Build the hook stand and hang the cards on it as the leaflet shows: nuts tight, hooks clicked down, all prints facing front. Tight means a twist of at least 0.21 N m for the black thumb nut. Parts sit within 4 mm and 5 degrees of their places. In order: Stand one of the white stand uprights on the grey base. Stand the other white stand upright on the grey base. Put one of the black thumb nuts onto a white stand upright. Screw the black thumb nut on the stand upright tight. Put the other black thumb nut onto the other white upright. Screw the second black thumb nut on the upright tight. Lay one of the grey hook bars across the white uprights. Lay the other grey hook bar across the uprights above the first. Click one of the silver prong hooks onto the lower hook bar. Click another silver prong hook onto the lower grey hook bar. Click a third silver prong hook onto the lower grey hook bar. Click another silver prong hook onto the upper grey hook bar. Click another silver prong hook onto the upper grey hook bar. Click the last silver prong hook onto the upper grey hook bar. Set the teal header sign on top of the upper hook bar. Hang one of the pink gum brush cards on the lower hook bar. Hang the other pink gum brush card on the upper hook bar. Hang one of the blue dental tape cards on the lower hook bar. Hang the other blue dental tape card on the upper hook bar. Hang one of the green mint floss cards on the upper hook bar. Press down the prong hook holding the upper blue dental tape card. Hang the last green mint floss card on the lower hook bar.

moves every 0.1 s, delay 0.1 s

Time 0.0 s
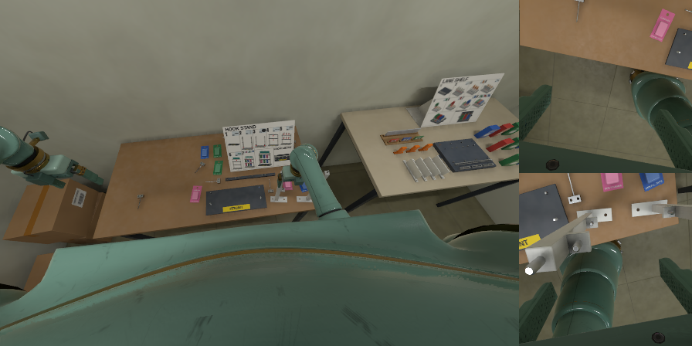C562 R539674328500600500599500510110e557610259 L357628308500600500599500510110e370564237 E494562

hold
R504499498501500500500 L505501500500502500500
R511497495502499500490 L513502499500504500489
R524495491505499501500 L528505499499509500500
R537492485507499502491 L544507499498514501491
R547490480509498502500 L556509498498517501500
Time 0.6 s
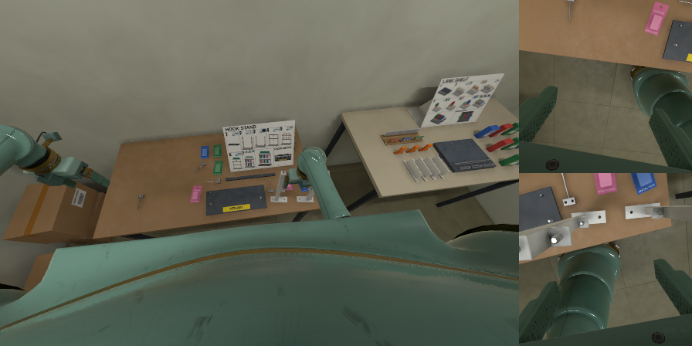C562 R546672326499600506599501511091e561611254 L366630308499600499600501500091e371564237 E494562

R552490479510497501491 L560510498498518500491
R553489478510497501500 L560511499498519500500
R553488478510497502492 L560512500498520500491e516525512
R553488478511497502500 L560512499498520500500e519527515
R553488478511497501491 L560511499498519501491e521526517
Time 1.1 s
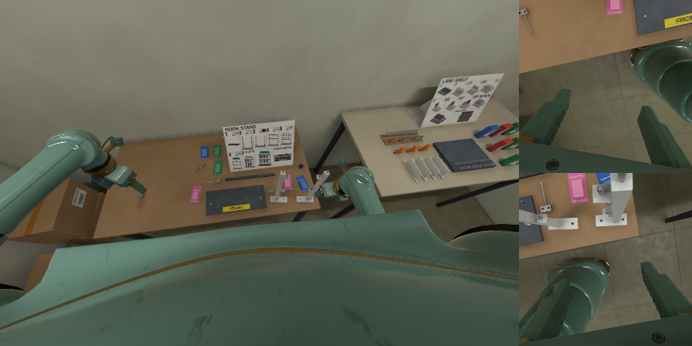C562 R573666315494597524599502517074e583608232 L398636308497600496594502465073e376574241 E494562

R553488478510497501500 L561511499498519501500
R553487478510497501495 L561511499498519500491
R548483483507497501500 L560511499498519500500
R542476490501497499500 L559511500498519501495
R534469500493497497500 L558513505497519501500e540523525
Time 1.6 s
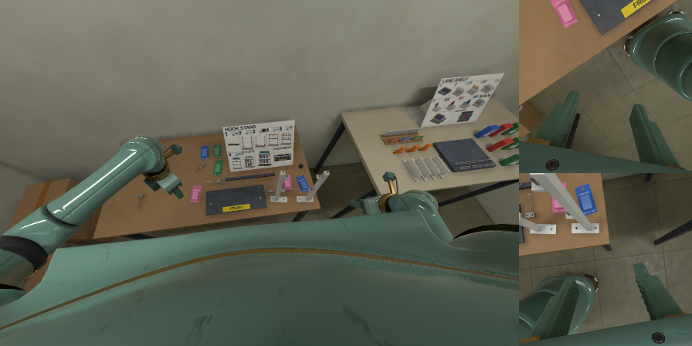C562 R599657305490592538597500523060e603593213 L431642308493600494575501434050e389587252 E494562

R526464509485497496500 L555514512497519501500e545521527
R518467512485497496500 L550515520497518502500
R511476509488498497500 L544515527498516503500
R505486505493499498500 L534512525499513503500
L522508517499509502500
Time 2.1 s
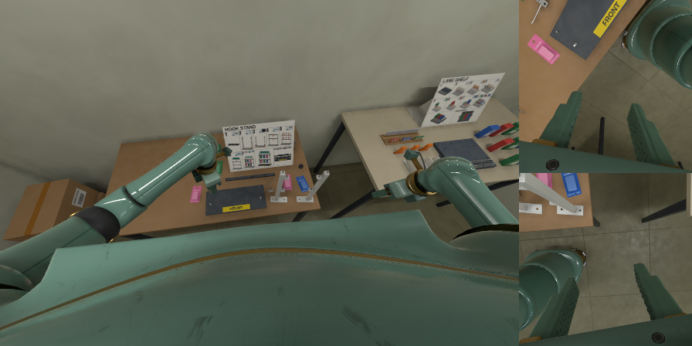C562 R610642308495598518596500528060e622581225 L458650317486599492550500413050e412596267 E494562

L510505509500504501500
L503502503
hold
hold
hold
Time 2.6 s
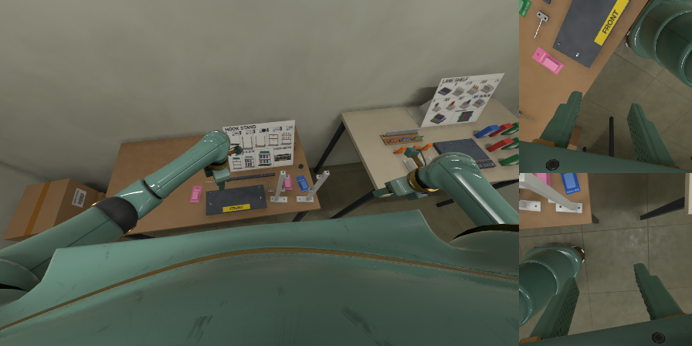C562 R610641308495598517596500528060e623579227 L462652321484598492545500410050e421596273 E494562

B501498497
B502492491
B503484482
B505476473
B506469465
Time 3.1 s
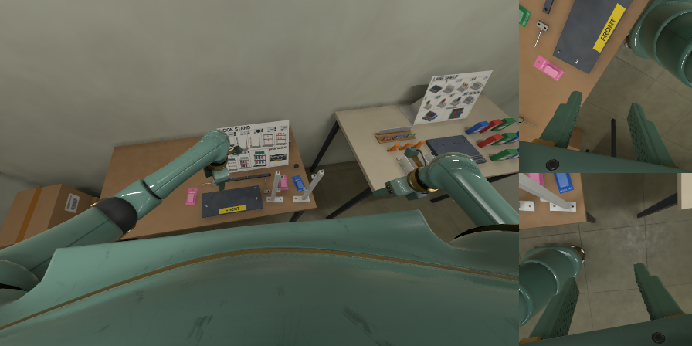C562 R611640308496598517596499528060e624579228 L463652321485599492545500411050e420596272 E494562

B507462459
B508457453
B509453448
B509451445
B509450444
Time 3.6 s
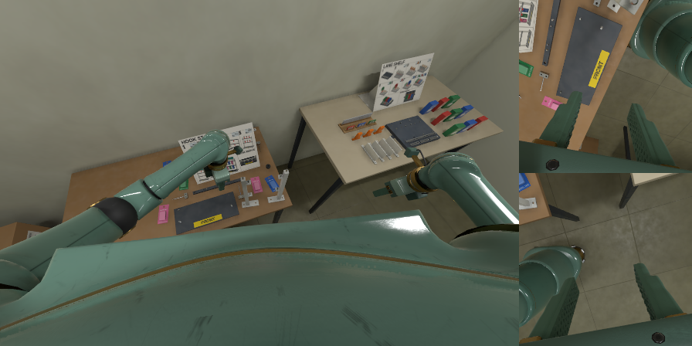C562 R610641308496598517596500528060e621579229 L462652321484598492545500411050e418596270 E494562

B509450445
B509451447
B509455450
B508460455
B507465462
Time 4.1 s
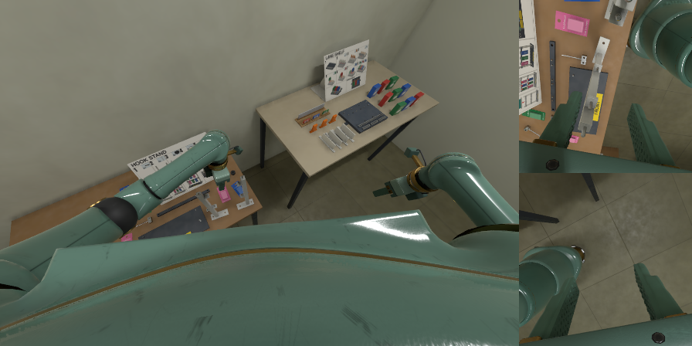C562 R610641308495598517596500528060e620579228 L462652321484598492545500411050e417596270 E494562

B506472469
B504480477
B502488486
hold
hold
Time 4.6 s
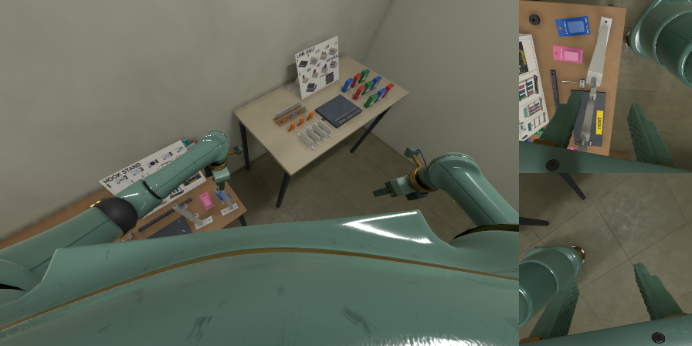C562 R610641308495598517596500528060e622579227 L462652321484598492545500411050e419596272 E494562

hold
hold
R502500500
hold
hold
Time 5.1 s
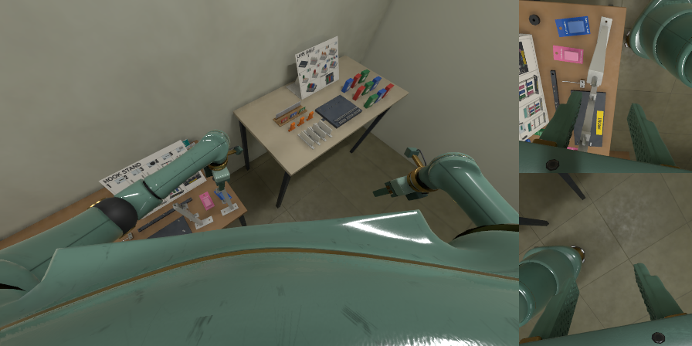C562 R610641308495598517596500528060e623579227 L462652321484598492545500411050e420596273 E494562

hold
hold
hold
L496508507497498505500
L492514513495497509500
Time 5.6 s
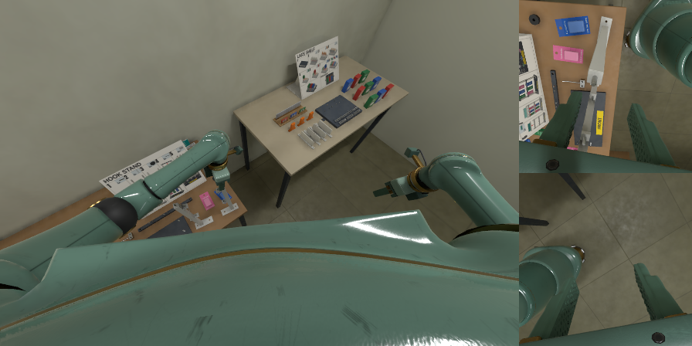C562 R610641308495598517596500528060e623579227 L462653321483598492545500411050e421596273 E494562

L494510510496498507500
hold
hold
hold
hold
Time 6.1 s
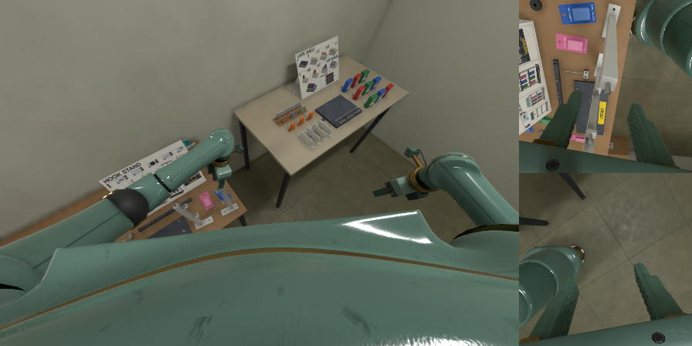C562 R610641308495598517596500528060e623579227 L460656325476596486547499412050e427594277 E494562

hold
L500504501
L500509500
L500515499501500500500
L499521499
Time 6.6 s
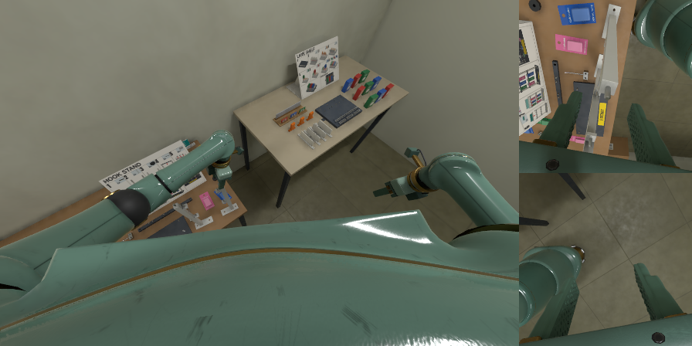C562 R610641308495598517596500528060e623579227 L460659325476596487547500412050e427595277 E494562

L499526499501501500500
L500527500
L500524500
L500519500
L500512499
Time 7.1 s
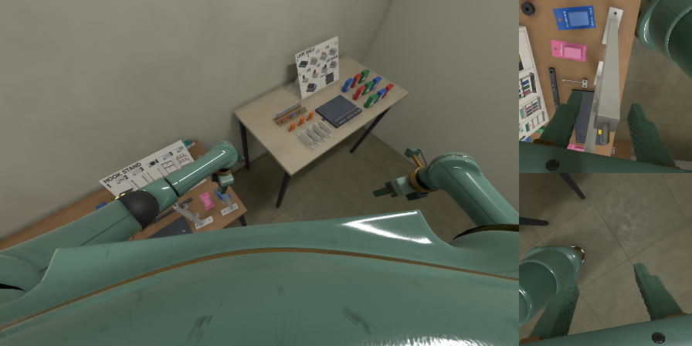C562 R610641308495598517596500528060e623579227 L459672325475596487547500412050e431596277 E494562

L500506499
hold
L500501500
hold
hold
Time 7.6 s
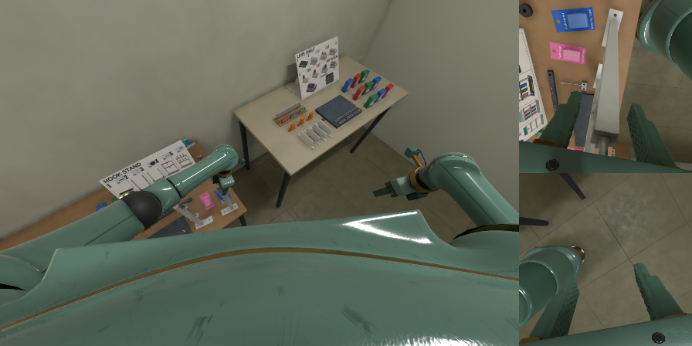C562 R610641308495598517596500528060e623579227 L459675325475596488547501412050e433596277 E494562

L500499500500500500460
L500499499500500500460
L500499500500500500464
hold
hold
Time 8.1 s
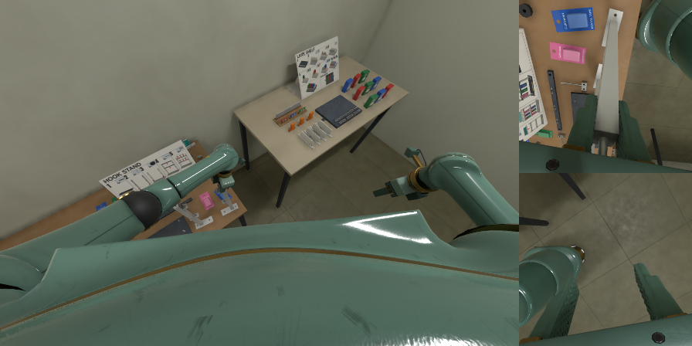C562 R610641308495598517596500528060e623579227 L460675325475596488547501412020e433596277 E494562

L500496500
L500492500
L499487500
L500483500
L500484500
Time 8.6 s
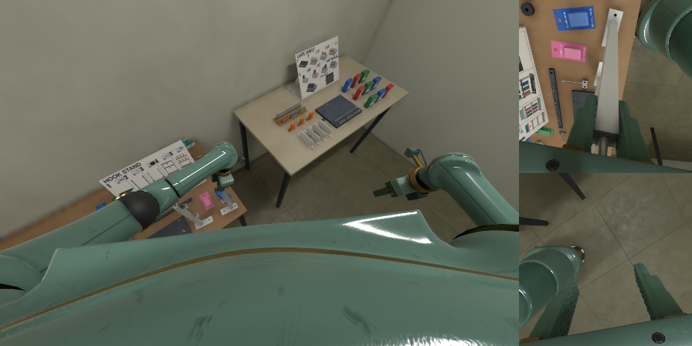C562 R610641308495598517596500528060e623579227 L459671325475596488547501412020e432596276 E494562

L500488500
hold
hold
hold
hold
L496488494500498500500
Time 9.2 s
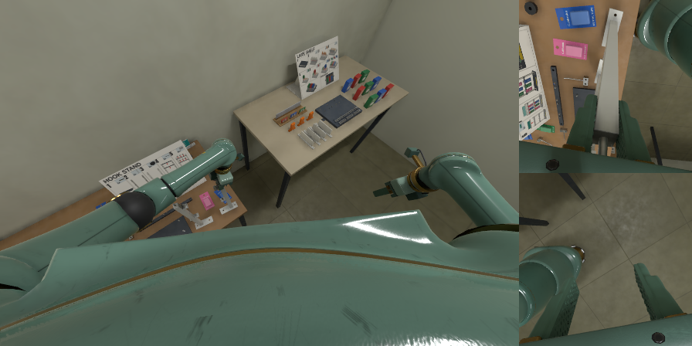C562 R610641308495598517596500528060e623579227 L459667325475596488547501412020e430596276 E494562

L490481486500494500500
L479486470501485500500
L468496455500477500500
L461500447499473500500
L461501446499472501500
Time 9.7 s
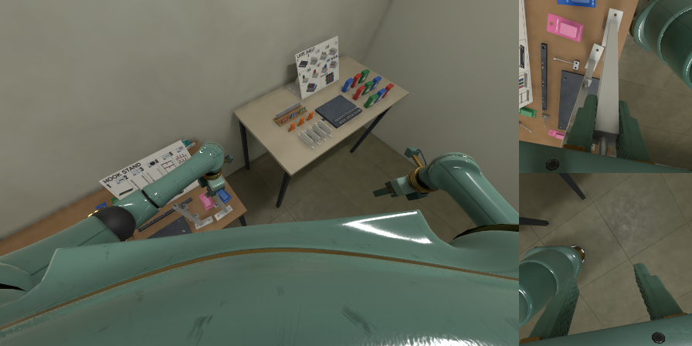C562 R610641308495598517596500528060e623579227 L451662313479596484564501423020e417599266 E494562

L462501446499473501500
L463500448498473501500
L462500454498473501500
L461500463499473501500
L460500477499473501500
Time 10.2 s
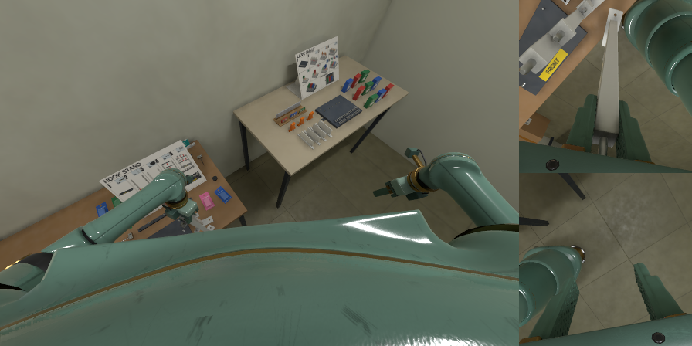C562 R610641308495598517596500528060e623579227 L431663285490596475593500463020e394594242 E494562

L460500490499473501500
L460500506499473501500
L459500519499473502500
L458500532500473502500
L458499541501474502500
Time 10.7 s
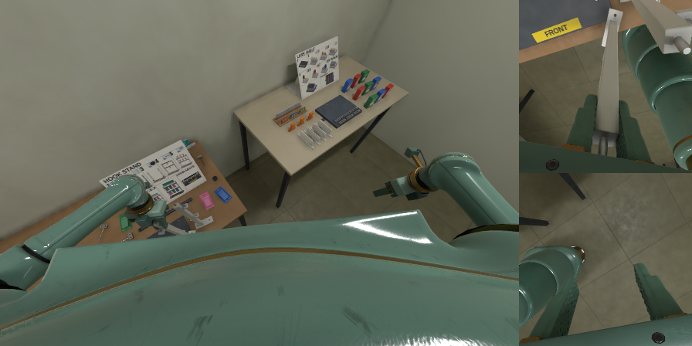C562 R610641308495598517596500528060e623579227 L410664283505596472599499514020e383585235 E494562

L460499544501475501500
L463499542501476501500
L472499532501482501500
L482499520501489502500
L492498509500495501500
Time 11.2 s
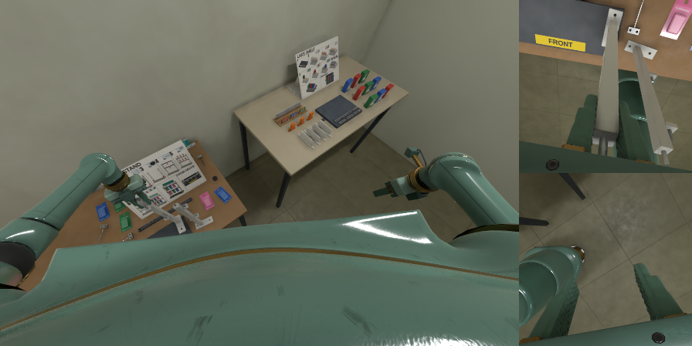C562 R610641308495598517596500528060e624579227 L390664303516596477583500556020e386585248 E494562

L498498503
hold
hold
L502498498
L503498495
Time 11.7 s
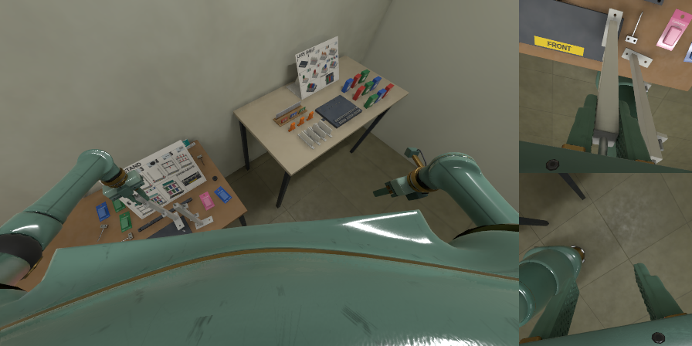C562 R610641308495598517596500528060e623579227 L387664306516596478581500559020e387585251 E494562

L506498492
L509498489500501500500
L508499490
L506502492
L504503496
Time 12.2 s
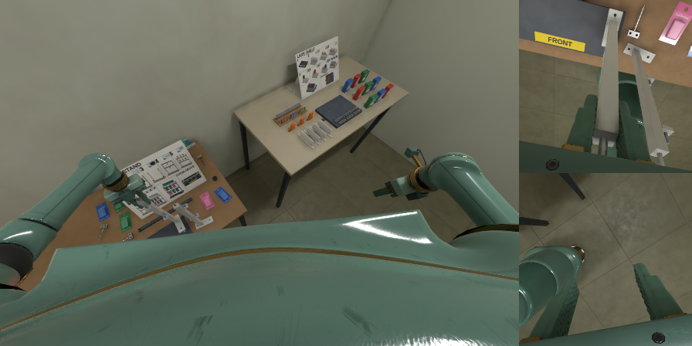C562 R610641308495598517596500528060e623579227 L390664302515596478581500558020e385585247 E494562

L502503498
hold
hold
hold
hold
L500500499
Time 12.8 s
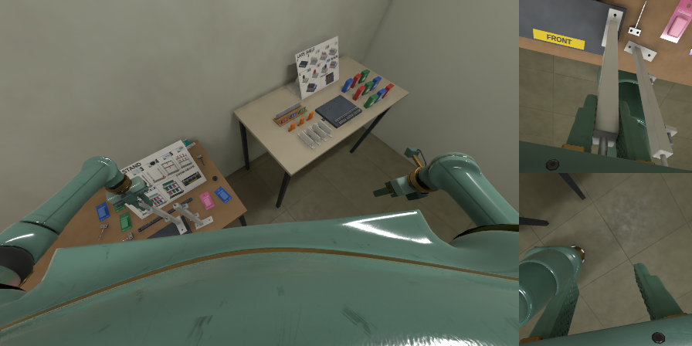C562 R610641308495598517596500528060e623579227 L392666301516596478581500558020e386586246 E494562

L500501499
L500502499
L500501500
L500502500
L500502500
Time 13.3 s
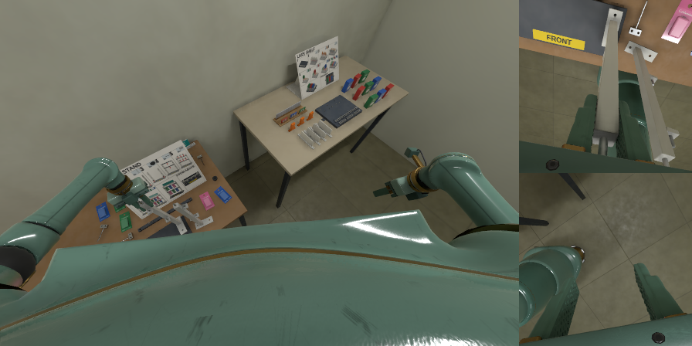C562 R610641308495598517596500528060e623579227 L391667301516596478581500558020e386586246 E494562

L500502500
L500502500
hold
hold
hold
hold
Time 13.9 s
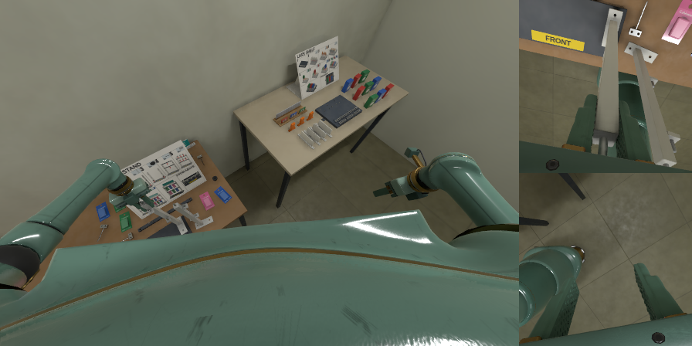C562 R610641308495598517596500528060e623579227 L392669301516596478581500558020e387587246 E494562

L500500500
L500501500
L500503500
L500505499
L500506499
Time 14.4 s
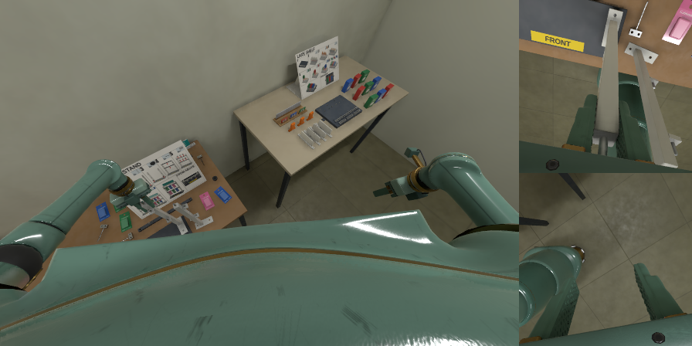C562 R610641308495598517596500528060e623579227 L391670301516596478581500558020e388587247 E494562

L500506500
L500503500
L501501500
hold
L500501500
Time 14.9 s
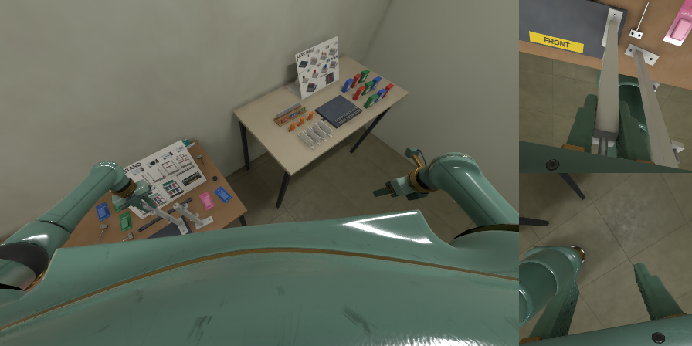C562 R610641308495598517596500528060e623579227 L391672301516596478581500558020e389589248 E494562

hold
hold
L500502499500500500522
hold
hold
hold
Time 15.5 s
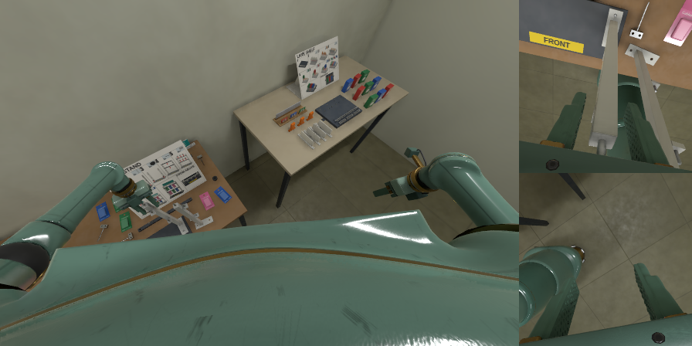C562 R610641308495598517596500528060e623579227 L391673301516596478581500558042e389589248 E494562

hold
hold
L500494500
L500487500
L500477500
L500468500
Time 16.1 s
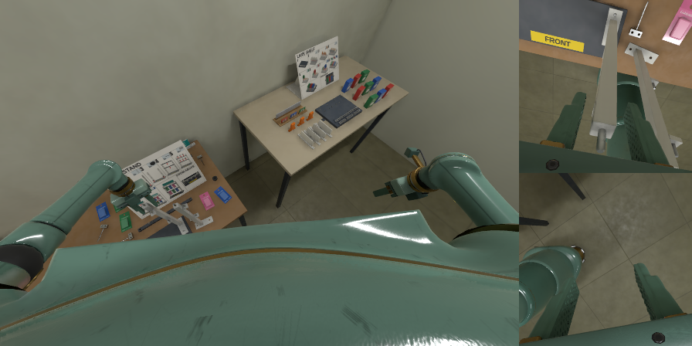C562 R610641308495598517596500528060e623579227 L391669301516596478581500558042e388588247 E494562

L500462500500499500500e485486491
L501462500500498500500
L505470500500493500500
L510480501499487499504
L515491501499480499500
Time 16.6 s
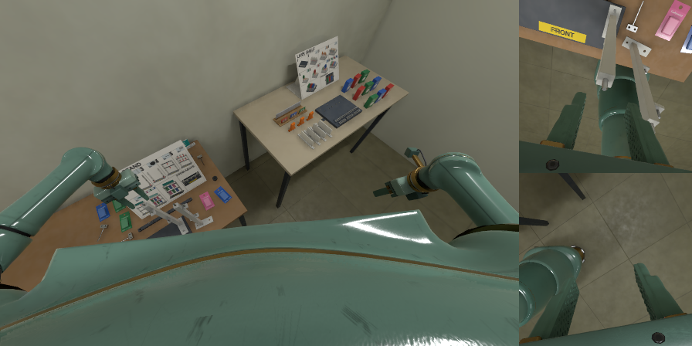C562 R610641308495598517596500528060e623579227 L393652301517597480576501565045e380580242 E494562

L519499502500475499500
L520503501500473499500
L520504501500473500504
L520504501500473500500
L520505501500472500500e504506489
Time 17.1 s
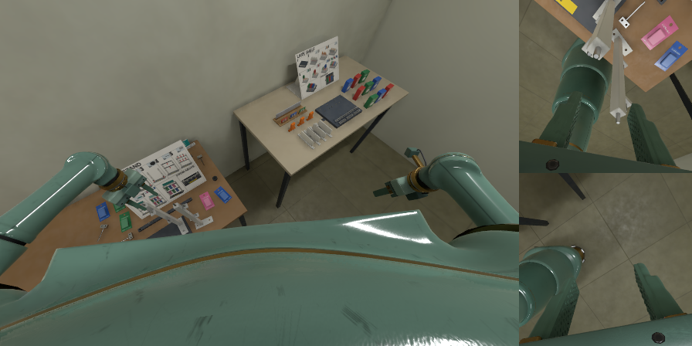C562 R610641308495598517596500528060e623579227 L403652302525596489538500592050e379580239 E494562

L519505502500472500500e505507488
L520505502501473500500e504507489
L520505501501473500500e504507489
L519504501500473499500
L517504502500474499500
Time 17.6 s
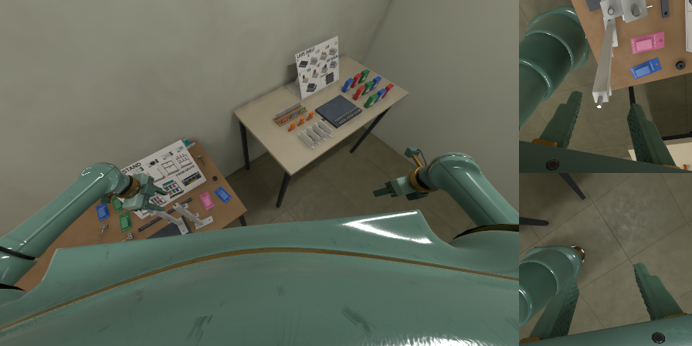C562 R610641308495598517596500528060e623579227 L414655302527596503487500599050e381583233 E494562

L516504501500476500500
L512503501500482500500
L507501500501489500500
L503500500501495500500
hold
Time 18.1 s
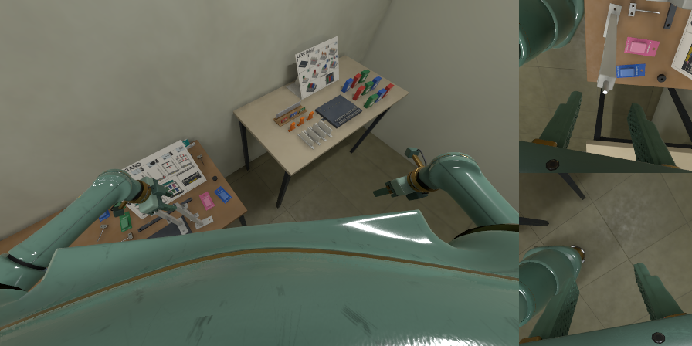C562 R610641308495598517596500528060e623579227 L420656303525596513455499589050e384586229 E494562

L500500500
hold
L500501500
L500504500
L500508499
L500515499
L500521499
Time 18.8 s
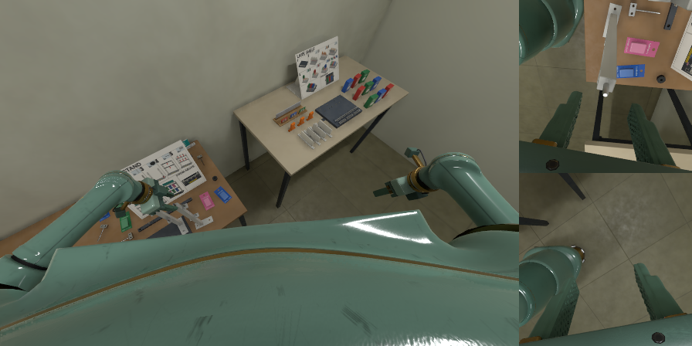C562 R610641308495598517596500528060e623579227 L420658303525596513455499589050e385587229 E494562

L500525499
L500527499500501501500
L500524499
L500518499
L500512499
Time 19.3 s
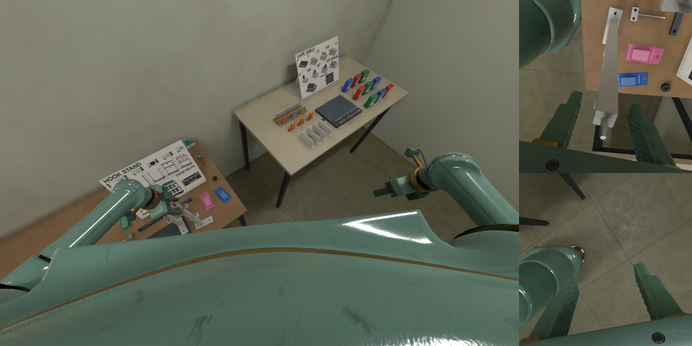C562 R610641308495598517596500528060e623579227 L421671303524596512456499590050e390593230 E494562

L500507499
hold
hold
L500500500
hold
L500500500500500500460
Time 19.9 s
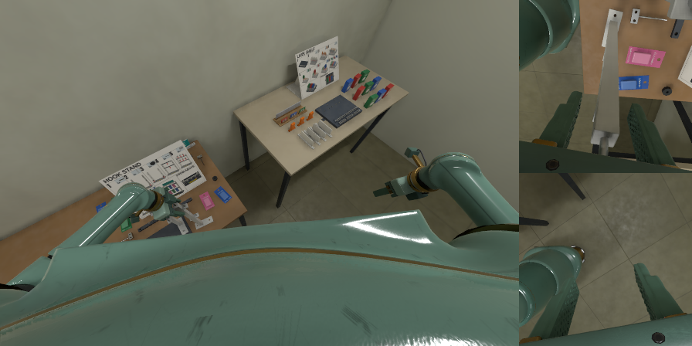C562 R610641308495598517596500528060e623579227 L421675303524596513456499590050e392594230 E494562

L500500500500500500460
L500499500500500500461
hold
hold
L500496500
L500492500
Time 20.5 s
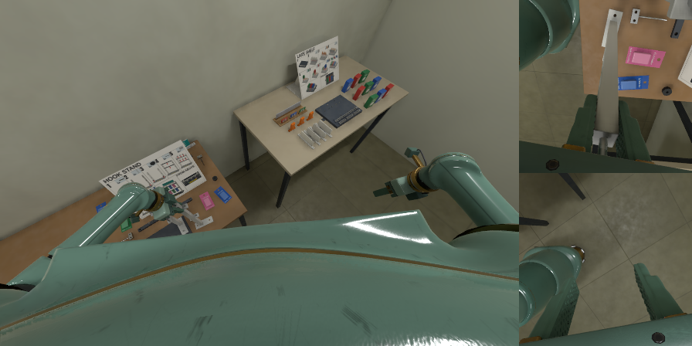C562 R610641308495598517596500528060e623579227 L421675302524596513456499590020e392594230 E494562

L500486500
L500482500
L499484500
L500489500
L500494500
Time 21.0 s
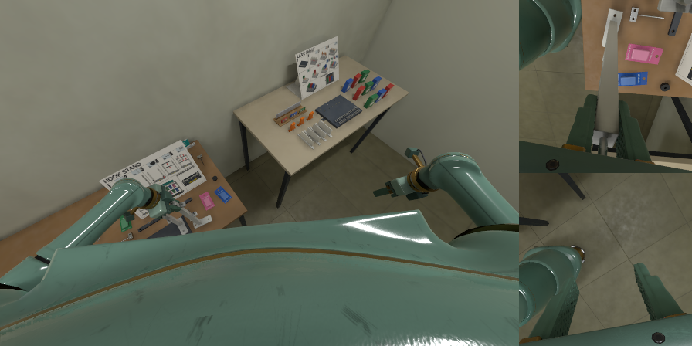C562 R610641308495598517596500528060e623579227 L420668302524596512456499590020e389591230 E494562

hold
hold
hold
L499483498500503500500
L497467496500507500500
L493453493500516500500e476474498
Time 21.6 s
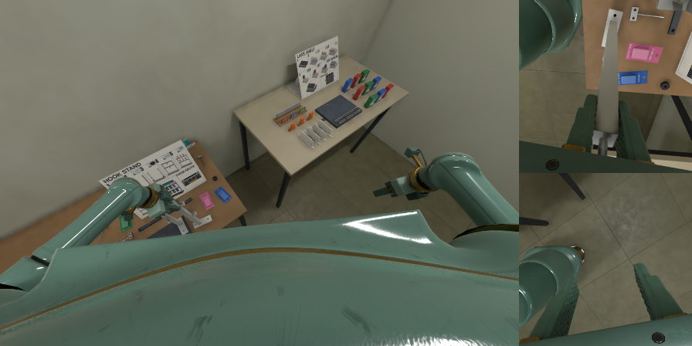C562 R610641308495598517596500528060e623579227 L421665302524596512457500590020e387590229 E494562

L490445488501525499500
L488440485501529499500
L487441484501529500500
L487442485501529501500
L489447487501527500500
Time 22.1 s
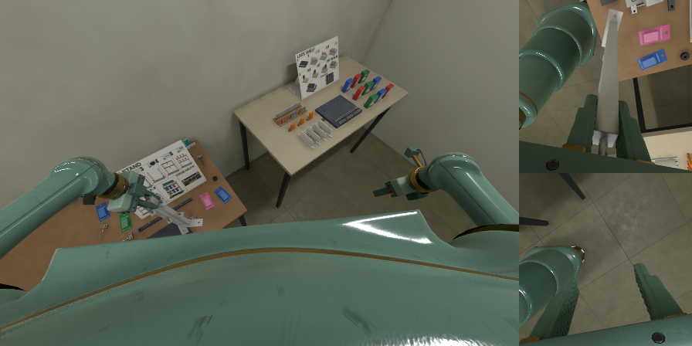C562 R610641308495598517596500528060e624579227 L415637295528596500499501600020e373570230 E494562

L492460490501520500500e489470500
L495475494501512500500
L497487496500506500500
hold
hold
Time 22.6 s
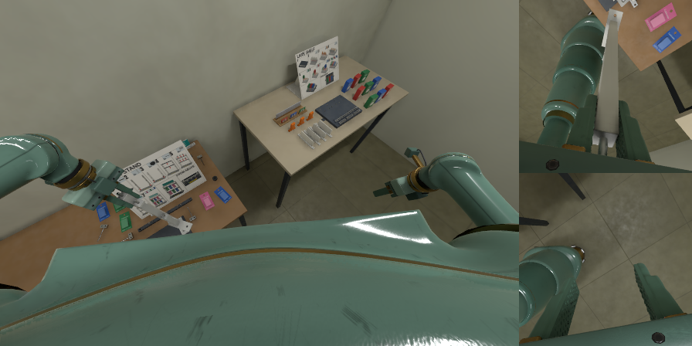C562 R610641308495598517596500528060e623579227 L411619290527596492529500596020e367555230 E494562

hold
hold
B499503502
B498508505
B497514508
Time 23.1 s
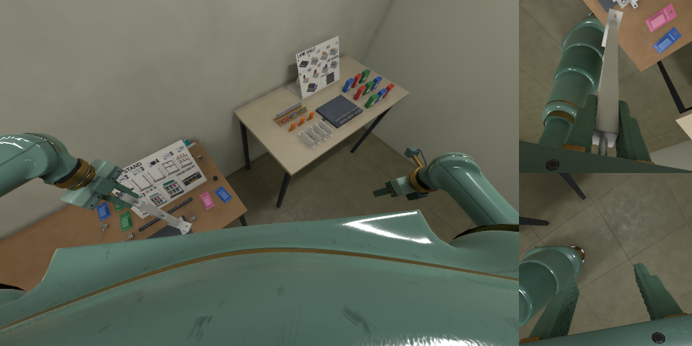C562 R610641308495598517596500528060e623579227 L411619290526596492530500595020e366555230 E494562

B496520512
B495526515
B494530517
B493534520
B492538522
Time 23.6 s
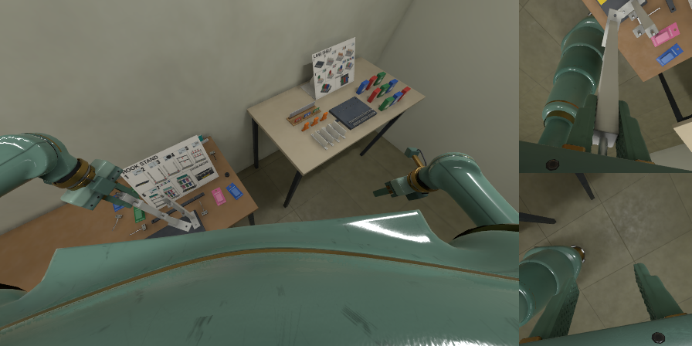C562 R610641308495598517596500528060e625579227 L411619290526596492530500595020e369555231 E494562

B491540524
L499499499 B490541524
B490543525
B491543525
B491541524
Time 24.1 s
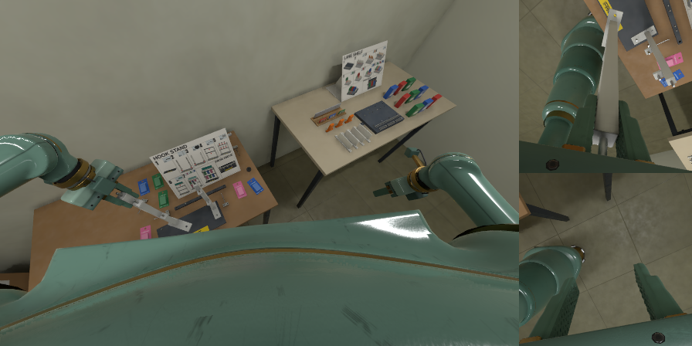C562 R610641308495598517596500528060e626579227 L411619290526596492530500595020e369555232 E494562

B491539523
B492536521
B493532519
B494528516
B495523514
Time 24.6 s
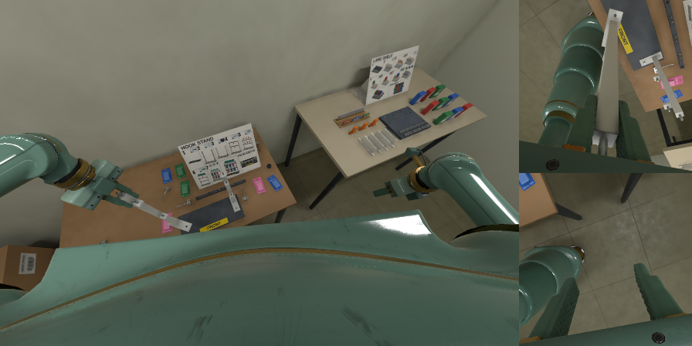C562 R610641308496598517596499528060e625579227 L412619291526596492530500595020e369555231 E494562

B496518511
B498512507
B499506503
hold
hold
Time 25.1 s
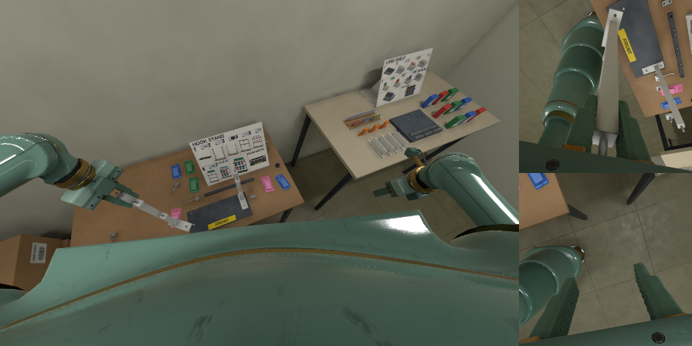C562 R611641308496598517596499528060e624579227 L412619291526596492530500595020e367555230 E494562

hold
hold
hold
L498505503500503500500
L498513508500508500500
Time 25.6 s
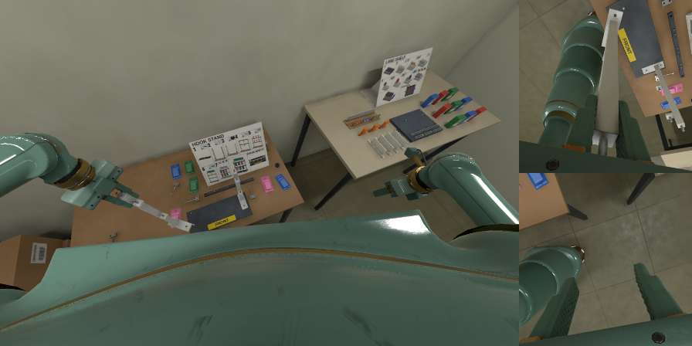C562 R610641308495598517596500528060e624579227 L411619291526596492530500595020e367555230 E494562

L497525515500515500500
L494535521500521500500
L493542525500524499500
L492546527501526499500
L491548527501527500500e534539530
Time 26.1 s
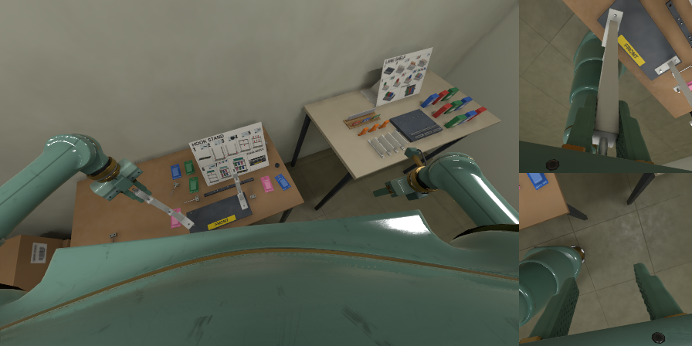C562 R610641308495598517596500528060e623579227 L408637301522596483561500579020e375573239 E494562

L492547527500527501500
L493544525500526500500
L493539523500524500500
L494529517500518501500
L496517510500511501500
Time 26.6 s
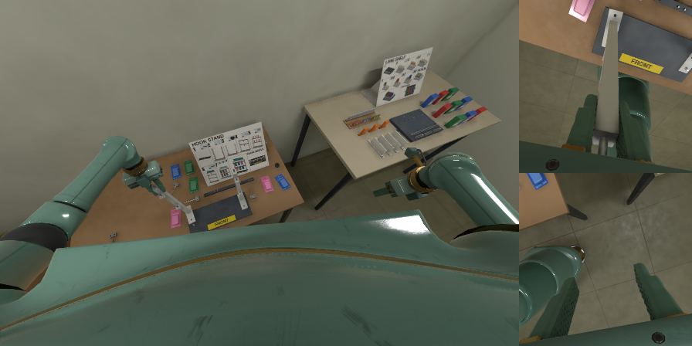C562 R610641308495598517596500528060e623579227 L404661315512596475590500543020e393589256 E494562

L498507504500505500500
hold
hold
hold
L500499498
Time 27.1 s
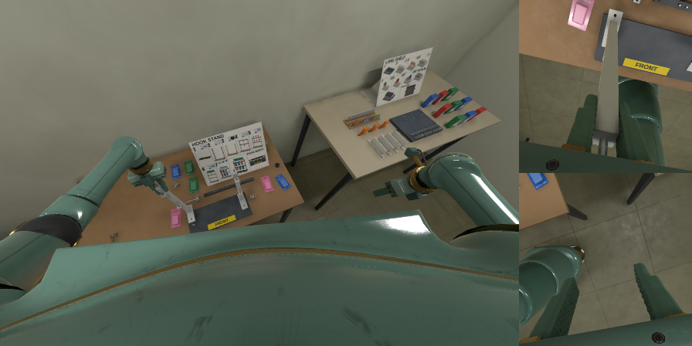C562 R610641308495598517596500528060e623579227 L403664317510596475593500536020e397590261 E494562

L501498495
L503498490
L504498487
L504500487500500501500
L503502490
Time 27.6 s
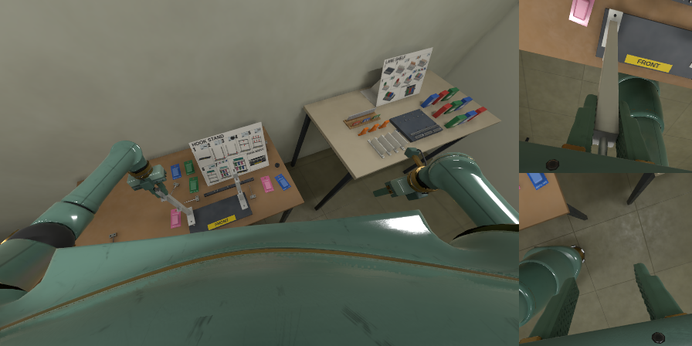C562 R610641308495598517596500528060e623579227 L404664312510596475593500537020e396591257 E494562

L501503494500500500500
L501503498
hold
hold
hold
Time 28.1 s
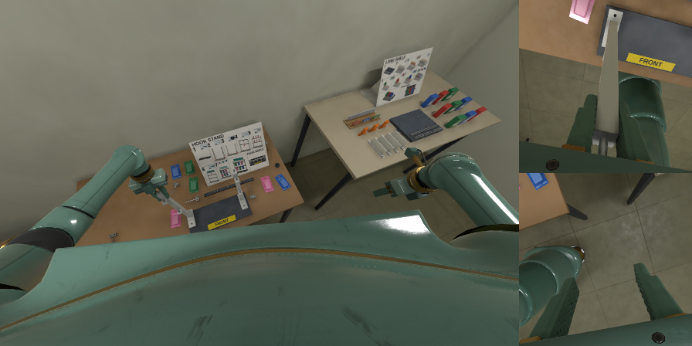C562 R610641308495598517596500528060e623579227 L405666310509596475593501536020e395591255 E494562

L500499499
hold
hold
L501500499
L501501499
L501501499
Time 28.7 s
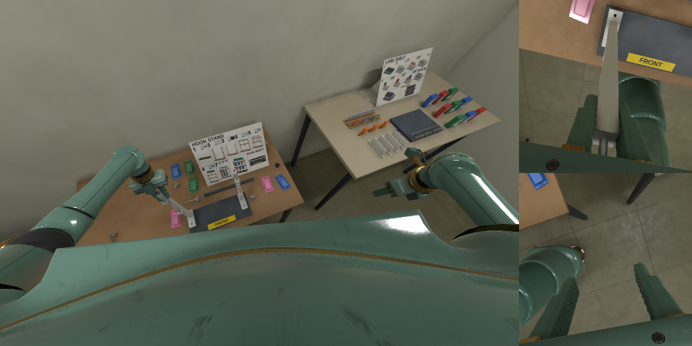C562 R610641308495598517596500528060e623579227 L405667310509596475593501537020e395591255 E494562

L500502499
L500503500
L500503500
L500502500
hold
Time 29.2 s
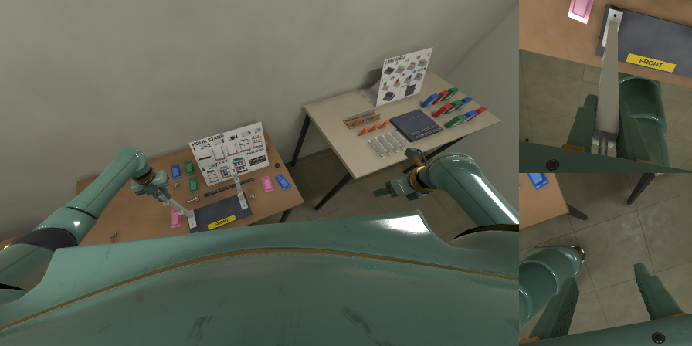C562 R610641308495598517596500528060e623579227 L405669310509596475593500536020e396592255 E494562

hold
L500499500
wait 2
L500500499
L500501499
L500503499
L500505500
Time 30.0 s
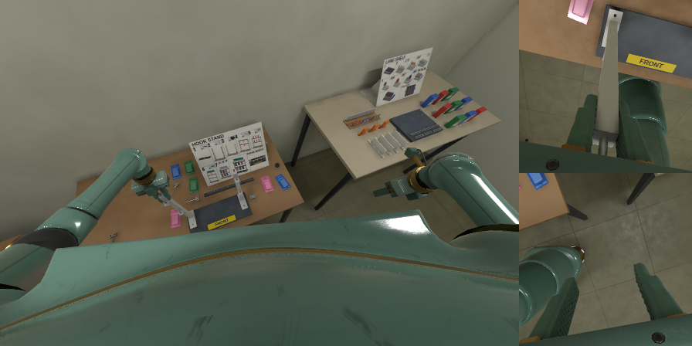C562 R610641308495598517596500528060e623579227 L405669310509596475593500537020e396592255 E494562

L500506500
L500505500
L499503499
L500502500
hold
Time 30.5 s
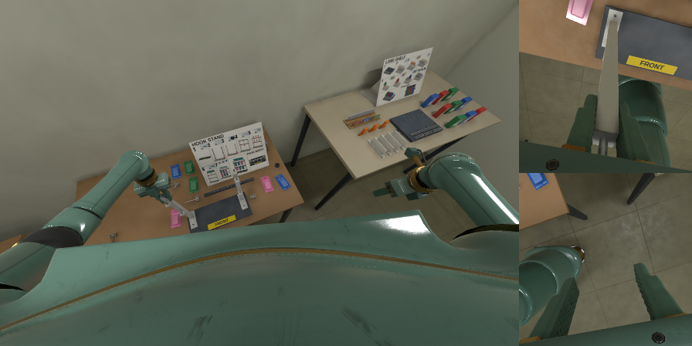C562 R610641308495598517596500528060e623579227 L405672310510596475593500536020e398593256 E494562

hold
L499502499
hold
L500503499500500500522
hold
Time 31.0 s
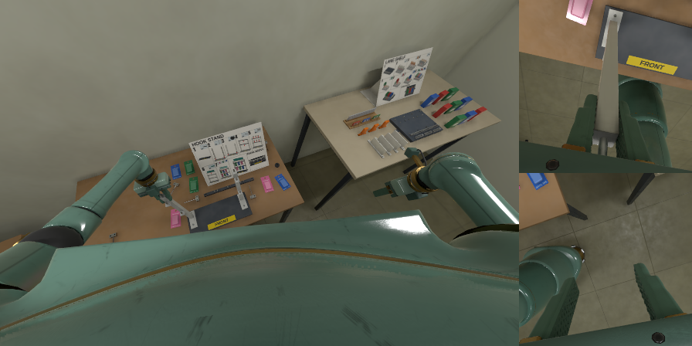C562 R610641308495598517596500528060e623579227 L405672310510596475593500536020e398593256 E494562

hold
hold
hold
hold
hold
R494500505500497500500 L499494500
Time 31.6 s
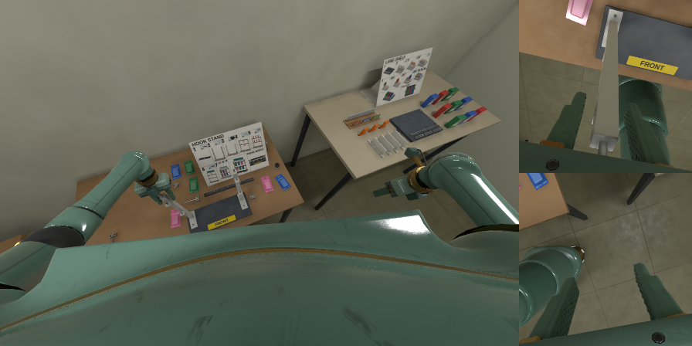C562 R610641308495598517596500528060e623579227 L405673310510596475593500536042e398593256 E494562

R485500512500493500497 L499487500
R472499522501487501500 L500477500
R461499531502482501500e497510535 L500467500
R457499535502479501500e492515541 L499460500500500500500
R458499534501479501500e488516541 L497457499501501500504
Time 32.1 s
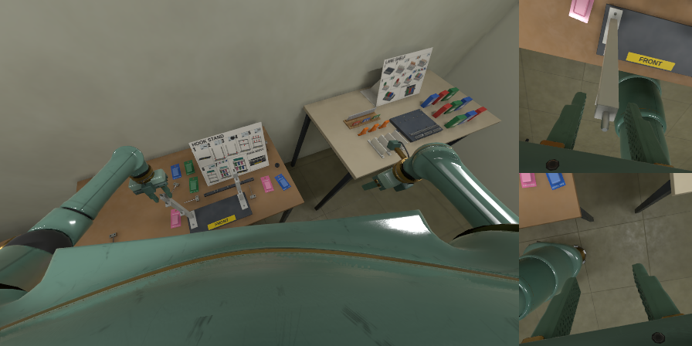C562 R599641316492598517589500545057e623582238 L405664310509596475593500536042e394591254 E494562

R467499525501484501500 L494454497502504500500
R479499515501490501497 L490451494504507501506
R490499506 L486449490507511501500e473473481
R497499501 L482448486508514501506e472470476
L480453484509514501500
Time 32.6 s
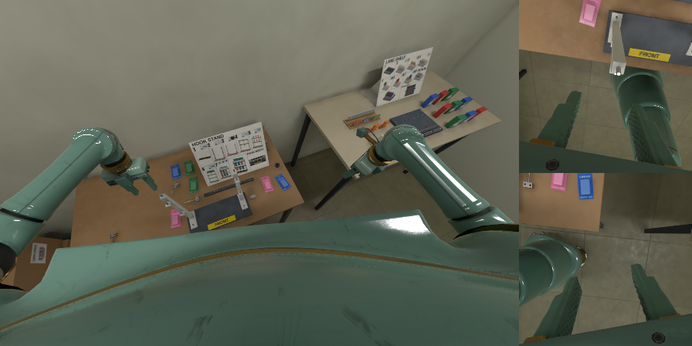C562 R585641327487598515576500565054e619587252 L401639307505598482596500527052e381579246 E494562

L480462483509513501500
L480478480509511501500
L481493478509509501500
L483508477509508500500
L486519478508506500503e498486466
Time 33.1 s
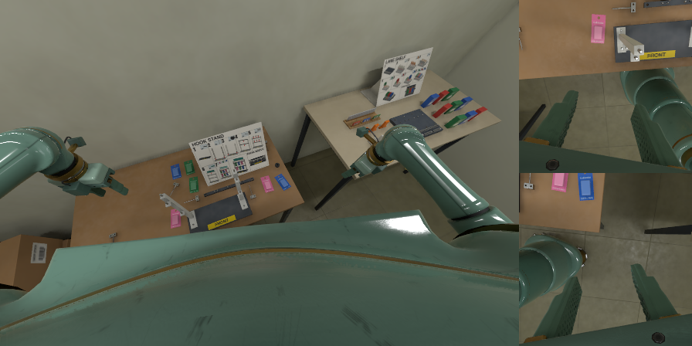C562 R585641328487598515576500565054e619587252 L391623297500600499600500505058e368560229 E494562

L486527477508505500500e510513458
L484534473509504500500e522530450
L485533473508503501500e528534452
L489524479505502501500e524525468
L494515488
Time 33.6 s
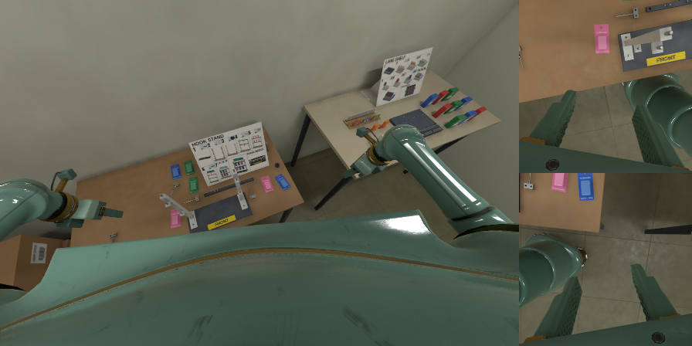C562 R585641328487598515576500565054e619587252 L383637285501599515600499495061e375566206 E494562

R500500501500499500500 L498507496501500500500
L500502500
hold
hold
hold
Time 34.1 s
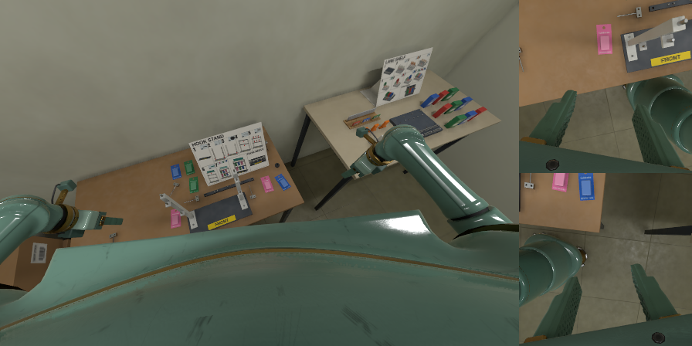C562 R585641328487598515576500566054e618587252 L382641282501598518600500494061e379570201 E494562

hold
hold
R500500499
hold
hold
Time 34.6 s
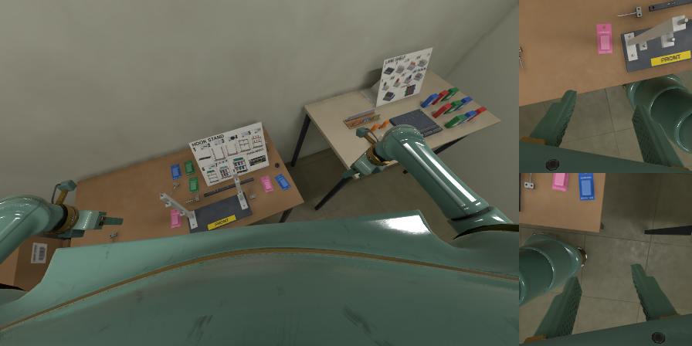C562 R585641327487598515575500566054e618587252 L382641282501598518600500494061e379570201 E494562

hold
B501500503
B505498512
B510496526
R501500502 B516494540
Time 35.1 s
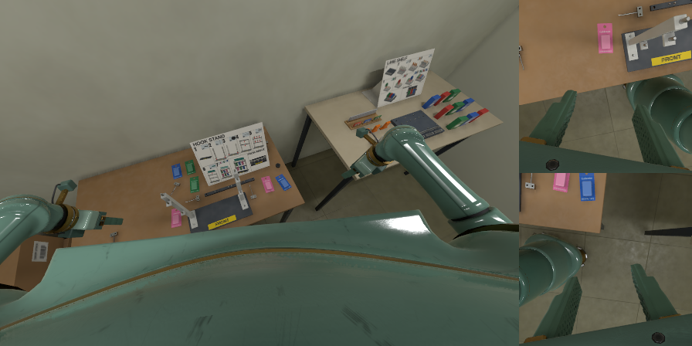C562 R585641328487598516575500566054e619587252 L382641282501598518600500494061e379570202 E494562

B521492552
B525490562
B528489569
B530489573
B530490573
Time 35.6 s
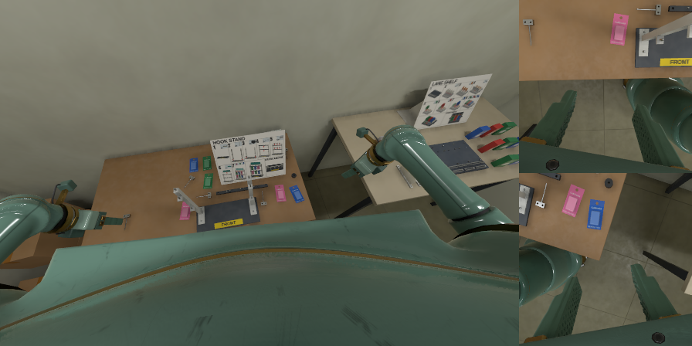C562 R585641327487598515575500566054e618587252 L382641282501598518600500494061e379570201 E494562

B529490570
B526490564
B523491556
B518493545
B512495531
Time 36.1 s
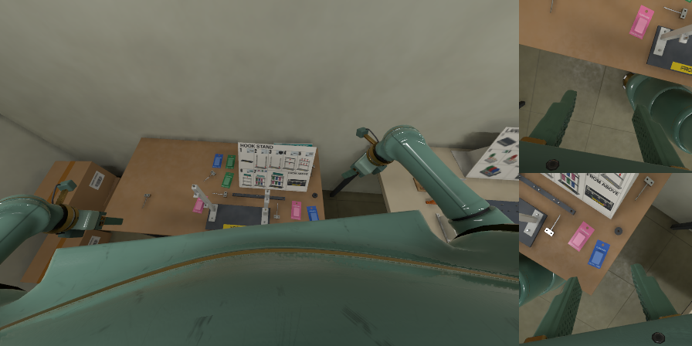C562 R585641327487598515575500566054e618587251 L382641282501598518600500494061e379570201 E494562

B506498516
hold
hold
hold
hold
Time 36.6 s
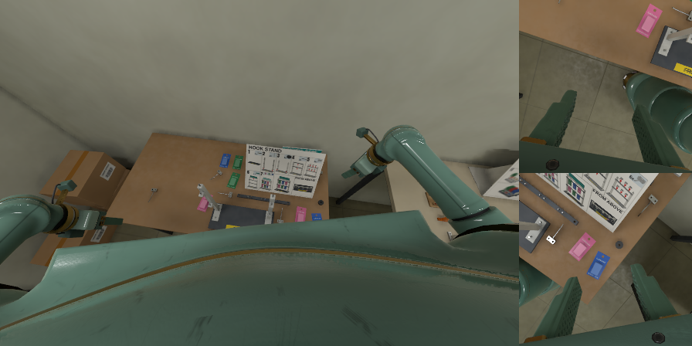C562 R585641327487598515575500566054e619587252 L382641282501598518600500494061e379570202 E494562

hold
hold
hold
hold
R500501500 L500501500
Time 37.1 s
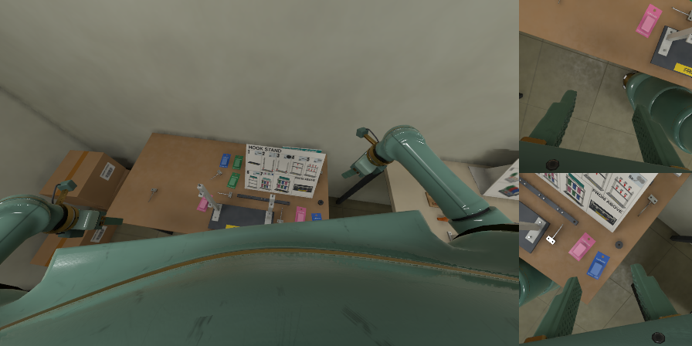C562 R585641327487598515575500566054e619587252 L382641282501598518600500494061e379570201 E494562

R500504500e505498502 L500503500e497500501
R500507500e509498504 L500507500e495500502
R500511500e509501504 L501511500e494504502
R500514500e508506504 L500515500e495508502
R500518500e507510504 L500518500e496512502
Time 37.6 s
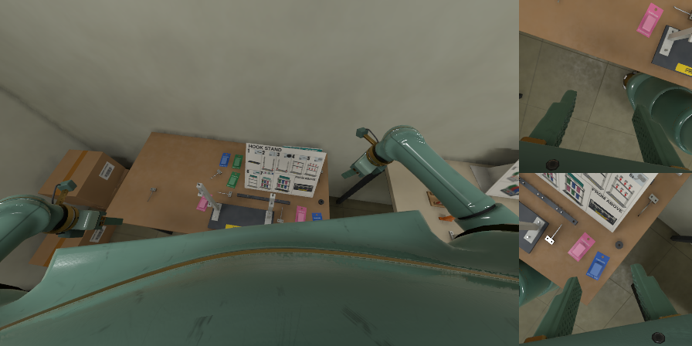C562 R585641327487598515576500566054e621584253 L382641282501598518600500494061e377567202 E494562

R500521500e506512504 L500521500e496515503
R500525500e505514503 L500525500e497517503
R500525500e504515503 L500525500e497517503
R500523500e503516502 L500523500e498517502
R500520500e503515502 L500521499e498517501
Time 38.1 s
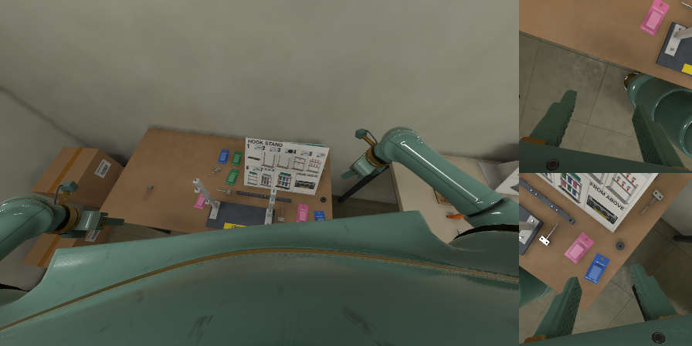C562 R585643327487598515576500565054e624580255 L382643282501598518600500494061e375565203 E494562

R500519500e503515502 L500519500e498517501
R499519500e503515502 L500518500e498517501
R500519500e503516502 L500519500e498517501
R500520500e503517502 L500521500e498518502
R500522500e502518502 L500522500e498519502
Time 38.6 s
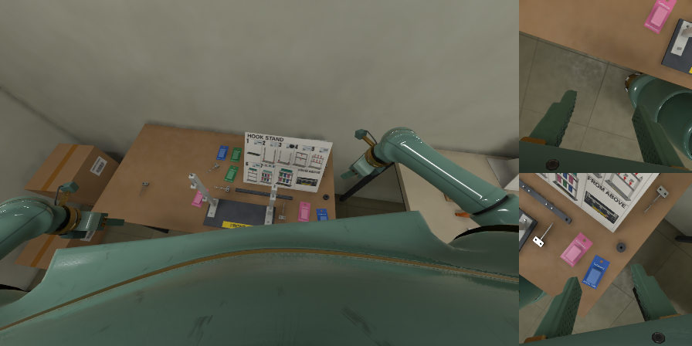C562 R585643327487598515576500565054e626578256 L382643281501598518600500494061e374563204 E494562

R500521500e502517502 L500520500e499518501
R500519500e502516501 L500519500e499517501
R500519500e502515501 L500519500e499517501
R500517500e503515502 L500517500e499516501
R500519500e503516502 L500519500e498517501
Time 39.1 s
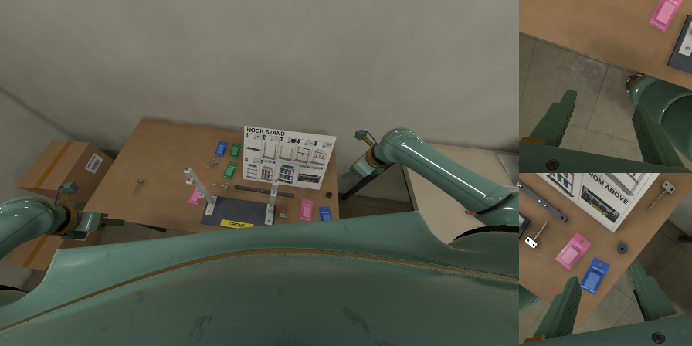C562 R585643327487598515576500565054e627576257 L382643281501598518600500494061e374562204 E494562

R500522500e502518502 L500522499e499519501
R500521500e502517501 L500521499e499519501
R500519499e502516501 L500519500e499518501
R500519499500499500500e502516502 L500519500e499518501
R500521500e502517502 L500520500e499518502
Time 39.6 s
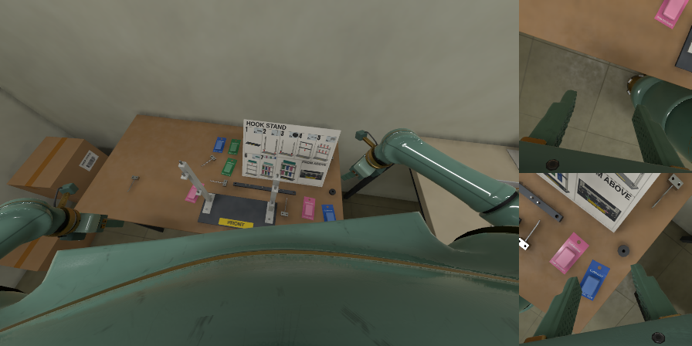C562 R586643326487598515576500565054e628574257 L382643280501598518600500494061e373560204 E494562

R500520500e502517502 L500520500e499518501
R500520500e502516502 L500520500e499519501
R500520500e502516502 L500520500e499519501
R500520500e502517502 L500520500e499519501
R500521500e502517502 L500521500e499519501
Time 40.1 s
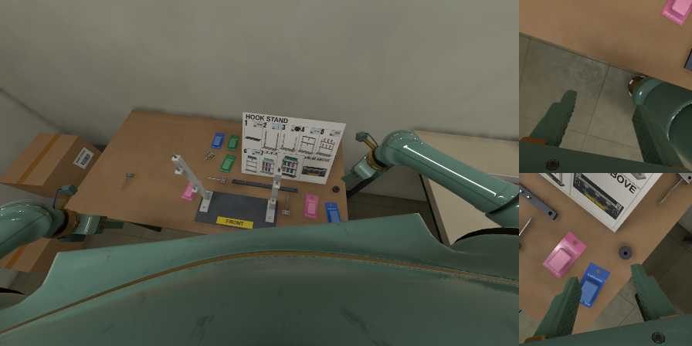C562 R586643325487598515575500566054e629572257 L382643279501598518600500494061e373559204 E494562

R500520500e502516503 L500520500e500519501
R500519500e502515503 L500520499e500518501
R500519500e502515503 L500519499e500518501
R500519500e502515503 L500519500e500518501
R500518500e503514503 L500519500e500518501
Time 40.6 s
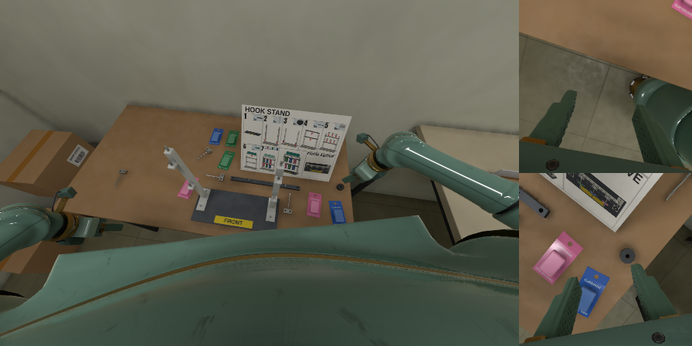C562 R586643323487598515575500566054e630569257 L382643277501598518600500494061e373558202 E494562

R500518500e503514503 L500519500e500518501
R500517500e503513503 L500517500e500517500
R500514500e504511504 L500514500e500516499
R500510500e504507504 L500510500e500512499
R500506500e503502503 L500506500e500507500
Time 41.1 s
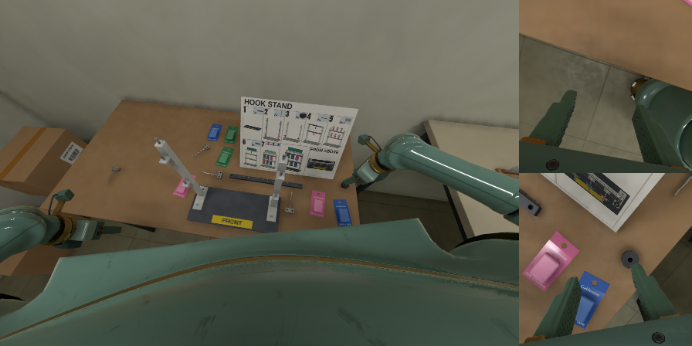C562 R586641321487598515575500566054e632566256 L382642275502598518600500494061e373557200 E494562

hold
hold
hold
R499501500
hold
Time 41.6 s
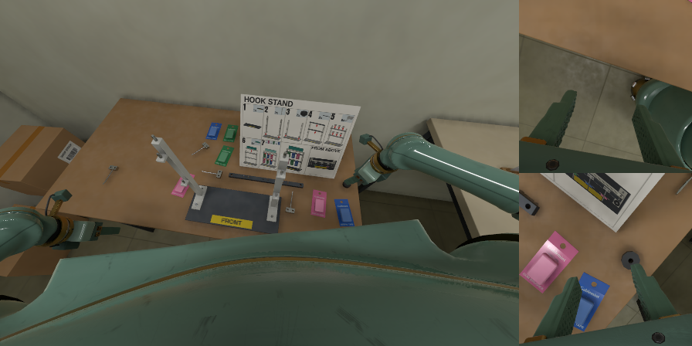C562 R586641320487598515575500566054e633564257 L382641275501598518600500494061e373556200 E494562

R501499501
R503496507501498500500
R505492516501496501500
R509485530500493501500
R513478542500489501500
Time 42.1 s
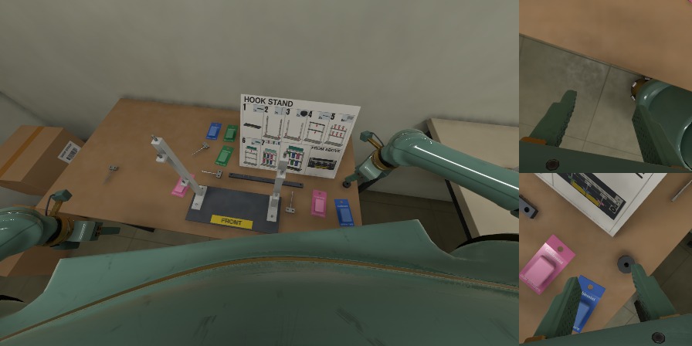C562 R587639324486598515574500568054e633564258 L382641275501598518600500494061e373556200 E494562

R515474549501487501500
R516472552501487501500
R516471553501487501500
R515472553501487501500
R514473551501488501500
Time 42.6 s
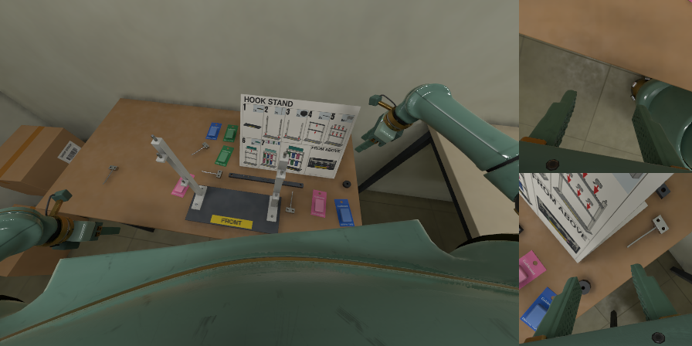C562 R595625350480597513556501583054e625568274 L382641275501598518600500494061e373556200 E494562

R514475547501489501500
R511481535501492500500
R506489522501495499500
R504495510501498499500
hold
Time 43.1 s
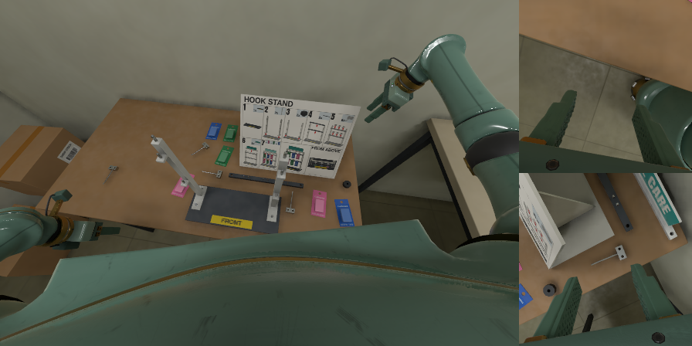C562 R602614372475596510540501591054e612564294 L382641275501598518600500494061e373556199 E494562

hold
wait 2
R500500500
hold
R500501500
hold
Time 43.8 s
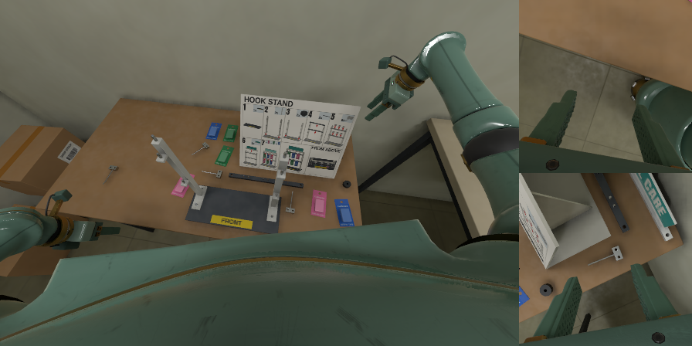C562 R602613372476596511540500591054e611564295 L382641275501598518600500494061e373556200 E494562

R500500500
hold
R500500499
R499504494
R499510488501502502500
R498520478502504504500
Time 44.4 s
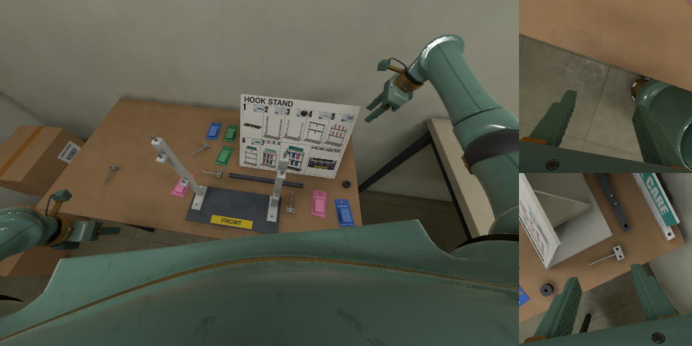C562 R602615371476596511541500591054e612565294 L382641275502598518600500494061e373556199 E494562

R497529468503505505500
R497535461504506506500
R496537458504506506500e521513451
R495537458503506506500
R496538458503507507500
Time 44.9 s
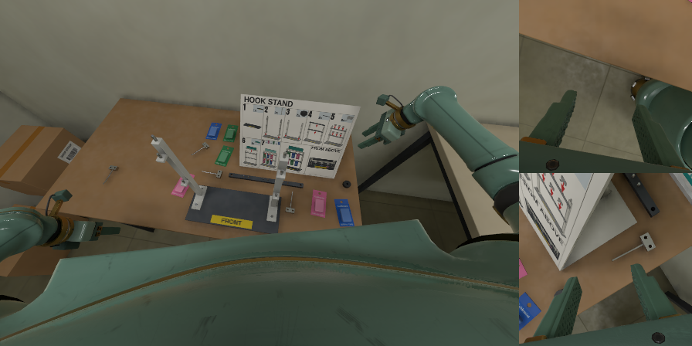C562 R599632352469593519550499587054e623572273 L382641275502598518600499494061e373556200 E494562

R496538458504507507500
R496537457504506506500
R496535460503506506500
R496532464502505505500
R497523473502504504500
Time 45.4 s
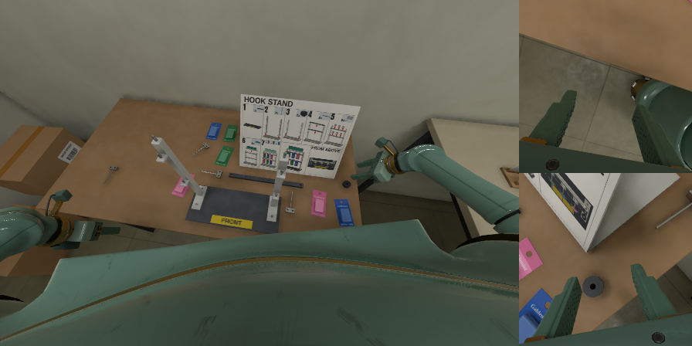C562 R597652331462588529560499580054e628575251 L382641275502598518600500494061e373556200 E494562

R498514483
R499507492501501501500
hold
hold
hold
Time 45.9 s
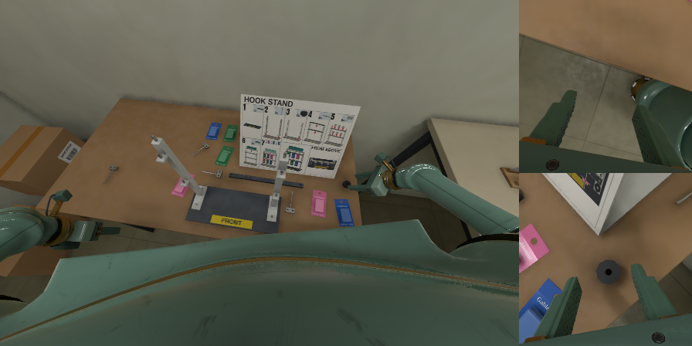C562 R596657324460586532562500578054e628576244 L382641275502598518600500494061e373556200 E494562

hold
hold
hold
R500499500
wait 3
R499505501
R498511502
R496518503499500501500
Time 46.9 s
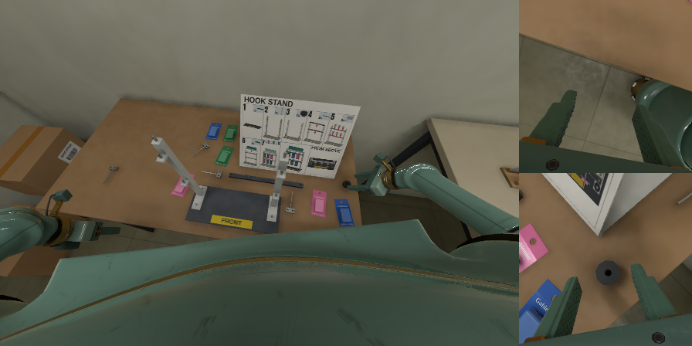C562 R596659325460586532562500578054e627577244 L382641275501598518600500494061e373556200 E494562

R495522504
R496519503
R497512502
R499506500
hold
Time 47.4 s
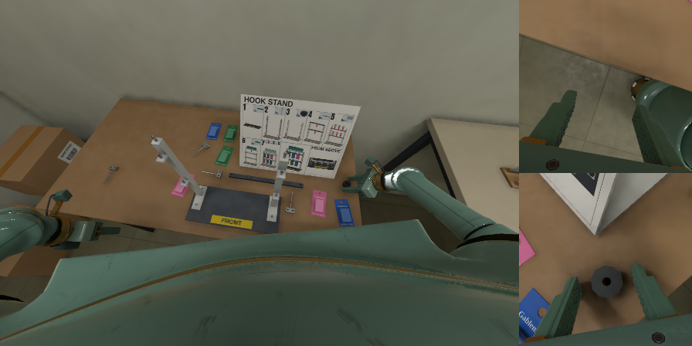C562 R594668326459586532562501578054e622584247 L382641275501598518600500494061e373556200 E494562

hold
R500499500
R500499500500500500460
R500500500500500500460
R500500500500500500460
hold
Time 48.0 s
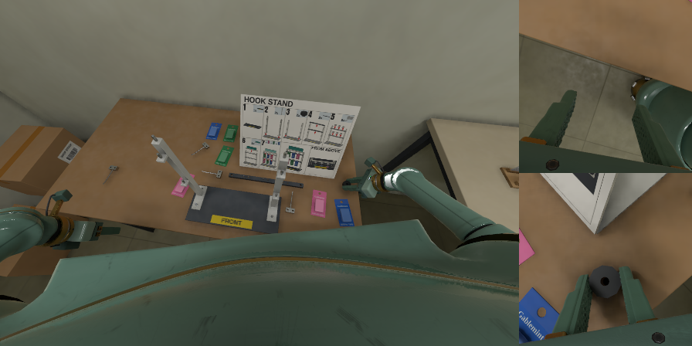C562 R595668326459586532562501578030e621585247 L382641275502598518600500494061e373556200 E494562

hold
R500497500
R500493500
R501487500
R501483500
R500485500500500500500
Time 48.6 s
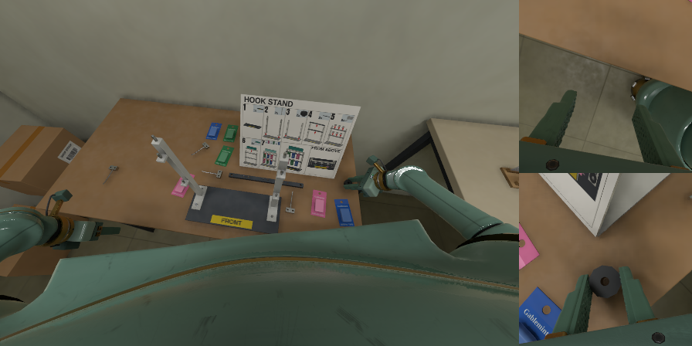C562 R595664326460586532562501578030e623583246 L382641275501598518600500494061e373556200 E494562

R500490500
R500495500
hold
hold
R501490500
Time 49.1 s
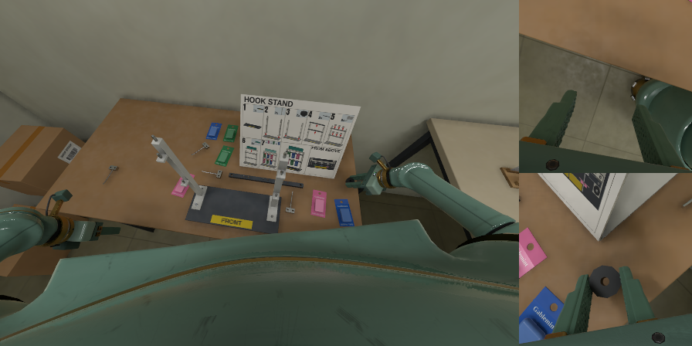C562 R595660326460586532562501578030e626579246 L382641275501598518600500494061e373556200 E494562

R501482500
R500486500
hold
hold
hold
B499501501
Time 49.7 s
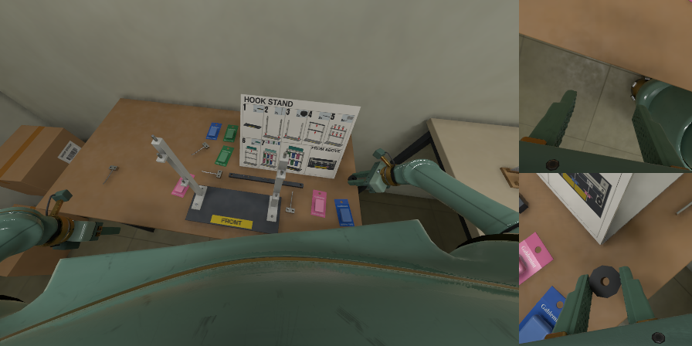C562 R594655326459586531562501578030e628576245 L382641275501598518600500494061e373556200 E494562

B495503505
B489506510
B483509515
B478512520
B473515525
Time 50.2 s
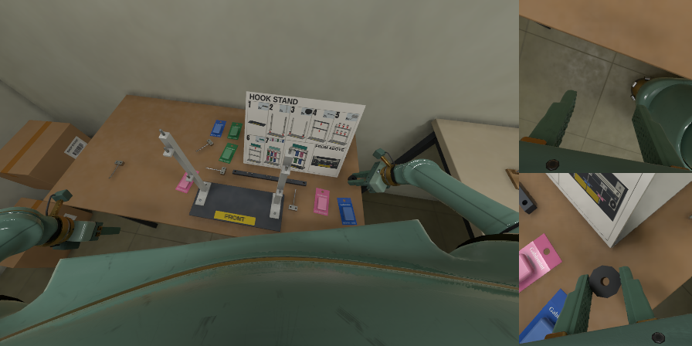C562 R594655326459586531562501578030e628576245 L382641274501598517600500494061e373556199 E494562

B468517530
B464519533
B460521536
B457523539
B455524542
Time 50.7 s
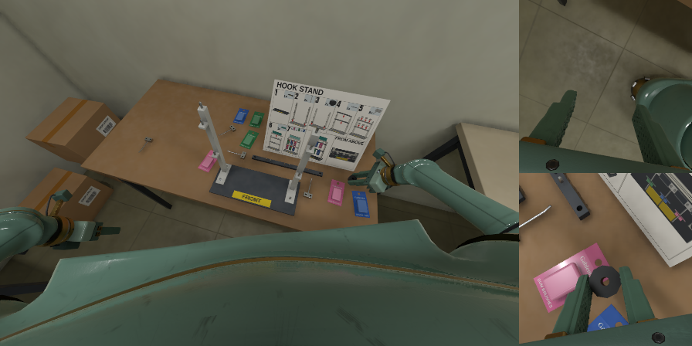C562 R594655326459586531562501578030e628576245 L382641275501598518600500494061e373556199 E494562

B453525543
B452525543
B452525543
B453525543
B454524542
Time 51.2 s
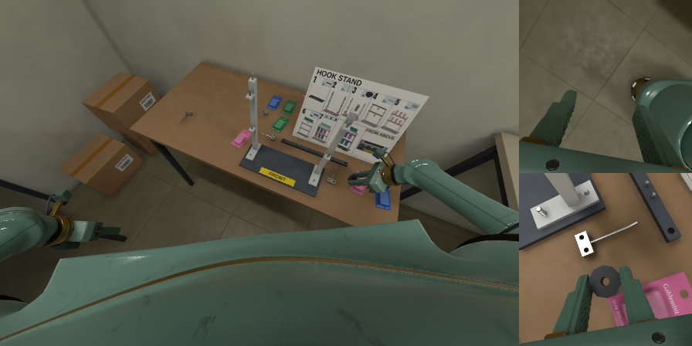C562 R595655326460586531562501578030e628576246 L382641275502598518600499494061e373556200 E494562

B456523539
B459522537
B463520534
B467517530
B472515526
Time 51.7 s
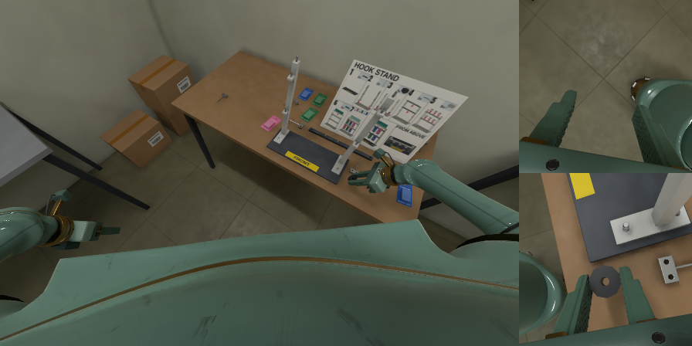C562 R595655326460586532562501578030e628576246 L382641275502598518600499494061e373556200 E494562

B477513521
B482510516
B488507511
B494503505
hold
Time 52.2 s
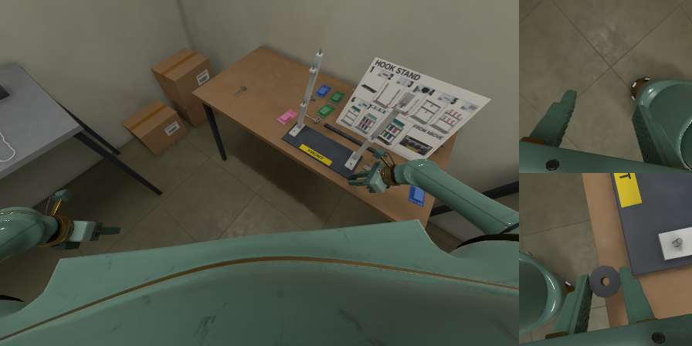C562 R595655327460586532562500578030e628576246 L382641275502598518600499494061e373556200 E494562

hold
hold
hold
R513497508500506500500
R524495518500513500500
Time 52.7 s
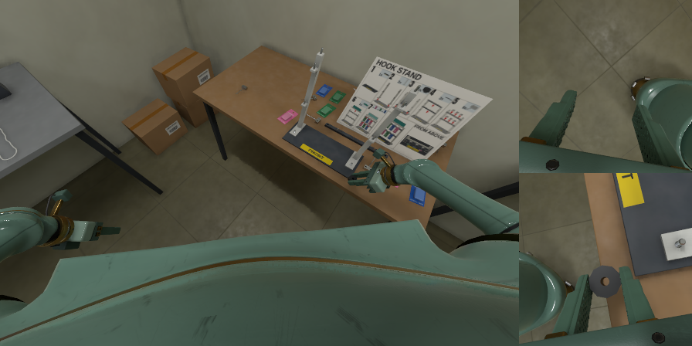C562 R595655326460586531562501578030e628576246 L382641275502598518600500494061e373556200 E494562

R519493533500520500500
R507493543501524500500
R500500541501520499500
R498508531501513499500
R500512519500507500500
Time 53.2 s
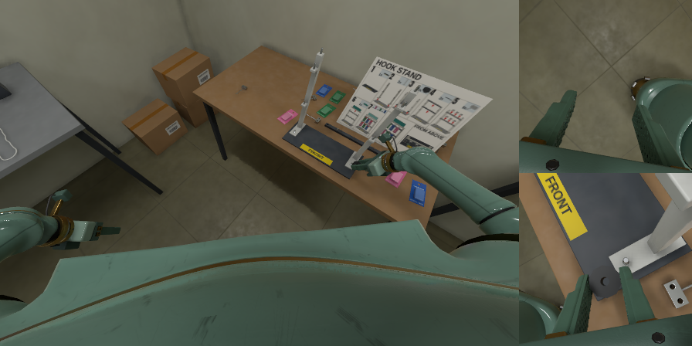C562 R602653343472586543584501554030e625580253 L382641275501598518600500494061e373556200 E494562

R501511508
R501506502
hold
R500500500
hold
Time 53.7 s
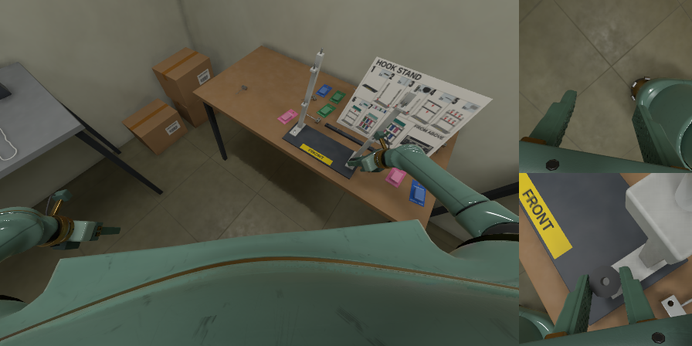C562 R602658348475586545588500548030e620584257 L382641275501598518600500494061e373556200 E494562

hold
R501500500
R502501501
R503503502
R504504502
R504504501
R503502501
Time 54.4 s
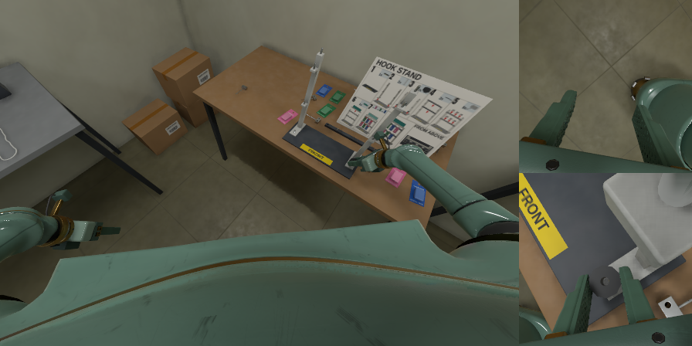C562 R604659349475586545588501548030e619585258 L382641275501598518600500494061e373556200 E494562

R501502502
R499502502
R499503501
R500503500
R500504499
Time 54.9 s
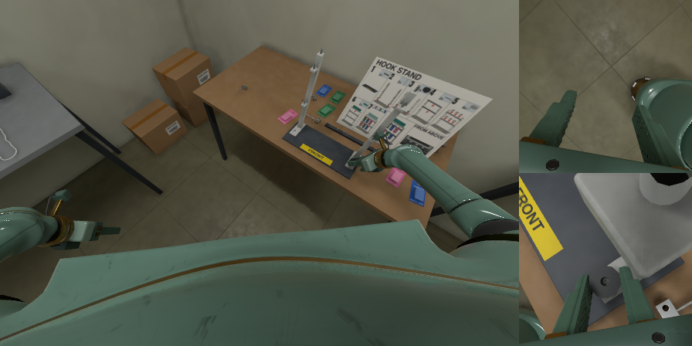C562 R604660350475586545588500548030e618585259 L382641275502598518600500494061e373556200 E494562

hold
R500504499
hold
hold
hold
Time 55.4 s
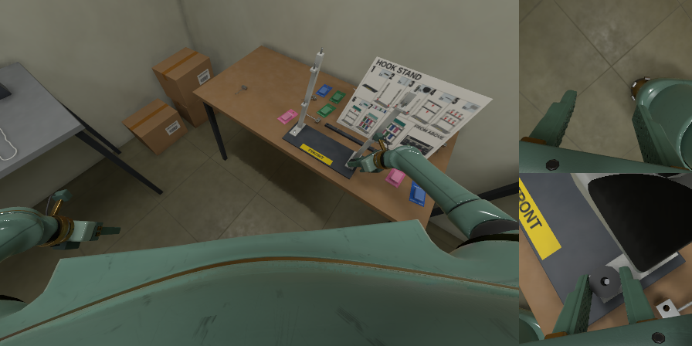C562 R604661350475586545588500548030e618586259 L382641275501598518600500494061e373556200 E494562

hold
hold
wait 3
R499501499
R499503499
R499504499
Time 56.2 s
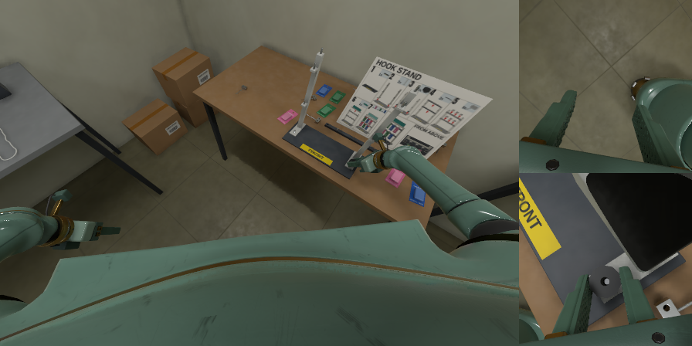C562 R604661350475586545588500548030e618586259 L382641275501598518600500494061e373556200 E494562

R499503499500503500500e496505497
R499501500500520501500e485519486
R500501499499539500500e470532478
R501501499500550500500
R501500498501550501500
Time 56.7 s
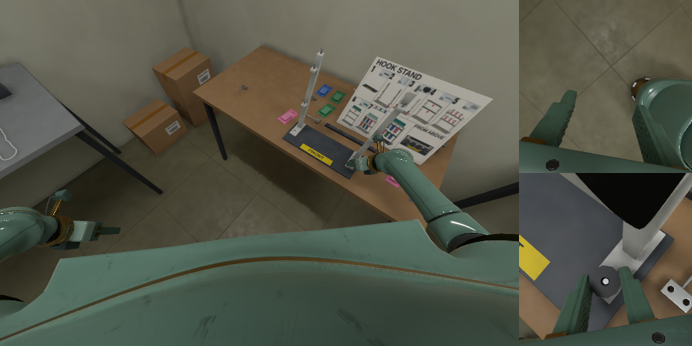C562 R604662350495586551599499511030e611594253 L382641275501598518600500494061e373556200 E494562

R501500498501533501500
R501500498500513501500
hold
R501500498
R501500498500503501500
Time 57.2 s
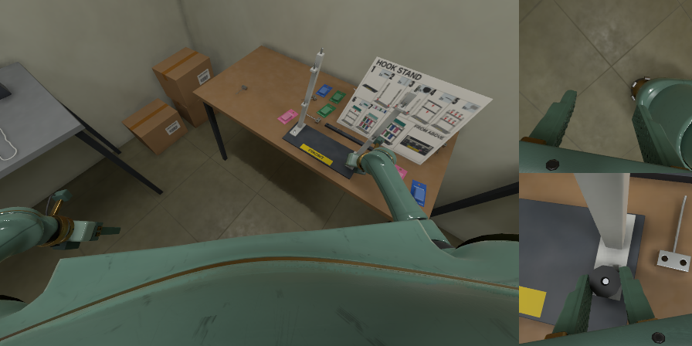C562 R604662350515585550596500472030e597603251 L382641275501598518600500494061e373556200 E494562

R500500499500520501500
R500500499500540500500
R499500499500550500500
R499500498500552501500
R498500498500552501500
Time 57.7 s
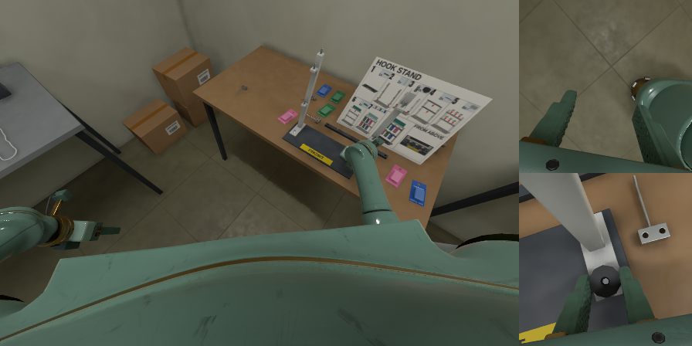C562 R605662350540585534564500423030e580608258 L382641275501598518600500494061e373556200 E494562

R497499499500552501500
R497499499500551501500e475475557
R496499500500549500500
R496499500500532500500
R495498501
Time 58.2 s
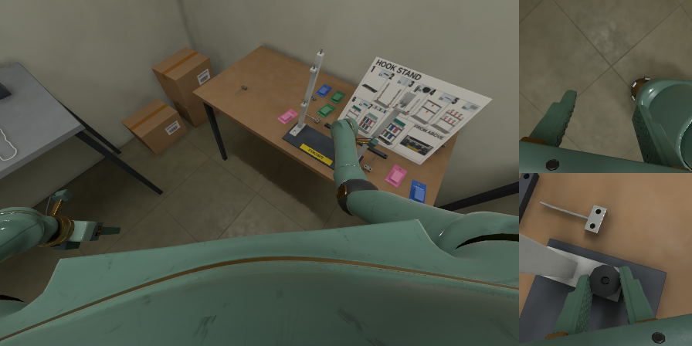C562 R605663350551585488476500403030e561598286 L382641275501598518600500494061e373556200 E494562

hold
hold
R498499499501501500512
R499500498501498501500
R501501498500486501500
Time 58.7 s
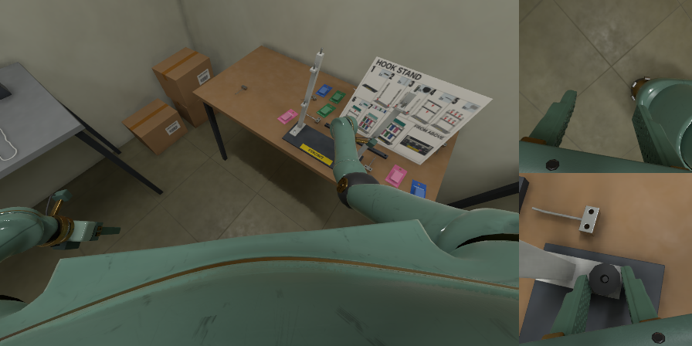C562 R605663349550585486473501404041e561596289 L382641275501598518600500494061e373556200 E494562

R503501499500472500500
R503501500500457500500e513528450
R502501501500447501500
R502501501500442501500e545518441
R501500501501440500500
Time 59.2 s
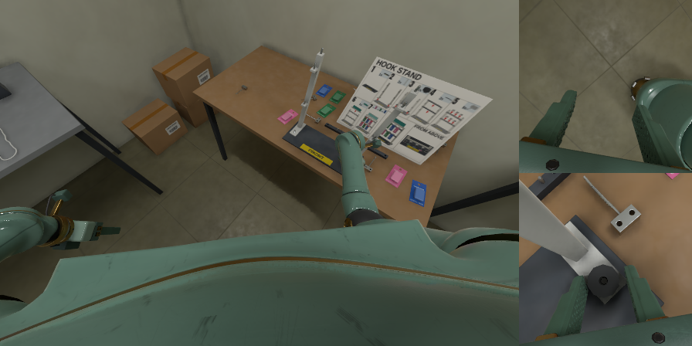C562 R605663350547586522543500410041e566607270 L382641275502598518600499494061e373556200 E494562

R500501502501439501500
R499501502500439501500e576477473
R499500501500441501500
R498500500500442502500
R499499499500448502500
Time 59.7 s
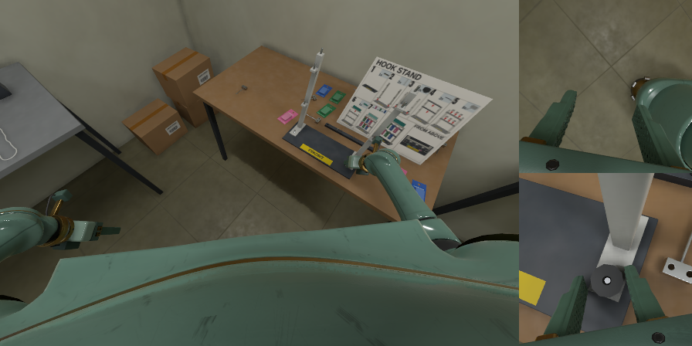C562 R603664350501586551600499499041e601601252 L382641275502598518600499494061e373556200 E494562

R502498499501457501460
R502497500501473501500
hold
hold
R499498501500502501500
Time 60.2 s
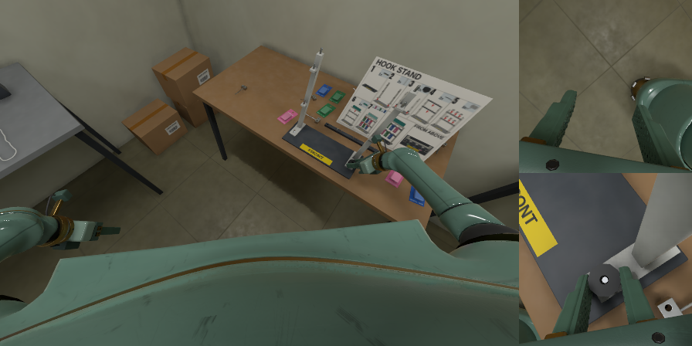C562 R604663349475586545587499549030e615589258 L382641275501598518600500494061e373556199 E494562

R499498501500513501500
R499498501500528500500
R500498502500542501500e472527483
R501498501500552501500
R502498501501558501500
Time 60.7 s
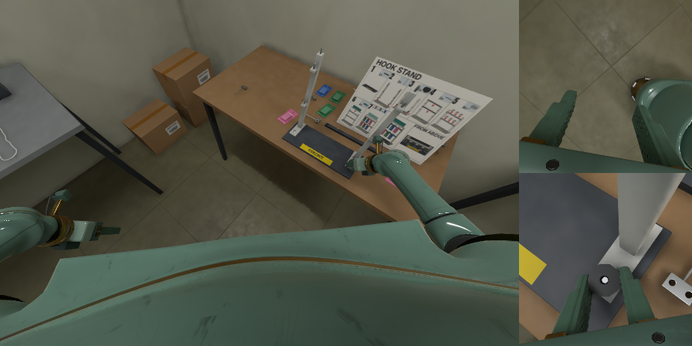C562 R604664349499586551600499503030e610594253 L382641275501598518600500494061e373556200 E494562

R502498501501560501500
R502498500501560500500
R502497499501560500500
R502497499501560500500
R501497498501559500500
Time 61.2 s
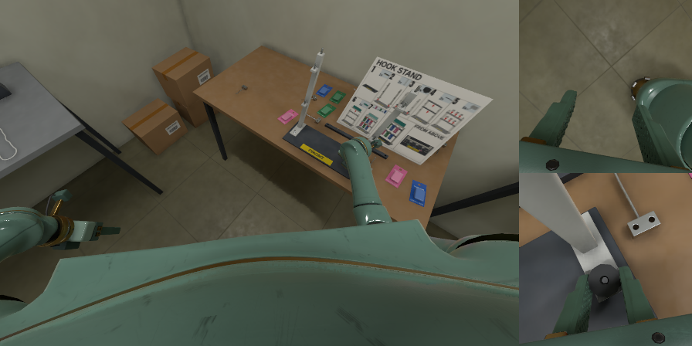C562 R605664350545586524548500412030e574608262 L382641275501598518600500494061e373556200 E494562

R499497498501553499500
R498497498500544499500
R498496498500528499500
hold
R498496499500503500500
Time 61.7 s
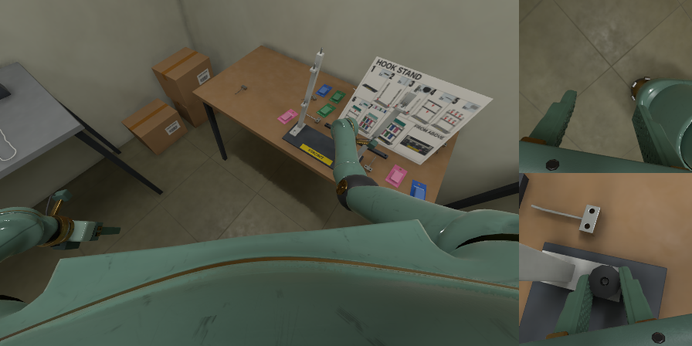C562 R605664349550586487473501404029e561597288 L382641274501598518600500494061e373556199 E494562

hold
hold
R499496498500500500512
R499496498500498500500
R500497499500487500500
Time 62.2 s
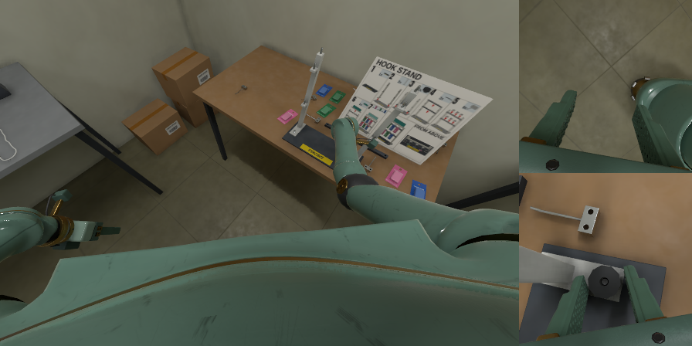C562 R606663349550586487473501404041e561596289 L382641275501598518600500494061e373556199 E494562

R502501500500472500500e505521467
R503502500500457500500
R502501501500447500500e529526442
R501500502500442500500
R501501502500440501500e559505449
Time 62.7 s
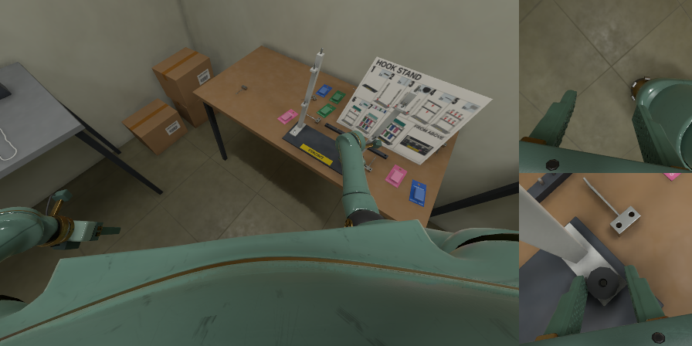C562 R605663350547585522543500410041e567607269 L382641275502598518600500494061e373556200 E494562

R500501502501440501500
R499500502501440501500
R498500501500440501500
R497500500500441501500
R500500499500448502500
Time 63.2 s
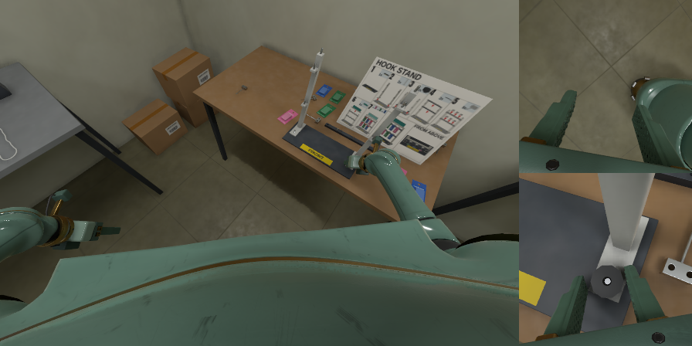C562 R603663350501586551600499499041e601601252 L382641275502598518600499494061e373556200 E494562

R502498499500457502460
R502497500501474501500
hold
hold
R502499501500500500500
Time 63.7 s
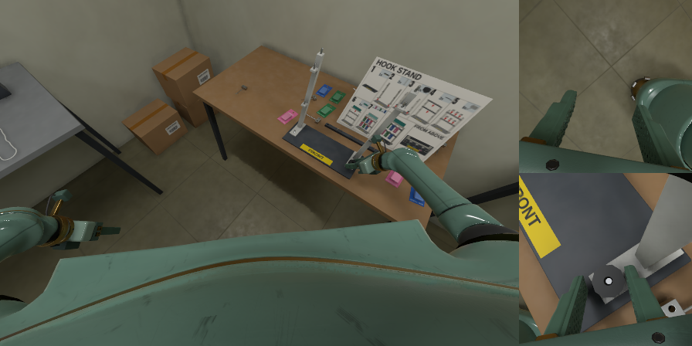C562 R604663350476585546588499548032e615589258 L382641275502598518600500494061e373556200 E494562

hold
R499499500500501501500
R499499501500513501500
R500499501499528500500
R500500501499542501500e473526484
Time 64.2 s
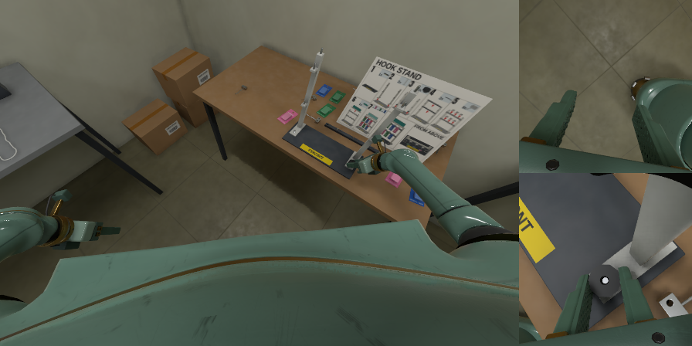C562 R604663350482586548593499536029e615590257 L382641275501598518600500494061e373556200 E494562

R502499501500552501500
R503499501501558500500e436539497
R503499500501559500500
R503499500501560500500
R503498499501560500500
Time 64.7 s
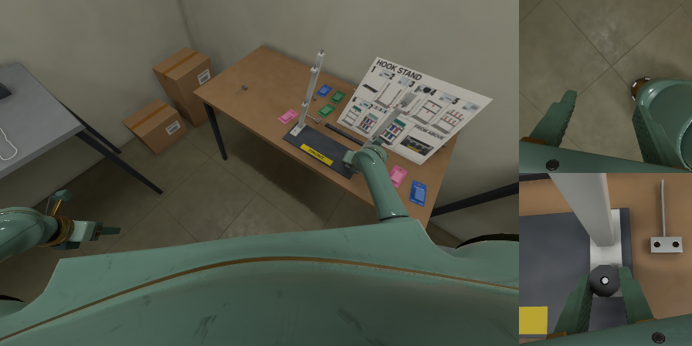C562 R605663350530586542581500442029e589606254 L382641275501598518600500494061e373556200 E494562

R503498498501560500500
R502498498501559500500e459482557
R501498497500553499500
R500498498500544499512
R499497498500527499500
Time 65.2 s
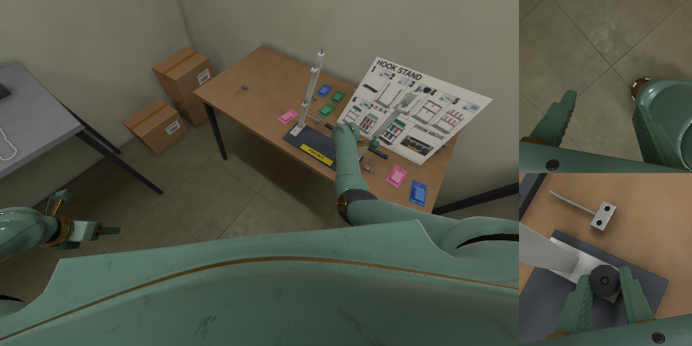C562 R606664349551586494488500401030e562601281 L382641275501598518600500494061e373556199 E494562

hold
hold
hold
R501500501500489501500
R502501500500474501500
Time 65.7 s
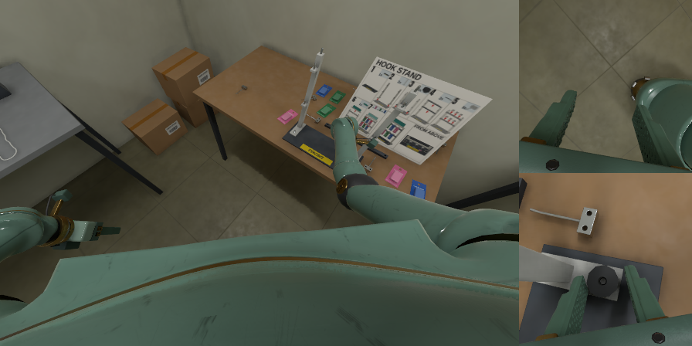C562 R606663349550585487474500403041e561596289 L382641275502598518600500494061e373556200 E494562

R502501500500459500500e511528451
R501500501501448500500
R501501501501442501500e542520440
R501501502500440501500
R500501502500439500500e568494457
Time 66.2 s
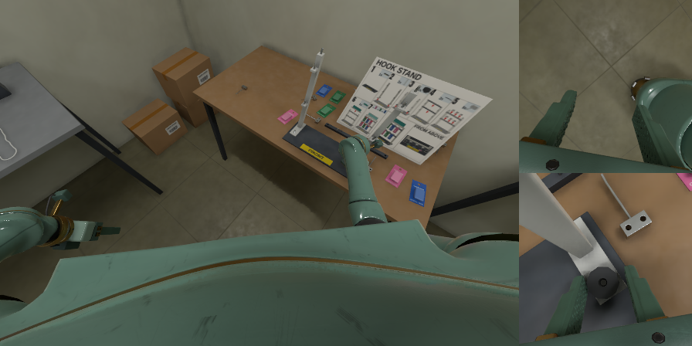C562 R605663350542586530558500419041e571608265 L382641275502598518600499494061e373556200 E494562

R499500502501440501500
R498500501500440502500
R496500501500441501500
R498500500500447501500
R500498499500454502460
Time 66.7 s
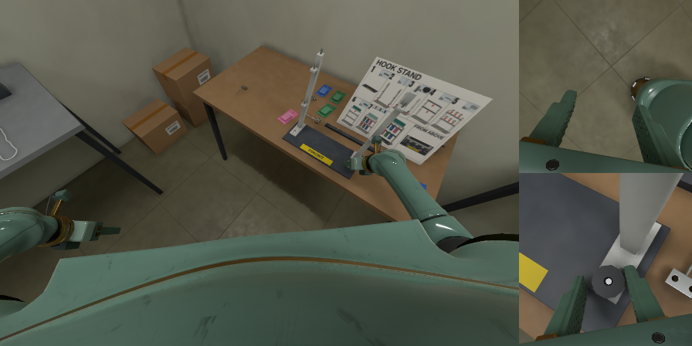C562 R603664350493586551599499515041e606597253 L382641275502598518600500494061e373556200 E494562

R502497499501470502500
R502498500501487501500
R499498500
hold
R500498500500511501500
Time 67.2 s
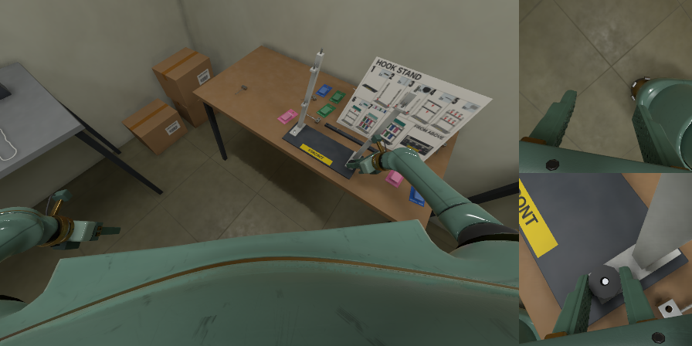C562 R604663350475586545587499549030e615589258 L382641275501598518600500494061e373556200 E494562

R500498500500526500500
R500498501500539500500e477523483
R502498501500550501500
R503498500500557501500e439539495
R503498500501559501500
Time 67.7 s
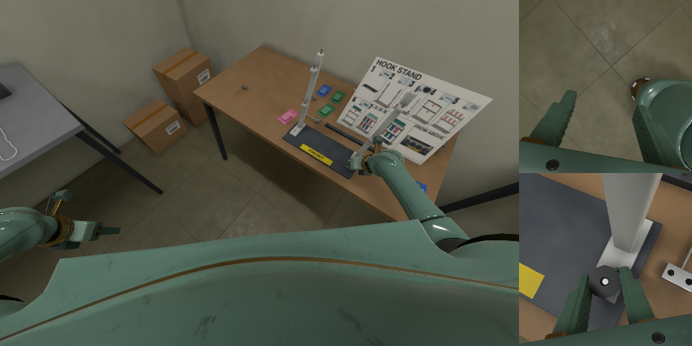C562 R604664350508586551599499487030e605598252 L382641275501598518600500494061e373556200 E494562

R503498499501561500500
R503498499501561500500
R502497498501560500500e444497548
R501497497501559500500
R500497497500554499500
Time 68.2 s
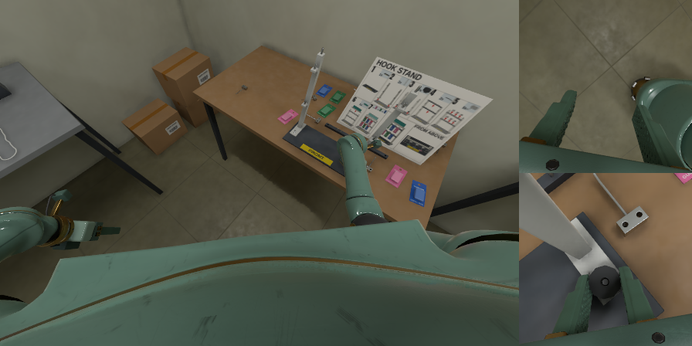C562 R606664350549586516531500405030e569607267 L382641275501598518600500494061e373556200 E494562

R499497498500547499500
R498496498500531500500
R498496499500513500500
R498496499
hold
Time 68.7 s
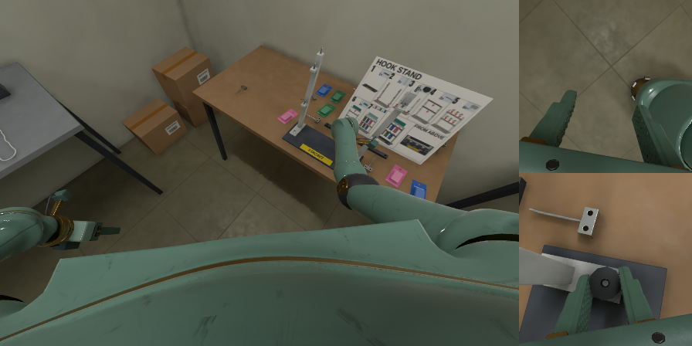C562 R606664349550585486472500404029e561596289 L382641274501598518600500494061e373556199 E494562

R498496499500500500512
hold
R499496498
R501500499500491500500
R502501501500478500500
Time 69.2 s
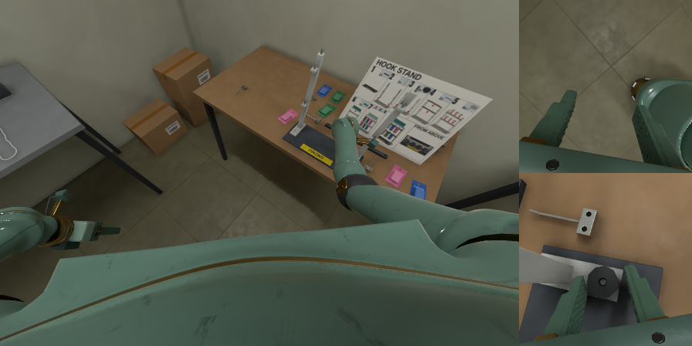C562 R606663349550585487474500403041e561596289 L382641275502598518600499494061e373556200 E494562

R502501500500463501500e510526456
R502500501501450501500
R502501502501442500500
R501501502500440500500e554509446
R499501503500440501500
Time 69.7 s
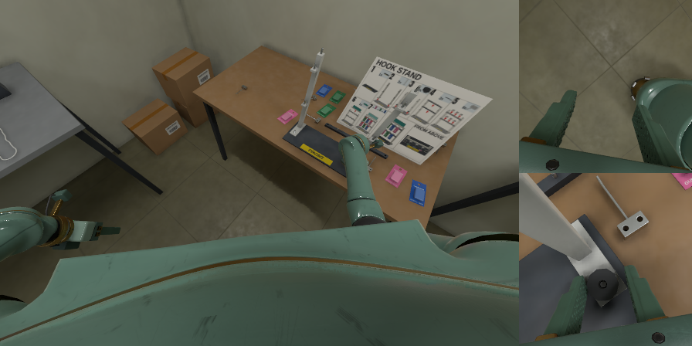C562 R606663350544585529555500417041e570608266 L382641275502598518600499494061e373556200 E494562

R498501502500440501500
R498500501501440501500
R497500501500441502500
R498499500500446502500e559458512
R500499499500452501500
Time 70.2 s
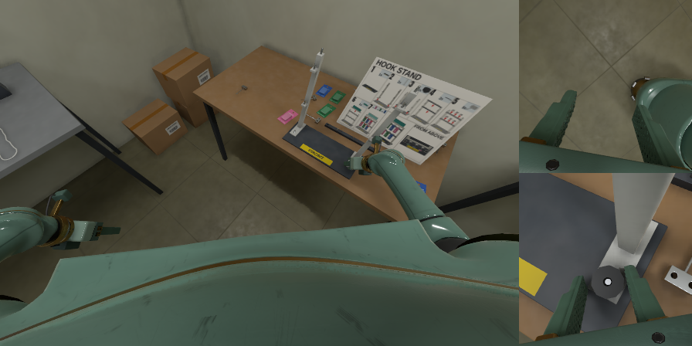C562 R603664350495586551599500511041e605598252 L382641275502598518600500494061e373556200 E494562

R501498499501466501460
R501497500501484501500
hold
hold
R500499500500508501500
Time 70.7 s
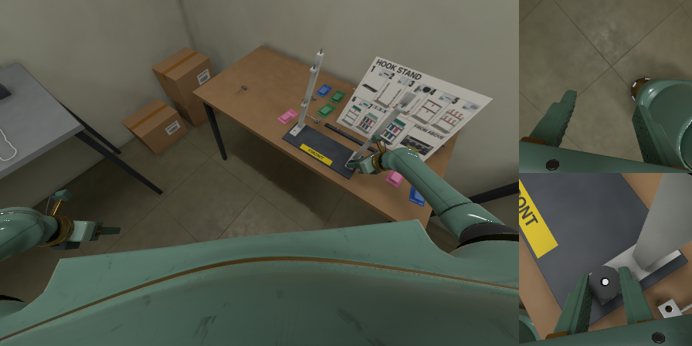C562 R604663350476586546587499549029e615589258 L382641275501598518600500494061e373556200 E494562

R501499500500522501500
R501499501499537501500e480521484
R502499501500549501500e458536483
R503498501500556501500
R504498500501559501500
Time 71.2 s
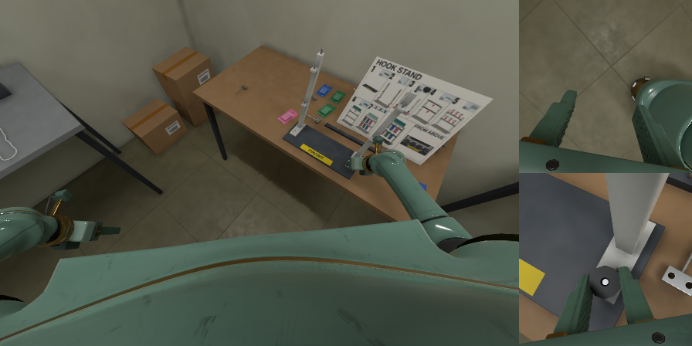C562 R604663350505586551600499491029e606598252 L382641275501598518600500494061e373556200 E494562

R504498499501561500500
R504498498501561500500
R503498498501560500500
R503498497500560499500
R501497497500556499500
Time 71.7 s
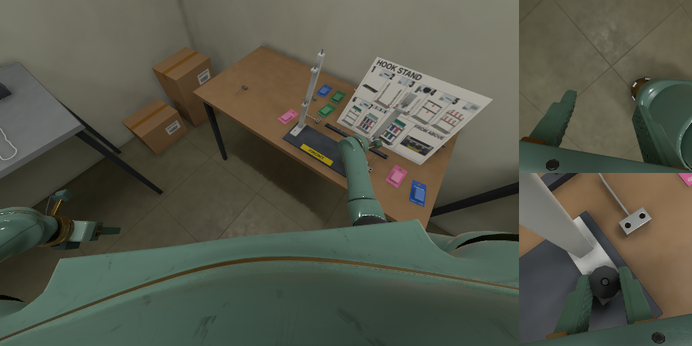C562 R606664350548586518535500406029e571608266 L383641275502598518600499494061e373556200 E494562

R500497497500548499500
R500497497500534499512
R500497498500516499500
hold
hold
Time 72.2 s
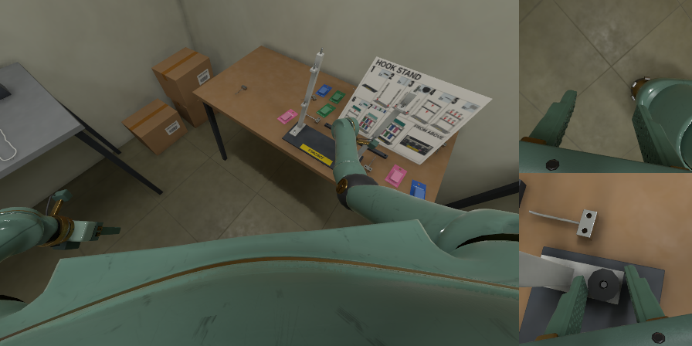C562 R606663349550585486472500404041e561596289 L382641275501598518600500494061e373556200 E494562

R500500501500494500500e502507491
R501500500500481501500
R502500500500465501500
R502500501500452501500e519526446
R502501502501444500500
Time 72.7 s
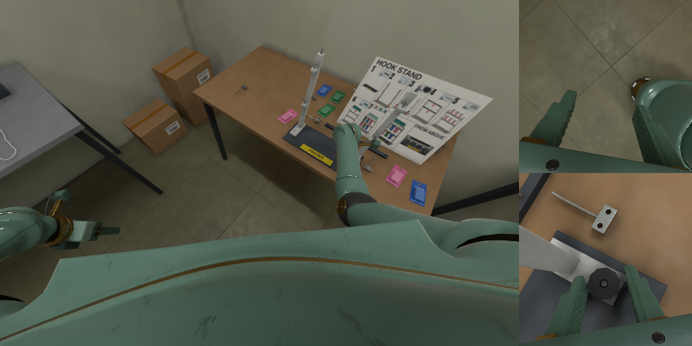C562 R606663349551586505510500400041e562602279 L382641275502598518600500494061e373556200 E494562

R501501502501440500500
R500501503500439501500e563499453
R498500503500440501500
R497500502500440501500
R497501500500440501500
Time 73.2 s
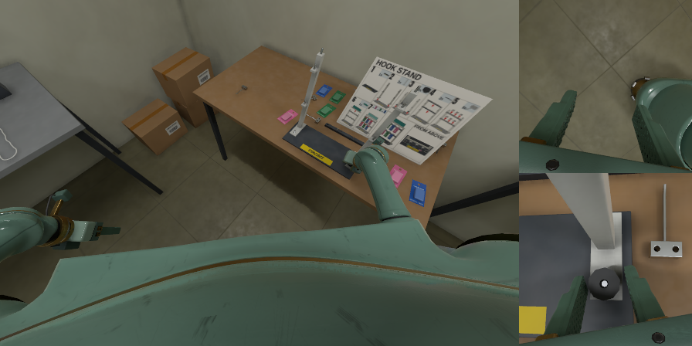C562 R605663350519586548593499464041e589606254 L382641275502598518600499494061e373556200 E494562

R497500500501444502500e563457509
R499499499500451502500
R502498499500463501460
R502497500501481501500
hold
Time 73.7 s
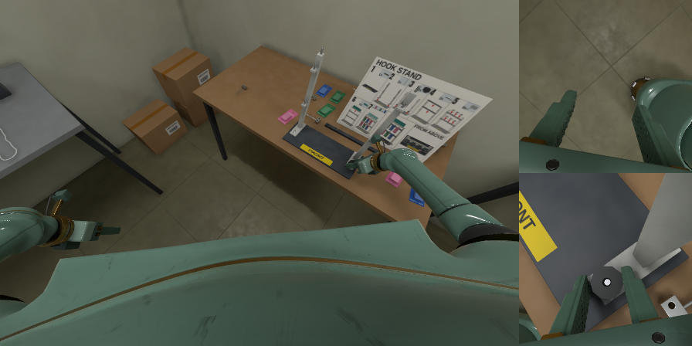C562 R604664350477586546588499547030e615589257 L382641275501598518600500494061e373556200 E494562

hold
R499498500500505501500
R500498501500519501500
R500498501500534501500e484518484
R502498501500547501500e462534482
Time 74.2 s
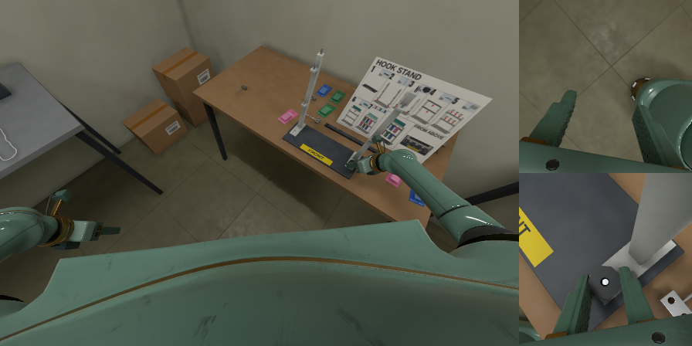C562 R604664350484586549595499531030e615589256 L382641275501598518600500494061e373556200 E494562

R503498501500555501500
R504498500501559500500
R504498500501560500500
R504497499501560500500
R503497498501560500500
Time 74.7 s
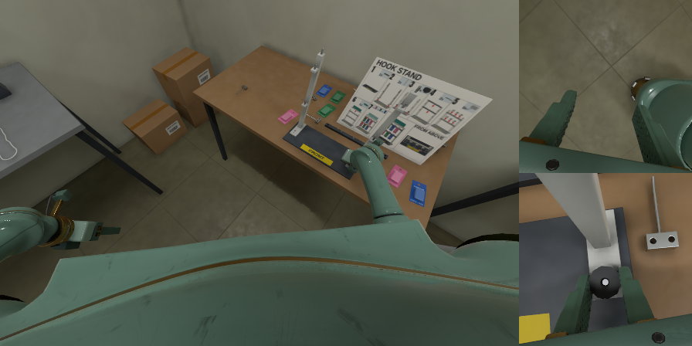C562 R605664350534586539576499435030e586607255 L382641275501598518600500494061e373556200 E494562

R502497497501560500500
R501497497501558499500
R500497497500550499500
R499496497500538499500
R499496498500520499500
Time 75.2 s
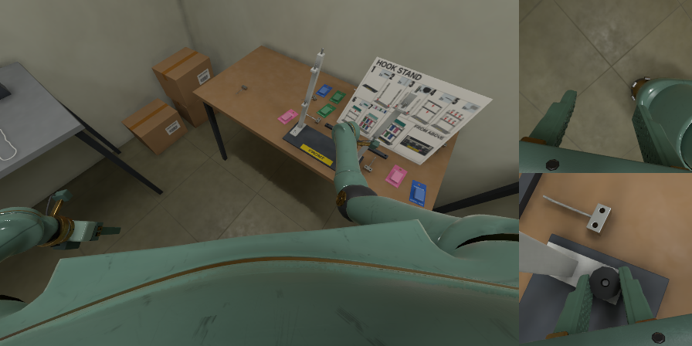C562 R606664349551586492484500401029e561600283 L382641274501598518600500494061e373556200 E494562

hold
R499496498500501499500
hold
hold
R499496498500500500512
hold
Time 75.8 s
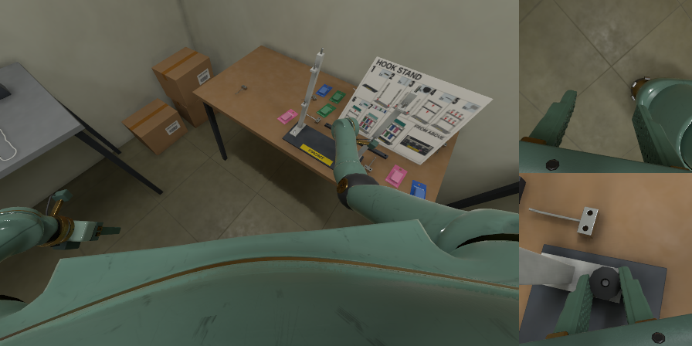C562 R606664349550586486473500404029e561596289 L382641274501598517600500494061e372556199 E494562

hold
R500500500
R501501501500496499500
R502500501500484500500e503515479
R502500500500469501500
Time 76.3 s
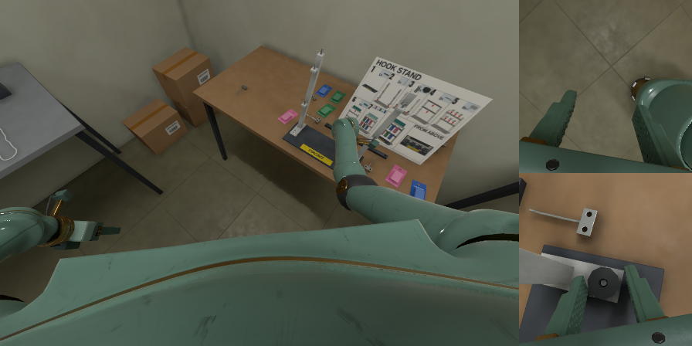C562 R606663349550585487475500403041e561597288 L382641275501598518600500494061e373556200 E494562

R502500500500454501500
R502500502501444500500e532523441
R501501503501441500500
R499501503500440501500
R498501503500439501500e571489462
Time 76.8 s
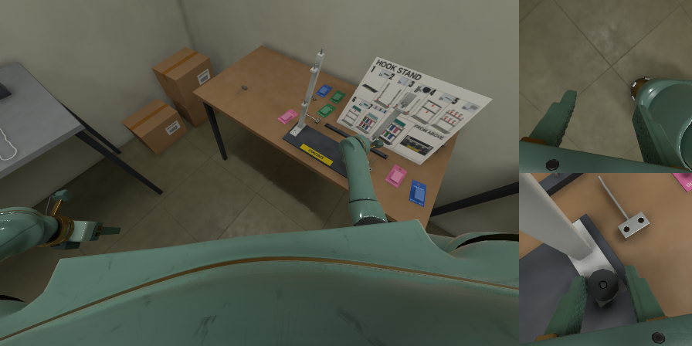C562 R606663350543585529556500417041e573608262 L382641275502598518600499494061e373556200 E494562

R497500502501440501500
R497500500500441501500
R496500500500443502500
R498500499500449502500
R500498499501459502460
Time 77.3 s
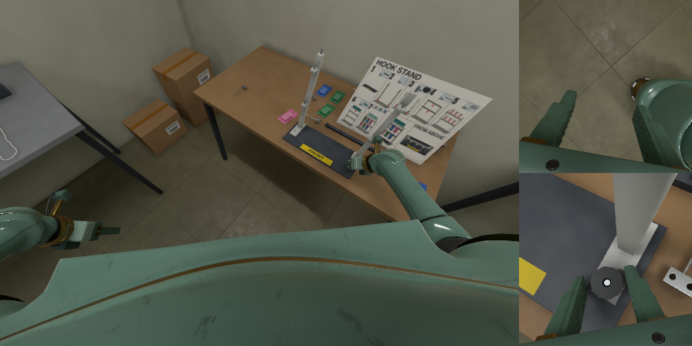C562 R603664350494586551599499513041e609596253 L382641275502598518600500494061e373556200 E494562

R501497500501477501500
R498497500501492501500
hold
R499498500500503500500
R500498500500516500500
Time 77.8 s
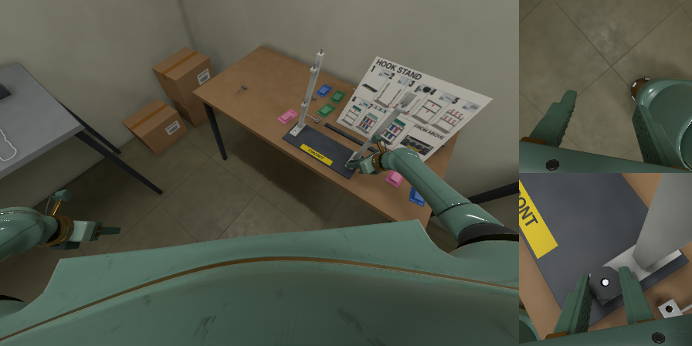C562 R604663350475586545587500549029e615589258 L382641275501598518600500494061e372556200 E494562

R501498501500531500500e491512486
R502498501500544500500e469528483
R503498501500554500500
R504497500501559500500
R504497499501560500500
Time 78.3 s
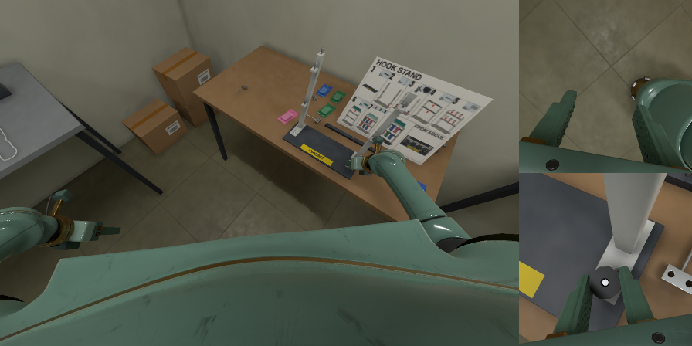C562 R604664350506586551599499488029e602600251 L382641275501598518600500494061e372556200 E494562

R504497499501560500500
R503497498501560500500
R503497497500560499500
R502496496500559499500
R500496496499552499500
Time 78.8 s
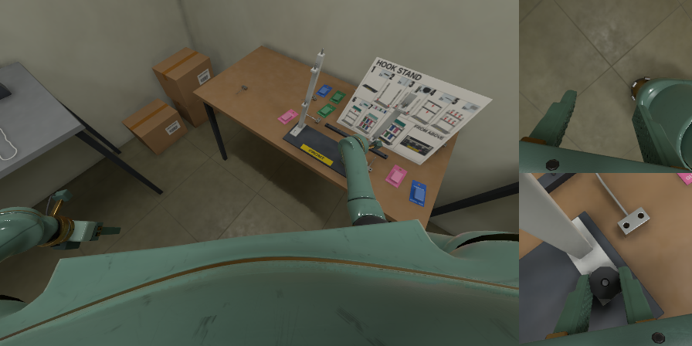C562 R606664350548586518533501406029e568607269 L382641275502598518600500494061e373556200 E494562

R500496497499541499512
R499496497499523499500
R498496499500508500500
hold
R500500501500498500500
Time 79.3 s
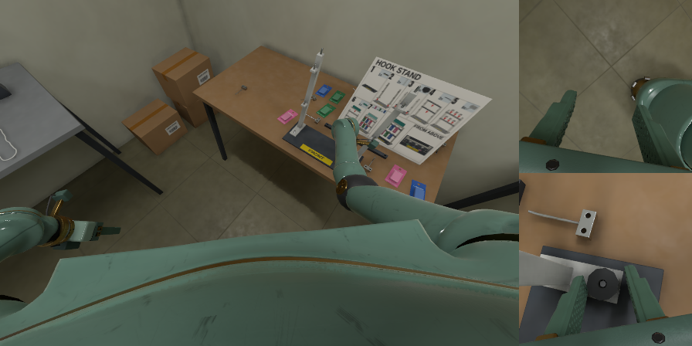C562 R606663348550586486472501404041e561597289 L382641275501598518600500494061e373556200 E494562

R501501501500486500500e503512483
R502500501500471500500
R502500500500456501500
R502500501500447501500e528525442
R501501502501442500500
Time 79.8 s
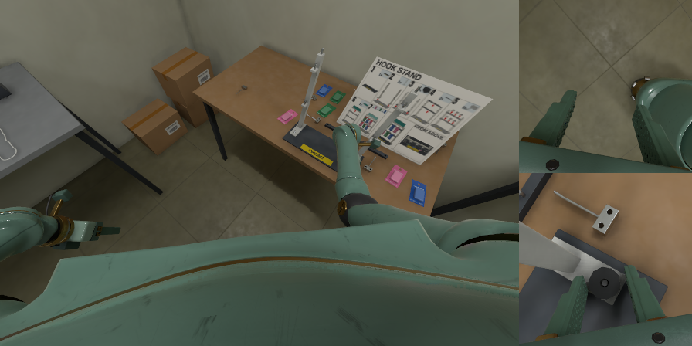C562 R606663349551586506512500401041e563604276 L382641275502598518600499494061e373556200 E494562

R500501503501440500500
R499501503500439501500e570491460
R498500502500439501500
R497500501500440501500
R496500501500442502500
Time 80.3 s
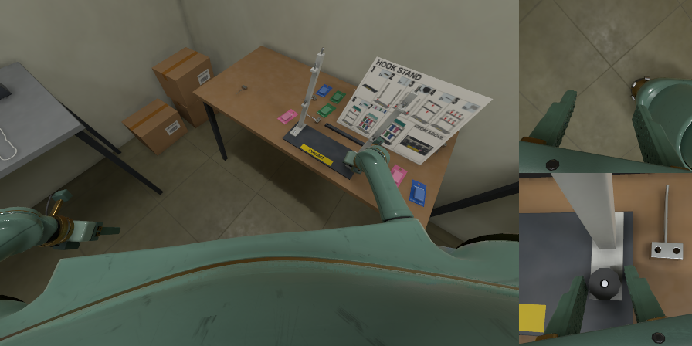C562 R605663350518586548594499467041e594604252 L382641275502598518600499494061e373556200 E494562

R498500499500448502500
R500498499501457502460
R501497500501474501500
R500497500501490501500
R499497500500498501500
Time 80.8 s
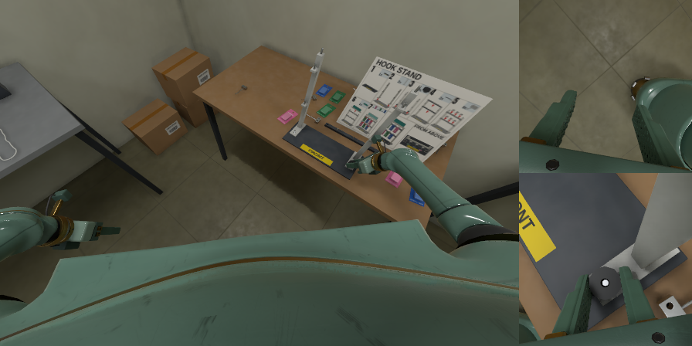C562 R604663350476586546588499547031e614589257 L382641275501598518600500494061e372556200 E494562

R499498500500502501500
R500498500500513500500
R501498501500528500500
R501498501500542500500e473526483
R503498501500552500500
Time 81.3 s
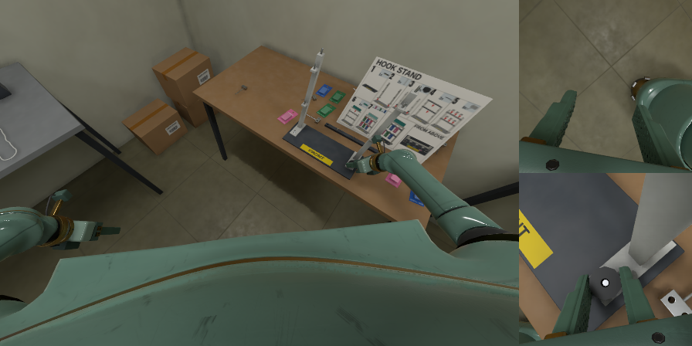C562 R604664350485586549595500530030e614591255 L382641275501598518600500494061e373556200 E494562

R504497500501558501500e437539497
R504497500501560500500
R504497499501560500500
R503497498501560500500
R502497497500560499500
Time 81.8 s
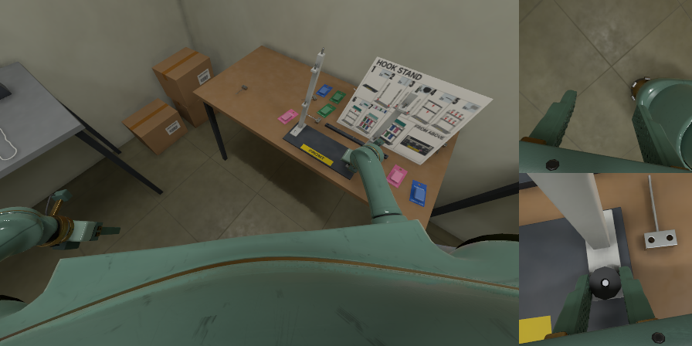C562 R605664350534586538574500433030e581608257 L382641275501598518600500494061e373556200 E494562

R501497497500559499500e458482558
R500496497500553499500
R499496497499544499500
R498496498499527500500
R498496499500511500500
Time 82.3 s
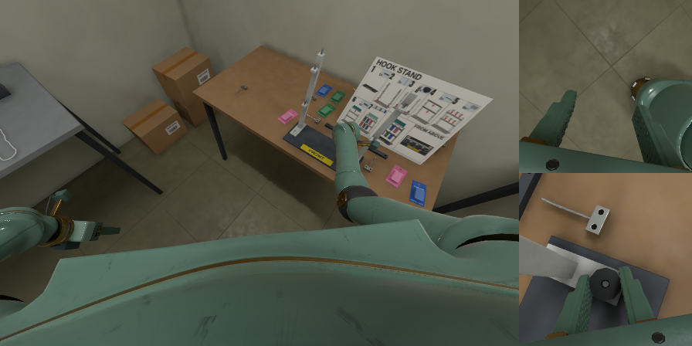C562 R607664349551585491482501402030e561599285 L382641274501598518600500494061e373556200 E494562

hold
hold
R499496498499500500511
R499496498499498500500
R500496498500486500500
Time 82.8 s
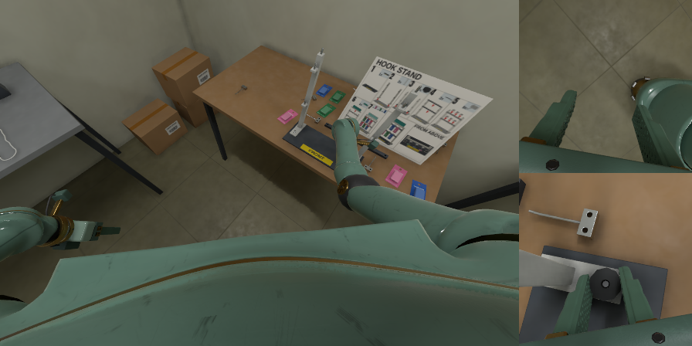C562 R607664348550586486472501404030e561597288 L382641274501598518600500494061e372556200 E494562

R501500500500472501500
R502501502500457501500e515526452
R502501503500446500500
R501501502500441500500e545517442
R500501503501440501500
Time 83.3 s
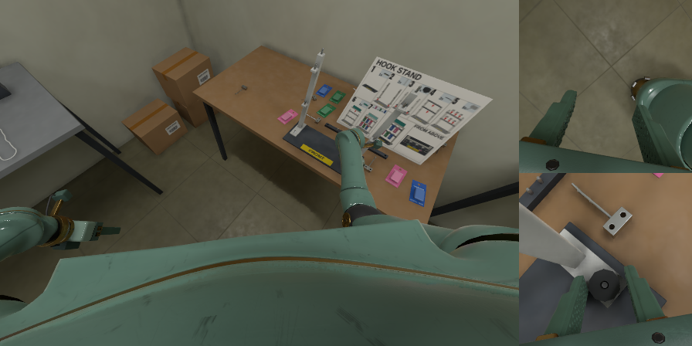C562 R607663349549585517533500405041e567607269 L382641275502598518600499494061e373556200 E494562

R498501503501440501500
R497500502500440501500e574478473
R497500501500440501500
R496500500500442502500
R498500499500448502500
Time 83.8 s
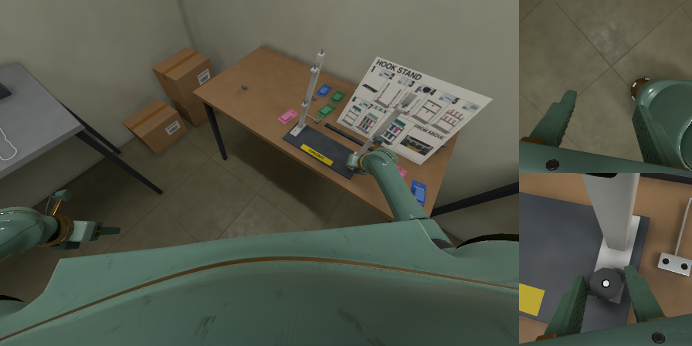C562 R604663350507586551599499488041e602601252 L382641275502598518600499494061e373556200 E494562

R500498499501457501460
R501497500501474501500
hold
R499498500500498501500
R499498501500502501500
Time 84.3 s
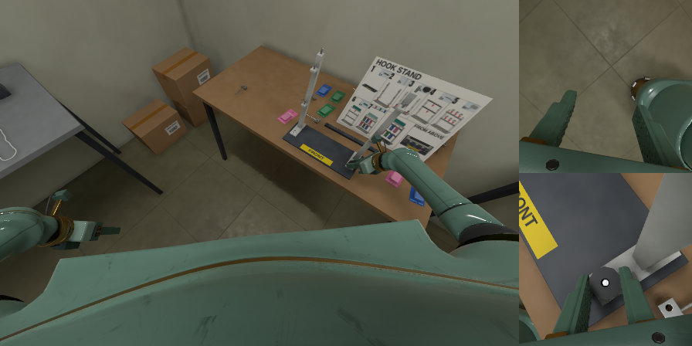C562 R604663349475586545588499548030e615589258 L382641275501598518600500494061e372556200 E494562

R500498501500514501500
R501498501500528500500
R502498502500542500500e473526483
R503498501500552500500
R504498501501558501500e436539497
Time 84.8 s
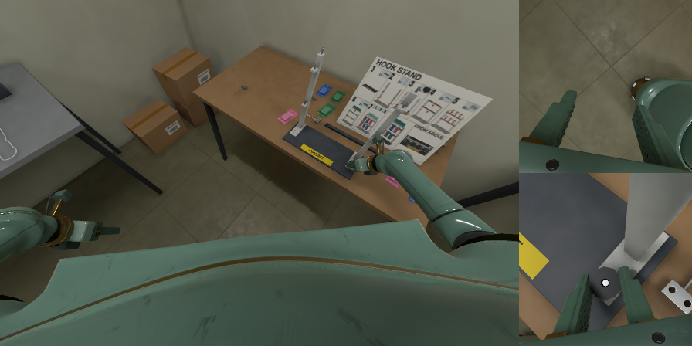C562 R604663349494586551599499514030e610594253 L382641275501598518600500494061e372556200 E494562

R505498500501560501500e428532513 Le502503498
R505498499501561500500e428520528
R504497498501561499500e435507540
R503497497500560499500e444495550
R502497496500559499500
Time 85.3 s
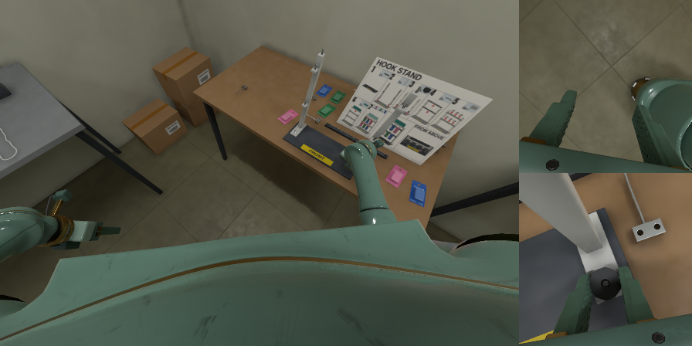C562 R606664350542586530557500418029e575608262 L382641275501598518600500494061e373556200 E494562

R501497496500553499500
R500497497499544499512
R499496497499528500500
hold
R499499500500502500500
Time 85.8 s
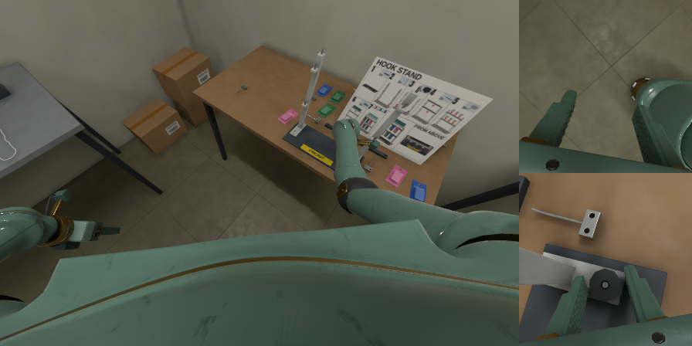C562 R607663348550586487474500404041e561597288 L382641275501598518600500494061e373556199 E494562

R499500501500499500500
R501500501500488500500
R501500501500474500500e503520469
R502500500500460500500
R502501502501448501500
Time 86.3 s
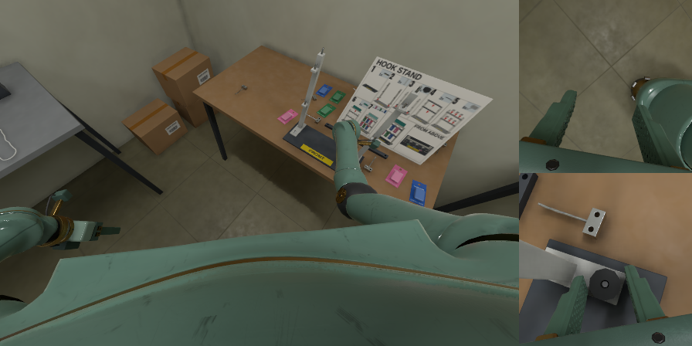C562 R607663349552585495491500400041e561601282 L382641275502598518600500494061e373556199 E494562

R501501503501442501500e542518442
R500500503500440500500
R499501503500440500500
R498501502500440501500e574481470
R497500502500440502500
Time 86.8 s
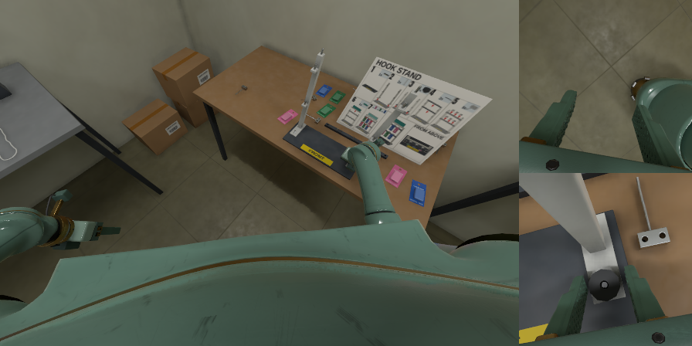C562 R606663350530585542582499443041e584608255 L382641275502598518600499494061e373556200 E494562

R495500501500441502500
R497499499501447502500
R500498498501454502460
R501497500501470501500
R498497501500487501500
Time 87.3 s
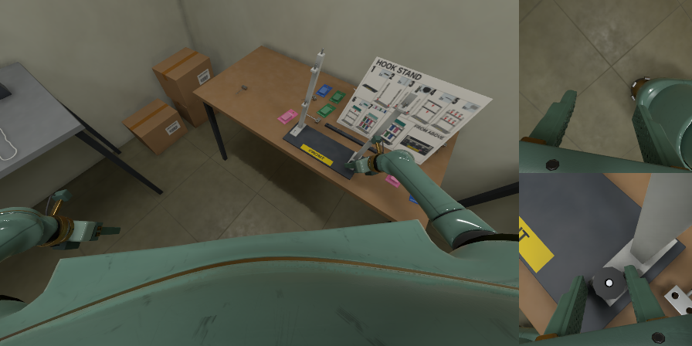C562 R604664349481586548592499538033e614590256 L382641275502598518600500494061e373556200 E494562

R498497501500497501500
R499497501501501501500
R500498501501511501500
R501498502500525500500
R501498502500539500500e477523484
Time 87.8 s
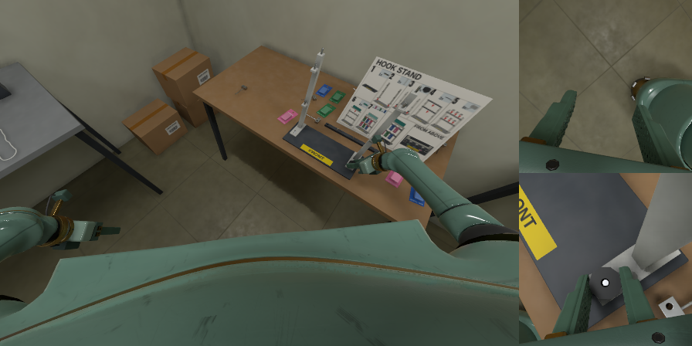C562 R604664349478586547590500543030e615590257 L382641275501598518600500494061e373556200 E494562

R503498502500551500500
R504497501501558501500e439539495
R504497501502560500500
R504497500501560500500
R504497499501560500500
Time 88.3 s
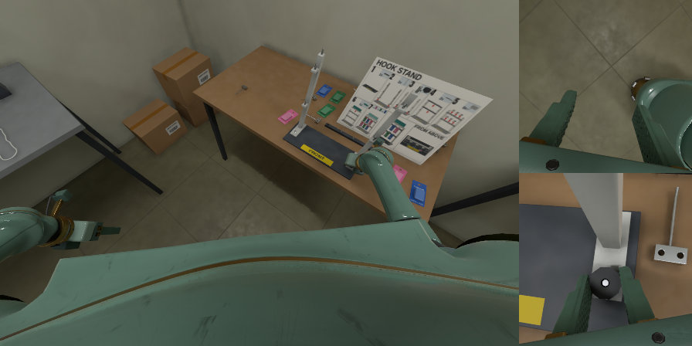C562 R605664350524586546589500455030e590606253 L382641275501598518600500494061e373556200 E494562

R503497498501560500500
R502496497500560499500e456485557
R500496497499555499500e472476557
R499496497499546499500e486472552
R498496498500531499500
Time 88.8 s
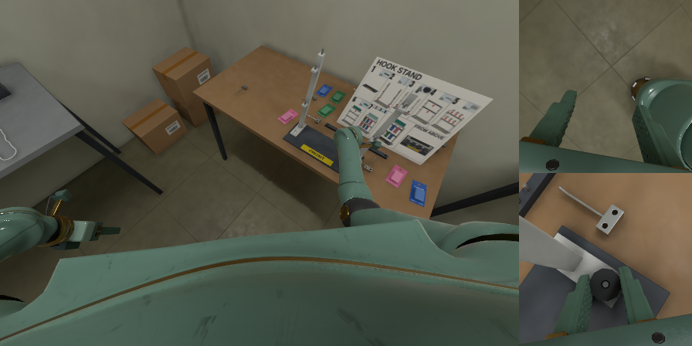C562 R607664349552586500500500400029e563602279 L382641274501598518600500494061e373556199 E494562

R498496498500514500500
hold
hold
R499496498500500500512
R499496498500498500500
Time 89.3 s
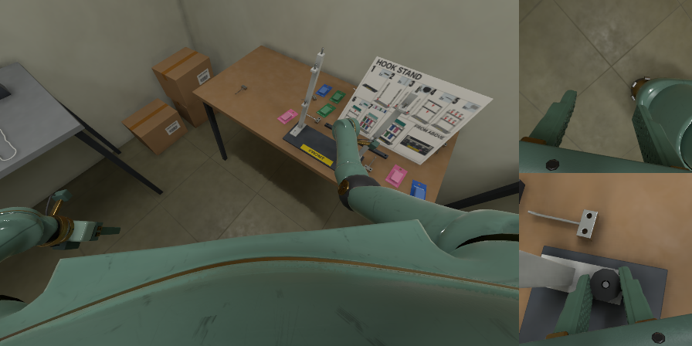C562 R607664348550586486472500404029e562597288 L382641274501598518600500494061e373556199 E494562

R500498499500486500500
R502501501500472500500
R502501502500457501500
R502500503500446501500e529524443
R501500503501441501500
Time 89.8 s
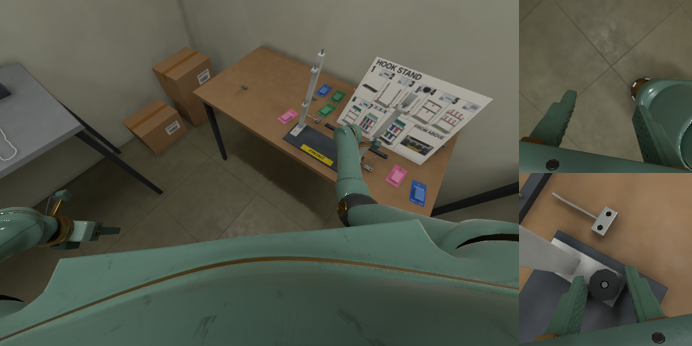C562 R607663349551586506512500401041e563604275 L382641275502598518600500494061e373556199 E494562

R499501503501440501500e559504450
R498501504501440500500
R497501503500440501500
R497501501500441501500
R496500500500442502500
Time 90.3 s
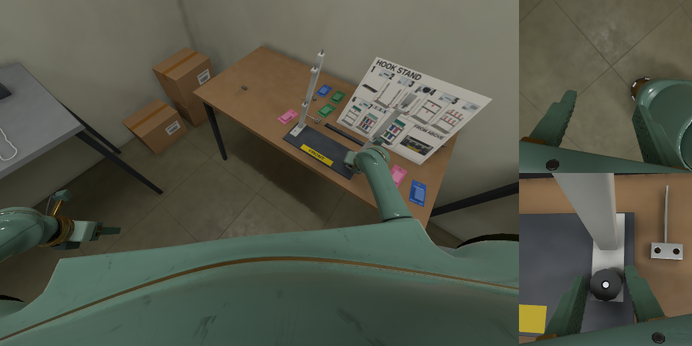C562 R605663350518586548594499467041e594604253 L382641275502598518600499494061e373556200 E494562

R498499499500448502500
R501498499501457502460
R501498500501474501500
R500498500500490501500
hold
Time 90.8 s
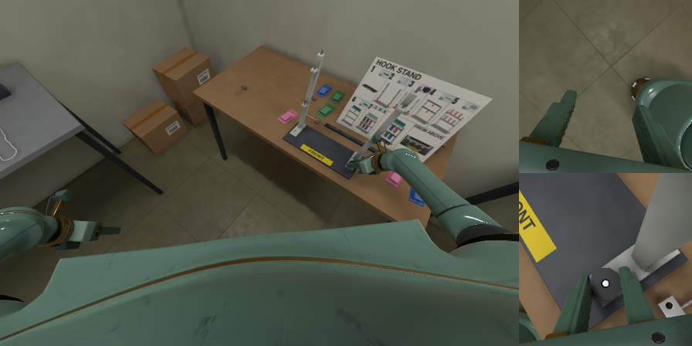C562 R604664350476585546588499547029e614590257 L382641275501598518600500494061e373556200 E494562

R499498500500502501500
R500498501500514500500
R501498501500529500500
R502498502500542500500e474526483
R503498501500552501500
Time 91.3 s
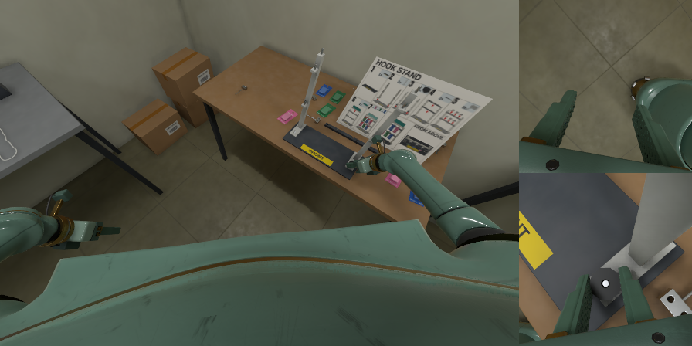C562 R604664350485586549595499530029e614591255 L382641275501598518600500494061e373556200 E494562

R504498501501558501500
R505497500501560500500
R505497499501561500500
R504497498501560500500
R503497497500560500500
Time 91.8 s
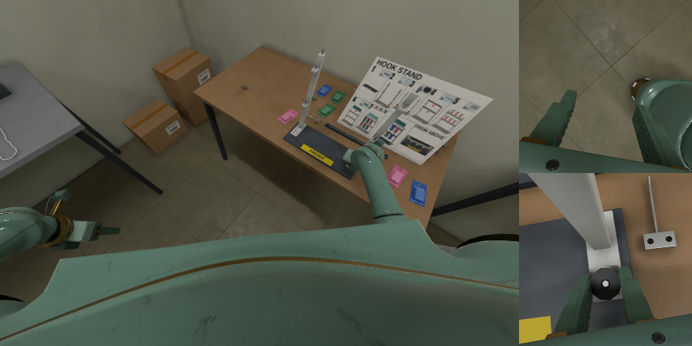C562 R606664350535586538574500433029e582608257 L382641275501598518600500494061e373556199 E494562

R502497496500560499500
R501496496500554499500
R500496496499545499500
R499496497500530499500
hold
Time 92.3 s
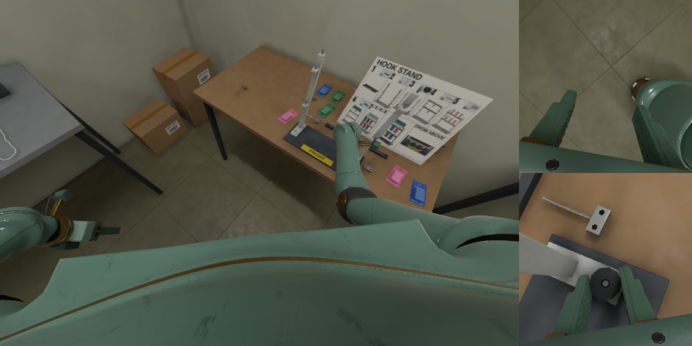C562 R607664348551586492483500401031e561599284 L382641274501598518600500494061e373556199 E494562

hold
hold
R499497498499501500510
hold
R499497499500501500500
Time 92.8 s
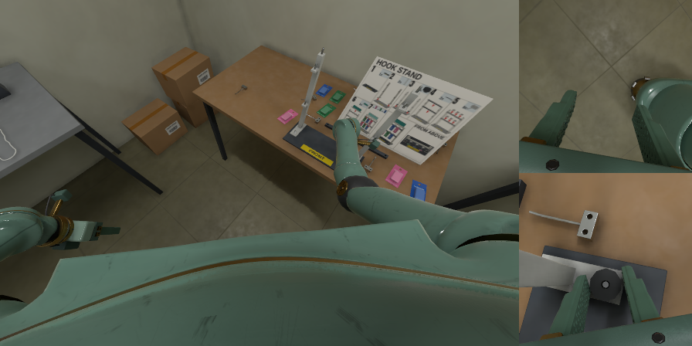C562 R607663348550586486473500404041e561597288 L382641275501598518600500494061e373556199 E494562

hold
hold
hold
hold
R497495500 L497499507501499500500
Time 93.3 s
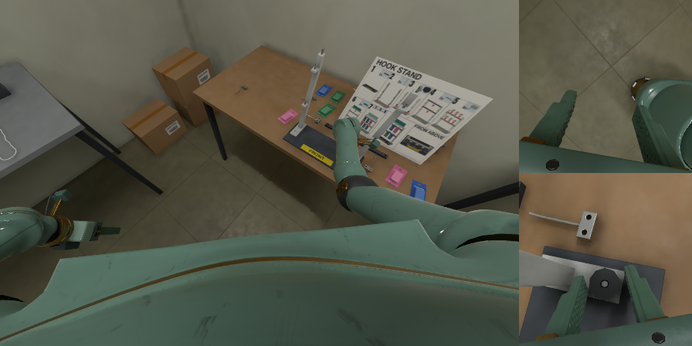C562 R607663348550586486472501404041e561597288 L382641275501598518600500494061e373556200 E494562

R493488501 L494497518502498500495
R488479502 L490496533503496500500
R485473502500498500503e485502495 L486493545504495499493
R487475497499491499500 L482485549504496500500e488490539
R491482490499484499500 L481476548504496500500e493495532
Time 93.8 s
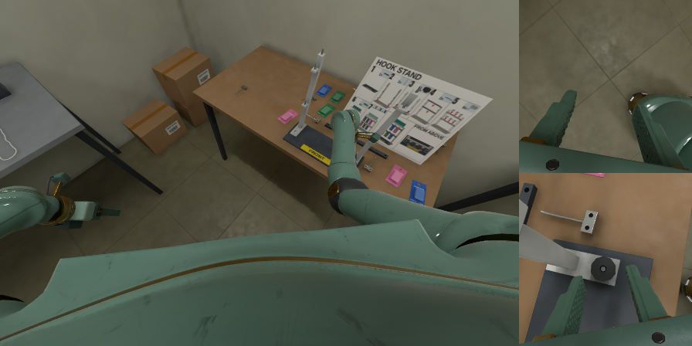C562 R601653349550586488476501403044e556598286 L377639290501598522600499500061e369554211 E494562

R496490482500478500500 L482466542504498500500
R499495478500473500506 L483458536503500500500
R501497476500471499500 L483452531502501500500
R501498477500471499503e519517446 L483450530502501500500
R500498477500471499500e525513446 L484450529502501500500
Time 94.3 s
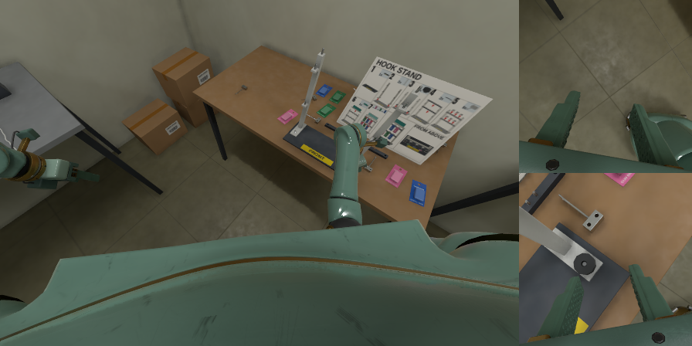C562 R599649339551585512522501402053e554608265 L367618311500596527600499502054e366549225 E494562

R499498477500470499503e528508446 L484450529501502500500
R498497477500470500500e532503448 L484452528501502500500
R498497477499470500503 L486455527502502500500
R501497477498470500500 L490466520
R503497477497471501500 L494479512
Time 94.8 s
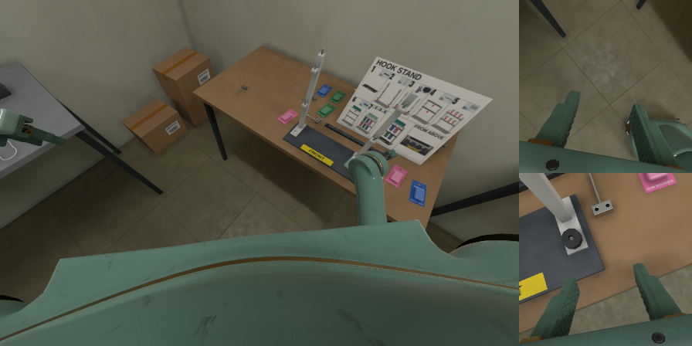C562 R597647327538584537570500429059e570611237 L359593325502596529600499498054e367553237 E494562

R506497477495471502500e548483467 L497490506
R509496477493472502500e551478473
R512495477491472502500
R514495477489472502500
R516495476487473502500
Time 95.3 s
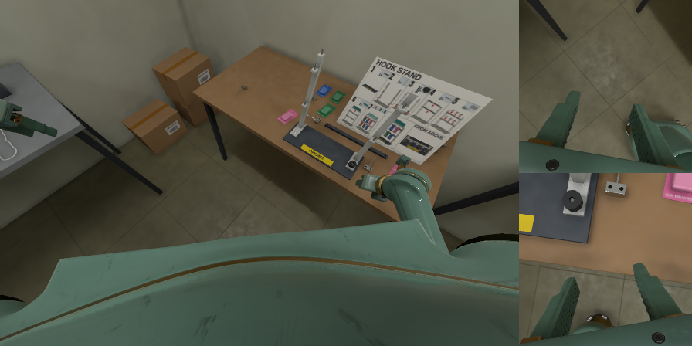C562 R601645314515590541597496474059e594602220 L357589328501596529600499499054e368554242 E494562

R518494476486473502500
R519494477486474502500
R518494478487476502500
R513495483490482502500
R508497489494489501500
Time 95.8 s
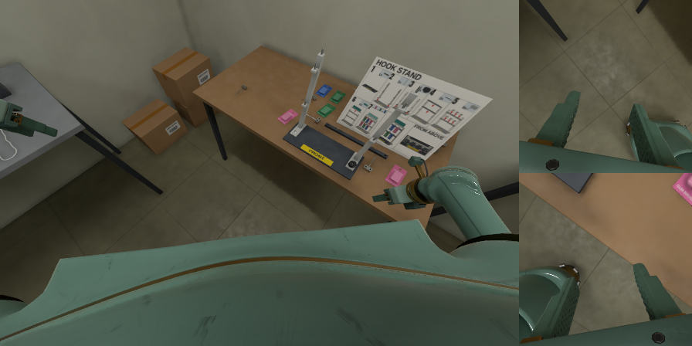C562 R610642302497598521598498521059e616585218 L357589328501596529600499499054e367554242 E494562

R504499495497495501500
hold
R501499500
hold
hold
hold
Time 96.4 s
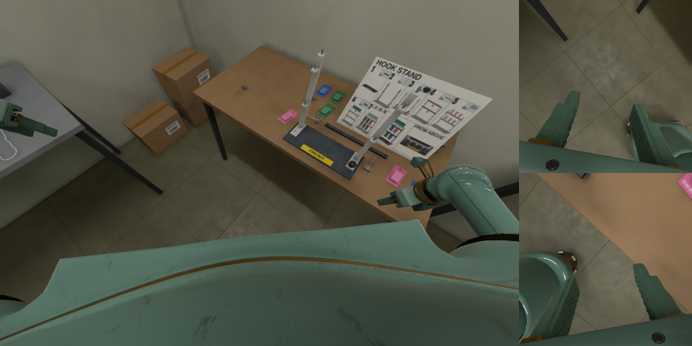C562 R611641300495598517596500528059e620581219 L357589328501596529600499499054e368554242 E494562

L500499499
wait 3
B501501498
B503503491
B507505481
B511508470
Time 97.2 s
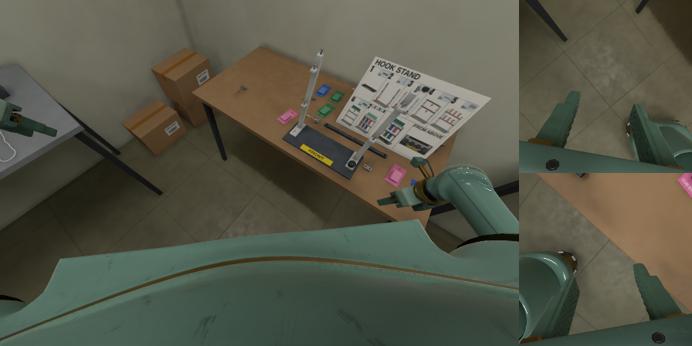C562 R611641300495598517596500528059e620581219 L357589328501596529600499499054e367553242 E494562

B514511461
B517514452
B521516443
B524517436
B526519431
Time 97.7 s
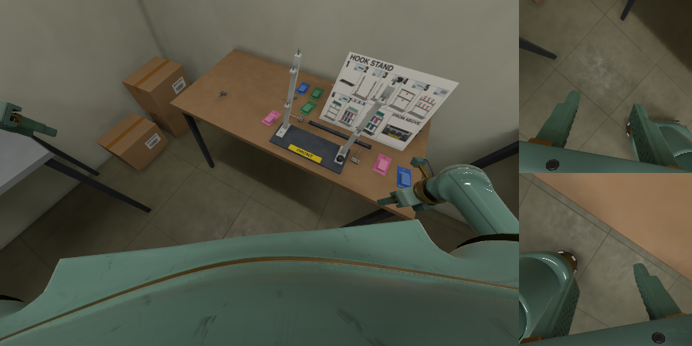C562 R611641300495598517596500528059e620581219 L357589328501596530600499499054e367553242 E494562

B528520426
B529521422
B530522420
B530522419
B530521421
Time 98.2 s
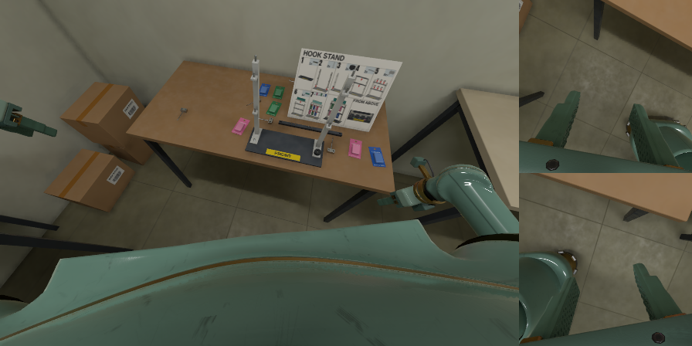C562 R611641300495598517596500528059e620581219 L357589328501596529600499499054e367553242 E494562

B529521423
B528520426
B526518431
B523517437
B520515445
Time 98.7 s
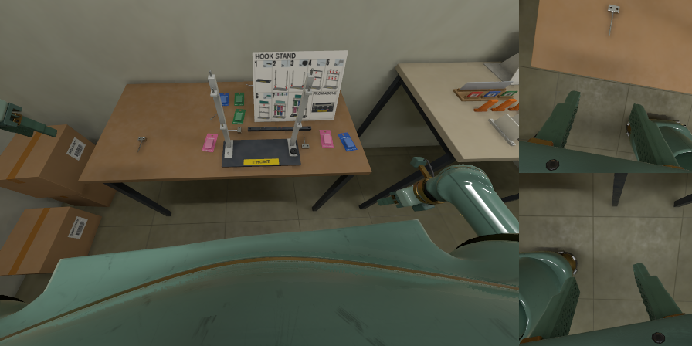C562 R611641300495598517596500528059e620581219 L357589328501596529600499499054e368553242 E494562

B518513453
B514511462
B510508472
B507505482
B503503491
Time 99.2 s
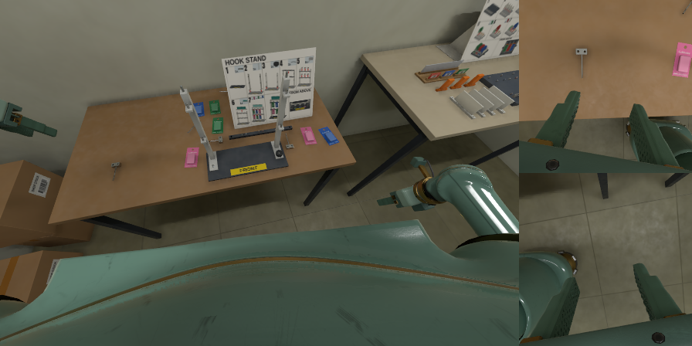C562 R611641300495598517596500528059e620581218 L357589327501596529600499499054e368553242 E494562

B501504493
B502508487
B504514477
B507520467
B509526457
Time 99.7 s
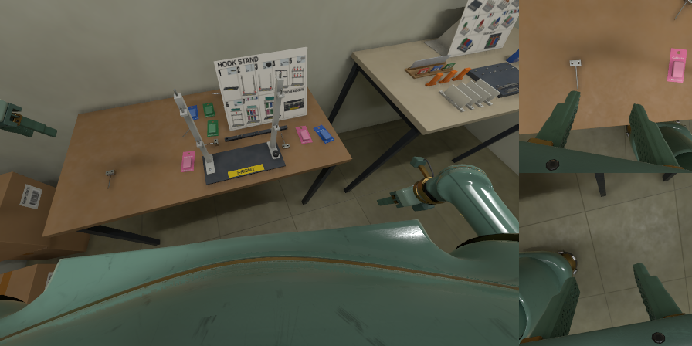C562 R611641300495598517596500528059e620581219 L357589328501596529600499499054e367553242 E494562

B511531448
B513535440
B514539434
B515543428
B517545424
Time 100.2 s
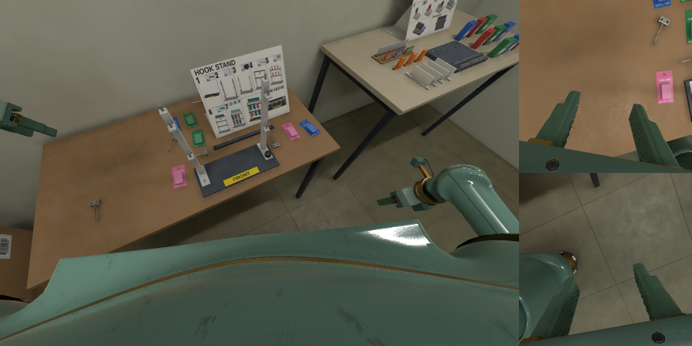C562 R611641300495598517596500528059e620581219 L357589328501596529600499499054e367553242 E494562

B518546421
B518547420
B518547421
B517546422
B516544425
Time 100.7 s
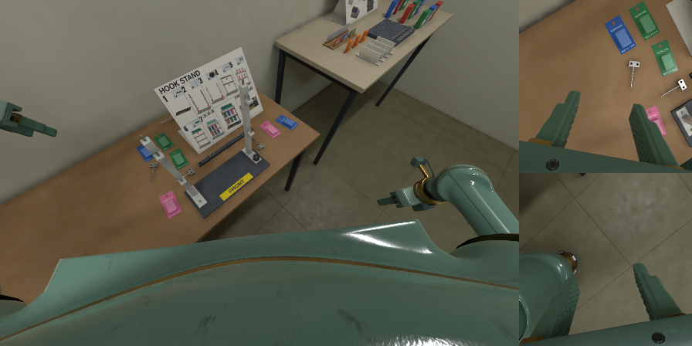C562 R611641300495598517596500528059e620581219 L357589328501596529600499499054e367553242 E494562

B515542429
B514538436
B513534443
B511529451
B508524459
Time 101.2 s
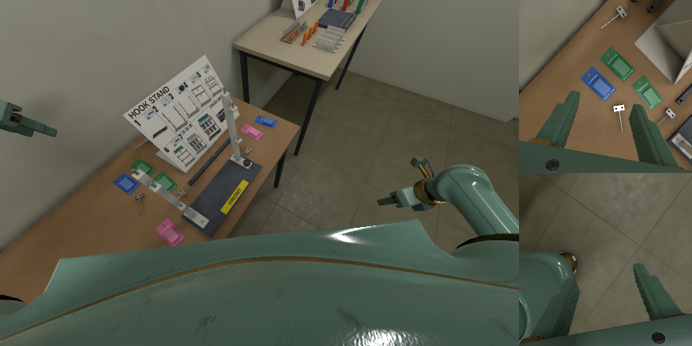C562 R611641300495598517596500528059e621581219 L357589328501596529600499499054e368553242 E494562

B506518469
B504513479
B502506490
hold
hold
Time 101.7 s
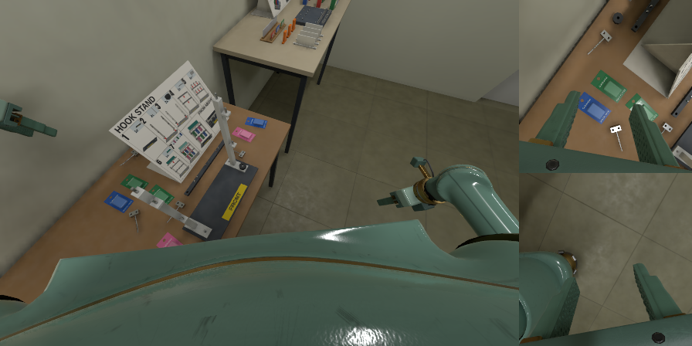C562 R611641300495598517596500528059e621581218 L357589328501596529600499499054e368553242 E494562

hold
hold
hold
hold
hold
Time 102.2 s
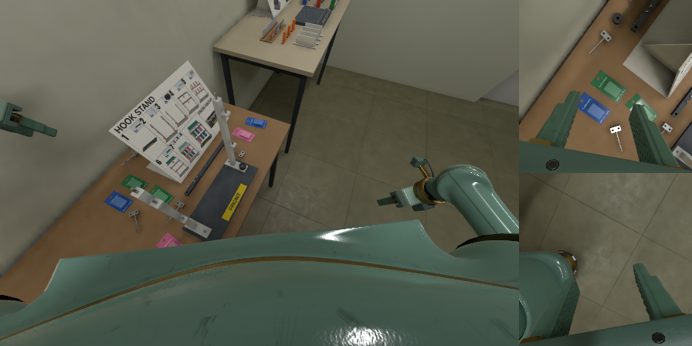C562 R611641300495598517596500528059e620581219 L357589328501596529600499499054e368553242 E494562

L500500500
R500504500e506496501 L500504500e499500499
R500510500e511495503 L500510500e497503498
R501515499e512499504 L500516500e497508498
R500520500e510504504 L500520500e497512499
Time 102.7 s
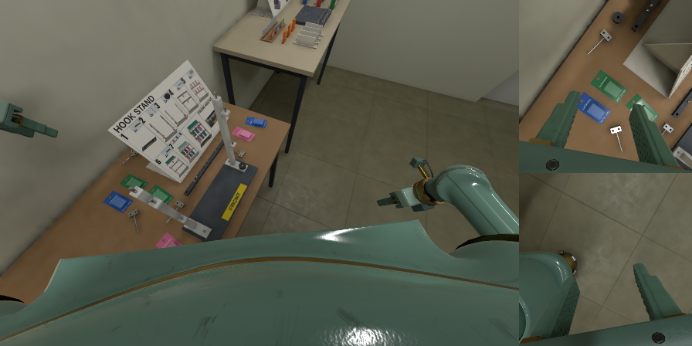C562 R611642300495598517596500528059e623578219 L357590327501596529600499499054e367552241 E494562

R500524500e508507505 L500525500e497514499
R501524500e507509505 L499524500500500500500e497514499
R500523500500500500500e505511504 L500523500e497515499
R500519500e504512503 L500519500e498514500
R500519499e503512502 L500519500e498514500
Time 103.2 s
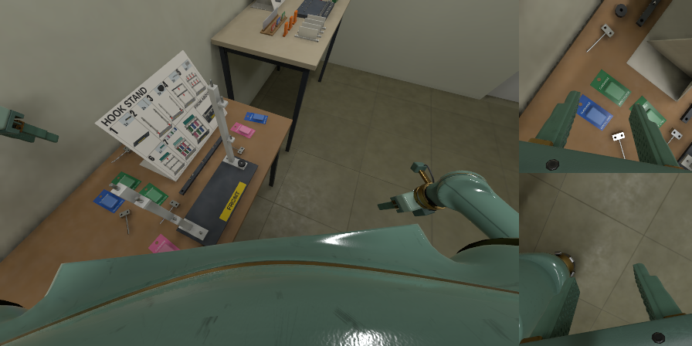C562 R612643297495598517596500528059e627571218 L357591324501596529600499499054e366549237 E494562

R500520500e503513503 L500520500e498514500
R501521500e502514503 L500521500e498514500
R501519500e502513502 L500519500e498513500
R500519500e502513503 L500519499e498512499
R500518499e502513502 L500518499e498512500
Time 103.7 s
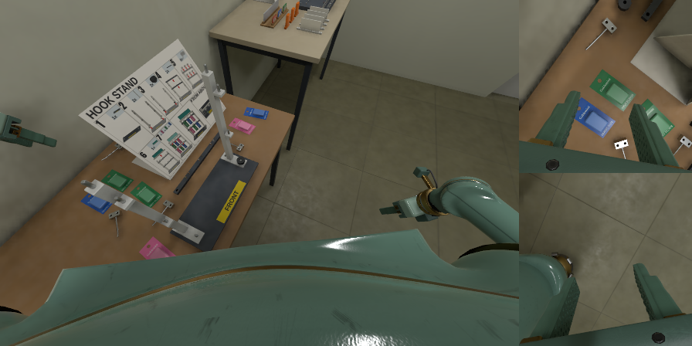C562 R612643293495598517596500528059e629567216 L358591321501596529600499499054e365545233 E494562

R500520499e501514502 L500520500e498512500
R500519500e501514503 L500519500e498511500
R500520500e501514503 L500520499e498510500
R500521500e501514503 L501520499e498509500
R501520500e501514503 L500519500e498507500
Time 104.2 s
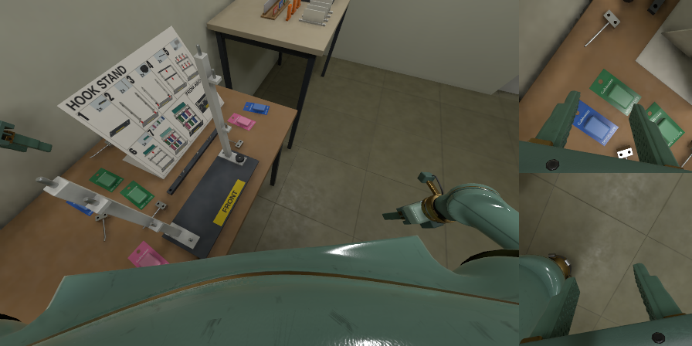C562 R613642288495598516596500528059e630563212 L358591316501596529600499499054e364540228 E494562

R501517500e500513502 L500517500e498505500
R500513500e500511501 L500513499e499502500
R500508500e501505501 L500507499e500499500
Re502500501 Le500498499
hold
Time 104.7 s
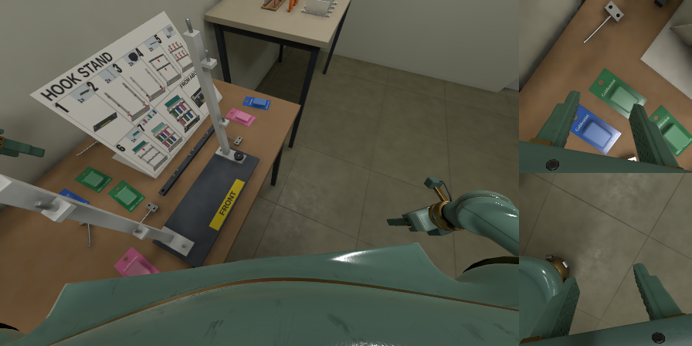C562 R613640284495598517596501528059e631558209 L359588311501596529600499499054e364532223 E494562

hold
hold
L500500500
E504499
E524494
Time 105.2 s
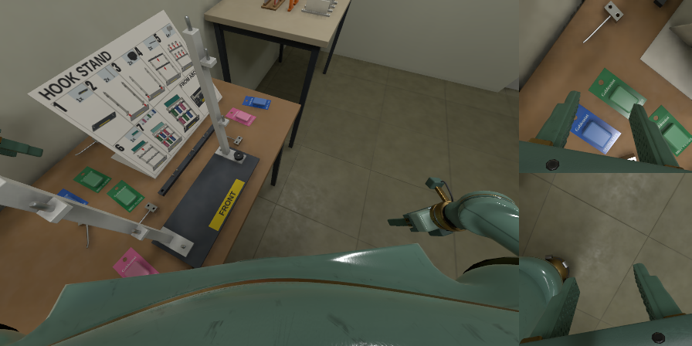C562 R613640283495598517596501528059e631557209 L359588311501596529600499499054e364531223 E494562

E554487
E583480
E597476
E590478
E562485
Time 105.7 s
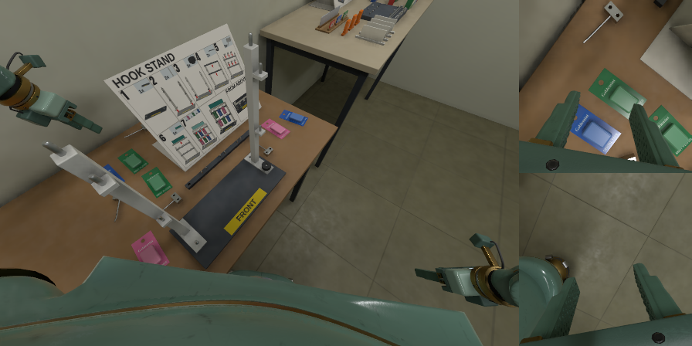C558 R623641248500598517600501499059e618558172 L387589348509596527595499470054e367532262 E511558

hold
hold
hold
hold
hold
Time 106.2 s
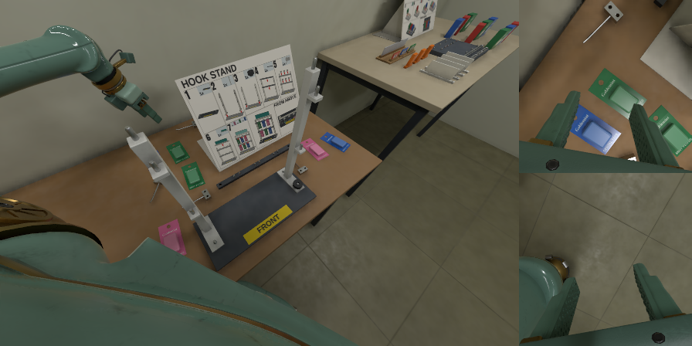C555 R623642221503598517597501478059e603559147 L414590369515596525587499450054e376533289 E523555

hold
L503502504501500500500
L507506511502500499500
L514512521503501498500
L521516530505501497500e520549521
L526519537506501497500
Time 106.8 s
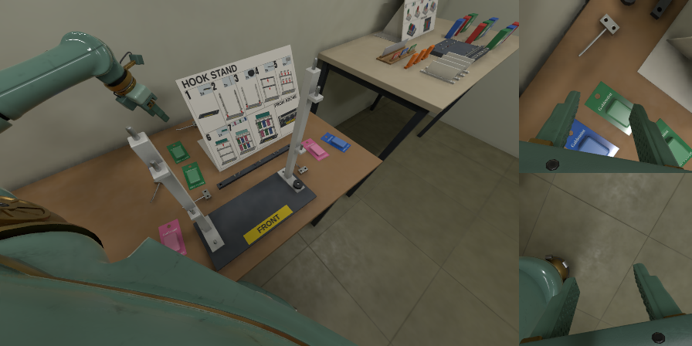C555 R623642221503598517597501478059e603559147 L419594375518594528586499449054e378544293 E523555

L528520540507501497500
L530522541507501496500
L529522542507501496500
L527523542508501497500
L524523541507501497500
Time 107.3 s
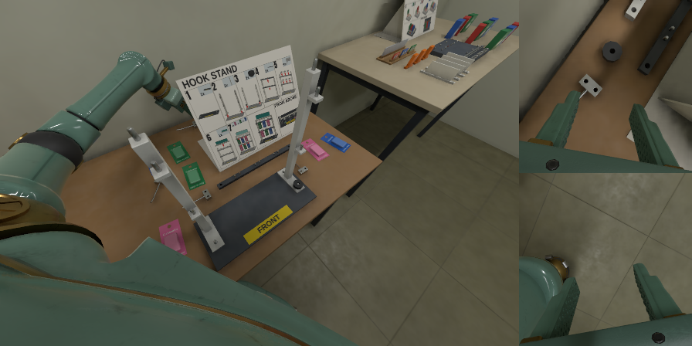C555 R623642221503598517597501478059e603560148 L434605398525589537585498447054e397565307 E523555

L518520535506501498500
L511516526505501499500
L504509514
L501502505
hold
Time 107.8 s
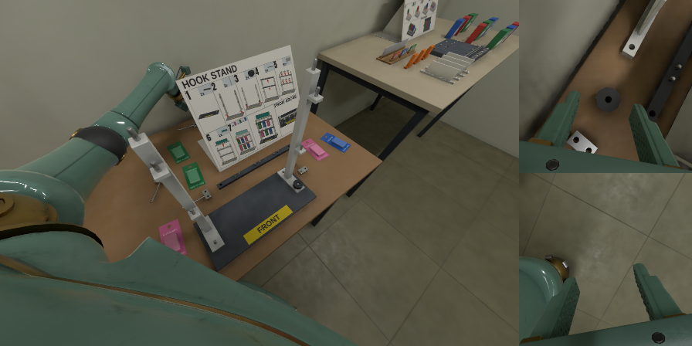C555 R623642221503598517597501478059e603560148 L441614411528586543584500445054e414570316 E523555

L499499500
hold
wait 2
L499499501
hold
hold
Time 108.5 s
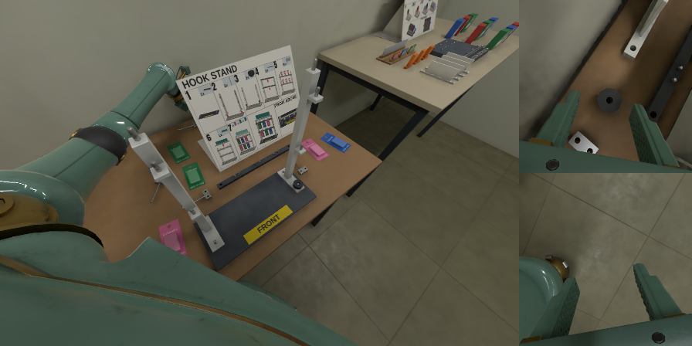C555 R623642221503598517597501478059e603560148 L440613412528586543584500445054e414570316 E523555

hold
L504505499
L508512499
L507519501
L504521502
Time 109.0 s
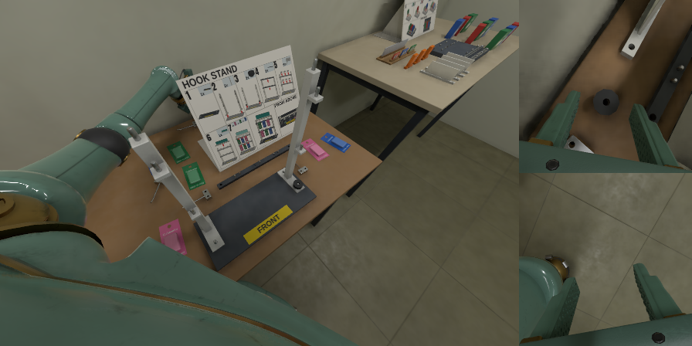C555 R623642221503598517597501478059e603560148 L443617412528586543584500445054e415570316 E523555

L502517502
L501510501
L500504501
L500501500
hold
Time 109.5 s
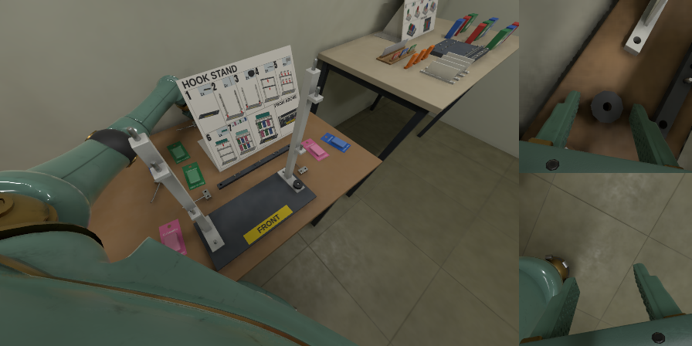C555 R623642221503598517597501478059e603560148 L443624413528586543584500445054e419572317 E523555

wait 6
L501499499500500500460
L501499499500500500460
L500500500500500500460
L500500500500500500490
L500498500500500500490
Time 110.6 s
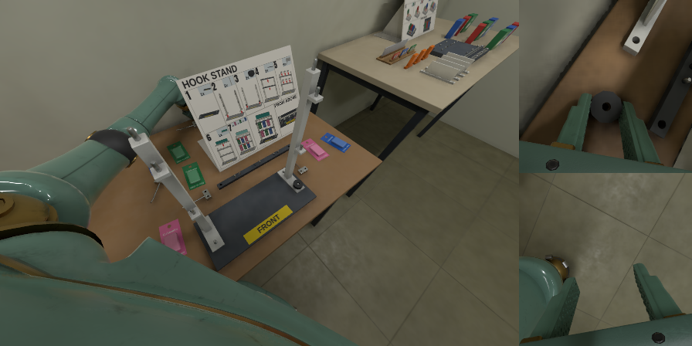C555 R623642222503598517597501478059e603560148 L444623413528586543584500445031e419572317 E523555

L500495500500500500490
L500489500
L500484499
L499484500
L499488500
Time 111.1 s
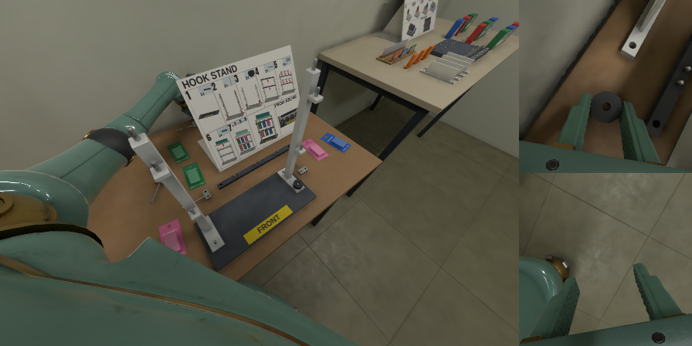C555 R623642221503598517597501478059e603560148 L444619413528586544584500446031e418571317 E523555

L500492500
hold
hold
hold
L498491499500499500500
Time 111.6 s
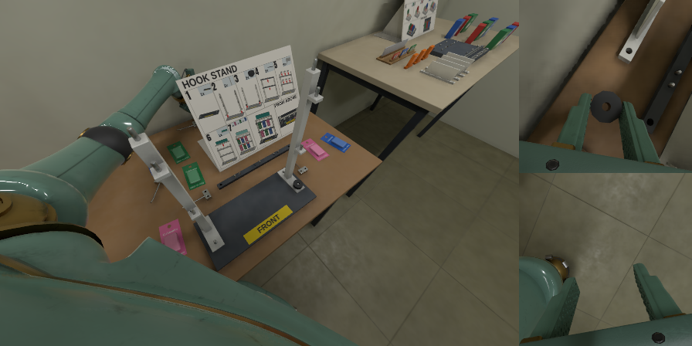C555 R623642221503598517597501478059e603560148 L444616413528586543584500445031e417570317 E523555

L495485497499498500500
L486490492499494500500
L480498488499491500500
L486501491499494500500
L495501497500498500500
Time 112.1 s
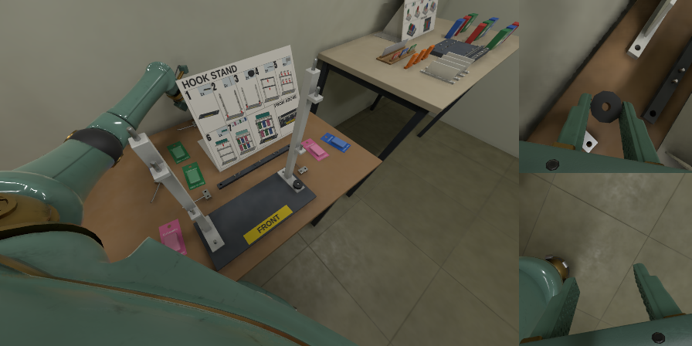C555 R623643221503598517597501478059e603560148 L438612410524586545588500453031e410570314 E523555

hold
hold
hold
B500498502
B499493507
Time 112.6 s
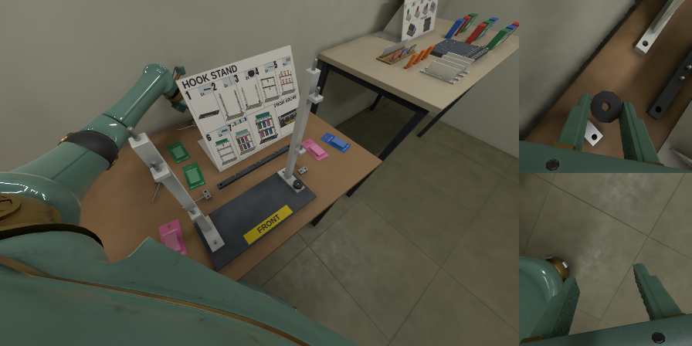C555 R623642221503598517597501478059e603560148 L437613409523586545589500454031e409570313 E523555

B498488512
B497484516
B497479520
L500499499 B497474525
B496469530
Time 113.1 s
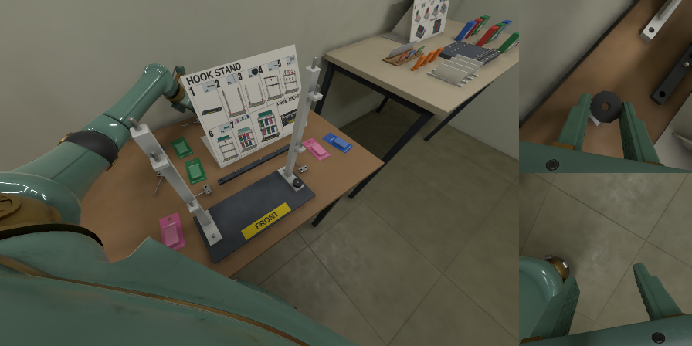C555 R623642221504598517597500478059e603560148 L437613409523586545589500454031e410570313 E523555

B495465534
B495461538
B495457541
B494454544
B494451547
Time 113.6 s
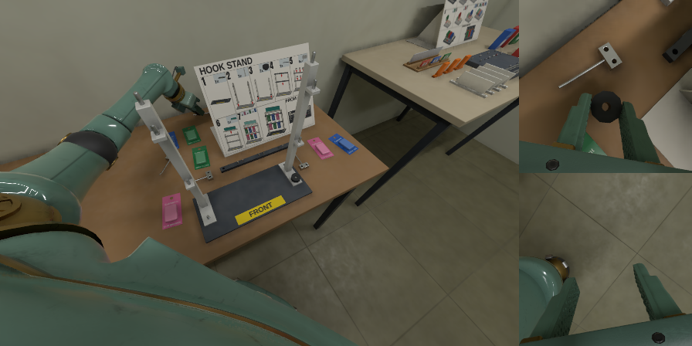C555 R623642221503598517597500478059e603560147 L437613409523586545589500454031e409570313 E523555

B494448550
B494446553
B494444555
B493442556
B493441557
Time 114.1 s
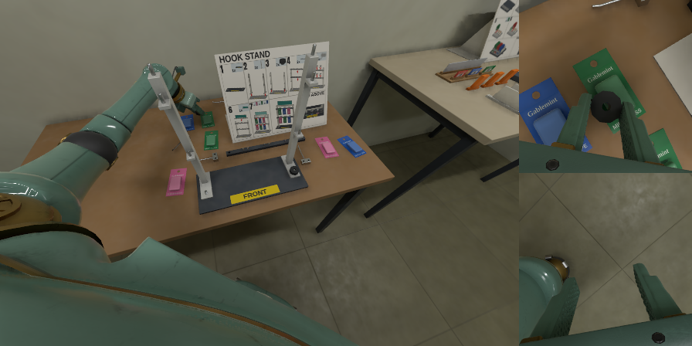C555 R623642221503598517597501478059e603560148 L437613409523586545589500454031e409570313 E523555

B493440558
B494441558
B494441558
B493441557
B493441556
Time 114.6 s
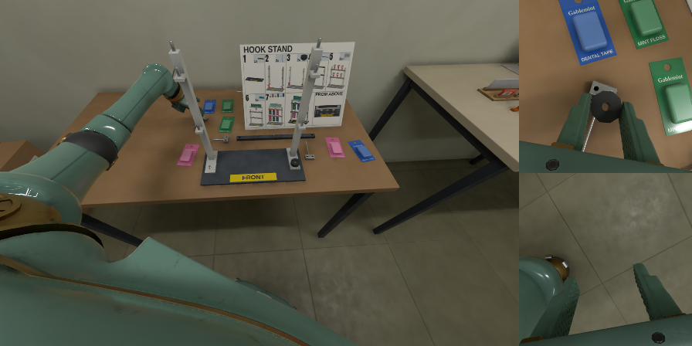C555 R623642221503598517597501478059e603560148 L437613409523586545589500454031e409570313 E523555

B494443555
B494445553
R499499501500500499500 B494447551
B494450549
R500500499 B494453546
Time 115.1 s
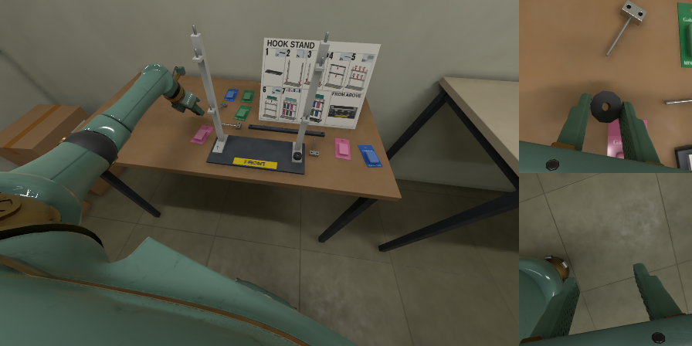C555 R623642222504598517597500478059e603560148 L437613409523586545589500454031e409570313 E523555

B494456543
B495459539
B495463535
B496468531
B496472528
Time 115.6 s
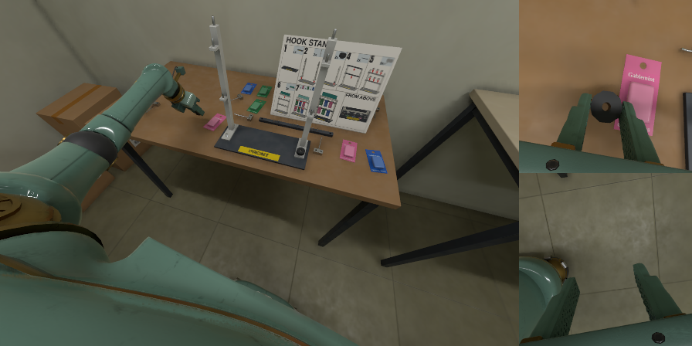C555 R623643221504598517597500478059e602560148 L437612409523586545589500454031e409570313 E523555

B497476523
B497481518
B498486514
B499491509
B499496504
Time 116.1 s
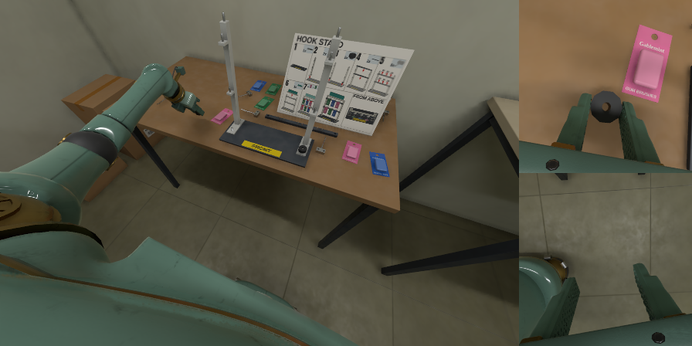C555 R623643221504598517597500478059e602560148 L437612409523586545589500454031e409570313 E523555

hold
hold
hold
hold
L504500496501496500500
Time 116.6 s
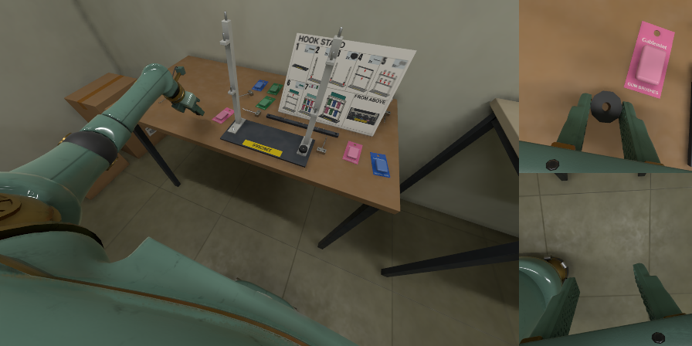C555 R623643221504598517597500478059e602560147 L437613409523586545589500454031e409570313 E523555

L509500493502490500500
L515501487503483500500
L521502481504476500500
L525504478504472500500
L527504477504471500500
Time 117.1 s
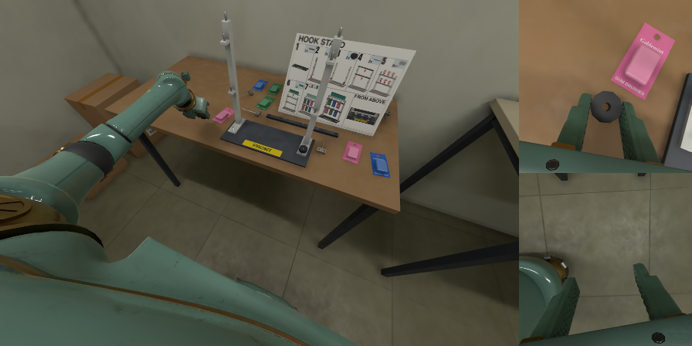C555 R623642221504598517597500478059e602560147 L445614402508583555598502483031e406574309 E523555

L527504476505470500500
L527503476505469500500
L527501477504470500500
L528497480502470500500
L529489487497471498500
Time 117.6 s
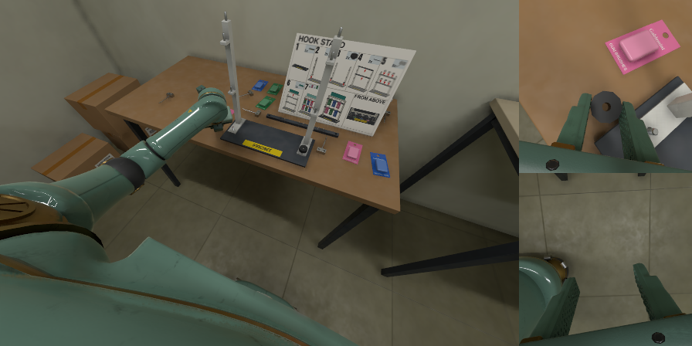C555 R623642221504598517597500478059e602560147 L460615390477578558593500537031e419585308 E523555

L529484495492473495500
L525490501492479495500
L519501505494487497500
L511508506497494498500
L506510505
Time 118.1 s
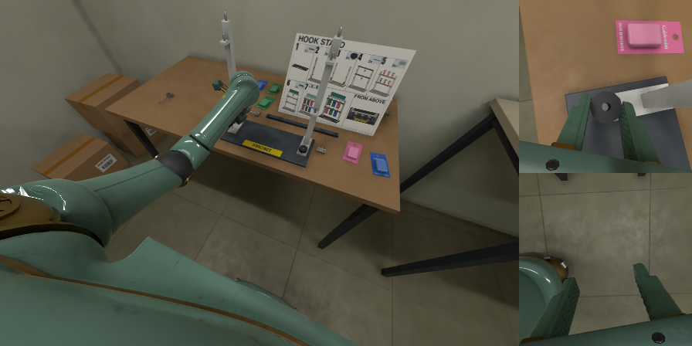C555 R623643221504598517597500478059e602560147 L472611389464585538572500569031e448586313 E523555

hold
L500502500
hold
L500500500
hold
L501500502
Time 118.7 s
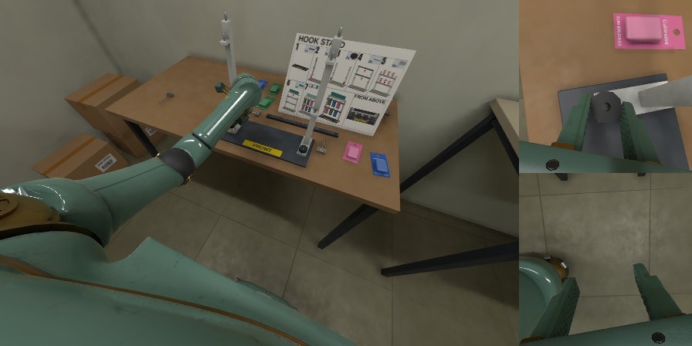C555 R623642221504598517597500478059e602560147 L473614391465586538572499570031e450585314 E523555

L502502503
L502503504
L502502504
L501502503
L499502502500500500500
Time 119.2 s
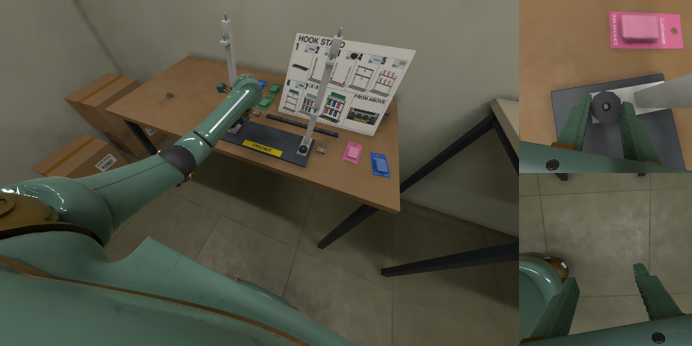C555 R623643221504598517597500478059e602560147 L474615392464586537572499570031e450583315 E523555

L499502501
L499502500
L500503500
L500502500
hold
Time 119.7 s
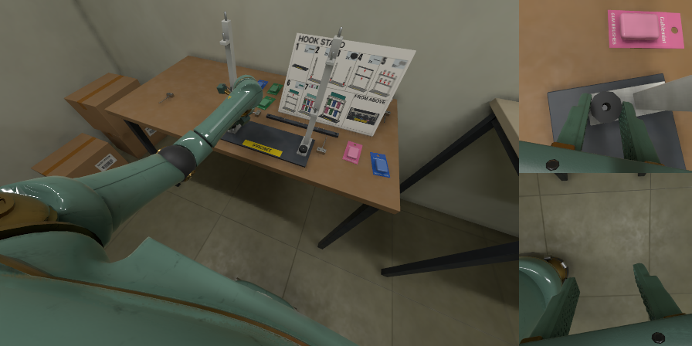C555 R623643221504598517597500478059e602560147 L474616393464586537572500570031e450583315 E523555

hold
L500502500
L500503500
L500503500
L500502500500503500500
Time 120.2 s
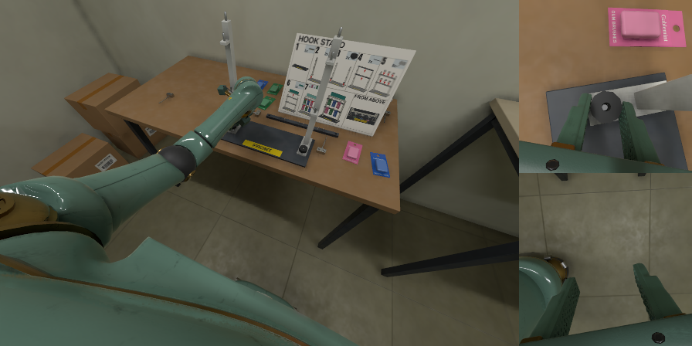C555 R623643221504598517597500478059e602560147 L474618393464586537572500570031e451583315 E523555

L499501501500521500500
L499500502500541499500
L499500502501551499500e439500494
L499499502501549500500
L499499501501530500500
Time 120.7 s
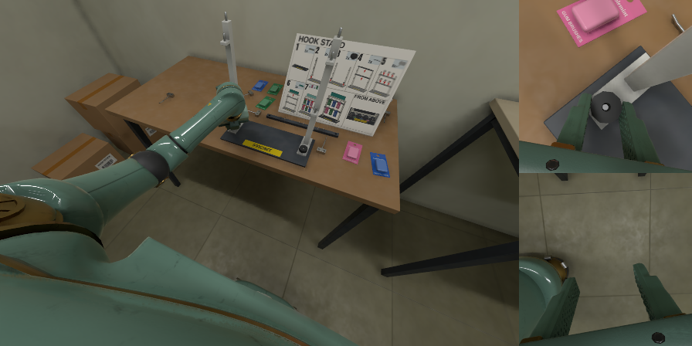C555 R623643222504598517597500478059e602560148 L474618393492586551599499516031e434585313 E523555

L499499501500510500500
hold
hold
L500499501501522500500
L500499500501544500500
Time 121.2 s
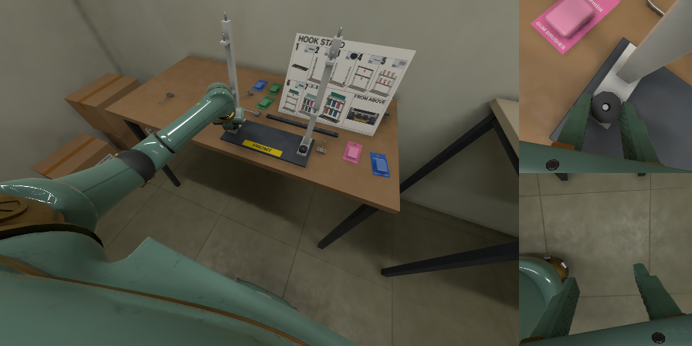C555 R623643221504598517597500478059e602560147 L474618393503586551600499495031e425584312 E523555

L500499499500552500500
L499499499500552500500
L499499499500551499500
L499499499500551499500
L499499499500550499500
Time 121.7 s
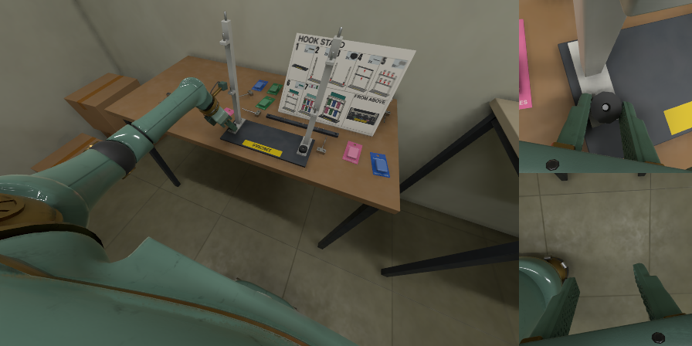C555 R623643221504598517597500478059e602560147 L474618392544586526552499415031e416577313 E523555

L499499499501547499500
L499499498501531499500
L499499498501512500500
hold
hold
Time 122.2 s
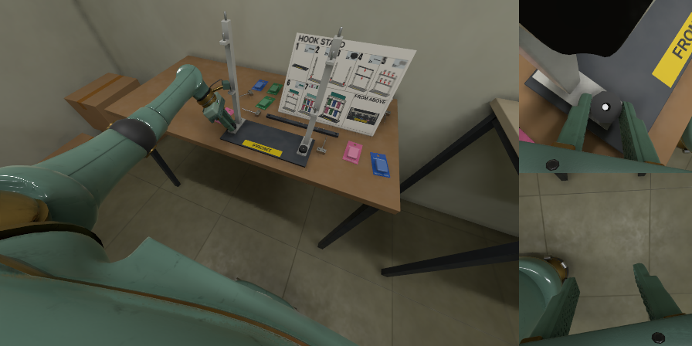C555 R623643221504598517597500478059e602560147 L474618392552585499499499400031e429569322 E523555

L499500499500500500510
L499501500500498500500
L499501500500486501500
L499500501500471501500
L499499500500457501500
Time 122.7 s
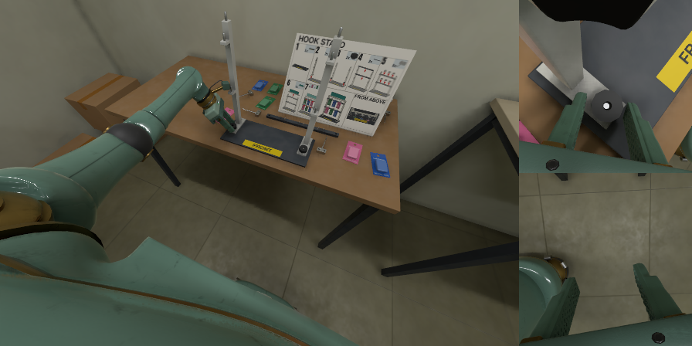C555 R623643221504598517597500478059e602560147 L474619393551586506514499401041e427571320 E523555

L500499500500448500500e471516478
L502500500500445499500e488519482
L501500500500444499500e506521488
L500500500500442500500
L500499501500441501500
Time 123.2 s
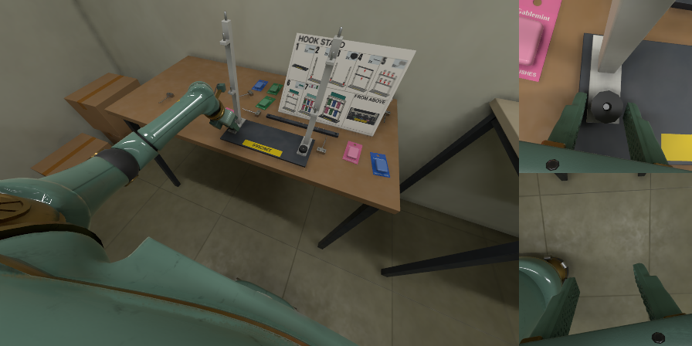C555 R623642221504598517597500478059e602560147 L474619393523586546590499456041e417581310 E523555

L500499501500440501500
L499500501500440501500
L499500500500446501500
L500499498499455502460
L501499498499472502500
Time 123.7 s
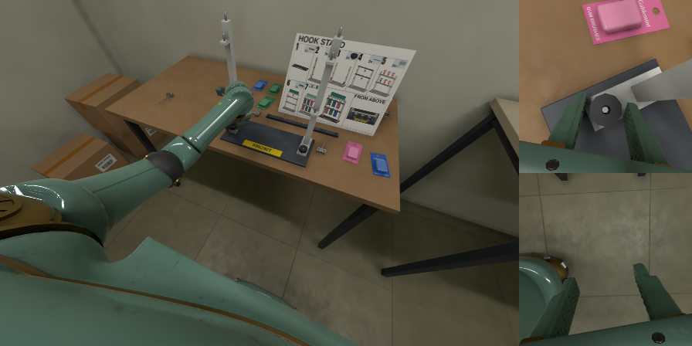C555 R623643221504598517597500478059e602560147 L473619393472586543583498556038e442586313 E523555

L501499498499489501500
hold
hold
L501499499499512500500
L501499499499527500500
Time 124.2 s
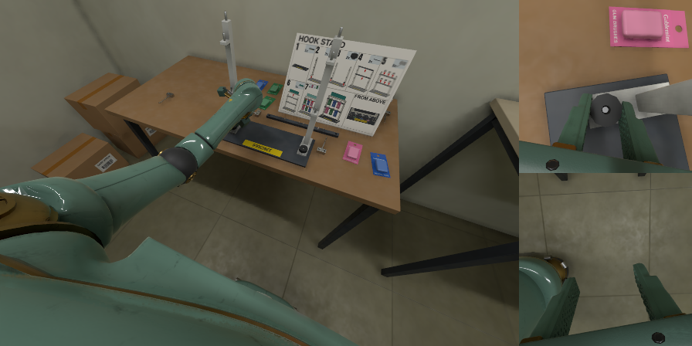C555 R623642221504598517597500478059e602560147 L473619393465586538573499569030e451584314 E523555

L501499499500542500500
L501499499500553500500e440499494
L501499499499558500500
L500499499499559500500
L500498498499559500500
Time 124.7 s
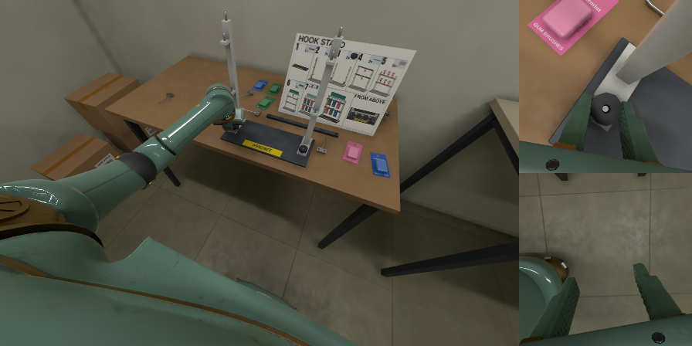C555 R623642221504598517597500478059e602560147 L474619393508586551599499486029e426585311 E523555

L499498498500557500500
L499498498500556500500
L498498498500556500500
L498498499500552499500
L498498499500546499500
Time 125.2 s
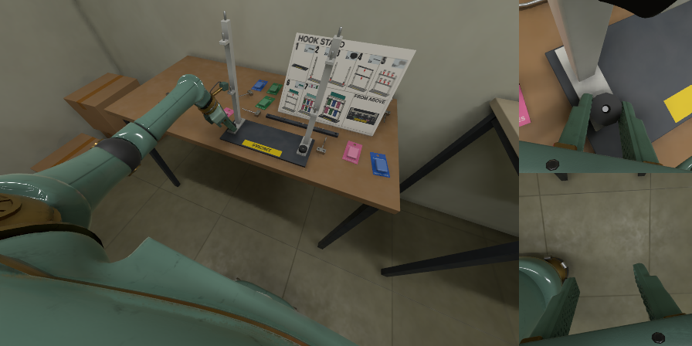C555 R623642221504598517597500478059e602560147 L474619392548586517535499406029e419576314 E523555

L498498499501531499500
L498498499501514499500
L497498500500504500500
hold
hold
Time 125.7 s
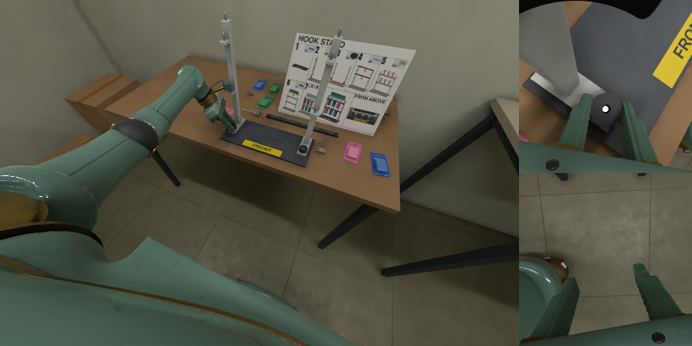C555 R623642221504598517597500478059e602560147 L474619392552586498499499400029e431569322 E523555

L497498500500500500512
L498498500
L500498500500498500500
L501499500500486501500
L500500500500471501500
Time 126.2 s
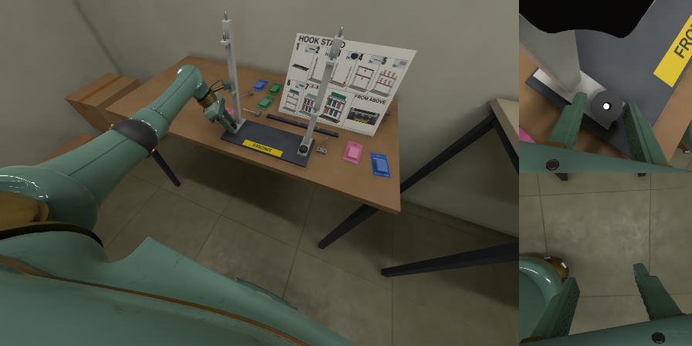C555 R623642221504598517597500478059e602560147 L474618393551586501503499400041e430569322 E523555

L499500500500456500500
L499499500500446500500e471518477
L501499500500443500500
L501499500500443500500
L500500501500442500500
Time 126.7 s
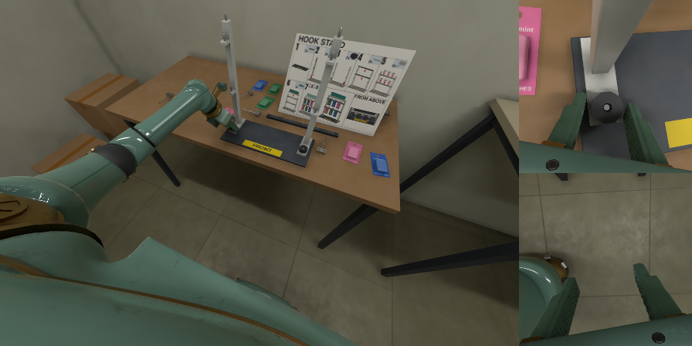C555 R623643221504598517597500478059e602560147 L474619393530586540580500440041e416579312 E523555

L500500501500440500500
L499499501500440500500
L499499500500441501500
L499500499500447502500
L500500498500456502460
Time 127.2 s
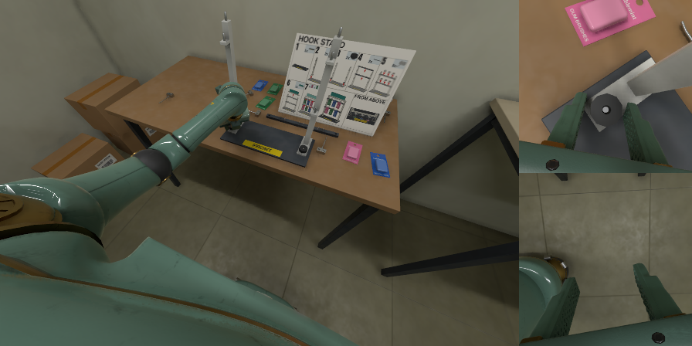C555 R623642221504598517597500478059e602560147 L474619393479586546590499543041e435584313 E523555

L500499498500473502500
hold
hold
L501499499499502500500
L501499499499513500500
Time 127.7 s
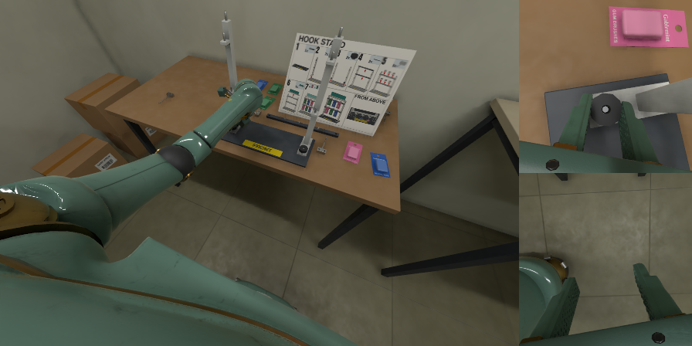C555 R623642221504598517597500478059e602560147 L473619393464585538572499570029e450583315 E523555

L501499500499528500500
L501499500499543500500
L501499500499554500500
L501498499499558500500
L501498499499559499500
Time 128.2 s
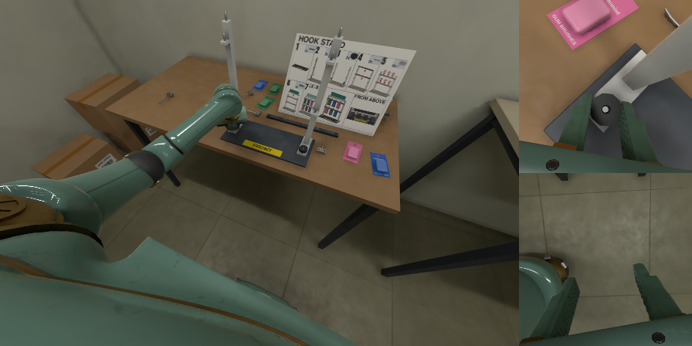C555 R623642221504598517597500478059e602560147 L474619393497586552600500506029e431585312 E523555

L501498498499558499500
L500498498500557499500
L500498498500556499500
L499498498500556499500
L499498499500551499500
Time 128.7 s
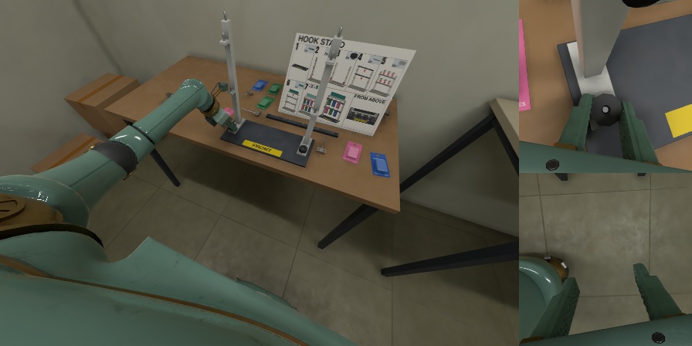C555 R623642221504598517597500478059e602560147 L475619393544586526552499415029e417577312 E523555

L499498499500544500512
L498498499500529500500
L499498499500512499500
L500499500500492500500
L500499501500475501500
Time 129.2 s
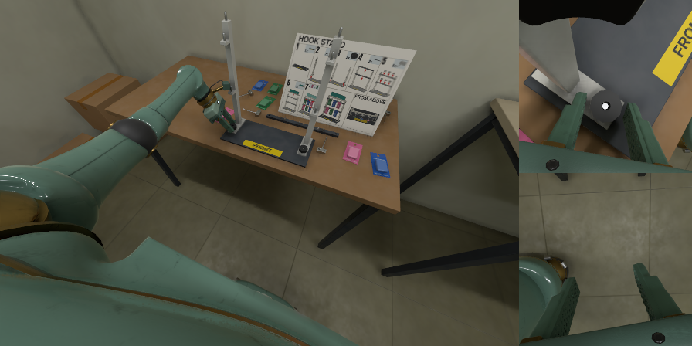C555 R623643221504598517597500478059e602560147 L474619392552585499500499400041e430569322 E523555

L499500501500461501500
L499500501500450500500
L500500500500445500500e479514481
L501499499500444500500e499519486
L501499500500443500500
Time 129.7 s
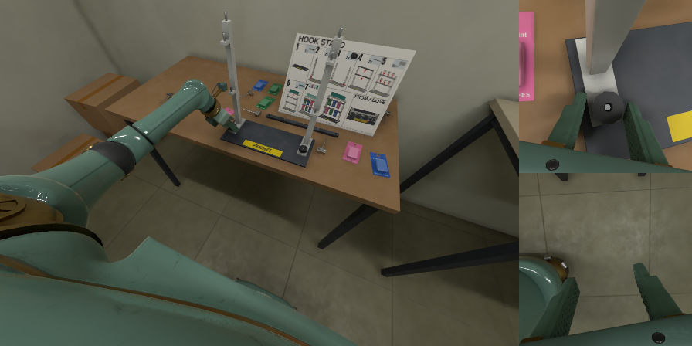C555 R623643221504598517597500478059e602560148 L474619393534586538575500433041e416577312 E523555

L500500501500441500500
L499500501500440501500
L499499501500440501500
L499499500500444501500
L500500499500451502500
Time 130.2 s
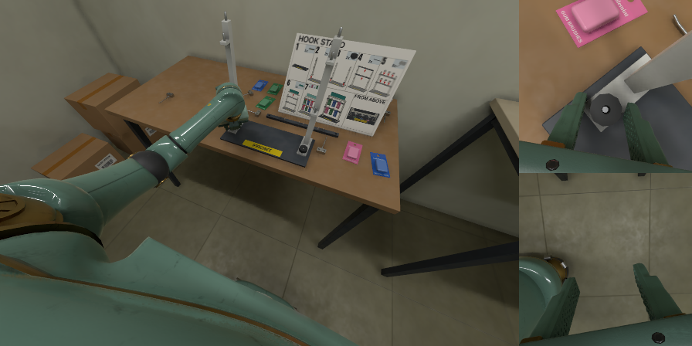C555 R623642221504598517597500478059e602560147 L474619393483586548593498536041e433585312 E523555

L500499498499466502460
L500499498499485501500
hold
L501499499
L501499499500508500500
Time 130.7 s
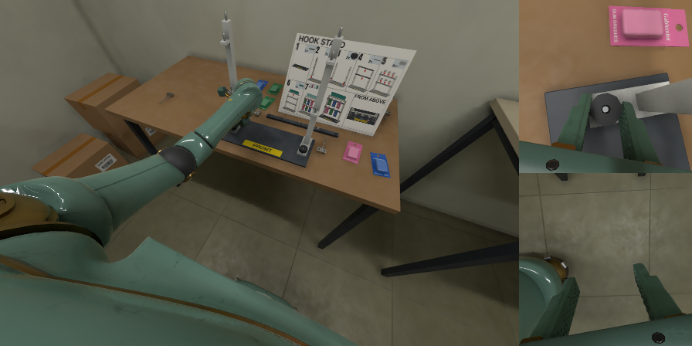C555 R623642221504598517597500478059e602560147 L473619393464586537572499570030e451583315 E523555

L501499500500521500500
L501499500500537500500
L501499500500550499500
L501499500500557499500
L501498499500559499500
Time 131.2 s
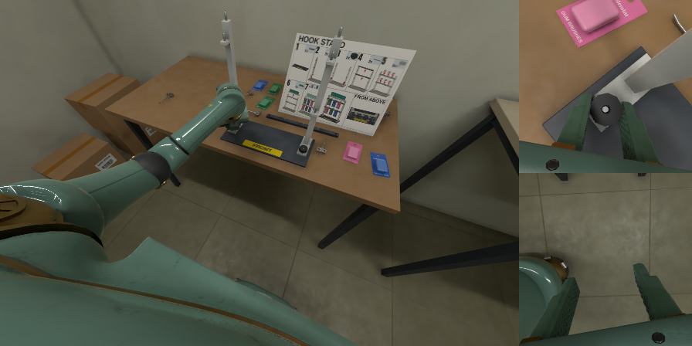C555 R623642221504598517597500478059e602560147 L474619393493586551599499515030e434586312 E523555

L501498499500558500500
L500498498500557500500
L500498498499557499500
L499498498500556500500
L499498499500553499500
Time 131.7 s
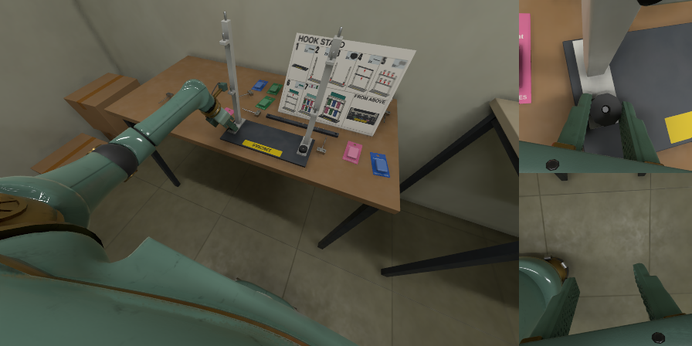C555 R623642221504598517597500478059e602560147 L475619393542586529559499419030e417579312 E523555

L499498499500548499500
L499498499501536499500
L498498500501518500500
L498498500
L498498500501501500500
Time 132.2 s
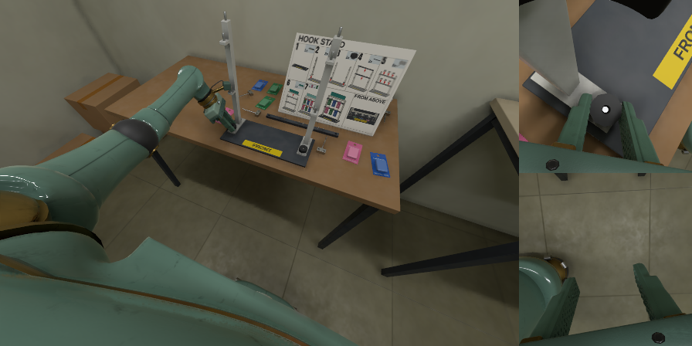C555 R623643221504598517597500478059e602560147 L475619392552586498499499400030e430569322 E523555

hold
hold
L498498500500500500511
hold
hold
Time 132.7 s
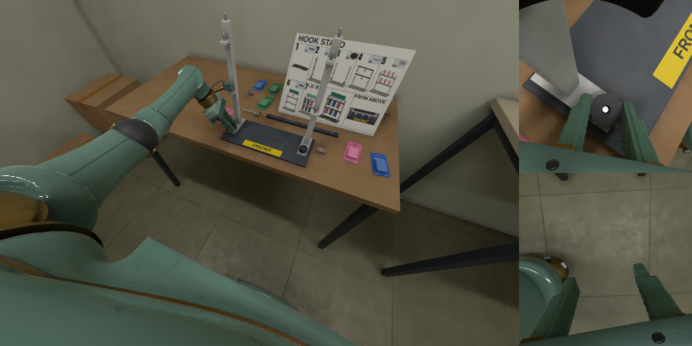C555 R623642221504598517597500478059e602560147 L474619392552586498499499400041e431569322 E523555

hold
L500499500500494501500
L500499501500481501500
L500500500500467500500
L499500500500453500500
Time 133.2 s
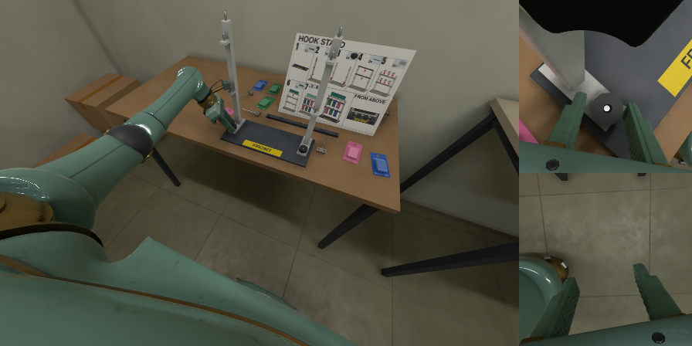C555 R623643221504598517597500478059e602560147 L474619393550586509518499402041e427572320 E523555

L499500500500444500500
L500499500500443500500
L501499500500443500500e507513493
L500500501500442500500
L499500501500440500500
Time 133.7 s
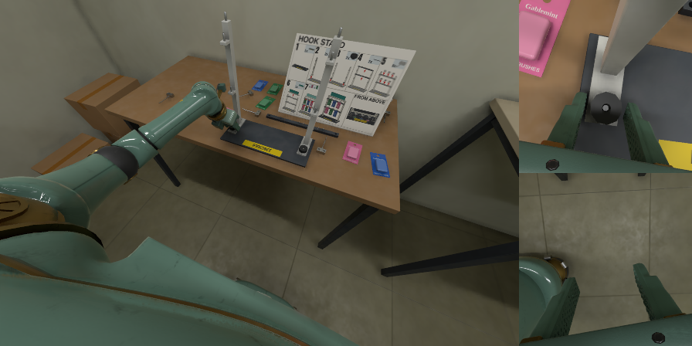C555 R623643221504598517597500478059e602560147 L474619393519586547593499464041e417580311 E523555

L499499501500440501500
L499499500500442501500
L500499499500449501500
L500500498500461502460
L500500498499479502500
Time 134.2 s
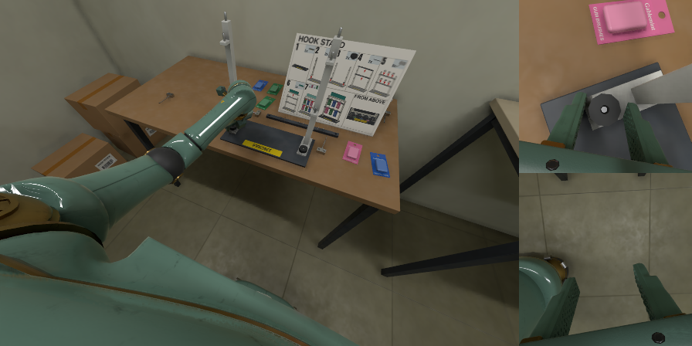C555 R623643221504598517597500478059e602560147 L474619393470586541579498561040e443584314 E523555

hold
hold
L501500499499505500500
L501499499499518500500
L502499500500533500500
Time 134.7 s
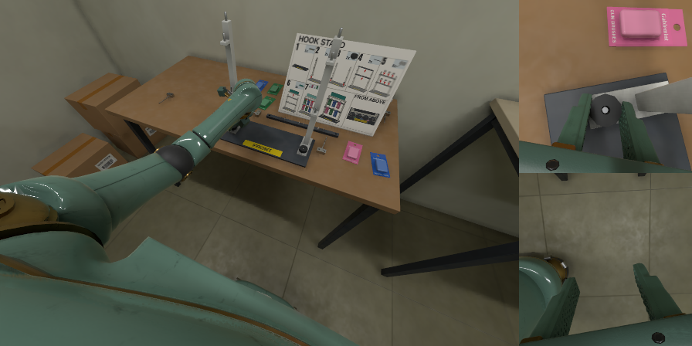C555 R623643221504598517597500478059e602560147 L473619393466586539575499566030e449583315 E523555

L502499500499546499500e446501494
L502499499499555499500
L501499499499559499500
L501499498499559499500
L501499498500558500500
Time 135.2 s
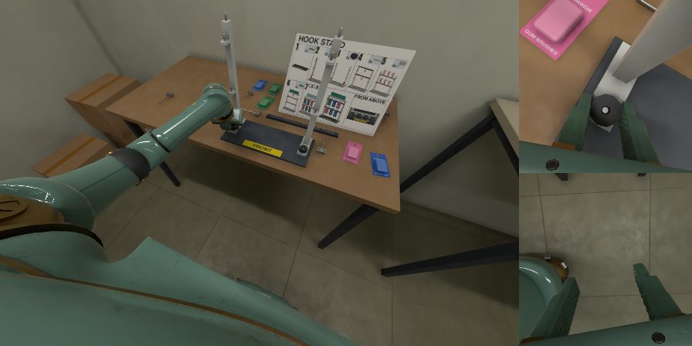C555 R623642221504598517597500478059e602560147 L474619393512586550597499477030e423582312 E523555

L500498498500556500500
L500498498500556500500
L499498498500555499500
L499498499500550499500
L499498499500541500511
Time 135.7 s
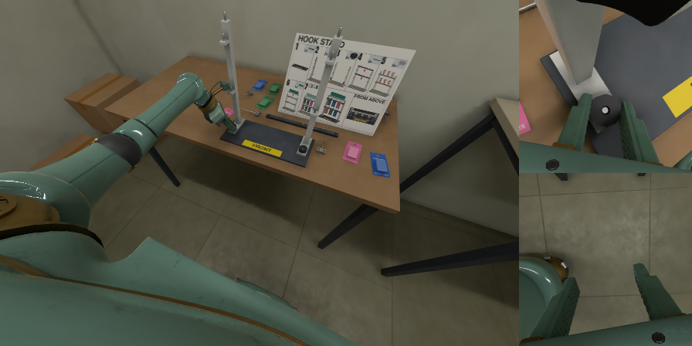C555 R623643221504598517597500478059e602560147 L475619392550586513528499404030e420575316 E523555

L499498500501524500500
hold
hold
L500500500500497500500
L499500500500485500500
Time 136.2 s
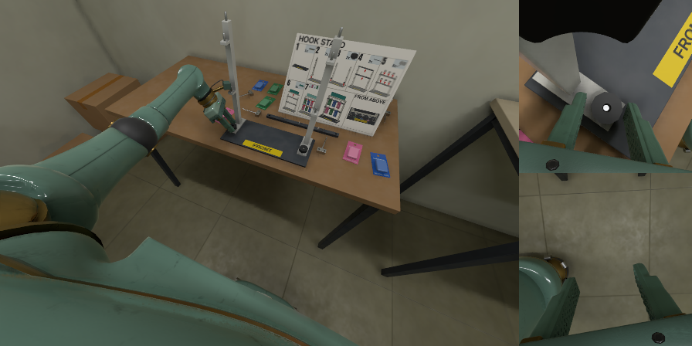C555 R623643221504598517597500478059e602560147 L474619393552586499499499400041e430569323 E523555

L499499500500471501500
L499499500500457501500
L500500501500448500500
L500500500500445500500e486517482
L500499500500444500500e505521488
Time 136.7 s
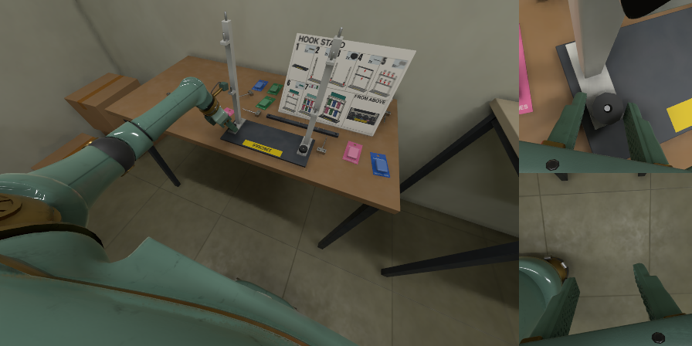C555 R623642221504598517597500478059e602560147 L474619393539586533564500424041e416575314 E523555

L500500500500442500500
L499500501500441500500
L499499501500440501500
L499499500500440501500
L500500499500446501500
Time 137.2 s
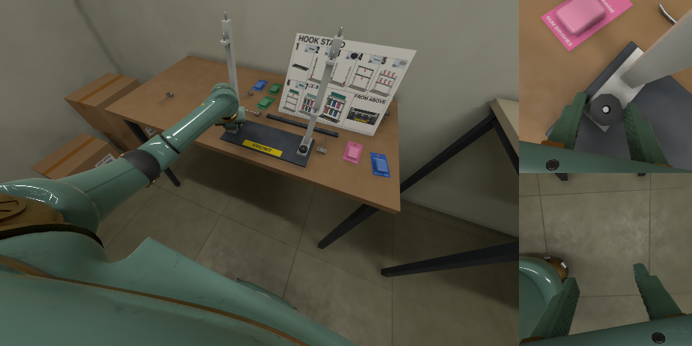C555 R623642221504598517597500478059e602560147 L474619393490586550598499522041e428584312 E523555

L500500498499455502460
L500499498499472502500
L501499498500489501500
hold
L501499499499502500500
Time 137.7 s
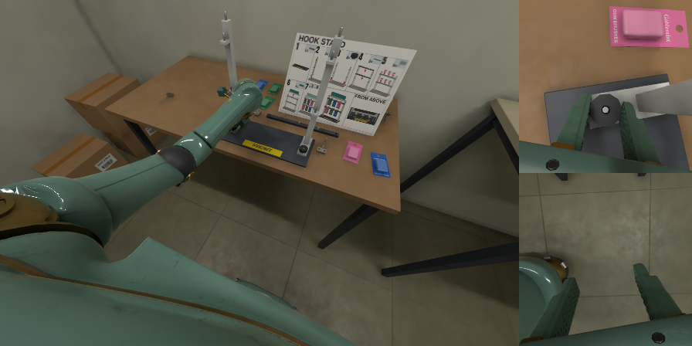C555 R623642221504598517597500478059e602560147 L473619393464586537571499570031e450583315 E523555

L501499499499513500500
L502499499499526500500
L501498500499541500500
L502498500499553500500
L501498499500558500500e441489494
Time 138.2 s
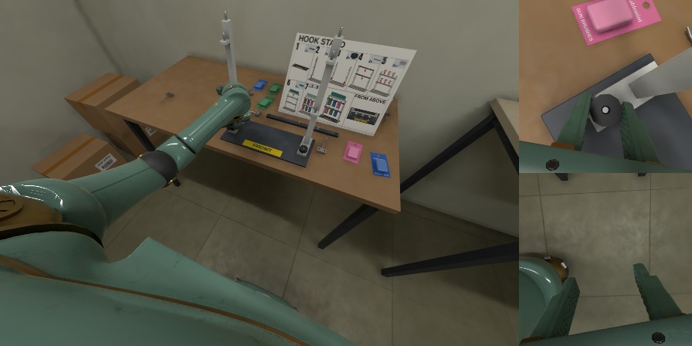C555 R623642221504598517597500478059e602560147 L474619393485586549595499530031e438586313 E523555

L501498499500559499500
L501498498499558499500
L500498498499557500500
L500498498500557500500
L499498498500556499500
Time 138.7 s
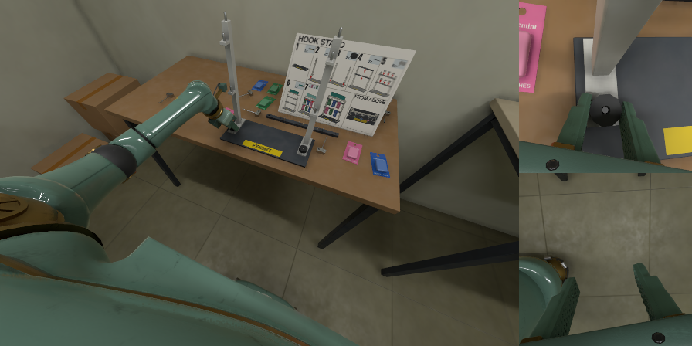C555 R623643221504598517597500478059e602560147 L475619393537586535570499429031e416579311 E523555

L499498499500551499500
L499498499500545499500
L499497499500531499500
L498497500500514500500
L498497500
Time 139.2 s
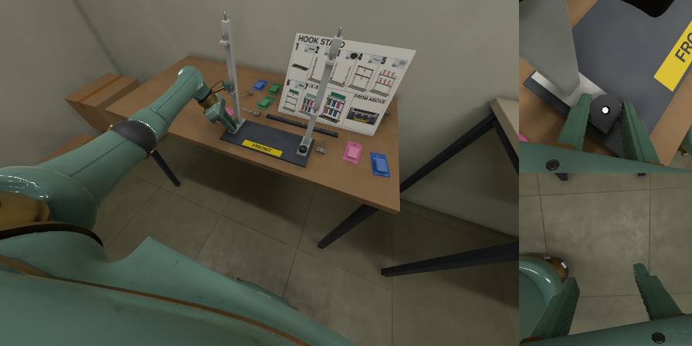C555 R623643221504598517597500478059e602560147 L475619392552586499500499400031e429570321 E523555

hold
L498497500500500500510
hold
hold
L500500500500491500500
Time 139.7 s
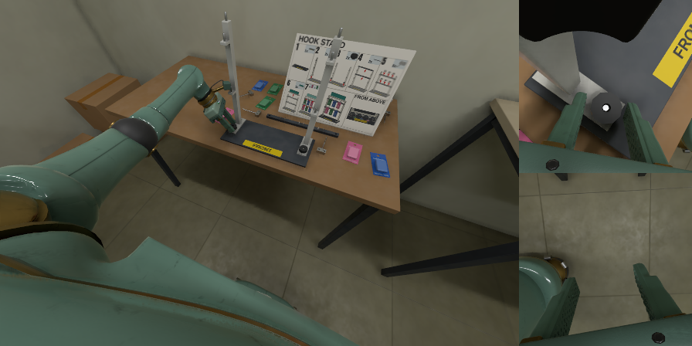C555 R623643221504598517597500478059e602560147 L474619393552586499499499400041e431569322 E523555

L501500501500477500500
L499500500500463501500
L499499500500451501500
L500499500500445500500e478515481
L501499500500444499500e499521485
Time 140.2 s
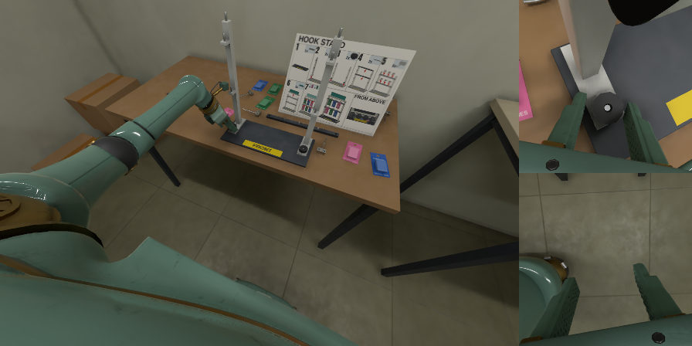C555 R623643221504598517597500478059e602560147 L474619393541586529558500418041e418575315 E523555

L500500501500443500500
L499500501500442500500e530518499
L499500501500441501500
L499500500500440501500
L499499499500443502500
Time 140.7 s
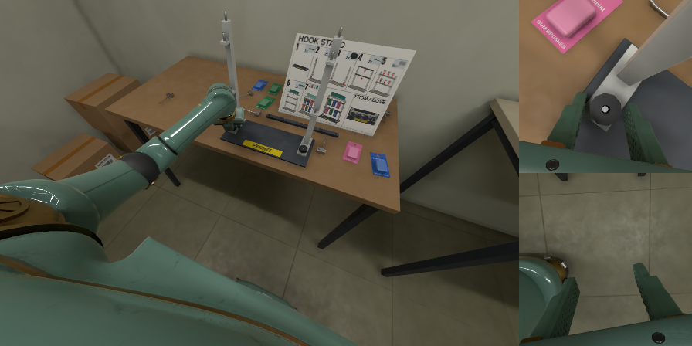C555 R623642221504598517597500478059e602560147 L474619393495586551599499513041e427585311 E523555

L499499498500451502500
L500499498500464502460
L500500498499482501500
hold
hold
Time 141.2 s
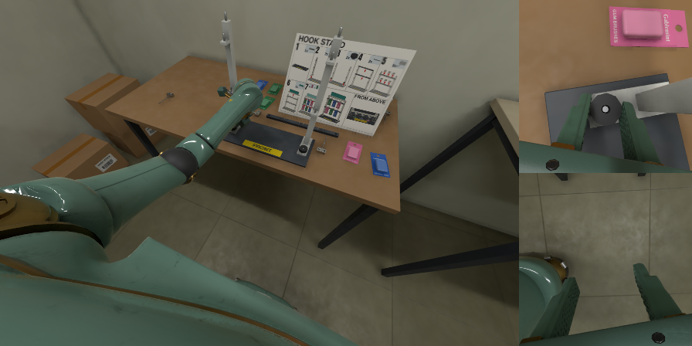C555 R623643221504598517597500478059e602560147 L473619393464586537571499570031e452584314 E523555

L501500499500507500500
L501500500500521500500
L501499500499536500500e458506495
L501499501499549499500
L501499500499556499500
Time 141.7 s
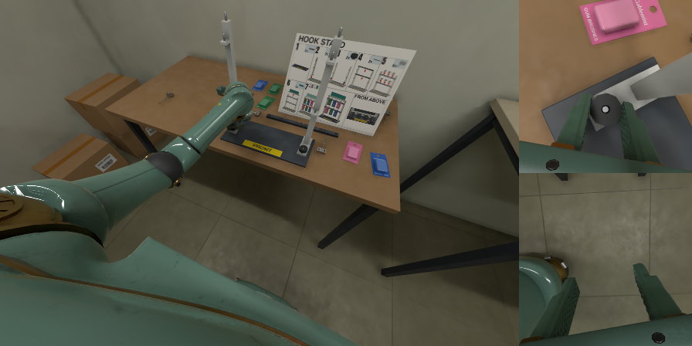C555 R623642221504598517597500478059e602560147 L474619393481586548593500538031e442586313 E523555

L501499500500559499500
L502499499500559499500
L501499499500558499500
L501499499500557499500
L500498499500557499500
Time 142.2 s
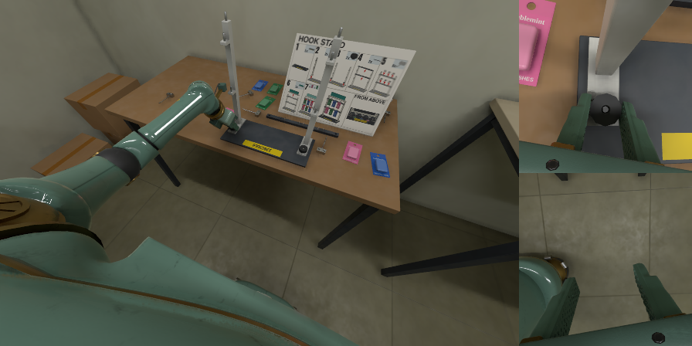C555 R623643221504598517597500478059e602560147 L475619393534586538576499435031e418581311 E523555

L500498499500555499500
L500498499501549499500
L500498499501537499510
L500498500501519499500
hold
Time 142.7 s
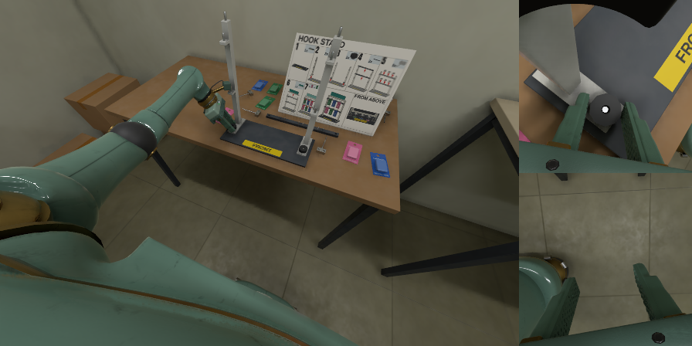C555 R623643221504598517597500478059e602560147 L475619392552586499500499400041e429570321 E523555

hold
L499500500500494501500
L499500500500481501500
L499499501500466501500
L499499501500453500500
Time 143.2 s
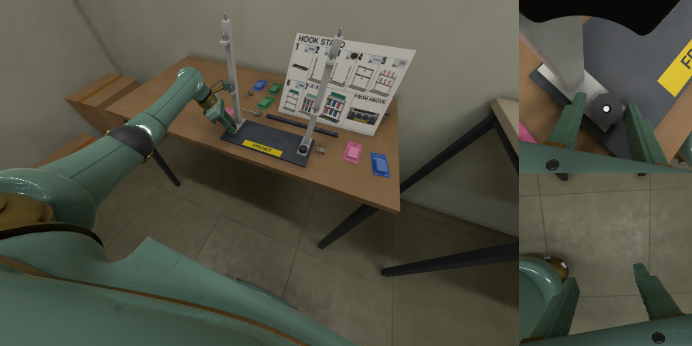C555 R623643221504598517597500478059e602560147 L474619393550586509518499402041e427572320 E523555

L500500500500445500500
L501500500500443500500e489514485
L501499500500443500500
L499499501500441500500
L499500501500440500500
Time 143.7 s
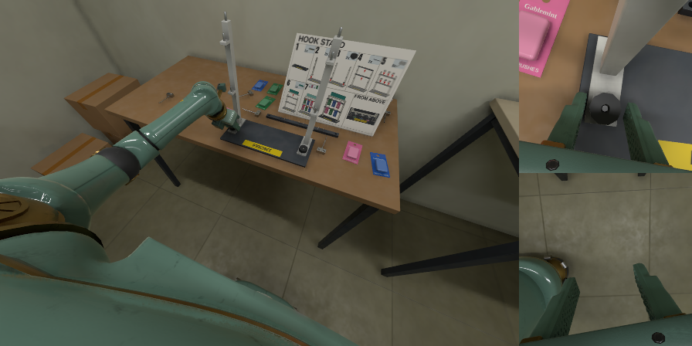C555 R623642221504598517597500478059e602560147 L474619393518586547593500464041e418580311 E523555

L499500501500440501500
L499499500500442502500
L499499499500449502500
L500499498500461501460
L500499497500479501500
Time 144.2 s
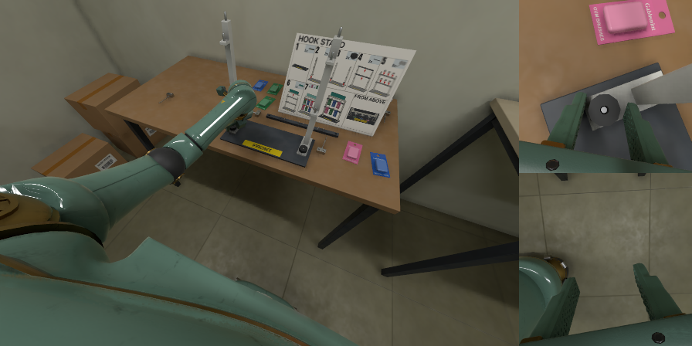C555 R623643221504598517597500478059e602560147 L474619393469586541579499561037e443584314 E523555

hold
hold
L501499499499505500500
L502499499499518500500
L502499500499533500500
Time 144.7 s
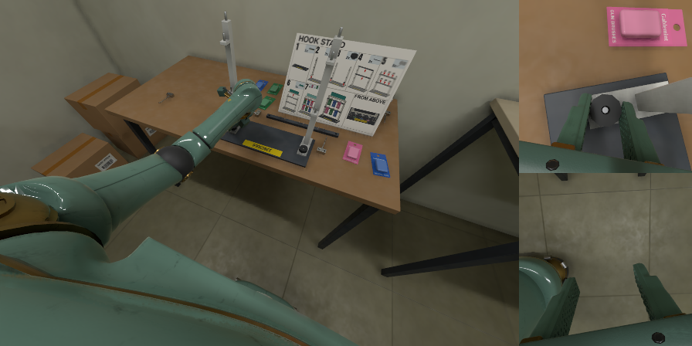C555 R623642221504598517597500478059e602560147 L473619393466585540575499566031e449583315 E523555

L502499500499547499500
L502499499499555499500
L502498499500558499500e444487495
L501498498500559499500
L501498498499558499500
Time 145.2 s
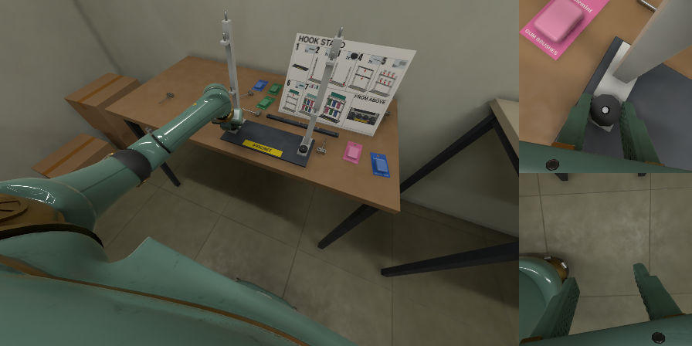C555 R623642221504598517597500478059e602560147 L474619393512586550597499477031e423583311 E523555

L501498498500557500500
L500498498500556499500
L500498498500555499500
L500498499500549499500
L500498499501541499500
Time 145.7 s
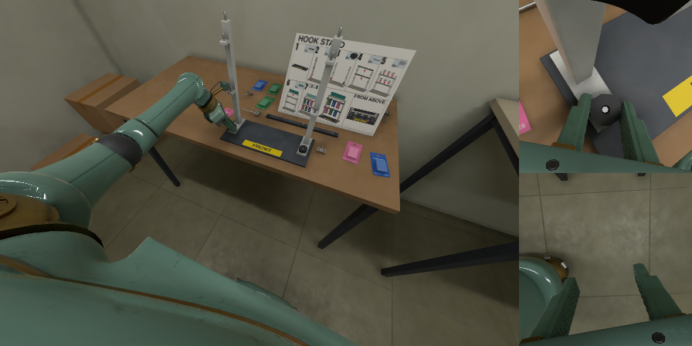C555 R623643221504598517597500478059e602560147 L475619392549586513528499404031e420575316 E523555

L500498499501524499500
hold
L499498500500501500500
hold
hold
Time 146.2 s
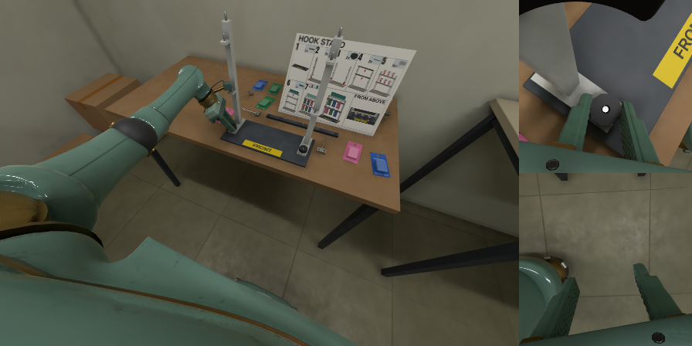C555 R623643221504598517597500478059e602560147 L475619392552586498499499400030e430569322 E523555

hold
hold
L499498500500500500511
hold
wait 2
L500500500500492500500
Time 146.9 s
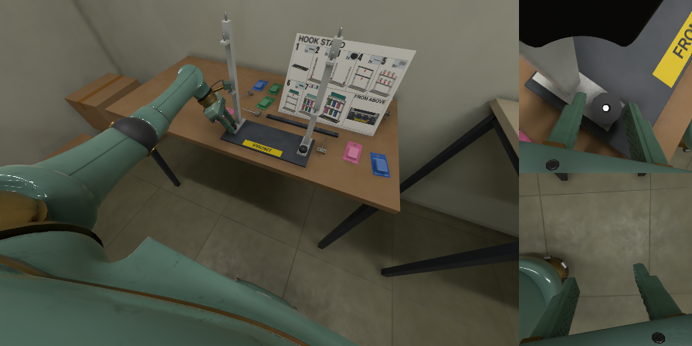C555 R623643221504598517597500478059e602560147 L474619393552586499499499400041e430569323 E523555

L500500500500478500500
L499500500500464501500
L499499501500452501500
L500499501500446500500e477515480
L501500500500444499500e496521484
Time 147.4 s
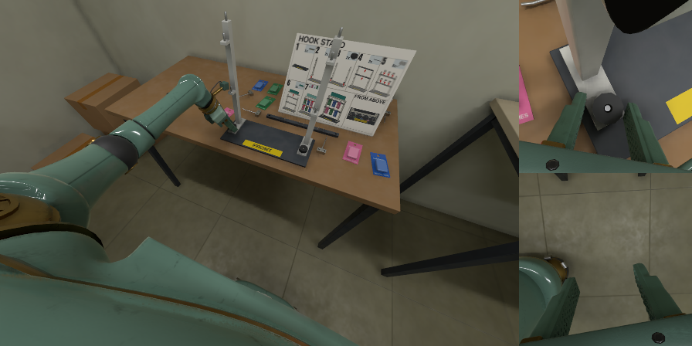C555 R623642221504598517597500478059e602560147 L474619393542586528556500417041e418575315 E523555

L500500500500443500500
L499500501500441500500e527518498
L499500501500440501500
L499500500500440501500
L499499499500443501500
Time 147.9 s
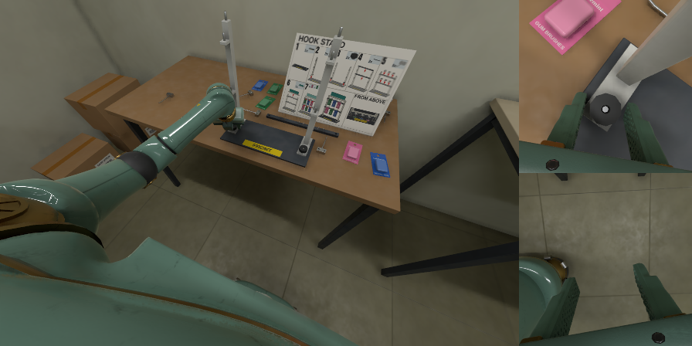C555 R623642221504598517597500478059e602560147 L474619393495586551599499511041e427584311 E523555

L499500498500450502500
L500500498499463502460
L500499498499481501500
hold
hold
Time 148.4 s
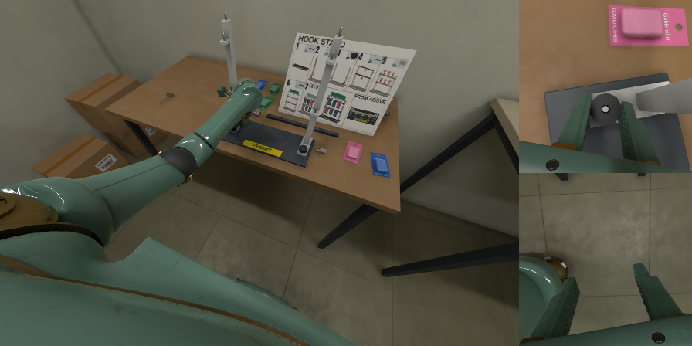C555 R623642221504598517597500478059e602560147 L473619393465586537571499570030e451584314 E523555

L501499499500506501500
L501499500500519500500
L501498500500533499500e460505495
L501498501500547499500
L501498501500556500500
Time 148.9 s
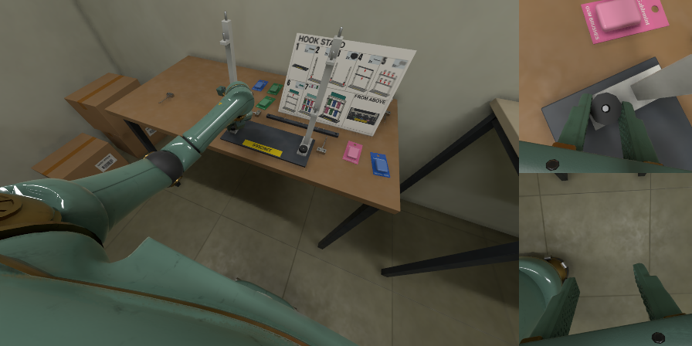C555 R623643221504598517597500478059e602560147 L474619393480586547592499540030e442586313 E523555

L501498500500559500500
L501498500500559499500
L501498499500558499500
L500498499501556499500
L500498499500556498500
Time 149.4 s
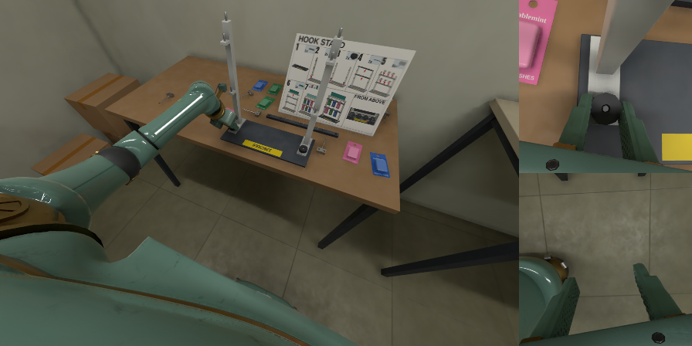C555 R623643221504598517597500478059e603560147 L475619393532586539577500436029e418580311 E523555

L500498499500554498500
L500498499500548498500
L500497499501539498512
L500497499501523499500
hold
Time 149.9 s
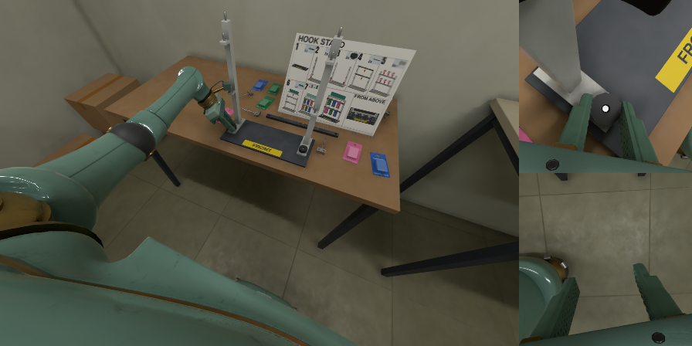C555 R623643221504598517597500478059e602560147 L474619392551586500501499400029e428571321 E523555

hold
hold
hold
L500500501500496500500
L500500501500484500500
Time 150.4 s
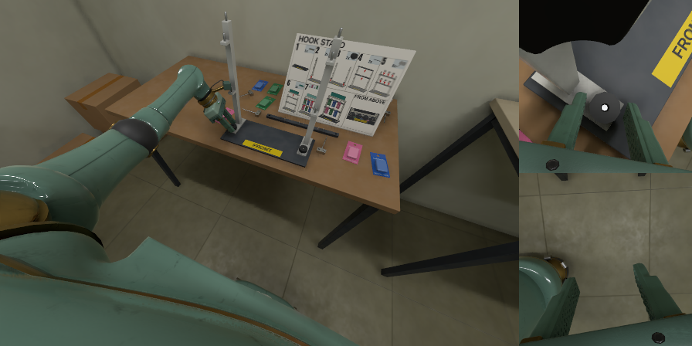C555 R623643221504598517597500478059e602560147 L474619393551586499499499400041e431569322 E523555

L500500501500470500500
L499500500500455500500
L499500500500445500500
L500499500500443500500e485514485
L501499500500443500500
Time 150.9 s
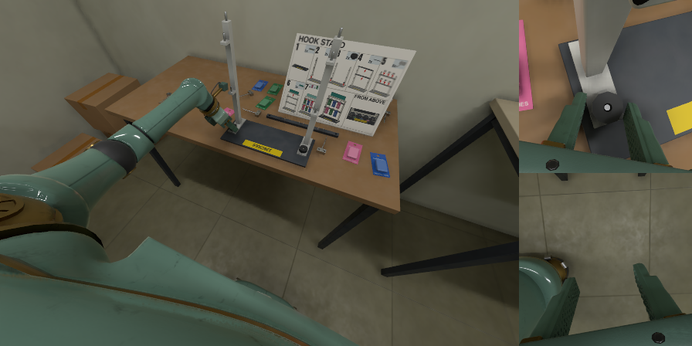C555 R623643221504598517597500478059e603560147 L474619393537586534567500426041e417577313 E523555

L500500501500442500500
L499500501500441500500
L499499501500440500500
L499499500500441501500
L499499499500448502500
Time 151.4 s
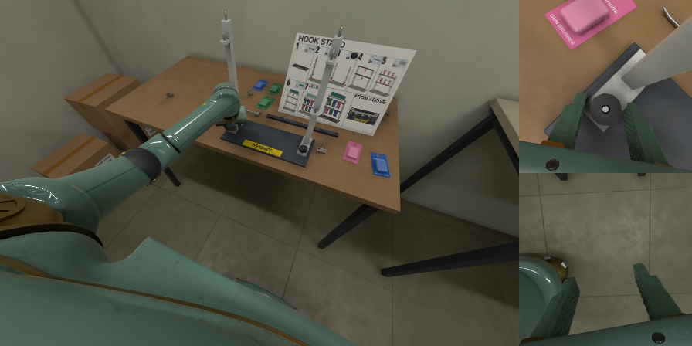C555 R623642221504598517597500478059e602560147 L474619393488586550597498526041e429584313 E523555

L500499498499458502460
L500499498499475501500
hold
hold
L501500498500503501500
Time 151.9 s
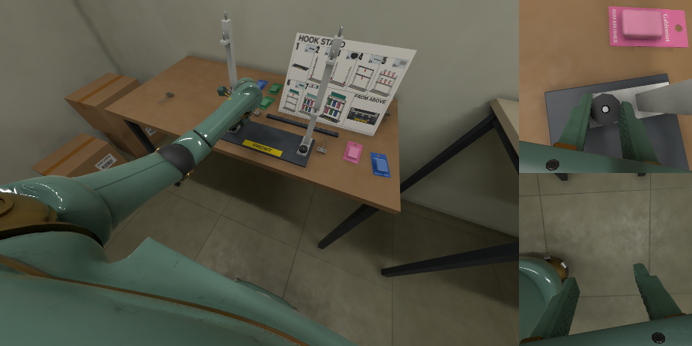C555 R623642221504598517597500478059e602560147 L473618393464586537571499570029e450582315 E523555

L501499499500515500500
L501499500499529500500
L501499500499544499500
L501499500499555499500e440495493
L501499499499559499500
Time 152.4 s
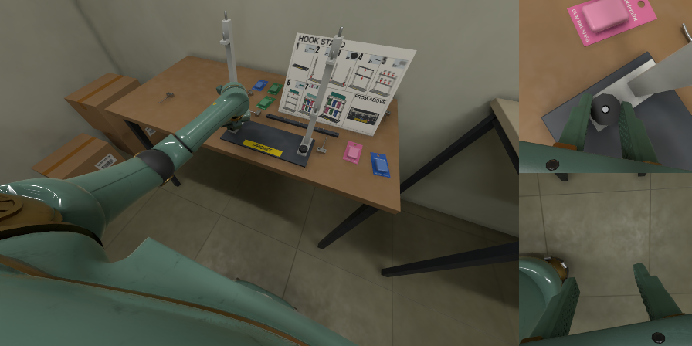C555 R623642221504598517597500478059e602560147 L474619393487586550597499526029e437585313 E523555

L501499499500559499500
L501499498500558499500
L500499498499557499500
L500498498499556500500
L500498498500555499500
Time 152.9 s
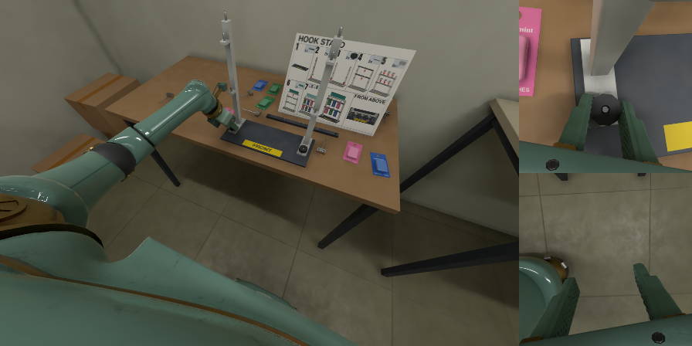C555 R623642221504598517597500478059e602560147 L475619393538586534567499426029e416578312 E523555

L500498498500551499500
L499498499500544499500
L499498499500528499500
hold
L499498500500502500500
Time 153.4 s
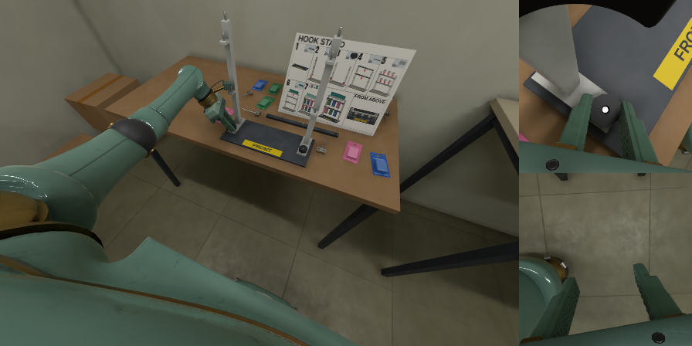C555 R623643221504598517597500478059e602560147 L475619392551586498499499400029e430569322 E523555

hold
hold
L498498500500500500512
hold
hold
hold
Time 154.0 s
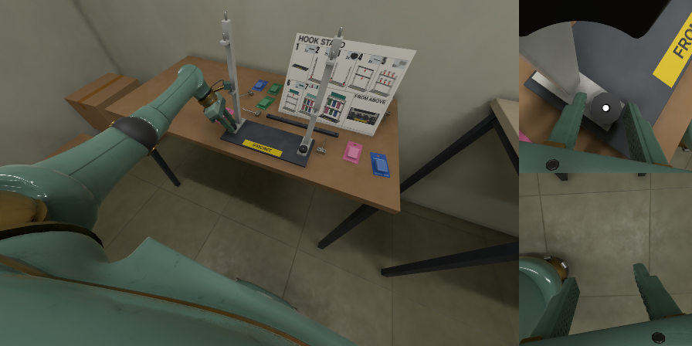C555 R623642221504598517597500478059e602560147 L474619393551586498499499400041e431568323 E523555

L501500500500499500500
L501500500500488500500
L499500500500474500500
L498499501500460500500
L499499501500449501500
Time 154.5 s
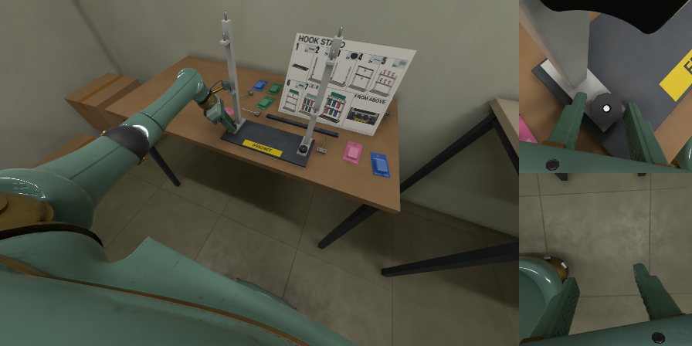C555 R623642221504598517597500478059e602560147 L474619393550586512525499403041e425572319 E523555

L501499500500445500500e481516481
L501499499500444500500e501520486
L500500500500443500500
L499500501500441501500
L498500501500440501500
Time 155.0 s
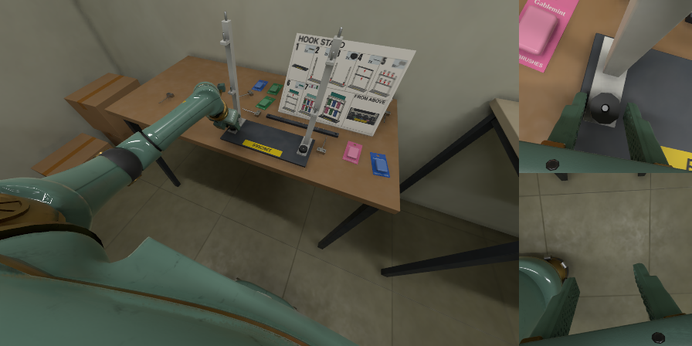C555 R623643221504598517597500478059e602560147 L474619393515586549596499473041e419581311 E523555

L499499500500440501500
L499500499500445502500
L499499499500452502460
L500499498500468502500
L501499498499486501500
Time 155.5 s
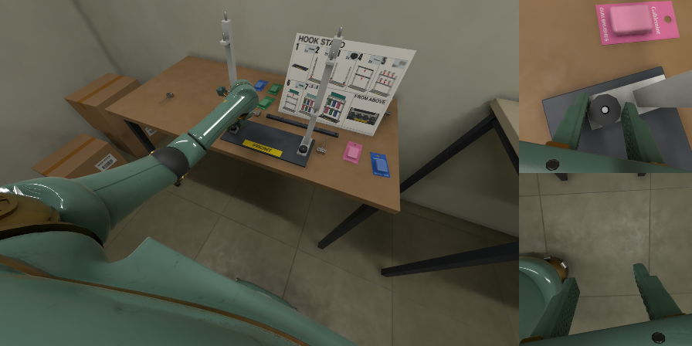C555 R623643221504598517597500478059e602560147 L473619393467586540576499565030e446584314 E523555

L501500498
hold
L501500499500510500500
L501500499500524500500
L501499500499538500500
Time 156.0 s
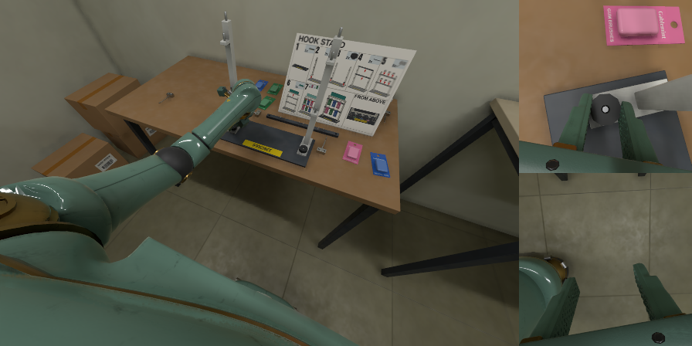C555 R623643221504598517597500478059e602560147 L473619393468585541578499562029e448584315 E523555

L501499500499551500500
L501499500499558499500
L501499499499560499500
L501499499500559499500
L501499499500557499500
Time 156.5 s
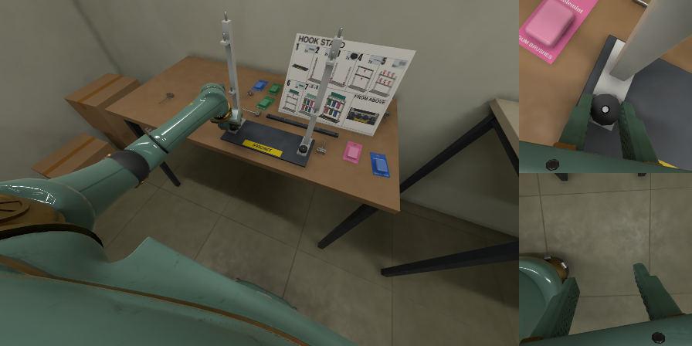C555 R623643221504598517597500478059e602560147 L475619393517586549595499468029e422583311 E523555

L500499499500556500500
L500498499500556500500
L500498499500553499500
L500498499500547499500
L500498499500535499500
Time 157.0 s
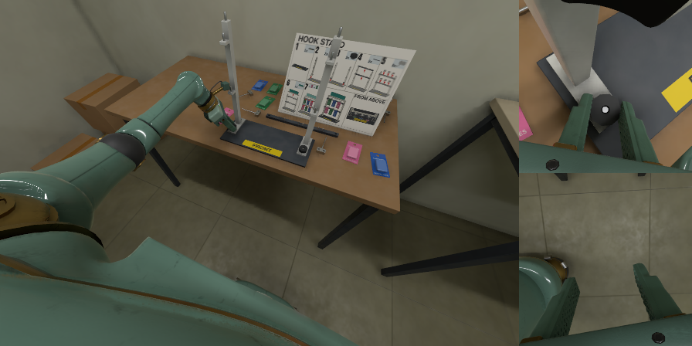C555 R623643221504598517597500478059e602560147 L475619393550586510522499403029e422575317 E523555

L499498499501518500500
L499498500
hold
hold
L499498500500500500512
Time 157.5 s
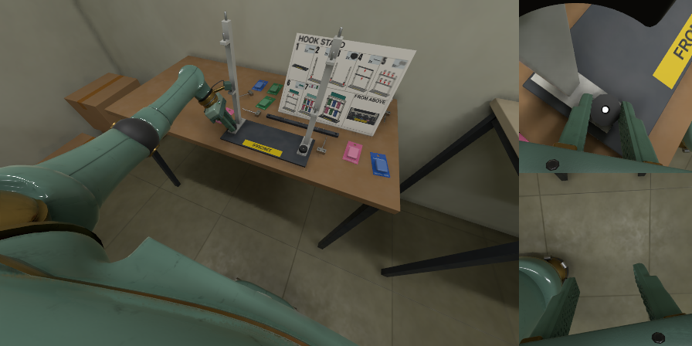C555 R623643221504598517597500478059e602560147 L475619392551586498499499400029e431569322 E523555

hold
hold
hold
L500500500500494500500
L499500501500480500500
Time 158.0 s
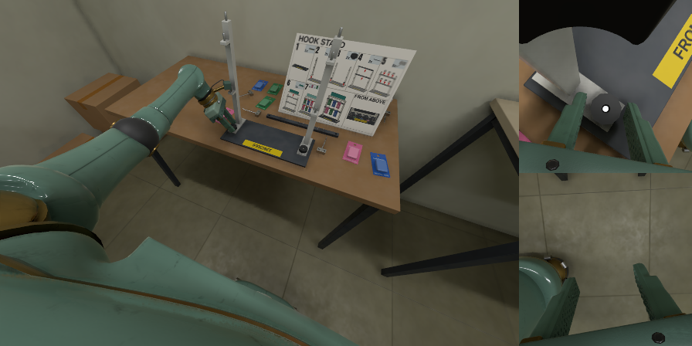C555 R623643221504598517597500478059e602560147 L475619393551586499500499400041e431569323 E523555

L499499501501465500500
L499499500500451501500
L500499500500444500500
L501500500500443500500e494519484
L500500500500443500500e514522490
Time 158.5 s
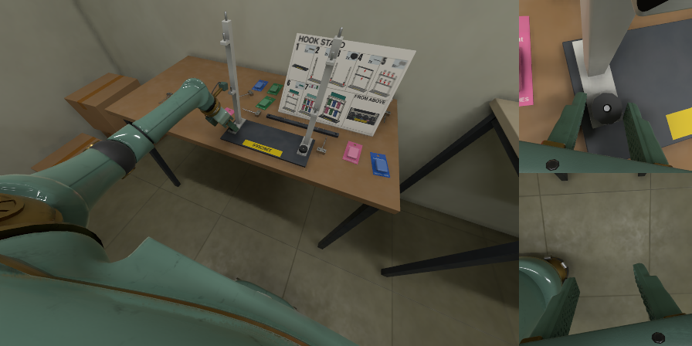C555 R623643221504598517597500478059e602560147 L474619393535586536572500431041e416577313 E523555

L499500501500442500500
L499499501500440500500
L499500500500440501500
L499500499500443502500
L499499499500450502500
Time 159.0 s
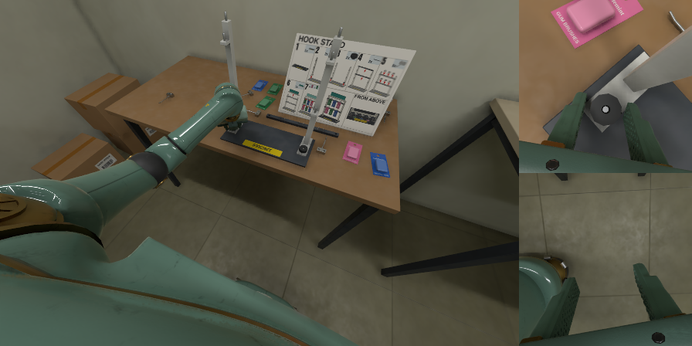C555 R623642221504598517597500478059e602560147 L474619393485586549595498532041e433586312 E523555

L500499498500463502460
L501499497499481501500
L501499498499494501500
hold
L500499499499508500500
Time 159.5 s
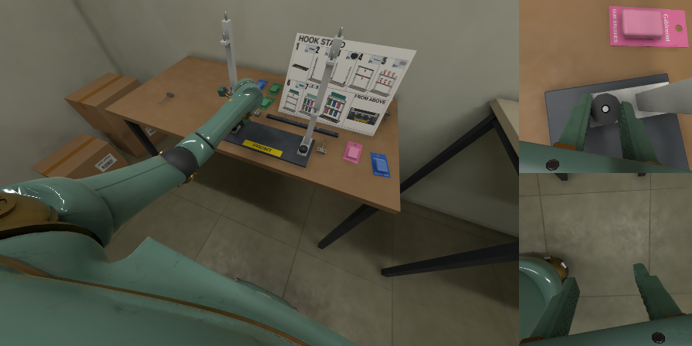C555 R623642221504598517597500478059e602560147 L474619393464586537571499570029e451584314 E523555

L500499500499527500500
L501499500499543500500
L501499500500548500500e445500494
L501499500500549499500
L501499500499550499500
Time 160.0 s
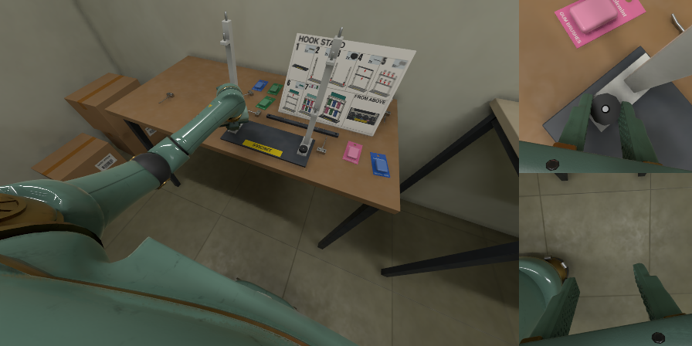C555 R623642221504598517597500478059e602560147 L474619393492585551599500516029e434586312 E523555

L501498499499542500500
L500498499500524500500
hold
hold
hold
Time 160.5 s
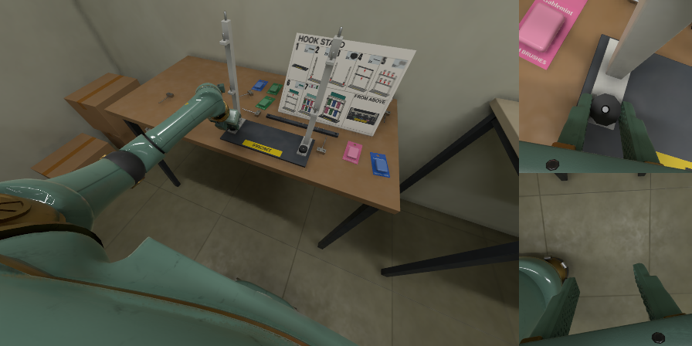C555 R623643221504598517597500478059e602560147 L474619393517586549595499469030e420583310 E523555

L500498499500502500511
hold
hold
hold
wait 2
L499495497
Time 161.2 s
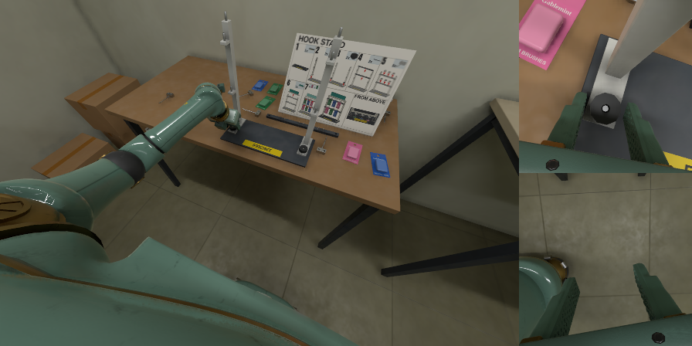C555 R623643221504598517597500478059e602560147 L474619393517586549595499468041e420583310 E523555

L497488494
L495479488
L493472481499502501500
L491469473498508501500
L489470466498514501500
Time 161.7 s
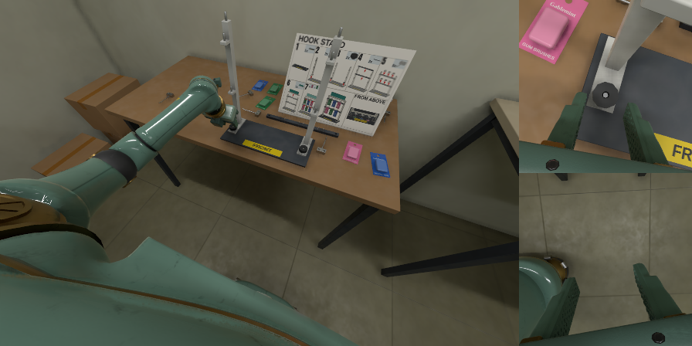C555 R623643221504598517597500478059e602560147 L472610388517586549594500467041e415580309 E523555

L486472458497521502500
L484474452496526503500
L483475450496528504500
L483476450496529503500
L484476451495528503500
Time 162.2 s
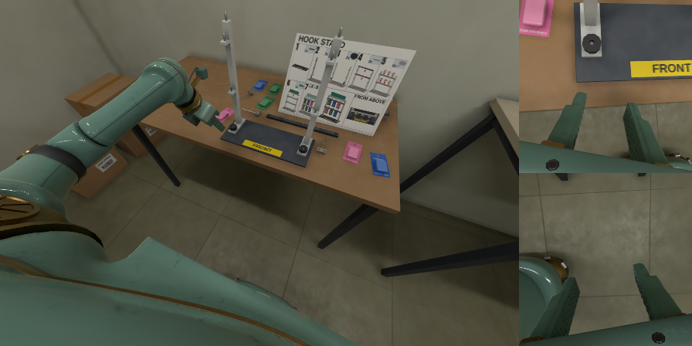C555 R623643221504598517597500478059e602560147 L465596365530589536575502434041e394569303 E523555

L485478455495525503500e472466483
L488484466496519502500e481474487
L492490478497513501500
L496496490
L499498497499502500500
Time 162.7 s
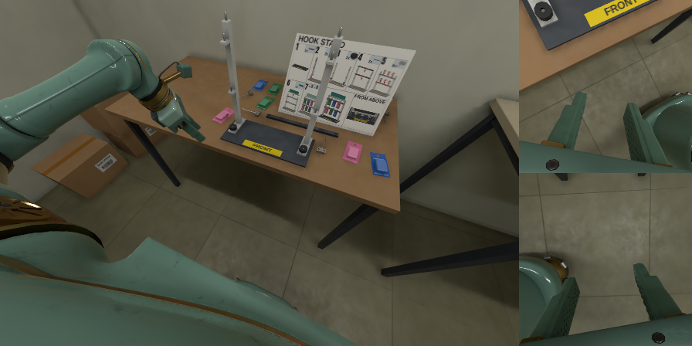C555 R623642221504598517597500478059e602560147 L458586345536592517543500410041e381553295 E523555

L500499499
hold
hold
B503499497
B508499492
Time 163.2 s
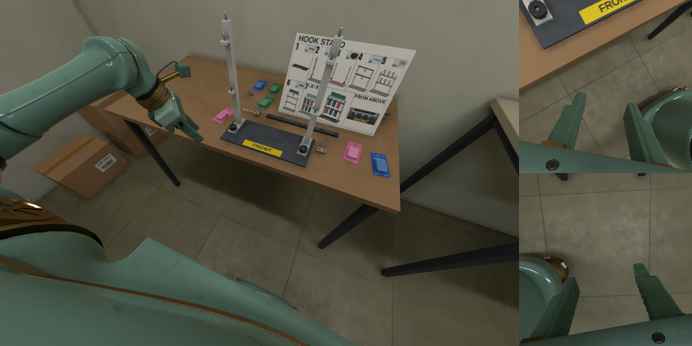C555 R623642221504598517597500478059e602560147 L458586344536592516542499409041e381552294 E523555

B513498487
B518497482
B522496477
B526495473
B529495470
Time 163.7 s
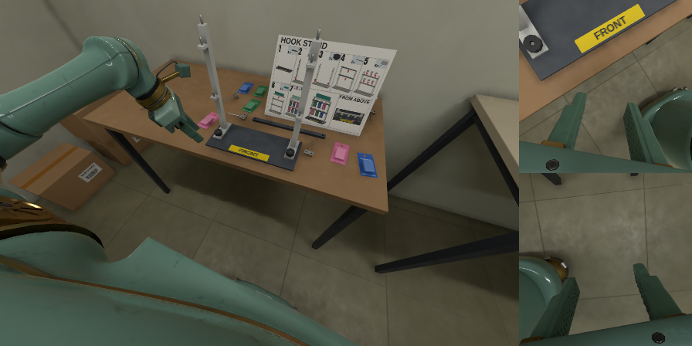C555 R623642221504598517597500478059e602560147 L458586344536592516542499409041e379552292 E523555

B531495469
B532495468
B531495468
B530495469
B528495472
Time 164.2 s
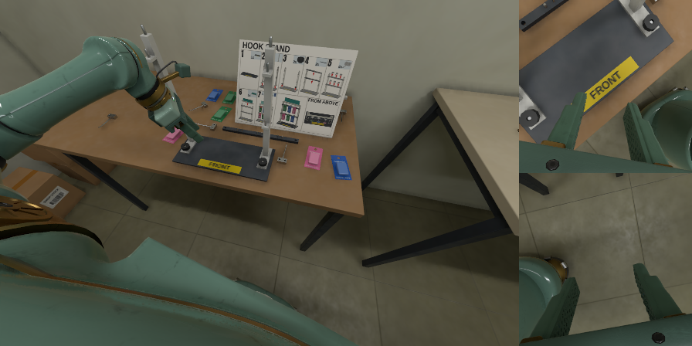C555 R623642221504598517597500478059e602560147 L458586344536592516542499409041e379552291 E523555

B524495475
B520496479
B515498485
B510499490
hold
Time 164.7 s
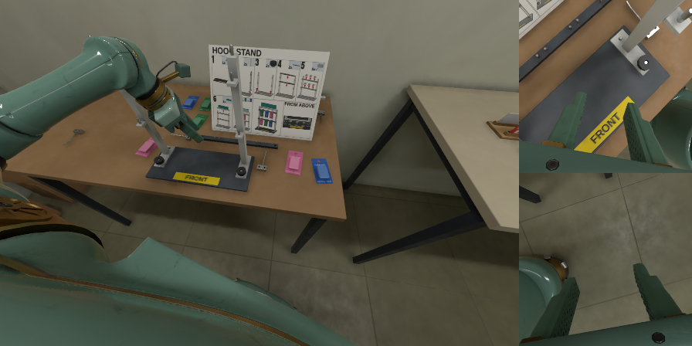C555 R623642221504598517597500478059e602560147 L458586344536592516542499409041e380552293 E523555

hold
hold
hold
hold
L503507505499504502500
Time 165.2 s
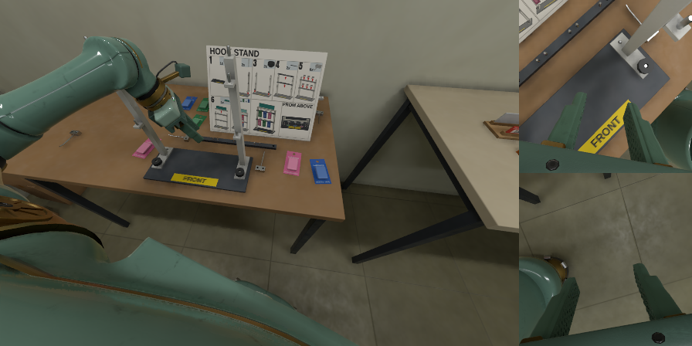C555 R623642221504598517597500478059e602560147 L458586344536592516542499409041e381552294 E523555

L508517512498509504500
L515529524498514507500
L521538532498519511500
L525539537499521512500
L527535540500521512500
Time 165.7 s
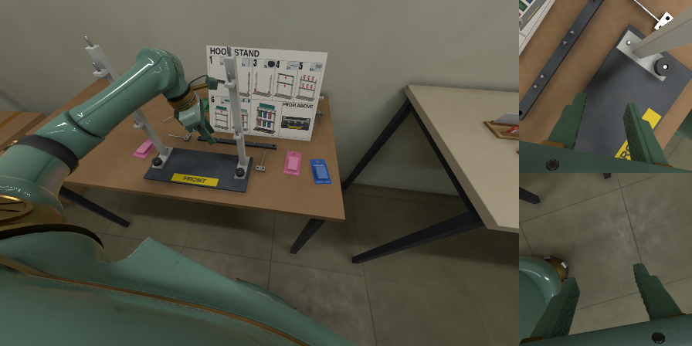C555 R623642221504598517597500478059e602560147 L465599356527596504519499402041e395565305 E523555

L527532541501520512500e566518528
L526529539501518511500
L519522529501514509500
L511514518502509506500
L505507508
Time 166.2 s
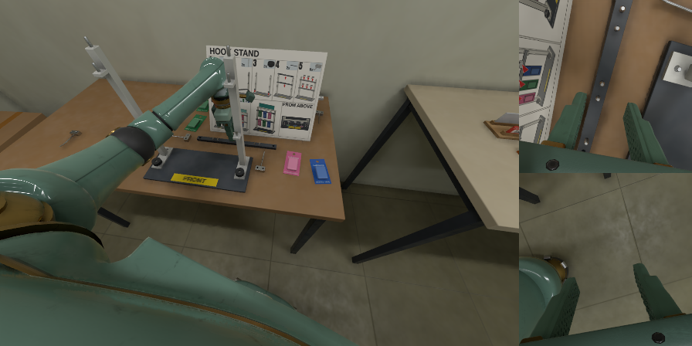C555 R623642221504598517597500478059e602560147 L477614375508600497486498401041e427573319 E523555

hold
L499500501501500500500
hold
hold
L499505499
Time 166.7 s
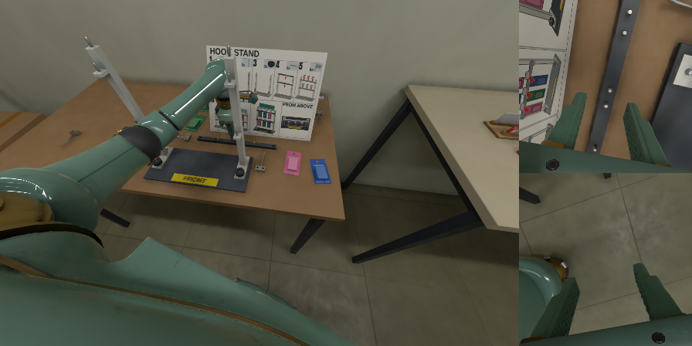C555 R623642221504598517597500478059e602560147 L478615376507600499484500401041e431573320 E523555

L499511499
L500518498
L500522498
L500519498
L501512499
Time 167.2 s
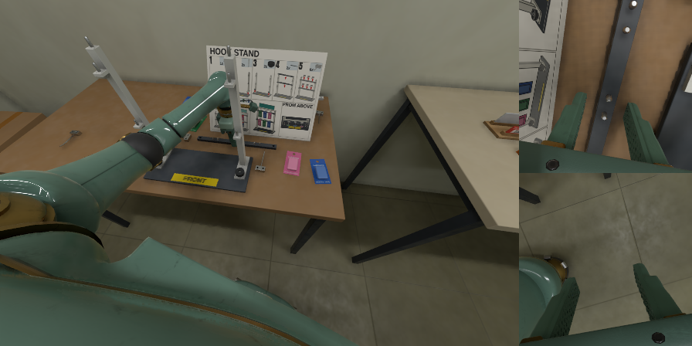C555 R623642221504598517597500478059e602560147 L478624376507600498484500401041e432576319 E523555

L500506500
hold
hold
L499502500500500500460
hold
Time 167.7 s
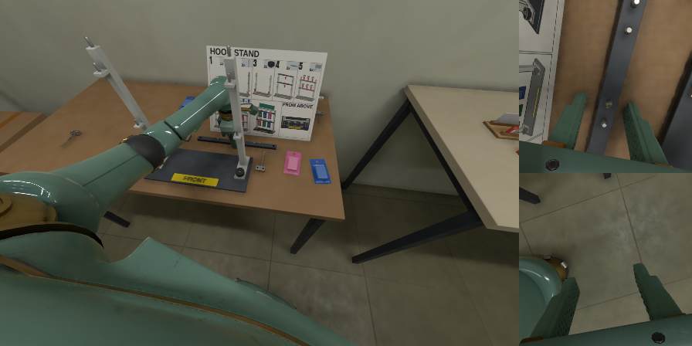C555 R623642221504598517597500478059e602560148 L478625376507600499484500401039e432577318 E523555

hold
hold
L500501498
L500498498
L500494499
L500487500
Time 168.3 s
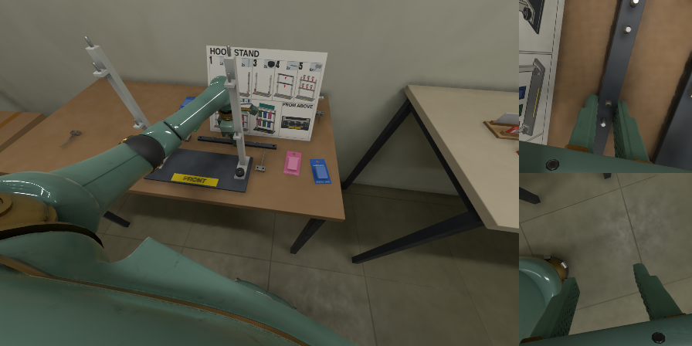C555 R623642221504598517597500478059e602560147 L478625376507600499484500401017e432577318 E523555

L499482500
L500484500
L500489500
L500494500
hold
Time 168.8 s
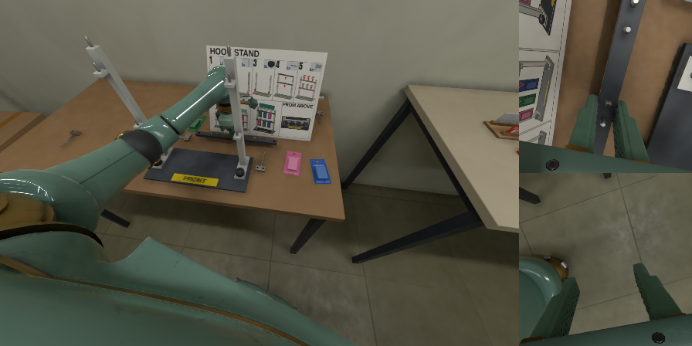C555 R623642221504598517597500478059e602560147 L478619376507600499484500401017e431575319 E523555

hold
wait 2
L497489498500499500500
L493478494500497500500
L480473484500493500500
L468474474499488500500
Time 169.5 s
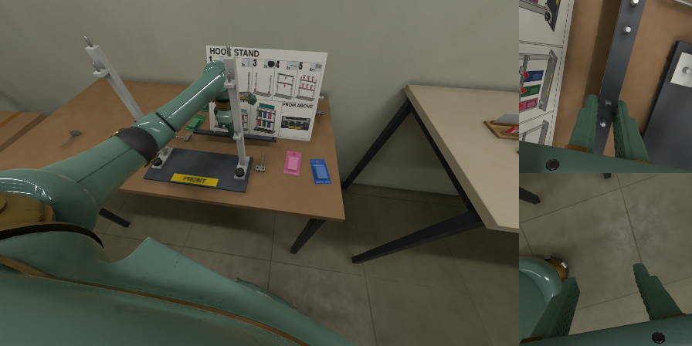C555 R623642221504598517597500478059e602560147 L477614375507600499487500401017e428573320 E523555

L461475469499486500500
L460475467499485500500e448482482
L461474467499486500500
L463473468498488500500
L470466471498495500500
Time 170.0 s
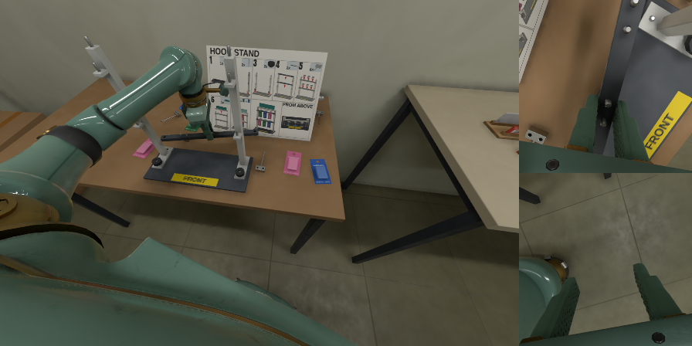C555 R623642221504598517597500478059e602560147 L458600359508600502512501401017e401564311 E523555

L479460474499504499500
L487455475499512500500
L491454476499518501500
L495463479499519501500
L498474483499518500500
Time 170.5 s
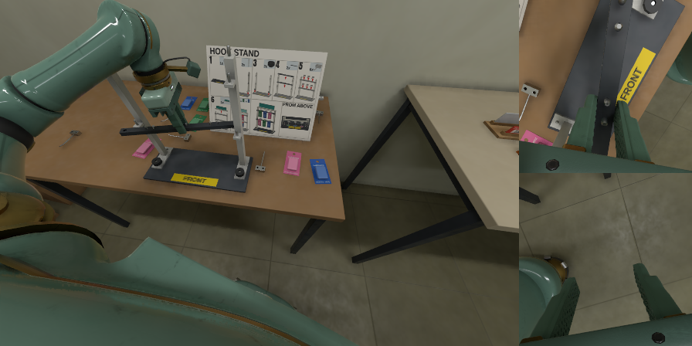C555 R623642221504598517597500478059e602560147 L448580345507600501503501400021e388548304 E523555

L500486489
L501495494499506499500
hold
hold
L501498497499503499500
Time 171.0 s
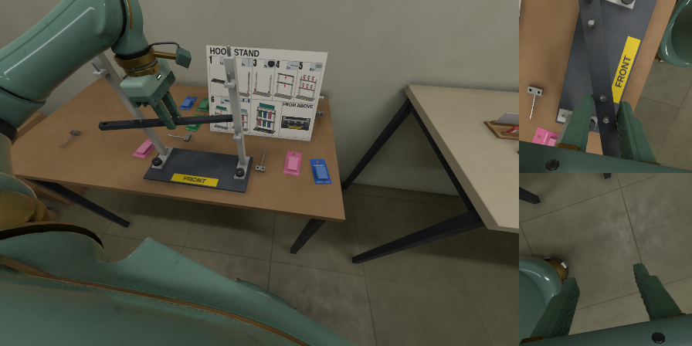C555 R623642221504598517597500478059e602560147 L447573341506600500491501400026e386544304 E523555

L501498497499501499500
L501499497499498499500
L501499498499495499500
L501499499499493499500
L501499499499492500500
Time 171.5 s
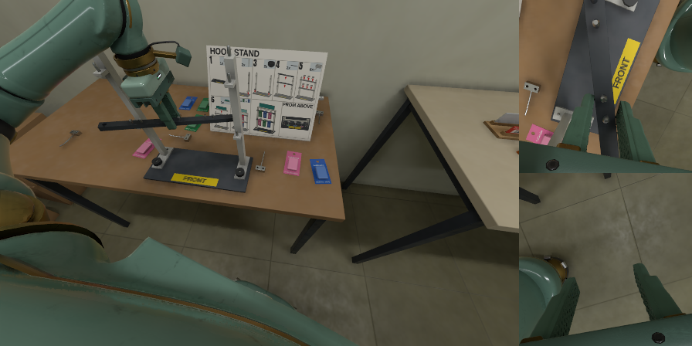C555 R623642221504598517597500478059e602560147 L447573341507600500498500400025e386544304 E523555

L500499499499492500500
L500500499499492500500
L500500499499491500500
L500500499500491500500
L499499499500491500500
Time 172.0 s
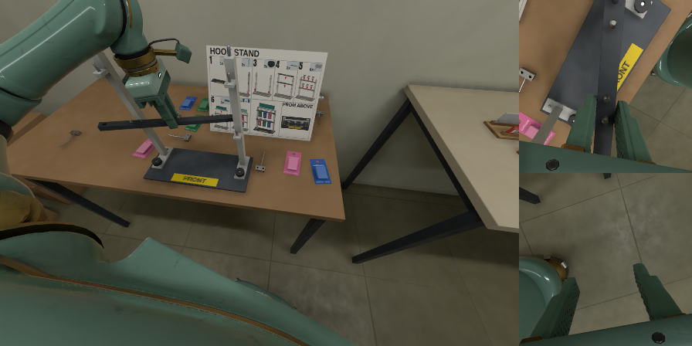C555 R623642221504598517597500478059e602560147 L447573341507600501516500401020e386543304 E523555

L498499499499492500500
L496500499499493500500
L494500500500493500500
L494499501500494500500
L495499501500496500500
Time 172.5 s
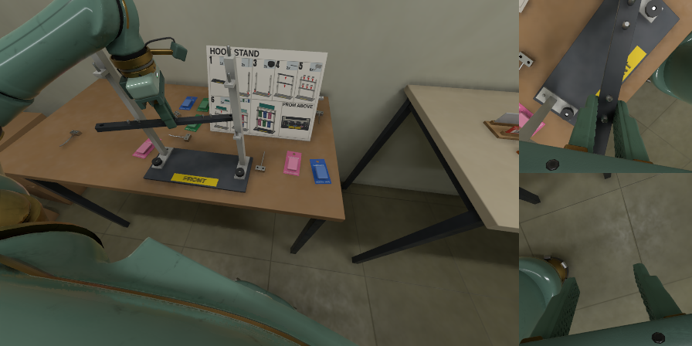C555 R623642221504598517597500478059e602560147 L445573341507600502531499405018e385542302 E523555

hold
hold
hold
L497499499
L493499498501500499500
L487499495501501498500
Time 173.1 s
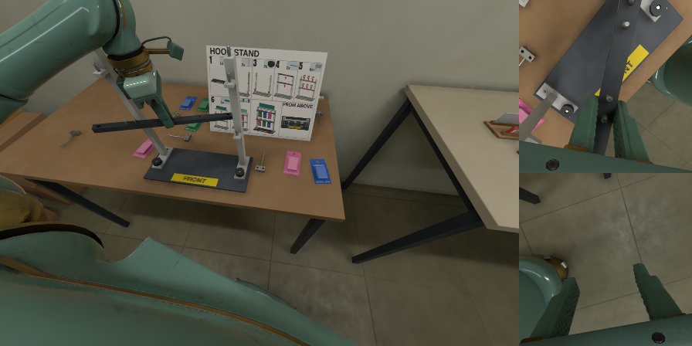C555 R623642221504598517597500478059e602560147 L443573341507600502533500406017e383541301 E523555

L485499491501503497500
L488498486502507497500
L493498481502511497500
L499498483501514497500
L503499489500515496500
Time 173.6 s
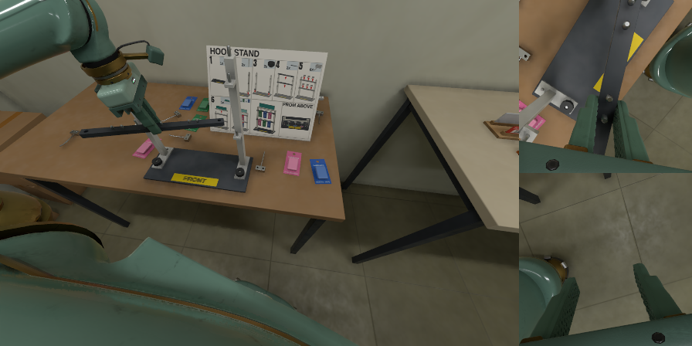C555 R623642221504598517597500478059e602560147 L438573334512599504521501402017e376533289 E523555

L508500500500514497500
L512500510500514498500
L515500516500513498500
L515501517500512498500
L511500513500509498500
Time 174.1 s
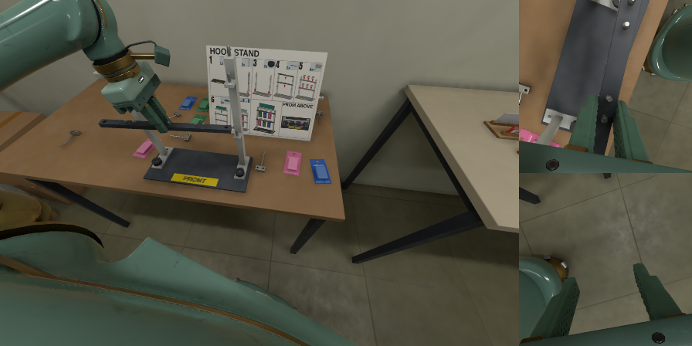C555 R623642221504598517597500478059e602560147 L443573337518598499494500400017e378536293 E523555

L507499508500506499500
L503499503
hold
hold
L501500501
L502501504500501500500
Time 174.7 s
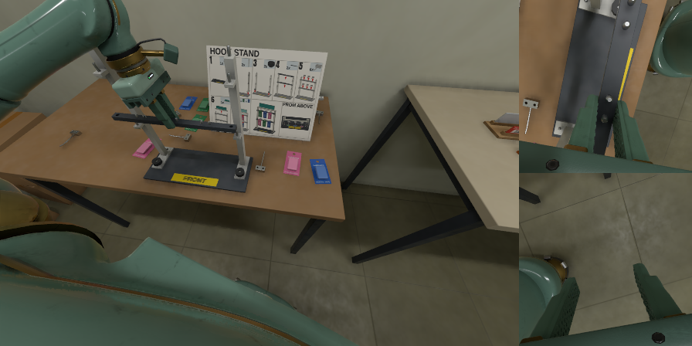C555 R623642221504598517597500478059e602560147 L446573340519598498487500401017e382541299 E523555

L503503508e505509506
L504505510501501500500
L504506511501501500500
L504506510
L503505507
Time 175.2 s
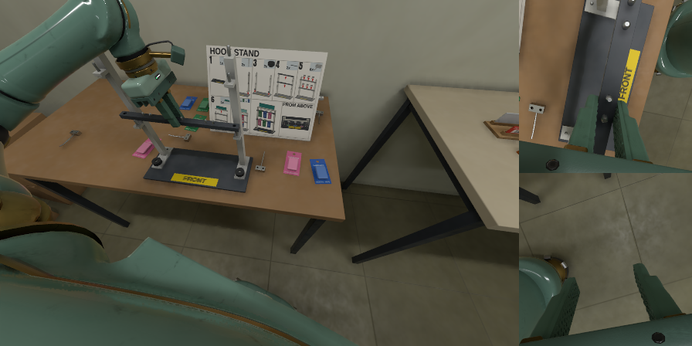C555 R623642221504598517597500478059e602560147 L448575345518598498485501401017e385545302 E523555

L501504504
hold
hold
hold
L500499499500501499500
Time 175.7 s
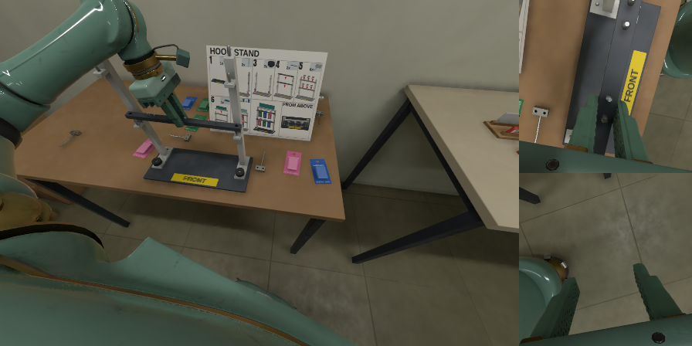C555 R623642221504598517597500478059e602560147 L449577347518598498485501401017e386546303 E523555

L499500499
L499500499500500499500
L499500500500500498500
L500500500
hold
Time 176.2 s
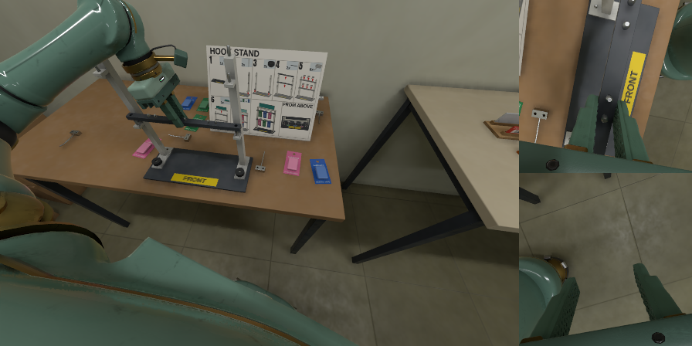C555 R623642221504598517597500478059e602560147 L448578347521598498484501401017e385546302 E523555

L500500499
hold
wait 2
L500500500
L500502500
L500503501
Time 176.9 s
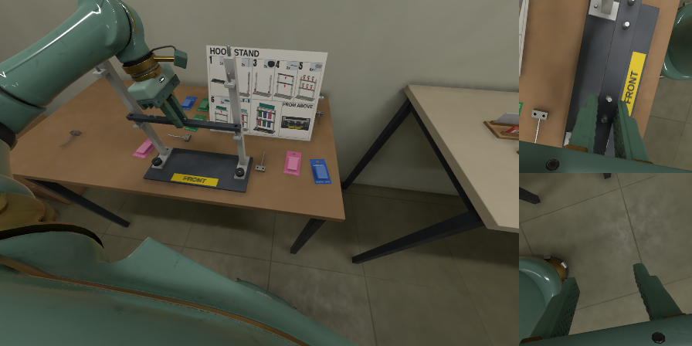C555 R623642221504598517597500478059e602560147 L448578347521598498484501401017e385546302 E523555

L500503501
L500502500
L500502499
L500503500
L500504500
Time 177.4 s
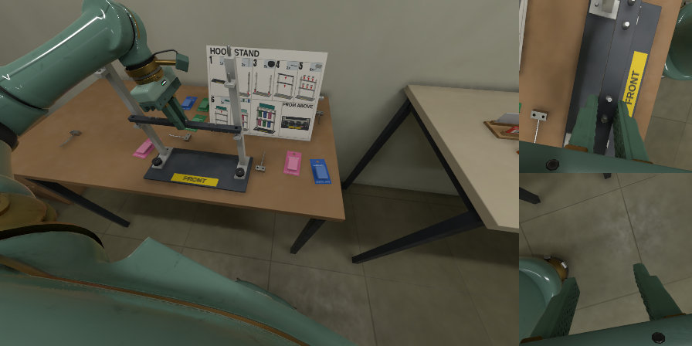C555 R623642221504598517597500478059e602560147 L448580347521598498484501401017e385547302 E523555

L500504500
L500504499
hold
hold
L500499500
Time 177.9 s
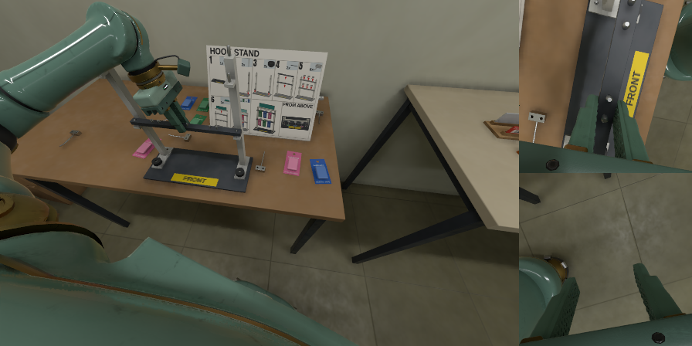C555 R623642221504598517597500478059e602560147 L448582347521598498484501401017e385547302 E523555

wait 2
L500500500
L500502499
L500504499
L500505499
L500504499
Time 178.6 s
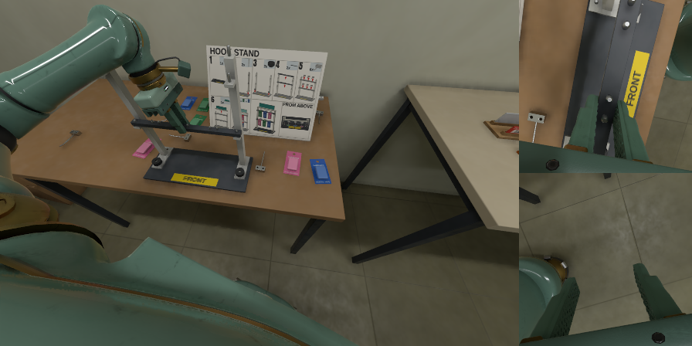C555 R623642221504598517597500478059e602560147 L448583347521598498484501401017e385548301 E523555

L500505499
hold
hold
L500502499
L500501499499500500517
L500500499
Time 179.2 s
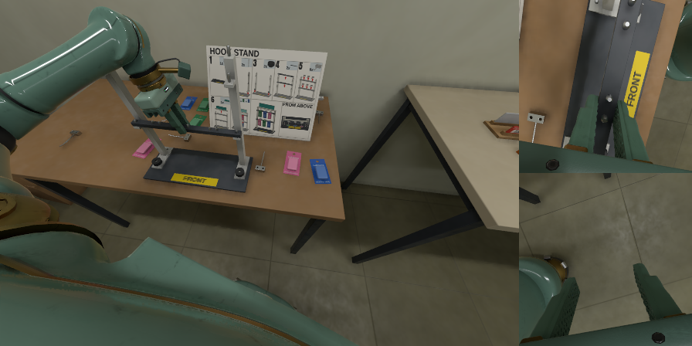C555 R623642221504598517597500478059e602560147 L448583347521598498484501401018e385547301 E523555

hold
hold
hold
hold
R497494506501497500500e498505501 L502494499
R493487514503493501497e497508502 L505487499
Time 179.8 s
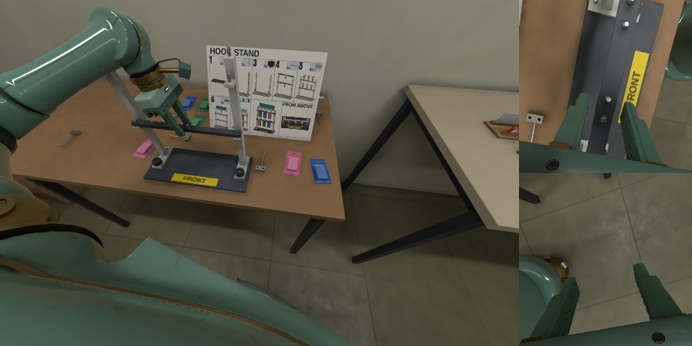C555 R623642221504598517598500478059e602560147 L448583347521598497484501401034e385548301 E523555

R487476526505488501500e505502505 L508478498
R482467537506484502497e517494510 L508472494500499500510
R479462543507481502500e525490518 L500475484500495500500
R478459546508479503500e528489522 L489483474500491500516
R477458545509478503500 L477496466499487500500
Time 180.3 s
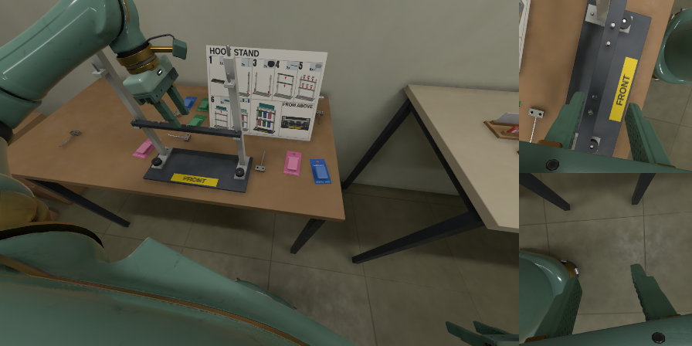C555 R614626239495596527600504506054e608559152 L450572342521598499489501401058e385544303 E523555

R477458546509478503495 L470510464499484500500
R476458546509479503500 L470527475500483499500
R476458546508479503497 L473541486500482499500
R476458546508479503500 L472547487499482500500e493476468
R476458545509479503497 L470547481498482502500
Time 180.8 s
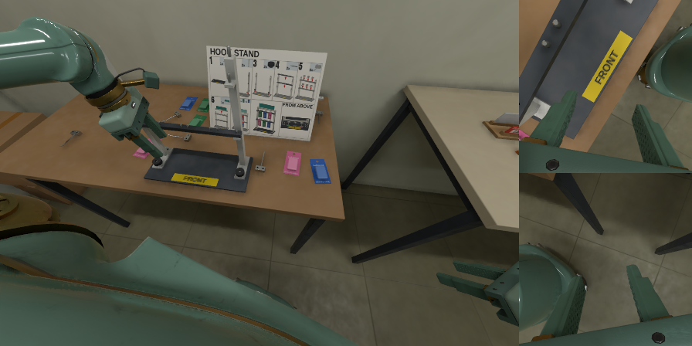C555 R601604263477591536589505545046e625549170 L436585329521598505520500402060e372523279 E523555

R477458543509479503500 L468545474498482503500
R479461539508481503500 L468544470497482504500
R484471530506486502500 L469544469497482504500
R490481520505491502500 L469544469497482505500
R496491509503495501500e501496508 L469543468497483505500e499500496
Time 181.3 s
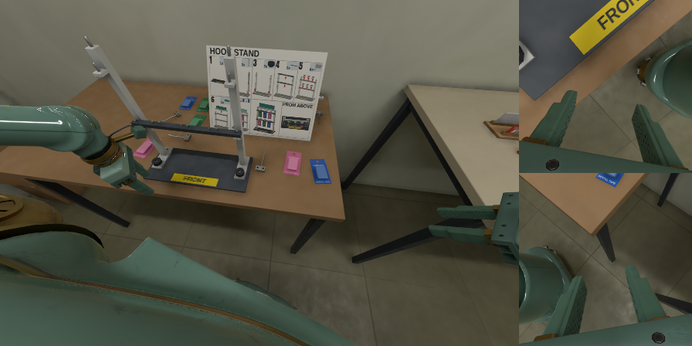C555 R590585282462585537570501571043e633526193 L420610314514599506552498415060e371514268 E523555

R499497503 L469542468497483504500e498506497
L469543468497482504500e498509501
R500499500 L469542469497483504500e498512504
L472540469498484504500e497515503
L477536470501485502500
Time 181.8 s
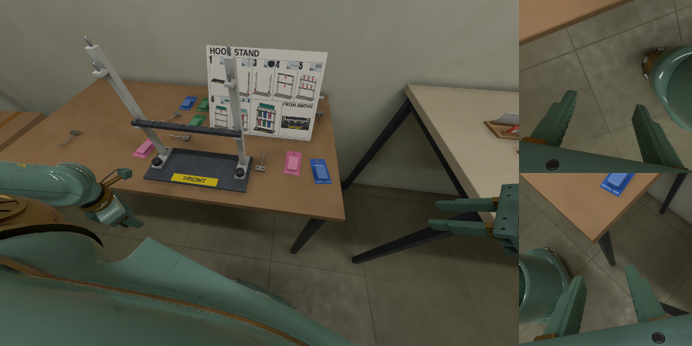C555 R589584284460584537568500573043e634525195 L403633297505600503577498436060e370518267 E523555

L491523476506491498500
L505508483510497494500
L508500490508499495500
hold
hold
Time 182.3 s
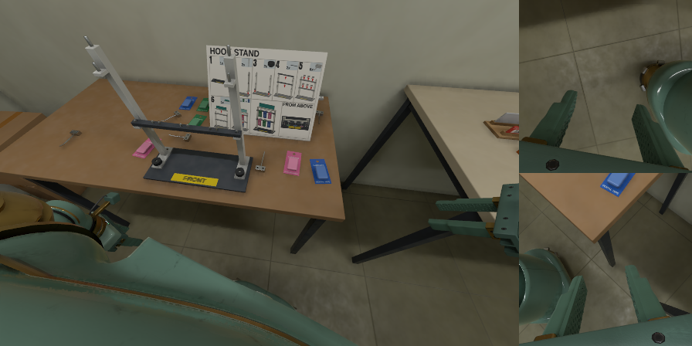C555 R589584284460584537569500573043e634525195 L402641287510599514584499446060e368523262 E523555

hold
hold
hold
R501500499 L500500500
hold
hold
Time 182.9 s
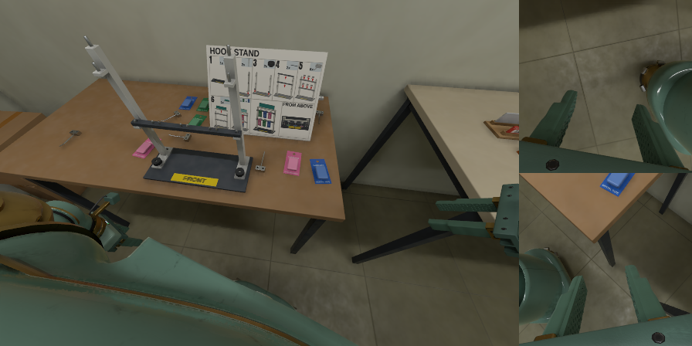C555 R590584284461584537568500573043e634525195 L402641287510599514584499446060e368523261 E523555

hold
B501500502
B504500507
B508500516
B512500525
B516501533
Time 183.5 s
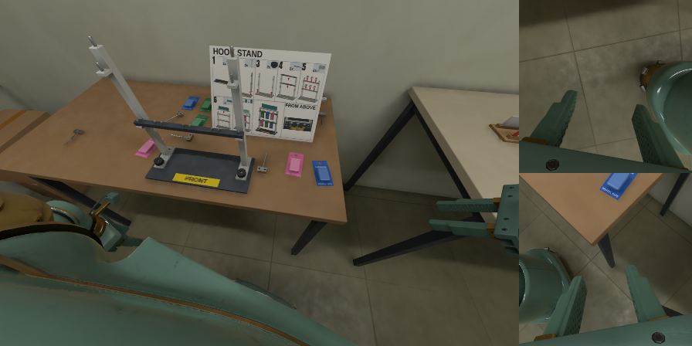C555 R590584284461584537569500573043e634525195 L402641288510599514584499446060e368523261 E523555

B519501540
B522501547
B526502554
B529502559
B530502563
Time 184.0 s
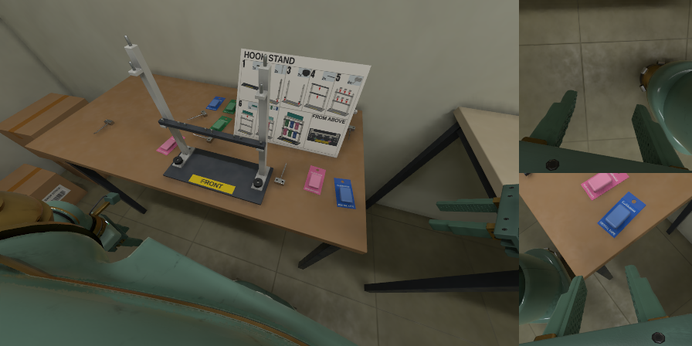C555 R590584284460584537569500573043e633525195 L401641288510599514584500446060e368523261 E523555

B532502567
B533503568
B533503569
B533503570
B533502569
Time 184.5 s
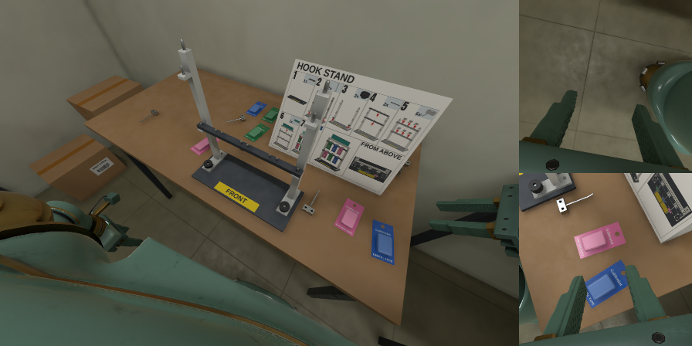C555 R590584284460584537568500573043e633525195 L401641287510599514584499446060e368523261 E523555

B532502566
B530502563
B528502558
B526502553
B523501547
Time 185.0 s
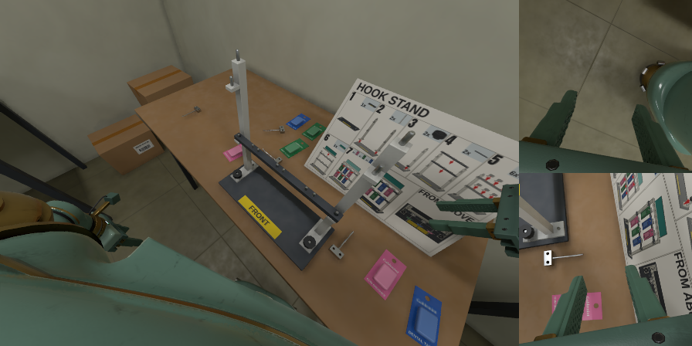C555 R590584284461584537568500573043e634525195 L402641287510599514584499446060e368523261 E523555

B519501540
B515501533
B512501525
B508500516
B504500507
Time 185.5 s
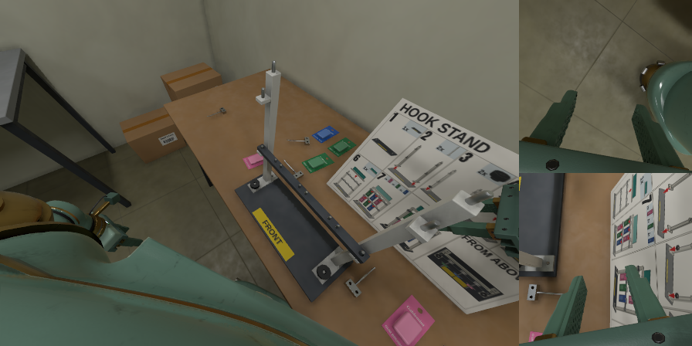C555 R590584284461584537568500573043e634525195 L402641287510599514584499446060e369523261 E523555

hold
hold
hold
hold
E495500
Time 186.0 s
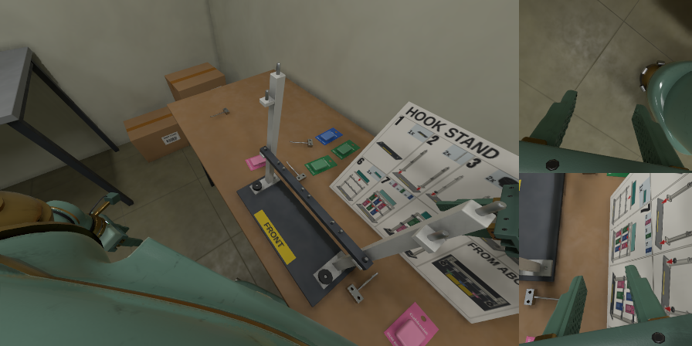C555 R590584284461584537569500573043e634525195 L402641287510599514584499446060e368523261 E523555

E476500
E445500
E410500
E383500
E368500
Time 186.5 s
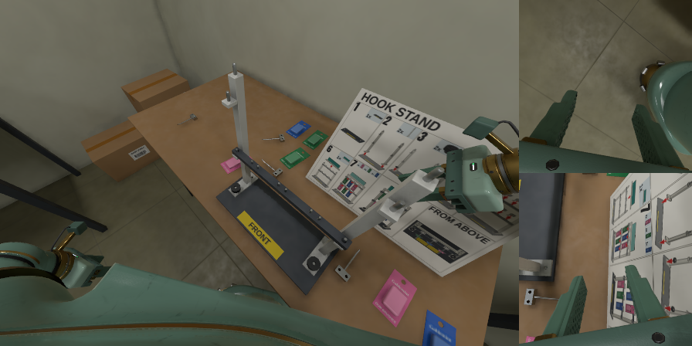C555 R574584304452584526548500588043e639525229 L391641260506599516595499468060e366523227 E509555

E369500
E385500
E415500
E450500
hold
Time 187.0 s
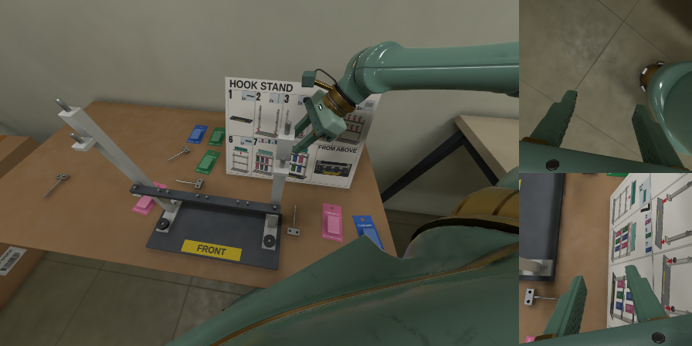C555 R520584332446584494489500599043e616525308 L395641191496599516596499529060e394523149 E473555

hold
hold
hold
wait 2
R510496501500497499500
R522492503500495498500
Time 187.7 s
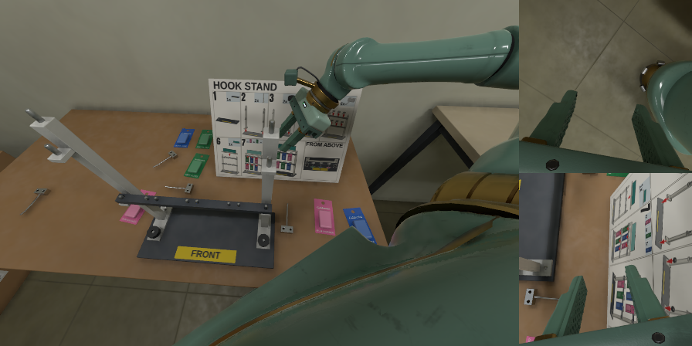C555 R515584333446584491484500599043e612525314 L398641186495599516594499534060e398523144 E471555

R538489505500494496500
R551488508500494492500
R559492510501502488500
R562498512501512486500
R564501511501517485500
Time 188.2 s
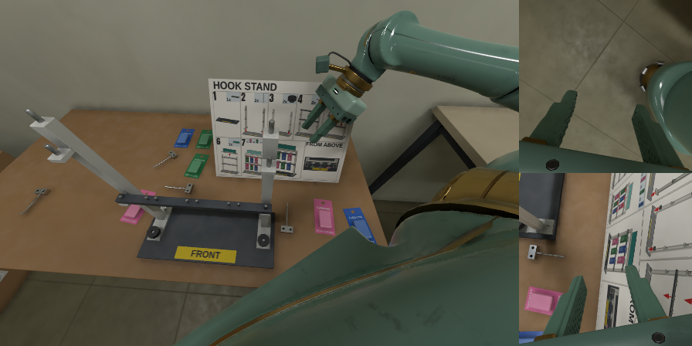C555 R536579337456589489478501597043e621537303 L398641186495599516594499534060e398523144 E471555

R565501510501517485500e510525476
R565498508501515488500
R563496506501512492500
R555502507500508496500
R546512510499505498500
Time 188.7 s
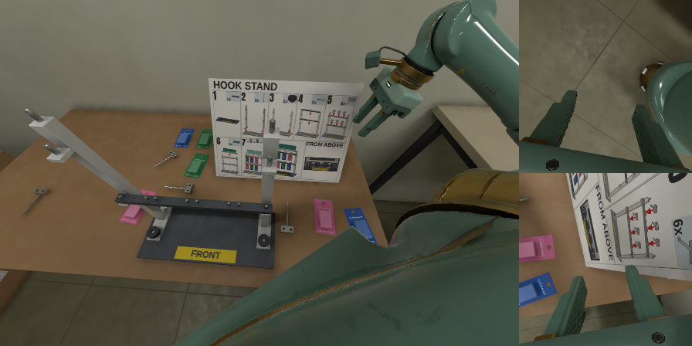C555 R570577342474596501505500600043e627552289 L398641186495599516594499534060e398522144 E471555

R532527516499502501500
R519540522500500503500
R511549525500499504500
R506551528501498505500e486526509
R501548531501498505500e483523515
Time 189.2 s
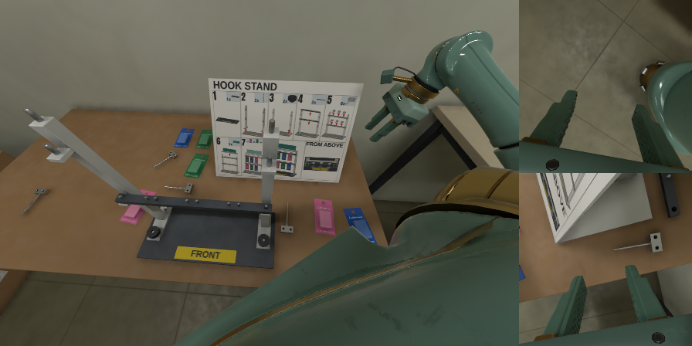C555 R585593352470595501508502600043e625562286 L398641186495599516594499534060e398523144 E471555

R495541534501498503500e482515523
R486530539501499500500e480506533
R478519544501499498500e475501540
R474509547502500496500e467502543
R473502545502500495500e460504542
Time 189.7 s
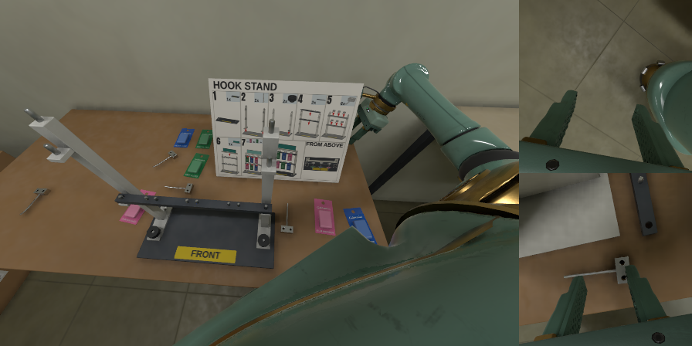C555 R581612372467594500505502600043e614568301 L398641186495599516594499534060e398523143 E471555

R478498535501500496500e465503533
R485498523501500497500e475502521
R493499512
R497499504
hold
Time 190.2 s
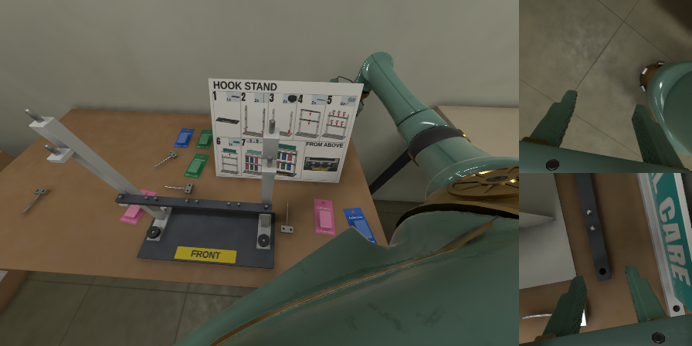C555 R573613388472596501506501600043e599569316 L398641186495599516594499534060e398523143 E471555

hold
hold
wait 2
R499499500
hold
hold
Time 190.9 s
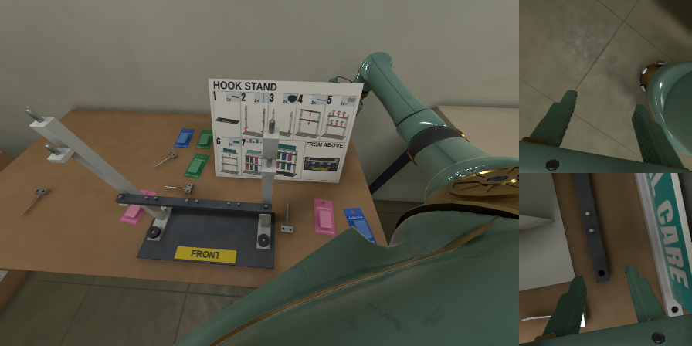C555 R572613388472596501506500600043e598569316 L398641186495599516594499534060e398523144 E471555

hold
R500506496500501500500
R500513493
R499521494500501500500
R498525497
R498520499
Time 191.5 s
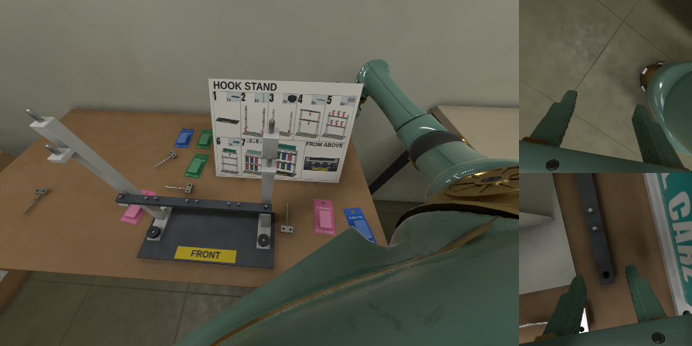C555 R572618386472596502507500600043e599572314 L397641186495599516594499534060e398523144 E471555

R499512500
R500505500
hold
hold
R500500500500500500460
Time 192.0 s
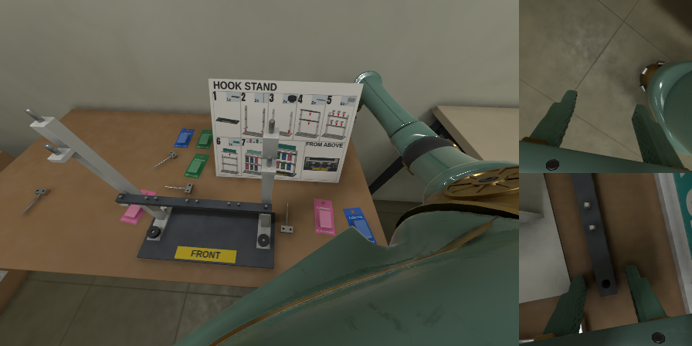C555 R571625386472596502507500600043e598574314 L398641186495599516594499534060e398523144 E471555

R500500499500500500460
R500500499500500500468
hold
R505500500
R514499499
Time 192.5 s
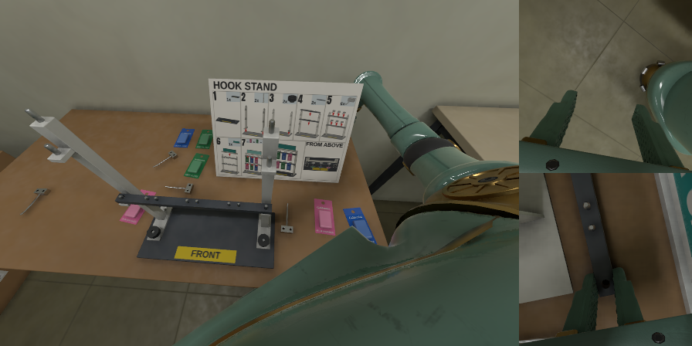C555 R571625386472596502507500600018e598574314 L398641186495599516594499534060e398523144 E471555

R523499498
R527499497
R528499497
R527500497
R527500498
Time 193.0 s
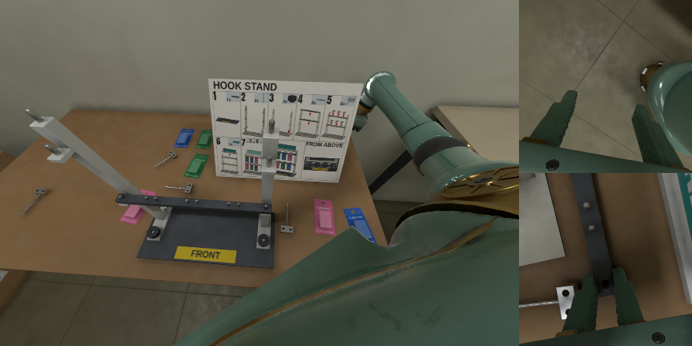C555 R583624385473596502507500600018e602572312 L398641186495599516594499534060e398523144 E471555

R528500497
R528500497
R528500497
R526501498
R523501498499500500500
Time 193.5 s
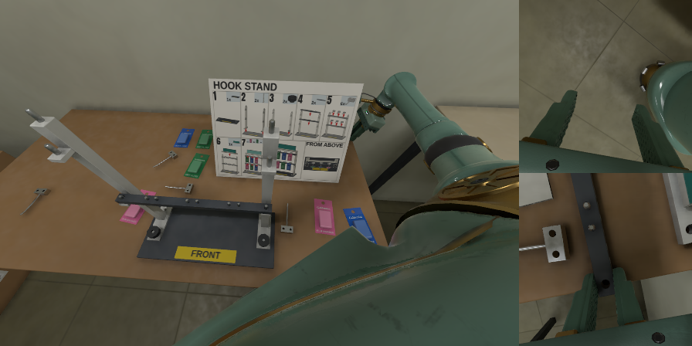C555 R597624384472596502507499600018e606569311 L398641186495599516594499534060e398523144 E471555

R517502498
R508502499
hold
hold
R500502500500500499524
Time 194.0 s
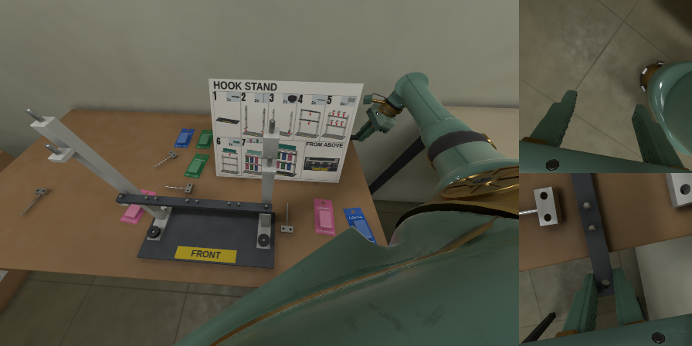C555 R605624384472596502507500600018e606567312 L398641186495599516594499534060e398523144 E471555

hold
hold
hold
hold
hold
R498484502
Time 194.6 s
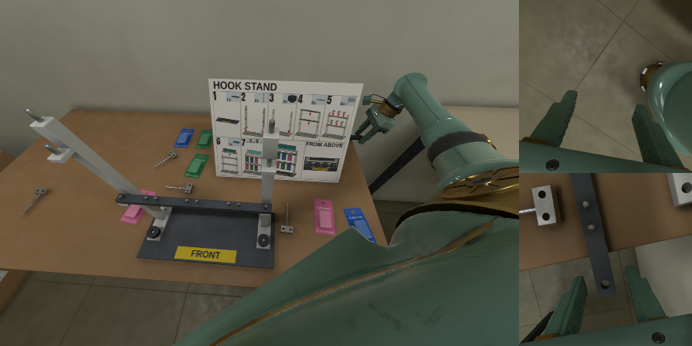C555 R605625383473596502507500600042e606568311 L398641186495599516594499534060e398523144 E471555

R494468504500500501500
R485459508
R473460510500500501500
R461476508500500501500
R451495502500500502500
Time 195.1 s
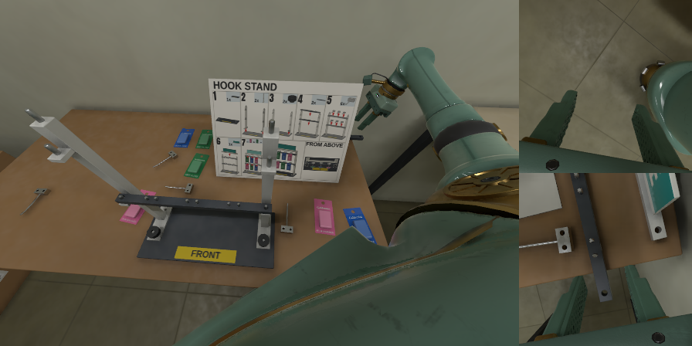C555 R596608387472596502507500600042e606563313 L398641186495599516594499534060e398523144 E471555

R446508499
R447513497
R459511498501500501500
R474507498e491512500
R488504499500500501500
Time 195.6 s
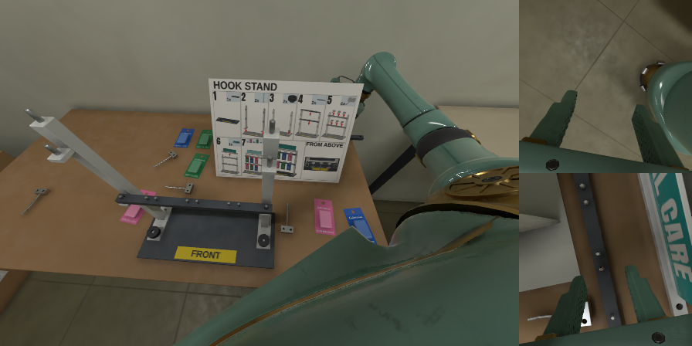C555 R571612386471596502507500600042e602568315 L398641186495599516594499534060e398523144 E471555

hold
hold
hold
R500504499500500501500
R499510498
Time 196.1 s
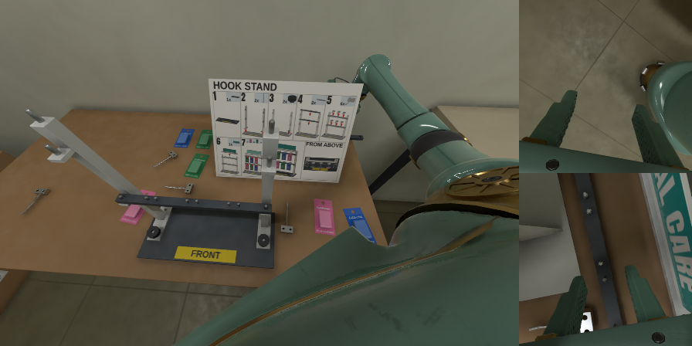C555 R569613386470595502507500600042e600570315 L397641186495599516594499534060e398523144 E471555

R498519497
R497525496
R497521497500500501500
R498514499
hold
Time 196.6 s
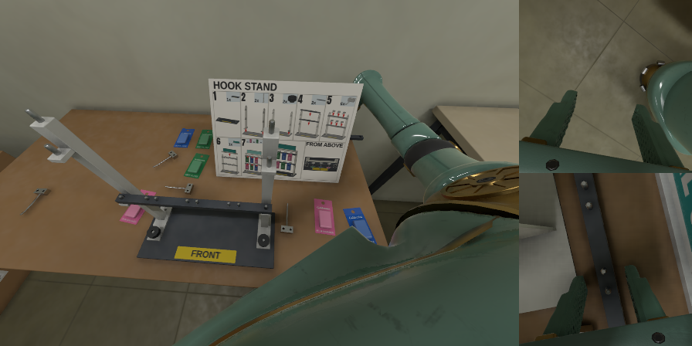C555 R568623385468595502507500600042e598575313 L398641186495599516594499534060e398523144 E471555

hold
hold
R501500499500500500460
R500500499500500500460
R500500500500500500463
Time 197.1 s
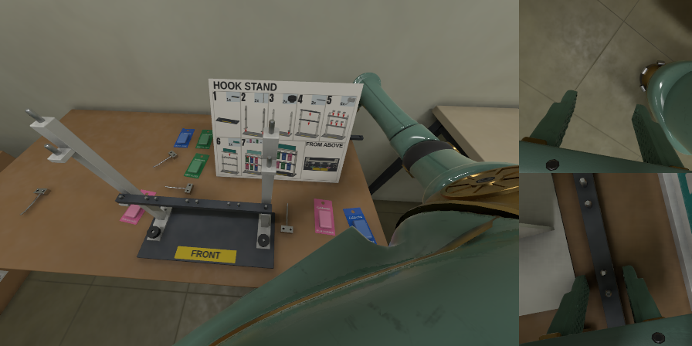C555 R568624385468595502507500600022e598575313 L398641186495599516594499534060e398523144 E471555

R500500500
R500498500
R500495500
R500489500
R500483500
R501483500
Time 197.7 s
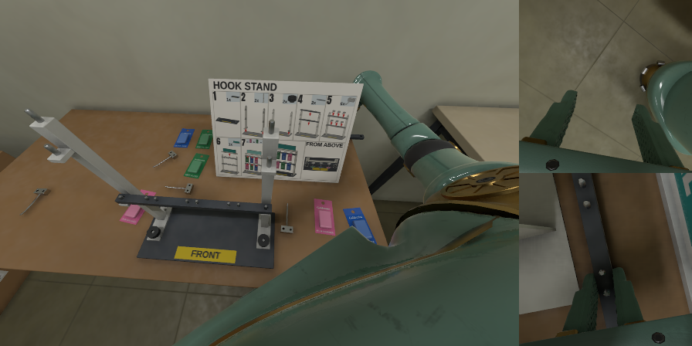C555 R567622385468595502507500600018e599575313 L397641186495599516594499534060e398523144 E471555

R501487500
R500493500
R500497500
hold
hold
R503484501501501500500
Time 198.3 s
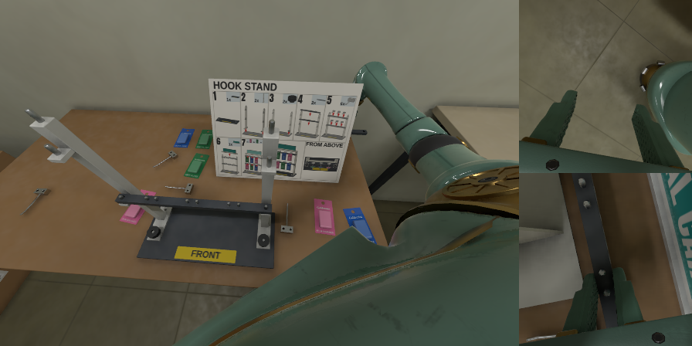C555 R568617385468595502507500600018e600572313 L397641186495599516594499534060e398523144 E471555

R507469502501504500500
R515456506500509500500
R523450509500513501500
R526449511500515501500
R524453510500514501500
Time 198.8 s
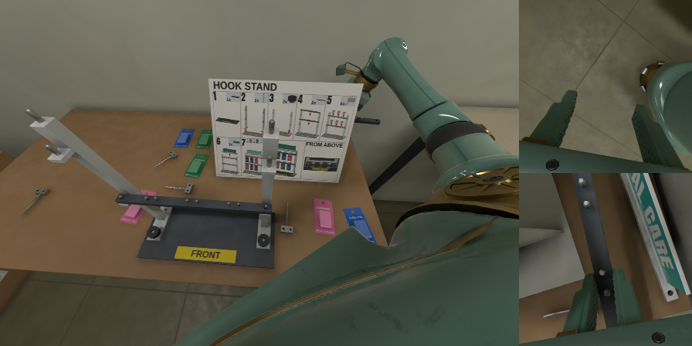C555 R574600387469595507519500598018e605563314 L398641186495599516594499534060e398523144 E471555

R517465507500511501500
R511478504500507500500
R505490502
hold
hold
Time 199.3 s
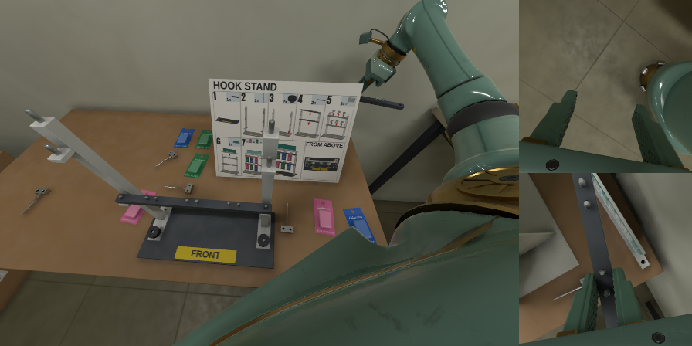C555 R582584391469594512536500593018e608554316 L397641186495599516594499534060e398523144 E471555

hold
hold
R500495499e500497499 L500496500e498496502
R500489499e501489498 L500491500e496490503
R500483499501500501500e502481497 L500486500e495485503
R501478499e501477497 L500481500e496480502
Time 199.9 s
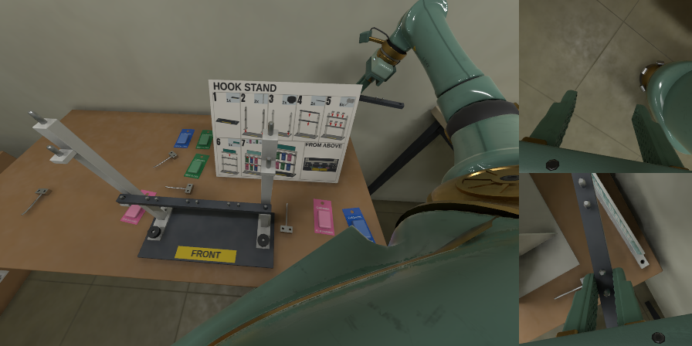C555 R581584391469594512536500593018e607553316 L397641187495599516594499534060e397522145 E471555

R501474499e499475499 L500475499501500500500e498475501
R499473500e498475500 L500474500e499474500
R499476500e497477500 L500477500e498478500
R500479500e497479499 L500480500e498481500
R500479499e497479499 L499480500e498481500
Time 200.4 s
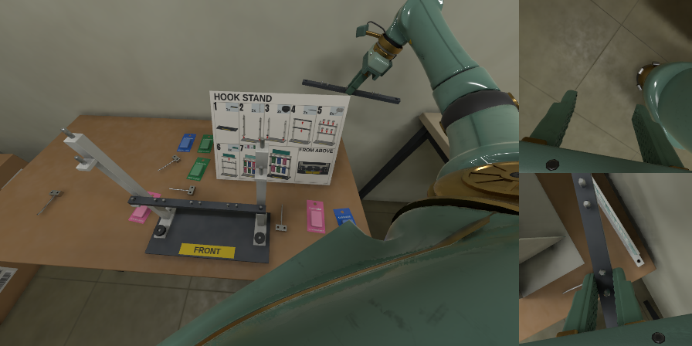C555 R579582395468594512536500593018e604551320 L395639191495598517594499534060e394521149 E471555

R499478499e497478499 L500479499e498480500
R500478500e497477499 L500479499e499479499
R500478500e497478500 L500479500e499480499
R500478500e497478500 L500479500e499480500
R500478500e497478499 L501479500e499479500
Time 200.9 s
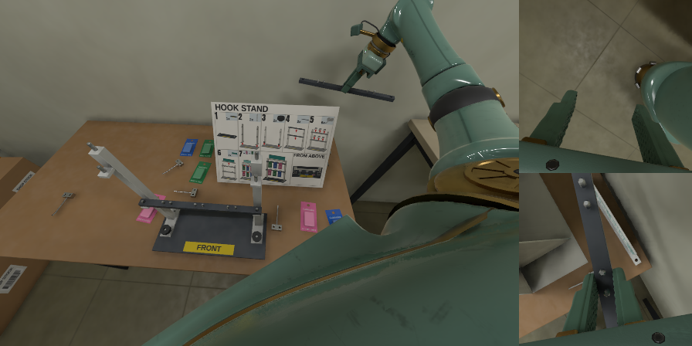C555 R577582399468594512536500593018e600551324 L392640195495598517594499533060e391521153 E471555

R500479499e497479499 L500480500e499480500
R500480499500500499500e497479499 L500480500e499481500
R500479500e497478500 L500479499e499480500
R499480500e497479500 L500480500e499480500
R499481500e497479499 L500481500e498481501
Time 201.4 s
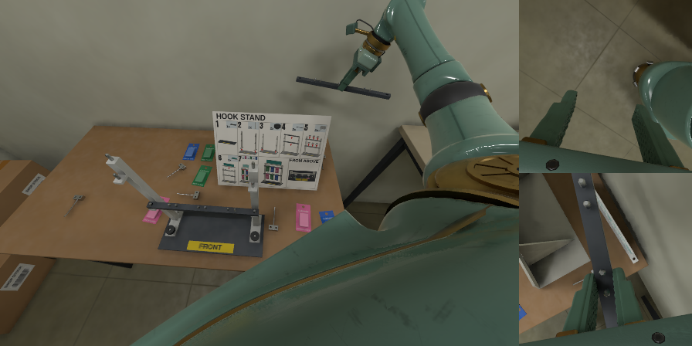C555 R575582403469594512536500593018e597551327 L390640198495598517594499533060e388521156 E471555

R500482500e497479499 L500482499499500500500e497482501
R500485500e497480499 L500485499e497485502
R500491500e498488499 L500491500e497491503
Le498496503
L500499500
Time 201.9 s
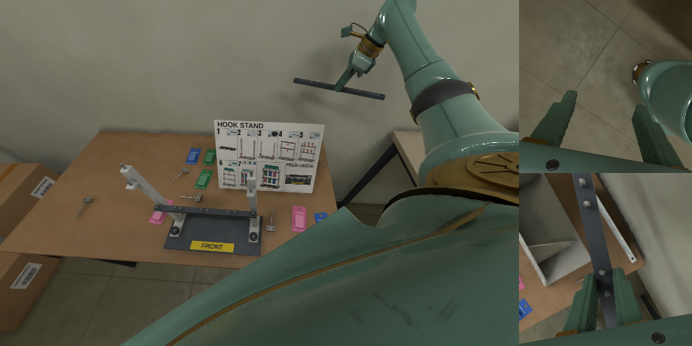C555 R573585406469594512536500593018e593551329 L389643201495599516594499534060e385524160 E471555

hold
hold
hold
B499500500
B491502499
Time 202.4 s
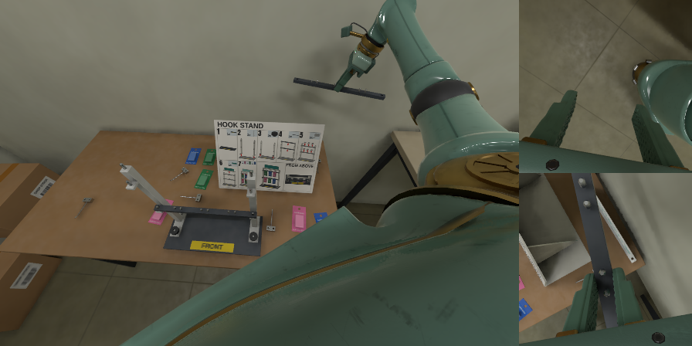C555 R573585405469594512536500593018e594551329 L389642201495599516594500533060e385523160 E471555

B479504497
B466506495
B455508494
B447509493
B442510492
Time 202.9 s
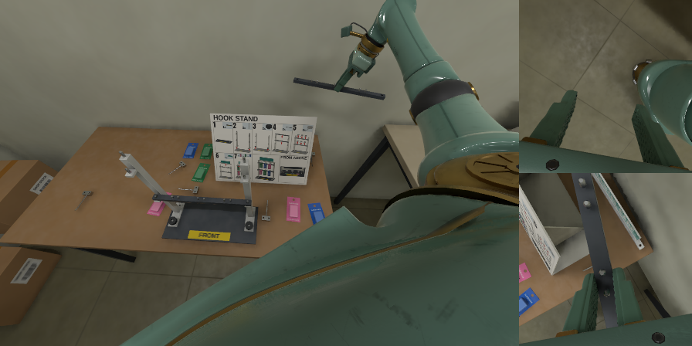C555 R573585405469594512536500593018e594551329 L389642200495599516594500533060e385523160 E471555

B439511491
B440511491
B445510492
B451509493
B461507494
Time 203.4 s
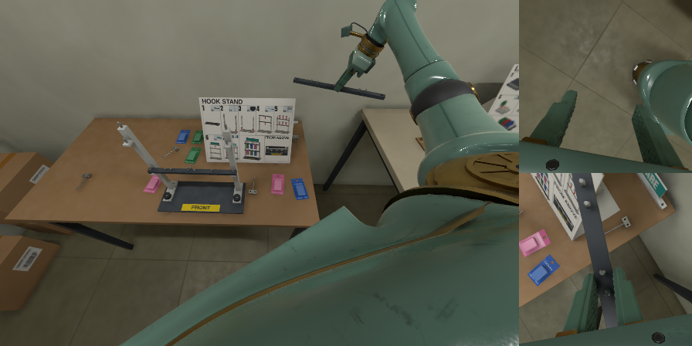C555 R573585406469594513536499593018e593551330 L389642201495599516594500533060e385523161 E471555

B473505496
B487502498
hold
hold
hold
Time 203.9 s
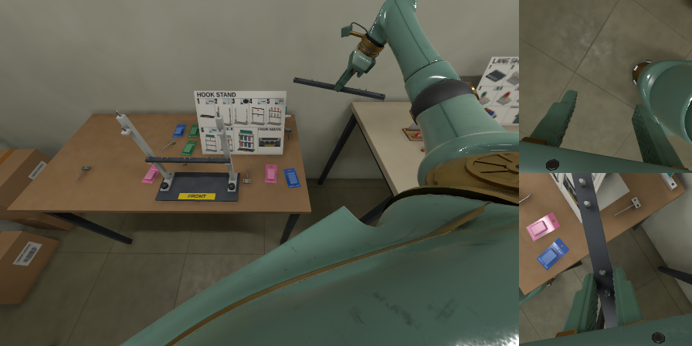C555 R573585406469594513536499593018e594551329 L389642201495599516594500533060e385523160 E471555

R501498497500500500500
R500498498
hold
hold
hold
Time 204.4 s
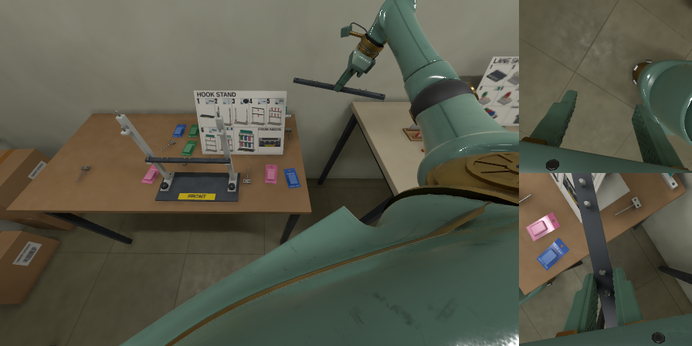C555 R573585405469594512536500593018e593551329 L389642200495599516594500533060e385523160 E471555

hold
R493497496
R485496492
R472493486500499500500
R460490480
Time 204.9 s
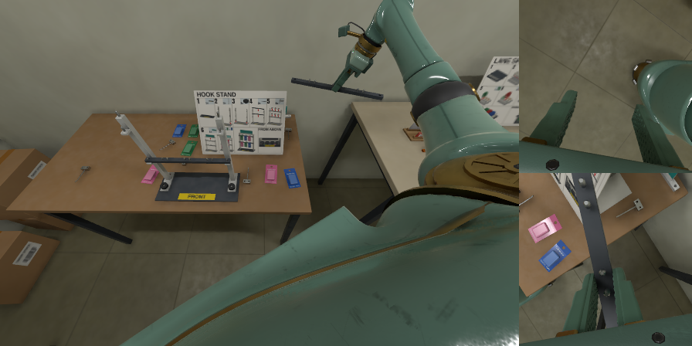C555 R570585404470594512536500593018e595552328 L389642200495599516594500533060e385523160 E471555

R452488476500498500500
R448488475
R447487475500498500500
R447488474
R447487474500498500500
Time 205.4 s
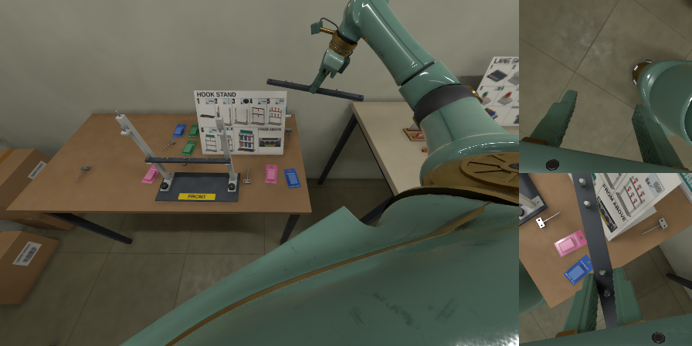C555 R545579392470595512534499594018e595553328 L389642200495599516594500533060e385523160 E471555

R447487474
R446487474499498501500
R446487475500498501500e470500514
R447487475500498500500
R448488474500498500500
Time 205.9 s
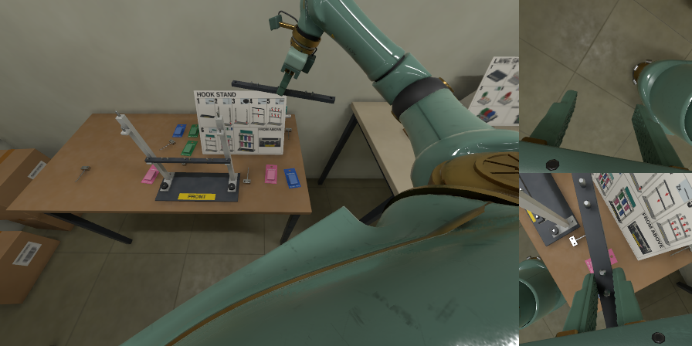C555 R516573378470595510531500595018e584552334 L389642200495599516594500533060e385523160 E471555

R447488474500498500500
R447488474500498500500
R448489474500497500500e459495508
R448491474500497501500
R448497474500495501500
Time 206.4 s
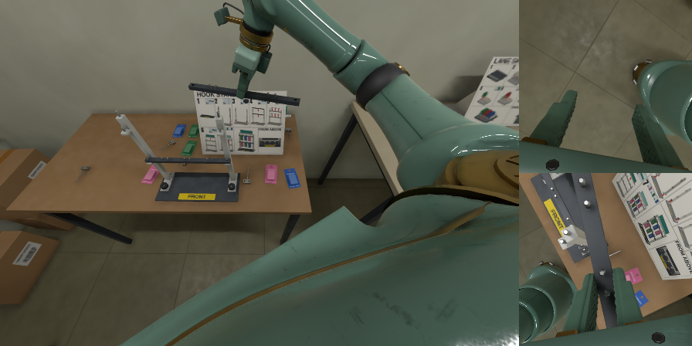C555 R487568364471595508527500596018e563549340 L389642200495599516594500533060e385523160 E471555

R449503475500493501500
R450511476500491501500e456510495
R451517477500490501500e456516491
R453521478500489501500
R458521480501489501500
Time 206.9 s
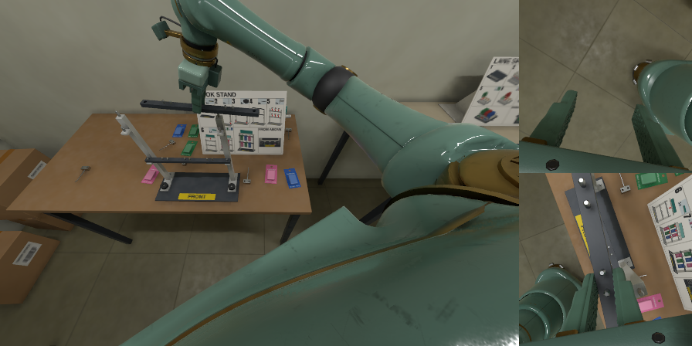C555 R460572351470595504514500599018e539551339 L389642201495599516594500533060e385523160 E471555

R470516485501491501500
R482510491500494501500
R492505496
hold
hold
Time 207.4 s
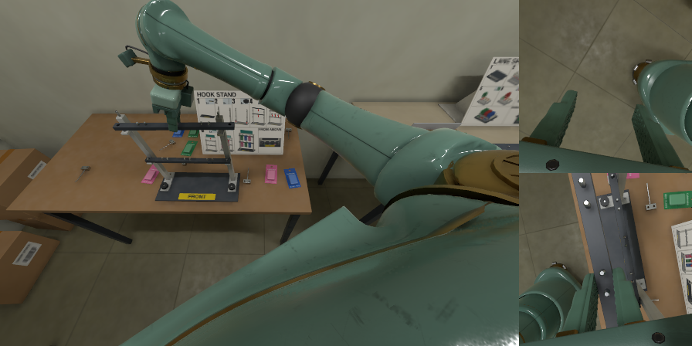C555 R445579344469595500500500600018e527555334 L389642201495599516594500533060e385523160 E471555

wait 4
R501499500
hold
hold
R499500501
R497501503
R494503506
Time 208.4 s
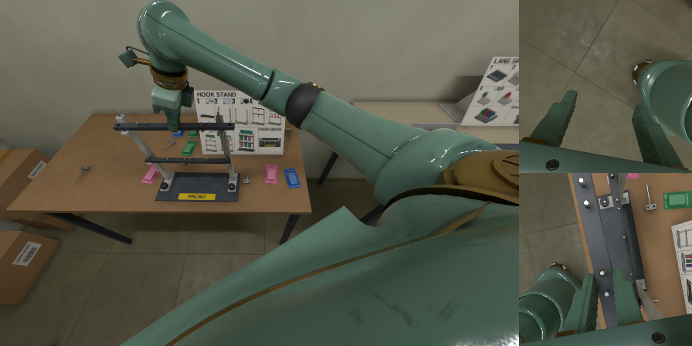C555 R445580344469595500501500600018e527556334 L389642201495599516594500533060e385523160 E471555

R491504509
R490505510500501501500
R489505511500501501500
R488505511499501500500
R488504511
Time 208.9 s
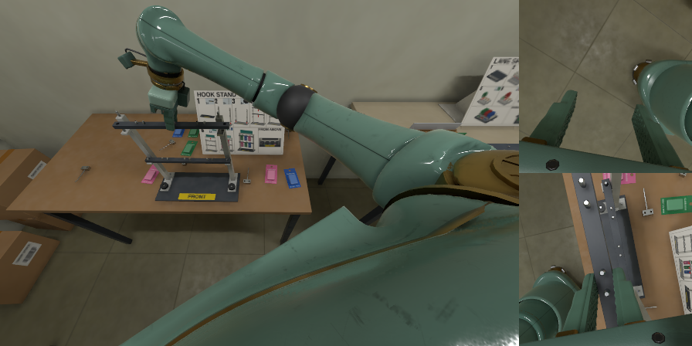C555 R440582349468595500501501600018e522555332 L389642201495599516594500533060e385523160 E471555

R490505510
R492505509
R496504506
R499503503
R500502501
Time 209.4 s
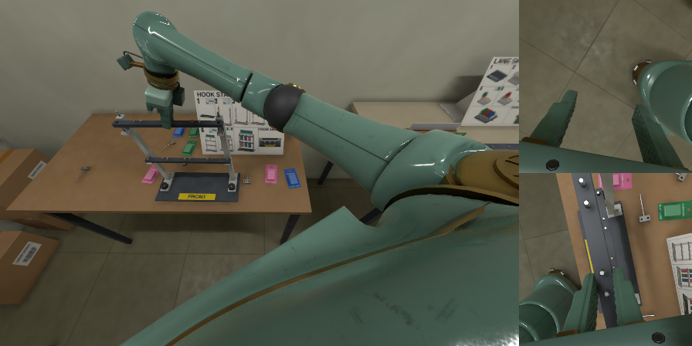C555 R435585354468595499502501600018e516554329 L389642201495599516594500533060e385523160 E471555

hold
hold
hold
R500499500499501500500
R500500501
R499500501
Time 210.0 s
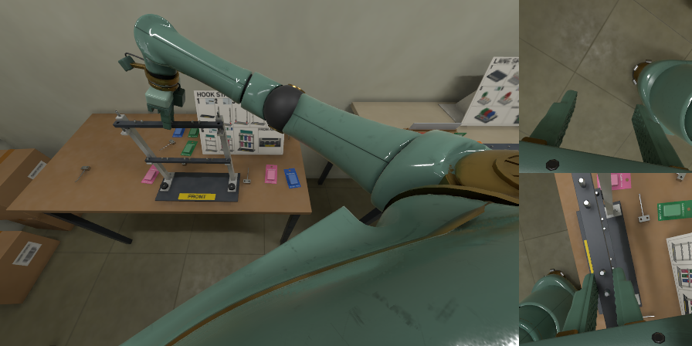C555 R435586355468595499503502600018e516554329 L389642201495599516594500533060e385523160 E471555

R499499501
hold
hold
hold
R500501501
R500502501
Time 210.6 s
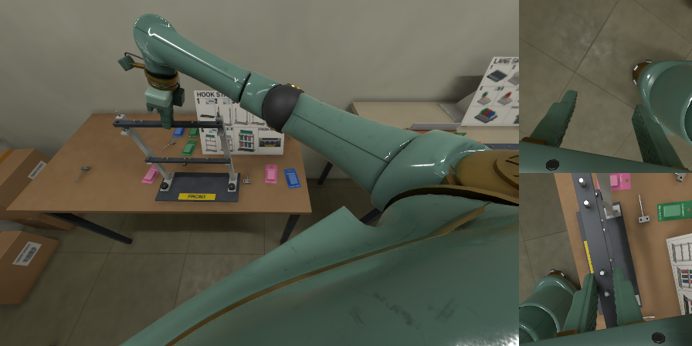C555 R434586355468595499503502600018e515554328 L389642201495599516594500533060e385523160 E471555

R500502500
R501502500
R501503500
R501504500
R500504500
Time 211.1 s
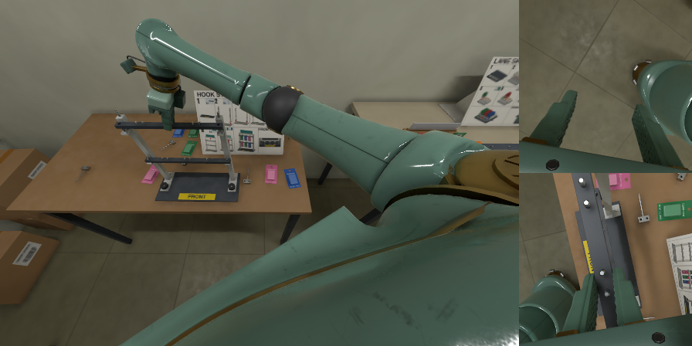C555 R434588356468595499503502600018e515554328 L389642201495599516594500533060e385523160 E471555

R500504499
hold
R501500500
hold
hold
R500500500
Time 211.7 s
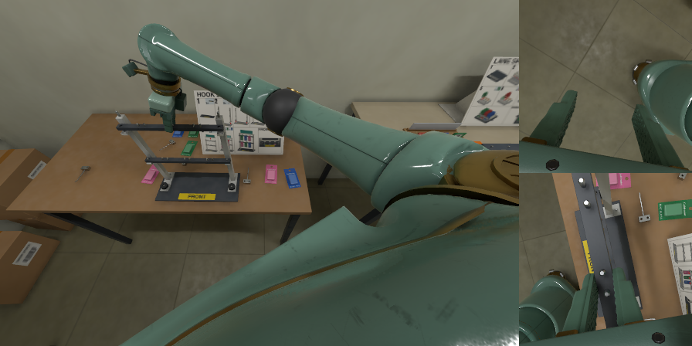C555 R434590356468595499503502600018e515555328 L389642201495599516594500533060e385523160 E471555

R500502499
R501504499
R501505499
R500504500
R500502500
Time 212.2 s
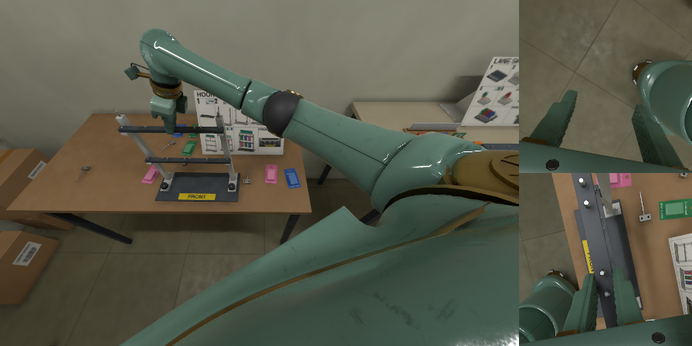C555 R434592355468595499503502600018e515556328 L389642201495599516594500533060e385523160 E471555

hold
hold
R501501499500500500517
hold
hold
hold
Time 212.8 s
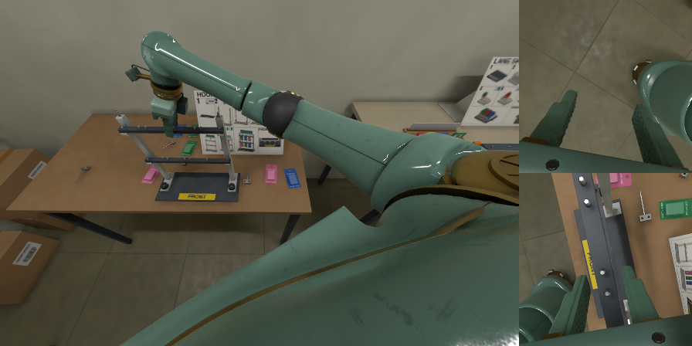C555 R434593355468595499503502600035e515557328 L389642201495599516594500533060e385523160 E471555

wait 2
R500493500 L499496507
R500484500 L498490517500501500500
R503473501500500501500 L496483532500503500500
R508465502500500502507 L494477545500504500500
R520462507500499503500 L494472552500504500500
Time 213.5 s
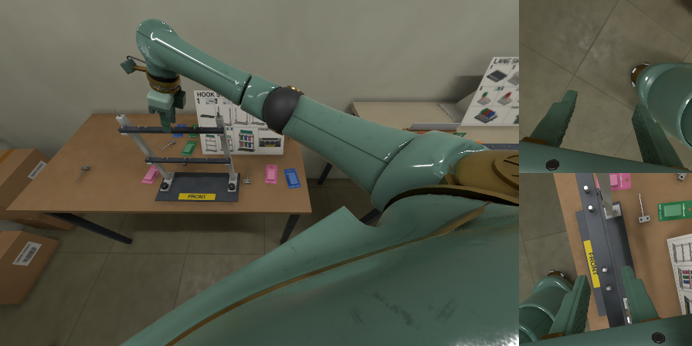C555 R435586355468595499503502600035e516554329 L388638208495599516595500532060e385523162 E471555

R533464510500499505511 L493470554500504500500
R544467513500499508500 L493470555500504500500
R550470514500498509509e548505516 L493471556500504500497
R551477511499499507500e548507511 L493471556501504500500
R550487508499501505500 L493471555501503500500
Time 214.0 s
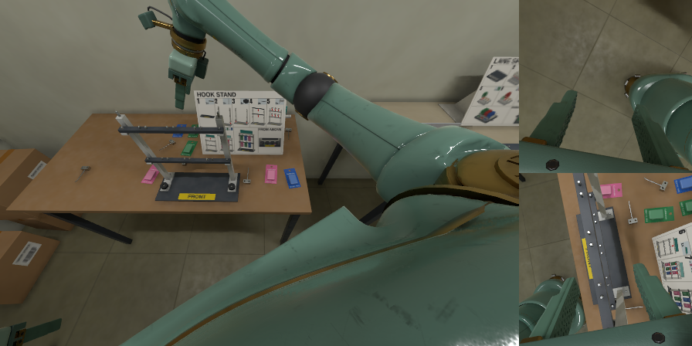C555 R453567361457590499501501600059e534552337 L383623237496599516597500524058e380531167 E471555

R550498504499504503500 L492471554500503500500
R550509500499506501500 L492471555500504500500e490541542
R550522495498508499500 L493473554500504500500e492534548
R550531492497510497500 L492476552501504501500
R550537489497511496500 L490485546502503501500
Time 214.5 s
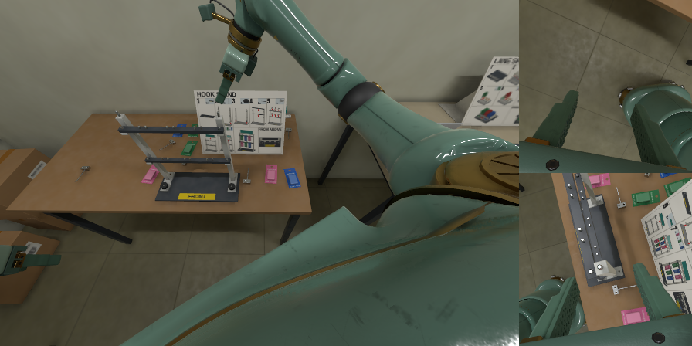C555 R479568361452588502510502600059e561558338 L379607267498599517599499517057e375553185 E471555

R550539487498511495500 L489495540503502501500
R550540487497511495500e550513476 L487508531505500502500
R550541487497511495500 L485520523507499502500
R550541487497511495500 L483533514509498502500
R550540487498512495500 L481544507510497503500
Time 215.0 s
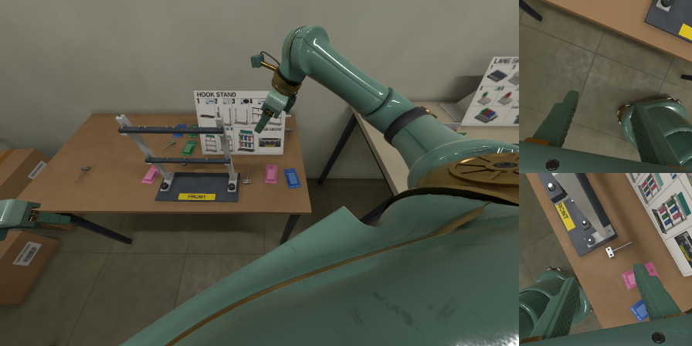C555 R506589355461592508530505595059e589566327 L373607287498597524599499514057e376562202 E471555

R550540486498512495500 L479553501512496504500
R550540486497511495500 L478558498512496504500
R550539486497511496500 L478560496513496503500
R549539486498511496500 L479560496513496503500
R549539486498511495500 L479558495512496504500
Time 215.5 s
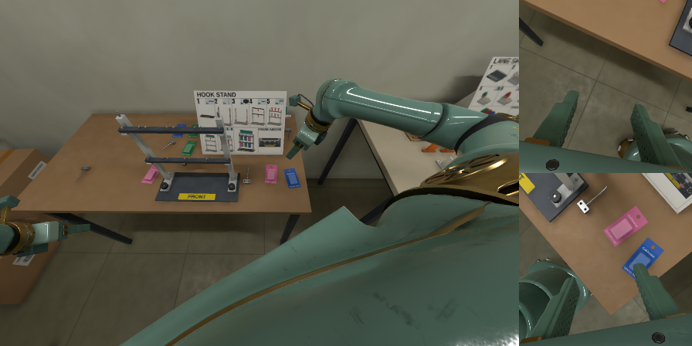C555 R533610348471595512551505586059e613555311 L362634290492590542598499520057e381574196 E471555

R548539486498511495500 L481553495511496504500
R548539486498511496500 L485540496508497503500
R548538486497511496500 L490526496505498502500
R547537486497511496500 L495513496503499502500
R543534486498510496500
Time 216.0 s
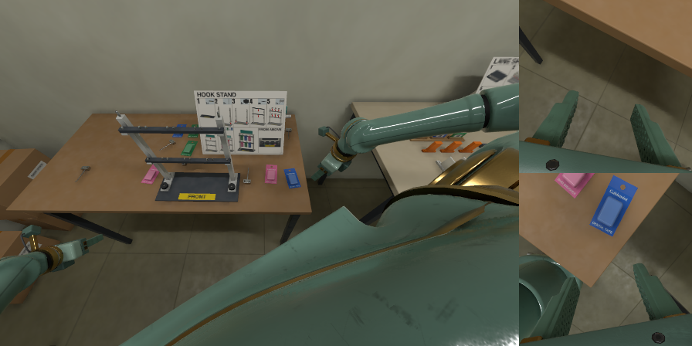C555 R559631341482597513568503573059e619533308 L354658289487582556597499525057e388584197 E471555

R533525490499508497500
R520516494499505498500
R509508497
R502502499500501499500
hold
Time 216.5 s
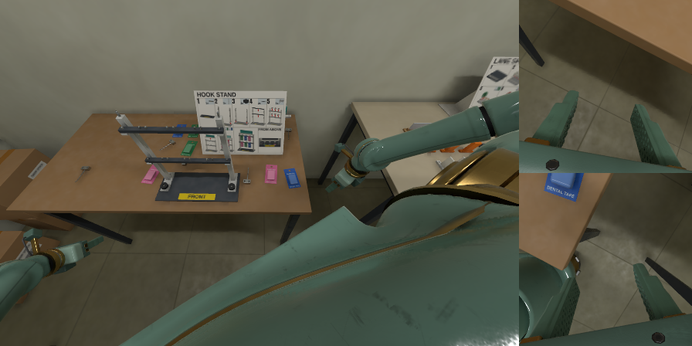C555 R574643337488598513576501565059e619533307 L353659288485581557597500525057e389585197 E471555

hold
hold
hold
B501501500
B503502499
L499500500 B506504497
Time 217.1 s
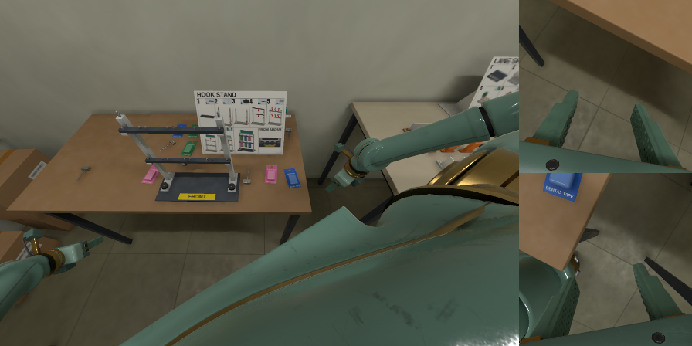C555 R574643337489598513577500564059e619533307 L353659288485581557597500525057e389585197 E471555

B509507495
B512510494
B516512493
B519514492
R500500500 B521516490
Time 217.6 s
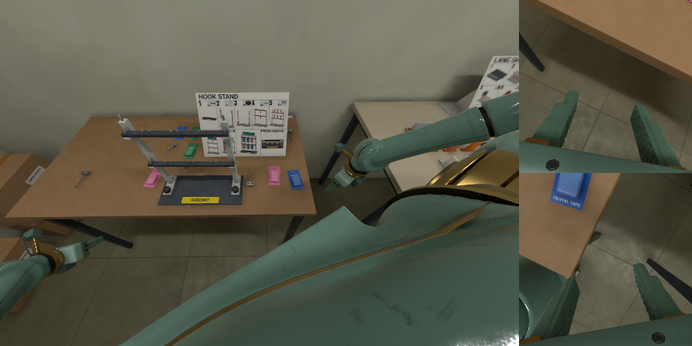C555 R574643337489598513577500564059e620533308 L353659289485581557597500525057e390585196 E471555

B523518489
B526520488
B528522487
B530523486
B532524486
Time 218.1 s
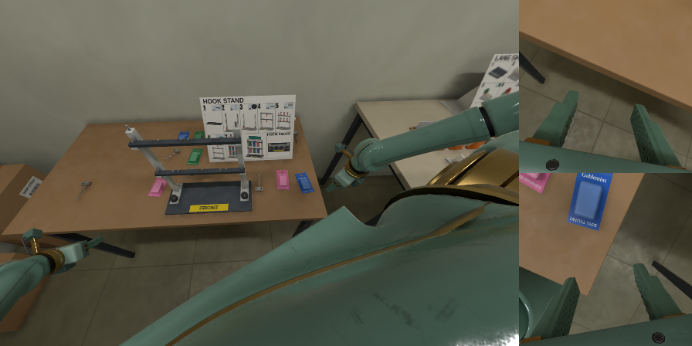C555 R574643337489598513577500564059e620533307 L353659288485581557597500525057e391585195 E471555

B533525485
B534526485
B535526484
B535526484
B535527484
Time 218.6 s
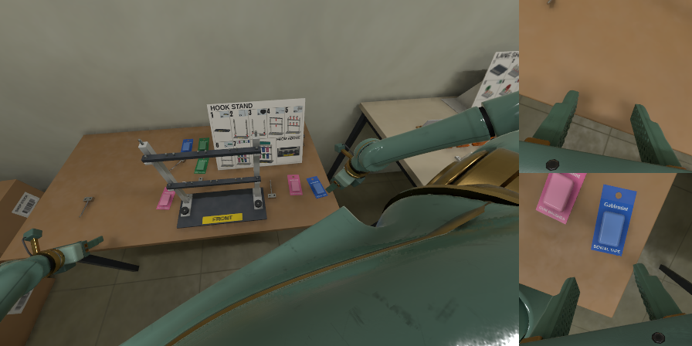C555 R574643337489598513577500564059e621533307 L353659289485581557597500525057e391585195 E471555

B535527484
B534526484
B533525485
B532524486
B531523486
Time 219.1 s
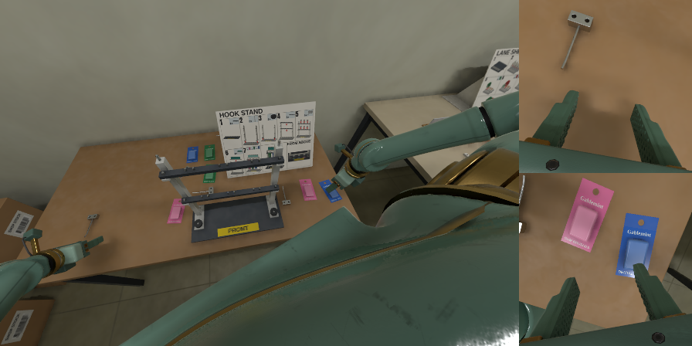C555 R574643337489598513577500564059e621533307 L353659288485581557597500525057e391585195 E471555

B530522486
B527521488
B524519489
B522517490
B520515491
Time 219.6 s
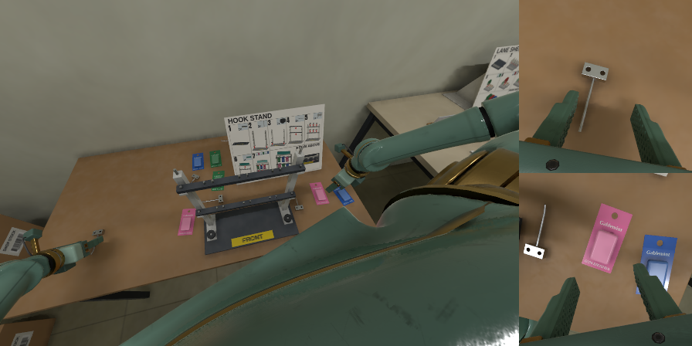C555 R574643337489598513577500564059e620533307 L353659288485581557597500525057e390585196 E471555

B517513492
B513510494
B510508496
B508506497
hold
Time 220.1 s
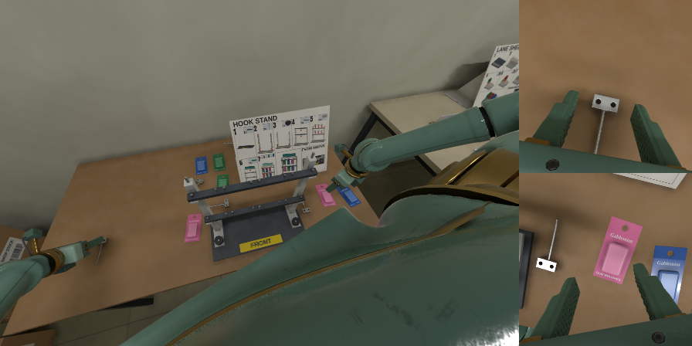C555 R574643337489598513577500564059e619533307 L353659288485581557597500525057e389585197 E471555

hold
hold
E501500
E515500
E542500
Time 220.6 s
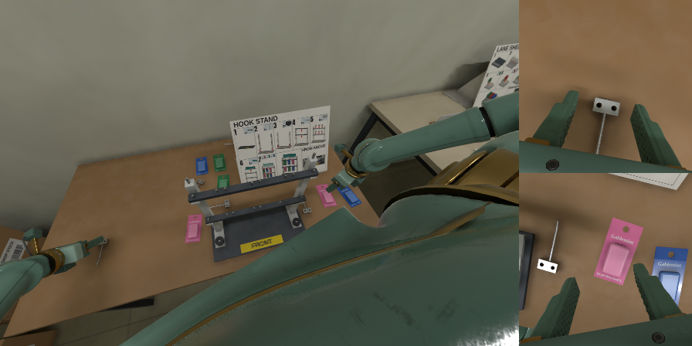C555 R575643336489598513577500564059e619533307 L353659289485581557597500525057e388585197 E471555

E577500
E608500
E628500
E634500
E625500
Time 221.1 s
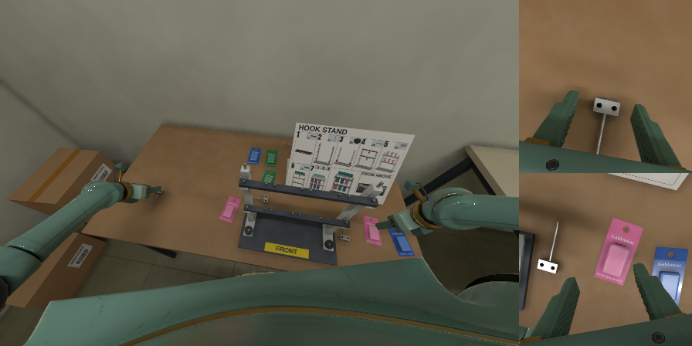C555 R615643291496598517598500521059e640533244 L397659352514581557597500477057e385585254 E498555

E602500
E567500
hold
hold
hold
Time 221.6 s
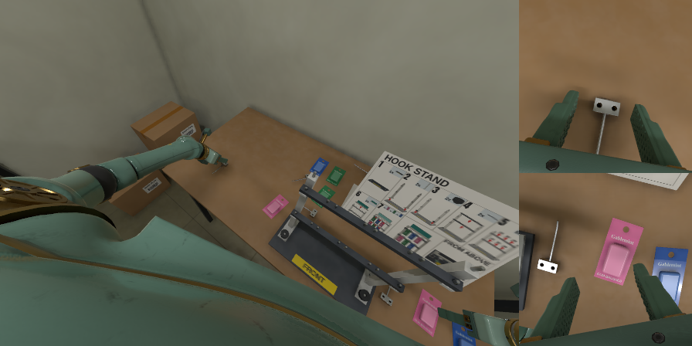C555 R629643238504598517597500477059e632533184 L457659385537581546578500438057e405585302 E524555

hold
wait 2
L499499497
L498499494
L498499495
hold
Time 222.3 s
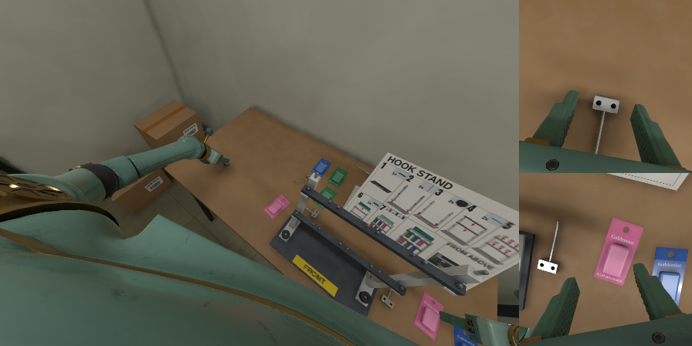C555 R629643237504598517597500477059e632533183 L458659384537581546578500437057e405584302 E524555

L500499500500501500500
hold
hold
L501505500
L503511501
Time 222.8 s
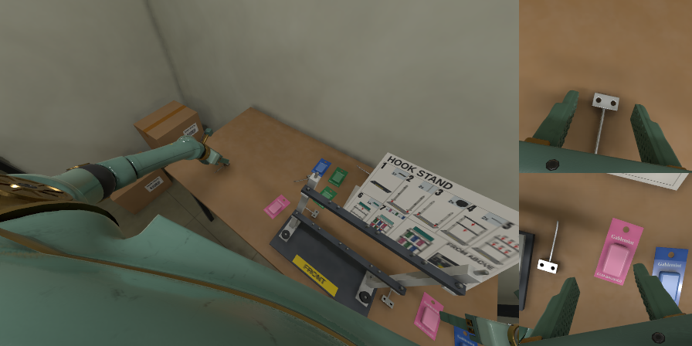C555 R629643237504598517597500477059e632533183 L458658384537581545577500437057e404584302 E524555

L505519503
L506525503500501500500
L504522503
L502514502
L501507500
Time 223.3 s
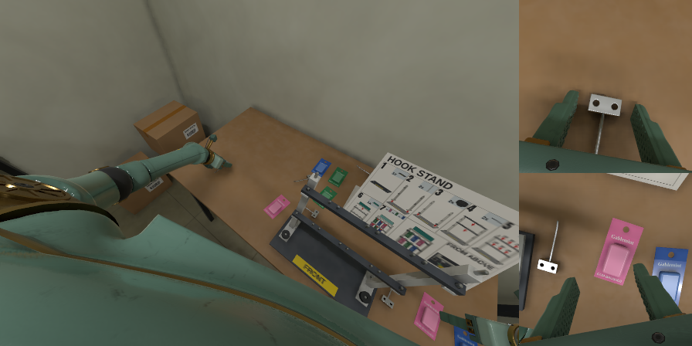C555 R629643237504598517597500477059e632533183 L460668385538581545577500436057e412589303 E524555

hold
hold
hold
L500500500500500500460
L500500500500500500460
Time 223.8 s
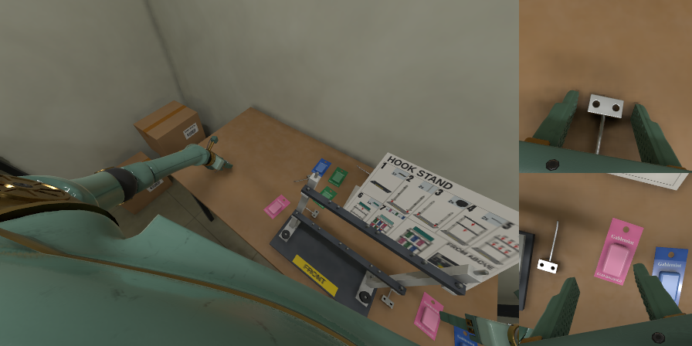C555 R629643237504598517597500477059e632533183 L461670386538581545577500436057e414590303 E524555

L500500500500500499460
L501500499500500499490
L500498500500500500490
L500495500500500500490
L499490500
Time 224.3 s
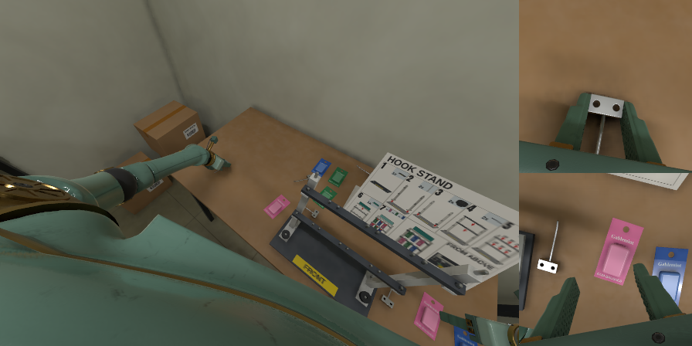C555 R629643237504598517597500477059e632533183 L461670386538581545577500436033e414590303 E524555

L499485500
L500484500
L500487500
L501493500
L500497500
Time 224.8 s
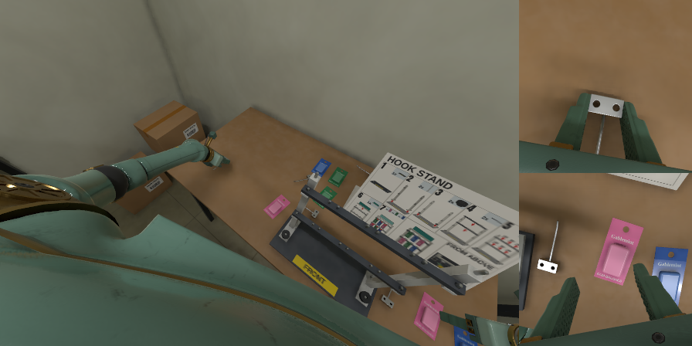C555 R629643237504598517597500477059e632533183 L460663386538581545577500436033e409587303 E524555

hold
L500499500
hold
L502493498
L504481493
L510472481
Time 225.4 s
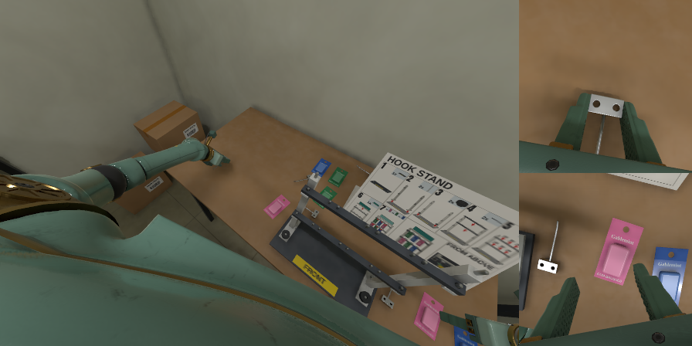C555 R629643237504598517597500477059e632533183 L461662385538580546577500436033e408586303 E524555

L519469465499500500500
L526470454
L528470451
L528470451500500500500
L528470451
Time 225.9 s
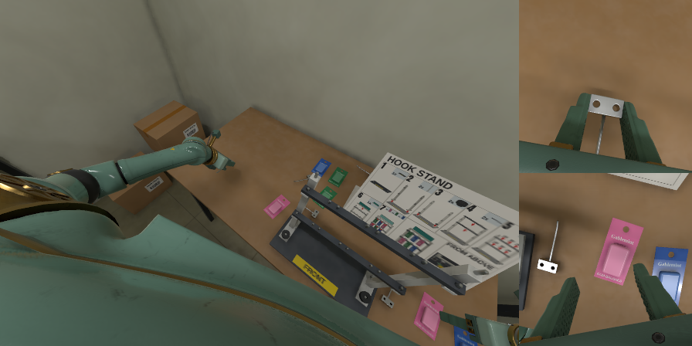C555 R629643237504598517597500477059e632533183 L471646367538581545577500436033e398582296 E524555

L529473458499499500500
L533478469499498500500
L528485482
L514493493500499500500
hold
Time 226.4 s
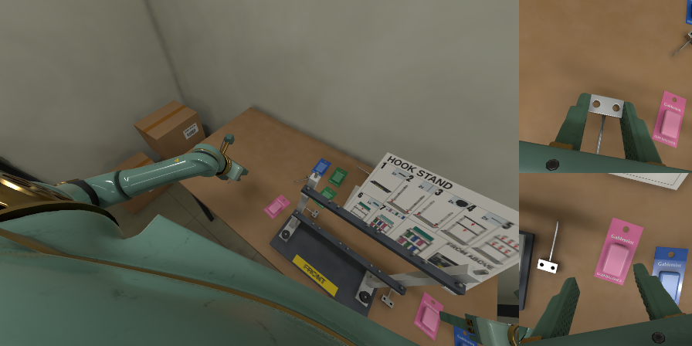C555 R629643237504598517597500477059e632533183 L486633348536581546579500438033e400587293 E524555

hold
L500500499
B499499500
B496497500
B492493500
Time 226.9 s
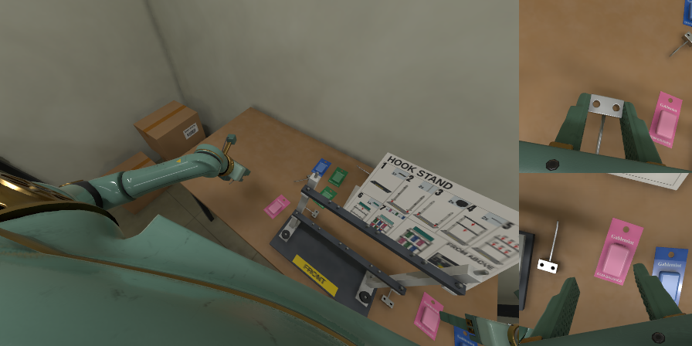C555 R629643236504598517597500477059e632533183 L487633347536581546579500439033e401588293 E524555

B488490500
B484486500
B480483500
B476480500
B473477499
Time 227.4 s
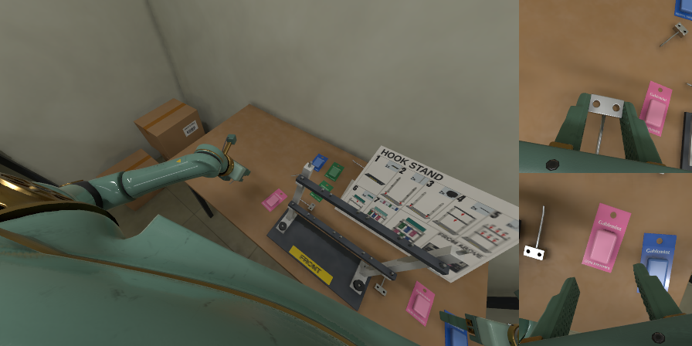C555 R629643236504599517597500477059e632533183 L487633347536581546579500439033e401588292 E524555

B470474499
B467472500
B466471500
B464470500
B463469500
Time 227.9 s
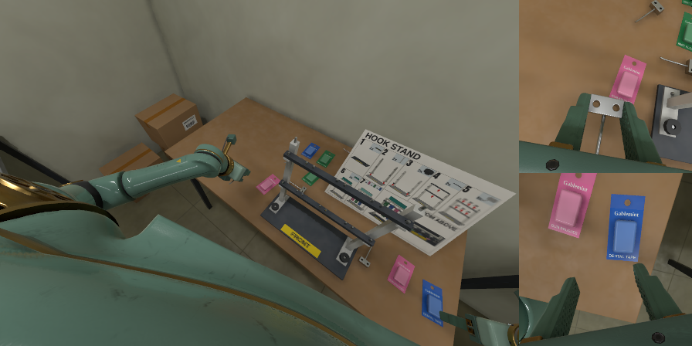C555 R629643237504598517597500477059e632533183 L487633347536581546579500439033e401588293 E524555

B463468500
B463468499
B463469499
B465470500
B466471500
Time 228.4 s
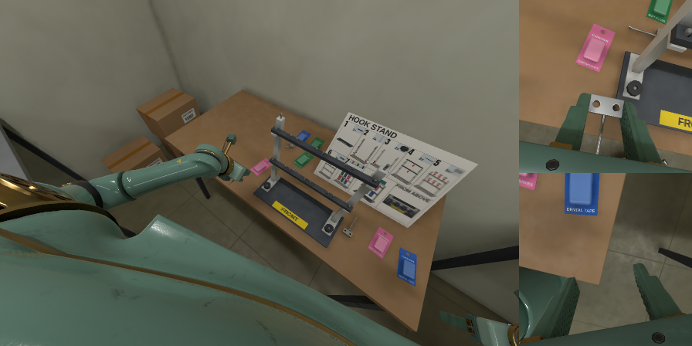C555 R629644237504598517597500477059e632533183 L487633347536581546579500439033e401588293 E524555

B468473500
B471475500
B474478500
B477481500
B480484499
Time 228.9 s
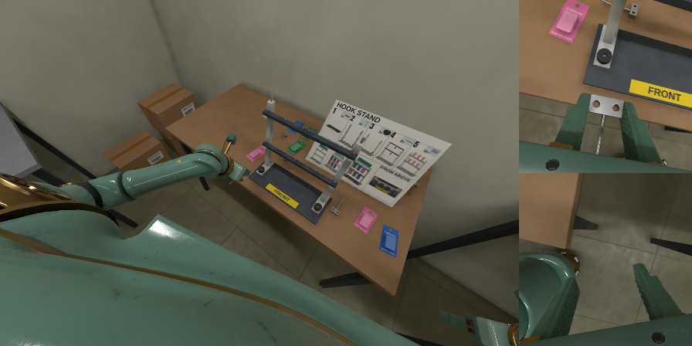C555 R629644237504598517597500477059e632533184 L487633348536581546579500439033e401588293 E524555

B484487499
B489490500
B493493500
hold
hold
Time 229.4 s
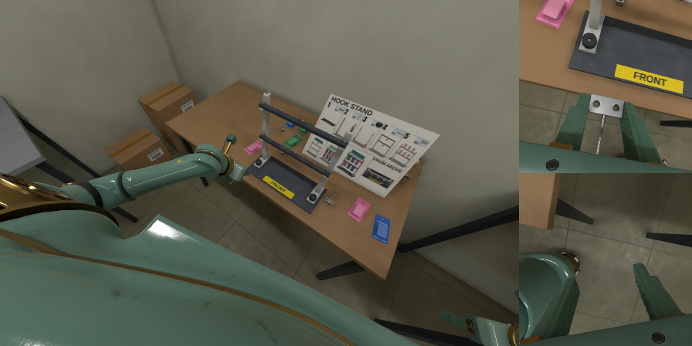C555 R629644237504598517597500477059e632533184 L487633348536581546579500439033e401588293 E524555

hold
hold
hold
L508496502
L518493505
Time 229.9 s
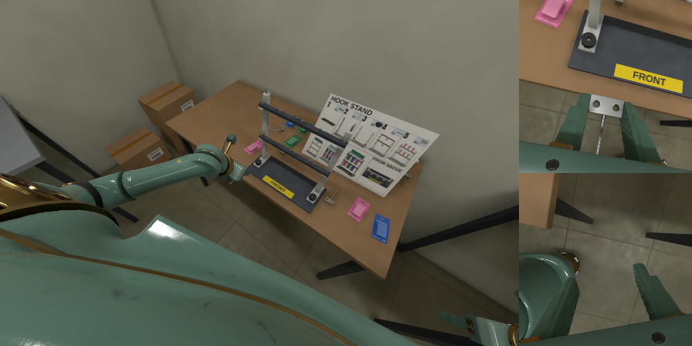C555 R629643237504598517597500477059e632533183 L487633347536581546579500439033e401588293 E524555

L533488510
L547482513500501500500
L555479515
L556478516
L553480517500501500500
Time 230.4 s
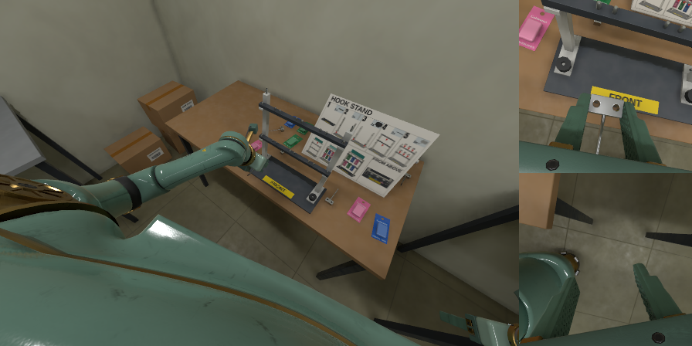C555 R629643237504598517597500477059e632533183 L507626353537581546578500438033e421595301 E524555

L548483517
L537491518
L526498518
L515502515
L507502510
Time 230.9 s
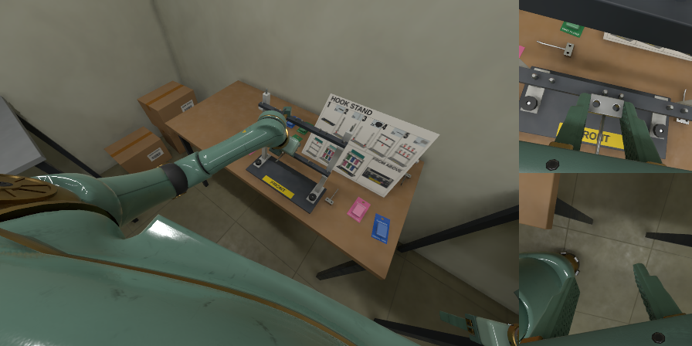C555 R629644237504598517597500477059e632533183 L530619363537581545578500437033e446593310 E524555

L502501504
L500501501
hold
hold
hold
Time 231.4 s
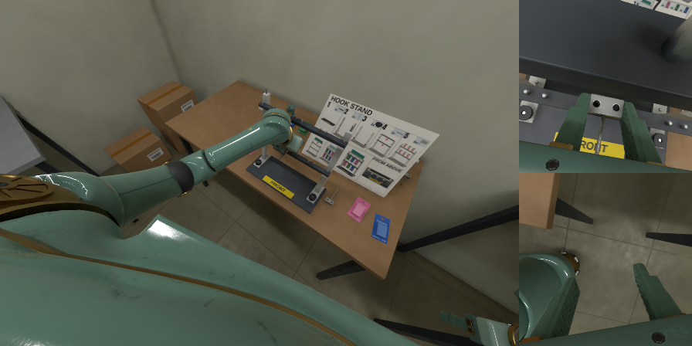C555 R629643237504598517597500477059e632533183 L532620366537581546578500437033e448593311 E524555

hold
L500501498
L502503497
L503504496
L502504496
L501504498
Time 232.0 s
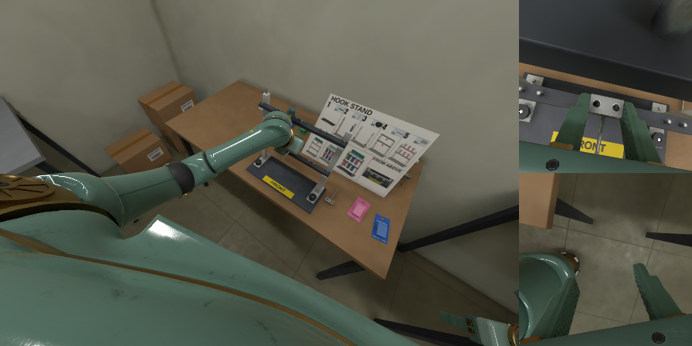C555 R629643237504598517597500477059e632533183 L533621365537581546578500437033e448593311 E524555

L501503500
L501502501
L500502500
L499502500
L500502500
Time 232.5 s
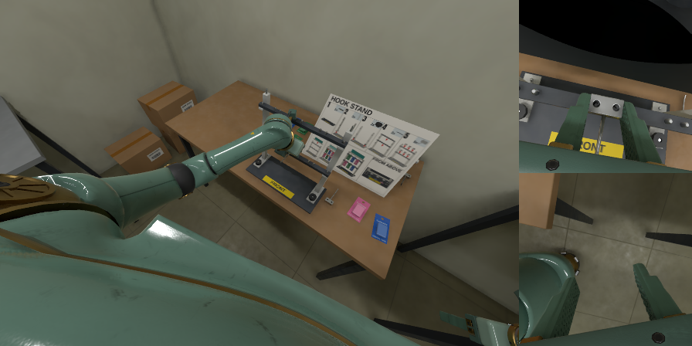C555 R629643237504598517597500477059e632533183 L534623365537581546578500437033e449594310 E524555

L500501500
hold
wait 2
L499503500
L499506500
L500507500
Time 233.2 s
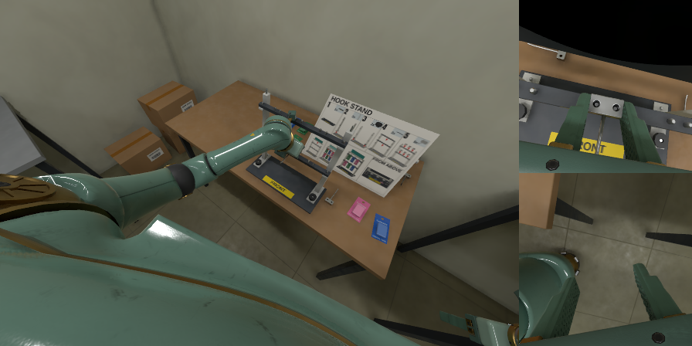C555 R629643237504598517597500477059e632533183 L534624365537581546578500437033e449594310 E524555

L500509500
L500511500
L499512500499500501500
L499512500
hold
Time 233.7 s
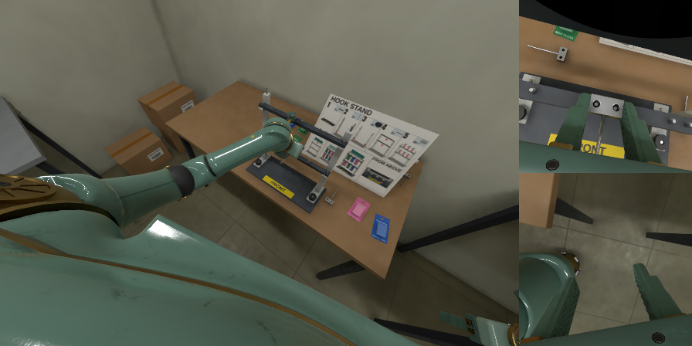C555 R629644237504598517597500477059e632533184 L534625365538580547578500437033e448594310 E524555

hold
L500508500
L500505500
L500501500
L499497500
L500496500
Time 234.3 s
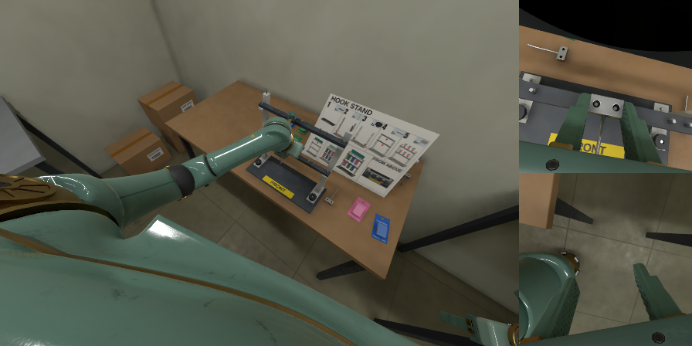C555 R629643237504598517597500477059e632533183 L534624365537581546578500437033e448594309 E524555

hold
hold
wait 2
L499499499
L498500498
L498501499
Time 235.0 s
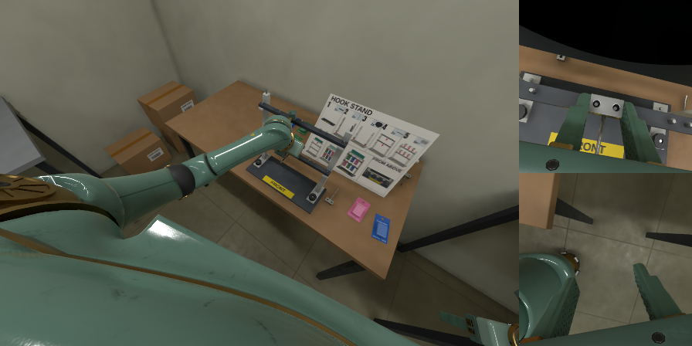C555 R629643237504598517597500477059e632533183 L534624365537581546578500437033e449594310 E524555

L499502499500501500515
L499502499
hold
hold
L500500500
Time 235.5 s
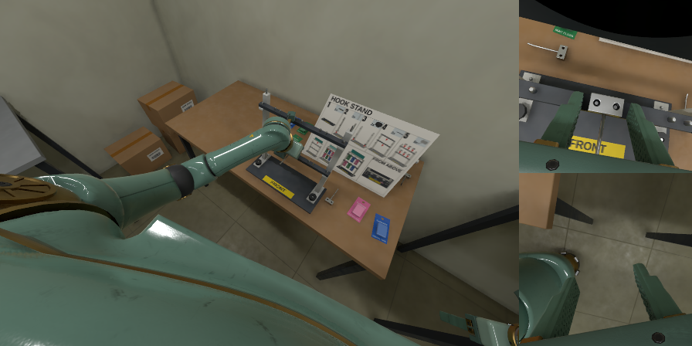C555 R629643237504598517597500477059e632533183 L533624364537581546578500437048e448594309 E524555

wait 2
L497498496
L492495491
L486490484
L480487477
L475486470
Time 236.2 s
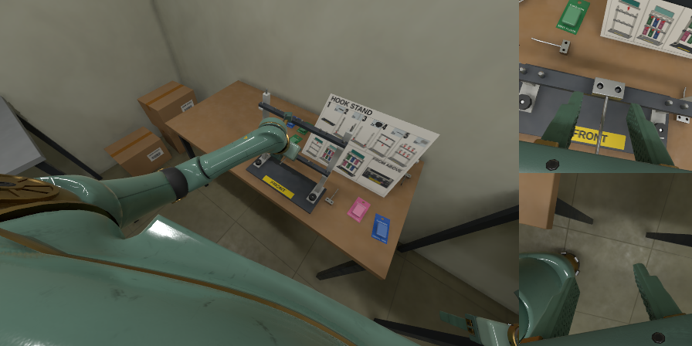C555 R629643237504598517597500477059e632533183 L529621359537581546578500437048e444595308 E524555

L470486469500500501503e469503491
L461492481
L454501495500502500503
L448508509499503500500
L445513518499503500500
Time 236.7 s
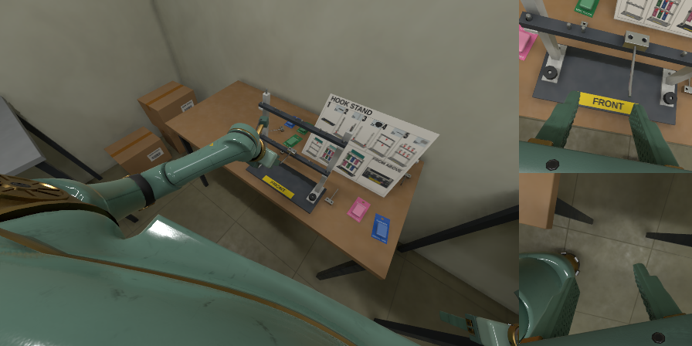C555 R629643237504598517597500477059e632533183 L509618350538581545576500436054e425596303 E524555

L449519522500504500500
L454525524500504500500
L461532527500503500500
L466539529501503500503
L471544530500503500500
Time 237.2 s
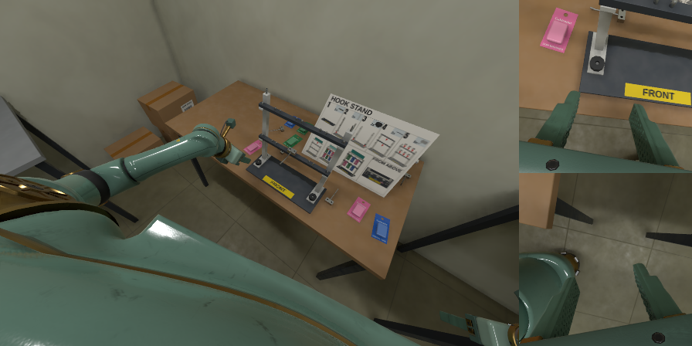C555 R629643237504598517597500477059e632533183 L484632363541581542572500431054e403586298 E524555

L474546530500503500500
L475546529501503500500
L477542526501503500500
L483531519500502500500
L490520512500501500500
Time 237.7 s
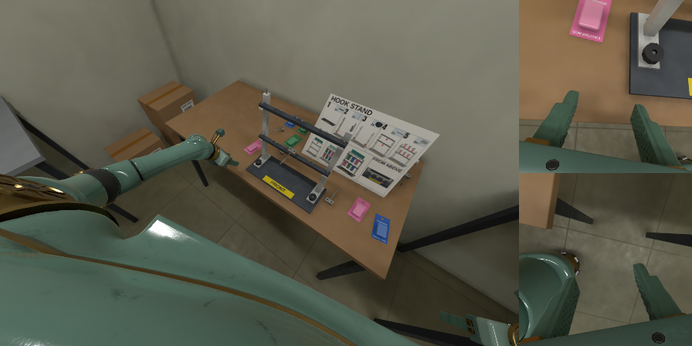C555 R629643237504598517597500477059e632533183 L470655378544581540568500426057e406587300 E524555

L496510505
hold
hold
hold
hold
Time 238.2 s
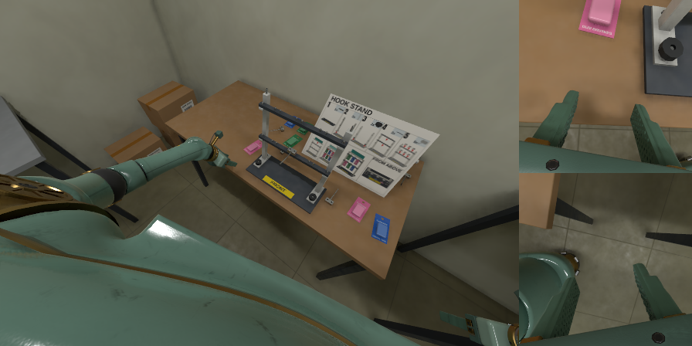C555 R629643237504598517597500477059e632533183 L469659381544580540567500426057e409588301 E524555

hold
hold
L501500500
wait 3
B501501498
B504505494
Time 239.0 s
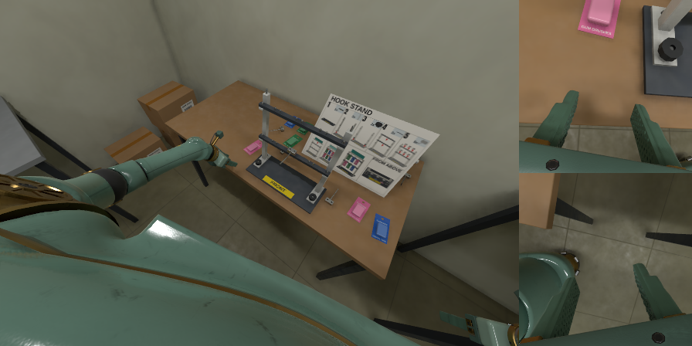C555 R629643237504598517597500477059e632533183 L469659381544581540567500426057e409588301 E524555

B508511487
B513516480
B518522474
B522526469
B526530463
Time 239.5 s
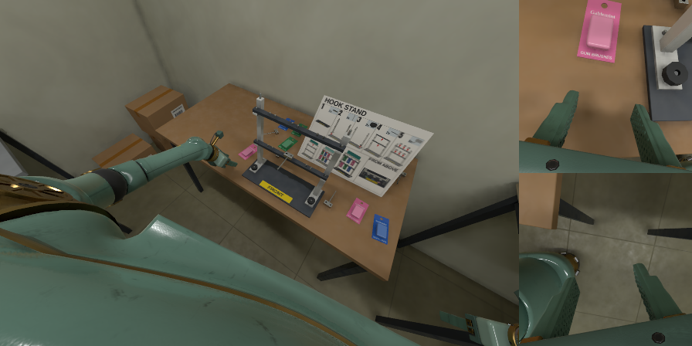C555 R629644237504598517597500477059e633533184 L469659381544581540567500426057e409588299 E524555

L500500500 B529534459
B531537455
B533539452
B534540451
B535540451
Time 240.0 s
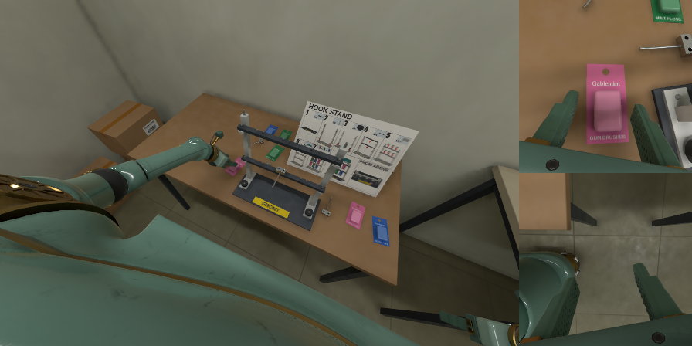C555 R629643237504598517597500477059e634533183 L469659381544581540567500426057e409588297 E524555

B535539452
B533538453
B531537455
B529534458
B526530463
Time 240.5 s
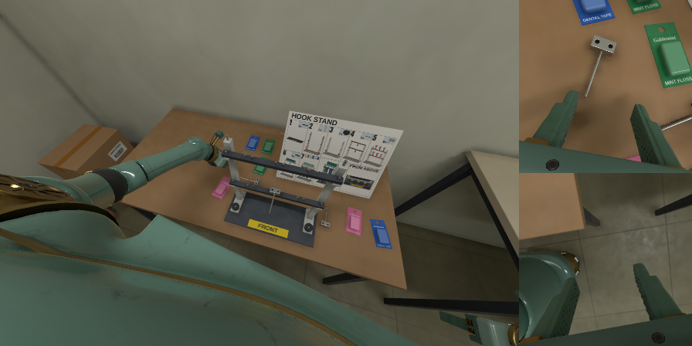C555 R629643237504598517597500477059e634533183 L469659380544581540567500426057e409588298 E524555

B522526468
B518522474
B513516481
B509511487
hold
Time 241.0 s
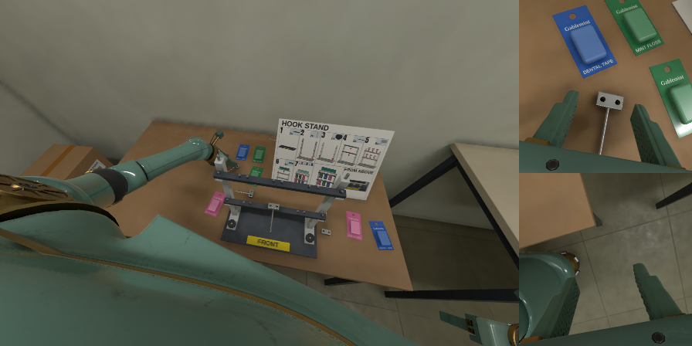C555 R629643236504598517597500477059e633533183 L469659380544581540567500426057e409588300 E524555

hold
hold
hold
hold
hold
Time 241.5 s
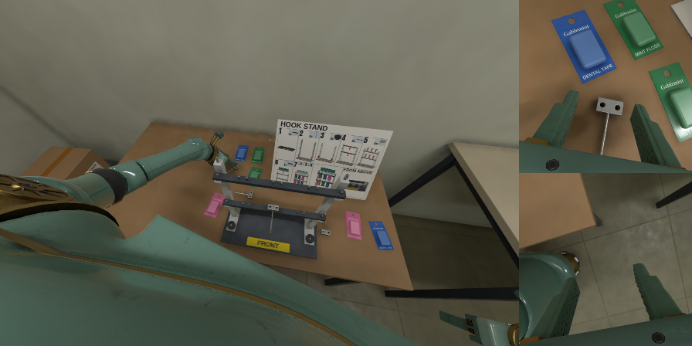C555 R629643237504598517597500477059e632533183 L469659380544581540567500426057e409588301 E524555

hold
L501499500
L501499501500501500500
L501499501
hold
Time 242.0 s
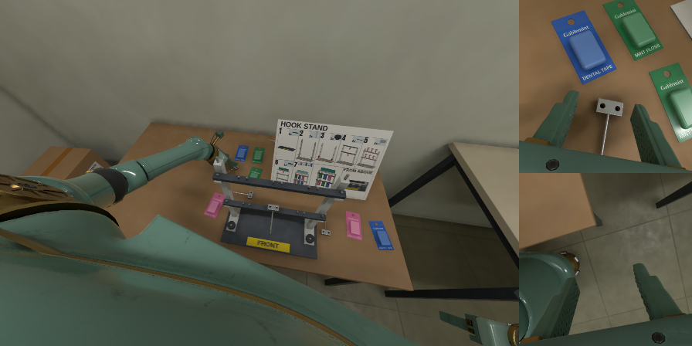C555 R629643237504598517597500477059e632533183 L469659381544581540567500426057e409588302 E524555

hold
L502505495499499500500
L505511492
L506519495
L505525500
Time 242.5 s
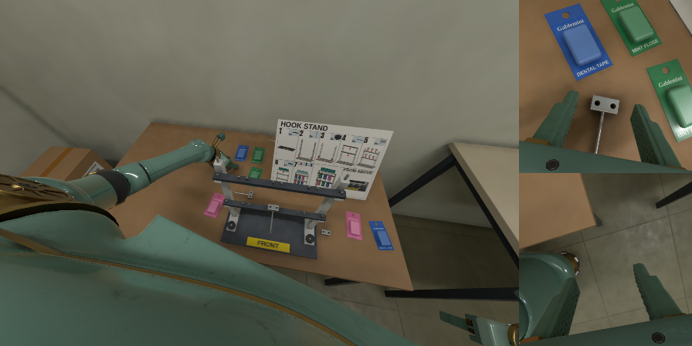C555 R629643237504598517597500477059e632533183 L471662379544581539567499426057e410589301 E524555

L504521502
L502513501
L500506500
hold
hold
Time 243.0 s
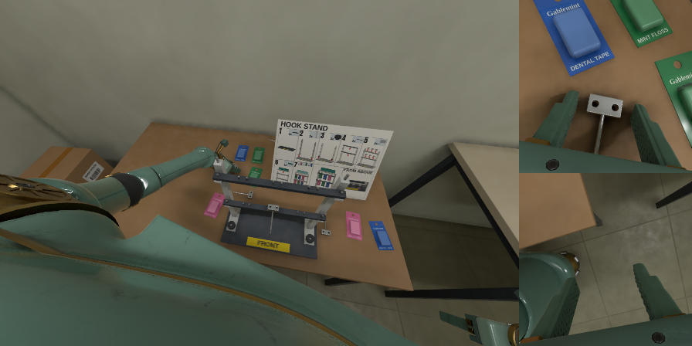C555 R629643237504598517597500477059e632533183 L472670380544581539567499426057e417593302 E524555

hold
L500500500500499500460
L500500500500500500460
L500500500500500500460
L500500500500500500467
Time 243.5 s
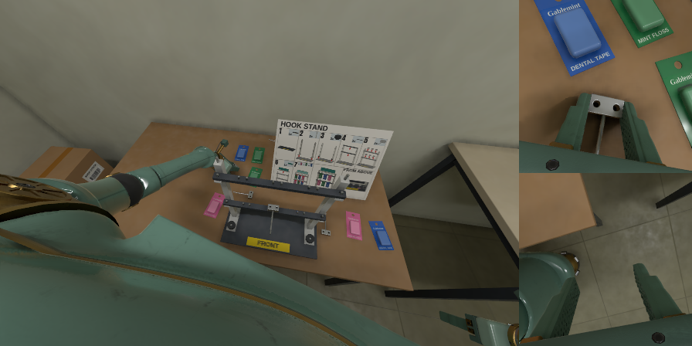C555 R629643237504598517597500477059e632533183 L472670380544581539567499426033e417593301 E524555

hold
hold
L500498500
L500495500
L500490500
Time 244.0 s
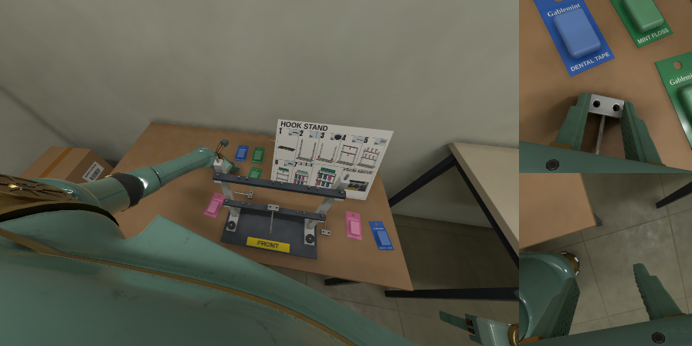C555 R629643237504598517597500477059e632533183 L472670380544581539568500426033e416593301 E524555

L500484500
L500484500
L500488500
L500493500
hold
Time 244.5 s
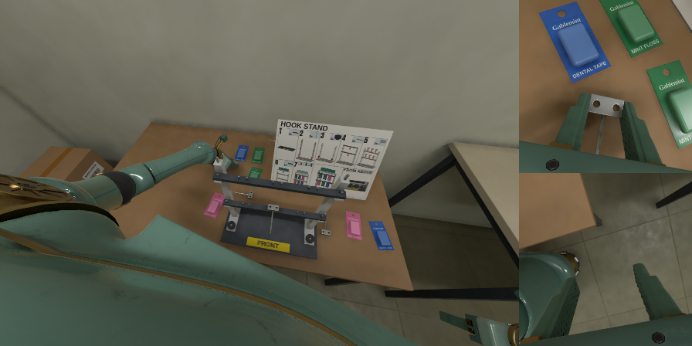C555 R629643237504598517597500477059e632533183 L472663380544581539568500426033e413591301 E524555

hold
hold
hold
L498486497500499500500
L494472493500497500500
L486463484500493501500
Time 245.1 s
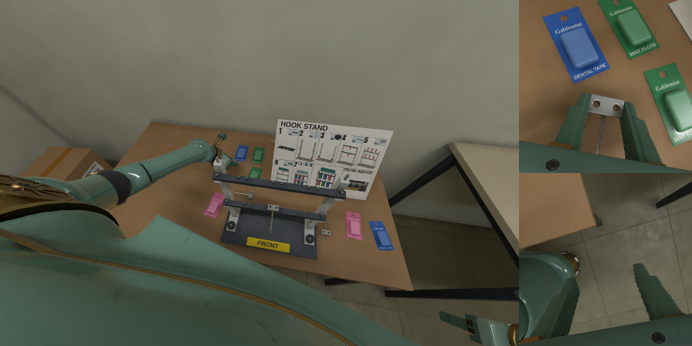C555 R629643237504598517597500477059e632533183 L471659379543581540569500427033e410589301 E524555

L478459474499488501500
L474457470499486500500
L474456470499487500500
L475458471499487501500
L477463473499488501500
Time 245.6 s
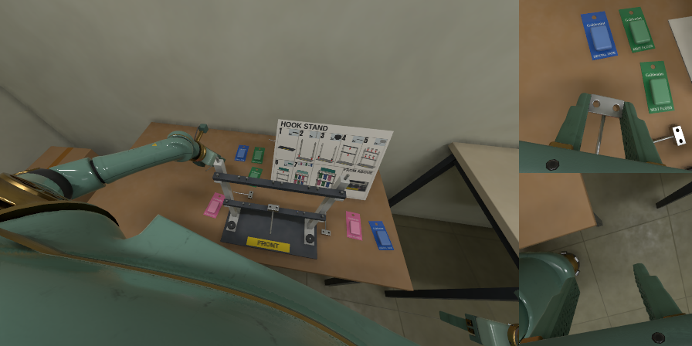C555 R629643237504598517597500477059e632533183 L459636365532582548583500444033e390577293 E524555

L484472480499491500500
L490482487499495500500
L495492494
L499497499500499500500
L500500500
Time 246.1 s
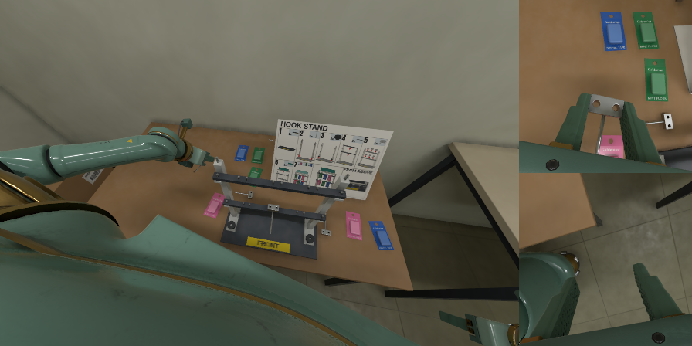C555 R629643237504598517597500477059e632533183 L453626357526582550589500454033e381561290 E524555

hold
hold
B496498500
B489495500
L500498498 B480491500
B472487499
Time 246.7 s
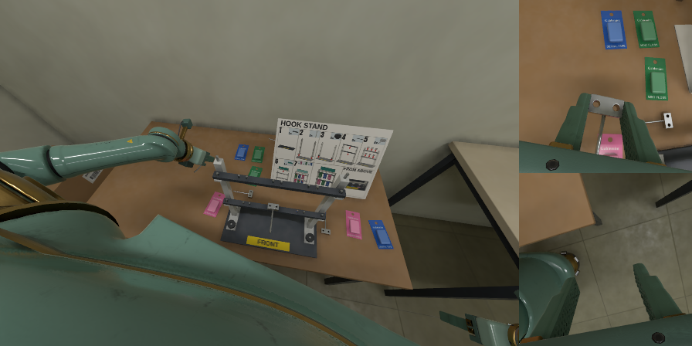C555 R629643236504599517597500477059e632533182 L453626356526583550589499455033e381562289 E524555

B466484499
B461481500
B456479500
B453478499
B452477499
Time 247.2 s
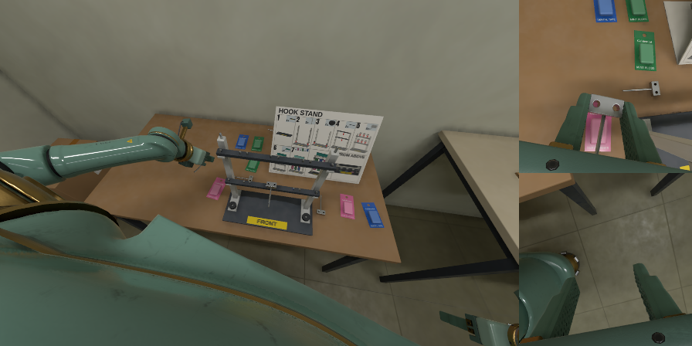C555 R629643236504599517597500477059e632533183 L453626357526582550589500455033e381562289 E524555

B452477500
B453478500
B456480499
B460482499
B467484500
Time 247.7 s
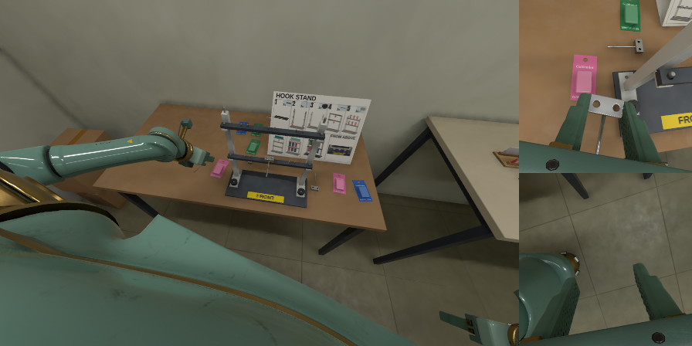C555 R629643237504598517597500477059e632533184 L453626357526582551589500455033e381562290 E524555

B474487500
B481491500
B489495500
hold
hold
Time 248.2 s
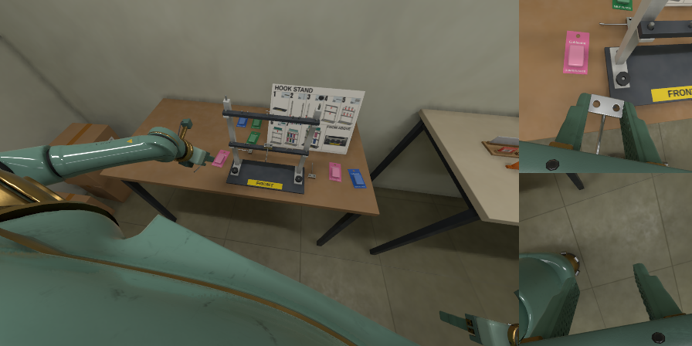C555 R629643237504598517597500477059e632533184 L453626357526582551589500455033e381562291 E524555

hold
hold
hold
L507498502500498500500
L516497505500496500500
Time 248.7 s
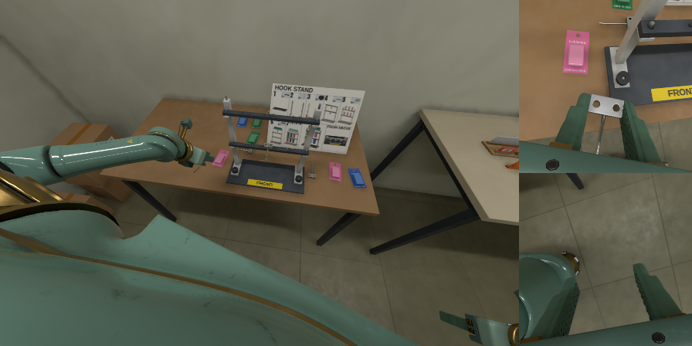C555 R629643237504598517597500477059e632533184 L453626357526582551589500455033e381562290 E524555

L529494509500492500500
L542490512501489500500
L550487514501487500500
L552487516501486500500
L548489517501488500500
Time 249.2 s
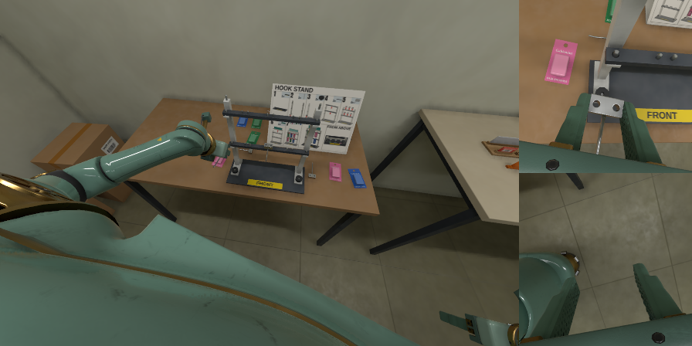C555 R629643237504598517597500477059e632533183 L471622362518582554595500470033e398583296 E524555

L539492518501491500500
L525497520501494499500
L513501521
L505503516
L500502511
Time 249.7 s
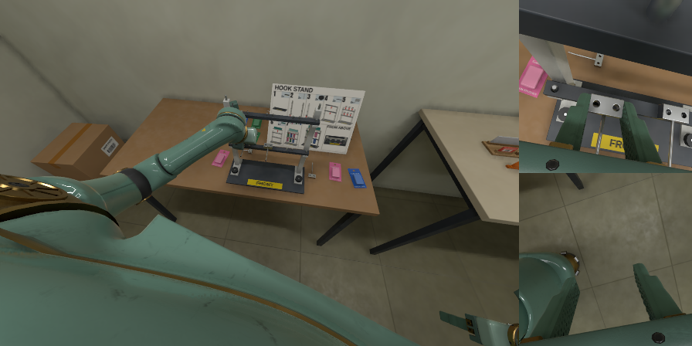C555 R629643237504598517597500477059e632533183 L489619373510581557599499484033e423593306 E524555

L499501505
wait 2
L499500500
hold
L499500500
L498500500
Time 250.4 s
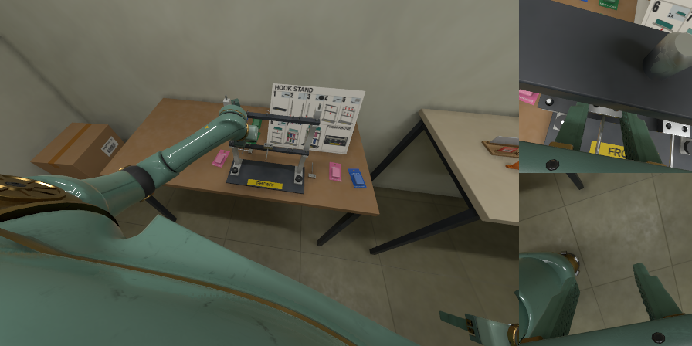C555 R629643237504598517597500477059e632533183 L489619376510581558599499484033e424592307 E524555

hold
hold
hold
L501502498
L501504496
L502505495
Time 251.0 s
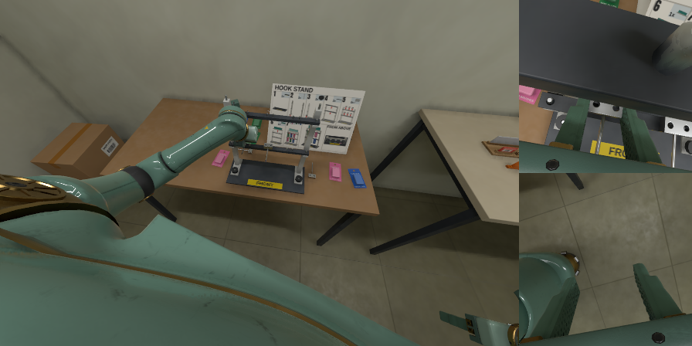C555 R629643237504598517597500477059e632533183 L489620376510581558599499484033e423592306 E524555

L502504496
L501503498
L500503501
L500503501
L500503500
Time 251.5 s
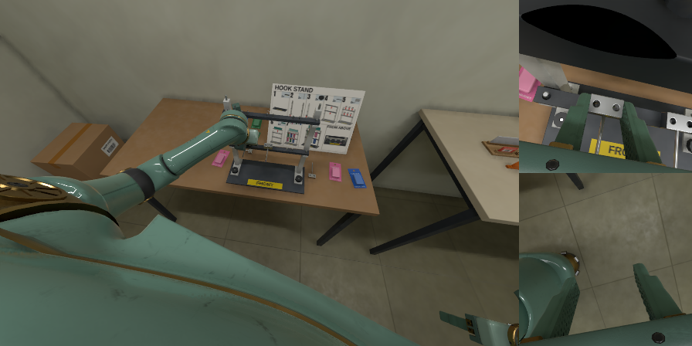C555 R629643237504598517597500477059e632533183 L489622375510581558599499484033e424593305 E524555

hold
L500502500
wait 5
L500499499
hold
hold
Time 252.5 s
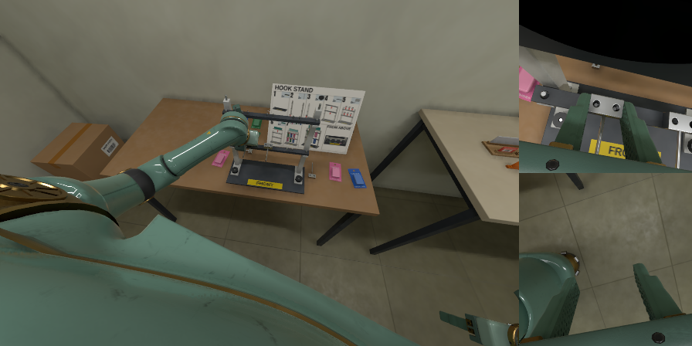C555 R629643237504598517597500477059e632533183 L490623375510581558599499484033e424593305 E524555

hold
L500503500
L500506499
L500507499
L500509499
L500511499
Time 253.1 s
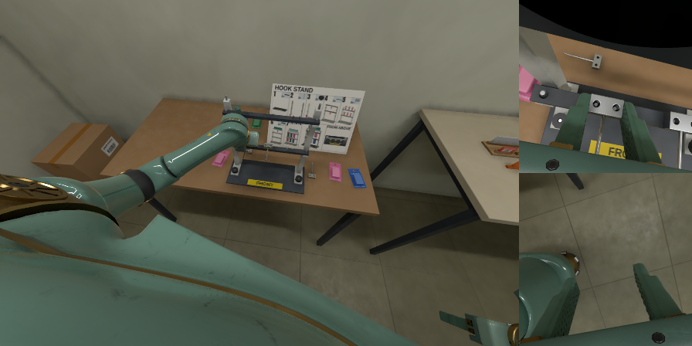C555 R629643237504598517597500477059e632533184 L490624375510580559599499484033e424594305 E524555

L500512499498500501500
hold
hold
L500508499
L500504499
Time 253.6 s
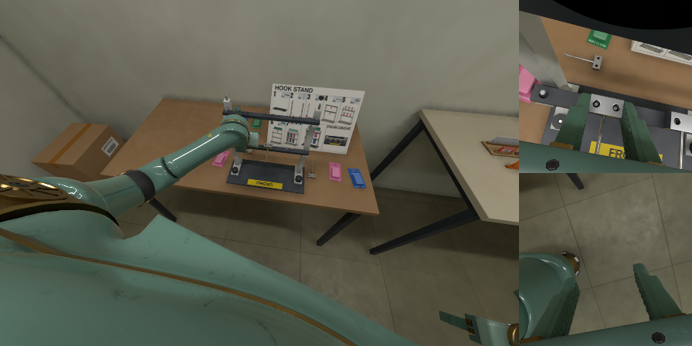C555 R629644237504598517597500477059e632533184 L490625375510580559599500484033e424594305 E524555

L500500499
L501497499
L501496499
hold
hold
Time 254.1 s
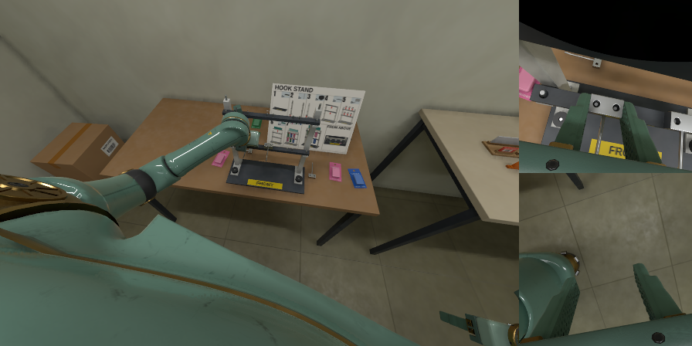C555 R629643236504598517597500477059e632533183 L490624374509581558599500485033e425594305 E524555

hold
L499499499
L499499498
L499500498
L500502498500500499515
hold
L499500498499500500500
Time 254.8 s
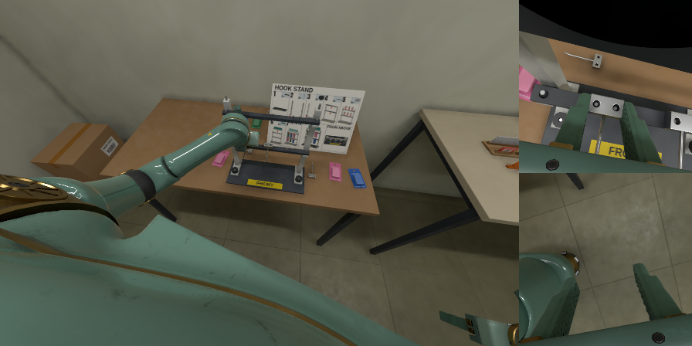C555 R629643237504598517597500477059e632533183 L490624374509581558599500485037e424594304 E524555

hold
L500500500
hold
L500500500
hold
hold
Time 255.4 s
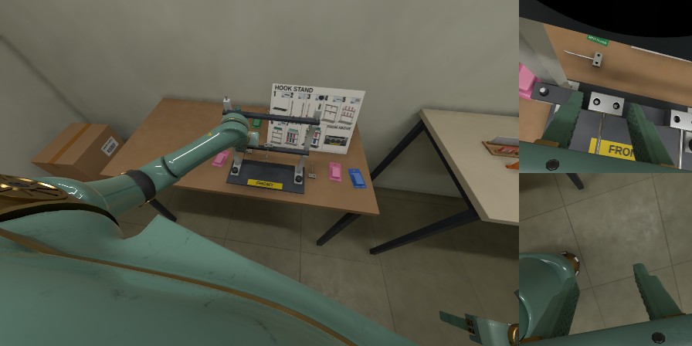C555 R629643237504598517597500477059e632533183 L490624374509581558599500485048e424594305 E524555

L499497495
L498494488
L496490478
L494487469
L493485462e486503487
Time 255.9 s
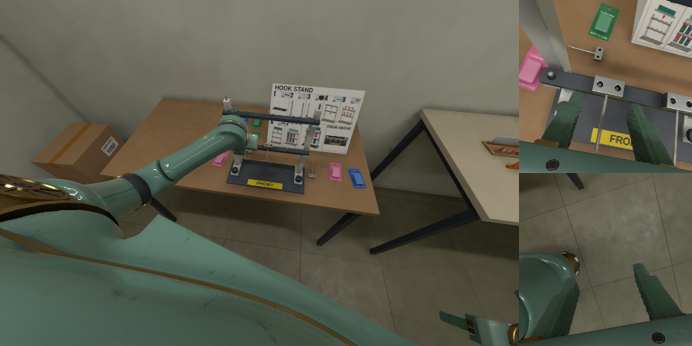C555 R629643237504598517597500477059e632533183 L489621367510581558599499484048e422595302 E524555

L489486460500500500503e483502486
L475489474500501500500
L461493493500502500506
L449496509499503501500
L443499519499503501508
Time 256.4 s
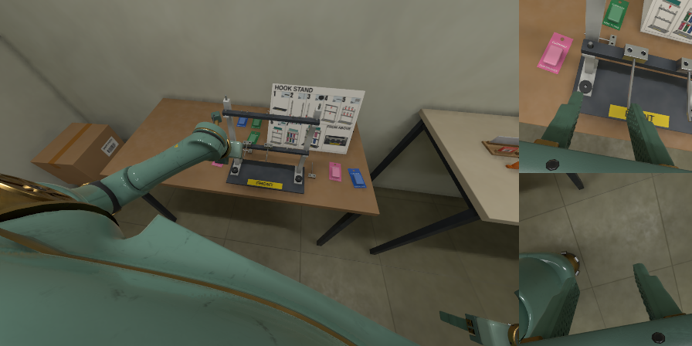C555 R629643237504598517597500477059e632533183 L475615355511581558598499482048e408592295 E524555

L443504524497502501500
L447510524494501501500
L459514520492499501500
L471515515493498502500
L485509508496498501500
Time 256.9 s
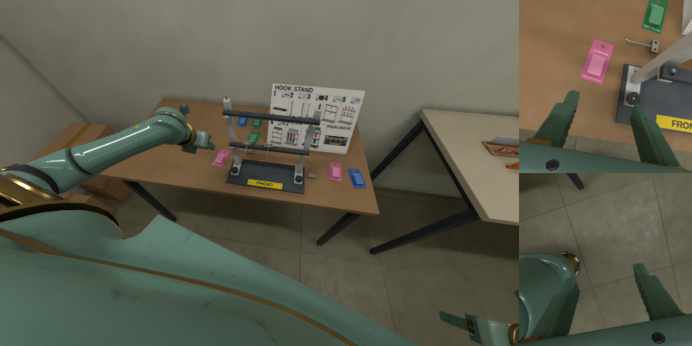C555 R629643237504598517597500477059e632533183 L449620366510586550598499481056e388573292 E524555

hold
hold
hold
hold
B502501500
B506502500
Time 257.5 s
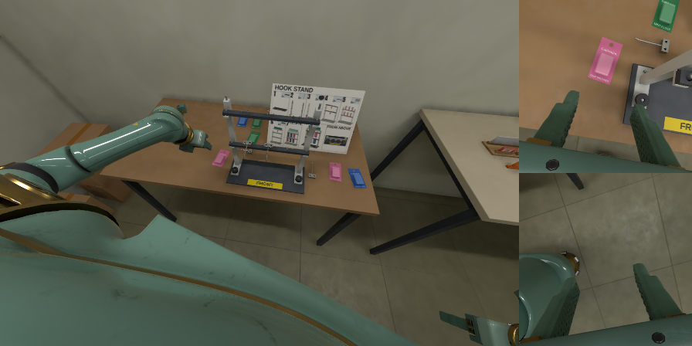C555 R629643237504598517597500477059e632533183 L446622367509587548598499482056e387572293 E524555

B511503500
B515504500
B519505500
B523506500
B526507499
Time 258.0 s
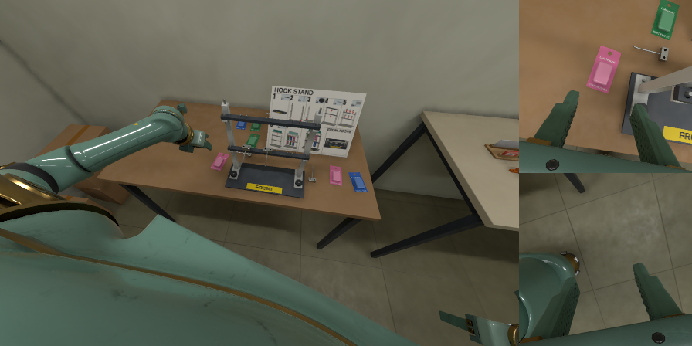C555 R629643237504598517597500477059e632533183 L447622367509587548598499482056e387572293 E524555

B529508499
B532508500
B533509500
B534509500
B534509499
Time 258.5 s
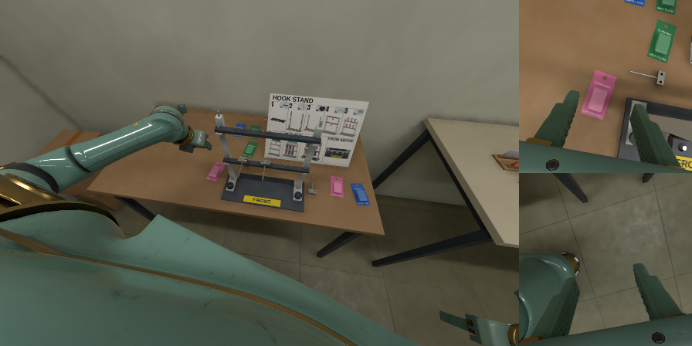C555 R629643237504598517597500477059e632533183 L446622367509587548598500482056e387572293 E524555

B534509499
B533509500
B532509500
B529508500
B526507500
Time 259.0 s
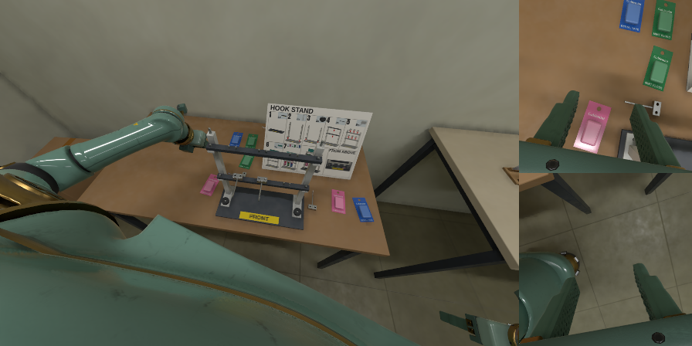C555 R629643237504598517597500477059e632533183 L447622367509587548598499482056e387572293 E524555

B524506500
B520506499
B515505499
B511503500
B507501500
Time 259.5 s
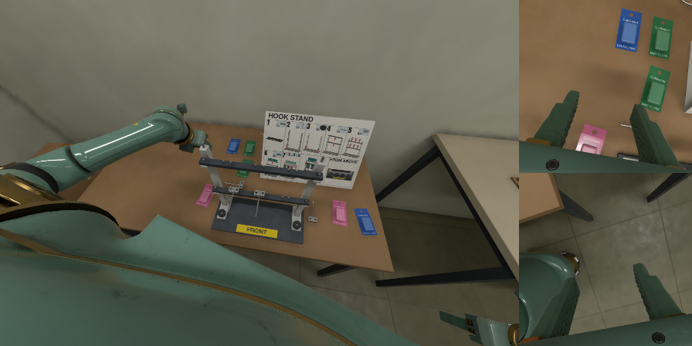C555 R629643236504599517597500477059e632533183 L446622367509587548598499482056e387572292 E524555

hold
hold
hold
hold
hold
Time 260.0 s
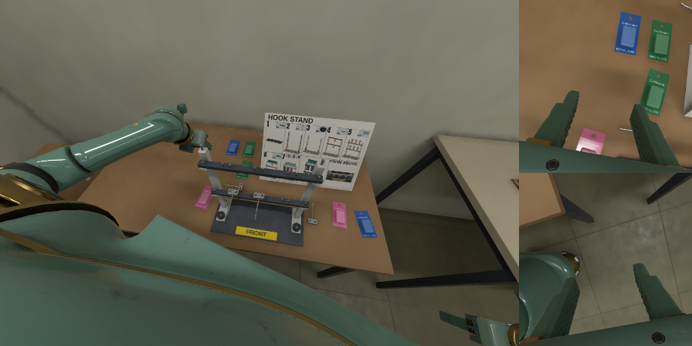C555 R629643237504598517597500477059e632533183 L447622367509587548598499482056e387572293 E524555

L500496501500507500500
L501493502501514500500
L506500500502520499500
L513511496501524499500
L518519493501527499500
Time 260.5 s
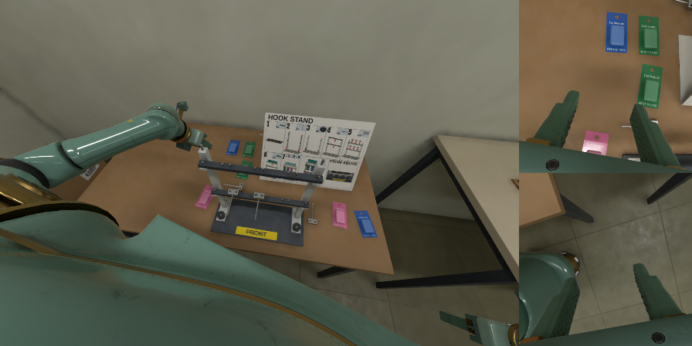C555 R629643237504598517597500477059e632533183 L448621368518587546593499464056e385568292 E524555

L521523491502527498500
L522526490502527498500
L521526490502527498500
L521526490502527498500
L521526489502527498500
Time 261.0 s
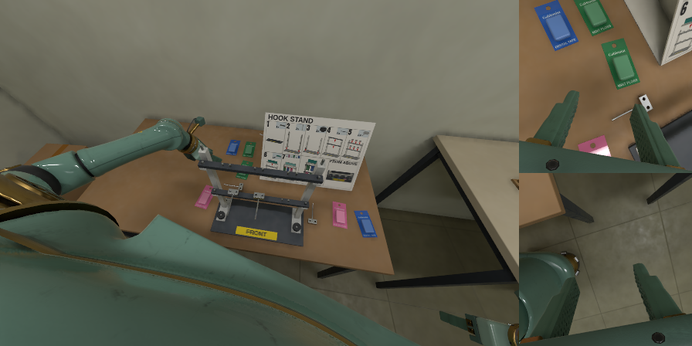C555 R629643237504598517597500477059e632533183 L459634363541585533564499423056e388574292 E524555

L521526488501527498500
L520526488501527498500
L520526489501527498500
L519526489501527498500
L518524488501526498500
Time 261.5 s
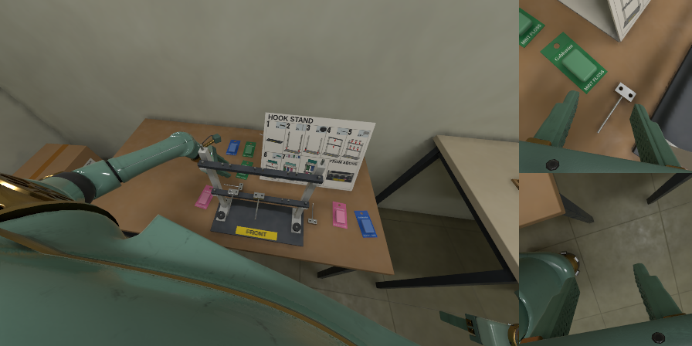C555 R629643237504598517597500477059e632533183 L470648357556583510519499402056e398584295 E524555

L516521489500523498500
L512516492500517499500
L507510495501510499500
L503504498501505500500
hold
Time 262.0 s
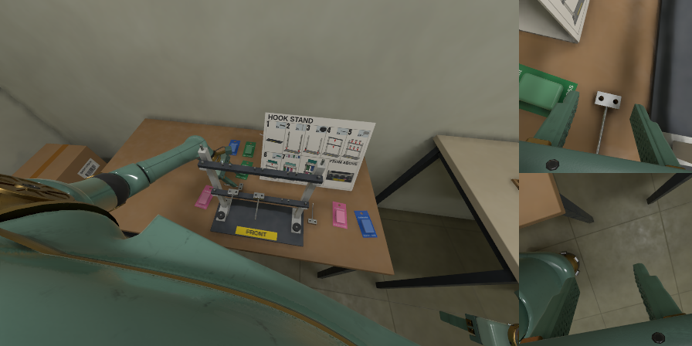C555 R629643237504598517597500477059e632533183 L477658353558581489482500402056e410590299 E524555

hold
L499500500
hold
L500503499
L502506498
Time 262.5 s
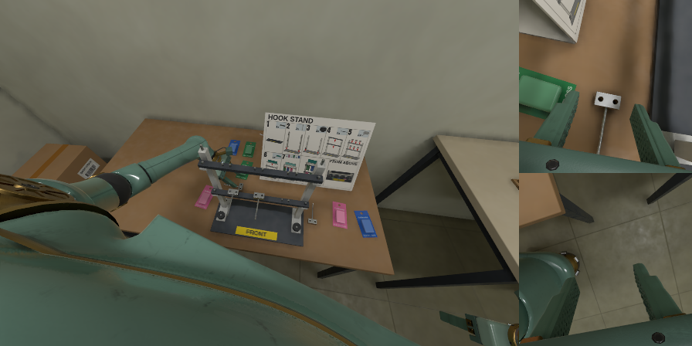C555 R629643237504598517597500477059e632533183 L478659353558581489481500402056e411591300 E524555

L503512497
L504517496499499500500
L506520495
L505519496
L504514497
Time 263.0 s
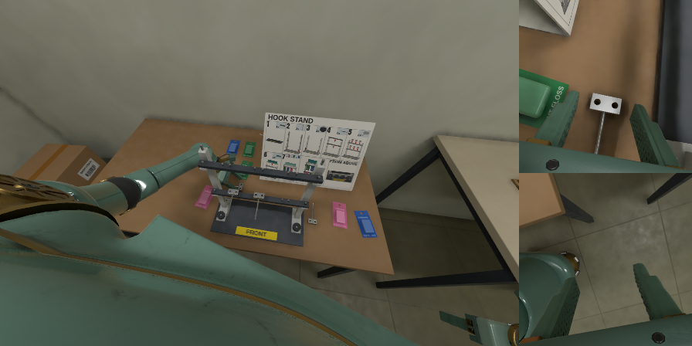C555 R629643237504598517597500477059e632533183 L480667351558581488481499402056e415594299 E524555

L502508499
L500504499
hold
hold
L500501500499500500460
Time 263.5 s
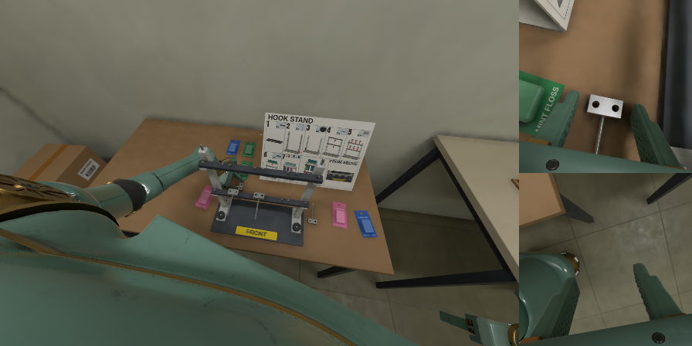C555 R629643237504598517597500477059e632533183 L481670351558581489481500402056e418595299 E524555

L500501500499500500460
L500501498500500501464
L500501498500500501500
hold
L499498499
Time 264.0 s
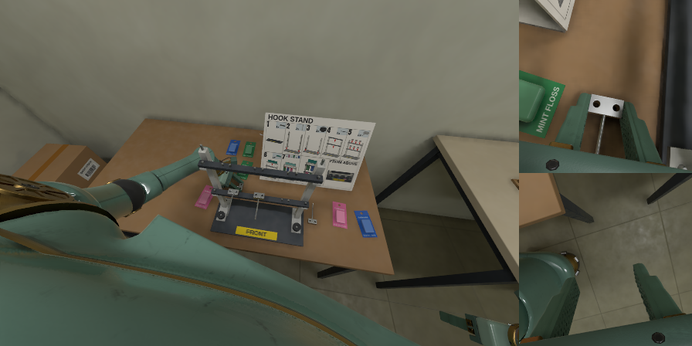C555 R629643237504598517597500477059e632533183 L481670351558581489482500402033e417595299 E524555

L499494499
L500487500
L500483500
L500485500
L500490500
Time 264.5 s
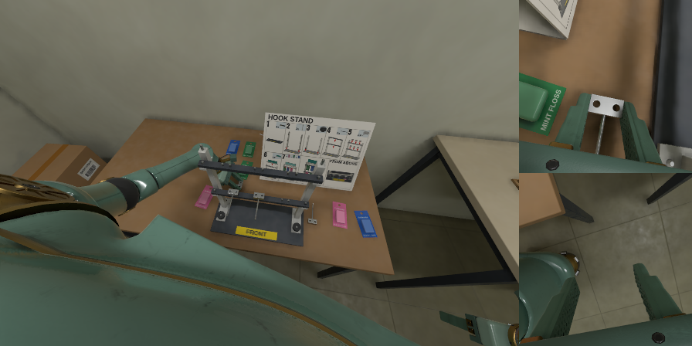C555 R629643237504598517597500477059e632533183 L481665350557581489482500402033e415594299 E524555

L500495500
L500498500
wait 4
L500500501
hold
hold
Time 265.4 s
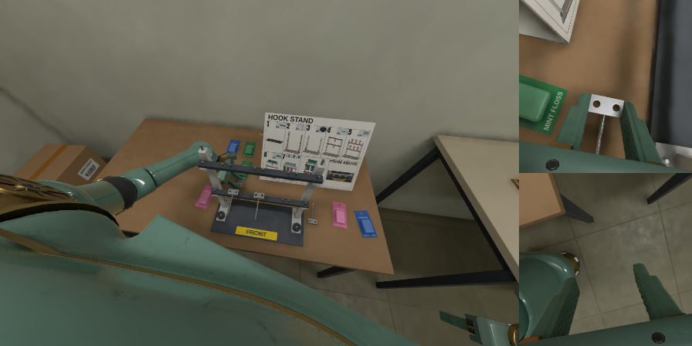C555 R629643237504598517597500477059e632533183 L481663351558581489482499402033e413593299 E524555

hold
L501485500
L504468500500501499500
L509455498
L515447497499502499500
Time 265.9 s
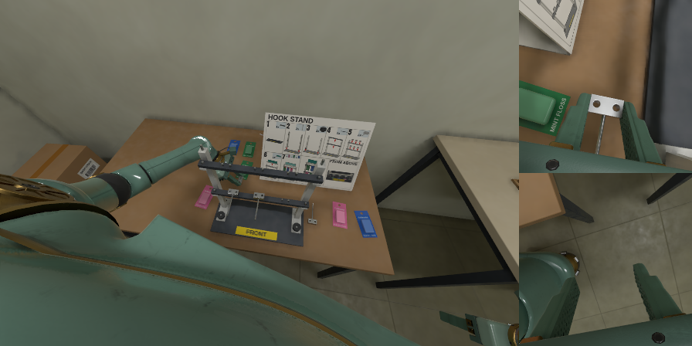C555 R629643237504598517597500477059e632533183 L482654351558581489481500402033e411591300 E524555

L519442497499503499500
L519441497499504498500e497484514
L519441497e500485515
L519441497499503498500
L519442497499503498500
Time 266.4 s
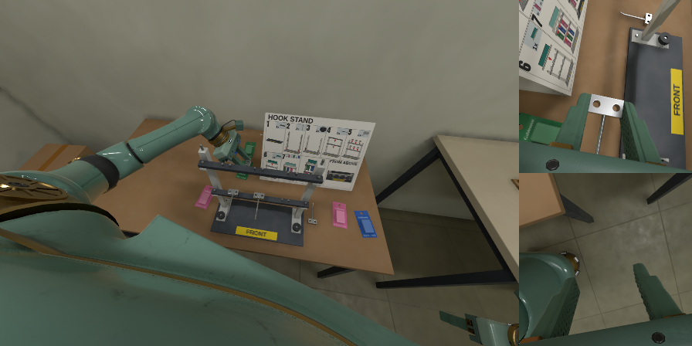C555 R629643237504598517597500477059e632533183 L492623349559580486477500403033e406581306 E524555

L519441497499503499500
L519441496500503499500
L518442496500503498500
L518444497499503498500
L516449497499503499500
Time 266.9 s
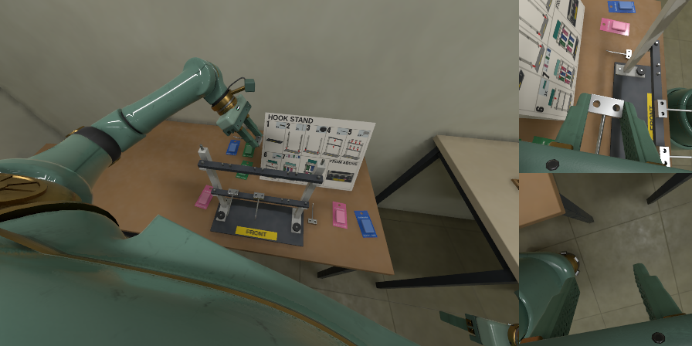C555 R629643237504598517597500477059e632533183 L502592347560578483472500404033e410570317 E524555

L512462498
L508477499500501499500
L503489499
hold
L500499500
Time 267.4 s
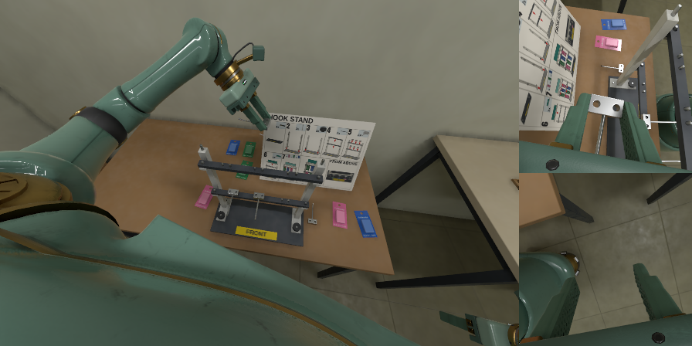C555 R629643237504598517597500477059e632533183 L506578346560578481470500405033e415563324 E524555

hold
hold
B498498500
B494493500
B489488500
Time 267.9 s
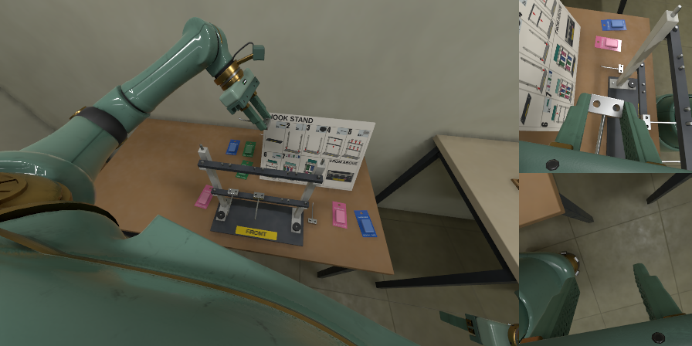C555 R629643236504599517597500477059e632533183 L506578346560578481470500405033e415563324 E524555

B485483500
B481479500
B478475501
B475472501
B473469501
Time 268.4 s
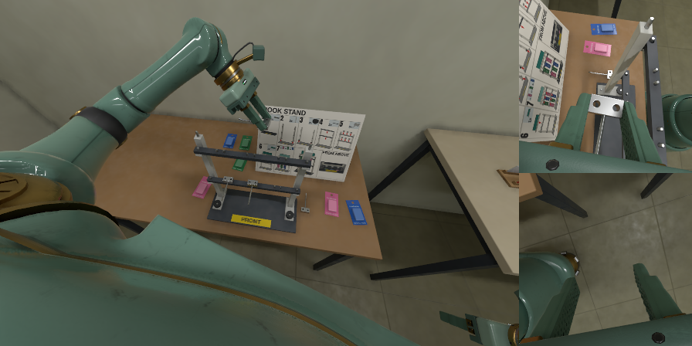C555 R629643236504599517597500477059e631533185 L506578346560578481470500405033e415563325 E524555

B471467500
B469466500
B469466501
B469465501
B470466500
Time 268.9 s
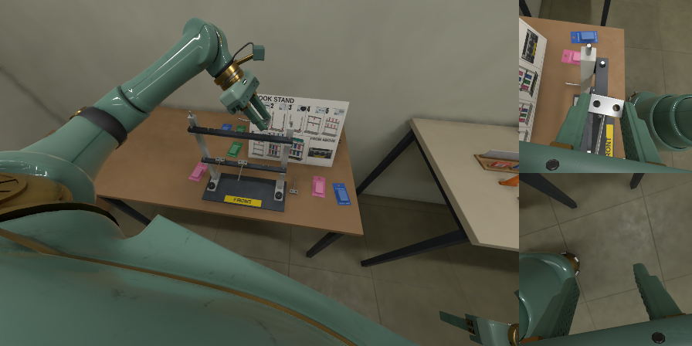C555 R629643237504598517597500477059e631533186 L506578346560578481470500405033e414563326 E524555

B472468500
B474471501
B476474501
B479477500
B484482500
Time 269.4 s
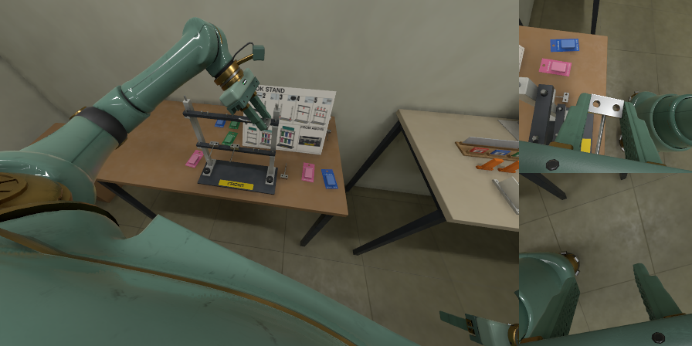C555 R629643237504598517597500477059e631533185 L506578346560578481470500405033e414563325 E524555

B488486500
B492491500
hold
hold
hold
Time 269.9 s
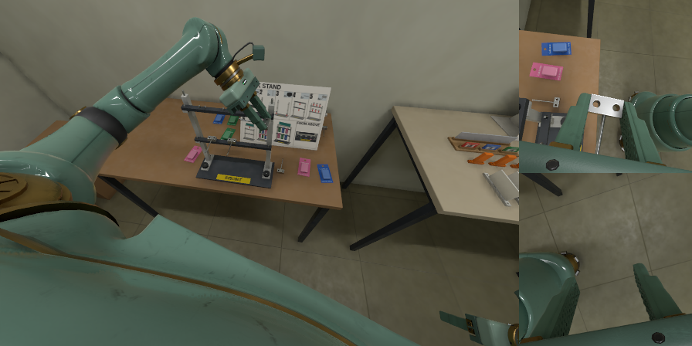C555 R629643237504598517597500477059e632533184 L506577346560578481470500405033e415563324 E524555

hold
hold
hold
hold
L501507499500496500500
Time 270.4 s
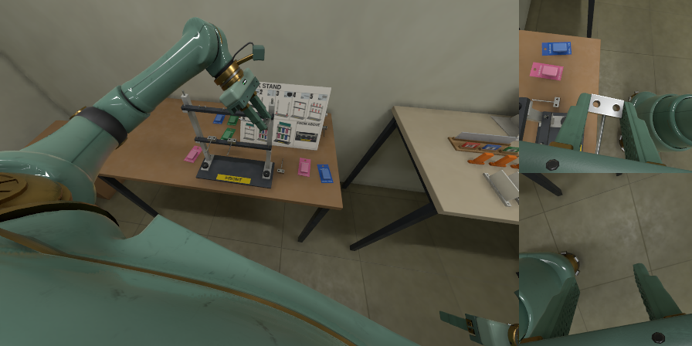C555 R629643237504598517597500477059e632533183 L506578346560578481470500405033e415563324 E524555

L504517497500491499500
L507532494500484499500
L509544492500478498500
L510551491500474497500
L509553491501472497500e494535472
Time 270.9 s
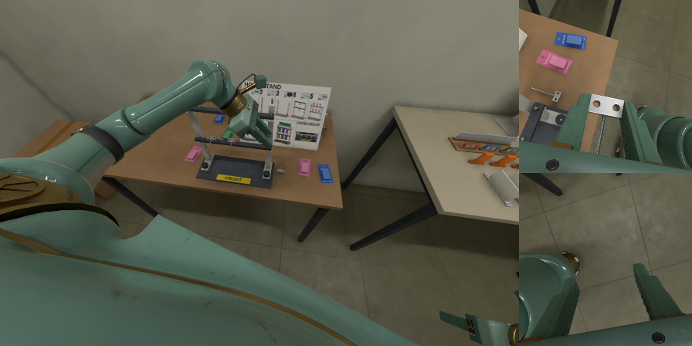C555 R629643237504598517597500477059e632533183 L510593344565576498497500400033e412570318 E524555

L507549493500471498500e499535472
L503542498500471499500e503532474
L498534504500471500500e506528477
L493527510499471500500e509524479
L488518516498471501500
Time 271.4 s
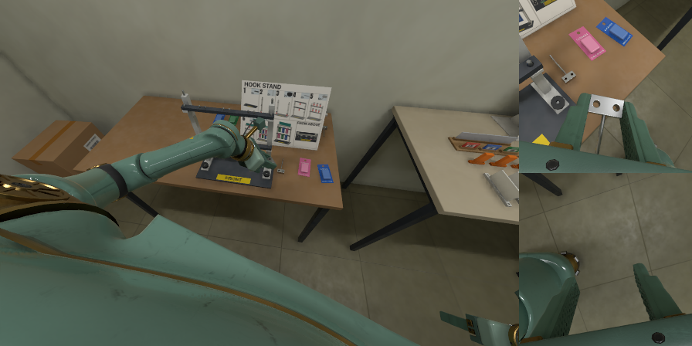C555 R629643237504598517597500477059e632533183 L512616343559574531547499412033e411587304 E524555

L484510521498471502500
L481503526498471503500
L478498528498471503500
L476496529497471503500
L476496529497471503500
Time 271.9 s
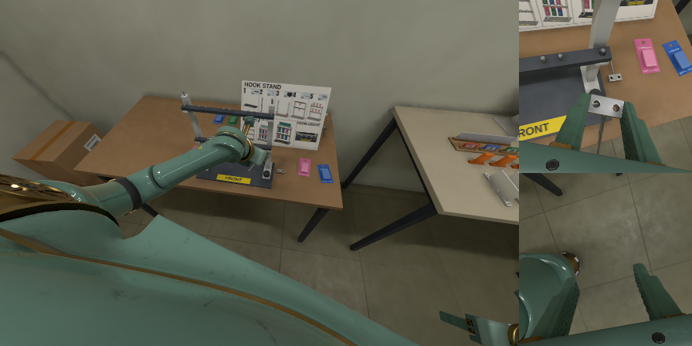C555 R629643237504598517597500477059e632533183 L502619356534578553586497448033e418595300 E524555

L479496529498474503500
L484498528498479503500
L491501526499487502500
L498503524500494501500
L501502518
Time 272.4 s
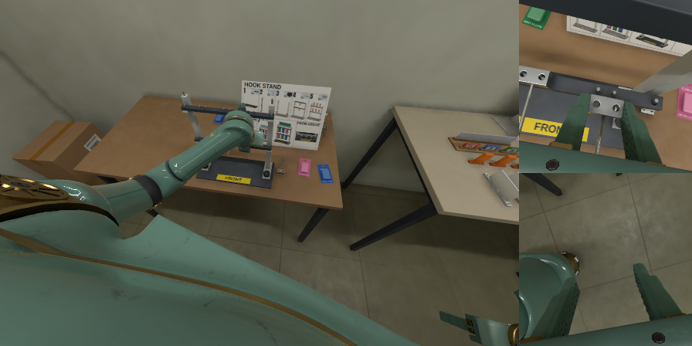C555 R629643237504598517597500477059e632533183 L494619371510581558598500483033e428597303 E524555

L501501512500499500500
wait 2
L500499500
hold
L500500500
L500502499
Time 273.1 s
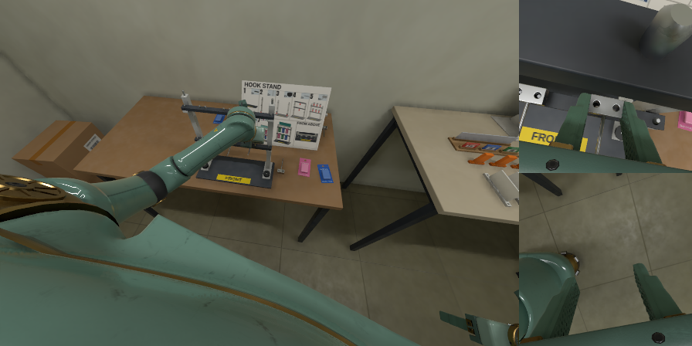C555 R629643237504598517597500477059e632533183 L494620375509581558599500484033e431596305 E524555

L501503498
L501504497
L501504498
L501503500
L500503501
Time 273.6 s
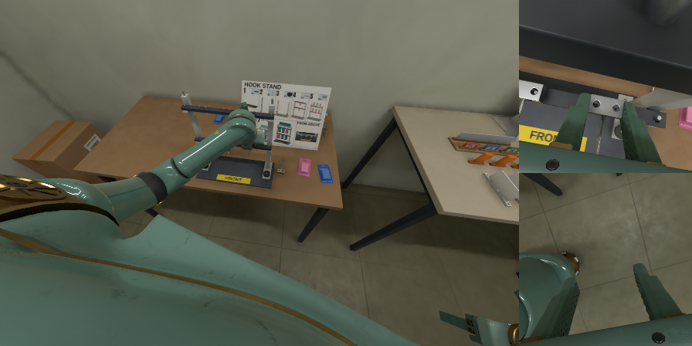C555 R629643237504598517597500477059e632533183 L495621374510581558599500484033e431596304 E524555

L500502501
L499502500
L500502499
L500503500
hold
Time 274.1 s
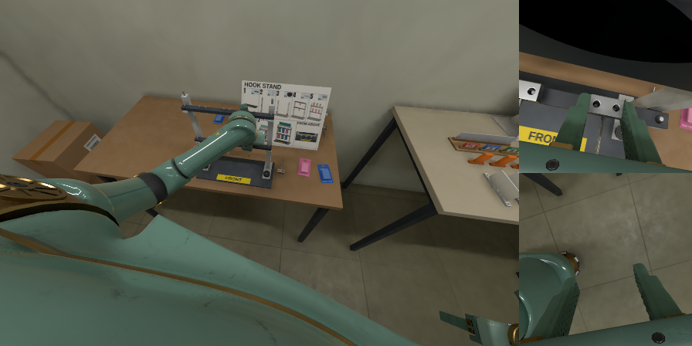C555 R629643237504598517597500477059e632533183 L495623375509581558599500484033e431596304 E524555

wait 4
L500499499
hold
hold
hold
L500503499
L500506499
L500507500
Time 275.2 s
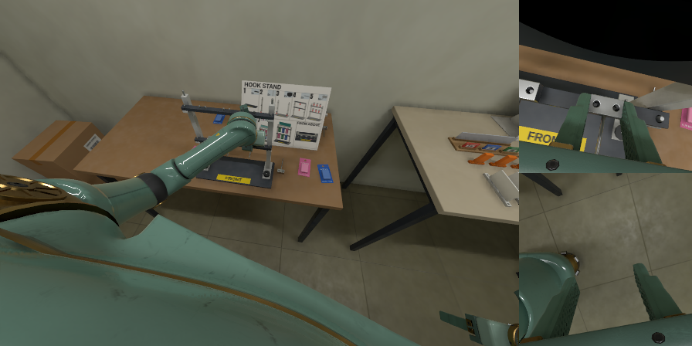C555 R629643237504598517597500477059e632533183 L495624375509581558599500484033e431597304 E524555

L500509500
L499511500
L499512500
L500512499
hold
hold
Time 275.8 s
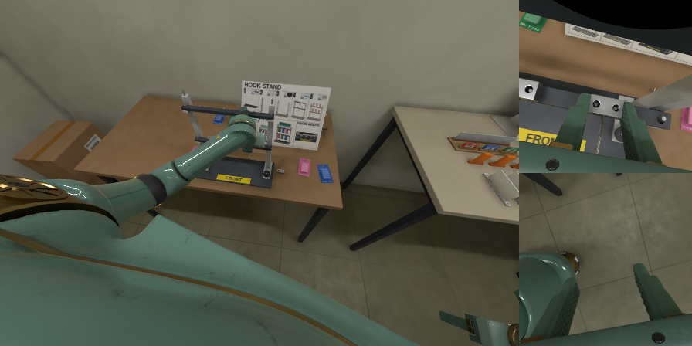C555 R629644237504598517597500477059e632533184 L495624375510579560599500484033e430597304 E524555

L500508500
L500505500
L500501499
L500497499
hold
hold
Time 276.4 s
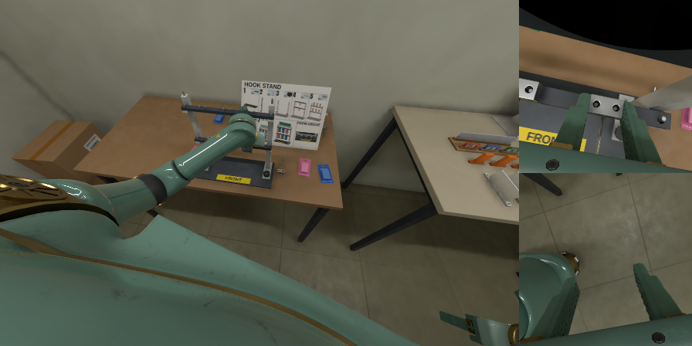C555 R629643236504599517597500477059e632533183 L495624374510581558599500484033e431597303 E524555

hold
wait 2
L499499498
L499500498
L499501498500500501515
hold
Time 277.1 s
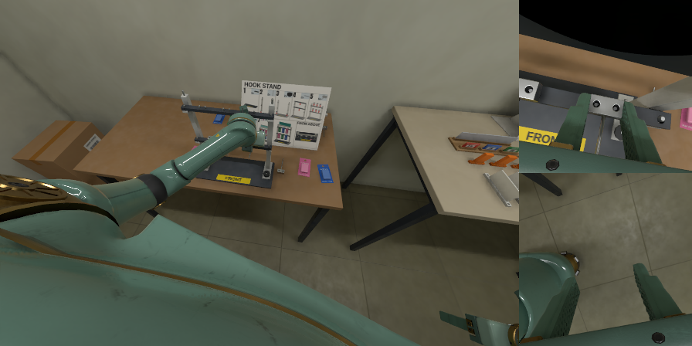C555 R629643237504598517597500477059e632533183 L495624374510581558599499484033e431597303 E524555

hold
L500500500
hold
hold
hold
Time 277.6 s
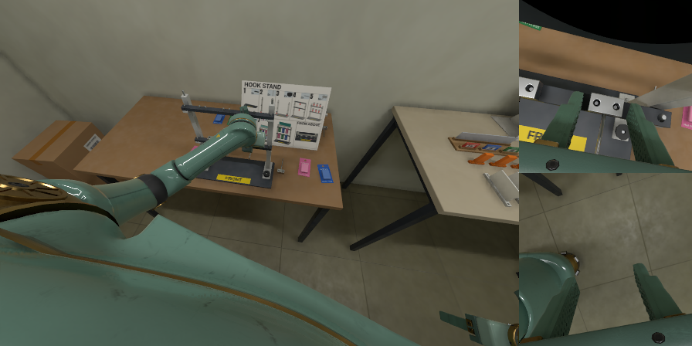C555 R629643237504598517597500477059e632533183 L495624374509581558599500484048e431597303 E524555

L499498495
L498495489
L496491480
L495488472e490504490
L494486465
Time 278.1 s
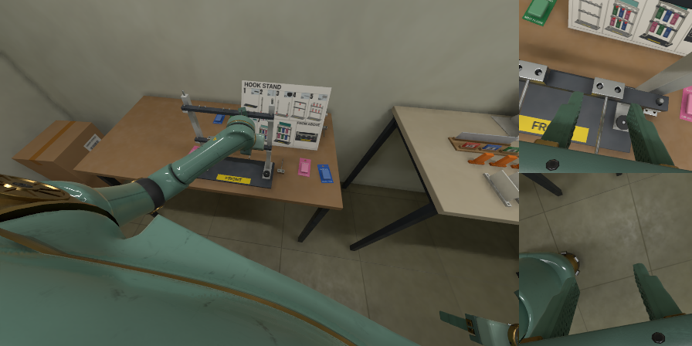C555 R629643237504598517597500477059e632533183 L494621368509581558599500484048e429598301 E524555

L495486461500501500506
L507488468499507500500
L522491478498513501511
L537496491498520501500
L546504500499525499500
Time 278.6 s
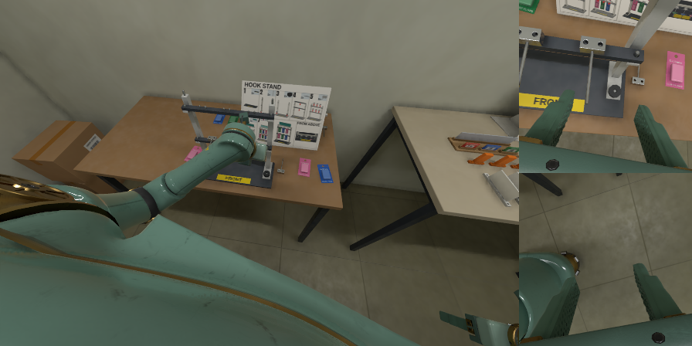C555 R629643237504598517597500477059e632533183 L499615352517581555596500471065e428601296 E524555

L542521500503525497500
L533535498506521495500
L525544503505510496500
L522548513503498498500
L521549523500487500500
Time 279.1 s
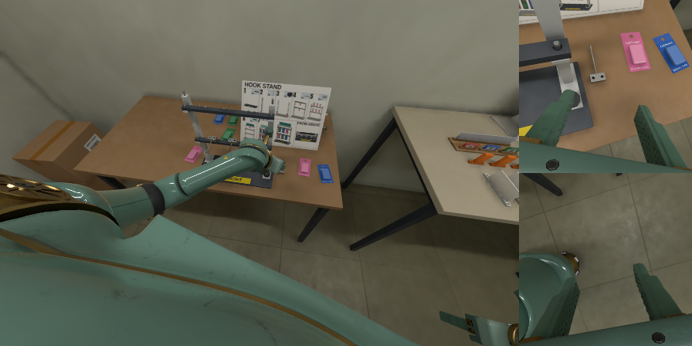C555 R629643237504598517597500477059e632533183 L518631354537578551582500443065e431600299 E524555

L520547528498481501500
L518546528497479501500e552501502
L516541525497480501500e551494506
L512530518498485501500
L507518511499491501500
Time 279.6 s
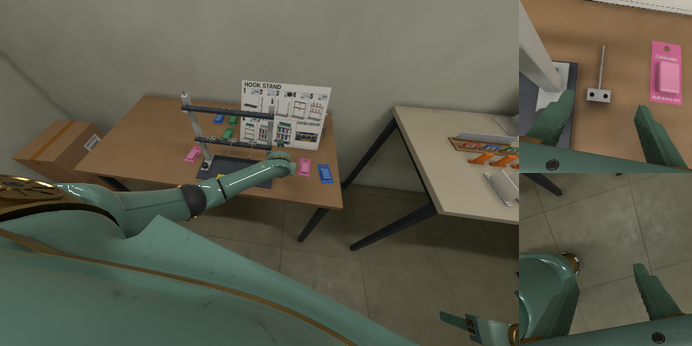C555 R629643237504598517597500477059e632533183 L528655368517581557596500472065e455602299 E524555

L503509504
hold
hold
L499500500
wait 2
L500505501500499500500
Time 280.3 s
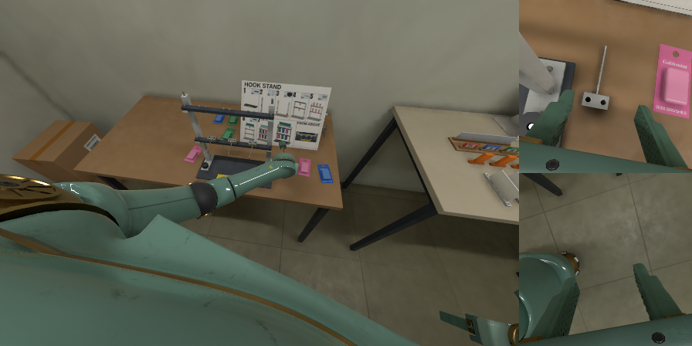C555 R629643237504598517597500477059e632533183 L529659370513581557597500477065e463600300 E524555

L500511503
L500518505500498499500
L500523506
L500520505500499500500
L501513503
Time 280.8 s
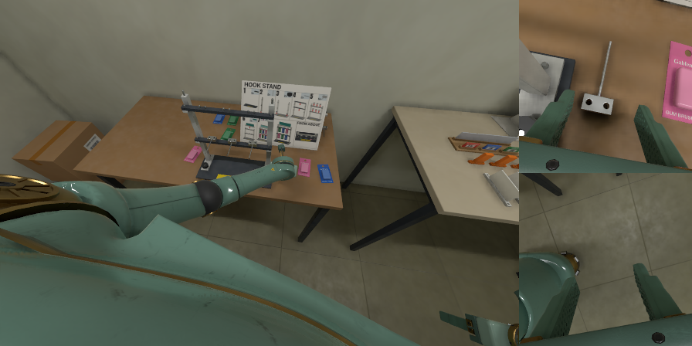C555 R629643237504598517597500477059e632533183 L529666373512581558598499480065e467598300 E524555

L500510502
hold
hold
hold
L500509502499501497460
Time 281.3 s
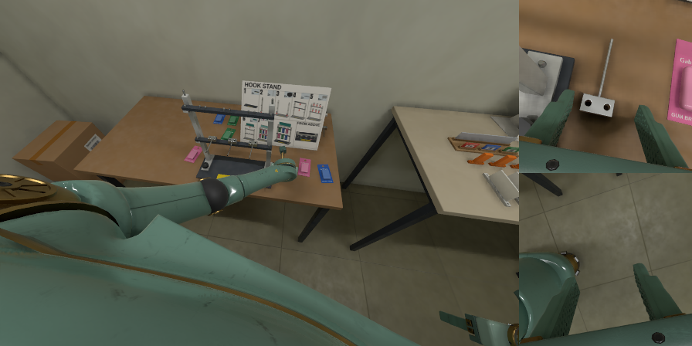C555 R629643237504598517597500477059e632533184 L530668373510580559598502481066e471597301 E524555

L500509502498501497460
L505509500498501495460
L505508501499501497490
L501507499499501498490
L501504499498501498490
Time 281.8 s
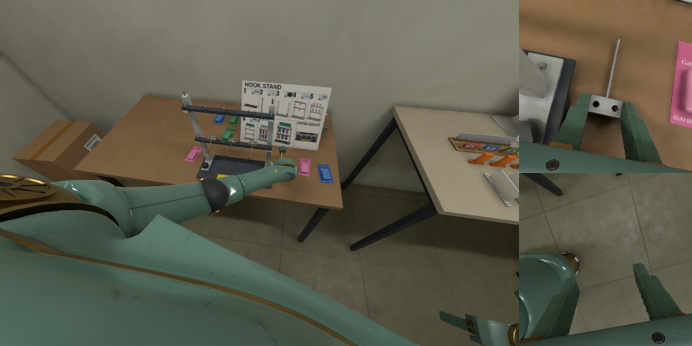C555 R629643237504598517597500477059e632533184 L529668374510580559598502481033e470597301 E524555

L500500499
L500492499
L500485499
L500485500
L499490500
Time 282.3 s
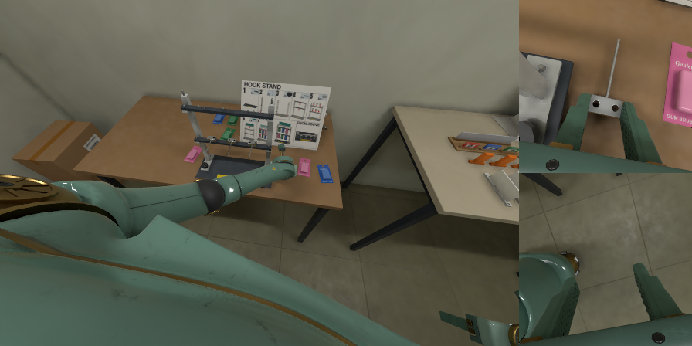C555 R629643237504598517597500477059e632533183 L530665373512581557598499480033e467598301 E524555

hold
L500498500
hold
hold
L502486497500503500500
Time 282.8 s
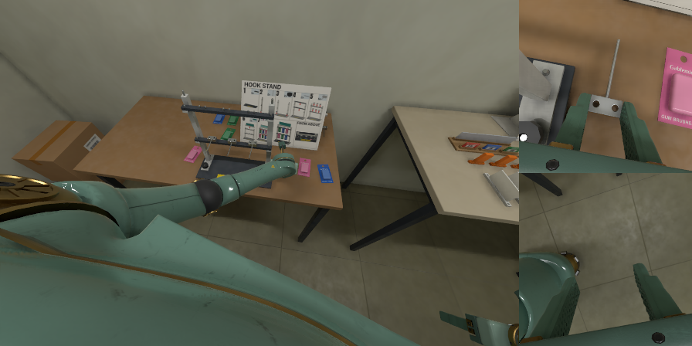C555 R629643237504598517597500477059e632533183 L530662373512581557598500480033e466598301 E524555

L505471494500507500500e484503502
L510461487500517500500e477502505
L516456480500526500500e474500507
L518453476500530500500
L519453475500530500500
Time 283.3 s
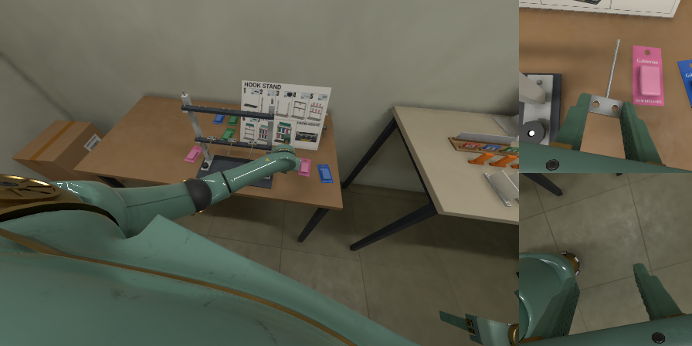C555 R629643237504598517597500477059e632533183 L534647368525581553591500458033e457599302 E524555

L519454474500531500500
L519454474499531500500
L519453474499531500500
L518452473500531500500
L517452472500531500500
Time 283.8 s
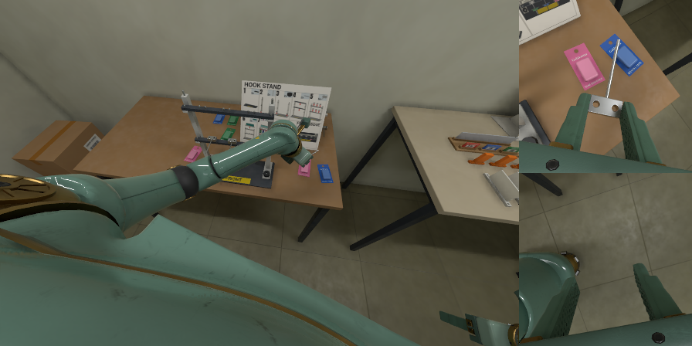C555 R629643237504598517597500477059e632533183 L544622354549581532554500416033e451594310 E524555

L517453472499531500500
L516453473499531500500
L516452472500531500500
L515453472500531500500
L515453472500531500500
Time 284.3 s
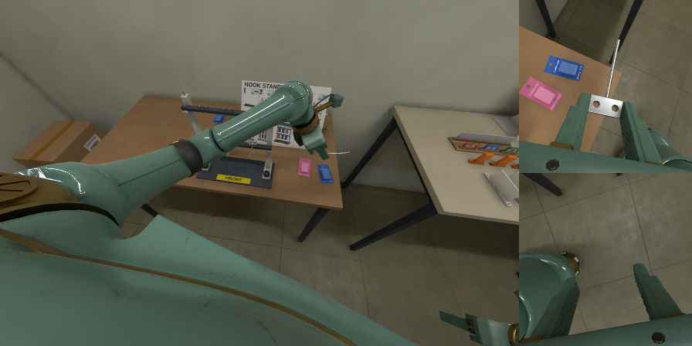C555 R629643237504598517597500477059e632533183 L553597339558581501500501400033e457581321 E524555

L514452472500531500500
L514452472500531500500
L513454473500530500500
L511458475500528500500
L508468481500521500500
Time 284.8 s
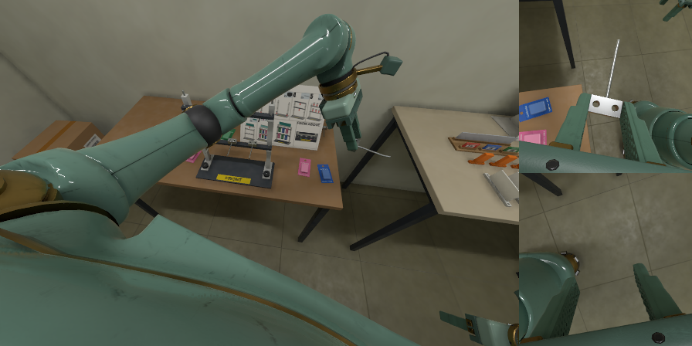C555 R629643237504598517597500477059e632533183 L560572325549582470446501416033e471562327 E524555

L504479488500512500500
L501490495499506500500
L500497499
L500500500500500499500
hold
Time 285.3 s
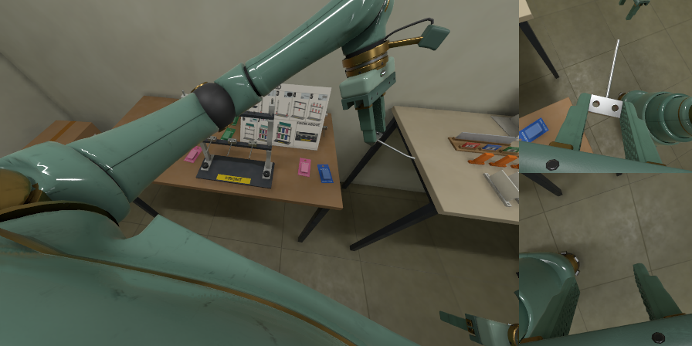C555 R629643237504598517597500477059e632533183 L563563319541582459429500430033e478552328 E524555

hold
hold
B500503498
L500499499 B501510494
B501518490
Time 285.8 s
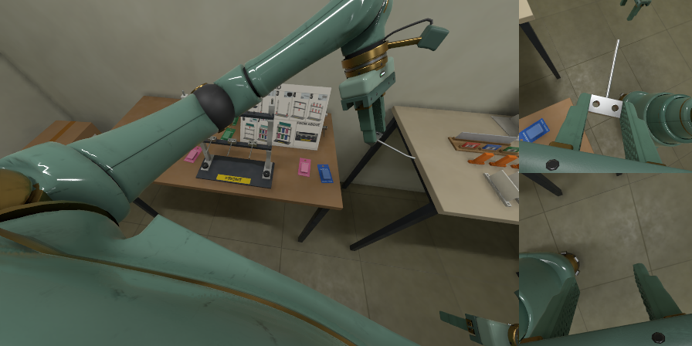C555 R629644237504598517597500477059e631533183 L563563319541582460429501430033e477553328 E524555

L497499501 B502525487
B502531483
B503538479
B504544476
B504549473
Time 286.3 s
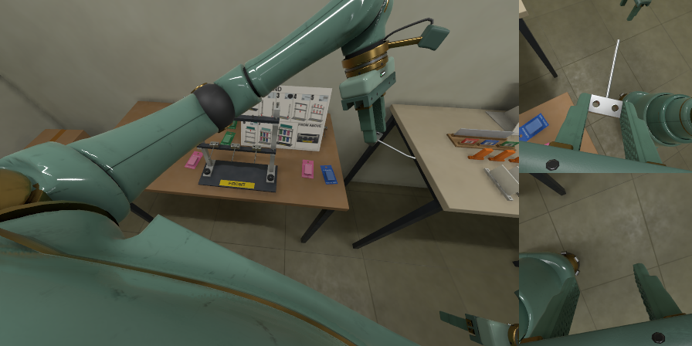C555 R628644237504598517597501477059e631533184 L563563319541582460429501429033e477553328 E524555

B505555471
B506559468
B506562466
B506564465
B506567464
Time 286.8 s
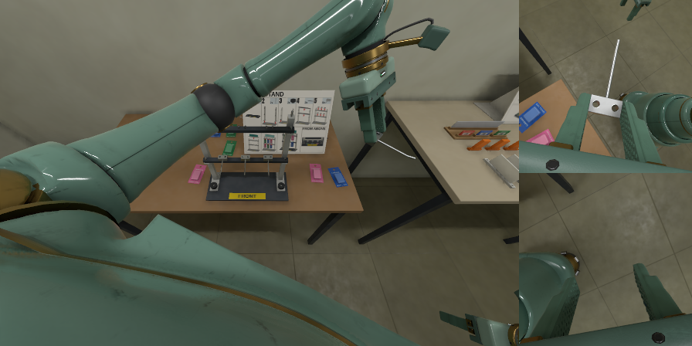C555 R629643237504598517597500477059e632533183 L563563319541582460429501430033e478553328 E524555

B506568463
B507568463
B507567463
B506566464
B506564465
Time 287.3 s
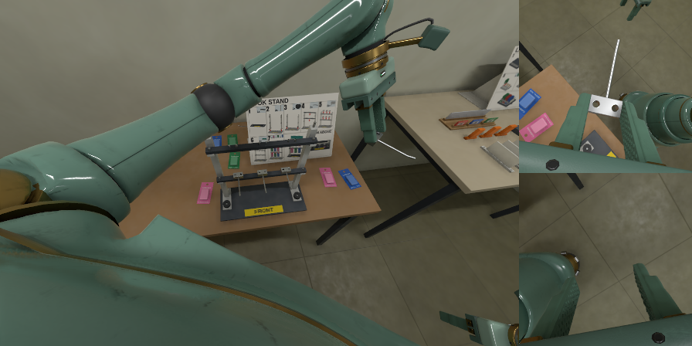C555 R629643237504598517597500477059e632533183 L563563319541582460429501430033e478553328 E524555

B506561467
B505557469
B505553471
B504548474
B503542477
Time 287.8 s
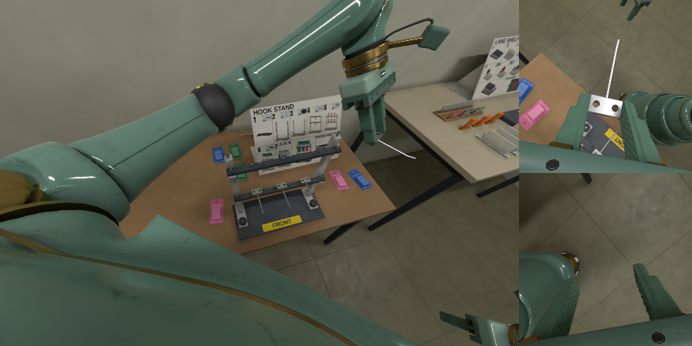C555 R629643237504598517597500477059e632533183 L563563319541582460429501430033e478553327 E524555

B503535481
B503529484
B502523488
B501516492
hold
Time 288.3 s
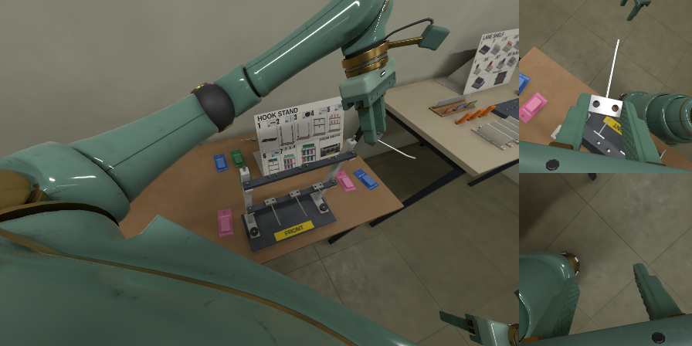C555 R629643236504598517597500477059e632533183 L563563319541582460429501429033e478553327 E524555

hold
hold
hold
hold
hold
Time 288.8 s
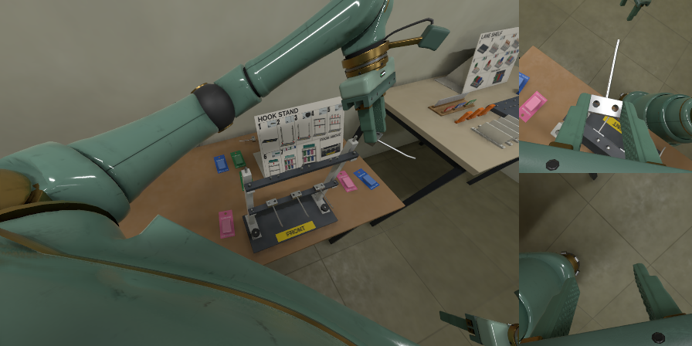C555 R629644237504598517597500477059e631533183 L563563319541582460429501430033e477553328 E524555

hold
L500502499500501500500
L495513497500507500500
L489524496500515500500
L480524505500522500500
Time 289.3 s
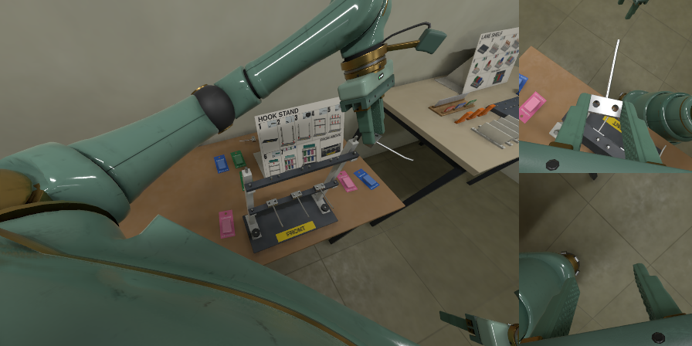C555 R629643237504598517597500477059e632533183 L562565318540582458426501433033e478554327 E524555

L473520515500525500500
L477518517500520500500
L485519513500513501500
L493517506
L498513501
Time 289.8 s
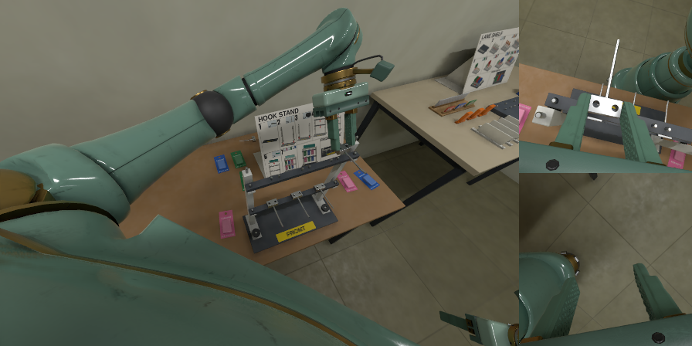C555 R629643236504598517597500477059e632533183 L552577324522581446407501463033e477556327 E524555

L499507500
hold
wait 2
L500500500
L500501500
L500503500
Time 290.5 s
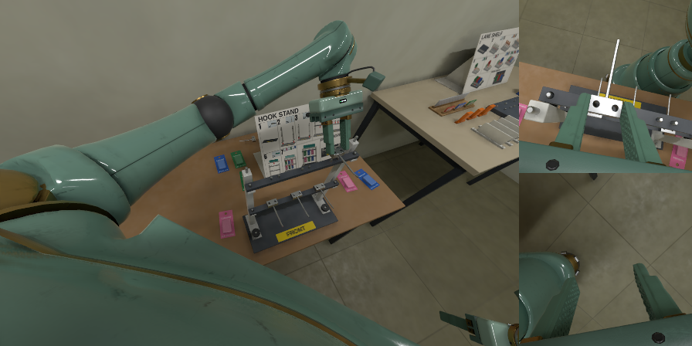C555 R629643237504598517597500477059e632533183 L551581325521582447407500464033e476558327 E524555

L500505500
L499504500
L499503500
L500502499
L501502498
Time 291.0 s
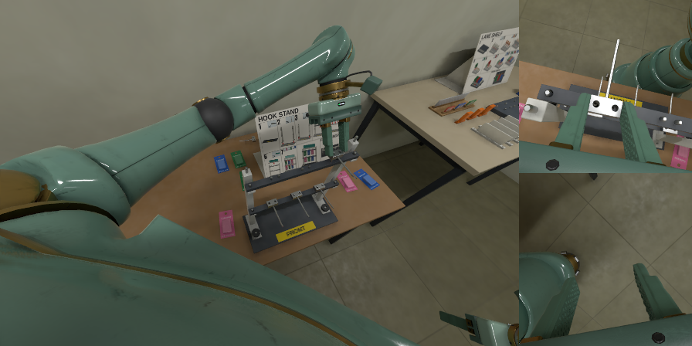C555 R629643237504598517597500477059e632533183 L551583325521582447407500464033e476560326 E524555

L501502498
L500503500
L499502500
L499502500
hold
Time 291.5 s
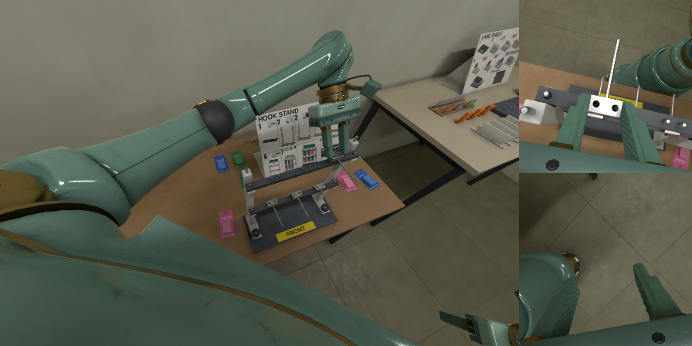C555 R629643237504598517597500477059e632533183 L551584324521582446407500464033e476561326 E524555

hold
hold
L500503500
L500506500
L500507499
L499508499
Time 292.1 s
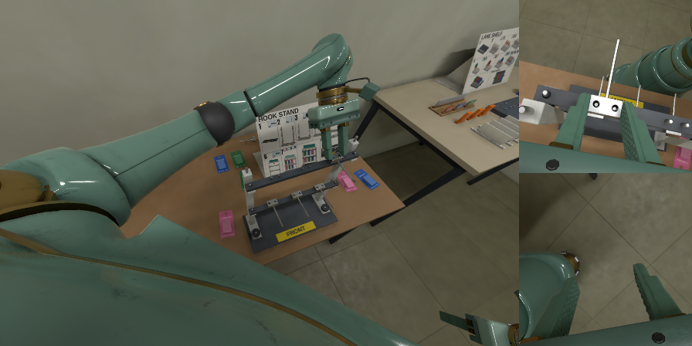C555 R629643237504598517597500477059e632533183 L551585324521582446407501464033e476561326 E524555

L499510499
L499511500
L500511500
hold
hold
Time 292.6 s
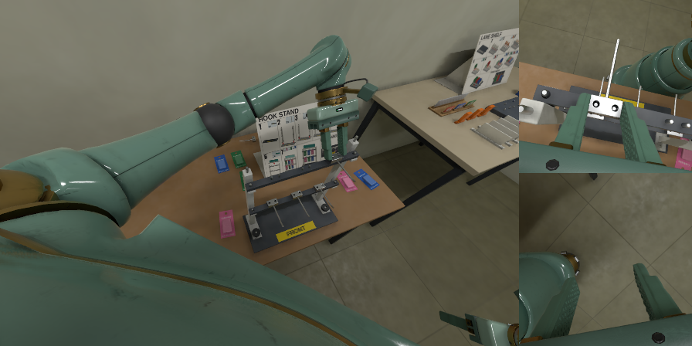C555 R629643237504598517597500477059e632533184 L552586325522581446407501464033e477562326 E524555

L500507500501500501500
L499503500
L500499500
L500496500
L499495500
hold
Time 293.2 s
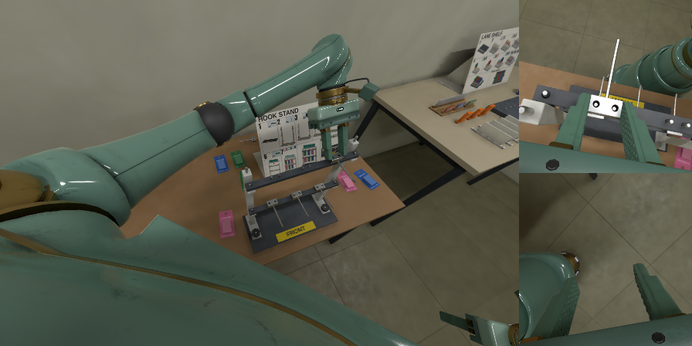C555 R629643237504598517597500477059e632533183 L551585324521582446407501464033e476561326 E524555

hold
hold
L500499499
hold
L500501499e503504497
L500502499500500500515e502504497
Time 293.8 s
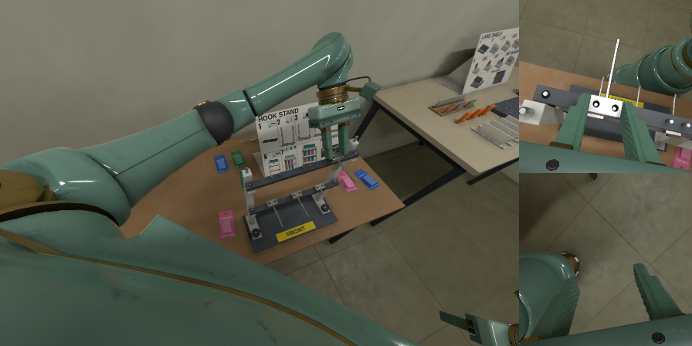C555 R629643237504598517597500477059e632533183 L551585324521582447407501464033e476561326 E524555

hold
hold
hold
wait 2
L498495503
L496488507
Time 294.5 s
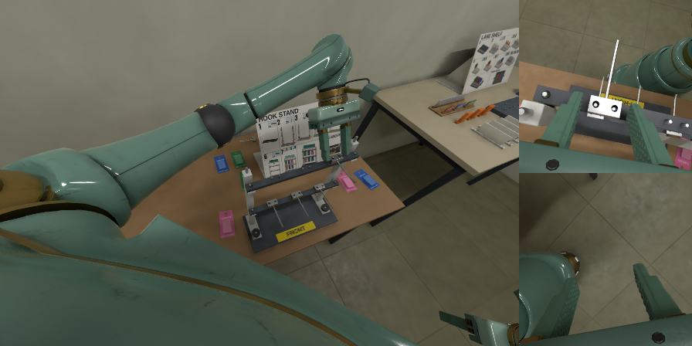C555 R629644237504598517597500477059e632533183 L552586324521582447407501464048e477562325 E524555

L493479514
L488474520500499500520
L476479524502496501500
L463490527504492502525
L452500528504488502500
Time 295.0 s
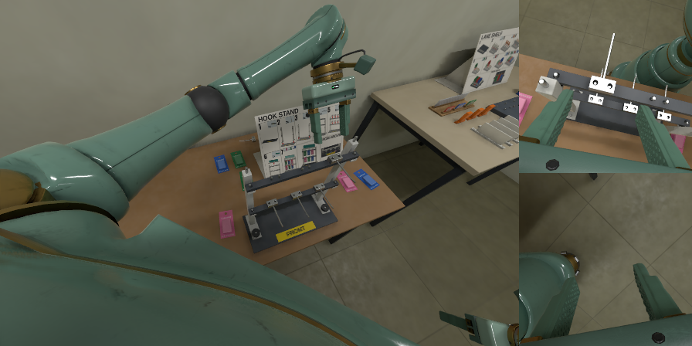C555 R629644237504598517597500477059e631533183 L545576333522583448408501462068e472554330 E524555

L446506529503485503500e445511507
L445510530502482503500e446513503
L446512530501480503500e447511498
L445512530500480502500e448508495
L444511530500480502500e452507492
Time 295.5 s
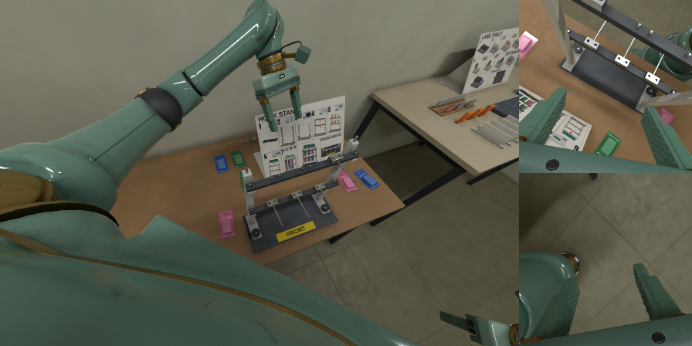C555 R629643237504598517597500477059e632533183 L518579348532586461423500436081e444558332 E524555

L444512531501480503500
L445512531501480503500
L446512530501480503500
L445512531501480503500
L444511531501480502500
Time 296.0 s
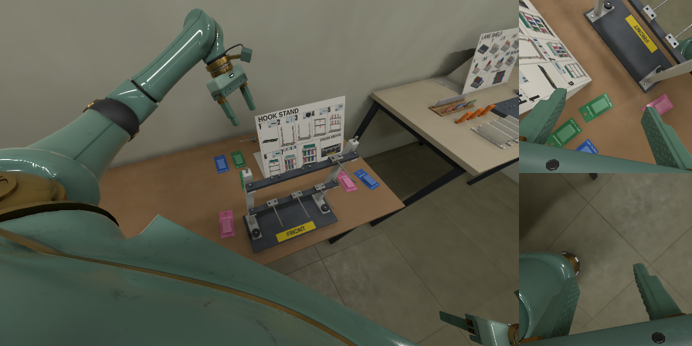C555 R629643237504598517597500477059e632533183 L488585365541588477453498412081e420561327 E524555

L444511531501480502500
L444512531501480503500e481501489
L445512530501480503500
L446512529501480502500
L450510528502481502500
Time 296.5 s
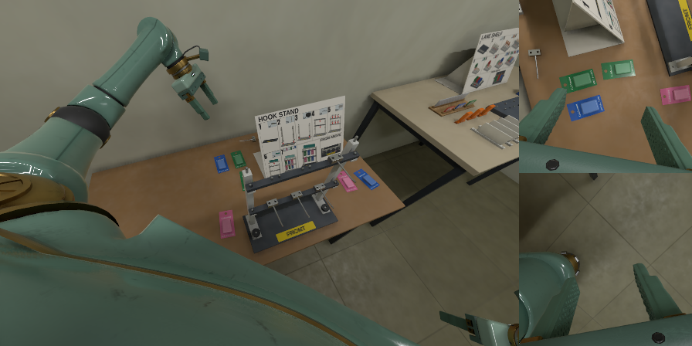C555 R629643237504598517597500477059e632533183 L457592382543590494489498401081e407560320 E524555

L463508521501486502500
L476505513501491502500
L489502506
hold
hold
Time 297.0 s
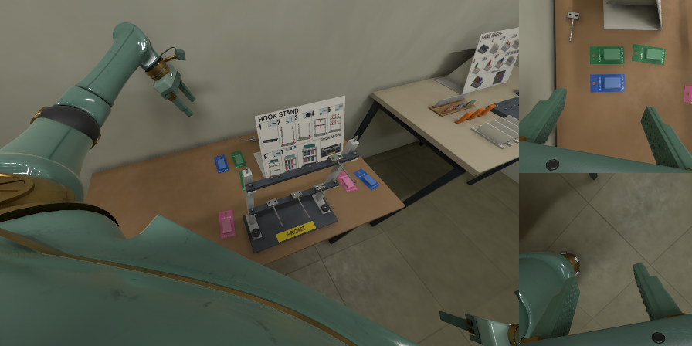C555 R629643237504598517597500477059e632533183 L439595391541591504512500401081e404559319 E524555

hold
hold
L501500500
hold
hold
L500499500
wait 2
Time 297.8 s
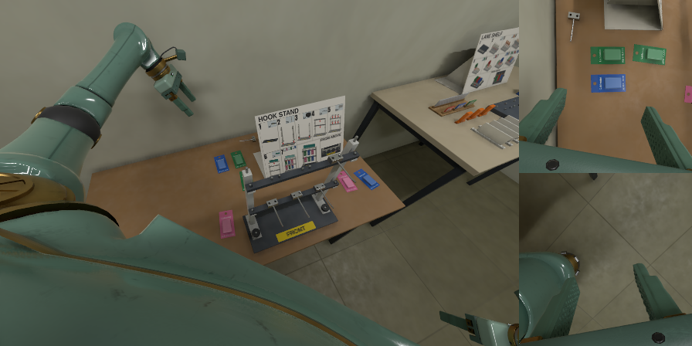C555 R629643237504598517597500477059e632533183 L440595392541591505512500401081e405559319 E524555

B501500495
B503499482
B506497465
B508496450
B509495443
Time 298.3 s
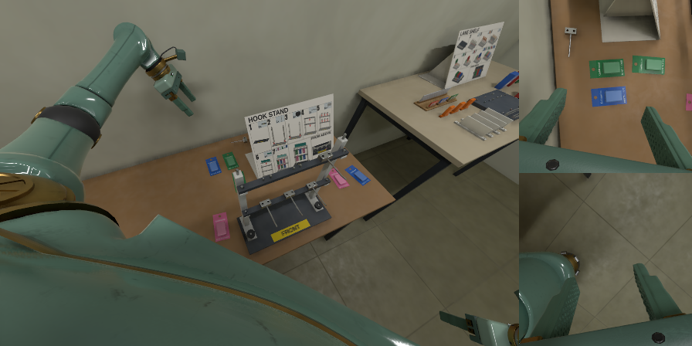C555 R629643237504598517597500477059e633533186 L440595392541591505512500401081e403559317 E524555

B510495443
B509496450
B506497465
B502499483
hold
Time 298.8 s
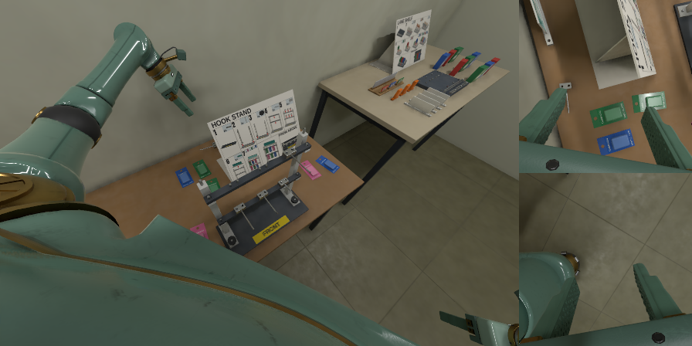C555 R629644236504598517597500477059e632533184 L440595392541591504511500401081e404559318 E524555

hold
hold
hold
hold
hold
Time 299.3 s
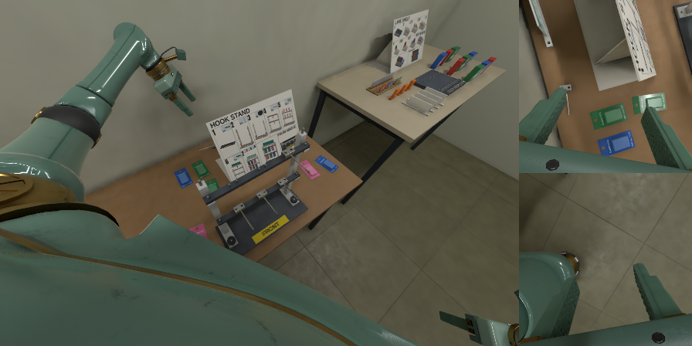C555 R629643237504598517597500477059e632533183 L440595392541591505512500401081e404559319 E524555

hold
hold
hold
R500501500 L500501500
R500505500e500505501 L500505500e499504500
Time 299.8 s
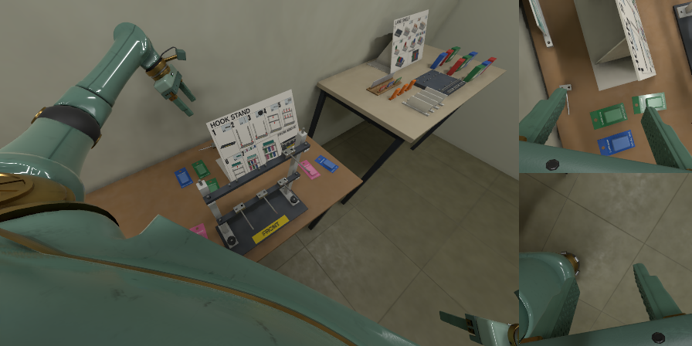C555 R629643237504598517597500477059e632533183 L440595392541591505512500401081e405559319 E524555

R500511499e501509502 L500511500e498510500
R500516499e501514504 L500517500e497516501
R500521500e502518504 L500522500e497520501
R499526500e502524504 L500526500e497522501
R500525500e502523504 L500525500e497522501
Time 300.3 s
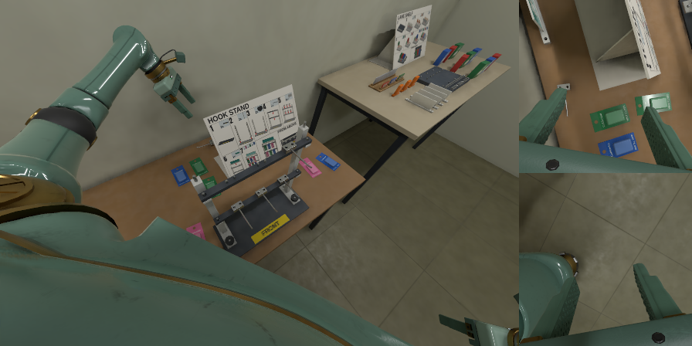C555 R628645235504599517597500477059e632532183 L439597390541591505511500401081e403558317 E524555

R500521500e502519505 L500522499e497521501
R500518500e502515505 L500518500e497518501
R500519500e502517505 L499519500e497518502
R500519500e502516506 L499518500e497518502
R500520500e502517506 L500519500499500500500e497519501
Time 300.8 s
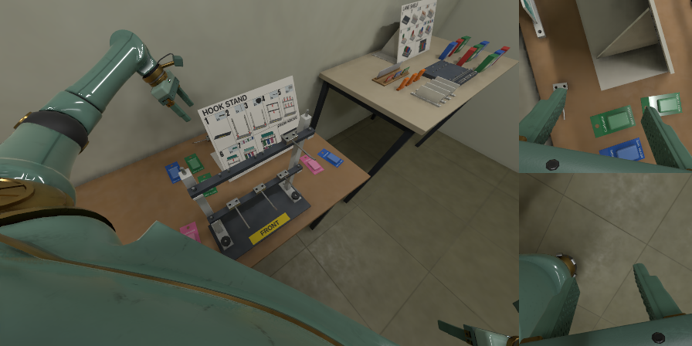C555 R627645231504599517597500476059e631531182 L438598387541591505511500401081e400558314 E524555

R500520500e502517506 L500520499e497520502
R500521500e503517507 L500521499e496520501
R500520500e503517507 L499520500e496519501
R500519500e502516506 L500520500e496519501
R500521500e503518506 L500521500e495520501
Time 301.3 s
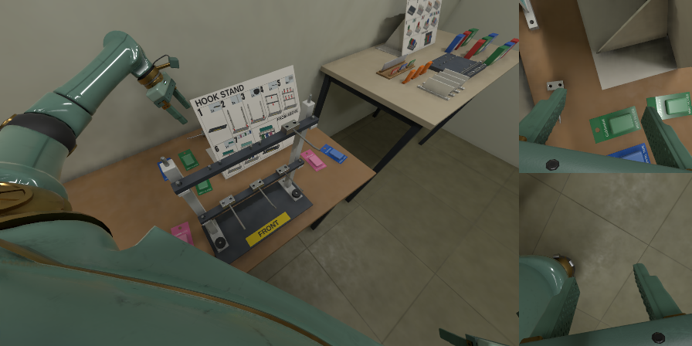C555 R625645227504599517597500476059e631529181 L436597383541591504511499401081e396557311 E524555

R499522500e503519507 L500522500e495520500
R500522500e503518508 L500521499e495519500
R500520500e503516507 L500518499e495517500
R500516500e502513507 L500514500501500500500e495515500
R500510500e501508506 L500509500e495512500
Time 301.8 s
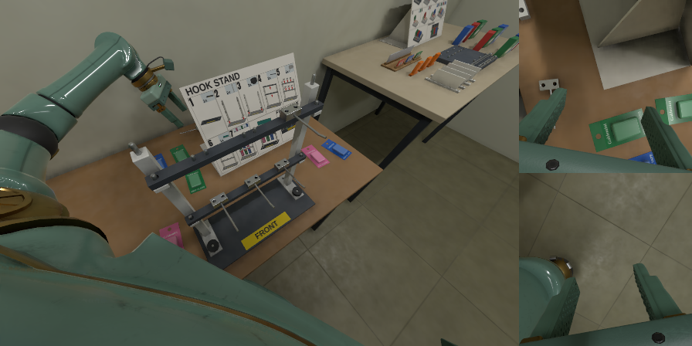C555 R623644223504599517597500476059e630527180 L434596378541591504511499401081e391555307 E524555

R500504500
L499500499
L499499499
hold
hold
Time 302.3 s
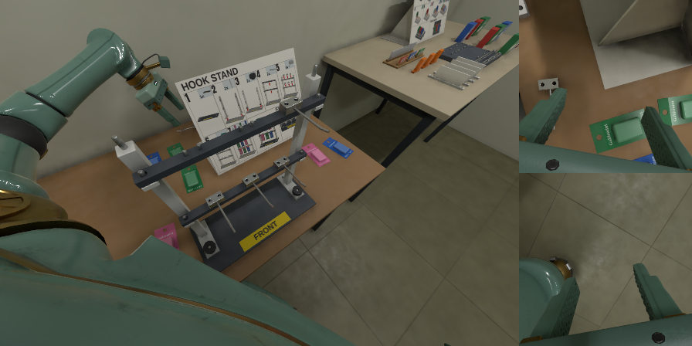C555 R622642221504599517597500476059e630525180 L433594376541591505512500401081e389554305 E524555

L501508507500496501500
L502517515500490501500
L504530528499483502500
L503539538499479503500
L499536539499483502500
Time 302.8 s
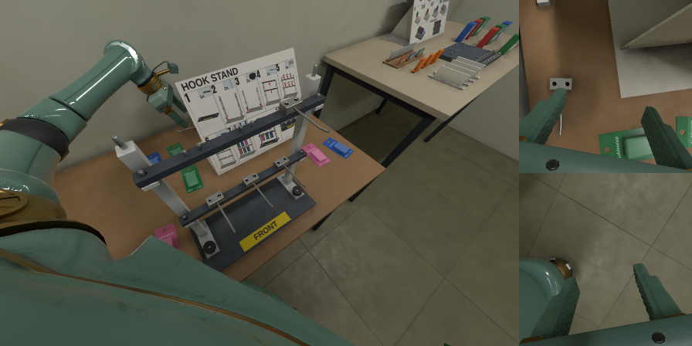C555 R622642221504599517597500476059e630525180 L434604385538592511529499404081e394558308 E524555

L494527533500490501500
L495515519501495501500
hold
hold
L499500500
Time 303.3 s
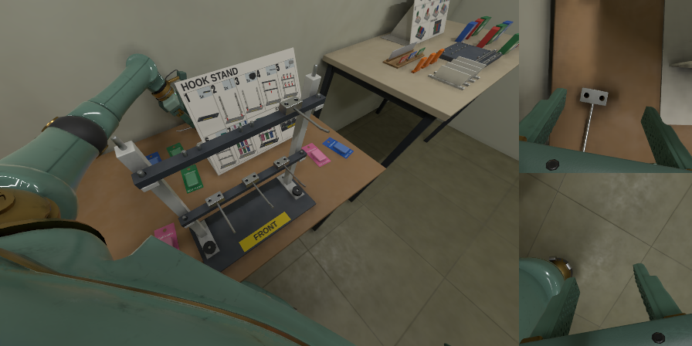C555 R622642221504599517597500476059e630525180 L432613397535593515542499409081e407563316 E524555

hold
hold
L501504499
L501510499
L502519499
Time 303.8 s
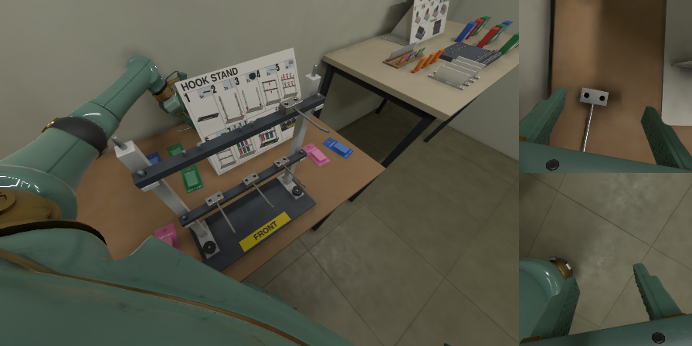C555 R622642221504599517597500476059e630525180 L433615397534593515542499409081e407563316 E524555

L503525499501499500500
L503521499
L502513500
L501506500
hold
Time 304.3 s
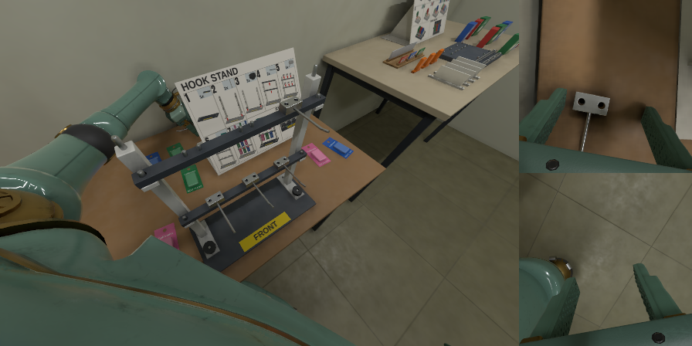C555 R622642221504599517597500476059e630525180 L434624397534592516543500410081e409567315 E524555

hold
L500500499500500501460
L500500499500500501460
L499500500500500500460
L499500500500500499460
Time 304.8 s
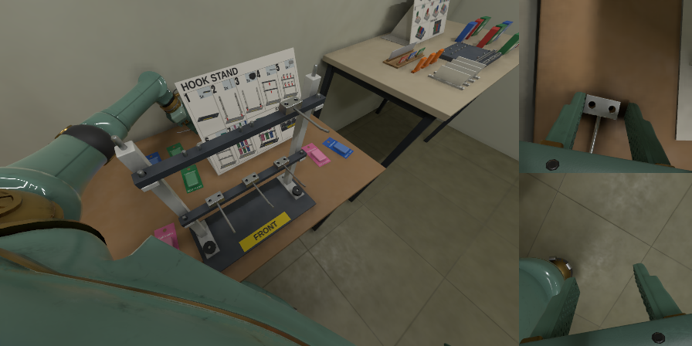C555 R622642221504599517597500476059e630525180 L434625397533593517543501410034e409568315 E524555

L500500500499500500490
L500500500499500500490
L500499500500500500490
L500497499
L500493499
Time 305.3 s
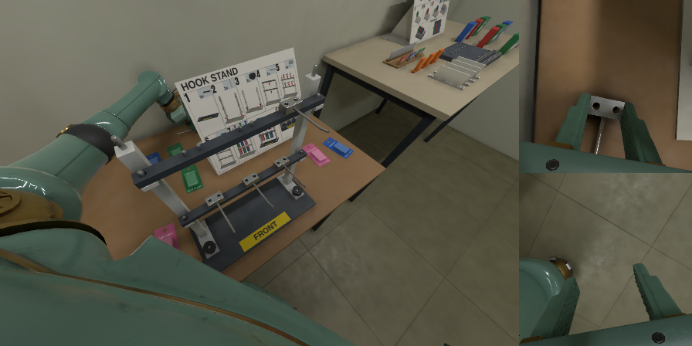C555 R622642221504599517597500476059e630525180 L434624397534593516543500410033e410567316 E524555

L500487500
L500482500
L500484500
L500490499
L500495500
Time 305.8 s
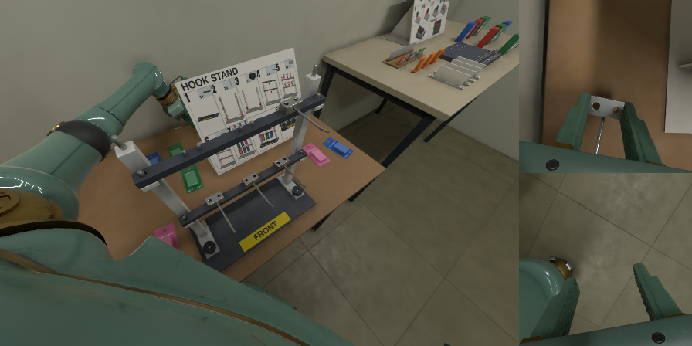C555 R622642221504599517597500476059e630525180 L434618397534593516543500410033e408565316 E524555

hold
hold
hold
L500490499
L500482499
L500485500
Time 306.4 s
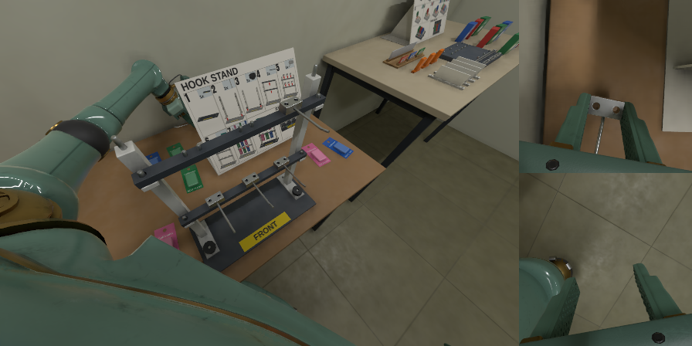C555 R622642221504599517597500476059e630525180 L434616396534593516543500410033e407565315 E524555

hold
L500500500
hold
hold
hold
B500499502
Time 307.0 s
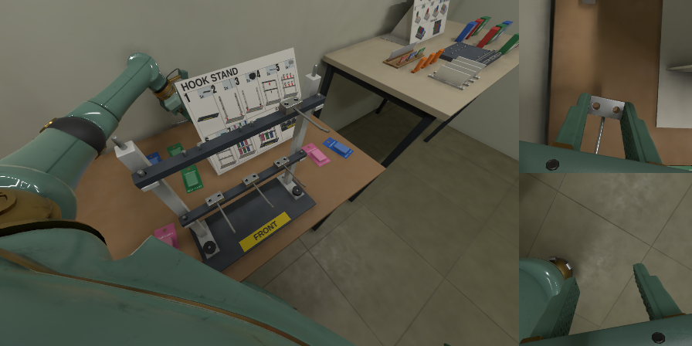C555 R622642221504599517597500476059e630525180 L434612397534593516543500410033e406563316 E524555

B500495507
B501489515
B501482523
B501476531
B502471539
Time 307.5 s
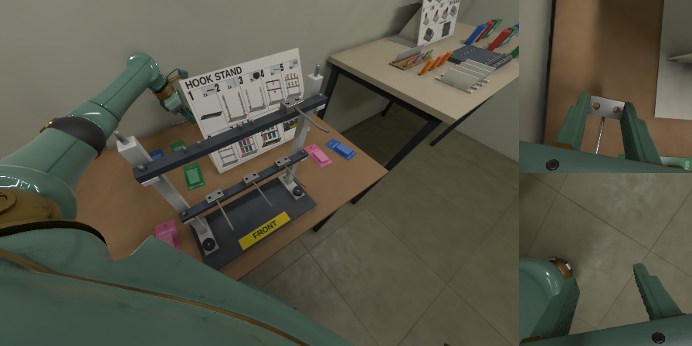C555 R622642221504599517597500476059e630525180 L434612396534593516543500410033e406563316 E524555

B503466546
B504461552
B504457558
B504453564
B505449569
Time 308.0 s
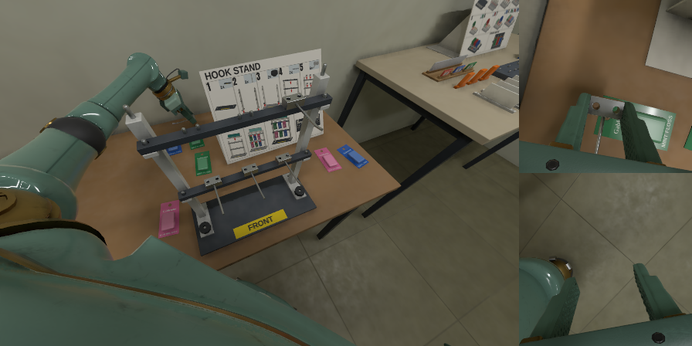C555 R622642221504599517597500476059e630525180 L434612397534593516543500410033e406563316 E524555

B506445574
B506442577
B506441579
B507440582
B507439583
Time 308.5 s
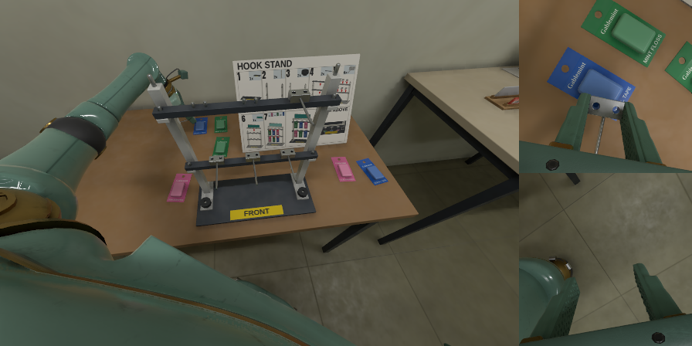C555 R622643221504599517597500476059e630525180 L434612397534593516543500410033e406563316 E524555

B507438583
B507438583
B507440582
B507442579
B506443576
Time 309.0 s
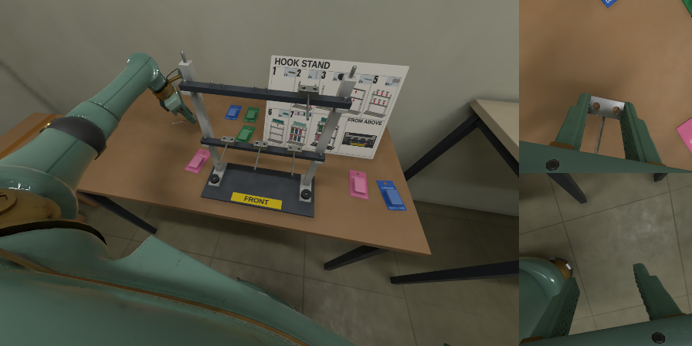C555 R622643221504599517597500476059e630525180 L434612397534593516543500410033e406563316 E524555

B505446572
B505449568
B505453564
B504457558
B503462551
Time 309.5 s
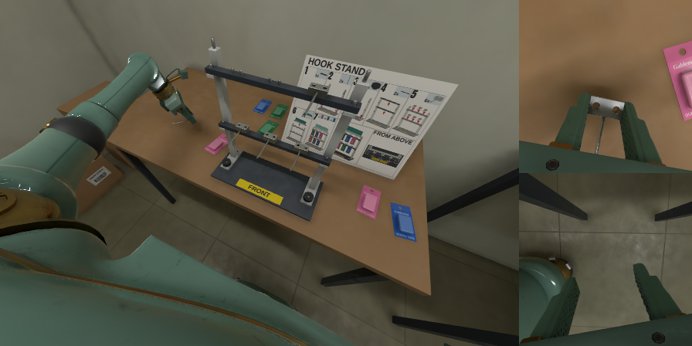C555 R622643221504599517597500476059e630525180 L434612397534593516543500410033e406563316 E524555

B503467545
B502472538
B501477530
B501483522
B501490514
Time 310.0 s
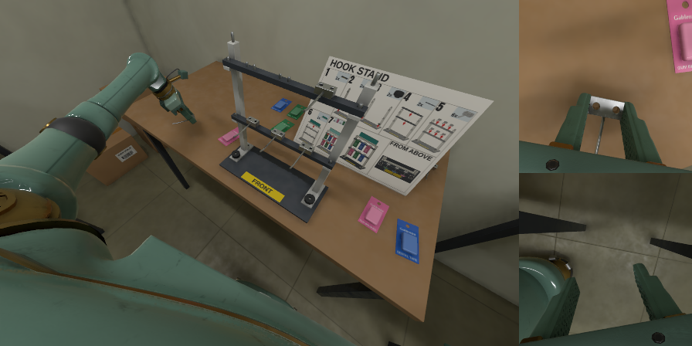C555 R622643221504599517597500476059e630525180 L434612397534593516543500410033e406563316 E524555

B500496506
hold
hold
hold
hold
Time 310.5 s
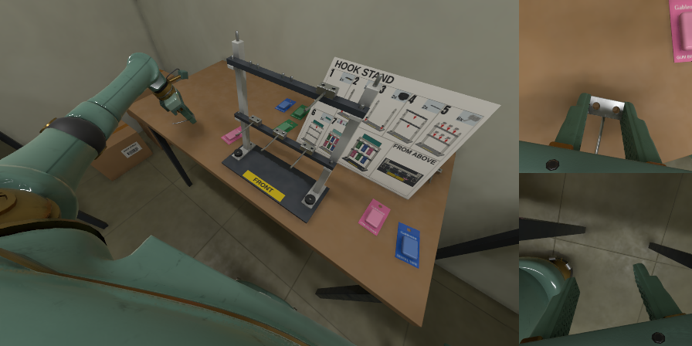C555 R622642221504599517597500476059e630525180 L434612397534593516543500410033e406563316 E524555

hold
hold
L503494494500498500500
L508487488500496500500
L514477478500493500500
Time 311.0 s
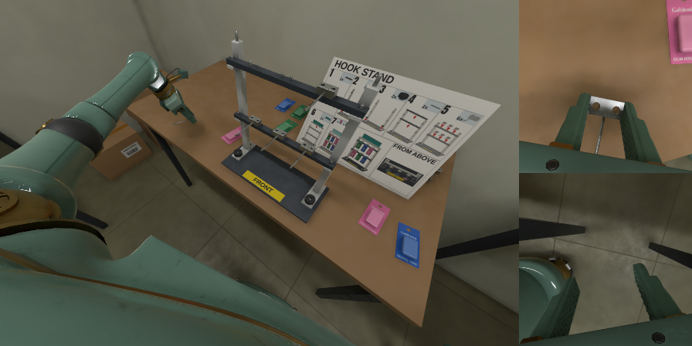C555 R622642221504599517597500476059e630525180 L435611395533593517545501411033e405563315 E524555

L520469468500490500500
L524465461499488499500
L526463458499488499500
L527462458499488499500
L527461459499487499500
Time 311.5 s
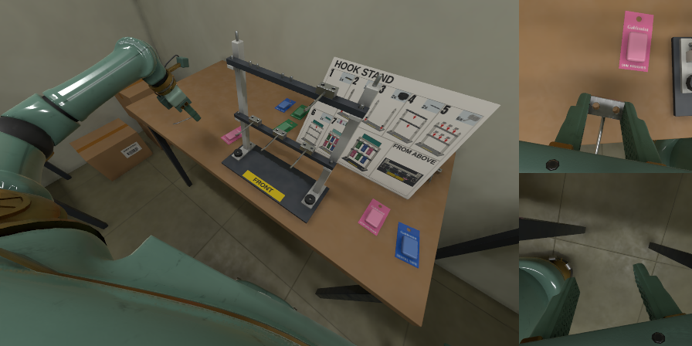C555 R622642221504599517597500476059e630525180 L447594377529593525562502422033e390556306 E524555

L526461459498487499500
L526462459498487500500
L527462461499488500500
L528460465499490500500
L530459472499492500500
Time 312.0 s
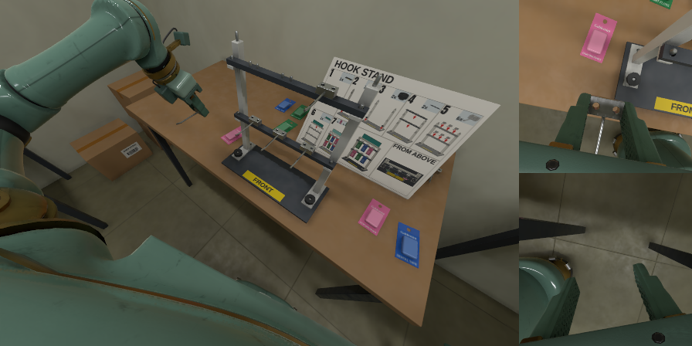C555 R622643221504599517597500476059e630525180 L461573355523593530579500439033e388547306 E524555

L532458480499494500500
L534457487
L536456494
L538455502500502500500
L540454507500504500500
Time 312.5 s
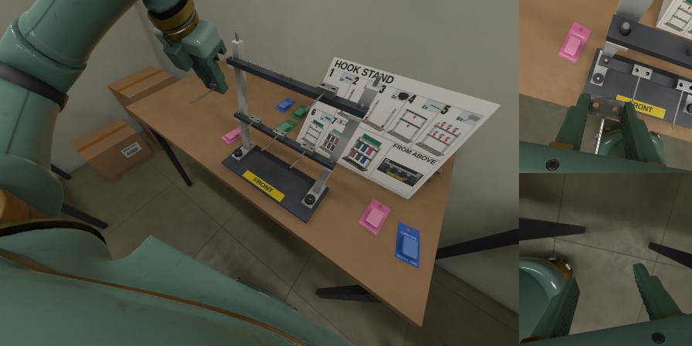C555 R622642221504599517597500476059e630525180 L479550348521593531583500444033e404538320 E524555

L539456509500505500500
L536461509501505500500
L526479507501504499500
L515498504501503499500
L506509502
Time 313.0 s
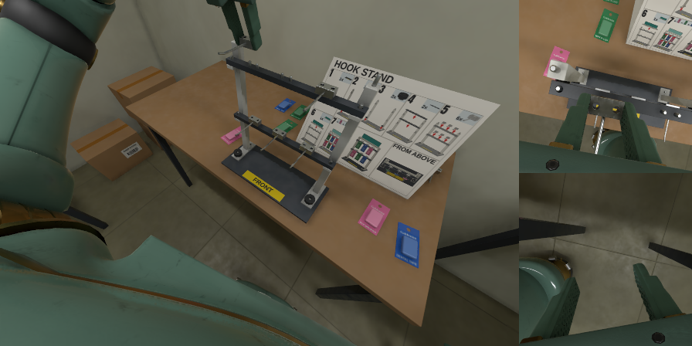C555 R622643221504599517597500476059e629525180 L497533352523593529578500438033e425523329 E524555

L501510501
L500506500
hold
L499500499
hold
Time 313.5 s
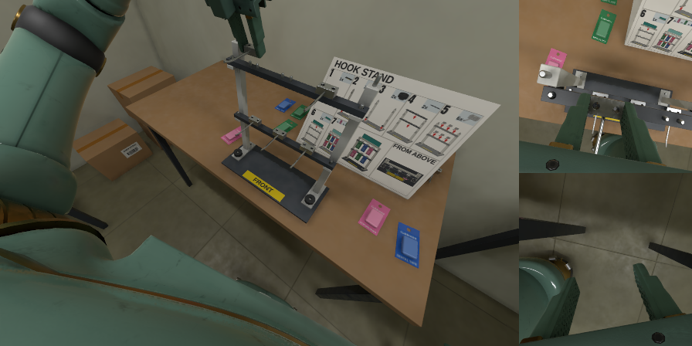C555 R622642221504599517597500476059e630525180 L498536353523593529578500437033e426526329 E524555

hold
L500501499
L500502498
L500504497
L500506496
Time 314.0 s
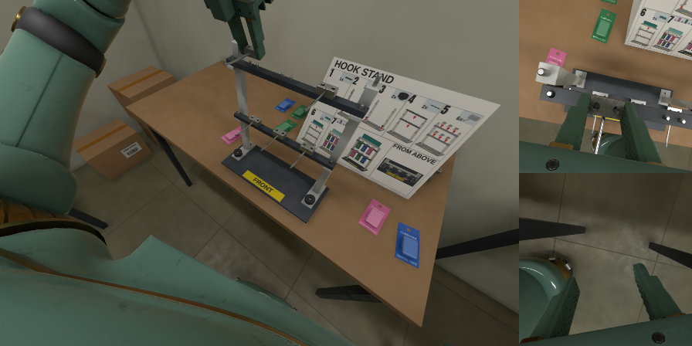C555 R622643221504599517597500476059e630525180 L498537352523593529578500437033e426526329 E524555

L500505497
L500503498
L500502500
L500502501
L500502501
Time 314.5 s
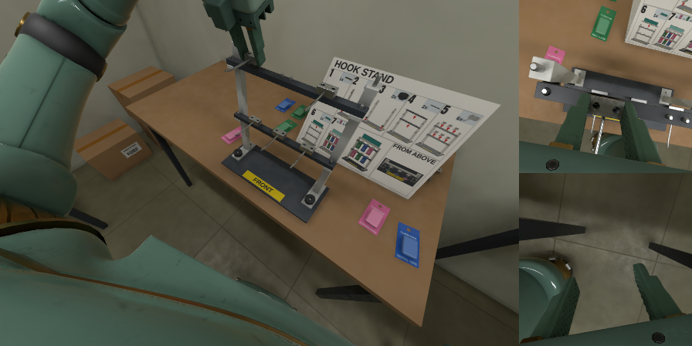C555 R622643221504599517597500476059e630525180 L498540352523593529578500437033e425528329 E524555

L500503500
hold
L499502499
hold
hold
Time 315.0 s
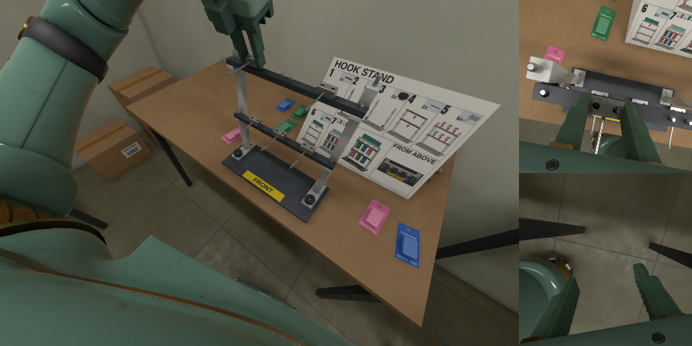C555 R622643221504599517597500476059e630525180 L498541352523593529578500437033e425529329 E524555

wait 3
L499499499
hold
hold
L499502499
L499506499
L499507499
L499509499
L499511499
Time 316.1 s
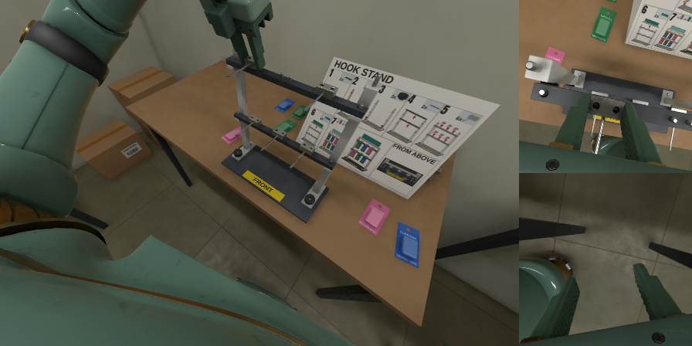C555 R622643221504599517597500476059e630525180 L498542352524592530578501437033e424530329 E524555

L499512499
hold
L498512499
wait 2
L498508499
L499505499
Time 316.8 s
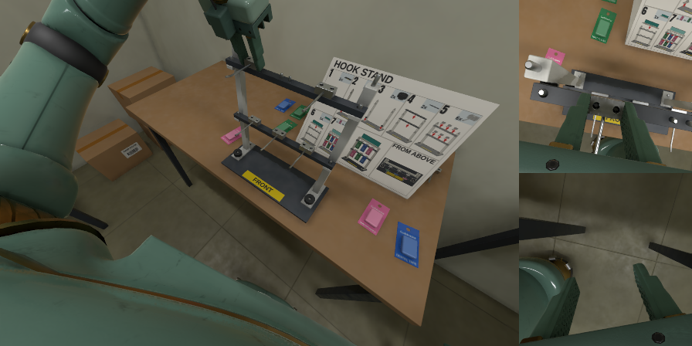C555 R622643221504599517597500476059e629525180 L498542352524592531578501437033e424530329 E524555

L498501499
L498497499
hold
L498497498
hold
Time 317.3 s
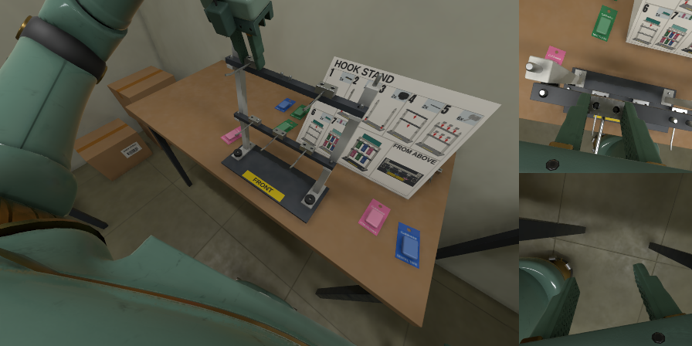C555 R622642221504599517597500476059e629525180 L498542352523593530578501437033e424529329 E524555

hold
hold
L498498497
L498499497
L498501497499500500515
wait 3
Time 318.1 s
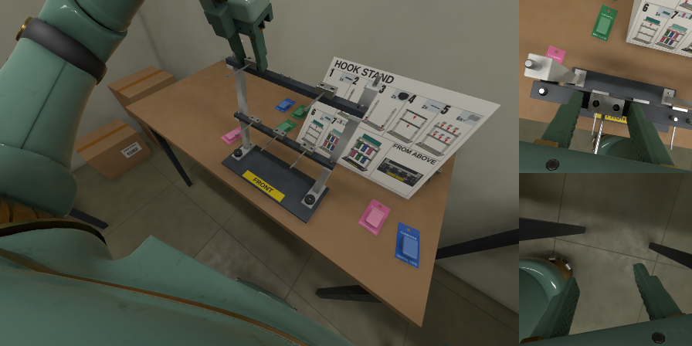C555 R622642221504599517597500476059e630525180 L498542351523593530578501437048e424529329 E524555

hold
hold
hold
R503500499500504500504 L498494498
R508501497500508500522 L496487496
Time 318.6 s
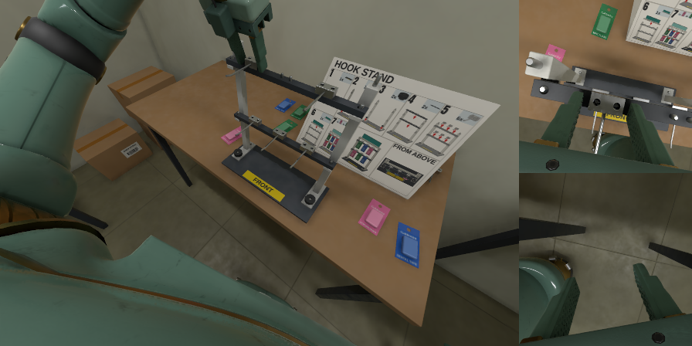C555 R622642221504599517597500476059e630525180 L498542351523593529578500437048e424529329 E524555

R514502495499515501500 L493478492
R519502493499522501517 L489473487501500499503
R522502493499525501500 L481480481503500497500
R521502493499524500503 L472493476505500496505
R516502495500518500500 L464508472507501494500e454518482
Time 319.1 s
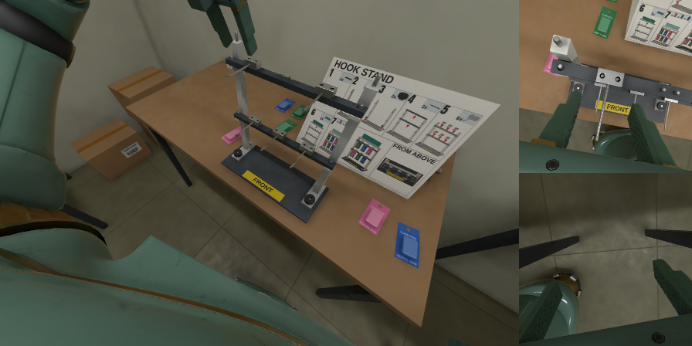C555 R631644218508599513582501443101e629525180 L491532344525591532578500437056e418521326 E524555

R510501497500511500500 L459519471508501493504e446527474
R504500498500505500500 L458525477507498494500e445526466
L461527488504495496500e451521462
L466530505500491500500
L470533520496487502500
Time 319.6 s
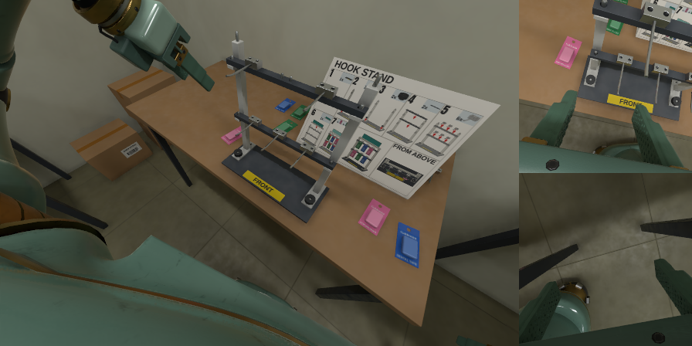C555 R635644217510599512573501432101e630526180 L470543334533584544581500441060e392533311 E524555

L476538529493486504500
L482541530493486505500
L490546521494488504500
L496551510495491503500
L502556499497495502500
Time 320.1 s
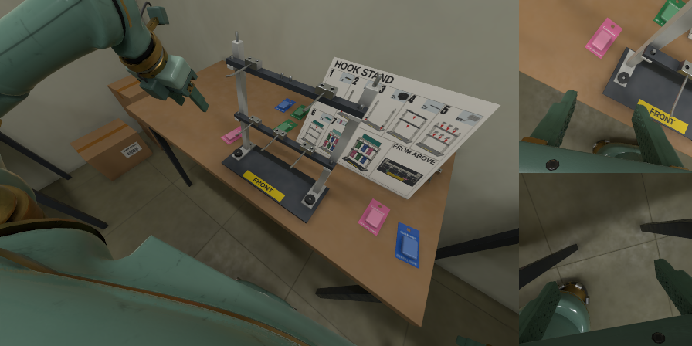C555 R635644217510599512573501432101e630526179 L461566347517590540592499462060e386538304 E524555

L506559491499498501500
L504558487499499500500
L498555486499500500500
L490552485499500500500
L482550485499499500500
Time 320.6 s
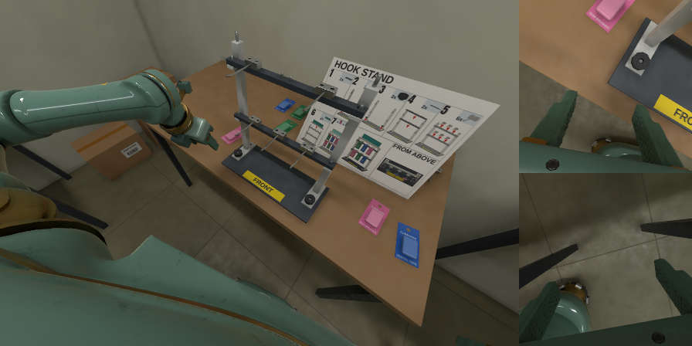C555 R635644217510599512573501432101e630526179 L461597342514592537594500465060e384545302 E524555

L473545485499499501500
L465542485498500501500
L458539484498500500500
L453537484499499500500
L451536484499499500500
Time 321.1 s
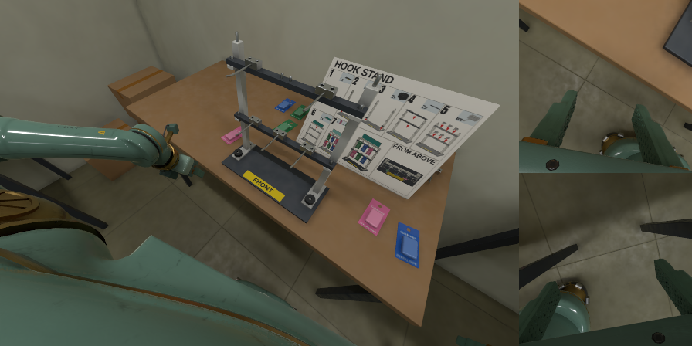C555 R635644217510599512573501432101e630526179 L443621334513593535594500466060e377539291 E524555

L452536484498500501500
L454533482497502501500
L458530478495504502500
L464522469492510504500
L471514464490515505500
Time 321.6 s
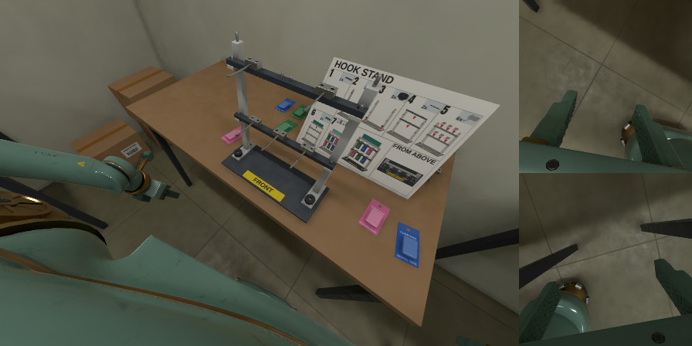C555 R635644217510599512573501432101e630526179 L419639323512595528592500462060e374530285 E524555

L481508470491514505500e499492496
L489505479493510504500
L495502490496505502500
L498500496
hold
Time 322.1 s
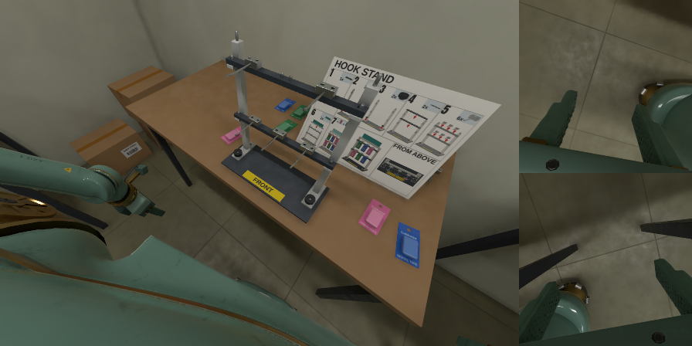C555 R635644217510599512573501432101e630525179 L411642311510598515584500445060e374526283 E524555

R500500500
hold
hold
L501500500
L501500501
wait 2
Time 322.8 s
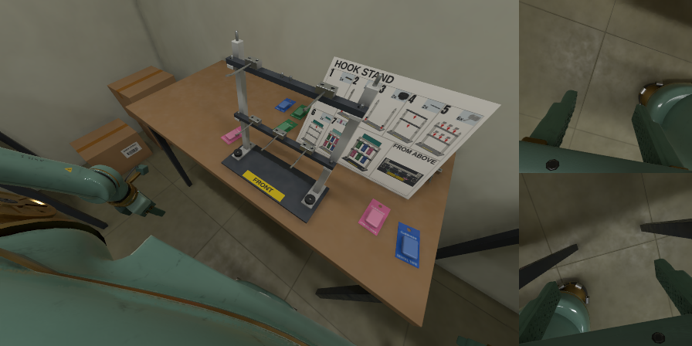C555 R635644217510599512573501432101e630525179 L411642312509599514584500445060e374526284 E524555

hold
B501498505
B504493518
B508486535
B512480550
B514477558
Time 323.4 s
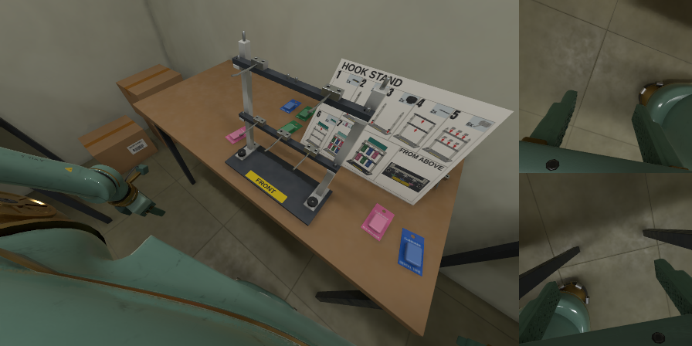C555 R635644217510599512573501432101e630525179 L412642312510598514584500445060e374526284 E524555

B514477559
B513479554
B510484541
B505490524
hold
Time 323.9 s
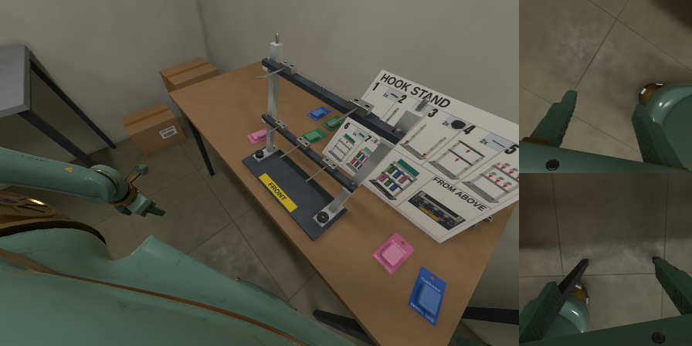C555 R635644217510599512573501432101e629525179 L411642311509599514584500445060e373526283 E524555

hold
hold
hold
hold
hold
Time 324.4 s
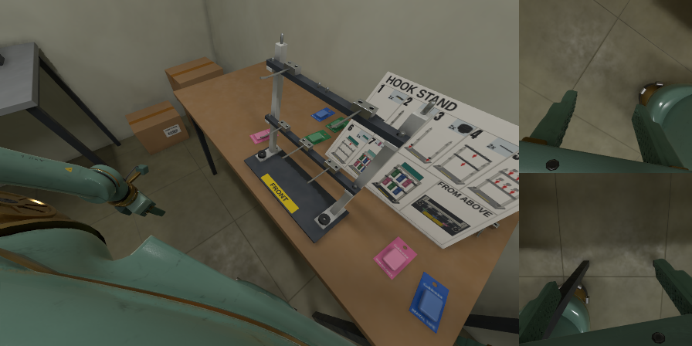C555 R635644217510599512573501432101e629525179 L411642312509599514584500445060e374526283 E524555

hold
hold
E492500
E469500
E437500
E404500
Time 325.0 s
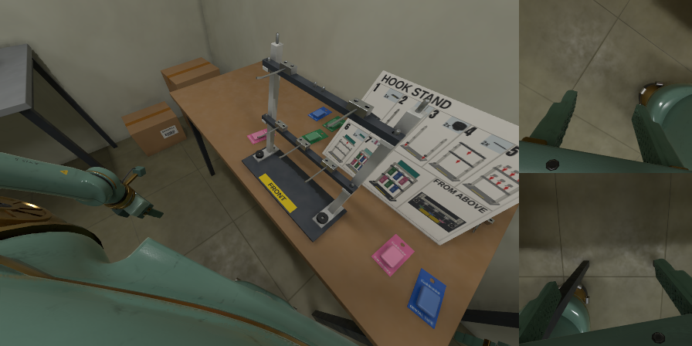C555 R636644222510599512576501435101e631525184 L408642308509599515586500448060e372526279 E522555

E380500
E370500
E377500
E399500
E433500
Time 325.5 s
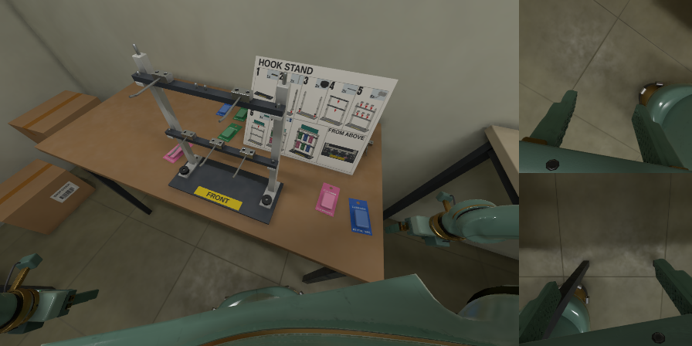C555 R618644299501599515599501489101e636525265 L382642242499599517600500506060e369526197 E488555

hold
hold
hold
hold
hold
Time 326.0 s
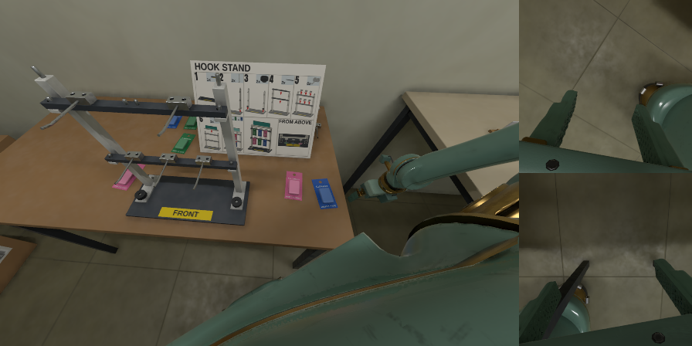C555 R600644324498599515599501512101e625525295 L383642214495599516596500529060e380526167 E474555

hold
R502497506500504500500
R504494513500510500500
R508489524501518500500
R511486533501524499500
R513483539501528499500
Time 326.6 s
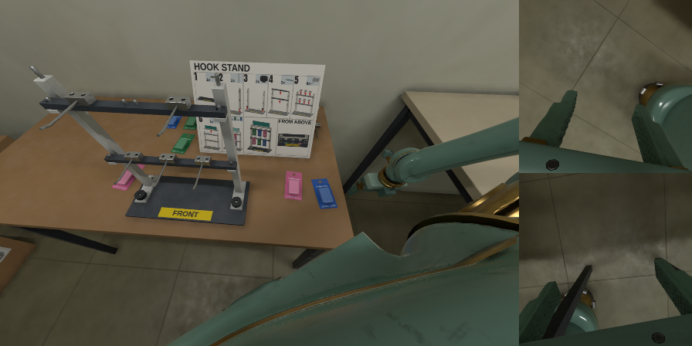C555 R602642330500599516600500497101e625524296 L383642214495599516596500529060e380526167 E474555

R513482541502528499500
R512481544502523499500
R510480546502516500500
R508478550502505500500
R504476553502495499500
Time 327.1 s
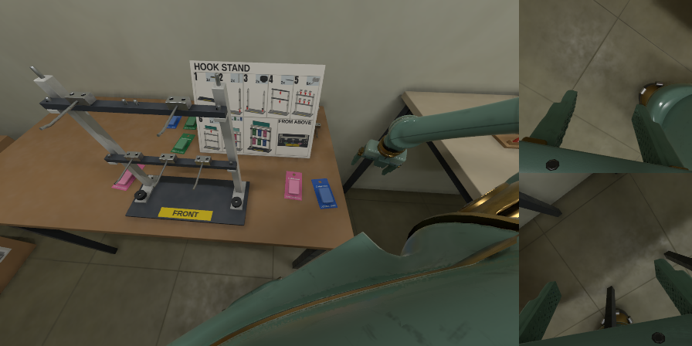C555 R607632353508598517589500455101e625528297 L383642214495599516596500529060e380526167 E474555

R499476553502488498500
R492477552503484498500
R479480547503484499500
R466483542504487498500
R454485536504490498500
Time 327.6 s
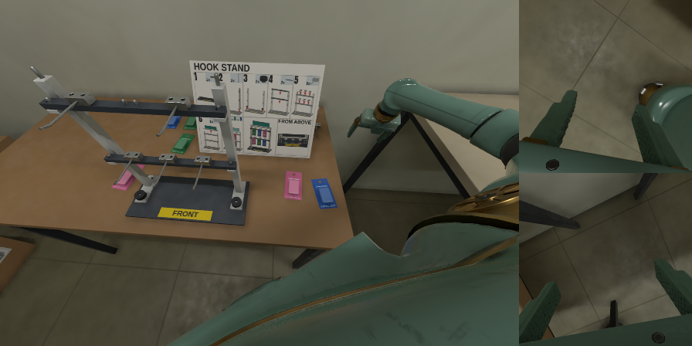C555 R604620381505598522597501474101e620556300 L383642214495599516596500529060e380526167 E474555

R446487531505493498500
R443489528505494498500
R447490525504495499500
R460492519503497499500
R475495511503498499500
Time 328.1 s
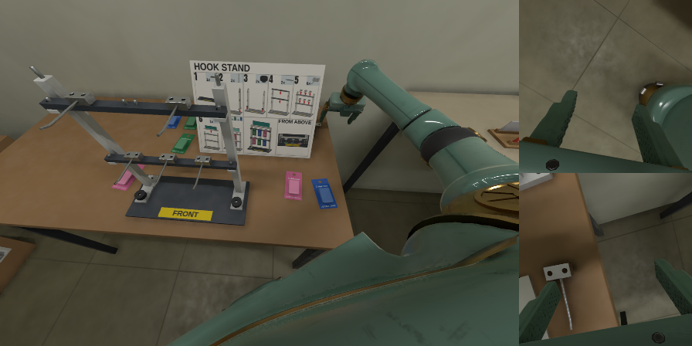C555 R577614397503596528599500487101e600567314 L383642214495599516596500529060e380526167 E474555

R488497505
hold
hold
hold
R501505499
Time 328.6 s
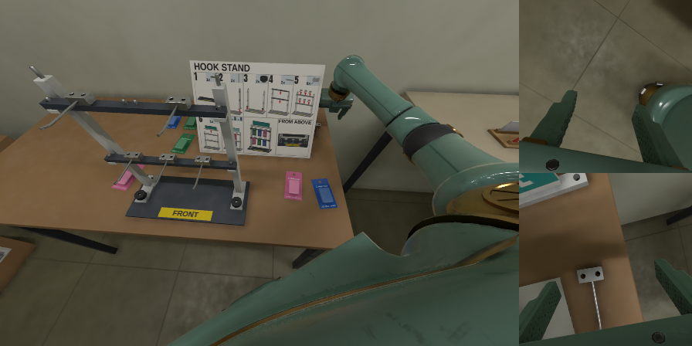C555 R570613400504595530599500489101e595568317 L383642214495599516596500529060e380526167 E474555

R501512499500501501500
R501520499500503501500
R502525500500504500500
R501522500
R500515500501501500500
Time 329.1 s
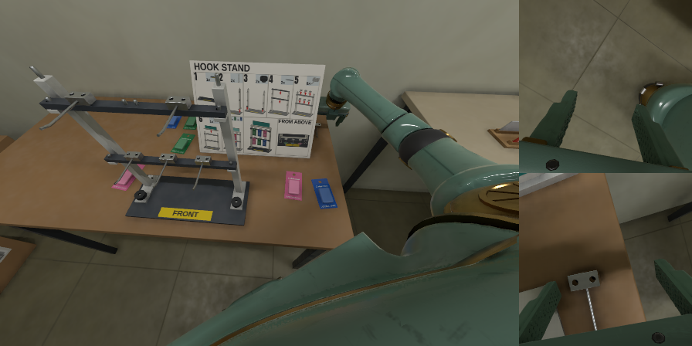C555 R571622400504595530599500485101e594571316 L383642214495599516596500529060e380526167 E474555

R500506499
hold
hold
R500500500
R500500500500500500460
R500500500500500500460
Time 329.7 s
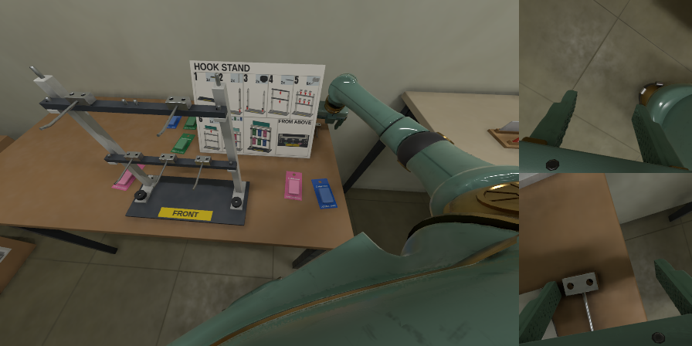C555 R571625400504595531599500485101e594572316 L383642214495599516596500529060e380526167 E474555

R500499500500500500460
R500499500500500500460
R500500499500500500460
R500500499500500500467
hold
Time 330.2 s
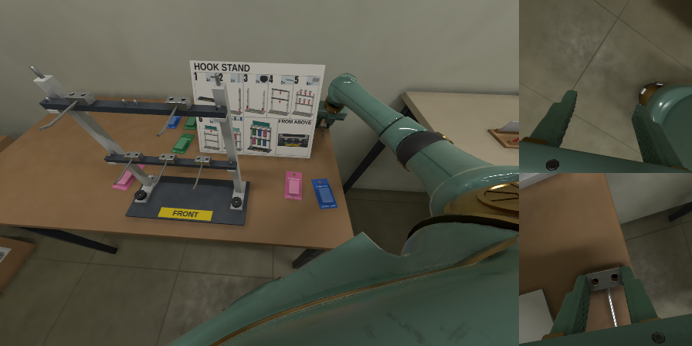C555 R571625400504595531599500485033e593572316 L383642214495599516596500529060e380526167 E474555

R501497500
R501493500
R500486500
R500482500
R501485500
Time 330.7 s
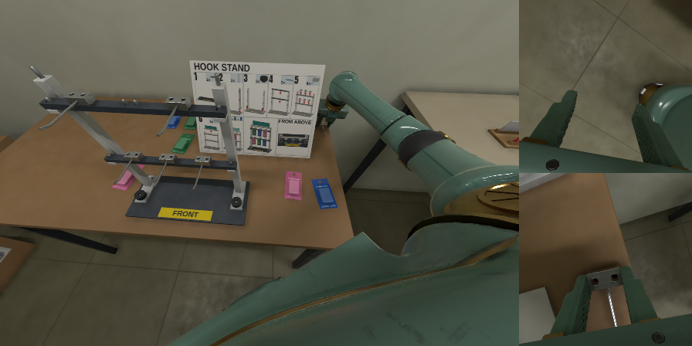C555 R571622400504595531599501485033e594571316 L383642214495599516596500529060e380526167 E474555

R500490500
R500495500
hold
hold
E502500
E519500
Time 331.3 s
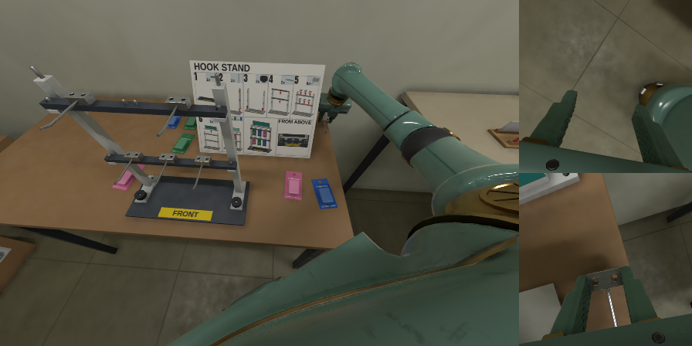C555 R571617400504595531599500485033e595570316 L383642214495599516596500529060e380526167 E474555

E547500
E578500
E596500
E594500
E571500
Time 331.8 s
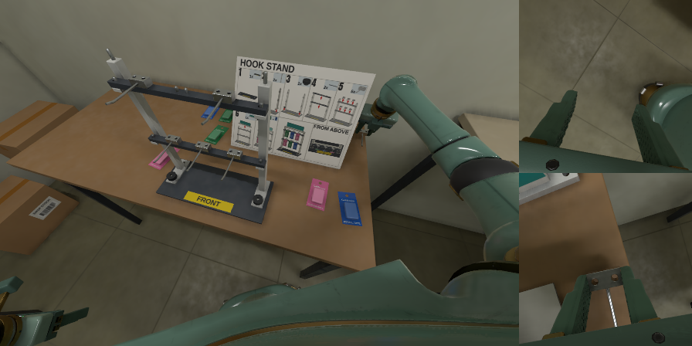C555 R613617376512595529591500459033e614570289 L383642246500599517600500502060e367526202 E490555

hold
hold
hold
hold
hold
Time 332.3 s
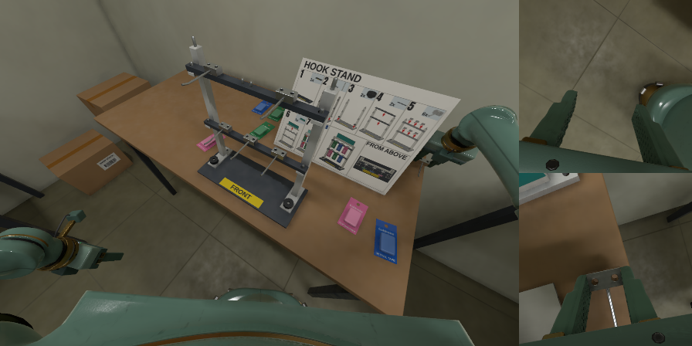C555 R645617344519595525578500438033e624570260 L390642275504599517597500478060e364526236 E504555

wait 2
R501483497
R501466494501501499500
R502452487503502498500
R502444481504503497500
R503440478503502498500
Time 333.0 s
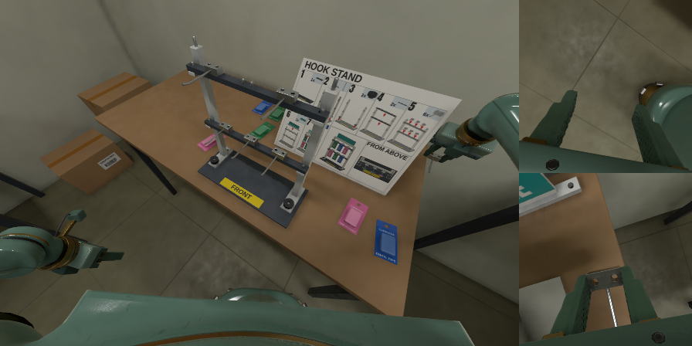C555 R645605341521594526577500437033e628565256 L390642275504599517597500477060e364526236 E504555

R501440479501501499500
R495443482498499501500
R486447487496497503500
R468456496496498503500
R452466504497500502500
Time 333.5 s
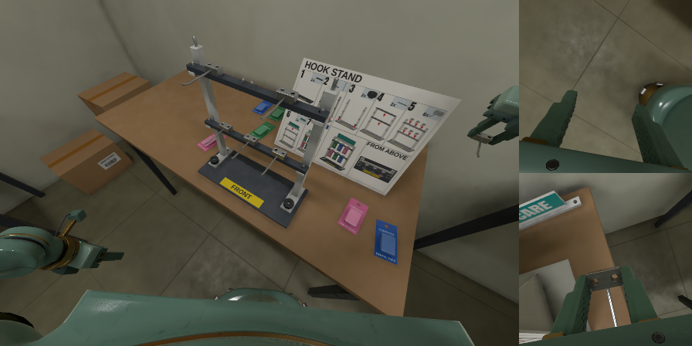C555 R642575332521594527578501437033e635552251 L390642275504599517597500477060e364526236 E504555

R444471509497500502500
R442473511497500502500
R442474513498500502500e487469530
R442476514e485464528
R442477516499500502500e479466531
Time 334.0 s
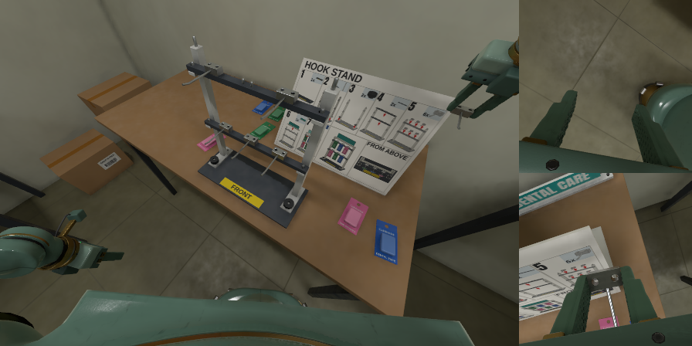C555 R614560336518596521577500437033e629540266 L390642275504599517597500477060e364526236 E504555

R442479518499499502500e474467532
R441480519499499501500
R442480518
R442480518500499501500e462471527
R443480518499499502500e457473526
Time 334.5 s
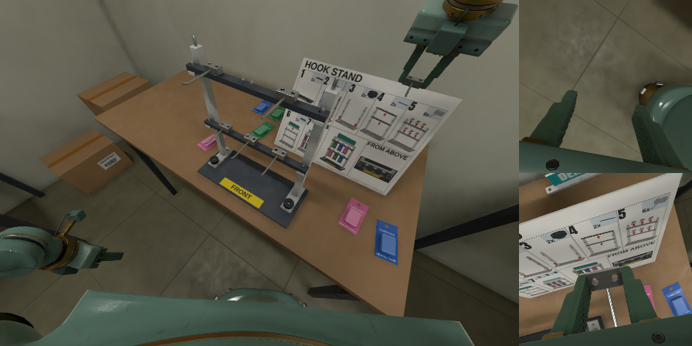C555 R583549346516597519577499437033e614522283 L390642275504599517597500477060e364526236 E504555

R443480518e453477524
R442481517500499501500e449483523
R443481515
R444483511500499500500
R445484504501498500500
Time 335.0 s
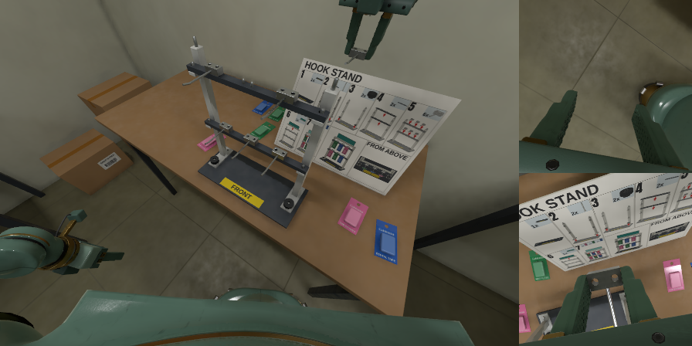C555 R552539355514598517578499437033e588510295 L390642275504599517597500477060e364526236 E504555

R445486496
R447488488502498500500e463490501
R448490481502497499500e469490497
R449493473503497498500e473488495
R450494467503498498500
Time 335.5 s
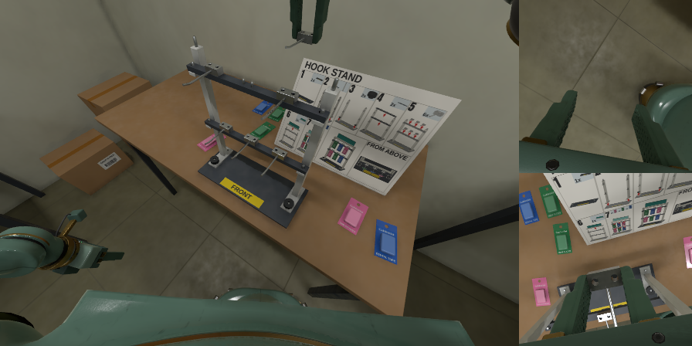C555 R523532353515597519580500440033e565503297 L390642275504599517597500477060e364526236 E504555

R451495464503497498500e475480488
R455498466503497498500
R468506475502498499500
R481514485
R492516494
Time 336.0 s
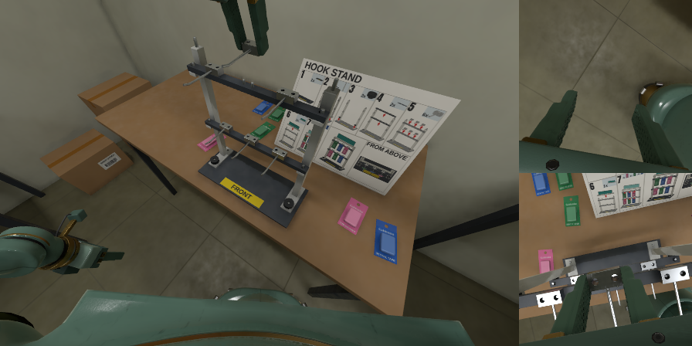C555 R499531336518595526582499443033e552495292 L390642276504598517597500477060e364526237 E504555

R498512498
R500506499
hold
hold
hold
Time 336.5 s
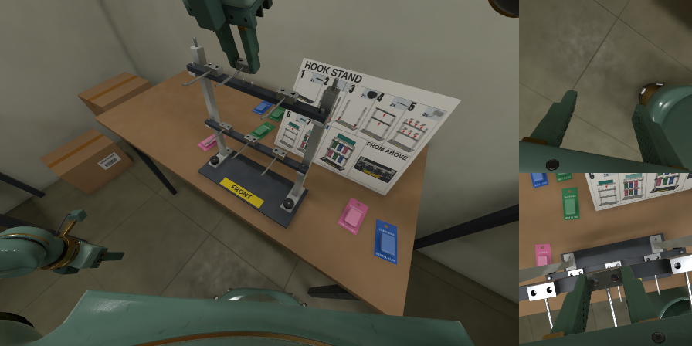C555 R497536334518595525583500444033e551497293 L390642275504599517597500477060e364526236 E504555

R501501499
R501503498
R501506497
R500507496
R500506496
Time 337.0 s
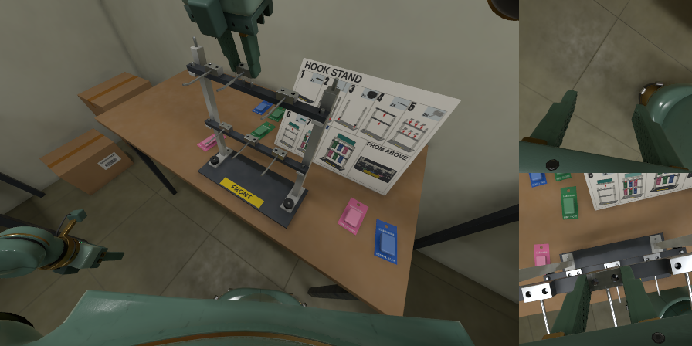C555 R497538334518595525582499443033e552498294 L390642275504599517597500477060e364526236 E504555

R500504497
R501503499
R502502501
R502502501
R501503500501499500500
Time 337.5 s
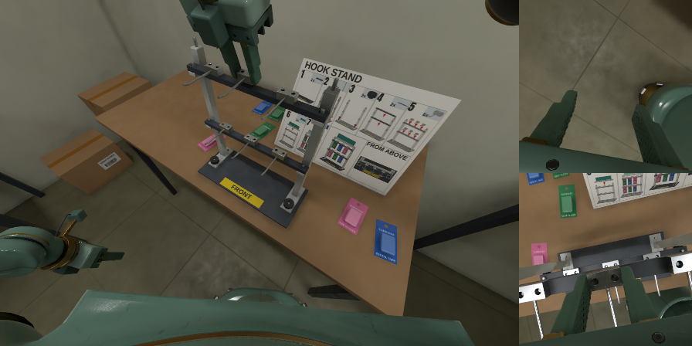C555 R497540333518595525582499443033e553499294 L390642275504599517597500477060e364526236 E504555

R500503500
R500502500500500500500
hold
hold
hold
R500503500
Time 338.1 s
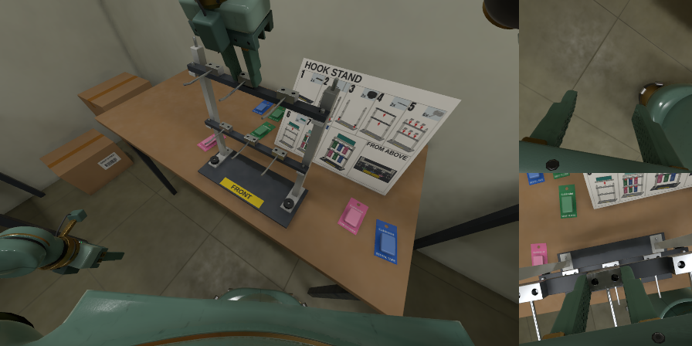C555 R497542333518595525583499444033e554499295 L390642275504599517597500477060e364526236 E504555

R501506500
R501507500
R500510500
R500511500
R500512500
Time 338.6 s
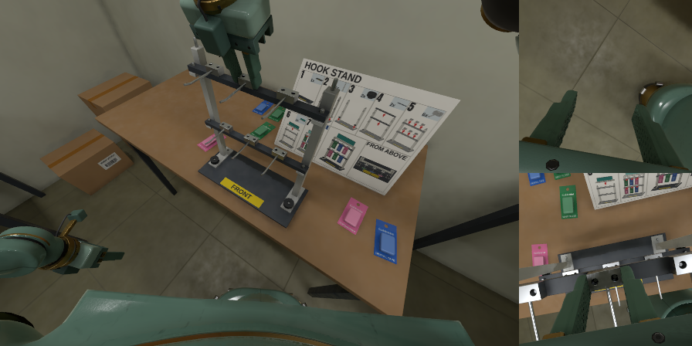C555 R497543333518595527583500444033e554500295 L390642276504598517597500477060e364527237 E504555

hold
hold
hold
R500507500
R500503500
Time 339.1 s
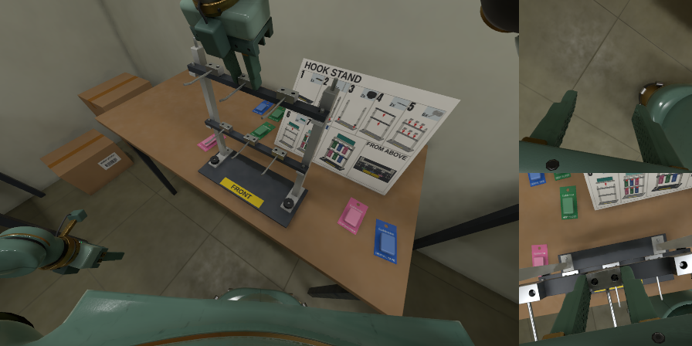C555 R497543333518595527583500444033e554500295 L390642276504598517597500477060e364527237 E504555

R500500500
R500496500
R500495500
hold
hold
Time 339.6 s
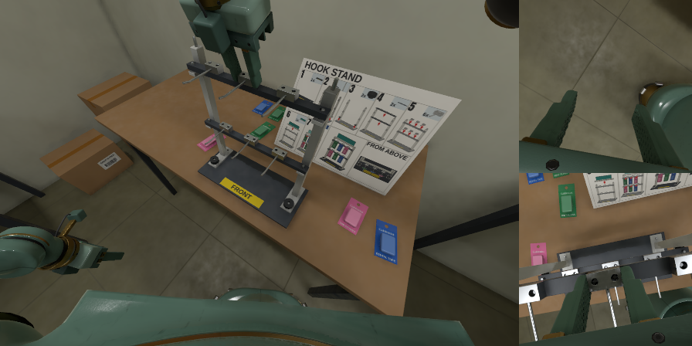C555 R497542333518595525583500444033e554499295 L390642275504599517597500477060e364526236 E504555

hold
hold
R499500499
R499501499
R499502499500500500515
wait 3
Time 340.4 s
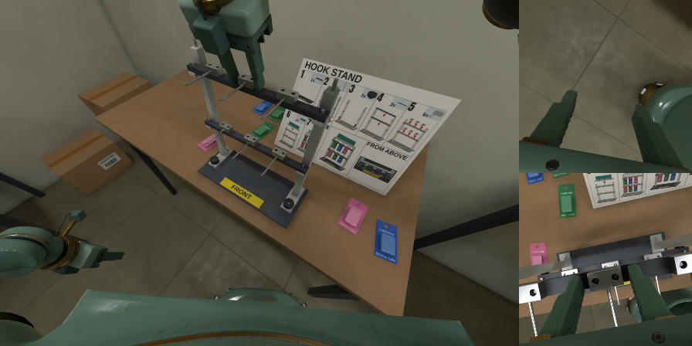C555 R497543333518595525583499444048e554499295 L390642275504599517597500477060e364526236 E504555

hold
hold
R500494498
R498487496e498496497
R496476493
R495469494501500500505
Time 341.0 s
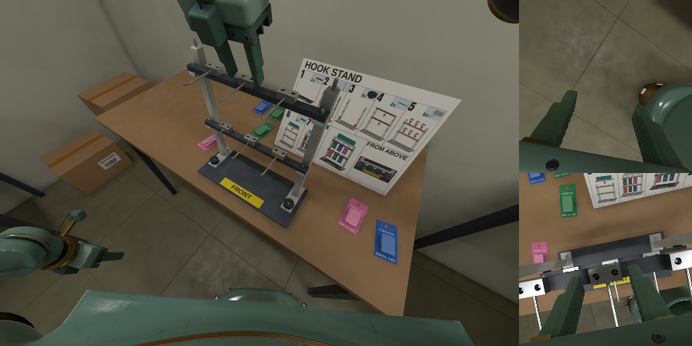C555 R496539332518595525583500444048e553498294 L390642275504599517597500477060e364526236 E504555

R499471506503499497500
R506481520504497495503
R519498529505493495500
R531512529506488495500
R540521524505485495500e545529519
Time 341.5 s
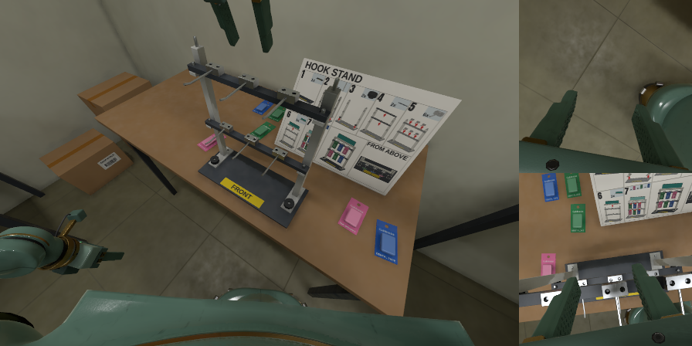C555 R501530340521592533587498451056e551495292 L390642275504599517597500477060e364526236 E504555

R541525518504484496500
R531521512503487497500
R520513507502492498500
R509505503501496498500
hold
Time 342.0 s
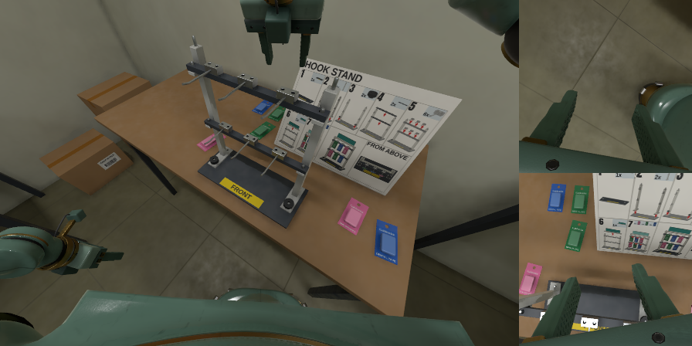C555 R517540347518589543596495471056e571508299 L390641275504599517597500477060e364526236 E504555

R500500499500500500500
hold
hold
hold
B503500501
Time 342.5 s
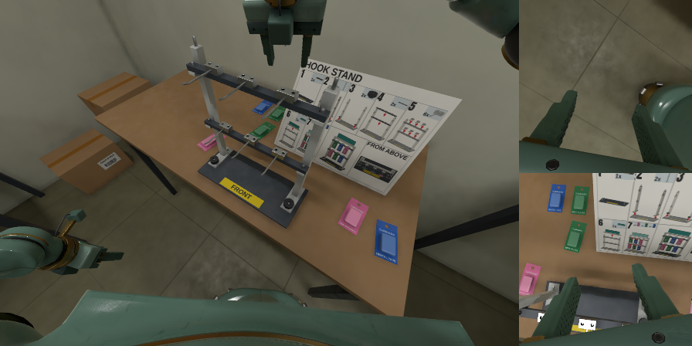C555 R517541347518588543596495472056e572509299 L390642275504599517597500477060e364526236 E504555

B507501502
B511502503
B515502504
B519502505
B522503505
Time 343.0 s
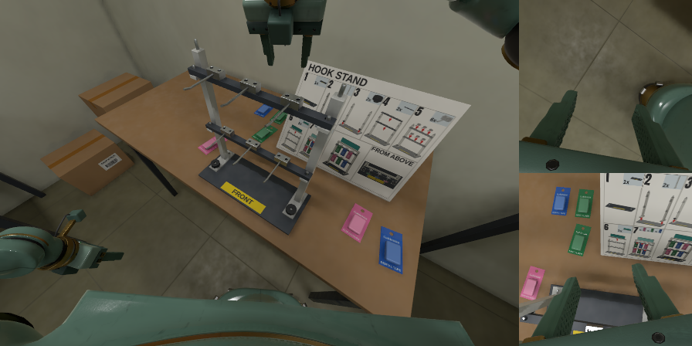C555 R517541347518588543596495472056e572509298 L390642275504598517597500477060e364526235 E504555

B524503506
B526504507
B526504507
B526503506
B525503506
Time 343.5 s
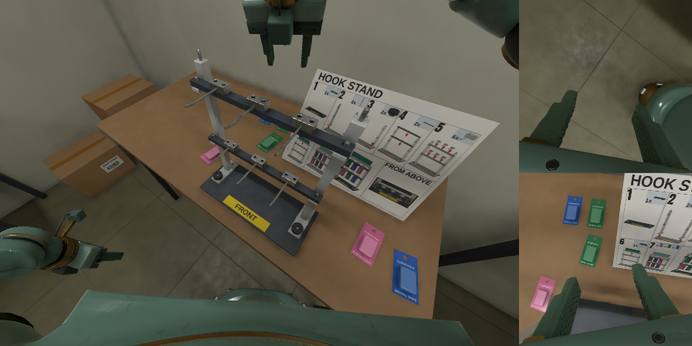C555 R517541347518588543596495472056e572509297 L390642275504599517597500477060e364526235 E504555

B522503506
B519503505
B516502504
B512501503
B507501501
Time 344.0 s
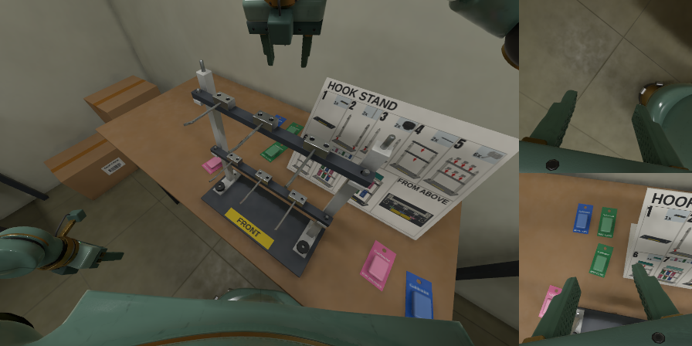C555 R517541347518588543596495472056e572509298 L390642275504599517597500477060e364526235 E504555

hold
hold
hold
hold
R500500500
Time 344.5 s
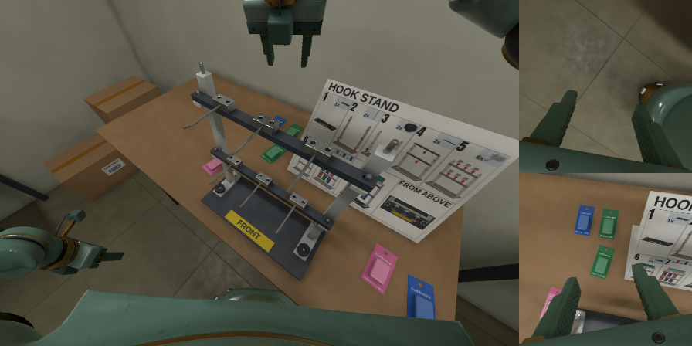C555 R517541347518588543596495472056e572509299 L390642275504599517597500477060e364526236 E504555

hold
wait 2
E496500
E476500
E446500
E418500
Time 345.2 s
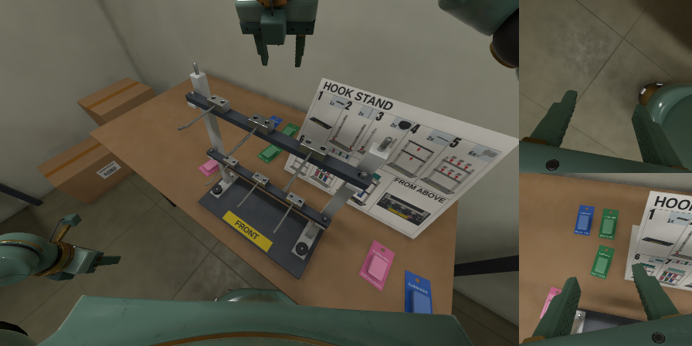C555 R511541348515588544597495477056e569509302 L388642269503599517598500482060e364526229 E501555

E404500
E412500
E439500
hold
hold
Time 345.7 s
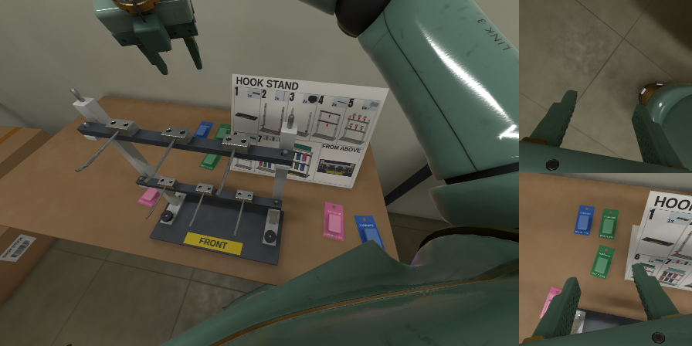C555 R463541341496588546598495519056e534509323 L383642219496599517597500525060e378526172 E477555

hold
hold
hold
hold
R507500505501496500500
R515502513502491500500
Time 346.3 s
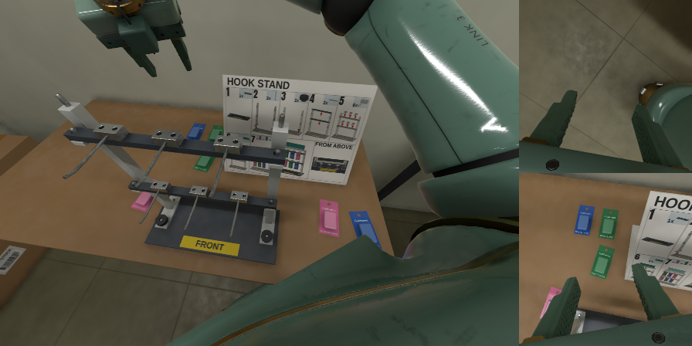C555 R460541341494588547597495522056e532509324 L383642216495599517596500527060e380526169 E475555

R527505525502485500500
R537506534503479500500
R544507538504475500500e554546517
R546508539504474499500e553551510
R547509540505474499500
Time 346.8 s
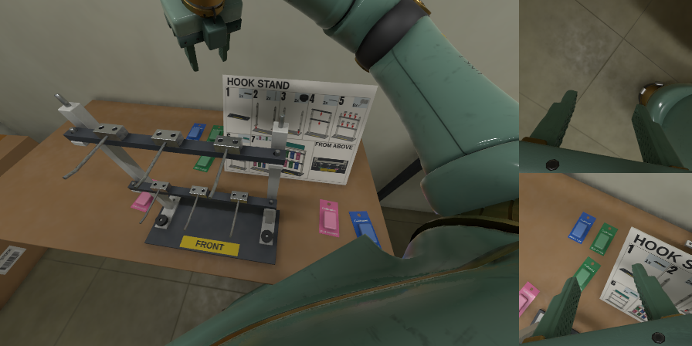C555 R478544356476586546583493556056e552524333 L383642216495599517596500527060e379526169 E475555

R547509540505474500500
R547509539504474500500
R547509538504473501500
R546509536504473501500e528525490
R547509536504474502500
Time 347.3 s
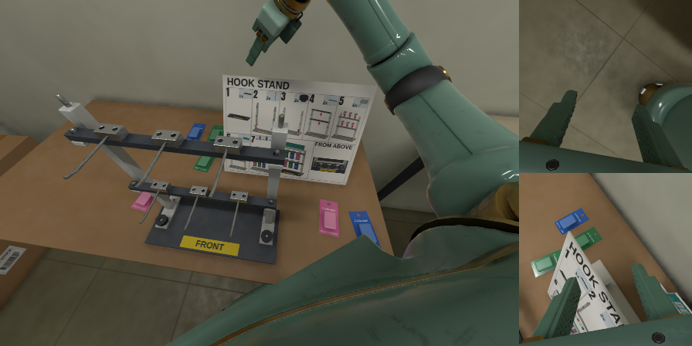C555 R503549377453581535546489588056e577546331 L383642216495599517596500527060e379526169 E475555

R547511534504475502500
R547513532504478502500
R546519527503484501500
R546524523503489501500
R546531517503496501500
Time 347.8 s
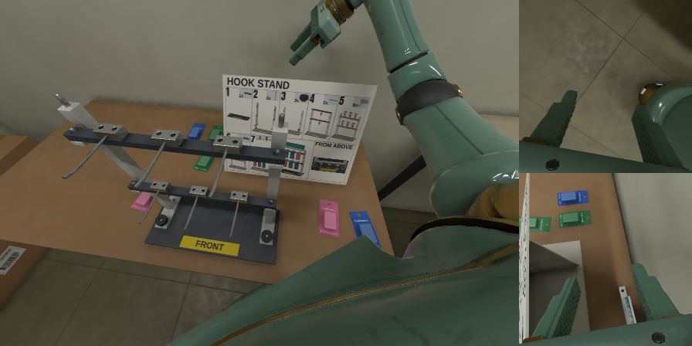C555 R529556395439577519511484598056e585551328 L383641216495599517596500527060e380526169 E475555

R546536513503503500500
R545541510503508499500
R544545507503510499500e523524480
R541549505
R536550504502501498500
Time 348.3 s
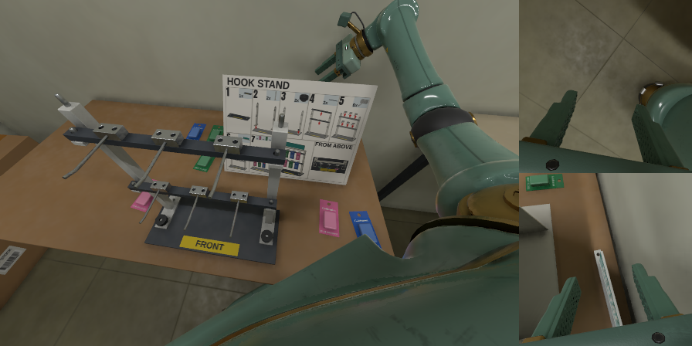C555 R553577401440575528518479596056e595560320 L383642216495598517596500527060e379526169 E475555

R525543502502496497500
R515533500501493497500
R507518500500495498500
hold
R500500499
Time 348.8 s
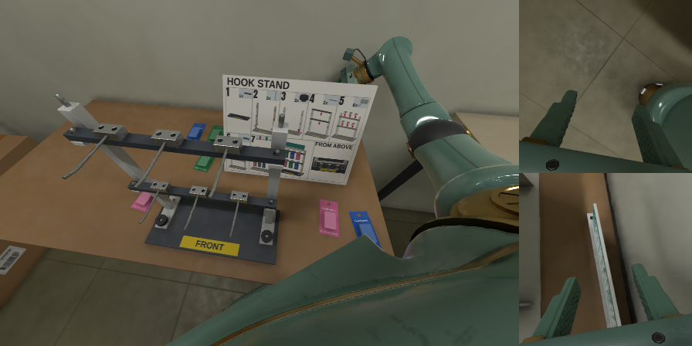C555 R563594402441576526511476596056e596566317 L383642216495599517596500527060e379526169 E475555

R500499499500500500500
hold
R499500500
R499503500
R499508500
R499516500
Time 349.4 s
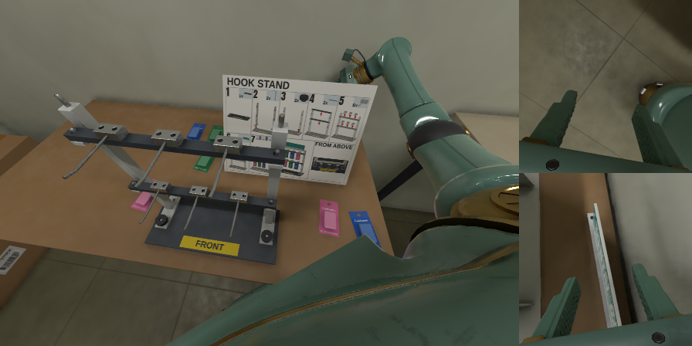C555 R563595402441576526511476596056e596566317 L383642216495599517596500527060e379526169 E475555

R498523499
R497526499500499500500
R497527500
R498524500
R499520499
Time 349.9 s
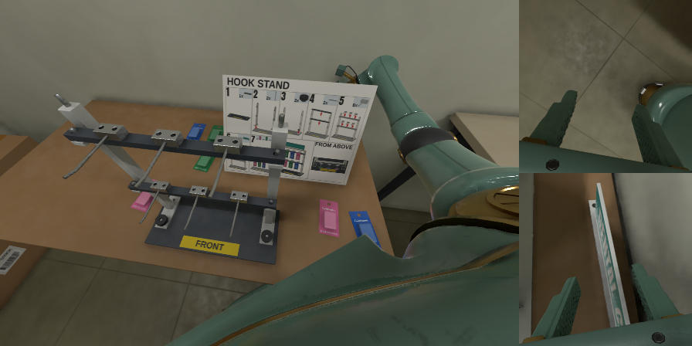C555 R562607402441576525510476597056e593570317 L383642216495599517596500527060e379526169 E475555

R500513500
R500507500
R500502500500500500500
R500501499
hold
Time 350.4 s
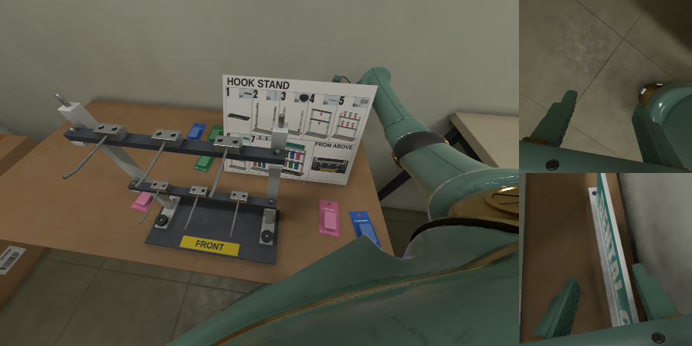C555 R562613402441576525510476597056e591572316 L383642216495599517596500527060e379526169 E475555

hold
R500499500500500500460
R500499500500500500460
R500500500500500500460
R500500499500500500480
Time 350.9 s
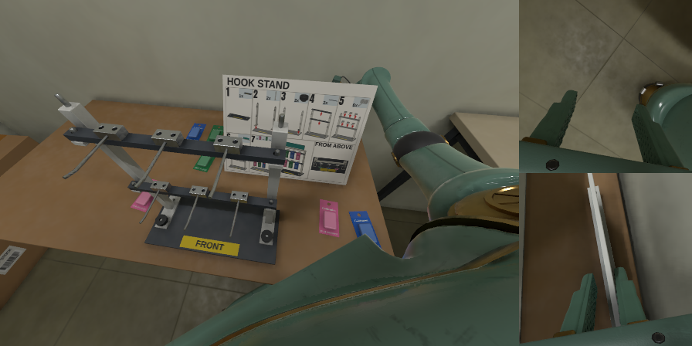C555 R561613402441577525510476597012e591572316 L383642216495599517596500527060e379526169 E475555

hold
hold
R501499500
R501496500
R500492500
R500486500
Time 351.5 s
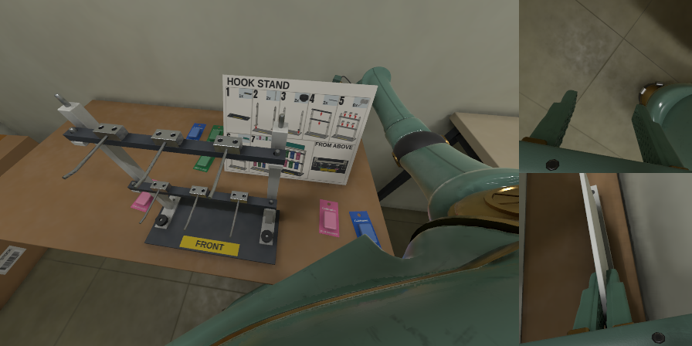C555 R562613402441577525510476597005e591572316 L383642216495599517596500527060e379526169 E475555

R500482500
R501484500
R501489500
R500494500
hold
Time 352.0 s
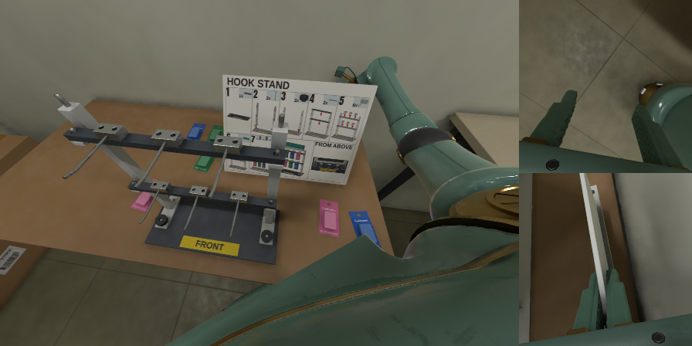C555 R562606402441577525510476597005e593570317 L383642216495599517596500527060e379526169 E475555

hold
hold
R501485498
R502468495500501500500
R503453490499502500500
R503445485498503500500
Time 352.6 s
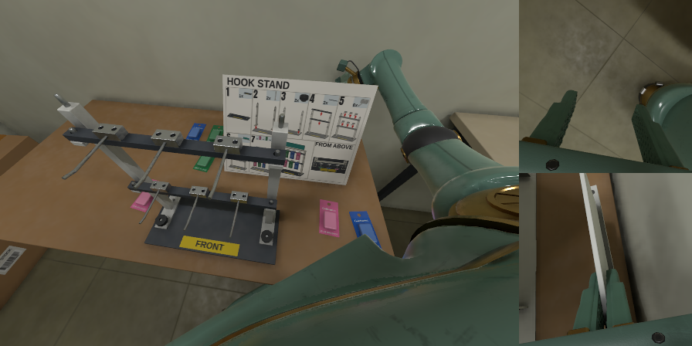C555 R562599401441577525511476597005e595568316 L383642216495599517596500527060e379526169 E475555

R504441482497503500500
R504440482497502501500
R504442483497502501500
R503447484498502500500
R502460488498502500500
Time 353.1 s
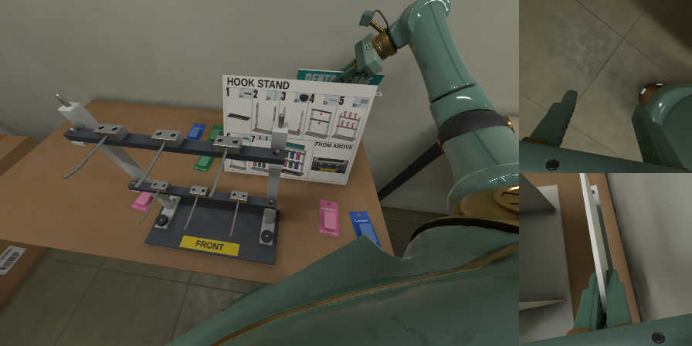C555 R563570393442578525516481597005e606556314 L383642216495599517596500527060e379526169 E475555

R501474492
R501488496
hold
hold
R500498500
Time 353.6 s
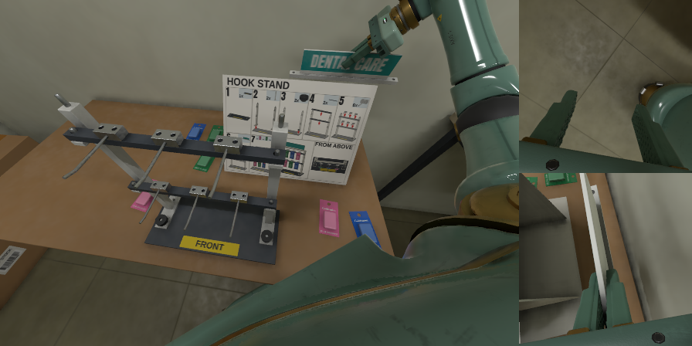C555 R564558389443578524518483597005e608550314 L383642216495599517596500527060e379526169 E475555

R500495499 L500496500
R500489499e501489498 L500491500e500491500
R500483499e501480496 L500485500e500486499
R501477498501500500500e500476496 L500480499e501482497
R501474498e499475498 L500476499501500500500e502478497
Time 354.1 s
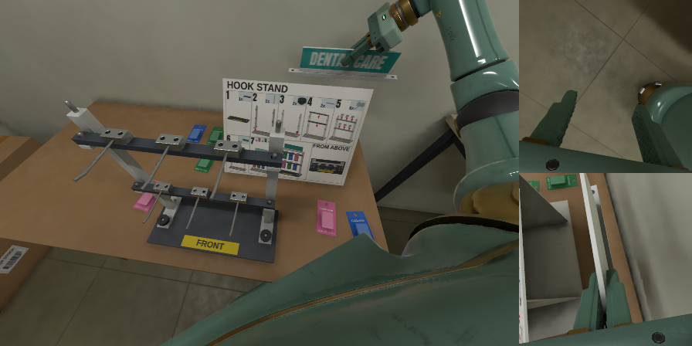C555 R563557390443578524518483597005e607550316 L382641218495599517596500527060e379527171 E475555

R500474499e498475499 L500475500e502476497
R499477500e497477499 L500477500e502479496
R500479500e497478499 L501479499e501482496
R500479499e497478498 L501480500e501483496
R500478499e498477498 L500479500e501483496
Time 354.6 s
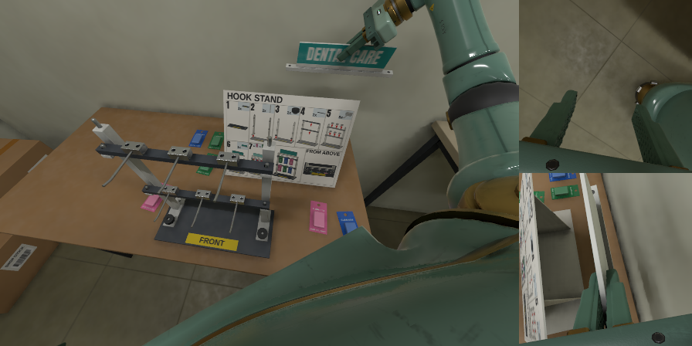C555 R561555395443578525518483597005e604548319 L380640222495598517596500527060e378526173 E475555

R500478500e498477498 L500479500e502482496
R500481500e498480498 L500482499e501484497
R500481500e497480498 L500481499e501484497
R500478500e497477499 L500478499e501481496
R500479499e497478499 L500480500e501483496
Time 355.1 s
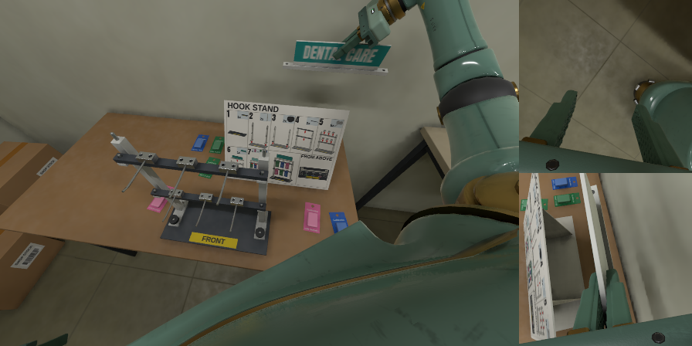C555 R559556399442578525518483597005e600548322 L378640226495598517596500527060e377528175 E475555

R500480499e498478498 L500481500e501484497
R500478500e497477499 L500478500e501481497
R500479500e497477499 L500478499e501481497
R500480500e497477499 L500479499e501482497
R500481500e498477499 L500481500499500500500e501484497
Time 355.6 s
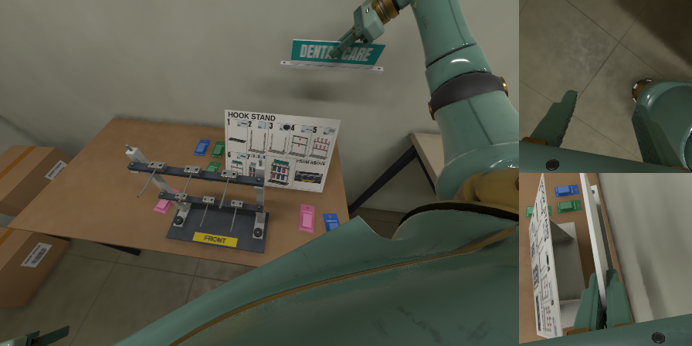C555 R557557402443578525518482597005e597547325 L376641229495598517596500527060e376530176 E475555

R500484500e498480498 L501485499e500488498
R499491500e499488499 L500491500
R500497499499500500500
hold
R500498500 L500498500
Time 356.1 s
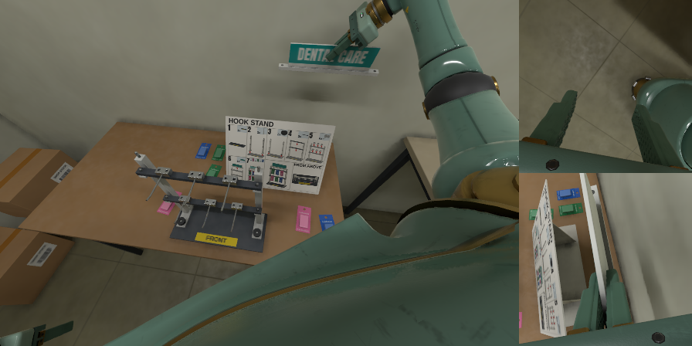C555 R556559404442578524518483597005e595546326 L376643231495599516596500527060e375532177 E475555

hold
hold
B499500500
B494503499
B485507497
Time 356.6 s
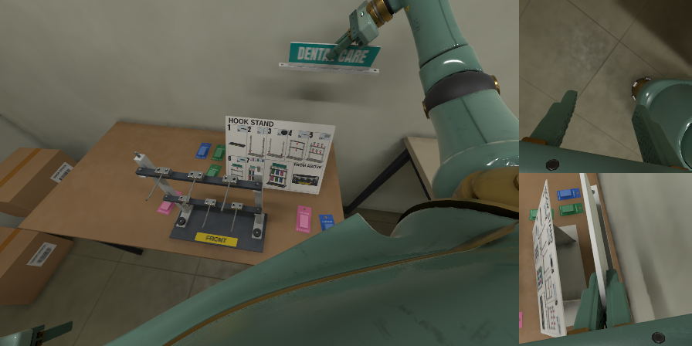C555 R556559404443578524518483597005e595546326 L376642231495599516596500527060e375531177 E475555

B474511495
B465515493
B459519492
B454521491
B451522491
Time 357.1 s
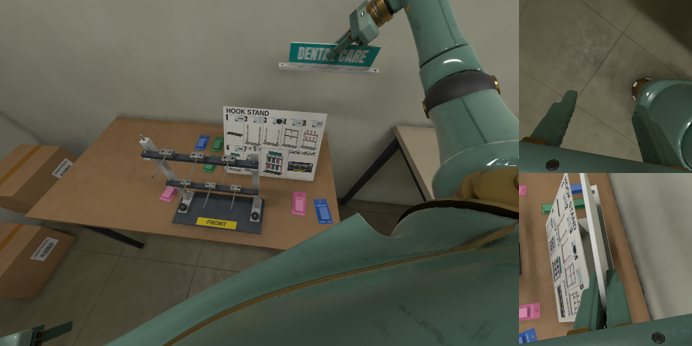C555 R556559404442578524518483597005e594546329 L376642231495599516596500527060e375532179 E475555

B451522490
B453521491
B457519492
B464516493
B473512495
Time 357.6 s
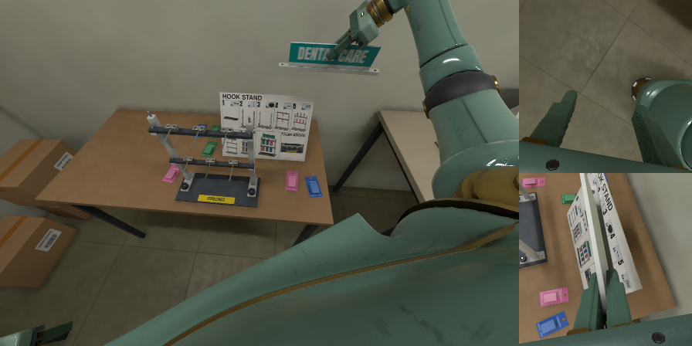C555 R556558404442578524518483597005e595546329 L376642231495598517596500527060e375532180 E475555

B483507497
hold
hold
hold
hold
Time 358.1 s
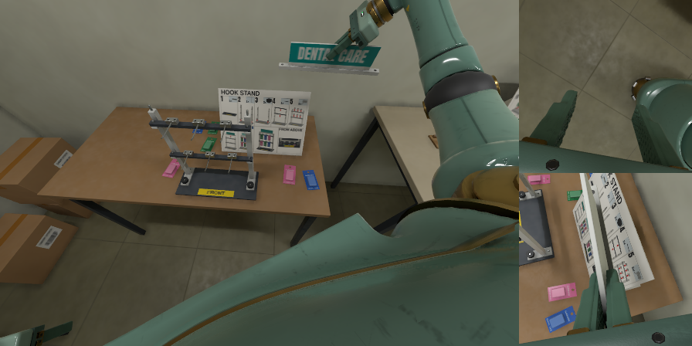C555 R556559404443578524518483597005e595546326 L376642231495599516596500527060e375531177 E475555

hold
hold
hold
hold
hold
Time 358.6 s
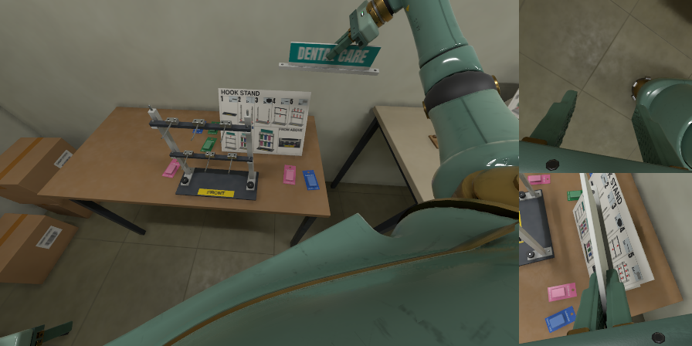C555 R556559404443578524518483597005e595546326 L376642231495599516596500527060e375531177 E475555

hold
R492499499500504500500
R481499499500510501500
R464498497499517502500
R450498495499524502500
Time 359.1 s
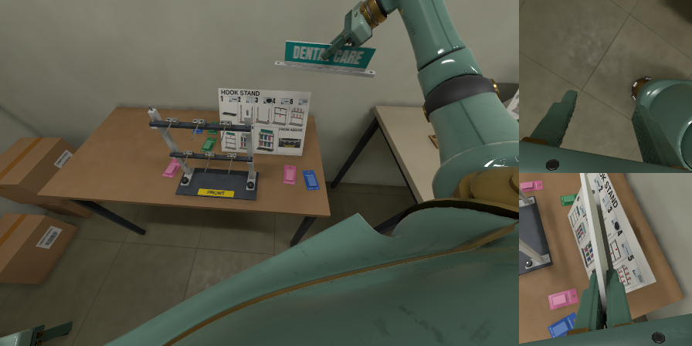C555 R551559404445578530528484595005e596548326 L376642231495599516596500527060e375531177 E475555

R442497495499528502500
R439497495498528503500
R439497493498526503500
R439497491499522503500
R439497488499514503500
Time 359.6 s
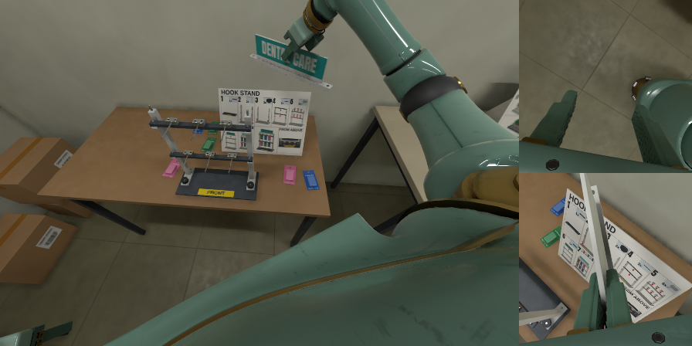C555 R519559401463578550570489570005e587550330 L376642231495599516596500527060e375531177 E475555

R439497486498506502500
R439498483498498502500
R438498480498490502500
R438498477498481501500
R437498474498475501500
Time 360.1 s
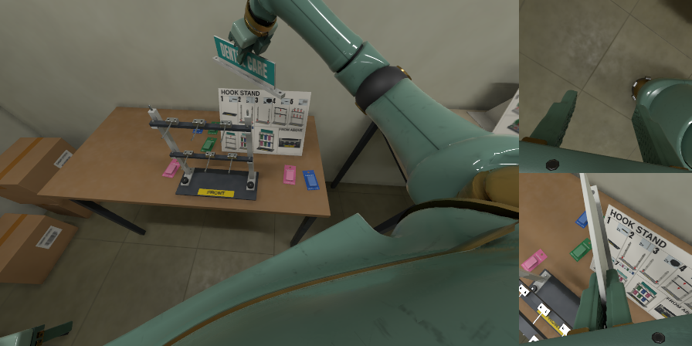C555 R485558392460579546570494571005e564548336 L376642231495599516596500527060e375531177 E475555

R437499472497471502500
R438498472497470502500
R441498473498470502500
R446498474499472502500
R460498480499479502500
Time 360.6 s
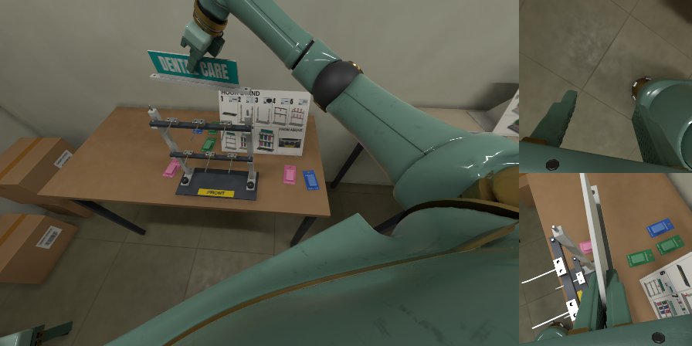C555 R452558378441579515524499597005e540546335 L376642231495599516596500527060e375531177 E475555

R475498487499487501500
R489499494500494501500
R498499498
hold
hold
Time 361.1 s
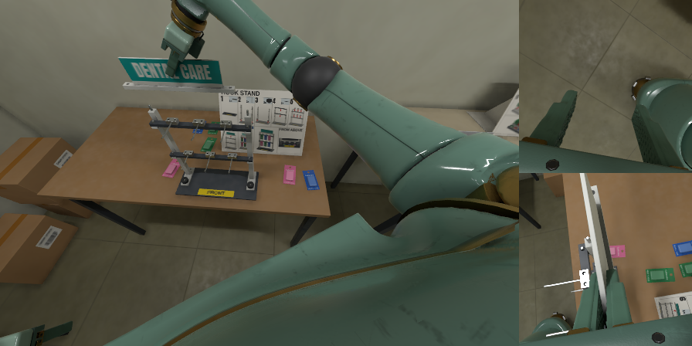C555 R442557374438578505507500600005e529543332 L376642231495599516596500527060e375531177 E475555

R502500498
R505501497
R509502494499500500500
R512504492
R514505490499500500500
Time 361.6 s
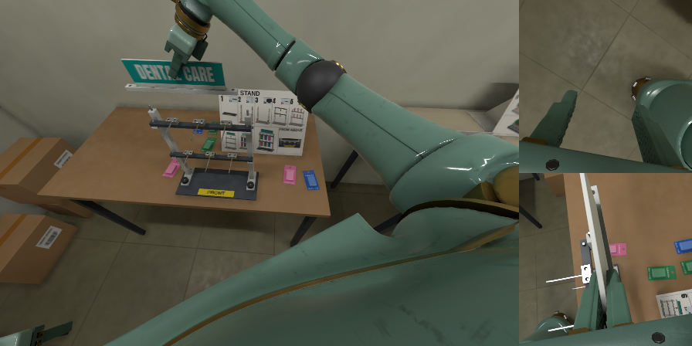C555 R445558372438578504508501600005e532545333 L376642231495599516596500527060e375531177 E475555

R515506489
R515506489499500501500
R515506490498500501500e516514501
R512506492
R508506495
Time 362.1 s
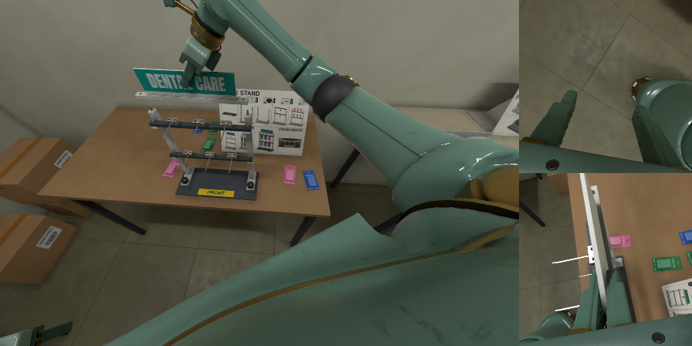C555 R452562366437578503508503600005e541552334 L376642231495599516596500527060e375531177 E475555

R504505498
R502505500
R501502500500501500500
R500500500
hold
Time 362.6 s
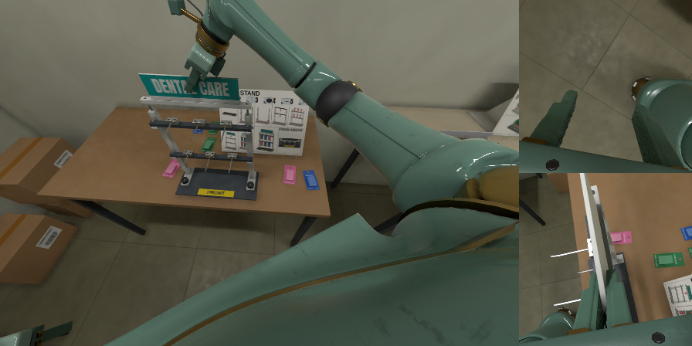C555 R454564366438578503509503600005e544555334 L376642231495599516596500527060e375531177 E475555

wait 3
R501500499
R500502499
R500503500500499500500
R500503500
R501503499
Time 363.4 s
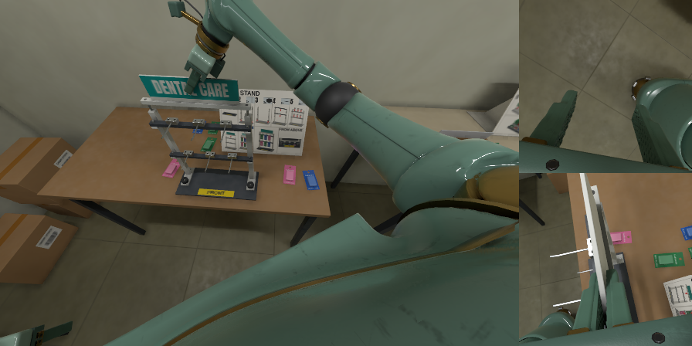C555 R454565366438578503508503600005e544555334 L376642231495599516596500527060e375531177 E475555

R501503499
R500503499
R500505500
R500506500
R500507500
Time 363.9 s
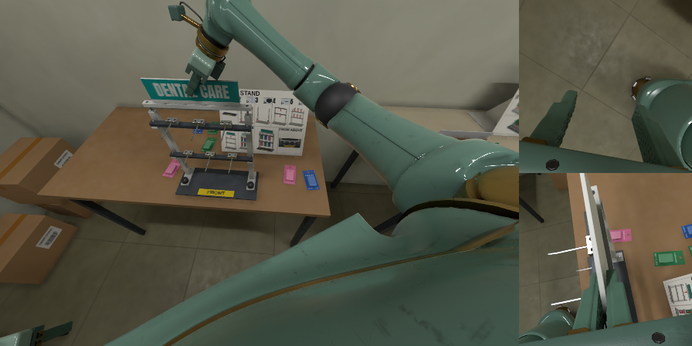C555 R454567366439579503508503600005e544555334 L376642231495599517596500527060e375531177 E475555

hold
hold
hold
R501501499
R501500499
R500498499
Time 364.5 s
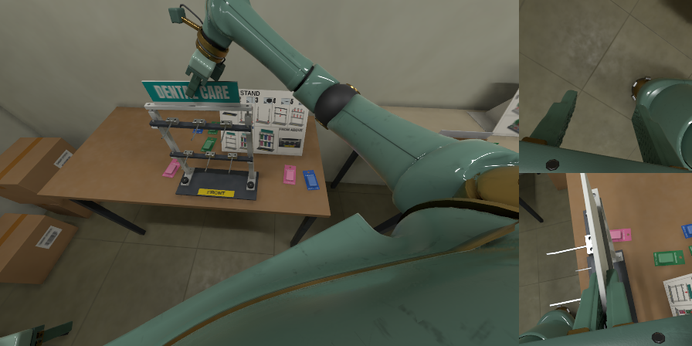C555 R454568366439579503508502600005e544556334 L376642231495599516596500527060e375531177 E475555

hold
hold
R501499499500501501500
R500500499500500500500
R500502499
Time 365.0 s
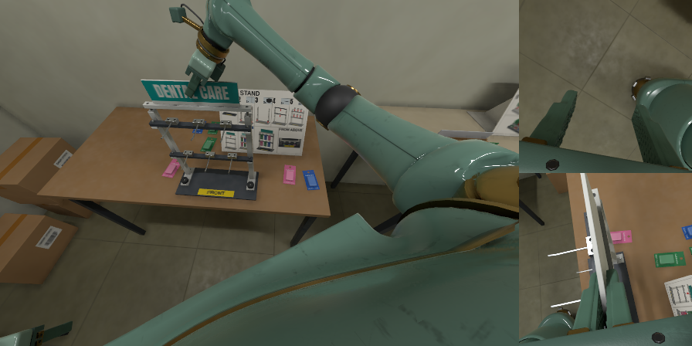C555 R454567365438578503509503600005e544556333 L376642231495599516596500527060e375531177 E475555

R500502499
R501502499
R501501500
hold
hold
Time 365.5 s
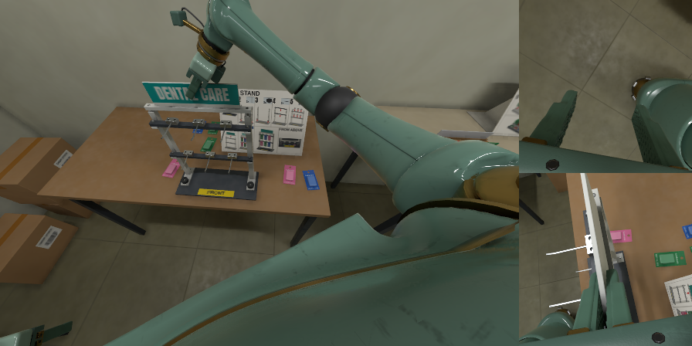C555 R454569365438578503508503600005e544557333 L376642231495599516596500527060e375531177 E475555

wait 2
R501500499
R501501499500500501500
R501503499
R501504499500500502500
R501503499
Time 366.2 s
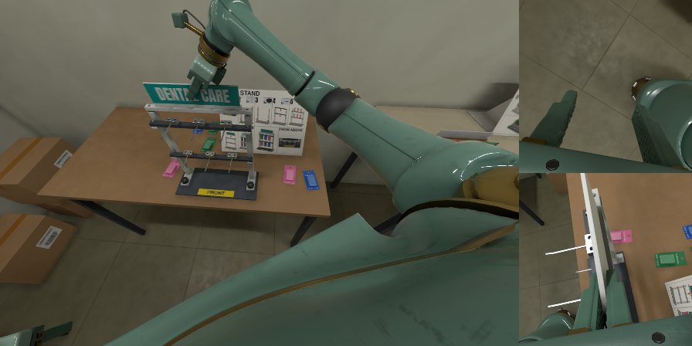C555 R454570365437578503509503600005e545558333 L376642231495599516596500527060e375531177 E475555

R501502500
hold
hold
hold
R500500499
R501501499
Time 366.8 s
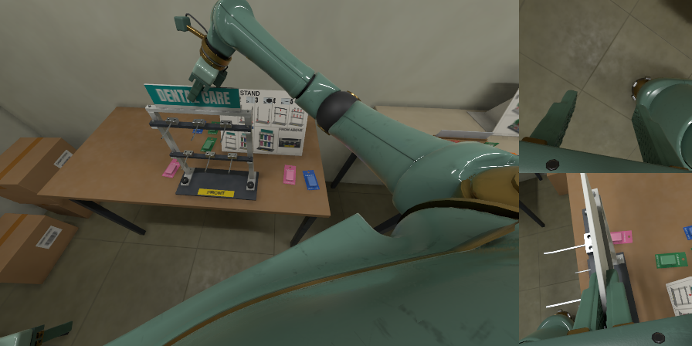C555 R454571365436577503508503600005e545559333 L376642231495599516596500527060e375531177 E475555

hold
hold
R500501500500500501525
hold
hold
hold
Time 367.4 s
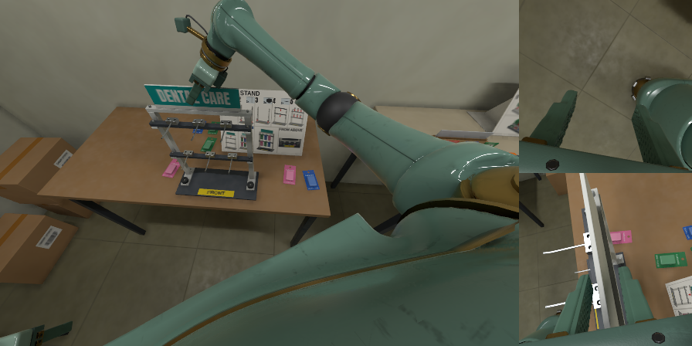C555 R454571365436577504509503600030e546560333 L376642231495599516596500527060e375531177 E475555

hold
hold
R501494500 L498495505500502500500
R501486500 L494490513500505500500
R500474500 L488482524500509500500
R502465499500500499503 L484475534499512500500
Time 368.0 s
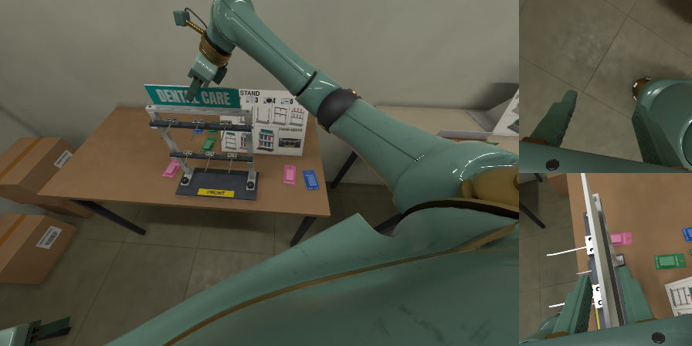C555 R454567365436577503509503600030e545558333 L374639235496599517598500522060e375531177 E475555

R510466499500501499500 L481471540499515500500
R521473499499502498505 L481471542499516500500
R538485499499503497500 L486476541499514499500
R553496499500504496505 L492484539499512500500
R561503499499505496500 L500496536499509500500
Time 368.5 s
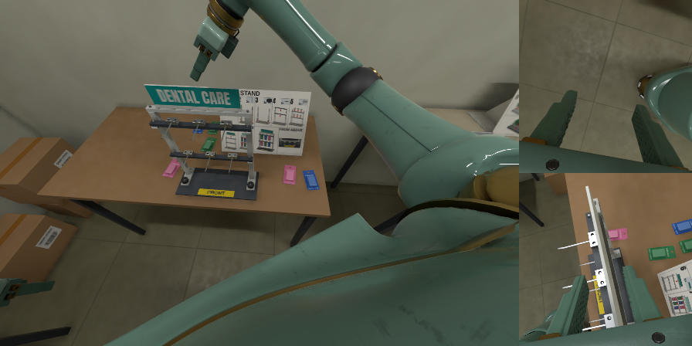C555 R466554365439579505512503599043e552549336 L365626256501599515600499496060e374542181 E475555

R564505498499506495506e553503494 L507506534499506500500
R565507498499506494500 L514517531
R564507497499505494506 L520526528500501501500
R563509497498505495500 L527535525499499501500
R562511497498506495505 L531540523499497501500
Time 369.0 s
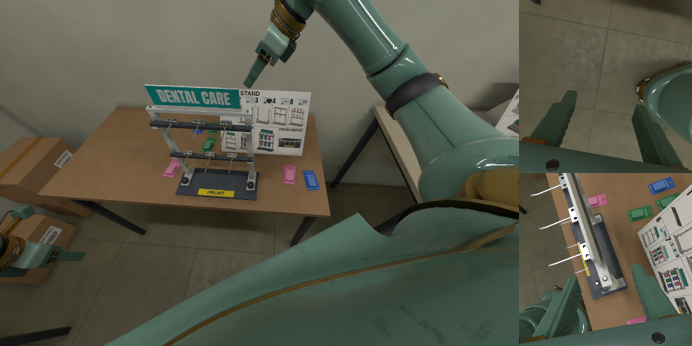C555 R500557363447584511523502597055e580550332 L371633274503599514599499487060e375564194 E475555

R558516495498507494500 L531540522500497501500
R553523493498508494500 L529537520500497501500
R547530492497508495500 L521528515
R542537490497509495500 L513517509
R536544489497511495500 L506507503500499500500
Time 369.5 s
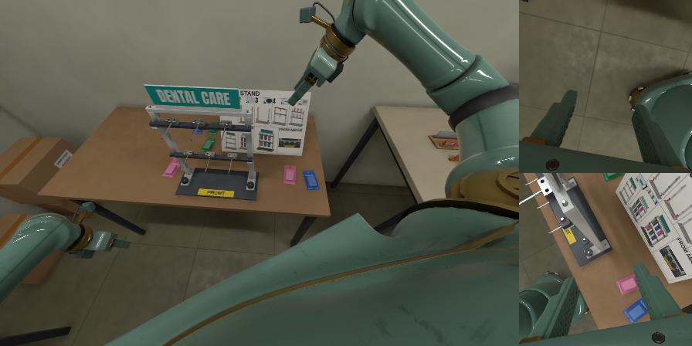C555 R528569360456589515538503593060e606548319 L385652285501599512600500491060e383580207 E475555

R532549487497512495500 L502502500
R529553486497512495500
R528554486497512496500
R527555485496512496500
R527555485497512496500
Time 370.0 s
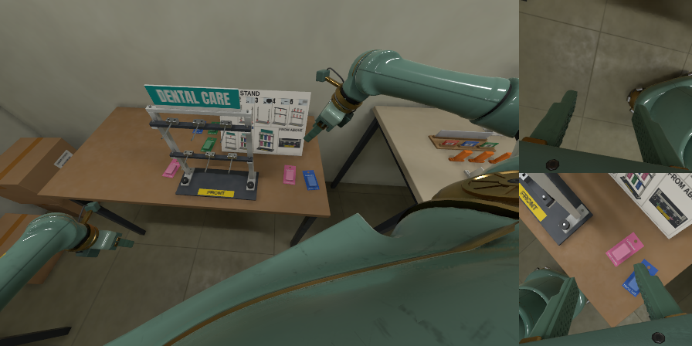C555 R545597353468593518558504582060e620543304 L386653285501599512600500492060e384582208 E475555

R526555485497513496500
R526555485497513496500
R527555486497512495500
R527554485497512495500
R529550484497511496500
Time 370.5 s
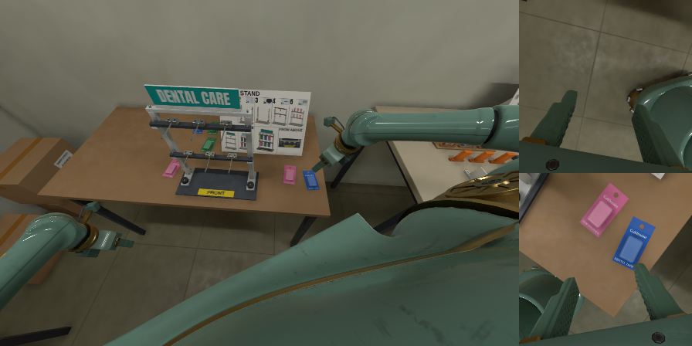C555 R559627346481596519575502566060e623543299 L386653285501599512600500492060e384582208 E475555

R531543481497510496500
R538527477497505496500
R543512475497501497500
R536503479498499498500
R524500485498498498500
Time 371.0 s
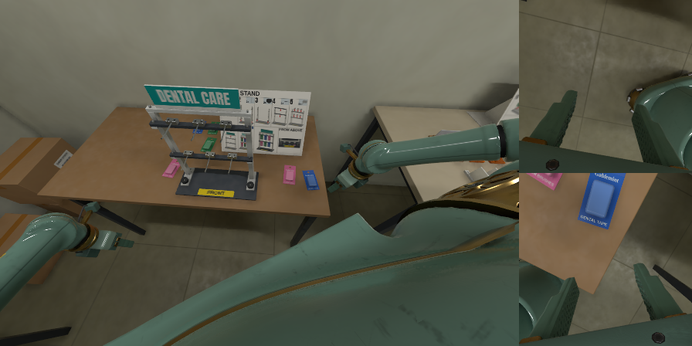C555 R579643334489598515582500557060e625540297 L386653285501599512600500492060e384582208 E475555

R512499492
R504499498
hold
hold
hold
B502499500
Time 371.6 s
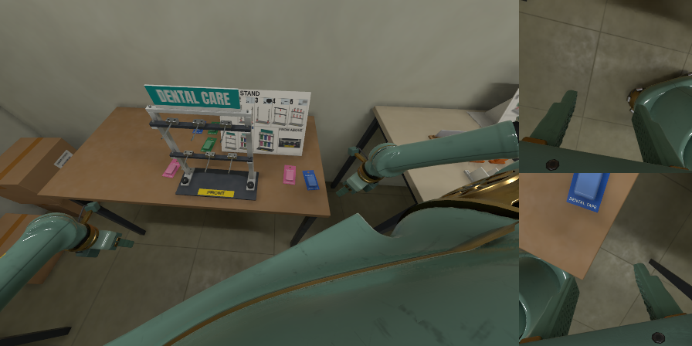C555 R584643332490599514581500558060e626534295 L386653285501599512600500492060e384582208 E475555

B506498500
B510497500
B514495501
B518494501
B522493501
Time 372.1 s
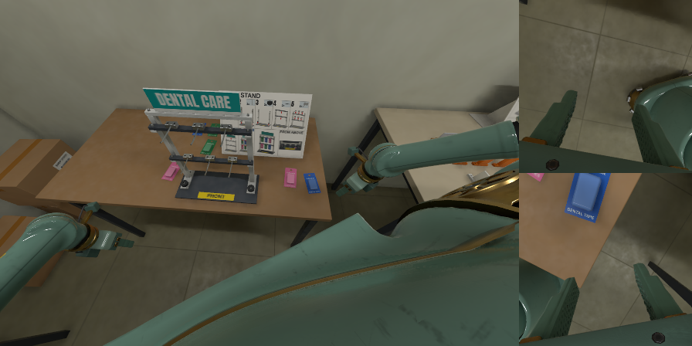C555 R584643332490599514581500558060e626535295 L386653285501599512600500492060e384582207 E475555

B525492501
B528491501
B530490501
B532490501
B533490501
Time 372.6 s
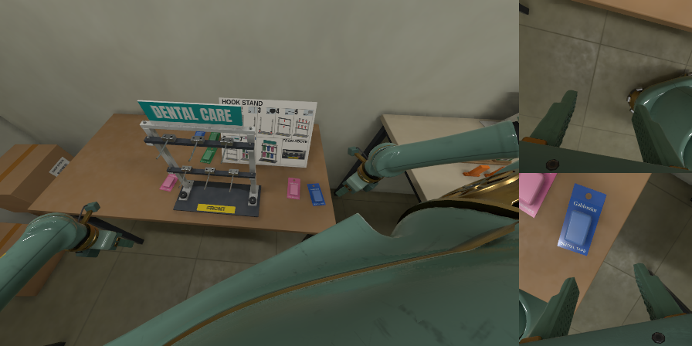C555 R584643332490599514581500558060e626535294 L386653285501599512600500492060e384582206 E475555

L500500500 B533489501
B533489501
B533490502
B532490502
B530490501
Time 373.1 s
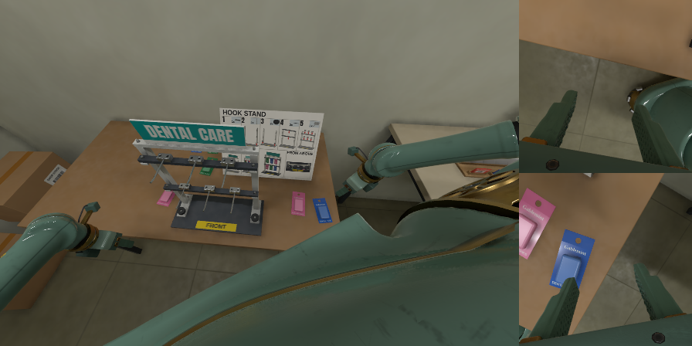C555 R583643332490599514581500558060e626535294 L386653285501599512600500492060e384582206 E475555

B527491501
B525492501
B522493501
B518494500
B514495500
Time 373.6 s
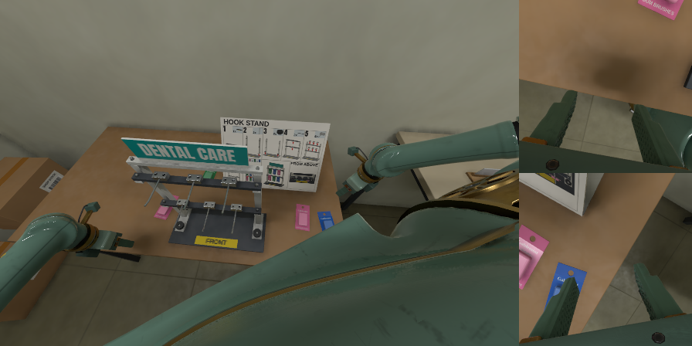C555 R584643332490599514581500558060e626535294 L386653285501599512600500492060e384582207 E475555

B510497500
B506498500
hold
hold
hold
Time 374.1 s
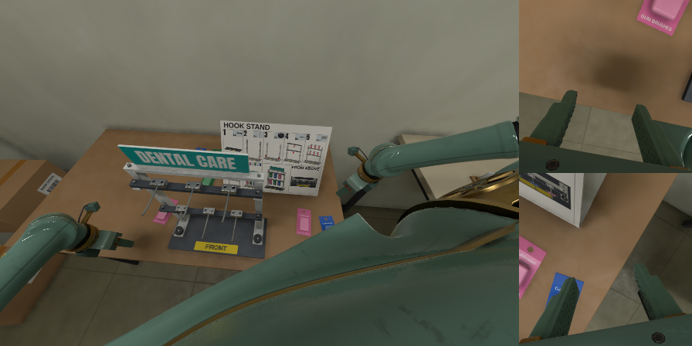C555 R584643332490599514581500558060e626535295 L386653285501599512600500492060e384582208 E475555

L503501506500501500500
L507502514500502500500
L514504526500503500500
L519505537499505500500
L523507545499506501500
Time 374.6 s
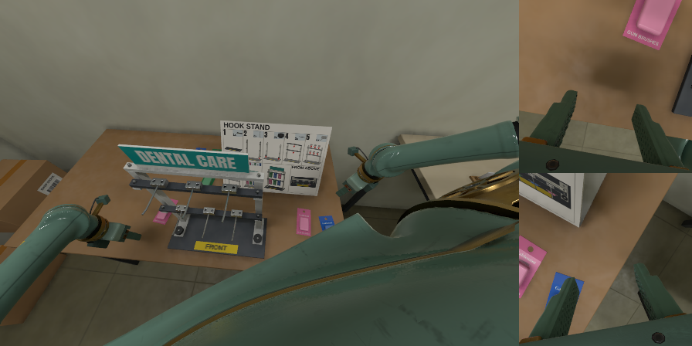C555 R584643332490599514581500558060e626535296 L390654293502599512599499488060e386584214 E475555

L525507548500506501500
L524506547500506500500
L521506541500505500500
L516504530500503501500
L510502519500502501500
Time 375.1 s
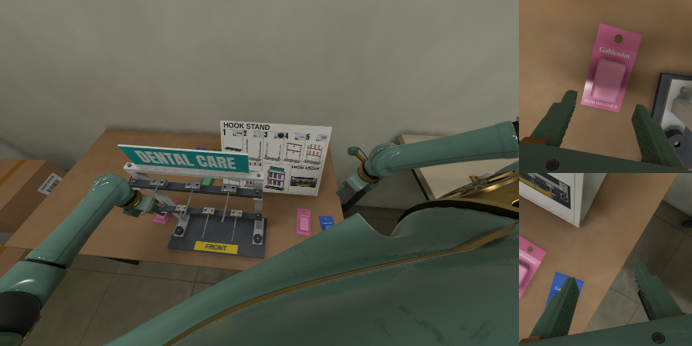C555 R584643332490599514581500558060e626535295 L402658317503599510598499478060e399588239 E475555

L505501508
L501500502
hold
hold
hold
L499505500
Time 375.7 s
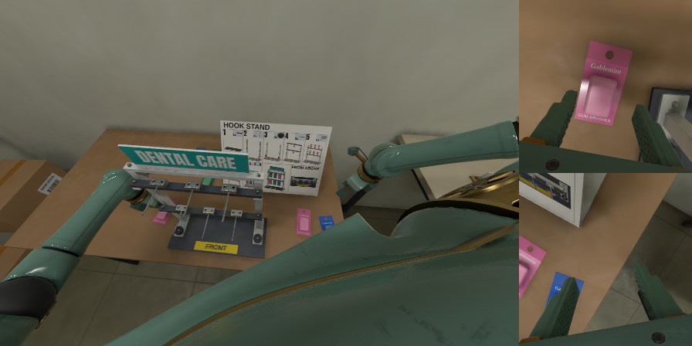C555 R584643332490599514581500558060e626535295 L404659321503599510597500477060e402588244 E475555

L499511499
L498520499500501500500
L497525499
L497521500
L499514500
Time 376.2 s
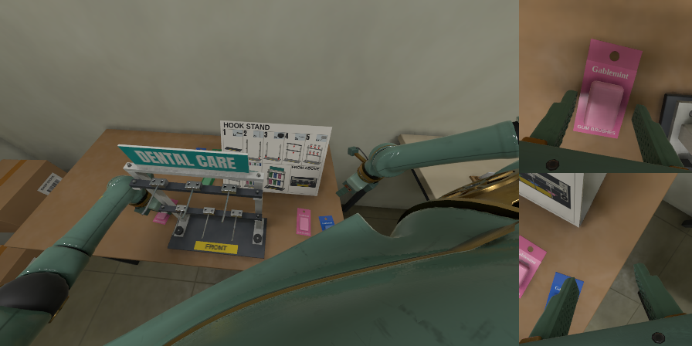C555 R584643332490599514581500558060e626535295 L402668321503599510597499476060e406589246 E475555

L500506500
L500502499
hold
hold
L500499500500500500473
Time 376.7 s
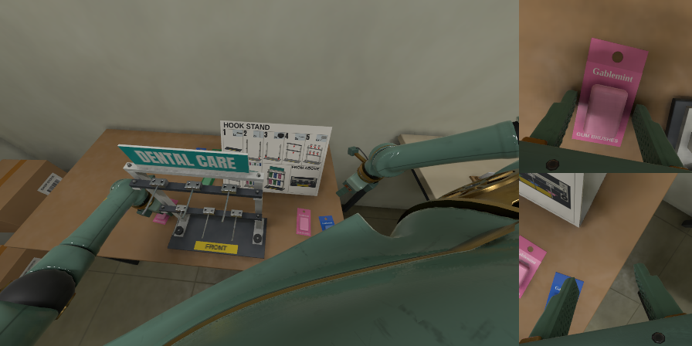C555 R584643332490599514581500558060e626535295 L402670321503599510597500476060e408590248 E475555

hold
hold
hold
L500499500
L500496500
L500493500
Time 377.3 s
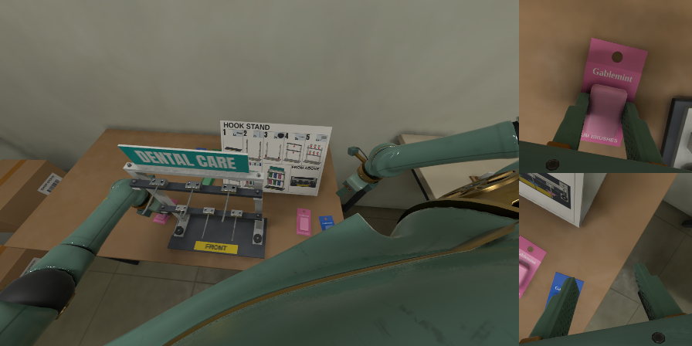C555 R584643332490599514581500558060e626535295 L402670321503599510597500476035e407590248 E475555

L500488500
L500484500
L500485500
L500490499
L499495499
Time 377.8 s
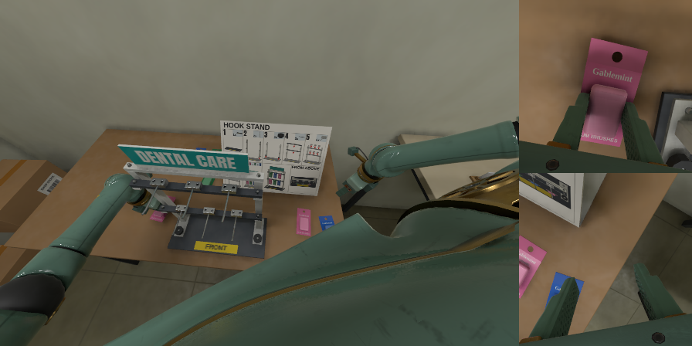C555 R584643332490599514581500558060e626535295 L402664321503599510597500476035e405589246 E475555

hold
hold
L501500500
hold
hold
E508500
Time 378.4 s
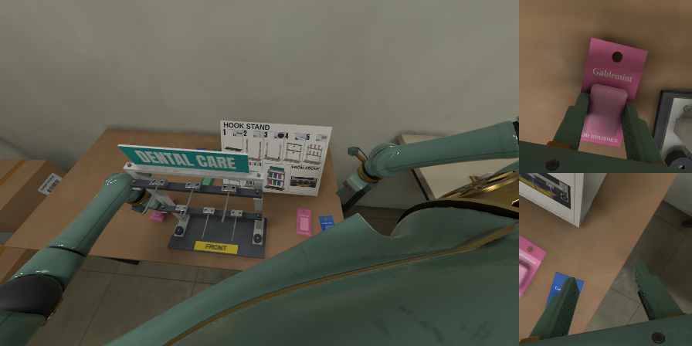C555 R584643332490599514581500558060e626535295 L402663321503599510597500476035e404589245 E475555

E531500
E563500
E596500
E617500
E624500
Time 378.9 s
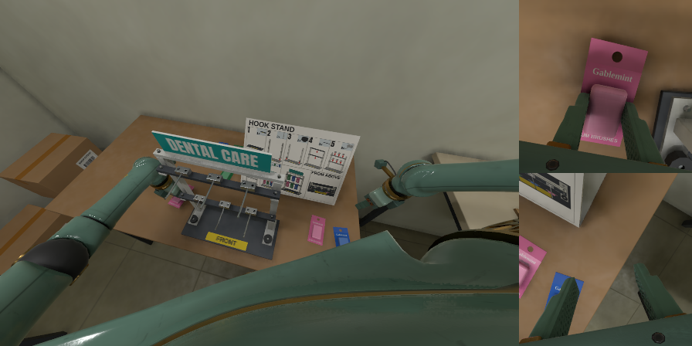C555 R603643312494599516592500539060e636535267 L423663340505599509590500456035e409589266 E487555

E612500
E585500
E550500
hold
hold
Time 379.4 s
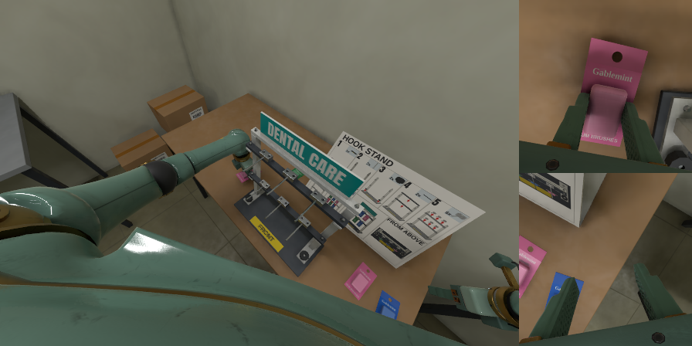C555 R630643248503599517599500486060e635535193 L490663365509599505554500416035e440589309 E519555

hold
hold
hold
hold
L496489498501500499500
L489479493502499497500
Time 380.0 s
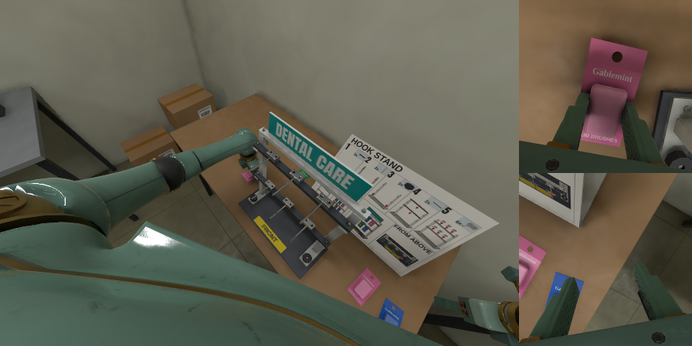C555 R630643245503599517599500483060e634535189 L494662365509599505551500414035e442589311 E520555

L473479484505498493500
L458485474507497489500
L451488470508497487500
L453488470508497486500
L461488472509497486500
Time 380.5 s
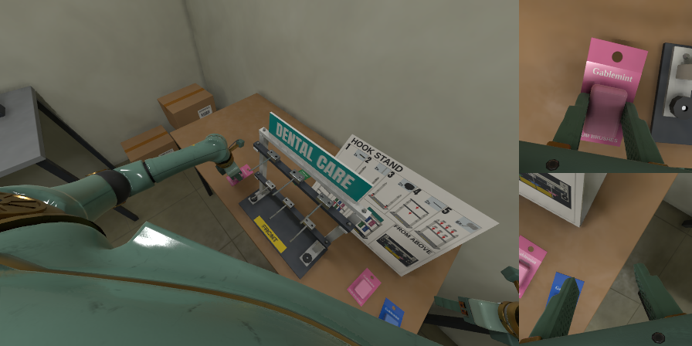C555 R630643245503599517599500483060e634535189 L476653354525595518555501417035e412588301 E520555

L469490474511496485500
L479492477513496483500
L490493480514496482500
L502494484515496480500
L512495486517496479500
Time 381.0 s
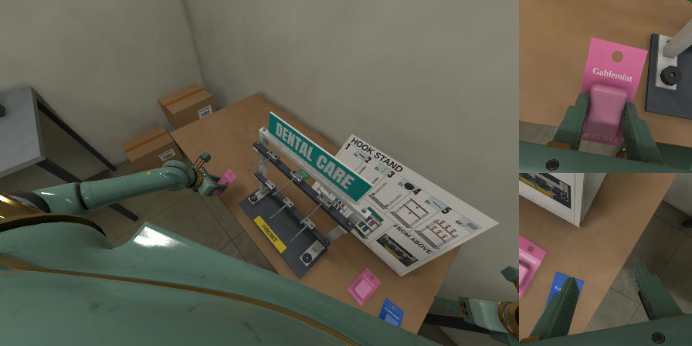C555 R630643245503599517599500483060e634535189 L465649342549577540562501421035e386578281 E520555

L518497487518495478500
L519499486519494478500
L519503480520494478500
L519509472520493479500
L518514464520492480500
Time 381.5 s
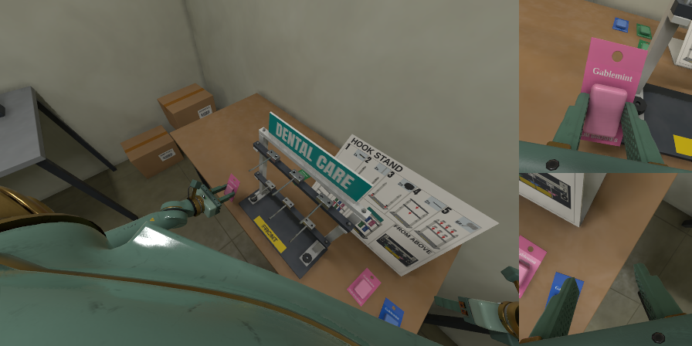C555 R630643245503599517599500483060e634535189 L475648333568535565569501427035e392593254 E520555

L517515458520493481500
L518503458517497483500
L518487463514502486500
L518468472510508489500
L519456480507512492500
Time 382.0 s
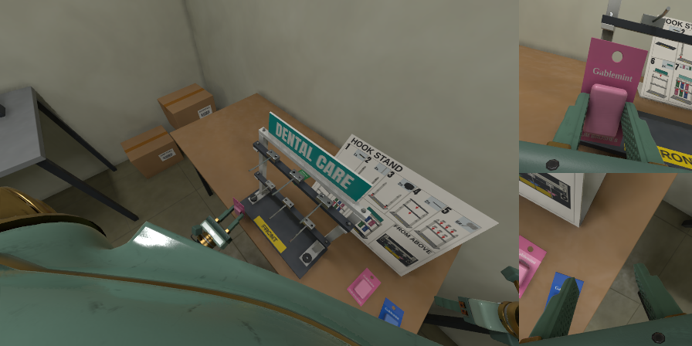C555 R630643245503599517599500483060e634535189 L484648313569492572572500431035e411603234 E520555

L517465492504509496500
L515482502502505498500
L509493504
hold
hold
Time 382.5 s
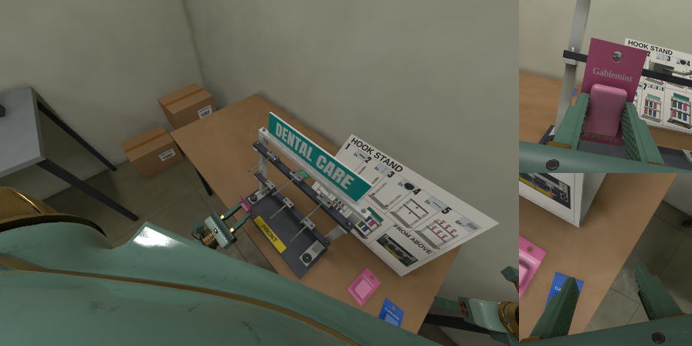C555 R630643245503599517599500483060e634535189 L491636310576484563564500423035e407601236 E520555

hold
hold
L504498502
L508496503500501500500
L509497504
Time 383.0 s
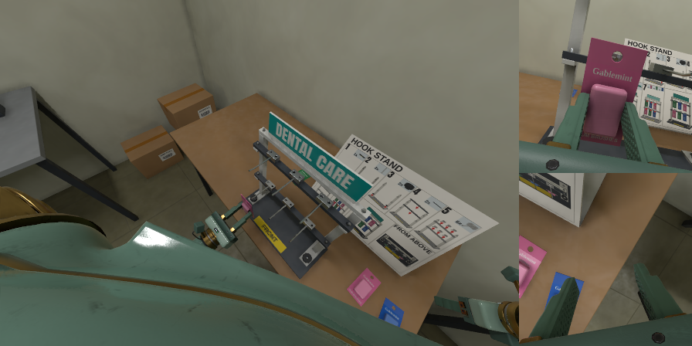C555 R630643245503599517599500483060e634535189 L493636311576484563564500423035e407601236 E520555

L508499505
L509501506500500501500
L509503507
L510503508
L511502509
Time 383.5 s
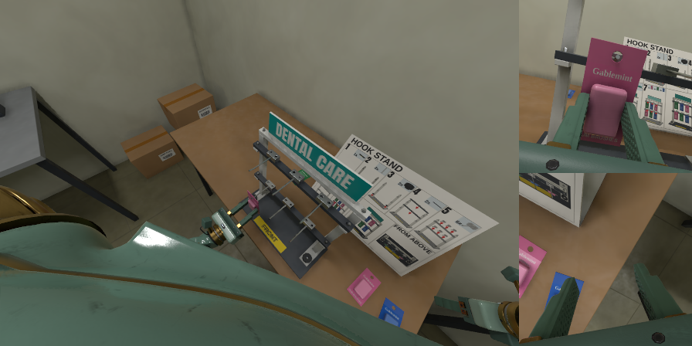C555 R630643245503599517599500483060e634535189 L498636314577485562563501423035e410604239 E520555

L511501509
L510501509499500500500
L508500507
L505499504
L502499502
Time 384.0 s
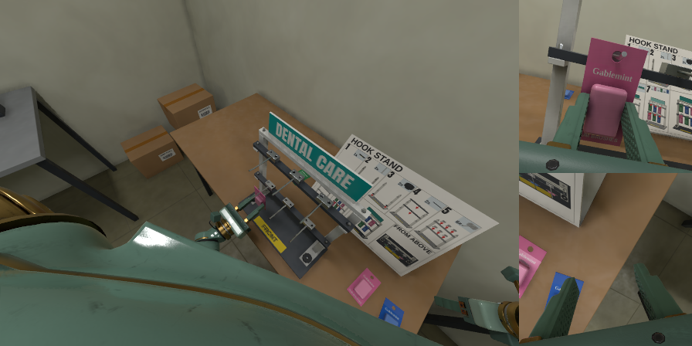C555 R630643245503599517599500483060e634535189 L503637318577485563563500423035e415607242 E520555

hold
L500500500
hold
hold
L500500500
L500501500500500500515
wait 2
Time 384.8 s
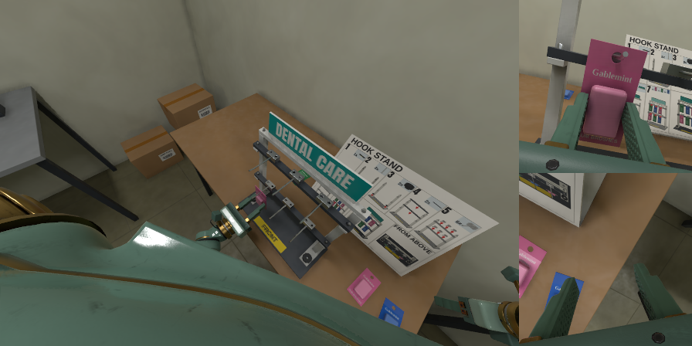C555 R630643245503599517599500483060e634535189 L503637319577485563563500423050e415607243 E520555

hold
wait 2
E492500
L500500500 E470500
E438500
E405500
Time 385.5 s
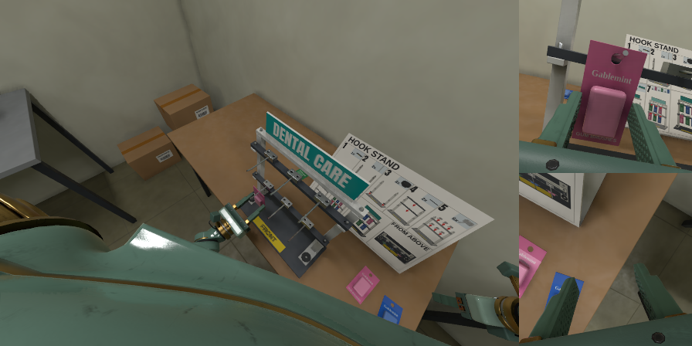C555 R629643250502599517599500487060e636535194 L500637319574485565566500425050e415607240 E518555

E380500
E368500
E371500
E388500
E419500
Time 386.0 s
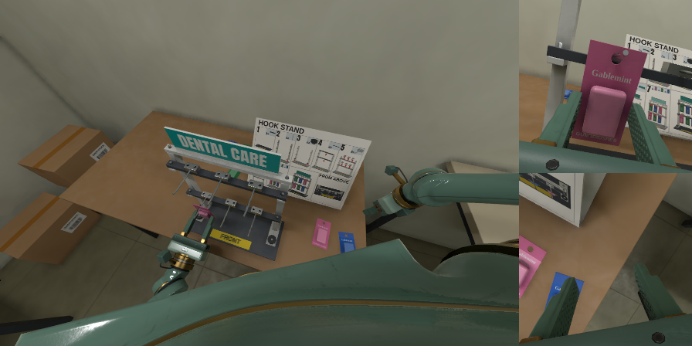C555 R597643319492599515589500545060e634535276 L452637302524485596597500476050e426607189 E484555

hold
hold
hold
hold
hold
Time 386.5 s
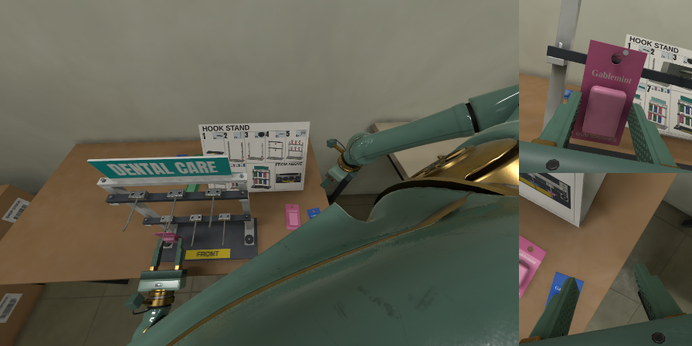C555 R570643342489599513573500568060e617535311 L434637286497485599600500503050e441607170 E468555

hold
hold
R501500496500496500500 L501500494
R503501490500491501500 L501500486
R505503482501483501500 L501499474
R506505476501476501500 L502500466
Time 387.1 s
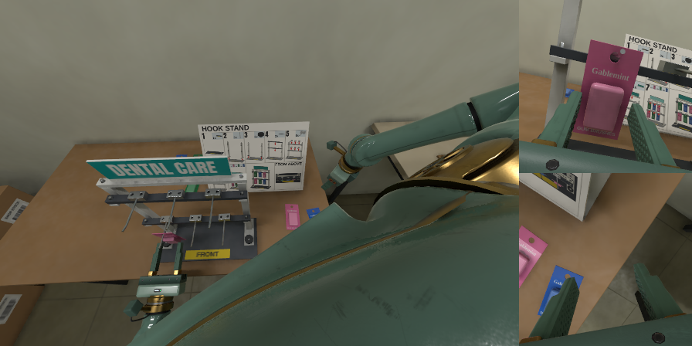C555 R570643339487598512566500575060e617533311 L435637281496485599600500504050e442606167 E467555

R507505473500472501500 L508506467497498500500
R506506472500471502500 L515513474493496499507
R503506475500471502500 L525524486487493499500
R497506478500470502500 L531531495482490498503
R491506483500470502500 L519528494479490497500
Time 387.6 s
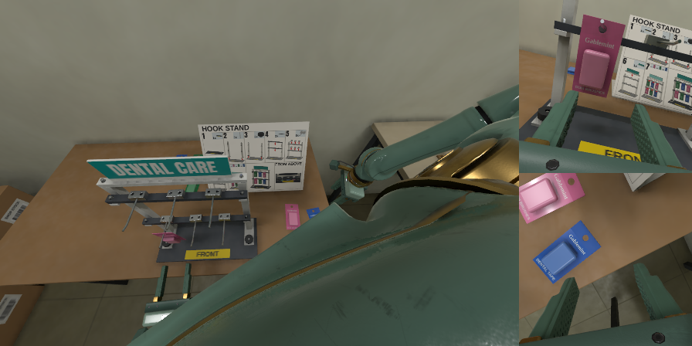C555 R573646326480598503519500598060e617530311 L443645269489500599599500511060e450600157 E467555

R487506486500470502500 L499519486477492495500
R481506491500471502500 L476508476476495494500
R477506494500471501500 L459500468477496493500
R475506496500470501500 L451496465477496493500
R475507496500470502500 L449494465476496493500
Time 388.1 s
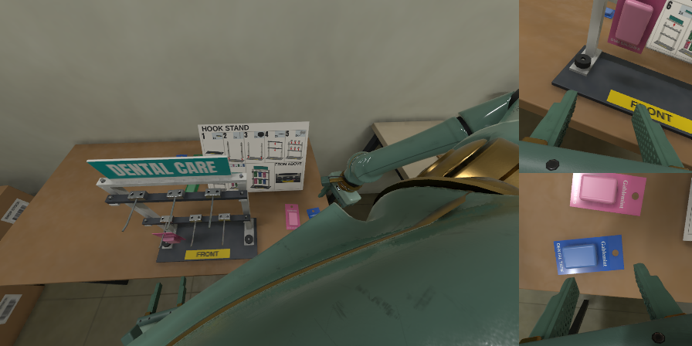C555 R564650320478597491463501593060e616538312 L434651257479542588597498524060e462593149 E467555

R475507497499470502500 L448493464476497493500
R475506497499470501500 L448493463476497493500e454482486
R475506497499471500500 L448493463476496493500
R475506497499471501500 L448493463476496493500
R476507497499471501500 L448492463477496493500
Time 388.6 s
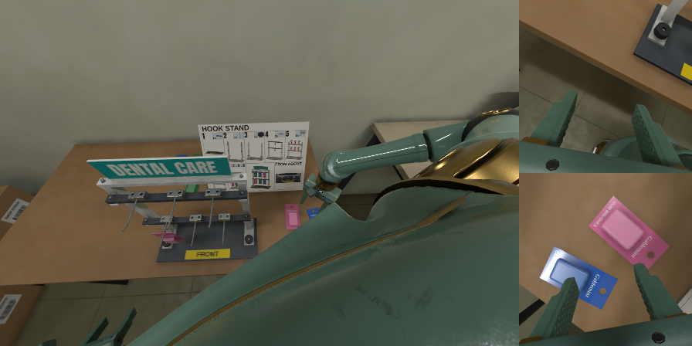C555 R550654318484596477419501559060e613555312 L407648237483579560595497531060e440583139 E467555

R476507497499471500500 L448492463477496493500
R477506498500471500500 L450492463477496493500
R479505498499474501500 L454491467478497494500
R485505498499481500500 L465492476484498496500
R490503499500488500500 L477495485490498497500
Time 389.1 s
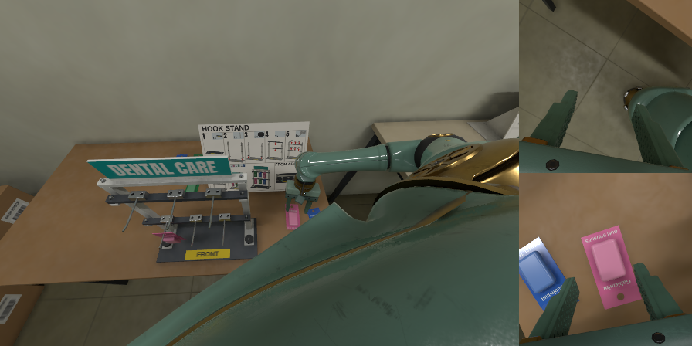C555 R538658316496595469401500511060e602572314 L382643218492597523593499537060e408563141 E467555

R496501499500494500500 L489498492495499499500
R499500500 L496499497
L499500499499500500500
hold
hold
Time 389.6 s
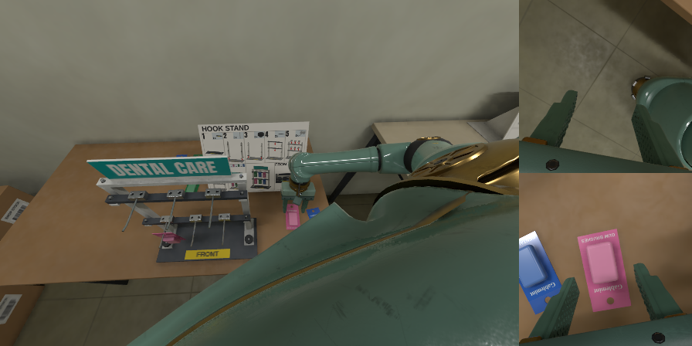C555 R536658316499595469400500503060e598575315 L377643215494599516592500538060e402558143 E467555

R503506497500501500500
R505513495500502500500 L500499500
R504521495500502500500
R501525496
R501521497
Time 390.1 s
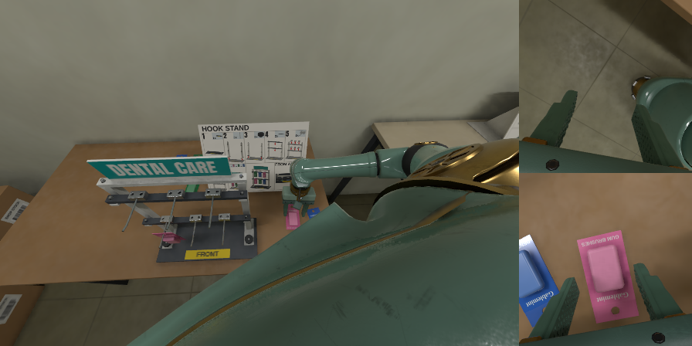C555 R538665314499595469400500505060e598578314 L377643215494599516592500539060e402558144 E467555

R500513497
R500506499
hold
hold
hold
R500500500500500500473
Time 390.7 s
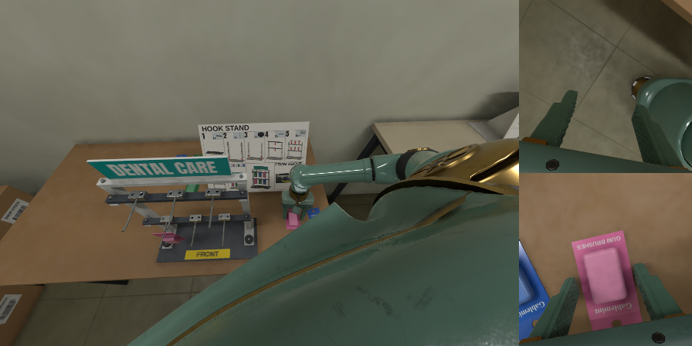C555 R538670314499595469400500505060e597581312 L377643215494599516592500539060e402558144 E467555

hold
hold
hold
R501498500
R501495500
R500490500
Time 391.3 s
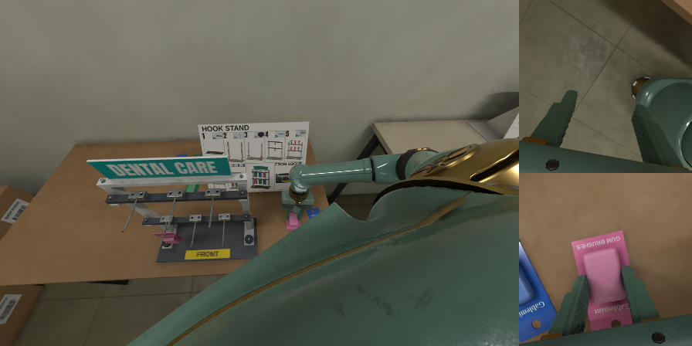C555 R538670314499595469400500505035e597581312 L377643215494599516592500539060e402558144 E467555

R499484500
R500484500
R501488500
R500493499
R500497500
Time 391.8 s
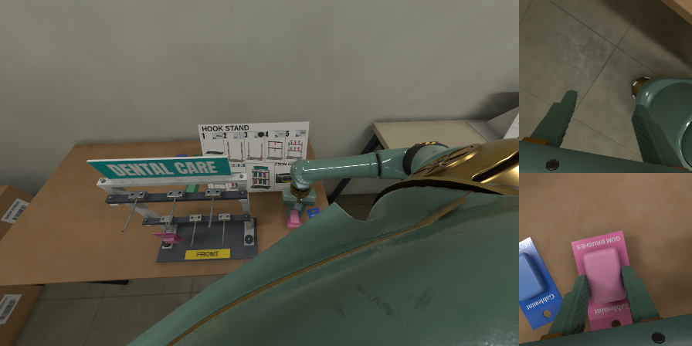C555 R538664314499595469400500505035e599577314 L377643215494599516592500539060e402558144 E467555

hold
hold
hold
R500490500
R500482500
R500486500
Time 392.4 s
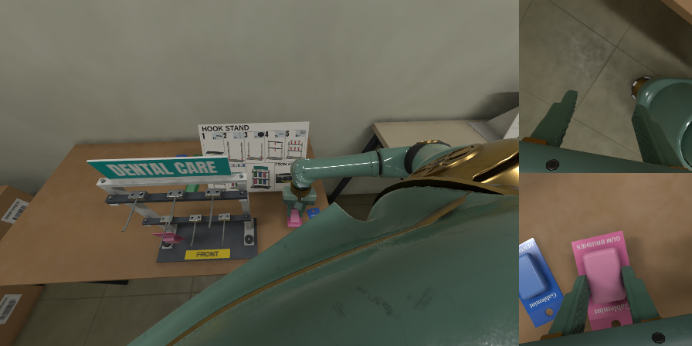C555 R538661313499595469400500505035e599576314 L377643215494599516592500539060e402558144 E467555

hold
hold
R500500500
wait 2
B498500501
B492501505
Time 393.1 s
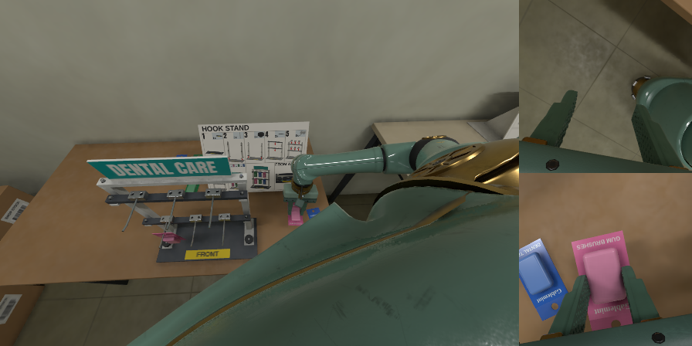C555 R538658313499595469400500505035e600574315 L377643215494599516592500539060e402558144 E467555

B484502510
B475502516
B467503521
B459504526
B452504531
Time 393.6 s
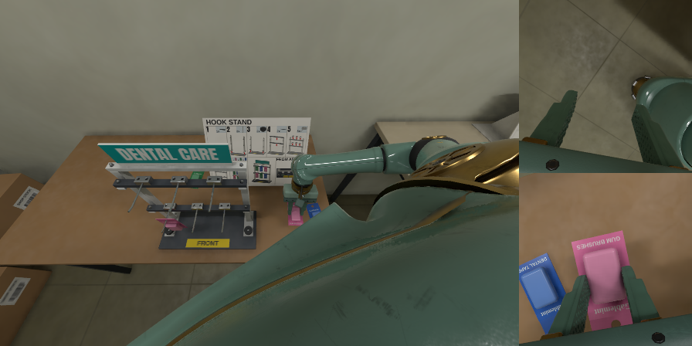C555 R538658313499595468400500505035e601574314 L377643215494599516592500539060e402558143 E467555

B445504534
B440504537
B436504540
B433505542
B431505544
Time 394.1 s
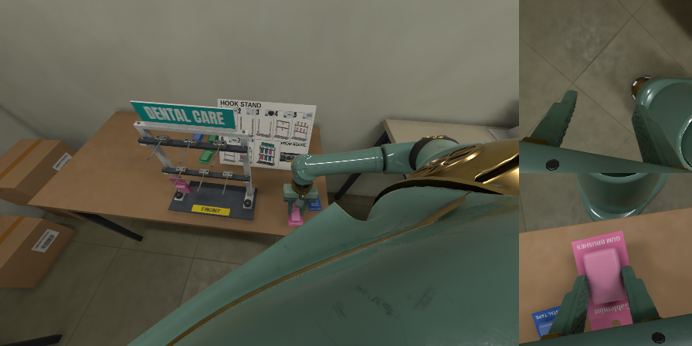C555 R538658313499595469400500505035e600574315 L377643215494599516592500539060e402558144 E467555

B430505545
B430505544
B431505543
B435504541
B439504538
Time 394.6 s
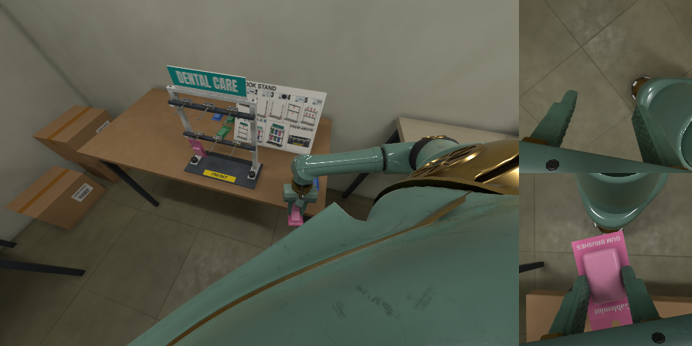C555 R538658314499595469400500505035e600574315 L377643215494599516592500539060e402558144 E467555

B443504536
B448504532
B455504528
B463504524
B471503519
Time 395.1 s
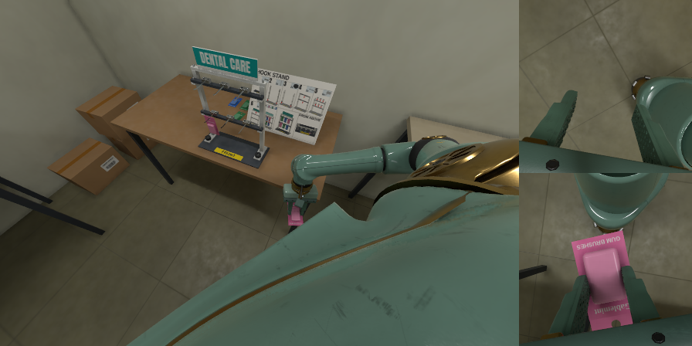C555 R538658314499595469400500505035e600574315 L377643215494598516592500539060e402558144 E467555

B479502513
B488501507
hold
hold
hold
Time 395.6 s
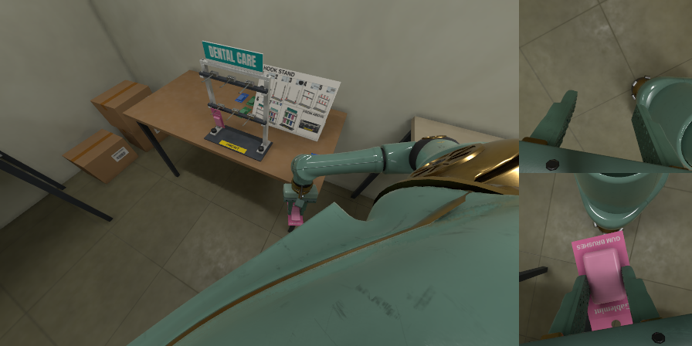C555 R538658314499595469400500505035e600574315 L377643215494598516592500539060e402558144 E467555

hold
hold
R494497507503502499500
R486494516508503498500
R475488527514506495500
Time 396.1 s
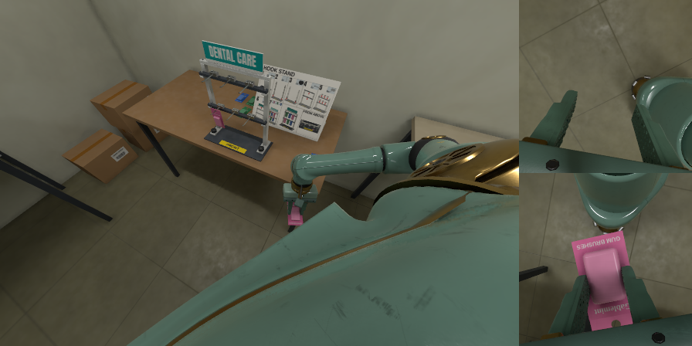C555 R537657315499595470400501506035e600574315 L377643215494599516592500539060e402558144 E467555

R467484538520509493500
R461480545524510493500
R459478547525510492500
R458478548525511492500
R458477548526511492500
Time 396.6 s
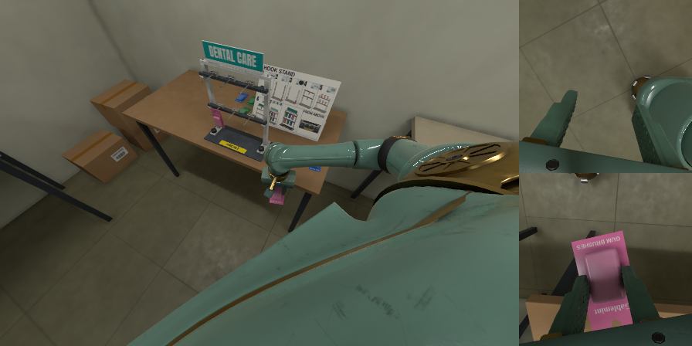C555 R519649334509599505403508522035e583581322 L377643215494599516592500539060e402558144 E467555

R458476547526511492500
R459475546526510492500
R460474545525510492500
R461472544525509492500
R464468542526507491500
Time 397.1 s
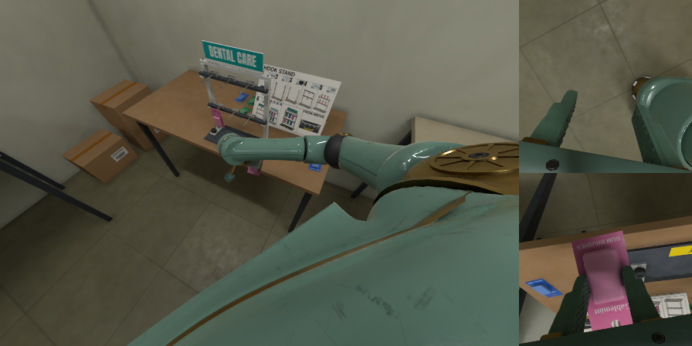C555 R497637360529585545411507544035e552584328 L377643215494599516592500539060e402558144 E467555

R469462540526504490500
R476454538525501489500
R482448536524498489500
R486444535524495488500
R488444533522494488500
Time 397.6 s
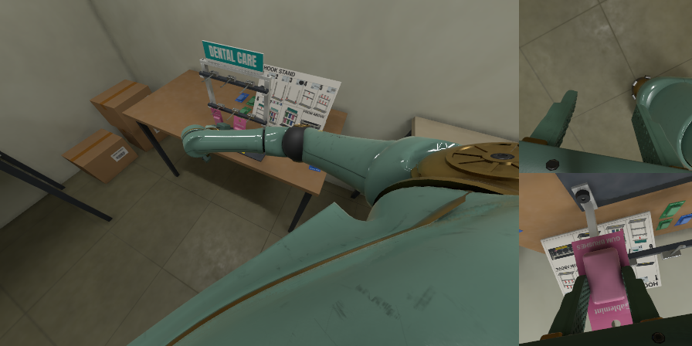C555 R482616382545550574414500551035e526576328 L377643215494599516592500539060e402558144 E467555

R495461527515496491500
R502481520508498495500
R504494512
hold
R501500500
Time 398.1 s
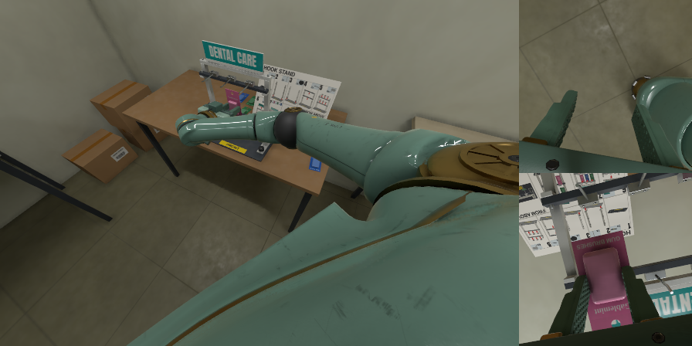C555 R479599395545525586411500546035e522568330 L377643215494599516592500539060e402558144 E467555

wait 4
R500500499
hold
hold
hold
R503501501
R505502503
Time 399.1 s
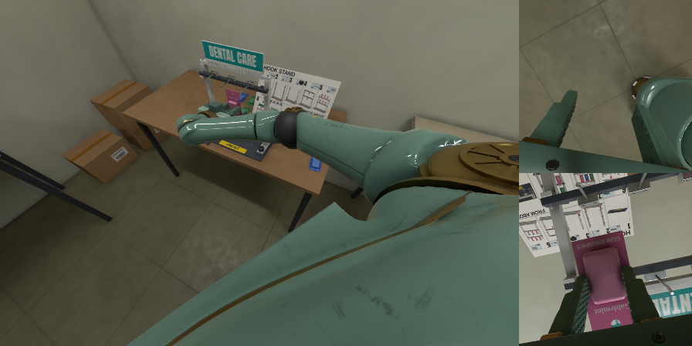C555 R480599395545525586411501546035e522568331 L377643215494599516592500539060e402558144 E467555

R508504505499501500500
R510504507
R510504508
R507503509
R505502509
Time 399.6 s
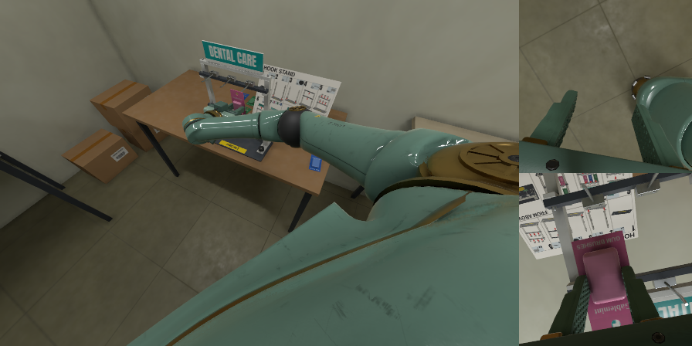C555 R484601398545526585412501547035e525568332 L377643215494599516592500539060e402558144 E467555

R505502509
R506502511
R507502512
R507501513
R507500512
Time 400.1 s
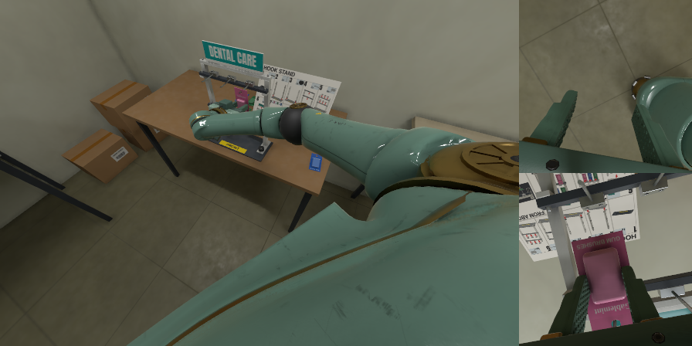C555 R487603404545526585412501547035e525566333 L377643215494599516592500539060e402558144 E467555

R505499509
R504500505
R502500502
hold
hold
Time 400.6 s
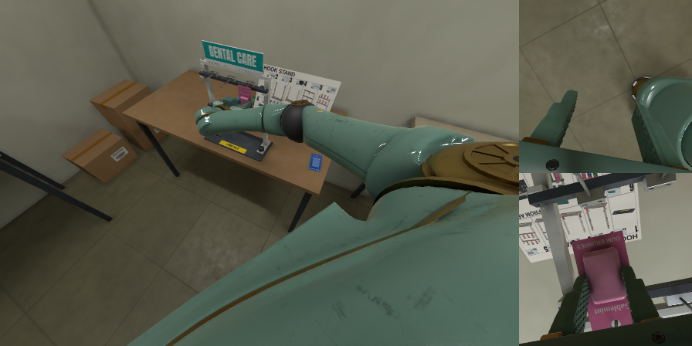C555 R489603408545526585412501547035e526565333 L377643215494599516592500539060e402558144 E467555

hold
hold
R500499500
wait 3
R500500499
R500501499500500500515
hold
hold
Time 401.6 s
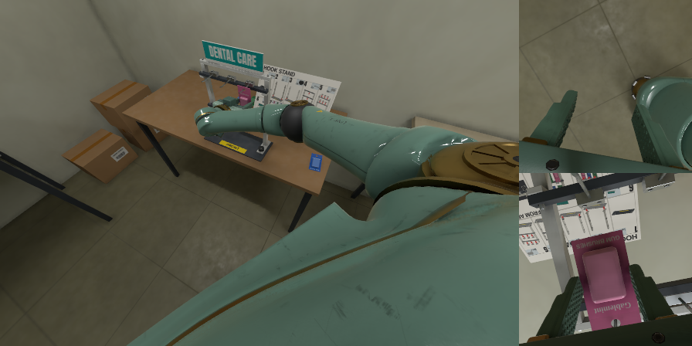C555 R489603408545526585412501547050e526565333 L377643215494599516592500539060e402558144 E467555

hold
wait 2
R500500500500500500483
hold
R501499500
hold
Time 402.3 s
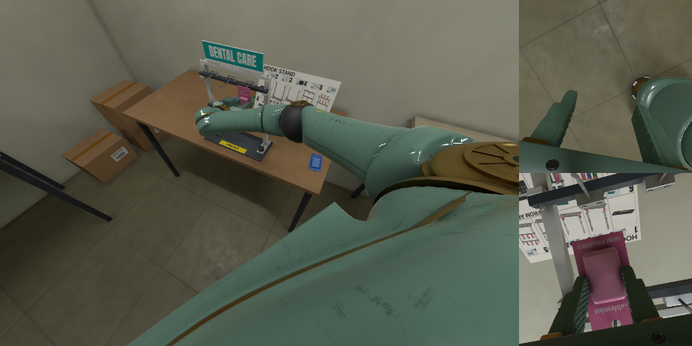C555 R489603408545526585412501547035e525565333 L377643215494599516592500539060e402558144 E467555

hold
R500498500
hold
R501499501
hold
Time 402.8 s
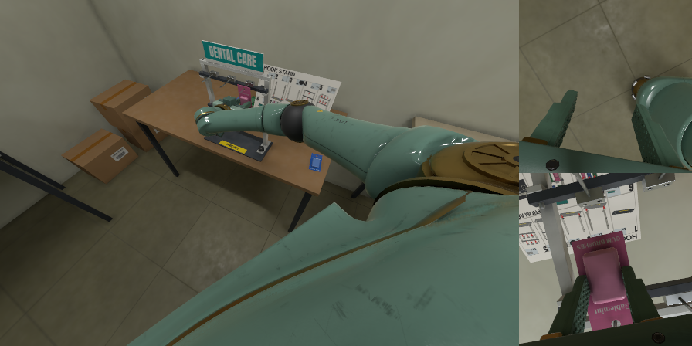C555 R489603409545526585412501547035e526565333 L377643215494599516592500539060e402558144 E467555

R501500501
R500501500500500500515
hold
hold
hold
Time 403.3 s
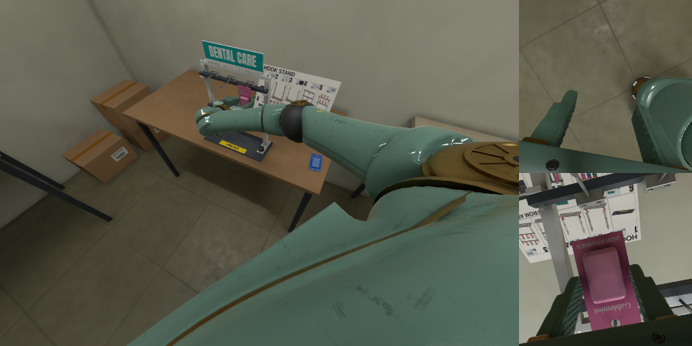C555 R489603409545526585412501547050e526565333 L377643215494599516592500539060e402558144 E467555

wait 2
R498499494
R494499488
R489499478e496504497
R486500469500501501500e496507495
R492503465497500502500
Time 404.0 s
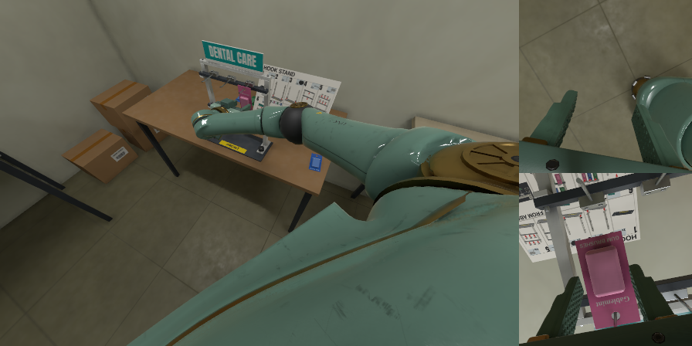C555 R486603404545526585412501547050e525566333 L377643215494599516592500539060e402558144 E467555

R504508467492500504503
R525514472486500507500
R542520475481499509500e557514506
R552522476478499511500e566508505
R554523476476499511503
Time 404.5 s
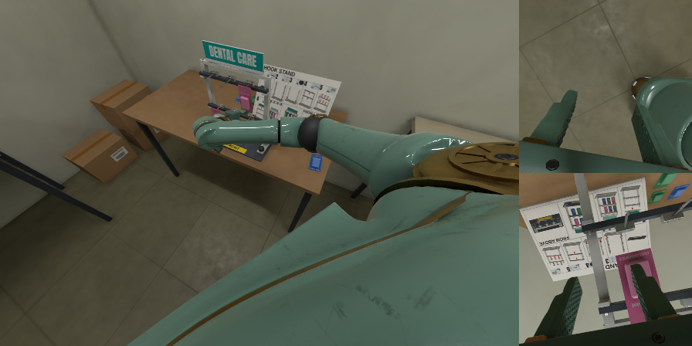C555 R493609386540547579411501545053e541574333 L377643215494599516592500539060e402558144 E467555

R554524476475499511500
R554524475475499511500
R555524474475499511500
R554524473475499511503
R552522473476499511500
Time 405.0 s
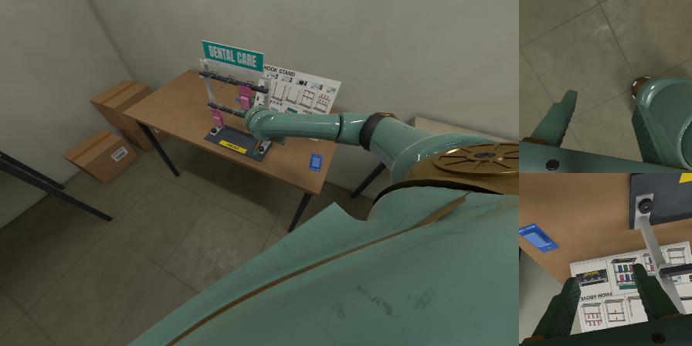C555 R522621372525583550409501542056e578571331 L377643215494599516592500538060e402558144 E467555

R547519475478499510500
R535514482483499508500
R522508488489499506500
R511503494494500503500
hold
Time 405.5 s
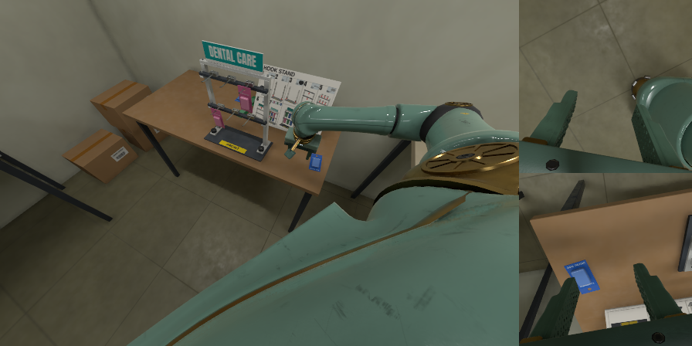C555 R542629361509597520408500540059e601559323 L377643215494599516592500539060e402558144 E467555

hold
hold
B501499500
B506494500
B513488500
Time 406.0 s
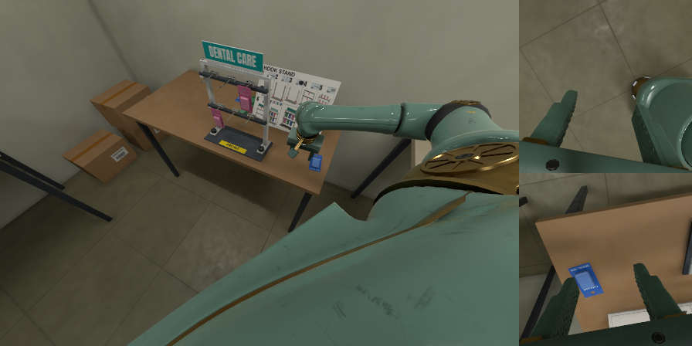C555 R544629361508598519409500541059e602558323 L377643215494599516592500539060e402558144 E467555

B520482501
B525478501
B528475500
B530473500
B530473500
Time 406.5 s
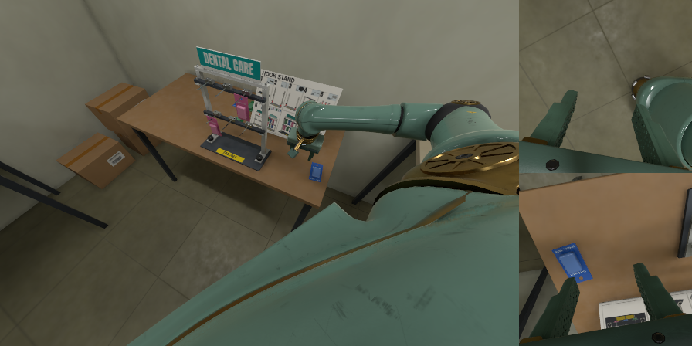C555 R544629361508598518409500541059e602558320 L377643215494599516592500539060e402558142 E467555

B529474500
B525477500
B520482501
B514488501
hold
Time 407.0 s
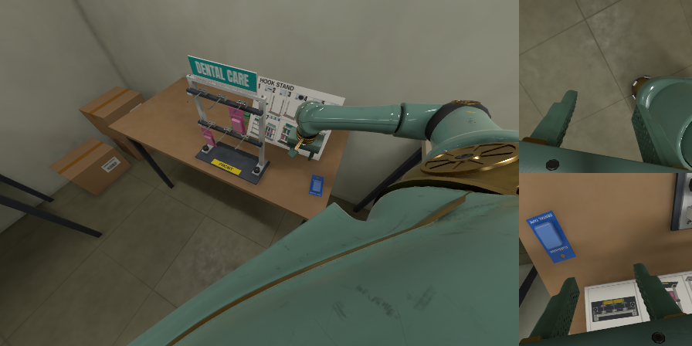C555 R543629361508598518409500541059e602558321 L377643215494599516592500539060e402558142 E467555

hold
hold
hold
hold
hold
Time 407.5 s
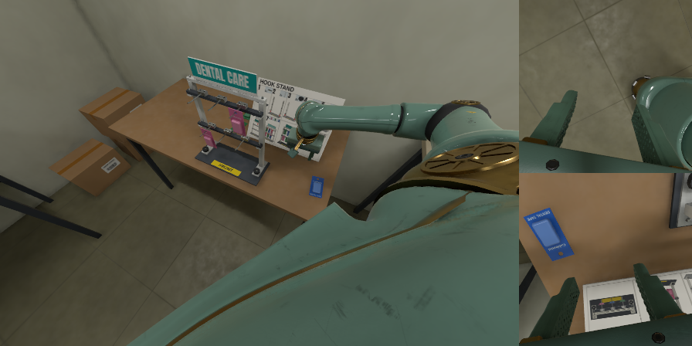C555 R543629361508598518409500541059e602558323 L377643215494599516592500539060e402558144 E467555

hold
R506506497497501502500
R514515495492501503500
R523526492486501505500
R530534489483500507500
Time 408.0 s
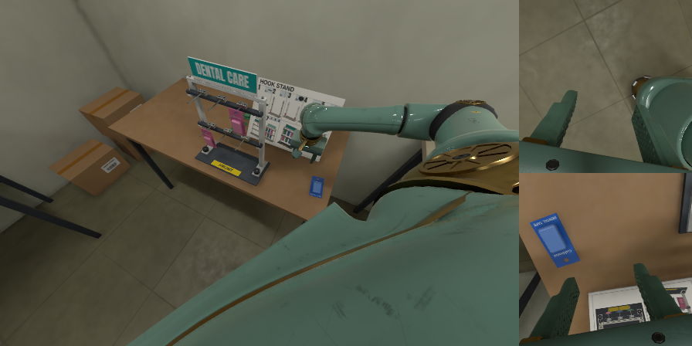C555 R547634360505599510409501542059e604557322 L377643215494599516592500539060e402558144 E467555

R532538488482497508500
R532538488482494507500
R530535489483493507500
R526530490486493506500
R519522492490494504500
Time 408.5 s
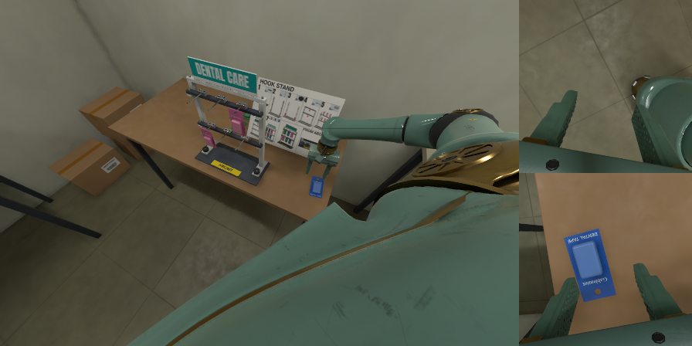C555 R564653354492597478406500535059e605560319 L377643215494599516592500539060e402558144 E467555

R511513494494496502500
R505505498
hold
R500500500500500500500
hold
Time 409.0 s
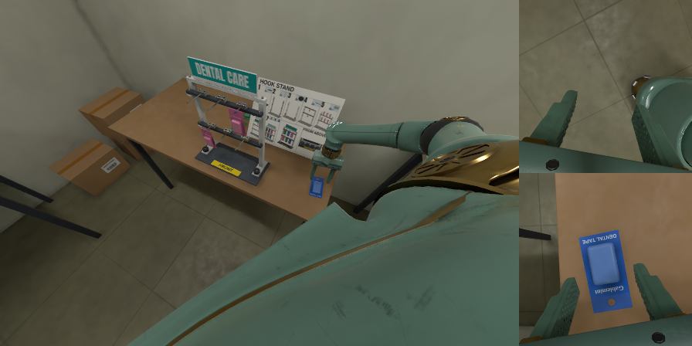C555 R568658352491595471405500530059e603564318 L377643215494599516592500539060e402558144 E467555

hold
hold
hold
R501500501
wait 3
R500504499
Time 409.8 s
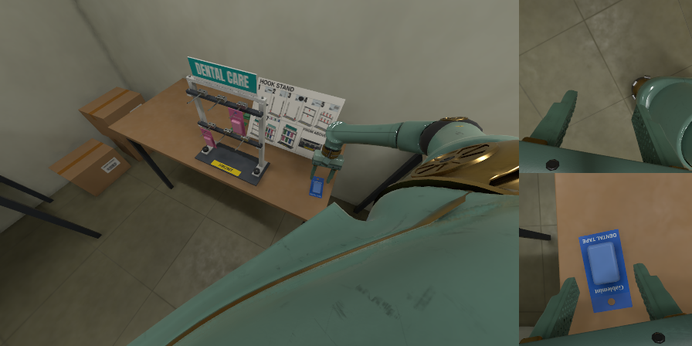C555 R568658353491595471405500530059e603565318 L377643215494599516592500539060e402558144 E467555

R501511498500501500500
R501520496500502500500
R500525494500502500500
R501522495
R501514497
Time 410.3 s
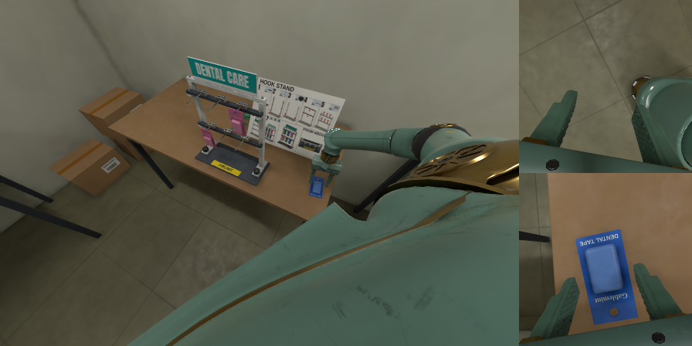C555 R569666351490595471405500532059e600570318 L377643215494599516592500539060e402558144 E467555

R500506498500501500500
R500502499
hold
hold
R500499500500500500474
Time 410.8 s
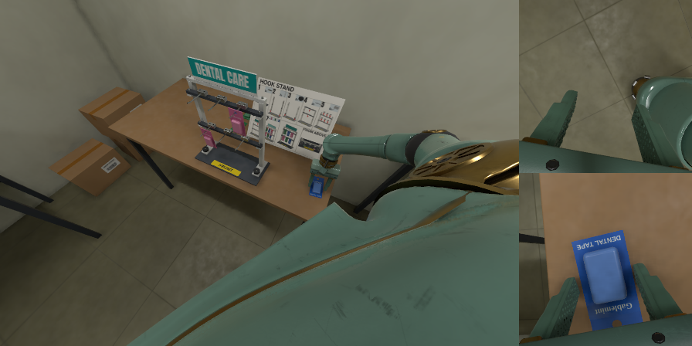C555 R569670350490595471406500533059e599572317 L377643215494599516592500539060e402558144 E467555

hold
hold
R500500500
hold
R500497500
R500492500
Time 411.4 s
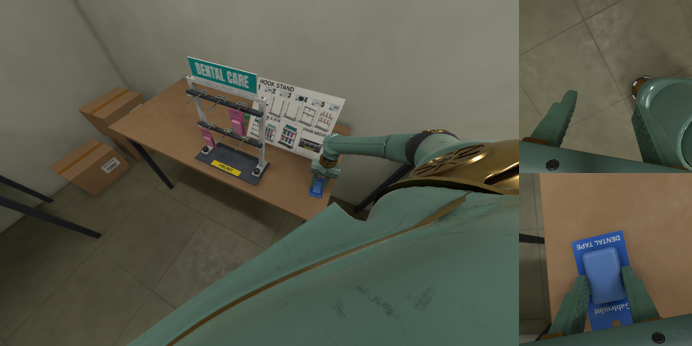C555 R569670350490595471406500533035e599572317 L377643215494599516592500539060e402558144 E467555

R500487500
R500484500
R500486500
R501490500
R501495500
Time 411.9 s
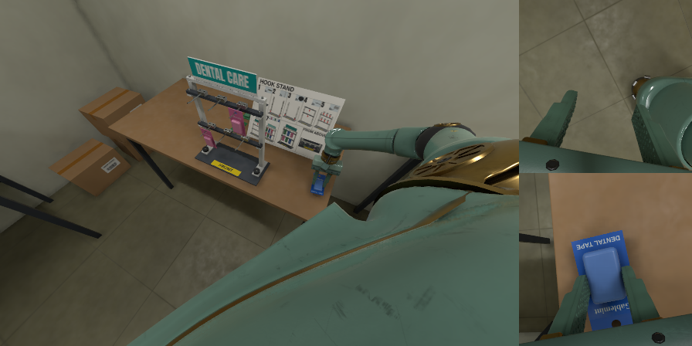C555 R569663350490595471406500533035e602568318 L377643215494599516592500539060e402558144 E467555

R500498500
hold
hold
R495490499501500499500
R488482497504500499500
R471487492509499497500
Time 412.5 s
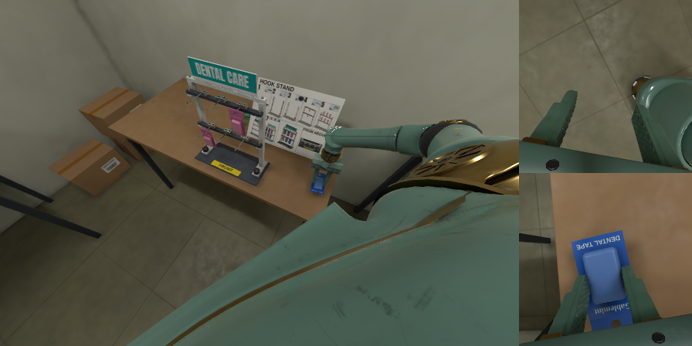C555 R567660350491596472406501533035e603566317 L377643215494599516592500539060e402558143 E467555

R454496487512500496500
R445500485514500496500
R443500485515500496500
R444500485516501495500
R444500486516501495500
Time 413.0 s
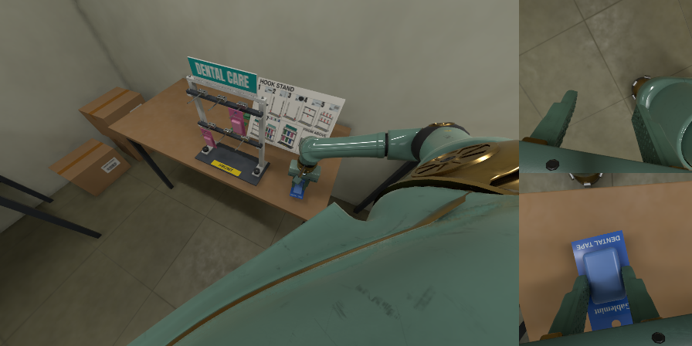C555 R542658342499600495405500532035e601568319 L377643215494599516592500539060e402558144 E467555

R444500485515501496500
R444499484515501496500
R445498486516501495500
R447496489516501494500
R451494494517501494500
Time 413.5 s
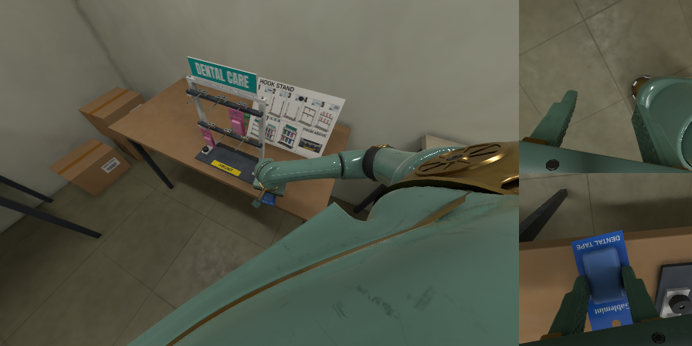C555 R512659334508597523406500533035e579586320 L377643215494599516592500539060e402558144 E467555

R456491500519502493500
R462486509521503492500
R466483515523503491500
R471479521525503490500
R474477525525504489500
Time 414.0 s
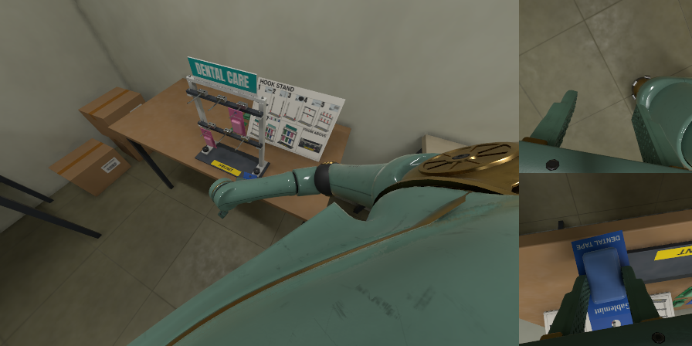C555 R490652339523579557407501537035e550597315 L377643215494599516592500539060e402558144 E467555

R475476527526504488500
R475476527526504488500
R475477526525504489500
R478478524523503490500
R489484521516502493500
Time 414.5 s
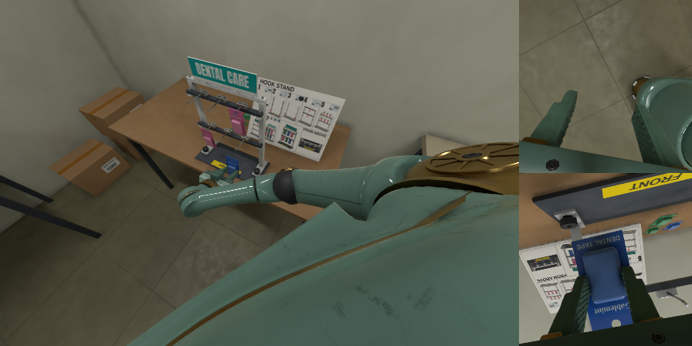C555 R475640353541538583410501544035e522595308 L377643215494599516592500539060e402558144 E467555

R500493518507501497500
R504499512502500499500
hold
hold
hold
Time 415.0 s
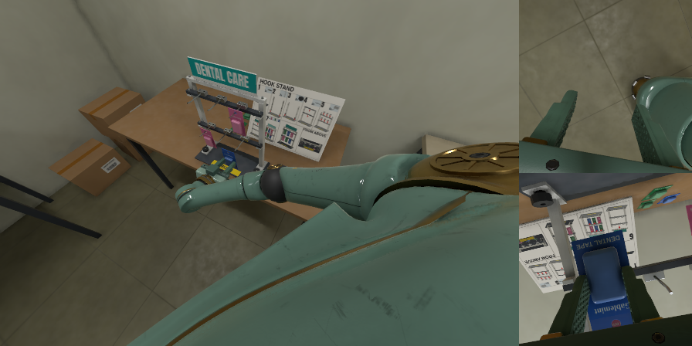C555 R474637360543526586411500545035e514590307 L377643215494599516592500539060e402558144 E467555

hold
hold
R501500500
R501501499
hold
R501500500
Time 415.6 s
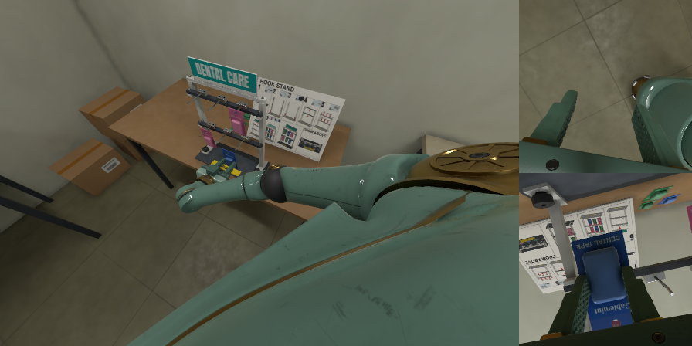C555 R474637360543526586411500545035e514591307 L377643215494599516592500539060e402558144 E467555

hold
hold
R502500501
R505501503500501500500
R509502505
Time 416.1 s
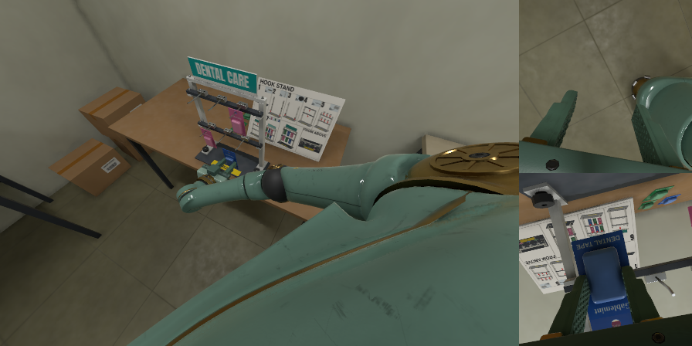C555 R475637360544526586411500545035e515591307 L377643215494599516592500539060e402558144 E467555

R511503507500502500500e506498507
R510503509
R507502509
R506503509499500500500
R506503510
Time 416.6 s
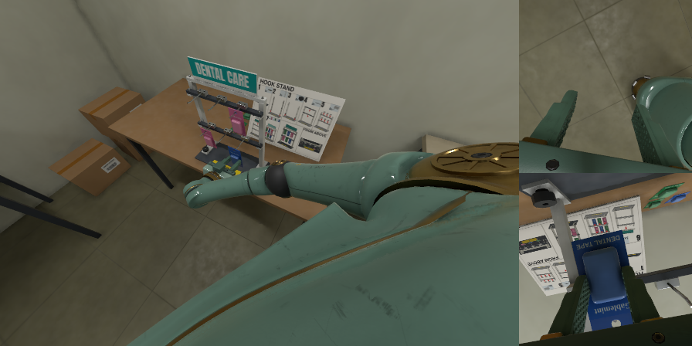C555 R480639364545526585412500547035e517590310 L377643215494599516592500539060e402558144 E467555

R506503511
R507502512
R507500513
R507500512
R505500509
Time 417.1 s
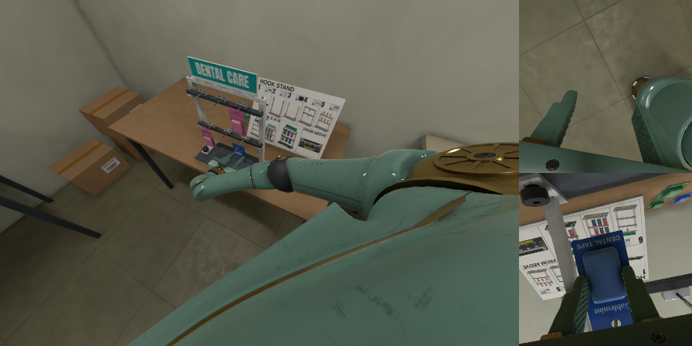C555 R483640371545527585412500547035e519589313 L377643215494599516592500539060e402558144 E467555

R503500506
hold
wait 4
R500499500
hold
hold
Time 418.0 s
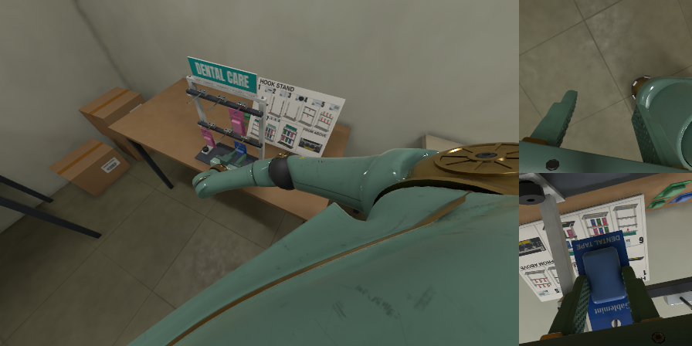C555 R484640373545527585412500547035e519588314 L377643215494599516592500539060e402558144 E467555

R500499499
hold
hold
R501501500
R501501500500500500515
hold
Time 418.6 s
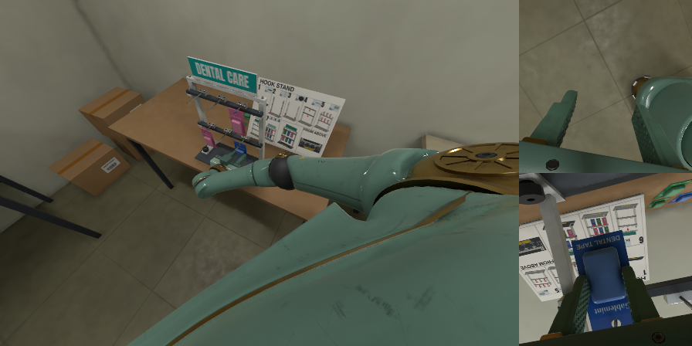C555 R484640373545527585412500547035e520588314 L377643215494599516592500539060e402558144 E467555

R500500500
hold
hold
hold
R498500495 L497501507500498500500
R495500488 L494504517501495501500
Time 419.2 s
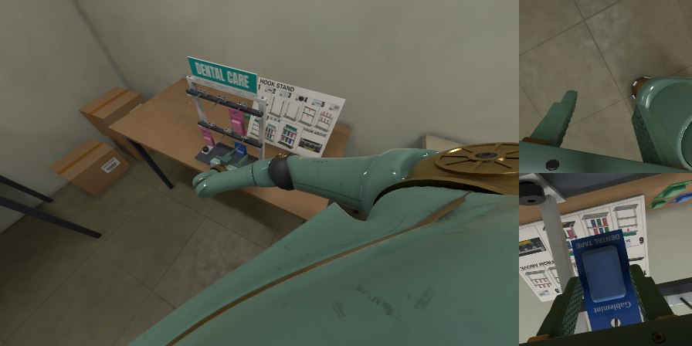C555 R484640373545527585412500547050e519588314 L377643215494599516592500539060e402558144 E467555

R490500481 L490507529502492502500
R487500476 L486508535502489502500
R490499474499501501500 L483509541503487502500e495537528
R497499474496501503500 L481511549504485503500e508558533
R513500480490502506503 L481512555504483503500e509559544
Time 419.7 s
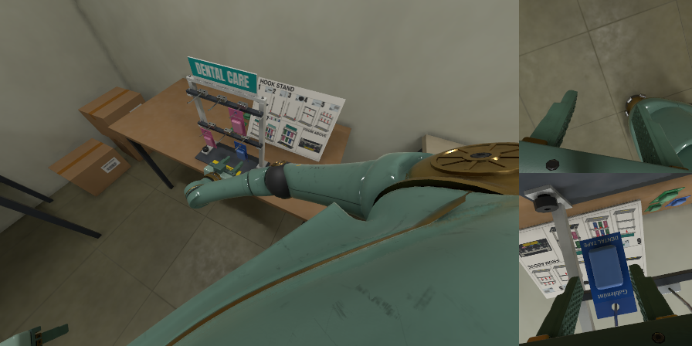C555 R479640362545528585412500547050e517591309 L371647230488598517585501553060e395566155 E467555

R533501490484504510500 L481512558503483503500e508550552
R547501499480506513500e563510518 L481512559503483503500e508542557
R554500502478506515500e567503518 L481512558504483504500e509534560
R555499502477506515504 L481512555504483504500
R555499501476506515500 L482512552504484504500
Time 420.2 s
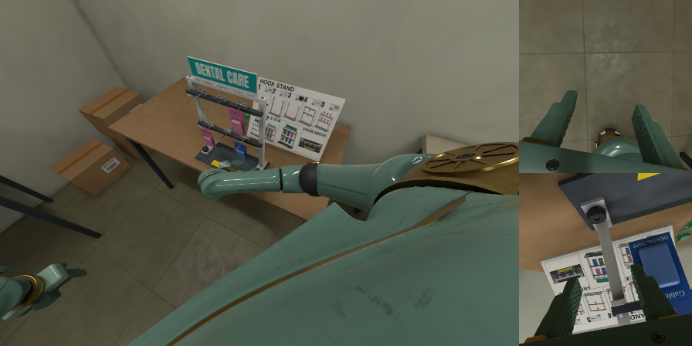C555 R496640356541561568415498553053e544596315 L359654260478596517564501577060e398591184 E467555

R553498500476506515500 L485510543503487503500
R549497499477506515500 L490506529502491502500
R543493496477506516500 L495503515501495502500
R536489494477505517500 L499502505
R530486492477505518503
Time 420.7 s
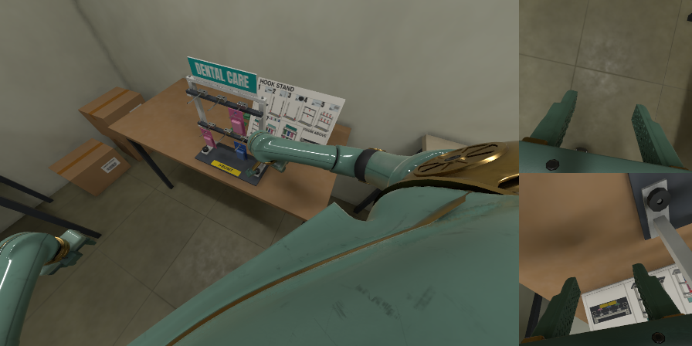C555 R522638355524592531422499562057e578587319 L352658280470594515546500589060e401595207 E467555

R524485491478505518500
R524487490480505517500
R529494488482505516500 L500500500
R536505487485504514500
R544515486488503511500
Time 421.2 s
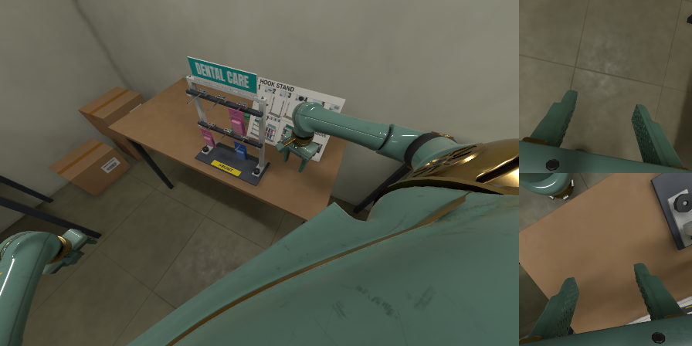C555 R536631350494600494428500570060e601572316 L352658280470594516546500589060e401596208 E467555

R547520481491503509500
R546521475493502507500e528456487
R539517472494501506500e516447501
R527511472495501504500e502442515
R516506480497501502500e494455516
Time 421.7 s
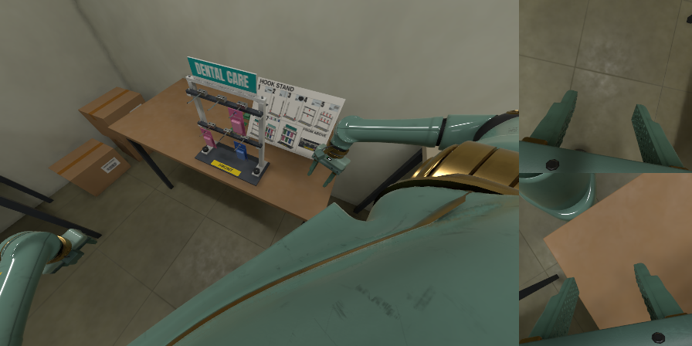C555 R559640339477595479431500573060e616550309 L352658280469594516546500589060e401596208 E467555

R507502491 L500500500
hold
hold
hold
B501500499
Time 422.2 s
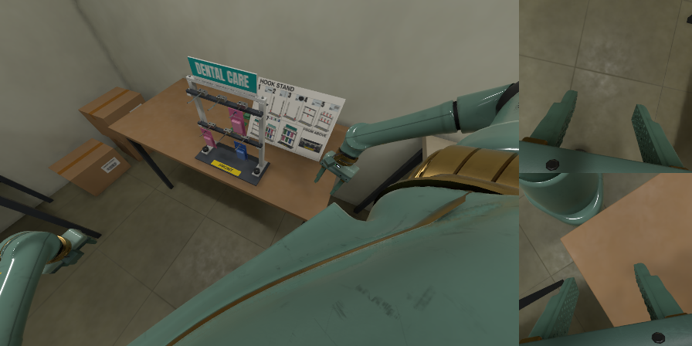C555 R563642334475594477432500574060e615539314 L352658280469594516546500589060e401596208 E467555

B502503495
B505506489
B508510483
B510513478
B512516473
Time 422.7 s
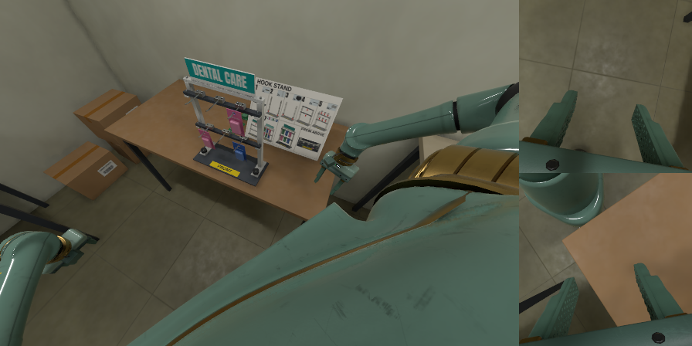C555 R563642334475594477432500574060e614539314 L352658280469594516546500589060e401596208 E467555

B515519467
B518522462
B520525457
B522527452
B525530447
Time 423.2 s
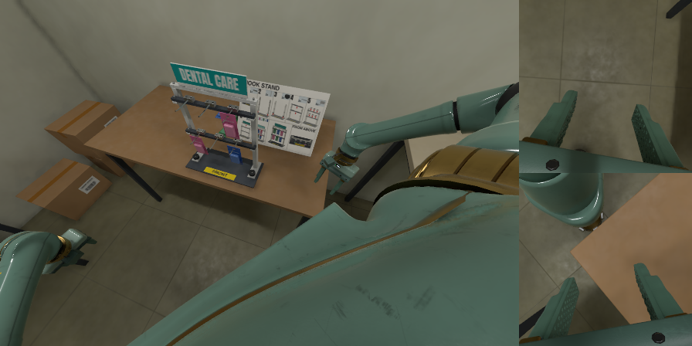C555 R563642334475594477432501574060e615539313 L352658280469594516546500589060e401596207 E467555

B527532444
B529534440
B530536436
B532538433
B534539431
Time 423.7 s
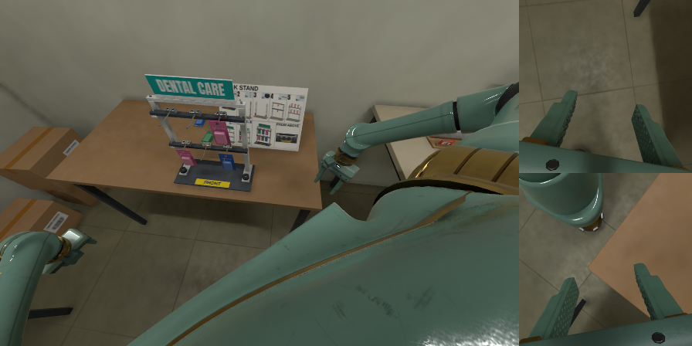C555 R563642334475594477432501574060e615539313 L352658280469594516546500589060e401596208 E467555

B535540428
B535541426
B536542425
B537543424
B537543423
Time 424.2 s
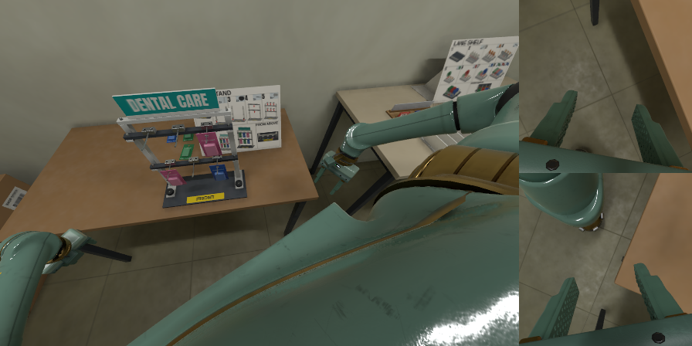C555 R563642334475594477432500574060e615539314 L352658280469594516546500589060e401596208 E467555

B537543423
B537543423
B537542424
B536542425
B535541427
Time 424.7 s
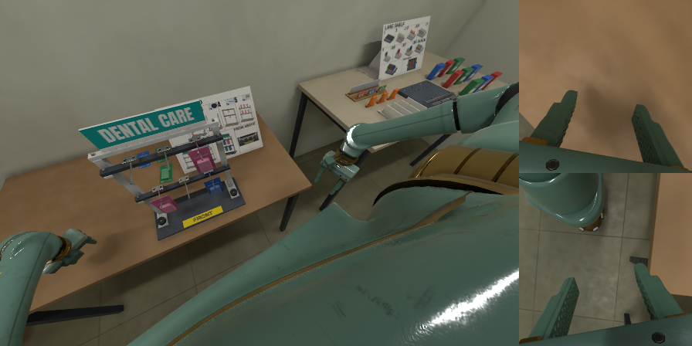C555 R563642334475594477432500574060e615539314 L352658280469594516546500589060e401596208 E467555

B535540428
B534539431
B532538433
B530536437
B528534440
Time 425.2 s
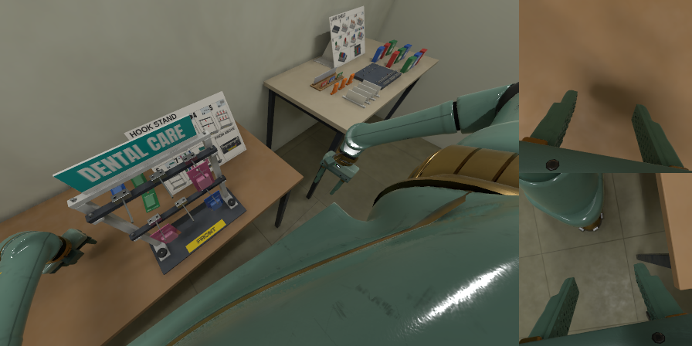C555 R563642334475594477432501574060e615539313 L352658280470594516546500589060e401596208 E467555

B527532444
B525530448
B522527452
B520524457
B518522462
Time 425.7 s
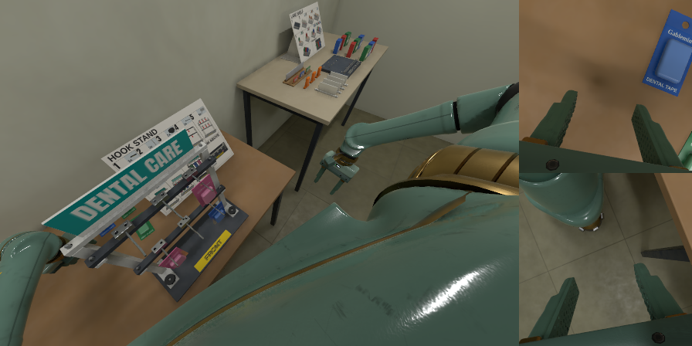C555 R563642334475594477432501574060e615539313 L352658280470594516546500589060e402596208 E467555

B515519467
B512516473
B510513479
B508509484
B505506489
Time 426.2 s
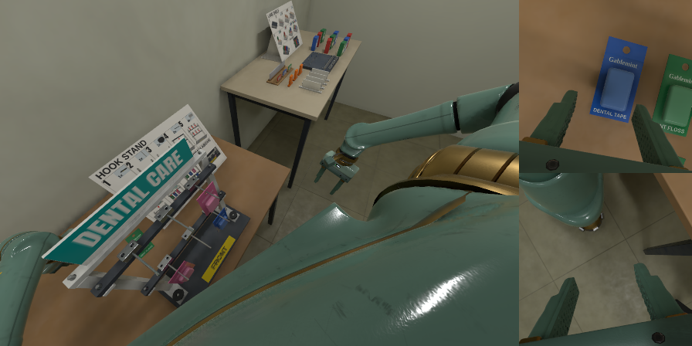C555 R563642334475594477432501574060e615539314 L352658280470594516546500589060e401596208 E467555

hold
hold
hold
hold
hold
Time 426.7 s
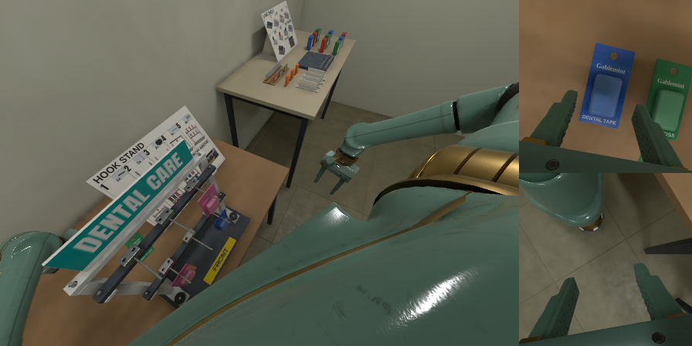C555 R563642334475594477432501574060e615539314 L352658280469594516546500589060e401596208 E467555

hold
hold
E504500
E523500
E554500
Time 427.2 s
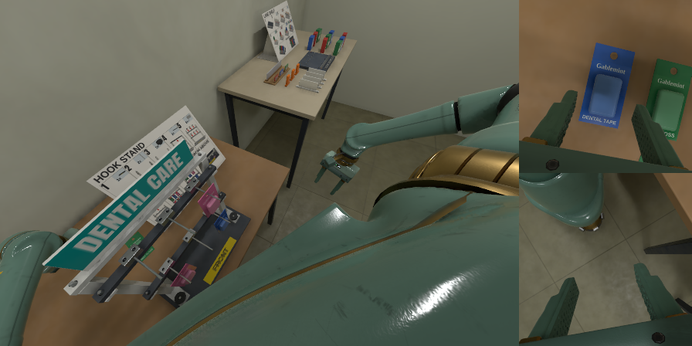C555 R564642334475594477433501574060e615539312 L352658282470594516547500588060e401596209 E468555

E589500
E617500
E633500
E635500
E623500
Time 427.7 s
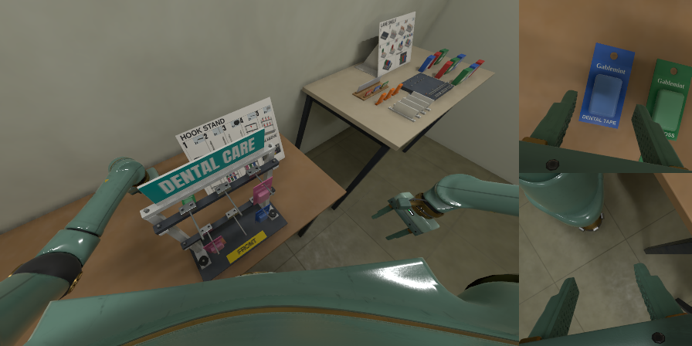C555 R607642288467594493480501598060e640539244 L398658351482594529585500552060e403596263 E499555

E598500
E563500
hold
hold
hold
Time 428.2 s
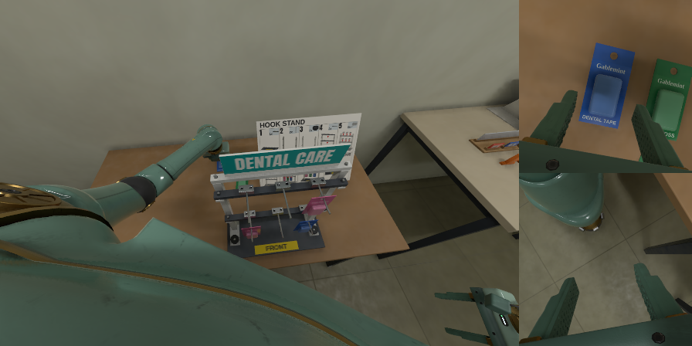C555 R620642240467594507522501598060e633539186 L456658383495594534599500512060e424596301 E523555

hold
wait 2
L502500504
L504500507500501499500
L504499505
L502499502500500500500
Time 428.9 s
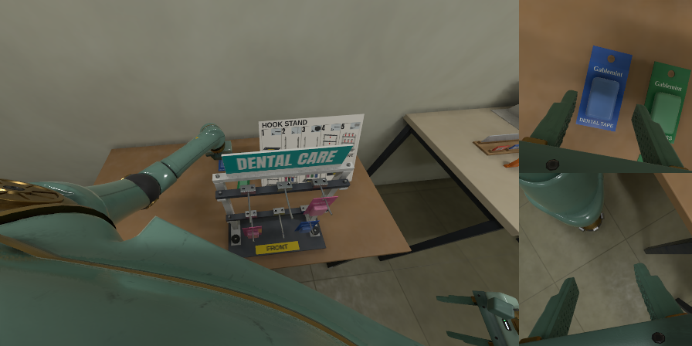C555 R621642239467594507523501597060e632539185 L458658385496594534599500511060e426595303 E523555

hold
hold
L499505500
L498511500
L497519501
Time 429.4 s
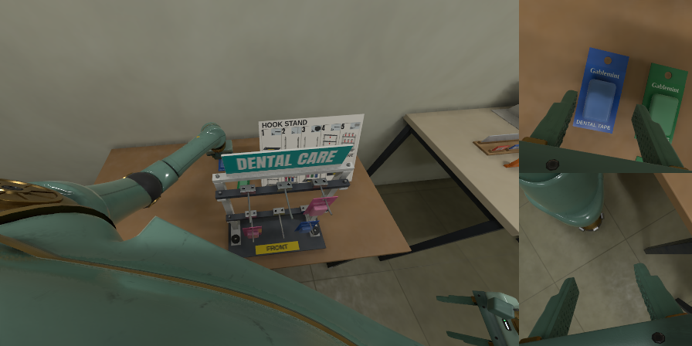C555 R621642239467594507523501597060e632539185 L458659386496594534599500511060e427595304 E523555

L497524502
L498521501
L499513501
hold
L500501500
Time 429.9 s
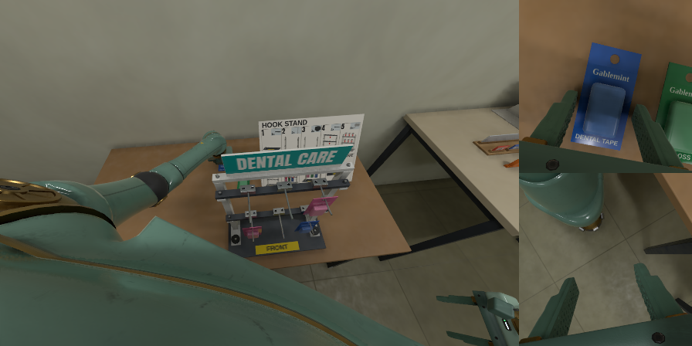C555 R620642239467594507523501597060e632539185 L457669387496594534599500511060e431595305 E523555

L500500499
hold
L500500500500500500474
hold
hold
hold
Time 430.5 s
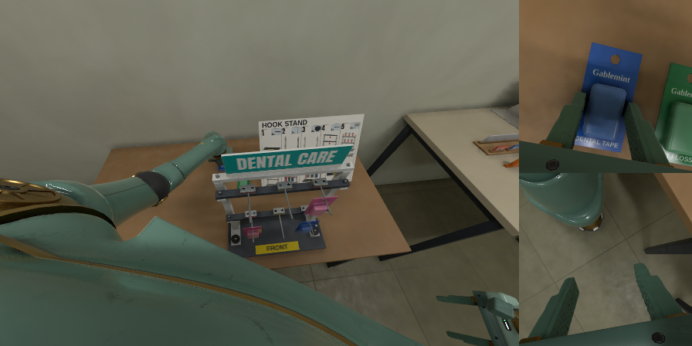C555 R621642239467594507523501597060e632539185 L457669387496594534599500511036e431595305 E523555

L500499499
L500496499
L499492500
L500487500
L500484500
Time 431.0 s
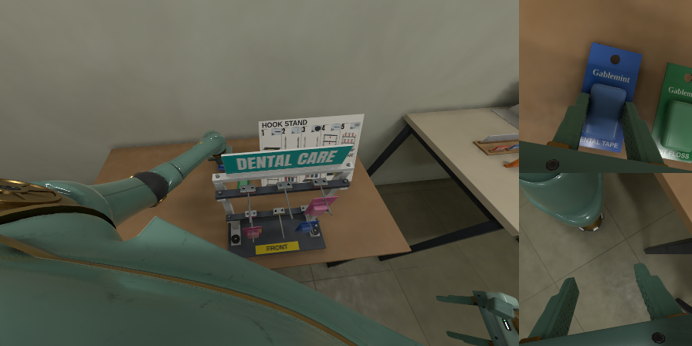C555 R621642239467594507523501597060e632539185 L457667387496594534599500511035e430596304 E523555

L499486501
L500490500
L500495500
hold
hold
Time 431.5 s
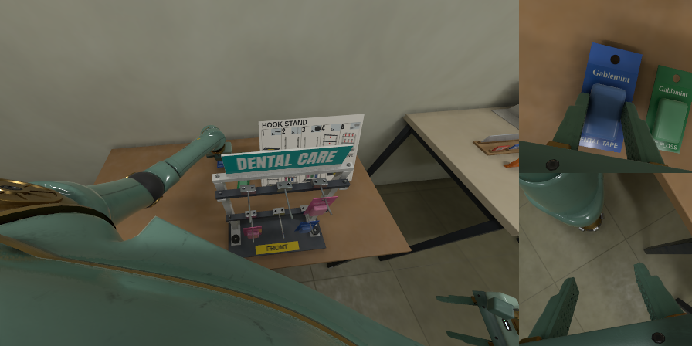C555 R621642239467594507523501597060e632539185 L457662387496594534599500511035e428595304 E523555

hold
L502485497502502500500
L503471494505506499500
L505462488511512497500
L510457480516518495500
L512455476519522494500
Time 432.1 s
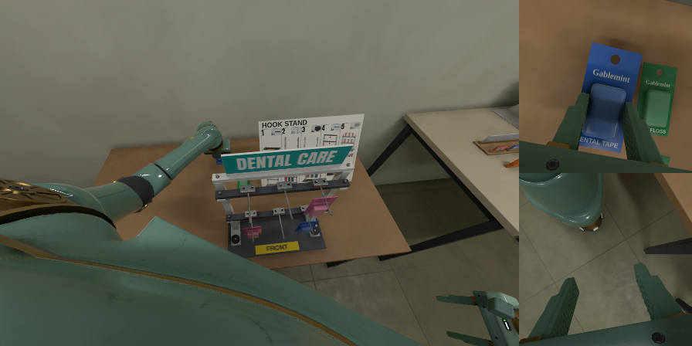C555 R620642239467594507523501597060e632539185 L458652384502591542600497502035e419595299 E523555

L513454475519523494500e450483475
L514454474519523494500
L515454474519523494500
L514455474519523494500
L513458476517521494500
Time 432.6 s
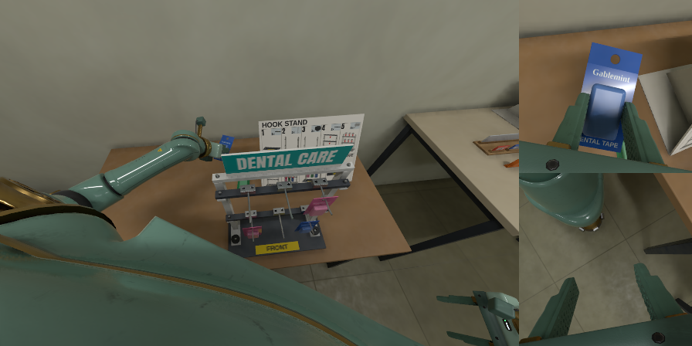C555 R621642239467594507523501597060e633538185 L465627370532570564591495460035e395587285 E523555

L511468481513516496500
L507479488509510497500
L504490494504505498500
L501496498
hold
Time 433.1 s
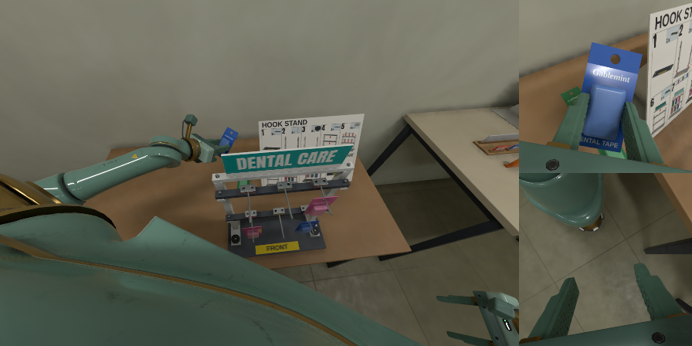C555 R620642239467594507523501597060e633539185 L470613361552554566579500438035e384577281 E523555

hold
hold
B499498504
B498494511
B497489519
B496485527
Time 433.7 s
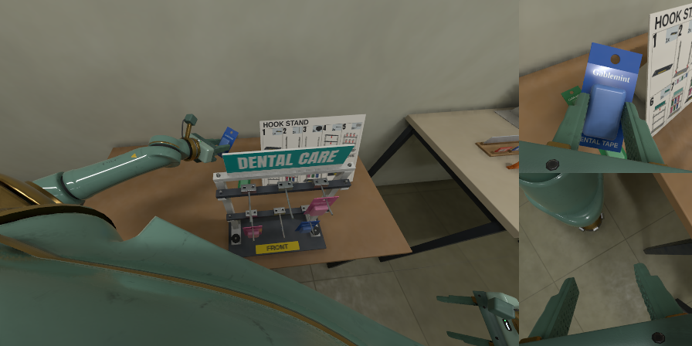C555 R621642239467594507523501597060e633538185 L470613361553554566578499438035e385576280 E523555

B495481534
B493476541
B492472549
B492469556
B491466561
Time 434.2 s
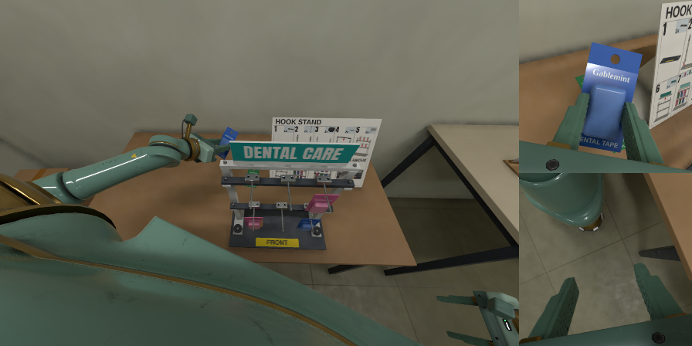C555 R621642239467594507523501597060e633538185 L470612361553554566578499438035e384576281 E523555

B491462566
B490460571
B489458575
B489455578
B489454580
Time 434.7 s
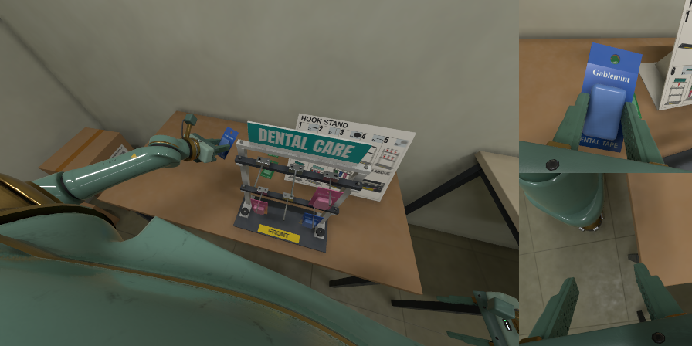C555 R621642239467594507523501597060e633539185 L470612361553554566578499438035e384576281 E523555

B489453582
B489452583
B489453584
B489453583
B489454581
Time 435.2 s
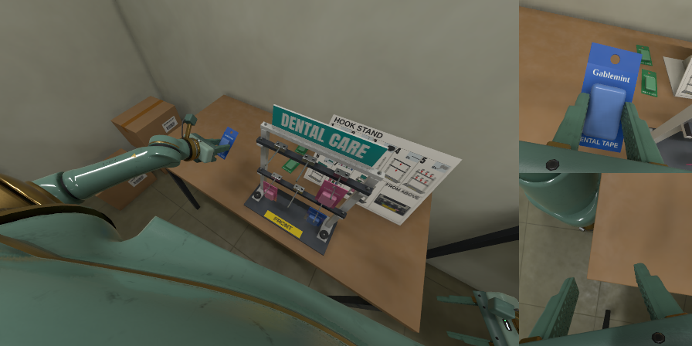C555 R620642240467594507523501597060e633539186 L470612361553554566578500438035e384576281 E523555

L501500500 B489455579
B489457576
B490459572
B491461568
B491464563
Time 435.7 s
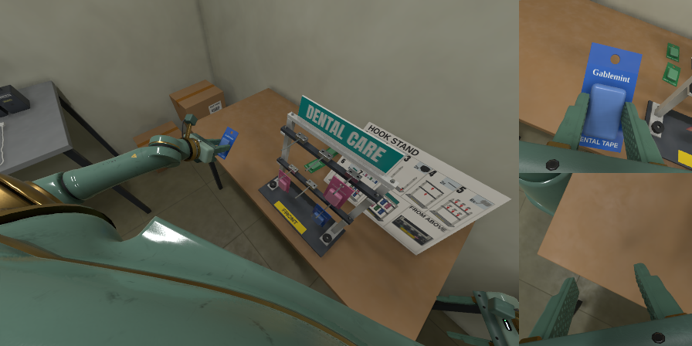C555 R621642240467594507523501597060e633539186 L470612361553554566578500438035e384576281 E523555

B491468557
B492471551
B493475544
B494479537
B496483529
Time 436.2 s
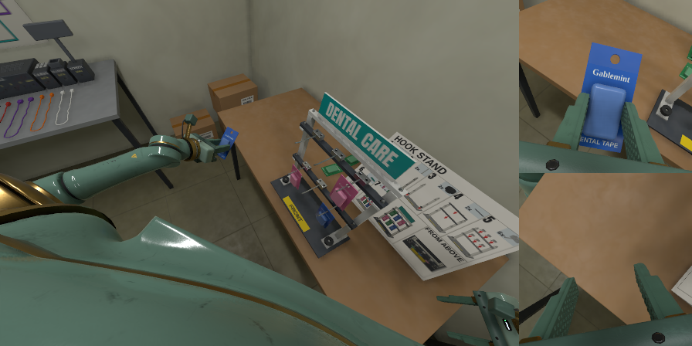C555 R620642240467594507523501597060e633539186 L470612361553554566578500438035e384576281 E523555

B497488522
B497492514
B499496506
hold
hold
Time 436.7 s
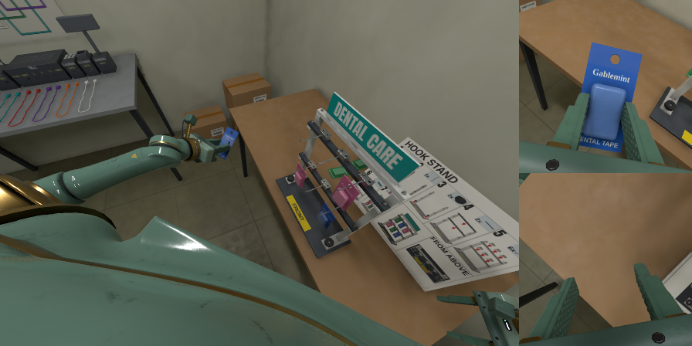C555 R620642240467594507523501597060e633539186 L470612361553554566578500438035e384576281 E523555

hold
hold
L507498494502502497500
L516496488504504494500
L529493479508506489500
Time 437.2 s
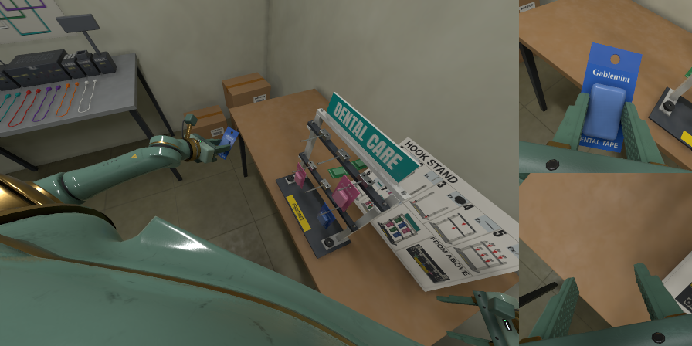C555 R621642239467594507523501597060e633538185 L471612361554552566578499437035e385577280 E523555

L541490470512509485500
L548489463514511482500
L550487461514511481500
L551487460514512480500
L551487460515512480500
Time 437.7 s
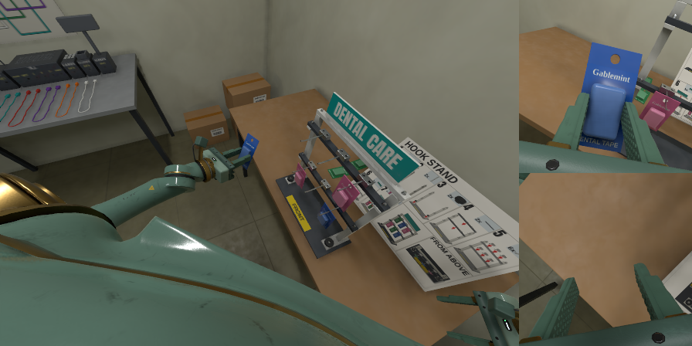C555 R621642239467594507523501597060e633538185 L493607345575521563565494424035e394593266 E523555

L550487459515512480500
L549486458515512480500
L548487459514512480500
L546489462513512482500
L537493476509509488500
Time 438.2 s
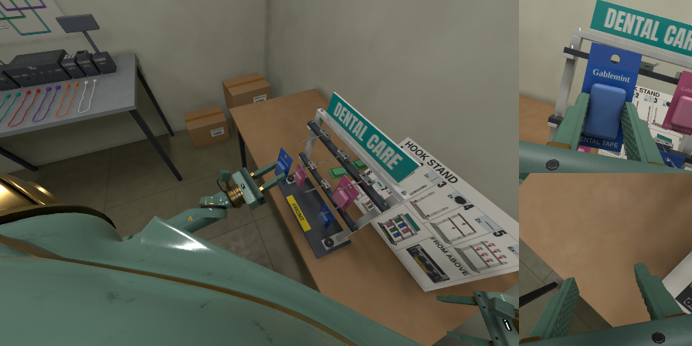C555 R621642239467594507523501597060e633538185 L520600323586475545545496411035e412606259 E523555

L525496492505505494500
L512498499
L504500500
hold
hold
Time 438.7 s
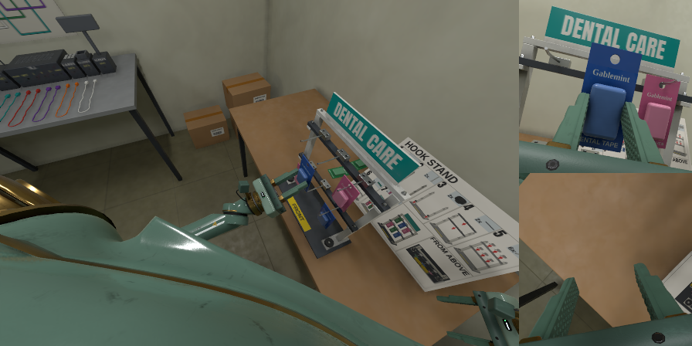C555 R620642239467594507523501597060e633538185 L532598317586461534537500407035e422610262 E523555

L502500501
L505499501
L509498501
L512498502
L512500502501500500500
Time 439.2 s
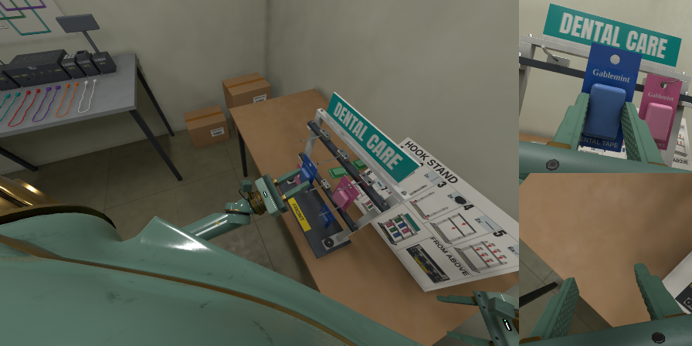C555 R621642239467594507523501597060e633538185 L534597317586461534537500407035e424610263 E523555

L510502503
L509503504
L510503504
L511502505
L512501505
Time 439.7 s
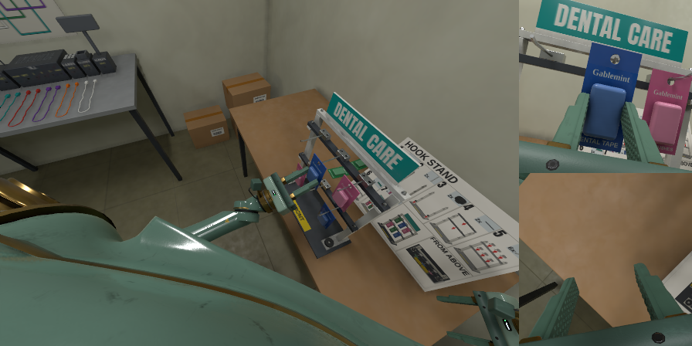C555 R621642239467594507523501597060e633538185 L540598319586461534537501407035e430612265 E523555

L513500505
L513500505
L509500504
L505499502
L502500501
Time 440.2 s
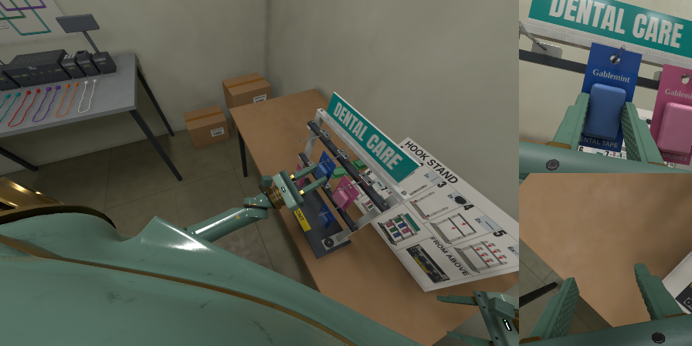C555 R620642239467594507523501597060e632538185 L547599322586461534537501407035e436612268 E523555

hold
hold
hold
L499500499
L499501499500500500515
hold
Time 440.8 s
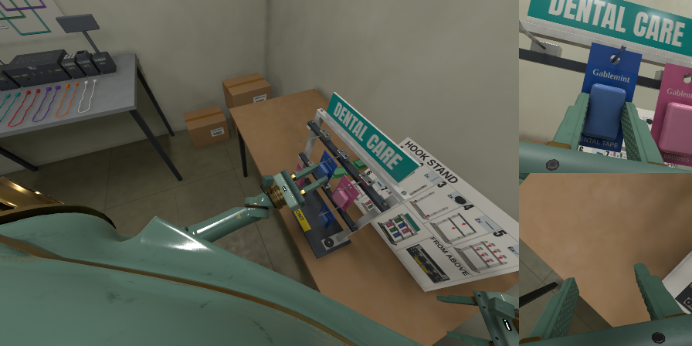C555 R620642239467594507523501597060e633538185 L547599322586461534537501407035e437612268 E523555

L500500500
hold
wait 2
L494499497
L487500495
L475500490
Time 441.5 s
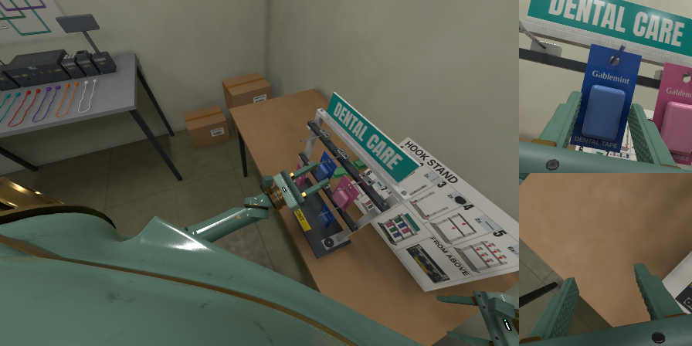C555 R620642239467594507523501597060e632538185 L546599321586461534537501407050e436612268 E523555

L466500488500499500500
L460501494498497502500
L456503504496494506506
L454507519493488512500
L452510531491484516503
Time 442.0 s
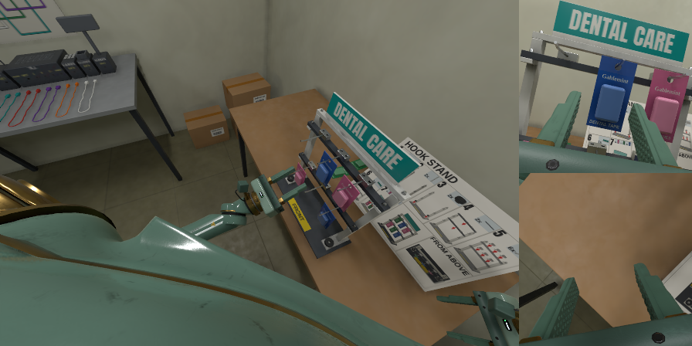C555 R620642239467594507523501597060e633539185 L528600319586467539541499409057e419609260 E523555

L449512536488482517500
L447513537486481516500
L444514535483480515500
L442514532481480514500
L440514529481480513500
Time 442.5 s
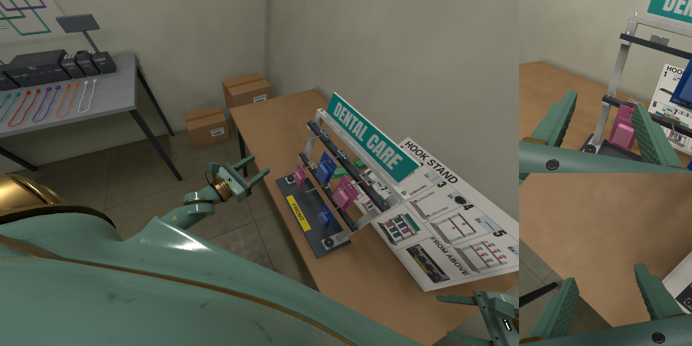C555 R621642239467594507523501597060e633539185 L500607337573504568569496427060e408603249 E523555

L439514528481480513500
L438514528480480513500e493497508
L438513527480480512500e494498517
L441512525481480512500e496499522
L445511522482481511500
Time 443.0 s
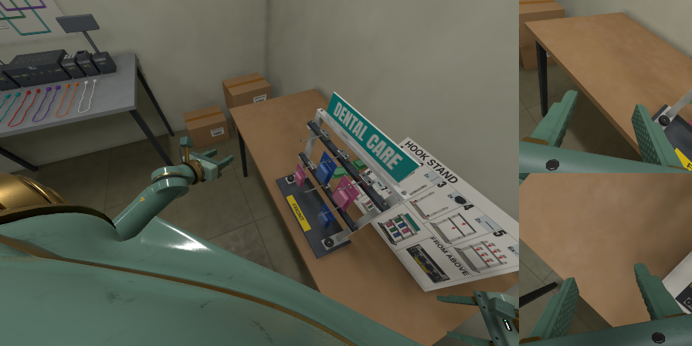C555 R621642239467594507523501597060e633538186 L468614352540545580590494458060e403600250 E523555

L458508517486486509500
L473505511491491506500
L487502505496495503500
hold
L499500500
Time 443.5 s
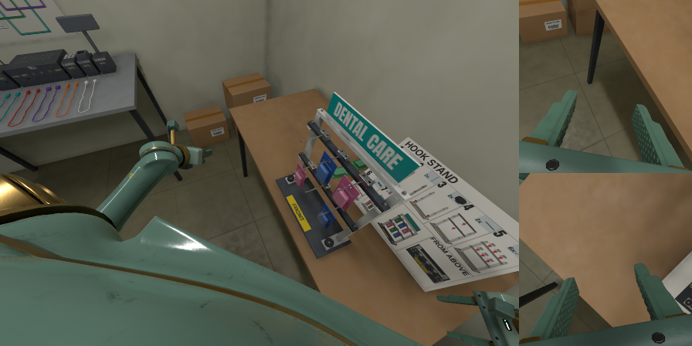C555 R621642239467594507523501597060e633538185 L449618359516565574598500479060e401599259 E523555

hold
hold
hold
B500501499
B501504494
B501508487
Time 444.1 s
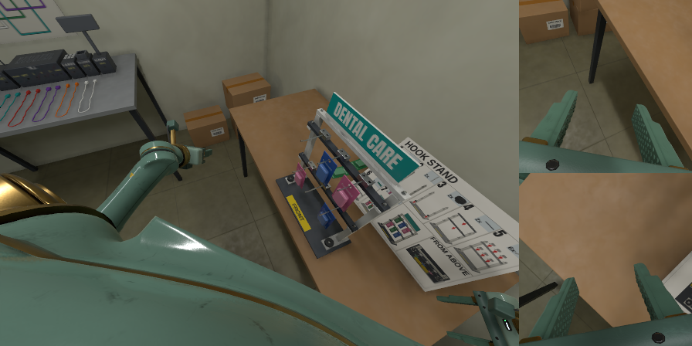C555 R620642239467594507523501597060e632538185 L449618359516565574598500479060e401600260 E523555

B502512480
B503516474
B504520467
B504524461
B505528455
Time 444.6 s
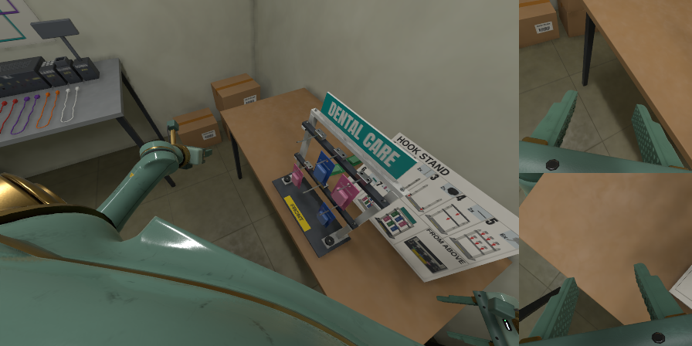C555 R620642240467594507523501597060e632538186 L449618359516565574598500479060e401600260 E523555

B506531449
B507534443
B508538438
B509541434
B509543430
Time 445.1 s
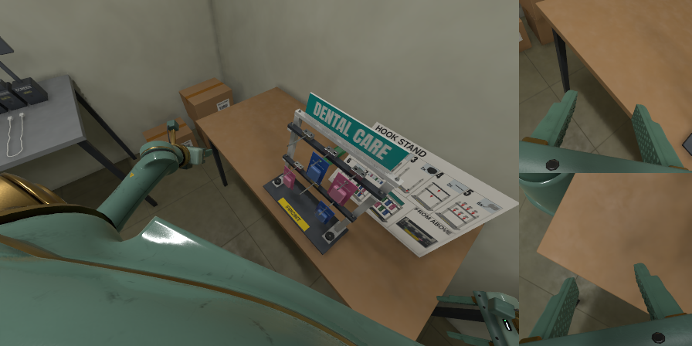C555 R620642240467594507523501597060e632538186 L449618359516565574598500479060e401600260 E523555

B510544426
L500500500 B511546423
B511549420
B511550418
B511550417
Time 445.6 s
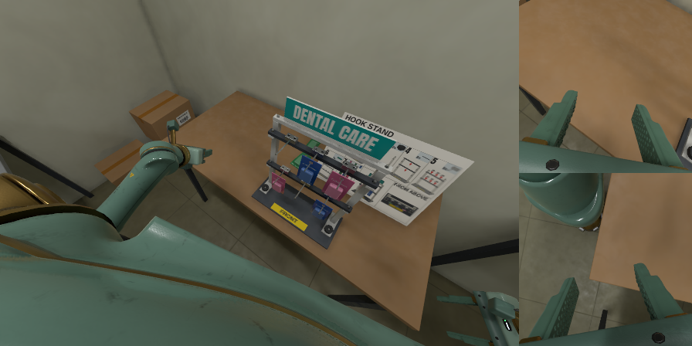C555 R620642240467594507523500597060e632538186 L449618359515565574598500479060e401600260 E523555

B512551416
B512551416
B512552415
B511551416
B511550417
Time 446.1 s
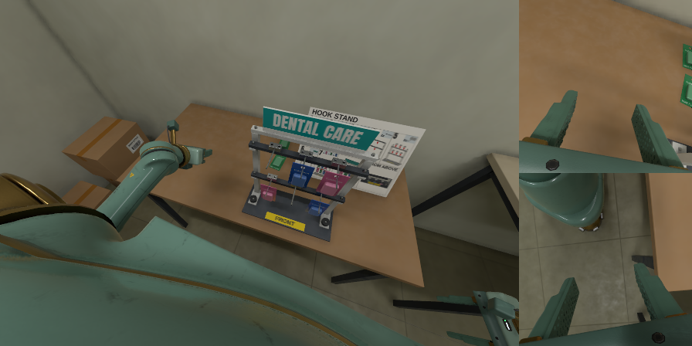C555 R621642239467594507523500597060e633538185 L449618359516565574598500479060e402600260 E523555

B511549420
B511547423
B510545425
B509544428
B509541432
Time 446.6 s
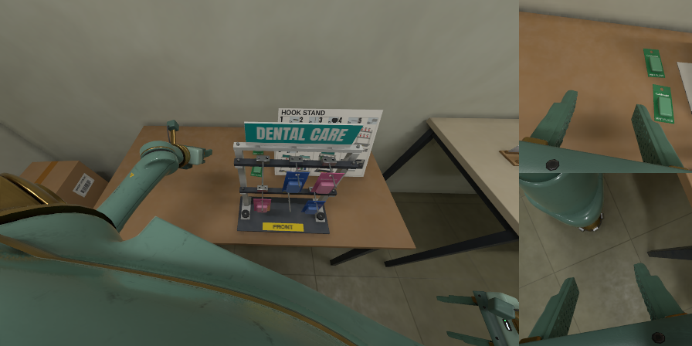C555 R621642239467594507523501597060e633538185 L449618359516565574598500479060e402600259 E523555

B508538437
B507536442
B507533447
B506529453
B505525459
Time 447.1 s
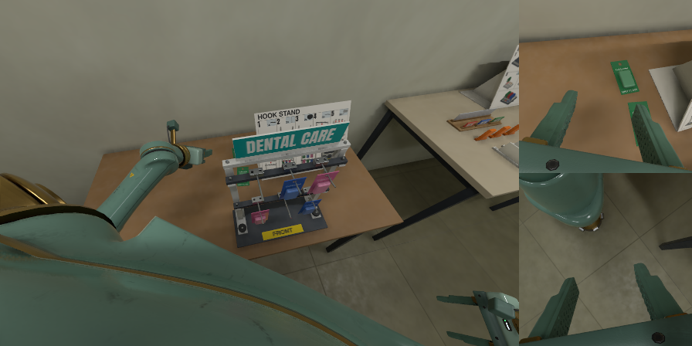C555 R621642239467594507523500597060e633538186 L449618359516565574598500479060e402600260 E523555

B504521465
B503518471
B502514478
B502509484
B501505491
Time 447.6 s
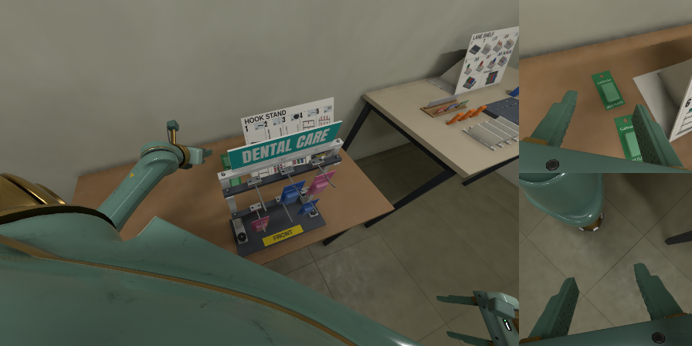C555 R621642239467594507523501597060e633538185 L449618359516565574598500479060e402600259 E523555

hold
hold
hold
hold
hold
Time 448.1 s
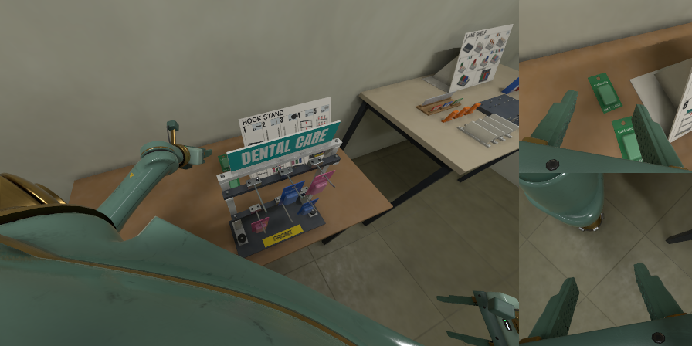C555 R621642239467594507523501597060e633538185 L449618359516565574598500479060e402600260 E523555

L502503506498497500500
L504508514495492500500
L508516526491485500500
L512524534487480500500
L514533534485479500500
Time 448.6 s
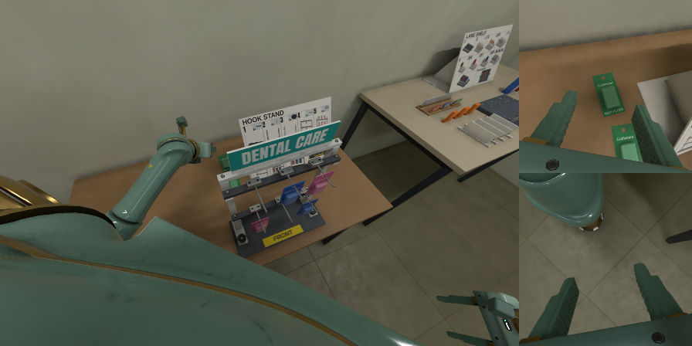C555 R621642239467594507523501597060e633538186 L451623368504572569600499495060e411604268 E523555

L513542529484480499500
L511550521484481498500
L510556515484482497500
L512553514484484496500
L513544513486486496500
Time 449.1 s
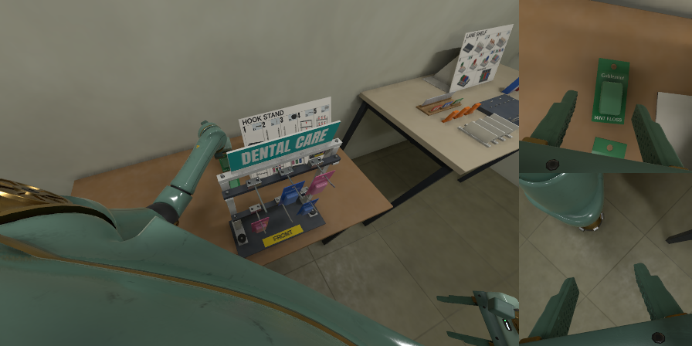C555 R621642239467594507523501597060e633538185 L457649381487590542595499531060e438607288 E523555

L509524508492492497500
L503508502497497499500
hold
hold
hold
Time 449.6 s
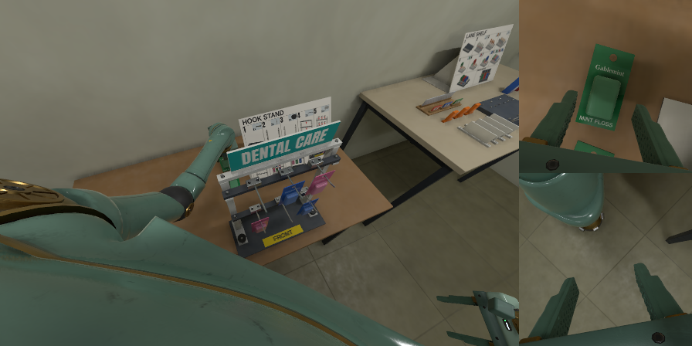C555 R621642239467594507523501597060e633538186 L460658384486594531591500541060e447602298 E523555

hold
L499504501500501500500
L498510501501502500500
L498518503501503499500
L498524504500503499500
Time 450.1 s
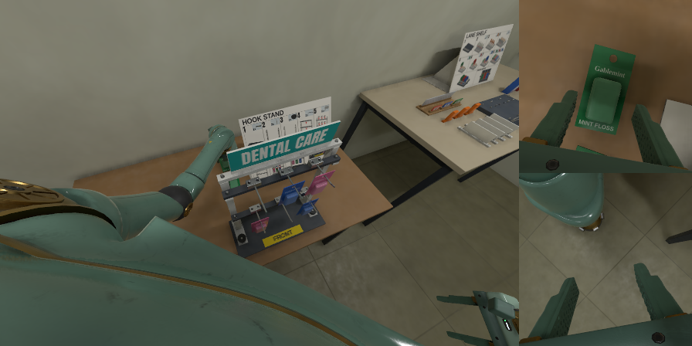C555 R620642239467594507523501597060e633538185 L460661385487594532592500539060e446602298 E523555

L498520504500502500500
L498512502
L499505501
L500501500
hold
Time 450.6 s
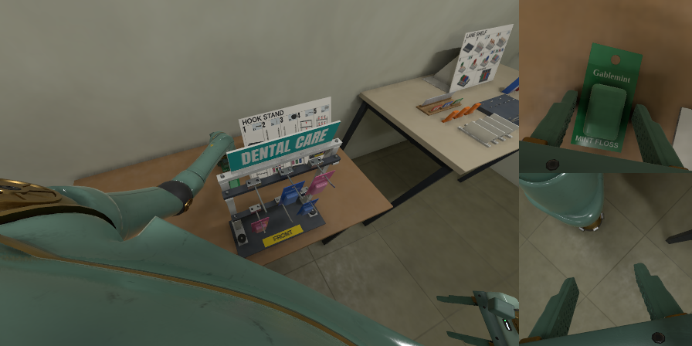C555 R621642239467594507523501597060e633538185 L459669386488594532593500537060e446600301 E523555

hold
L500499500501500500474
hold
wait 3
L500497500
L500493500
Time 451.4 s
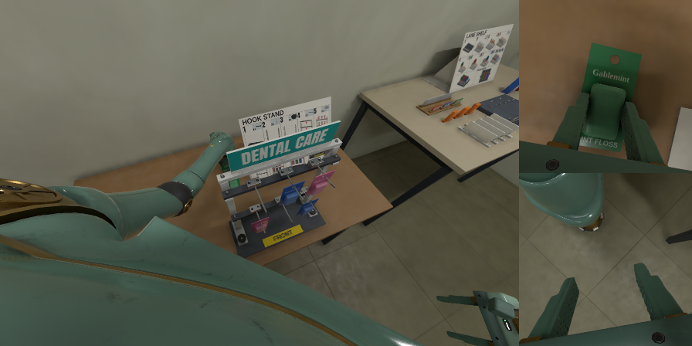C555 R620642239467594507523501597060e633538185 L459669386488594533593499537035e446601300 E523555

L500487500
L500484500
L500486500
L499490500
Le496499501
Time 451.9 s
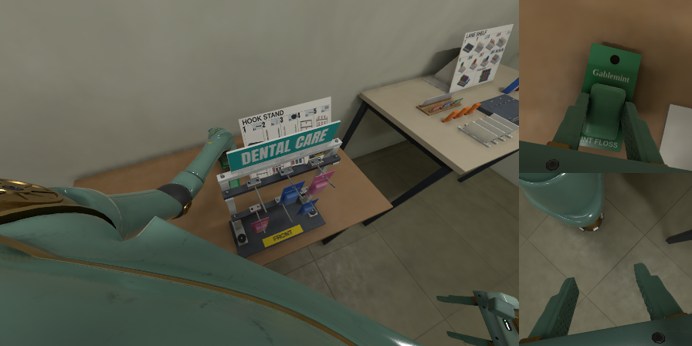C555 R621642239467594507523501597060e633538185 L459663386488594533593499537035e445601299 E523555

L500498500
L500499500
hold
L500498499500501500500
L500488497501502500500
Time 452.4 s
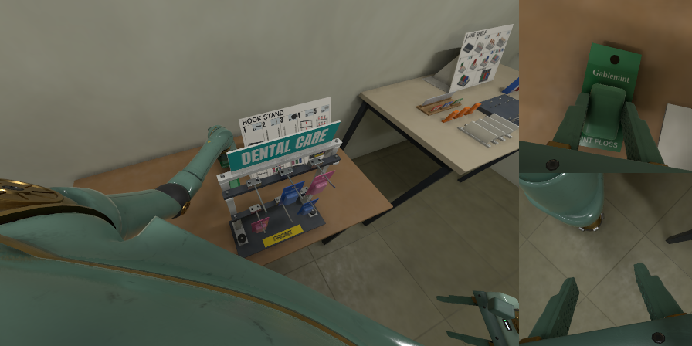C555 R621642239467594507523501597060e633539185 L459661386488594533593499537035e444601299 E523555

L498478494504505499500
L496475484510512498500
L493476474515518498500
L492477468518521498500
L494477468519522498500
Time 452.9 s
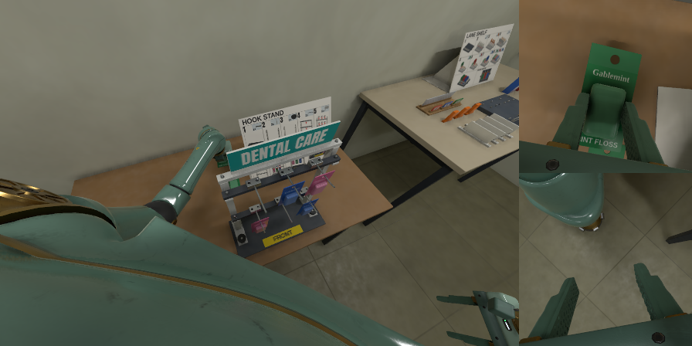C555 R620642239467594507523501597060e632539185 L458651380496588547598494520035e434607286 E523555

L495477468519523498500
L495476467519523498500
L496475466519523498500
L496475466519523498500
L496476467518522498500
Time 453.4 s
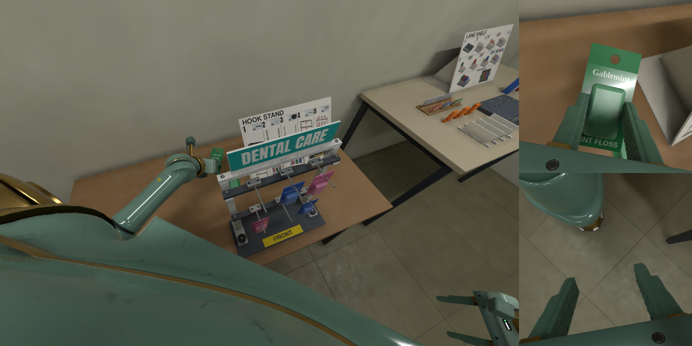C555 R621642239467594507523501597060e633539185 L455638362523567570597491476035e404601261 E523555

L497478469516520497500
L498484476513515498500
L499490485509510499500
L499494493
L500498498
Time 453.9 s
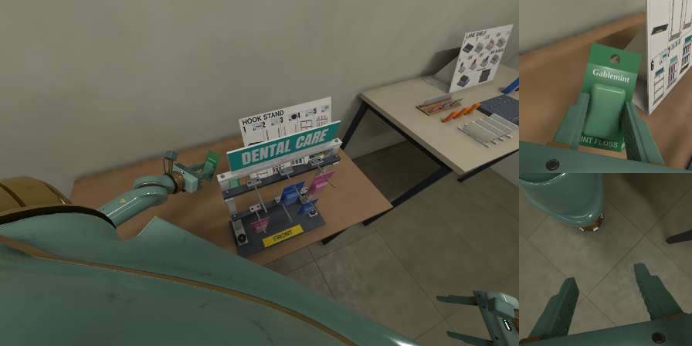C555 R621642239467594507523501597060e633539185 L454629347548547574584499446035e387585250 E523555

hold
hold
hold
B500498504
B501494511
B502489518
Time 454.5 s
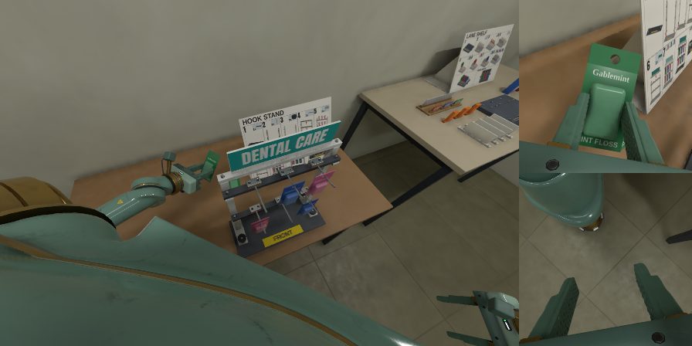C555 R621642239467594507523501597060e633539185 L454628347549547574584499445035e386584249 E523555

B502485526
B503481534
B504477542
B505473548
B506469554
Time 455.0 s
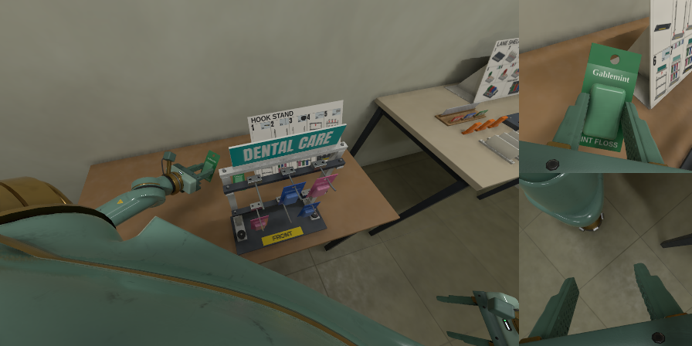C555 R621642239467594507523501597060e633539185 L454628347549547574584499445035e386584250 E523555

B506465561
B507462566
B508460570
B508458574
B509457578
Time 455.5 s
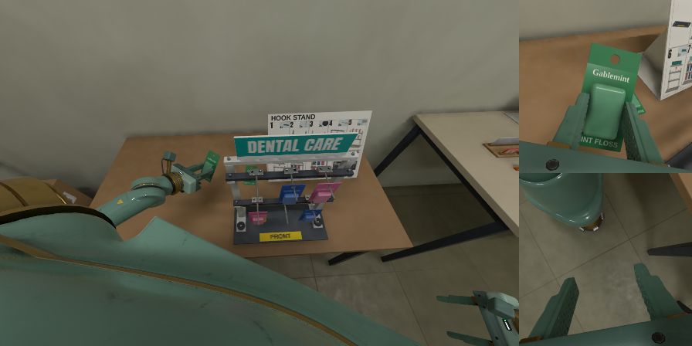C555 R621642240467594507523501597060e633539186 L454628347549547574584499445035e386584250 E523555

B509455580
B509454582
B510453584
B510453583
B510453583
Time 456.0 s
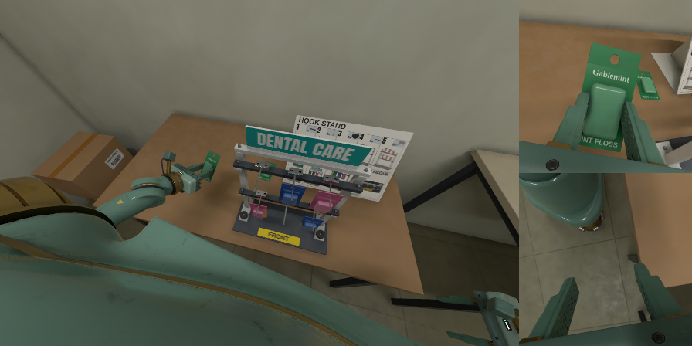C555 R621642240467594507523501597060e633539186 L454628347549547574584499445035e386584250 E523555

B510454581
B509455579
B508457576
B508459574
B508461569
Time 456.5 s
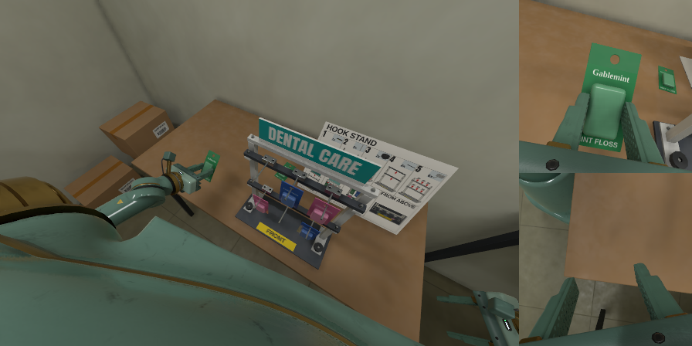C555 R620642239467594507523501597060e632539185 L454628347549547574584499445035e386584250 E523555

B507464564
B506467559
L499500500 B505470552
B505474545
B504478539
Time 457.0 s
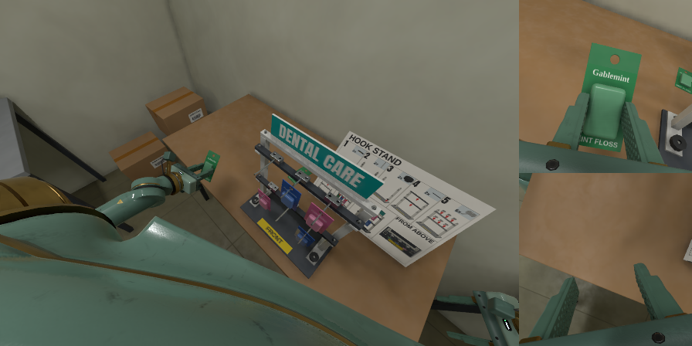C555 R620642239467594507523501597060e632539185 L454628347549547574584499445035e386584249 E523555

B503482532
B502486524
B501491516
B501495508
hold
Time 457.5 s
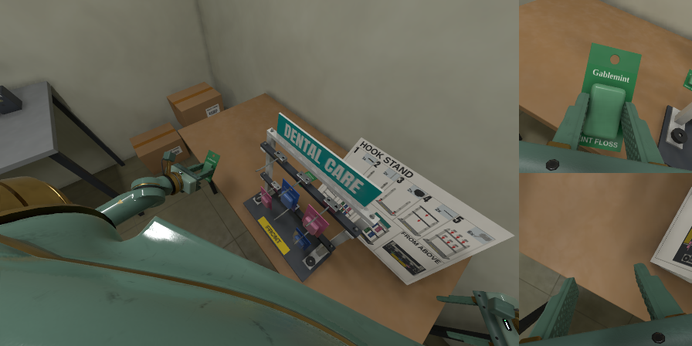C555 R620642239467594507523501597060e632539185 L454628347549547574584499445035e386584249 E523555

hold
hold
L501499499
L505495494503501498500
L512490488506503494500
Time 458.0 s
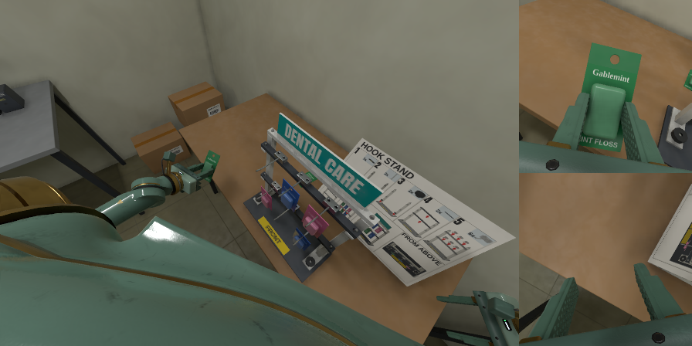C555 R621642239467594507523501597060e633539185 L454628347549547574584499445035e386584249 E523555

L522482477511506489500
L532475467516508485500
L537470461519509483500
L540467458520510481500
L540467457520511481500
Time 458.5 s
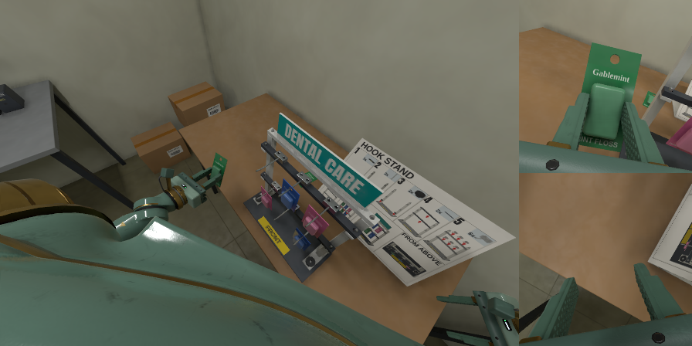C555 R621642239467594507523501597060e633539185 L467618333564518575577496436035e391586237 E523555

L539467457521511481500
L538467456521511480500
L536469459519511481500
L529479476513508488500
L521490494506504494500
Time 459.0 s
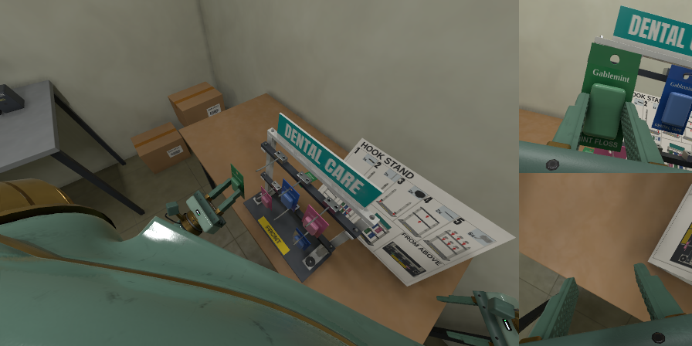C555 R621642239467594507523501597060e633539185 L488601310574468559562498421035e399592231 E523555

L511497501
hold
hold
hold
hold
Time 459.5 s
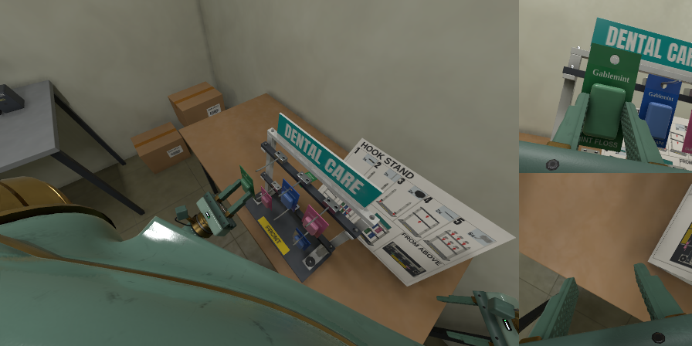C555 R621642239467594507523501597060e633539185 L493598309574461555559499419035e402595233 E523555

L503499501501500500500
L506499502
L509498503501500500500
L511498505501500499500
L510500505
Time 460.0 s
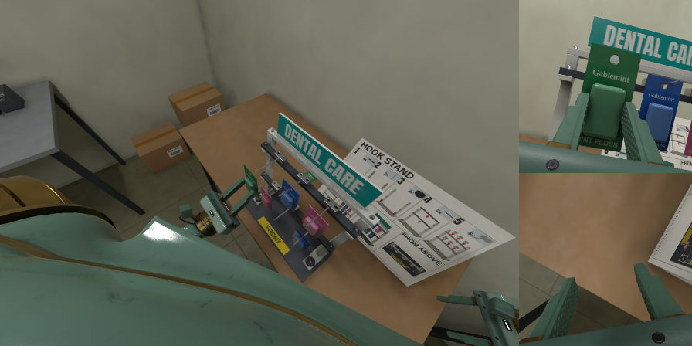C555 R621642239467594507523501597060e633539185 L496597310574460554559500419035e403597234 E523555

L508501505
L508502506
L509503507
L510503507
L511501508
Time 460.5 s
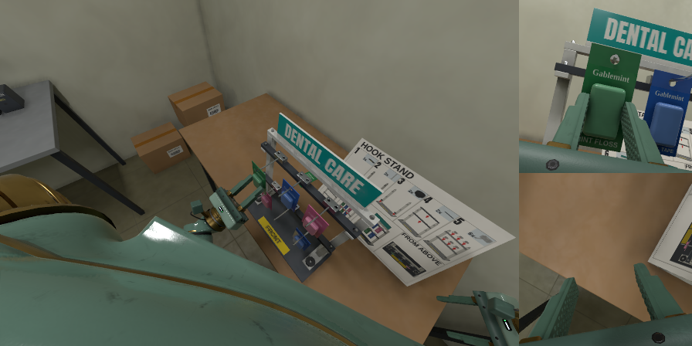C555 R621642239467594507523501597060e633539185 L502599313574459554559500419035e408601237 E523555

L511500508
L510500507
L508499505
L505500503
hold
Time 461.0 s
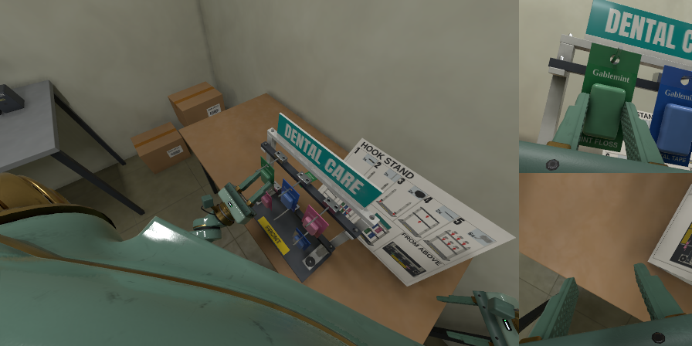C555 R620642239467594507523501597060e633539185 L507599317574459554559500419035e413604241 E523555

L500500501
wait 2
L500499500
L500499501
hold
L499501500501500500515
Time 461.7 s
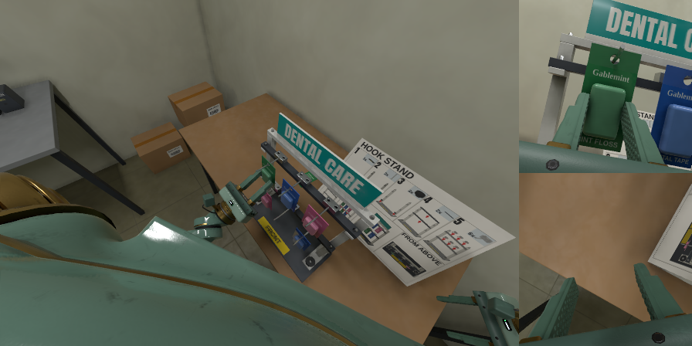C555 R621642239467594507523501597060e633539185 L507599318574460554559500419035e413605241 E523555

hold
hold
L500500500
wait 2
L496500497
L491500494
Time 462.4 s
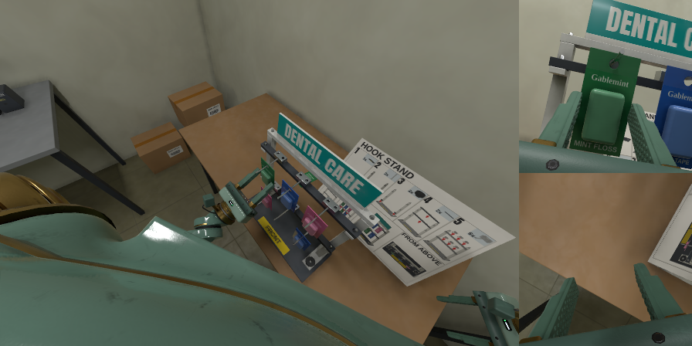C555 R620642239467594507523501597060e633539185 L507599318574459554559501419050e413605242 E523555

L484500488
L478500483
L474499481500500500500
L475499482
L481499487
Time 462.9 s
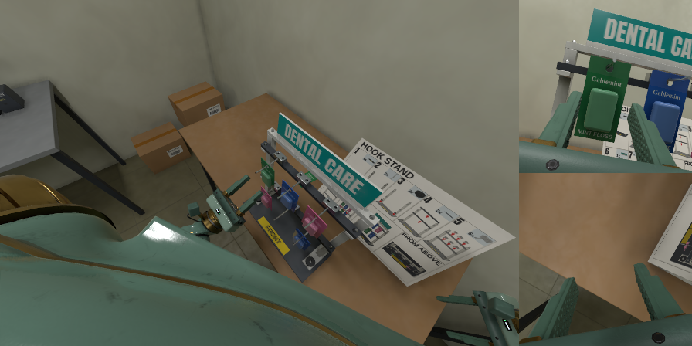C555 R621642239467594507523501597060e633539185 L498599311574460554559501419050e405598235 E523555

L488500492
L495500496
hold
hold
hold
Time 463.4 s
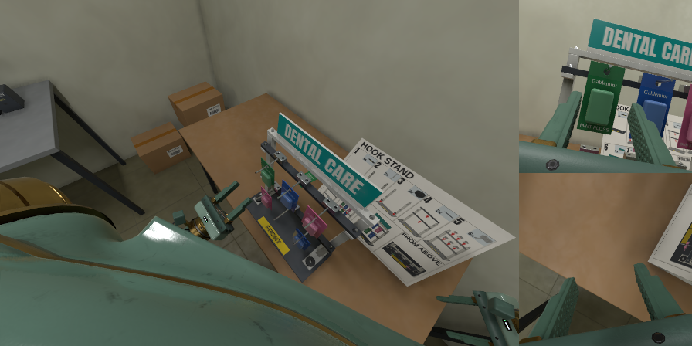C555 R620642239467594507523501597060e633539185 L492599307574460554559501419050e401594232 E523555

B494497500
B485493500
B475489499
B467486498
B463483498
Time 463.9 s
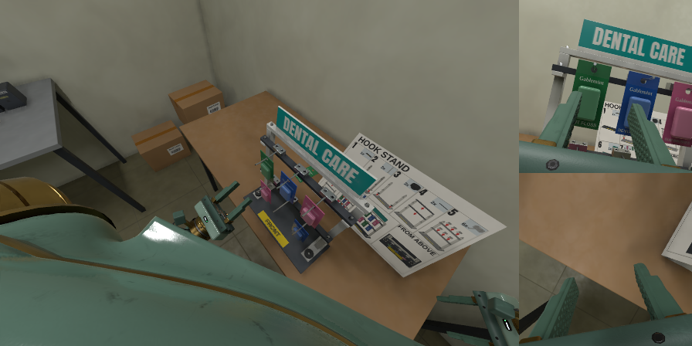C555 R620642239467594507523501597060e633539187 L492599307574459554559501419050e401594234 E523555

B462483498
B464484498
B470486499
B478490499
B487495499
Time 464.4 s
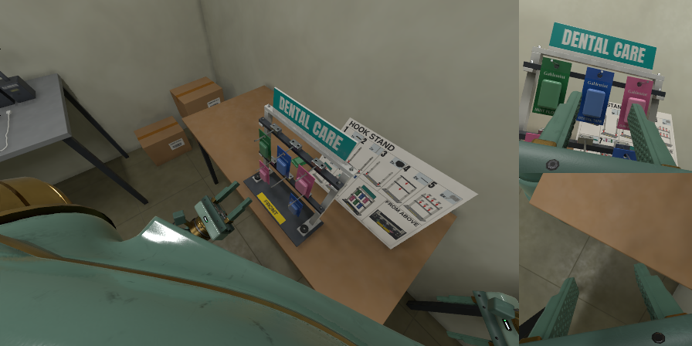C555 R621642240467594507523500597060e633539188 L492599307574459554559501419050e401594234 E523555

hold
hold
hold
hold
hold
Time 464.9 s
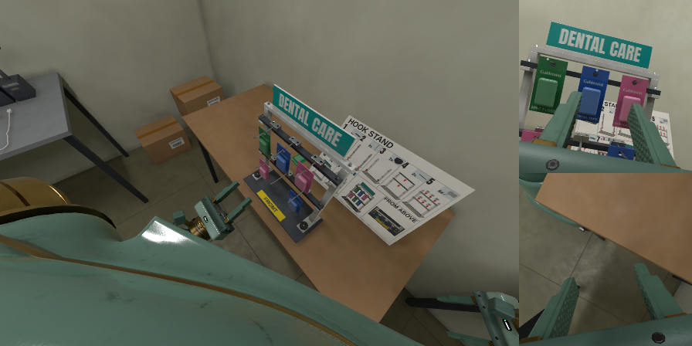C555 R620642239467594507523501597060e633539185 L492599307574459554559501419050e401594232 E523555

hold
L500499502500500500495
L504496507499500501500
L509493515498499502479
L515487529497498503500
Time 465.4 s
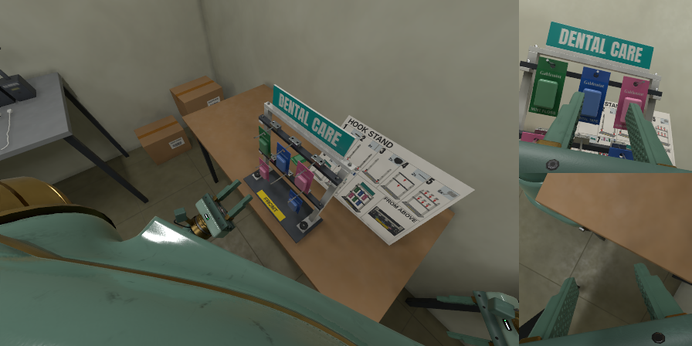C555 R621642239467594507523501597060e633539185 L493598309574461554559501419032e401595233 E523555

L522483539497498504500
L529484534496499504500
L531488522496500504500
L520494509
L507498502499500501497
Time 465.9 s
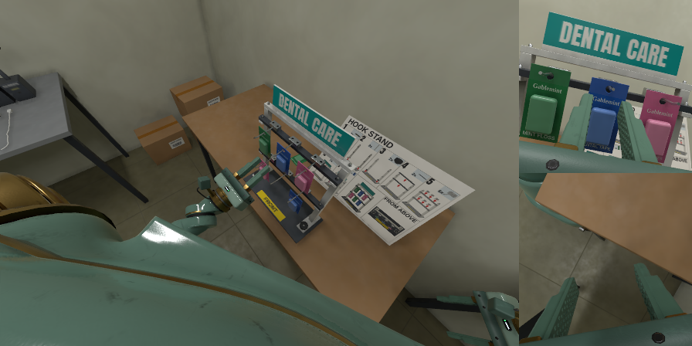C555 R620642239467594507523501597060e632539185 L507591324575468557561500420028e410603244 E523555

L500500499499500501497
hold
L500500500
hold
hold
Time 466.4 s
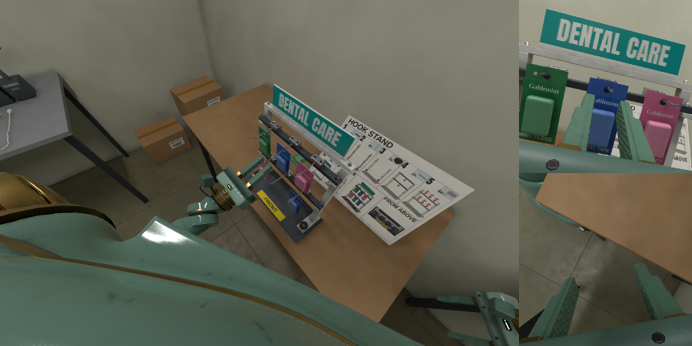C555 R620642239467594507523501597060e633539185 L507591324576470558561500420025e411604245 E523555

hold
L502499501
L505498503
L509496505
L512494507
L514493508
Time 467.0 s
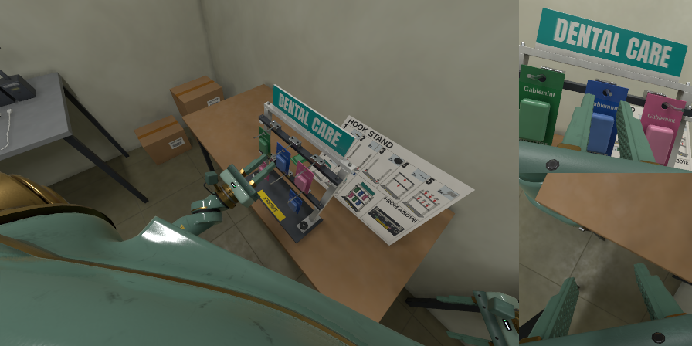C555 R621642239467594507523501597060e633539185 L510590326576469558561500420025e413605246 E523555

L513494508
L510496506
L506497504
hold
hold
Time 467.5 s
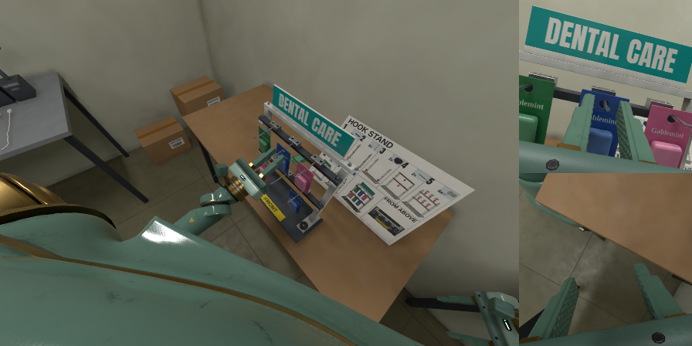C555 R620642239467594507523501597060e633539185 L516587329576469558561500420025e418608251 E523555

hold
L500500500500500500475
hold
hold
hold
hold
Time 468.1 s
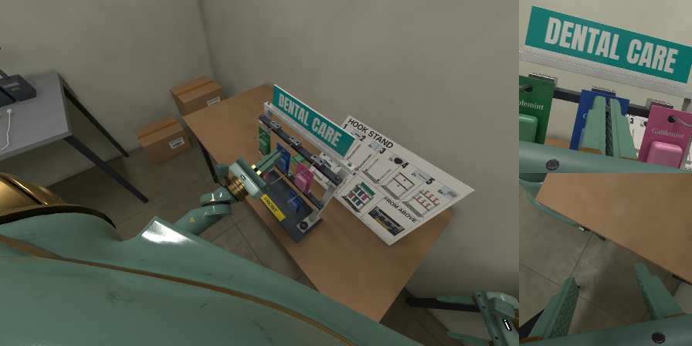C555 R621642239467594507523501597060e633539185 L516587329576470558561500421003e418608251 E523555

L500499500500501501500
L500498500498501502500
L500497500497500504500
L500496500497500504500
L500496500497501504500
L499497499
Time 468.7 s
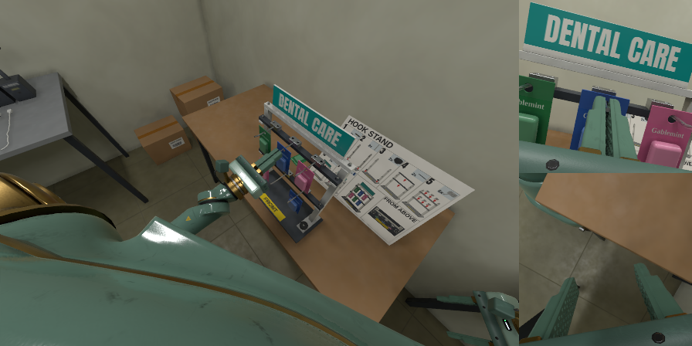C555 R620642239467594507523501597060e633539185 L516586329577476559561500421003e417608251 E523555

L498498498500500500500
L498498498500500500523
hold
hold
hold
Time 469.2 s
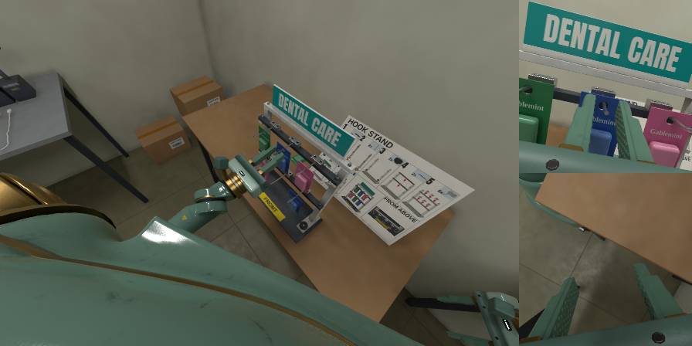C555 R620642239467594507523501597060e632539185 L515585329578480559561500421026e416608252 E523555

hold
hold
hold
L497501497
L493502495
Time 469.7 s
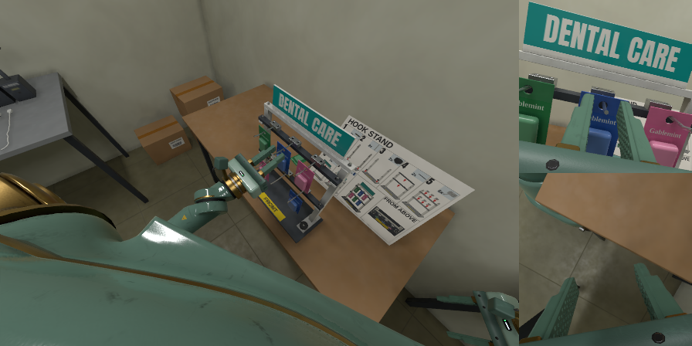C555 R621642239467594507523501597060e633539185 L515585329578480559560500420026e416607252 E523555

L486503490
L480505487
L475510490497498502500
L472515496493496505507
L469521506487494509500
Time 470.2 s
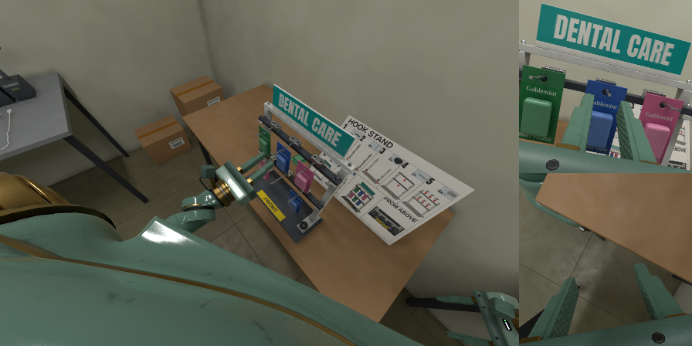C555 R621642239467594507523501597060e633539185 L507589324578482560561499421026e408603245 E523555

L466527515483491512505
L464531519480490514500
L462532520479489515505
L461532519479489515500
L461532519479489515505
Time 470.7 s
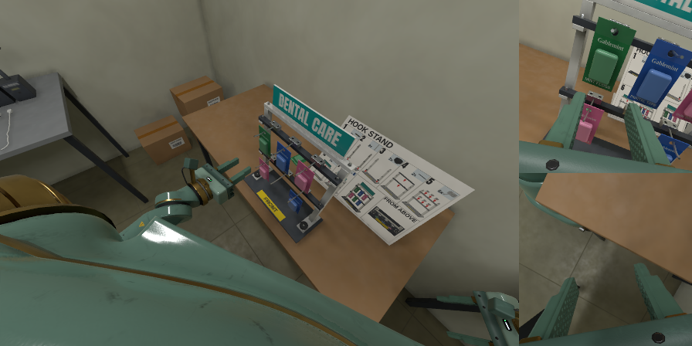C555 R621642239467594507523501597060e633539185 L488603331567519571574491433043e400596240 E523555

L461532519479489516500
L461532519479489516506
L460531518479489516500
L460530516479489516505
L462529515480489515500
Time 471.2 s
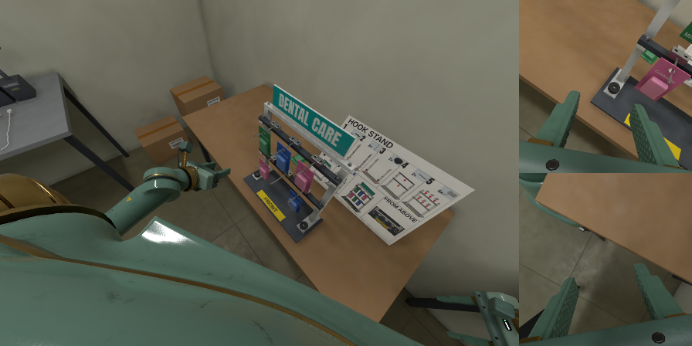C555 R621642239467594507523501597060e633539185 L468620341542562566587492452054e395594251 E523555

L466526514482490513500
L475519510486493510500
L484511506491496507500
L492504502495498504500
L497501500
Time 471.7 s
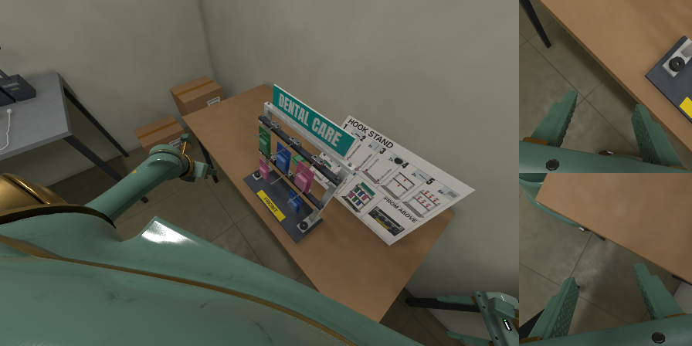C555 R621642239467594507523501597060e633539185 L452632347518585550594499467059e394593265 E523555

hold
hold
hold
B500503496
B500508489
B500513482
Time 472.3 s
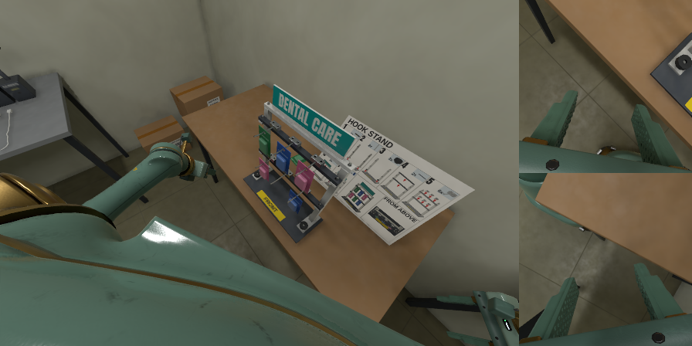C555 R620642239467594507523501597060e632539185 L451632347517586549595500468059e394593266 E523555

B501518474
B501524466
B501529459
B502534453
B503539446
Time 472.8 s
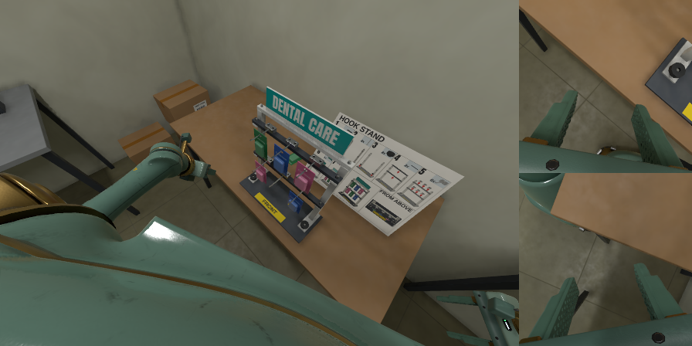C555 R620642239467594507523501597060e632539185 L451632347517586549595500468059e394593266 E523555

B503543440
B503546435
B504550430
B504553427
B505555423
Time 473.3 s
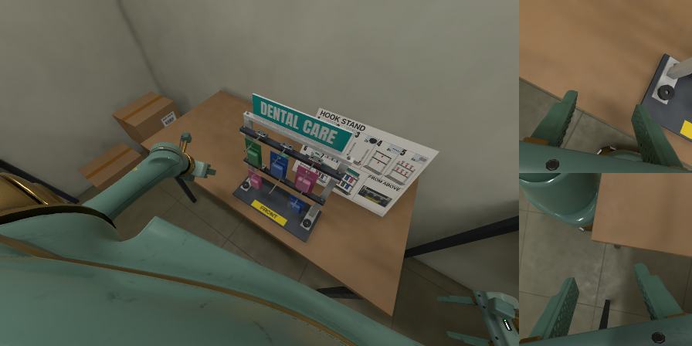C555 R620642240467594507523500597060e632539186 L451632347517586549595500468059e394593267 E523555

B505557421
B505559418
B505559418
B505559417
B506559417
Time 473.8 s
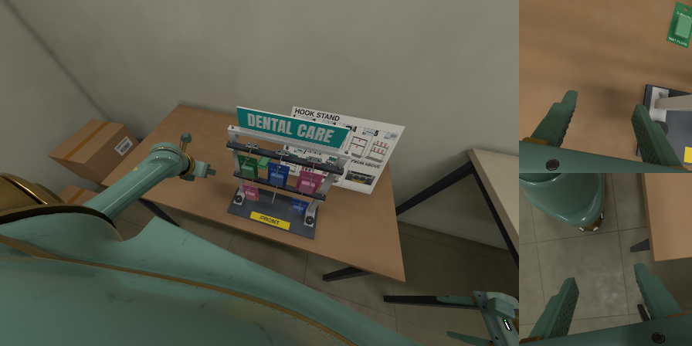C555 R621642240467594507523500597060e633539186 L451632347517586549595500468059e394593267 E523555

B506558419
B505557421
B504555423
B504552427
B504550431
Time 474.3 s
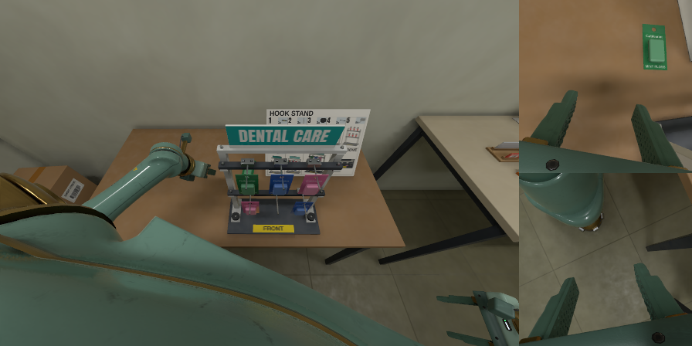C555 R621642239467594507523500597060e633539185 L451633347517586549595500468059e395593266 E523555

B504546435
B503542441
B502539446
B502534453
B502529460
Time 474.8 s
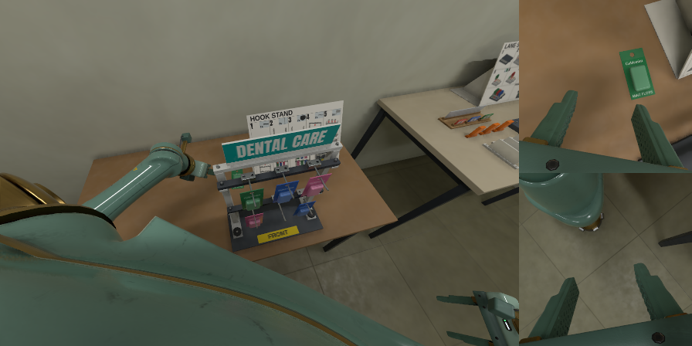C555 R621642239467594507523501597060e633539185 L451633347517586549595500468059e394593266 E523555

B501524467
B501519474
B501513481
B500507489
hold
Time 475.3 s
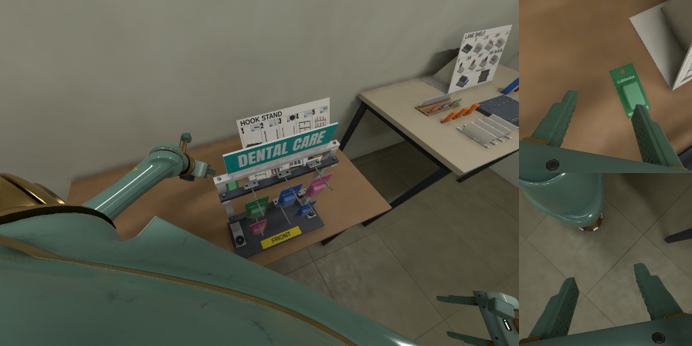C555 R621642239467594507523501597060e633539185 L452633347517586549595500468059e395593266 E523555

hold
hold
hold
L503509500493495501500
L507519501486489503500
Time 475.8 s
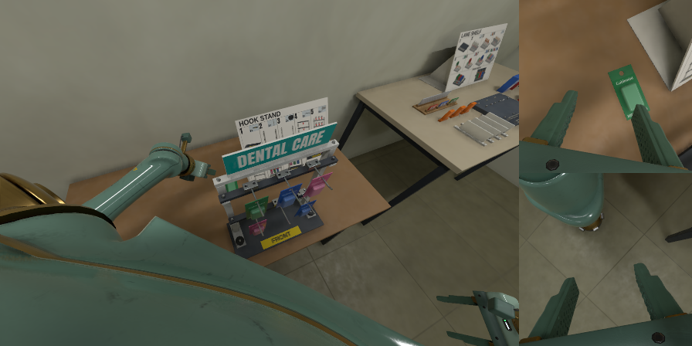C555 R621642239467594507523501597060e633539185 L451633347517586549595500468059e394593266 E523555

L514525505481484503500
L520528507478482501500
L523530508477482500500
L524529507477482500500
L523527507478482500500
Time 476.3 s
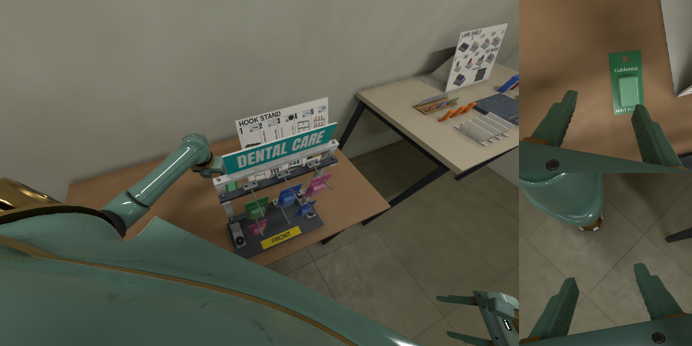C555 R620642239467594507523501597060e633539185 L459646350505598519600496496059e413601282 E523555

L522525506480484500500
L517518504485488500500
L510510502490492500500
L504504501
hold
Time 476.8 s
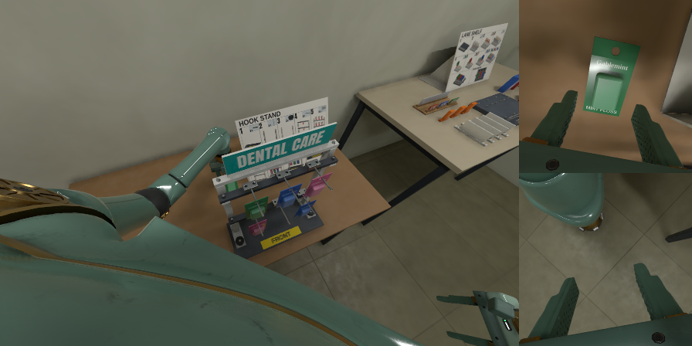C555 R620642239467594507523501597060e632539185 L469658353504599487597499523059e432602296 E523555

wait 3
L499500500
hold
L499500500
hold
hold
L500505499
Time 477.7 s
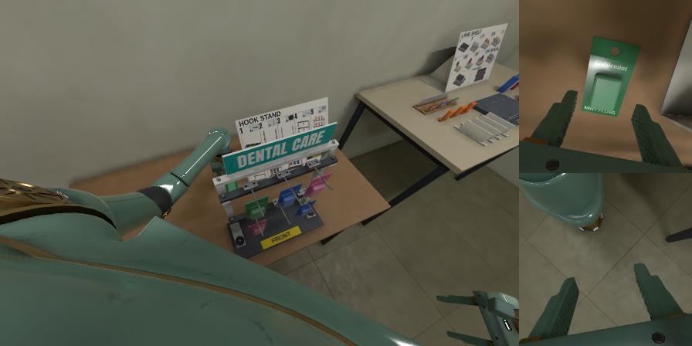C555 R621642239467594507523501597060e633539185 L469658353504599487597499524059e433601297 E523555

L500511498500499501500
L501519497
L502525497500499500500
L501522497
L500514498
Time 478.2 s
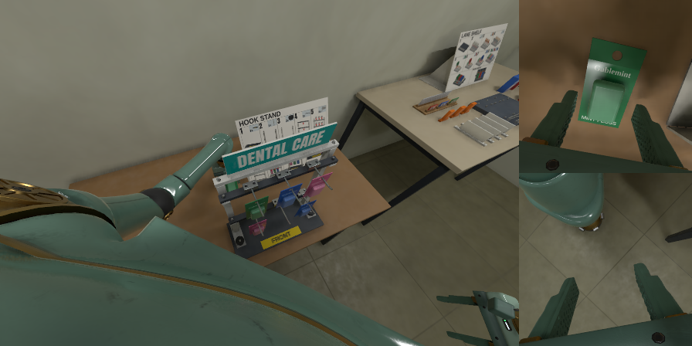C555 R620642239467594507523501597060e633539185 L470666352503599486597500525059e435602296 E523555

hold
L500501499
L500500500
hold
L500499500500500500474
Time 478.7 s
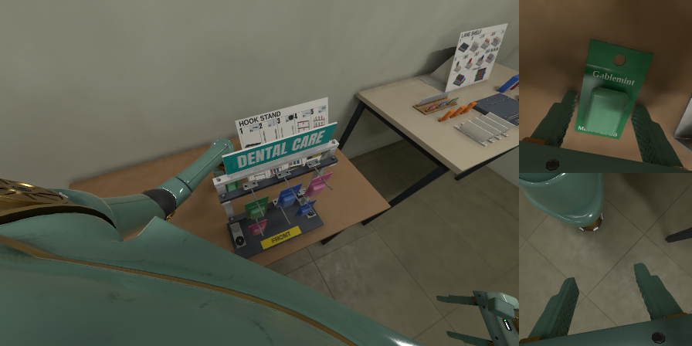C555 R621642239467594507523501597060e633539185 L470670352504599486597500525059e435602296 E523555

hold
hold
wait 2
L500497500
L500493500
L499487500
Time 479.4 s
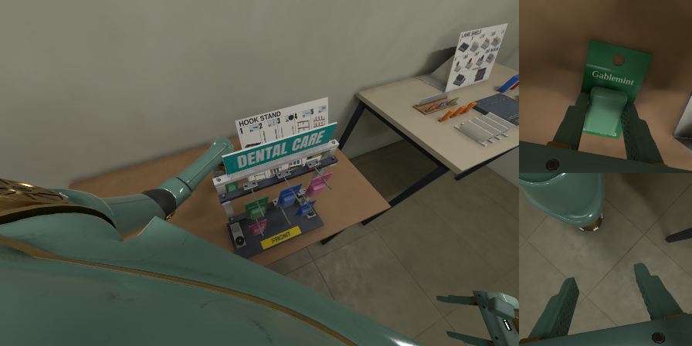C555 R620642239467594507523501597060e633539185 L470670352504599486597500525035e435602296 E523555

L500483500
L500485500
L500491500
L500496500
hold
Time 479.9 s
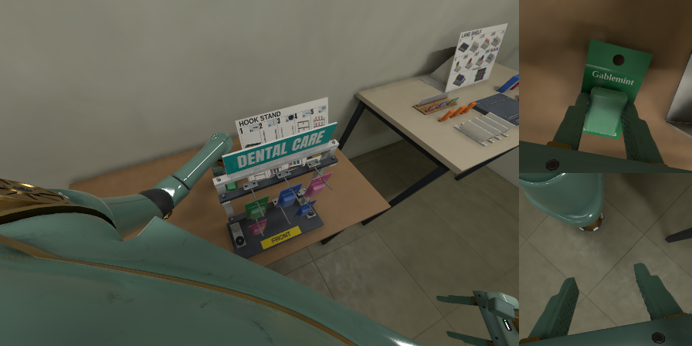C555 R621642239467594507523501597060e633539185 L470663352504599487597500525035e434602296 E523555

L500499500
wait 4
L501500499
hold
hold
hold
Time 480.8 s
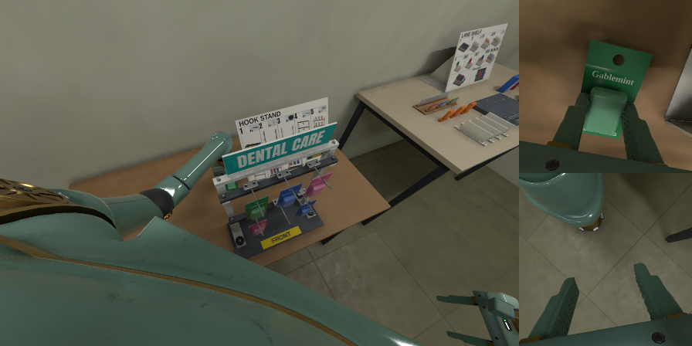C555 R620642239467594507523501597060e633539185 L470663352503599486597500525035e434602296 E523555

L495487498501502500500
L488474495503504500500e485502491
L474469487507510501500
L460470480511516501500
L455471477512518501500
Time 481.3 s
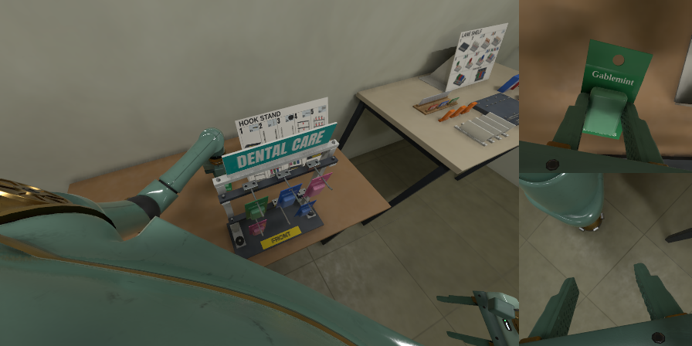C555 R620642239467594507523501597060e632539185 L462652348502600494599499515035e426603291 E523555

L458473478510517501500
L470480484507513501500
L481487490505508501500e480493483
L490493495
L496498498500501500500
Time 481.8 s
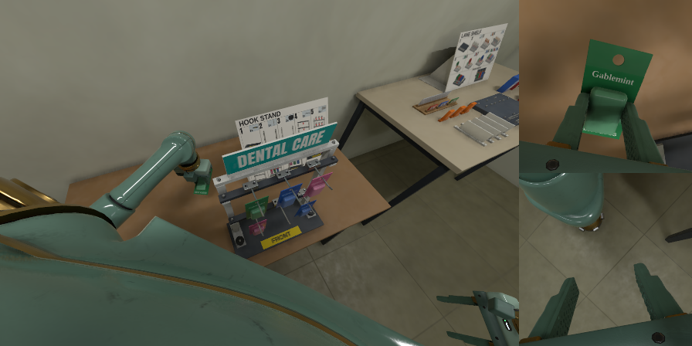C555 R621642239467594507523501597060e633539185 L446641339501600510600500491035e404598276 E523555

hold
L500500500
hold
B500498503
B500494509
B500489516
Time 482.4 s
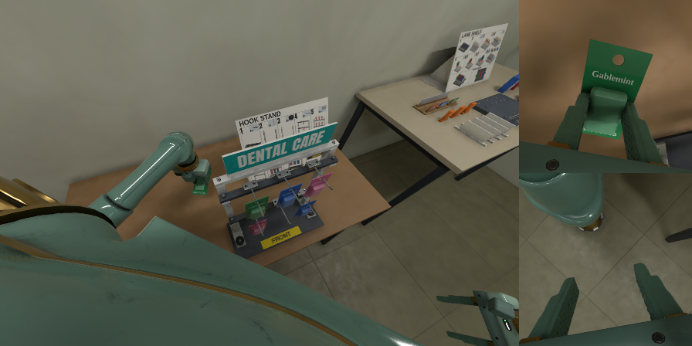C555 R621642239467594507523501597060e633539185 L446641339501600509600500491035e404598276 E523555

B500484522
B500479528
B500475535
B501471541
B501467547
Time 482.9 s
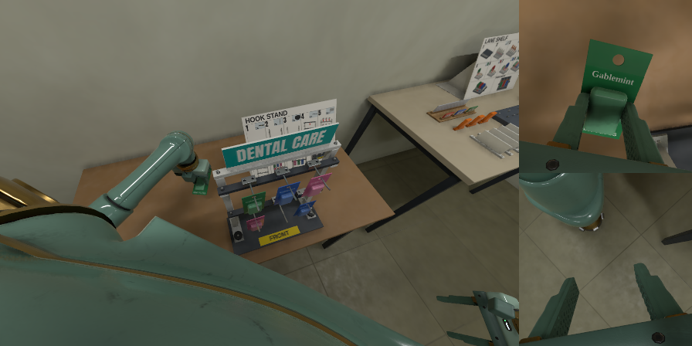C555 R621642239467594507523501597060e633538185 L446641339501600509600500491035e403598276 E523555

B501463552
B501460557
B501457561
B502454565
B502451568
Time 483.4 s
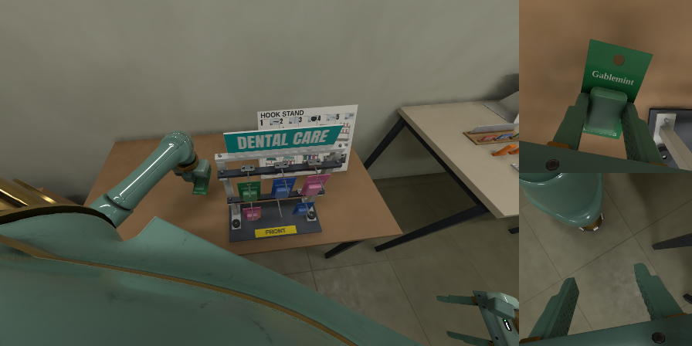C555 R621642239467594507523501597060e633539185 L446641339501600509600500491035e403598276 E523555

B502450571
B503448574
B503447575
B503446576
B503445577
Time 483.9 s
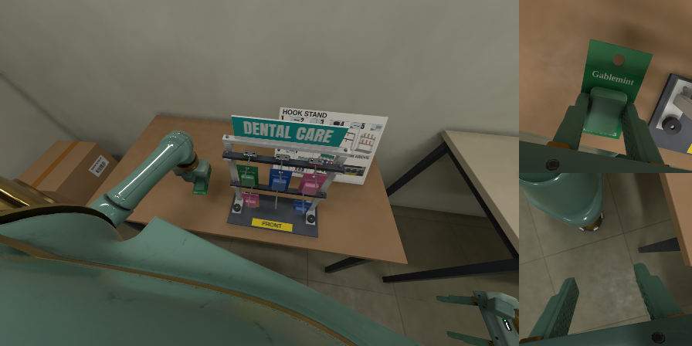C555 R621642239467594507523501597060e633539185 L446641339501600509600500491035e403598276 E523555

B502445577
B502446577
B503447575
B503448573
B502449571
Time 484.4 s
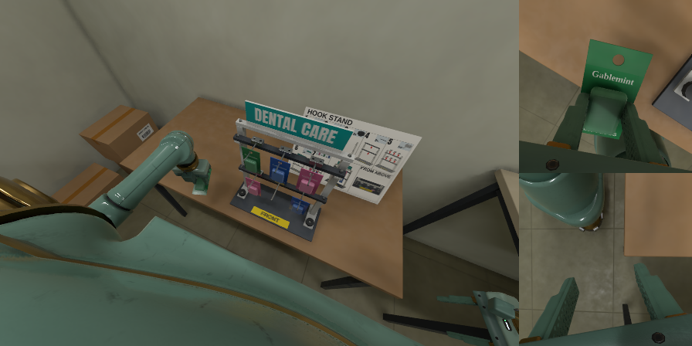C555 R621642240467594507523501597060e633539186 L446641339501600509600500491035e403598276 E523555

B502452568
B502454565
B502457561
B501460556
B501464551
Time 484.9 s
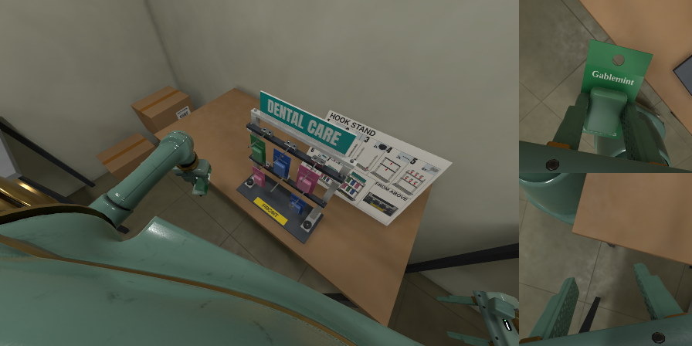C555 R620642239467594507523501597060e632539186 L446641339501600509600500491035e403598276 E523555

B501467547
B501471541
B500475535
B500480528
B500484522
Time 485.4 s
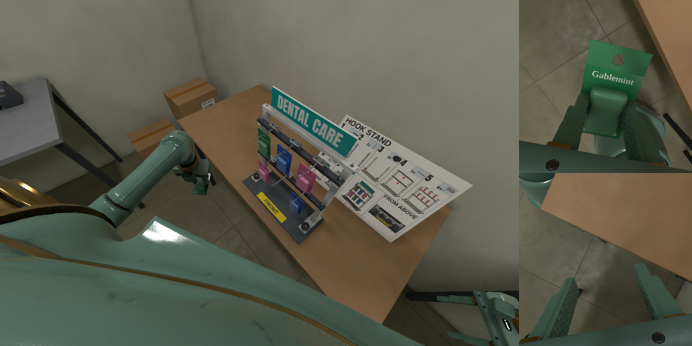C555 R620642239467594507523501597060e632539185 L446641339501600509600500491035e403598276 E523555

B500489516
B500494509
hold
hold
hold
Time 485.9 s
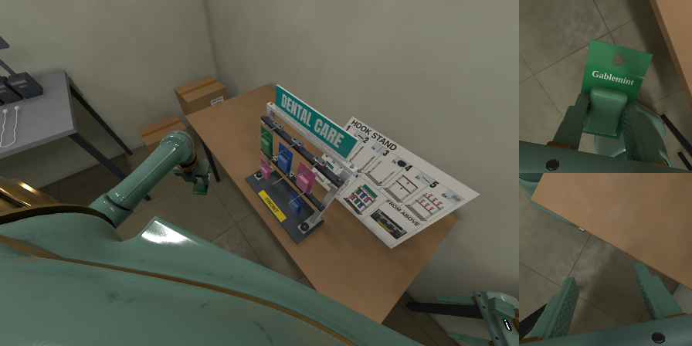C555 R620642239467594507523501597060e632539185 L446641339501600509600500491035e403598276 E523555

hold
L505499499503502499500
L511500498507505498500
L520501495514508496500
L527500493519511494500
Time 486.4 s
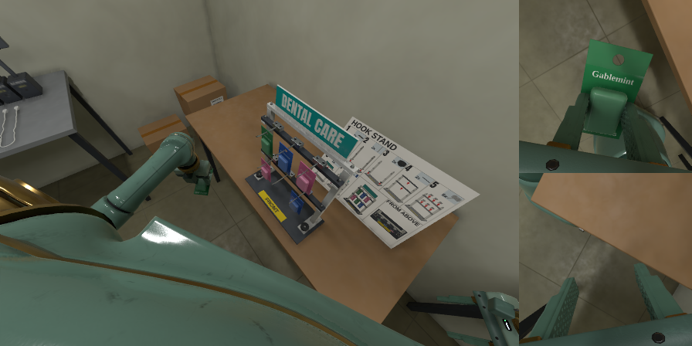C555 R621642239467594507523501597060e633539185 L448641339503599514599499487035e404599273 E523555

L532498492522514493500
L535498491524515492500
L537497491524515490500
L537496490524515489500
L537496489524514488500
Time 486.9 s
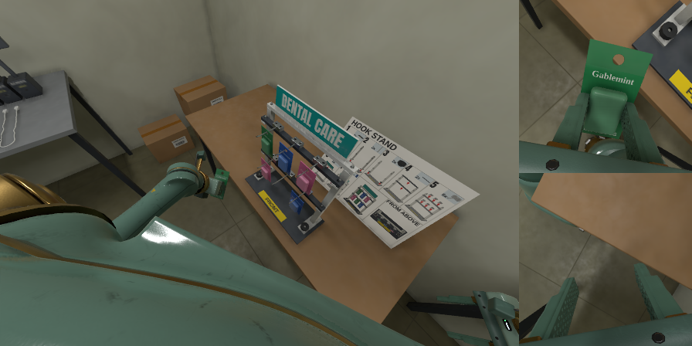C555 R621642239467594507523501597060e633539185 L465641335523585548593496463035e403601256 E523555

L537496488523514487500
L537495487522515486500
L537495486521515485500
L538495485520515483500
L537494484519515482500
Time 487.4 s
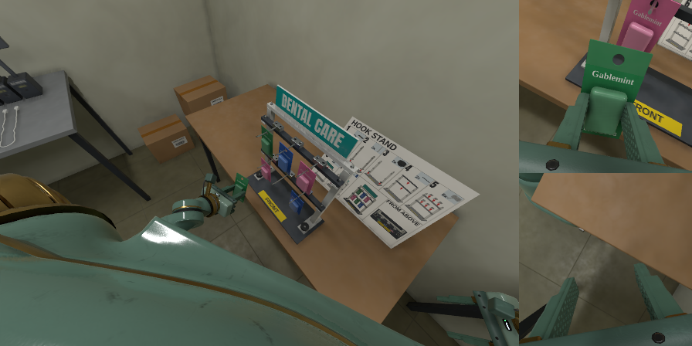C555 R621642239467594507523501597060e633538185 L486638329555551566578496438035e403599243 E523555

L536494484519514483500
L534495485518514484500
L528496493512510489500
L520498502505505494500
L511499503
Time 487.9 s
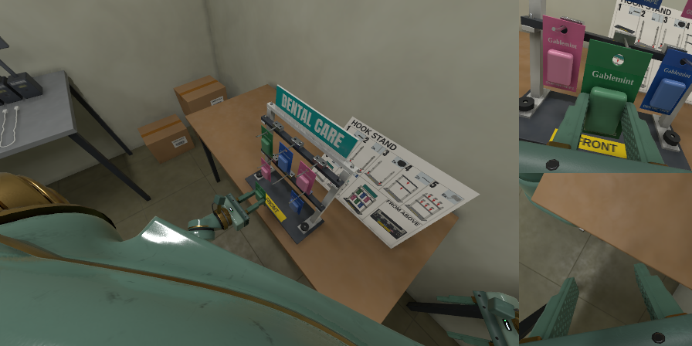C555 R620642239467594507523501597060e633538185 L504636322579512560560500420035e409603244 E523555

L504500501
L500500500
hold
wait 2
L502499501501500500500
L505498502
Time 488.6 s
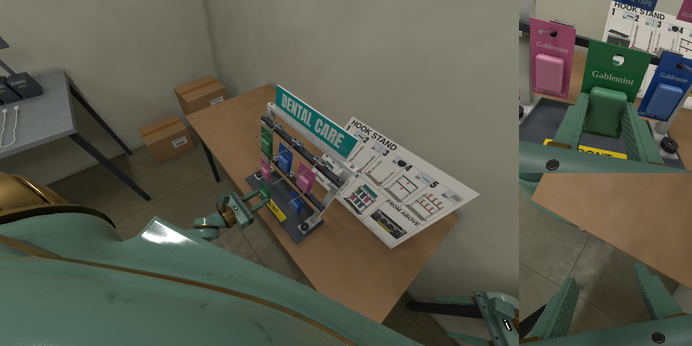C555 R621642239467594507523501597060e633539185 L507636323580510559559499419035e411604246 E523555

L509498503
L512498504501501500500
L511499504
L508501505500500500500
L507502505
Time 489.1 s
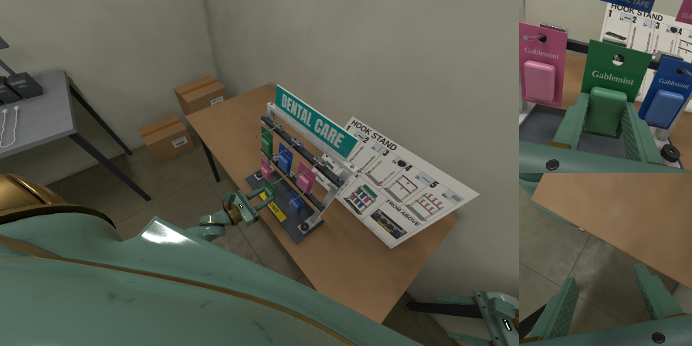C555 R620642239467594507523501597060e633539185 L512635325581509558558501419035e414606249 E523555

L509503506
L510502507
L511501508
L511500508
L510499508
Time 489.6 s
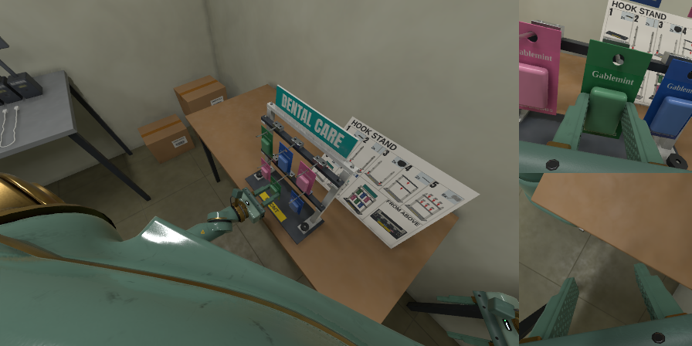C555 R620642239467594507523501597060e633538185 L517636328581509559559501419035e419609252 E523555

L507500506
L505500503
L502500501
hold
hold
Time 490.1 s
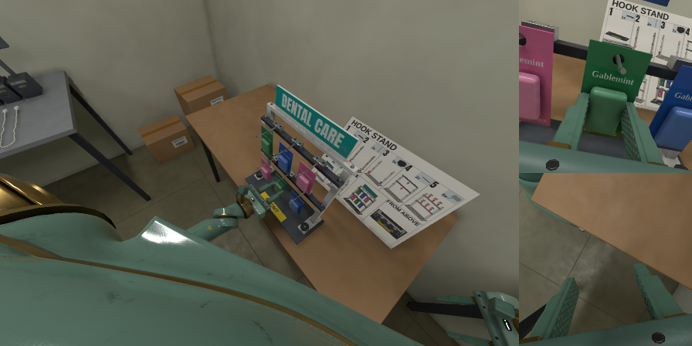C555 R621642239467594507523501597060e633538185 L520636331581509559559501419035e422610255 E523555

hold
L500501500
L500502500500500500515
hold
hold
hold
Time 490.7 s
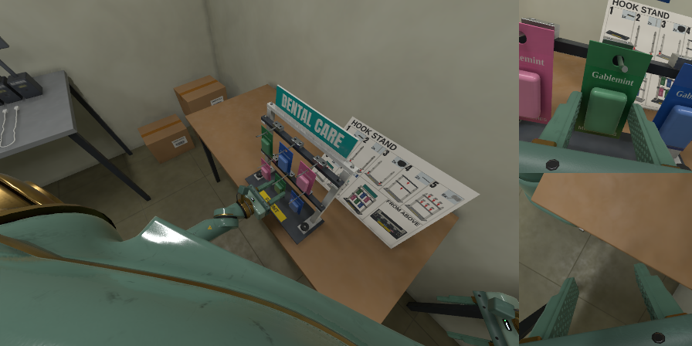C555 R620642239467594507523501597060e633539185 L520637331581509559559501419050e422610255 E523555

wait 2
L494500496
L488500491
L478500484
L469499479
L462500474
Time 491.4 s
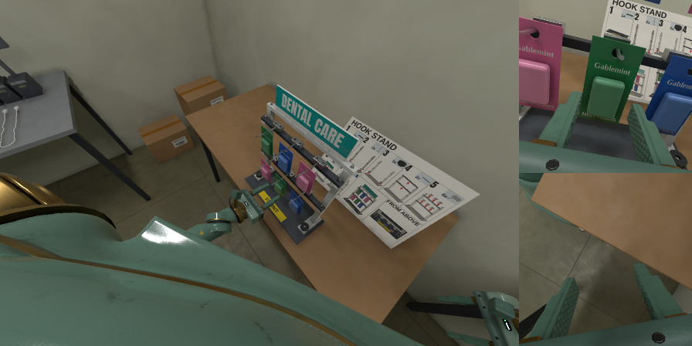C555 R620642239467594507523501597060e632539185 L513637326581509558559500419050e418608251 E523555

L460500472
L464500474
L471500479
L483500488
hold
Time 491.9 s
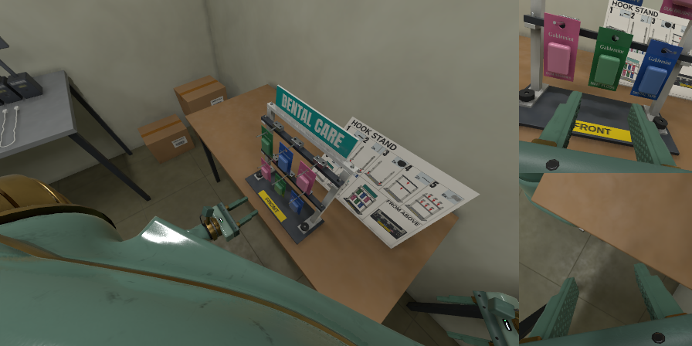C555 R621642239467594507523501597060e633539185 L495637313581510558559500419050e404599239 E523555

L500499500
hold
L501499500
L504494498502500498500
L510485497504500495503
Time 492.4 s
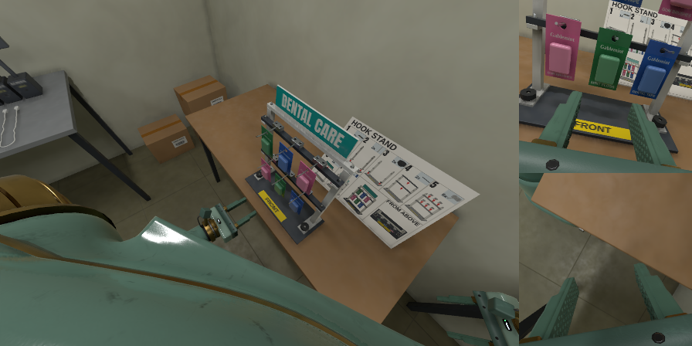C555 R621642239467594507523501597060e633539185 L495637313581508559559501419050e403598238 E523555

L520472494506500491500
L528460491509500488504
L532453490511500486500
L534450490511501484500
L533452489511501485500
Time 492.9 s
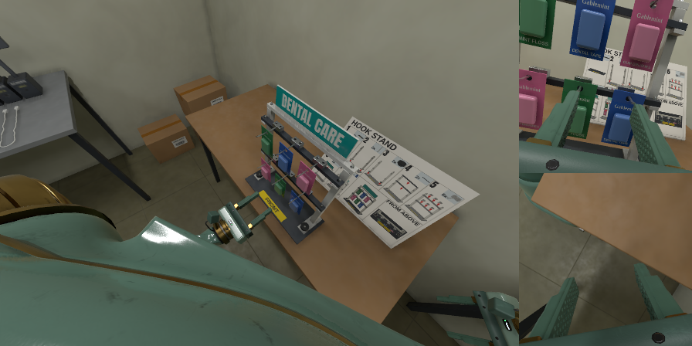C555 R620642239467594507523501597060e633538186 L508618309580483558559501419056e411601233 E523555

L529456490510500486500
L521467492507500489500
L513479495505501493503
L506490498
hold
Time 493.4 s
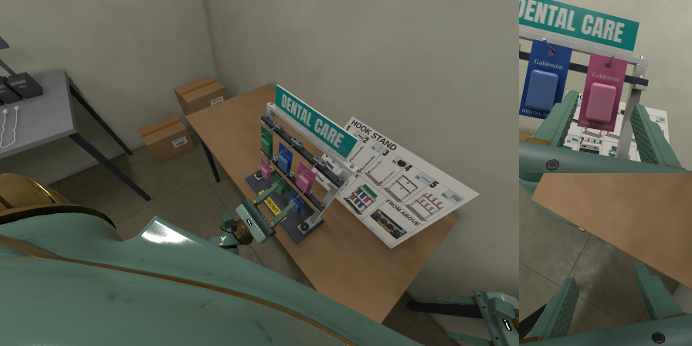C555 R620642239467594507523501597060e632538186 L520600305575460553558501419059e423606231 E523555

L500500500
hold
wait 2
L494501499
L488503498
L477505497
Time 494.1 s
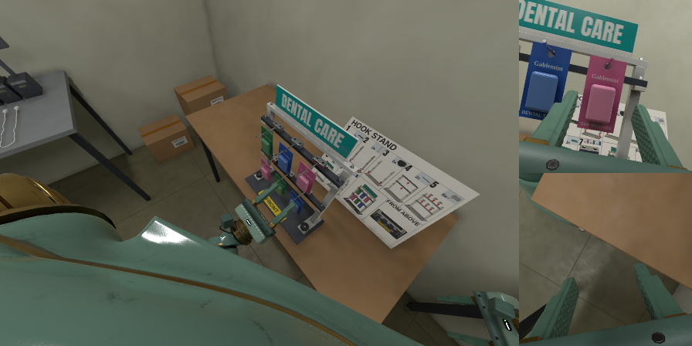C555 R620642239467594507523501597060e632539185 L519600305575460553558501419059e423606231 E523555

L468507496e480488491
L464508495e478486491
L465508495
L473506497
L484503498
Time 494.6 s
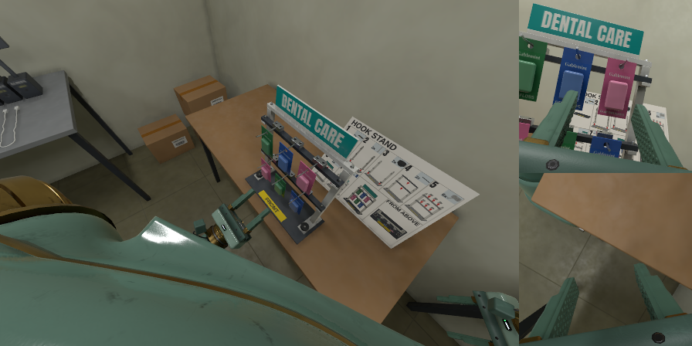C555 R621642239467594507523501597060e633539185 L502604302575461553558501418059e412599228 E523555

L493501499
hold
hold
hold
hold
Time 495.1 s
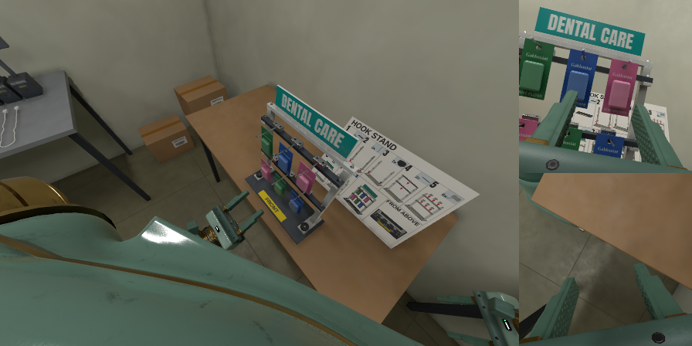C555 R620642239467594507523501597060e633539185 L499605302575460553558501419059e409598227 E523555

L500500500
hold
hold
hold
hold
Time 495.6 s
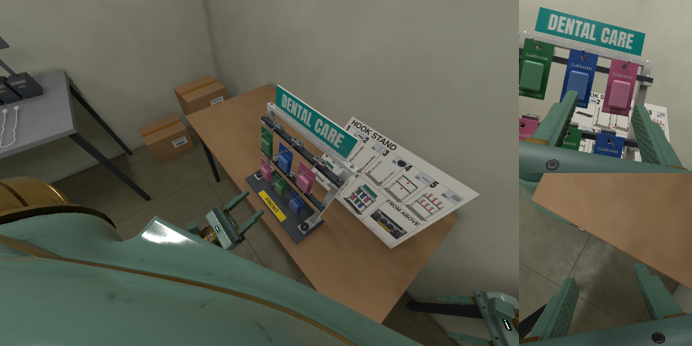C555 R621642239467594507523501597060e633539185 L499605302575460553558501419059e409598228 E523555

done
